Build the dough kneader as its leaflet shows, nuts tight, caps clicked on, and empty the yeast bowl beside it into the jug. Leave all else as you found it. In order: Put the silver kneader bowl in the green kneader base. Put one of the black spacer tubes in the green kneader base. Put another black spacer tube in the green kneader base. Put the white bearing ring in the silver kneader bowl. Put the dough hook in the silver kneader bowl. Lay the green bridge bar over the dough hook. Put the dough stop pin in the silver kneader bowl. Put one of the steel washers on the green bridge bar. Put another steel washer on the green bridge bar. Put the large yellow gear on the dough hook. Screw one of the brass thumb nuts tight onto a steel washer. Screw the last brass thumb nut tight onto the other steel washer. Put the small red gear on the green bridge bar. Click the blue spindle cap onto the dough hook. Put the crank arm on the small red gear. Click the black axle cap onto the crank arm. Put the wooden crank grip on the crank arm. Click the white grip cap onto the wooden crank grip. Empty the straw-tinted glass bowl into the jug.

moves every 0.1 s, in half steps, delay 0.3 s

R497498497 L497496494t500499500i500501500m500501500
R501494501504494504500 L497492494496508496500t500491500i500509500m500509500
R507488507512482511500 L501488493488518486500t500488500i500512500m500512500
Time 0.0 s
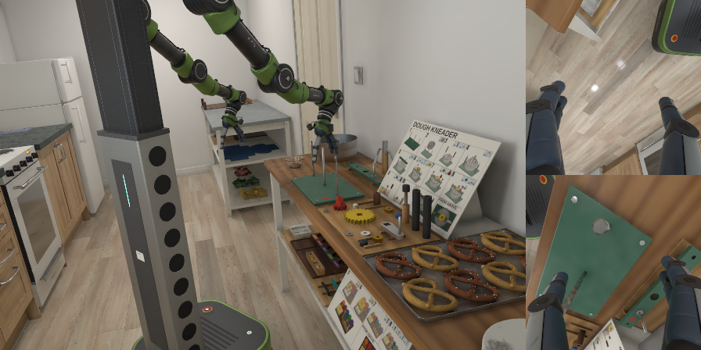C518 R556615655500600500568500573126t500425646i512574647m488574647e509529612 L453615755500600500432500427126t500575645i512426647m488426647e422519703

R516480510523468519500 L508482488481536476500t500489500i500511500m500511500
R526474511535454525500 L521478481474552467500t500489500i500511500m500511500
R534472502544442526500 L535474469472566460500t500489500i500511500m500511500
R544470489550436523500 L549472461473574458500t500489500i500511500m500511500
R550472470553430517500 L560472449478578457500t500489500i500511500m500511500
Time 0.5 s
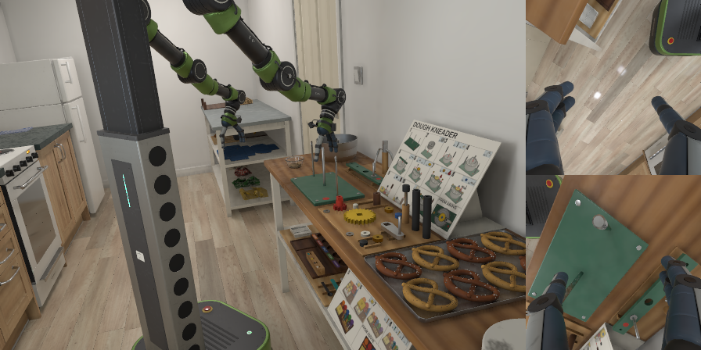C518 R557613657491599509558498582126t500425646i512574647m488574647e512526612 L455614754509599491422501438105t500562646i512439647m488439647e422519704

R555474451553428509500 L569472439482582461500t500489500i500511500m500511500
R558478428551426499500 L573474429486586462500t500489500i500511500m500511500
R558482407545424490500 L576476420491588463500t500489500i500512500m500512500
R555484384539422479500 L576480412493588466500t500489500i500512500m500512500
R552484364532422472500 L574480405496588469500t500488500i500512500m500512500
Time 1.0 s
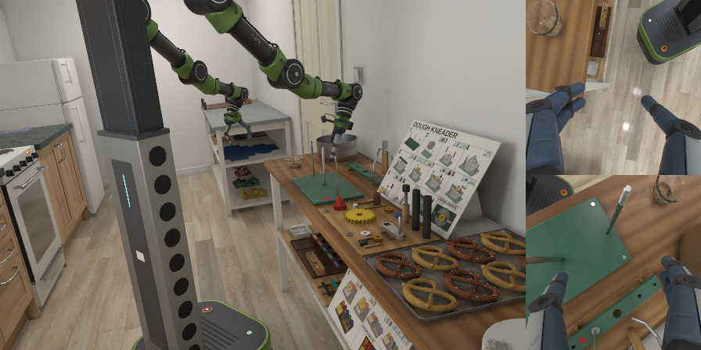C518 R567608653471590533517471594126t500425646i512574647m488574647e518527604 L467609744524591466403520484072t500545646i512456647m488456647e424521700

R540482348522424466500 L572480398501590470500t500490498i500508499m500508499
R531480337513428463500 L568480391502590472500t500497500i500503500m500503500
R518474333502432460500 L562480382505592474500t500491498i500508499m500508499
R509468331493438458500 L556478380506592476500t500481495i500515497m500515497
R499458333486444456500 L548476374509592479500t500500501i500501500m500501500
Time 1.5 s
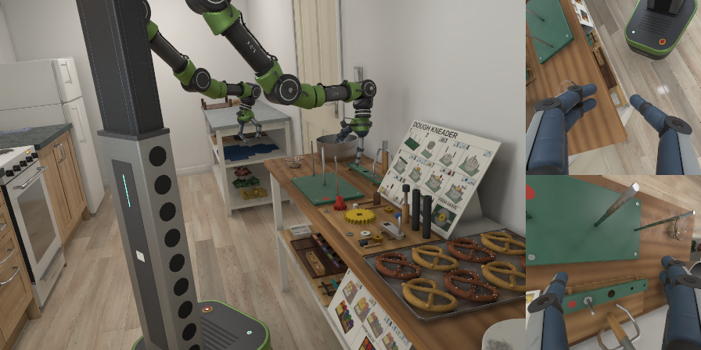C518 R577605627467588536463454581126t500425646i512574647m488574647e509539587 L482605726517585451417539540044t500530645i512470646m488470646e427530686

R492452335479450458500 L541474370512590478500t500506502i500496501m500496501
R486442340475456460500 L532470368512590478500
R483436349469462460500 L523468365515590478500
R491442376469470465500 L514462364518590478500t500502500i500498500m500498500
R506456412474478472500 L505458361519590480500
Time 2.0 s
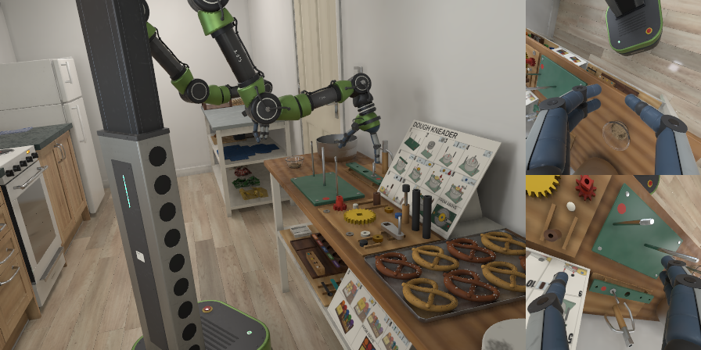C518 R579597594483597518425475562126t500425646i512574647m488574647e491549574 L492600701498588452464544582039t500529646i512473647m488473647e425539668

R513472449481486482500 L497452364521590478500
R512486476 L488446364522588477500
L480440368523588475500
L470432372526586475500
L463426379528584474500
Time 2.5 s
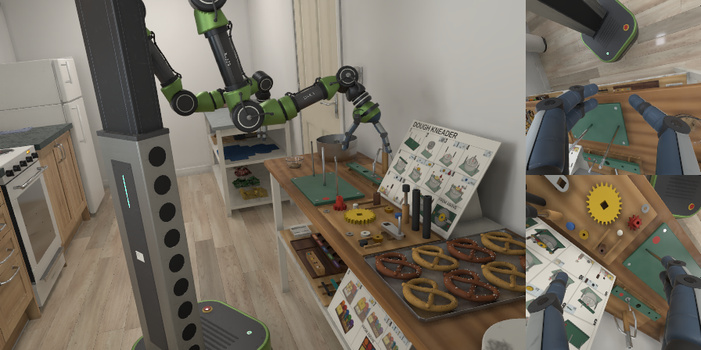C518 R580589576499600501414499551126t500425646i512574647m488574647e482552570 L493592675487594470525533591043t500530646i512471647m488471647e414548652

L460422391526580472500
L471432414522570474500
L489450448518554478500
L501470476512536484500
L505486491
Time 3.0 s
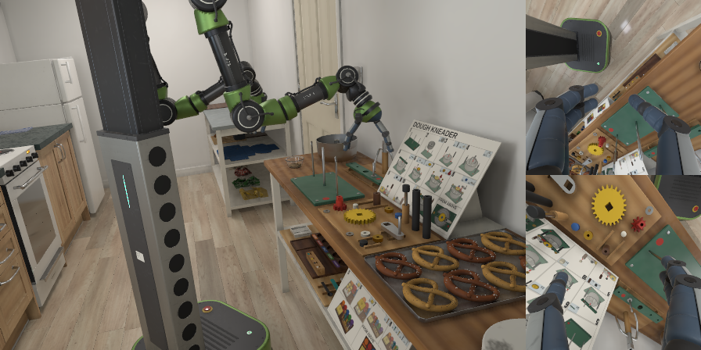C518 R580589575500600500414500551126t500425646i512574647m488574647e482552570 L487578652494600494575508566043t500530646i512471647m488471647e397552643

hold
L500498500
hold
hold
hold
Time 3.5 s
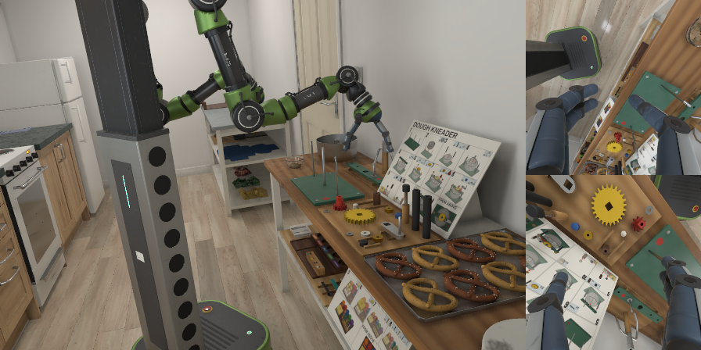C518 R580589576500600500414500551126t500425646i512574647m488574647e482552570 L488575649500600500585500553043t500530646i512471647m488471647e394553642

hold
L494498500
R494496500
hold
hold
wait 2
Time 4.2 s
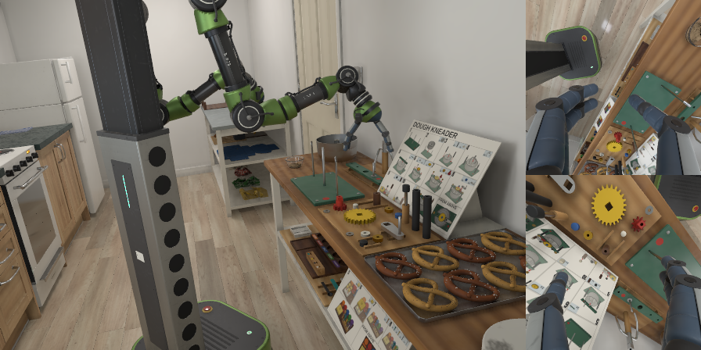C518 R580589576500600500414500551126t500425646i512574647m488574647e482552570 L488575649500600500584500554043t500530646i512471647m488471647e393553642

hold
B502501496
B509502487
B518503473
B527505460
B534506448
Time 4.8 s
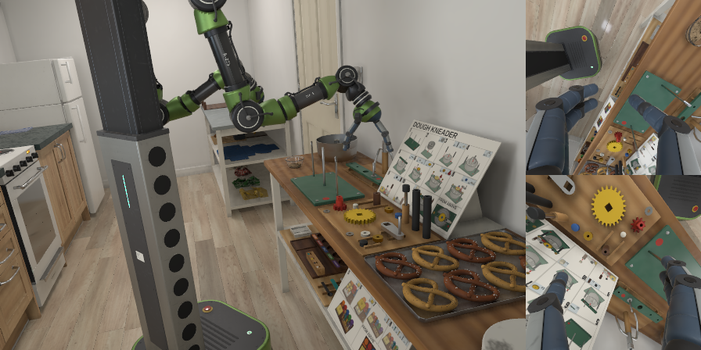C518 R580589574500600500415500552126t500425646i512574647m488574647e482552571 L489574649500600500585500552043t500530646i512471647m488471647e395553644

B541507438
B546508430
R500500500 B550508424
B552508421
B552508420
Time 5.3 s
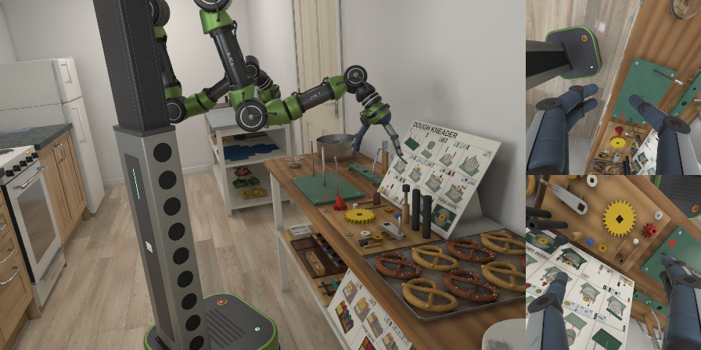C518 R585589557500600500426500568126t500425646i512574647m488574647e487552572 L510575648500600500594500535043t500530646i512471647m488471647e416553660

B550508423
B548507427
B543507435
B537506444
B529505455
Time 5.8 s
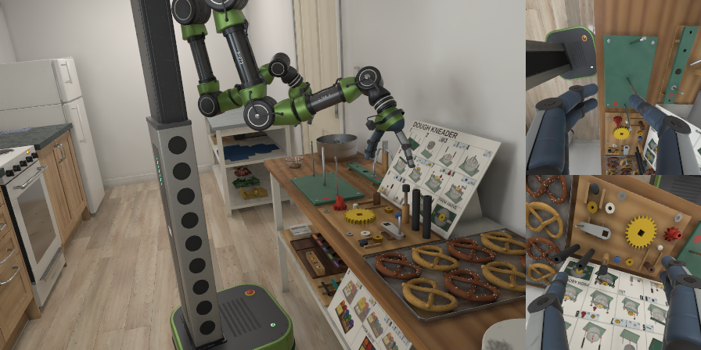C518 R585589531500600500448500585126t500425646i512574647m488574647e496552572 L538575639500600500600500508043t500530646i512471647m488471647e451553677

B521504467
B511503481
hold
hold
hold
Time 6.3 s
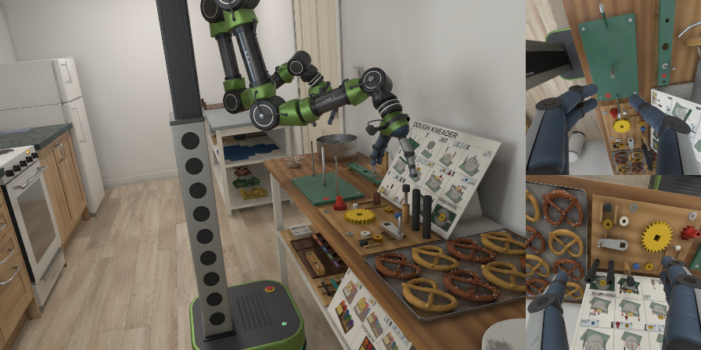C518 R583589517500600501461499592126t500425646i512574647m488574647e499552571 L552575631500600500600500493043t500530646i512471647m488471647e471553681

hold
hold
R502500502 L510508530500494500500
L517514559500488500500
L524524598500480500500
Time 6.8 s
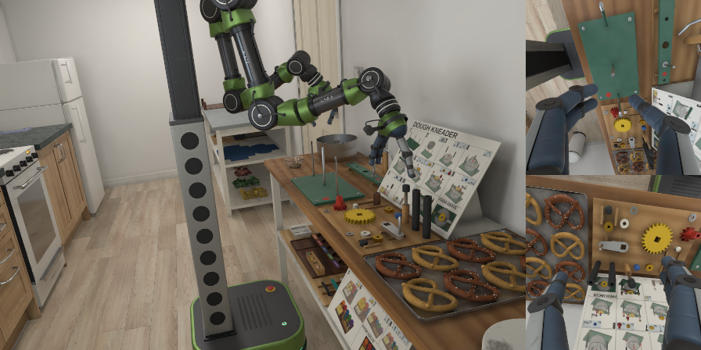C518 R582589517500600500461500592126t500425646i512574647m488574647e500552571 L551575631500600500600500493043t500530646i512471647m488471647e471553681

L532532625500476500500
L540538646500470500500
L545542655500468498500
L548544659500468498500
L548544661502468498500
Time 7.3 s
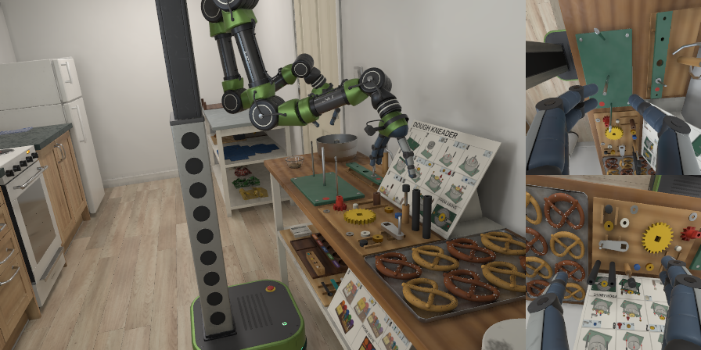C518 R582589517500600500461500592126t500425646i512574647m488574647e500552571 L557579648500600500600500506043t500530646i512471647m488471647e468553685

L548544661502466500500
L546546663502466500500
L546546661502466498500
L546546661502468498500
L548546661502468498500
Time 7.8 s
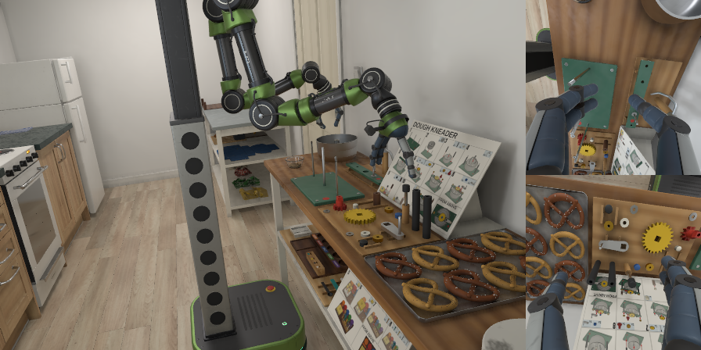C518 R582589517500600500461500592126t500425646i512574647m488574647e500552571 L567588679499600499596501528043t500530646i512471647m488471647e467553687

L548548661502466500500
L548550661502466498500
L548550659502466498500
L545552655502468498500
L542552647502470498500
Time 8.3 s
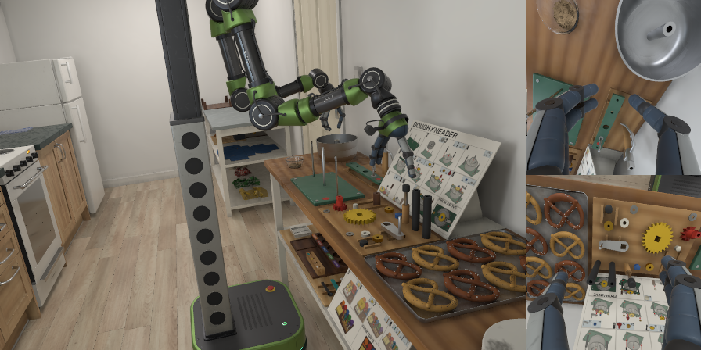C518 R582589517500600500461500592126t500425646i512574647m488574647e500552571 L577598710499600499587501549043t500530646i512471647m488471647e477552690

L535548619502476498500
L527542590502482498500
L515528554
hold
L501504508500498500500
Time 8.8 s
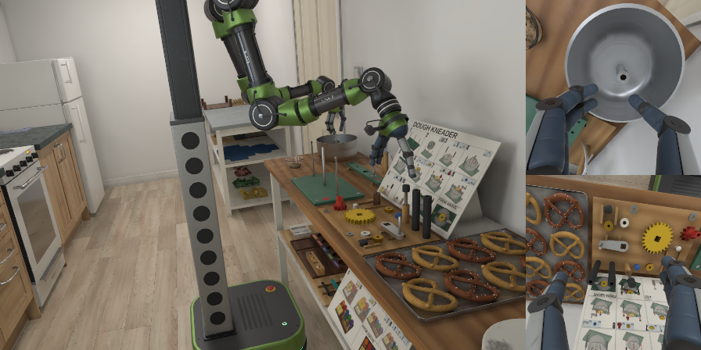C518 R582589517500600500461500592126t500425646i512574647m488574647e500552571 L585608737500600499577501564043t500531646i512471647m488471647e490549697

hold
hold
hold
L494516499t500494500i500505500m500505500
L490530499
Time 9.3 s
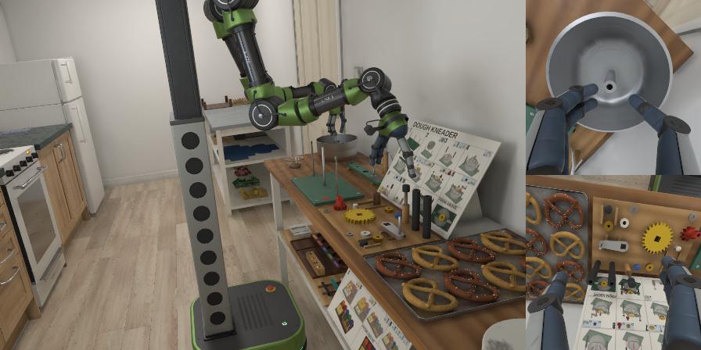C518 R582589517500600500461500592126t500425646i512574647m488574647e499552571 L586610740500600500575501566043t500531646i512471647m488471647e492548699

L488546498i500505500m500505500
L492552499t500494500i500505500m500505500
L494550499500500498500t500494500i500505500m500505500
L498542500t500494500i500505500m500505500
L498526500t500494500i500505500m500505500
Lt500494500i500505500m500505500
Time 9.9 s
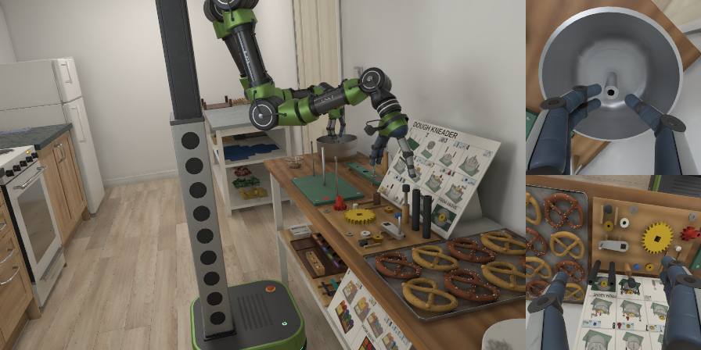C518 R582589517500600500461500592126t500425646i512574647m488574647e500552571 L585617740499600500575501566030t500523646i512477647m488477647e492548699

Lt500494500i500505500m500505500
Lt500494500i500505500m500501500
Lt500495498i500503499m500504499
Lt500486493i500510496m500511496
Lt500478488i500517493m500518493
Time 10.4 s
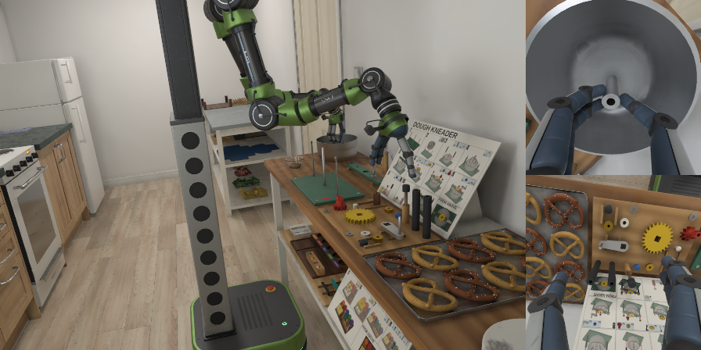C518 R582589517500600500461500592126t500425646i512574647m488574647e500552571 L585621740500600500575500566016t500515647i512483647m488482647e492548699

Lt500482491i500513494m500514494
Lt500481491i500515494m500515494
Lt500480490i500517493m500517493
Lt500477488i500519492m500519492
hold
hold
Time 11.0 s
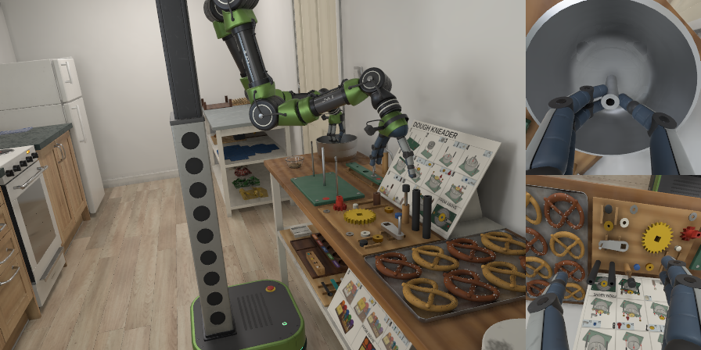C518 R582589517500600500461500592126t500425646i512574647m488574647e500552571 L585622740500600500575500566012t500513645i512484646m488484646e492548699

Lt500478488
L498496500
hold
hold
L504478482500504500500
L507458459500508500500
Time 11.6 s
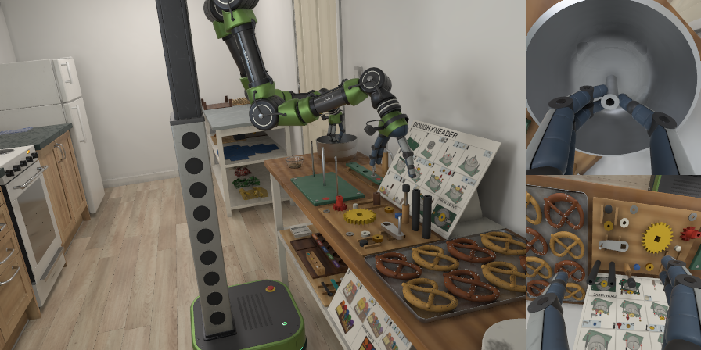C518 R582589517500600500461500592126t500425646i512574647m488574647e499552571 L585622740500600500575500566012t500513644i512484646m488484646e492548699

L514436421500514500500
L514418391500520500500
L511412366500524500500
L507408354500528502500
L499408349500530502500
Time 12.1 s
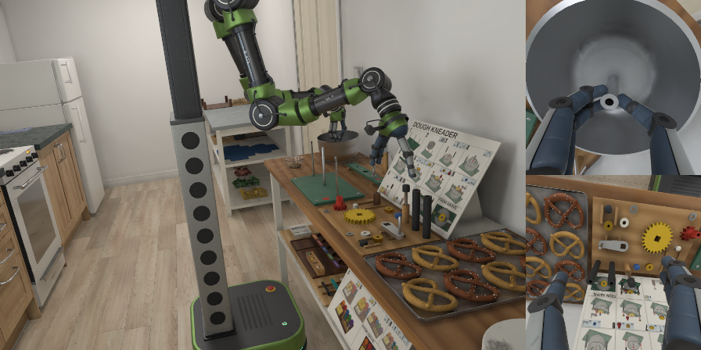C518 R582589517500600500461500592126t500425646i512574647m488574647e499552571 L587614730500600500579500561012t500512644i512484646m488484646e490549696

L491408348498530502500
L483408349498530502500
L473410349498530502500
L465412348498532502500t500479490i500520491
L459414350498532502500
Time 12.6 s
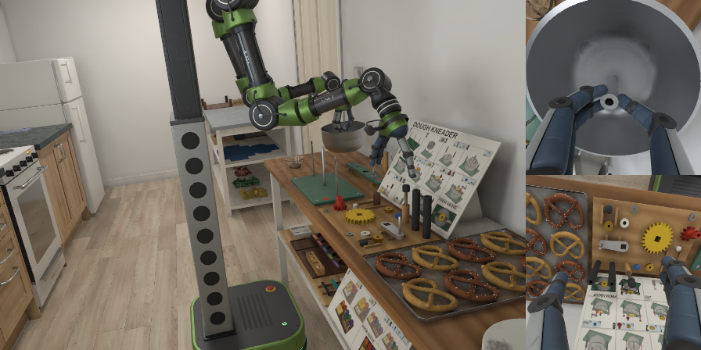C518 R582589517500600500461500592126t500425646i512574647m488574647e499552571 L587597701499600500589501545011t500512644i512484646m488484646e485551689

L449416350498532504500
L442418353498532504500
L434422356498532504500
L426428357498532504500
L415436358500532502500
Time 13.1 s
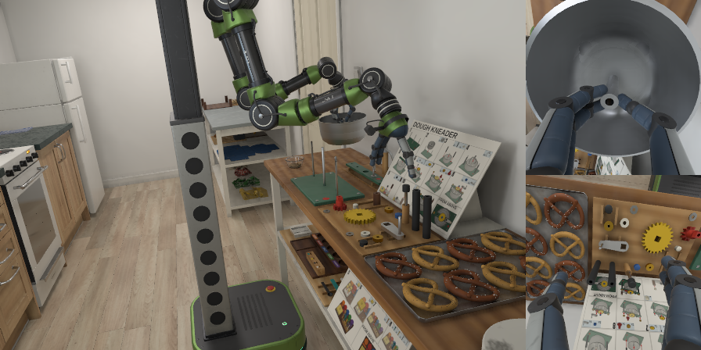C518 R582589517500600500461500592126t500425646i512574647m488574647e500552571 L579581672498600500597502525012t500513644i512484646m488484646e482551684

L407448361500532502500
L398468370500532502500
L398492384498530504500
L416520415498522504500
L442538446498514504500
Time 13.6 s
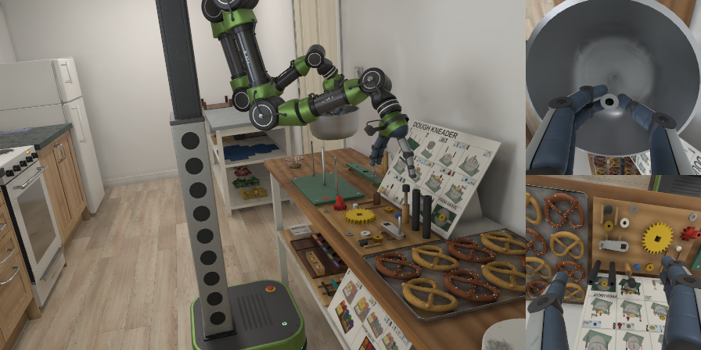C518 R582589517500600500461500592126t500425646i512574647m488574647e500552571 L563570644497600501600503504012t500513644i512484646m488484646e478552679

L467536474
L485522490
hold
hold
hold
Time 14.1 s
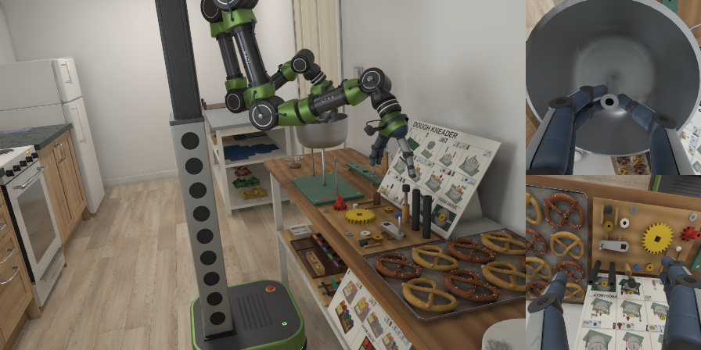C518 R582589517500600500461500592126t500425646i512574647m488574647e500552571 L552575632496600500600504493012t500513644i512484646m488484646e472553680

hold
hold
hold
hold
L498498502
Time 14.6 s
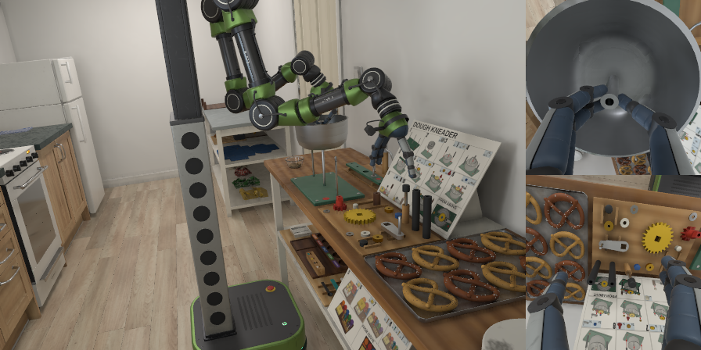C518 R582589517500600500461500592126t500425646i512574647m488574647e500552571 L552576632495600500600505493012t500513644i512484646m488484646e472553681

hold
hold
Lt500480490
hold
hold
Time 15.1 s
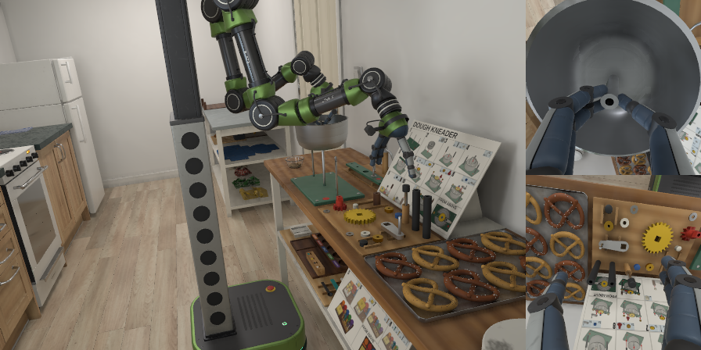C518 R582589517500600500461500592126t500425646i512574647m488574647e500552571 L552576632495600500600505493012t500513644i512484646m488484646e472553681

L498498504
L498502504
L499506504
L500510502
L498512502
L498510502
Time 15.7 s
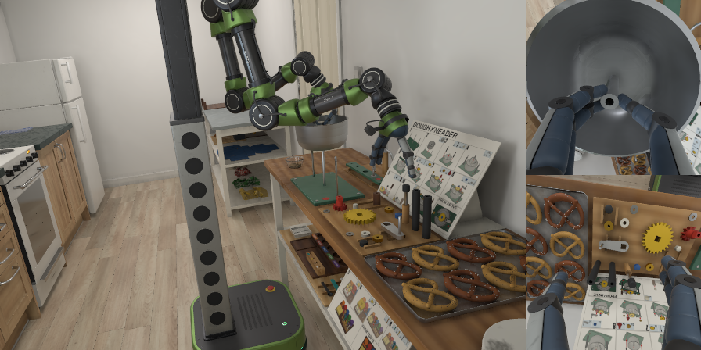C518 R582589517500600500461500592126t500425646i512574647m488574647e500552571 L552577633495600500600505493012t500513644i512484646m488484646e472553681

hold
L498500502
hold
hold
L498522502
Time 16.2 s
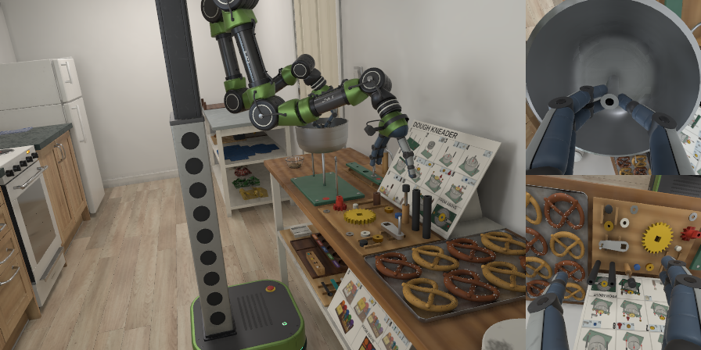C518 R582589517500600500461500592126t500425646i512574647m488574647e500552571 L552579633495600500600505493012t500513644i512484646m488484646e471553681

L498548502i500521490m500519491
L498574502
L498586502
L498592502
L498596502
L496596501
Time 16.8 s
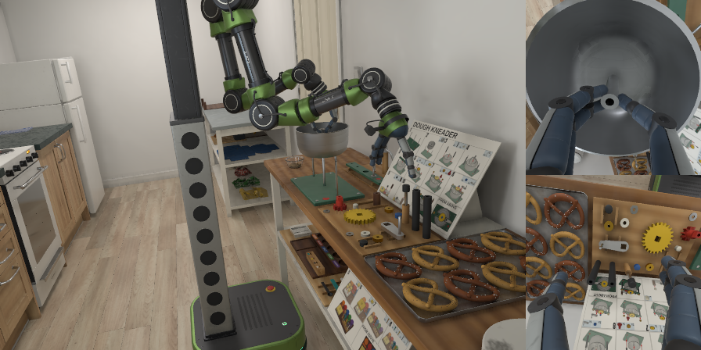C518 R582589517500600500461500592126t500425646i512574647m488574647e500552571 L552587633495600500600505493011t500513644i512484646m488484646e469553683

L498596502
L498592502
L498584502
L498566502
L498546502
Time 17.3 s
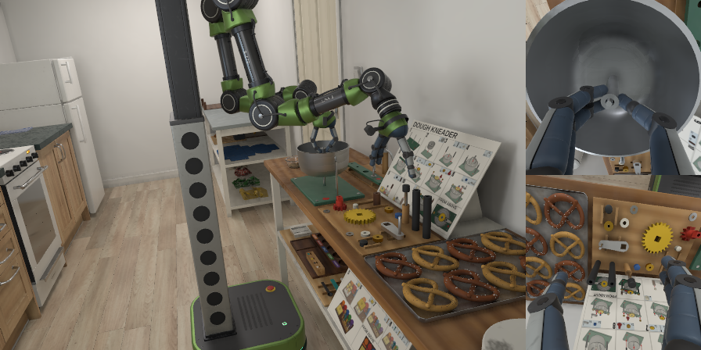C518 R582589517500600500461500592126t500425646i512574647m488574647e500552571 L552606633495600500600505493011t500513644i512484646m488484646e467553684

L498524502
hold
hold
hold
hold
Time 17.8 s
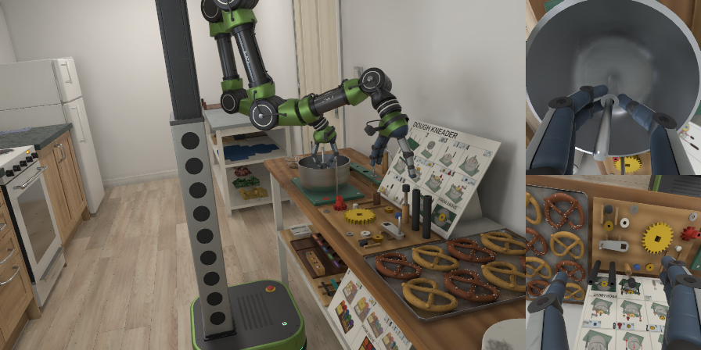C518 R582589517500600500461500592126t500425646i512574647m488574647e500552571 L552618633495600500600505493011t500513644i512484646m488484646e467553684

hold
R507502505500498500500t500508500i500492500m500492500 L498500502t500490496i500511496m500510496
R517506506t500512500i500488500m500488500 Lt500501500i500501500m500501500
R527508510500496500500t500511500i500489500m500489500 Lt500501500i500499500m500499500
R531510510500494500500t500510499i500490499m500490499 L498494502t500502500i500497500m500497500
R533512510t500511500i500489500m500489500 L498470502t500503500i500496500m500496500
R531514510500494500500t500511500i500489500m500489500 L498436502t500507500i500495500m500495500
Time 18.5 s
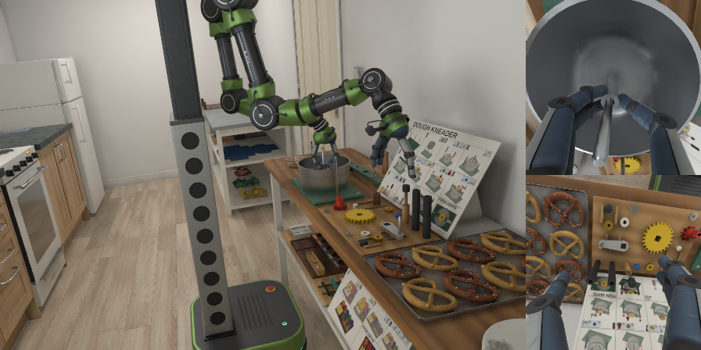C518 R583590517500600500460499592113t500434646i512564647m488564647e501551571 L552618633495600500600505493014t500514645i512483646m488484646e467553684

R529514510500494498500t500512500i500488500m500488500 L498396504500492500500t500507500m500495500
R529512510498494498500t500511500i500489500m500489500 L497372510500482500500t500505501i500498500m500497500
R529514510t500511500i500489500m500489500 L495384522500458500500m500499500
R529516510500496500500t500511500i500488500m500488500 L496414532500434500500m500501500
R529516508500496500500t500512500i500488500m500488500 L495446540502416500500t500501500
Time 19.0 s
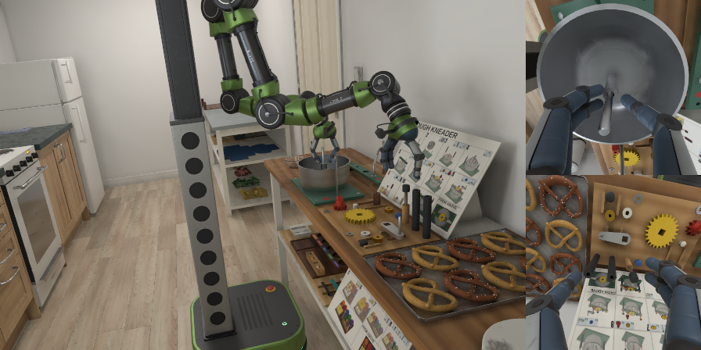C518 R590593519500600501457499590082t500450646i512549647m488549647e505550570 L552608633496600500600504495027t500521645i512478646m488478646e467553685

R529516508500494500500t500512500i500488500m500488500 L496466544502408500500
R527518508t500504499i500497499m500497499 L494478546502404500500
R525520509500494498500t500516496i500488497m500488497 L494482546502404500500
R519524509t500503499i500498499m500498499 L494486546502404500500
R515526506t500515496i500488498m500488498 L494488546502404498500
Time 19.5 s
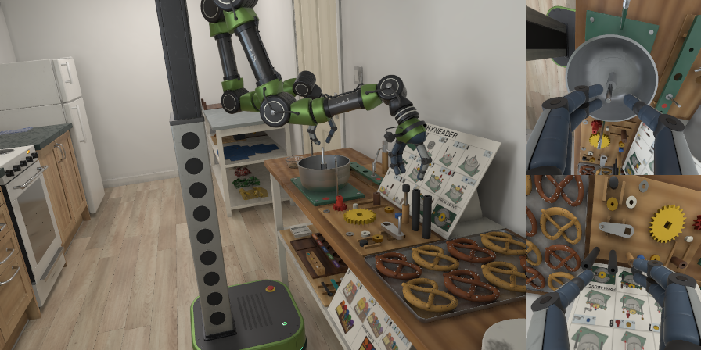C518 R596596520499600500454499589049t500466646i512533647m488533647e509549569 L552594639496600498591505540029t500523645i512478646m488478646e469553683

R509520505t500496502i500501502m500501502 L494490548497406494500
L492492549492408485500
R500502502 L491492553485412474500
L487494555480416467500
Ri500501500m500501500 L487496555475418462500
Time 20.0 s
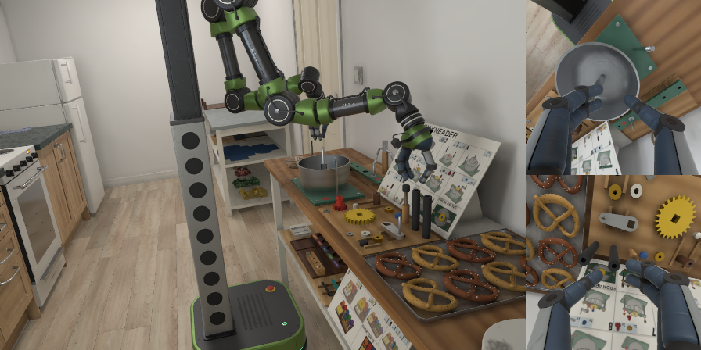C518 R600601521500600501452499588032t500476644i512525646m488525646e511549568 L551591648500600495548504587029t500523645i512478646m488478646e471553682

L487498553470420464500
L489498551466420465500
L492500547463418471500
L492500543461418477500
L493500541458416482500
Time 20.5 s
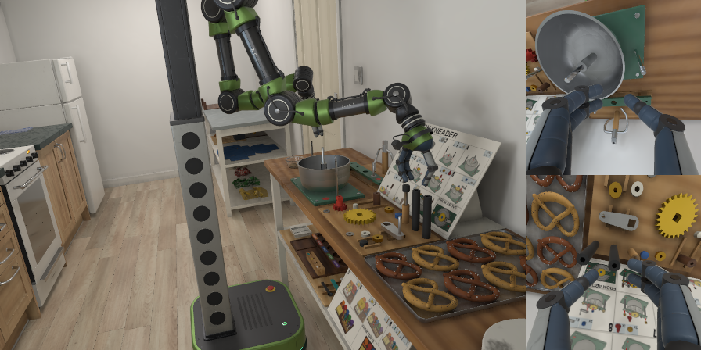C518 R600601521500600501452500588040t500470646i512528647m488528647e511549568 L550590658527595487495515599029t500523645i512478646m488478646e460553689

L491502539455416486500
L491502537455416488500
L491502535457416492500
L494502533456416498500
L494502531455416502500
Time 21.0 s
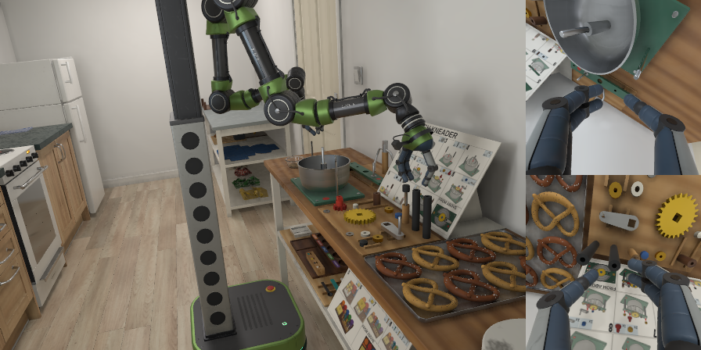C518 R600602521500600501452500588040t500470646i512528647m488528647e511549568 L549590666549586483449544574029t500523645i512478646m488478646e451553692

L496502532455416504500
L496502530457416507500
L496502530456416511500
L496502530458416513500
L496502532458416515500
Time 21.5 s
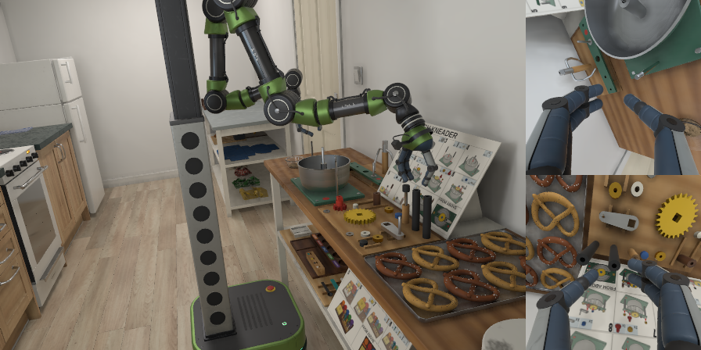C518 R600602521500600501452500588040t500470646i512528647m488528647e511549568 L549591672558581490421559519029t500523645i512478646m488478646e447552691

L496502534459416519500
L496502534461416521500
L497504536462418525500
L497504538464418528500
L497506540466418532500
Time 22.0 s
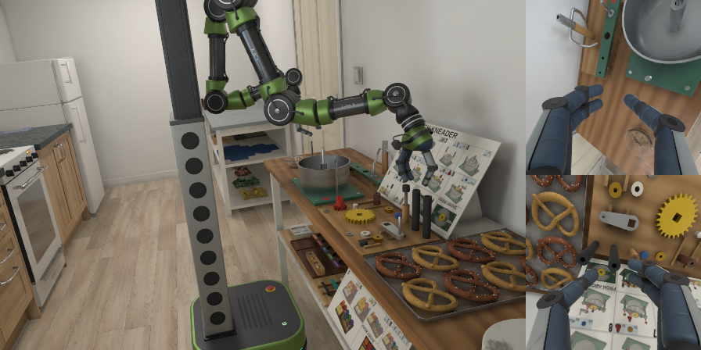C518 R600602521500600501452500588040t500470646i512528647m488528647e511549568 L548592678553585498423547457029t500523645i512478646m488478646e448552688

L499506542469418534500
L498510546473418539500
L498512548476418543500
L497514552482420548500
L497516552486420547500
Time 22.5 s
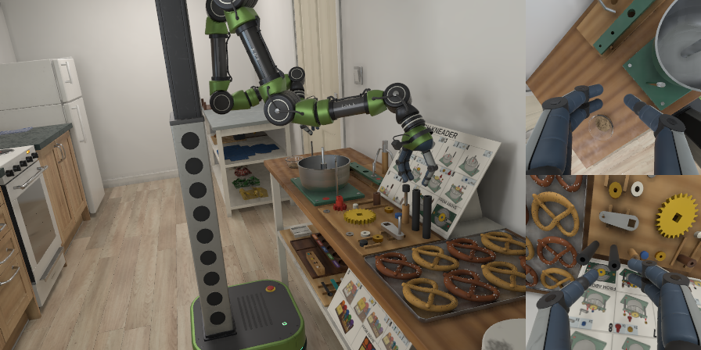C518 R600602521500600501452500588040t500470646i512528647m488528647e511549568 L548593686534594502454519413029t500523645i512478646m488478646e454553686

L497518552489416537500
L496522550491412525500
L494526548494410513500
L493530541497412506500
L493534535500426500500
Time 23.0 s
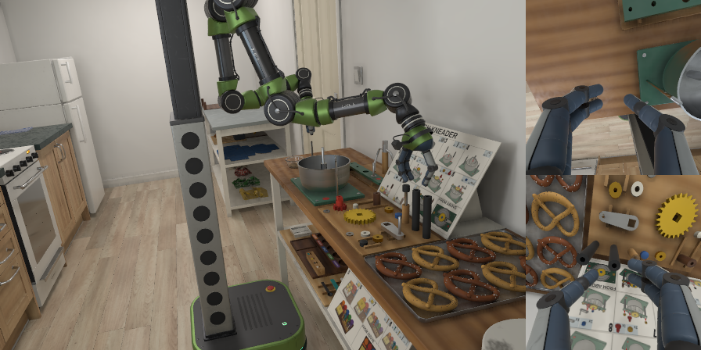C518 R601602522500600501452500588040t500470646i512528647m488528647e511549568 L547596696504600501505501400029t500523645i512478646m488478646e462553688

L495536526502444498500
L496528518502466498500
hold
L498506504
L498502502500498498500
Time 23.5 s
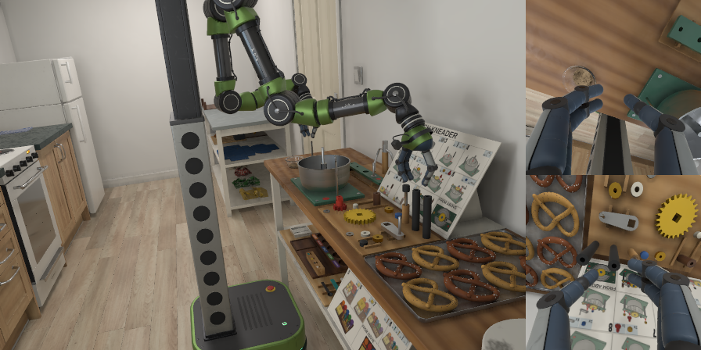C518 R600601521500600501452500588040t500470646i512528647m488528647e511549568 L547603703499600500554500416029t500523645i512478646m488478646e457553686

L498500500
hold
hold
hold
hold
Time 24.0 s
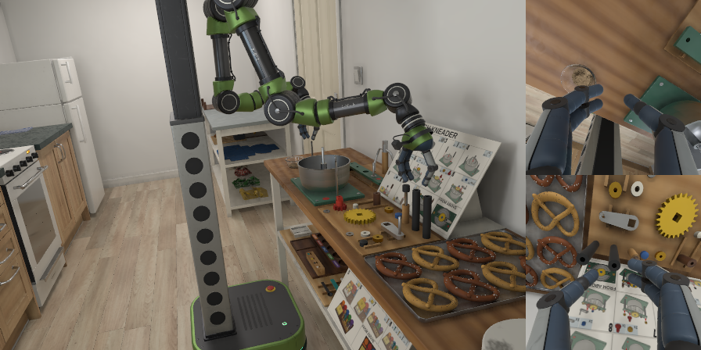C518 R600602522500600501452500588040t500470646i512528647m488528647e511549568 L547604703500600500558500419029t500523645i512478646m488478646e456553685

R498498500 L500500500
hold
hold
R498498500
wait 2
R502520502498498500500t500505500i500494500m500494500
R504542502
R504556502t500505500
R502556502t500505500i500494500m500494500
R500538502t500505500i500494500m500494500
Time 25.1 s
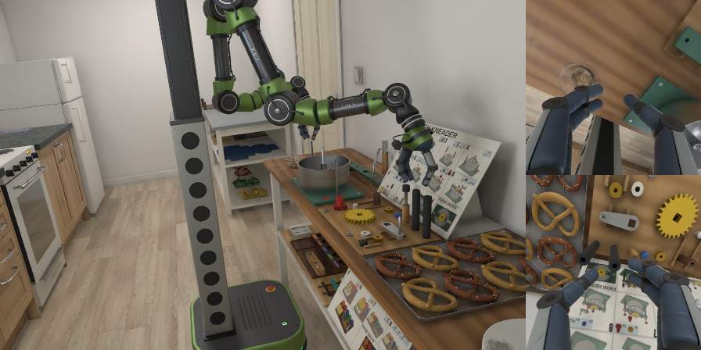C518 R601603521500600500452500588037t500472646i512526647m488526647e511548568 L547604703500600500558500419029t500523645i512478646m488478646e456553685

Rt500505500i500494500m500494500
Rt500505500i500494500m500494500
R498500500t500505500i500494500m500494500
Rt500505500i500494500m500494500
Rt500505500i500494500m500494500
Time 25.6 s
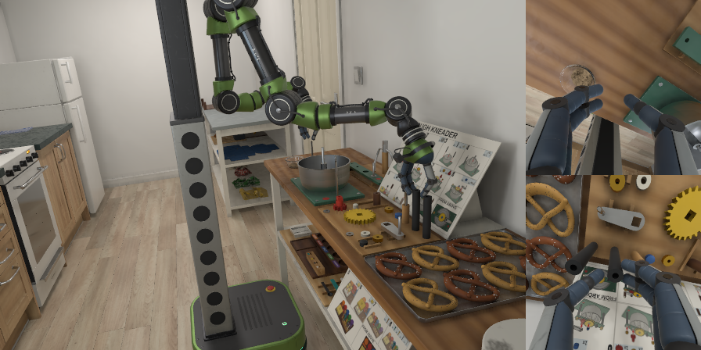C518 R601611522500600500451500587021t500480646i512518647m488518647e512548568 L547604703500600500558500419029t500523645i512478646m488478646e456553685

Rt500501499i500498499m500498499
Rt500506498i500495498m500495498
Rt500511495i500492496m500492496
Rt500514494i500490496m500490496
R498498502
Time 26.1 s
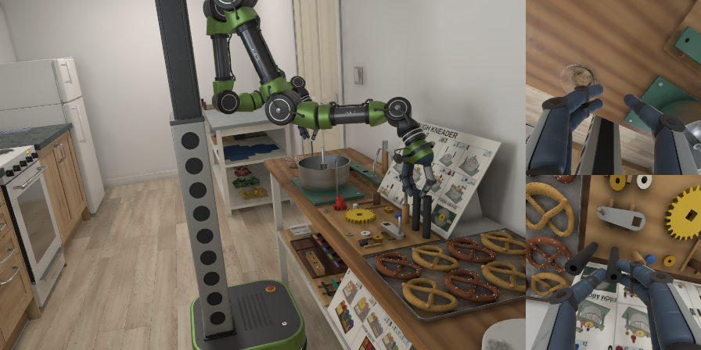C518 R601611522500600500451500587013t500483646i512513647m488513647e512548568 L547604703500600500558500419029t500523645i512478646m488478646e456553685

Ri500490496m500490496
hold
Rm500489496
R498484500
R498456500
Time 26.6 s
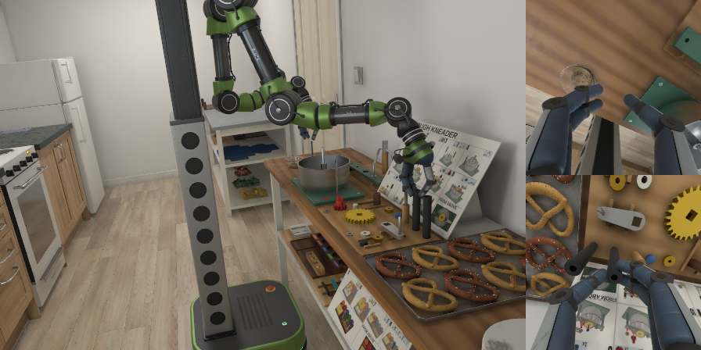C518 R601612522500600500451500587010t500485645i512512647m488512647e512548568 L547604703500600500558500419029t500523645i512478646m488478646e456553685

R498420500
R498384502
R492362515500496502500
R485350536500490502500
R473356565500484502500
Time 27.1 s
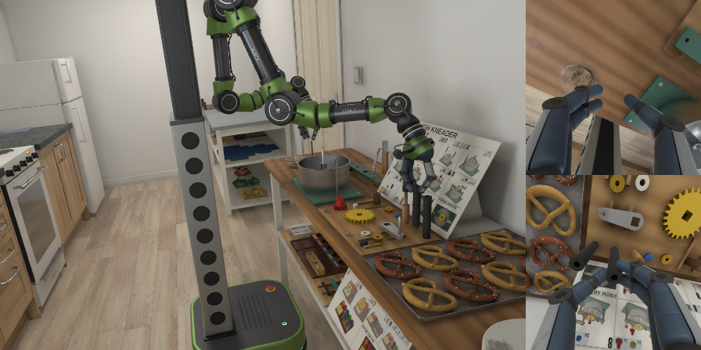C518 R601605521500600500451501587010t500485645i512512647m488512647e512548568 L547604703500600500558500419029t500523645i512478646m488478646e456553685

R462370594502476502500
R450392619502470502500
R442410636502466502500
R437428647502464502500
R436442653502462502500
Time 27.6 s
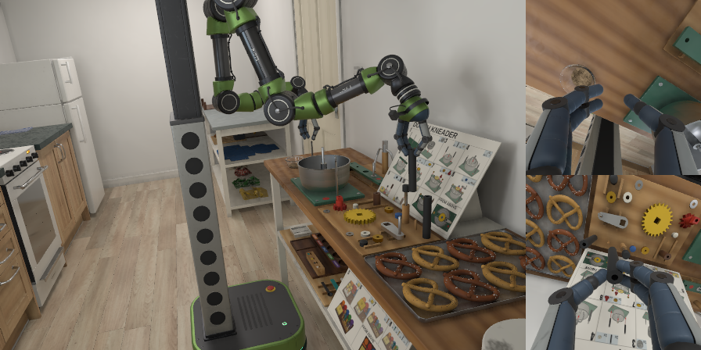C518 R598578531500600499444501583010t500485645i512512647m488513647e509550572 L547604703500600500558500419029t500523645i512478646m488478646e456553685

R433456657502460502500
R433464657504460502500
R433472659504460502500
R433478661504460502500
R433484661502460502500
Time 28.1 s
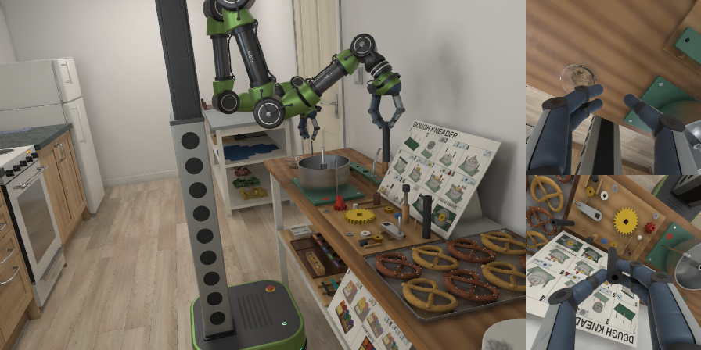C518 R586564560500600499425500566010t500485645i512512647m488513647e498552579 L547604703500600500558500419029t500523645i512478646m488478646e457553685

R433488661502458502500
R431492660502458502500
R433496663504458502500
R431500662503460504500
R433502661504460502500
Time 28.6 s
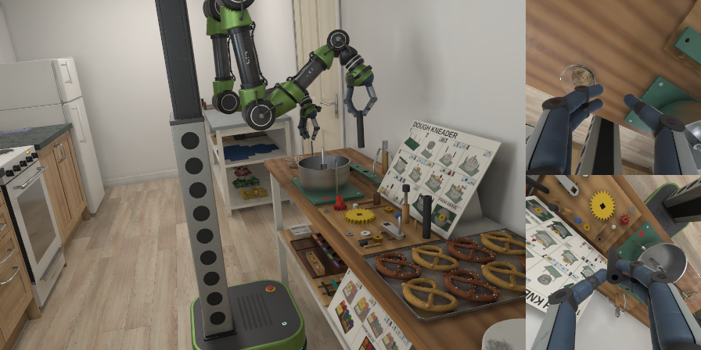C518 R574560591499600499410500544010t500485645i512512647m488513647e489553581 L547604703500600500558500419029t500523645i512478646m488478646e457553685

R431506660502460502500
R433508661502460502500
R431512662502460502500
R431516662501458504500
R433520659502460502500
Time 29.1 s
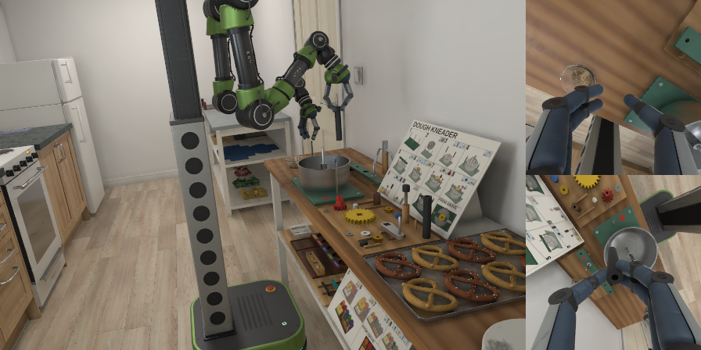C518 R562560623498600499402498518010t500485645i512512647m488513647e489553584 L547604703500600500558500419029t500523645i512478646m488478646e457553685

R436522653502460502500
R442526636504466502500t500511496m500488495
R452528609504472502500
R466524574502482502500
R480516542
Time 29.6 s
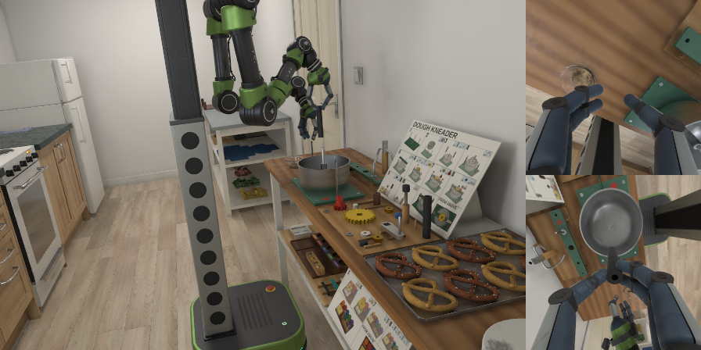C518 R549564654497600498400497491010t500485645i512512647m488513647e492552593 L547604704500600500558500419029t500523645i512478646m488478646e457553685

R490508517
R495502505502498500500
hold
L498498498
hold
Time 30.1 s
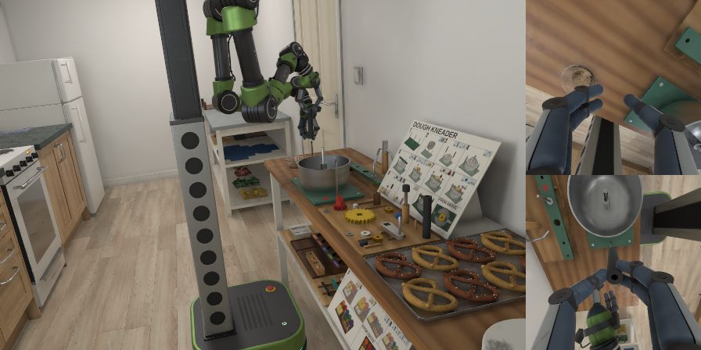C518 R544567666496600498402496481010t500485645i512512647m488512647e493551596 L547604704500600500558500419029t500523645i512478646m488478646e457553685

hold
R499500496
hold
hold
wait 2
R498500498
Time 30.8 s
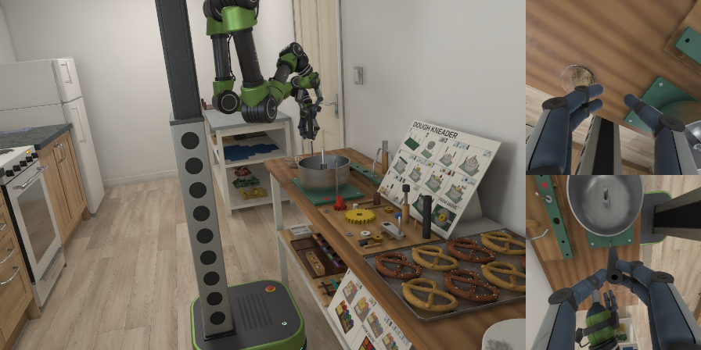C518 R544568666496600499402496480010t500485645i512512647m488512647e492552596 L547604704500600500558500419029t500523645i512478646m488478646e457553685

R500506498500500498500
R500510500
R500514500502500498500
R498514498502500498500
R498514498
R498512498
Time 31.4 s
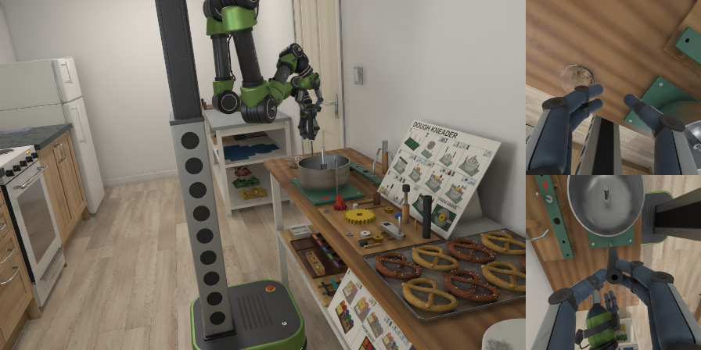C518 R545569666497600499402497480010t500485645i512512647m488512647e492552596 L547604704500600500558500419029t500523645i512478646m488478646e457553685

hold
hold
hold
hold
R498524498
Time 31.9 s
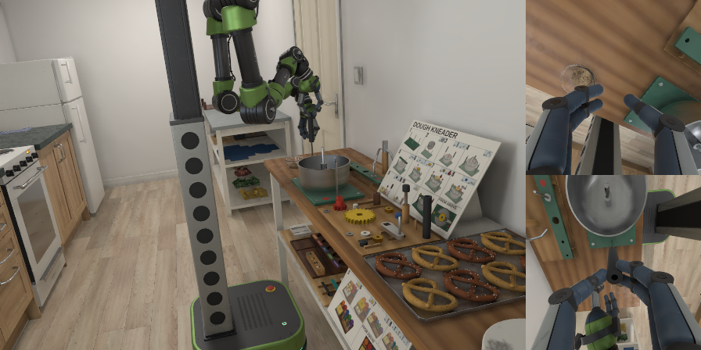C518 R545571666497600500402497480010t500485645i512512647m488512647e491552594 L547604703500600500558500419029t500523645i512478646m488478646e457553685

R498550498
R498578498
R498590498
R498596498
R498596498
R498598498
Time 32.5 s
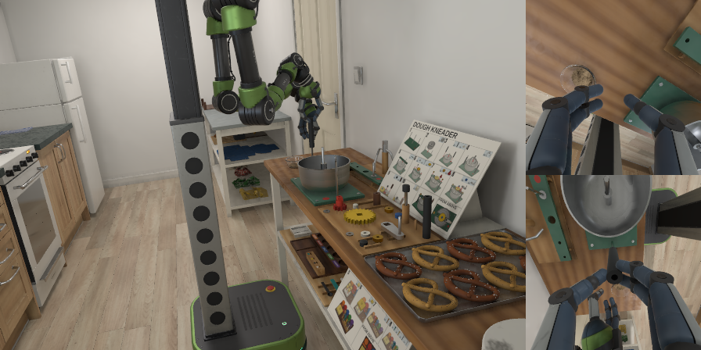C518 R545581666497600499402497480010t500485645i512512647m488512647e490553591 L547604703500600500558500419029t500523645i512478646m488478646e457553685

R498596498
R498592498
R498586498
R498568498
R500550498
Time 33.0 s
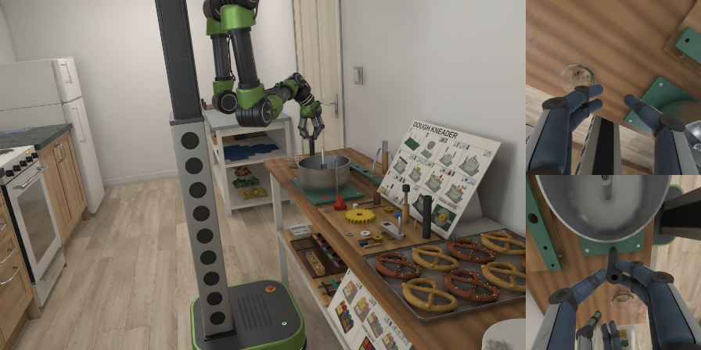C518 R545600666497600499402497480010t500485645i512512647m488512647e488553588 L547604703500600500558500419029t500523645i512478646m488478646e457553685

hold
hold
hold
hold
hold
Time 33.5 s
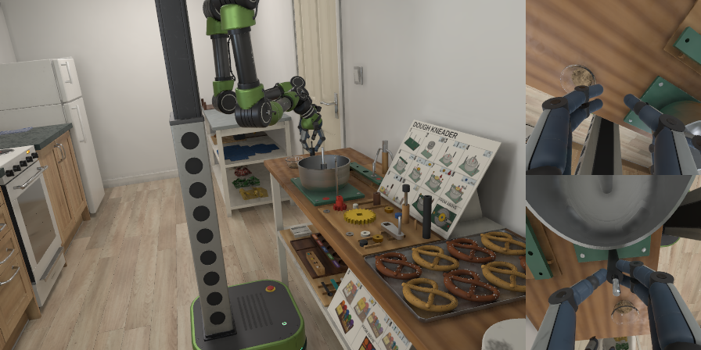C518 R545610666497600500402497480010t500485645i512512647m488512647e487553587 L547604703500600500558500419029t500523645i512478646m488478646e457553685

Rt500505499i500494498m500494498
R498500498t500499500i500499500m500499500
Rt500498500i500501500m500501500
Rt500497500i500503500m500502500
Rt500497500i500504500m500504500
Rt500492500i500510499m500510499
Rt500488500i500515499m500516499
R498498500t500490500i500512499m500513499
Ri500507500m500507500
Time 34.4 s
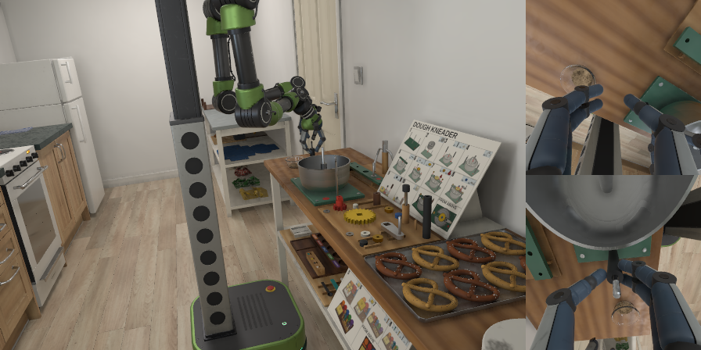C518 R545610666497600500402497480020t500480645i512517647m488517647e487553587 L547604704500600500558500419029t500523645i512478646m488478646e457553685

hold
hold
hold
R501484496
R501456490500502500500
R510422469500506500500
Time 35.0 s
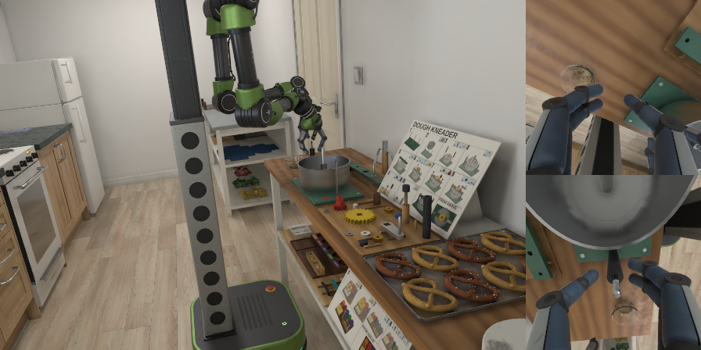C518 R545610666497600500402497480041t500470645i512529646m488529646e487553587 L547604703500600500558500419029t500523645i512478646m488478646e457553685

R520398440500512500500
R534392406500520498500
R544404375500526498500
R553424354498530500500
R557442340498532500500
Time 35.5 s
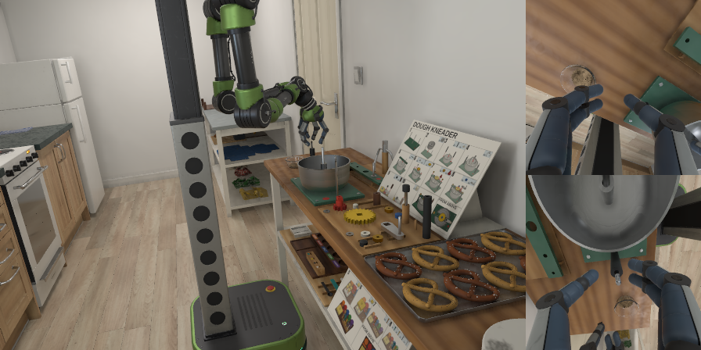C518 R548597659498600500401498486041t500470645i512529646m488529646e486553584 L547604704500600500558500419029t500523645i512478646m488478646e457553685

R560458334498534500500
R562472333498536498500
R562484331498536498500
R562492331498536498500
R562498329498536498500
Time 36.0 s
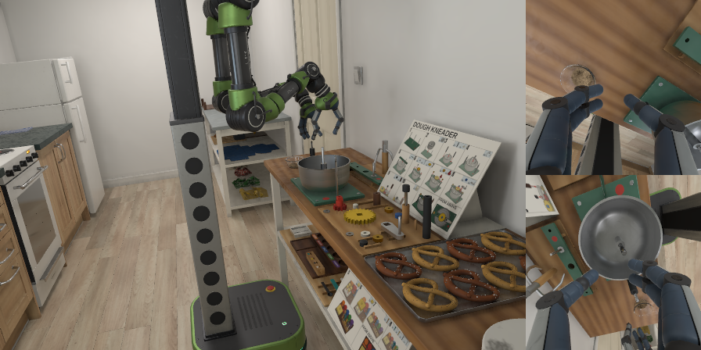C518 R559585629498600501400498507041t500470645i512529646m488529646e479553576 L547604703500600500558500419029t500523645i512478646m488478646e457553685

R562502329498536498500
R562506329496536499500
R562510329496536499500
R562514329496536498500
R564518329498536498500
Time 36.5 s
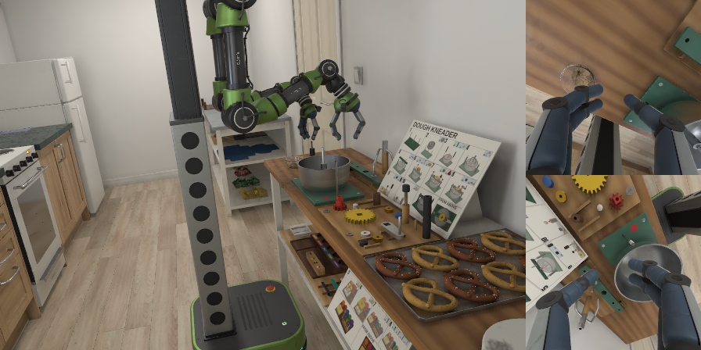C518 R571584596498600502405498531041t500470645i512529646m488529646e476553577 L547604703500600500558500419029t500523645i512478646m488478646e457553685

R562522329496536498500
R564524331496536498500
R562526331496536498500
R564528331498534498500
R562530331498534498500
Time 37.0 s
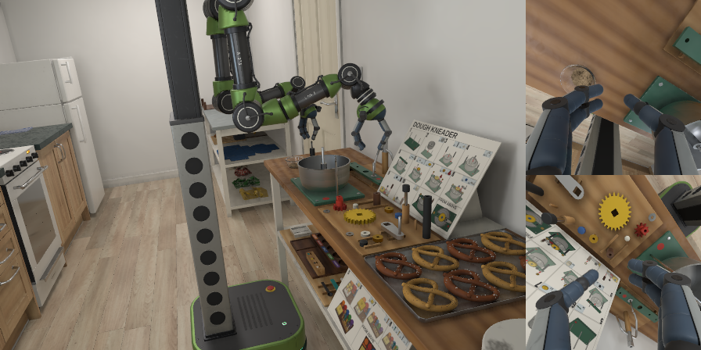C518 R584588563499600501415498553041t500470645i512529646m488529646e486553579 L547604703500600500558500419029t500523645i512478646m488478646e457553685

R562534331498534500500
R562536335496536499500
R559540338496534499500
R553540358496530498500
R541538384498524498500
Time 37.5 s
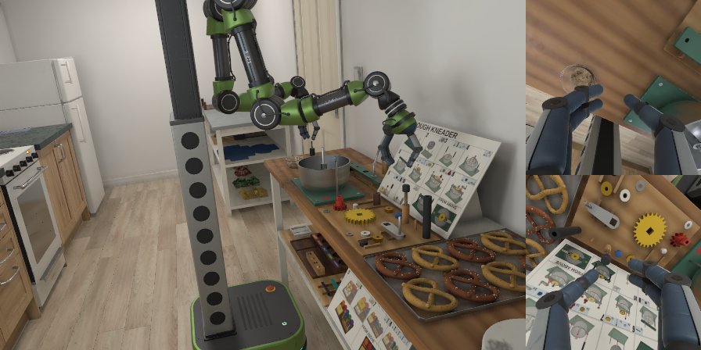C518 R596594530499600501430499571041t500470645i512529646m488529646e504551572 L547604703500600500558500419029t500523645i512478646m488478646e457553685

R528530423498516498500
R516518458
hold
hold
R498500500
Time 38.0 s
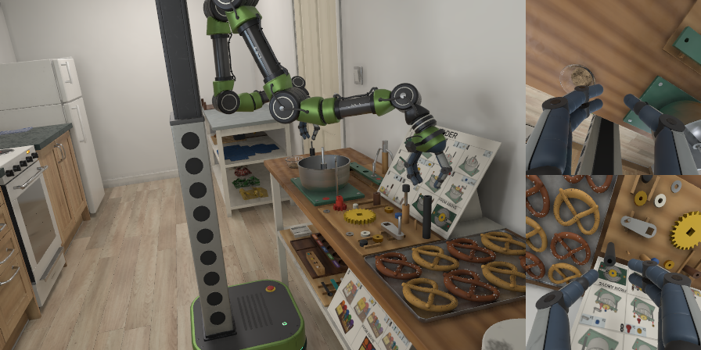C518 R604601509500600501441499581041t500470645i512529646m488529646e517546562 L547604703500600500558500419029t500523645i512478646m488478646e456553685

hold
R498504502500502500500t500503500i500496500m500496500
R496522501t500504500
R494542503498502500500i500496500m500495500
R494554503498502500500t500504500i500496500m500496500
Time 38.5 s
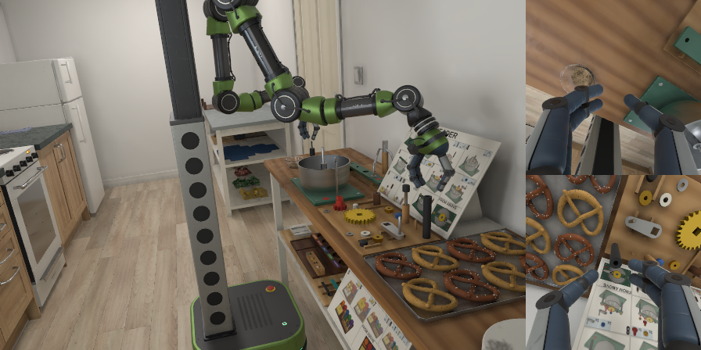C518 R604602508500600500442500581040t500471645i512528646m488528646e517545562 L547604703500600500558500419029t500523645i512478646m488478646e456553685

R496554503t500504500i500496500m500496500
R498538502t500504500i500496500m500496500
Rt500504500i500496500m500496500
Rt500504500i500496500m500496500
Rt500504500i500496500m500496500
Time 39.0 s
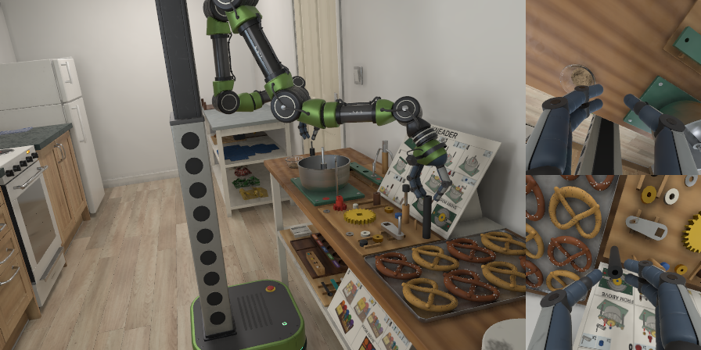C518 R604611508500600499443500582028t500477645i512522646m488522646e517545562 L547604703500600500558500419029t500523645i512478646m488478646e456553685

Rt500504500i500496500m500496500
Rt500504500i500496500m500496500
Rt500504500i500496500m500496500
Rt500504500i500496500m500496500
Rt500499500i500501500m500496500
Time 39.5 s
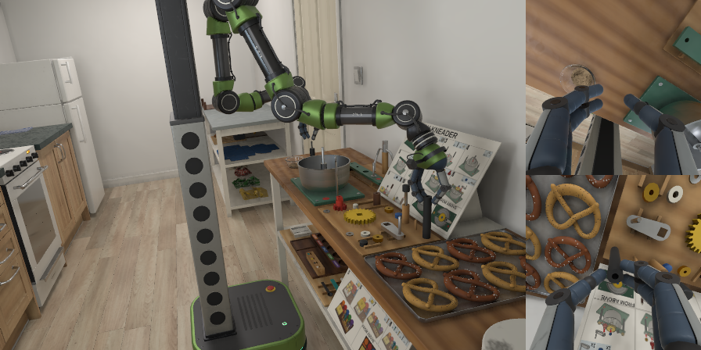C518 R604612508500600499443501582017t500483645i512517646m488517646e517545562 L547604703500600500558500419029t500523645i512478646m488478646e456553685

Rt500499500i500499500m500500501
Rt500505498i500496499m500497499
Rt500511496i500492497m500494497
hold
Rt500508497
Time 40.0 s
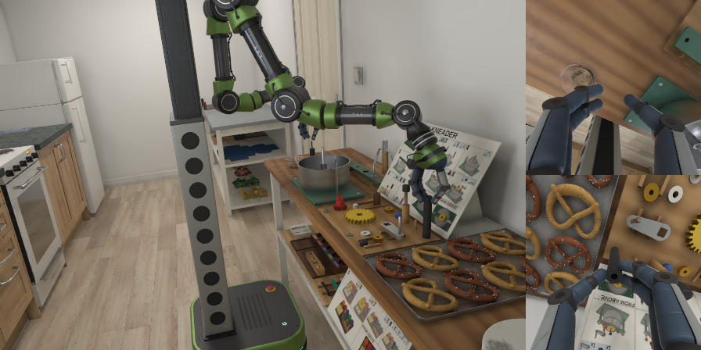C518 R604612508500600499443501582014t500483645i512515647m488514647e517545562 L547604703500600500558500419029t500523645i512478646m488478646e456553685

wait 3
R496496501
hold
hold
R498498502
hold
hold
R498468502
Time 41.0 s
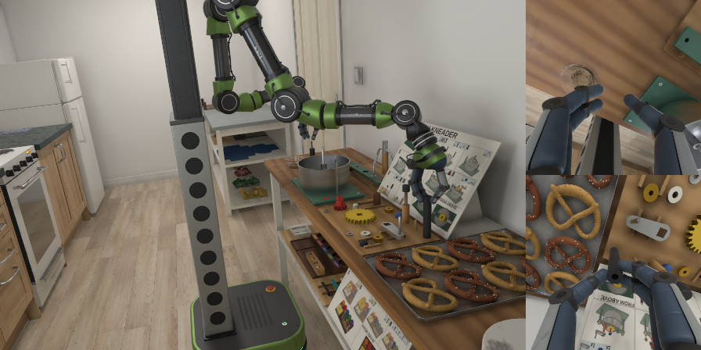C518 R604612508500600499443501582011t500486645i512514646m488513646e517546562 L547604703500600500558500419029t500523645i512478646m488478646e456553685

R491438505
R461412517500496500500
R423408536502494500500
R387412560502490500500t500508497i500493498m500494498
R369420580502486502500t500509496i500492497m500492497
R364426597502484502500t500510496i500491497
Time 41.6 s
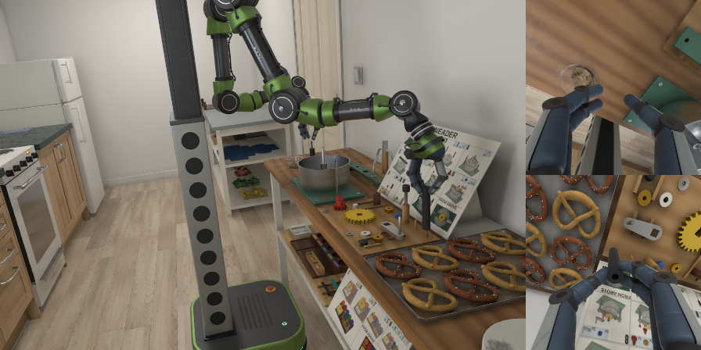C518 R600601510500600499442501581011t500486645i512514646m488513646e512548564 L547604703500600500558500419029t500523645i512478646m488478646e456553685

R367430610502482502500t500511496i500490497m500491497
R377434623502482502500
R386436633501482504500
R401438643503482504500
R412440650503482504500
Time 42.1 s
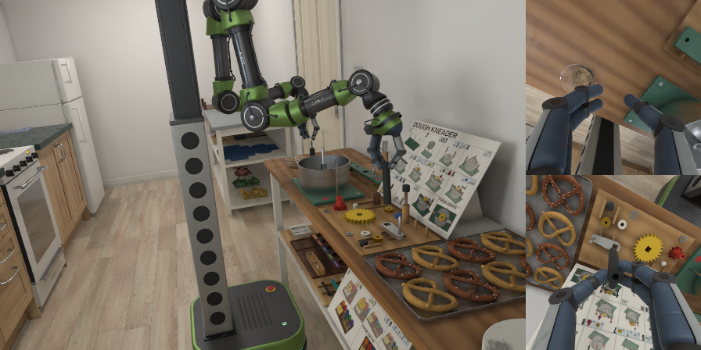C518 R575587529500600500434500575010t500486644i512514646m488513646e488553577 L547604703500600500558500419029t500523645i512478646m488478646e457553685

R427442658504482502500
R438446665504482502500
R456450670504482502500
R472454674504482502500
R488460672504482502500
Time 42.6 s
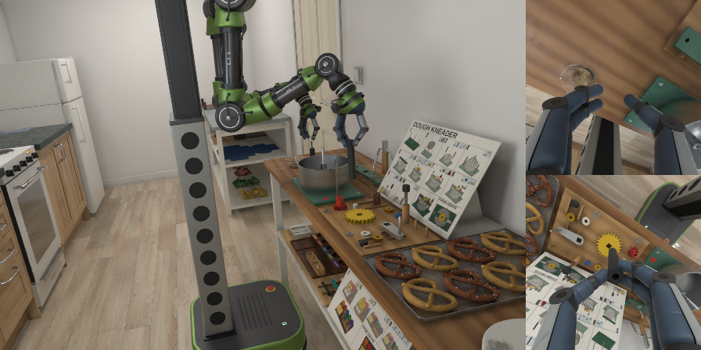C518 R559575558499600500425499567010t500486644i512514647m488513646e468552582 L547604703500600500558500419029t500523645i512478646m488478646e457553685

R501466667504484502500
R510478642504488502500
R514490613502492502500
R511498572
hold
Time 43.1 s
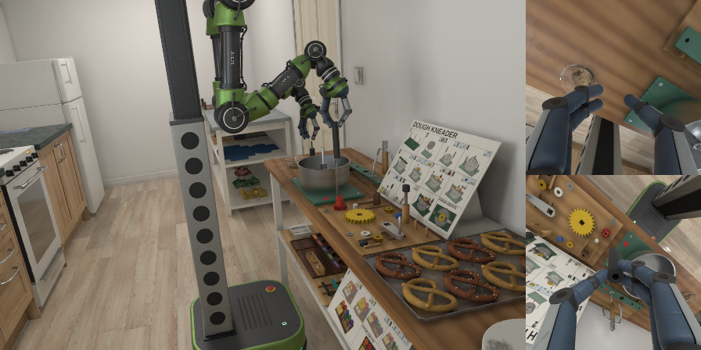C518 R556567591497600501418497558010t500486644i512514647m488513646e472553575 L547604703500600500558500419029t500523645i512478646m488478646e457553685

R500500514502498500500
hold
hold
hold
hold
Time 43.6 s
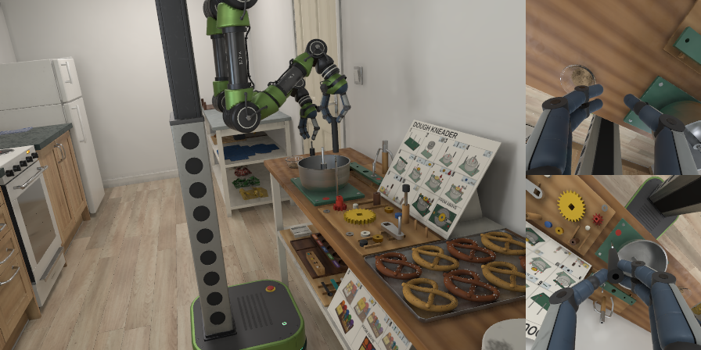C518 R558567600497600501417497556010t500486644i512514647m488513646e477553577 L547604703500600500558500419029t500523645i512478646m488478646e457553685

hold
R498500498
R498500498t500510496i500489495m500491496
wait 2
R498500500
R498504500
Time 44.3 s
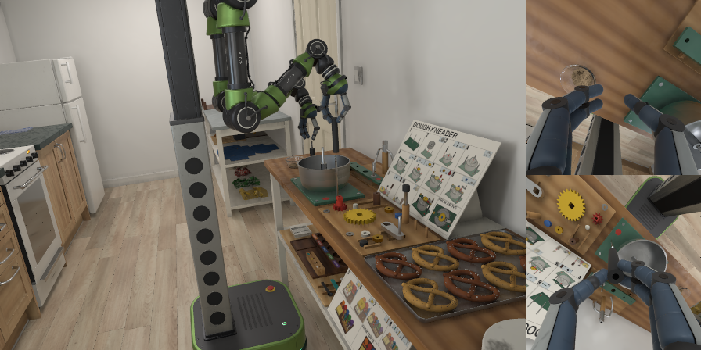C518 R558567600497600501417496555010t500486644i512514646m488513646e477553577 L547604703500600500558500419029t500523645i512478646m488478646e457553685

R498510498498500502500
R498512498
R498514498
R498514498498500500500
R496516498
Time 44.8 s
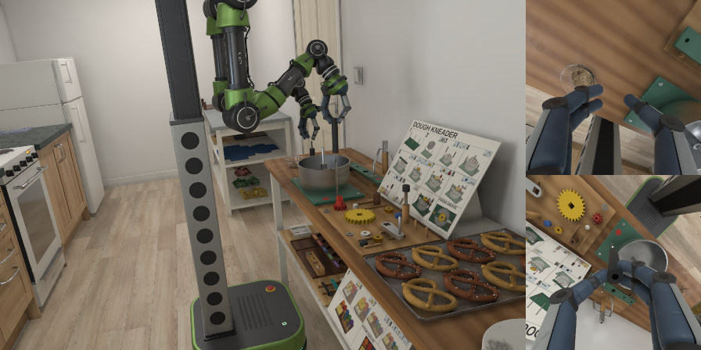C518 R558568599496600501417496556010t500486644i512514646m488513646e477553576 L547604703500600500558500419029t500523645i512478646m488478646e457553685

R496512499
R496508499
hold
hold
hold
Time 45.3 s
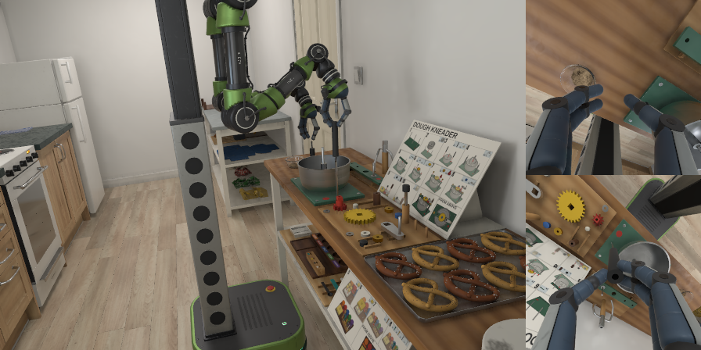C518 R558571599496600500417497555010t500486644i512514646m488513646e476553576 L547604703500600500558500419029t500523645i512478646m488478646e457553685

R498524500
R498550500
R498576500
R498590500
R498596498
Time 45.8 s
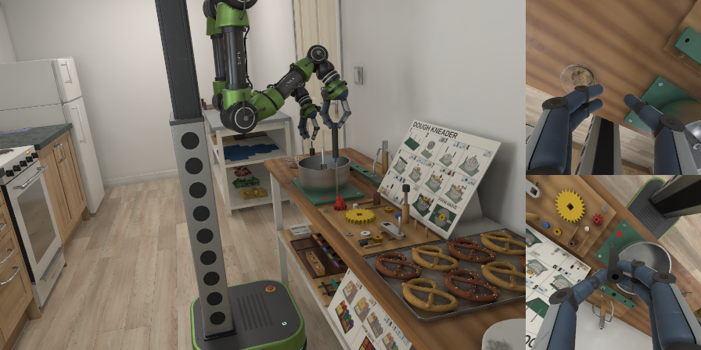C518 R558574599496600500417497556010t500486644i512514646m488513646e474553575 L547604703500600500558500419029t500523645i512478646m488478646e457553685

R498598500
R498596500
R496596499
R498592500
R498586500
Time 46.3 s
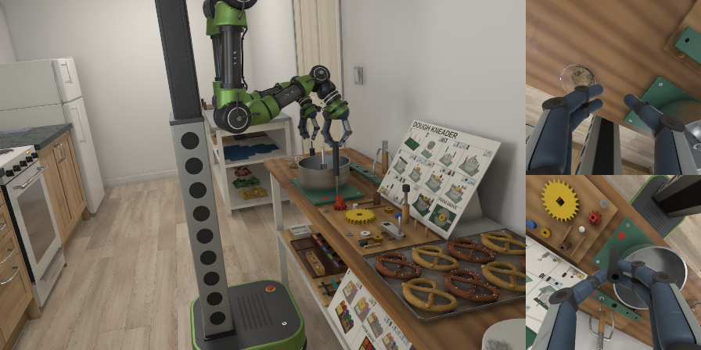C518 R558593599496600500417496556010t500486644i512514646m488513646e469552573 L547604703500600500558500419029t500523645i512478646m488478646e457553685

R498568500
R498548498
R498528498
hold
hold
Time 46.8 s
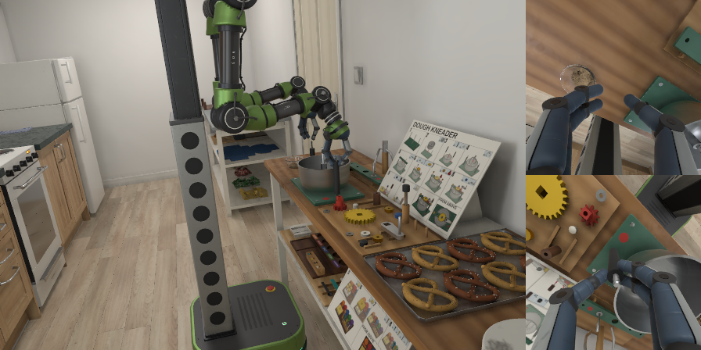C518 R558609599496600500417497555010t500486644i512514646m488513646e468552572 L547604703500600500558500419029t500523645i512478646m488478646e457553685

hold
Rt500507498i500492497m500493498
Rt500502499i500497499m500498499
Rt500499500i500501500m500501500
Rt500498500i500502500m500502500
Rt500497500i500503500m500503500
Rt500496500i500504500m500504500
Rt500494500i500505500m500506500
Rt500495501
hold
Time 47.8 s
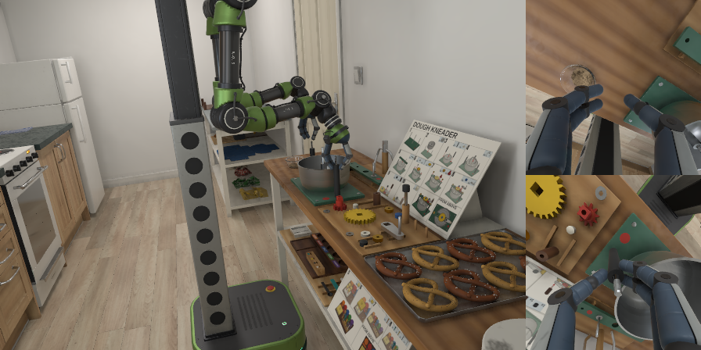C518 R558611599496600500417497556016t500483645i512517646m488516646e468552572 L547604703500600500558500419029t500523645i512478646m488478646e457553685

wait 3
R498498500
R498490500
R498482500
R498480500
hold
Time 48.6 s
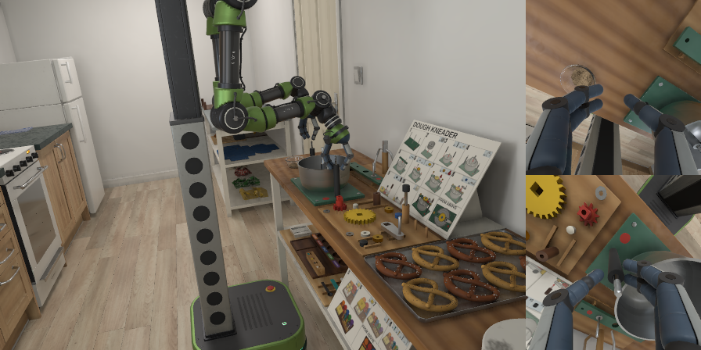C518 R558611599496600500417497556026t500478645i512521646m488521646e468552572 L547604703500600500558500419029t500523645i512478646m488478646e457553685

hold
R498498500
hold
hold
Rt500497501i500503501m500503501
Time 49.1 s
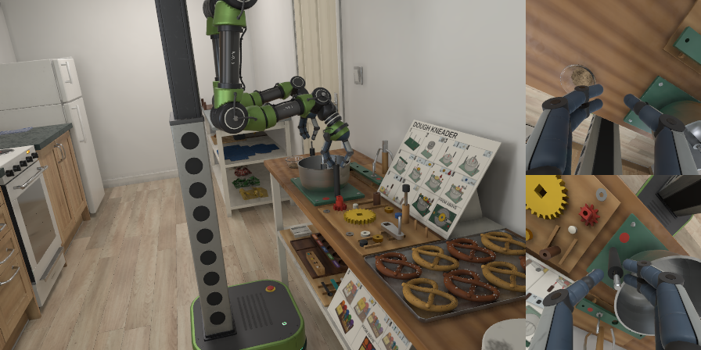C518 R558608599496600500417497556026t500478645i512521646m488521646e468552572 L547604703500600500558500419029t500523645i512478646m488478646e457553685

Rt500484504i500515504m500515504
Rt500468504i500533504m500532504
Rt500458501i500545500m500545500
Rt500462497
Rt500475495i500525495m500525495
Rm500512497
Rt500495498
hold
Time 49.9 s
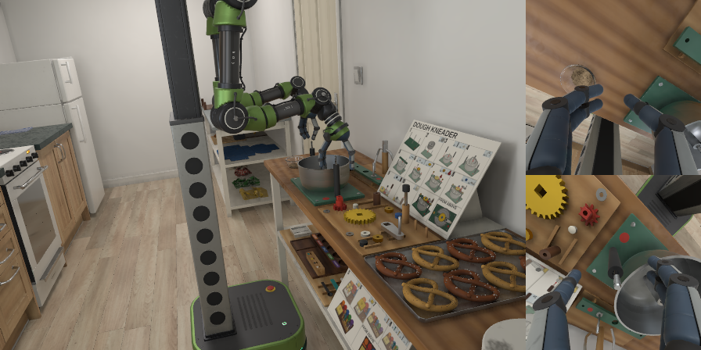C518 R558608599496600500417497556115t500433648i512566649m488566649e468552572 L547604703500600500558500419029t500523645i512478646m488478646e457553685

R499486496500502500500t500508500i500491500m500491500
R500460488500508500500t500513500i500487500m500488500
R500442472500518500500i500488500m500489500
R500438450500532500500t500511500i500489500m500490500
R501452432500542500500t500512500i500489500m500489500
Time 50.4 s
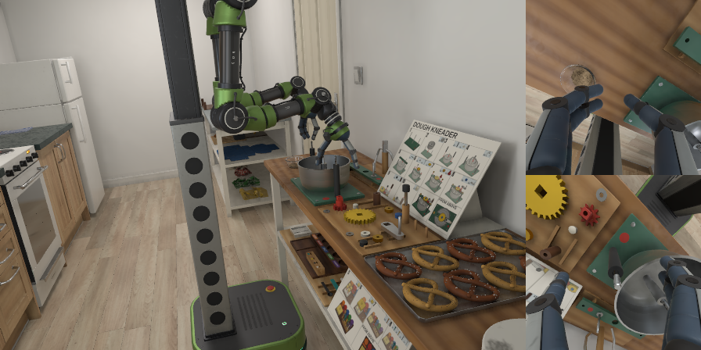C518 R558606599496600500418497556117t500432646i512566647m488566647e468552572 L547604703500600500558500419029t500523645i512478646m488478646e457553685

R502468420500550500500t500512500i500488500m500489500
R503486414498554498500t500511500i500489500m500489500
R503498412498556498500t500511496i500488496m500489498
R503508412498556498500t500512491i500488491m500489494
R503514412498556500500t500513487i500487486m500488489
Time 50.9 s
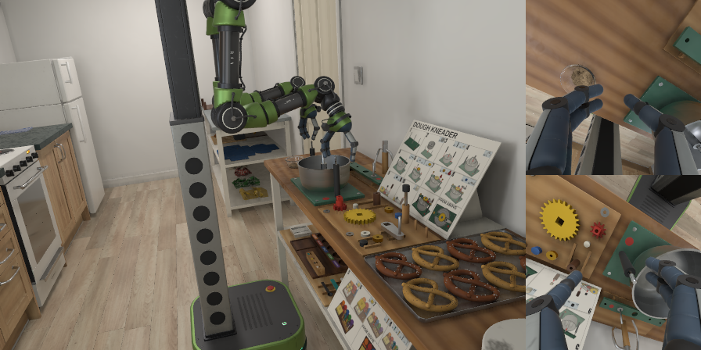C518 R559598587496600502436496576083t500449646i512549647m488551647e467552575 L547604703500600500558500419029t500523645i512478646m488478646e457553685

R503520414498556500500t500512487i500489487m500487485
R503524414498556500500t500511491i500490492m500489489
R501528411496554499500t500510496i500491497m500490494
R501532411496554499500t500500498i500500498m500501499
R503534412496554499500t500505498i500496499m500496499
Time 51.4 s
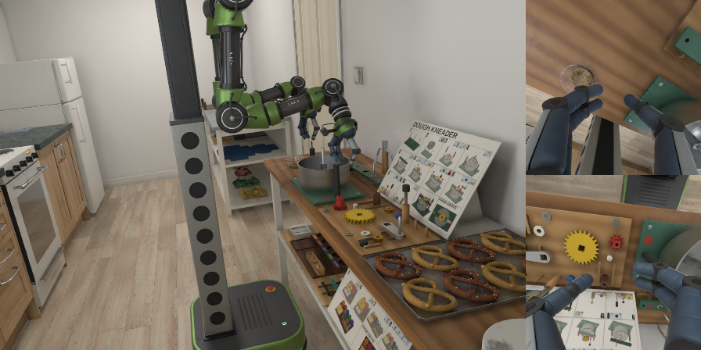C518 R560601569498600502469497595045t500468631i512530632m488531632e470553578 L547604703500600500558500419029t500523645i512478646m488478646e457553685

R503538414498556500500t500502499i500499499m500499499
R503540414498556498500t500506498i500495499m500495498
R503544412498556500500t500507497i500494498m500494498
R503546412496556499500t500500501i500499500m500499500
R503550412496556499500t500502500i500498500m500498500
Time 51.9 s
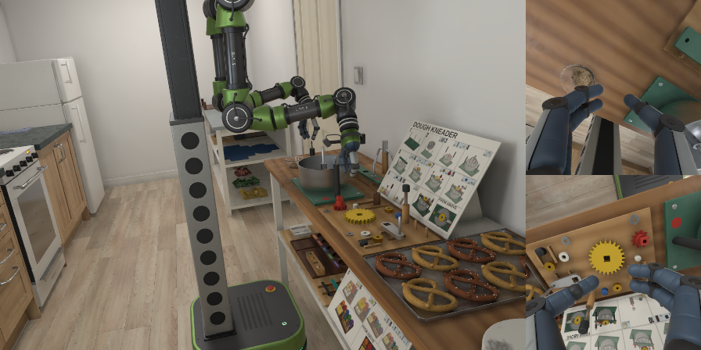C518 R561608552499600502506498600034t500474628i512525630m488527630e477553580 L547604703500600500558500419029t500523645i512478646m488478646e457553685

R501552413496554499500t500497503i500502502m500500502
R503556414498554500500m500500501
R503560418498552500500t500498501
R502566420498550500500
R501570430498544500500
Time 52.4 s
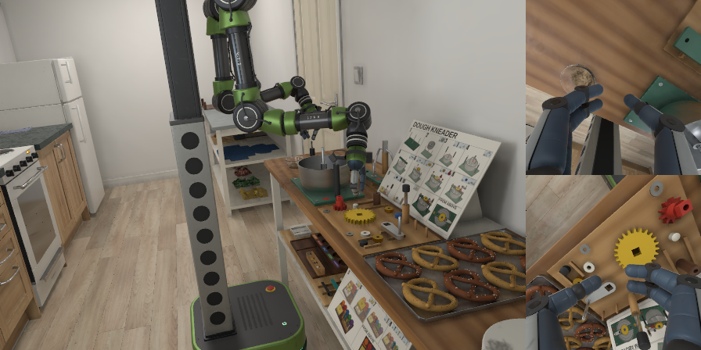C518 R562618535500600501542499591030t500476629i512523630m488524631e488553578 L547604703500600500558500419029t500523645i512478646m488478646e457553685

R499568445498536500500
R499556464498524500500
R498534482
hold
hold
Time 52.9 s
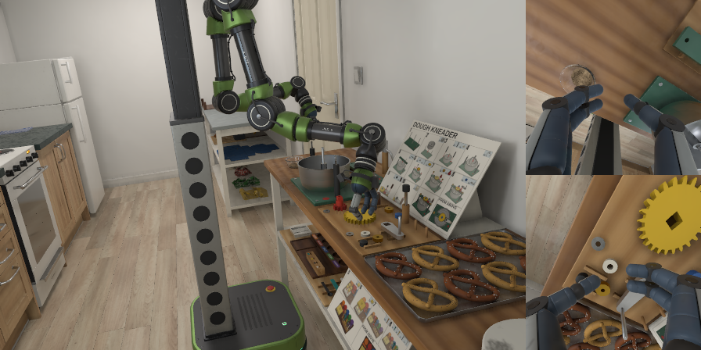C518 R562631522500600501566500575032t500475629i512524631m488524631e499552571 L547604703500600500558500419029t500523645i512478646m488478646e457553685

hold
hold
R500504500500508500500
R502512498498516500500
R502528498498518500500
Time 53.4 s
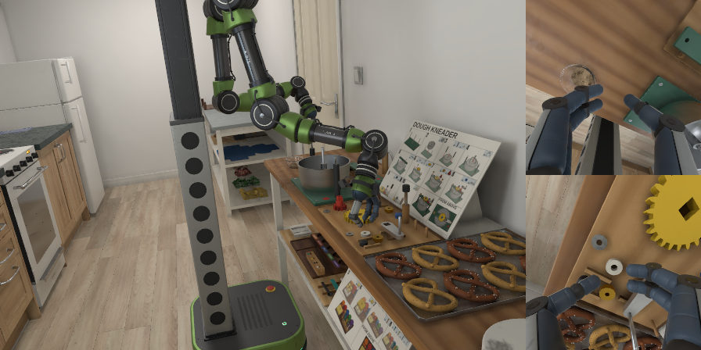C518 R562633521500600500568500573032t500475629i512524631m488524631e501551571 L547604703500600500558500419029t500523645i512478646m488478646e457553685

R502544500500516500500
R500548500500510500500
R500542500
R498526502
R498512502
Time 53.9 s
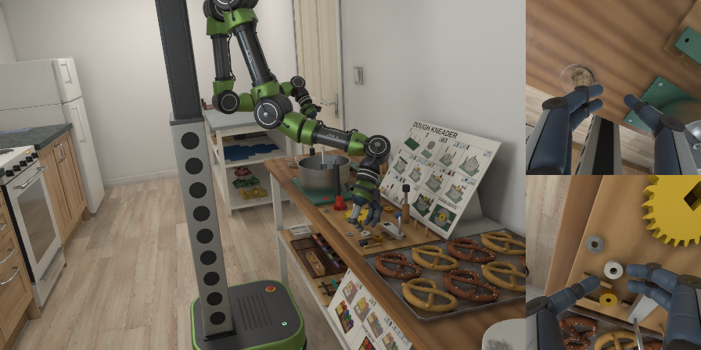C518 R563639521500600500575500567032t500475629i512524631m488524631e505550568 L547604703500600500558500419029t500523645i512478646m488478646e457553685

hold
hold
hold
hold
Rt500504501i500495500m500496500
Rm500495500
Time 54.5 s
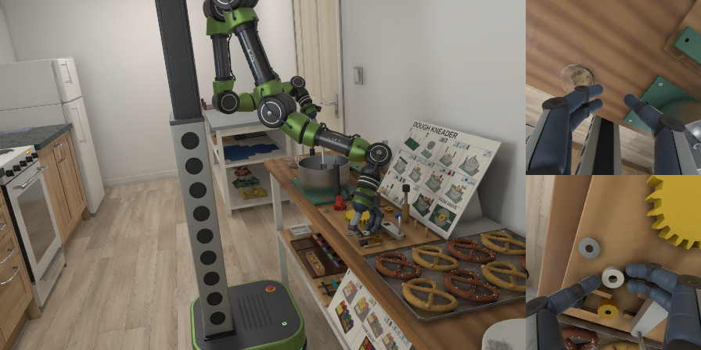C518 R563642521500600499575501566031t500475629i512524631m488524631e507550568 L547604703500600500558500419029t500523645i512478646m488478646e457553685

Rt500505500i500495500m500495500
Rt500505500i500495500m500495500
Rt500505500i500495500m500495500
Rt500505500i500495500m500495500
Rt500501500i500499500m500499500
Rt500503498i500499499m500499499
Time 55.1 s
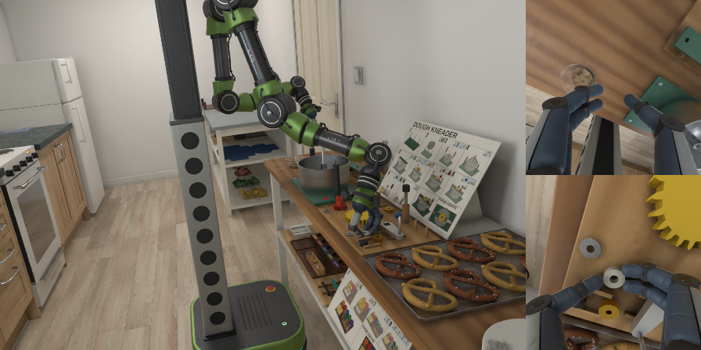C518 R563642521499600499575501566021t500479630i512517631m488518631e506550568 L547604703500600500558500419029t500523645i512478646m488478646e457553685

Rt500504497i500498498m500498498
R500500500
Ri500497499m500497499
Rt500504499
Rt500503499i500498499m500498499
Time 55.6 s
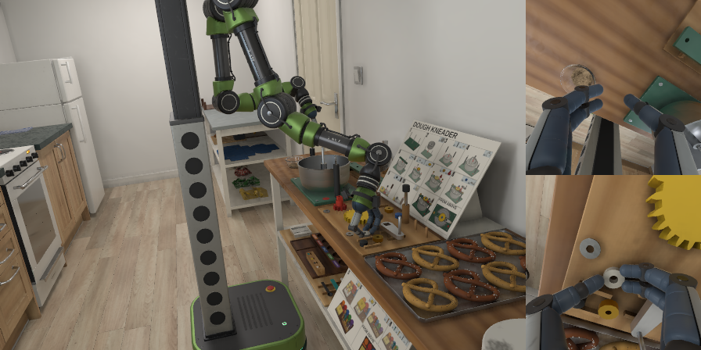C518 R563642521499600499575501566019t500480629i512516631m488517630e507550568 L547604703500600500558500419029t500523645i512478646m488478646e457553685

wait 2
R496490501
R489482507500498500500
R472472527500488500500
R451466550500474498500
R429458584500458500500
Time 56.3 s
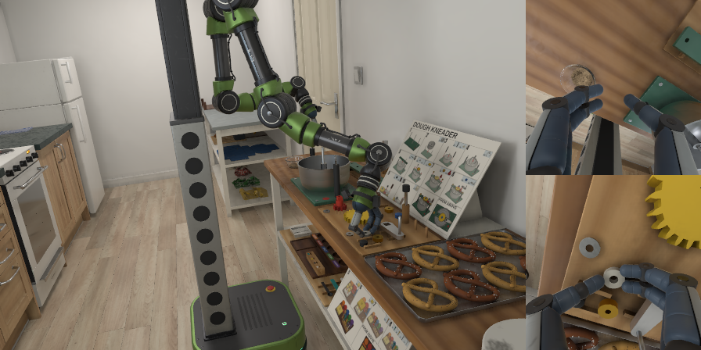C518 R563642521500600500575501566019t500480629i512516631m488517630e506550568 L547604703500600500558500419029t500523645i512478646m488478646e457553685

R415450608500446500500t500503499
R413442626500438500500t500503499m500497499
R418438635500434500500t500502500i500498500
R430440634500434500500t500501501i500498501m500498501
R451456601502452500500t500503501i500496501m500496501
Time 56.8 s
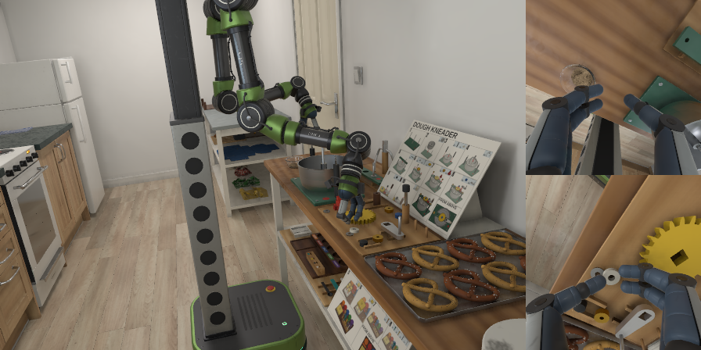C518 R551633536500600499555501583015t500483628i512515630m488516630e483554580 L547604703500600500558500419029t500523645i512478646m488478646e456553685

R472474557502472500500t500503501i500496501
Rt500504501i500495500m500495500
R497498506t500504500i500495500m500495500
Rt500505500i500495500m500495500
Rt500505500i500495500m500495500
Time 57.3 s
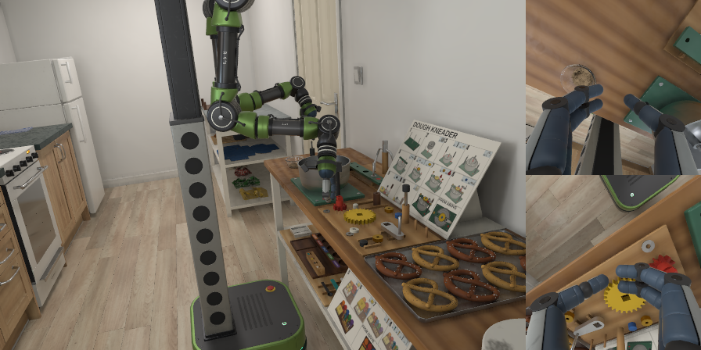C518 R542625554500600499528501596007t500487629i512510631m488511630e463551582 L547604703500600500558500419029t500523645i512478646m488478646e457553685

R501500494500496500500t500494500i500508500m500507500
R511500477500482500500t500484500i500518500m500517500
R524504453500464500500
R540508424500444500500
R551514404500428500500
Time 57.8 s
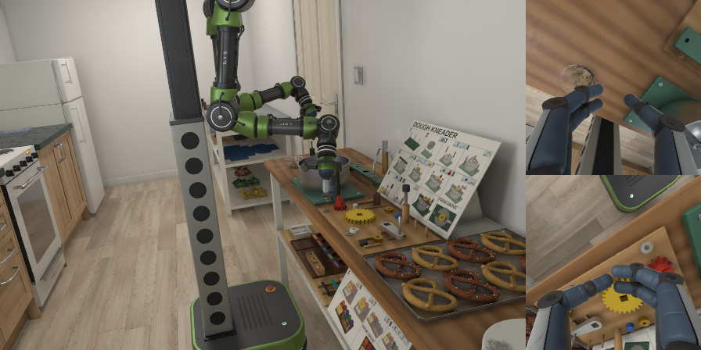C518 R542626553500600499526501597010t500485629i512512631m488512630e463551582 L547604703500600500558500419029t500523645i512478646m488478646e457553685

R558520393500420498500
R556526394500422498500
R548532411498436498500
R533532434496452498500
R519524462
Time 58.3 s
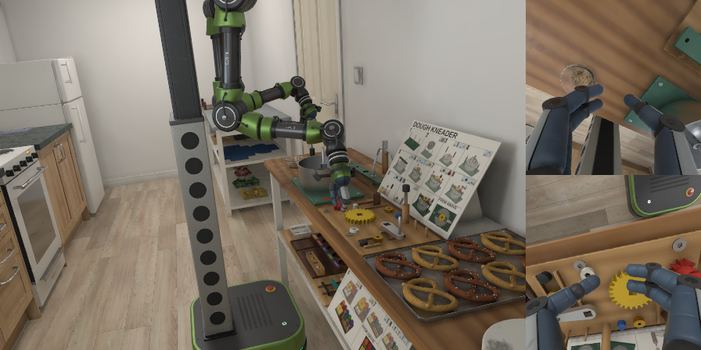C518 R552629537499600501481498598032t500475629i512524631m488524631e471553584 L547604703500600500558500419029t500523645i512478646m488478646e457553685

R509512481
hold
hold
hold
R498522502500498500500
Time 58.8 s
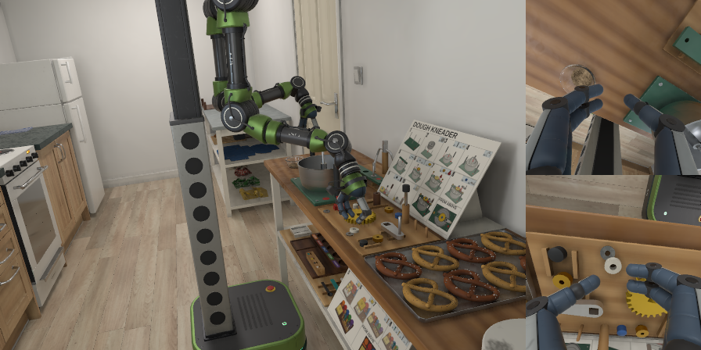C518 R556633528500600500461500592032t500475629i512524631m488524631e476553583 L547604703500600500558500419029t500523645i512478646m488478646e457553685

R498544502
R498556502
R500550500
R500532500
R498516500
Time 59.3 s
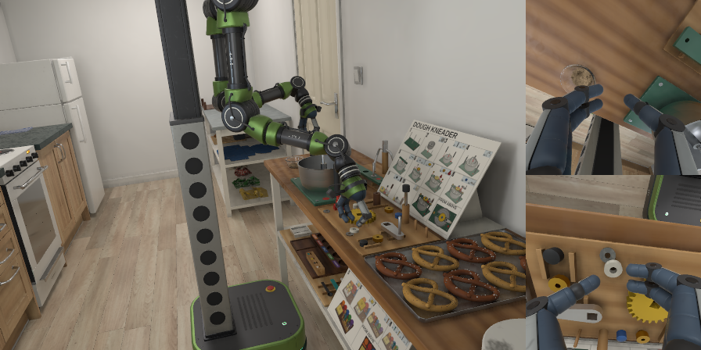C518 R556638528500600500460500592032t500475629i512524631m488524631e478553582 L547604703500600500558500419029t500523645i512478646m488478646e457553685

hold
hold
hold
Rt500505501i500495500m500495500
Rt500505500
Ri500495500m500495500
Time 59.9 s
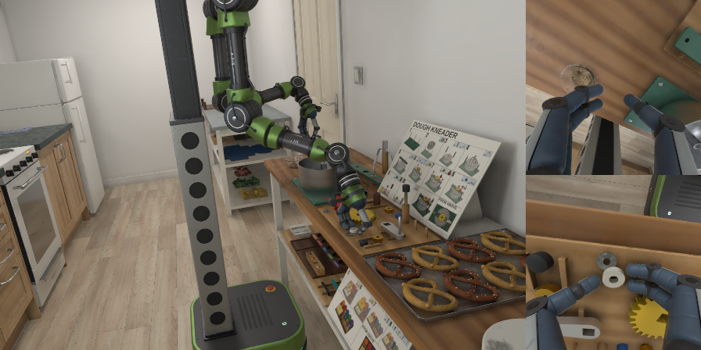C518 R556642528500600500460500592032t500475629i512524631m488524631e479553582 L547604703500600500558500419029t500523645i512478646m488478646e457553685

Rt500505500i500495500m500495500
Rt500505500i500495500m500495500
Rt500502500i500494499m500495500
Rt500501500i500499499m500499500
Rt500503498i500498498m500499499
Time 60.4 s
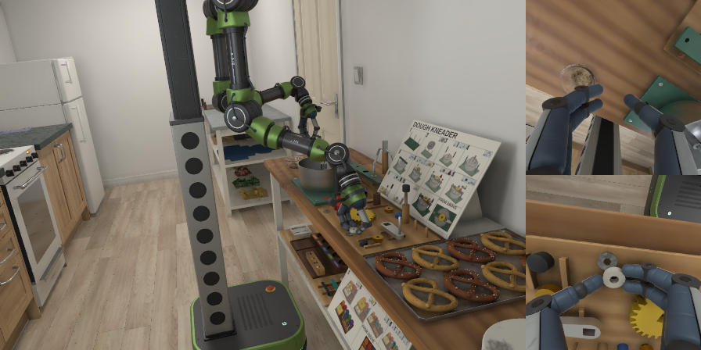C518 R556642528500600500460500592021t500479630i512518631m488517631e479553582 L547604703500600500558500419029t500523645i512478646m488478646e457553685

R498500502t500504498i500497498m500499499
hold
Rm500498499
hold
hold
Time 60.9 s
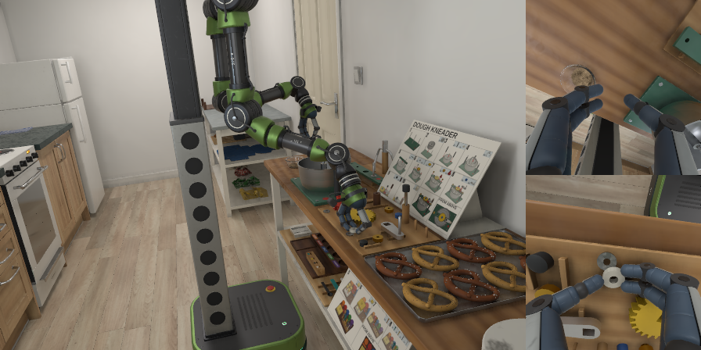C518 R556642528500600500460500592020t500480629i512517631m488516631e479553582 L547604703500600500558500419029t500523645i512478646m488478646e457553685

R498488500
R498474504i500497499
R496450518500496498500t500503499i500498499m500499499
R495430538500492498500
R493410570500488500500
R491396600500484500500i500497499
R490392624500480500500m500498499
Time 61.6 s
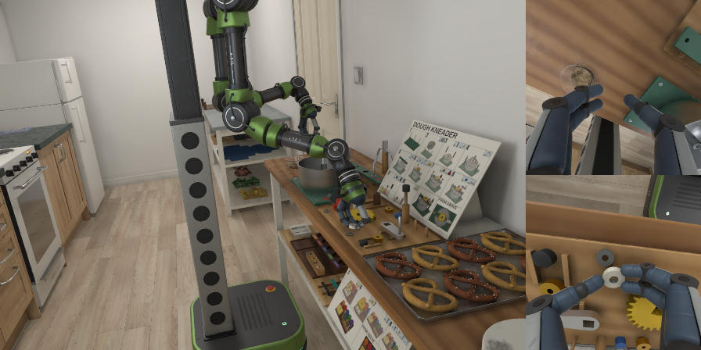C518 R556637530500600500459500591020t500480629i512518631m488516630e476553583 L547604703500600500558500419029t500523645i512478646m488478646e457553685

R488394638502478500500t500503499
R487400646502478500500
R487404652502476500500
R488410654502476500500
R488414656502474500500
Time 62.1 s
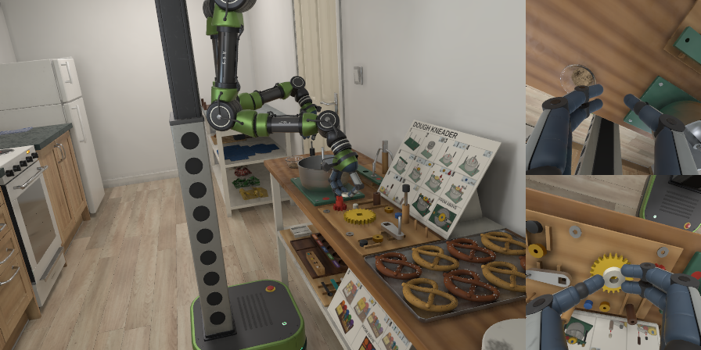C518 R555616553500600499448501585020t500480629i512518631m488517630e461551583 L547604703500600500558500419029t500523645i512478646m488478646e457553685

R487420660502474500500
R487424662502474500500
R487430666502474500500
R486436668502474502500
R486446672504474502500
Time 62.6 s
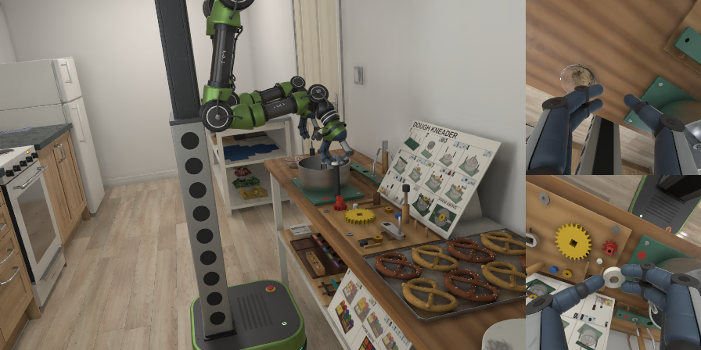C518 R553600583501600499434502575020t500480629i512518631m488517630e459550572 L547604703500600500558500419029t500523645i512478646m488478646e457553685

R486458674504474502500
R486484672504474502500
R487508660502476500500
R488536622502482500500
R492550580502488500500
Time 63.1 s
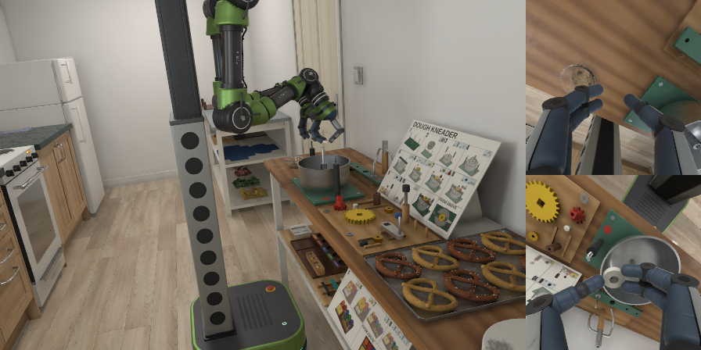C518 R551590616501600499422501562020t500480629i512518631m488517630e474553571 L547604703500600500558500419029t500523645i512478646m488478646e457553685

R495544540
hold
hold
Rt500502500
hold
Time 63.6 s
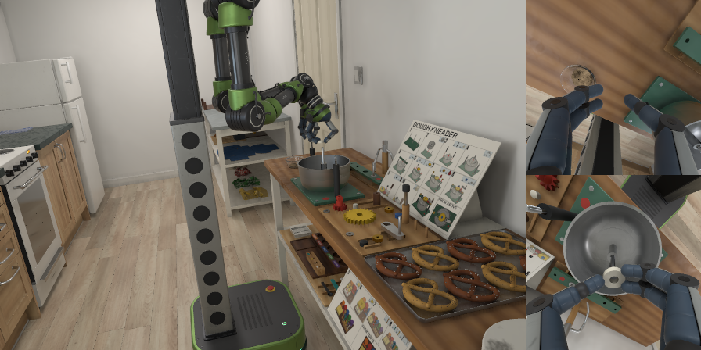C518 R550597633501600500417501556020t500480629i512518631m488517630e481553576 L547604703500600500558500419029t500523645i512478646m488478646e457553685

hold
R500502500502500500500t500503499m500499500
R502504498508500501500
R504508499512500500500
R504510497514500500500
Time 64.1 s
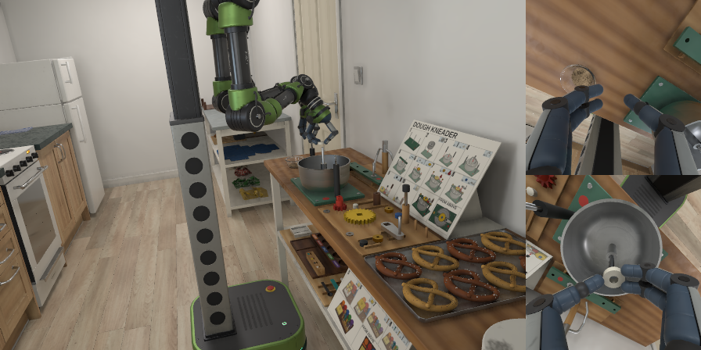C518 R550597633500600500417500556020t500480630i512518631m488516630e481553576 L547604703500600500558500419029t500523645i512478646m488478646e457553685

R504512497514500498500
R502514496510500499500
R502516498
R500516500
hold
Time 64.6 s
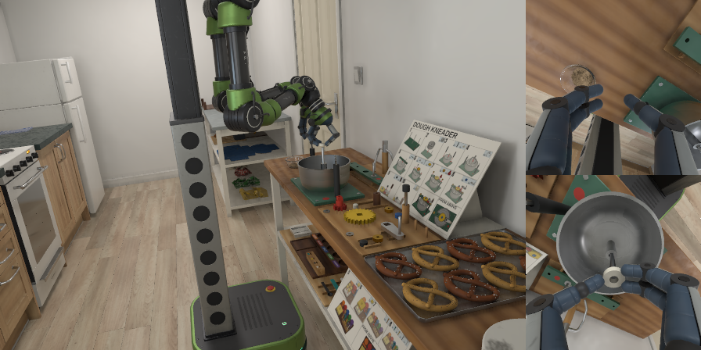C518 R551600633501600508417496555020t500480630i512518631m488517631e479553574 L547604703500600500558500419029t500523645i512478646m488478646e457553685

hold
hold
hold
R498526498
R498552498
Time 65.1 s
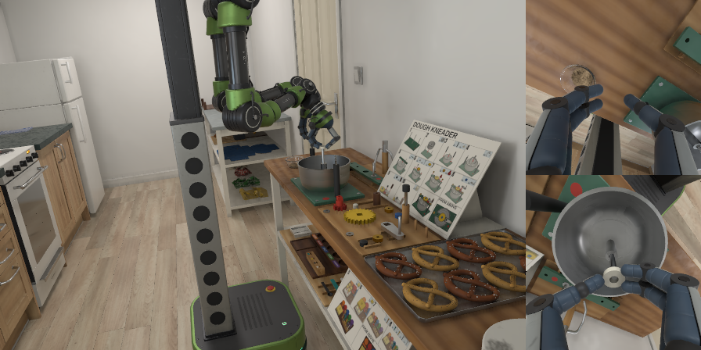C518 R551602633501600509417495555020t500480630i512518631m488517631e478553574 L547604703500600500558500419029t500523645i512478646m488478646e457553685

R498574498
R498578500
R498566500
R498548500
hold
hold
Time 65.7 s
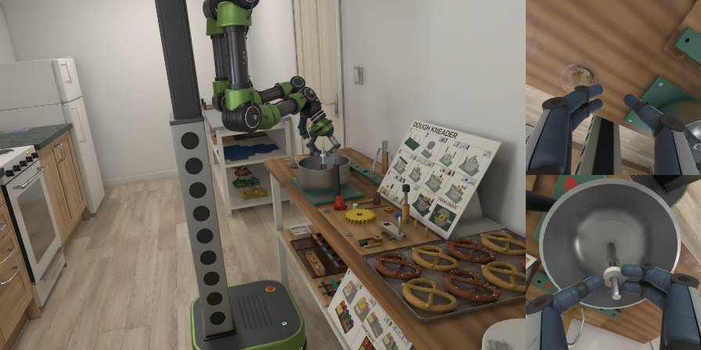C518 R551613633500600509417495555020t500480630i512518631m488517631e478553574 L547604703500600500558500419029t500523645i512478646m488478646e457553685

R498504498
hold
hold
hold
Rt500501499i500499499
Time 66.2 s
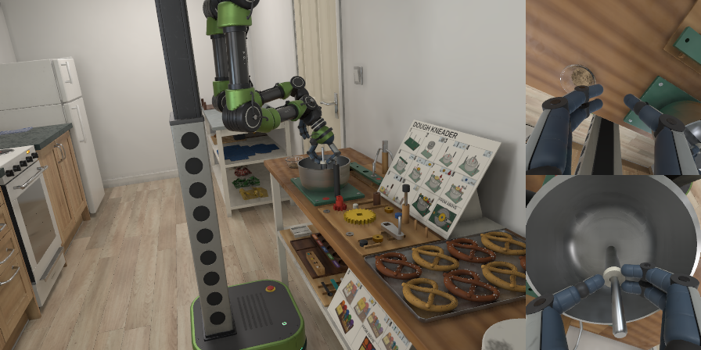C518 R551617633501600509417495555020t500480630i512518631m488517631e478553574 L547604703500600500558500419029t500523645i512478646m488478646e457553685

Rt500499500i500499500m500499500
Rt500498500i500501500m500502500
Rt500497500i500503500m500503500
Rt500496500i500504500m500505500
Rt500496500i500506500m500506500
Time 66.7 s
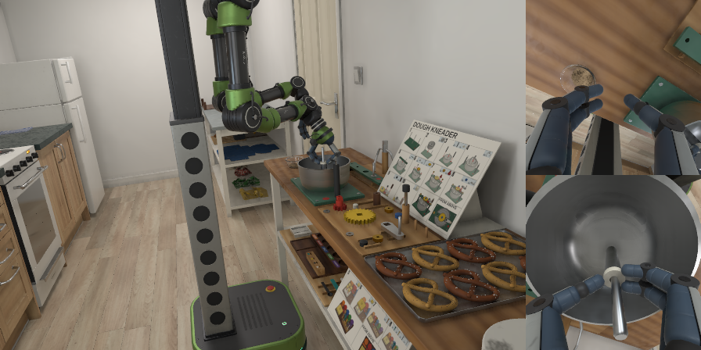C518 R551617633501600509417495555021t500479630i512518631m488517631e478553574 L547604703500600500558500419029t500523645i512478646m488478646e457553685

R498498500i500504500
Rt500499500i500502499
hold
hold
hold
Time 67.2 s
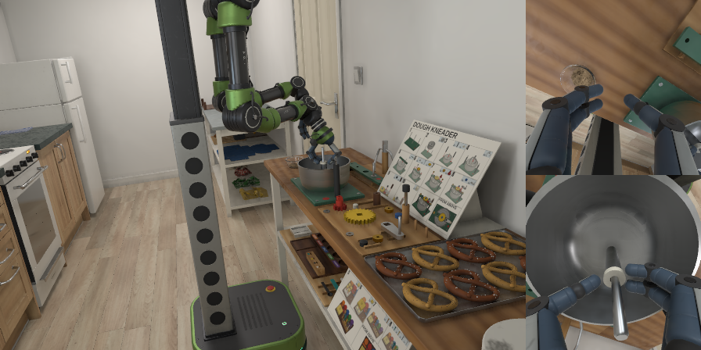C518 R551617633501600509417495555032t500475630i512524631m488524631e478553574 L547604703500600500558500419029t500523645i512478646m488478646e457553685

hold
R498490500
R498476500
R498462500
R498456498
R498462498
R498476498
hold
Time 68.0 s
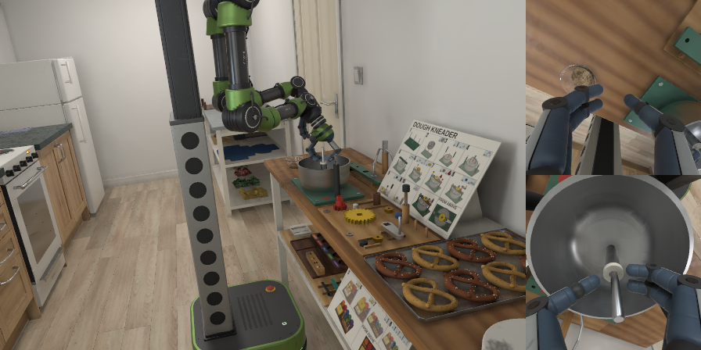C518 R551613633501600510417495555032t500475630i512524630m488524631e478553574 L547604703500600500558500419029t500523645i512478646m488478646e457553685

hold
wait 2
R498498500t500498502i500502502m500502502
Rt500487511i500513511m500512511
Rt500469517i500531517m500531517
Rt500458513i500539514m500539514
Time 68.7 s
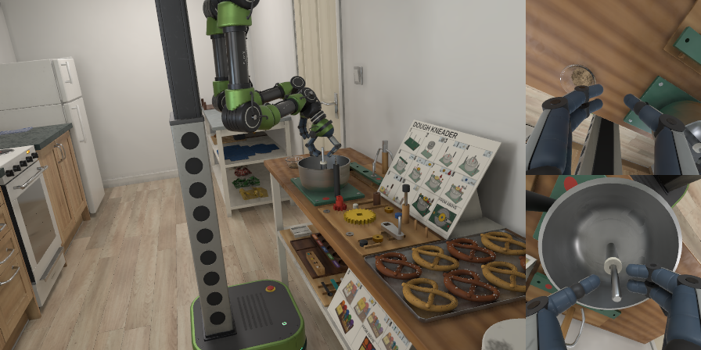C518 R551610633501600509417495555032t500474630i512524631m488524631e478553574 L547604703500600500558500419029t500523645i512478646m488478646e457553685

Rt500464506i500534507m500534506
Ri500519501
Rt500490499i500512499m500512499
Rm500507499
hold
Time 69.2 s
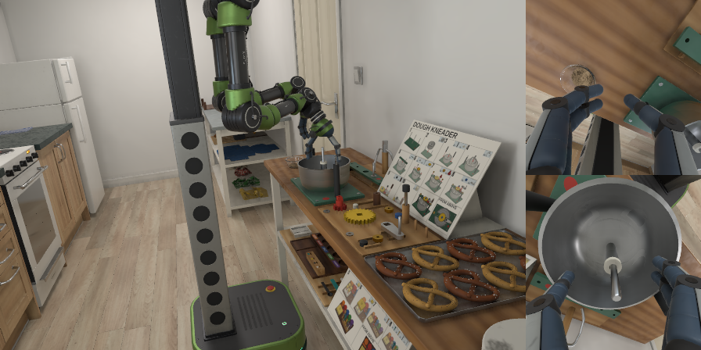C518 R551610633501600509417495555122t500429646i512568648m488567648e478553574 L547604703500600500558500419029t500523645i512478646m488478646e457553685

R500484500t500509500i500491500m500491500
R501458504t500512500i500488500m500488500
R506428513500498500500
R511406524500496500500t500510499i500491499m500490499
R523400539500492500500t500511499i500490499m500490499
R534402553498490500500t500511500i500489500m500489500
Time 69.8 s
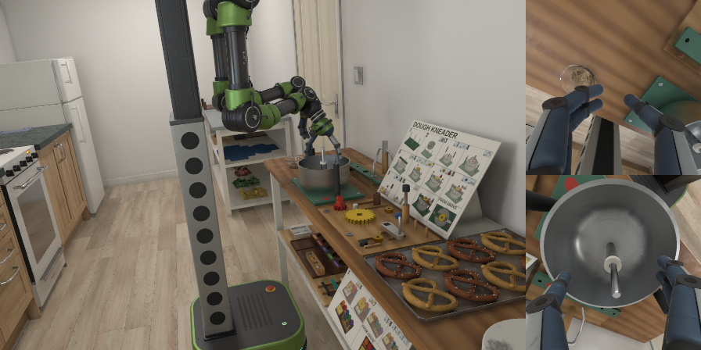C518 R551607633501600510417495555112t500434646i512564647m488564647e478553574 L547604703500600500558500419029t500523645i512478646m488478646e457553685

R546414564498486500500t500512500i500489500m500488500
R559428572496484499500t500512500i500488500m500487500
R571444576496482499500t500512500i500488500m500488500
R581458575496480499500t500512500i500488500m500488500
R592472570496480499500t500512500i500488500m500488500
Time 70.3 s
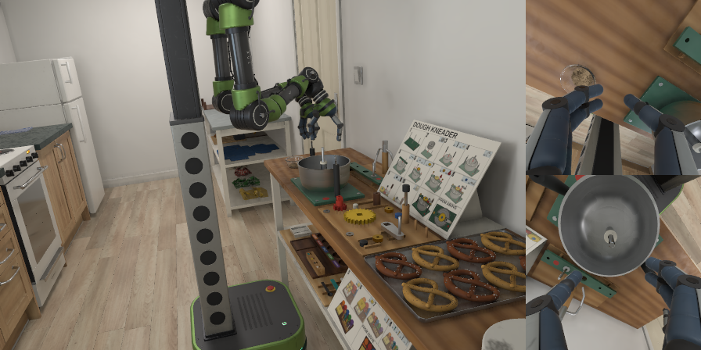C518 R558589642500600509414496550082t500450646i512550647m488549647e488553585 L547604703500600500558500419029t500523645i512478646m488478646e457553685

R599484561496478499500t500507500i500493500m500493500
R606496552496478499500m500497500
R612506541496478498500t500503500i500497500m500497500
R613516533498478498500i500498500m500498500
R614522521498478498500t500506499i500496499m500496499
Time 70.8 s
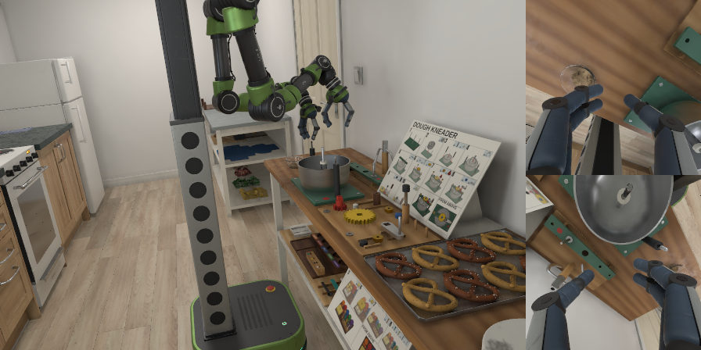C518 R575582656499600505408497538051t500465646i512534647m488534647e503549601 L547604704500600500558500419029t500523645i512478646m488478646e457553685

R616528511498478498500t500501500i500499500m500499500
R615532499496478498500t500504499i500496499m500496499
R614538489497480496500t500500501i500498500m500499500
R609542480499480496500t500503500m500498500
R598544474499484496500t500499501m500500501
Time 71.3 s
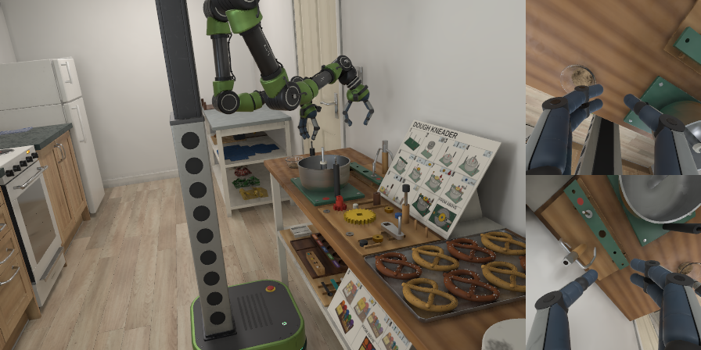C518 R598586662498600503403498524044t500469645i512531646m488531646e518542609 L547604704500600500558500419029t500523645i512478646m488478646e456553685

R582544472501486496500t500499500
R558538475
R532524484500494498500
hold
R502502496
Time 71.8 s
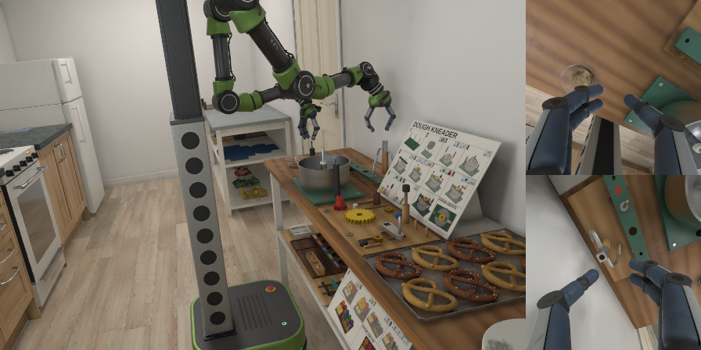C518 R618594658499600500401499512042t500470646i512529646m488530647e530535611 L547604704500600500558500419029t500523645i512478646m488478646e456553685

hold
hold
hold
hold
R496518498t500505500i500496501m500494500
R495536495
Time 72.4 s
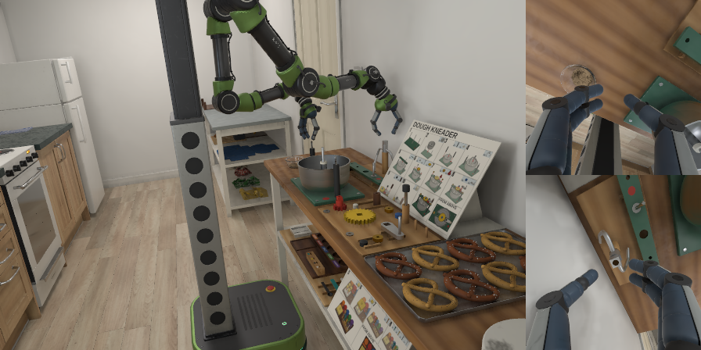C518 R621597657500600500401500510043t500469646i512529646m488530647e531534611 L547604703500600500558500419029t500523645i512478646m488478646e456553685

R495554495498500500500t500505500i500495500
R496560498t500505500i500494500m500494500
R498556498t500505500i500494500m500494500
R496548499t500505500i500495500m500494500
R496532498t500505500i500494500m500494500
Rt500505500i500494500m500494500
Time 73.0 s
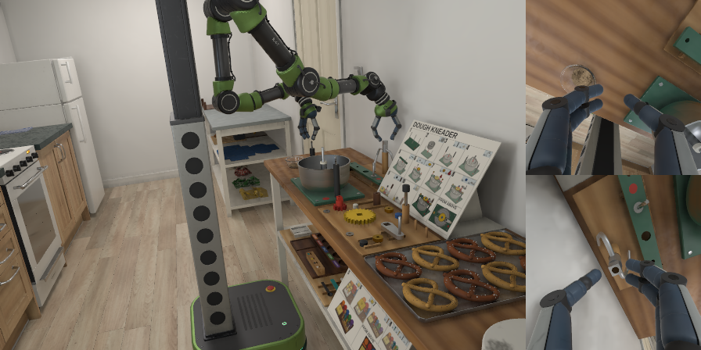C518 R620605656500600500401500510030t500476646i512524647m488523647e532533612 L547604703500600500558500419029t500523645i512478646m488478646e456553685

Rt500505500i500494500m500494500
Rt500505500i500494500m500499500
Rt500501500i500494500
Rt500508497i500494497m500493497
Rt500515493i500489495m500486495
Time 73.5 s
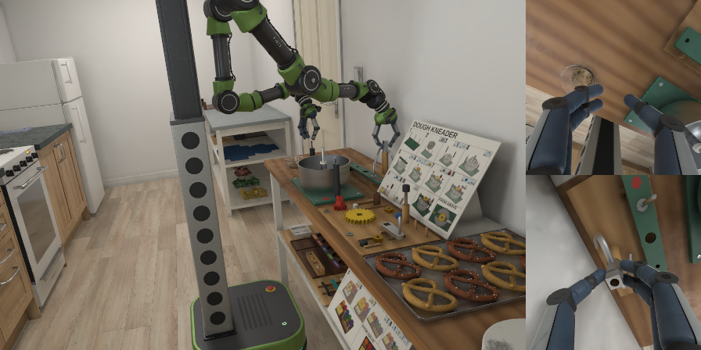C518 R620610656500600500401500510016t500483646i512516647m488515647e533533612 L547604703500600500558500419029t500523645i512478646m488478646e456553685

Ri500489495m500486495
Rt500515493i500488495
Rt500514494
hold
hold
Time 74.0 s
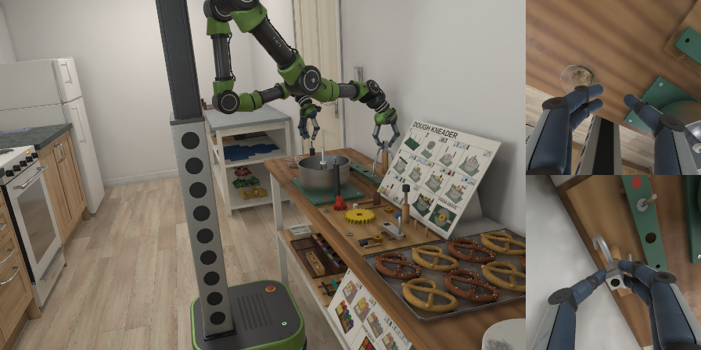C518 R620610656500600500401500510012t500485645i512515647m488513646e533533612 L547604704500600500558500419029t500523645i512478646m488478646e456553685

hold
hold
R498496498
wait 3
R498470498
R498442498
R498410498
R499394496i500486494m500487495
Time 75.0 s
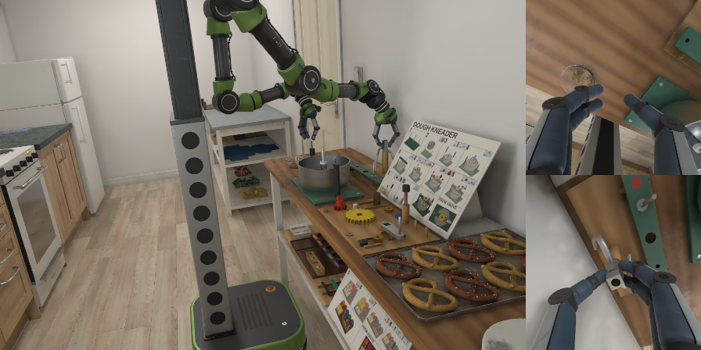C518 R620610656500600500401500510012t500485645i512515647m488514646e532533612 L547604704500600500558500419029t500523645i512478646m488478646e456553685

R498384498t500516493i500484493m500485494
R494380497t500518492i500483493m500484494
R475380491t500519491m500483493
R450382481i500483492m500484493
R413398469500498502500
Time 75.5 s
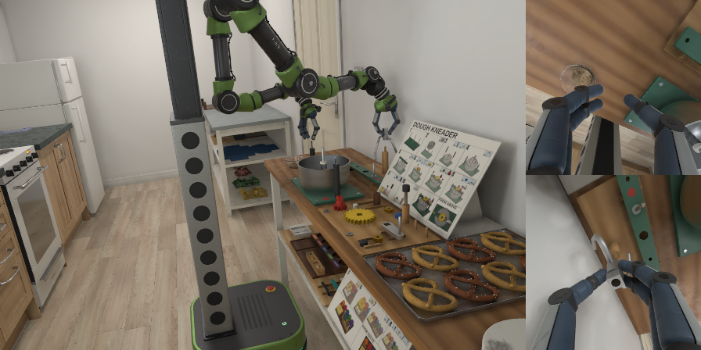C518 R620592656500600500401500510012t500485645i512515646m488513646e530535610 L547604703500600500558500419029t500523645i512478646m488478646e456553685

R383414457
R357434449499496504500
R346446444
R340456441499498504500
R340464441499498506500
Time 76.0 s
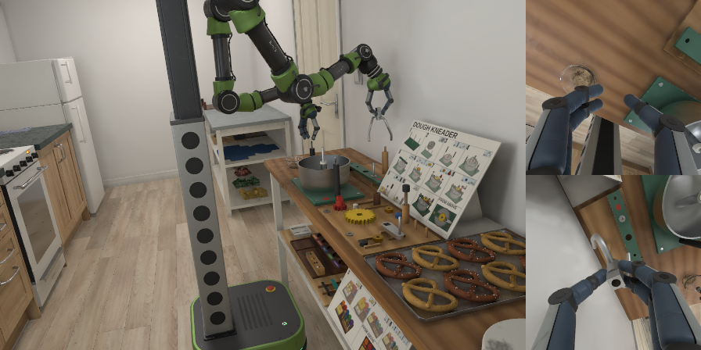C518 R607572652500600500400500509011t500485644i512515646m488513646e520542605 L547604704500600500558500419029t500523645i512478646m488478646e456553685

R338472441
R338480443499498506500
R338496441499498504500
R346516444499498504500
R381552456499498504500
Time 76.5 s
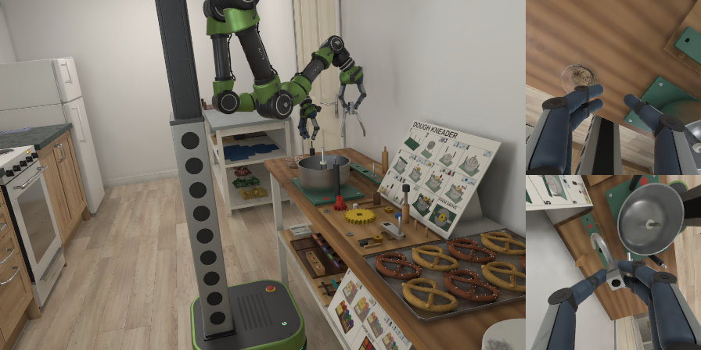C518 R577564641499600500400499508011t500485644i512515646m488513646e500551593 L547604703500600500558500419029t500523645i512478646m488478646e456553685

R423584472
R462608485
R485614494
R494604497
R496586499
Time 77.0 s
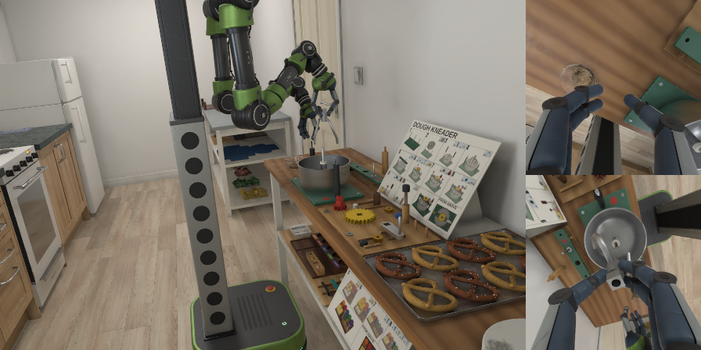C518 R552571633497600500400497507011t500485644i512515646m488513646e482553578 L546604703500600500558500419029t500523645i512478646m488478646e457553685

R496556498
hold
R498510498
hold
hold
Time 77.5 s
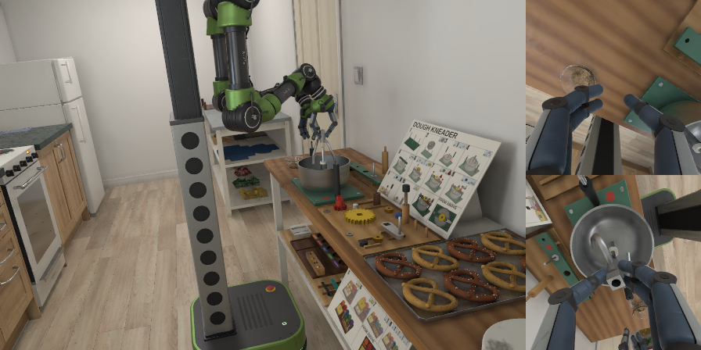C518 R551589632496600500400496507011t500485644i512515646m488513646e477553573 L547604703500600500558500419029t500523645i512478646m488478646e457553685

hold
hold
hold
R496498499
hold
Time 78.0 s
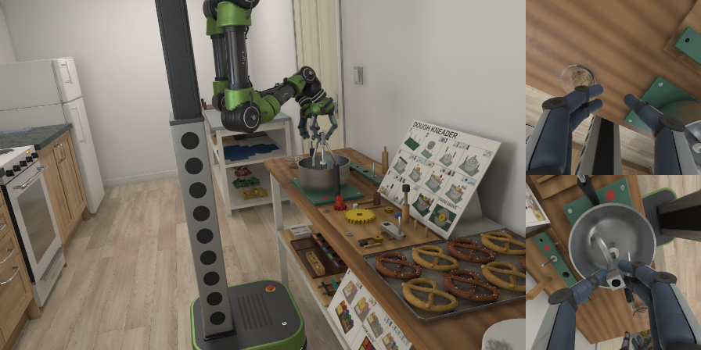C518 R552590632496600500400496507011t500485644i512515646m488513646e477553573 L547604703500600500558500419029t500523645i512478646m488478646e457553685

hold
R498500500
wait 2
R498500500
R498504502502500502500
R500510502
R500512502504500502500t500518492i500482492m500484493
R500514500502500502500
R498514500
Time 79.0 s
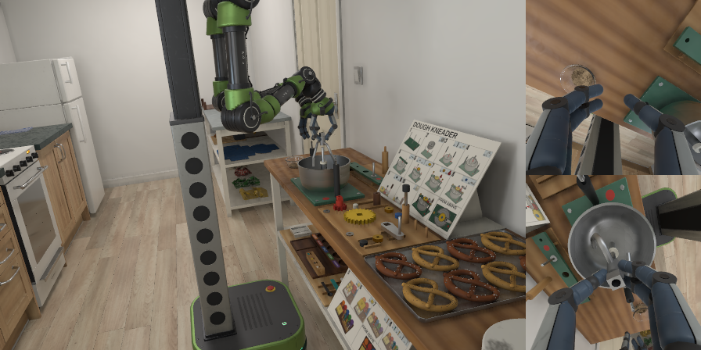C518 R551590633496600500400496507011t500485644i512515646m488513646e477553573 L547604703500600500558500419029t500523645i512478646m488478646e457553685

R498512500
R498508500
hold
hold
hold
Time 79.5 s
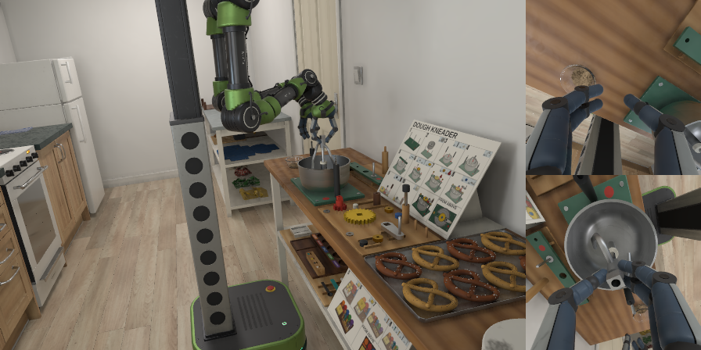C518 R552593633494600501400494507011t500485644i512515646m488513646e477553573 L547604703500600500558500419029t500523645i512478646m488478646e457553685

R498522500
R498544500
R496564499
R498566500
R498556500
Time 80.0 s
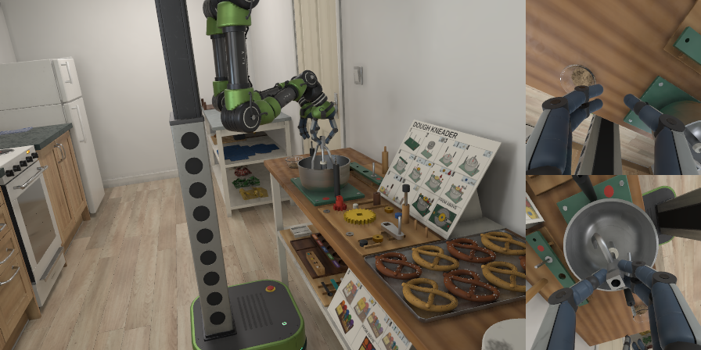C518 R552595633494600501400494507011t500485644i512515646m488513646e477553573 L547604703500600500558500419029t500523645i512478646m488478646e457553685

R498540498
R498522498
R498510498
hold
R498500500
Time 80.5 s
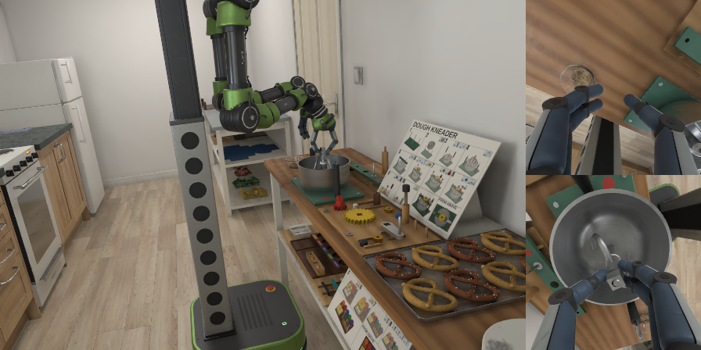C518 R551606633494600501400494507011t500485644i512515646m488513646e476553572 L547604703500600500558500419029t500523645i512478646m488478646e457553685

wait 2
Rt500509497i500490497m500492497
Rt500499500i500499500m500499500
Rt500498500i500501500m500501500
Rt500497500i500503500m500503500
Rt500497500i500504500m500504500
Rt500492500i500508499m500511499
Rt500484500i500516499m500520499
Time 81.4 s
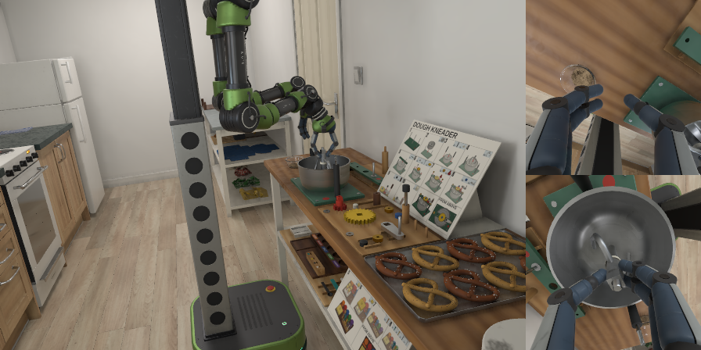C518 R551607633494600501400494507016t500483645i512517647m488515647e476553572 L547604703500600500558500419029t500523645i512478646m488478646e457553685

Rt500477501i500522500m500524500
hold
hold
Ri500505500
hold
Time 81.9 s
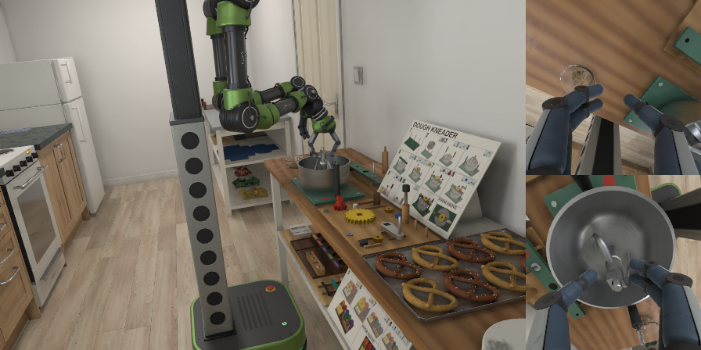C518 R551607633494600501400494507059t500461646i512537647m488538647e476553572 L547604703500600500558500419029t500523645i512478646m488478646e457553685

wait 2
R498484500
R498458500
R515428506500496500500
R544410518500492498500
R580418533500486498500
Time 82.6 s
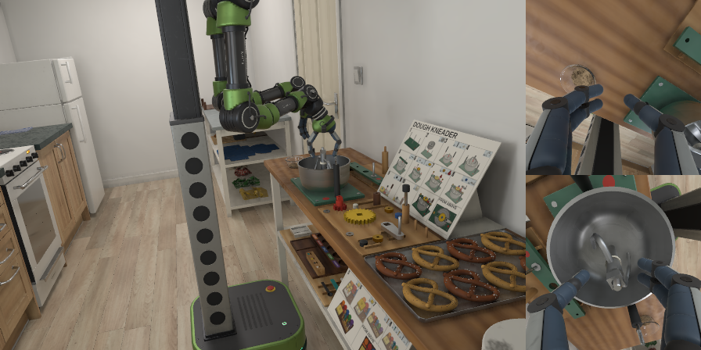C518 R551605633495600501400494507067t500457646i512542647m488541647e476553572 L547604703500600500558500419029t500523645i512478646m488478646e457553685

R615450549499480496500
R636492556499476496500
R645526561499476494500
R642556559501476494500
R632580553501478494500
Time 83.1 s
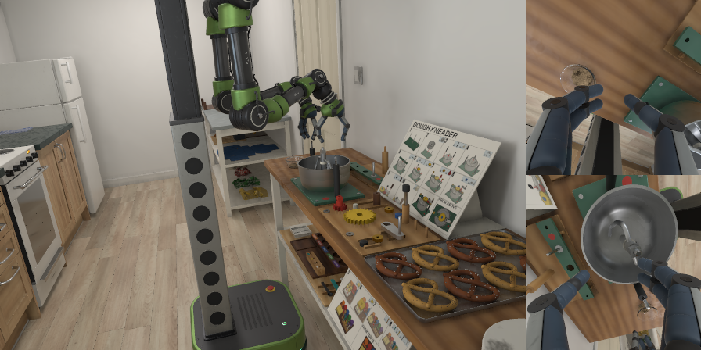C518 R567593639496600500400496497067t500457646i512542647m488541647e488553583 L547604703500600500558500419029t500523645i512478646m488478646e457553685

R615602547501480494500
R594618538501484494500
R565620527501488494500
R538606515
R517578506502496496500
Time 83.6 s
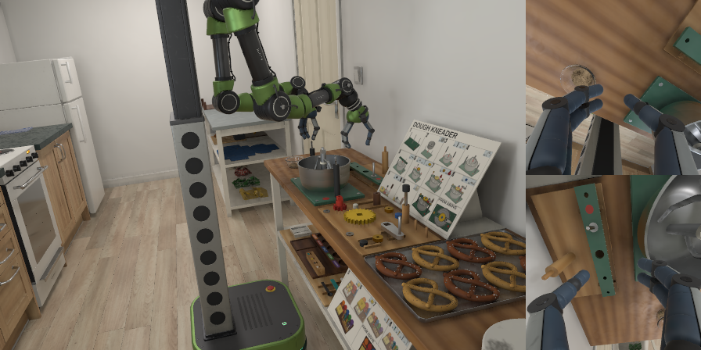C518 R593609650498600499402498483067t500457646i512542647m488542647e507549596 L547604703500600500558500419029t500523645i512478646m488478646e456553685

R504546502
hold
hold
hold
hold
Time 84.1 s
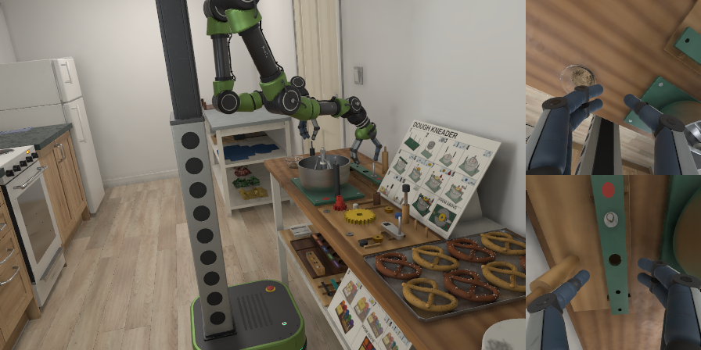C518 R598623652500600500402500479067t500457646i512542647m488542647e512546600 L547604703500600500558500419029t500523645i512478646m488478646e456553685

hold
hold
R498516498t500505500i500495500m500495500
R497534496
R497550496i500495500m500495500
R497556496t500505500i500495500m500495500
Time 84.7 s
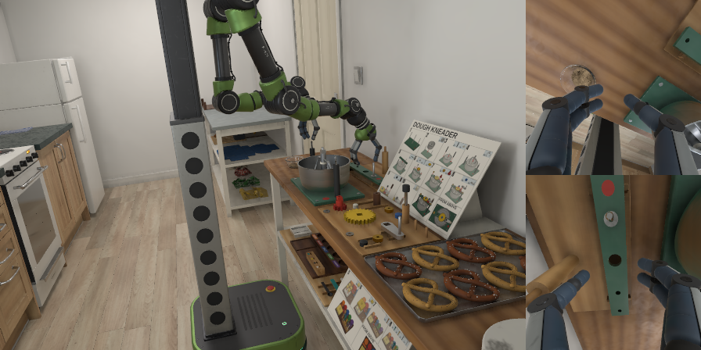C518 R598624652500600500402500479066t500458646i512541647m488541647e512546600 L547604703500600500558500419029t500523645i512478646m488478646e456553685

R496552498t500505500i500495500m500495500
R496544498t500505500i500495500m500495500
R496528498t500505500i500495500m500495500
R498514500t500505500i500495500m500495500
Rt500506500i500495500m500495500
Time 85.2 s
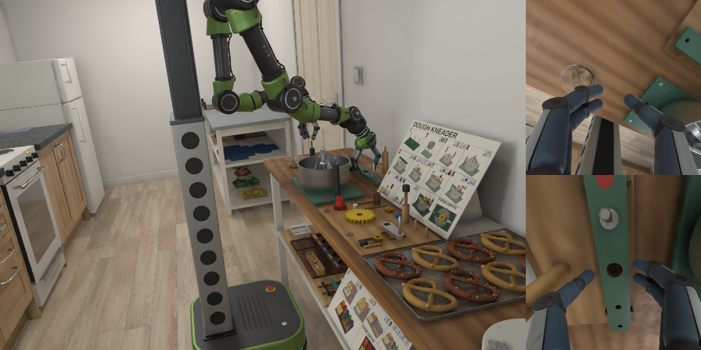C518 R598634652500600500402500479051t500466646i512534647m488534647e515545602 L547604703500600500558500419029t500523645i512478646m488478646e456553685

Rt500506500i500495500m500495500
Rt500506500i500499500m500499500
Rt500505498i500496499m500496499
Rt500515495i500488497m500488497
Rt500523491i500480494m500480494
R498498498t500525490i500478494m500478494
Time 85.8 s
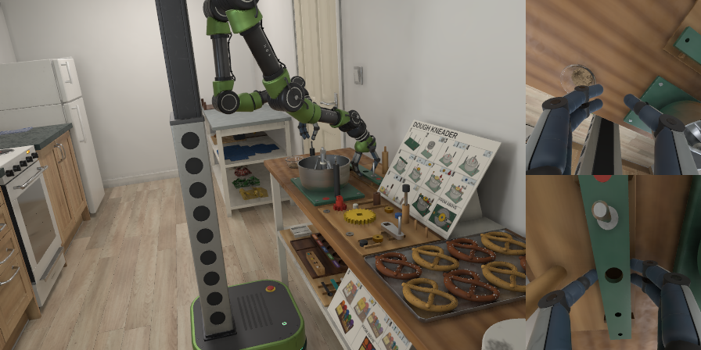C518 R598636652500600500402500479040t500472646i512530647m488530647e516544603 L547604703500600500558500419029t500523645i512478646m488478646e456553685

Rt500525490i500478493
Rm500478494
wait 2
R498470498
R498438500
R500396500
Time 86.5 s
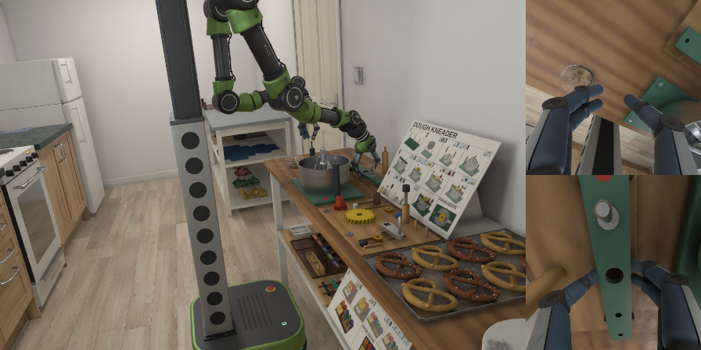C518 R598636652500600500402500479038t500474645i512529646m488529647e516544603 L547604703500600500558500419029t500523645i512478646m488478646e456553685

R498362500
R489344494
R477336491
R452344480
R423358468
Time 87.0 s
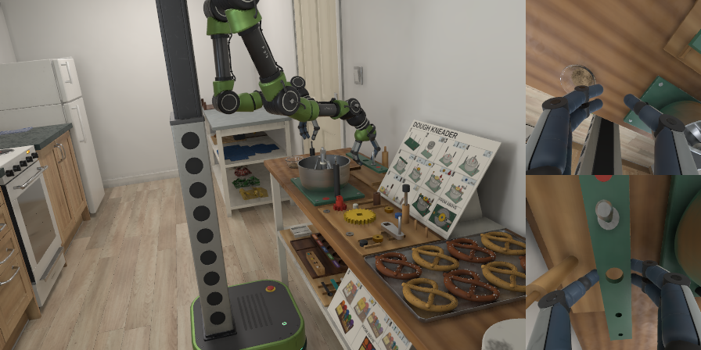C518 R598618652501600500402501479037t500474645i512529646m488529647e510547599 L547604703500600500558500419029t500523645i512478646m488478646e456553685

R395380456
R372404447
R357434439498502502500
R349460436
R351492436
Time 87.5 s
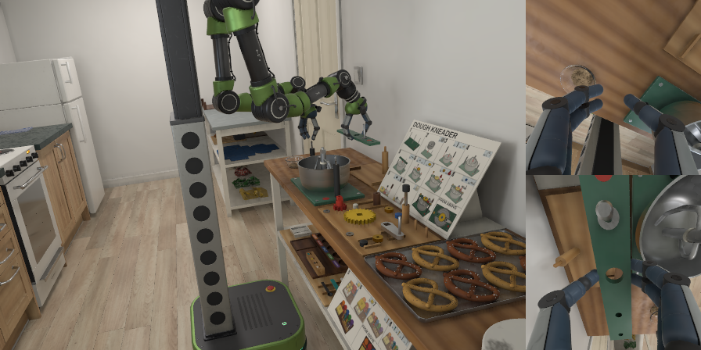C518 R583592646501600501402501479037t500474645i512529646m488529647e498552590 L547604704500600500558500419029t500523645i512478646m488478646e456553685

R362516442
R393540454
R429548469
R462540483
hold
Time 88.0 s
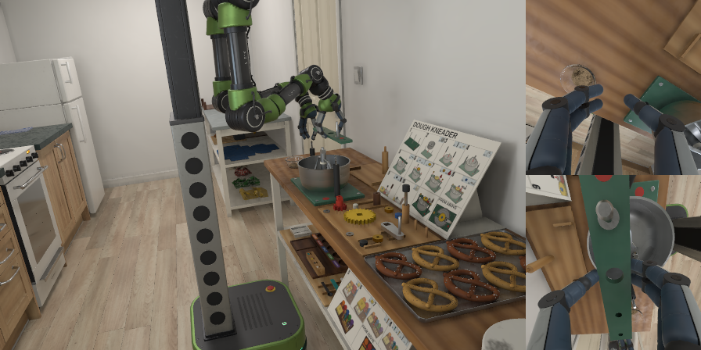C518 R556590635501600500402501480037t500474645i512529646m488529647e477553574 L547604703500600500558500419029t500523645i512478646m488478646e457553685

hold
hold
hold
hold
R496500498
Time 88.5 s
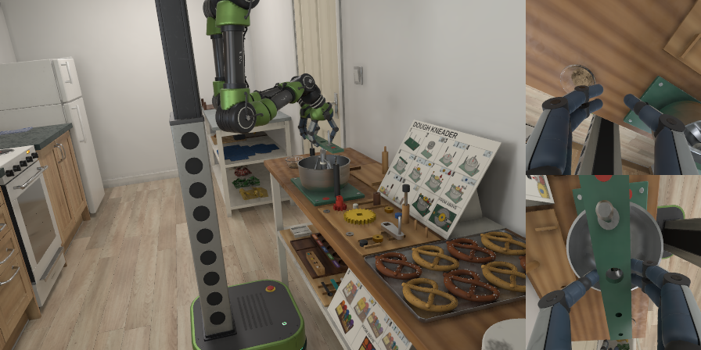C518 R552595633500600500402500480037t500474645i512529646m488529647e473552570 L547604703500600500558500419029t500523645i512478646m488478646e457553685

R496504498502502502500
R496510499
R496512499
R498512500
R498512500
R498512500t500524492m500478493
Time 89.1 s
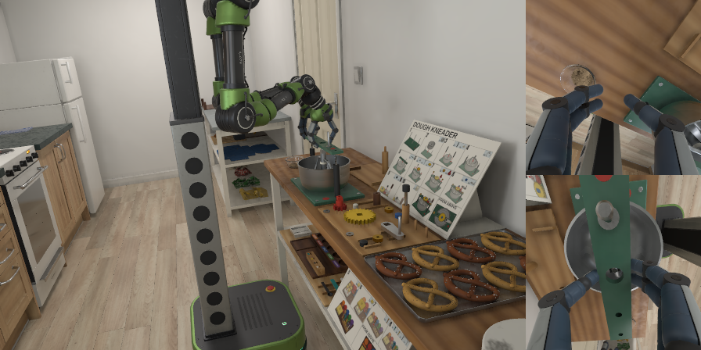C518 R551597633499600500402499481037t500474645i512529646m488529647e473552569 L547604703500600500558500419029t500523645i512478646m488478646e457553685

R498510500
hold
hold
hold
hold
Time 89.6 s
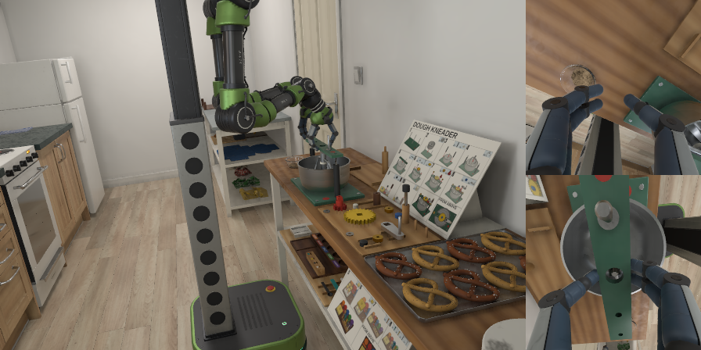C518 R551599633499600500402499481038t500474645i512528646m488528647e473552569 L547604703500600500558500419029t500523645i512478646m488478646e457553685

R498518500
R498536500
R496544498
R498536498
R498522498
hold
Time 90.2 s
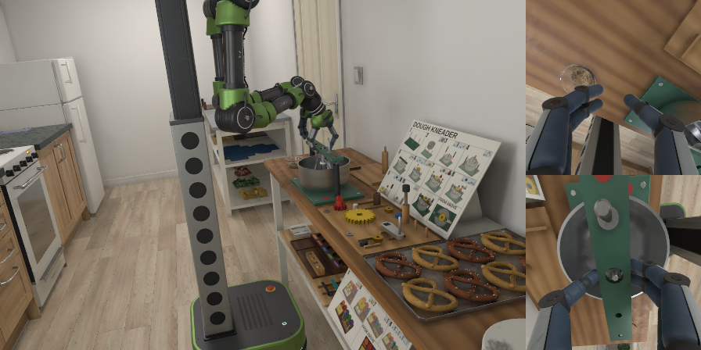C518 R551604633499600500402499481038t500474645i512528646m488528647e473552569 L547604703500600500558500419029t500523645i512478646m488478646e457553685

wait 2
R498500500t500518494i500483495m500483495
Rt500506499i500494499m500494499
Rt500499500i500501500m500501500
Rt500498500i500502500m500502500
Rt500497500i500503500m500503500
Rt500496500i500504500m500504500
Rt500494500i500504500m500504500
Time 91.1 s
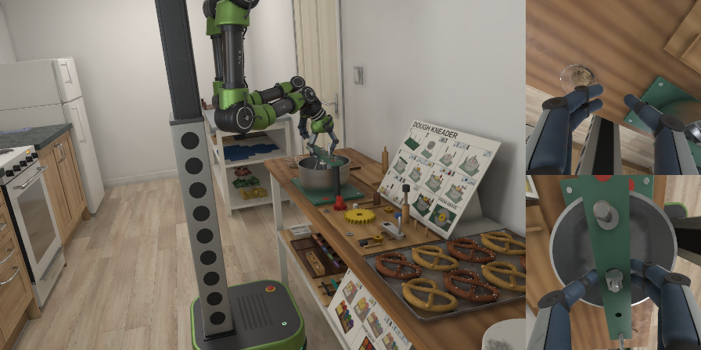C518 R551607633499600500402499481042t500471645i512531647m488531647e473552569 L547604703500600500558500419029t500523645i512478646m488478646e457553685

Ri500502500m500502500
Rt500497500
hold
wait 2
R498494498
R499468496500502500500
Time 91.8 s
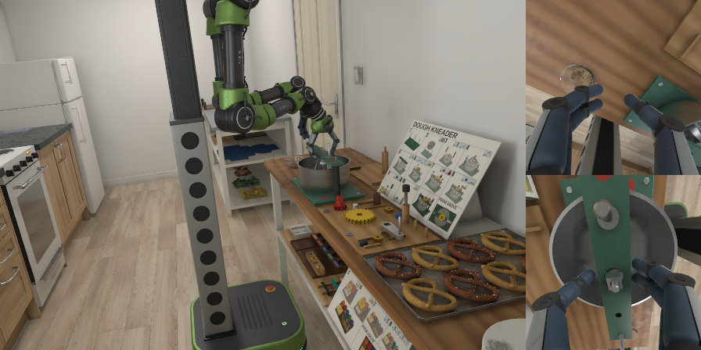C518 R551607633499600500402499481051t500465645i512534647m488534647e473552569 L547604703500600500558500419029t500523645i512478646m488478646e457553685

R504438488500504500500
R514402468500510500500
R528384439500516500500
R545388405500526500500
R556408376500534500500
R565438355498540500500
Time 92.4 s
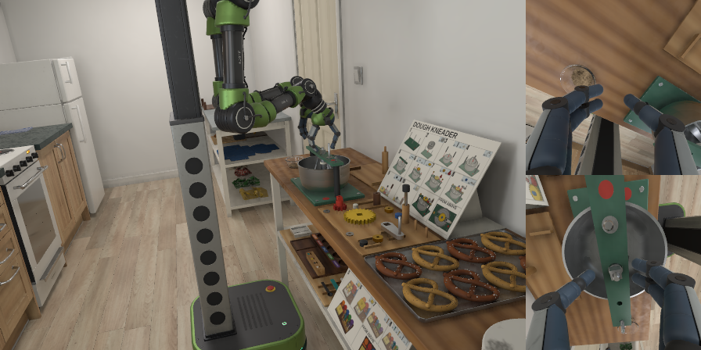C518 R553595629499600501401499485051t500465645i512534647m488534647e472552570 L547604703500600500558500419029t500523645i512478646m488478646e457553685

R571462344498542500500
R575484338498544500500
R576500336498546500500
R578514337496546499500
R576524336496546499500
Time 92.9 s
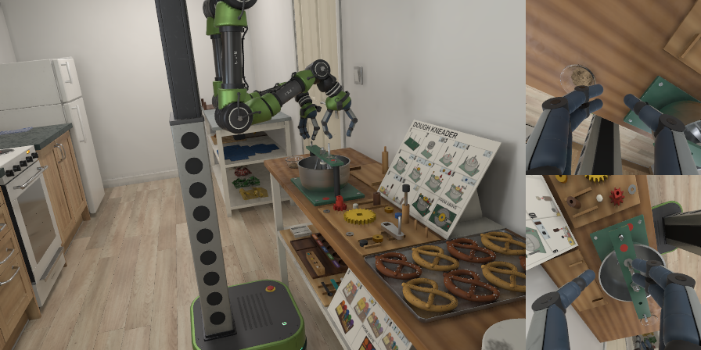C518 R566582602499600502401499510051t500465645i512534647m488534647e472553575 L547604703500600500558500419029t500523645i512478646m488478646e457553685

R575532338496544498500
R575538338496544498500
R573546340496544498500
R573550342498544498500
R570556348498542498500
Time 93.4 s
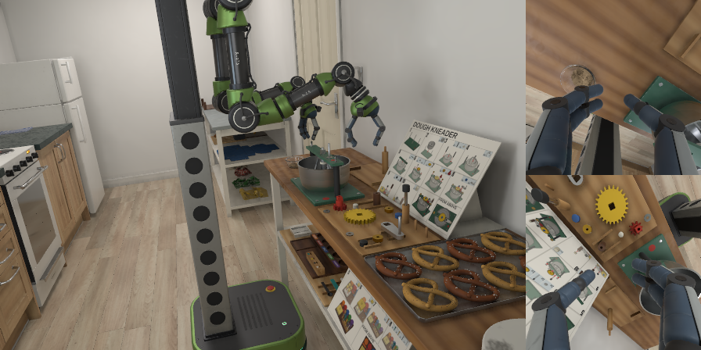C518 R581586571499600501408499540051t500465645i512534647m488534647e482553579 L547604703500600500558500419029t500523645i512478646m488478646e457553685

R567560357498540500500
R554558382496532499500
R540552412496524499500
R523536447
R511520475498508498500
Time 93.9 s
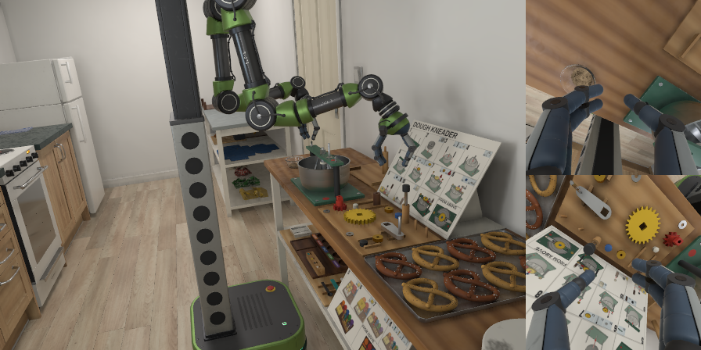C518 R595597542499600501423499563051t500465645i512534647m488534647e499552575 L547604703500600500558500419029t500523645i512478646m488478646e457553685

hold
hold
hold
hold
hold
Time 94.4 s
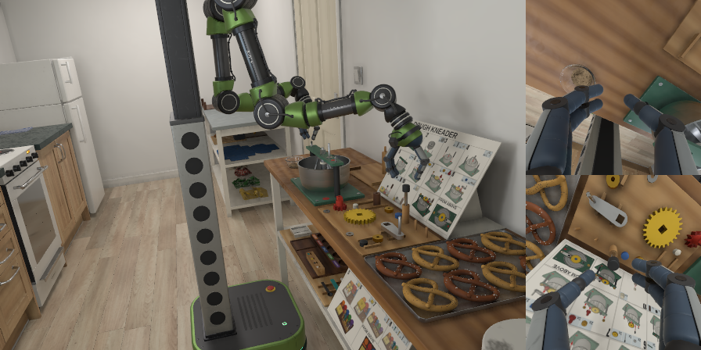C518 R598602535500600500427500568051t500465645i512534647m488534647e503551573 L547604703500600500558500419029t500523645i512478646m488478646e456553685

hold
R498500502
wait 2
R502520500t500505500i500495500m500495500
R504540501
R506554501i500495500m500495500
R502554500t500505500i500495500m500495500
R500538500t500504500i500495500m500495500
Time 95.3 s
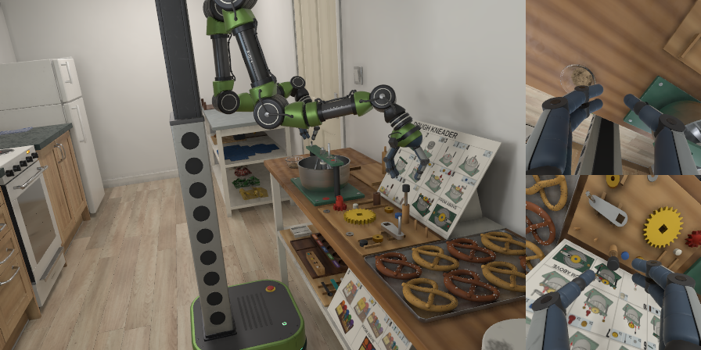C518 R598603535500600500427500568048t500467645i512532647m488532647e503551573 L547604703500600500558500419029t500523645i512478646m488478646e456553685

Rt500504500i500495500m500495500
Rt500504500i500495500m500495500
Rt500504500i500495500m500495500
Rt500504500i500495500m500495500
Rt500504500i500495500m500495500
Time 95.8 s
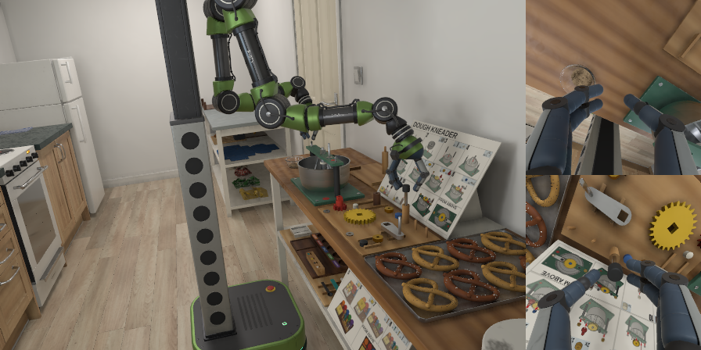C518 R599612535500600500427500568034t500473645i512525647m488525647e503551573 L547604703500600500558500419029t500523645i512478646m488478646e456553685

Rt500504500i500495500m500495500
Rt500504500i500495500m500495500
Rt500504500i500495500m500495500
Rt500504500i500495500m500495500
Rt500504500i500495500m500495500
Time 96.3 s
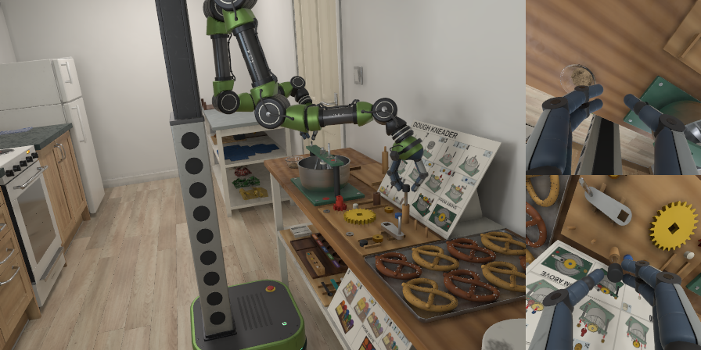C518 R599612535500600500427500568021t500479645i512518647m488518647e503551573 L547604703500600500558500419029t500523645i512478646m488478646e456553685

Rt500499500i500499500m500494500
Rt500503499i500497499m500497499
Rt500509496i500493497m500493497
Rt500515494i500490496m500491496
Rt500512496i500492497m500493497
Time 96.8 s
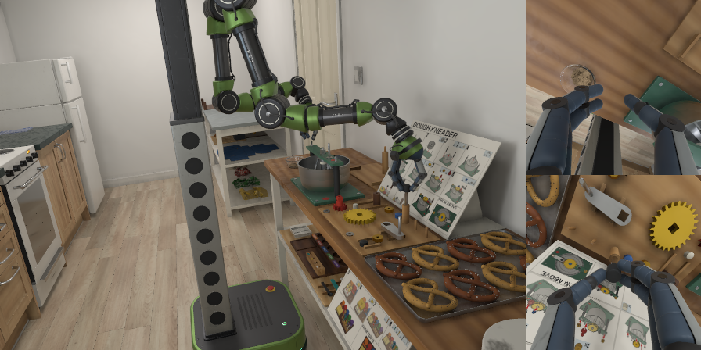C518 R599612535500600500427500568014t500481646i512514647m488512647e503551573 L547604703500600500558500419029t500523645i512478646m488478646e456553685

Ri500492497m500492497
Ri500491497
Rm500491496
hold
R498496500
Rt500511495i500490496
Rm500491496
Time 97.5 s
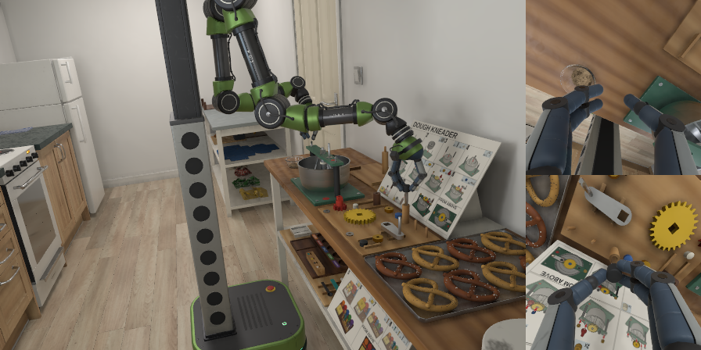C518 R599612535500600500427500568011t500484645i512513647m488512647e503551573 L547604703500600500558500419029t500523645i512478646m488478646e456553685

Rt500512495
Rm500490496
Ri500489496
hold
R498482500t500513495m500489496
R498452502
R498418502500498500500i500488495
R498392504m500489495
R498382530500496500500t500514494m500488495
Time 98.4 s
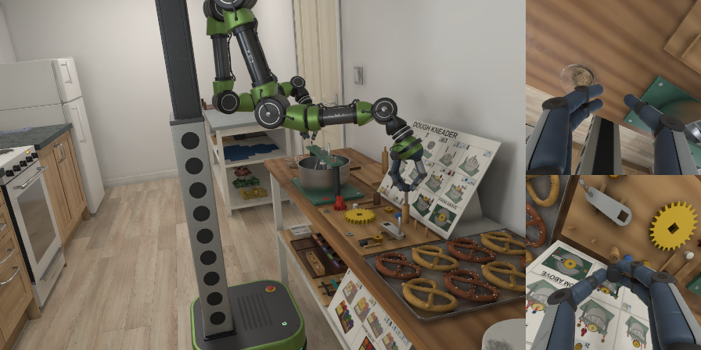C518 R599611535500600500427500568011t500484644i512513646m488512646e503551573 L547604703500600500558500419029t500523645i512478646m488478646e456553685

R498388574500490500500
R497404621500484502500
R490424654502478502500
R480438671502474502500
R471450676502474502500
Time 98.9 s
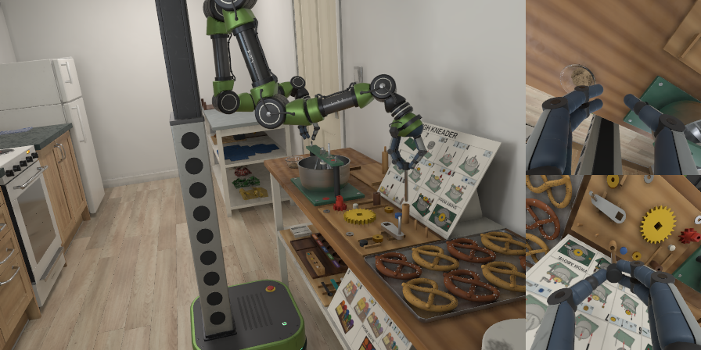C518 R599591541500600500425500566011t500484644i512513646m488512646e503551575 L547604703500600500558500419029t500523645i512478646m488478646e456553685

R461458676502472502500
R453464675504472502500
R445468674504472502500
R435474673504472502500
R428476670502472502500
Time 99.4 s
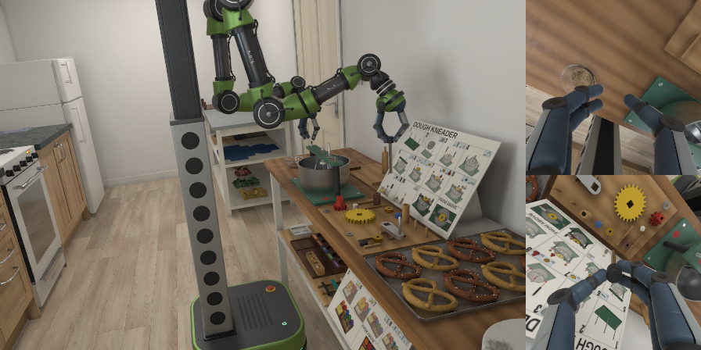C518 R595580574499600500415500552011t500484644i512513646m488512646e498552580 L547604703500600500558500419029t500523645i512478646m488478646e456553685

R420478667502472502500
R413480662502472502500
R405484659502472502500
R397486654502472502500
R388488649501472504500
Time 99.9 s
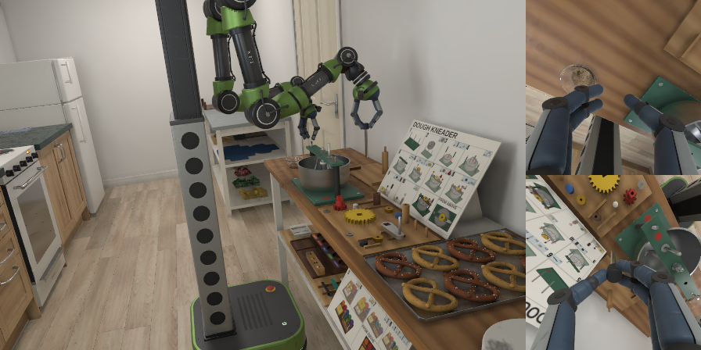C518 R582574607498600500406499535011t500484644i512513646m488512646e493553584 L547604703500600500558500419029t500523645i512478646m488478646e456553685

R383492640503472504500
R378496632503472504500
R387504612502476502500
R402510588502482502500
R430514560502488502500
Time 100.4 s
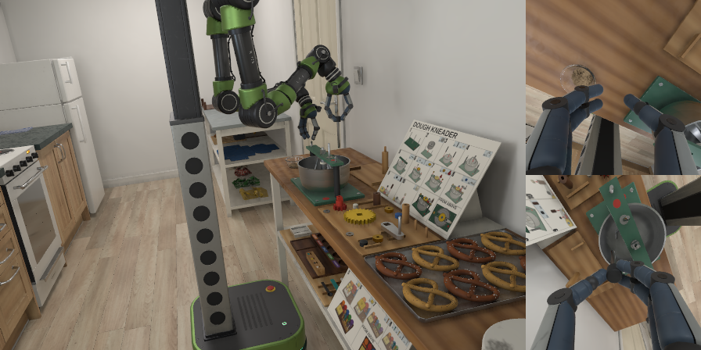C518 R562572637497600500401497517011t500484644i512513646m488512646e490553586 L547604703500600500558500419029t500523645i512478646m488478646e457553685

R457510533
hold
hold
hold
hold
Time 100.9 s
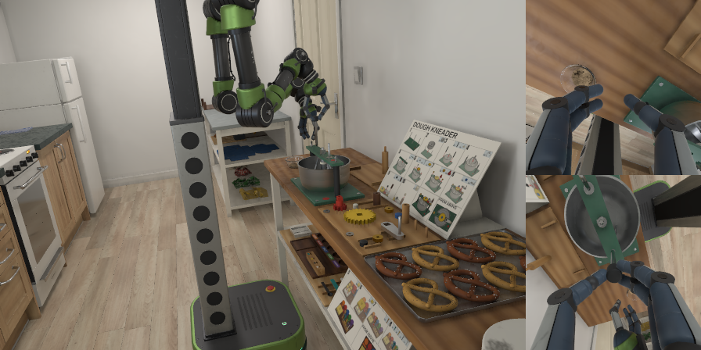C518 R547574652496600500400496507011t500484644i512513646m488512646e488553587 L547604704500600500558500419029t500523645i512478646m488478646e457553685

hold
hold
R498500498
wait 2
R498502498
R501506496
R502510496500500498500
R502512496
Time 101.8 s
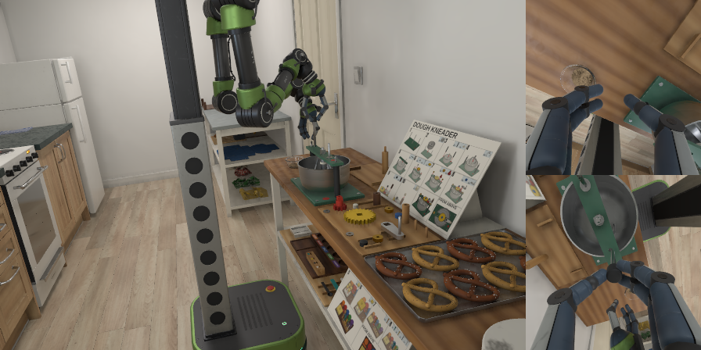C518 R547574652496600500400496506011t500484644i512513646m488512646e488553587 L547604703500600500558500419029t500523645i512478646m488478646e457553685

R502514498
R500514498
R500514498
R498510498
hold
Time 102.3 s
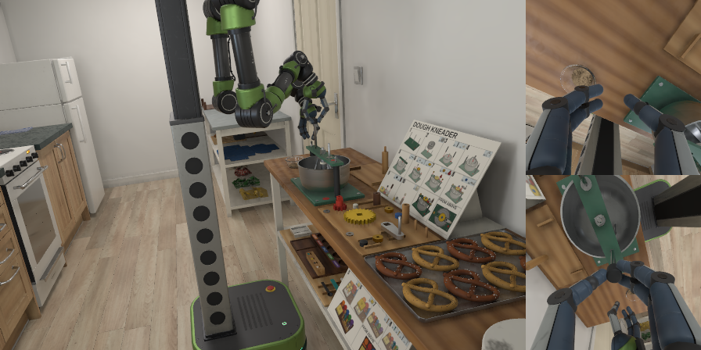C518 R547577652496600500400496506011t500484644i512513646m488512646e488553586 L547604703500600500558500419029t500523645i512478646m488478646e457553685

Rt500513496i500487495
hold
hold
R498518500
R498540500
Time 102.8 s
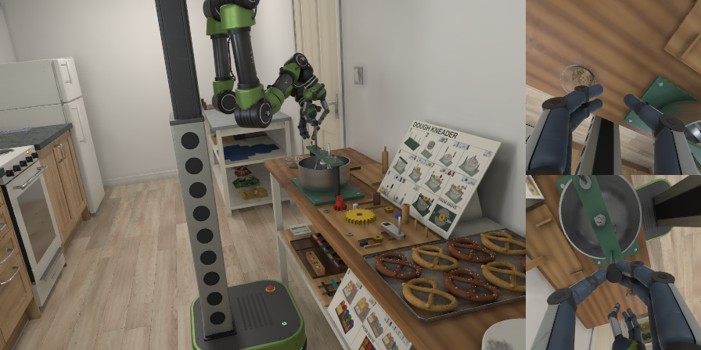C518 R547578652496600500400496506011t500484645i512513646m488512646e487553586 L547604703500600500558500419029t500523645i512478646m488478646e457553685

R498564500
R498576498
R498580498
R498580498
R496574498
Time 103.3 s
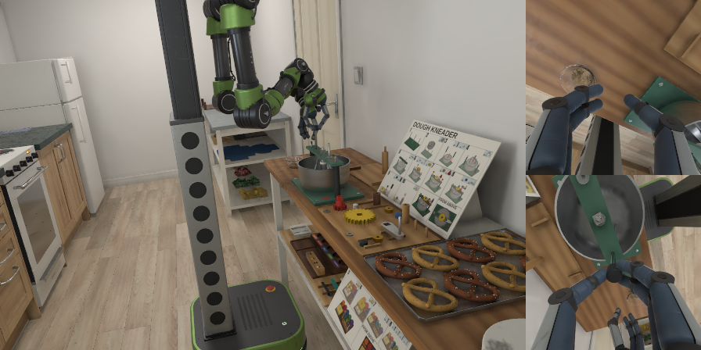C518 R548586652496600500400496506011t500484645i512513646m488512646e486553584 L547604703500600500558500419029t500523645i512478646m488478646e457553685

R496566498
R496550498
R498536498
hold
hold
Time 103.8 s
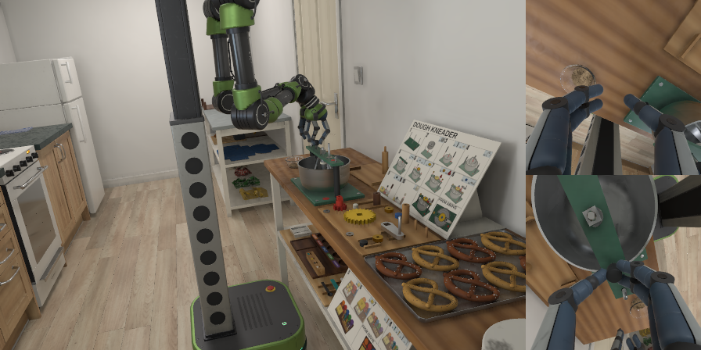C518 R547600652496600500400496506011t500484645i512513646m488512646e484553581 L547604703500600500558500419029t500523645i512478646m488478646e457553685

hold
hold
R498502500t500507498i500493498m500494498
Rt500501500i500499500m500499500
Rt500498500i500501500m500502500
Rt500497500i500503500m500503500
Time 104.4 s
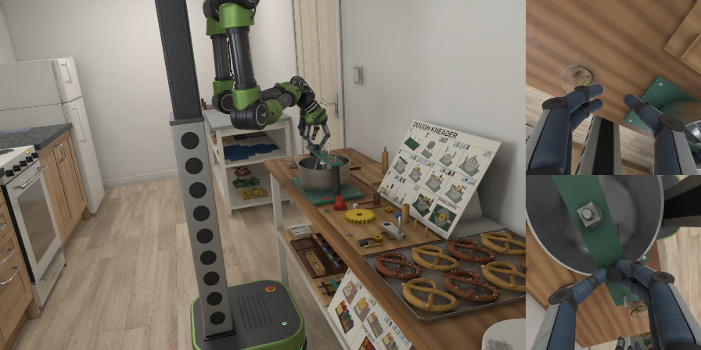C518 R547603652496600500400496506011t500484645i512513646m488512646e484553581 L547604703500600500558500419029t500523645i512478646m488478646e457553685

Rt500496500i500504500m500504500
Rt500494500i500506499m500507499
Rt500493501i500506500m500506500
R498500498t500493501i500504500m500504500
Rt500494501
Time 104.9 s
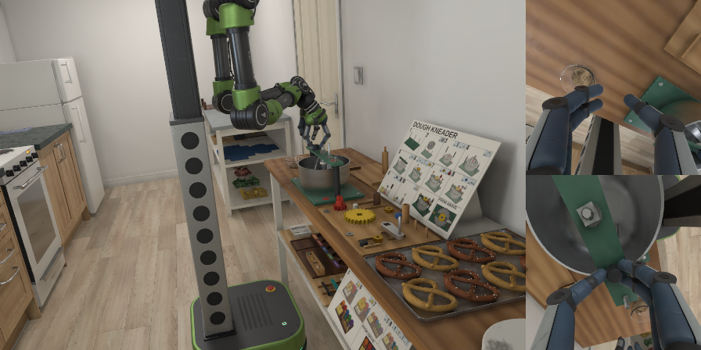C518 R547603652497600500400497506017t500482645i512517647m488516647e484553581 L547604703500600500558500419029t500523645i512478646m488478646e457553685

Rt500494501
Rt500501500
Rt500503500
R498494500t500504500
R498484500i500499500
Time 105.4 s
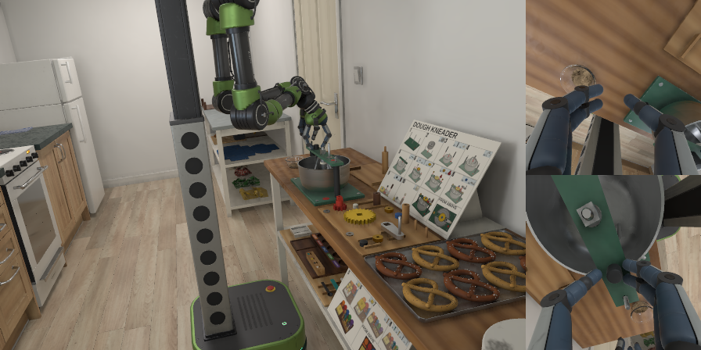C518 R547603652496600500400496506030t500474646i512521647m488520647e484553581 L547604703500600500558500419029t500523645i512478646m488478646e457553685

R498480500
hold
R498492498
hold
hold
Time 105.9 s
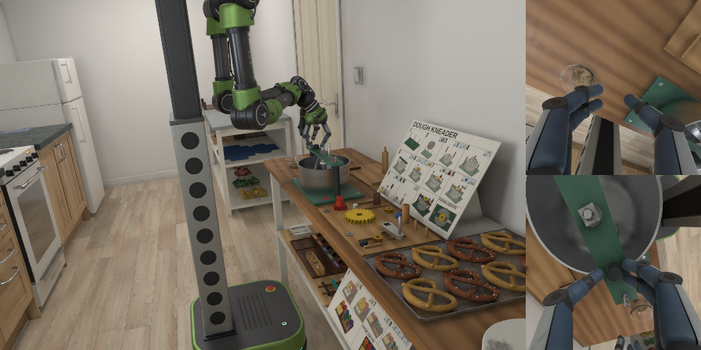C518 R547601652496600500400496506025t500478646i512520647m488520647e484553581 L547604703500600500558500419029t500523645i512478646m488478646e457553685

Ri500501500m500501500
Rt500493502i500508502m500508502
Rt500475505i500525505m500525505
Rt500459503i500542503m500540503
Rt500458499i500544498m500541499
Rt500468495i500533495m500533495
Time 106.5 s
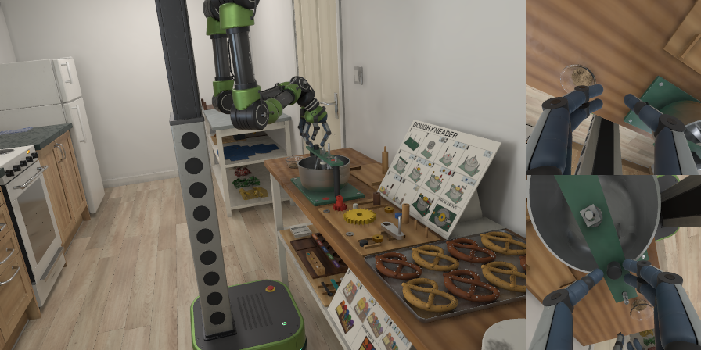C518 R547601652496600500400496506040t500471648i512528649m488528649e484553581 L547604703500600500558500419029t500523645i512478646m488478646e457553685

hold
hold
hold
R489476493502502500500t500504500i500497500m500496500
R478454483502504498500t500512500i500488500m500488500
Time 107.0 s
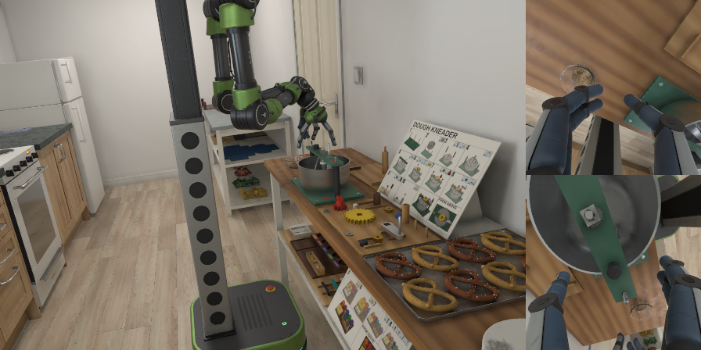C518 R547601652496600500400496506126t500426646i512573647m488573647e484553581 L547604703500600500558500419029t500523645i512478646m488478646e457553685

R460444467500508498500m500488500
R446454449500514498500t500511499i500490499m500489499
R438472436500518500500t500510499i500490499m500489499
R435490425500522500500t500511500i500489500m500489500
R438504421500522500500t500512500i500488500m500488500
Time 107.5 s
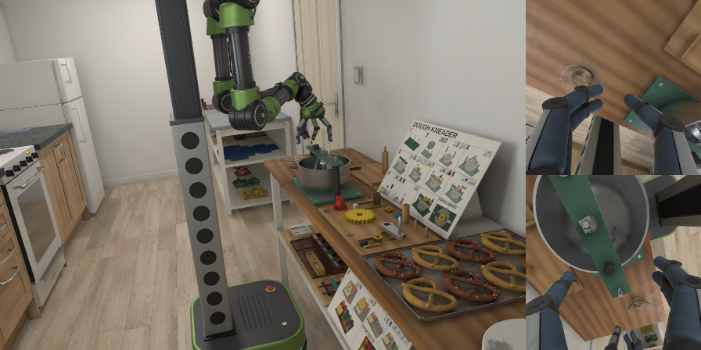C518 R543594648497600501401497510106t500438646i512562647m488561647e482553577 L547604704500600500558500419029t500523645i512478646m488478646e457553685

R444516418498524500500t500513498i500488499m500487497
R450524415498524500500t500512494i500488495m500488493
R457530414498524500500t500513488i500488490m500487487
R463534411498526500500t500513486i500487485m500488487
R469538411500526500500t500511489i500489488m500489490
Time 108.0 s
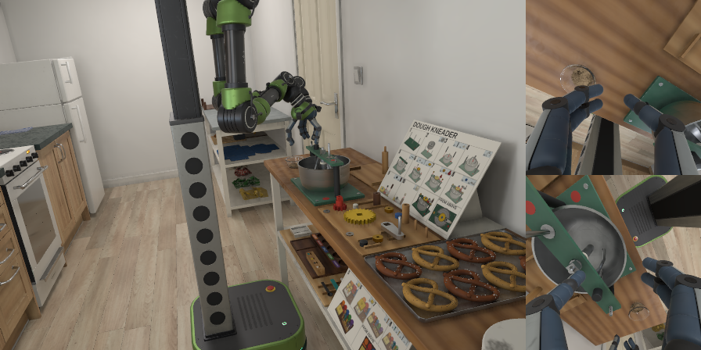C518 R531594633498600502403498525070t500456644i512544645m488542644e474551562 L547604703500600500558500419029t500523645i512478646m488478646e457553685

R475542410500526500500t500511494i500490493m500490495
R483546411500524500500t500510498i500490498m500491499
R489548410498524500500t500506500i500494500m500495500
R497550413498524498500t500505500i500495500m500495500
R503550414498524498500t500502499i500499499m500499499
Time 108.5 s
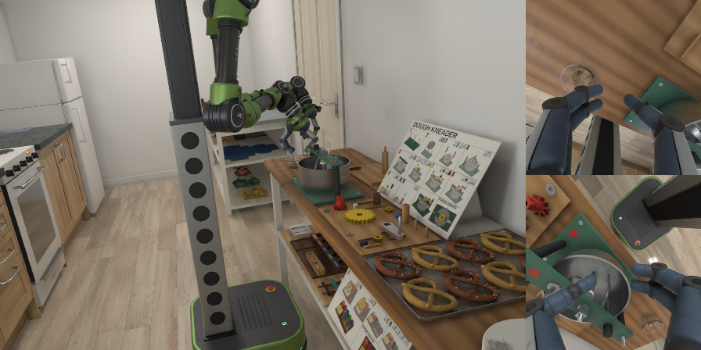C518 R526602615498600502409498541036t500473630i512527631m488525631e464546549 L547604703500600500558500419029t500523645i512478646m488478646e457553685

R509550414498524498500t500505497i500496498m500496498
R517552415498524498500t500502499i500498499m500499499
R523552418498524498500t500505498i500496499m500496499
R527554419498522498500t500507497i500494498m500494498
R530552421498522498500t500498501i500500501m500500501
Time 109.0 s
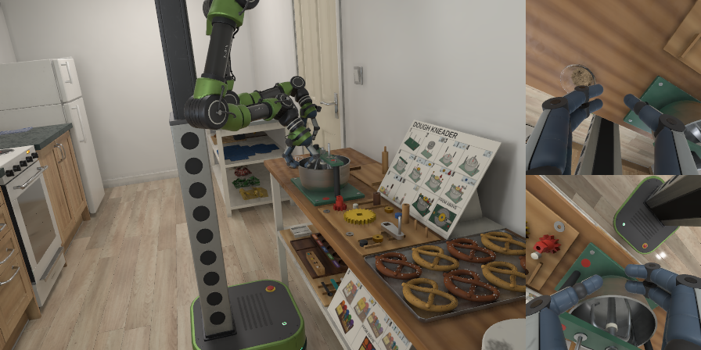C518 R527612598499600501417498556024t500480628i512521630m488520629e451542548 L547604703500600500558500419029t500523645i512478646m488478646e457553685

R536552422498520498500
R542552425498520498500t500494503m500504502
R548554427498518498500
R549554432498518498500t500499501
R548552442498516498500
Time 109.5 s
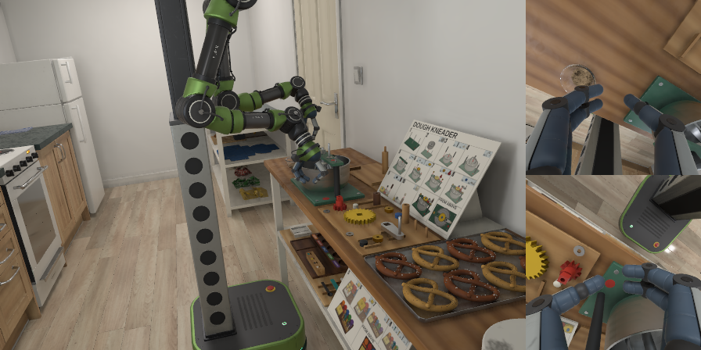C518 R533623583500600501426499567023t500479629i512520630m488520630e443543563 L547604703500600500558500419029t500523645i512478646m488478646e457553685

R543548451498514500500
R530534468
hold
hold
R500500498500500498500
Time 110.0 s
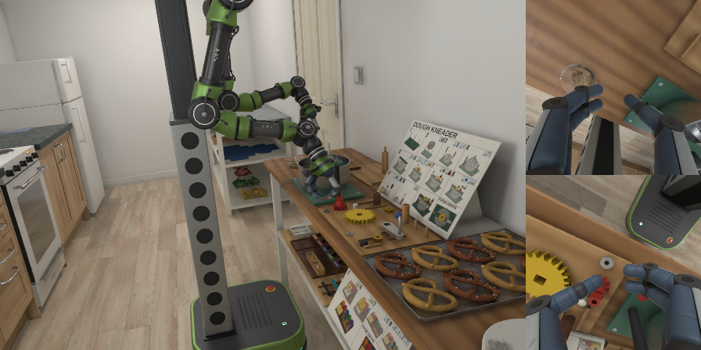C518 R542633572500600501434499575025t500478630i512520630m488521630e450547576 L547604703500600500558500419029t500523645i512478646m488478646e457553685

hold
hold
hold
R498522500
R496542499
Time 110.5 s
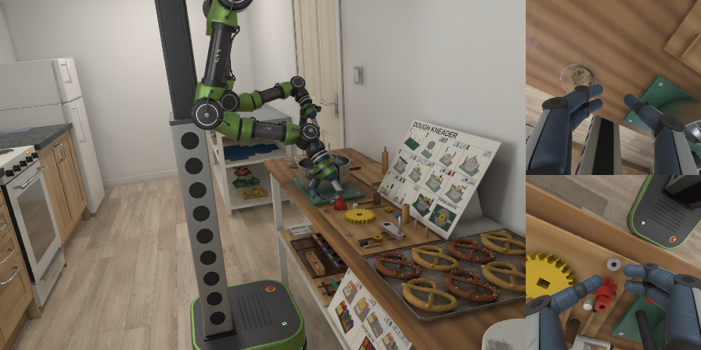C518 R543633571500600501434500575025t500478630i512520630m488521630e450548576 L547604703500600500558500419029t500523645i512478646m488478646e457553685

R496554499
R496548499
R496532501
R498516500498500500500
R498506500
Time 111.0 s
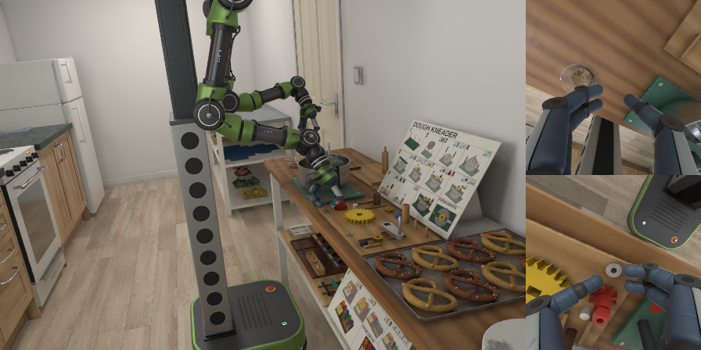C518 R542640571500600501434500575025t500478630i512520630m488521630e453548576 L547604703500600500558500419029t500523645i512478646m488478646e457553685

hold
R498500500
hold
Rt500505500i500495500m500495500
hold
Rt500505500
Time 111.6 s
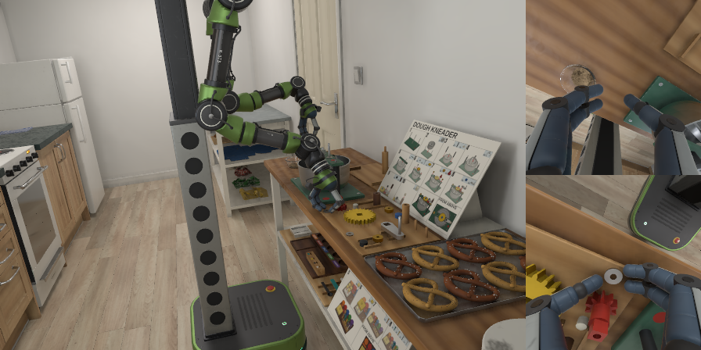C518 R542642571500600500434501575025t500478629i512520630m488521630e453549576 L547604703500600500558500419029t500523645i512478646m488478646e457553685

Rt500505500i500495500m500495500
Rt500505500i500495500m500495500
Rt500505500i500495500m500495500
Rt500505500i500500499m500500499
Rt500503500i500500499m500500499
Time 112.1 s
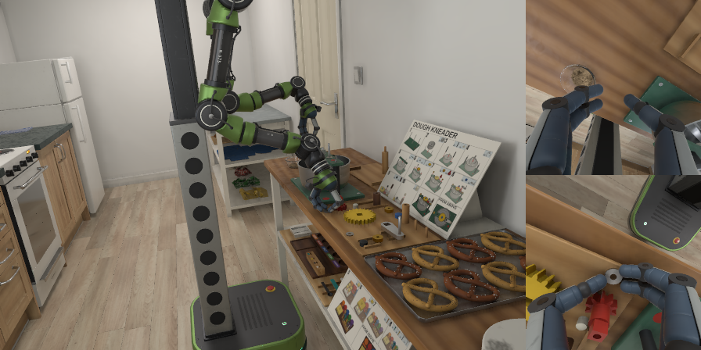C518 R542642571500600500434500575013t500485629i512514631m488514631e453549576 L547604703500600500558500419029t500523645i512478646m488478646e457553685

Rt500502498i500497498m500497498
Rt500503497i500495498m500495498
hold
Rm500496499
Ri500496499
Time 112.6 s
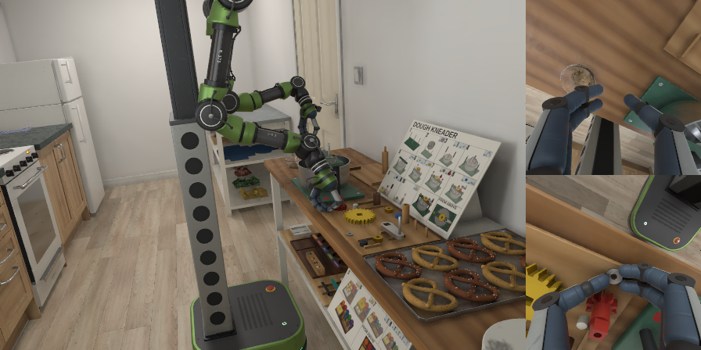C518 R542642571500600500434501575011t500486629i512514631m488515631e453549576 L547604703500600500558500419029t500523645i512478646m488478646e457553685

hold
hold
R498488500
R496476503
R484454518500498500500
R467436538500494500500
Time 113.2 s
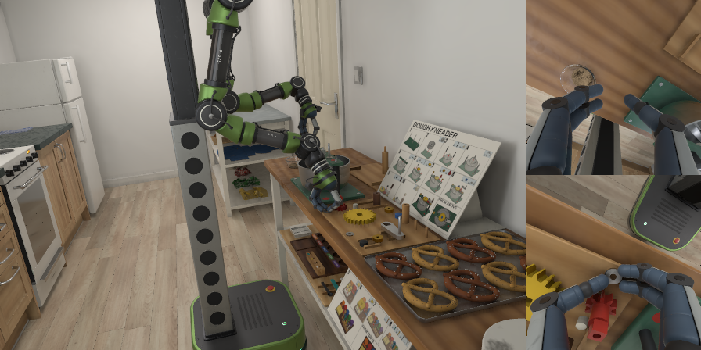C518 R542642571500600500434500575011t500486629i512514631m488514631e453549576 L547604703500600500558500419029t500523645i512478646m488478646e457553685

R445422569500490500500
R431414596500484500500
R426416618500482500500
R431420628500480500500
R442424640500478500500
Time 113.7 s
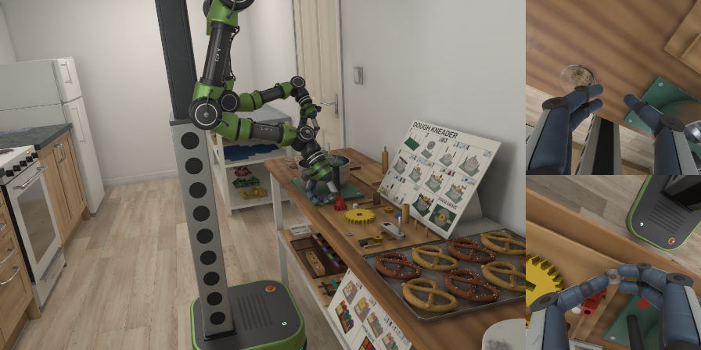C518 R537632578501600499432501573011t500486629i512514631m488514631e446545567 L547604703500600500558500419029t500523645i512478646m488478646e457553685

R452426651500476500500
R465428663500474500500
R478428671500474500500
R496432675500474500500
R512434675500474500500
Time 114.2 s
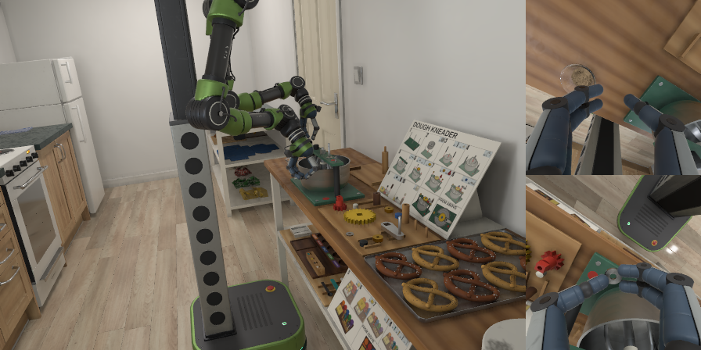C518 R526616604502600498422503562011t500486629i512514631m488514631e462546548 L547604703500600500558500419029t500523645i512478646m488478646e457553685

R532440674500472500500
R549444668500472500500
R566452660500474498500
R580458649500476498500
R581472625500480498500
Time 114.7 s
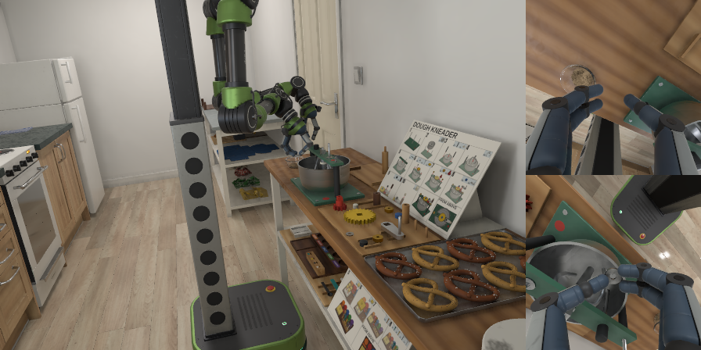C518 R527604637503600498412504547011t500486629i512514631m488514631e479553570 L547604703500600500558500419029t500523645i512478646m488478646e457553685

R572484596500484498500
R551494559
R526498530
hold
hold
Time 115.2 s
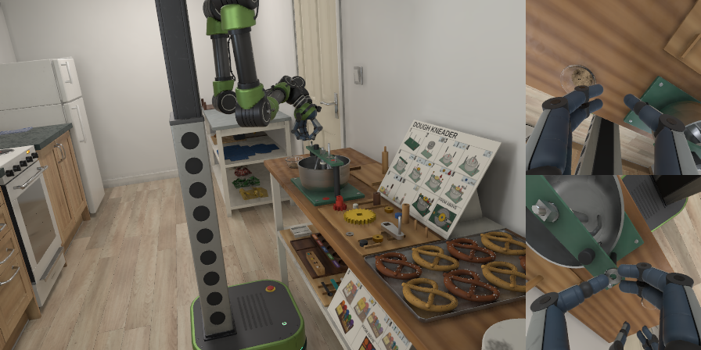C518 R542598663504600498406505534011t500486629i512514631m488514631e489552593 L547604704500600500558500419029t500523645i512478646m488478646e457553685

hold
hold
R500502498
R498506500
R498510500
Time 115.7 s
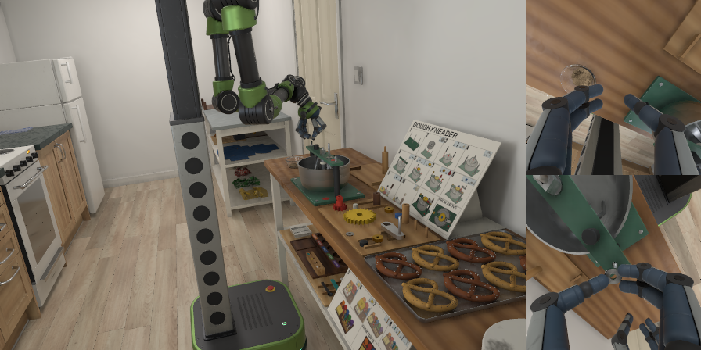C518 R544598666505600498406505533011t500486629i512514631m488514631e490552594 L547604703500600500558500419029t500523645i512478646m488478646e457553685

R496512499
R496514498
R496514498
R498514498
R498514498
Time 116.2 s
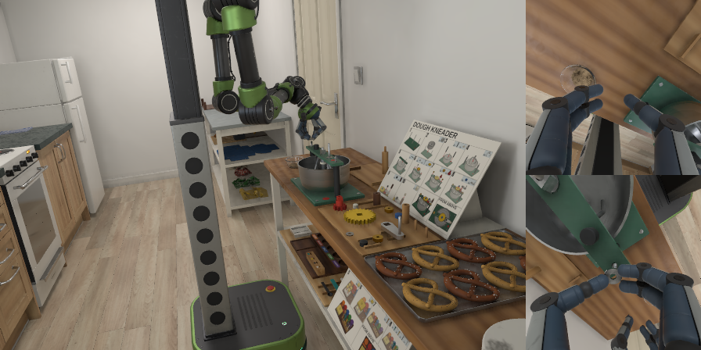C518 R544600666505600498406505533011t500486629i512514631m488514631e490552594 L547604704500600500558500419029t500523645i512478646m488478646e457553685

R498514498
R498516498
R500516500
R498516500
R498516500t500503499i500497498
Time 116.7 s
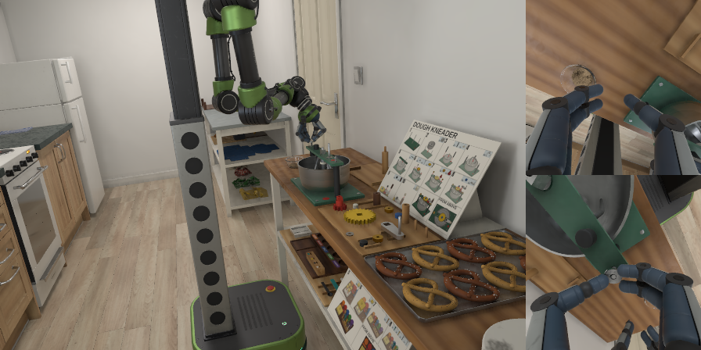C518 R544603666505600498406505533011t500486629i512513631m488514631e490552594 L547604703500600500558500419029t500523645i512478646m488478646e457553685

R498514498
R500514498
R500510498
hold
hold
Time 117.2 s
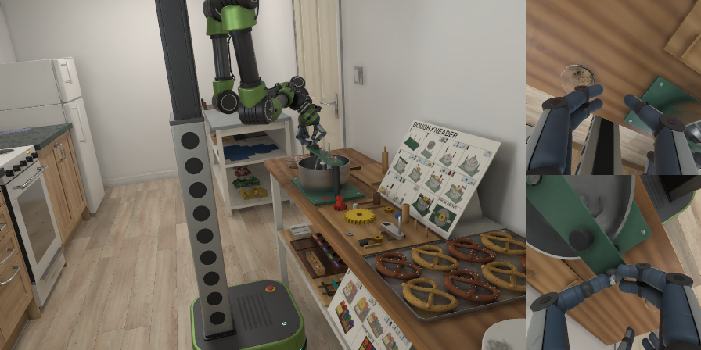C518 R544606666505600498406505533010t500486629i512513631m488514631e490552594 L547604703500600500558500419029t500523645i512478646m488478646e457553685

hold
R500500500t500501500i500499500m500499500
Rt500499500i500501500m500501500
R500494498t500498500i500502500m500502500
R503472494t500496500i500503500m500504500
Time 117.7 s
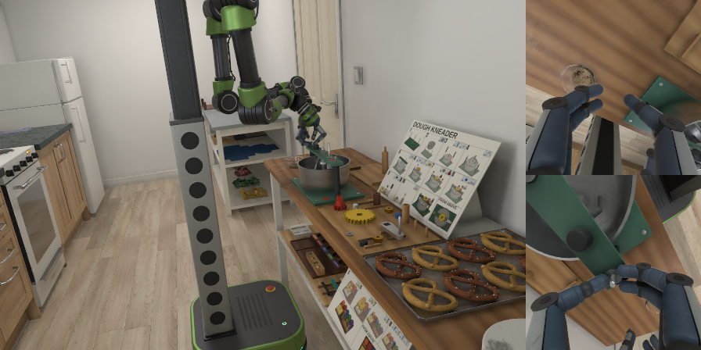C518 R544607666505600498406505533010t500486629i512513631m488514631e490552594 L547604703500600500558500419029t500523645i512478646m488478646e457553685

R506442485t500495500i500504500m500505500
R517414462502504500500t500494500i500506500m500506500
R531398433502508500500i500505499
R543404399502514502500
R553422372500516502500
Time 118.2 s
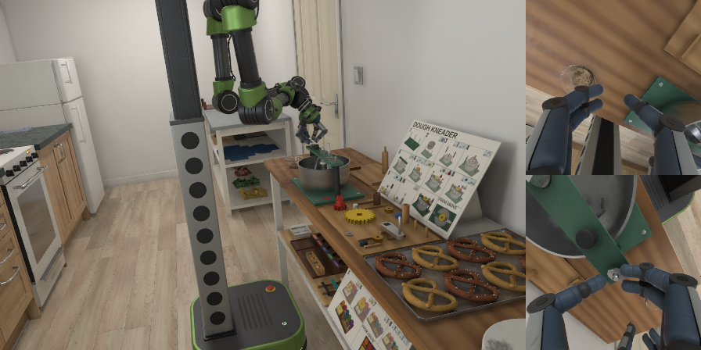C518 R546600665505600499406505533020t500481629i512518631m488519631e490552593 L547604704500600500558500419029t500523645i512478646m488478646e457553685

R553448352500518502500i500500501
R552468343500520500500i500499500m500500499
R547488337498522500500
R542500334498522500500
R534512331498522502500
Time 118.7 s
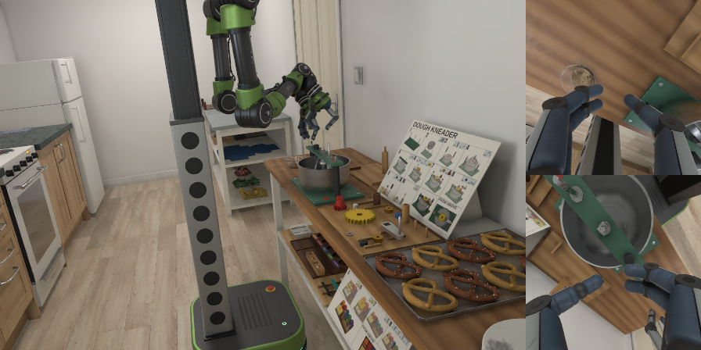C518 R555586641503600500410503543026t500478629i512521631m488521631e486553583 L547604703500600500558500419029t500523645i512478646m488478646e457553685

R528520330500522502500
R522528331500522500500
R516536333500522500500
R509542334498520500500
R505548333498520500500
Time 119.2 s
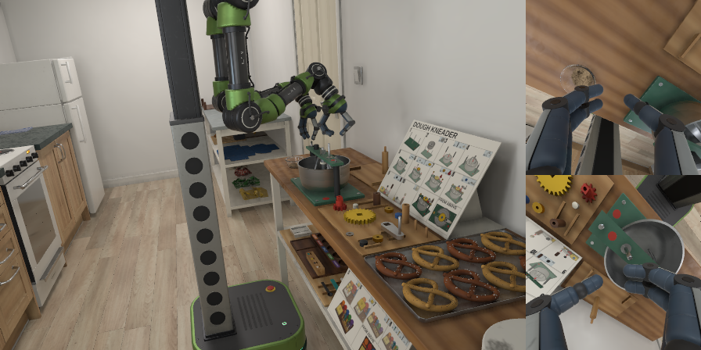C518 R563587608502600500417501556025t500478629i512521630m488521630e476553575 L547604703500600500558500419029t500523645i512478646m488478646e457553685

R499554337498520500500
R495558338500520500500
R488564339500520500500
R482568340500520500500
R476574344498520500500
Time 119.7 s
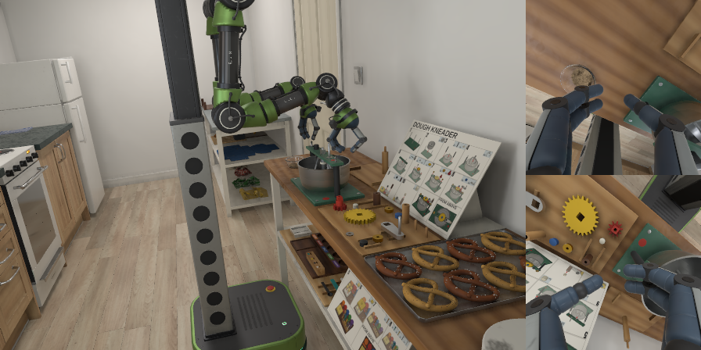C518 R564597576501600500425500566025t500478629i512520630m488521630e465552577 L547604703500600500558500419029t500523645i512478646m488478646e457553685

R471578347498520500500
R466586355498520500500
R464594360498518500500
R462602374498516500500
R464606390498514500500
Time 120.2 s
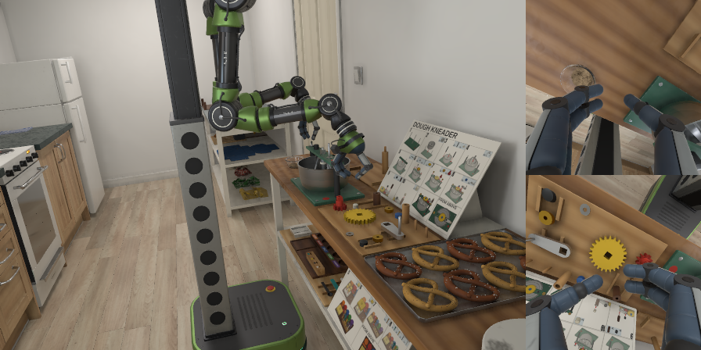C518 R560611546500600501435499576025t500478629i512520630m488521630e466552585 L547604703500600500558500419029t500523645i512478646m488478646e457553685

R470600420
R478584449498506500500
R487558474
hold
hold
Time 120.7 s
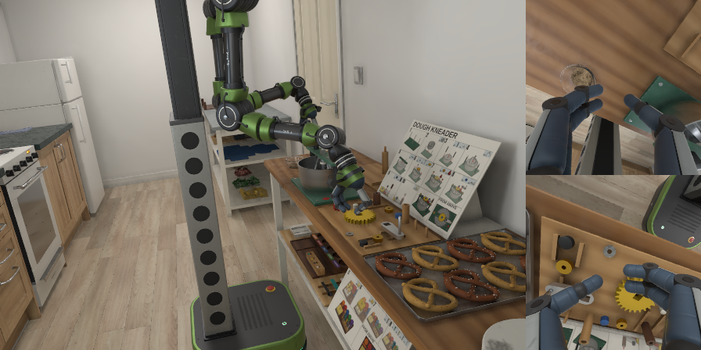C518 R554630526500600501441499581025t500478629i512520630m488521630e473553586 L547604703500600500558500419029t500523645i512478646m488478646e457553685

hold
hold
R494520499
R490540499500502500500
R490552499
R492546499
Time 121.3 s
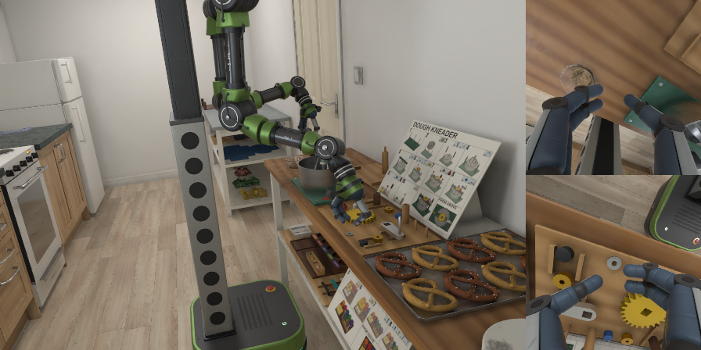C518 R553634525500600500442500581025t500478629i512520630m488521630e474553585 L547604703500600500558500419029t500523645i512478646m488478646e457553685

R496530499
hold
R498506500
hold
hold
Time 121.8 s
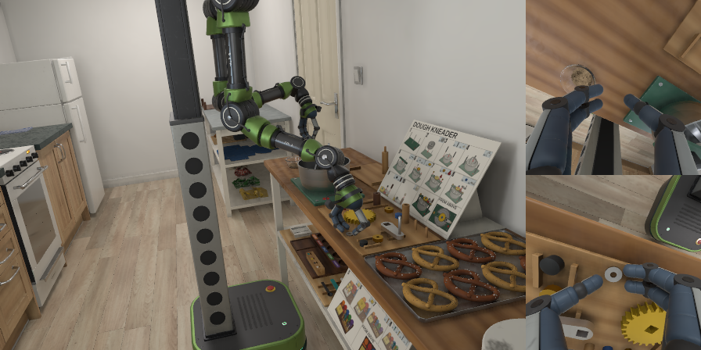C518 R552642524500600500443500582025t500478629i512520630m488521630e476553584 L547604703500600500558500419029t500523645i512478646m488478646e457553685

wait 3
R498502502
R496506501t500499501
R496508501
R498498500
hold
hold
R498500500
hold
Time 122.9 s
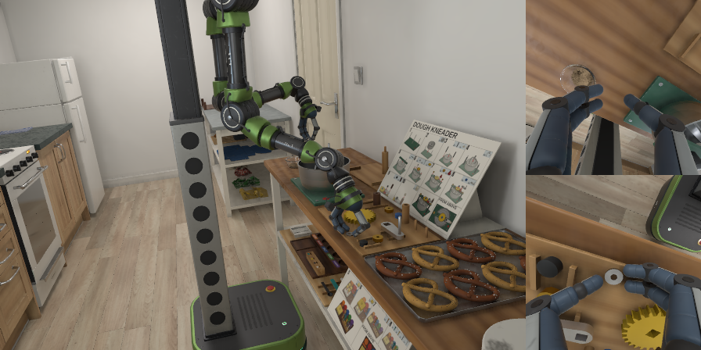C518 R552642524500600500443500582025t500478629i512520630m488521630e476553584 L547604703500600500558500419029t500523645i512478646m488478646e457553685

hold
Rt500500501
Rt500505500i500495500m500495500
hold
Rt500505499i500495500
Rt500505500i500495500m500495500
Rt500505500i500495500m500495500
Ri500495500
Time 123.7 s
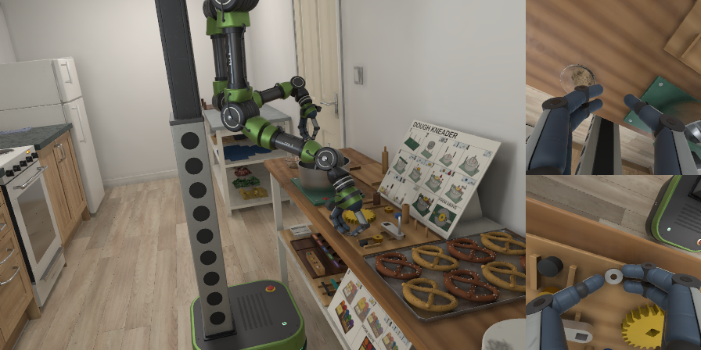C518 R552642524500600500443500582018t500482629i512517630m488517630e476553584 L547604703500600500558500419029t500523645i512478646m488478646e457553685

Rt500500501i500498500m500498500
Rt500501499i500499499m500499499
Rt500503498i500498498m500498498
hold
Ri500497499m500497499
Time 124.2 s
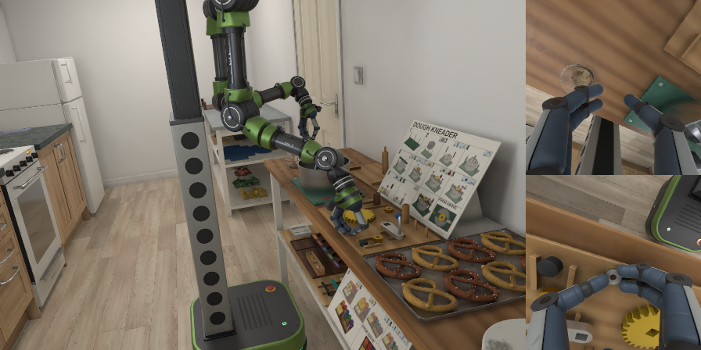C518 R552642524500600500443500582011t500485629i512513631m488514631e476553584 L547604703500600500558500419029t500523645i512478646m488478646e457553685

Rt500503499
hold
hold
R498490502
R499480506
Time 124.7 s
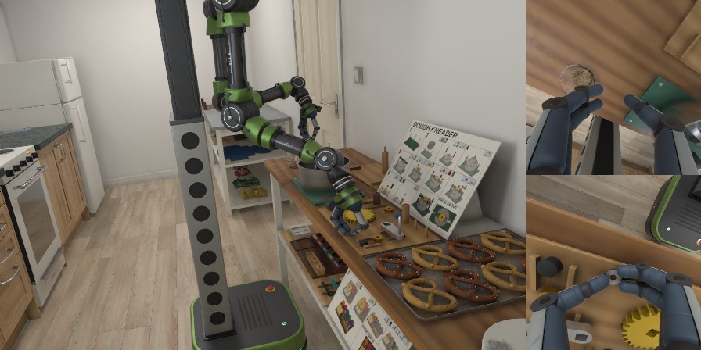C518 R552642524500600500443500582010t500486629i512513631m488514631e476553584 L547604703500600500558500419029t500523645i512478646m488478646e457553685

R501466526500498500500
R502452549498494498500
R504436581498492498500
R505420605498490498500
R506410624498488498500
R505406632500488498500
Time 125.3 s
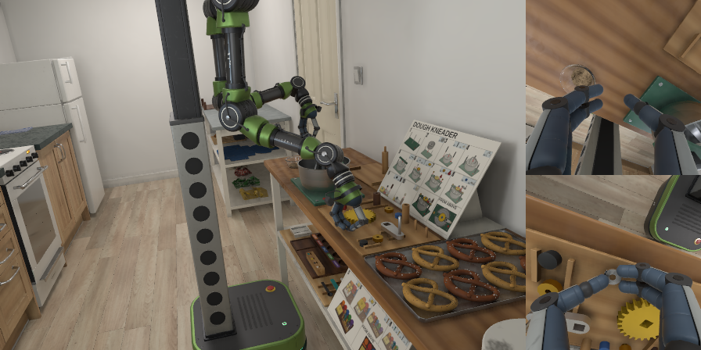C518 R552637529500600500441500581010t500486629i512513631m488513631e471552586 L547604703500600500558500419029t500523645i512478646m488478646e457553685

R507406636500488498500
R507406636500488498500
R506406638500488500500
R506408640500488500500
R508412642500488500500
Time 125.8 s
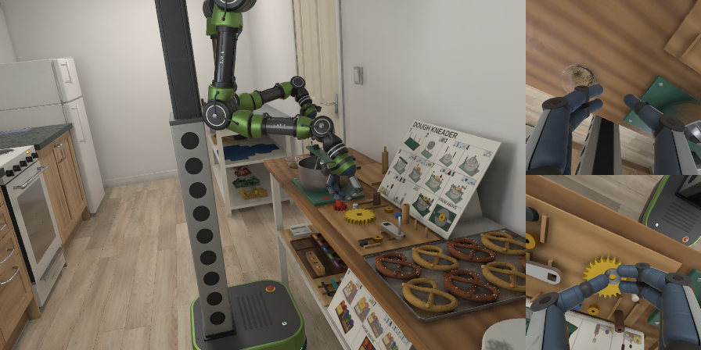C518 R554620553502600498435503576010t500486629i512513631m488513631e457550583 L547604703500600500558500419029t500523645i512478646m488478646e457553685

R508416644500486498500
R508424644500486498500
R506438640502486498500
R503466615502490500500
R503494585502492500500
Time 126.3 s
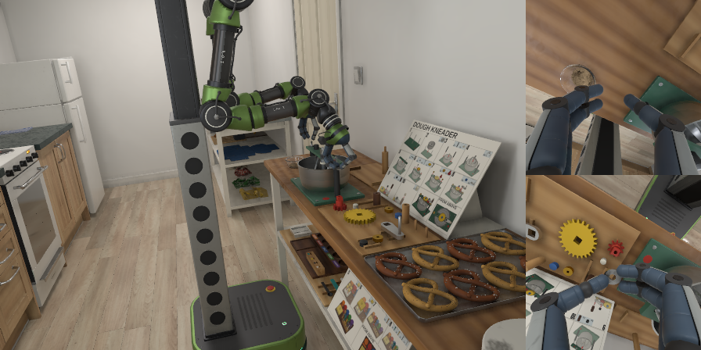C518 R556602580503600496429505570010t500486629i512513631m488513631e459550572 L547604703500600500558500419029t500523645i512478646m488478646e457553685

R502508551
hold
hold
hold
hold
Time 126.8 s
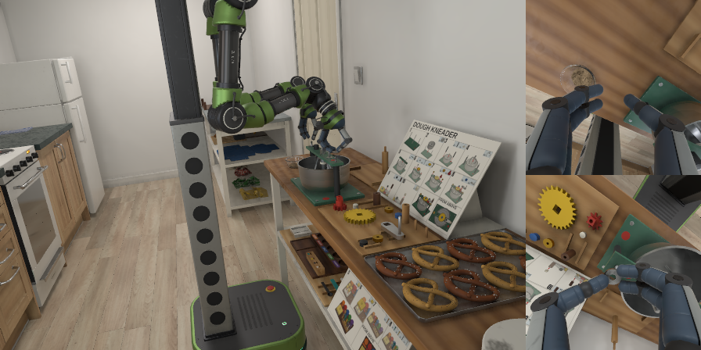C518 R557598599504600497425505566010t500486629i512513631m488513631e467552570 L547604703500600500558500419029t500523645i512478646m488478646e457553685

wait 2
R498502500
R498506500
R498510500498500500500
R498512500498500502500
R500514500
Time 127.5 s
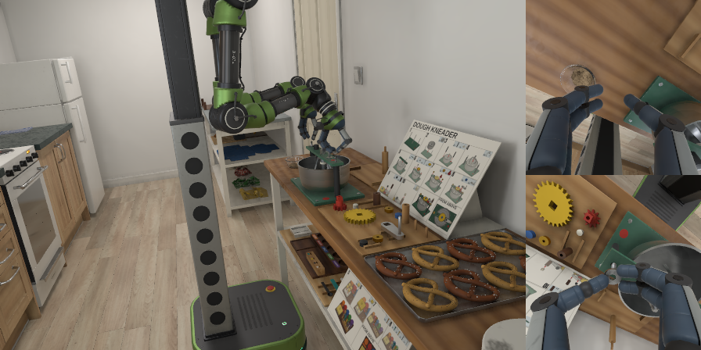C518 R557598600504600497425504566010t500486629i512513631m488513631e467552570 L547604703500600500558500419029t500523645i512478646m488478646e457553685

R500514498
R498516498
R498514498
R496516499
R496516499
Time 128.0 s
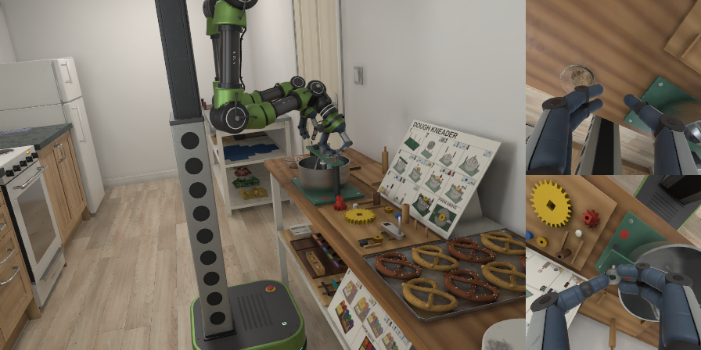C518 R557601600503600496425504566010t500486629i512513631m488513631e468552570 L547604703500600500558500419029t500523645i512478646m488478646e457553685

R498514500
R498514500
R498514500
R498516500
R498514500
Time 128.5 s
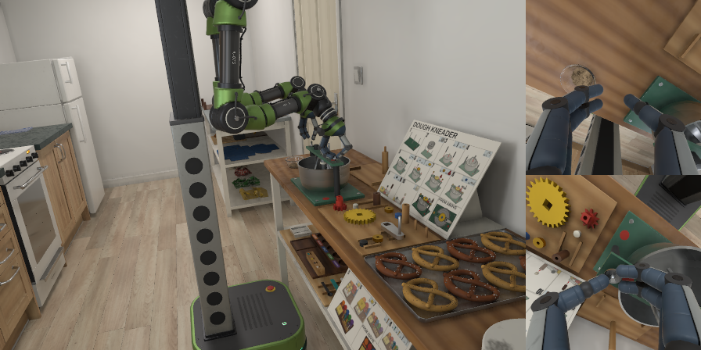C518 R557604600503600496425504566009t500486629i512512630m488513630e468552570 L547604703500600500558500419029t500523645i512478646m488478646e457553685

hold
hold
hold
Rm500499500
R498498500t500501500i500499500
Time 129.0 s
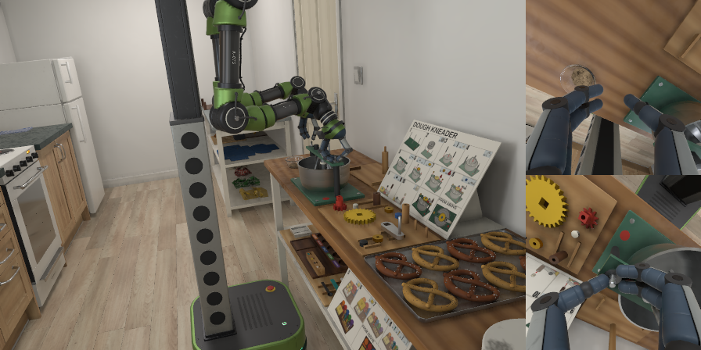C518 R557607600503600496425505566009t500486629i512512631m488513630e468552570 L547604703500600500558500419029t500523645i512478646m488478646e457553685

Rt500499500i500501500m500501500
R498496500t500497500i500503500m500503500
R498482500t500496500i500504500m500504500
R498468500t500494500i500507500m500505500
R498456500t500496500m500504500
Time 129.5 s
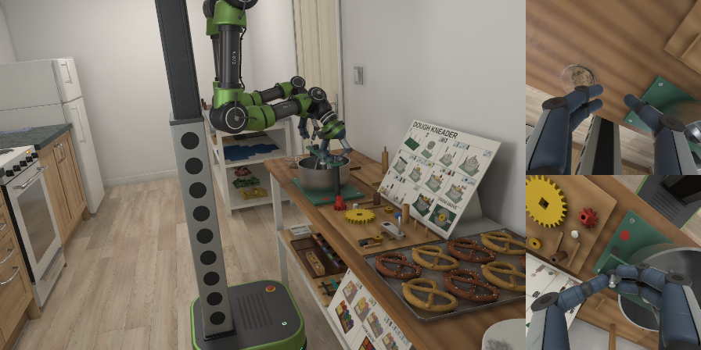C518 R557607600503600496425504566011t500485629i512513631m488514630e468552570 L547604703500600500558500419029t500523645i512478646m488478646e457553685

R498458500
R498468500
Rm500501500
hold
hold
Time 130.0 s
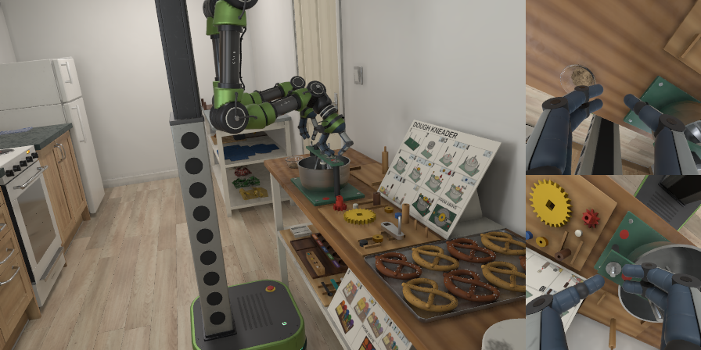C518 R557600600503600496425505566022t500480629i512519631m488519631e468552570 L547604703500600500558500419029t500523645i512478646m488478646e457553685

hold
Rt500499501
Rt500493507i500506506m500506506
Rt500476516i500523515m500523515
Rt500457517i500542517m500542517
Rt500456510i500547510m500547510
Rm500534502
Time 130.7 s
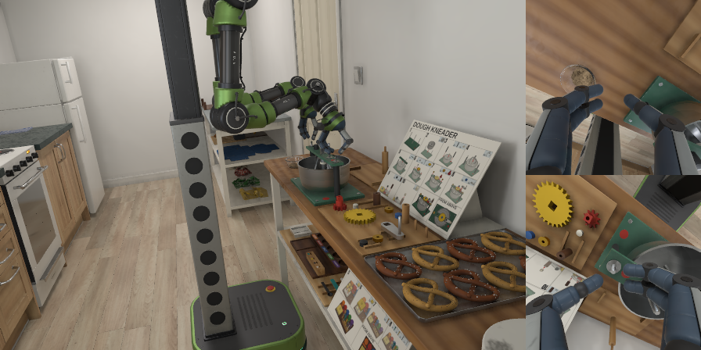C518 R557599600503600496425504566036t500472636i512526637m488526637e468552571 L547604703500600500558500419029t500523645i512478646m488478646e457553685

Rt500483498i500517498m500518498
hold
hold
R503486476t500503500i500497500m500496500
R508474451t500503501i500498500m500498501
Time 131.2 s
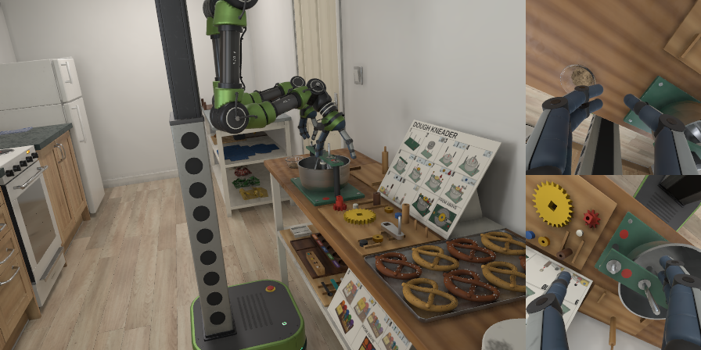C518 R557599600503600496425504566126t500426646i512573647m488573647e468552571 L547604703500600500558500419029t500523645i512478646m488478646e457553685

R516478407502498500500t500502500m500497500
R520492374502498502500t500502500m500499500
R524516348504496502500t500505501i500497501m500496501
R525538340t500500499i500500499m500501500
R524562342502496500500t500503501i500497501m500498501
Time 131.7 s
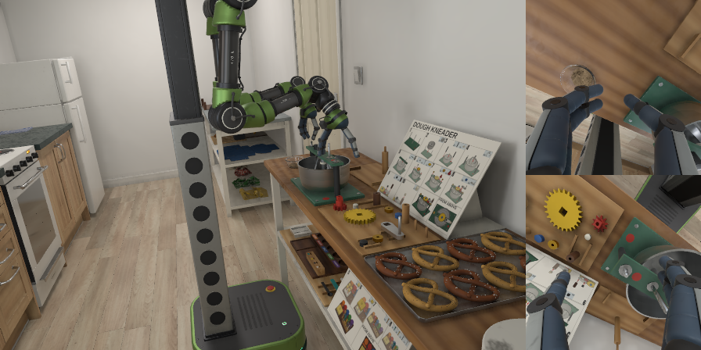C518 R559597589502600497424503565125t500428646i512571647m488570647e464551572 L547604703500600500558500419029t500523645i512478646m488478646e457553685

R525584352500496500500t500499499i500502499m500501499
R520606374500496500500t500504501i500498501m500497500
R515620399500498500500t500504501i500498501m500497501
R509614433t500498499i500500499m500501499
R503596462
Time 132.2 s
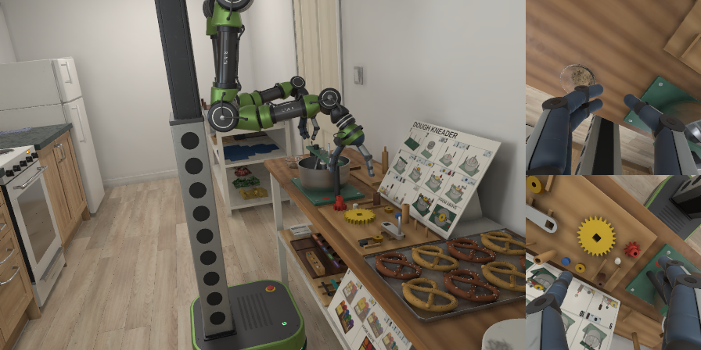C518 R565609560500600500422500563120t500431646i512570647m488569647e465552582 L547604703500600500558500419029t500523645i512478646m488478646e457553685

R500562484
hold
R498512498t500499500
hold
hold
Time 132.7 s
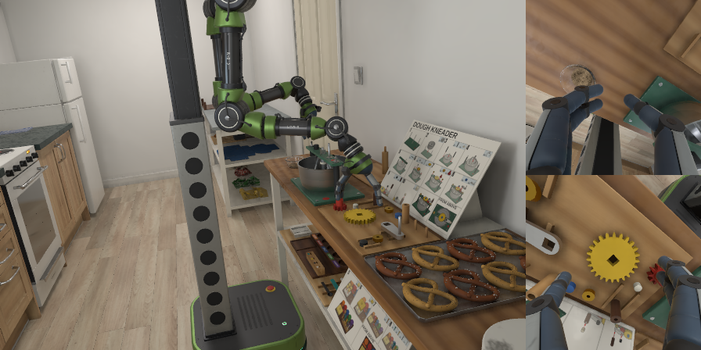C518 R566626551500600500422500563122t500430645i512569647m488570647e470553583 L547604703500600500558500419029t500523645i512478646m488478646e457553685

hold
hold
R498514502t500504500i500495500m500496500
R498530502t500505500m500495500
R498546502502500500500i500495500m500495500
R500552502t500504500i500495500m500495500
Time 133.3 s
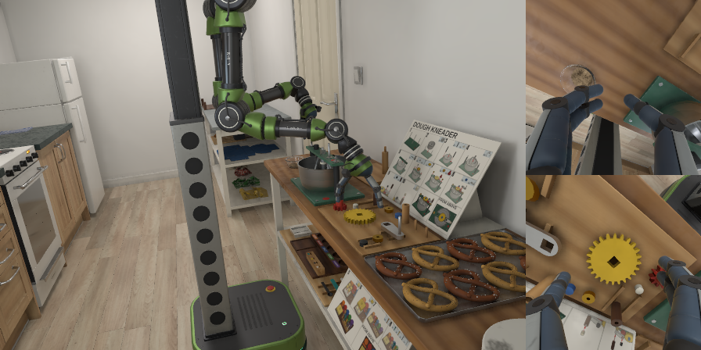C518 R566627551500600500422500563122t500430646i512569647m488569647e470553583 L547604703500600500558500419029t500523645i512478646m488478646e457553685

R500548500t500505500i500495500m500495500
R498540500i500495500m500495500
R498526500t500504500i500495500m500495500
Rt500504500i500495500m500495500
Rt500504500i500495500m500495500
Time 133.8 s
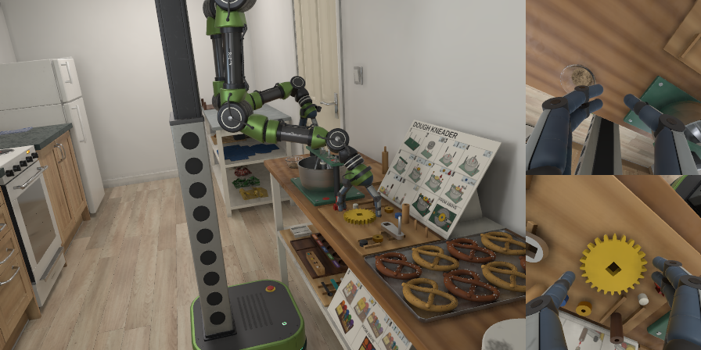C518 R566636551500600501422499563105t500438646i512560647m488561647e473553582 L547604703500600500558500419029t500523645i512478646m488478646e457553685

Rt500504500i500495500m500495500
Rt500504500i500499500m500499500
Ri500497501m500497501
Rt500512501i500490501m500490501
R498498500t500521501i500482501m500482501
Rt500524500i500480500m500480500
Rt500524499i500479500m500480500
hold
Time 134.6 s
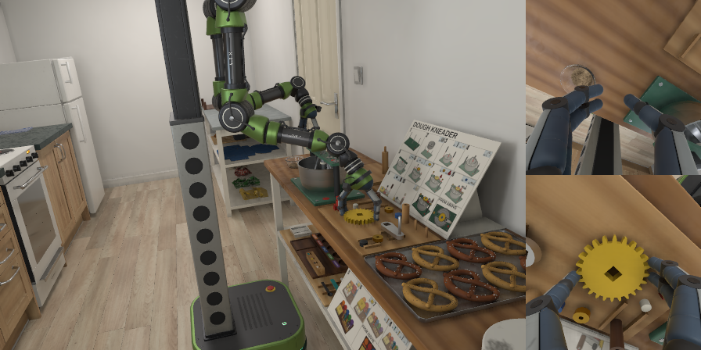C518 R566638551500600500422500563091t500446646i512554647m488554647e473553582 L547604703500600500558500419029t500523645i512478646m488478646e457553685

hold
R498470502
R498438504
R496396516500498500500
R492368531500496500500
R487352553500494500500
R483350572500492500500
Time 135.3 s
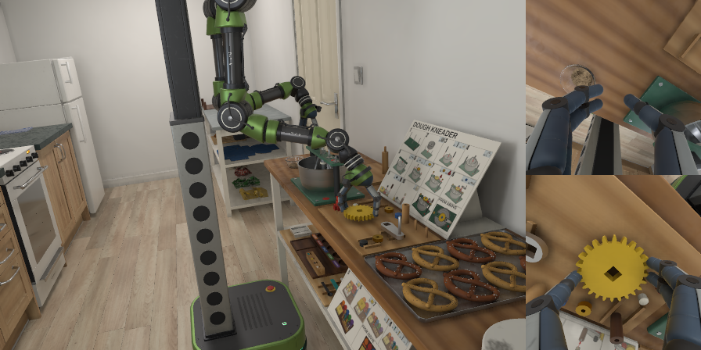C518 R566630552500600500422500563091t500446646i512554647m488554647e471553582 L547604703500600500558500419029t500523645i512478646m488478646e457553685

R478358594500490500500
R476368610500488500500
R474380624500488502500
R471392633500486502500
R469406645502486502500
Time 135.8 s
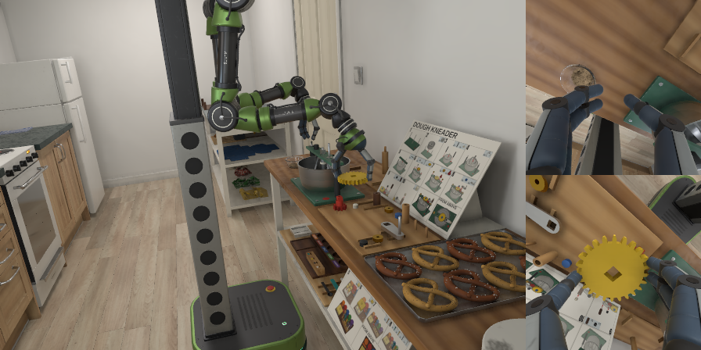C518 R563603566501600500419501558091t500446646i512554647m488554647e463551580 L547604703500600500558500419029t500523645i512478646m488478646e457553685

R468420653502484502500
R467436659502484500500
R467450665502482500500
R464470669502482502500
R464490669502482502500
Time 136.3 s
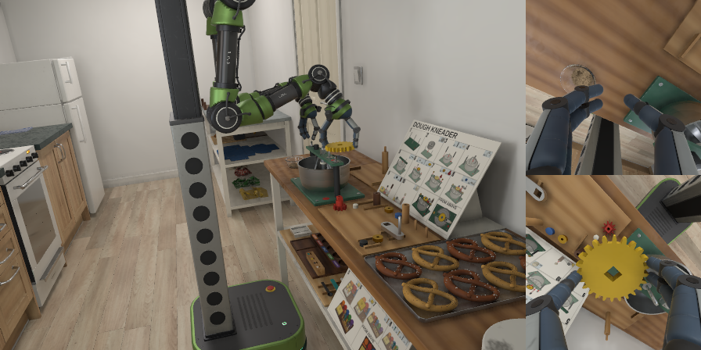C518 R558584594500600499414501550091t500446646i512554647m488554647e465552572 L547604703500600500558500419029t500523645i512478646m488478646e457553685

R467522659502484502500
R470552639502486502500
R477570600
R484572560502494500500
R492552529
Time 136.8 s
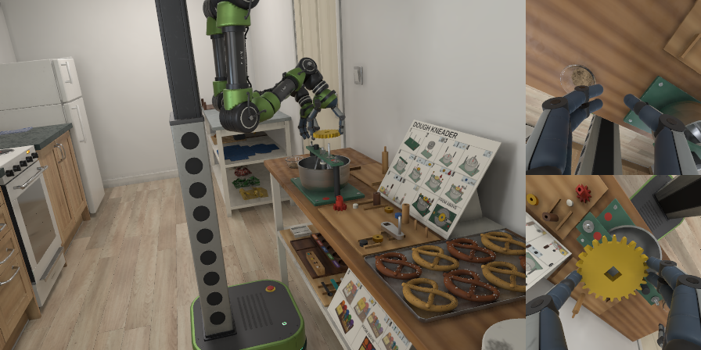C518 R552584625500600499408500540091t500446646i512554647m488554647e478553574 L547604703500600500558500419029t500523645i512478646m488478646e457553685

R496530512
hold
R498504500
hold
hold
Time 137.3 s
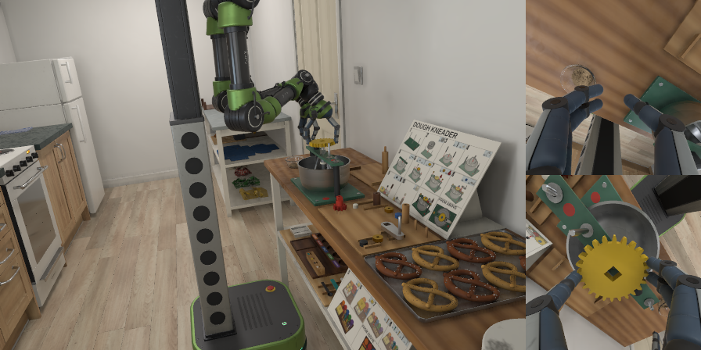C518 R551593633500600499407500538091t500446646i512554647m488554647e480553575 L547604703500600500558500419029t500523645i512478646m488478646e457553685

R498500500
R498506498
R498510498
R498514498502498500500
R498514498
R498514500
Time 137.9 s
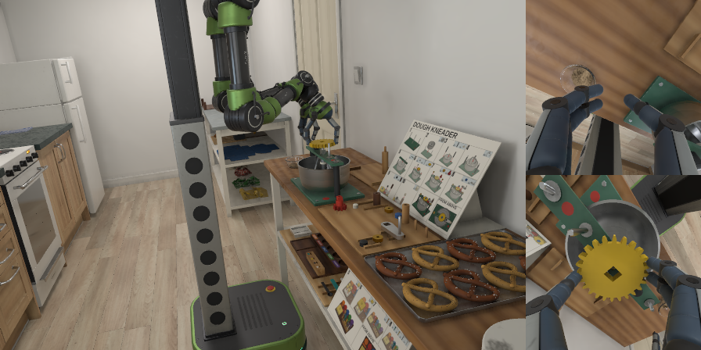C518 R551594633500600500407500538091t500446646i512554647m488554647e479553575 L547604703500600500558500419029t500523645i512478646m488478646e457553685

R498514500
R498514500
R498514498
R498514498
R498514498
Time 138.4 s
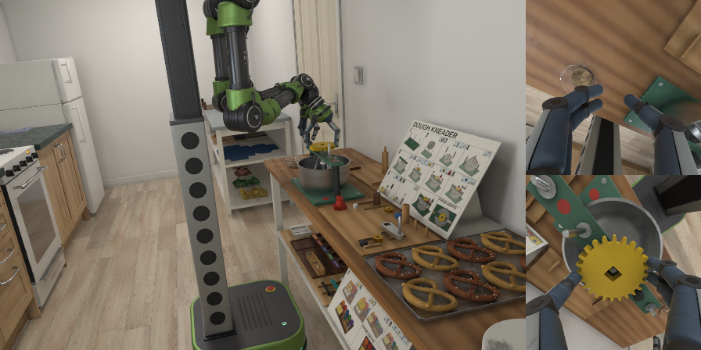C518 R551597633499600501407499537091t500446646i512554647m488554647e479553574 L547604703500600500558500419029t500523645i512478646m488478646e457553685

R498514500
R498514500
R498514500
hold
hold
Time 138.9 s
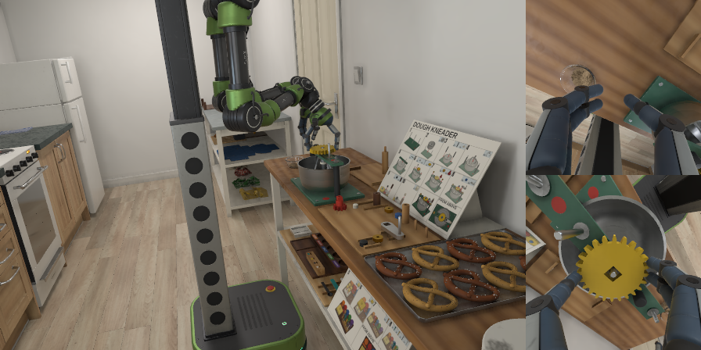C518 R551601633499600500407499537091t500446646i512554647m488554647e479553574 L547604703500600500558500419029t500523645i512478646m488478646e457553685

hold
Ri500481500
R498500500t500517500i500486500m500486500
Rt500504501i500497501m500496501
Rt500495500i500505500m500505500
Rt500493500i500506500m500506500
Rt500493500i500506500m500506500
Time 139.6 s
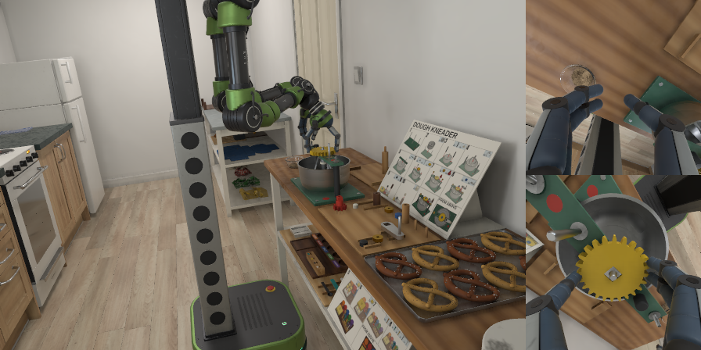C518 R551602633499600501407499537093t500445645i512555647m488555647e479553574 L547604703500600500558500419029t500523645i512478646m488478646e457553685

Rt500495500
Rt500499500i500501500m500501500
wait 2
R507474495t500508500i500493500m500493500
R519450490t500512500i500489500m500489500
R550430474500504500500t500512500i500489500m500489500
R581426454500508500500t500511500i500489500m500489500
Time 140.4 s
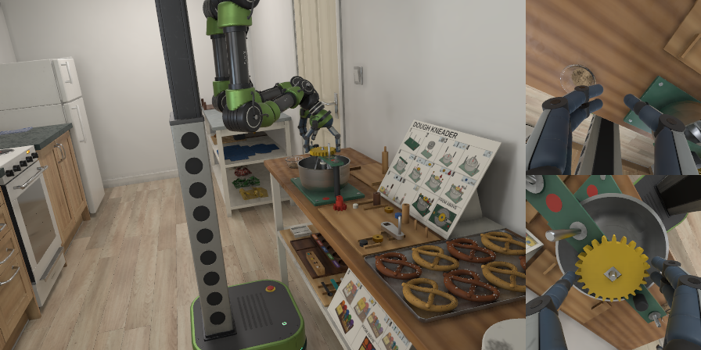C518 R551602633500600500407499537104t500439646i512560647m488560647e479553574 L547604703500600500558500419029t500523645i512478646m488478646e457553685

R606442431500510500500t500512500i500489500m500489500
R618462410500512500500t500512500i500489500m500489500
R616486394498512500500t500512500i500488500m500489500
R612504381498514498500t500502500i500498500m500498500
R599522372498514498500t500509498i500492499m500492499
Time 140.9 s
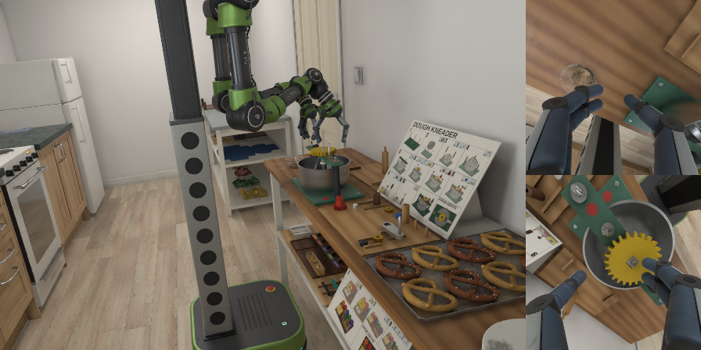C518 R564590626499600501409499540071t500456646i512544647m488544647e484553580 L547604703500600500558500419029t500523645i512478646m488478646e457553685

R588534364498514498500t500503500i500496500m500495500
R574546360498514498500t500509499i500493499m500493499
R561556357498514498500t500499501i500498500m500498500
R547566355498514498500
R535574355498512498500
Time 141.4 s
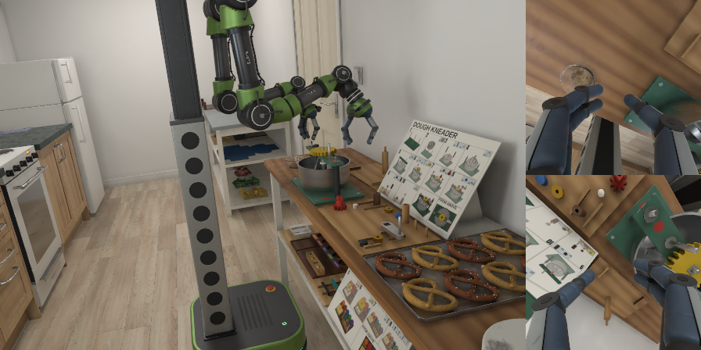C518 R584592602499600501413499548050t500467645i512534647m488534647e490553582 L547604703500600500558500419029t500523645i512478646m488478646e456553685

R522584360498512498500
R511594364498510498500
R501604379498510498500
R493608398498508498500
R491600428
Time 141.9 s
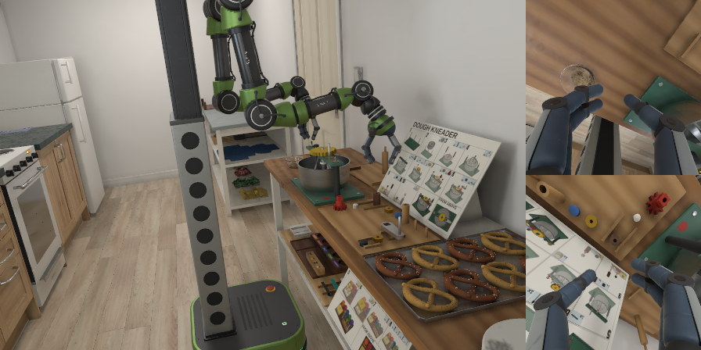C518 R593606574499600501417499556049t500466646i512532646m488533646e493553579 L547604703500600500558500419029t500523645i512478646m488478646e456553685

R491584457
R493556479
hold
hold
hold
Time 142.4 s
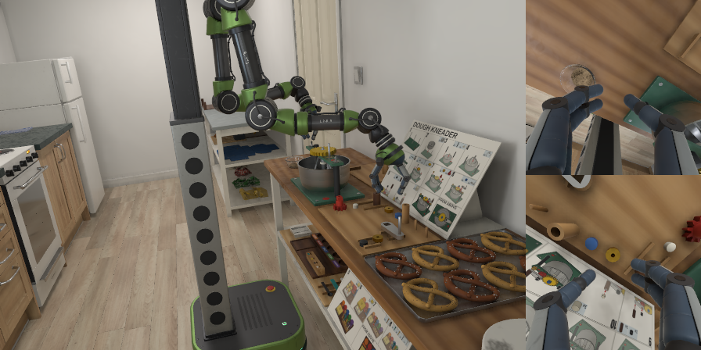C518 R593625557500600500419499559049t500466646i512532646m488533646e495553578 L547604703500600500558500419029t500523645i512478646m488478646e456553685

hold
hold
hold
R498522500500502500500t500505500i500496500m500496500
R498544502i500495500m500495500
R498558502t500506500
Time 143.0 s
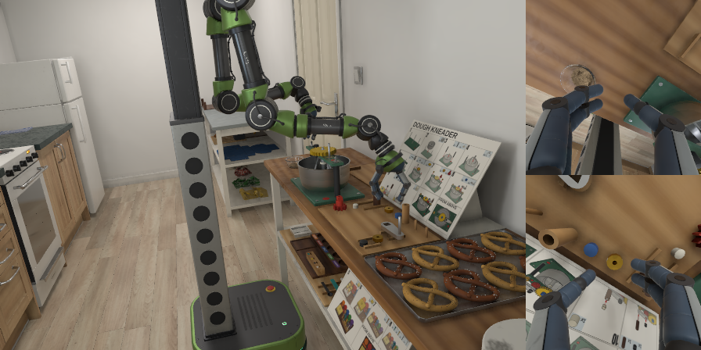C518 R592627557500600500419500559049t500466646i512532646m488533646e494553578 L547604703500600500558500419029t500523645i512478646m488478646e457553685

R500556502t500506500i500495500m500495500
R498540500t500506500i500495500m500495500
Rt500506500m500495500
Rt500506500i500495500m500495500
Rt500506500i500496500m500495500
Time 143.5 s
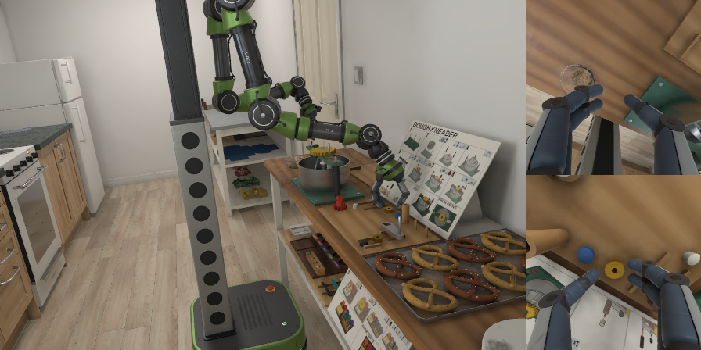C518 R593637557500600500420500560035t500474646i512526646m488526646e497552578 L547604703500600500558500419029t500523645i512478646m488478646e457553685

Rt500506500i500496500m500495500
Rt500506500i500496500m500495500
Rt500501499i500496500m500501500
Rt500500499i500495500m500501500
Rt500508497i500496499m500495498
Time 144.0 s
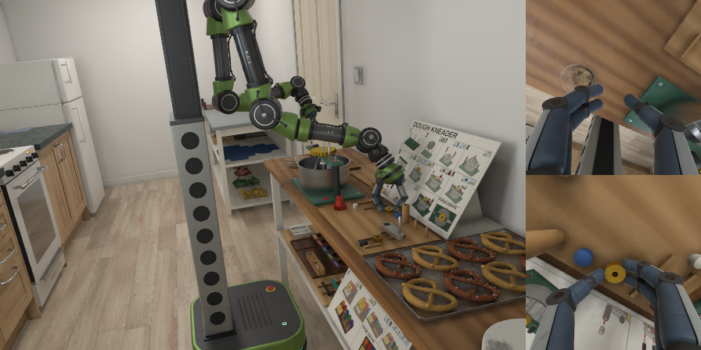C518 R592638557500600500420500560022t500481646i512520646m488521647e498552577 L547604703500600500558500419029t500523645i512478646m488478646e456553685

Rt500514495i500493497m500489497
Rt500512496i500495498m500492498
Rt500512496i500492497m500491498
Ri500491497m500490497
hold
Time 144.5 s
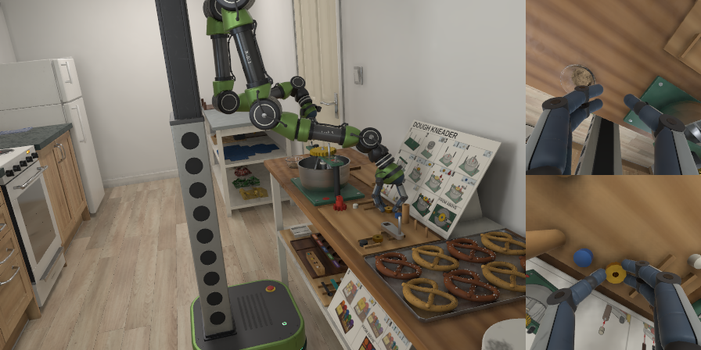C518 R592638557500600500420500560020t500483645i512520646m488520646e498552578 L547604703500600500558500419029t500523645i512478646m488478646e457553685

R500484502t500512496i500490497m500489497
R499458504
R502422516500498500500
R502390534500492500500i500489496m500489496
R502372563502486500500t500513495
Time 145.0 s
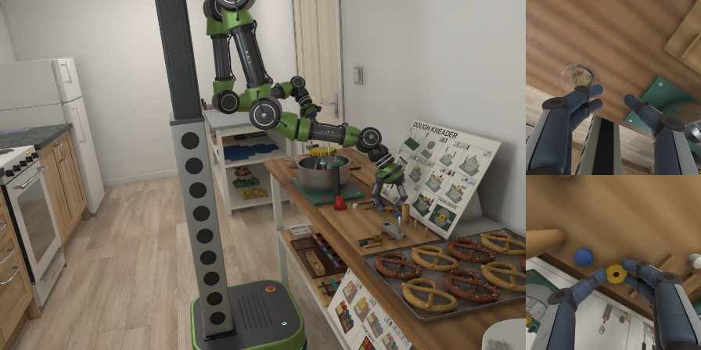C518 R593636557500600500420500560019t500484645i512520646m488520647e497552578 L547604703500600500558500419029t500523645i512478646m488478646e457553685

R500372591502478502500t500514495i500488496m500487496
R497380615502472502500t500515494i500487496m500487496
R491396632502466502500
R484410643502464502500
R476424652502460502500
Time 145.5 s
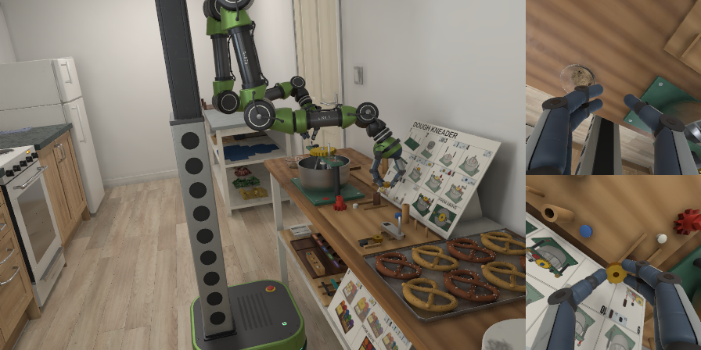C518 R593614569500600500415500552019t500484645i512519646m488520646e492553579 L547604703500600500558500419029t500523645i512478646m488478646e456553685

R468434655502458502500
R461444658502458502500
R453452659502456502500
R443460658502456502500
R435466657502456502500
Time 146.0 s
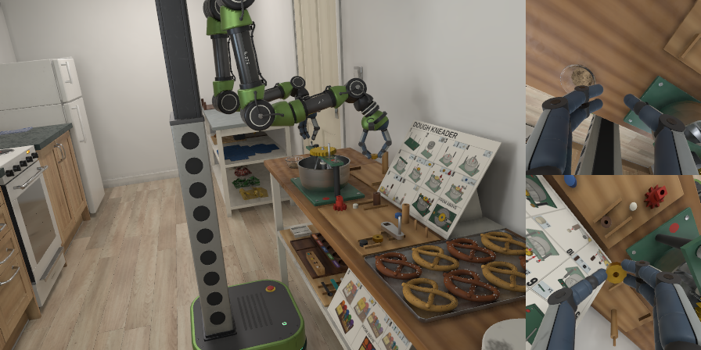C518 R589598598499600500404499528019t500484645i512519646m488520646e490553581 L547604703500600500558500419029t500523645i512478646m488478646e457553685

R428472654502454502500
R418478651502454502500
R410484648502454502500
R403490643502456502500
R395494640501456504500
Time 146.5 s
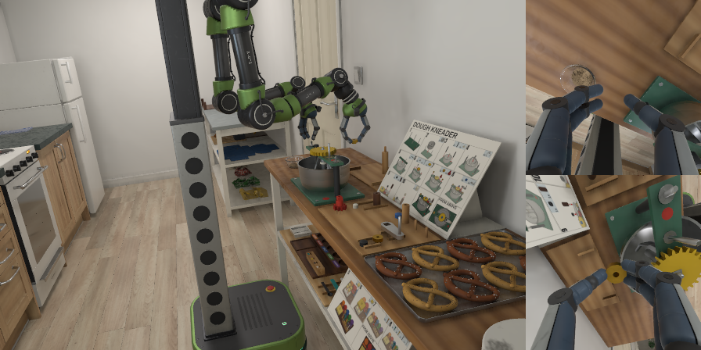C518 R577592629498600499400498498019t500484645i512519646m488520646e489553583 L547604703500600500558500419029t500523645i512478646m488478646e457553685

R390498631502456502500
R387504623502458502500
R396512602502464502500
R411518577500472502500
R437518550500480502500
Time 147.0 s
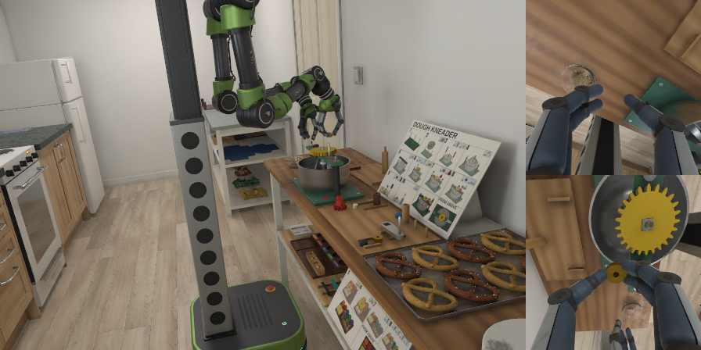C518 R558591656497600499405497469019t500484645i512519646m488520646e489553586 L547604703500600500558500419029t500523645i512478646m488478646e457553685

R464512528
hold
R494502503
hold
hold
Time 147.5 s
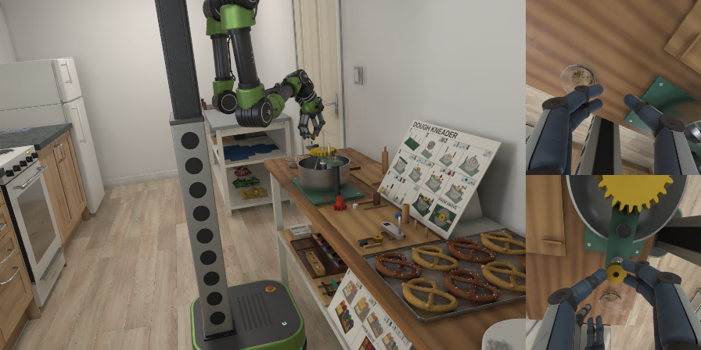C518 R546593666497600498410496456019t500484645i512519646m488520646e488553587 L547604704500600500558500419029t500523645i512478646m488478646e457553685

hold
R496504498
R494508497
R493512495
R492512497
R494512497
R496514499
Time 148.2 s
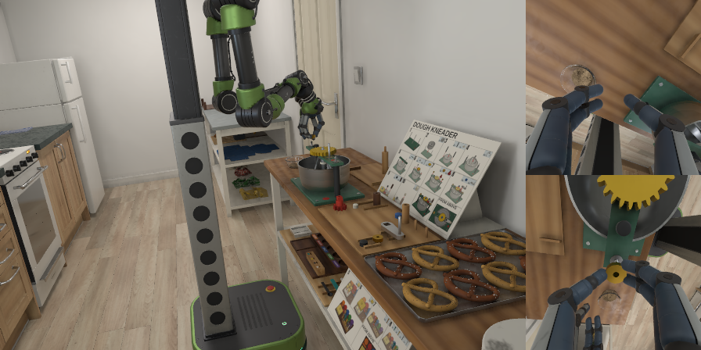C518 R546594667496600498410496456019t500484645i512519646m488520646e488553587 L547604703500600500558500419029t500523645i512478646m488478646e457553685

R498514498
R498514498
R498514498
R498514498
R498514500
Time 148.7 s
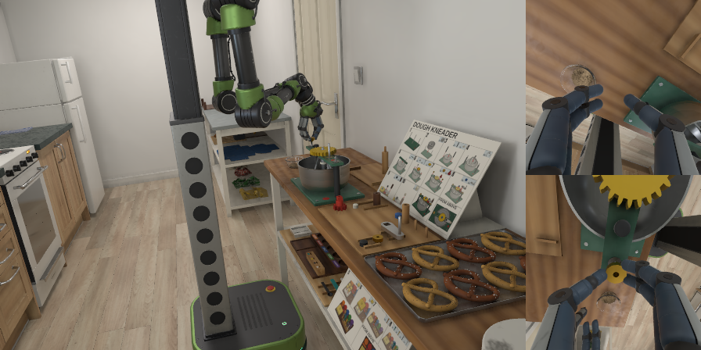C518 R545597666496600498410496456019t500484645i512519646m488520646e487553586 L547604703500600500558500419029t500523645i512478646m488478646e457553685

R498512500
hold
R498504498
Rt500514495i500487495
hold
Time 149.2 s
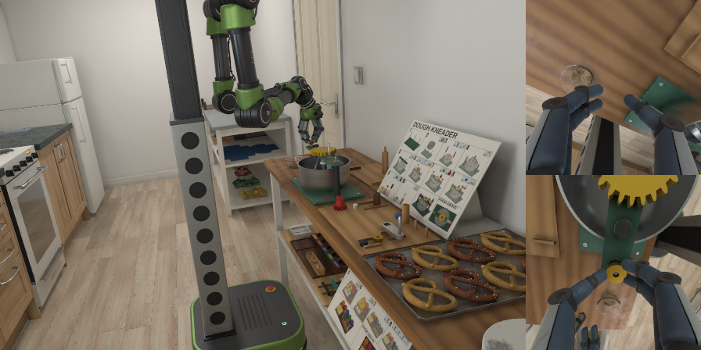C518 R545600666496600498410496456019t500484645i512519646m488520646e487553586 L547604703500600500558500419029t500523645i512478646m488478646e457553685

hold
R496500498t500509497i500492497m500492497
R493500493t500502500i500499500m500499500
R487498472t500499500i500501500m500501500
R480498449t500498500i500503500m500503500
R462498439500500500500t500498499i500504500m500504500
R443498444t500496498i500507500m500507500
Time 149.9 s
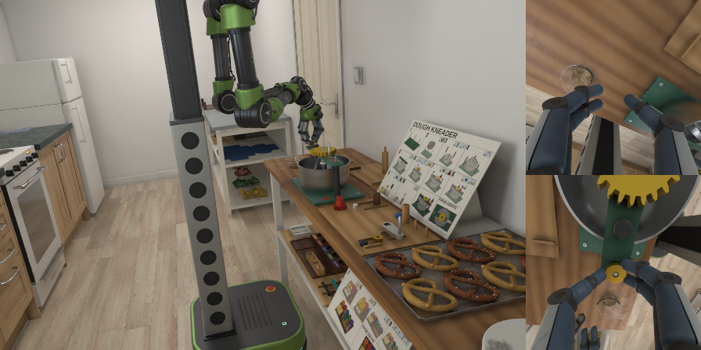C518 R545600666497600498410496456022t500481646i512519646m488520647e487553585 L547604704500600500558500419029t500523645i512478646m488478646e457553685

R429498475t500494498i500509500m500509500
R428496509t500496498i500507500m500506500
R452496544t500496499
R483498566
R520500565t500495500
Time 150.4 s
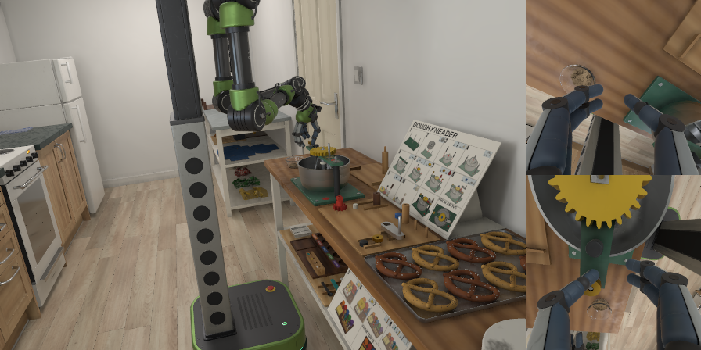C518 R535600657497600498410496457041t500470645i512528646m488529647e481553575 L547604703500600500558500419029t500523645i512478646m488478646e456553685

R546502546t500493501
R561502512t500491502
R558502475t500490502
R533500446t500493502
R505498434t500499501
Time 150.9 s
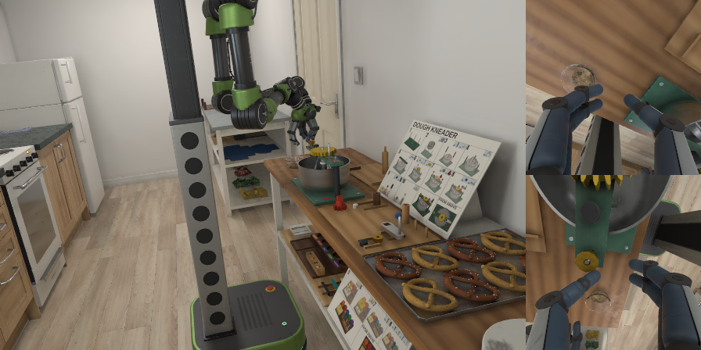C518 R537600668497600498410496456043t500470644i512530646m488530647e485553584 L546604704500600500558500419029t500523645i512478646m488478646e457553685

R471498444t500504500
R448498463
R440498496t500506499
R446498529t500507499
R470498559t500507499
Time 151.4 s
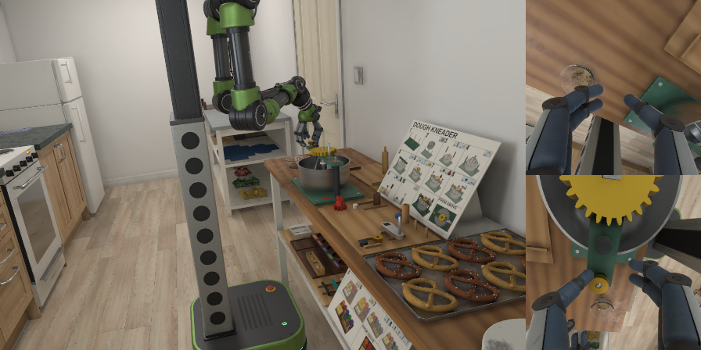C518 R539600658497600498410496456049t500464646i512530646m488530647e482553577 L547604703500600500558500419029t500523645i512478646m488478646e457553685

R497500570t500502500
R531502558
R552502535t500495502
R559502498t500492502
R551502464t500489502
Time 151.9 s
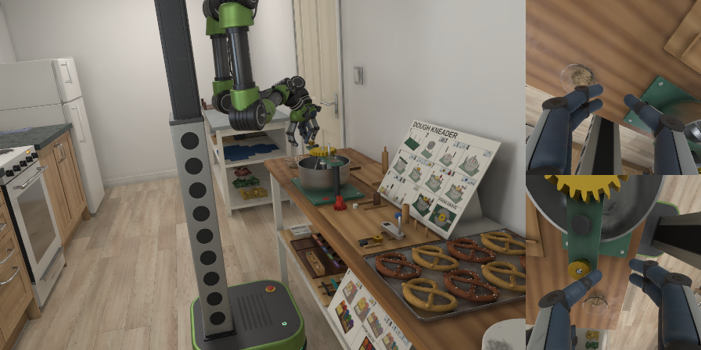C518 R534600666497600498410496456036t500477644i512530646m488530647e484553581 L546604703500600500558500419029t500523645i512478646m488478646e457553685

R526502437t500490502
R493502429t500496500
R461498445
R443498473t500502500
R442496511t500503500
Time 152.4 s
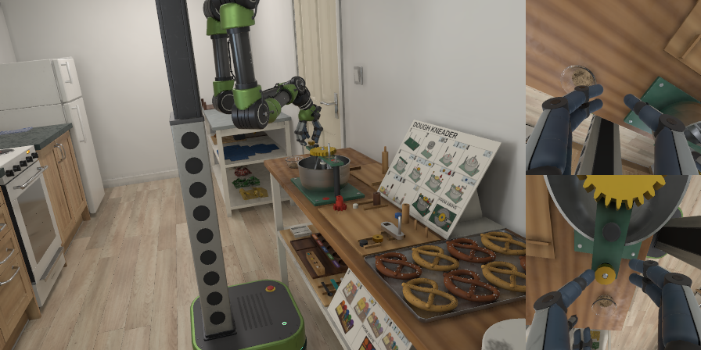C518 R542601661496600498410496456048t500464646i512530646m488530647e484554580 L547604704500600500558500419029t500523645i512478646m488478646e457553685

R454498543t500505500
R481498566t500505499
R511500572
R542502552
R559502524t500493501
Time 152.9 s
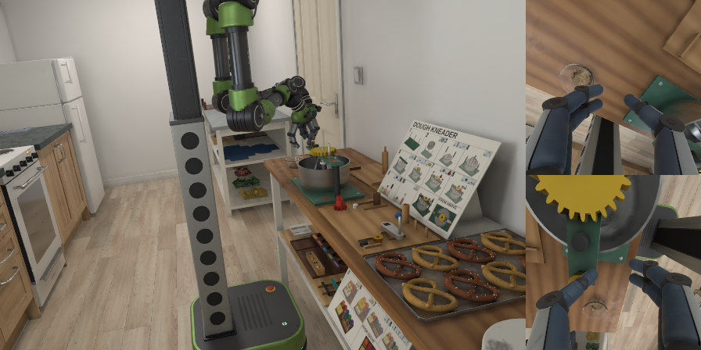C518 R533600661497600498410496457039t500473645i512530646m488530647e482553577 L547604703500600500558500419029t500523645i512478646m488478646e457553685

R559502483t500491502
R545502451t500490502
R513502433t500493501
R480500433
R453498460t500500501
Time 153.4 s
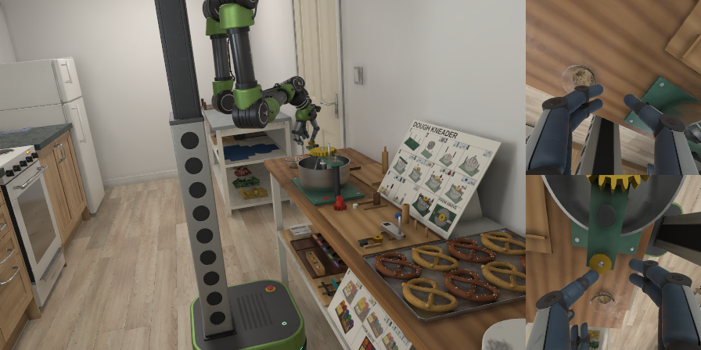C518 R541601666497600498410496456046t500467646i512530646m488530647e485553583 L547605704500600500558500419029t500523645i512478646m488478646e457553686

R439498488t500503500
R446498525t500505500
R463498554t500507499
R493498572t500505499
R524500568
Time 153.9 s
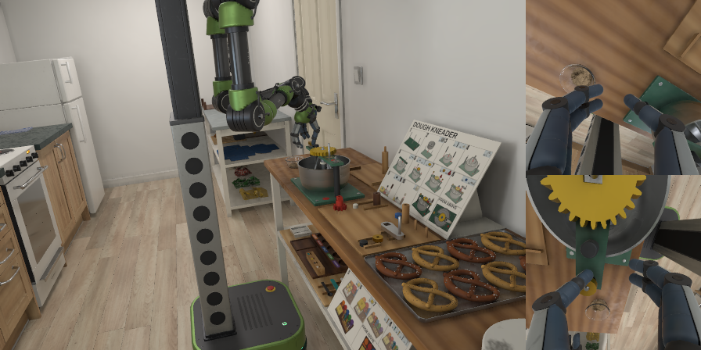C518 R535601657497600498410496457047t500465646i512530646m488530647e481553575 L547604703500600500558500419029t500523645i512478646m488478646e457553685

R549502541t500495501
R561502508t500492501
R554502469t500490502
R534502440t500490501
R499500431
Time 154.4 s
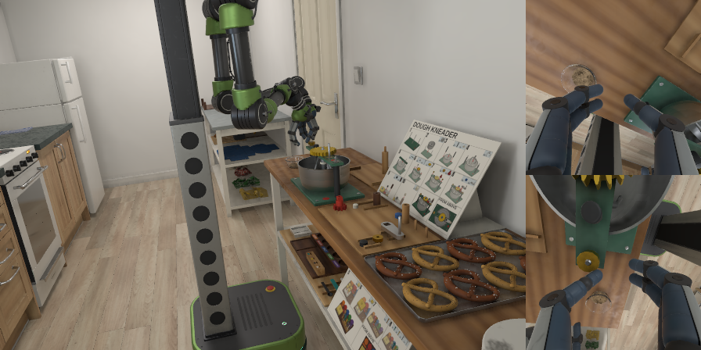C518 R537601668497600498410496456038t500475644i512530646m488530647e485553584 L546604704500600500558500419029t500523645i512478646m488478646e457553685

R467500441
R445498471t500502500
R439498502t500504500
R453498536t500506500
R474498563t500506500
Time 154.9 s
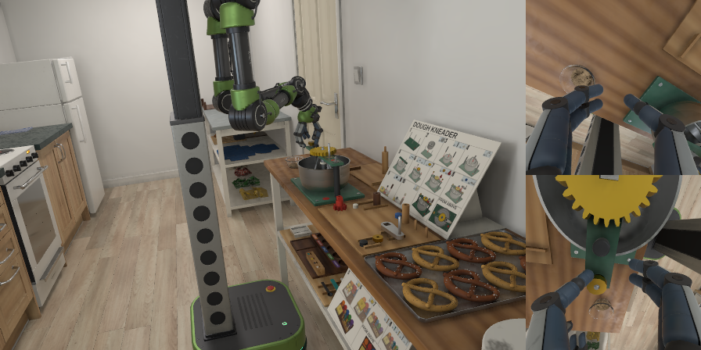C518 R538601657497600498410496456050t500462646i512530646m488530647e481553576 L547604703500600500558500419029t500523645i512478646m488478646e457553685

R507500571t500502500
R537502559t500498501
R555502527t500495501
R563502496t500492502
R549502480t500490502
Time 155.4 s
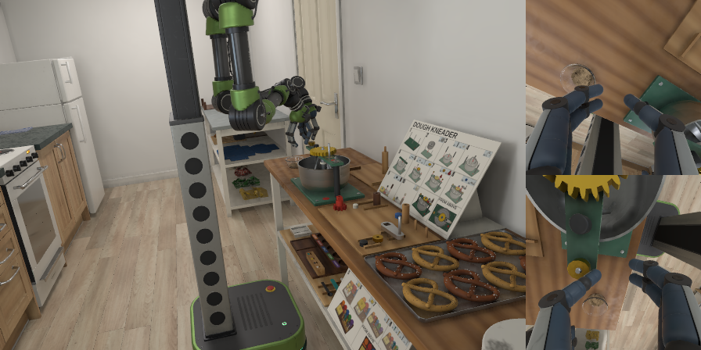C518 R534601666497600498410496456036t500476644i512530646m488530647e484553581 L546604703500600500558500419029t500523645i512478646m488478646e457553685

Rt500492501
hold
Rt500500499
Rt500503499
hold
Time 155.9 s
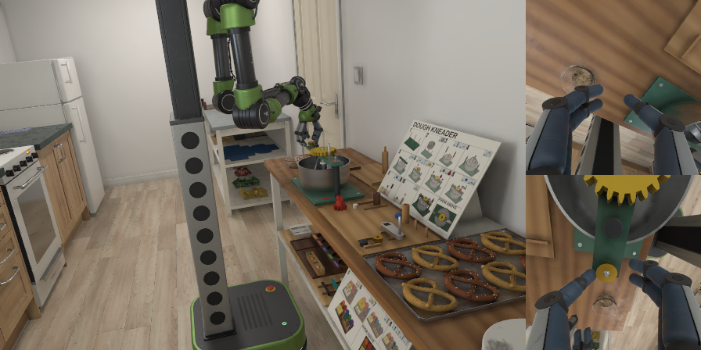C518 R542601665496600498410496456046t500466646i512530646m488530647e486553583 L547604703500600500558500419029t500523645i512478646m488478646e457553685

hold
hold
R502498500
hold
hold
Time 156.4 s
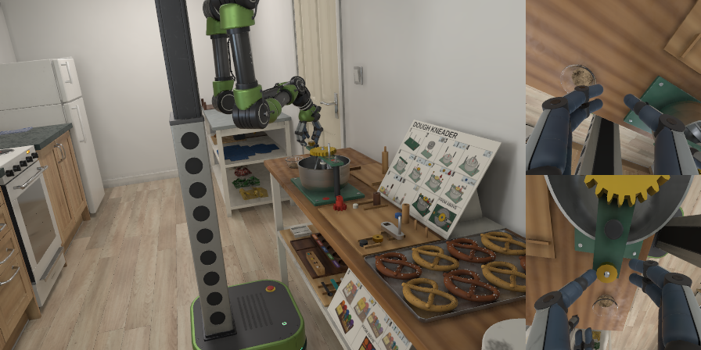C518 R542601665497600498410496456044t500468645i512530646m488530647e486553584 L547604704500600500558500419029t500523645i512478646m488478646e457553685

hold
R495500477
R492500455
R475500444
R456500450
R442498478t500504500
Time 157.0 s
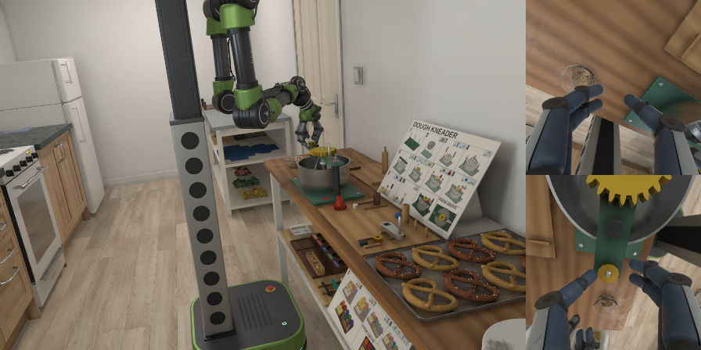C518 R542601664497600498410496456044t500468645i512530646m488530647e485553582 L547604704500600500558500419029t500523645i512478646m488478646e457553685

R438498508
R454498543t500507499
R472498565502496500500t500505499
R486500561500488500500
R495502542500480500500t500496501
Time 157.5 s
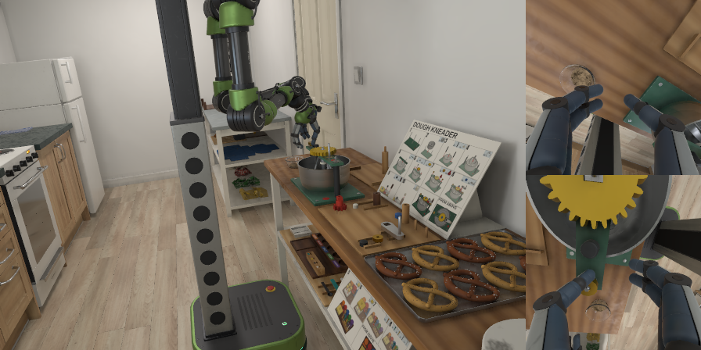C518 R535601657497600498410496457043t500469646i512530646m488530647e481553576 L547604703500600500558500419029t500523645i512478646m488478646e457553685

R517502528500472500500t500496501
R540500519500468500500t500497501
R564500506502468500500
R575500494502470500500
R558502489502478500500
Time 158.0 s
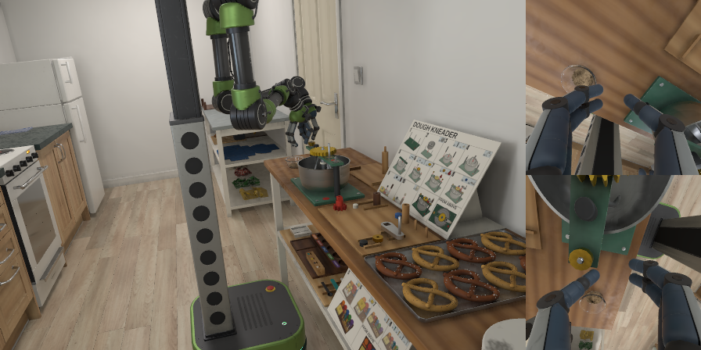C518 R534601667497600498415496448041t500471645i512530646m488530647e484553582 L547604704500600500558500419029t500523645i512478646m488478646e457553686

R535500492
hold
hold
hold
hold
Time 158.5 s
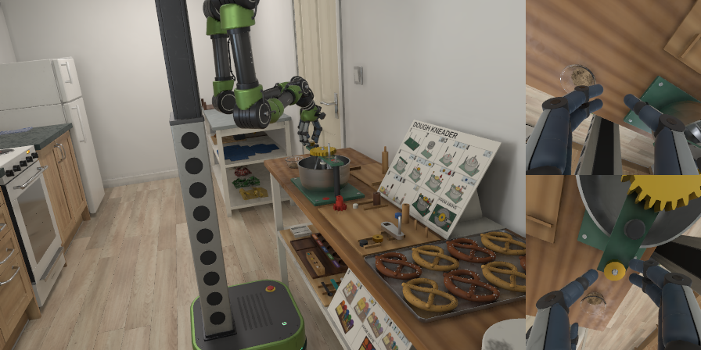C518 R545602667497600498424496435043t500470646i512530646m488530647e486553584 L547604703500600500558500419029t500523645i512478646m488478646e457553685

hold
hold
R496500498
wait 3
R498498498
hold
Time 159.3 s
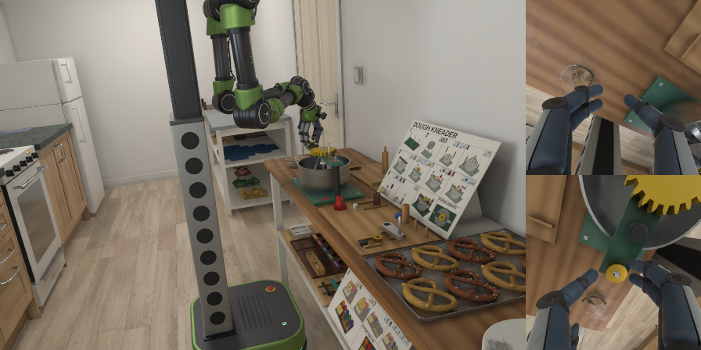C518 R545602667497600498424497435043t500470646i512530646m488530647e486553584 L547604703500600500558500419029t500523645i512478646m488478646e457553685

hold
R500498498498500500500t500509500i500492500m500492500
R500498498498500498500t500512500i500488500m500488500
Rt500513500i500488500m500488500
Rt500502500i500499500m500499500
Rt500507497i500495498m500494498
Rt500518491i500486494m500485494
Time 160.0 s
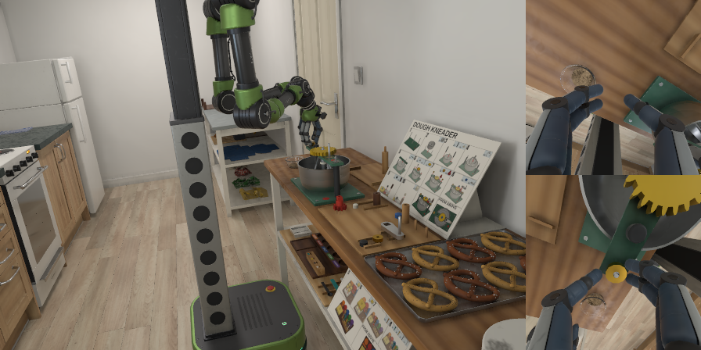C518 R545602666498600497424496435024t500480646i512521647m488521647e486553584 L547604703500600500558500419029t500523645i512478646m488478646e457553685

Rt500529483i500476490m500475489
R500498500500504500500t500529483i500476489m500475488
R500496498500528500500t500529484i500475490m500473489
R501496496500556500500t500528485
R501496496500580500500m500473489
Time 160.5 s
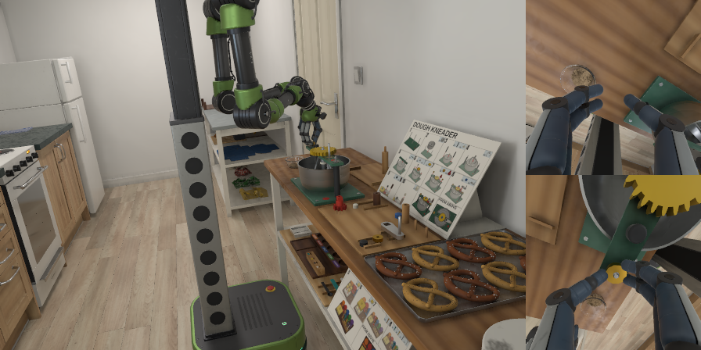C518 R545602667498600497424496435017t500485643i512519645m488520646e486553584 L547604704500600500558500419029t500523645i512478646m488478646e457553685

R501496496500592498500i500475489
R501496496500596498500
R499496496500598498500
R499496494500598498500
R499496496500598498500
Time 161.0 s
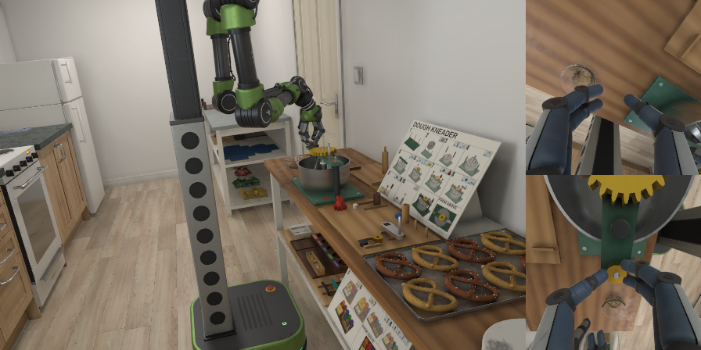C518 R545602666496600498403496477017t500484643i512518646m488519646e488553588 L547604704500600500558500419029t500523645i512478646m488478646e457553685

R499496496500596498500
R499496496500598498500
R499496496500598498500
R499496496498594500500
R498496498498570500500
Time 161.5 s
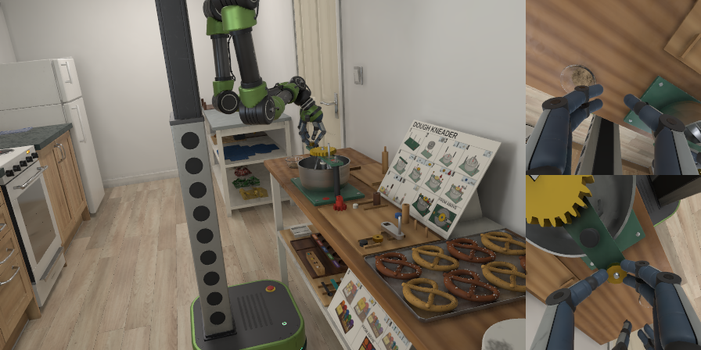C518 R545602665497600501409496540017t500484643i512518646m488520646e491552595 L547604703500600500558500419029t500523645i512478646m488478646e457553685

Rt500528485i500476489m500472487
hold
hold
hold
Ri500478490m500470486
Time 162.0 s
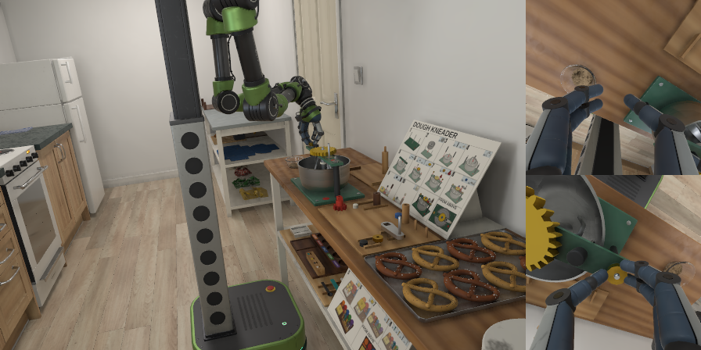C518 R544602664498600502433497574017t500484643i512517645m488521647e494550600 L547604703500600500558500419029t500523645i512478646m488478646e457553685

R500500500500500500500
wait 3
Rt500517493i500487495m500481493
R500498500t500503499i500498499m500496499
Rt500499500i500501500m500501500
Rt500498500i500502500m500502500
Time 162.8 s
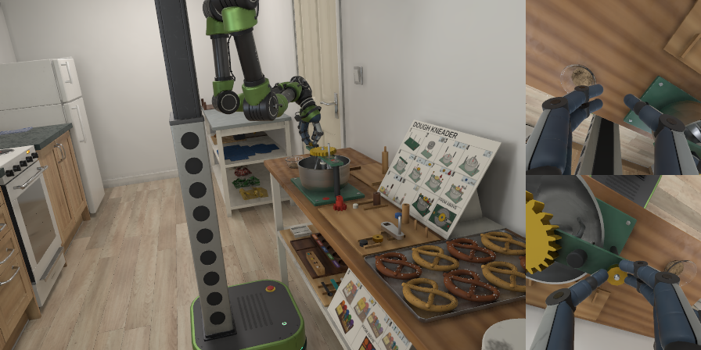C518 R544602664498600501434497575020t500483644i512518646m488523647e494550601 L547604703500600500558500419029t500523645i512478646m488478646e457553685

R500500500t500497500i500503500m500503500
Rt500497500i500503500m500503500
Rt500497500i500503500
hold
Ri500501499
Ri500500499
hold
Ri500499500
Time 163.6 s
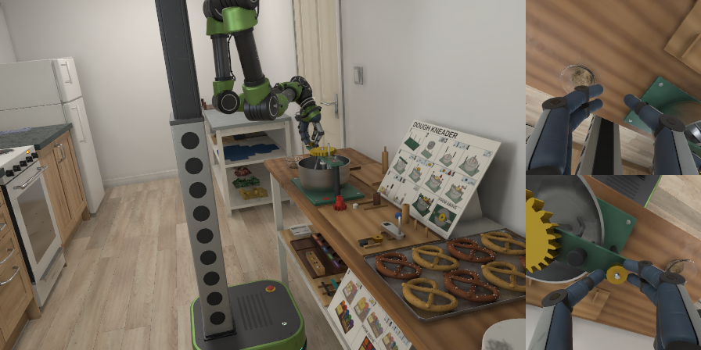C518 R545602665498600501434497575028t500479644i512523646m488527647e494550601 L547604704500600500558500419029t500523645i512478646m488478646e457553685

R498498498500488500500
R502498500502460500500
R504498502502430500500
R503498504502408500500
R501496504500398498500m500499500
R500498502500396498500
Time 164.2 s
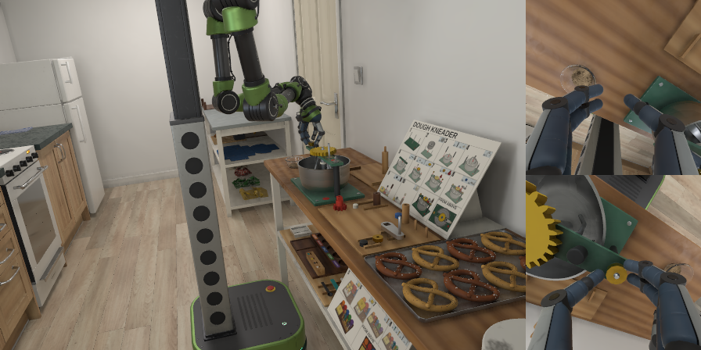C518 R545602665497600501423496564029t500479644i512523646m488527647e493551599 L547604704500600500558500419029t500523645i512478646m488478646e457553685

R500498502500394498500
R500498502500394500500t500499500i500501500
R500498502500406498500t500498501
R500498500502436498500
hold
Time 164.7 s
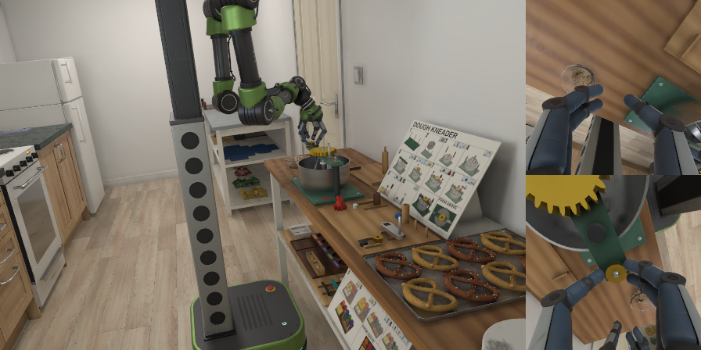C518 R545602666496600499400496498028t500479644i512523646m488526647e489553591 L547604703500600500558500419029t500523645i512478646m488478646e457553685

Rt500499500
Rt500499500i500501500
Rt500498501i500501501
Rt500500501i500499501m500496499
Rt500508501i500491501m500489500
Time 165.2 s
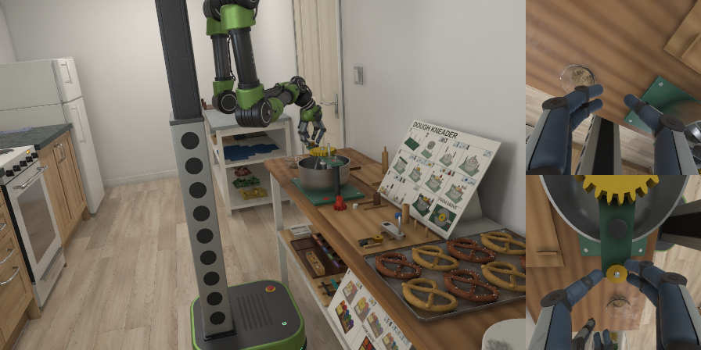C518 R545601666497600498404497471032t500476645i512524646m488526647e488553587 L547604703500600500558500419029t500523645i512478646m488478646e457553685

R496500499t500506498i500496499m500494498
Rt500517493i500488495m500486495
Rt500524486i500480491m500478490
Rt500528484i500477490m500475489
R500498500500502502500t500526486
R498496498500526500500i500477491m500475490
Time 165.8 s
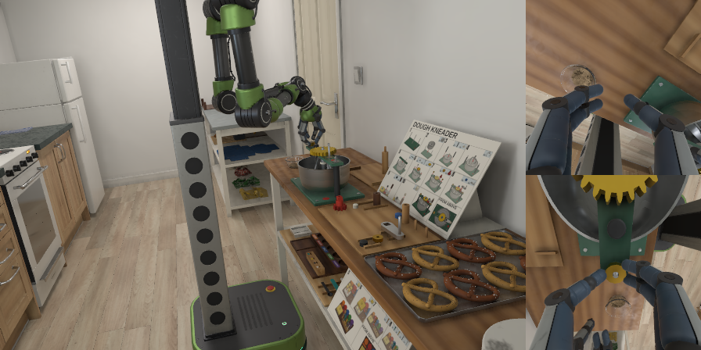C518 R545602666497600498404497471019t500483643i512519645m488519646e487553587 L547604703500600500558500419029t500523645i512478646m488478646e457553685

R499496496500558500500t500520491i500481493m500480492
R499496496500584500500t500519492i500482494m500480493
R499496496500600500500t500522489i500480492m500478491
R498498498500606500500t500526486i500479491m500475489
R498498500500608498500t500528485m500472488
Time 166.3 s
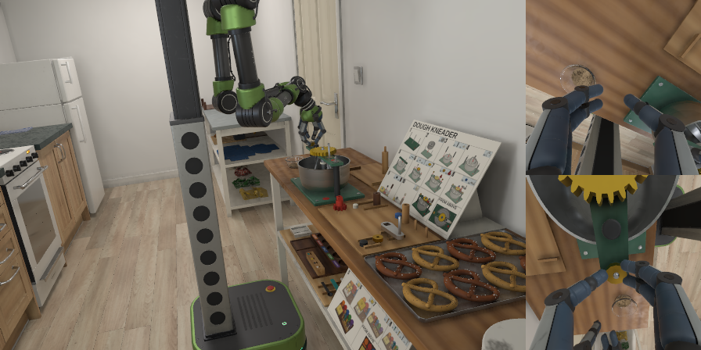C518 R545602666496600499400496493018t500484643i512517645m488520646e489553589 L547604703500600500558500419029t500523645i512478646m488478646e457553685

R499496504500608498500i500483493m500470487
R501496506498606498500i500486494m500468486
R503496508498582498500i500489495m500466485
R507496511498552498500t500527486i500488494m500468487
R509496511t500525486i500495497
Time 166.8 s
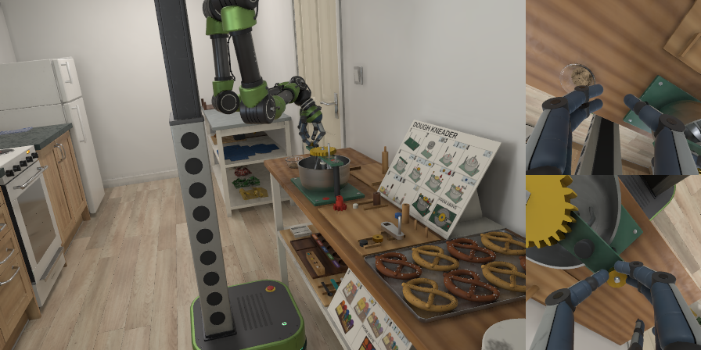C518 R544602663496600502419495559011t500486642i512506642m488523647e492551597 L546604703500600500558500419029t500523645i512478646m488478646e457553685

hold
Ri500500501m500466486
hold
R503498508t500516493m500478493
R500498502t500503499i500500499m500496499
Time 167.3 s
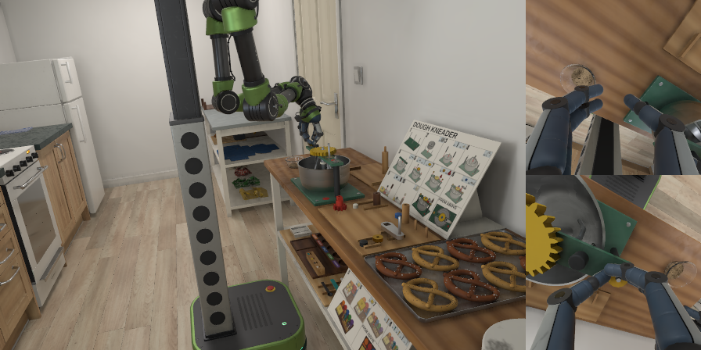C518 R544602664497600502434497575005t500488642i512497637m488525648e494550600 L547604703500600500558500419029t500523645i512478646m488478646e457553685

R498500500500498500500t500499500i500501500m500501500
Rt500498500i500503500m500502500
R497492494502498500500t500497500i500504501m500503500
R490470481509498495500t500493500i500513503m500505499
R482452455516502488500t500482502i500529508m500512499
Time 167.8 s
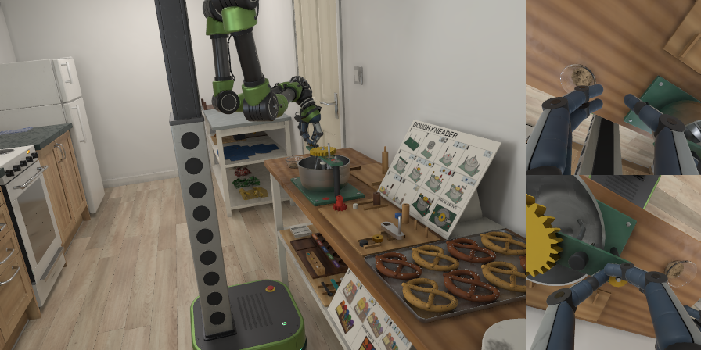C518 R544602664497600502434497575009t500485642i512497637m488527648e494551600 L547604703500600500558500419029t500523645i512478646m488478646e457553685

R467446413522510483500i500533508m500509499
R460454376525522479500t500488502i500524506m500504499
R457470347525536481500m500497499
R461486334522546487500t500498501
R468500328517556492500m500497500
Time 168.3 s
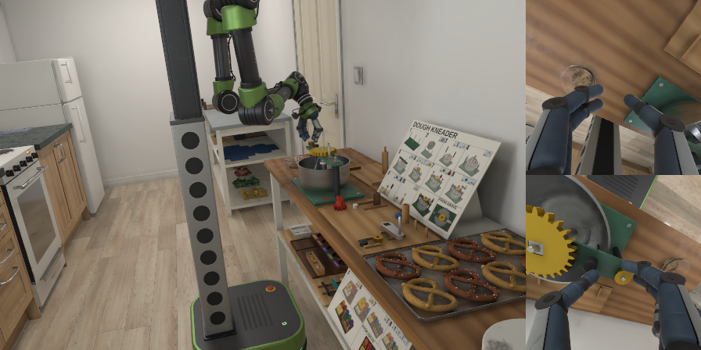C518 R541595654505599512437494577047t500468644i512528646m488537647e487553586 L547604704500600500558500419029t500523645i512478646m488478646e456553685

R476510329512562498500i500501500
R484516331508568501500
R489522331503572504500
R495526332499576506500
R501530335497578508500
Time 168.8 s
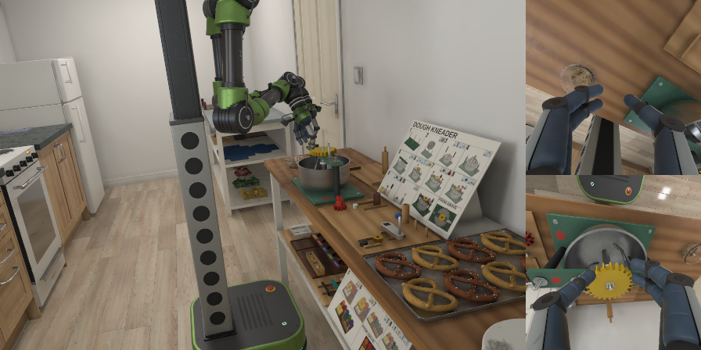C518 R535594621517597520468486594049t500466645i512532646m488533647e468550560 L547604703500600500558500419029t500523645i512478646m488478646e457553685

R509534336495580509500
R515536337492580513500
R523540338492580513500
R531542339494580513500
R539544338496578512500
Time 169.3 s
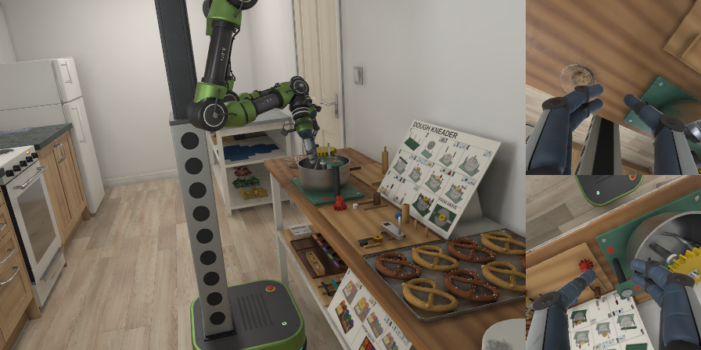C518 R536600588519598510520486597049t500466645i512532646m488533647e451546564 L547604703500600500558500419029t500523645i512478646m488478646e457553685

R545546338497576510500
R551546339499574508500
R557548342499572506500
R562548345499572504500
R566550347500570502500
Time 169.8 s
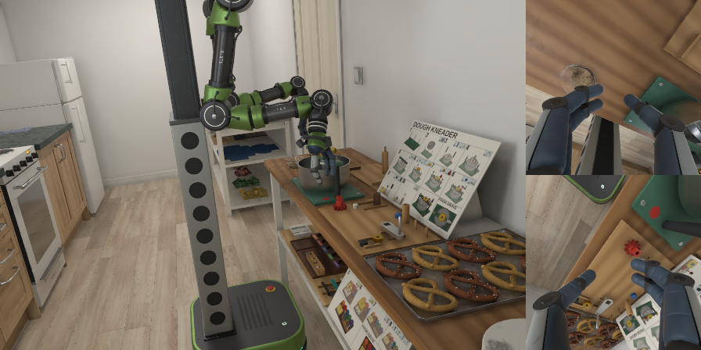C518 R543609557513599500567491573049t500466645i512532646m488533647e462551582 L547604703500600500558500419029t500523645i512478646m488478646e457553685

R574550350502570502500
R579550355504570502500
R582550363505568507500
R578548381506564513500
R564542407508552515500
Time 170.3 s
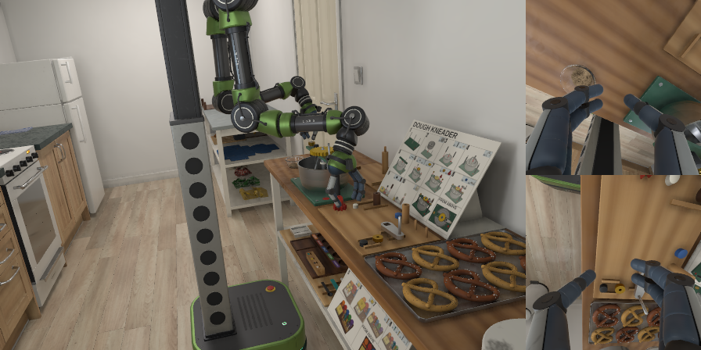C518 R556619528510599497594491533049t500466645i512532646m488533647e491553575 L547604703500600500558500419029t500523645i512478646m488478646e457553685

R544530437508538515500
R522516467
R508506487
R500500498500504502500
hold
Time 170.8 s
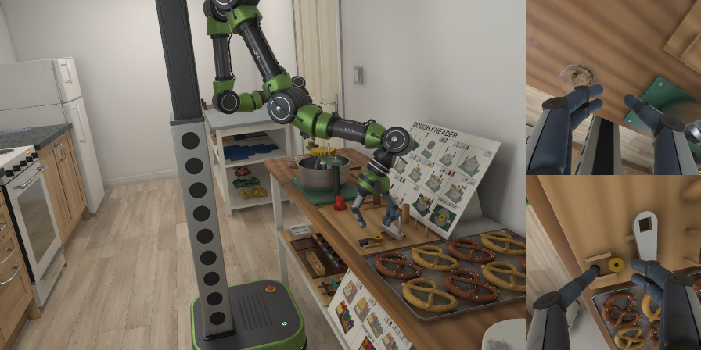C518 R568628510501600500600499500049t500466645i512532646m488533647e517544556 L547604703500600500558500419029t500523645i512478646m488478646e456553685

hold
hold
hold
hold
hold
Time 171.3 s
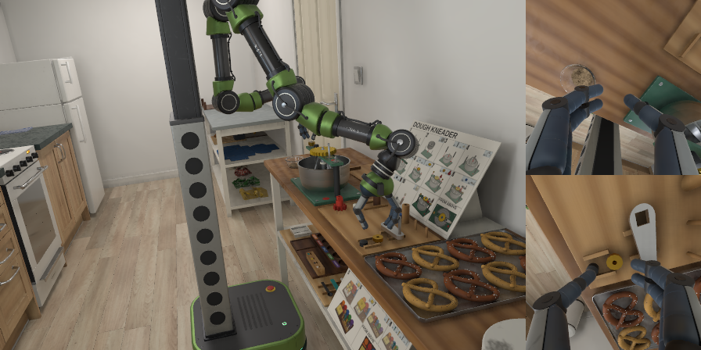C518 R568628509500600500600500498049t500466645i512532646m488533647e519543555 L547604703500600500558500419029t500523645i512478646m488478646e456553685

R498496504
hold
hold
hold
hold
R498520502t500505500i500496500m500495500
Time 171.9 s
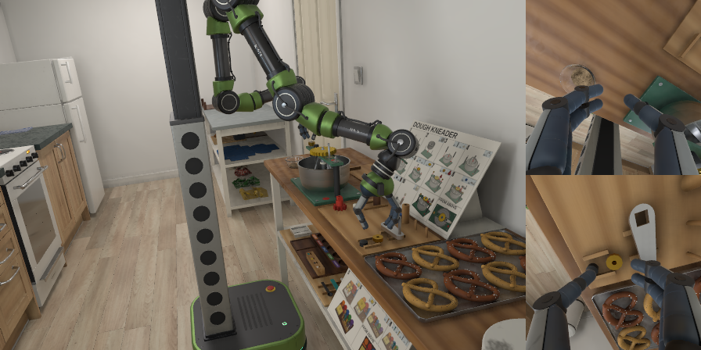C518 R568628509500600500600500498049t500466645i512532646m488533647e519543555 L547604703500600500558500419029t500523645i512478646m488478646e456553685

R498542504502500498500
R498556504t500505500i500496500m500495500
R498554502t500505500i500496500m500495500
R498536502t500505500i500496500m500495500
Rt500505500i500496500m500495500
Rt500505500i500496500m500495500
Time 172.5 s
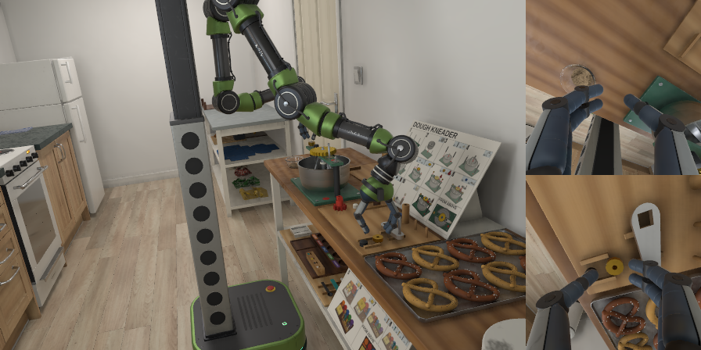C518 R568634510500600501600500498040t500471645i512529646m488528647e522541553 L547604703500600500558500419029t500523645i512478646m488478646e456553685

R498500502t500505500i500496500m500495500
Rt500505500i500496500m500495500
Rt500505500i500496500m500495500
Rt500499500i500496500m500499500
Rt500499500i500496501
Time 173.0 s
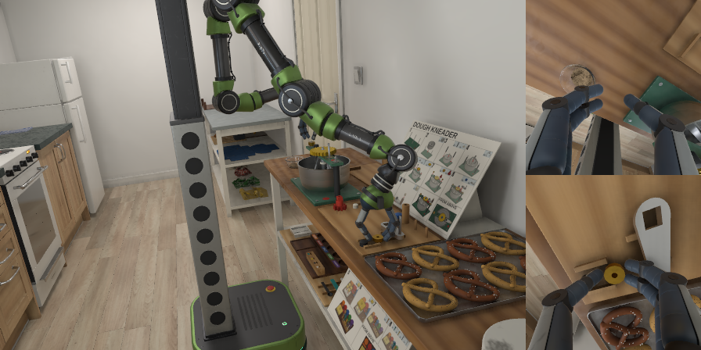C518 R568638510500600501600500498026t500478645i512523646m488521647e523540552 L547604703500600500558500419029t500523645i512478646m488478646e456553685

Ri500496501
Ri500496500
Rt500507498i500497499m500495499
Rt500512496i500493497m500491497
Rt500516494i500491496m500488496
Rt500511496i500492497m500491497
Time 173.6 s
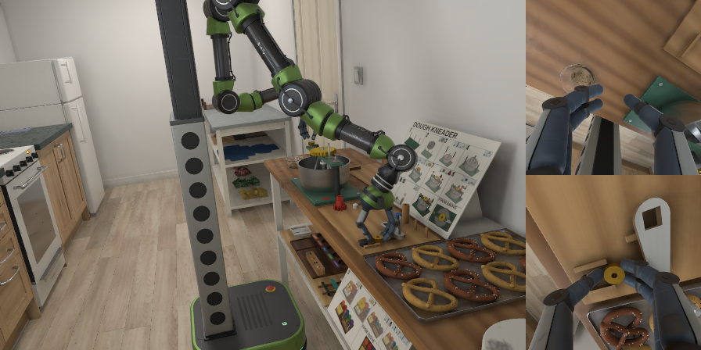C518 R569638510500600501600500498024t500478646i512518647m488520647e523540552 L547604703500600500558500419029t500523645i512478646m488478646e456553685

R497482506498502500500i500492497m500490497
R496456514498506500500
R494436529495512491500
R490430545489514476500
R486432563485518464500t500513496i500490496m500488496
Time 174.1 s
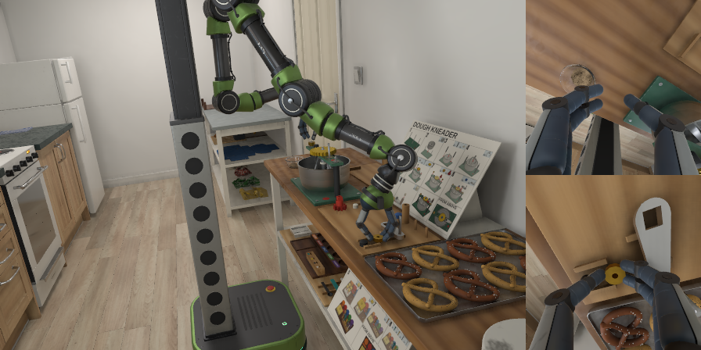C518 R568637510500600500600500498020t500481645i512518646m488519647e522541553 L547604703500600500558500419029t500523645i512478646m488478646e456553685

R482434580482528455500t500514495i500489496m500487496
R480434590486538452500t500515495i500488496
R479438598492548455500m500486496
R481442598501554460500m500486495
R484448597508558467500
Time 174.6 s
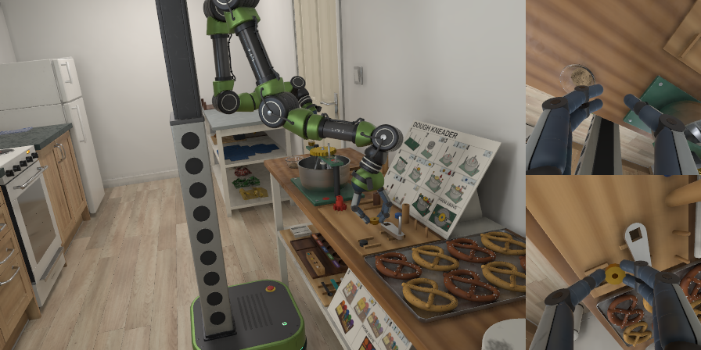C518 R567624520518598491597481486020t500481645i512517646m488519647e499552569 L547604703500600500558500419029t500523645i512478646m488478646e456553685

R484452595516560472500
R484456593521562477500
R484458593526562483500
R486458593532562490500
R486458595535560496500
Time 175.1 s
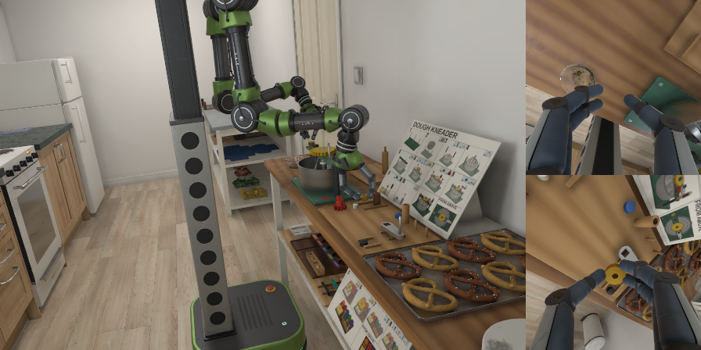C518 R565613538536591481578459453019t500481645i512517646m488519647e480553581 L547604703500600500558500419029t500523645i512478646m488478646e457553685

R487458597536560503500
R487458603537558511500
R487456613536556519500
R486456623535552527500
R485454635527548538500
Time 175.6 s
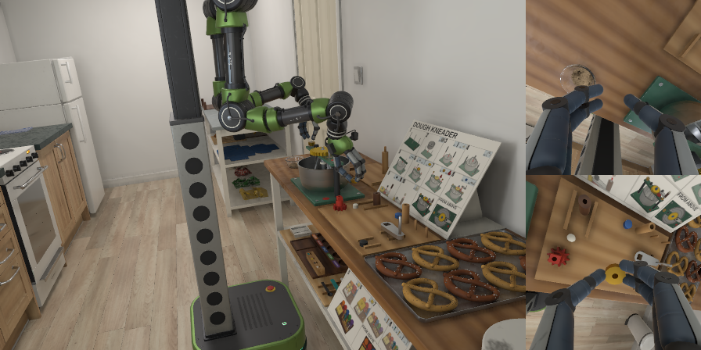C518 R562605557533593485549469418019t500481645i512517646m488519647e472553584 L547604703500600500558500419029t500523645i512478646m488478646e457553685

R484454643521548541500
R483458645514550534500
R483468635507552523500
R484482611504546513500
R486494579503536504500
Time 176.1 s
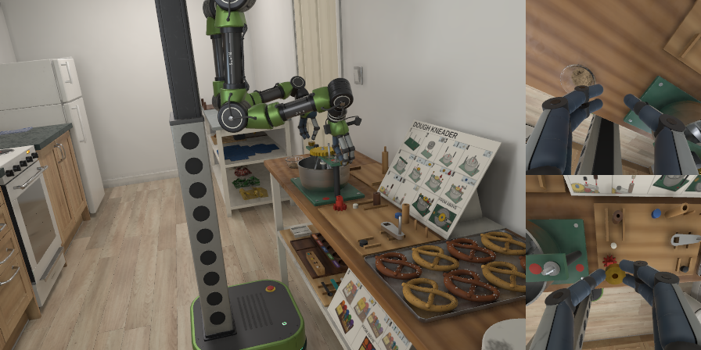C518 R560597582509599494520493402019t500481645i512517646m488519647e474553580 L547604703500600500558500419029t500523645i512478646m488478646e457553685

R492500545502522500500
hold
Rt500510497i500492497m500488496
Rt500509497i500493497m500489496
hold
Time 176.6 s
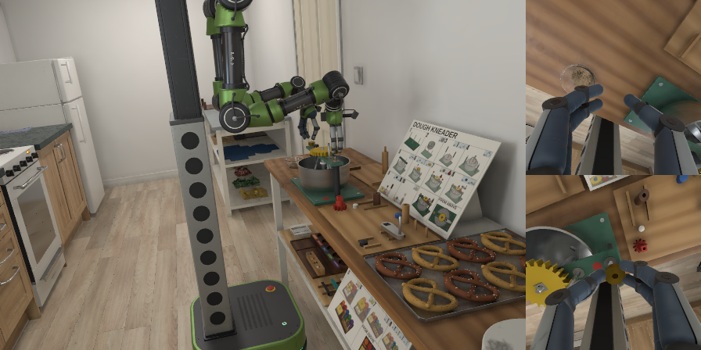C518 R557594600501600495495495400019t500481645i512517646m488519647e471553578 L547604703500600500558500419029t500523645i512478646m488478646e457553685

R498498500
hold
hold
hold
hold
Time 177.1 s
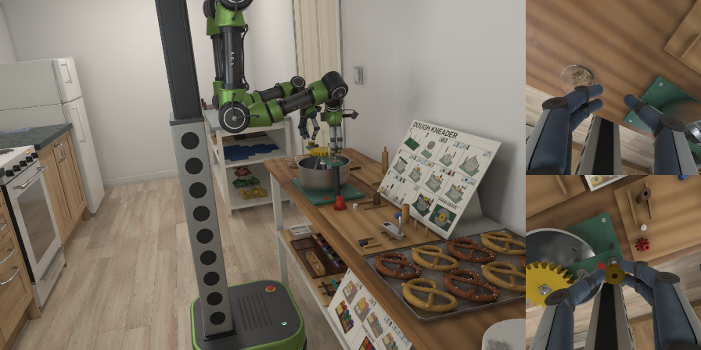C518 R557594601501600495494495400020t500480645i512517646m488519646e471553578 L547604703500600500558500419029t500523645i512478646m488478646e457553685

R498500498
R498504498500500502500
R501510496502500502500
R501512496501500504500
R501514496
R500514498
R498514498
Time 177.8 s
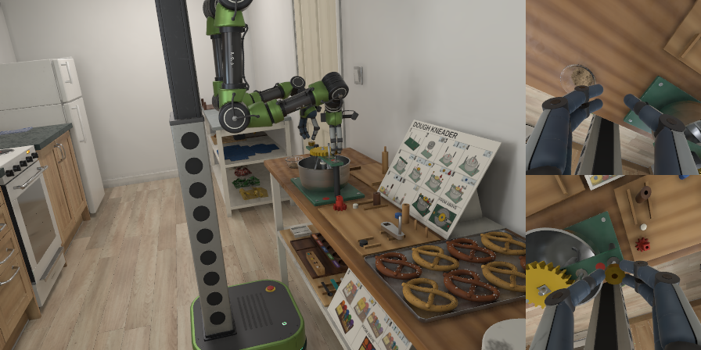C518 R558595600500600496494496400020t500480645i512517646m488519646e472553578 L547604703500600500558500419029t500523645i512478646m488478646e457553685

R498514500
R498516500
R498516500
R498516500
R498512498
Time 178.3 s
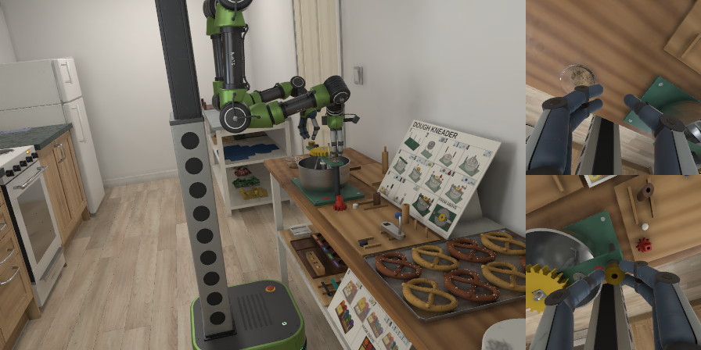C518 R558598600499600496494496400020t500480645i512517646m488518646e472553579 L547604703500600500558500419029t500523645i512478646m488478646e457553685

hold
Rt500511497m500490497
R498498500t500513496i500492498m500489496
Rm500488496
hold
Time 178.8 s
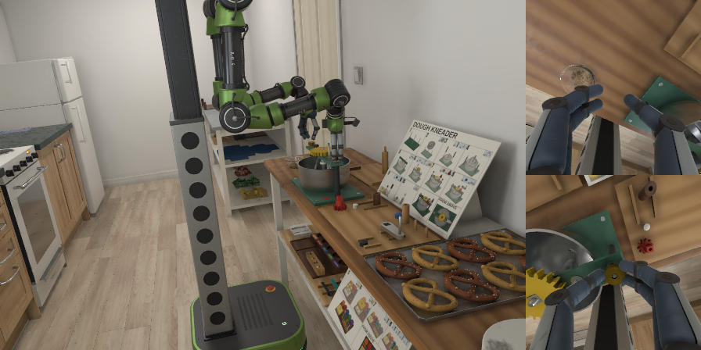C518 R558601600499600496494496400020t500480645i512517646m488518646e472553579 L547604703500600500558500419029t500523645i512478646m488478646e457553685

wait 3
R497500496t500508497i500494498m500492497
R499498490t500502500i500499500m500498500
R515498478t500499500i500501500m500501500
R531498460t500498500i500503500m500503500
R530498441t500499499i500505500m500505500
R513498427t500498499i500508500m500506500
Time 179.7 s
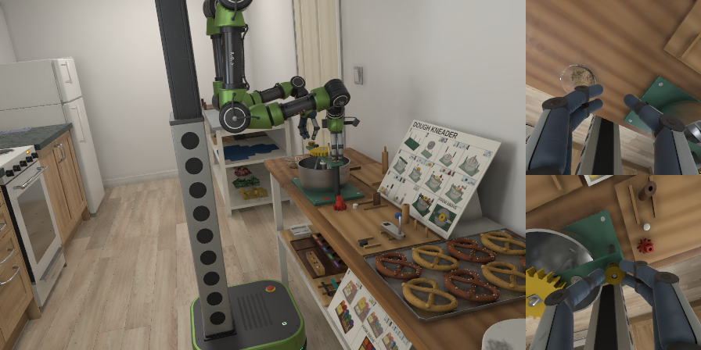C518 R558600600499600496494496400022t500479646i512517646m488518647e472553579 L547604703500600500558500419029t500523645i512478646m488478646e457553685

R480498433t500495499i500511500m500509500
R454498450t500495499
R436498484t500495499
R433498518t500495500
R451500548
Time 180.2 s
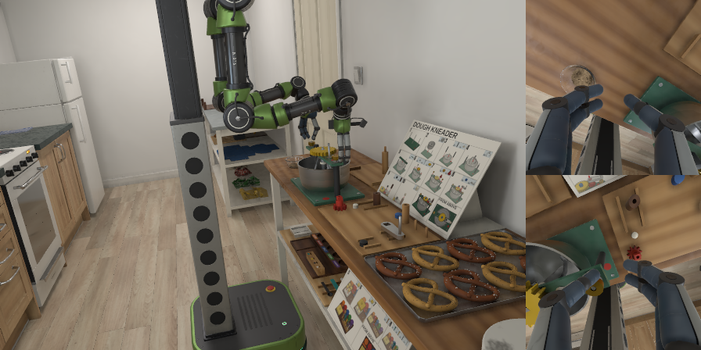C518 R561600589499600496493496400038t500471645i512526646m488526647e474553580 L547604703500600500558500419029t500523645i512478646m488478646e457553685

R482502564t500491501
R519502557t500490502
R549502541t500489502
R562502506
R560500473
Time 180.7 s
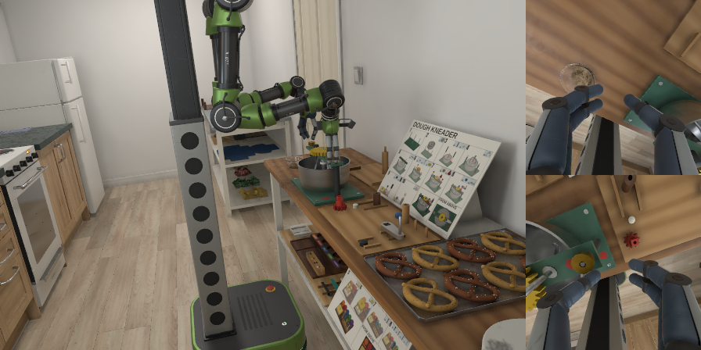C518 R552600593499600496494496400041t500471644i512530646m488530647e467552579 L546604703500600500558500419029t500523645i512478646m488478646e457553685

R533498450t500504500
R504496440t500506500
R470496450t500507500
R446498469t500507499
R433502501t500506499
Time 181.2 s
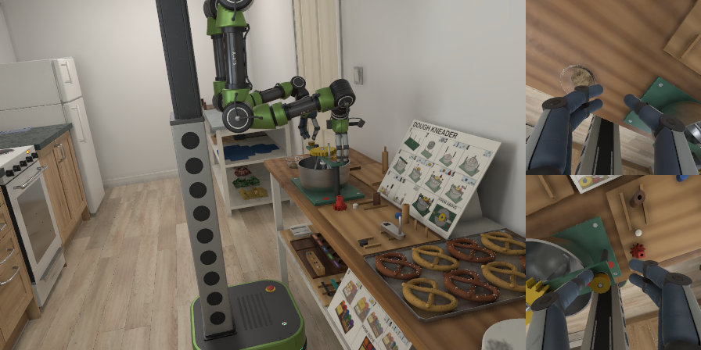C518 R562600592498600496494496400049t500463646i512530646m488530647e475553580 L547604703500600500558500419029t500523645i512478646m488478646e457553685

R437502532
R465502556
R496502564t500495501
R530502552t500493501
R557502529t500490502
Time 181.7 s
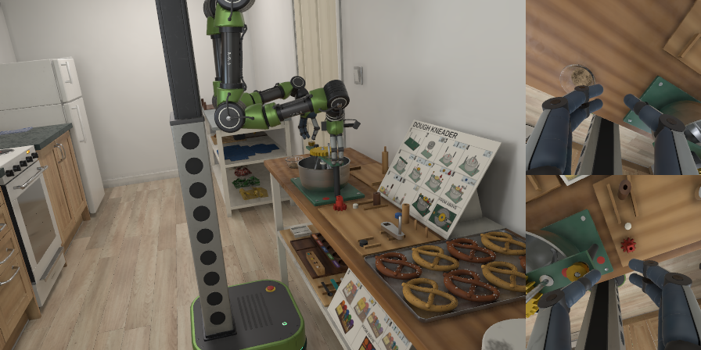C518 R553600589499600496493496400037t500475644i512530646m488530647e466552580 L547604703500600500558500419029t500523645i512478646m488478646e456553685

R569500495t500489502
R561500464500502498500t500496501
R530500443
R494498439t500503500
R460496454t500504500
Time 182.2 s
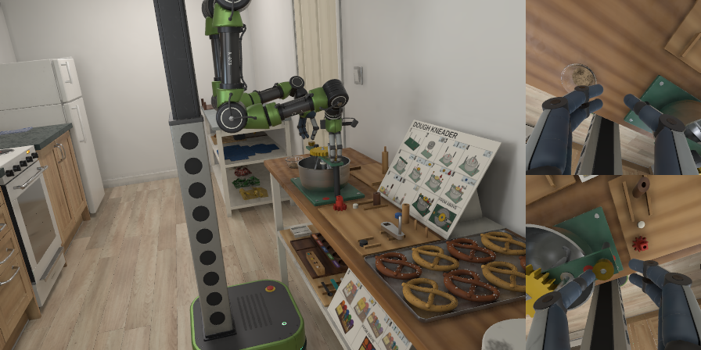C518 R559600596499600496494496400048t500464646i512530646m488530647e474553579 L546604704500600500558500419029t500523645i512478646m488478646e457553685

R438496482t500505499
R431500517
R444502545
R478502562
R512502562t500494501
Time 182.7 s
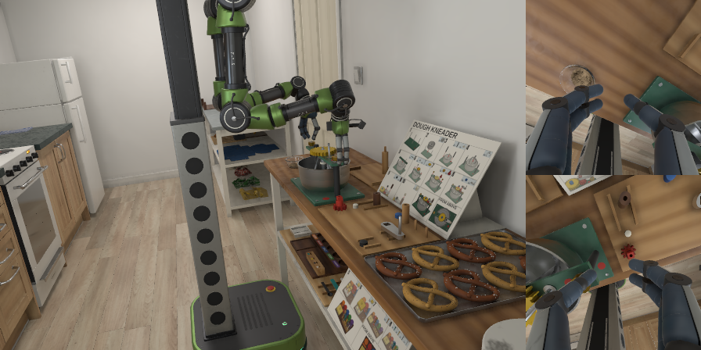C518 R557600587499600496493496400041t500471645i512530646m488530647e469552581 L547604703500600500558500419029t500523645i512478646m488478646e456553685

R543502544t500493502
R562502516t500492502
R565500480t500495501
R548500454
R514498439t500503499
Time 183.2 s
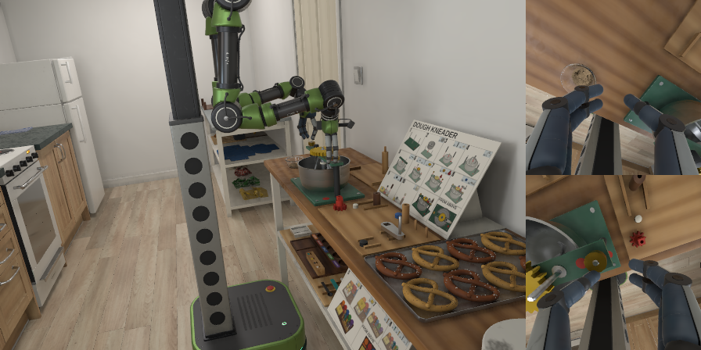C518 R554601596498600496494496400045t500468646i512530646m488530647e470553579 L546604703500600500558500419029t500523645i512478646m488478646e457553685

R479496443t500504499
R450498465t500505499
R434498496t500505499
R438500530t500503500
R457502555t500499501
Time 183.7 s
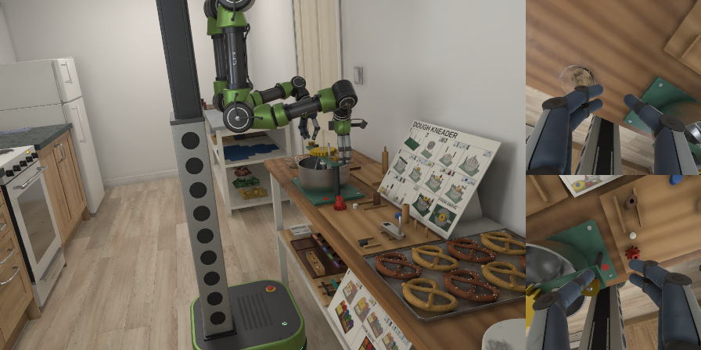C518 R561601588499600496493496400047t500466646i512530646m488530647e473553580 L547604703500600500558500419029t500523645i512478646m488478646e456553685

R492502563t500497501
R525502558t500493502
R552502533t500491502
R568500503t500490502
R563500468
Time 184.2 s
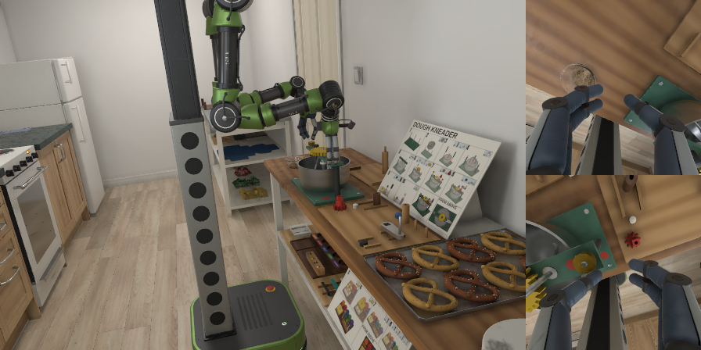C518 R552601593499600496494496400036t500476644i512530646m488530647e466552579 L546604703500600500558500419029t500523645i512478646m488478646e457553685

R537500444
R500498439t500504499
R466498449t500505499
R442498478t500505499
R432500509t500504499
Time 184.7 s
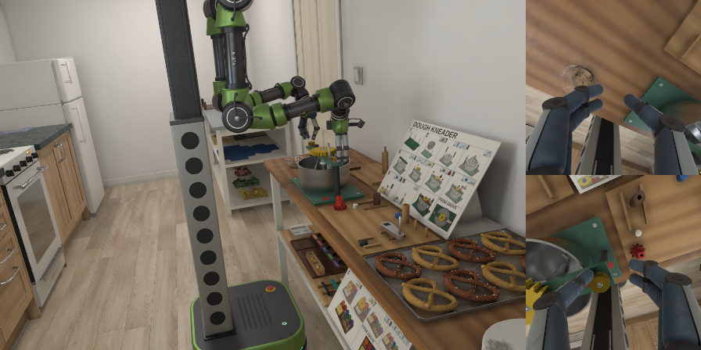C518 R562601591499600496494496400049t500463647i512530646m488530647e475553580 L547605704500600500558500419029t500523645i512478646m488478646e457553685

R444500541
R470502561
R506502561t500495501
R536502553t500493502
R540500535t500491502
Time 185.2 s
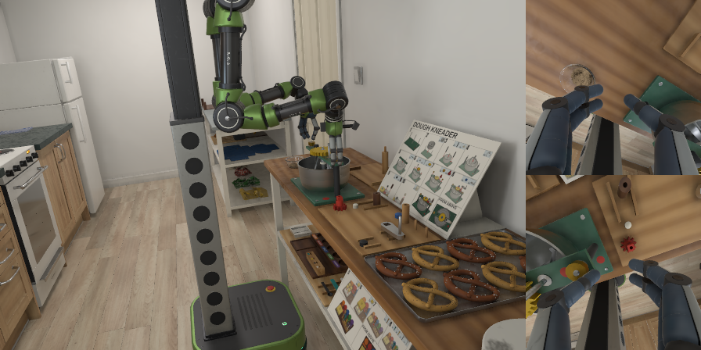C518 R552601589499600496493496400038t500474644i512530646m488530647e466552580 L546604703500600500558500419029t500523645i512478646m488478646e457553685

hold
Rt500498500
Rt500501500
R498498500t500502499
Rt500503499
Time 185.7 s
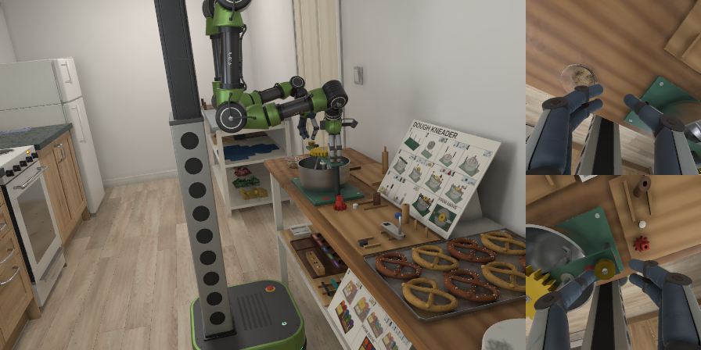C518 R557601597499600496494496400046t500466646i512530646m488530647e471553579 L547604704500600500558500419029t500523645i512478646m488478646e457553685

R509498493t500502500
R529500482
R537500462t500501500
R527500445
R504498438t500504499
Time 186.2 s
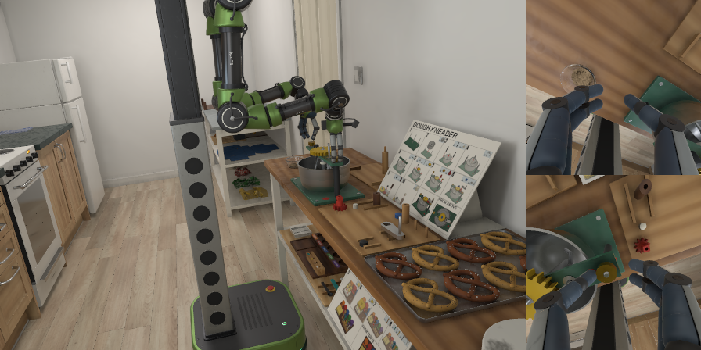C518 R557601597499600496494496400045t500468646i512530646m488530647e472553579 L546604703500600500558500419029t500523645i512478646m488478646e457553685

R471498446t500506499
R448498469
R436500500
R442500515498490500500
R458502515500476500500t500498501
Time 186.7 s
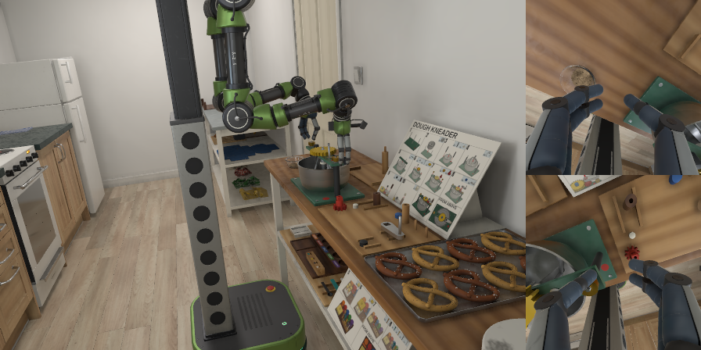C518 R560601588499600496493496400043t500469645i512530646m488530647e473553580 L547604703500600500558500419029t500523645i512478646m488478646e456553685

R479502520500460500500t500496501
R495500536500452500500t500497501
R513502554500448500500t500498500
R532502565500446500500
R537504557500454500500
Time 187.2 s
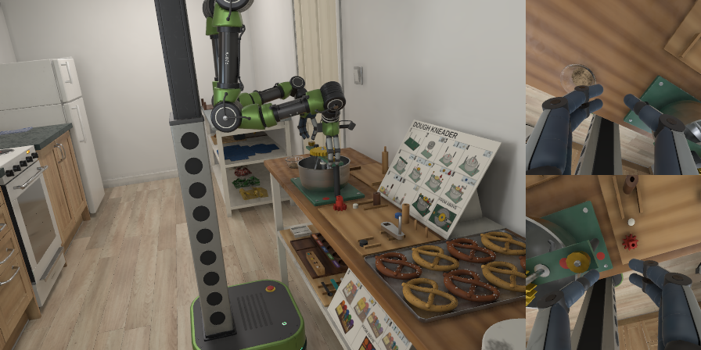C518 R552601590500600496506496400042t500471645i512530646m488530647e468552580 L546604703500600500558500419029t500523645i512478646m488478646e457553685

R529500538
hold
hold
hold
R498500500
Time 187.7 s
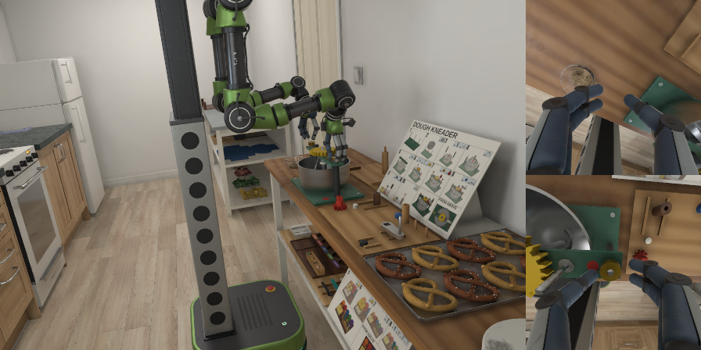C518 R557602600501600495535495407043t500469645i512530646m488530647e477553579 L547604703500600500558500419029t500523645i512478646m488478646e457553685

Rt500504500i500496500m500496500
R500500500500500502500t500512500i500489500m500488500
R500500502i500489500
Rt500511500i500489500m500488500
Rt500504499i500497499m500497499
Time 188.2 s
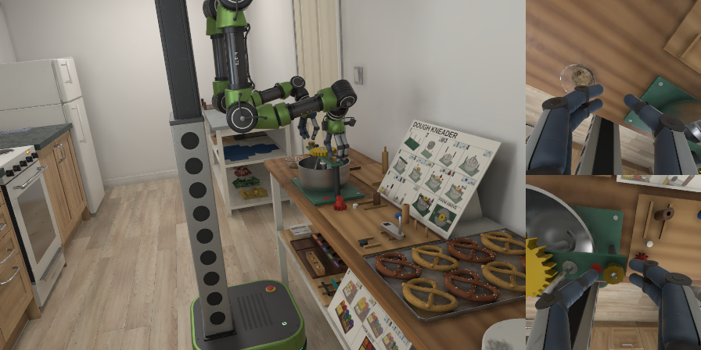C518 R557602600501600496536496407040t500471645i512528646m488528647e478553579 L547604703500600500558500419029t500523645i512478646m488478646e457553685

Rt500513494i500492497m500491496
Rt500523488i500485493m500482492
Rt500525487i500483493m500480491
R498498498500506500500t500520490i500486495m500482493
R498498498500534500500t500523489i500484494m500479492
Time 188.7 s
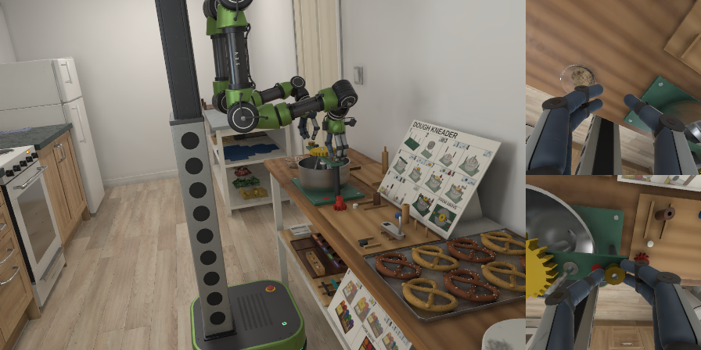C518 R558602600500600496536496407020t500481645i512517645m488519646e478553579 L547604703500600500558500419029t500523645i512478646m488478646e457553685

R500498498498566500500t500526487i500481493m500476490
R500498498498592500500t500530484i500480491m500474488
R500498498498606502500t500532482i500480491m500474488
R498498498498610500500m500473488
R498498498498610500500
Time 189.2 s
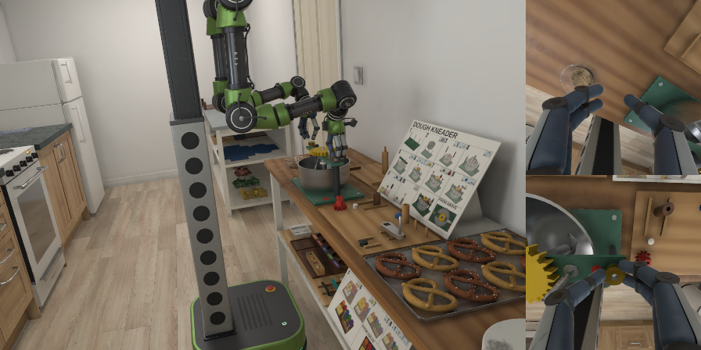C518 R558602600500600497518497402018t500482644i512515645m488518646e475553579 L547604703500600500558500419029t500523645i512478646m488478646e457553685

R496498498498610498500
R496496498500610498500t500530484m500472487
R496496498500610498500
R496496499500606498500
R496496501500578498500
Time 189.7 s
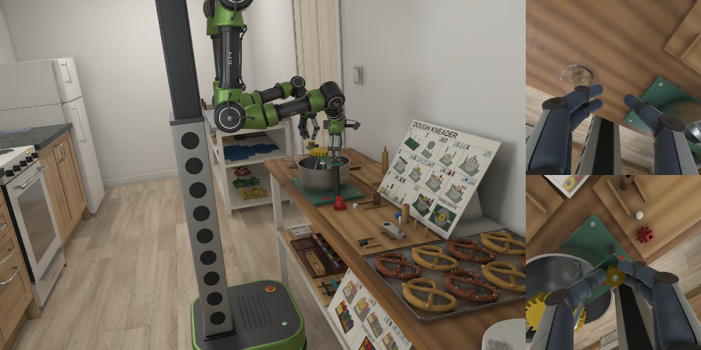C518 R558602600496600496448495415017t500483643i512514645m488519646e465552577 L547604703500600500558500419029t500523645i512478646m488478646e457553685

Ri500482492m500470486
hold
hold
hold
hold
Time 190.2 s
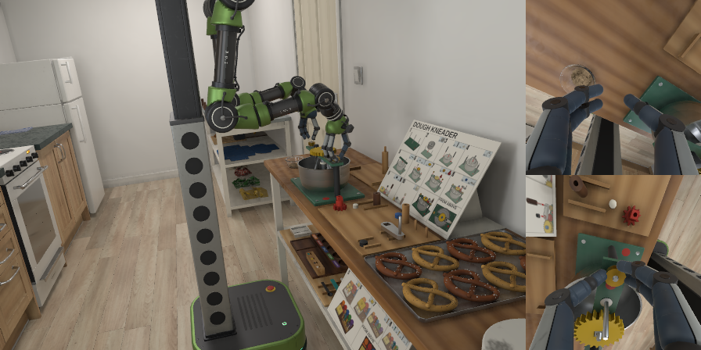C518 R558602599495600499412495453016t500483643i512513645m488521647e461551575 L547604703500600500558500419029t500523645i512478646m488478646e457553685

R498498502t500516493i500491496m500483494
R498500500500500500500t500499500i500499500m500499500
Rt500498500i500501500m500501500
R498496500t500497500i500502500m500502500
R497478494500498500500t500497500i500504500m500503500
R496462481502494500500t500492500i500512500m500507499
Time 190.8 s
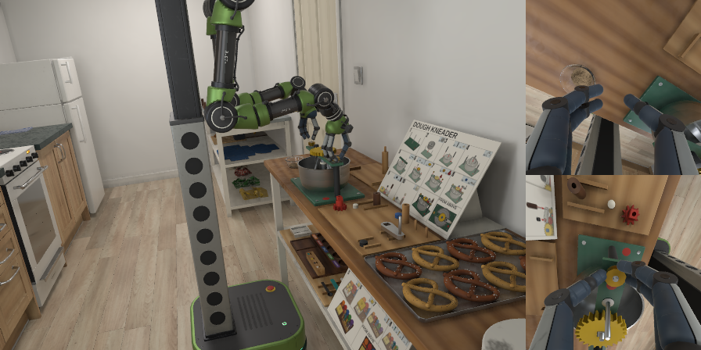C518 R558602599495600499411495454020t500481644i512514645m488522647e461551575 L547604703500600500558500419029t500523645i512478646m488478646e457553685

R492470451502482498500t500489501i500515501m500508500
R486496420502472496500m500506500
R483540399503464494500i500507501
R483572397503462494500t500498501
R485596411503466494500t500499501
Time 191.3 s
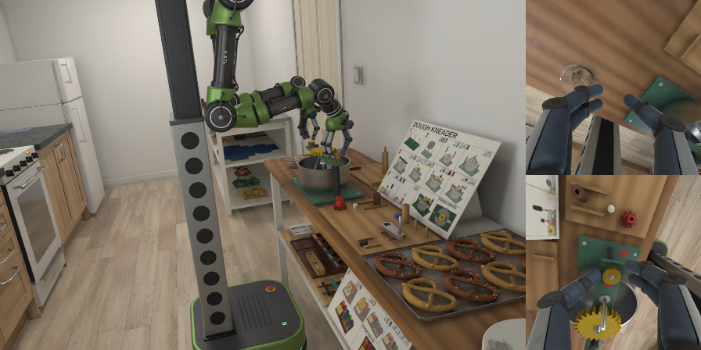C518 R558598593496600499415496448041t500471644i512528646m488530647e459550577 L547604703500600500558500419029t500523645i512478646m488478646e457553685

R489604430501474496500
R492594453501482496500i500501500
R494576471
R496548485
hold
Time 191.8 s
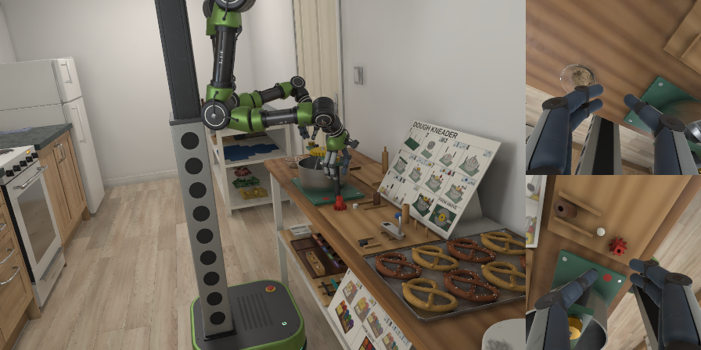C518 R555615577499600501428500431045t500468646i512530646m488531647e460550585 L547604703500600500558500419029t500523645i512478646m488478646e457553685

hold
hold
hold
R498518500500498500500t500504500i500496500m500495500
R498536500t500505500i500495500
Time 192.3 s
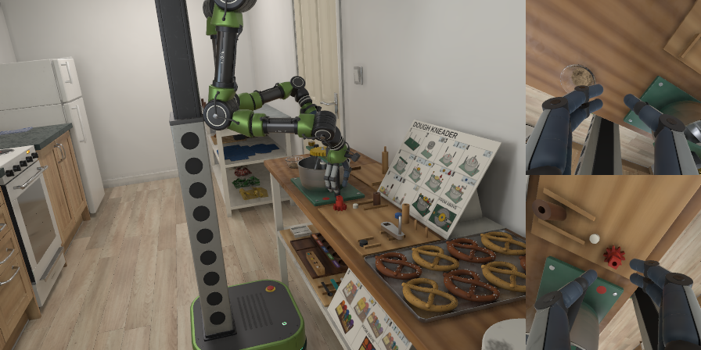C518 R555621575500600500429500429045t500468646i512531646m488531647e461551586 L547604703500600500558500419029t500523645i512478646m488478646e457553685

R498552500498498500500t500505500m500495500
R498558500t500505500i500495500m500495500
R498554500t500505500i500496500m500495500
R498546500t500505500i500496500m500495500
R498530500t500505500i500496500m500495500
R498516500t500505500i500496500m500495500
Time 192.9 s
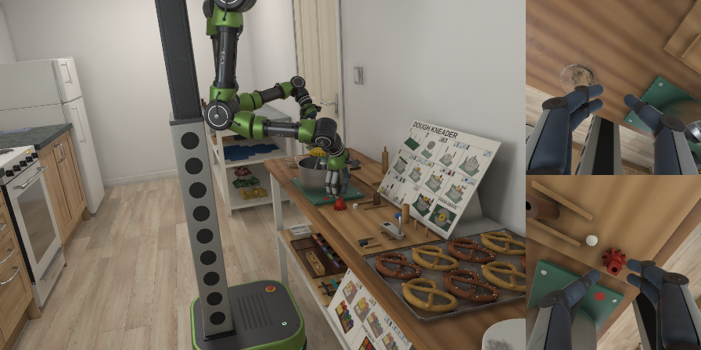C518 R555629575499600500430499429033t500474646i512525646m488525647e463551585 L547604703500600500558500419029t500523645i512478646m488478646e457553685

Rt500505500i500496500m500495500
Rt500505500i500496500m500495500
Rt500505500i500496500m500499500
Rt500500499i500496501
Rt500499499i500496500
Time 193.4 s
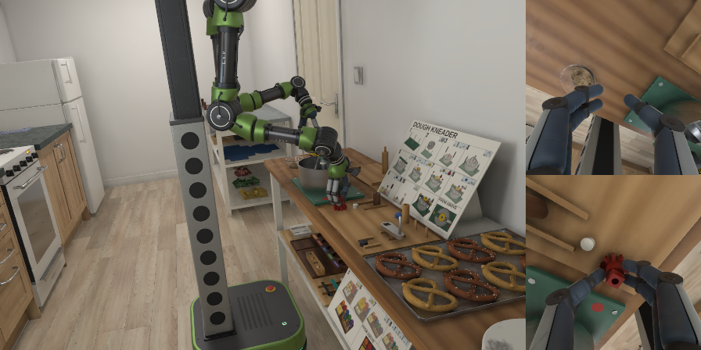C518 R555634575500600499430499429020t500481646i512520646m488518647e464551585 L547604703500600500558500419029t500523645i512478646m488478646e457553685

Rt500504499i500499500m500496499
Rt500512496i500495497m500491497
Rt500517494i500491496m500487496
Rt500517493i500489495m500486495
hold
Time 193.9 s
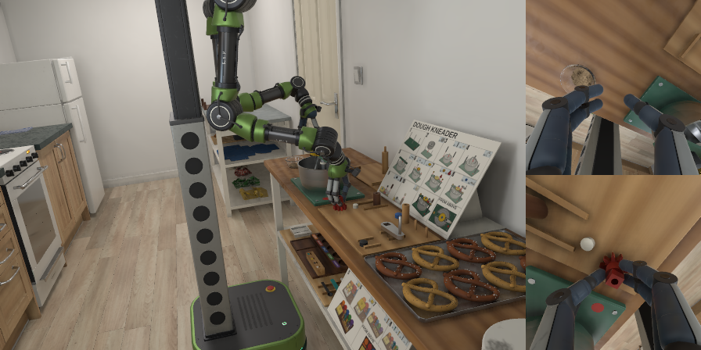C518 R555634575500600499430499429017t500483645i512517647m488518647e464551585 L547604703500600500558500419029t500523645i512478646m488478646e457553685

Ri500488496
hold
R500500500
hold
hold
hold
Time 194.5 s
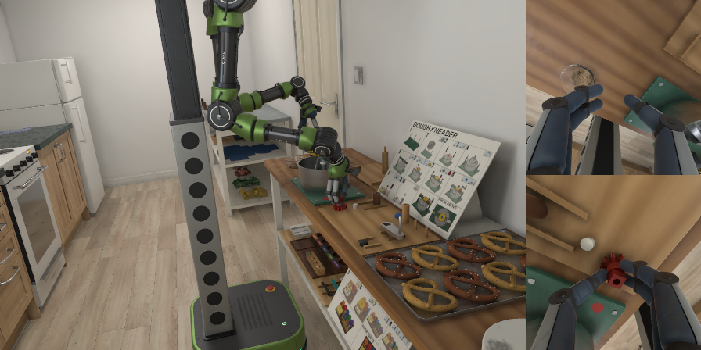C518 R555634575500600499430499429014t500485645i512516646m488517647e464551585 L547604703500600500558500419029t500523645i512478646m488478646e457553685

R500472500
R500442502
R499400508500496498500
R496372516500490500500
R496352528500484500500
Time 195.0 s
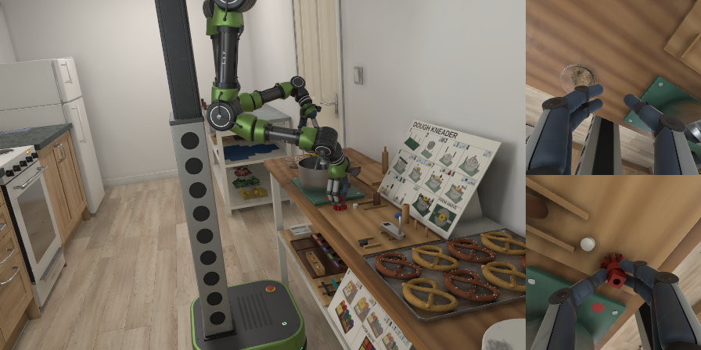C518 R555633575500600499430499429014t500485645i512516646m488517647e463551585 L547604703500600500558500419029t500523645i512478646m488478646e457553685

R495344540500478502500
R495344556500468502500
R495350572500460502500
R497362588498452502500t500514495i500488495m500486495
R495376600498444502500
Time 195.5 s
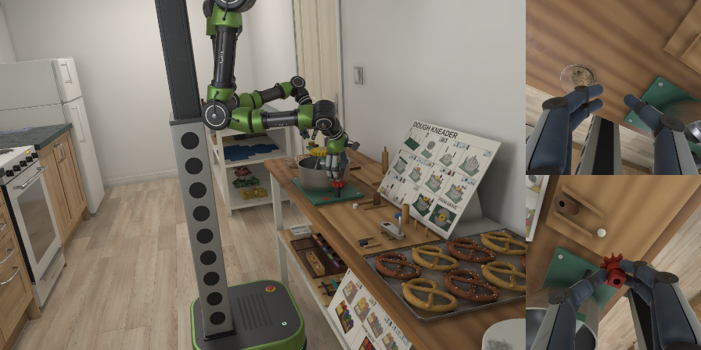C518 R555607579500600499436499423014t500485645i512516646m488517647e459550584 L547604703500600500558500419029t500523645i512478646m488478646e457553685

R494396610498440502500
R493418614498436502500
R495448614498438502500
R496476608498442502500
R497508586500454502500
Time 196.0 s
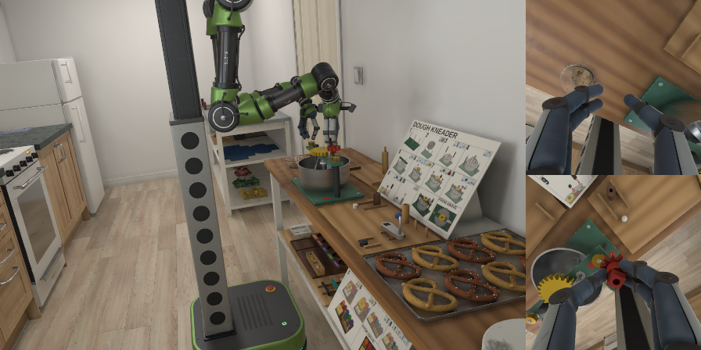C518 R554582597500600497466497406014t500485645i512516646m488517647e468552578 L547604703500600500558500419029t500523645i512478646m488478646e457553685

R496530560500466502500
R496530534
R496520516
hold
hold
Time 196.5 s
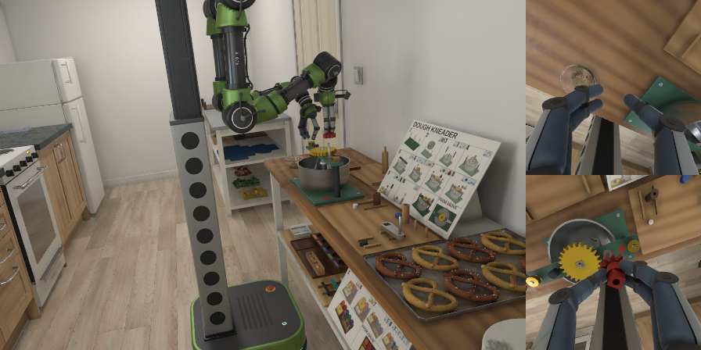C518 R554580615500600495498495400014t500485645i512516646m488517647e476553577 L547604703500600500558500419029t500523645i512478646m488478646e457553685

hold
hold
R498502500502502500500
R500506500502506502500
R500510500504508502500
R500514500502508502500
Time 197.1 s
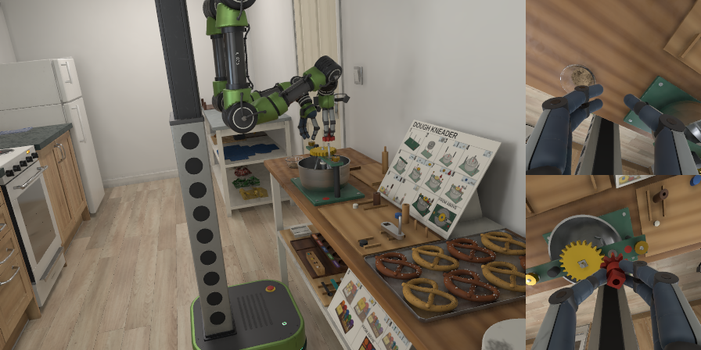C518 R554582616500600495501495400014t500485645i512516646m488517647e476553577 L547604703500600500558500419029t500523645i512478646m488478646e457553685

R500514500
R498514500500504500500
R498514500
R498514500
R498516500
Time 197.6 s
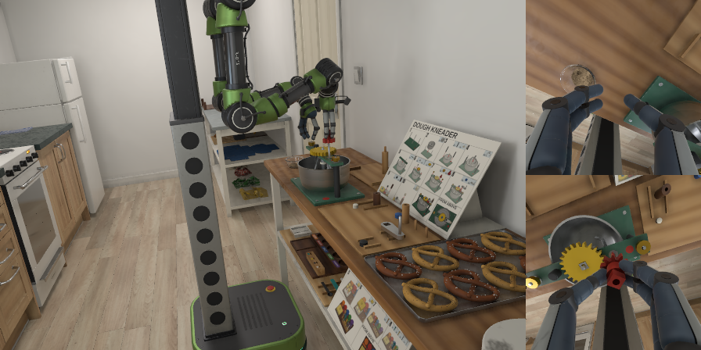C518 R554584616499600497497497400014t500485645i512516646m488517647e475553577 L547604703500600500558500419029t500523645i512478646m488478646e457553685

R498516500
R498516500
R498514500
R498514500
R498514500
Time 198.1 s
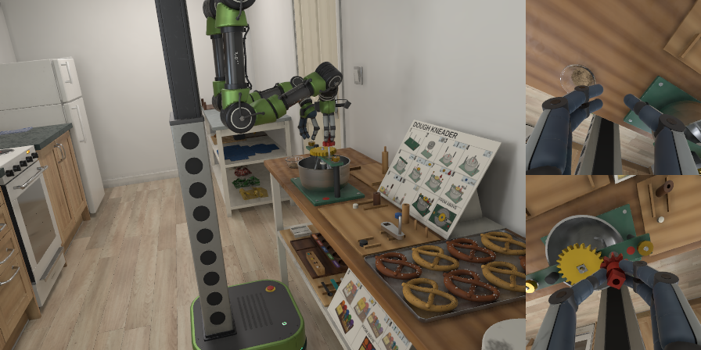C518 R554587616499600497496497400014t500485645i512516646m488517647e474553577 L547604703500600500558500419029t500523645i512478646m488478646e457553685

R498514500
R498514500
R500514500
R500514500
R498514500
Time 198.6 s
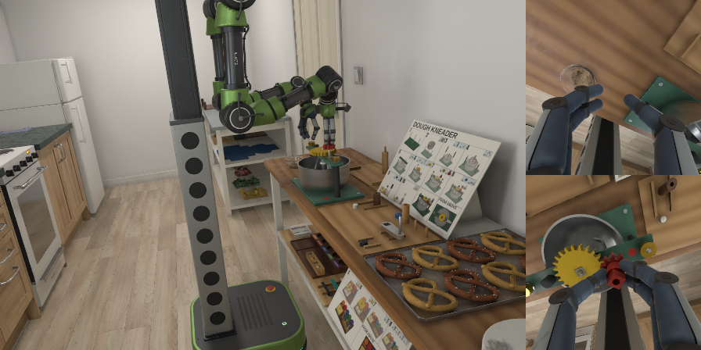C518 R554591616499600497496497400014t500485645i512516646m488517647e473553576 L547604703500600500558500419029t500523645i512478646m488478646e457553685

R498516500
R498516500
R498516500
R498514500
R498514500
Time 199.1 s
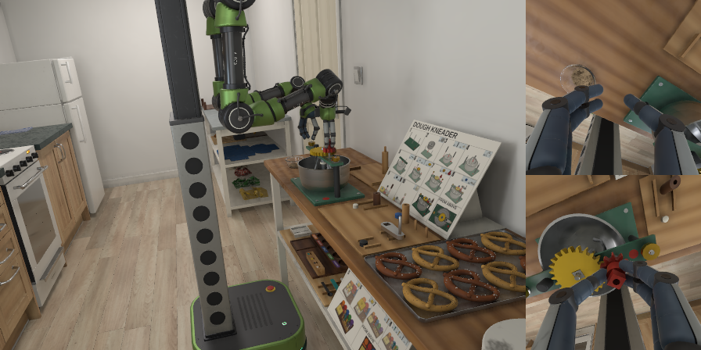C518 R554594616499600497496497400014t500485645i512516646m488517647e473553576 L547604703500600500558500419029t500523645i512478646m488478646e457553685

R498514500
R498514500
R498514500
R498510500
R498506500
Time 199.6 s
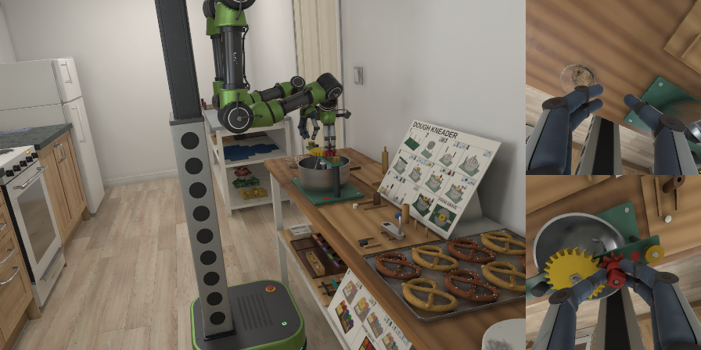C518 R554597616499600497496497400014t500485645i512516646m488517647e472553576 L547604703500600500558500419029t500523645i512478646m488478646e457553685

hold
hold
hold
Rt500508497i500492497m500491497
Rt500501500i500499500m500498500
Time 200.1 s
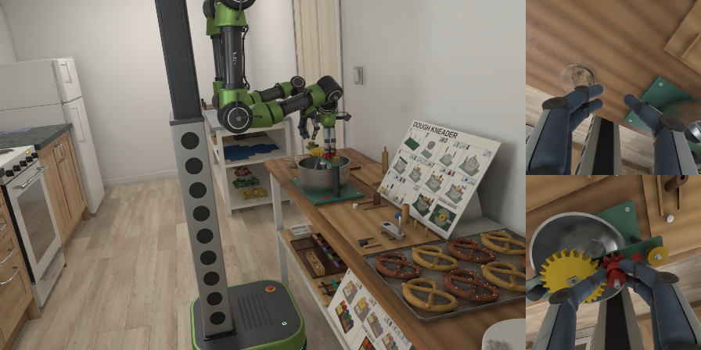C518 R554598616499600497496497400015t500484645i512516646m488517647e472553576 L547604703500600500558500419029t500523645i512478646m488478646e457553685

Rt500499500i500501500m500501500
R498494502t500498500i500502500m500502500
R498472500t500497500i500503500m500503500
R503446494t500493500i500506500m500506500
R518432466502508500500t500486500i500515500m500514499
R539438432502516500500i500512500m500512499
R557468399502526500500t500491500i500508500m500508499
R572502376500530500500i500502500m500502500
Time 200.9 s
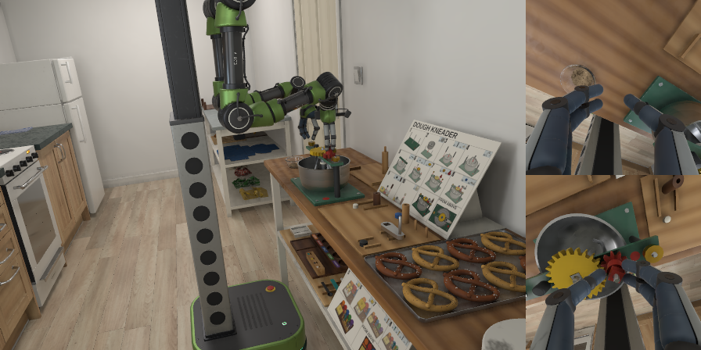C518 R555592616499600497495497400029t500477645i512523646m488524647e473553576 L547604703500600500558500419029t500523645i512478646m488478646e457553685

R576534365500532500500
R580550361500534498500
R578562363500534498500
R576570365500534498500
R573576368500532498500
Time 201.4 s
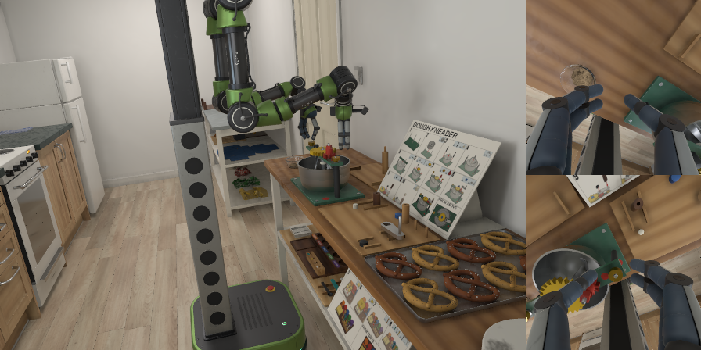C518 R568592593498600499476499403046t500468645i512531646m488531647e481553579 L547604703500600500558500419029t500523645i512478646m488478646e457553685

R573582370498532498500
R573586372498532498500
R570592376498530498500
R565596385498528498500
R557598399498526498500
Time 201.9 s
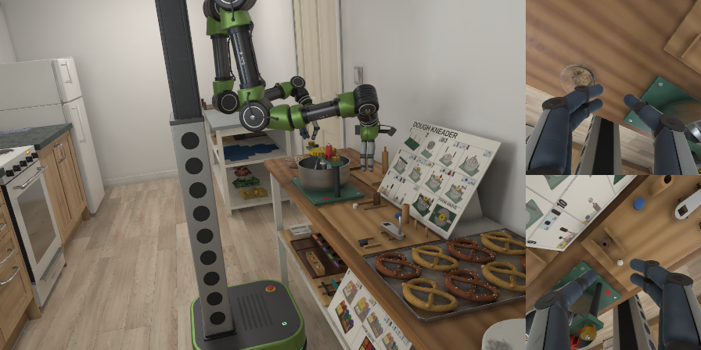C518 R583607567499600501455500411046t500468645i512531646m488531647e493553576 L547604703500600500558500419029t500523645i512478646m488478646e457553685

R544590423498520498500
R529576447498514498500
R513552474
hold
hold
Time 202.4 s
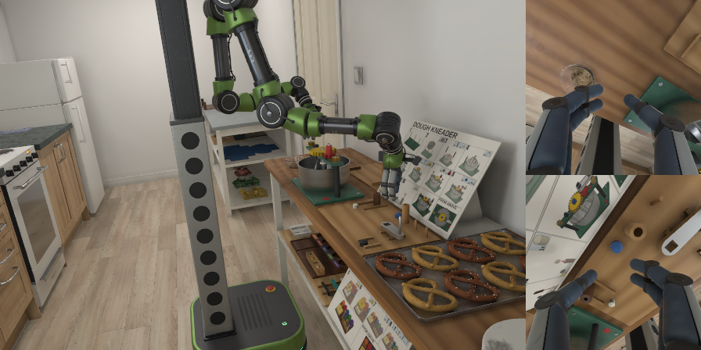C518 R594625549499600501441500419046t500468645i512531646m488531647e507550568 L547604703500600500558500419029t500523645i512478646m488478646e456553685

hold
hold
hold
hold
R498520498t500505500i500495500m500495500
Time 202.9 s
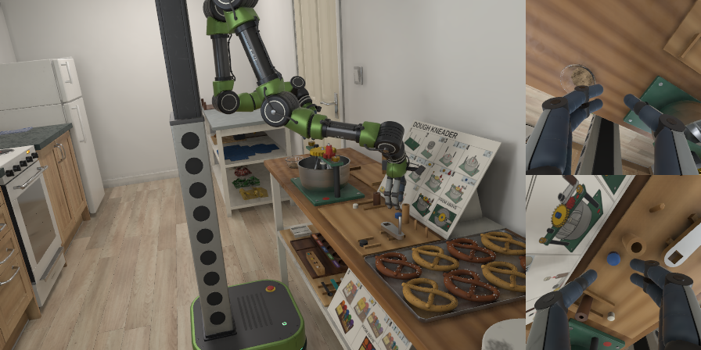C518 R595629547500600500440500420046t500468645i512531646m488531647e509549567 L547604703500600500558500419029t500523645i512478646m488478646e456553685

R498542498
R498556498t500505500i500495500m500495500
R498554500t500505500i500495500m500495500
R498536500t500505500i500495500m500495500
R498518500t500505500i500495500m500495500
Rt500505500i500495500m500495500
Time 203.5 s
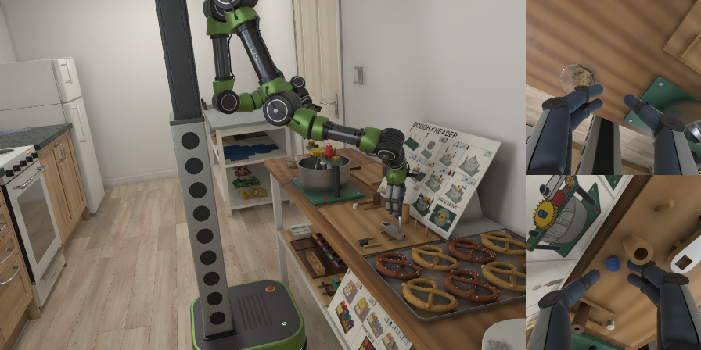C518 R595636547500600500440500420035t500474645i512526646m488526647e512548566 L547604703500600500558500419029t500523645i512478646m488478646e456553685

Rt500505500i500495500m500495500
Rt500505500i500495500m500495500
Rt500505500i500495500m500495500
Rt500502500i500498500m500495500
Rt500500499i500501500m500495500
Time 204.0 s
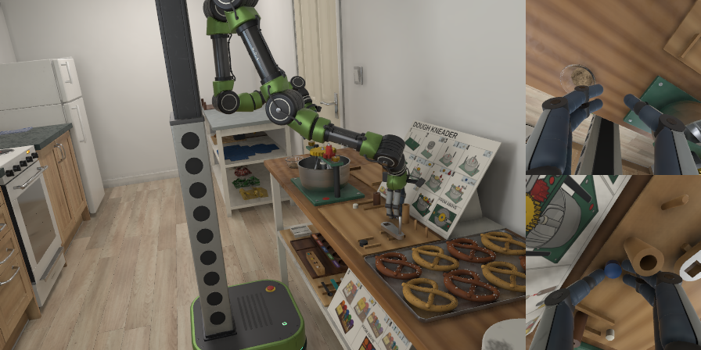C518 R595638547500600500440500420021t500481645i512519647m488519647e513548566 L547604703500600500558500419029t500523645i512478646m488478646e456553685

Rm500495500
Rm500495500
Rm500495500
Rt500499501m500494500
Rm500494500
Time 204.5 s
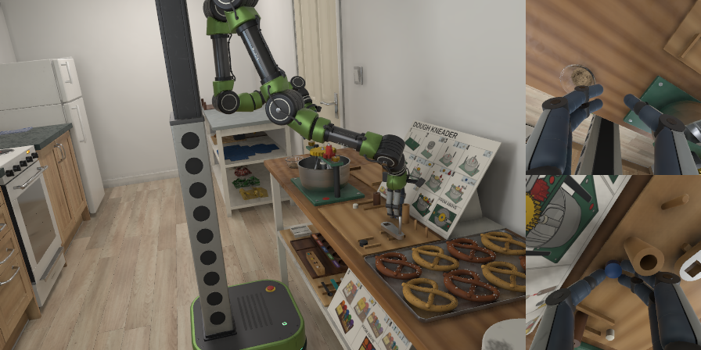C518 R595638547500600500440500420017t500481645i512519647m488512647e513548566 L547604703500600500558500419029t500523645i512478646m488478646e456553685

Rm500494500
R500494502t500503499i500497499m500496498
R500486502t500508498i500494499m500493497
R497464506t500511496i500491497m500492496
R492438513t500507498i500494498m500496498
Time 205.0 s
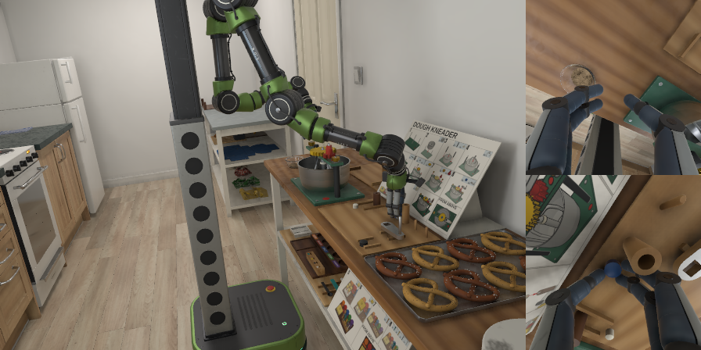C518 R595638547500600500440500420016t500480646i512519647m488508648e513548566 L547604703500600500558500419029t500523645i512478646m488478646e457553685

R482410532t500503499i500494498m500501500
R469388556500498500500i500492498
R455376581498494502500t500504499m500502501
R445376600t500505498i500491497m500499500
R437382615498492504500t500506498i500491497
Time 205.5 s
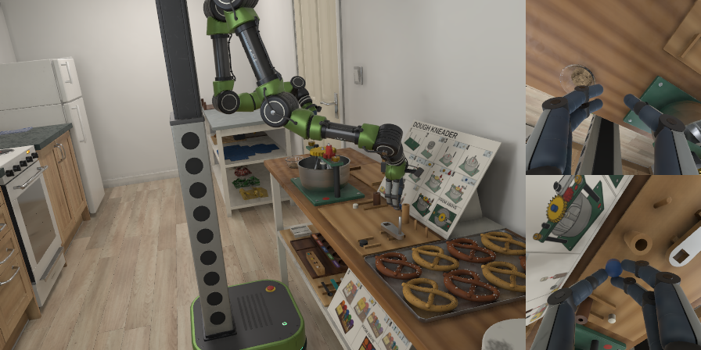C518 R593626551500600500441500420010t500484645i512519647m488503645e505550570 L547604703500600500558500419029t500523645i512478646m488478646e456553685

R432392622498492504500t500507497i500490496m500497499
R429400630498492504500t500508497i500489496
R426408634498492504500
R426416638498492502500m500499500
R423422641498492502500
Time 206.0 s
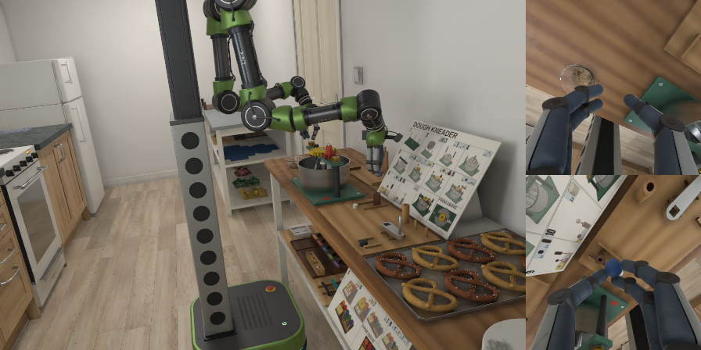C518 R582604572499600497445497417009t500484644i512518647m488503645e489553578 L547604703500600500558500419029t500523645i512478646m488478646e457553685

R421430645498492502500
R421438647499492504500
R418450651499490504500
R418462653499490504500
R418484651498490502500
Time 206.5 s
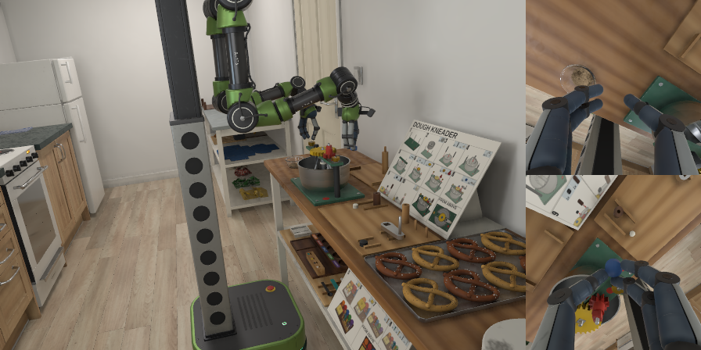C518 R568589600498600495449494414009t500484644i512518647m488502645e477553579 L547604703500600500558500419029t500523645i512478646m488478646e457553685

R421512643498492502500
R434540619498494502500
R455558581500496502500
R474556545
R487538521
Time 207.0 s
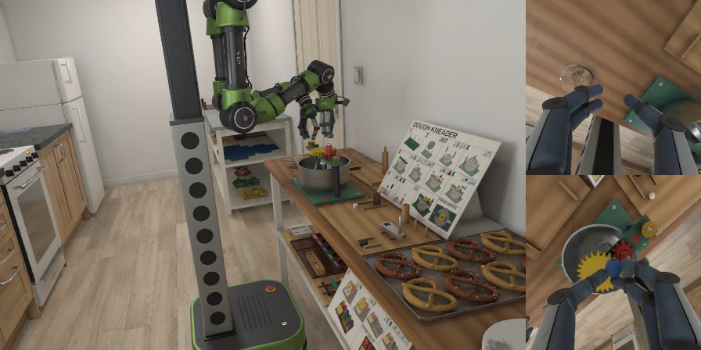C518 R553586628497600492454491411009t500484644i512518647m488502645e475553575 L547604703500600500558500419029t500523645i512478646m488478646e457553685

Rt500506498m500501500
Rt500504499i500490497m500503501
hold
R498500500t500503499i500492497m500503501
Rt500505499i500491497m500501501
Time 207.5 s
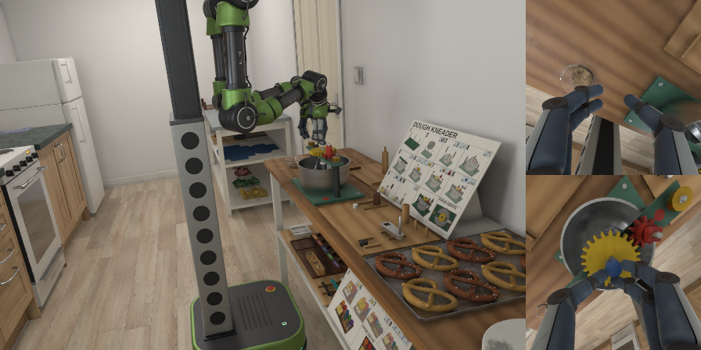C518 R550594634496600492455491411009t500484645i512518647m488503645e475553573 L547604703500600500558500419029t500523645i512478646m488478646e457553685

R496504499501498496500
R496508501501498494500t500502499i500493498m500501500
R494512501501498492500
R496514501
R496516499501500494500t500503499i500494498m500499499
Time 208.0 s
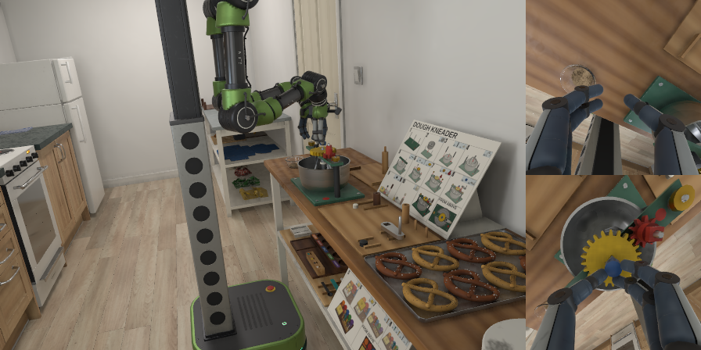C518 R550594634497600492456492411011t500483645i512518646m488505646e474553573 L547604703500600500558500419029t500523645i512478646m488478646e457553685

R498516500
R498516500
R498512500
Rt500505499m500499500
R498498500t500506498i500494498m500498499
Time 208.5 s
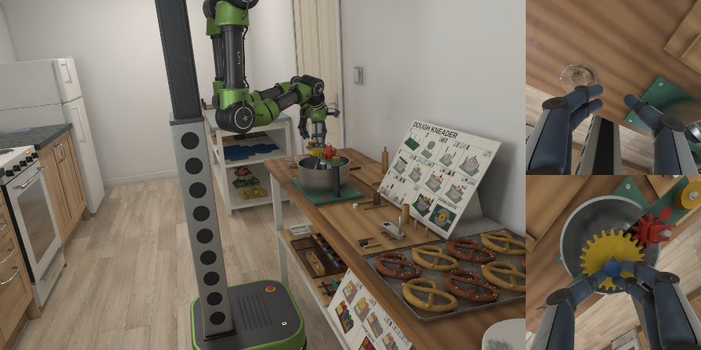C518 R550597634501600493456494411011t500482645i512517646m488504645e473553572 L547604703500600500558500419029t500523645i512478646m488478646e457553685

hold
hold
R498496498
Ri500493498
hold
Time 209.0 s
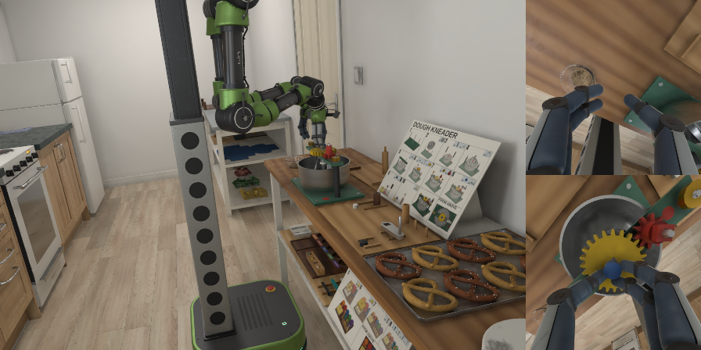C518 R550598634501600493456494411009t500483645i512517646m488503644e473553571 L547604703500600500558500419029t500523645i512478646m488478646e457553685

hold
R498502500
R498506500
Rt500505499m500498500
Ri500492498
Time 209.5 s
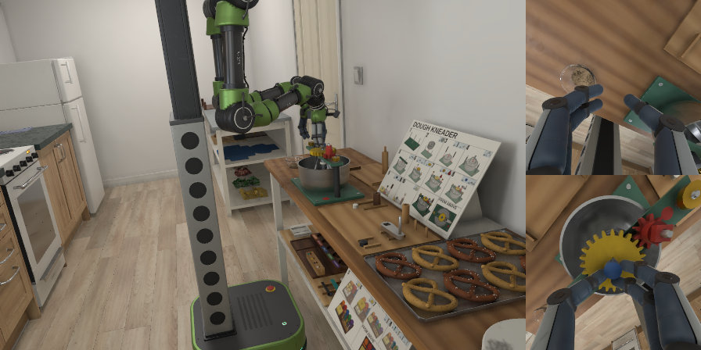C518 R550597634501600493456494411009t500483645i512517646m488503644e473553571 L547604703500600500558500419029t500523645i512478646m488478646e457553685

hold
Rt500507498m500498499
Rt500508497i500491497m500497498
hold
Rt500503499i500496499m500499500
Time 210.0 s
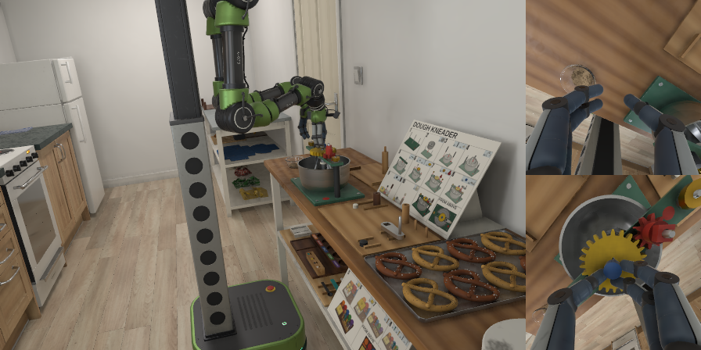C518 R550598634501600493456494411008t500484645i512517646m488502645e473553571 L547604703500600500558500419029t500523645i512478646m488478646e457553685

Rt500499500i500499500m500501501
Rt500498500i500501500m500503501
Rt500497500i500503500m500505501
Rt500496500i500504500m500506501
Rt500496500
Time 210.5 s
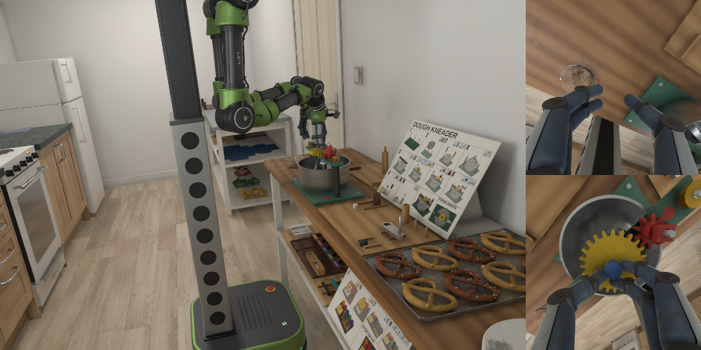C518 R550598634501600493456494411009t500483645i512518646m488501644e473553571 L547604703500600500558500419029t500523645i512478646m488478646e457553685

Rt500498500i500502500m500508501
Rt500500501i500499500m500512501
Ri500498500m500512501
hold
R498488498
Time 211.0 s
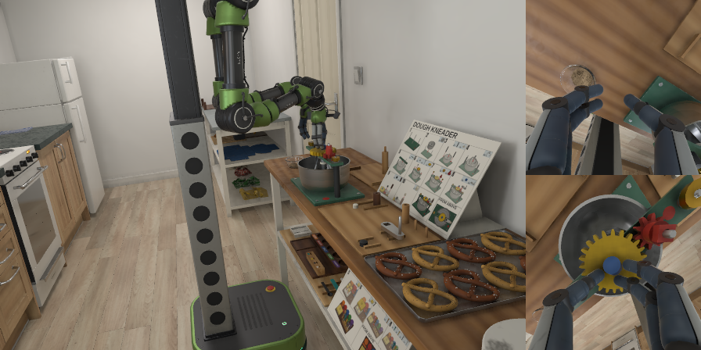C518 R550598634501600493456494411020t500479645i512521646m488511645e472553571 L547604703500600500558500419029t500523645i512478646m488478646e457553685

R498470498
R496462487
R494468471
R493486463
R492504467
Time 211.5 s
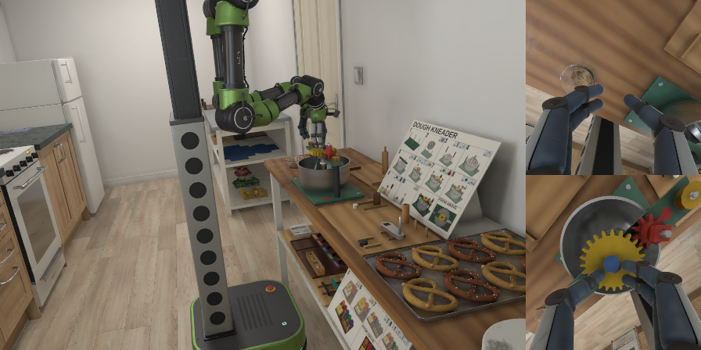C518 R550595634501600493456494411022t500479646i512520646m488519646e473553571 L547604703500600500558500419029t500523645i512478646m488478646e457553685

R495514477
R496522487
R497528492t500503499
R497530492t500504499
R495530489t500505499
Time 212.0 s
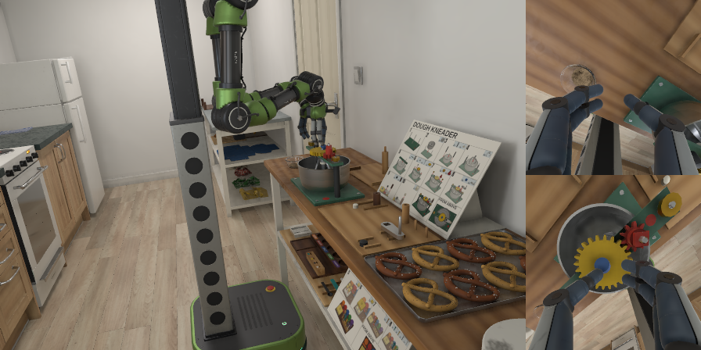C518 R549593629502600494456495410026t500476646i512520646m488519646e469552570 L546604704500600500558500419029t500523645i512478646m488478646e457553685

Rt500506499
hold
Rt500506500
Rt500507500
hold
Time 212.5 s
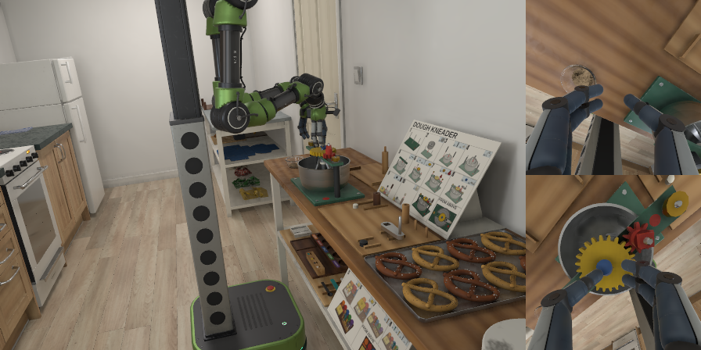C518 R549595630503600495456497410025t500477645i512520646m488519646e469552570 L547604704500600500558500419029t500523645i512478646m488478646e457553685

R494520487t500508500
R494510487
R494498487t500509500
R494492487
R493488489
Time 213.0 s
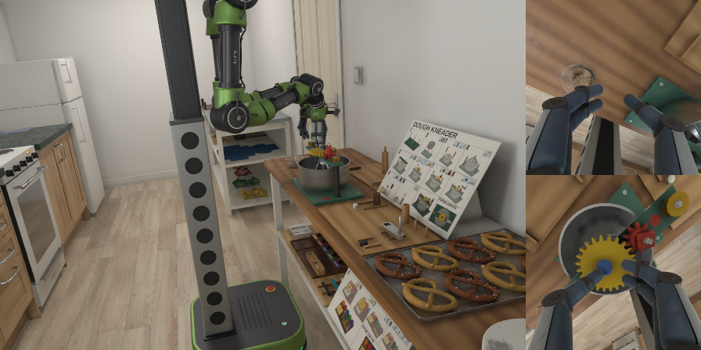C518 R549595630503600495456497410025t500477646i512520646m488519646e469552570 L547604704500600500558500419029t500523645i512478646m488478646e457553685

R495490491
Rt500504499
Rt500501499
Rt500496500
Rt500494500
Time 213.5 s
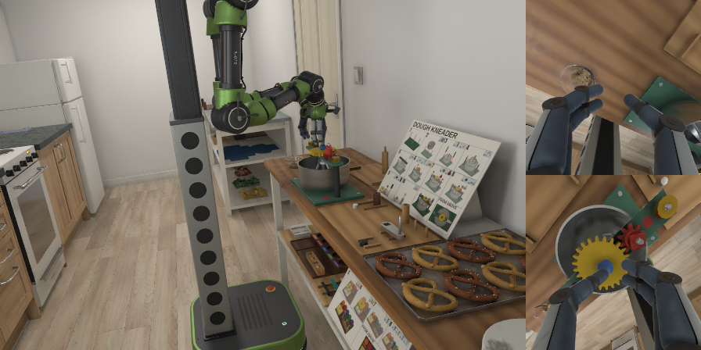C518 R549593628501600493456494411017t500485645i512520646m488519646e469552570 L547604703500600500558500419029t500523645i512478646m488478646e457553685

hold
hold
Rt500492500i500506500m500507500
hold
Ri500506500
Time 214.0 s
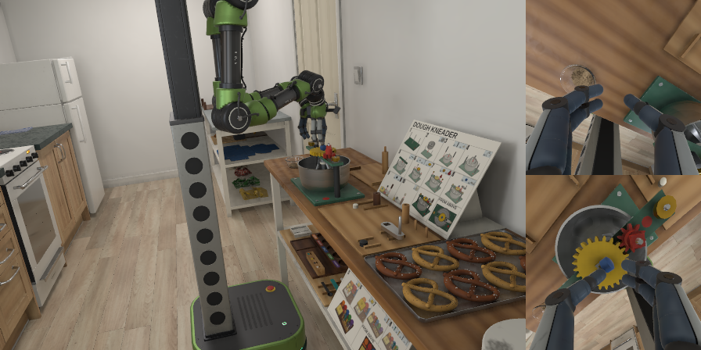C518 R549592628501600493456494411022t500480645i512520646m488519646e469552570 L547604703500600500558500419029t500523645i512478646m488478646e457553685

hold
R498498500500490500500
R498494500500476502500
R498492500502454502500
R498492500501436504500
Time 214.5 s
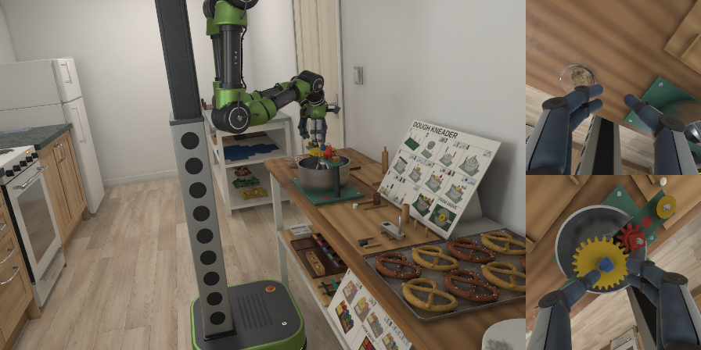C518 R549592628501600493456494410035t500473645i512526646m488526646e470552570 L547604703500600500558500419029t500523645i512478646m488478646e457553685

R500492500501420504500
R500492500501414506500
R500494500501410506500
R500494500501408506500
R500494500504408502500
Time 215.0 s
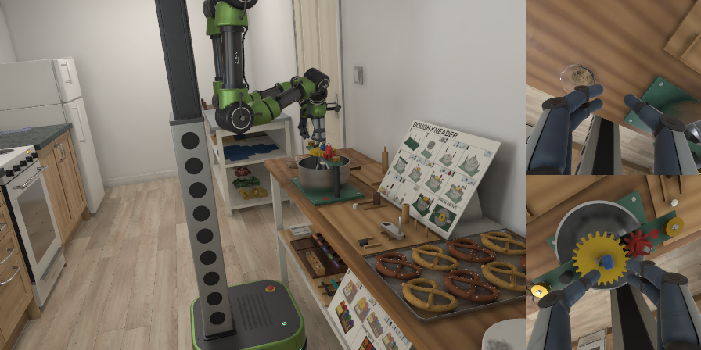C518 R549591628501600493496493400036t500473645i512526646m488526646e474553574 L547604703500600500558500419029t500523645i512478646m488478646e457553685

R500494500507408495500
R498496498510412483500
R496496498516418468500
R494498497516422458500
R494498497512424451500
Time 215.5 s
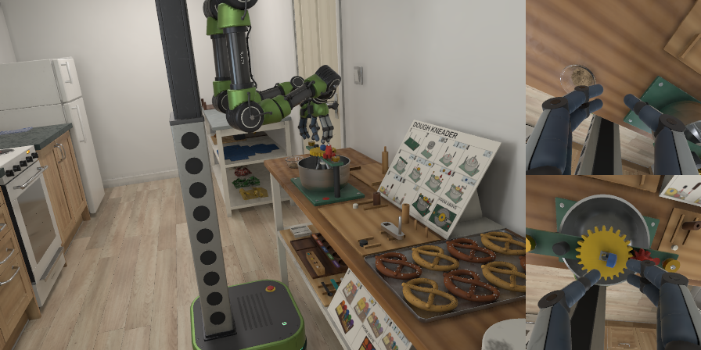C518 R549590629506600498555495417036t500473645i512526646m488526646e480553578 L547604703500600500558500419029t500523645i512478646m488478646e457553685

R494498497502424450500
R494498499496424451500
R496498499488422452500
R496498499484422454500
R496500499480422455500
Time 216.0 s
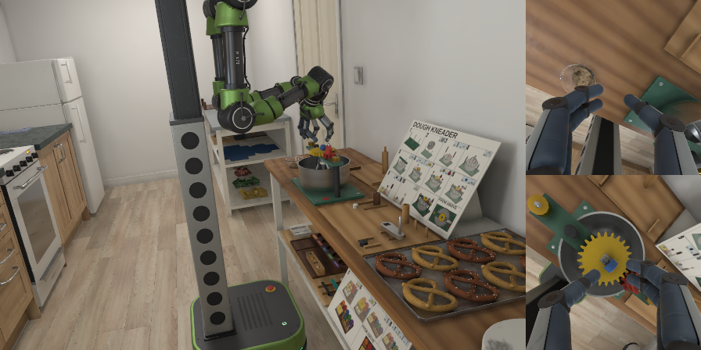C518 R549590628533593514586477455036t500473645i512526646m488526646e472553573 L547604703500600500558500419029t500523645i512478646m488478646e457553685

R496498499475422458500
R496500498471422460500
R496498498467422461500
R498500498464424465500
R498498500462424467500
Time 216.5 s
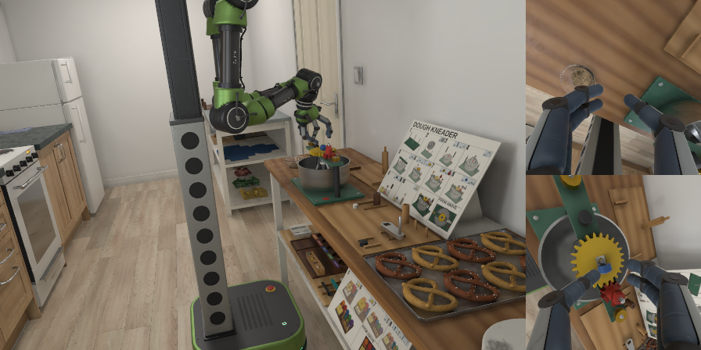C518 R550590629549584524585448507036t500473645i512526646m488526646e468552568 L547604703500600500558500419029t500523645i512478646m488478646e457553685

R498498500457424472500
R498498500455424476500
R500498500452424480500
R500498500452424482500
R500498500449424487500
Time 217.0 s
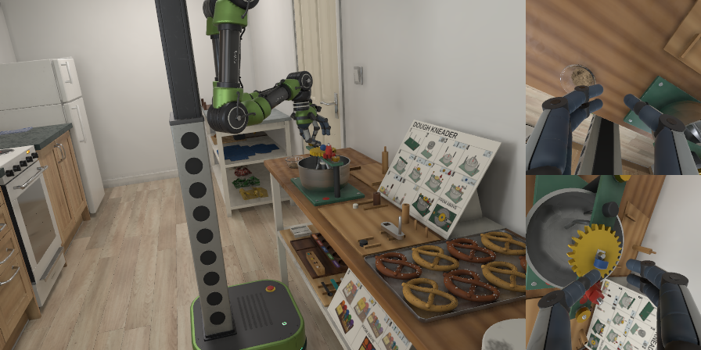C518 R550590629553580530554442560036t500473645i512526646m488526646e468551565 L547604703500600500558500419029t500523645i512478646m488478646e457553685

R500498500446424493500
R502498502446426499500
R502496502447426503500
R504496502448426509500
R502496502449426518500
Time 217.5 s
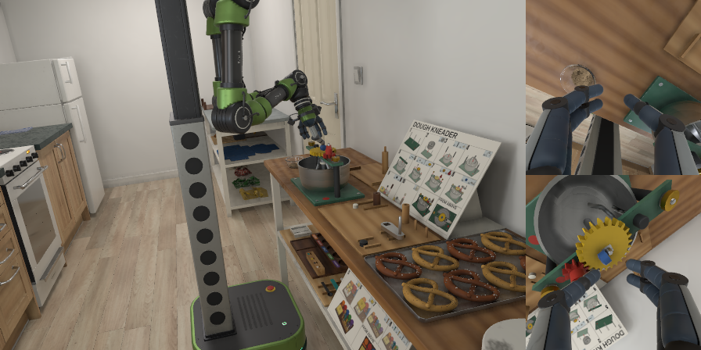C518 R550589629544586527509466594036t500473645i512526646m488526646e472552566 L547604703500600500558500419029t500523645i512478646m488478646e457553685

R504498502455426520500
R504498501461424523500
R502498498472420517500
R502498498485414508500
R498500498494410499500
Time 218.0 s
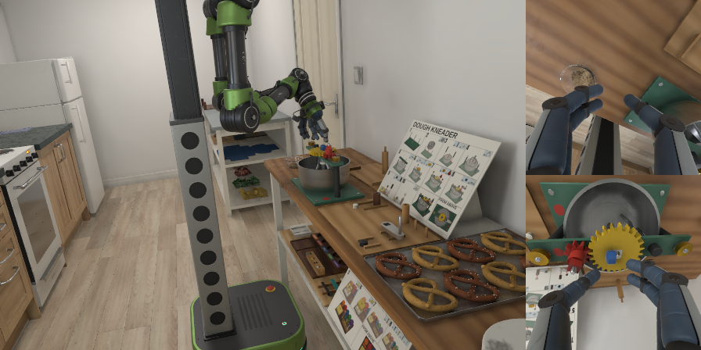C518 R551589629523596515462495592036t500473645i512526646m488526646e477553572 L547604703500600500558500419029t500523645i512478646m488478646e457553685

R499500496501408496500
R499500496505408495500
R500500498506408497500
R502500498506410497500
R504500501506412497500
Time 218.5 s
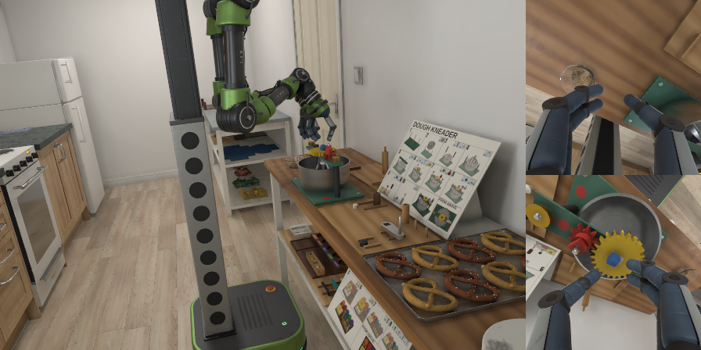C518 R551590629510598518416499554036t500473645i512526646m488526646e472552567 L547604703500600500558500419029t500523645i512478646m488478646e457553685

R502502498506422497500
R502502498504436497500
R502502498504456497500
hold
hold
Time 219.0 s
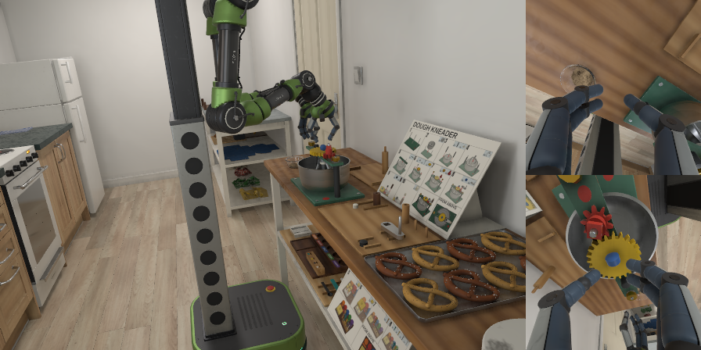C518 R551590629499597524400499500036t500473645i512526646m488526646e465551566 L547604703500600500558500419029t500523645i512478646m488478646e457553685

hold
hold
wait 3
R496498499
R494500499
hold
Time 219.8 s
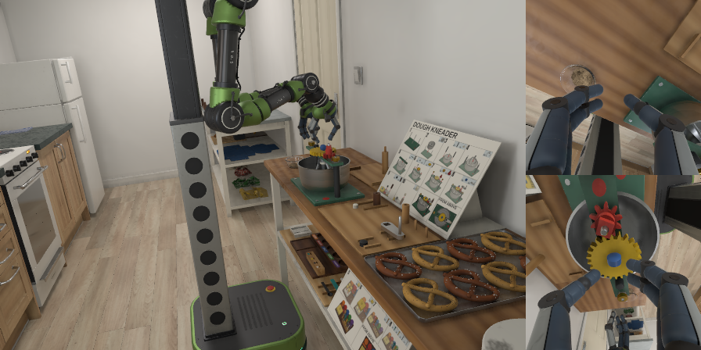C518 R551590629497597525401500490036t500473645i512526646m488526646e464551567 L547604703500600500558500419029t500523645i512478646m488478646e457553685

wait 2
R498502498
R498518498500502500500
R501536496500504500500
R499544496
R499540496
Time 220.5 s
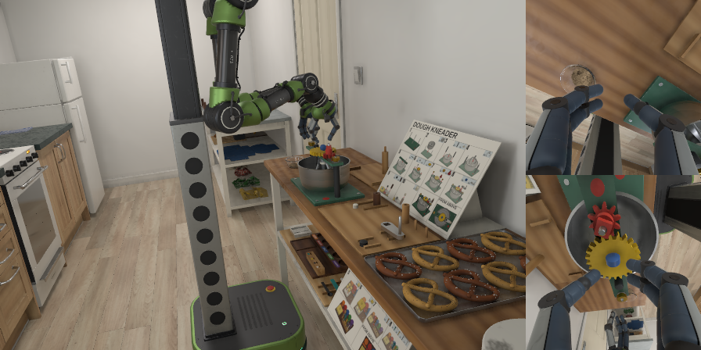C518 R551591629497597525401500490036t500473645i512526646m488526646e464551567 L547604703500600500558500419029t500523645i512478646m488478646e457553685

R498528498
hold
hold
hold
hold
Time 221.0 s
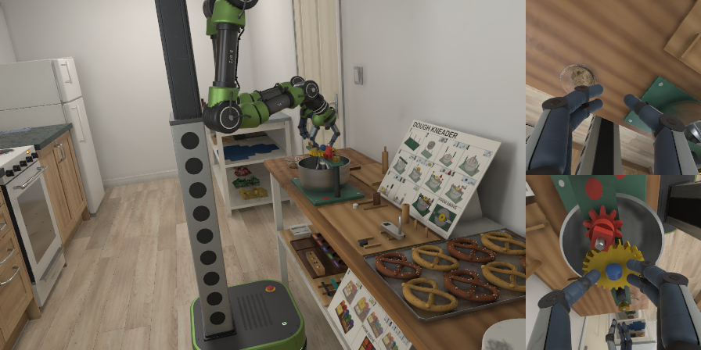C518 R551598629497597525400499492036t500473645i512526646m488526646e463550566 L547604703500600500558500419029t500523645i512478646m488478646e457553685

hold
hold
R500498500
hold
hold
hold
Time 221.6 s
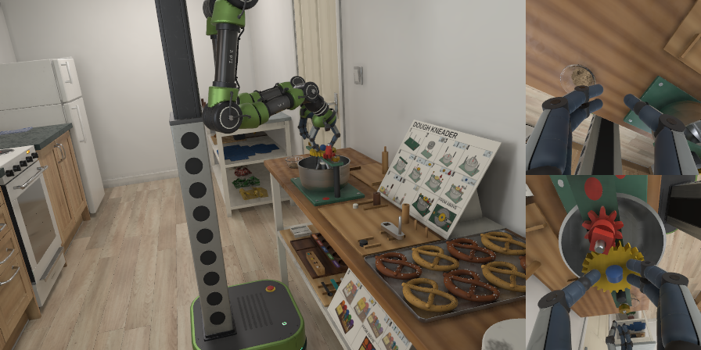C518 R551598629497597525400499492036t500473645i512526646m488526646e463550566 L547604703500600500558500419029t500523645i512478646m488478646e457553685

R498500500500500498500t500504500i500495500m500496500
hold
Rt500504500m500496500
Rt500504500i500496500m500496500
Rt500504500i500496500m500496500
Rt500504500i500496500m500496500
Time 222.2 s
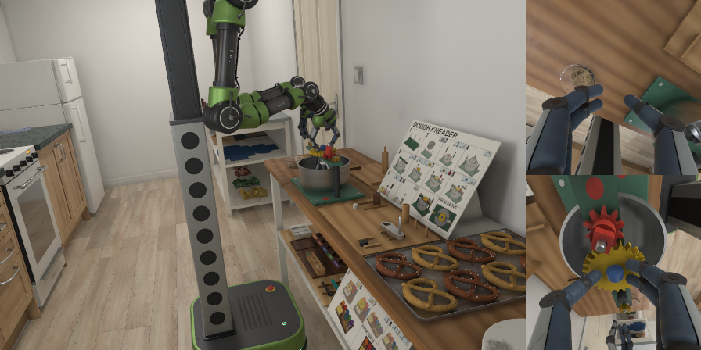C518 R551598629498597525400500492029t500476645i512523646m488523646e463550566 L547604703500600500558500419029t500523645i512478646m488478646e457553685

Rt500504500i500496500m500496500
Rt500504500i500496500m500496500
Rt500504500i500496500m500496500
Rt500499500i500501500m500501500
Rt500503499i500498499m500498499
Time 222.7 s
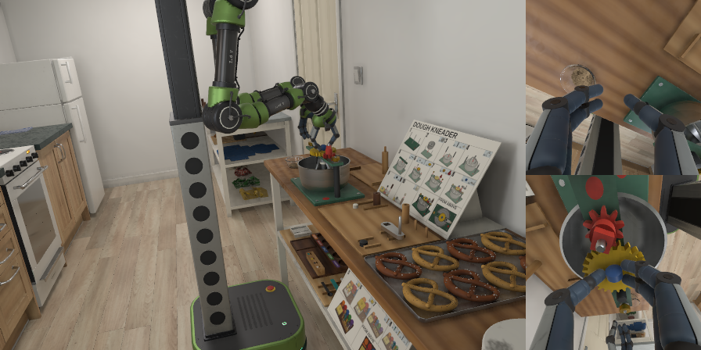C518 R551598629498597525400500492019t500481645i512518646m488518646e463550566 L547604703500600500558500419029t500523645i512478646m488478646e457553685

Rt500507497i500495498m500495498
Rt500510497i500493498m500493498
Rm500493498
Rm500492497
Ri500494498
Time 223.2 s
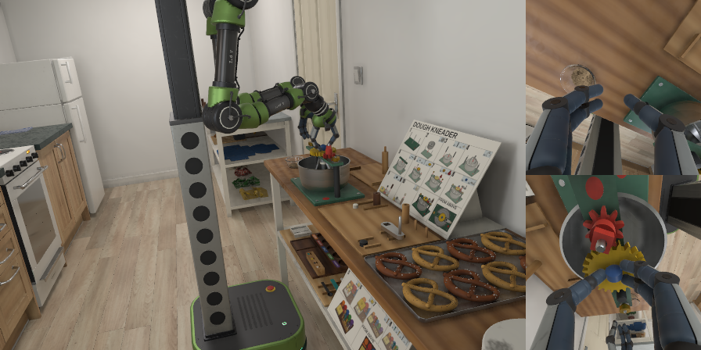C518 R551598629498597525400500492016t500483645i512516646m488517646e463550566 L547604703500600500558500419029t500523645i512478646m488478646e457553685

R498494500
R498484500m500492498
R498464498
R499440494500502500500
R503418474494504499500
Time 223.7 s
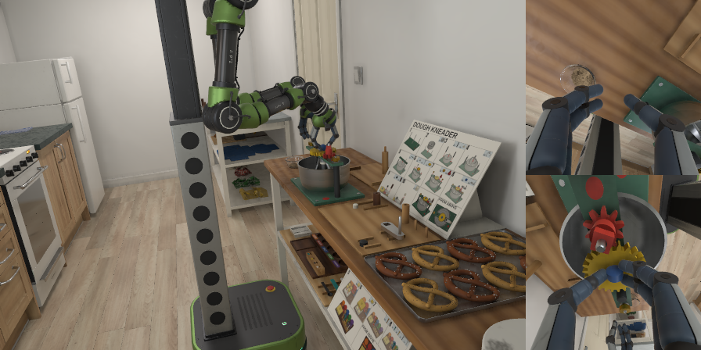C518 R551598629498597525400500492015t500484645i512516646m488517646e463550566 L547604703500600500558500419029t500523645i512478646m488478646e457553685

R507404442484508498500
R514420407472514498500
R518454375462518499500
R523500356456520500500
R524536348453522502500
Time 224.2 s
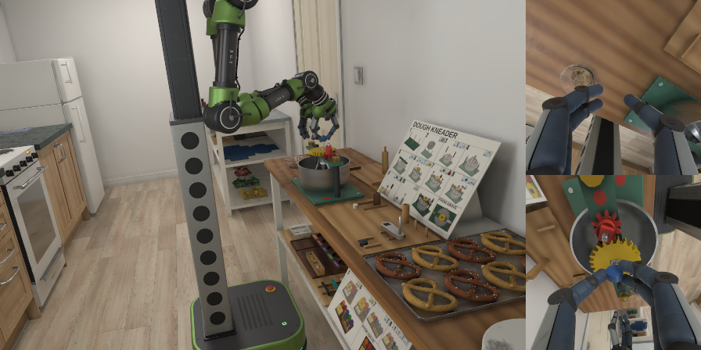C518 R552585624499598522400501494015t500484645i512515646m488517646e463551568 L547604703500600500558500419029t500523645i512478646m488478646e457553685

R523560350453522502500
R521576353455522504500
R520588357455520504500
R520596359457520505500
R522602364457518505500
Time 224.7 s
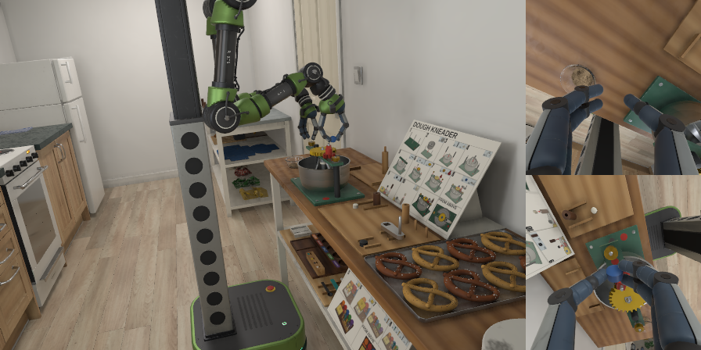C518 R557587596500600494400500508015t500484645i512515646m488517646e461551571 L547604703500600500558500419029t500523645i512478646m488478646e457553685

R521606368459518507500
R521610372461518507500
R520612374461518509500
R520616380463516507500
R519616387465514508500
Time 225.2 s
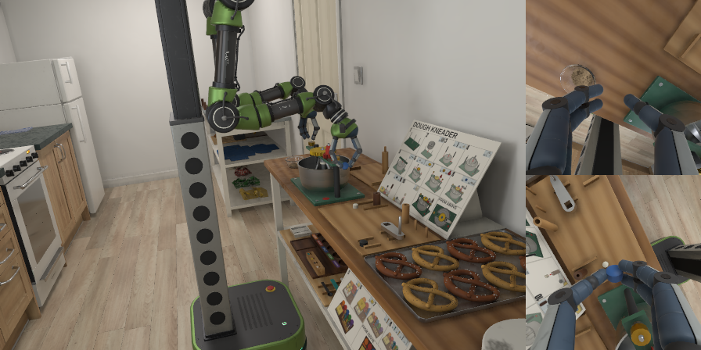C518 R561606569492594467402500521015t500484645i512515646m488517646e464552576 L547604703500600500558500419029t500523645i512478646m488478646e457553685

R514610409473510507500
R508596439481506506500
R502572466
R500542486
hold
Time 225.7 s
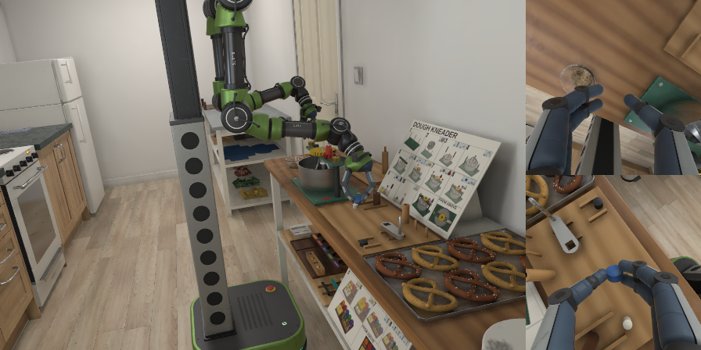C518 R565627546482584449405500532015t500484645i512515646m488517646e477553579 L547604703500600500558500419029t500523645i512478646m488478646e457553685

R498506500500500498500
hold
hold
hold
hold
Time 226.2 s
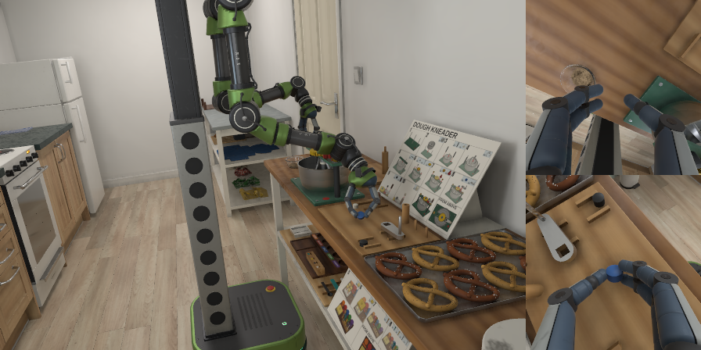C518 R566635544482582446405500532015t500484645i512515646m488517646e480553579 L547604703500600500558500419029t500523645i512478646m488478646e457553685

R500504500498500500500
R500508500496500501500
R500512500494500501500
R500514500492500503500
hold
R500506500
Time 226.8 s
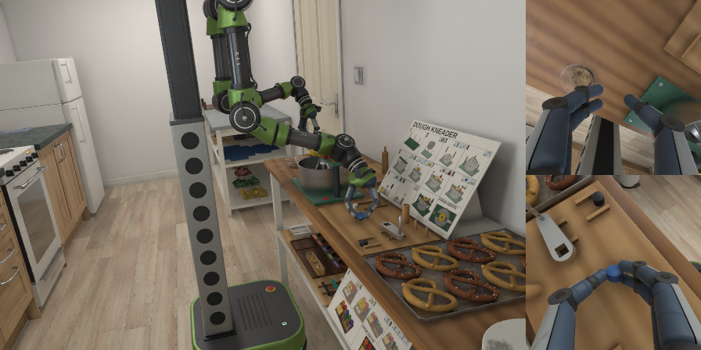C518 R566636544481582445405500532015t500484645i512515646m488517646e481553579 L547604703500600500558500419029t500523645i512478646m488478646e457553685

R498498500500500500500
hold
hold
hold
hold
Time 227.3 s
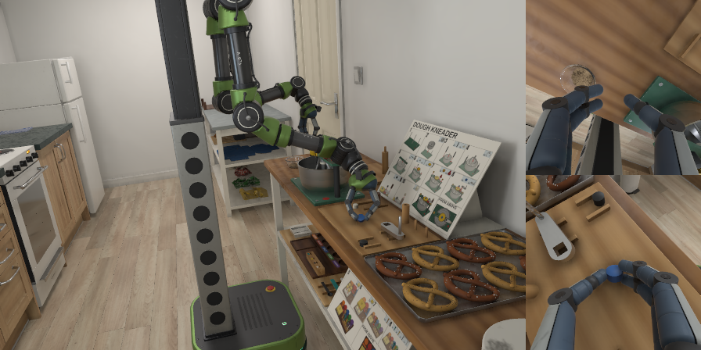C518 R566637544480580443405500532015t500484645i512515646m488517646e483553579 L547604703500600500558500419029t500523645i512478646m488478646e457553685

hold
Rt500507497i500496499
Rt500503499i500498500m500497499
Rt500499500i500501500m500501500
Rt500498500i500502500m500502500
Rt500497500i500503500m500503500
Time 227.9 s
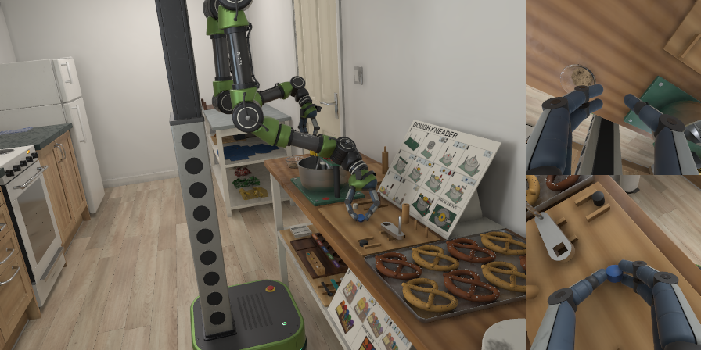C518 R566637543480580443405500532015t500484645i512516646m488517646e483554579 L547604703500600500558500419029t500523645i512478646m488478646e457553685

Rt500496500i500504500m500504500
Rt500493500i500507500m500507500
hold
Rt500495500m500504500
hold
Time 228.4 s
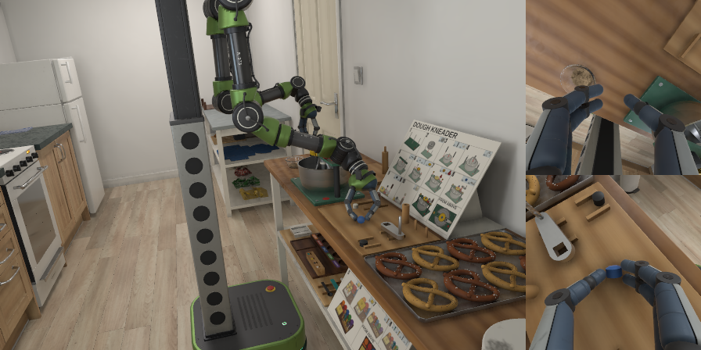C518 R566637543480580443405500532024t500479645i512520646m488521647e483553579 L547604703500600500558500419029t500523645i512478646m488478646e457553685

hold
Ri500501500
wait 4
R499498496509504495500
R497498492517508490500
R494496485528514485500
R490494483537516483500
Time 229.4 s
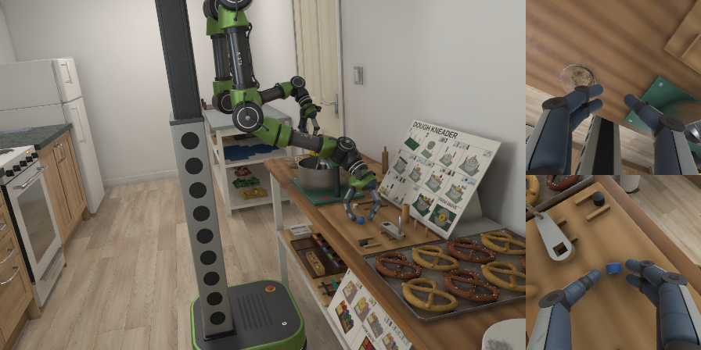C518 R566637543480580443405500532034t500474645i512525646m488525647e482553579 L547604703500600500558500419029t500523645i512478646m488478646e457553685

R488492480541520479500
R491492479543520477500
R491492479543522477500
R491494479545520478500
R491494479543520477500
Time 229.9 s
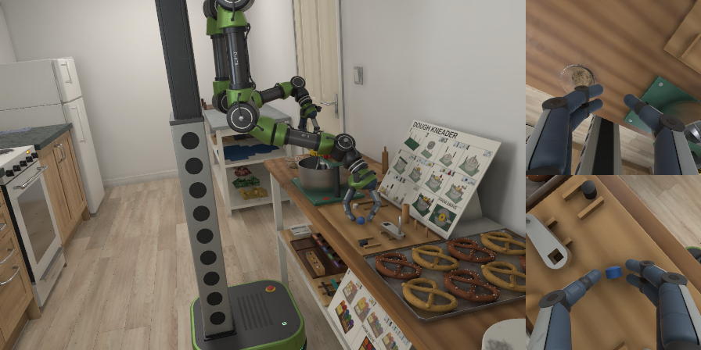C518 R565636541485592463409502542034t500474645i512525646m488525647e477553580 L547604703500600500558500419029t500523645i512478646m488478646e457553685

R488494480539518479500
R481496488530516484500
R474498497522510489500
R469502506513506494500
R466504512
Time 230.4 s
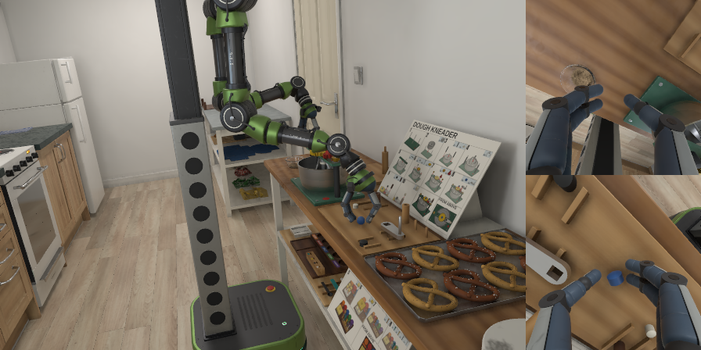C518 R563636538496600493416501554034t500474645i512525646m488525647e475553583 L547604703500600500558500419029t500523645i512478646m488478646e457553685

R476502517
R488500519
R498494518
R502490516
R502488516
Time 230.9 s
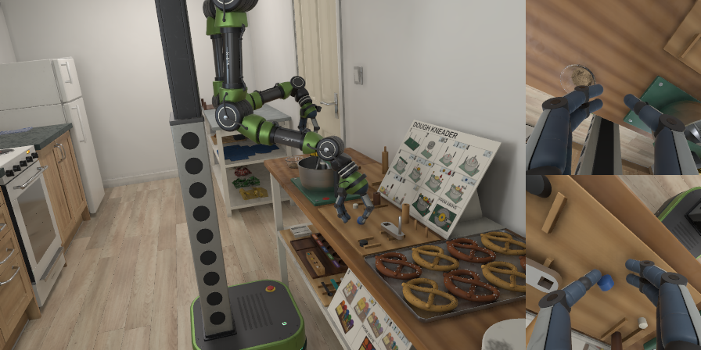C518 R558636540500600501418500557034t500474645i512525646m488525647e470552586 L547604703500600500558500419029t500523645i512478646m488478646e457553685

R504488519
R504490519
R505492521
R505494521
R505496521
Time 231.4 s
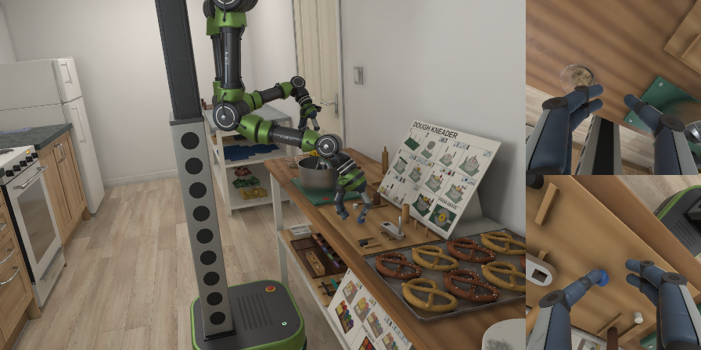C518 R559635543500600500418500557034t500474645i512525646m488525647e469552585 L547604703500600500558500419029t500523645i512478646m488478646e457553685

R505498521
R506496517
R511484511
R518472502
R528468487
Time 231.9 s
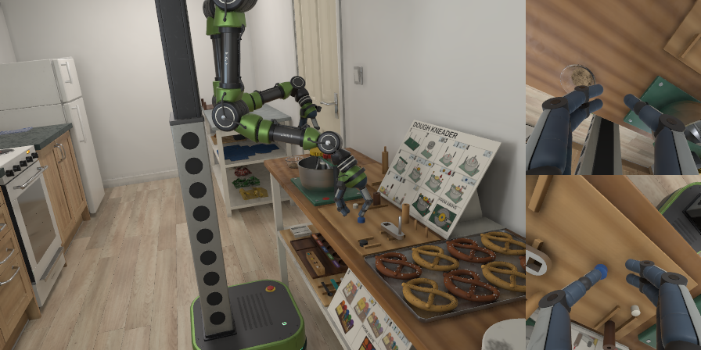C518 R560634547500600500418500557034t500474645i512525646m488525647e468552585 L547604703500600500558500419029t500523645i512478646m488478646e457553685

R533472476
R527482475
hold
hold
hold
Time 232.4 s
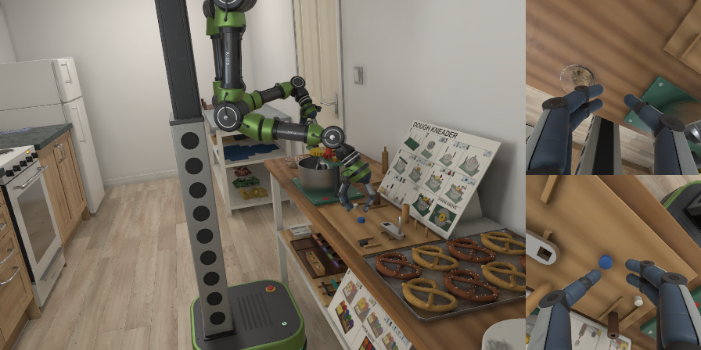C518 R565629546500600500418500557034t500474645i512525646m488525647e472553583 L547604703500600500558500419029t500523645i512478646m488478646e457553685

hold
hold
R498520500500504498500t500504500i500496500m500495500
R498542500498506498500
R498556498i500496500m500495500
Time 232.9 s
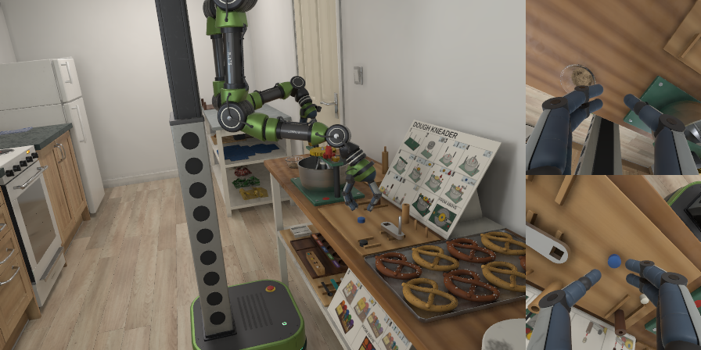C518 R566629545500600501418500557034t500474645i512525646m488525647e473553583 L547604703500600500558500419029t500523645i512478646m488478646e457553685

R498554500498504500500t500504500i500496500m500495500
R498536500500502500500t500504500i500496500m500495500
R498520500i500496500m500495500
Rt500504500i500496500m500495500
Rt500504500i500496500m500495500
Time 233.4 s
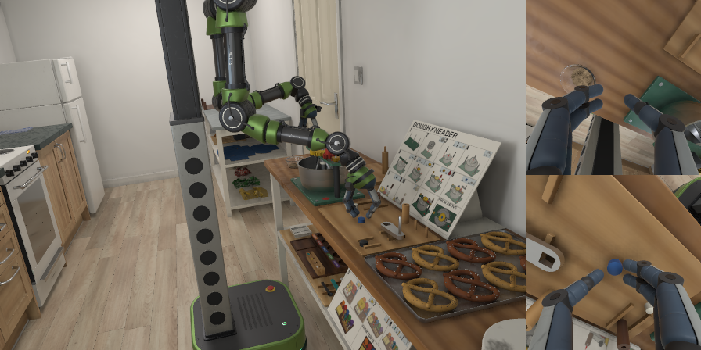C518 R566637544500600500420500560023t500479645i512520646m488519647e475553582 L547604703500600500558500419029t500523645i512478646m488478646e457553685

Rt500499500i500499500m500500499
Rt500502499i500498499m500498499
Rt500506498i500496499m500495498
Rt500510497i500494498m500493498
Rt500509497
Ri500493498m500493498
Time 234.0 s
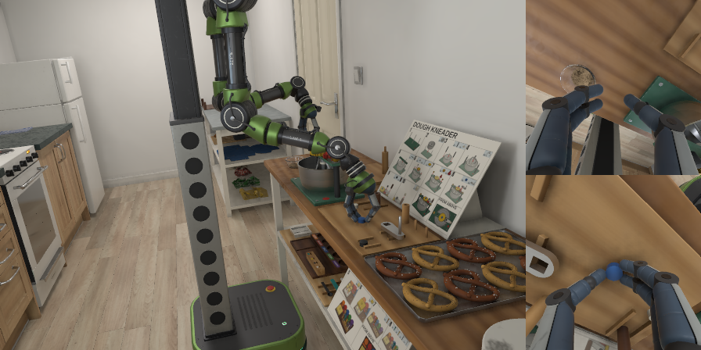C518 R566638544500600500420500560017t500482645i512517646m488515646e476553582 L547604703500600500558500419029t500523645i512478646m488478646e457553685

R495484505
R494460515
R491428537500498500500
R487400567500496500500
R484384593500494500500
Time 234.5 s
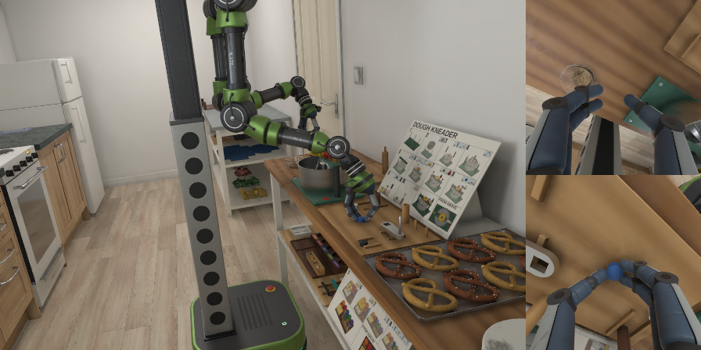C518 R566637545500600500420500560015t500483645i512516646m488515646e474553582 L547604703500600500558500419029t500523645i512478646m488478646e457553685

R479378612502494500500
R476378622502492502500
R475380628502492502500
R475382632502492502500
R474386636504492502500
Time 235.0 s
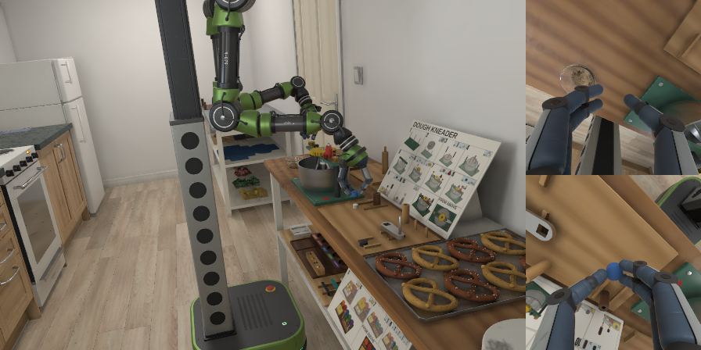C518 R563615562500600500418501557015t500483645i512516646m488514646e463551581 L547604703500600500558500419029t500523645i512478646m488478646e457553685

R472390640504492502500
R471396644504492502500
R471402647504492502500
R472410652503492504500
R472424658503490504500
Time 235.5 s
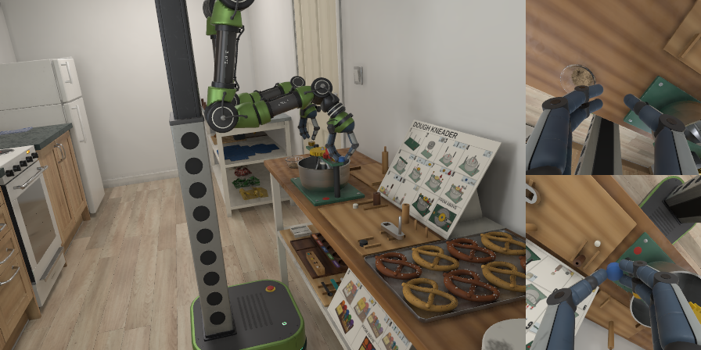C518 R559593588500600500415500552015t500483645i512516646m488514646e462551573 L547604703500600500558500419029t500523645i512478646m488478646e457553685

R471444666503490504500
R470484657502490502500
R472536640502492502500
R479572604502494502500
R486586565
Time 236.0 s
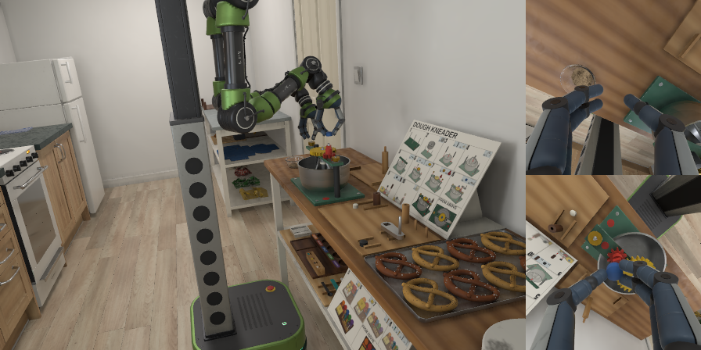C518 R554580619498600501412498547015t500483645i512516646m488514646e477553574 L547604703500600500558500419029t500523645i512478646m488478646e457553685

R492572531
R496546512
hold
hold
hold
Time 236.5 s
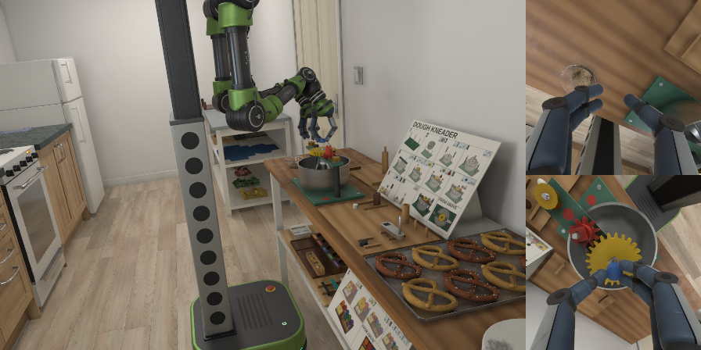C518 R551593633497600501411497545015t500483645i512516646m488514646e481553577 L547604703500600500558500419029t500523645i512478646m488478646e457553685

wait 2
R498504498
R500508498
R500512498
R500514500
R498514500
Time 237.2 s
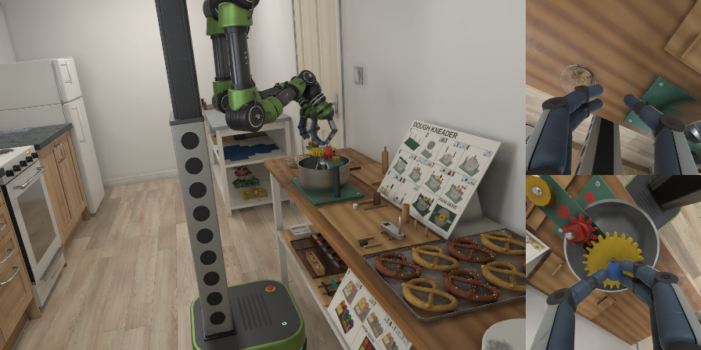C518 R551594633497600502411497545015t500483645i512516646m488514646e480553576 L547604703500600500558500419029t500523645i512478646m488478646e457553685

R498516500
R498514498
hold
hold
Ri500492497
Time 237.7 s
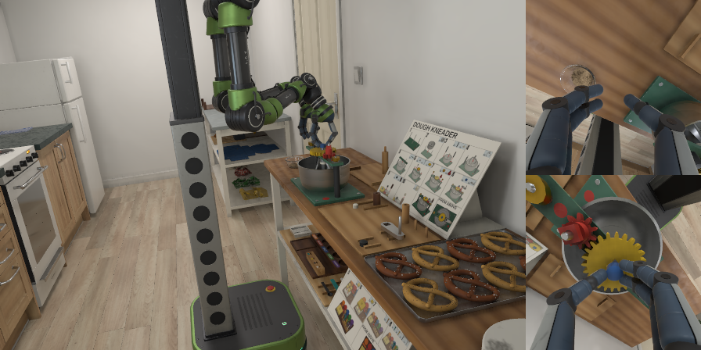C518 R551597633497600502411497545015t500483645i512516646m488515646e480553576 L547604703500600500558500419029t500523645i512478646m488478646e457553685

hold
hold
Rt500505498i500494498m500495498
Rt500501500i500498500m500498500
Rt500499500i500501500m500501500
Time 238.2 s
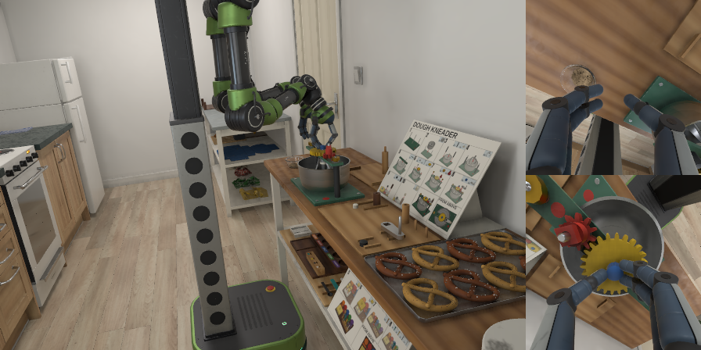C518 R551598633497600502411496545015t500484644i512516646m488515646e480553576 L547604703500600500558500419029t500523645i512478646m488478646e457553685

Rt500498500i500502500m500502500
Rt500497500i500503500m500503500
R498500500t500496500i500504500m500504500
Rt500498500
Rt500499500
Rt500499501m500503500
Rt500498501
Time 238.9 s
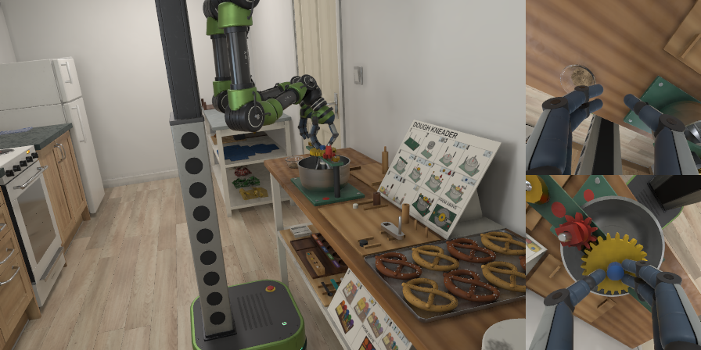C518 R552598633497600502411497545024t500479645i512522647m488520647e480553576 L547604703500600500558500419029t500523645i512478646m488478646e457553685

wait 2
R498494500t500499500
R498478500
R494464501
R479464507
R464476514
R462496513
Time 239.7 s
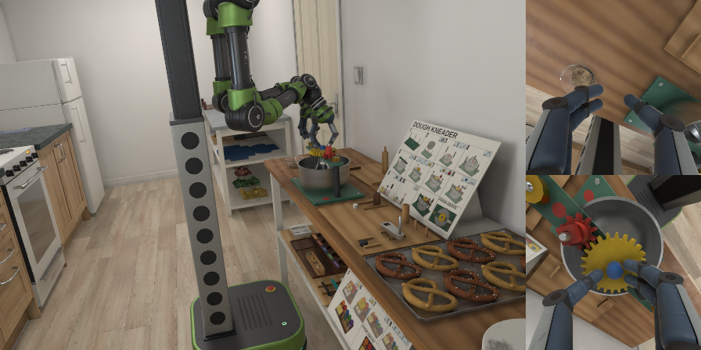C518 R551596633497600502411497545028t500477646i512522647m488522647e480553576 L547604703500600500558500419029t500523645i512478646m488478646e457553685

R470510510
R483518504
R492520501
R496520499
R496522499
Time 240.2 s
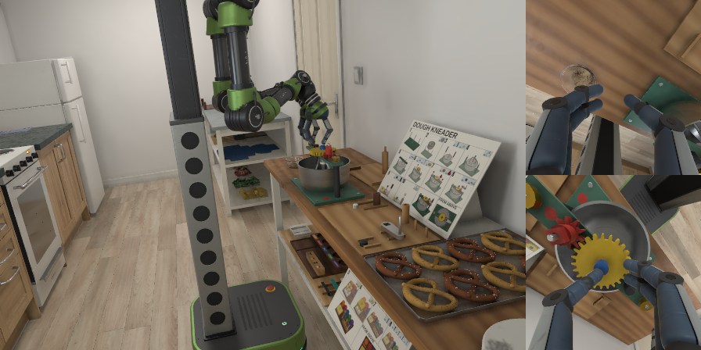C518 R546595635497600502411497545028t500477646i512522647m488522647e480553575 L547604703500600500558500419029t500523645i512478646m488478646e457553685

hold
R496520499t500499501
Rt500498502
hold
hold
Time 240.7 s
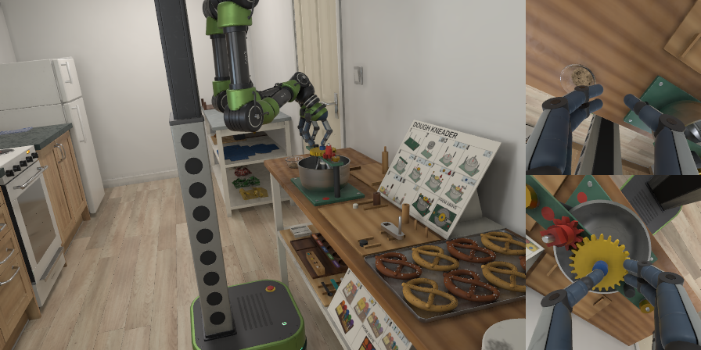C518 R546595635499600501411499545027t500478644i512522647m488522647e480553575 L547604703500600500558500419029t500523645i512478646m488478646e457553685

R494508499
R494496499t500497503
R496488499
R498482500
hold
R498488498t500501499
hold
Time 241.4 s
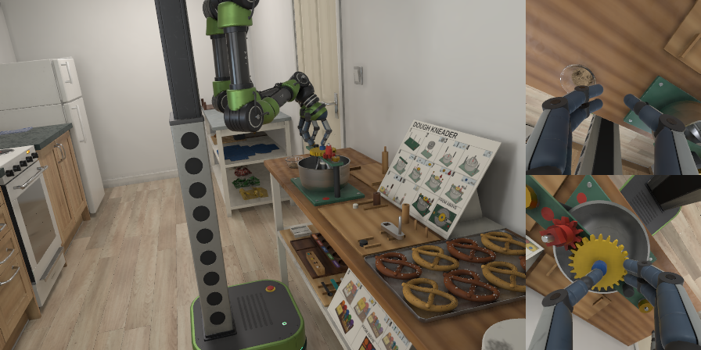C518 R546594635498600501411498545029t500475647i512522647m488522647e480553575 L547604703500600500558500419029t500523645i512478646m488478646e457553685

hold
Rt500501499
hold
R499498510500490500500t500495500i500506500m500506500
R497494526500476498500t500494500
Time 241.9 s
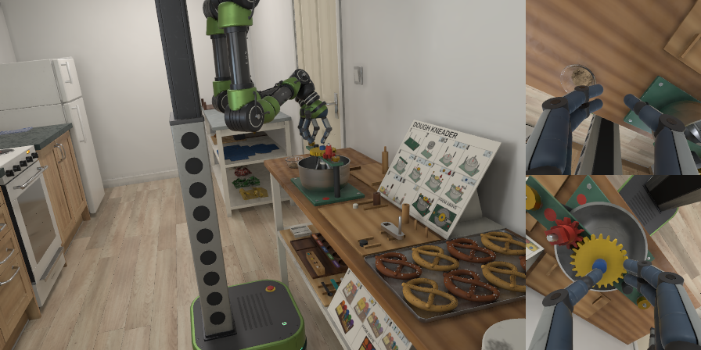C518 R546593635497600502411497545028t500476646i512522647m488522647e480553575 L547604703500600500558500419029t500523645i512478646m488478646e457553685

R496490548500454498500t500495500
R495488570500434498500
R495488586500418498500
R494488596501410496500
R493490600501408496500
R493494598502408496500
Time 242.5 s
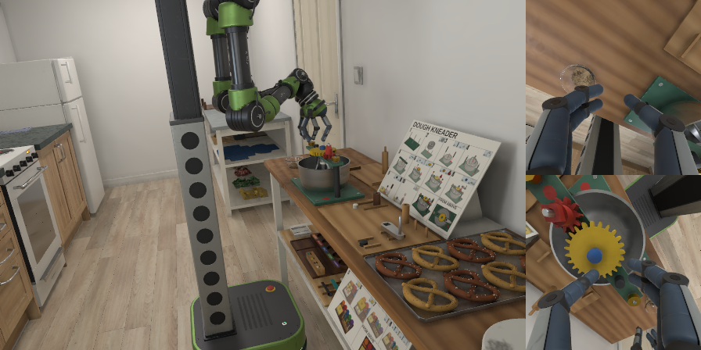C518 R546591643497600501402497521039t500471646i512528647m488528647e482553578 L547604703500600500558500419029t500523645i512478646m488478646e457553685

R493504588502418496500
R495514570502434496500
R496518548502454498500
R499512526502474498500
hold
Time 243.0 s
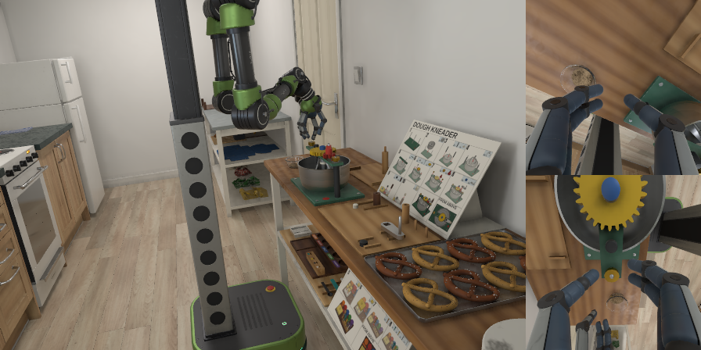C518 R545591662499600499407499462040t500471646i512528647m488528647e486553584 L547604703500600500558500419029t500523645i512478646m488478646e457553685

R498502502
hold
hold
hold
hold
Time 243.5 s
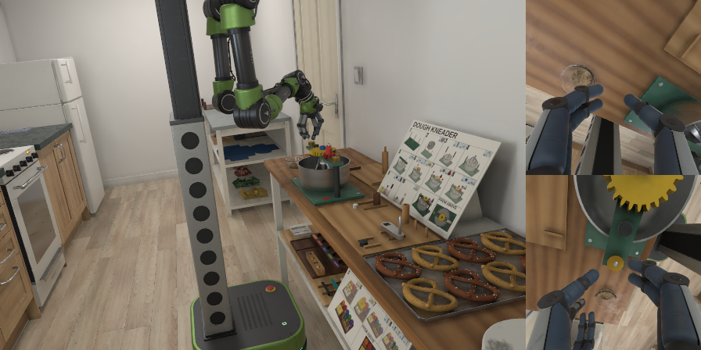C518 R545593666500600500415500448040t500471646i512528647m488528647e486553584 L547604703500600500558500419029t500523645i512478646m488478646e457553685

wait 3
R499510496
R497522496
R497532496
R498534498
R498534500
R498532500
R498522500
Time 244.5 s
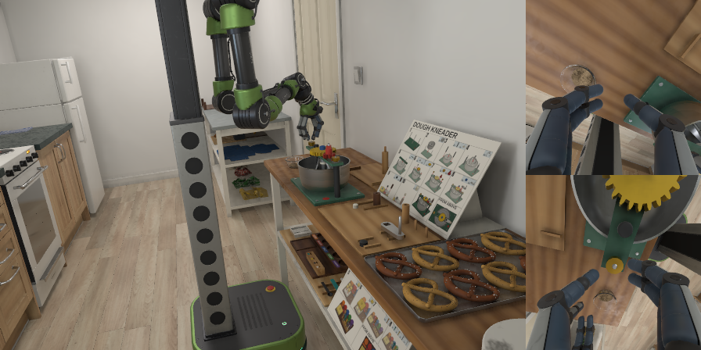C518 R545596666500600500414500448040t500471646i512528647m488528647e486553583 L547604703500600500558500419029t500523645i512478646m488478646e457553685

R498512498
hold
hold
hold
R498498500t500505500i500495500m500495500
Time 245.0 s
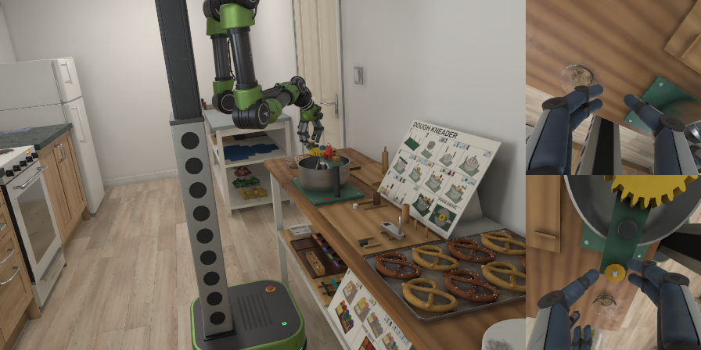C518 R545601666500600500414500448040t500471646i512528647m488528647e485553583 L547604703500600500558500419029t500523645i512478646m488478646e457553685

R500498502t500512500i500487500m500487500
R500498502500500502500t500512500
Rt500505499i500496499m500495499
Rt500513494i500489495m500489495
Rt500524487i500480491m500480491
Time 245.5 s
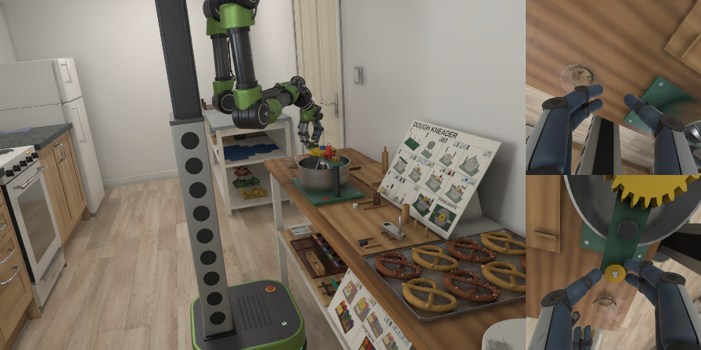C518 R545601666500600500414500448023t500480646i512520647m488520648e486553583 L547604703500600500558500419029t500523645i512478646m488478646e457553685

Rt500531482i500474488m500474488
R498498500502502498500m500474488
R498496500502514498500t500530484i500474489m500472488
R498496500502530498500t500529484i500474488
R498496500500542500500m500472487
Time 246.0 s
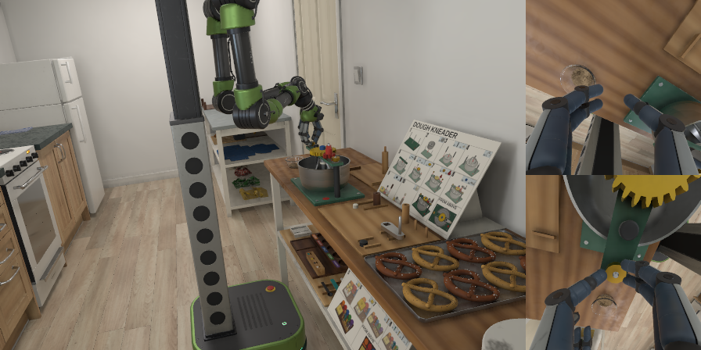C518 R545602666499600500414499449019t500483643i512519646m488519646e486553584 L547604703500600500558500419029t500523645i512478646m488478646e457553685

R500496500500548500500
R500496500500552500500
R498496500500552498500
R498496500500552498500
R498496502500552498500
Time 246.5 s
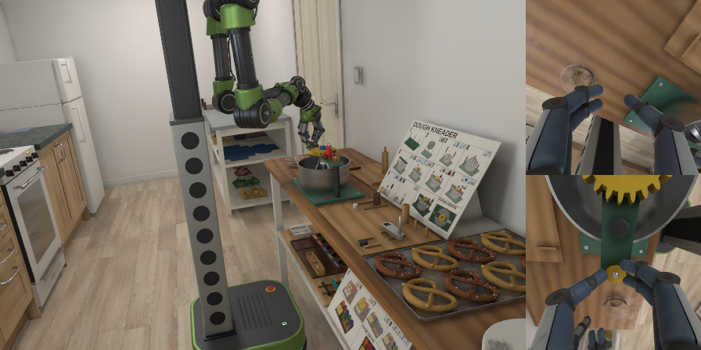C518 R545602666499600500404499471017t500484643i512517646m488519646e487553586 L547604703500600500558500419029t500523645i512478646m488478646e457553685

R498496502500554500500i500477490
R498496504500554500500
R497496506500556500500
R499496508500554498500t500528485i500482491m500469486
R501496510500554498500
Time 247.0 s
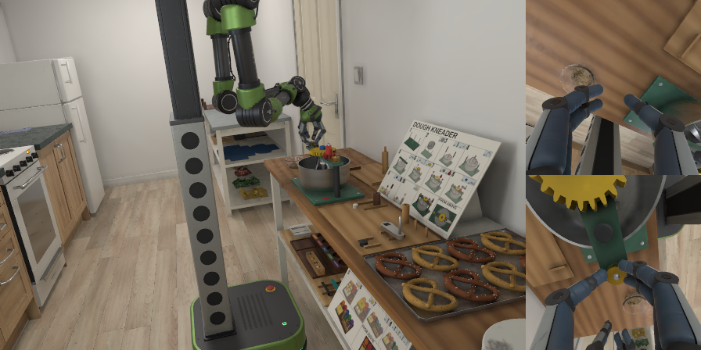C518 R545602665499600500400499505016t500484643i512513645m488521646e488553589 L547604703500600500558500419029t500523645i512478646m488478646e457553685

R501496510500552498500i500486493
R503494510500554500500t500528485i500483491m500471488
R503494510500552500500
R504494513500538500500
R504494513500524498500
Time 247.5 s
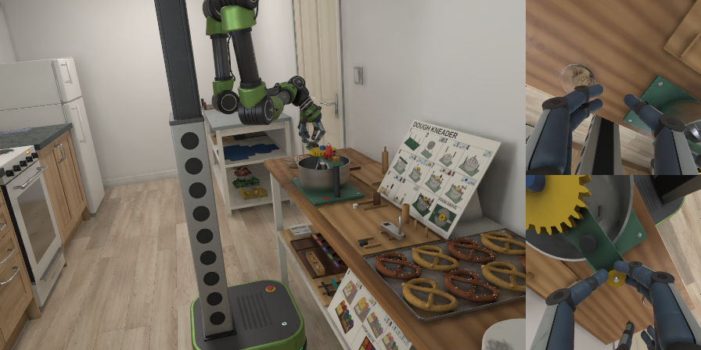C518 R544602664499600500408500539013t500485643i512508644m488522647e491552594 L547604703500600500558500419029t500523645i512478646m488478646e457553685

Ri500490494
hold
hold
hold
R501496506502502498500t500515494i500495498m500483495
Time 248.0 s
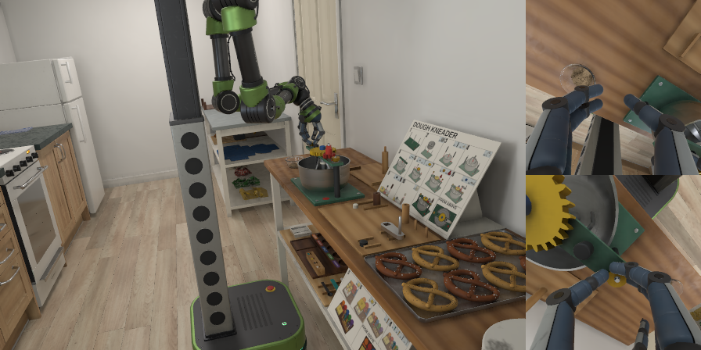C518 R544602664499600499415499553011t500485643i512503641m488523647e492551597 L547604703500600500558500419029t500523645i512478646m488478646e457553685

R500498500500500500500t500499500i500499500m500499500
R498498500t500498500i500502500m500501500
R500494500t500497500i500503500m500502500
R502470496500506500500t500497500i500505500m500503500
R510440487502516498500t500491501i500517503m500507499
R525414465511534491500t500482502i500531504m500515499
R540406441518552484500t500482502i500531504
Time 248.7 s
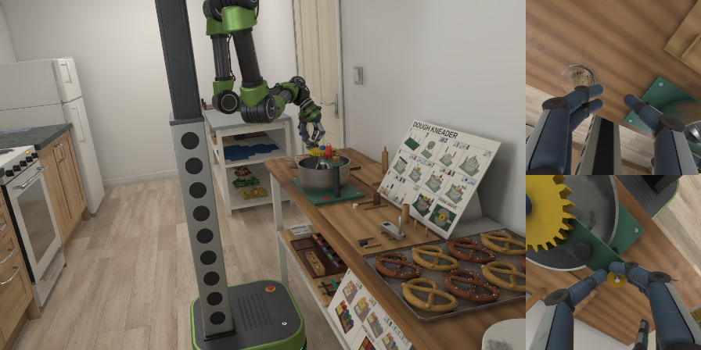C518 R544602664499600499415499552015t500482643i512504641m488526648e492552597 L547604704500600500558500419029t500523645i512478646m488478646e457553685

R551420418529564478500i500521502m500507499
R556440406536572472500t500493500i500509501
R555462402540576471500t500497500m500498500
R551476404542578475500m500499500
R546488409545580480500
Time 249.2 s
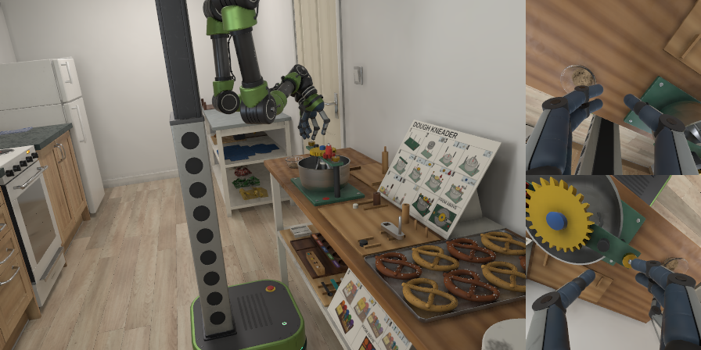C518 R551586656508599509433499574057t500463645i512536646m488539647e490553590 L547604704500600500558500419029t500523645i512478646m488478646e457553685

R541494415546580484500
R537500420546580490500
R532504425545580494500
R529506431547580498500
R527508433546580500500
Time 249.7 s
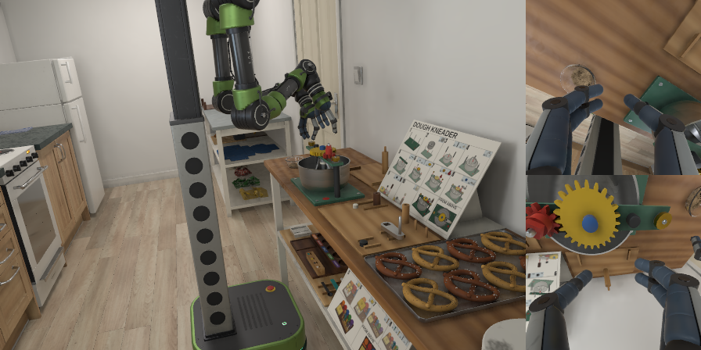C518 R562582638533590527478479595059t500461645i512538646m488538647e482553578 L547604703500600500558500419029t500523645i512478646m488478646e457553685

R524508437546582504500
R522510438545582508500
R520510442545582510500
R519512444545580512500
R517510444545580514500
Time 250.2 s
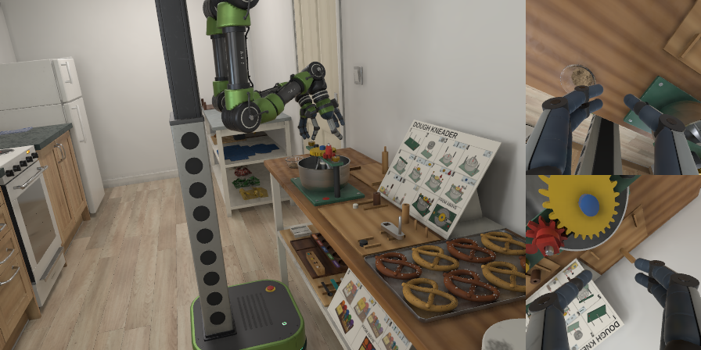C518 R568584625550581532528450582059t500461645i512538646m488538647e476553575 L547604703500600500558500419029t500523645i512478646m488478646e457553685

R517510446542580516500
R517512446542582518500
R517512446540582519500
R517514444540582521500
R518514442537582525500
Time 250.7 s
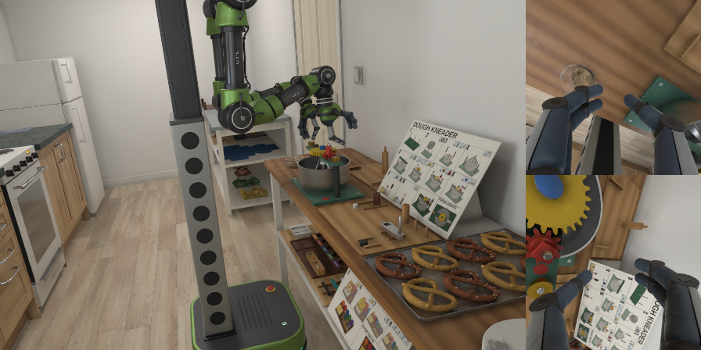C518 R572586614559577525567436537059t500461645i512538646m488538647e473553576 L547604703500600500558500419029t500523645i512478646m488478646e457553685

R518516442537582527500
R518514440535582527500
R516516438532582530500
R517518434530582532500
R517520428528582536500
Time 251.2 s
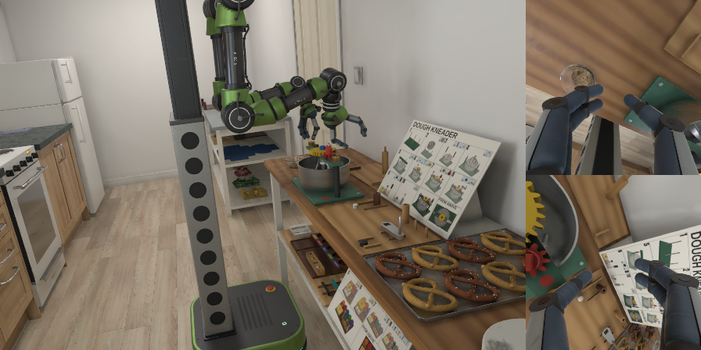C518 R576589602557581512581446477059t500461645i512538646m488538647e475553578 L547604703500600500558500419029t500523645i512478646m488478646e457553685

R518524424525580538500
R518526420523580539500
R519528416521580543500
R518530410518580545500
R516532405516578546500
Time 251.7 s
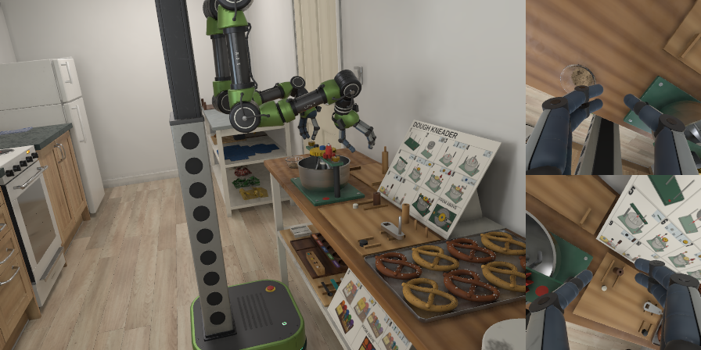C518 R579593588541591502563473427059t500461645i512538646m488538647e484553579 L547604703500600500558500419029t500523645i512478646m488478646e457553685

R515536401512580544500
R513538401511582538500
R509540402509586527500
R506540406506588519500
R502540409503592510500
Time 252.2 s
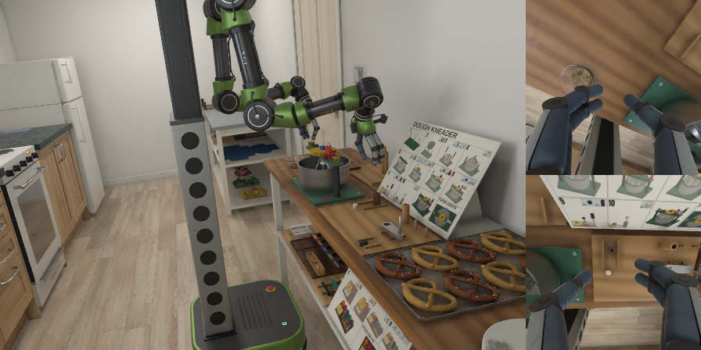C518 R582600570511599499519497402059t500461645i512538646m488538647e497552575 L547604703500600500558500419029t500523645i512478646m488478646e457553685

R499538411501592504500
R497540413500594500500
R495542413498594500500
R495546413498594500500
R493550414496592499500
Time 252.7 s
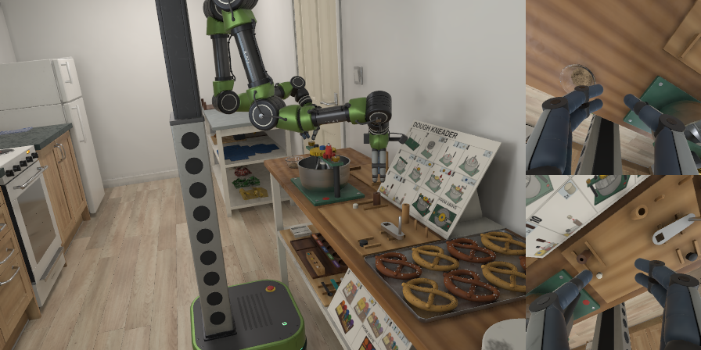C518 R583608552499600501460501409059t500461645i512538646m488538647e498552572 L547604703500600500558500419029t500523645i512478646m488478646e456553685

R489554416496590499500
R486556418496586499500
R487556432498572498500
R489552446498554498500
R492538469496532498500
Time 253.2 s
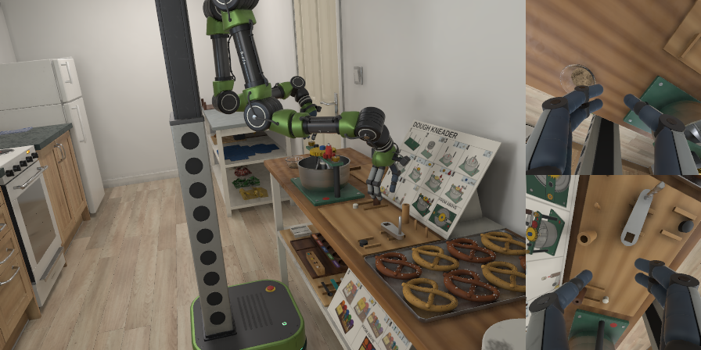C518 R582618535499600501413499450059t500461645i512538646m488538647e495552572 L547604703500600500558500419029t500523645i512478646m488478646e457553685

R496520483496516499500
R497508496
hold
hold
hold
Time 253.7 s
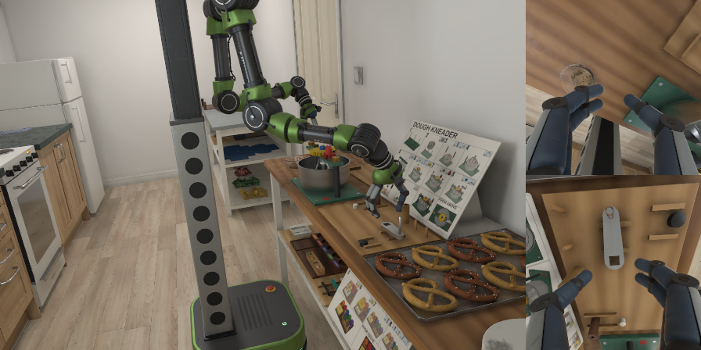C518 R581627526500600501402500478059t500461645i512538646m488538647e495552571 L547604703500600500558500419029t500523645i512478646m488478646e457553685

hold
hold
R500496502
hold
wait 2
R498520500t500504500i500496500m500496500
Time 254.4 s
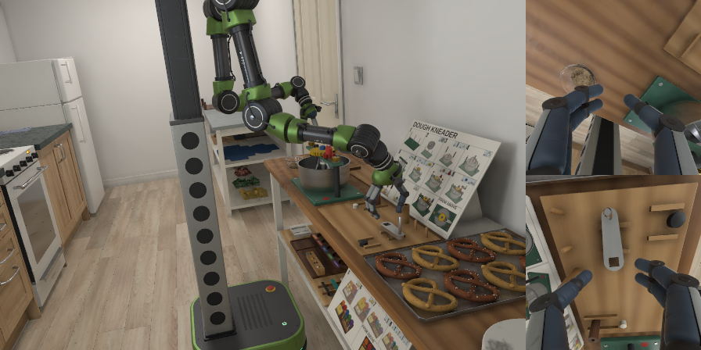C518 R581627526499600500402499479059t500461645i512538646m488538647e495552571 L547604703500600500558500419029t500523645i512478646m488478646e457553685

R498542500500502498500t500505500i500495500m500495500
R498556498m500495500
R498554500t500505500i500495500m500495500
R496536499t500505500i500495500m500495500
Rt500505500m500495500
R498506500t500505500i500495500m500495500
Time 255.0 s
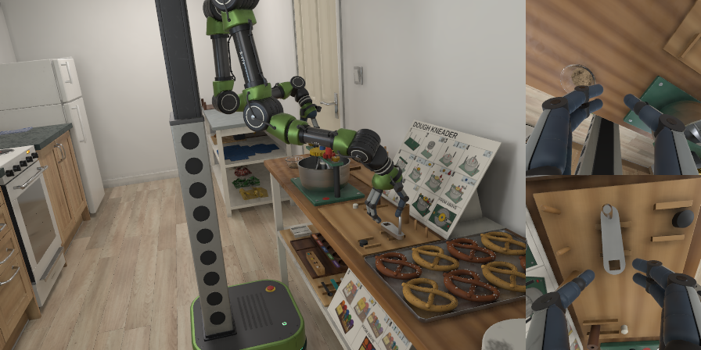C518 R581633526500600500402500479051t500466645i512533646m488534647e496552570 L547604703500600500558500419029t500523645i512478646m488478646e457553685

Rt500505500i500495500m500495500
Rt500505500m500495500
Rt500505500i500495500m500495500
Rt500505500i500496500m500495500
Rt500505500i500495500m500495500
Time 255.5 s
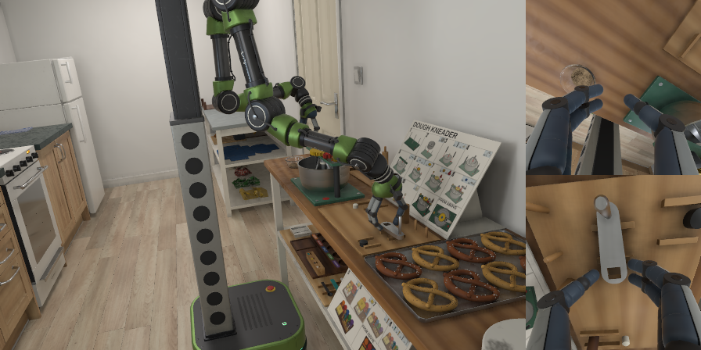C518 R581636526500600500402500480037t500473645i512527646m488527647e497552570 L547604703500600500558500419029t500523645i512478646m488478646e457553685

Rt500499500i500501500m500495500
Rt500504499i500496499m500497499
Rt500513495i500490497m500491497
Rt500520492i500485495m500487495
Rt500515495i500488497m500490497
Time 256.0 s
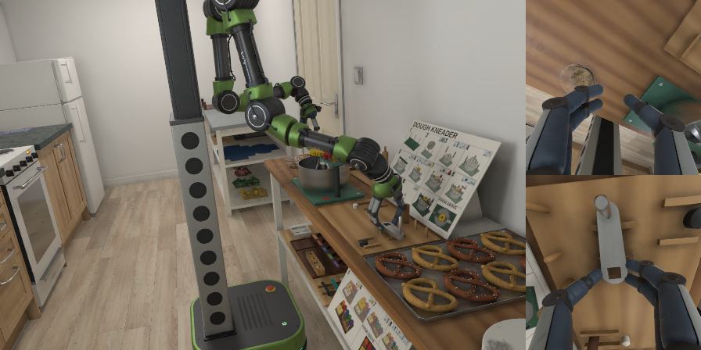C518 R581636526500600500402500480031t500475646i512525647m488522647e497552570 L547604703500600500558500419029t500523645i512478646m488478646e457553685

Rt500514495m500489496
R495486509500496500500t500514495i500487496
R490468527500490500500t500515495i500486496m500488496
R480446558500482500500
R470426591500470500500t500516495
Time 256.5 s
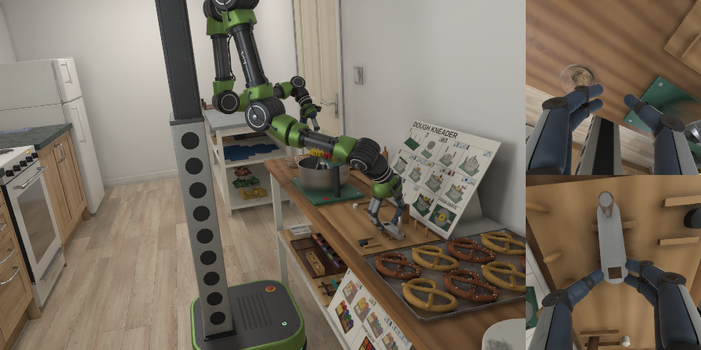C518 R581636526500600500402500479027t500478644i512524646m488521646e497552570 L547604703500600500558500419029t500523645i512478646m488478646e457553685

R461412618500462502500t500517494i500485495m500487496
R456406636500456502500t500519493i500483495m500485495
R453404643500454502500t500520492i500482494
R453404645500452502500
R453406645500452502500
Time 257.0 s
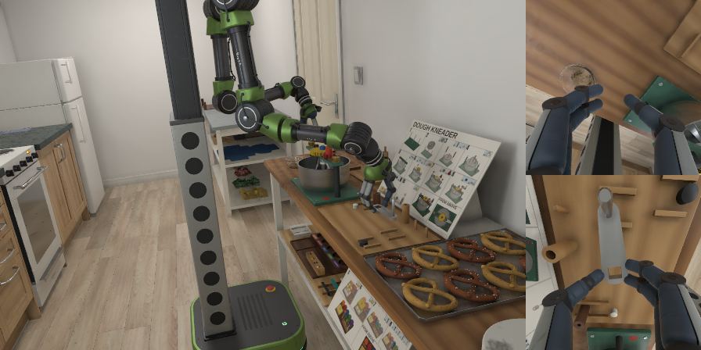C518 R576623543500600500408500461027t500479644i512524646m488521646e485553578 L547604703500600500558500419029t500523645i512478646m488478646e457553685

R453406645502452502500
R453408647502452502500
R453410649502452502500
R450412651500450502500
R450416653500450502500
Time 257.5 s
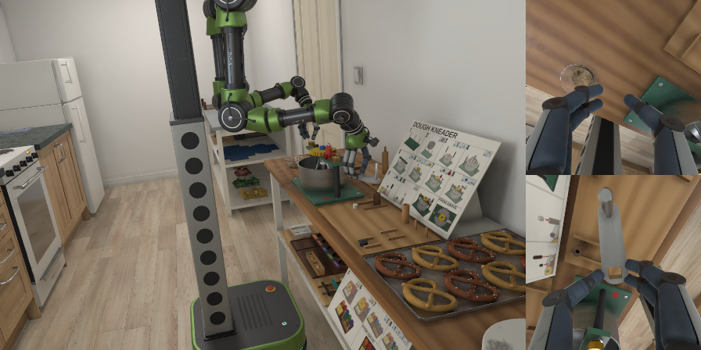C518 R567604572499600498425498434026t500479644i512524646m488521646e471553582 L547604703500600500558500419029t500523645i512478646m488478646e457553685

R450422653500450502500
R450430651502450502500
R454452635502456502500
R464480608502464502500
R476500574502476502500
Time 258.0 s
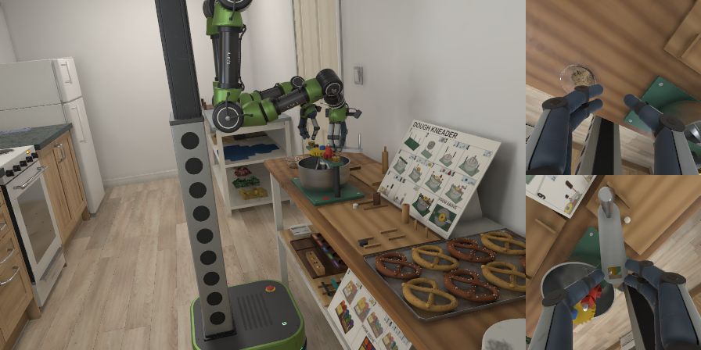C518 R558588601499600497451496413026t500479644i512524646m488521646e467552577 L547604703500600500558500419029t500523645i512478646m488478646e457553685

R486506543
R493504519502494500500
hold
hold
hold
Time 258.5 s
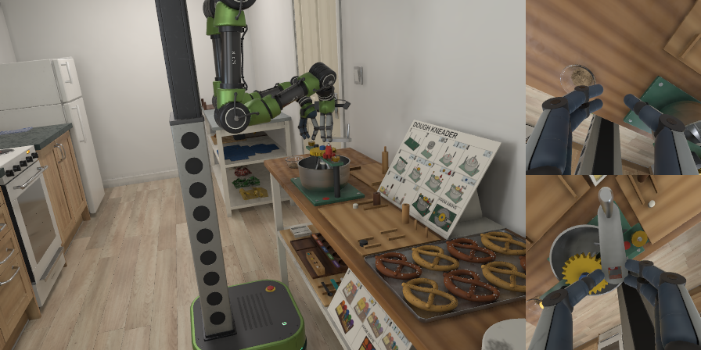C518 R554587616498600496466496406026t500479644i512524646m488521646e470552575 L547604703500600500558500419029t500523645i512478646m488478646e457553685

hold
R498504500499500496500t500519493m500484495
R498508500499502492500
R498512500499502490500
R498514500
R498514500
R498514500498500498500
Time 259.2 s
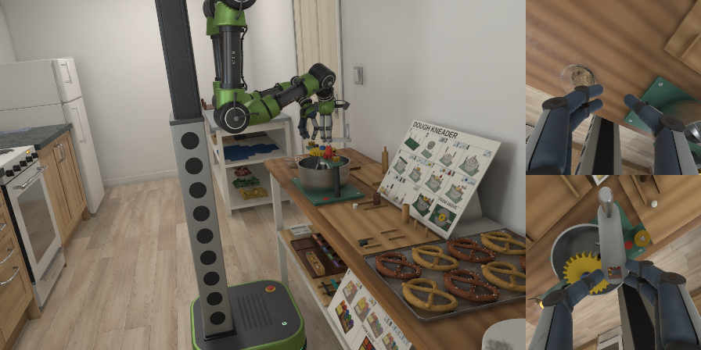C518 R554588616500600496466497406026t500479644i512524646m488521646e468552574 L547604703500600500558500419029t500523645i512478646m488478646e457553685

R498514500
R498514500
R496514499
R496514498
R496514498
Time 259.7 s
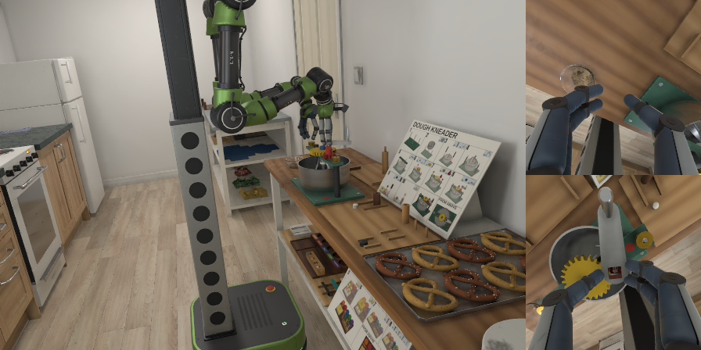C518 R554591617503600496466497406026t500479644i512524646m488521646e467552573 L547604703500600500558500419029t500523645i512478646m488478646e457553685

R498514498
R498514500
hold
hold
R498498500
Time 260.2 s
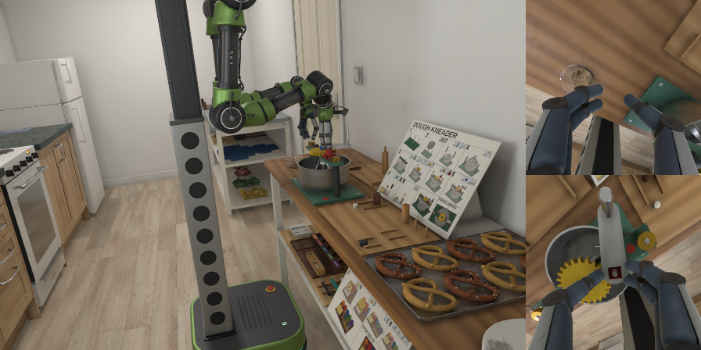C518 R554594616503600496466497406026t500479644i512524646m488521646e466552573 L547604703500600500558500419029t500523645i512478646m488478646e457553685

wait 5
Rt500513496i500487496m500489497
Rt500504499i500496499m500497499
Rt500499500i500501500m500501500
R499496496t500498500i500502500m500502500
R498474486500502500500t500497500i500503500m500503500
R498452467500508500500t500496500i500504500m500505500
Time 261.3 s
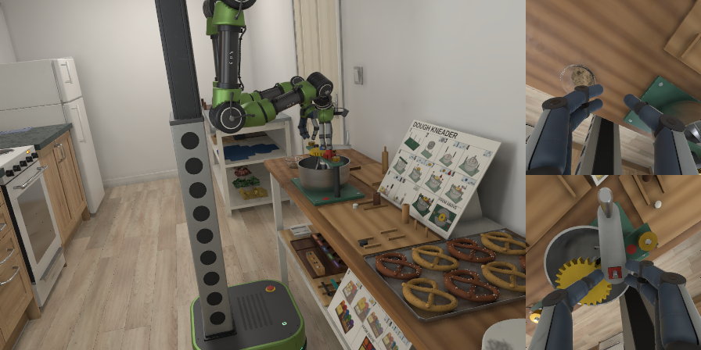C518 R554594616503600496466497406029t500478645i512525647m488522646e466552573 L547604703500600500558500419029t500523645i512478646m488478646e457553685

R502448426500520500500t500494500i500504500m500506500
R503460381502532502500t500494500i500502500
R506488347502540502500t500496500
R506512331502544502500
R506532327500546500500t500500501
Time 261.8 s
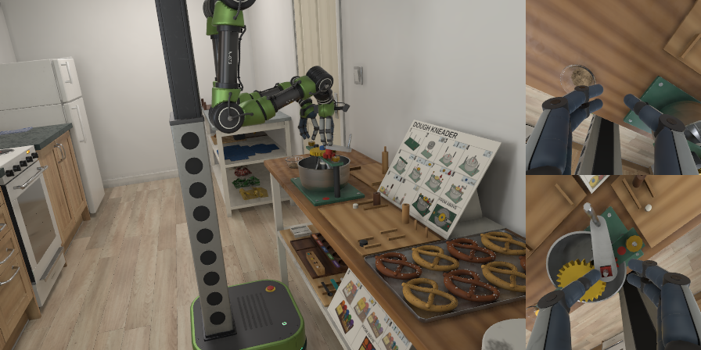C518 R554587607502600496458497409041t500471645i512529647m488528646e464551575 L547604703500600500558500419029t500523645i512478646m488478646e457553685

R504546327500546500500
R504556329500546500500
R504562331500546500500
R506566331500546500500
R506570331500546500500
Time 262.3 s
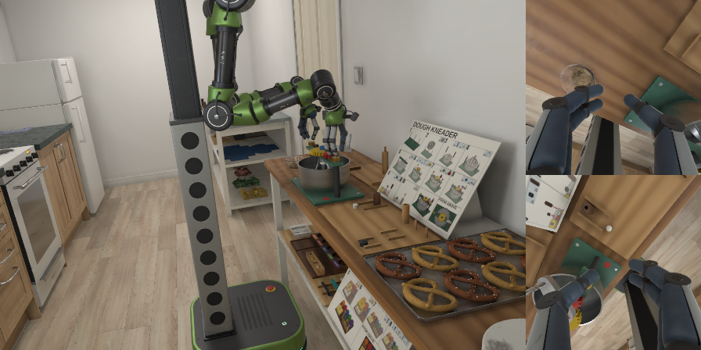C518 R556593574501600498433499426043t500469646i512529647m488529646e462551585 L547604703500600500558500419029t500523645i512478646m488478646e457553685

R505574333500544500500
R505578335500544500500
R505580337498544500500
R505584339498544500500
R504584345498542500500
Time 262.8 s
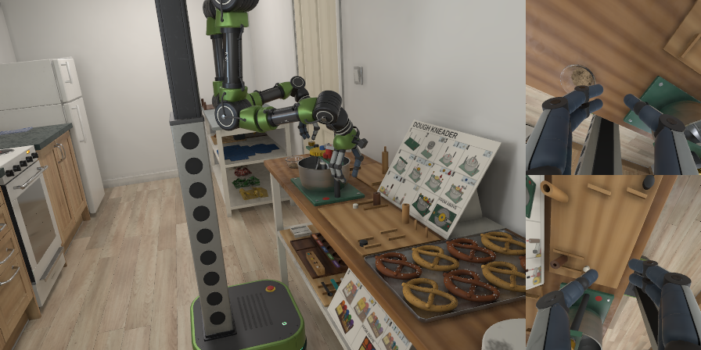C518 R557606542500600500414500449043t500469646i512529647m488529646e474553587 L547604703500600500558500419029t500523645i512478646m488478646e457553685

R503584355500538500500
R501576381500532500500
R501564411498524500500
R501542448
R499522474
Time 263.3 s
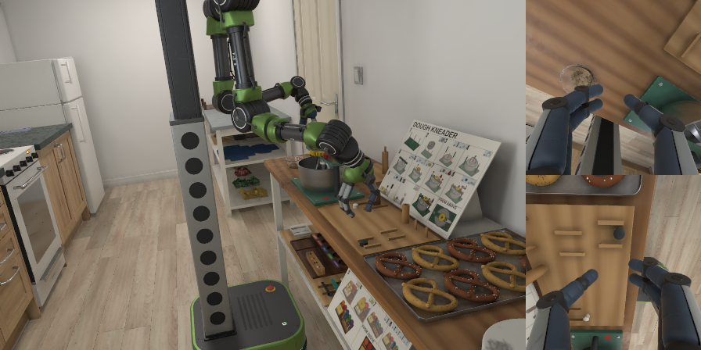C518 R558623513500600501403500474043t500469646i512529647m488529646e487553574 L547604703500600500558500419029t500523645i512478646m488478646e457553685

R499506492498502500500
hold
R498500500
hold
R498500500
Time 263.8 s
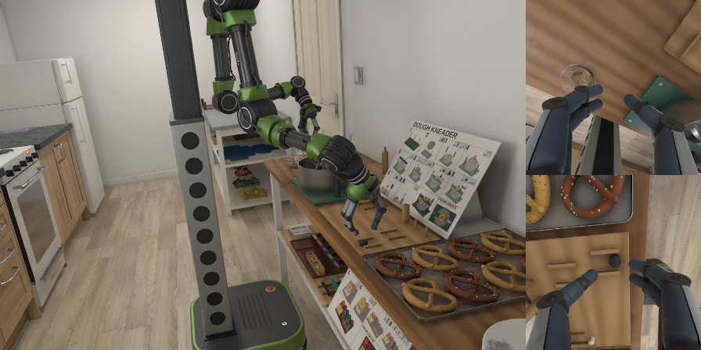C518 R558628506500600500402500480043t500469646i512529647m488529646e490553570 L547604703500600500558500419029t500523645i512478646m488478646e457553685

R498512500t500506500i500495500m500495500
R496532501
R496550501t500506500i500495500
R496558501t500506500i500495500m500495500
R498548500t500506500i500495500m500495500
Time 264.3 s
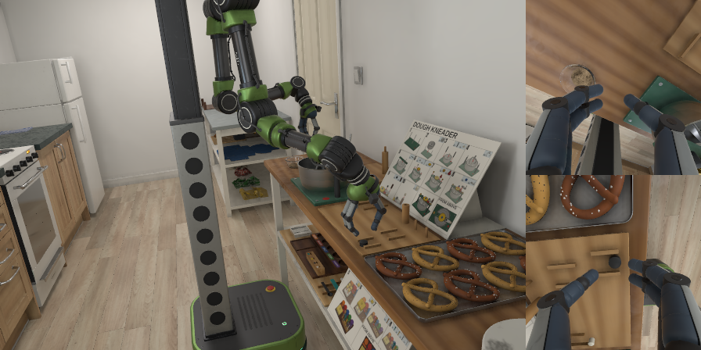C518 R558630506500600500402500480036t500473646i512526647m488526646e491553569 L547604703500600500558500419029t500523645i512478646m488478646e457553685

R498530500t500506500i500495500
Rt500506500i500495500m500495500
Rt500506500i500495500m500495500
Rt500506500i500495500
Rt500506499i500495500m500495500
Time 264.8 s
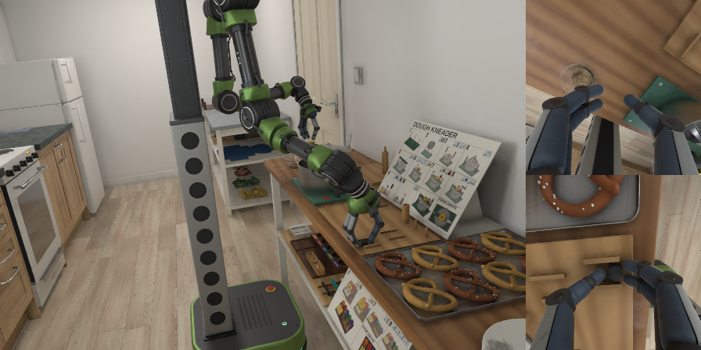C518 R558638506500600500402500480022t500481646i512520647m488520646e492552567 L547604703500600500558500419029t500523645i512478646m488478646e457553685

Rt500502499i500499500m500495500
Rt500505498i500498499m500498499
Rt500508497i500495498m500496498
Rt500512495i500492497m500494497
hold
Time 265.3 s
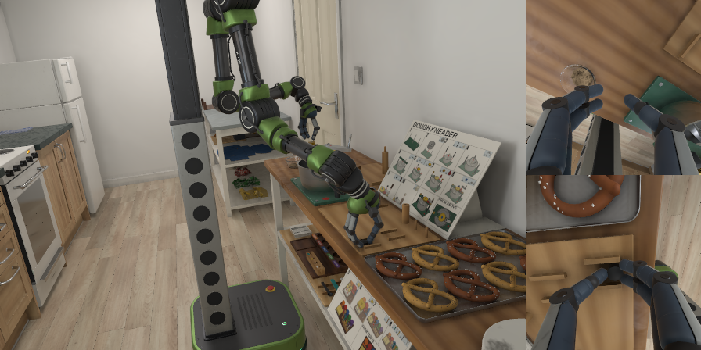C518 R558638506500600500402500480016t500483646i512517647m488516647e492552567 L547604703500600500558500419029t500523645i512478646m488478646e457553685

Rm500493498
hold
Rt500509497
R498496504
R498474516500498500500
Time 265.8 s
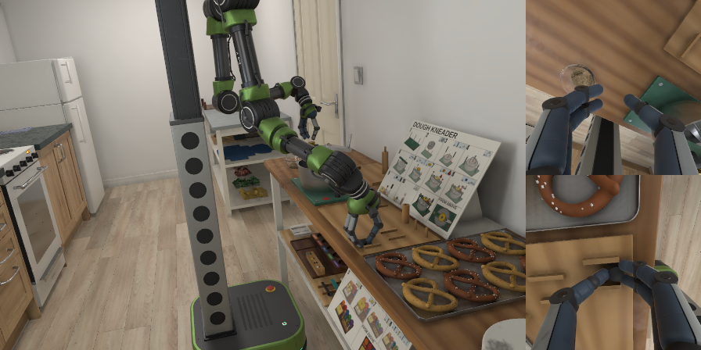C518 R558638506500600500402500480013t500486645i512516646m488517646e492552567 L547604703500600500558500419029t500523645i512478646m488478646e457553685

R498450534500496500500
R497424570500488500500
R494410606500482500500
R493404634500478500500
R493402650500476502500
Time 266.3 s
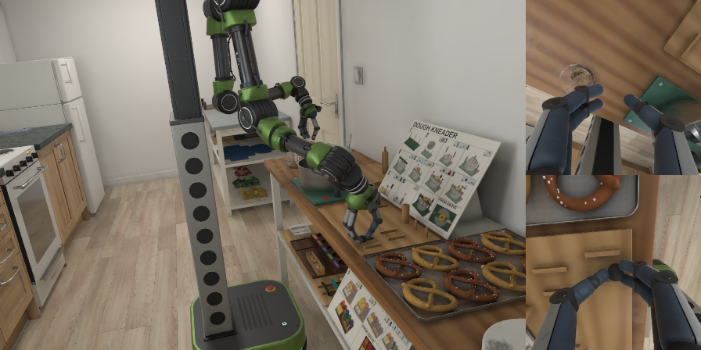C518 R558633510500600500402500478013t500486645i512516646m488517646e489553572 L547604703500600500558500419029t500523645i512478646m488478646e457553685

R492406658500474502500
R491408660502472502500
R491412662502472500500
R493414662502472500500i500492497m500492497
R491418664502472500500
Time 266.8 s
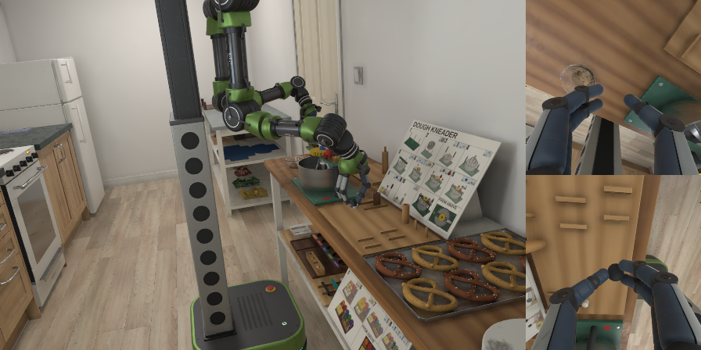C518 R557614538499600498407498463013t500486645i512516646m488517646e474553586 L547604703500600500558500419029t500523645i512478646m488478646e457553685

R491420664502472502500
R491422666502472502500
R493424666502470502500
R492428668502470500500
R494432671502470500500
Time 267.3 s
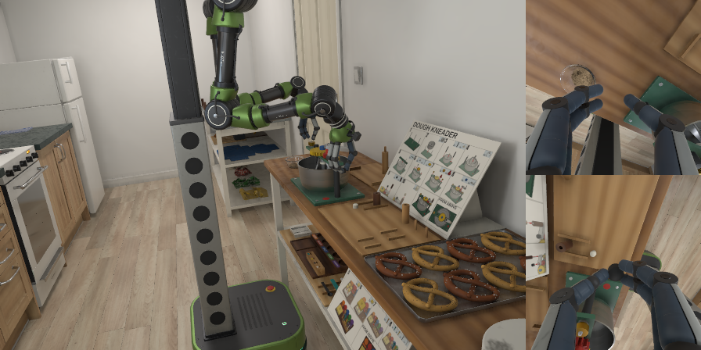C518 R556598570498600498416497446013t500486645i512516646m488517646e460550586 L547604703500600500558500419029t500523645i512478646m488478646e457553685

R492442670502472500500
R493454664502472502500
R492478638502478502500
R494498606502482500500
R496510564
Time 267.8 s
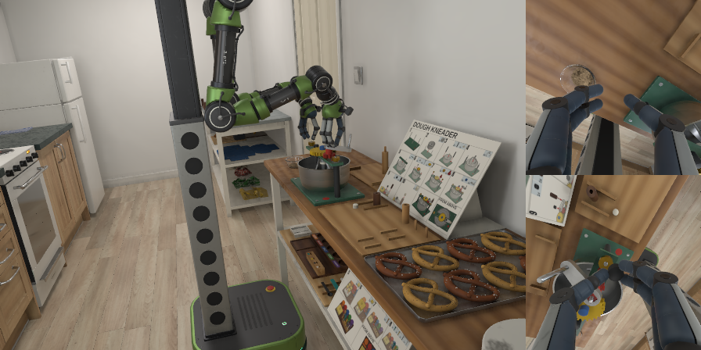C518 R555586603498600497428496431013t500486645i512516646m488517646e462551575 L547604703500600500558500419029t500523645i512478646m488478646e457553685

R498508534502494500500
hold
hold
R498500500
hold
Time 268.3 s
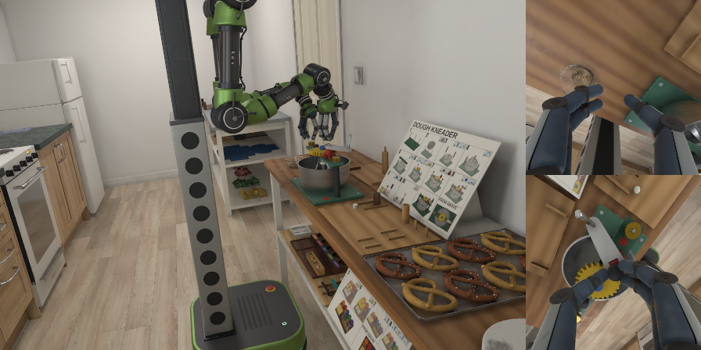C518 R555586616498600497434496425013t500486645i512516646m488517646e468552573 L547604703500600500558500419029t500523645i512478646m488478646e457553685

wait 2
R496504499
R496508498
R496512498
R496514498
R496516499
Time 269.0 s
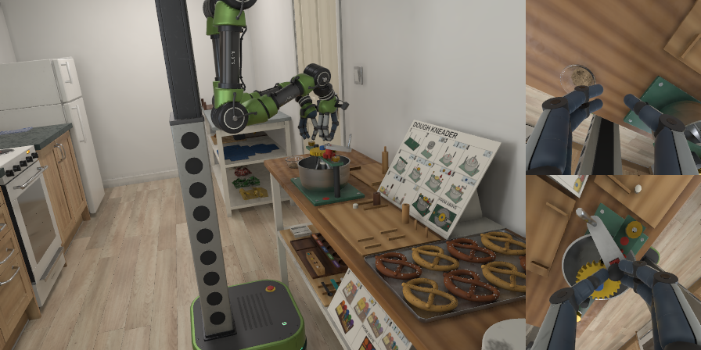C518 R555587617497600497434496425013t500486645i512516646m488517646e468552573 L547604703500600500558500419029t500523645i512478646m488478646e457553685

R496516499
R498514500
R498512500
Rt500508498m500491497
hold
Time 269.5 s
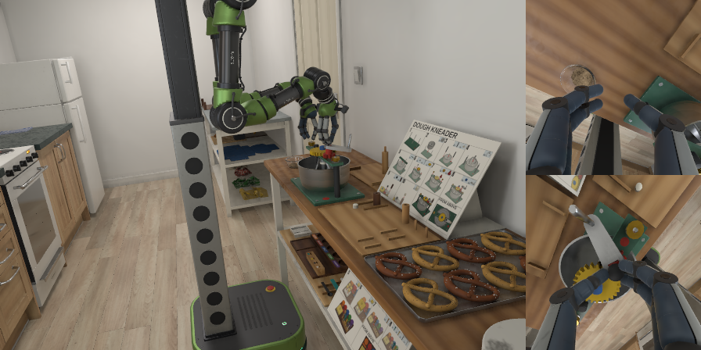C518 R555590616497600497434496425013t500486645i512516646m488516646e467552572 L547604703500600500558500419029t500523645i512478646m488478646e457553685

hold
R498500500
hold
Rt500506498i500495498m500494498
Rt500502499i500498499m500498499
Rt500499500i500501500m500501500
Rt500498500i500502500m500502500
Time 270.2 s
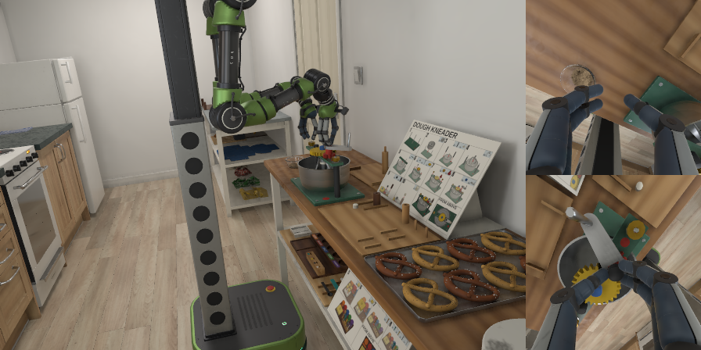C518 R555591616497600497434496425013t500485646i512516646m488516646e466552572 L547604703500600500558500419029t500523645i512478646m488478646e457553685

Rt500496500i500503500m500503500
Rt500496500i500503500m500504500
Ri500503500
Rm500503500
Ri500499500m500503500
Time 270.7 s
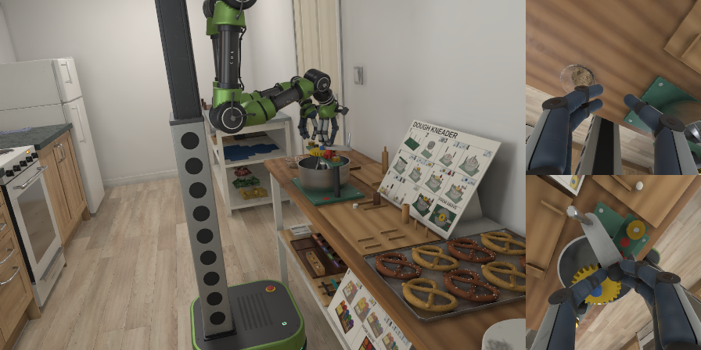C518 R555591616497600497434496425020t500481646i512519646m488519646e467552572 L547604703500600500558500419029t500523645i512478646m488478646e457553685

Rt500498500i500499500m500501500
R498494498m500498500
R498478498m500497500
R495464495
R484462484
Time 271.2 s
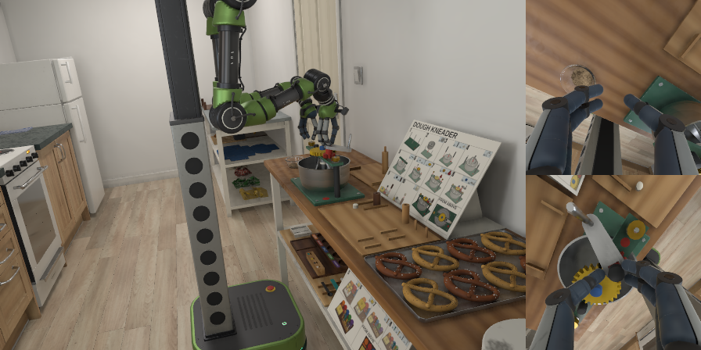C518 R555591616497600497434496425025t500479646i512520646m488522646e466552572 L547604703500600500558500419029t500523645i512478646m488478646e457553685

R473474472
R472494470
R479508477i500501500m500501500
R488516486
R495520493
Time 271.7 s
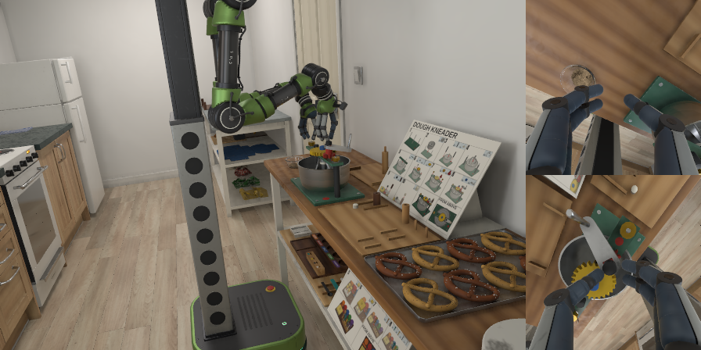C518 R552586613497600497434496425024t500478646i512520646m488520646e464551572 L547604703500600500558500419029t500523645i512478646m488478646e457553685

R497522496t500501499
R496524498
hold
hold
Rt500499502
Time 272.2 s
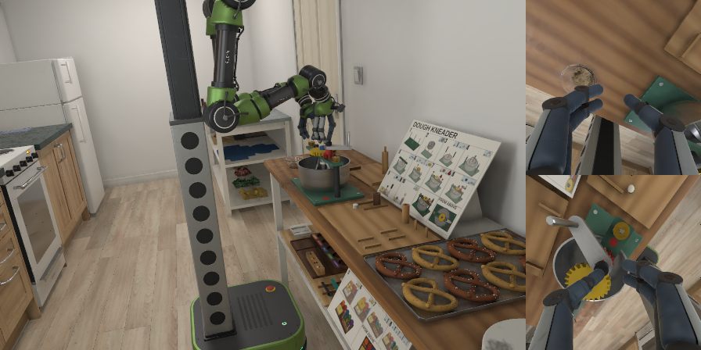C518 R551587612499600498434498425024t500479644i512521646m488520646e461550571 L547604704500600500558500419029t500523645i512478646m488478646e457553685

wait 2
R495506493t500498502
R495496493t500498503
R495488493t500498503
R497482496
hold
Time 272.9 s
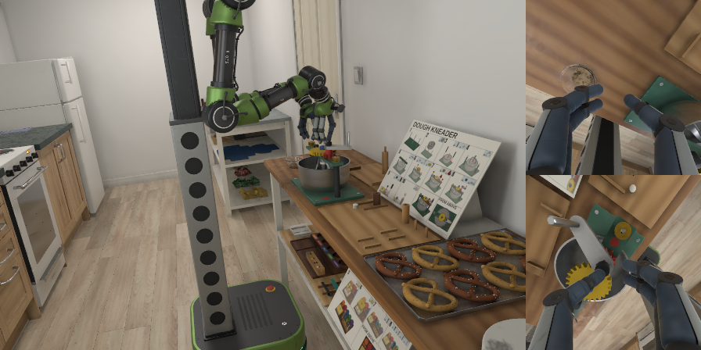C518 R551587612499600498434498425024t500479645i512521646m488520646e461551571 L547604704500600500558500419029t500523645i512478646m488478646e457553685

Rt500501499
hold
Rt500501498
R498498500
hold
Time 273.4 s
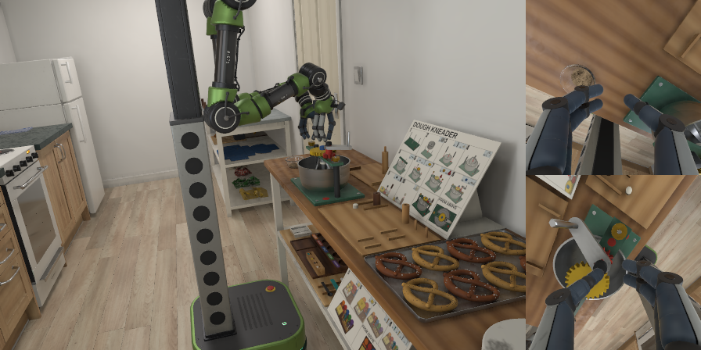C518 R551585611497600497434496425025t500478647i512521646m488521646e462551572 L547604703500600500558500419029t500523645i512478646m488478646e457553685

Rt500492500i500508500m500508500
Rt500490500i500510500m500510500
hold
Rt500495500
hold
hold
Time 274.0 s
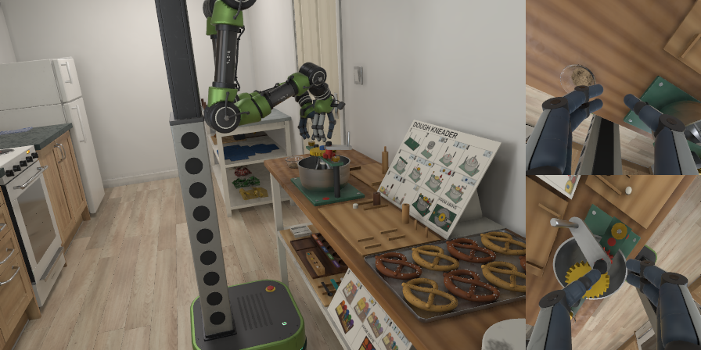C518 R551585612497600497434496425041t500470645i512529646m488528646e462551572 L547604703500600500558500419029t500523645i512478646m488478646e457553685

R496498485
R489494462
R487502426500498500500
R488520390500496498500
R501542367502496498500
R518564359502496498500
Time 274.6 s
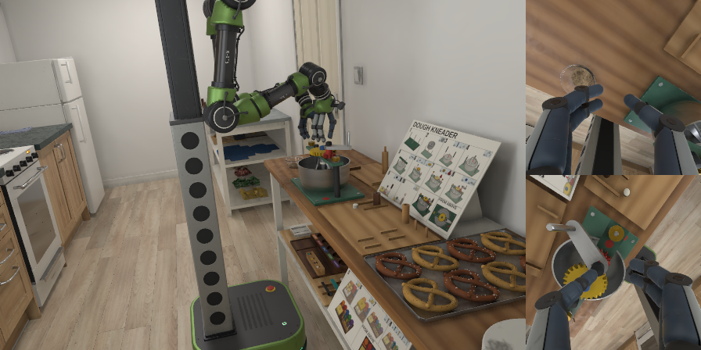C518 R550584607497600497434496425045t500469645i512530646m488530646e459550573 L547604703500600500558500419029t500523645i512478646m488478646e457553685

R545580369502494498500
R573594386500494498500
R600600412500494498500
R619600439501494496500
R629596466501494496500
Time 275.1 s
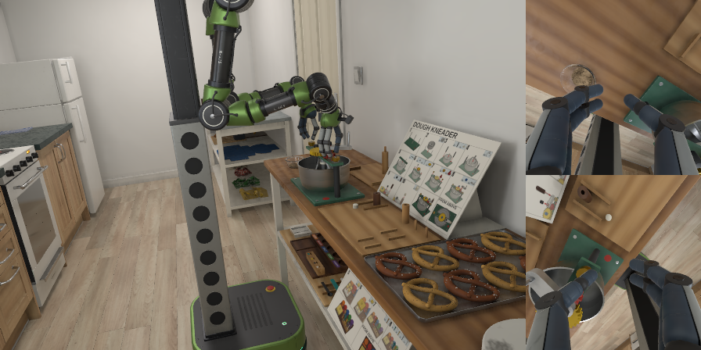C518 R555596582498600499437498423045t500469645i512530646m488530646e460551583 L546604703500600500558500419029t500523645i512478646m488478646e457553685

R631590489
R618578505500496498500
R595566514
R564546516500498498500
R533526512
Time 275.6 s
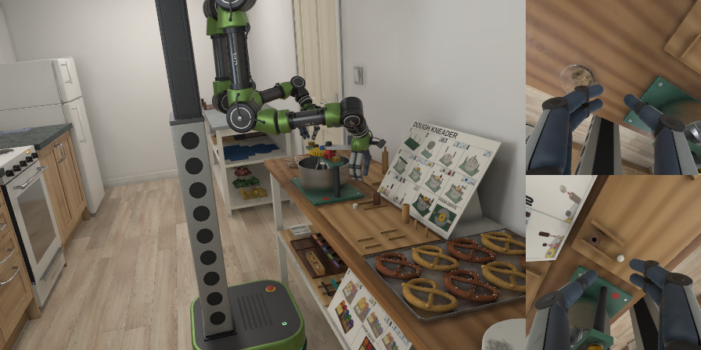C518 R579616574499600500439499421045t500469645i512531646m488530646e485553579 L547604703500600500558500419029t500523645i512478646m488478646e457553685

hold
R502502502
hold
hold
R499522496t500504500i500496500m500497500
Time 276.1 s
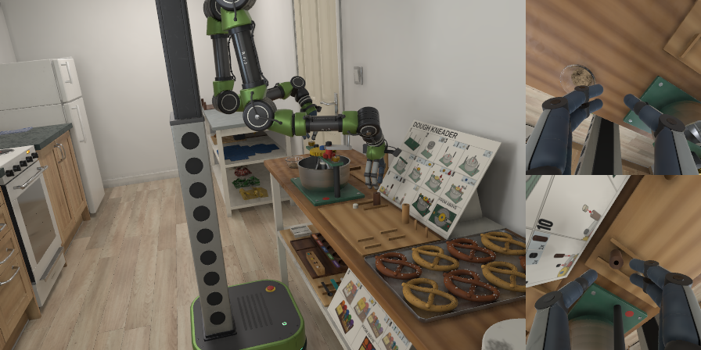C518 R587622576500600500440500420045t500469645i512531646m488530646e493553578 L547604703500600500558500419029t500523645i512478646m488478646e456553685

R499542492t500505500i500495500m500496500
R499556492t500505500
R499554496t500505500i500495500m500496500
R498538498t500505500i500495500m500496500
R498520500t500505500m500496500
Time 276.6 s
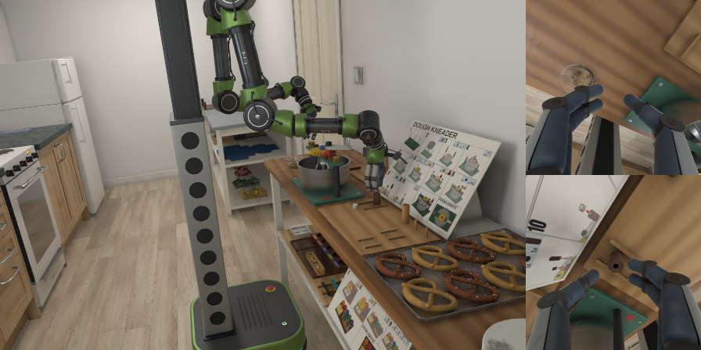C518 R588627575500600500440500420037t500473645i512527646m488527646e494553577 L547604703500600500558500419029t500523645i512478646m488478646e457553685

Rt500505500i500495500m500496500
Rt500505500i500496500m500496500
Rt500505500i500495500m500496500
Rt500505500i500495500m500496500
Rt500505500i500496500m500496500
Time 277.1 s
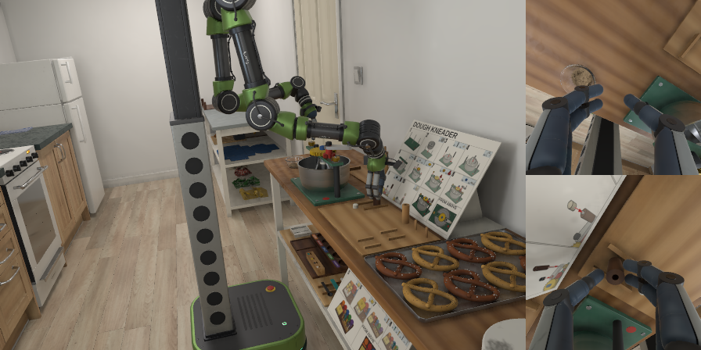C518 R588632575500600500440500420024t500480645i512520646m488522646e495553577 L547604703500600500558500419029t500523645i512478646m488478646e457553685

Rt500502500i500495500m500496500
Rt500503499i500498500m500499500
Rt500507497i500495498m500496499
Rt500512494i500492496m500492497
Rt500513494i500491496m500491496
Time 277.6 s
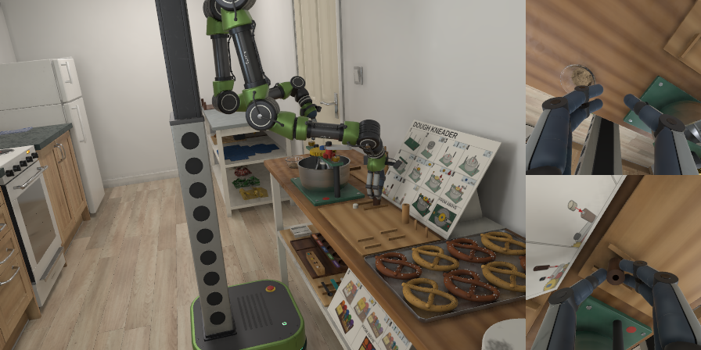C518 R588632575500600500440500420017t500483646i512516647m488519647e495553577 L547604703500600500558500419029t500523645i512478646m488478646e457553685

Rt500512495m500490496
Rt500511496i500491497m500489496
R498482500
R498454502
R496416503500498500500
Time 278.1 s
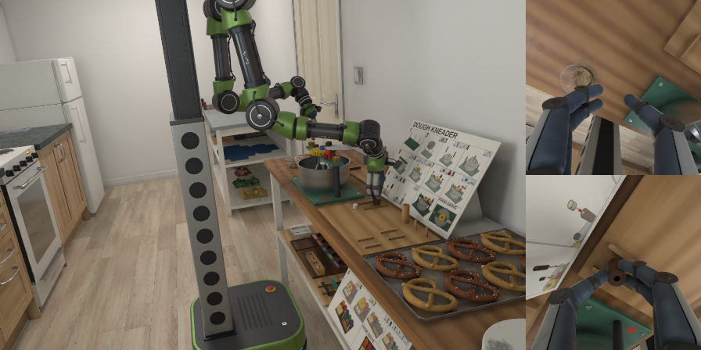C518 R588632575500600500440500420014t500486644i512515646m488519646e495553577 L547604703500600500558500419029t500523645i512478646m488478646e457553685

R493380511
R489352521500496500500
R484338532500496500500
R478336546500494502500
R472338559498490502500
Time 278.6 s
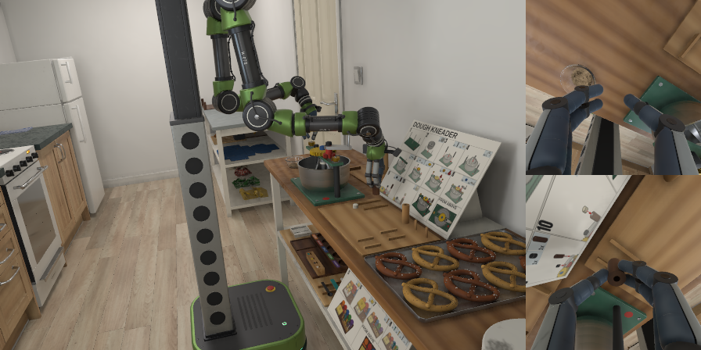C518 R587616577500600500441500419014t500486644i512515646m488519646e492553578 L547604703500600500558500419029t500523645i512478646m488478646e457553685

R464346574498488504500
R456354589498486504500
R452368603498484504500
R447386614498484504500
R449416610498484504500
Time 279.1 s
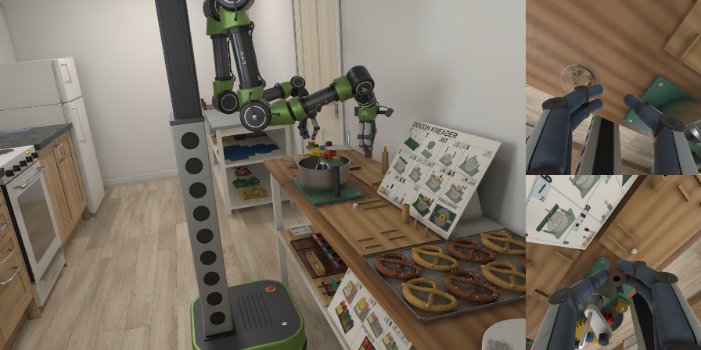C518 R582585588500600498446499416014t500486644i512515646m488519646e490553579 L547604703500600500558500419029t500523645i512478646m488478646e457553685

R455450595500486502500
R467478568500488502500
R481492540
hold
hold
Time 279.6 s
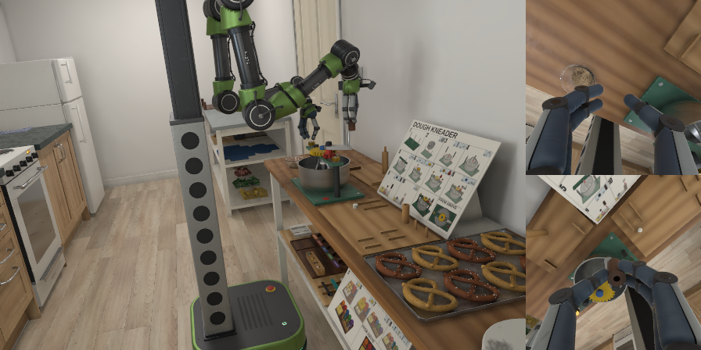C518 R573569608499600496455496411014t500486644i512515646m488519646e491553581 L547604703500600500558500419029t500523645i512478646m488478646e457553685

R498500500t500510497m500488496
hold
hold
hold
hold
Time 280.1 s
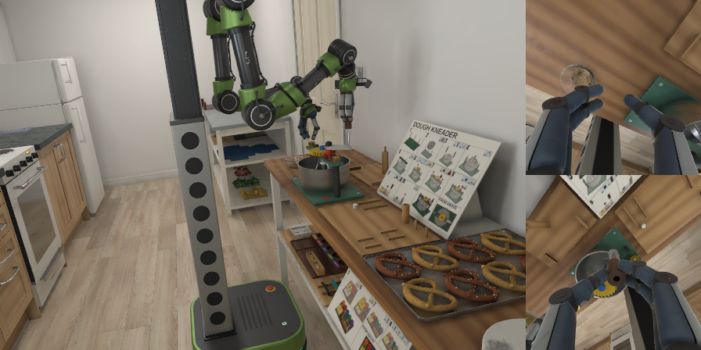C518 R572569610498600496456496410014t500486645i512515646m488519646e491553581 L547604703500600500558500419029t500523645i512478646m488478646e457553685

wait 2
R498502498502500502500
R502506496503500504500
R505510495507500507500
R504512497507500507500
R502512498
R500514498504500502500
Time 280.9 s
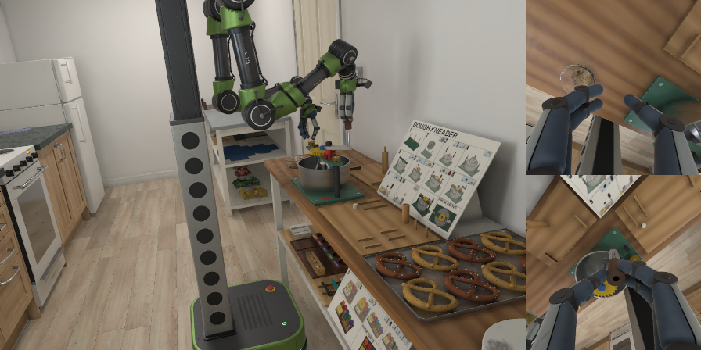C518 R573570610497600497456496410014t500485645i512515646m488519646e492553581 L547604703500600500558500419029t500523645i512478646m488478646e457553685

R498514498
hold
R498506500
hold
hold
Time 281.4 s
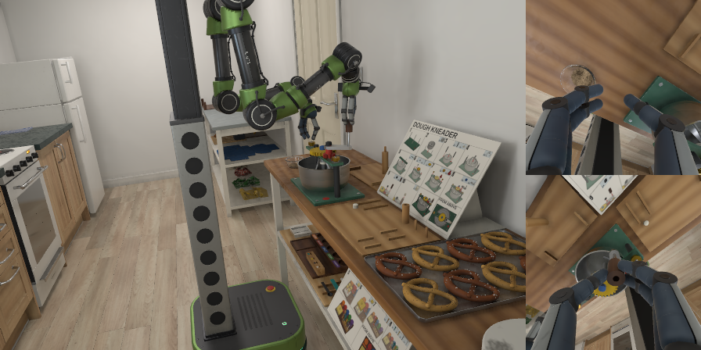C518 R573572609494600501456498410014t500485645i512515646m488519646e492553581 L547604703500600500558500419029t500523645i512478646m488478646e457553685

hold
hold
R496520499
R496542501
R495562507500500502500
R498566518
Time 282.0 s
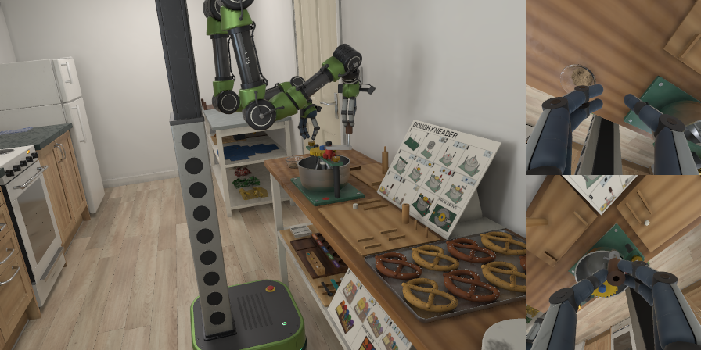C518 R574573610494600501456498410014t500485645i512515646m488519646e491553581 L547604703500600500558500419029t500523645i512478646m488478646e457553685

R499552540498500502500
R500530561496500499500
R494512576494500497500
R484502581492500497500
R468500577
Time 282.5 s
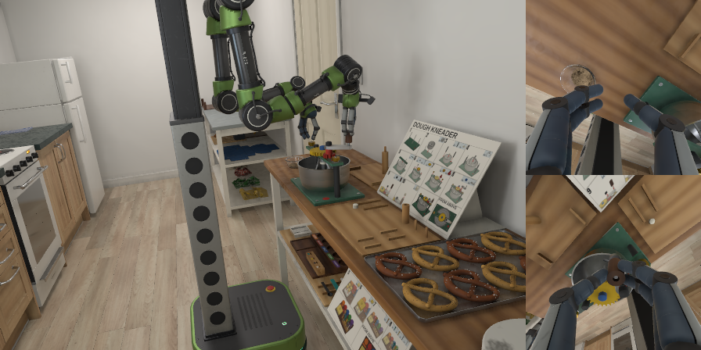C518 R573584613493600500456497410014t500485645i512515646m488518646e489553581 L547604703500600500558500419029t500523645i512478646m488478646e457553685

R455498571495500495500
R442500561497500496500
R433500552497500494500
R424500539497500494500
R420500526499500494500
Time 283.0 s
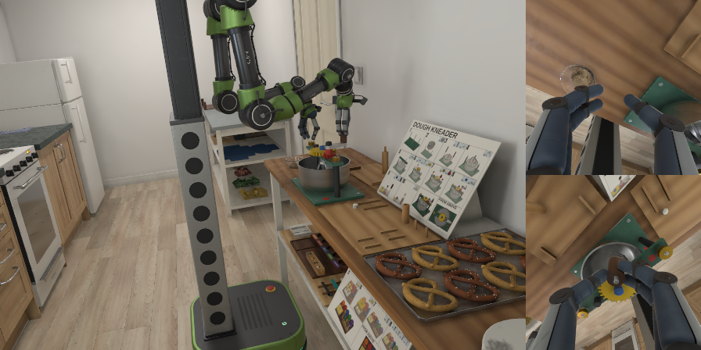C518 R569585628495600495456494410014t500485645i512515646m488518646e488553581 L547604703500600500558500419029t500523645i512478646m488478646e456553685

R426502513499500494500
R437506504
R458506499501500496500
hold
hold
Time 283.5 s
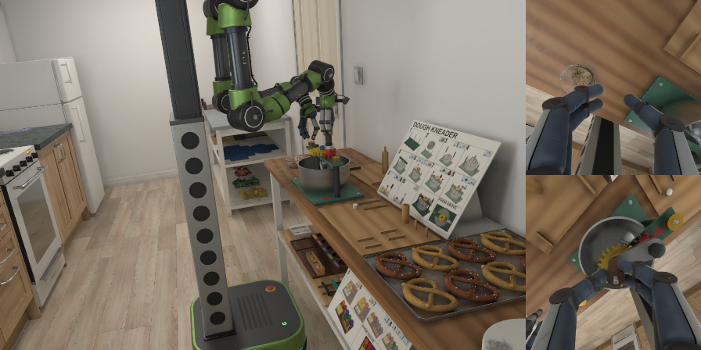C518 R555585635499600493456494410014t500485645i512515646m488518646e478553576 L547604703500600500558500419029t500523645i512478646m488478646e457553685

hold
hold
hold
Rt500505498i500496499m500494498
R498500500t500499500i500499500m500499500
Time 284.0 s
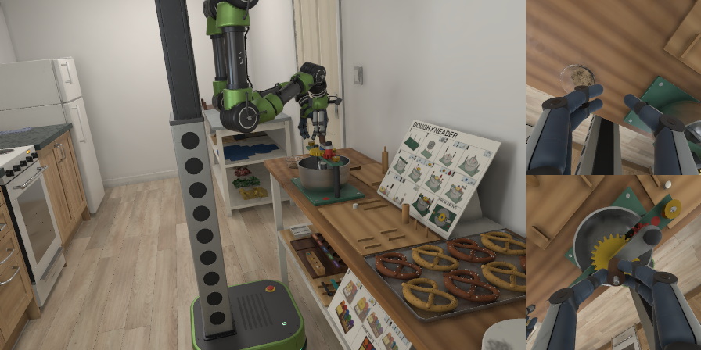C518 R552586635501600494456495410014t500485645i512515646m488518646e476553574 L547604703500600500558500419029t500523645i512478646m488478646e457553685

Rt500498500i500502500m500502500
R500494498t500498500i500503500m500503500
R501472492500504500500t500497500i500504500m500504500
R505448478500508500500t500490500i500509500m500508500
R516440440502524498500t500490500i500509500
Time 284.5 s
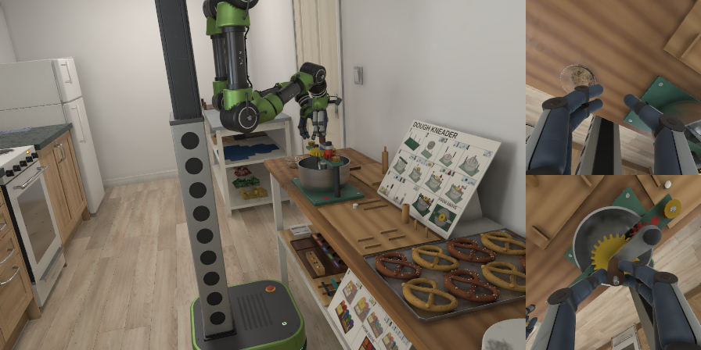C518 R552586634500600494456494410018t500483645i512517646m488520646e476553574 L547604703500600500558500419029t500523645i512478646m488478646e457553685

R527454397504538499500m500504500
R536492363504552501500m500500501
R540530348504558501500m500499500
R540564346502558500500
R537586352502556498500
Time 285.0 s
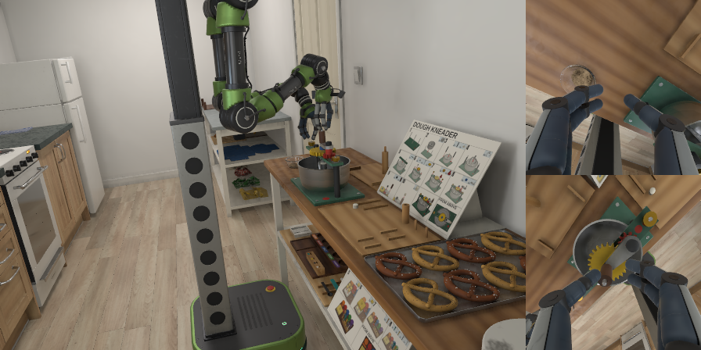C518 R555577622500600496442496419036t500473645i512526646m488527646e473553574 L547604704500600500558500419029t500523645i512478646m488478646e457553685

R536604359502554498500
R533616367502550496500
R530626377501546496500
R527634386501542496500
R523642402500538498500
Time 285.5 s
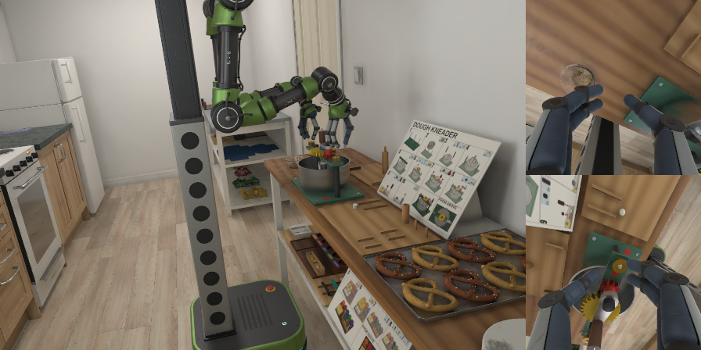C518 R563593594498600499416498446037t500472645i512526646m488526646e465552578 L547604703500600500558500419029t500523645i512478646m488478646e457553685

R518644420500530498500
R513628443498522498500
R507604465
R502566482
hold
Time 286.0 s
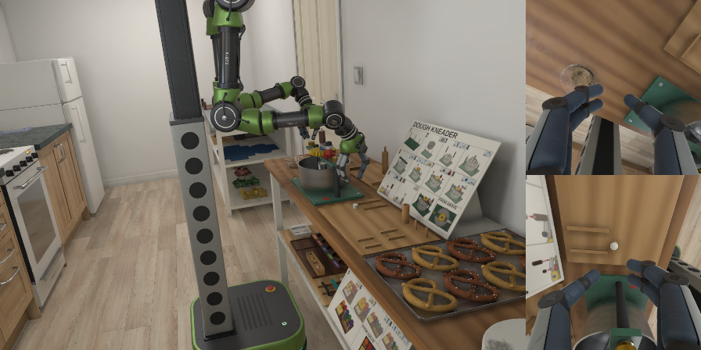C518 R568620575499600501405499468037t500472645i512526646m488526646e467552582 L547604703500600500558500419029t500523645i512478646m488478646e457553685

hold
hold
hold
R498522504500502498500t500504500i500497500m500497500
R499544504t500505500i500496500m500496500
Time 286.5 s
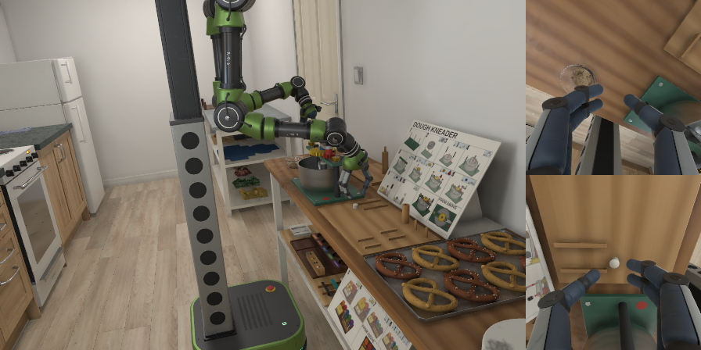C518 R568628573500600500405500470037t500472645i512526646m488526646e469552582 L547604703500600500558500419029t500523645i512478646m488478646e457553685

R499558504
R500556502t500505500i500496500m500496500
R498538502t500505500i500496500m500496500
Rm500496500
Rt500505500i500496500m500496500
R498502500t500505500i500496500m500496500
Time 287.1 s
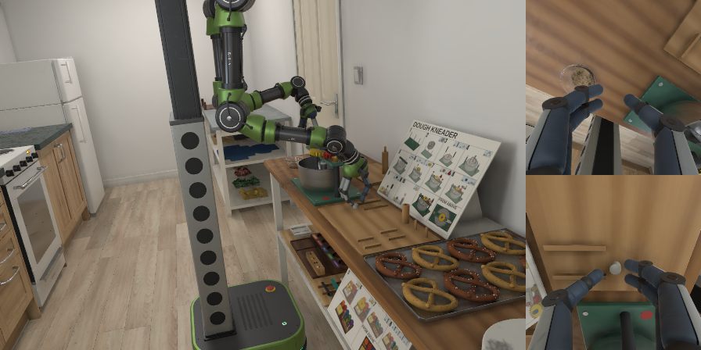C518 R569637574500600500404500471026t500478645i512522646m488522646e471553581 L547604703500600500558500419029t500523645i512478646m488478646e457553685

Rm500496500
Rt500505500i500496500m500496500
Rt500505500i500496500m500496500
Rt500505500m500496500
Rt500503500i500496501m500496501
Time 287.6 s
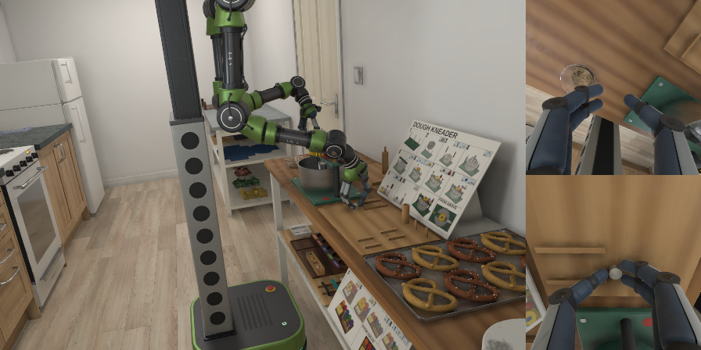C518 R569638574501600500404501471015t500484645i512517646m488516646e472553581 L547604703500600500558500419029t500523645i512478646m488478646e457553685

Rt500502499i500499500m500499500
Rt500506497i500497498m500497498
Rt500510495i500495497m500495497
Rt500511495i500494497m500494497
hold
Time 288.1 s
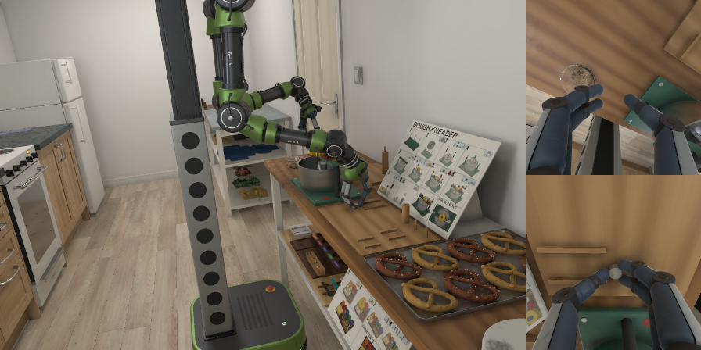C518 R569638574501600500404501471010t500486646i512514647m488513647e471553581 L547604703500600500558500419029t500523645i512478646m488478646e457553685

R498484500t500508497i500494498m500494498
R498454502500498500500
R497416508500496500500
R494376517500490500500
R488352533500484500500
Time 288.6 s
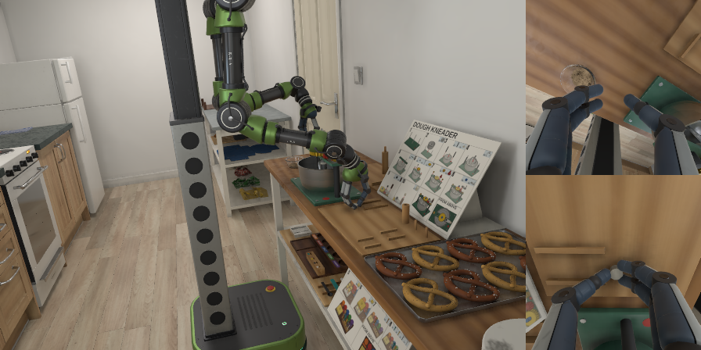C518 R569638574500600500404500471008t500489644i512514646m488513646e471553581 L547604703500600500558500419029t500523645i512478646m488478646e457553685

R483342550500474502500
R477342568500466502500
R473348585500458502500
R469356599500450502500
R465366612499442504500
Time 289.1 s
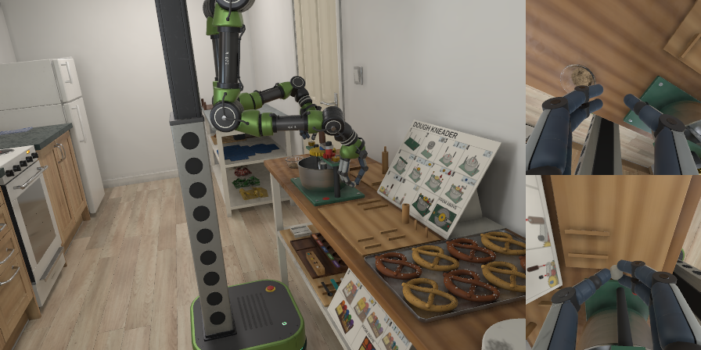C518 R567613579501600500408500462008t500489644i512514646m488513646e464552581 L547604703500600500558500419029t500523645i512478646m488478646e457553685

R460378622499438504500
R459390628499434504500
R457406632499432504500
R457420634499432504500
R459438634500432502500
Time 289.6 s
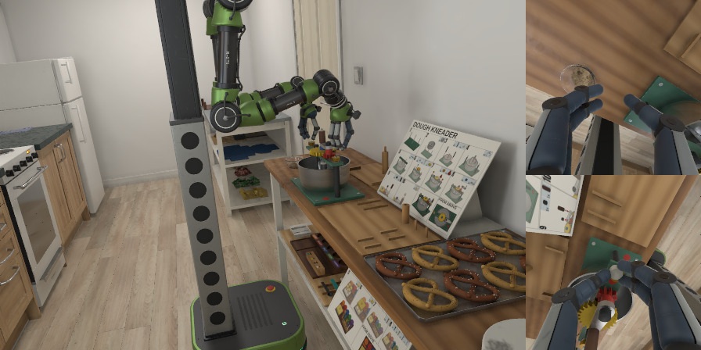C518 R561586600500600498427499432008t500489644i512514646m488513646e467552576 L547604703500600500558500419029t500523645i512478646m488478646e457553685

R459458630500434502500
R463484614500440502500t500507498i500493498m500493497
R470512589500454502500
R480524560502470502500
R488522533502484502500
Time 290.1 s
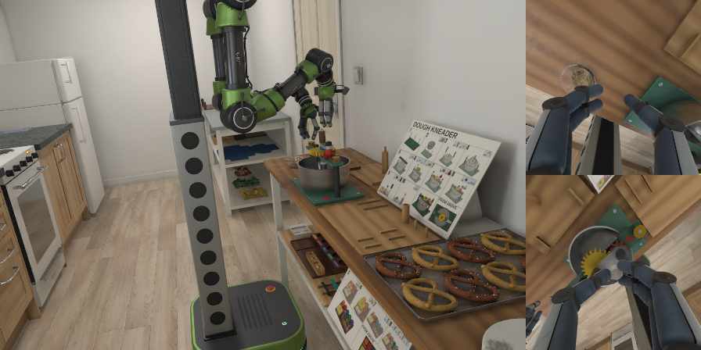C518 R554573625500600496463497407008t500489644i512514646m488513646e478553577 L547604703500600500558500419029t500523645i512478646m488478646e457553685

hold
hold
R498500500
hold
hold
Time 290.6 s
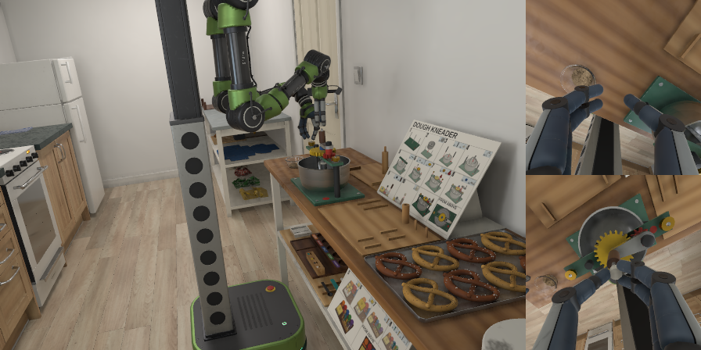C518 R551576635499600496480496402008t500488645i512513646m488513646e481553578 L547604703500600500558500419029t500523645i512478646m488478646e457553685

R498504500496500498500
R498508502492500497500
R498512502490500497500
R498514502492500497500
R498514502
R498514500
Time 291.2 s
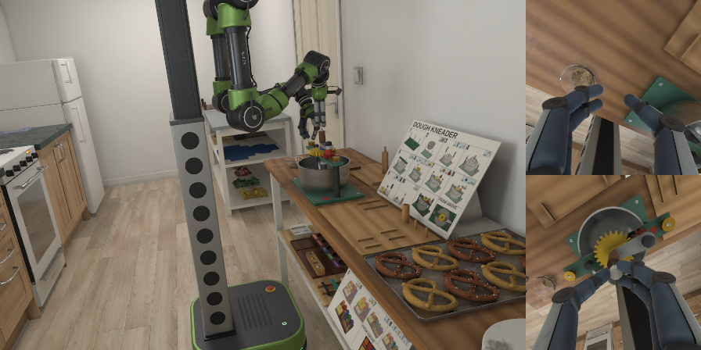C518 R551577635500600493480494402008t500488645i512513646m488513646e481553578 L547604703500600500558500419029t500523645i512478646m488478646e457553685

R498514500
R498514498
hold
hold
hold
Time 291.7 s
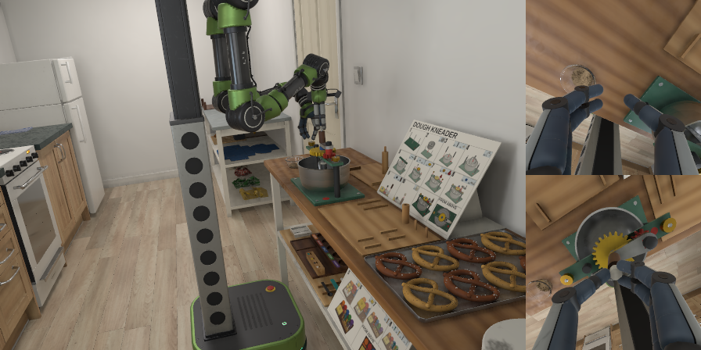C518 R551580635501600491480492402008t500488645i512513646m488513646e480553577 L547604703500600500558500419029t500523645i512478646m488478646e457553685

hold
Rt500504499i500496499m500497499
Rt500501500i500499500m500499500
Rt500499500i500501500m500501500
Rt500497500i500503500m500503500
Rt500496500i500504500m500504500
Ri500504500m500504500
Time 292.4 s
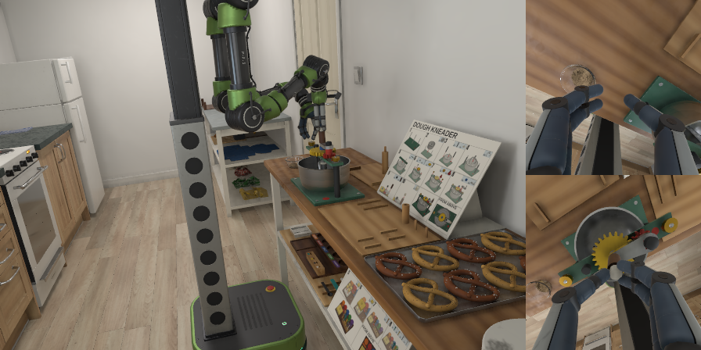C518 R551581635501600492480492402010t500487646i512514646m488514646e480553577 L547604703500600500558500419029t500523645i512478646m488478646e457553685

Rt500496500m500502500
Ri500501500
Rm500501500
Rt500498500
Rt500499500
hold
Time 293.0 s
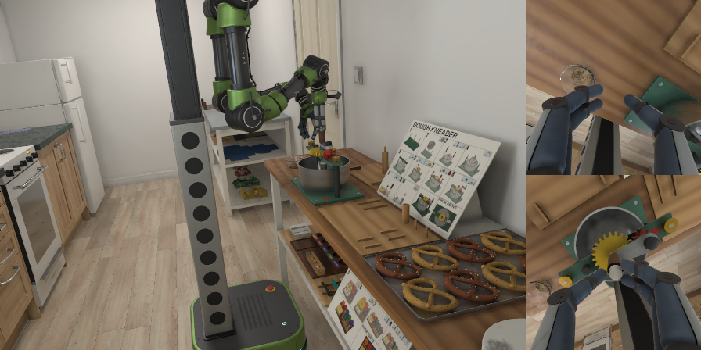C518 R551581635501600491480492402020t500481646i512518646m488518646e480553577 L547604703500600500558500419029t500523645i512478646m488478646e457553685

R498490500
R498470500
R497460492
R493462473
R491480463
R490500464
R495514477
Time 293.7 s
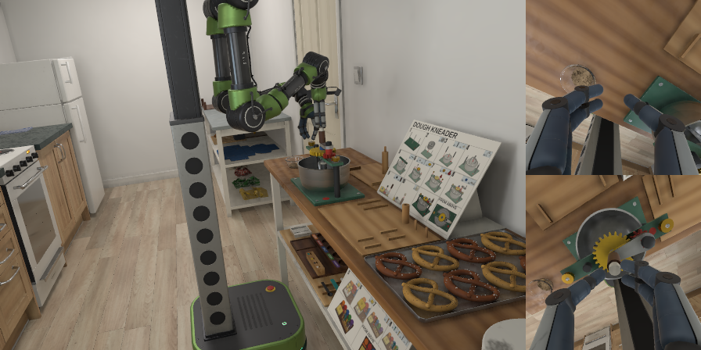C518 R551576634501600492480492402021t500480646i512518646m488518646e481553578 L547604703500600500558500419029t500523645i512478646m488478646e457553685

R498520488
R499520494498500500500
R499520496
R499522496
hold
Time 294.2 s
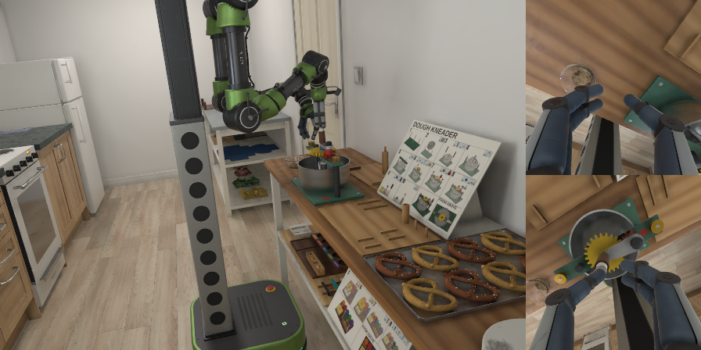C518 R550577630501600492480492402020t500481645i512518646m488518646e478553576 L547604703500600500558500419029t500523645i512478646m488478646e457553685

hold
Rt500497502
hold
hold
R497506494t500496503
R497494494
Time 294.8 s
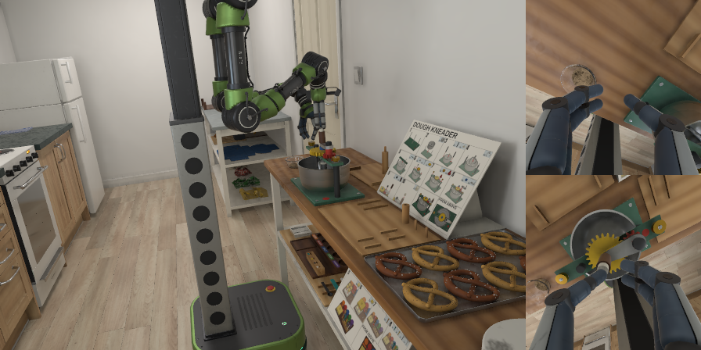C518 R550577631502600493480493402019t500482644i512518646m488518646e477553576 L546604704500600500558500419029t500523645i512478646m488478646e457553685

R497484496t500495503
R498480498
R498482500
Rt500501499
Rt500503498
hold
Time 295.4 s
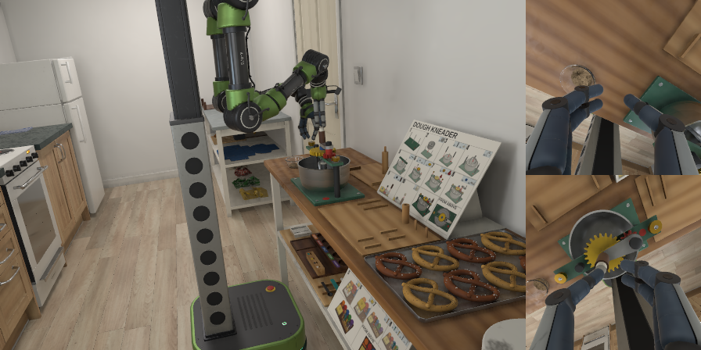C518 R550575630501600491480492402024t500477647i512518646m488518646e479553577 L547604703500600500558500419029t500523645i512478646m488478646e457553685

hold
hold
Rt500491500i500509500m500509500 L489492525500492500500
R498496502500498498500t500483500i500518500m500518500 L475486553500484500500
R492484517501492494500t500475500i500525500m500525500 L451476586500470500500
R485472538500486488500t500473500i500528500m500528500 L428468608500458500500
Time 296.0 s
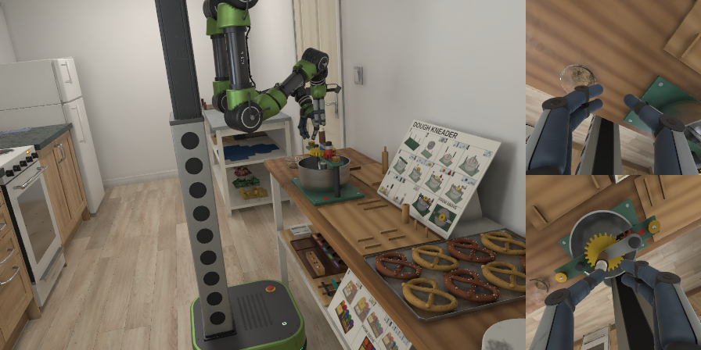C518 R550574630501600491480491402023t500479645i512519646m488520646e479553577 L547604704500600500559500419029t500523645i512478646m488478646e457553685

R477478566499476478500t500472500i500529500m500529500 L405460615500450500500
R473492585500470472500t500476500i500525500m500525500 L385456612502444500500
R469510597500464468500 L368454598502440500500
R469522599502462466500 L355454580502438502500
R469530599504462466500 L345456557502436502500
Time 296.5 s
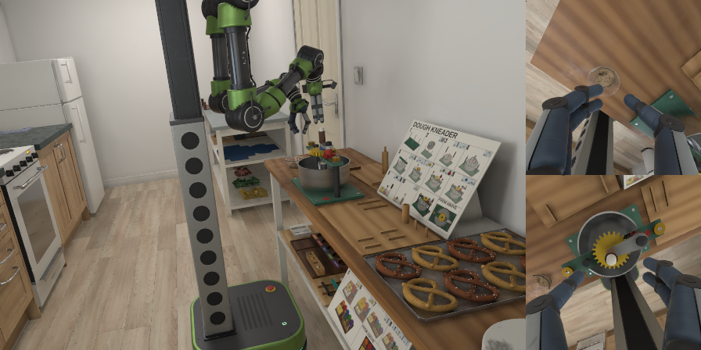C518 R548571638511599491490492401099t500441646i512558647m488558647e480553577 L533598724500600499578499437029t500523645i512478646m488478646e453553680

R469534597508462467500t500499500 L338460534502438502500
R470540595510462467500 L337466511502442502500
R470542595510462467500 L343474494502448502500
R470546593512464469500 L369486481500458502500
R472548593512464469500 L402498477500468502500
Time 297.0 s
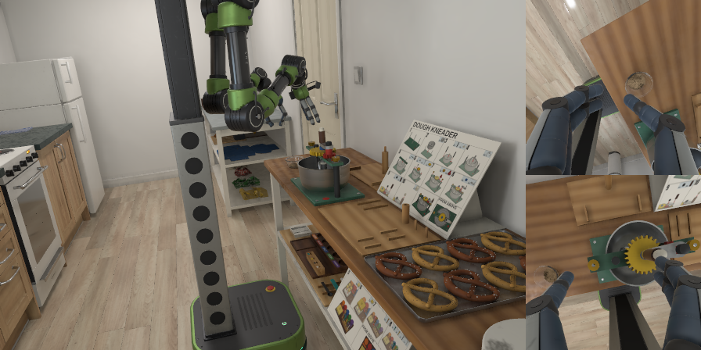C518 R543577658535594499514494401115t500433646i512565647m488565647e480553575 L504590736501600500597499474029t500523645i512478646m488478646e451549663

R472550591514464472500 L440504482
R474552591516464472500 L469504490502490502500
R474554591518464472500
R474556589517464474500
R475556587519466474500
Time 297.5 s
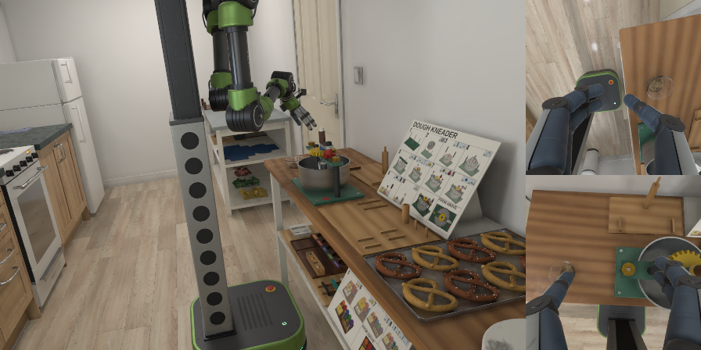C518 R538586677552584516536495407115t500433646i512565647m488566647e481553574 L485589733501600500600499495029t500523645i512478646m488478646e459545649

R475558587519466476500
R477560586521466477500
R477562586521466478500
R479564584523466479500
R479566582523468481500
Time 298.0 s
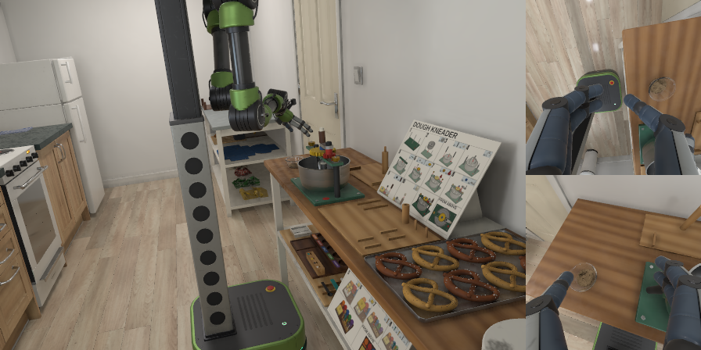C518 R533596696559571538556498417115t500433646i512565647m488566647e483553578 L485589733500600500600500496029t500523645i512478646m488478646e459545648

R480572578522470483500
R483574570520472484500
R489574557518476486500
R493568541513484490500
R497548524509490493500
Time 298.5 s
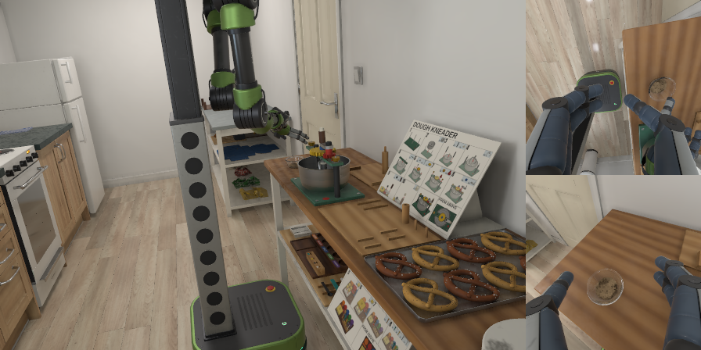C518 R529610713556556560573500432115t500433646i512565647m488566647e486553588 L485589733500600500600500496029t500523645i512478646m488478646e459545648

hold
R500508502
hold
hold
hold
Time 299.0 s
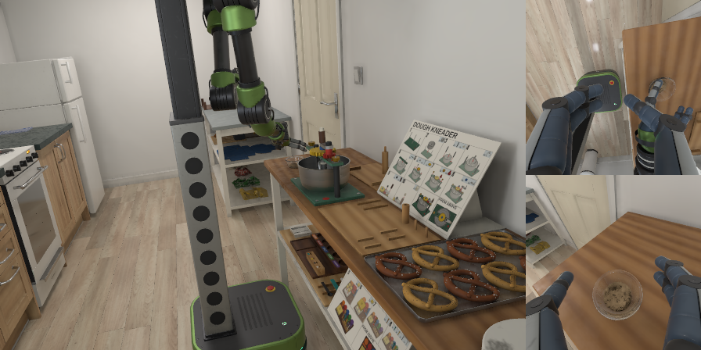C518 R528619719554550568578500438115t500433646i512565647m488566647e488552596 L485589733500600500600500496029t500523645i512478646m488478646e459545648

hold
R497522494t500504500i500497500m500496500
R495548491i500496500m500495500
R495570489t500504500
R495578491t500504500i500496500m500495500
R497574494t500504500i500496500m500495500
R499566496t500504500m500495500
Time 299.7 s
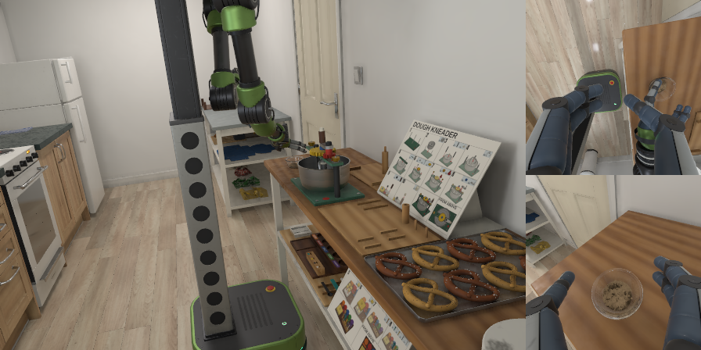C518 R528623718554550568578500438108t500437646i512562647m488562647e489551599 L485589733500600500600500496029t500523645i512478646m488478646e459545648

R501544496500502500500t500504500i500496500m500495500
Rt500504500i500496500m500495500
Rt500504500i500496500m500495500
Rt500504500i500496500m500495500
Rt500504500i500496500m500495500
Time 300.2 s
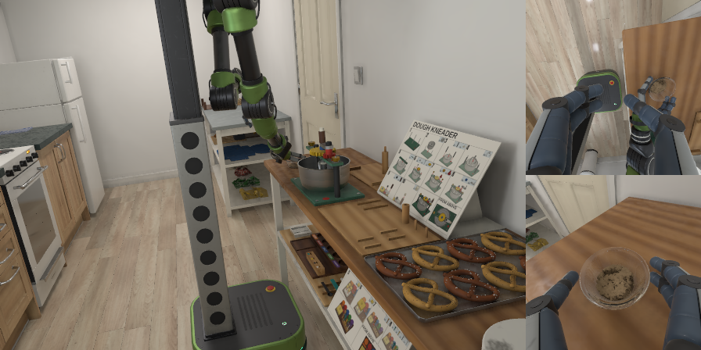C518 R527636717554550568578500437097t500442646i512557647m488555647e492548609 L485589733500600500600500496029t500523645i512478646m488478646e459545648

Rt500504500i500496500m500495500
Rt500504500i500496500m500495500
Rt500504500i500496500m500495500
Rt500504500i500496500m500495500
Rt500505500i500501500m500495500
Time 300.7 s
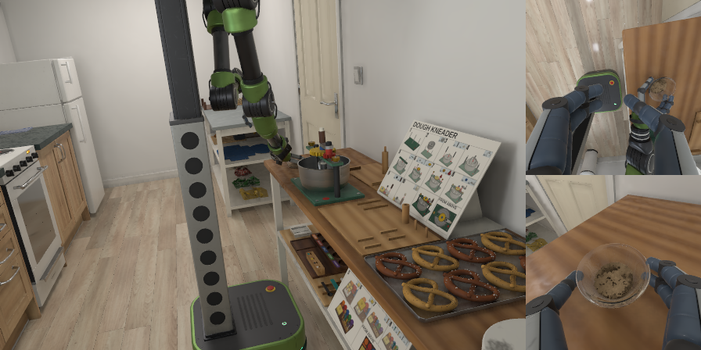C518 R527636717554550567578500437085t500448646i512552647m488548647e492548609 L485589733500600500600500496029t500523645i512478646m488478646e459545648

Rt500499500i500501500m500495500
Rt500499500m500495500
Rt500504500i500496500m500497500
Rt500512499i500491500m500493499
Rt500519499i500486500m500489499
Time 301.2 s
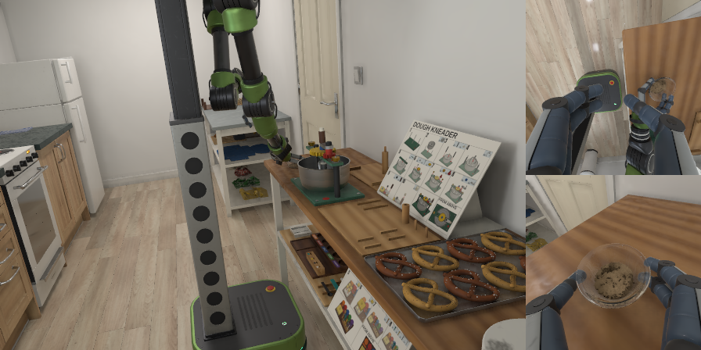C518 R527636717554550567578500437080t500450646i512551647m488542647e492548609 L485589733500600500600500496029t500523645i512478646m488478646e459545648

Rt500519499m500488499
Rt500519498i500485499m500485498
Ri500484499
hold
hold
hold
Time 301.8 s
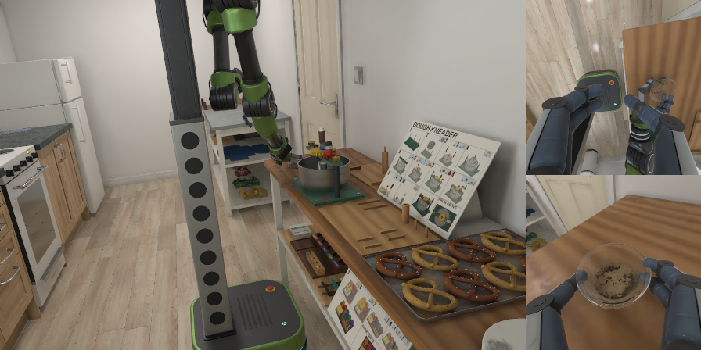C518 R527636717554550567578500437075t500454645i512550647m488542646e492548609 L485589733500600500600500496029t500523645i512478646m488478646e459545648

R498470500 L494484517500488500500
R498440500 L491468541500474500500
R498404500500500500500 L485448567500460500500
R498380498 L481438582500450500500
R507362489500502500500 L478428596500442500500
R517350476500506500500 L476420610500432500500
R536350452500512500500 L474416620500428500500
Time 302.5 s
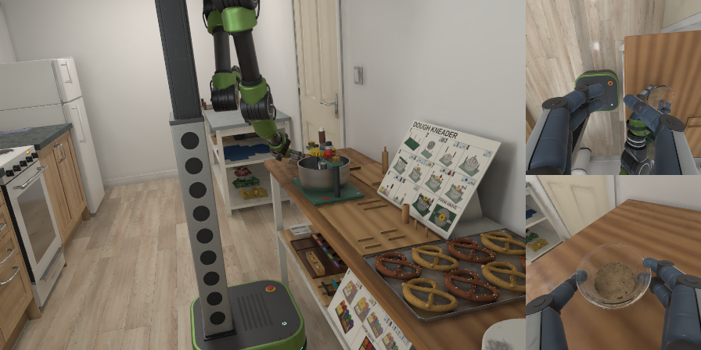C518 R527627717554550568578500438075t500454645i512549646m488542646e489551599 L484584739500600500600500509029t500523645i512478646m488478646e461548655

R556360427500520498500 L474418624500426500500
R571378402500526498500 L476434612502432500500
R581396385500530498500 L481456588502444500500
R585410376500532498500 L486478559502462500500
R586422368500532500500 L492490531502478500500
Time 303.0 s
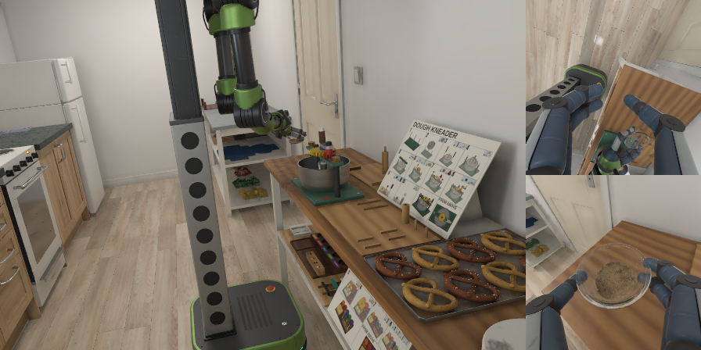C518 R533600710558551564574500433075t500454645i512549646m488542646e484553581 L479569762500600499585500553029t500523645i512478646m488478646e462553679

R586430362500534498500
R587438360500534498500
R585442358500536498500
R585448356500536500500
R583452353500536498500
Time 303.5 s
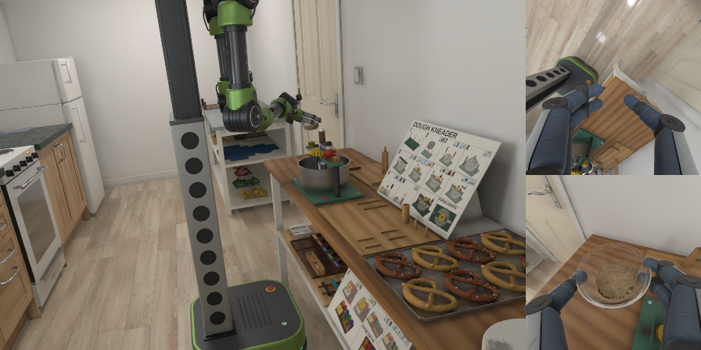C518 R550583685570551551559500419075t500454645i512549646m488542646e476552568 L477565772500600500571500570029t500523645i512478646m488478646e462553686

R582456351500536498500
R580460349500536498500
R578460349500536498500
R576464346500536500500
R576466346500536500500
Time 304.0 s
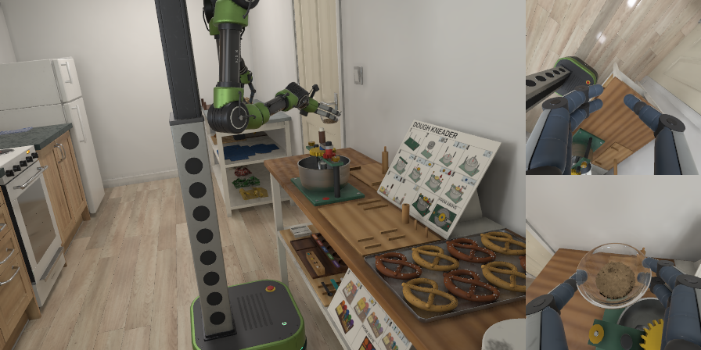C518 R566573657580550533539500408075t500454645i512549646m488542646e464550563 L477565772500600500571500570029t500523645i512478646m488478646e462553686

R575468344500538500500
R573470344500538498500
R571470342498538498500
R569472341498536498500
R569474340498536498500
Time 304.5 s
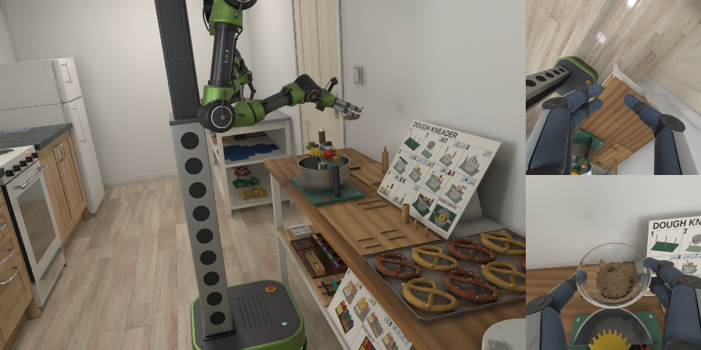C518 R581566626585551514516500401075t500454645i512549646m488542646e457549570 L477565772500600500571500570029t500523645i512478646m488478646e462553686

R567476339500536500500
R565476337500538500500
R565476337500538500500
R564478335498538498500
R560480334498536498500
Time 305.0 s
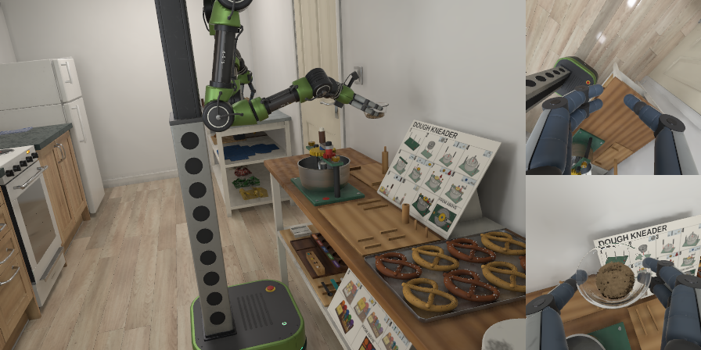C518 R595561595586550493492500400075t500454645i512549646m488542646e462551579 L477565772500600500571500570029t500523645i512478646m488478646e462553686

R558482332500536498500
R556482332500536500500
R554484332500538500500
R552484331498538500500
R550486331500538500500
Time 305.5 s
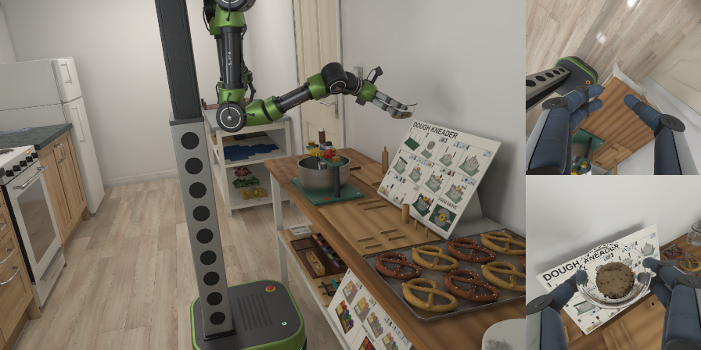C518 R606557562582550472468500405075t500454645i512549646m488542646e476553581 L477565772500600500571500570029t500523645i512478646m488478646e462553686

R548486331498536500500 L498498500
R544488328500536498500
R542488328498536498500
R538492329500536498500
R536494333500534500500
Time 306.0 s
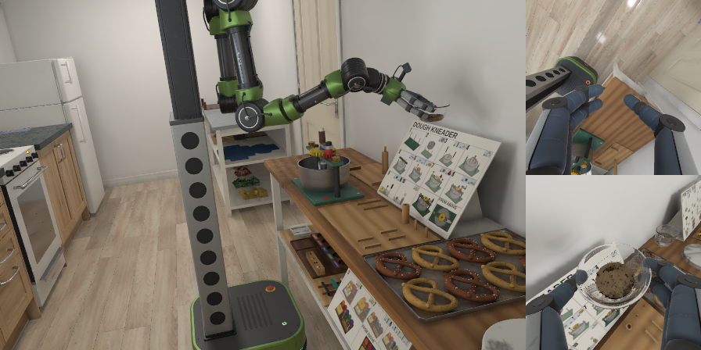C518 R616555529573550453446500416075t500454645i512549646m488542646e493553574 L477565772500600500571500570029t500523645i512478646m488478646e462553686

R529500353500530500500
R522504380500524500500
R513506415498516500500
hold
hold
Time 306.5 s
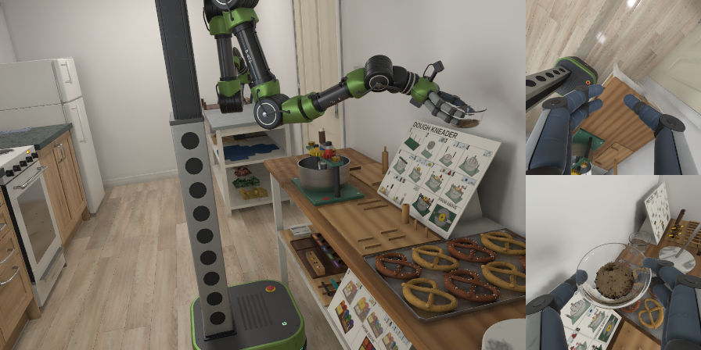C518 R622554497560550438428500430075t500454645i512549646m488542646e507549563 L477565772500600500571500570029t500523645i512478646m488478646e462553686

hold
hold
R498498500
hold
B500495500
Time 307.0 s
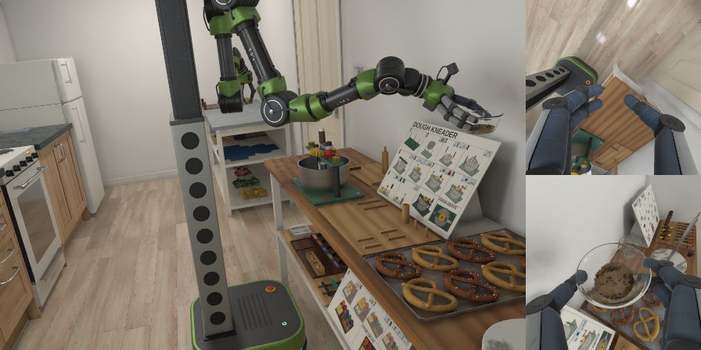C518 R624555488557550435425499434075t500454645i512549646m488542646e510548561 L477565772500600500571500570029t500523645i512478646m488478646e462553686

B500487500
B500477500
B501468501
B501459501
B501451501
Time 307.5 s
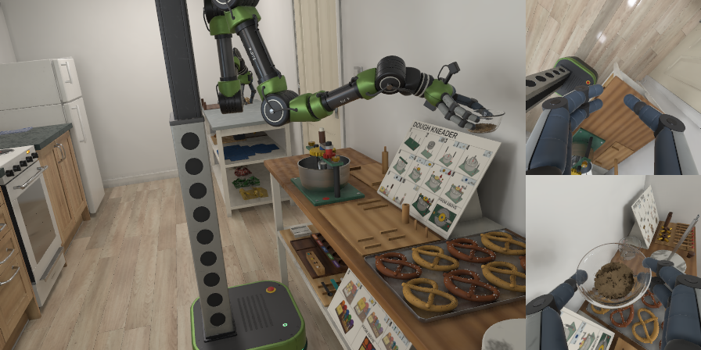C518 R624554485557549434425499434075t500454645i512549646m488542646e511548556 L478566769500600500571500570029t500523645i512478646m488478646e463553681

B500445500
B500440500
B501436501
B501434501
B501433501
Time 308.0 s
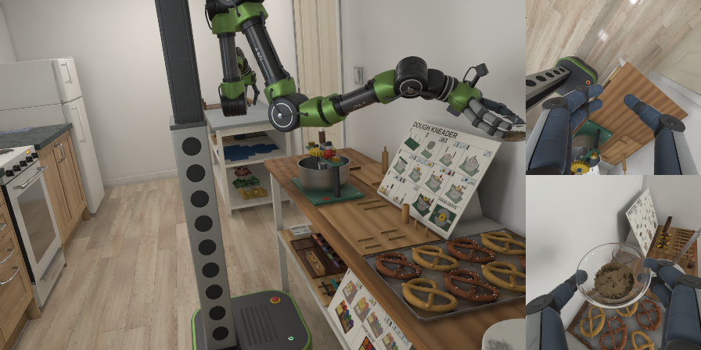C518 R630555459557550435425499434075t500454645i512549646m488542646e516548531 L483565742500600500571500570029t500523645i512478646m488478646e468553656

B501433501
B501434501
B500437501
B500442501
B501448501
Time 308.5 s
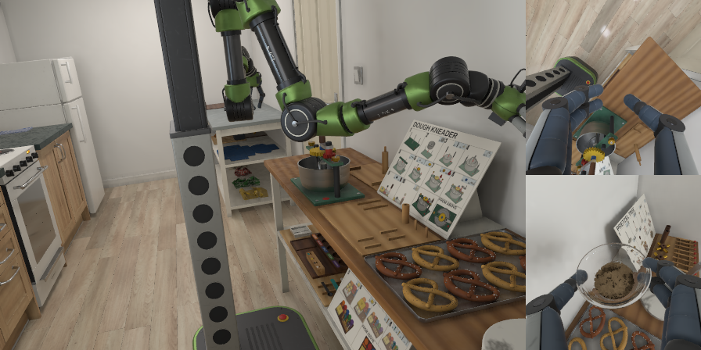C518 R638555426557550435425499434075t500454645i512549646m488542646e523548498 L490565709500600500571500570029t500523645i512478646m488478646e475553623

B501455500
B501463500
B500472500
B500482500
B500491500
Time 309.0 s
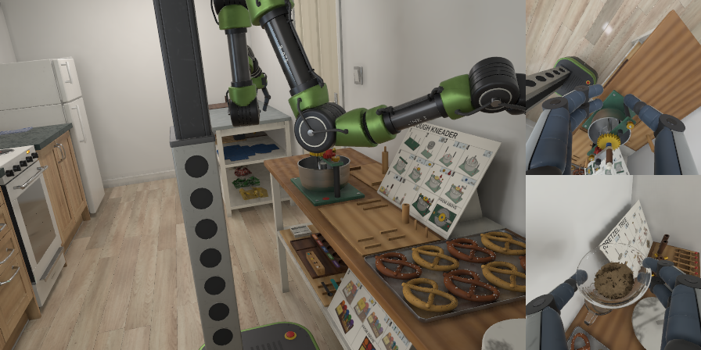C518 R643555401557550435425500434075t500454645i512549646m488542646e529548473 L495565683500600500571500571029t500523645i512478646m488478646e480553598

hold
hold
R497496504500502500500
hold
hold
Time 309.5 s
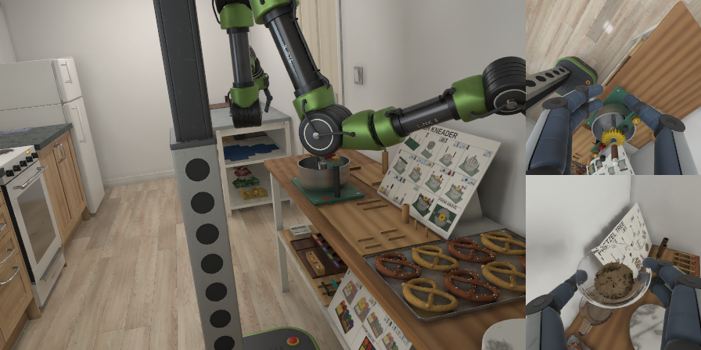C518 R644555397557550435425499434075t500454645i512549646m488542646e529548468 L495565679500600500571500571029t500523645i512478646m488478646e481553593

hold
hold
hold
hold
R498498502 L498502502
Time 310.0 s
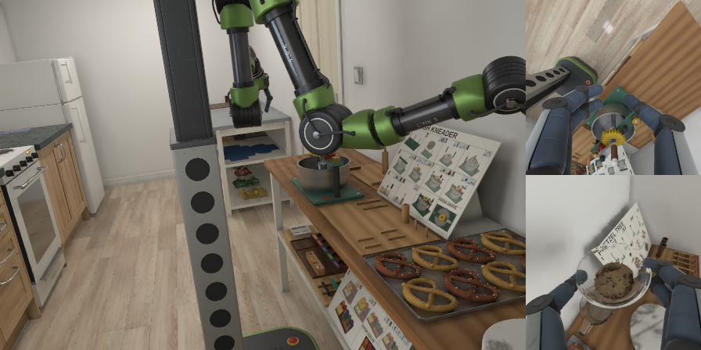C518 R644555396557550435425500434075t500454645i512549646m488542646e530548468 L496565679500600500571500571029t500523645i512478646m488478646e481553593

R498508502e500510500 L498510502e500510500
R498520500e500522500 L498522500e500522500
R498538500e500538500 L498538500e500538500
R498552500e500550500 L498554500e501548496
R498562500e498556502 L498564500e501554494
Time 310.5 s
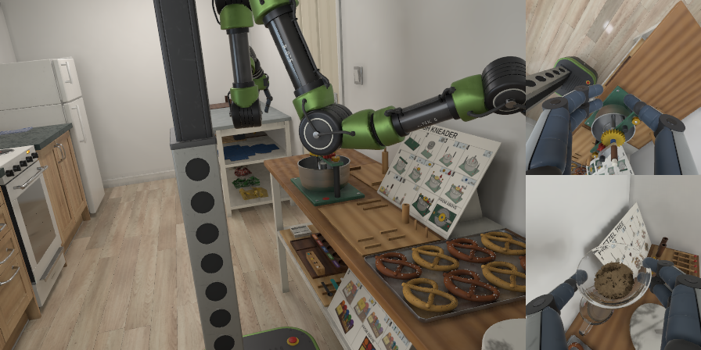C518 R644556397557550435425500434075t500454645i512549646m488542646e530549468 L495566679500600500571500571029t500523645i512478646m488478646e481555593

R496564501e498558502 L498566500e501556494
R496560501e498558502 L498562502e501556496
R496554501e500556500 L496556501e500556500
R498552500e502556500 L496554501e500556502
R498552500e502556498 L498554500e500556500
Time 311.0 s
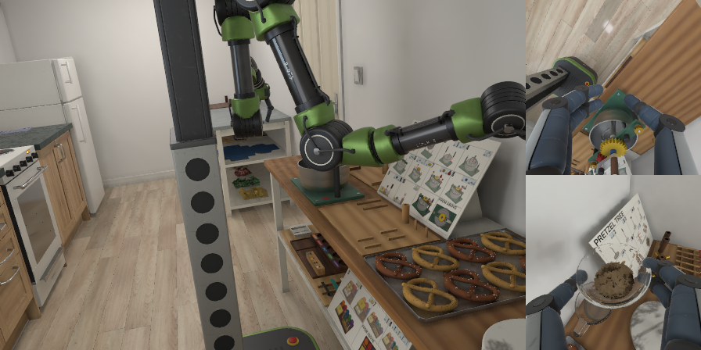C518 R644568397557550435425499434075t500454645i512549646m488542646e529559469 L496578679500600500571500571029t500523645i512478646m488478646e481565592

R498552500e502556500 L498556500e500556500
R498552500e500556500 L498556500e500556500
R498552502e500556500 L498554502e500556502
R498552502e500556500 L498554502e500556502
R498554502e500556500 L498556502e500556500
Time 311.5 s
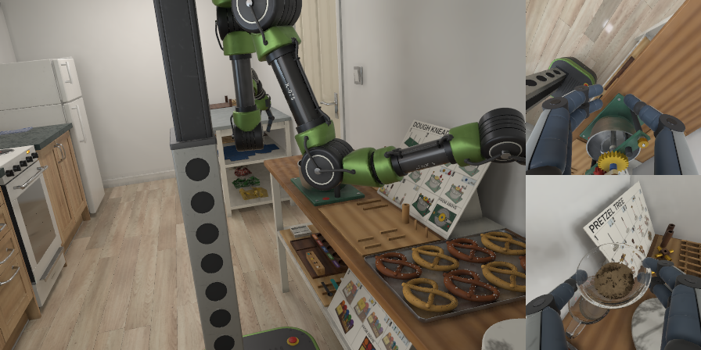C518 R644579397557550435425499434075t500454645i512549646m488542646e529570469 L495589679500600500571500571029t500523645i512478646m488478646e481576592

R498552502e500556500 L498556500e500556500
R498550500e502556500 L498554500e500556502
R498542500e502556498 L498544500e499558506
R498530500e502544498 L498532500e501546508
hold
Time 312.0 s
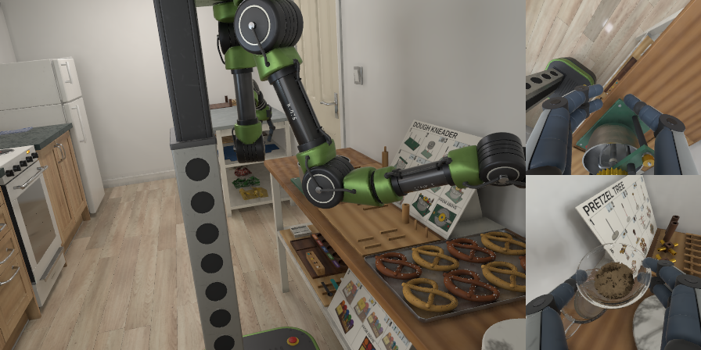C518 R644590397557550435425500434075t500454645i512549646m488542646e529581469 L495600679500600500571500571029t500523645i512478646m488478646e481587592

hold
hold
hold
R498506498492496517500
R501514496481490534500
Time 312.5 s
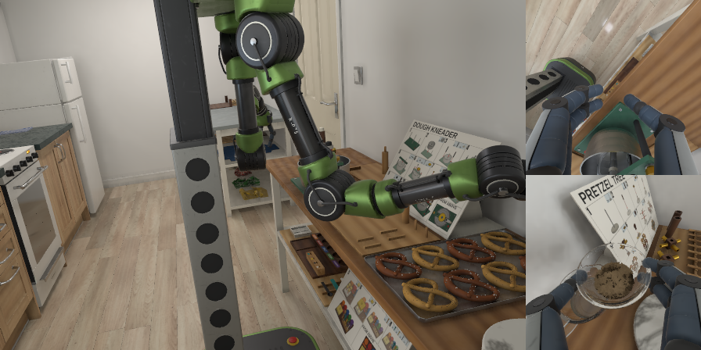C518 R644593397557550435425500434075t500454645i512549646m488542646e530587468 L495604679500600500571500571029t500523645i512478646m488478646e481592593

R507522495471484552500
R511526493465480562500
R513530496460480567500
R515530496456480569500
R518528500452480568500
R522524503450478568500
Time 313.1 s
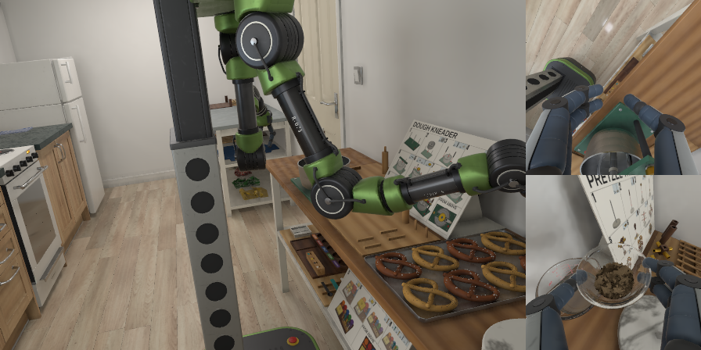C518 R645597396548554431435470431075t500453645i512549646m488542646e537584466 L495604679500600500571500571029t500523645i512478646m488478646e481592593

R523516507449478566500
R525506509449478564500
R525498511447480561500
R524494513448480557500
R524494515449482551500
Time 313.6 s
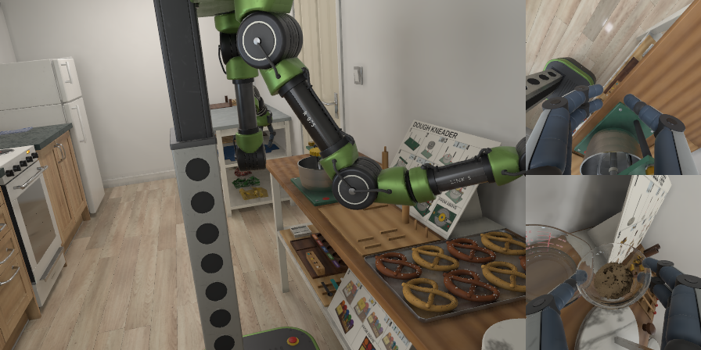C518 R649603395535548420469425441075t500453645i512549646m488542646e548578466 L495604679500600500571500571029t500523645i512478646m488478646e481592593

R522494517454484544500
R520496517461488537500
R518496517466488530500
R516498516470490526500
R514496516473490522500
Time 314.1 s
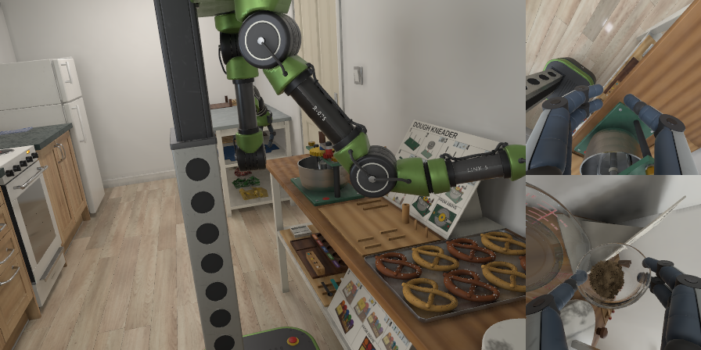C518 R654602398531531410507405470075t500453645i512549646m488541646e557574469 L495604679500600500571500571029t500523645i512478646m488478646e481592593

R514496518473492522500
R512498518473492521500
R512498518473492521500
R512498518473492521500
R512498516473492519500
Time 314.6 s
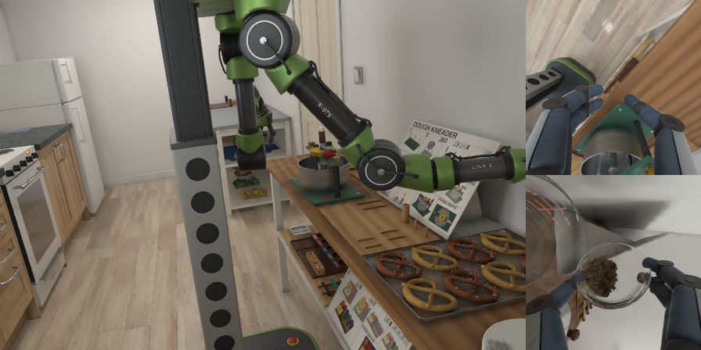C518 R658602401533518407525404490075t500453645i512549646m488541646e560571472 L495604679500600500571500571029t500523645i512478646m488478646e481592593

R510500516473492519500
R510500517473492519500
R508502517473492519500
R508500515473494519500
R506502513475496517500
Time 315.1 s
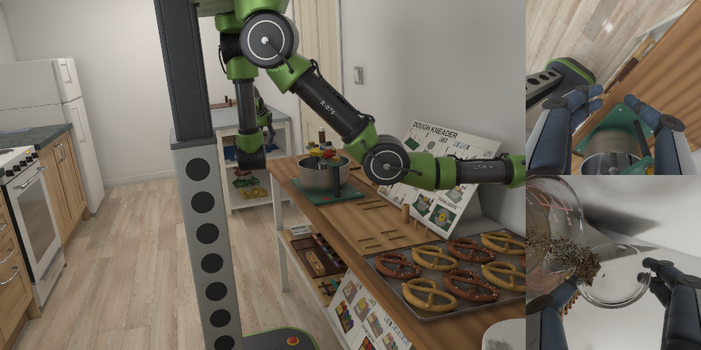C518 R661602404536506407538408509075t500453645i512549646m488541646e563570474 L495604679500600500571500571029t500523645i512478646m488478646e481592593

R503500508482498512500
hold
hold
R496498499502500498500
R491496491518504488500
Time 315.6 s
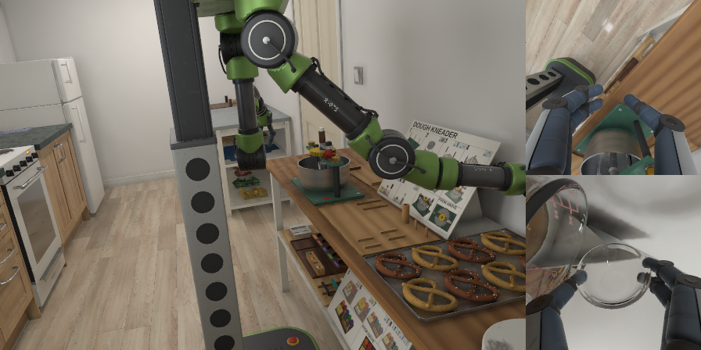C518 R662602406540495408548416525075t500453645i512549646m488541646e566567476 L495604679500600500571500571029t500523645i512478646m488478646e481592593

R484494482534506476500
R476492470552512463500
R469492463563516452500
R463494461570520445500
R459496460571522441500
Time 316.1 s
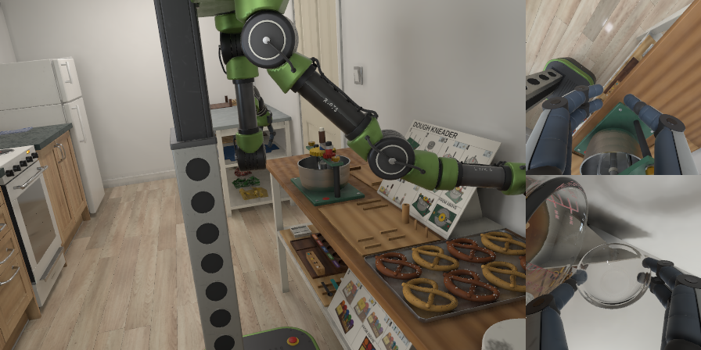C518 R661602405537501407543411516075t500453645i512549646m488541646e563569475 L495604679500600500571500571029t500523645i512478646m488478646e481592593

R460498466571524439500
R461500474569524437500
R464498481566524434500
R465498487564522432500
R467498489560522430500
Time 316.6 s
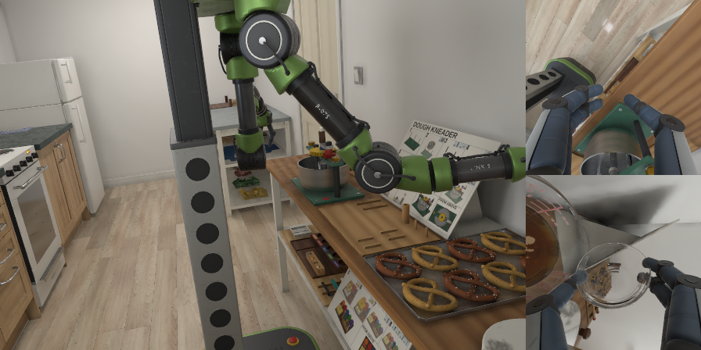C518 R654602397530532410505405468075t500453645i512549646m488541646e555575468 L495604679500600500571500571029t500523645i512478646m488478646e481592593

R469500494558522429500
R474502498551520434500
R480502501542518443500
R486502502528512461500
L498500502
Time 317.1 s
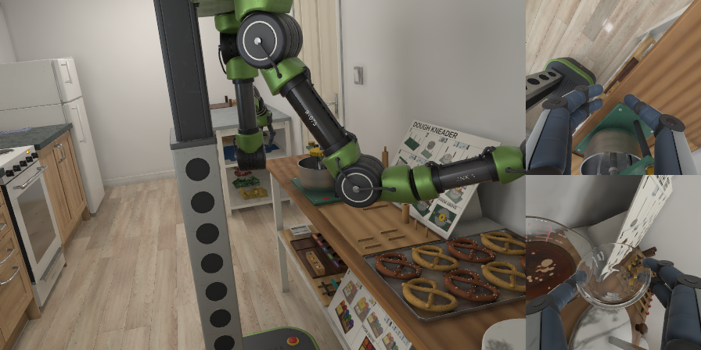C518 R648603395537552423459435436075t500453645i512549646m488541646e543581465 L495604679500600500571500571029t500523645i512478646m488478646e481592593

hold
hold
hold
hold
hold
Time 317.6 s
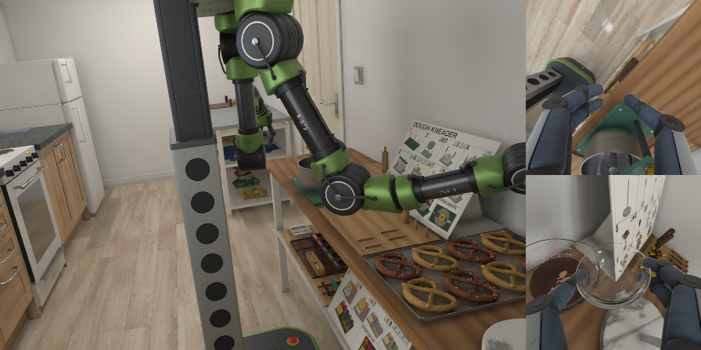C518 R646604396544555429442456431075t500453645i512549646m488541646e538583466 L495604679500600500571500571029t500523645i512478646m488478646e481592593

hold
hold
hold
hold
hold
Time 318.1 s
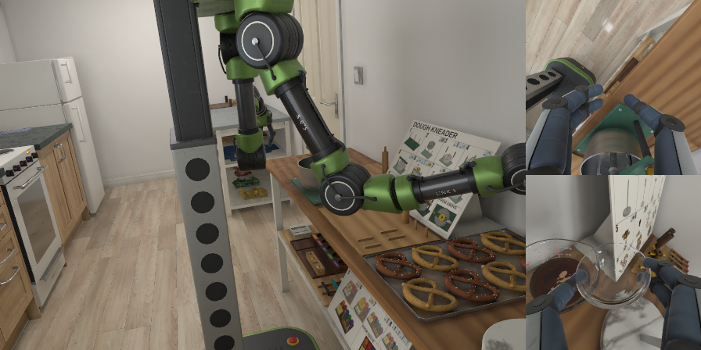C518 R646604396544555429443456431075t500453645i512549646m488541646e538583466 L495604679500600500571500571029t500523645i512478646m488478646e481592593

R491490525503496496500
R481482552505494493500
R469472591508488487500
R460464618512484484500
R453458637515480482500
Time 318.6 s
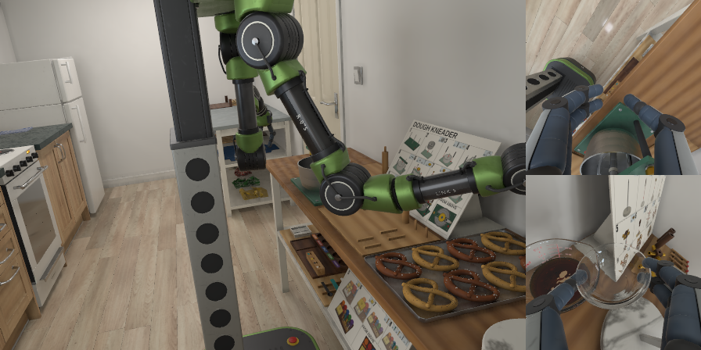C518 R646604397545555429443457430075t500453645i512549646m488541646e537584467 L495604679500600500571500571029t500523645i512478646m488478646e481592593

R450456647515480480500
R449456650517478480500
R449458652517478480500
R451458653519478482500
R451460653519478482500
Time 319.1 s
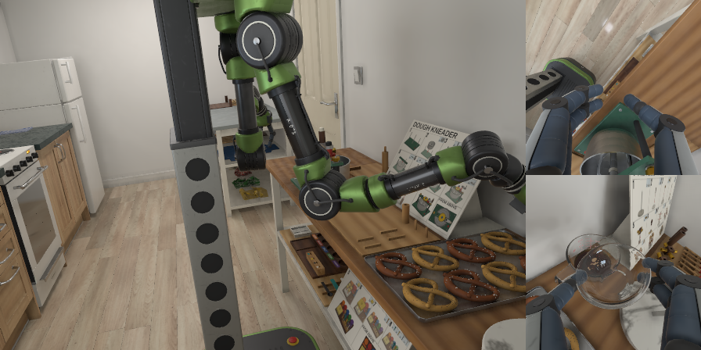C518 R638597421558555440447469421075t500453645i512549646m488541646e522590478 L495604679500600500571500571029t500523645i512478646m488478646e481592593

R451460653519478482500
R449464652519478482500
R449468648521478483500
R453474639518480484500
R460486616516482486500
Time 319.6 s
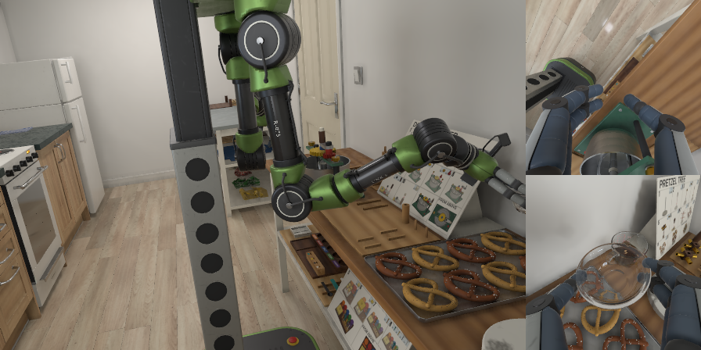C518 R630589452572553456456485411075t500453645i512549646m488541646e505592486 L495604679500600500571500571029t500523645i512478646m488478646e481592593

R470496589514486490500
R480502554
hold
hold
hold
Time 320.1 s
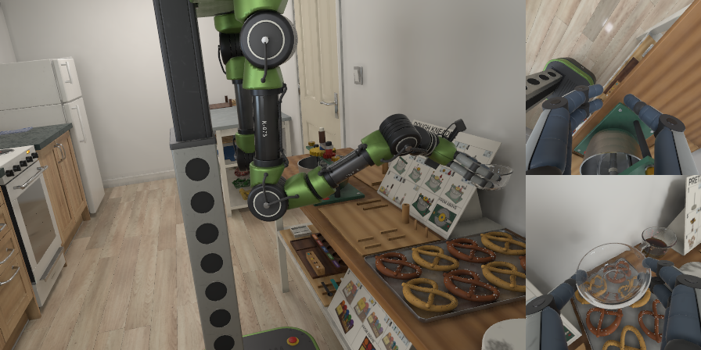C518 R622585476582550470466499406075t500453645i512549646m488541646e492592488 L495604679500600500571500571029t500523645i512478646m488478646e481592593

hold
hold
hold
B499503500
B496510500
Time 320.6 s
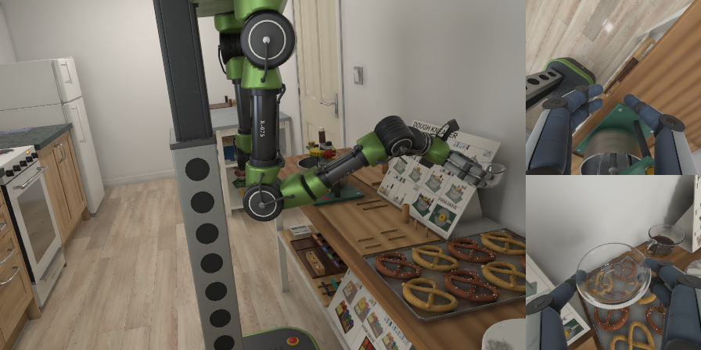C518 R622586478582549472468500405075t500453645i512549646m488542646e491592488 L495604679500600500571500571029t500523645i512478646m488478646e481592593

B492521500
B488532500
B484542500
B481550501
B478556501
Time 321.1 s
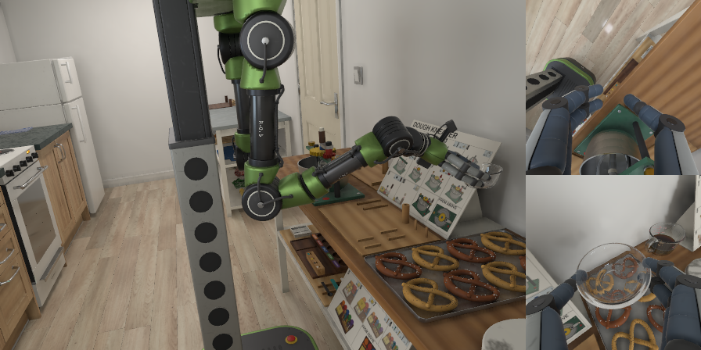C518 R619586482582550472468501405075t500453645i512549646m488542646e487592495 L493603683500600501571500571029t500523645i512478646m488478646e477592599

B477561500
B475564500
B475566501
B475565501
B476563500
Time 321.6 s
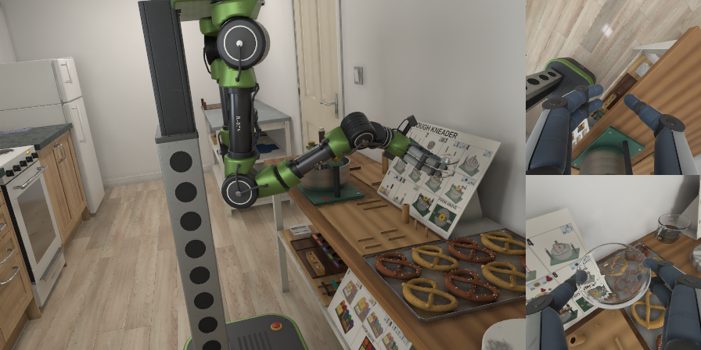C518 R603586508582549472468500405075t500453645i512549646m488542646e470592521 L476604709500600500571500571029t500523645i512478646m488478646e460592626

B478558500
B480552501
B483545501
B486536500
B490526500
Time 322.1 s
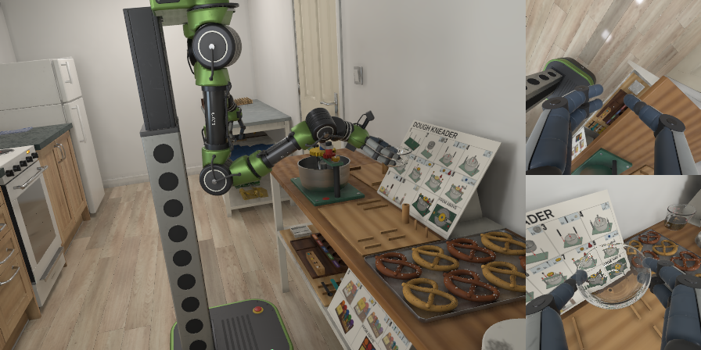C518 R584585538582549472468500405075t500453645i512549646m488542646e453592550 L457604739500600500571500571029t500523645i512478646m488478646e442592654

B494515500
hold
hold
hold
hold
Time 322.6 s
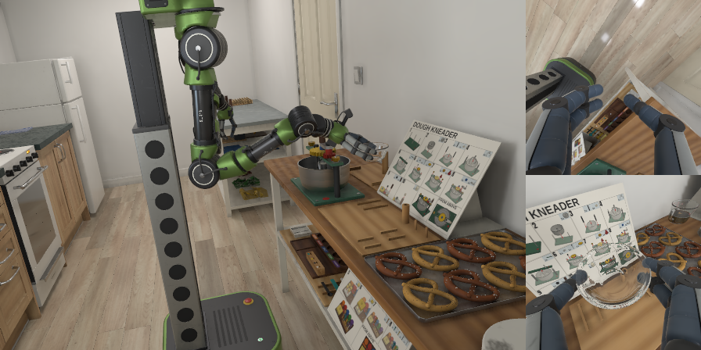C518 R576585552582549472468500405075t500453645i512549646m488541646e446592560 L449604752500600500571500571029t500523645i512478646m488478646e435592665

hold
hold
hold
hold
hold
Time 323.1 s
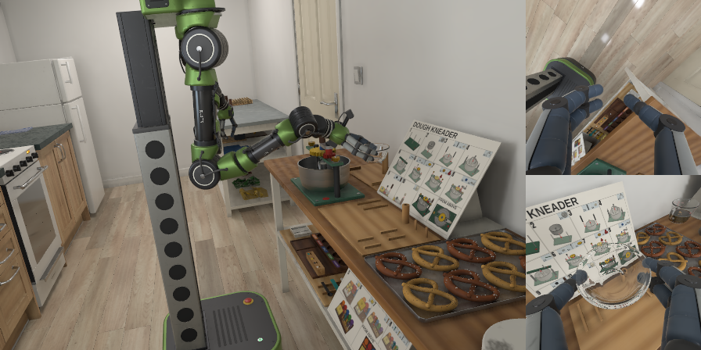C518 R576586551582549472468500405075t500453645i512549646m488542646e446592560 L449604751500600500571500571029t500523645i512478646m488478646e436592665

hold
hold
hold
hold
hold
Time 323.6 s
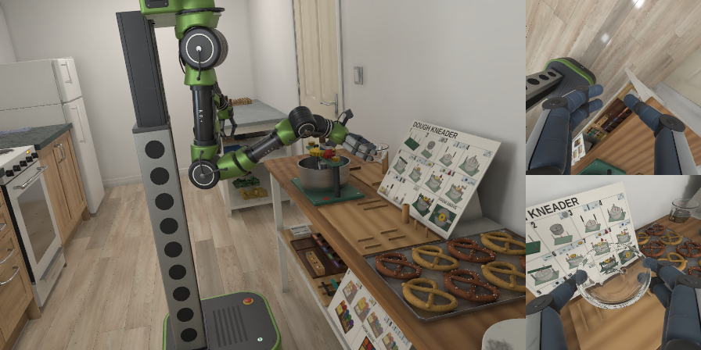C518 R576586551582549472468500405075t500453645i512549646m488542646e446592560 L449604751500600500571500571029t500523645i512478646m488478646e435592665

hold
hold
hold
hold
hold
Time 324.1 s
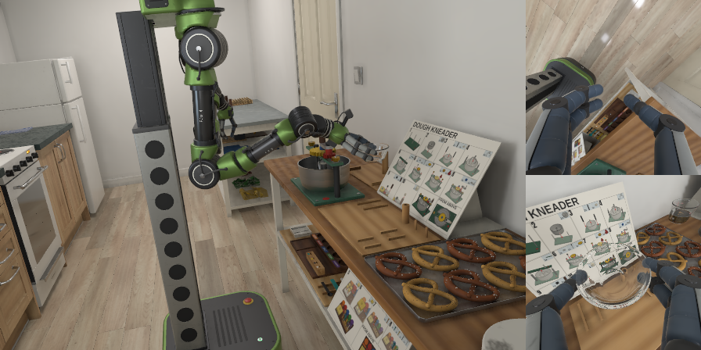C518 R576586551582549472468500405075t500453645i512549646m488542646e446592560 L449604751500600500571500571029t500523645i512478646m488478646e435592665

hold
R499470506500498500500
R500440516500496500500
R501406547500490500500
R501394579500482500500
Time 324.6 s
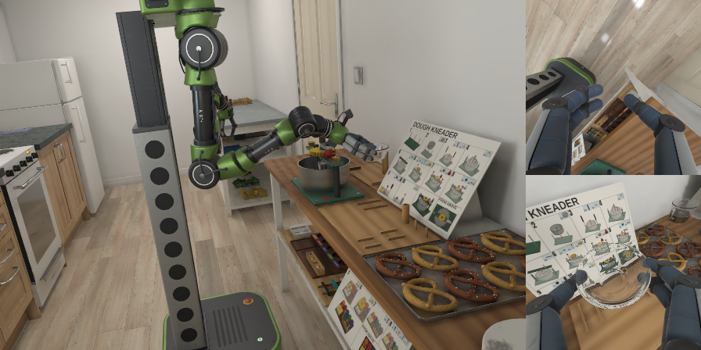C518 R576586551582549472468500405075t500453645i512549646m488542646e446592560 L449604751500600500571500571029t500523645i512478646m488478646e435592665

R500398615500474500500
R497414639500468500500
R492434656500464500500
R487452664500462500500
R482468669502460500500
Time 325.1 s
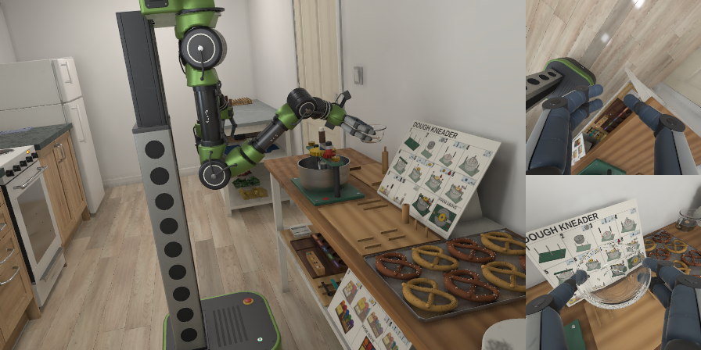C518 R577569564585549481478500403075t500453645i512549646m488542646e458592559 L449604751500600500571500571029t500523645i512478646m488478646e435592665

R476480670502458500500
R472492672502456500500
R468500671500456500500
R462510670500456500500
R458514670502458500500
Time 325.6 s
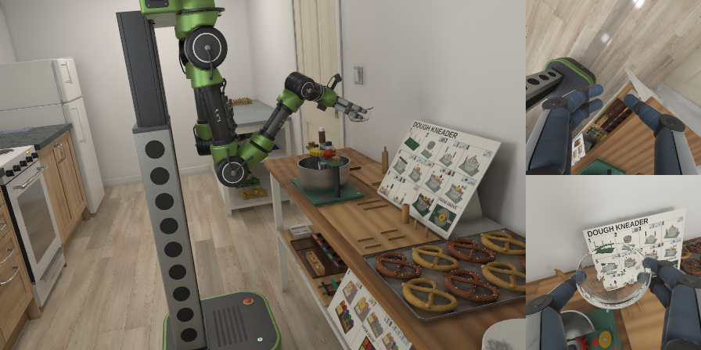C518 R575561597587550502503500400075t500453645i512549646m488542646e467592561 L449604751500600500571500571029t500523645i512478646m488478646e435592665

R454522669502458500500
R452526667502458500500
R448532664502456500500
R445538662500456500500
R441542659502458500500
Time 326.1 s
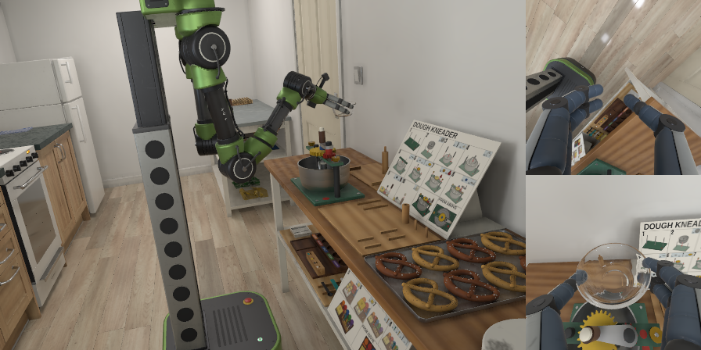C518 R568563631583550526530500405075t500453645i512549646m488542646e471591567 L449604751500600500571500571029t500523645i512478646m488478646e435592665

R437548657500458500500
R434554652502460500500
R431560648502460500500
R427566645502460500500
R426570641502460500500
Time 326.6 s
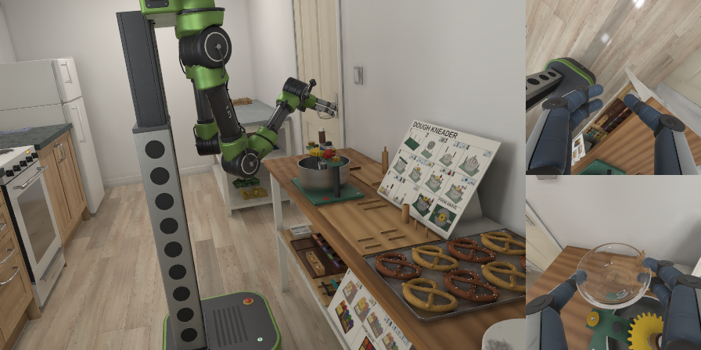C518 R557571664572550548555500417075t500453645i512549646m488542646e474590574 L449604751500600500571500571029t500523645i512478646m488478646e435592665

R424580637500462500500
R423588631500464500500
R424600621500466500500
R426610611502468500500
R432626595502472500500
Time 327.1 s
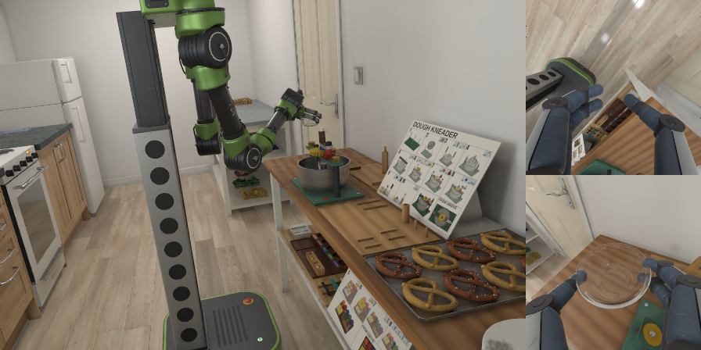C518 R543584693558550565575500434075t500453645i512549646m488542646e475588582 L449604751500600500571500571029t500523645i512478646m488478646e435592665

R440640578502476500500
R456652552500484500500
R474656529500490500500
R487638508
R496610499
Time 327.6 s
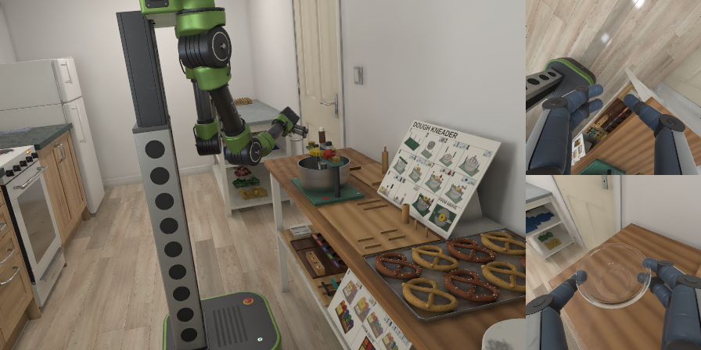C518 R529607714544550575586500450075t500453645i512549646m488542646e476585590 L449604751500600500571500571029t500523645i512478646m488478646e435592665

R499570496
hold
hold
R499502496
hold
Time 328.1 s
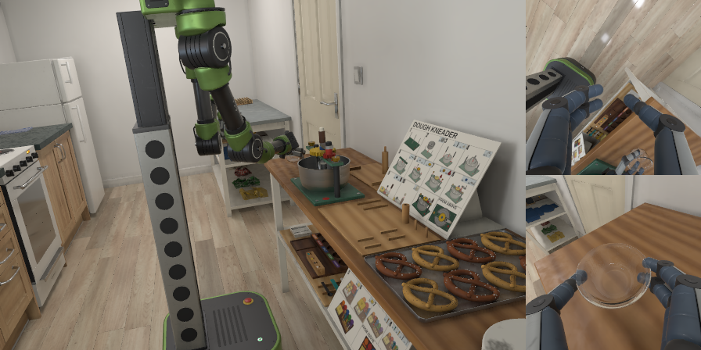C518 R527630717541550576588500452075t500453645i512549646m488542646e477584593 L449604751500600500571500571029t500523645i512478646m488478646e435592665

hold
hold
hold
R498496498
hold
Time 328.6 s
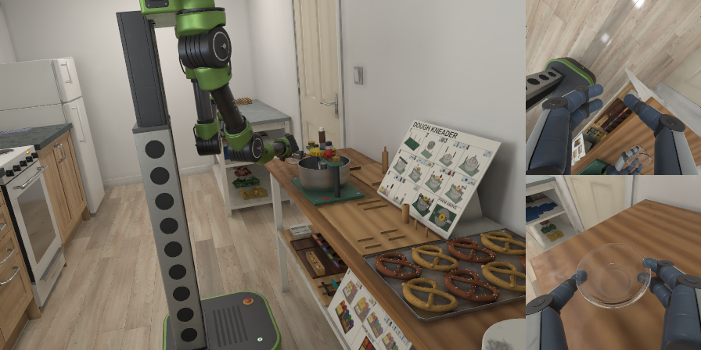C518 R527631716541550576588500452075t500453645i512549646m488542646e477584593 L449604751500600500571500571029t500523645i512478646m488478646e435592665

hold
hold
hold
hold
R500500498
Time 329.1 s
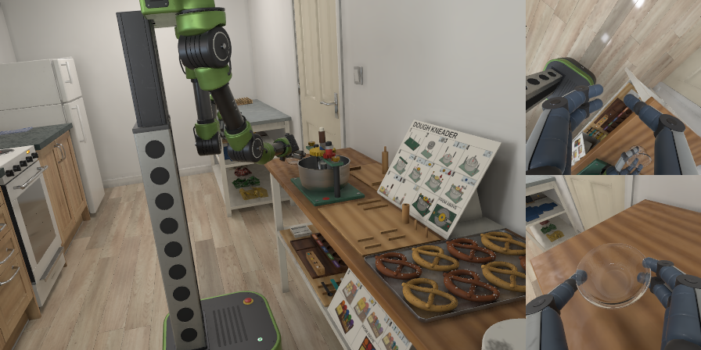C518 R527631716541550576588500452075t500453645i512549646m488542646e477584592 L449604751500600500571500571029t500523645i512478646m488478646e435592665

R498504498
R498508498
R498512498
R498514500
R498514500
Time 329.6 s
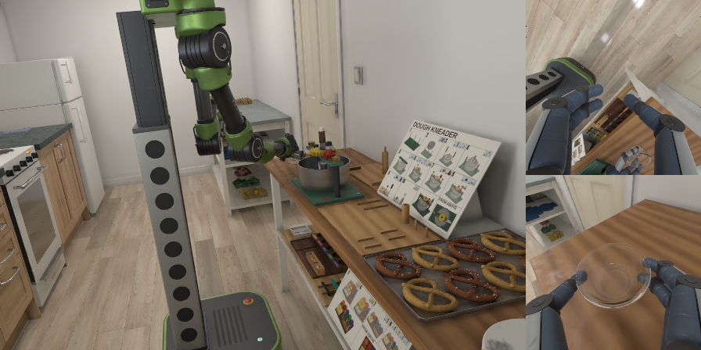C518 R527632716541550576588500452075t500453645i512549646m488542646e477584593 L449604751500600500571500571029t500523645i512478646m488478646e435592665

R498512500
R498512498
R498512498
R498512498
R498510498
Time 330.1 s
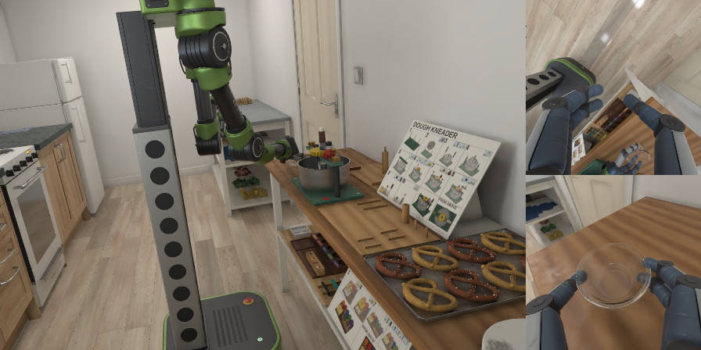C518 R527635717541550576588500452075t500453645i512549646m488542646e478583594 L449604751500600500571500571029t500523645i512478646m488478646e435592665

R498506498
hold
hold
hold
R498498498
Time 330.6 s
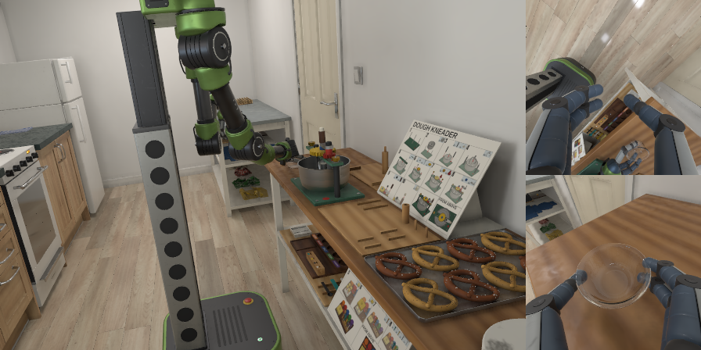C518 R527637717541550576588500452075t500453645i512549646m488541646e478583594 L449604751500600500571500571029t500523645i512478646m488478646e435592665

hold
hold
hold
hold
hold
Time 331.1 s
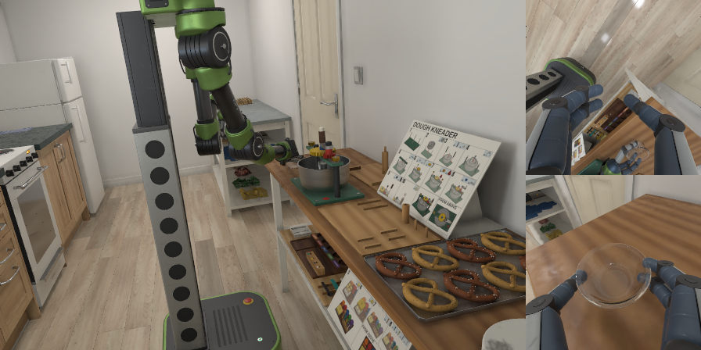C518 R527637717541550576588500452074t500453645i512549646m488541646e478583594 L449604751500600500571500571029t500523645i512478646m488478646e435592665

hold
hold
hold
Rt500512499i500490500m500490499
Rt500503500i500498500m500498500
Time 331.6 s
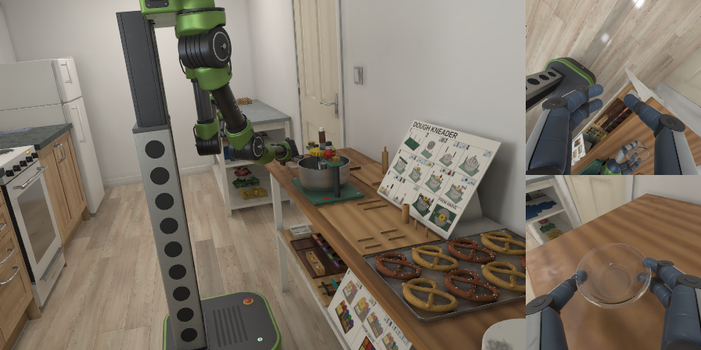C518 R527637717541550576588500452074t500453645i512549646m488541646e478583594 L449604751500600500571500571029t500523645i512478646m488478646e435592665

Rt500499500i500501500m500501500
Rt500498500i500502500m500502500
Rt500497500i500503500m500503500
R500494498t500495500i500505500m500507500
R500470498t500487500i500513500m500517500
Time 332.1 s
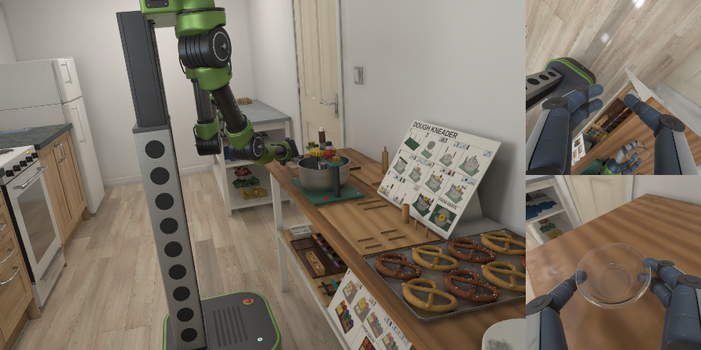C518 R527637717541550576588500452078t500452645i512551646m488543646e478583594 L449604751500600500571500571029t500523645i512478646m488478646e435592665

R498438498t500485500i500514500m500519500
R493400493i500509500m500514500
R486374486i500502500
R477358475
R469358463
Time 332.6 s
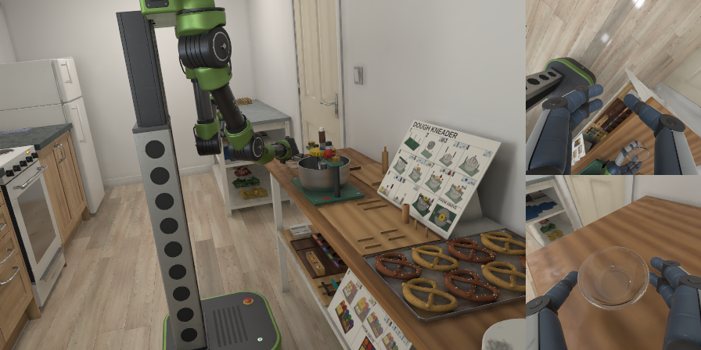C518 R527632717541550576588500452106t500438645i512564647m488560647e477584592 L449604751500600500571500571029t500523645i512478646m488478646e435592665

R467380461
R469410463
R478448473
hold
R495490493
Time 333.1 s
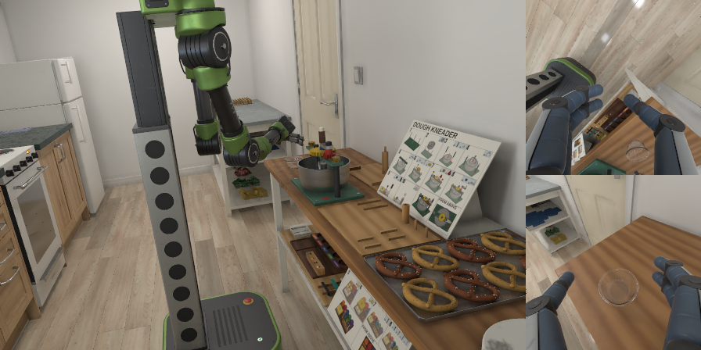C518 R522606712541550576588500452112t500435645i512564647m488563647e472587585 L449604751500600500571500571029t500523645i512478646m488478646e435592665

hold
hold
hold
hold
hold
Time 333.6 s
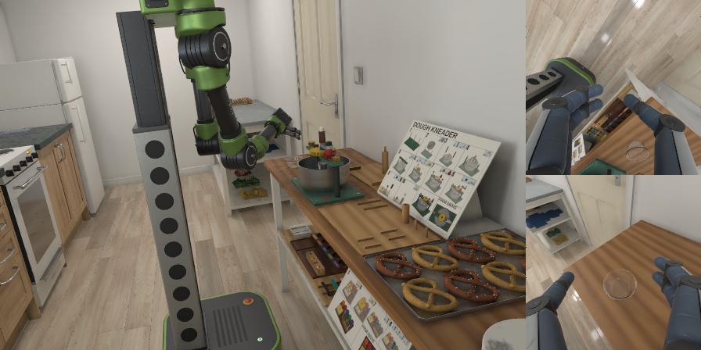C518 R520602709541550576588500452112t500435645i512564647m488563647e471588584 L449604751500600500571500571029t500523645i512478646m488478646e435592665

hold
hold
hold
hold
hold
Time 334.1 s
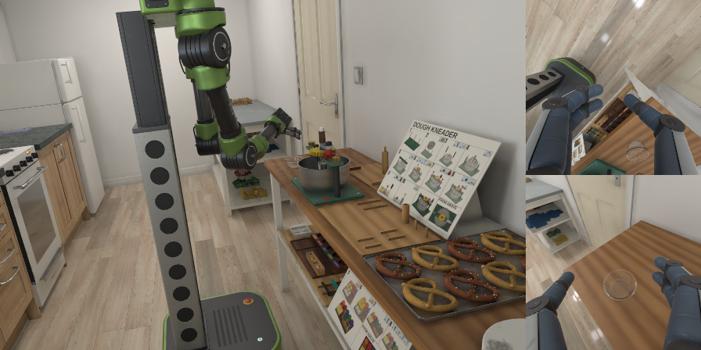C518 R520602709541550576588500452112t500435645i512564647m488563647e471588584 L449604751500600500571500571029t500523645i512478646m488478646e435592665

hold
hold
hold
hold
hold
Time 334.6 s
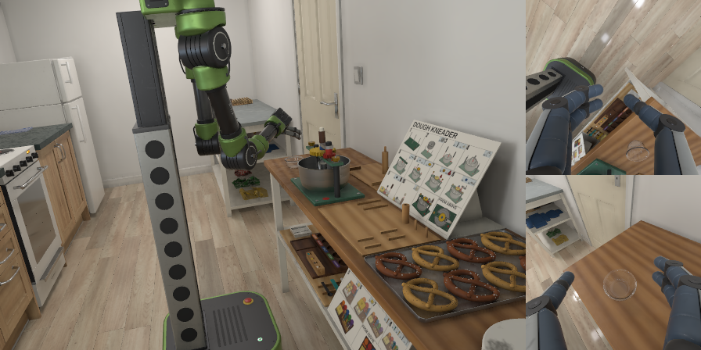C518 R520602709541550576588500452112t500435645i512564647m488563647e471588584 L449604751500600500571500571029t500523645i512478646m488478646e435592665

hold
hold
hold
hold
hold
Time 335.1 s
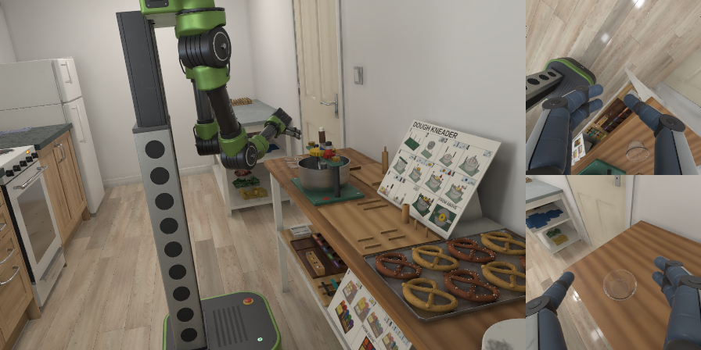C518 R520602709541550576588500452112t500435645i512564647m488563647e471588584 L449604751500600500571500571029t500523645i512478646m488478646e435592665

hold
hold
hold
hold
hold
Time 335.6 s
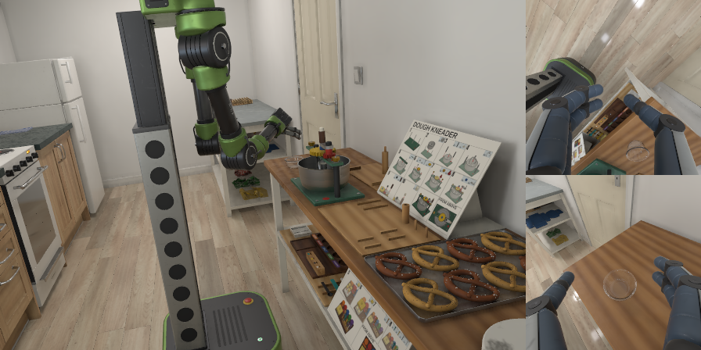C518 R520602709541550576588500452112t500435645i512564647m488563647e471588584 L449604751500600500571500571029t500523645i512478646m488478646e435592665

hold
hold
hold
hold
hold
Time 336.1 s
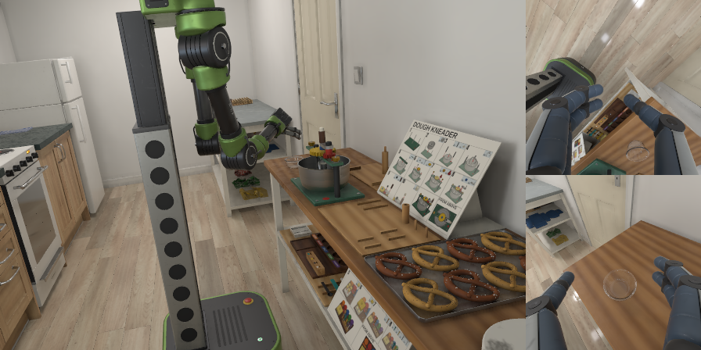C518 R520602709541550576588500452112t500435645i512564647m488563647e471588584 L449604751500600500571500571029t500523645i512478646m488478646e435592665

hold
hold
hold
hold
hold
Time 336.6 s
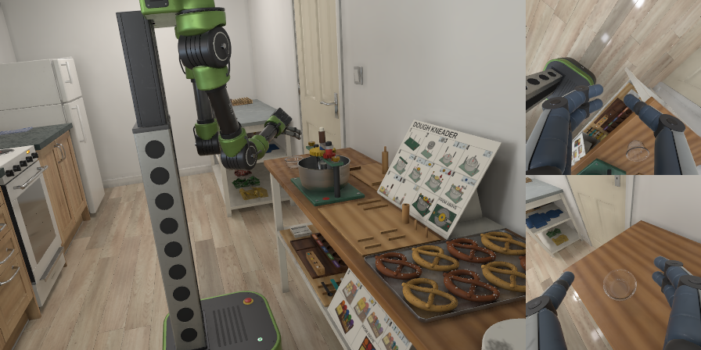C518 R520602709541550576588500452112t500435645i512564647m488563647e471588584 L449604751500600500571500571029t500523645i512478646m488478646e435592665

hold
hold
hold
hold
hold
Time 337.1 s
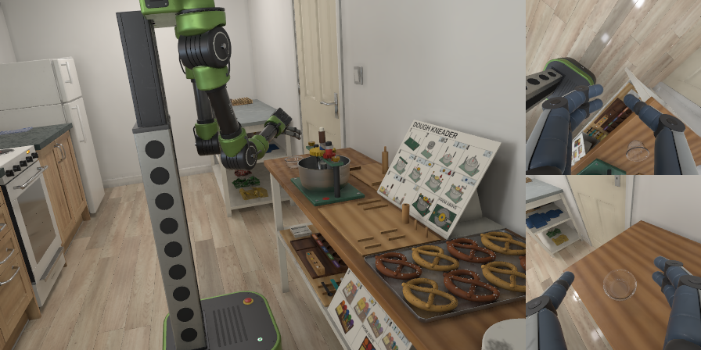C518 R520602709541550576588500452112t500435645i512564647m488563647e471588584 L449604751500600500571500571029t500523645i512478646m488478646e435592665

hold
hold
hold
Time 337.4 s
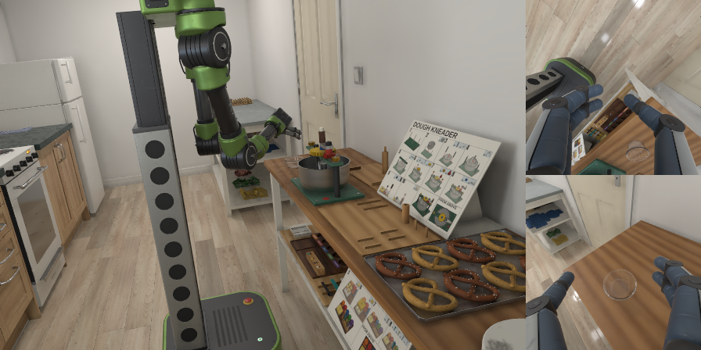C518 R520602709541550576588500452112t500435645i512564647m488563647e471588584 L449604751500600500571500571029t500523645i512478646m488478646e435592665

hold
hold
hold
hold
hold
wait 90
done
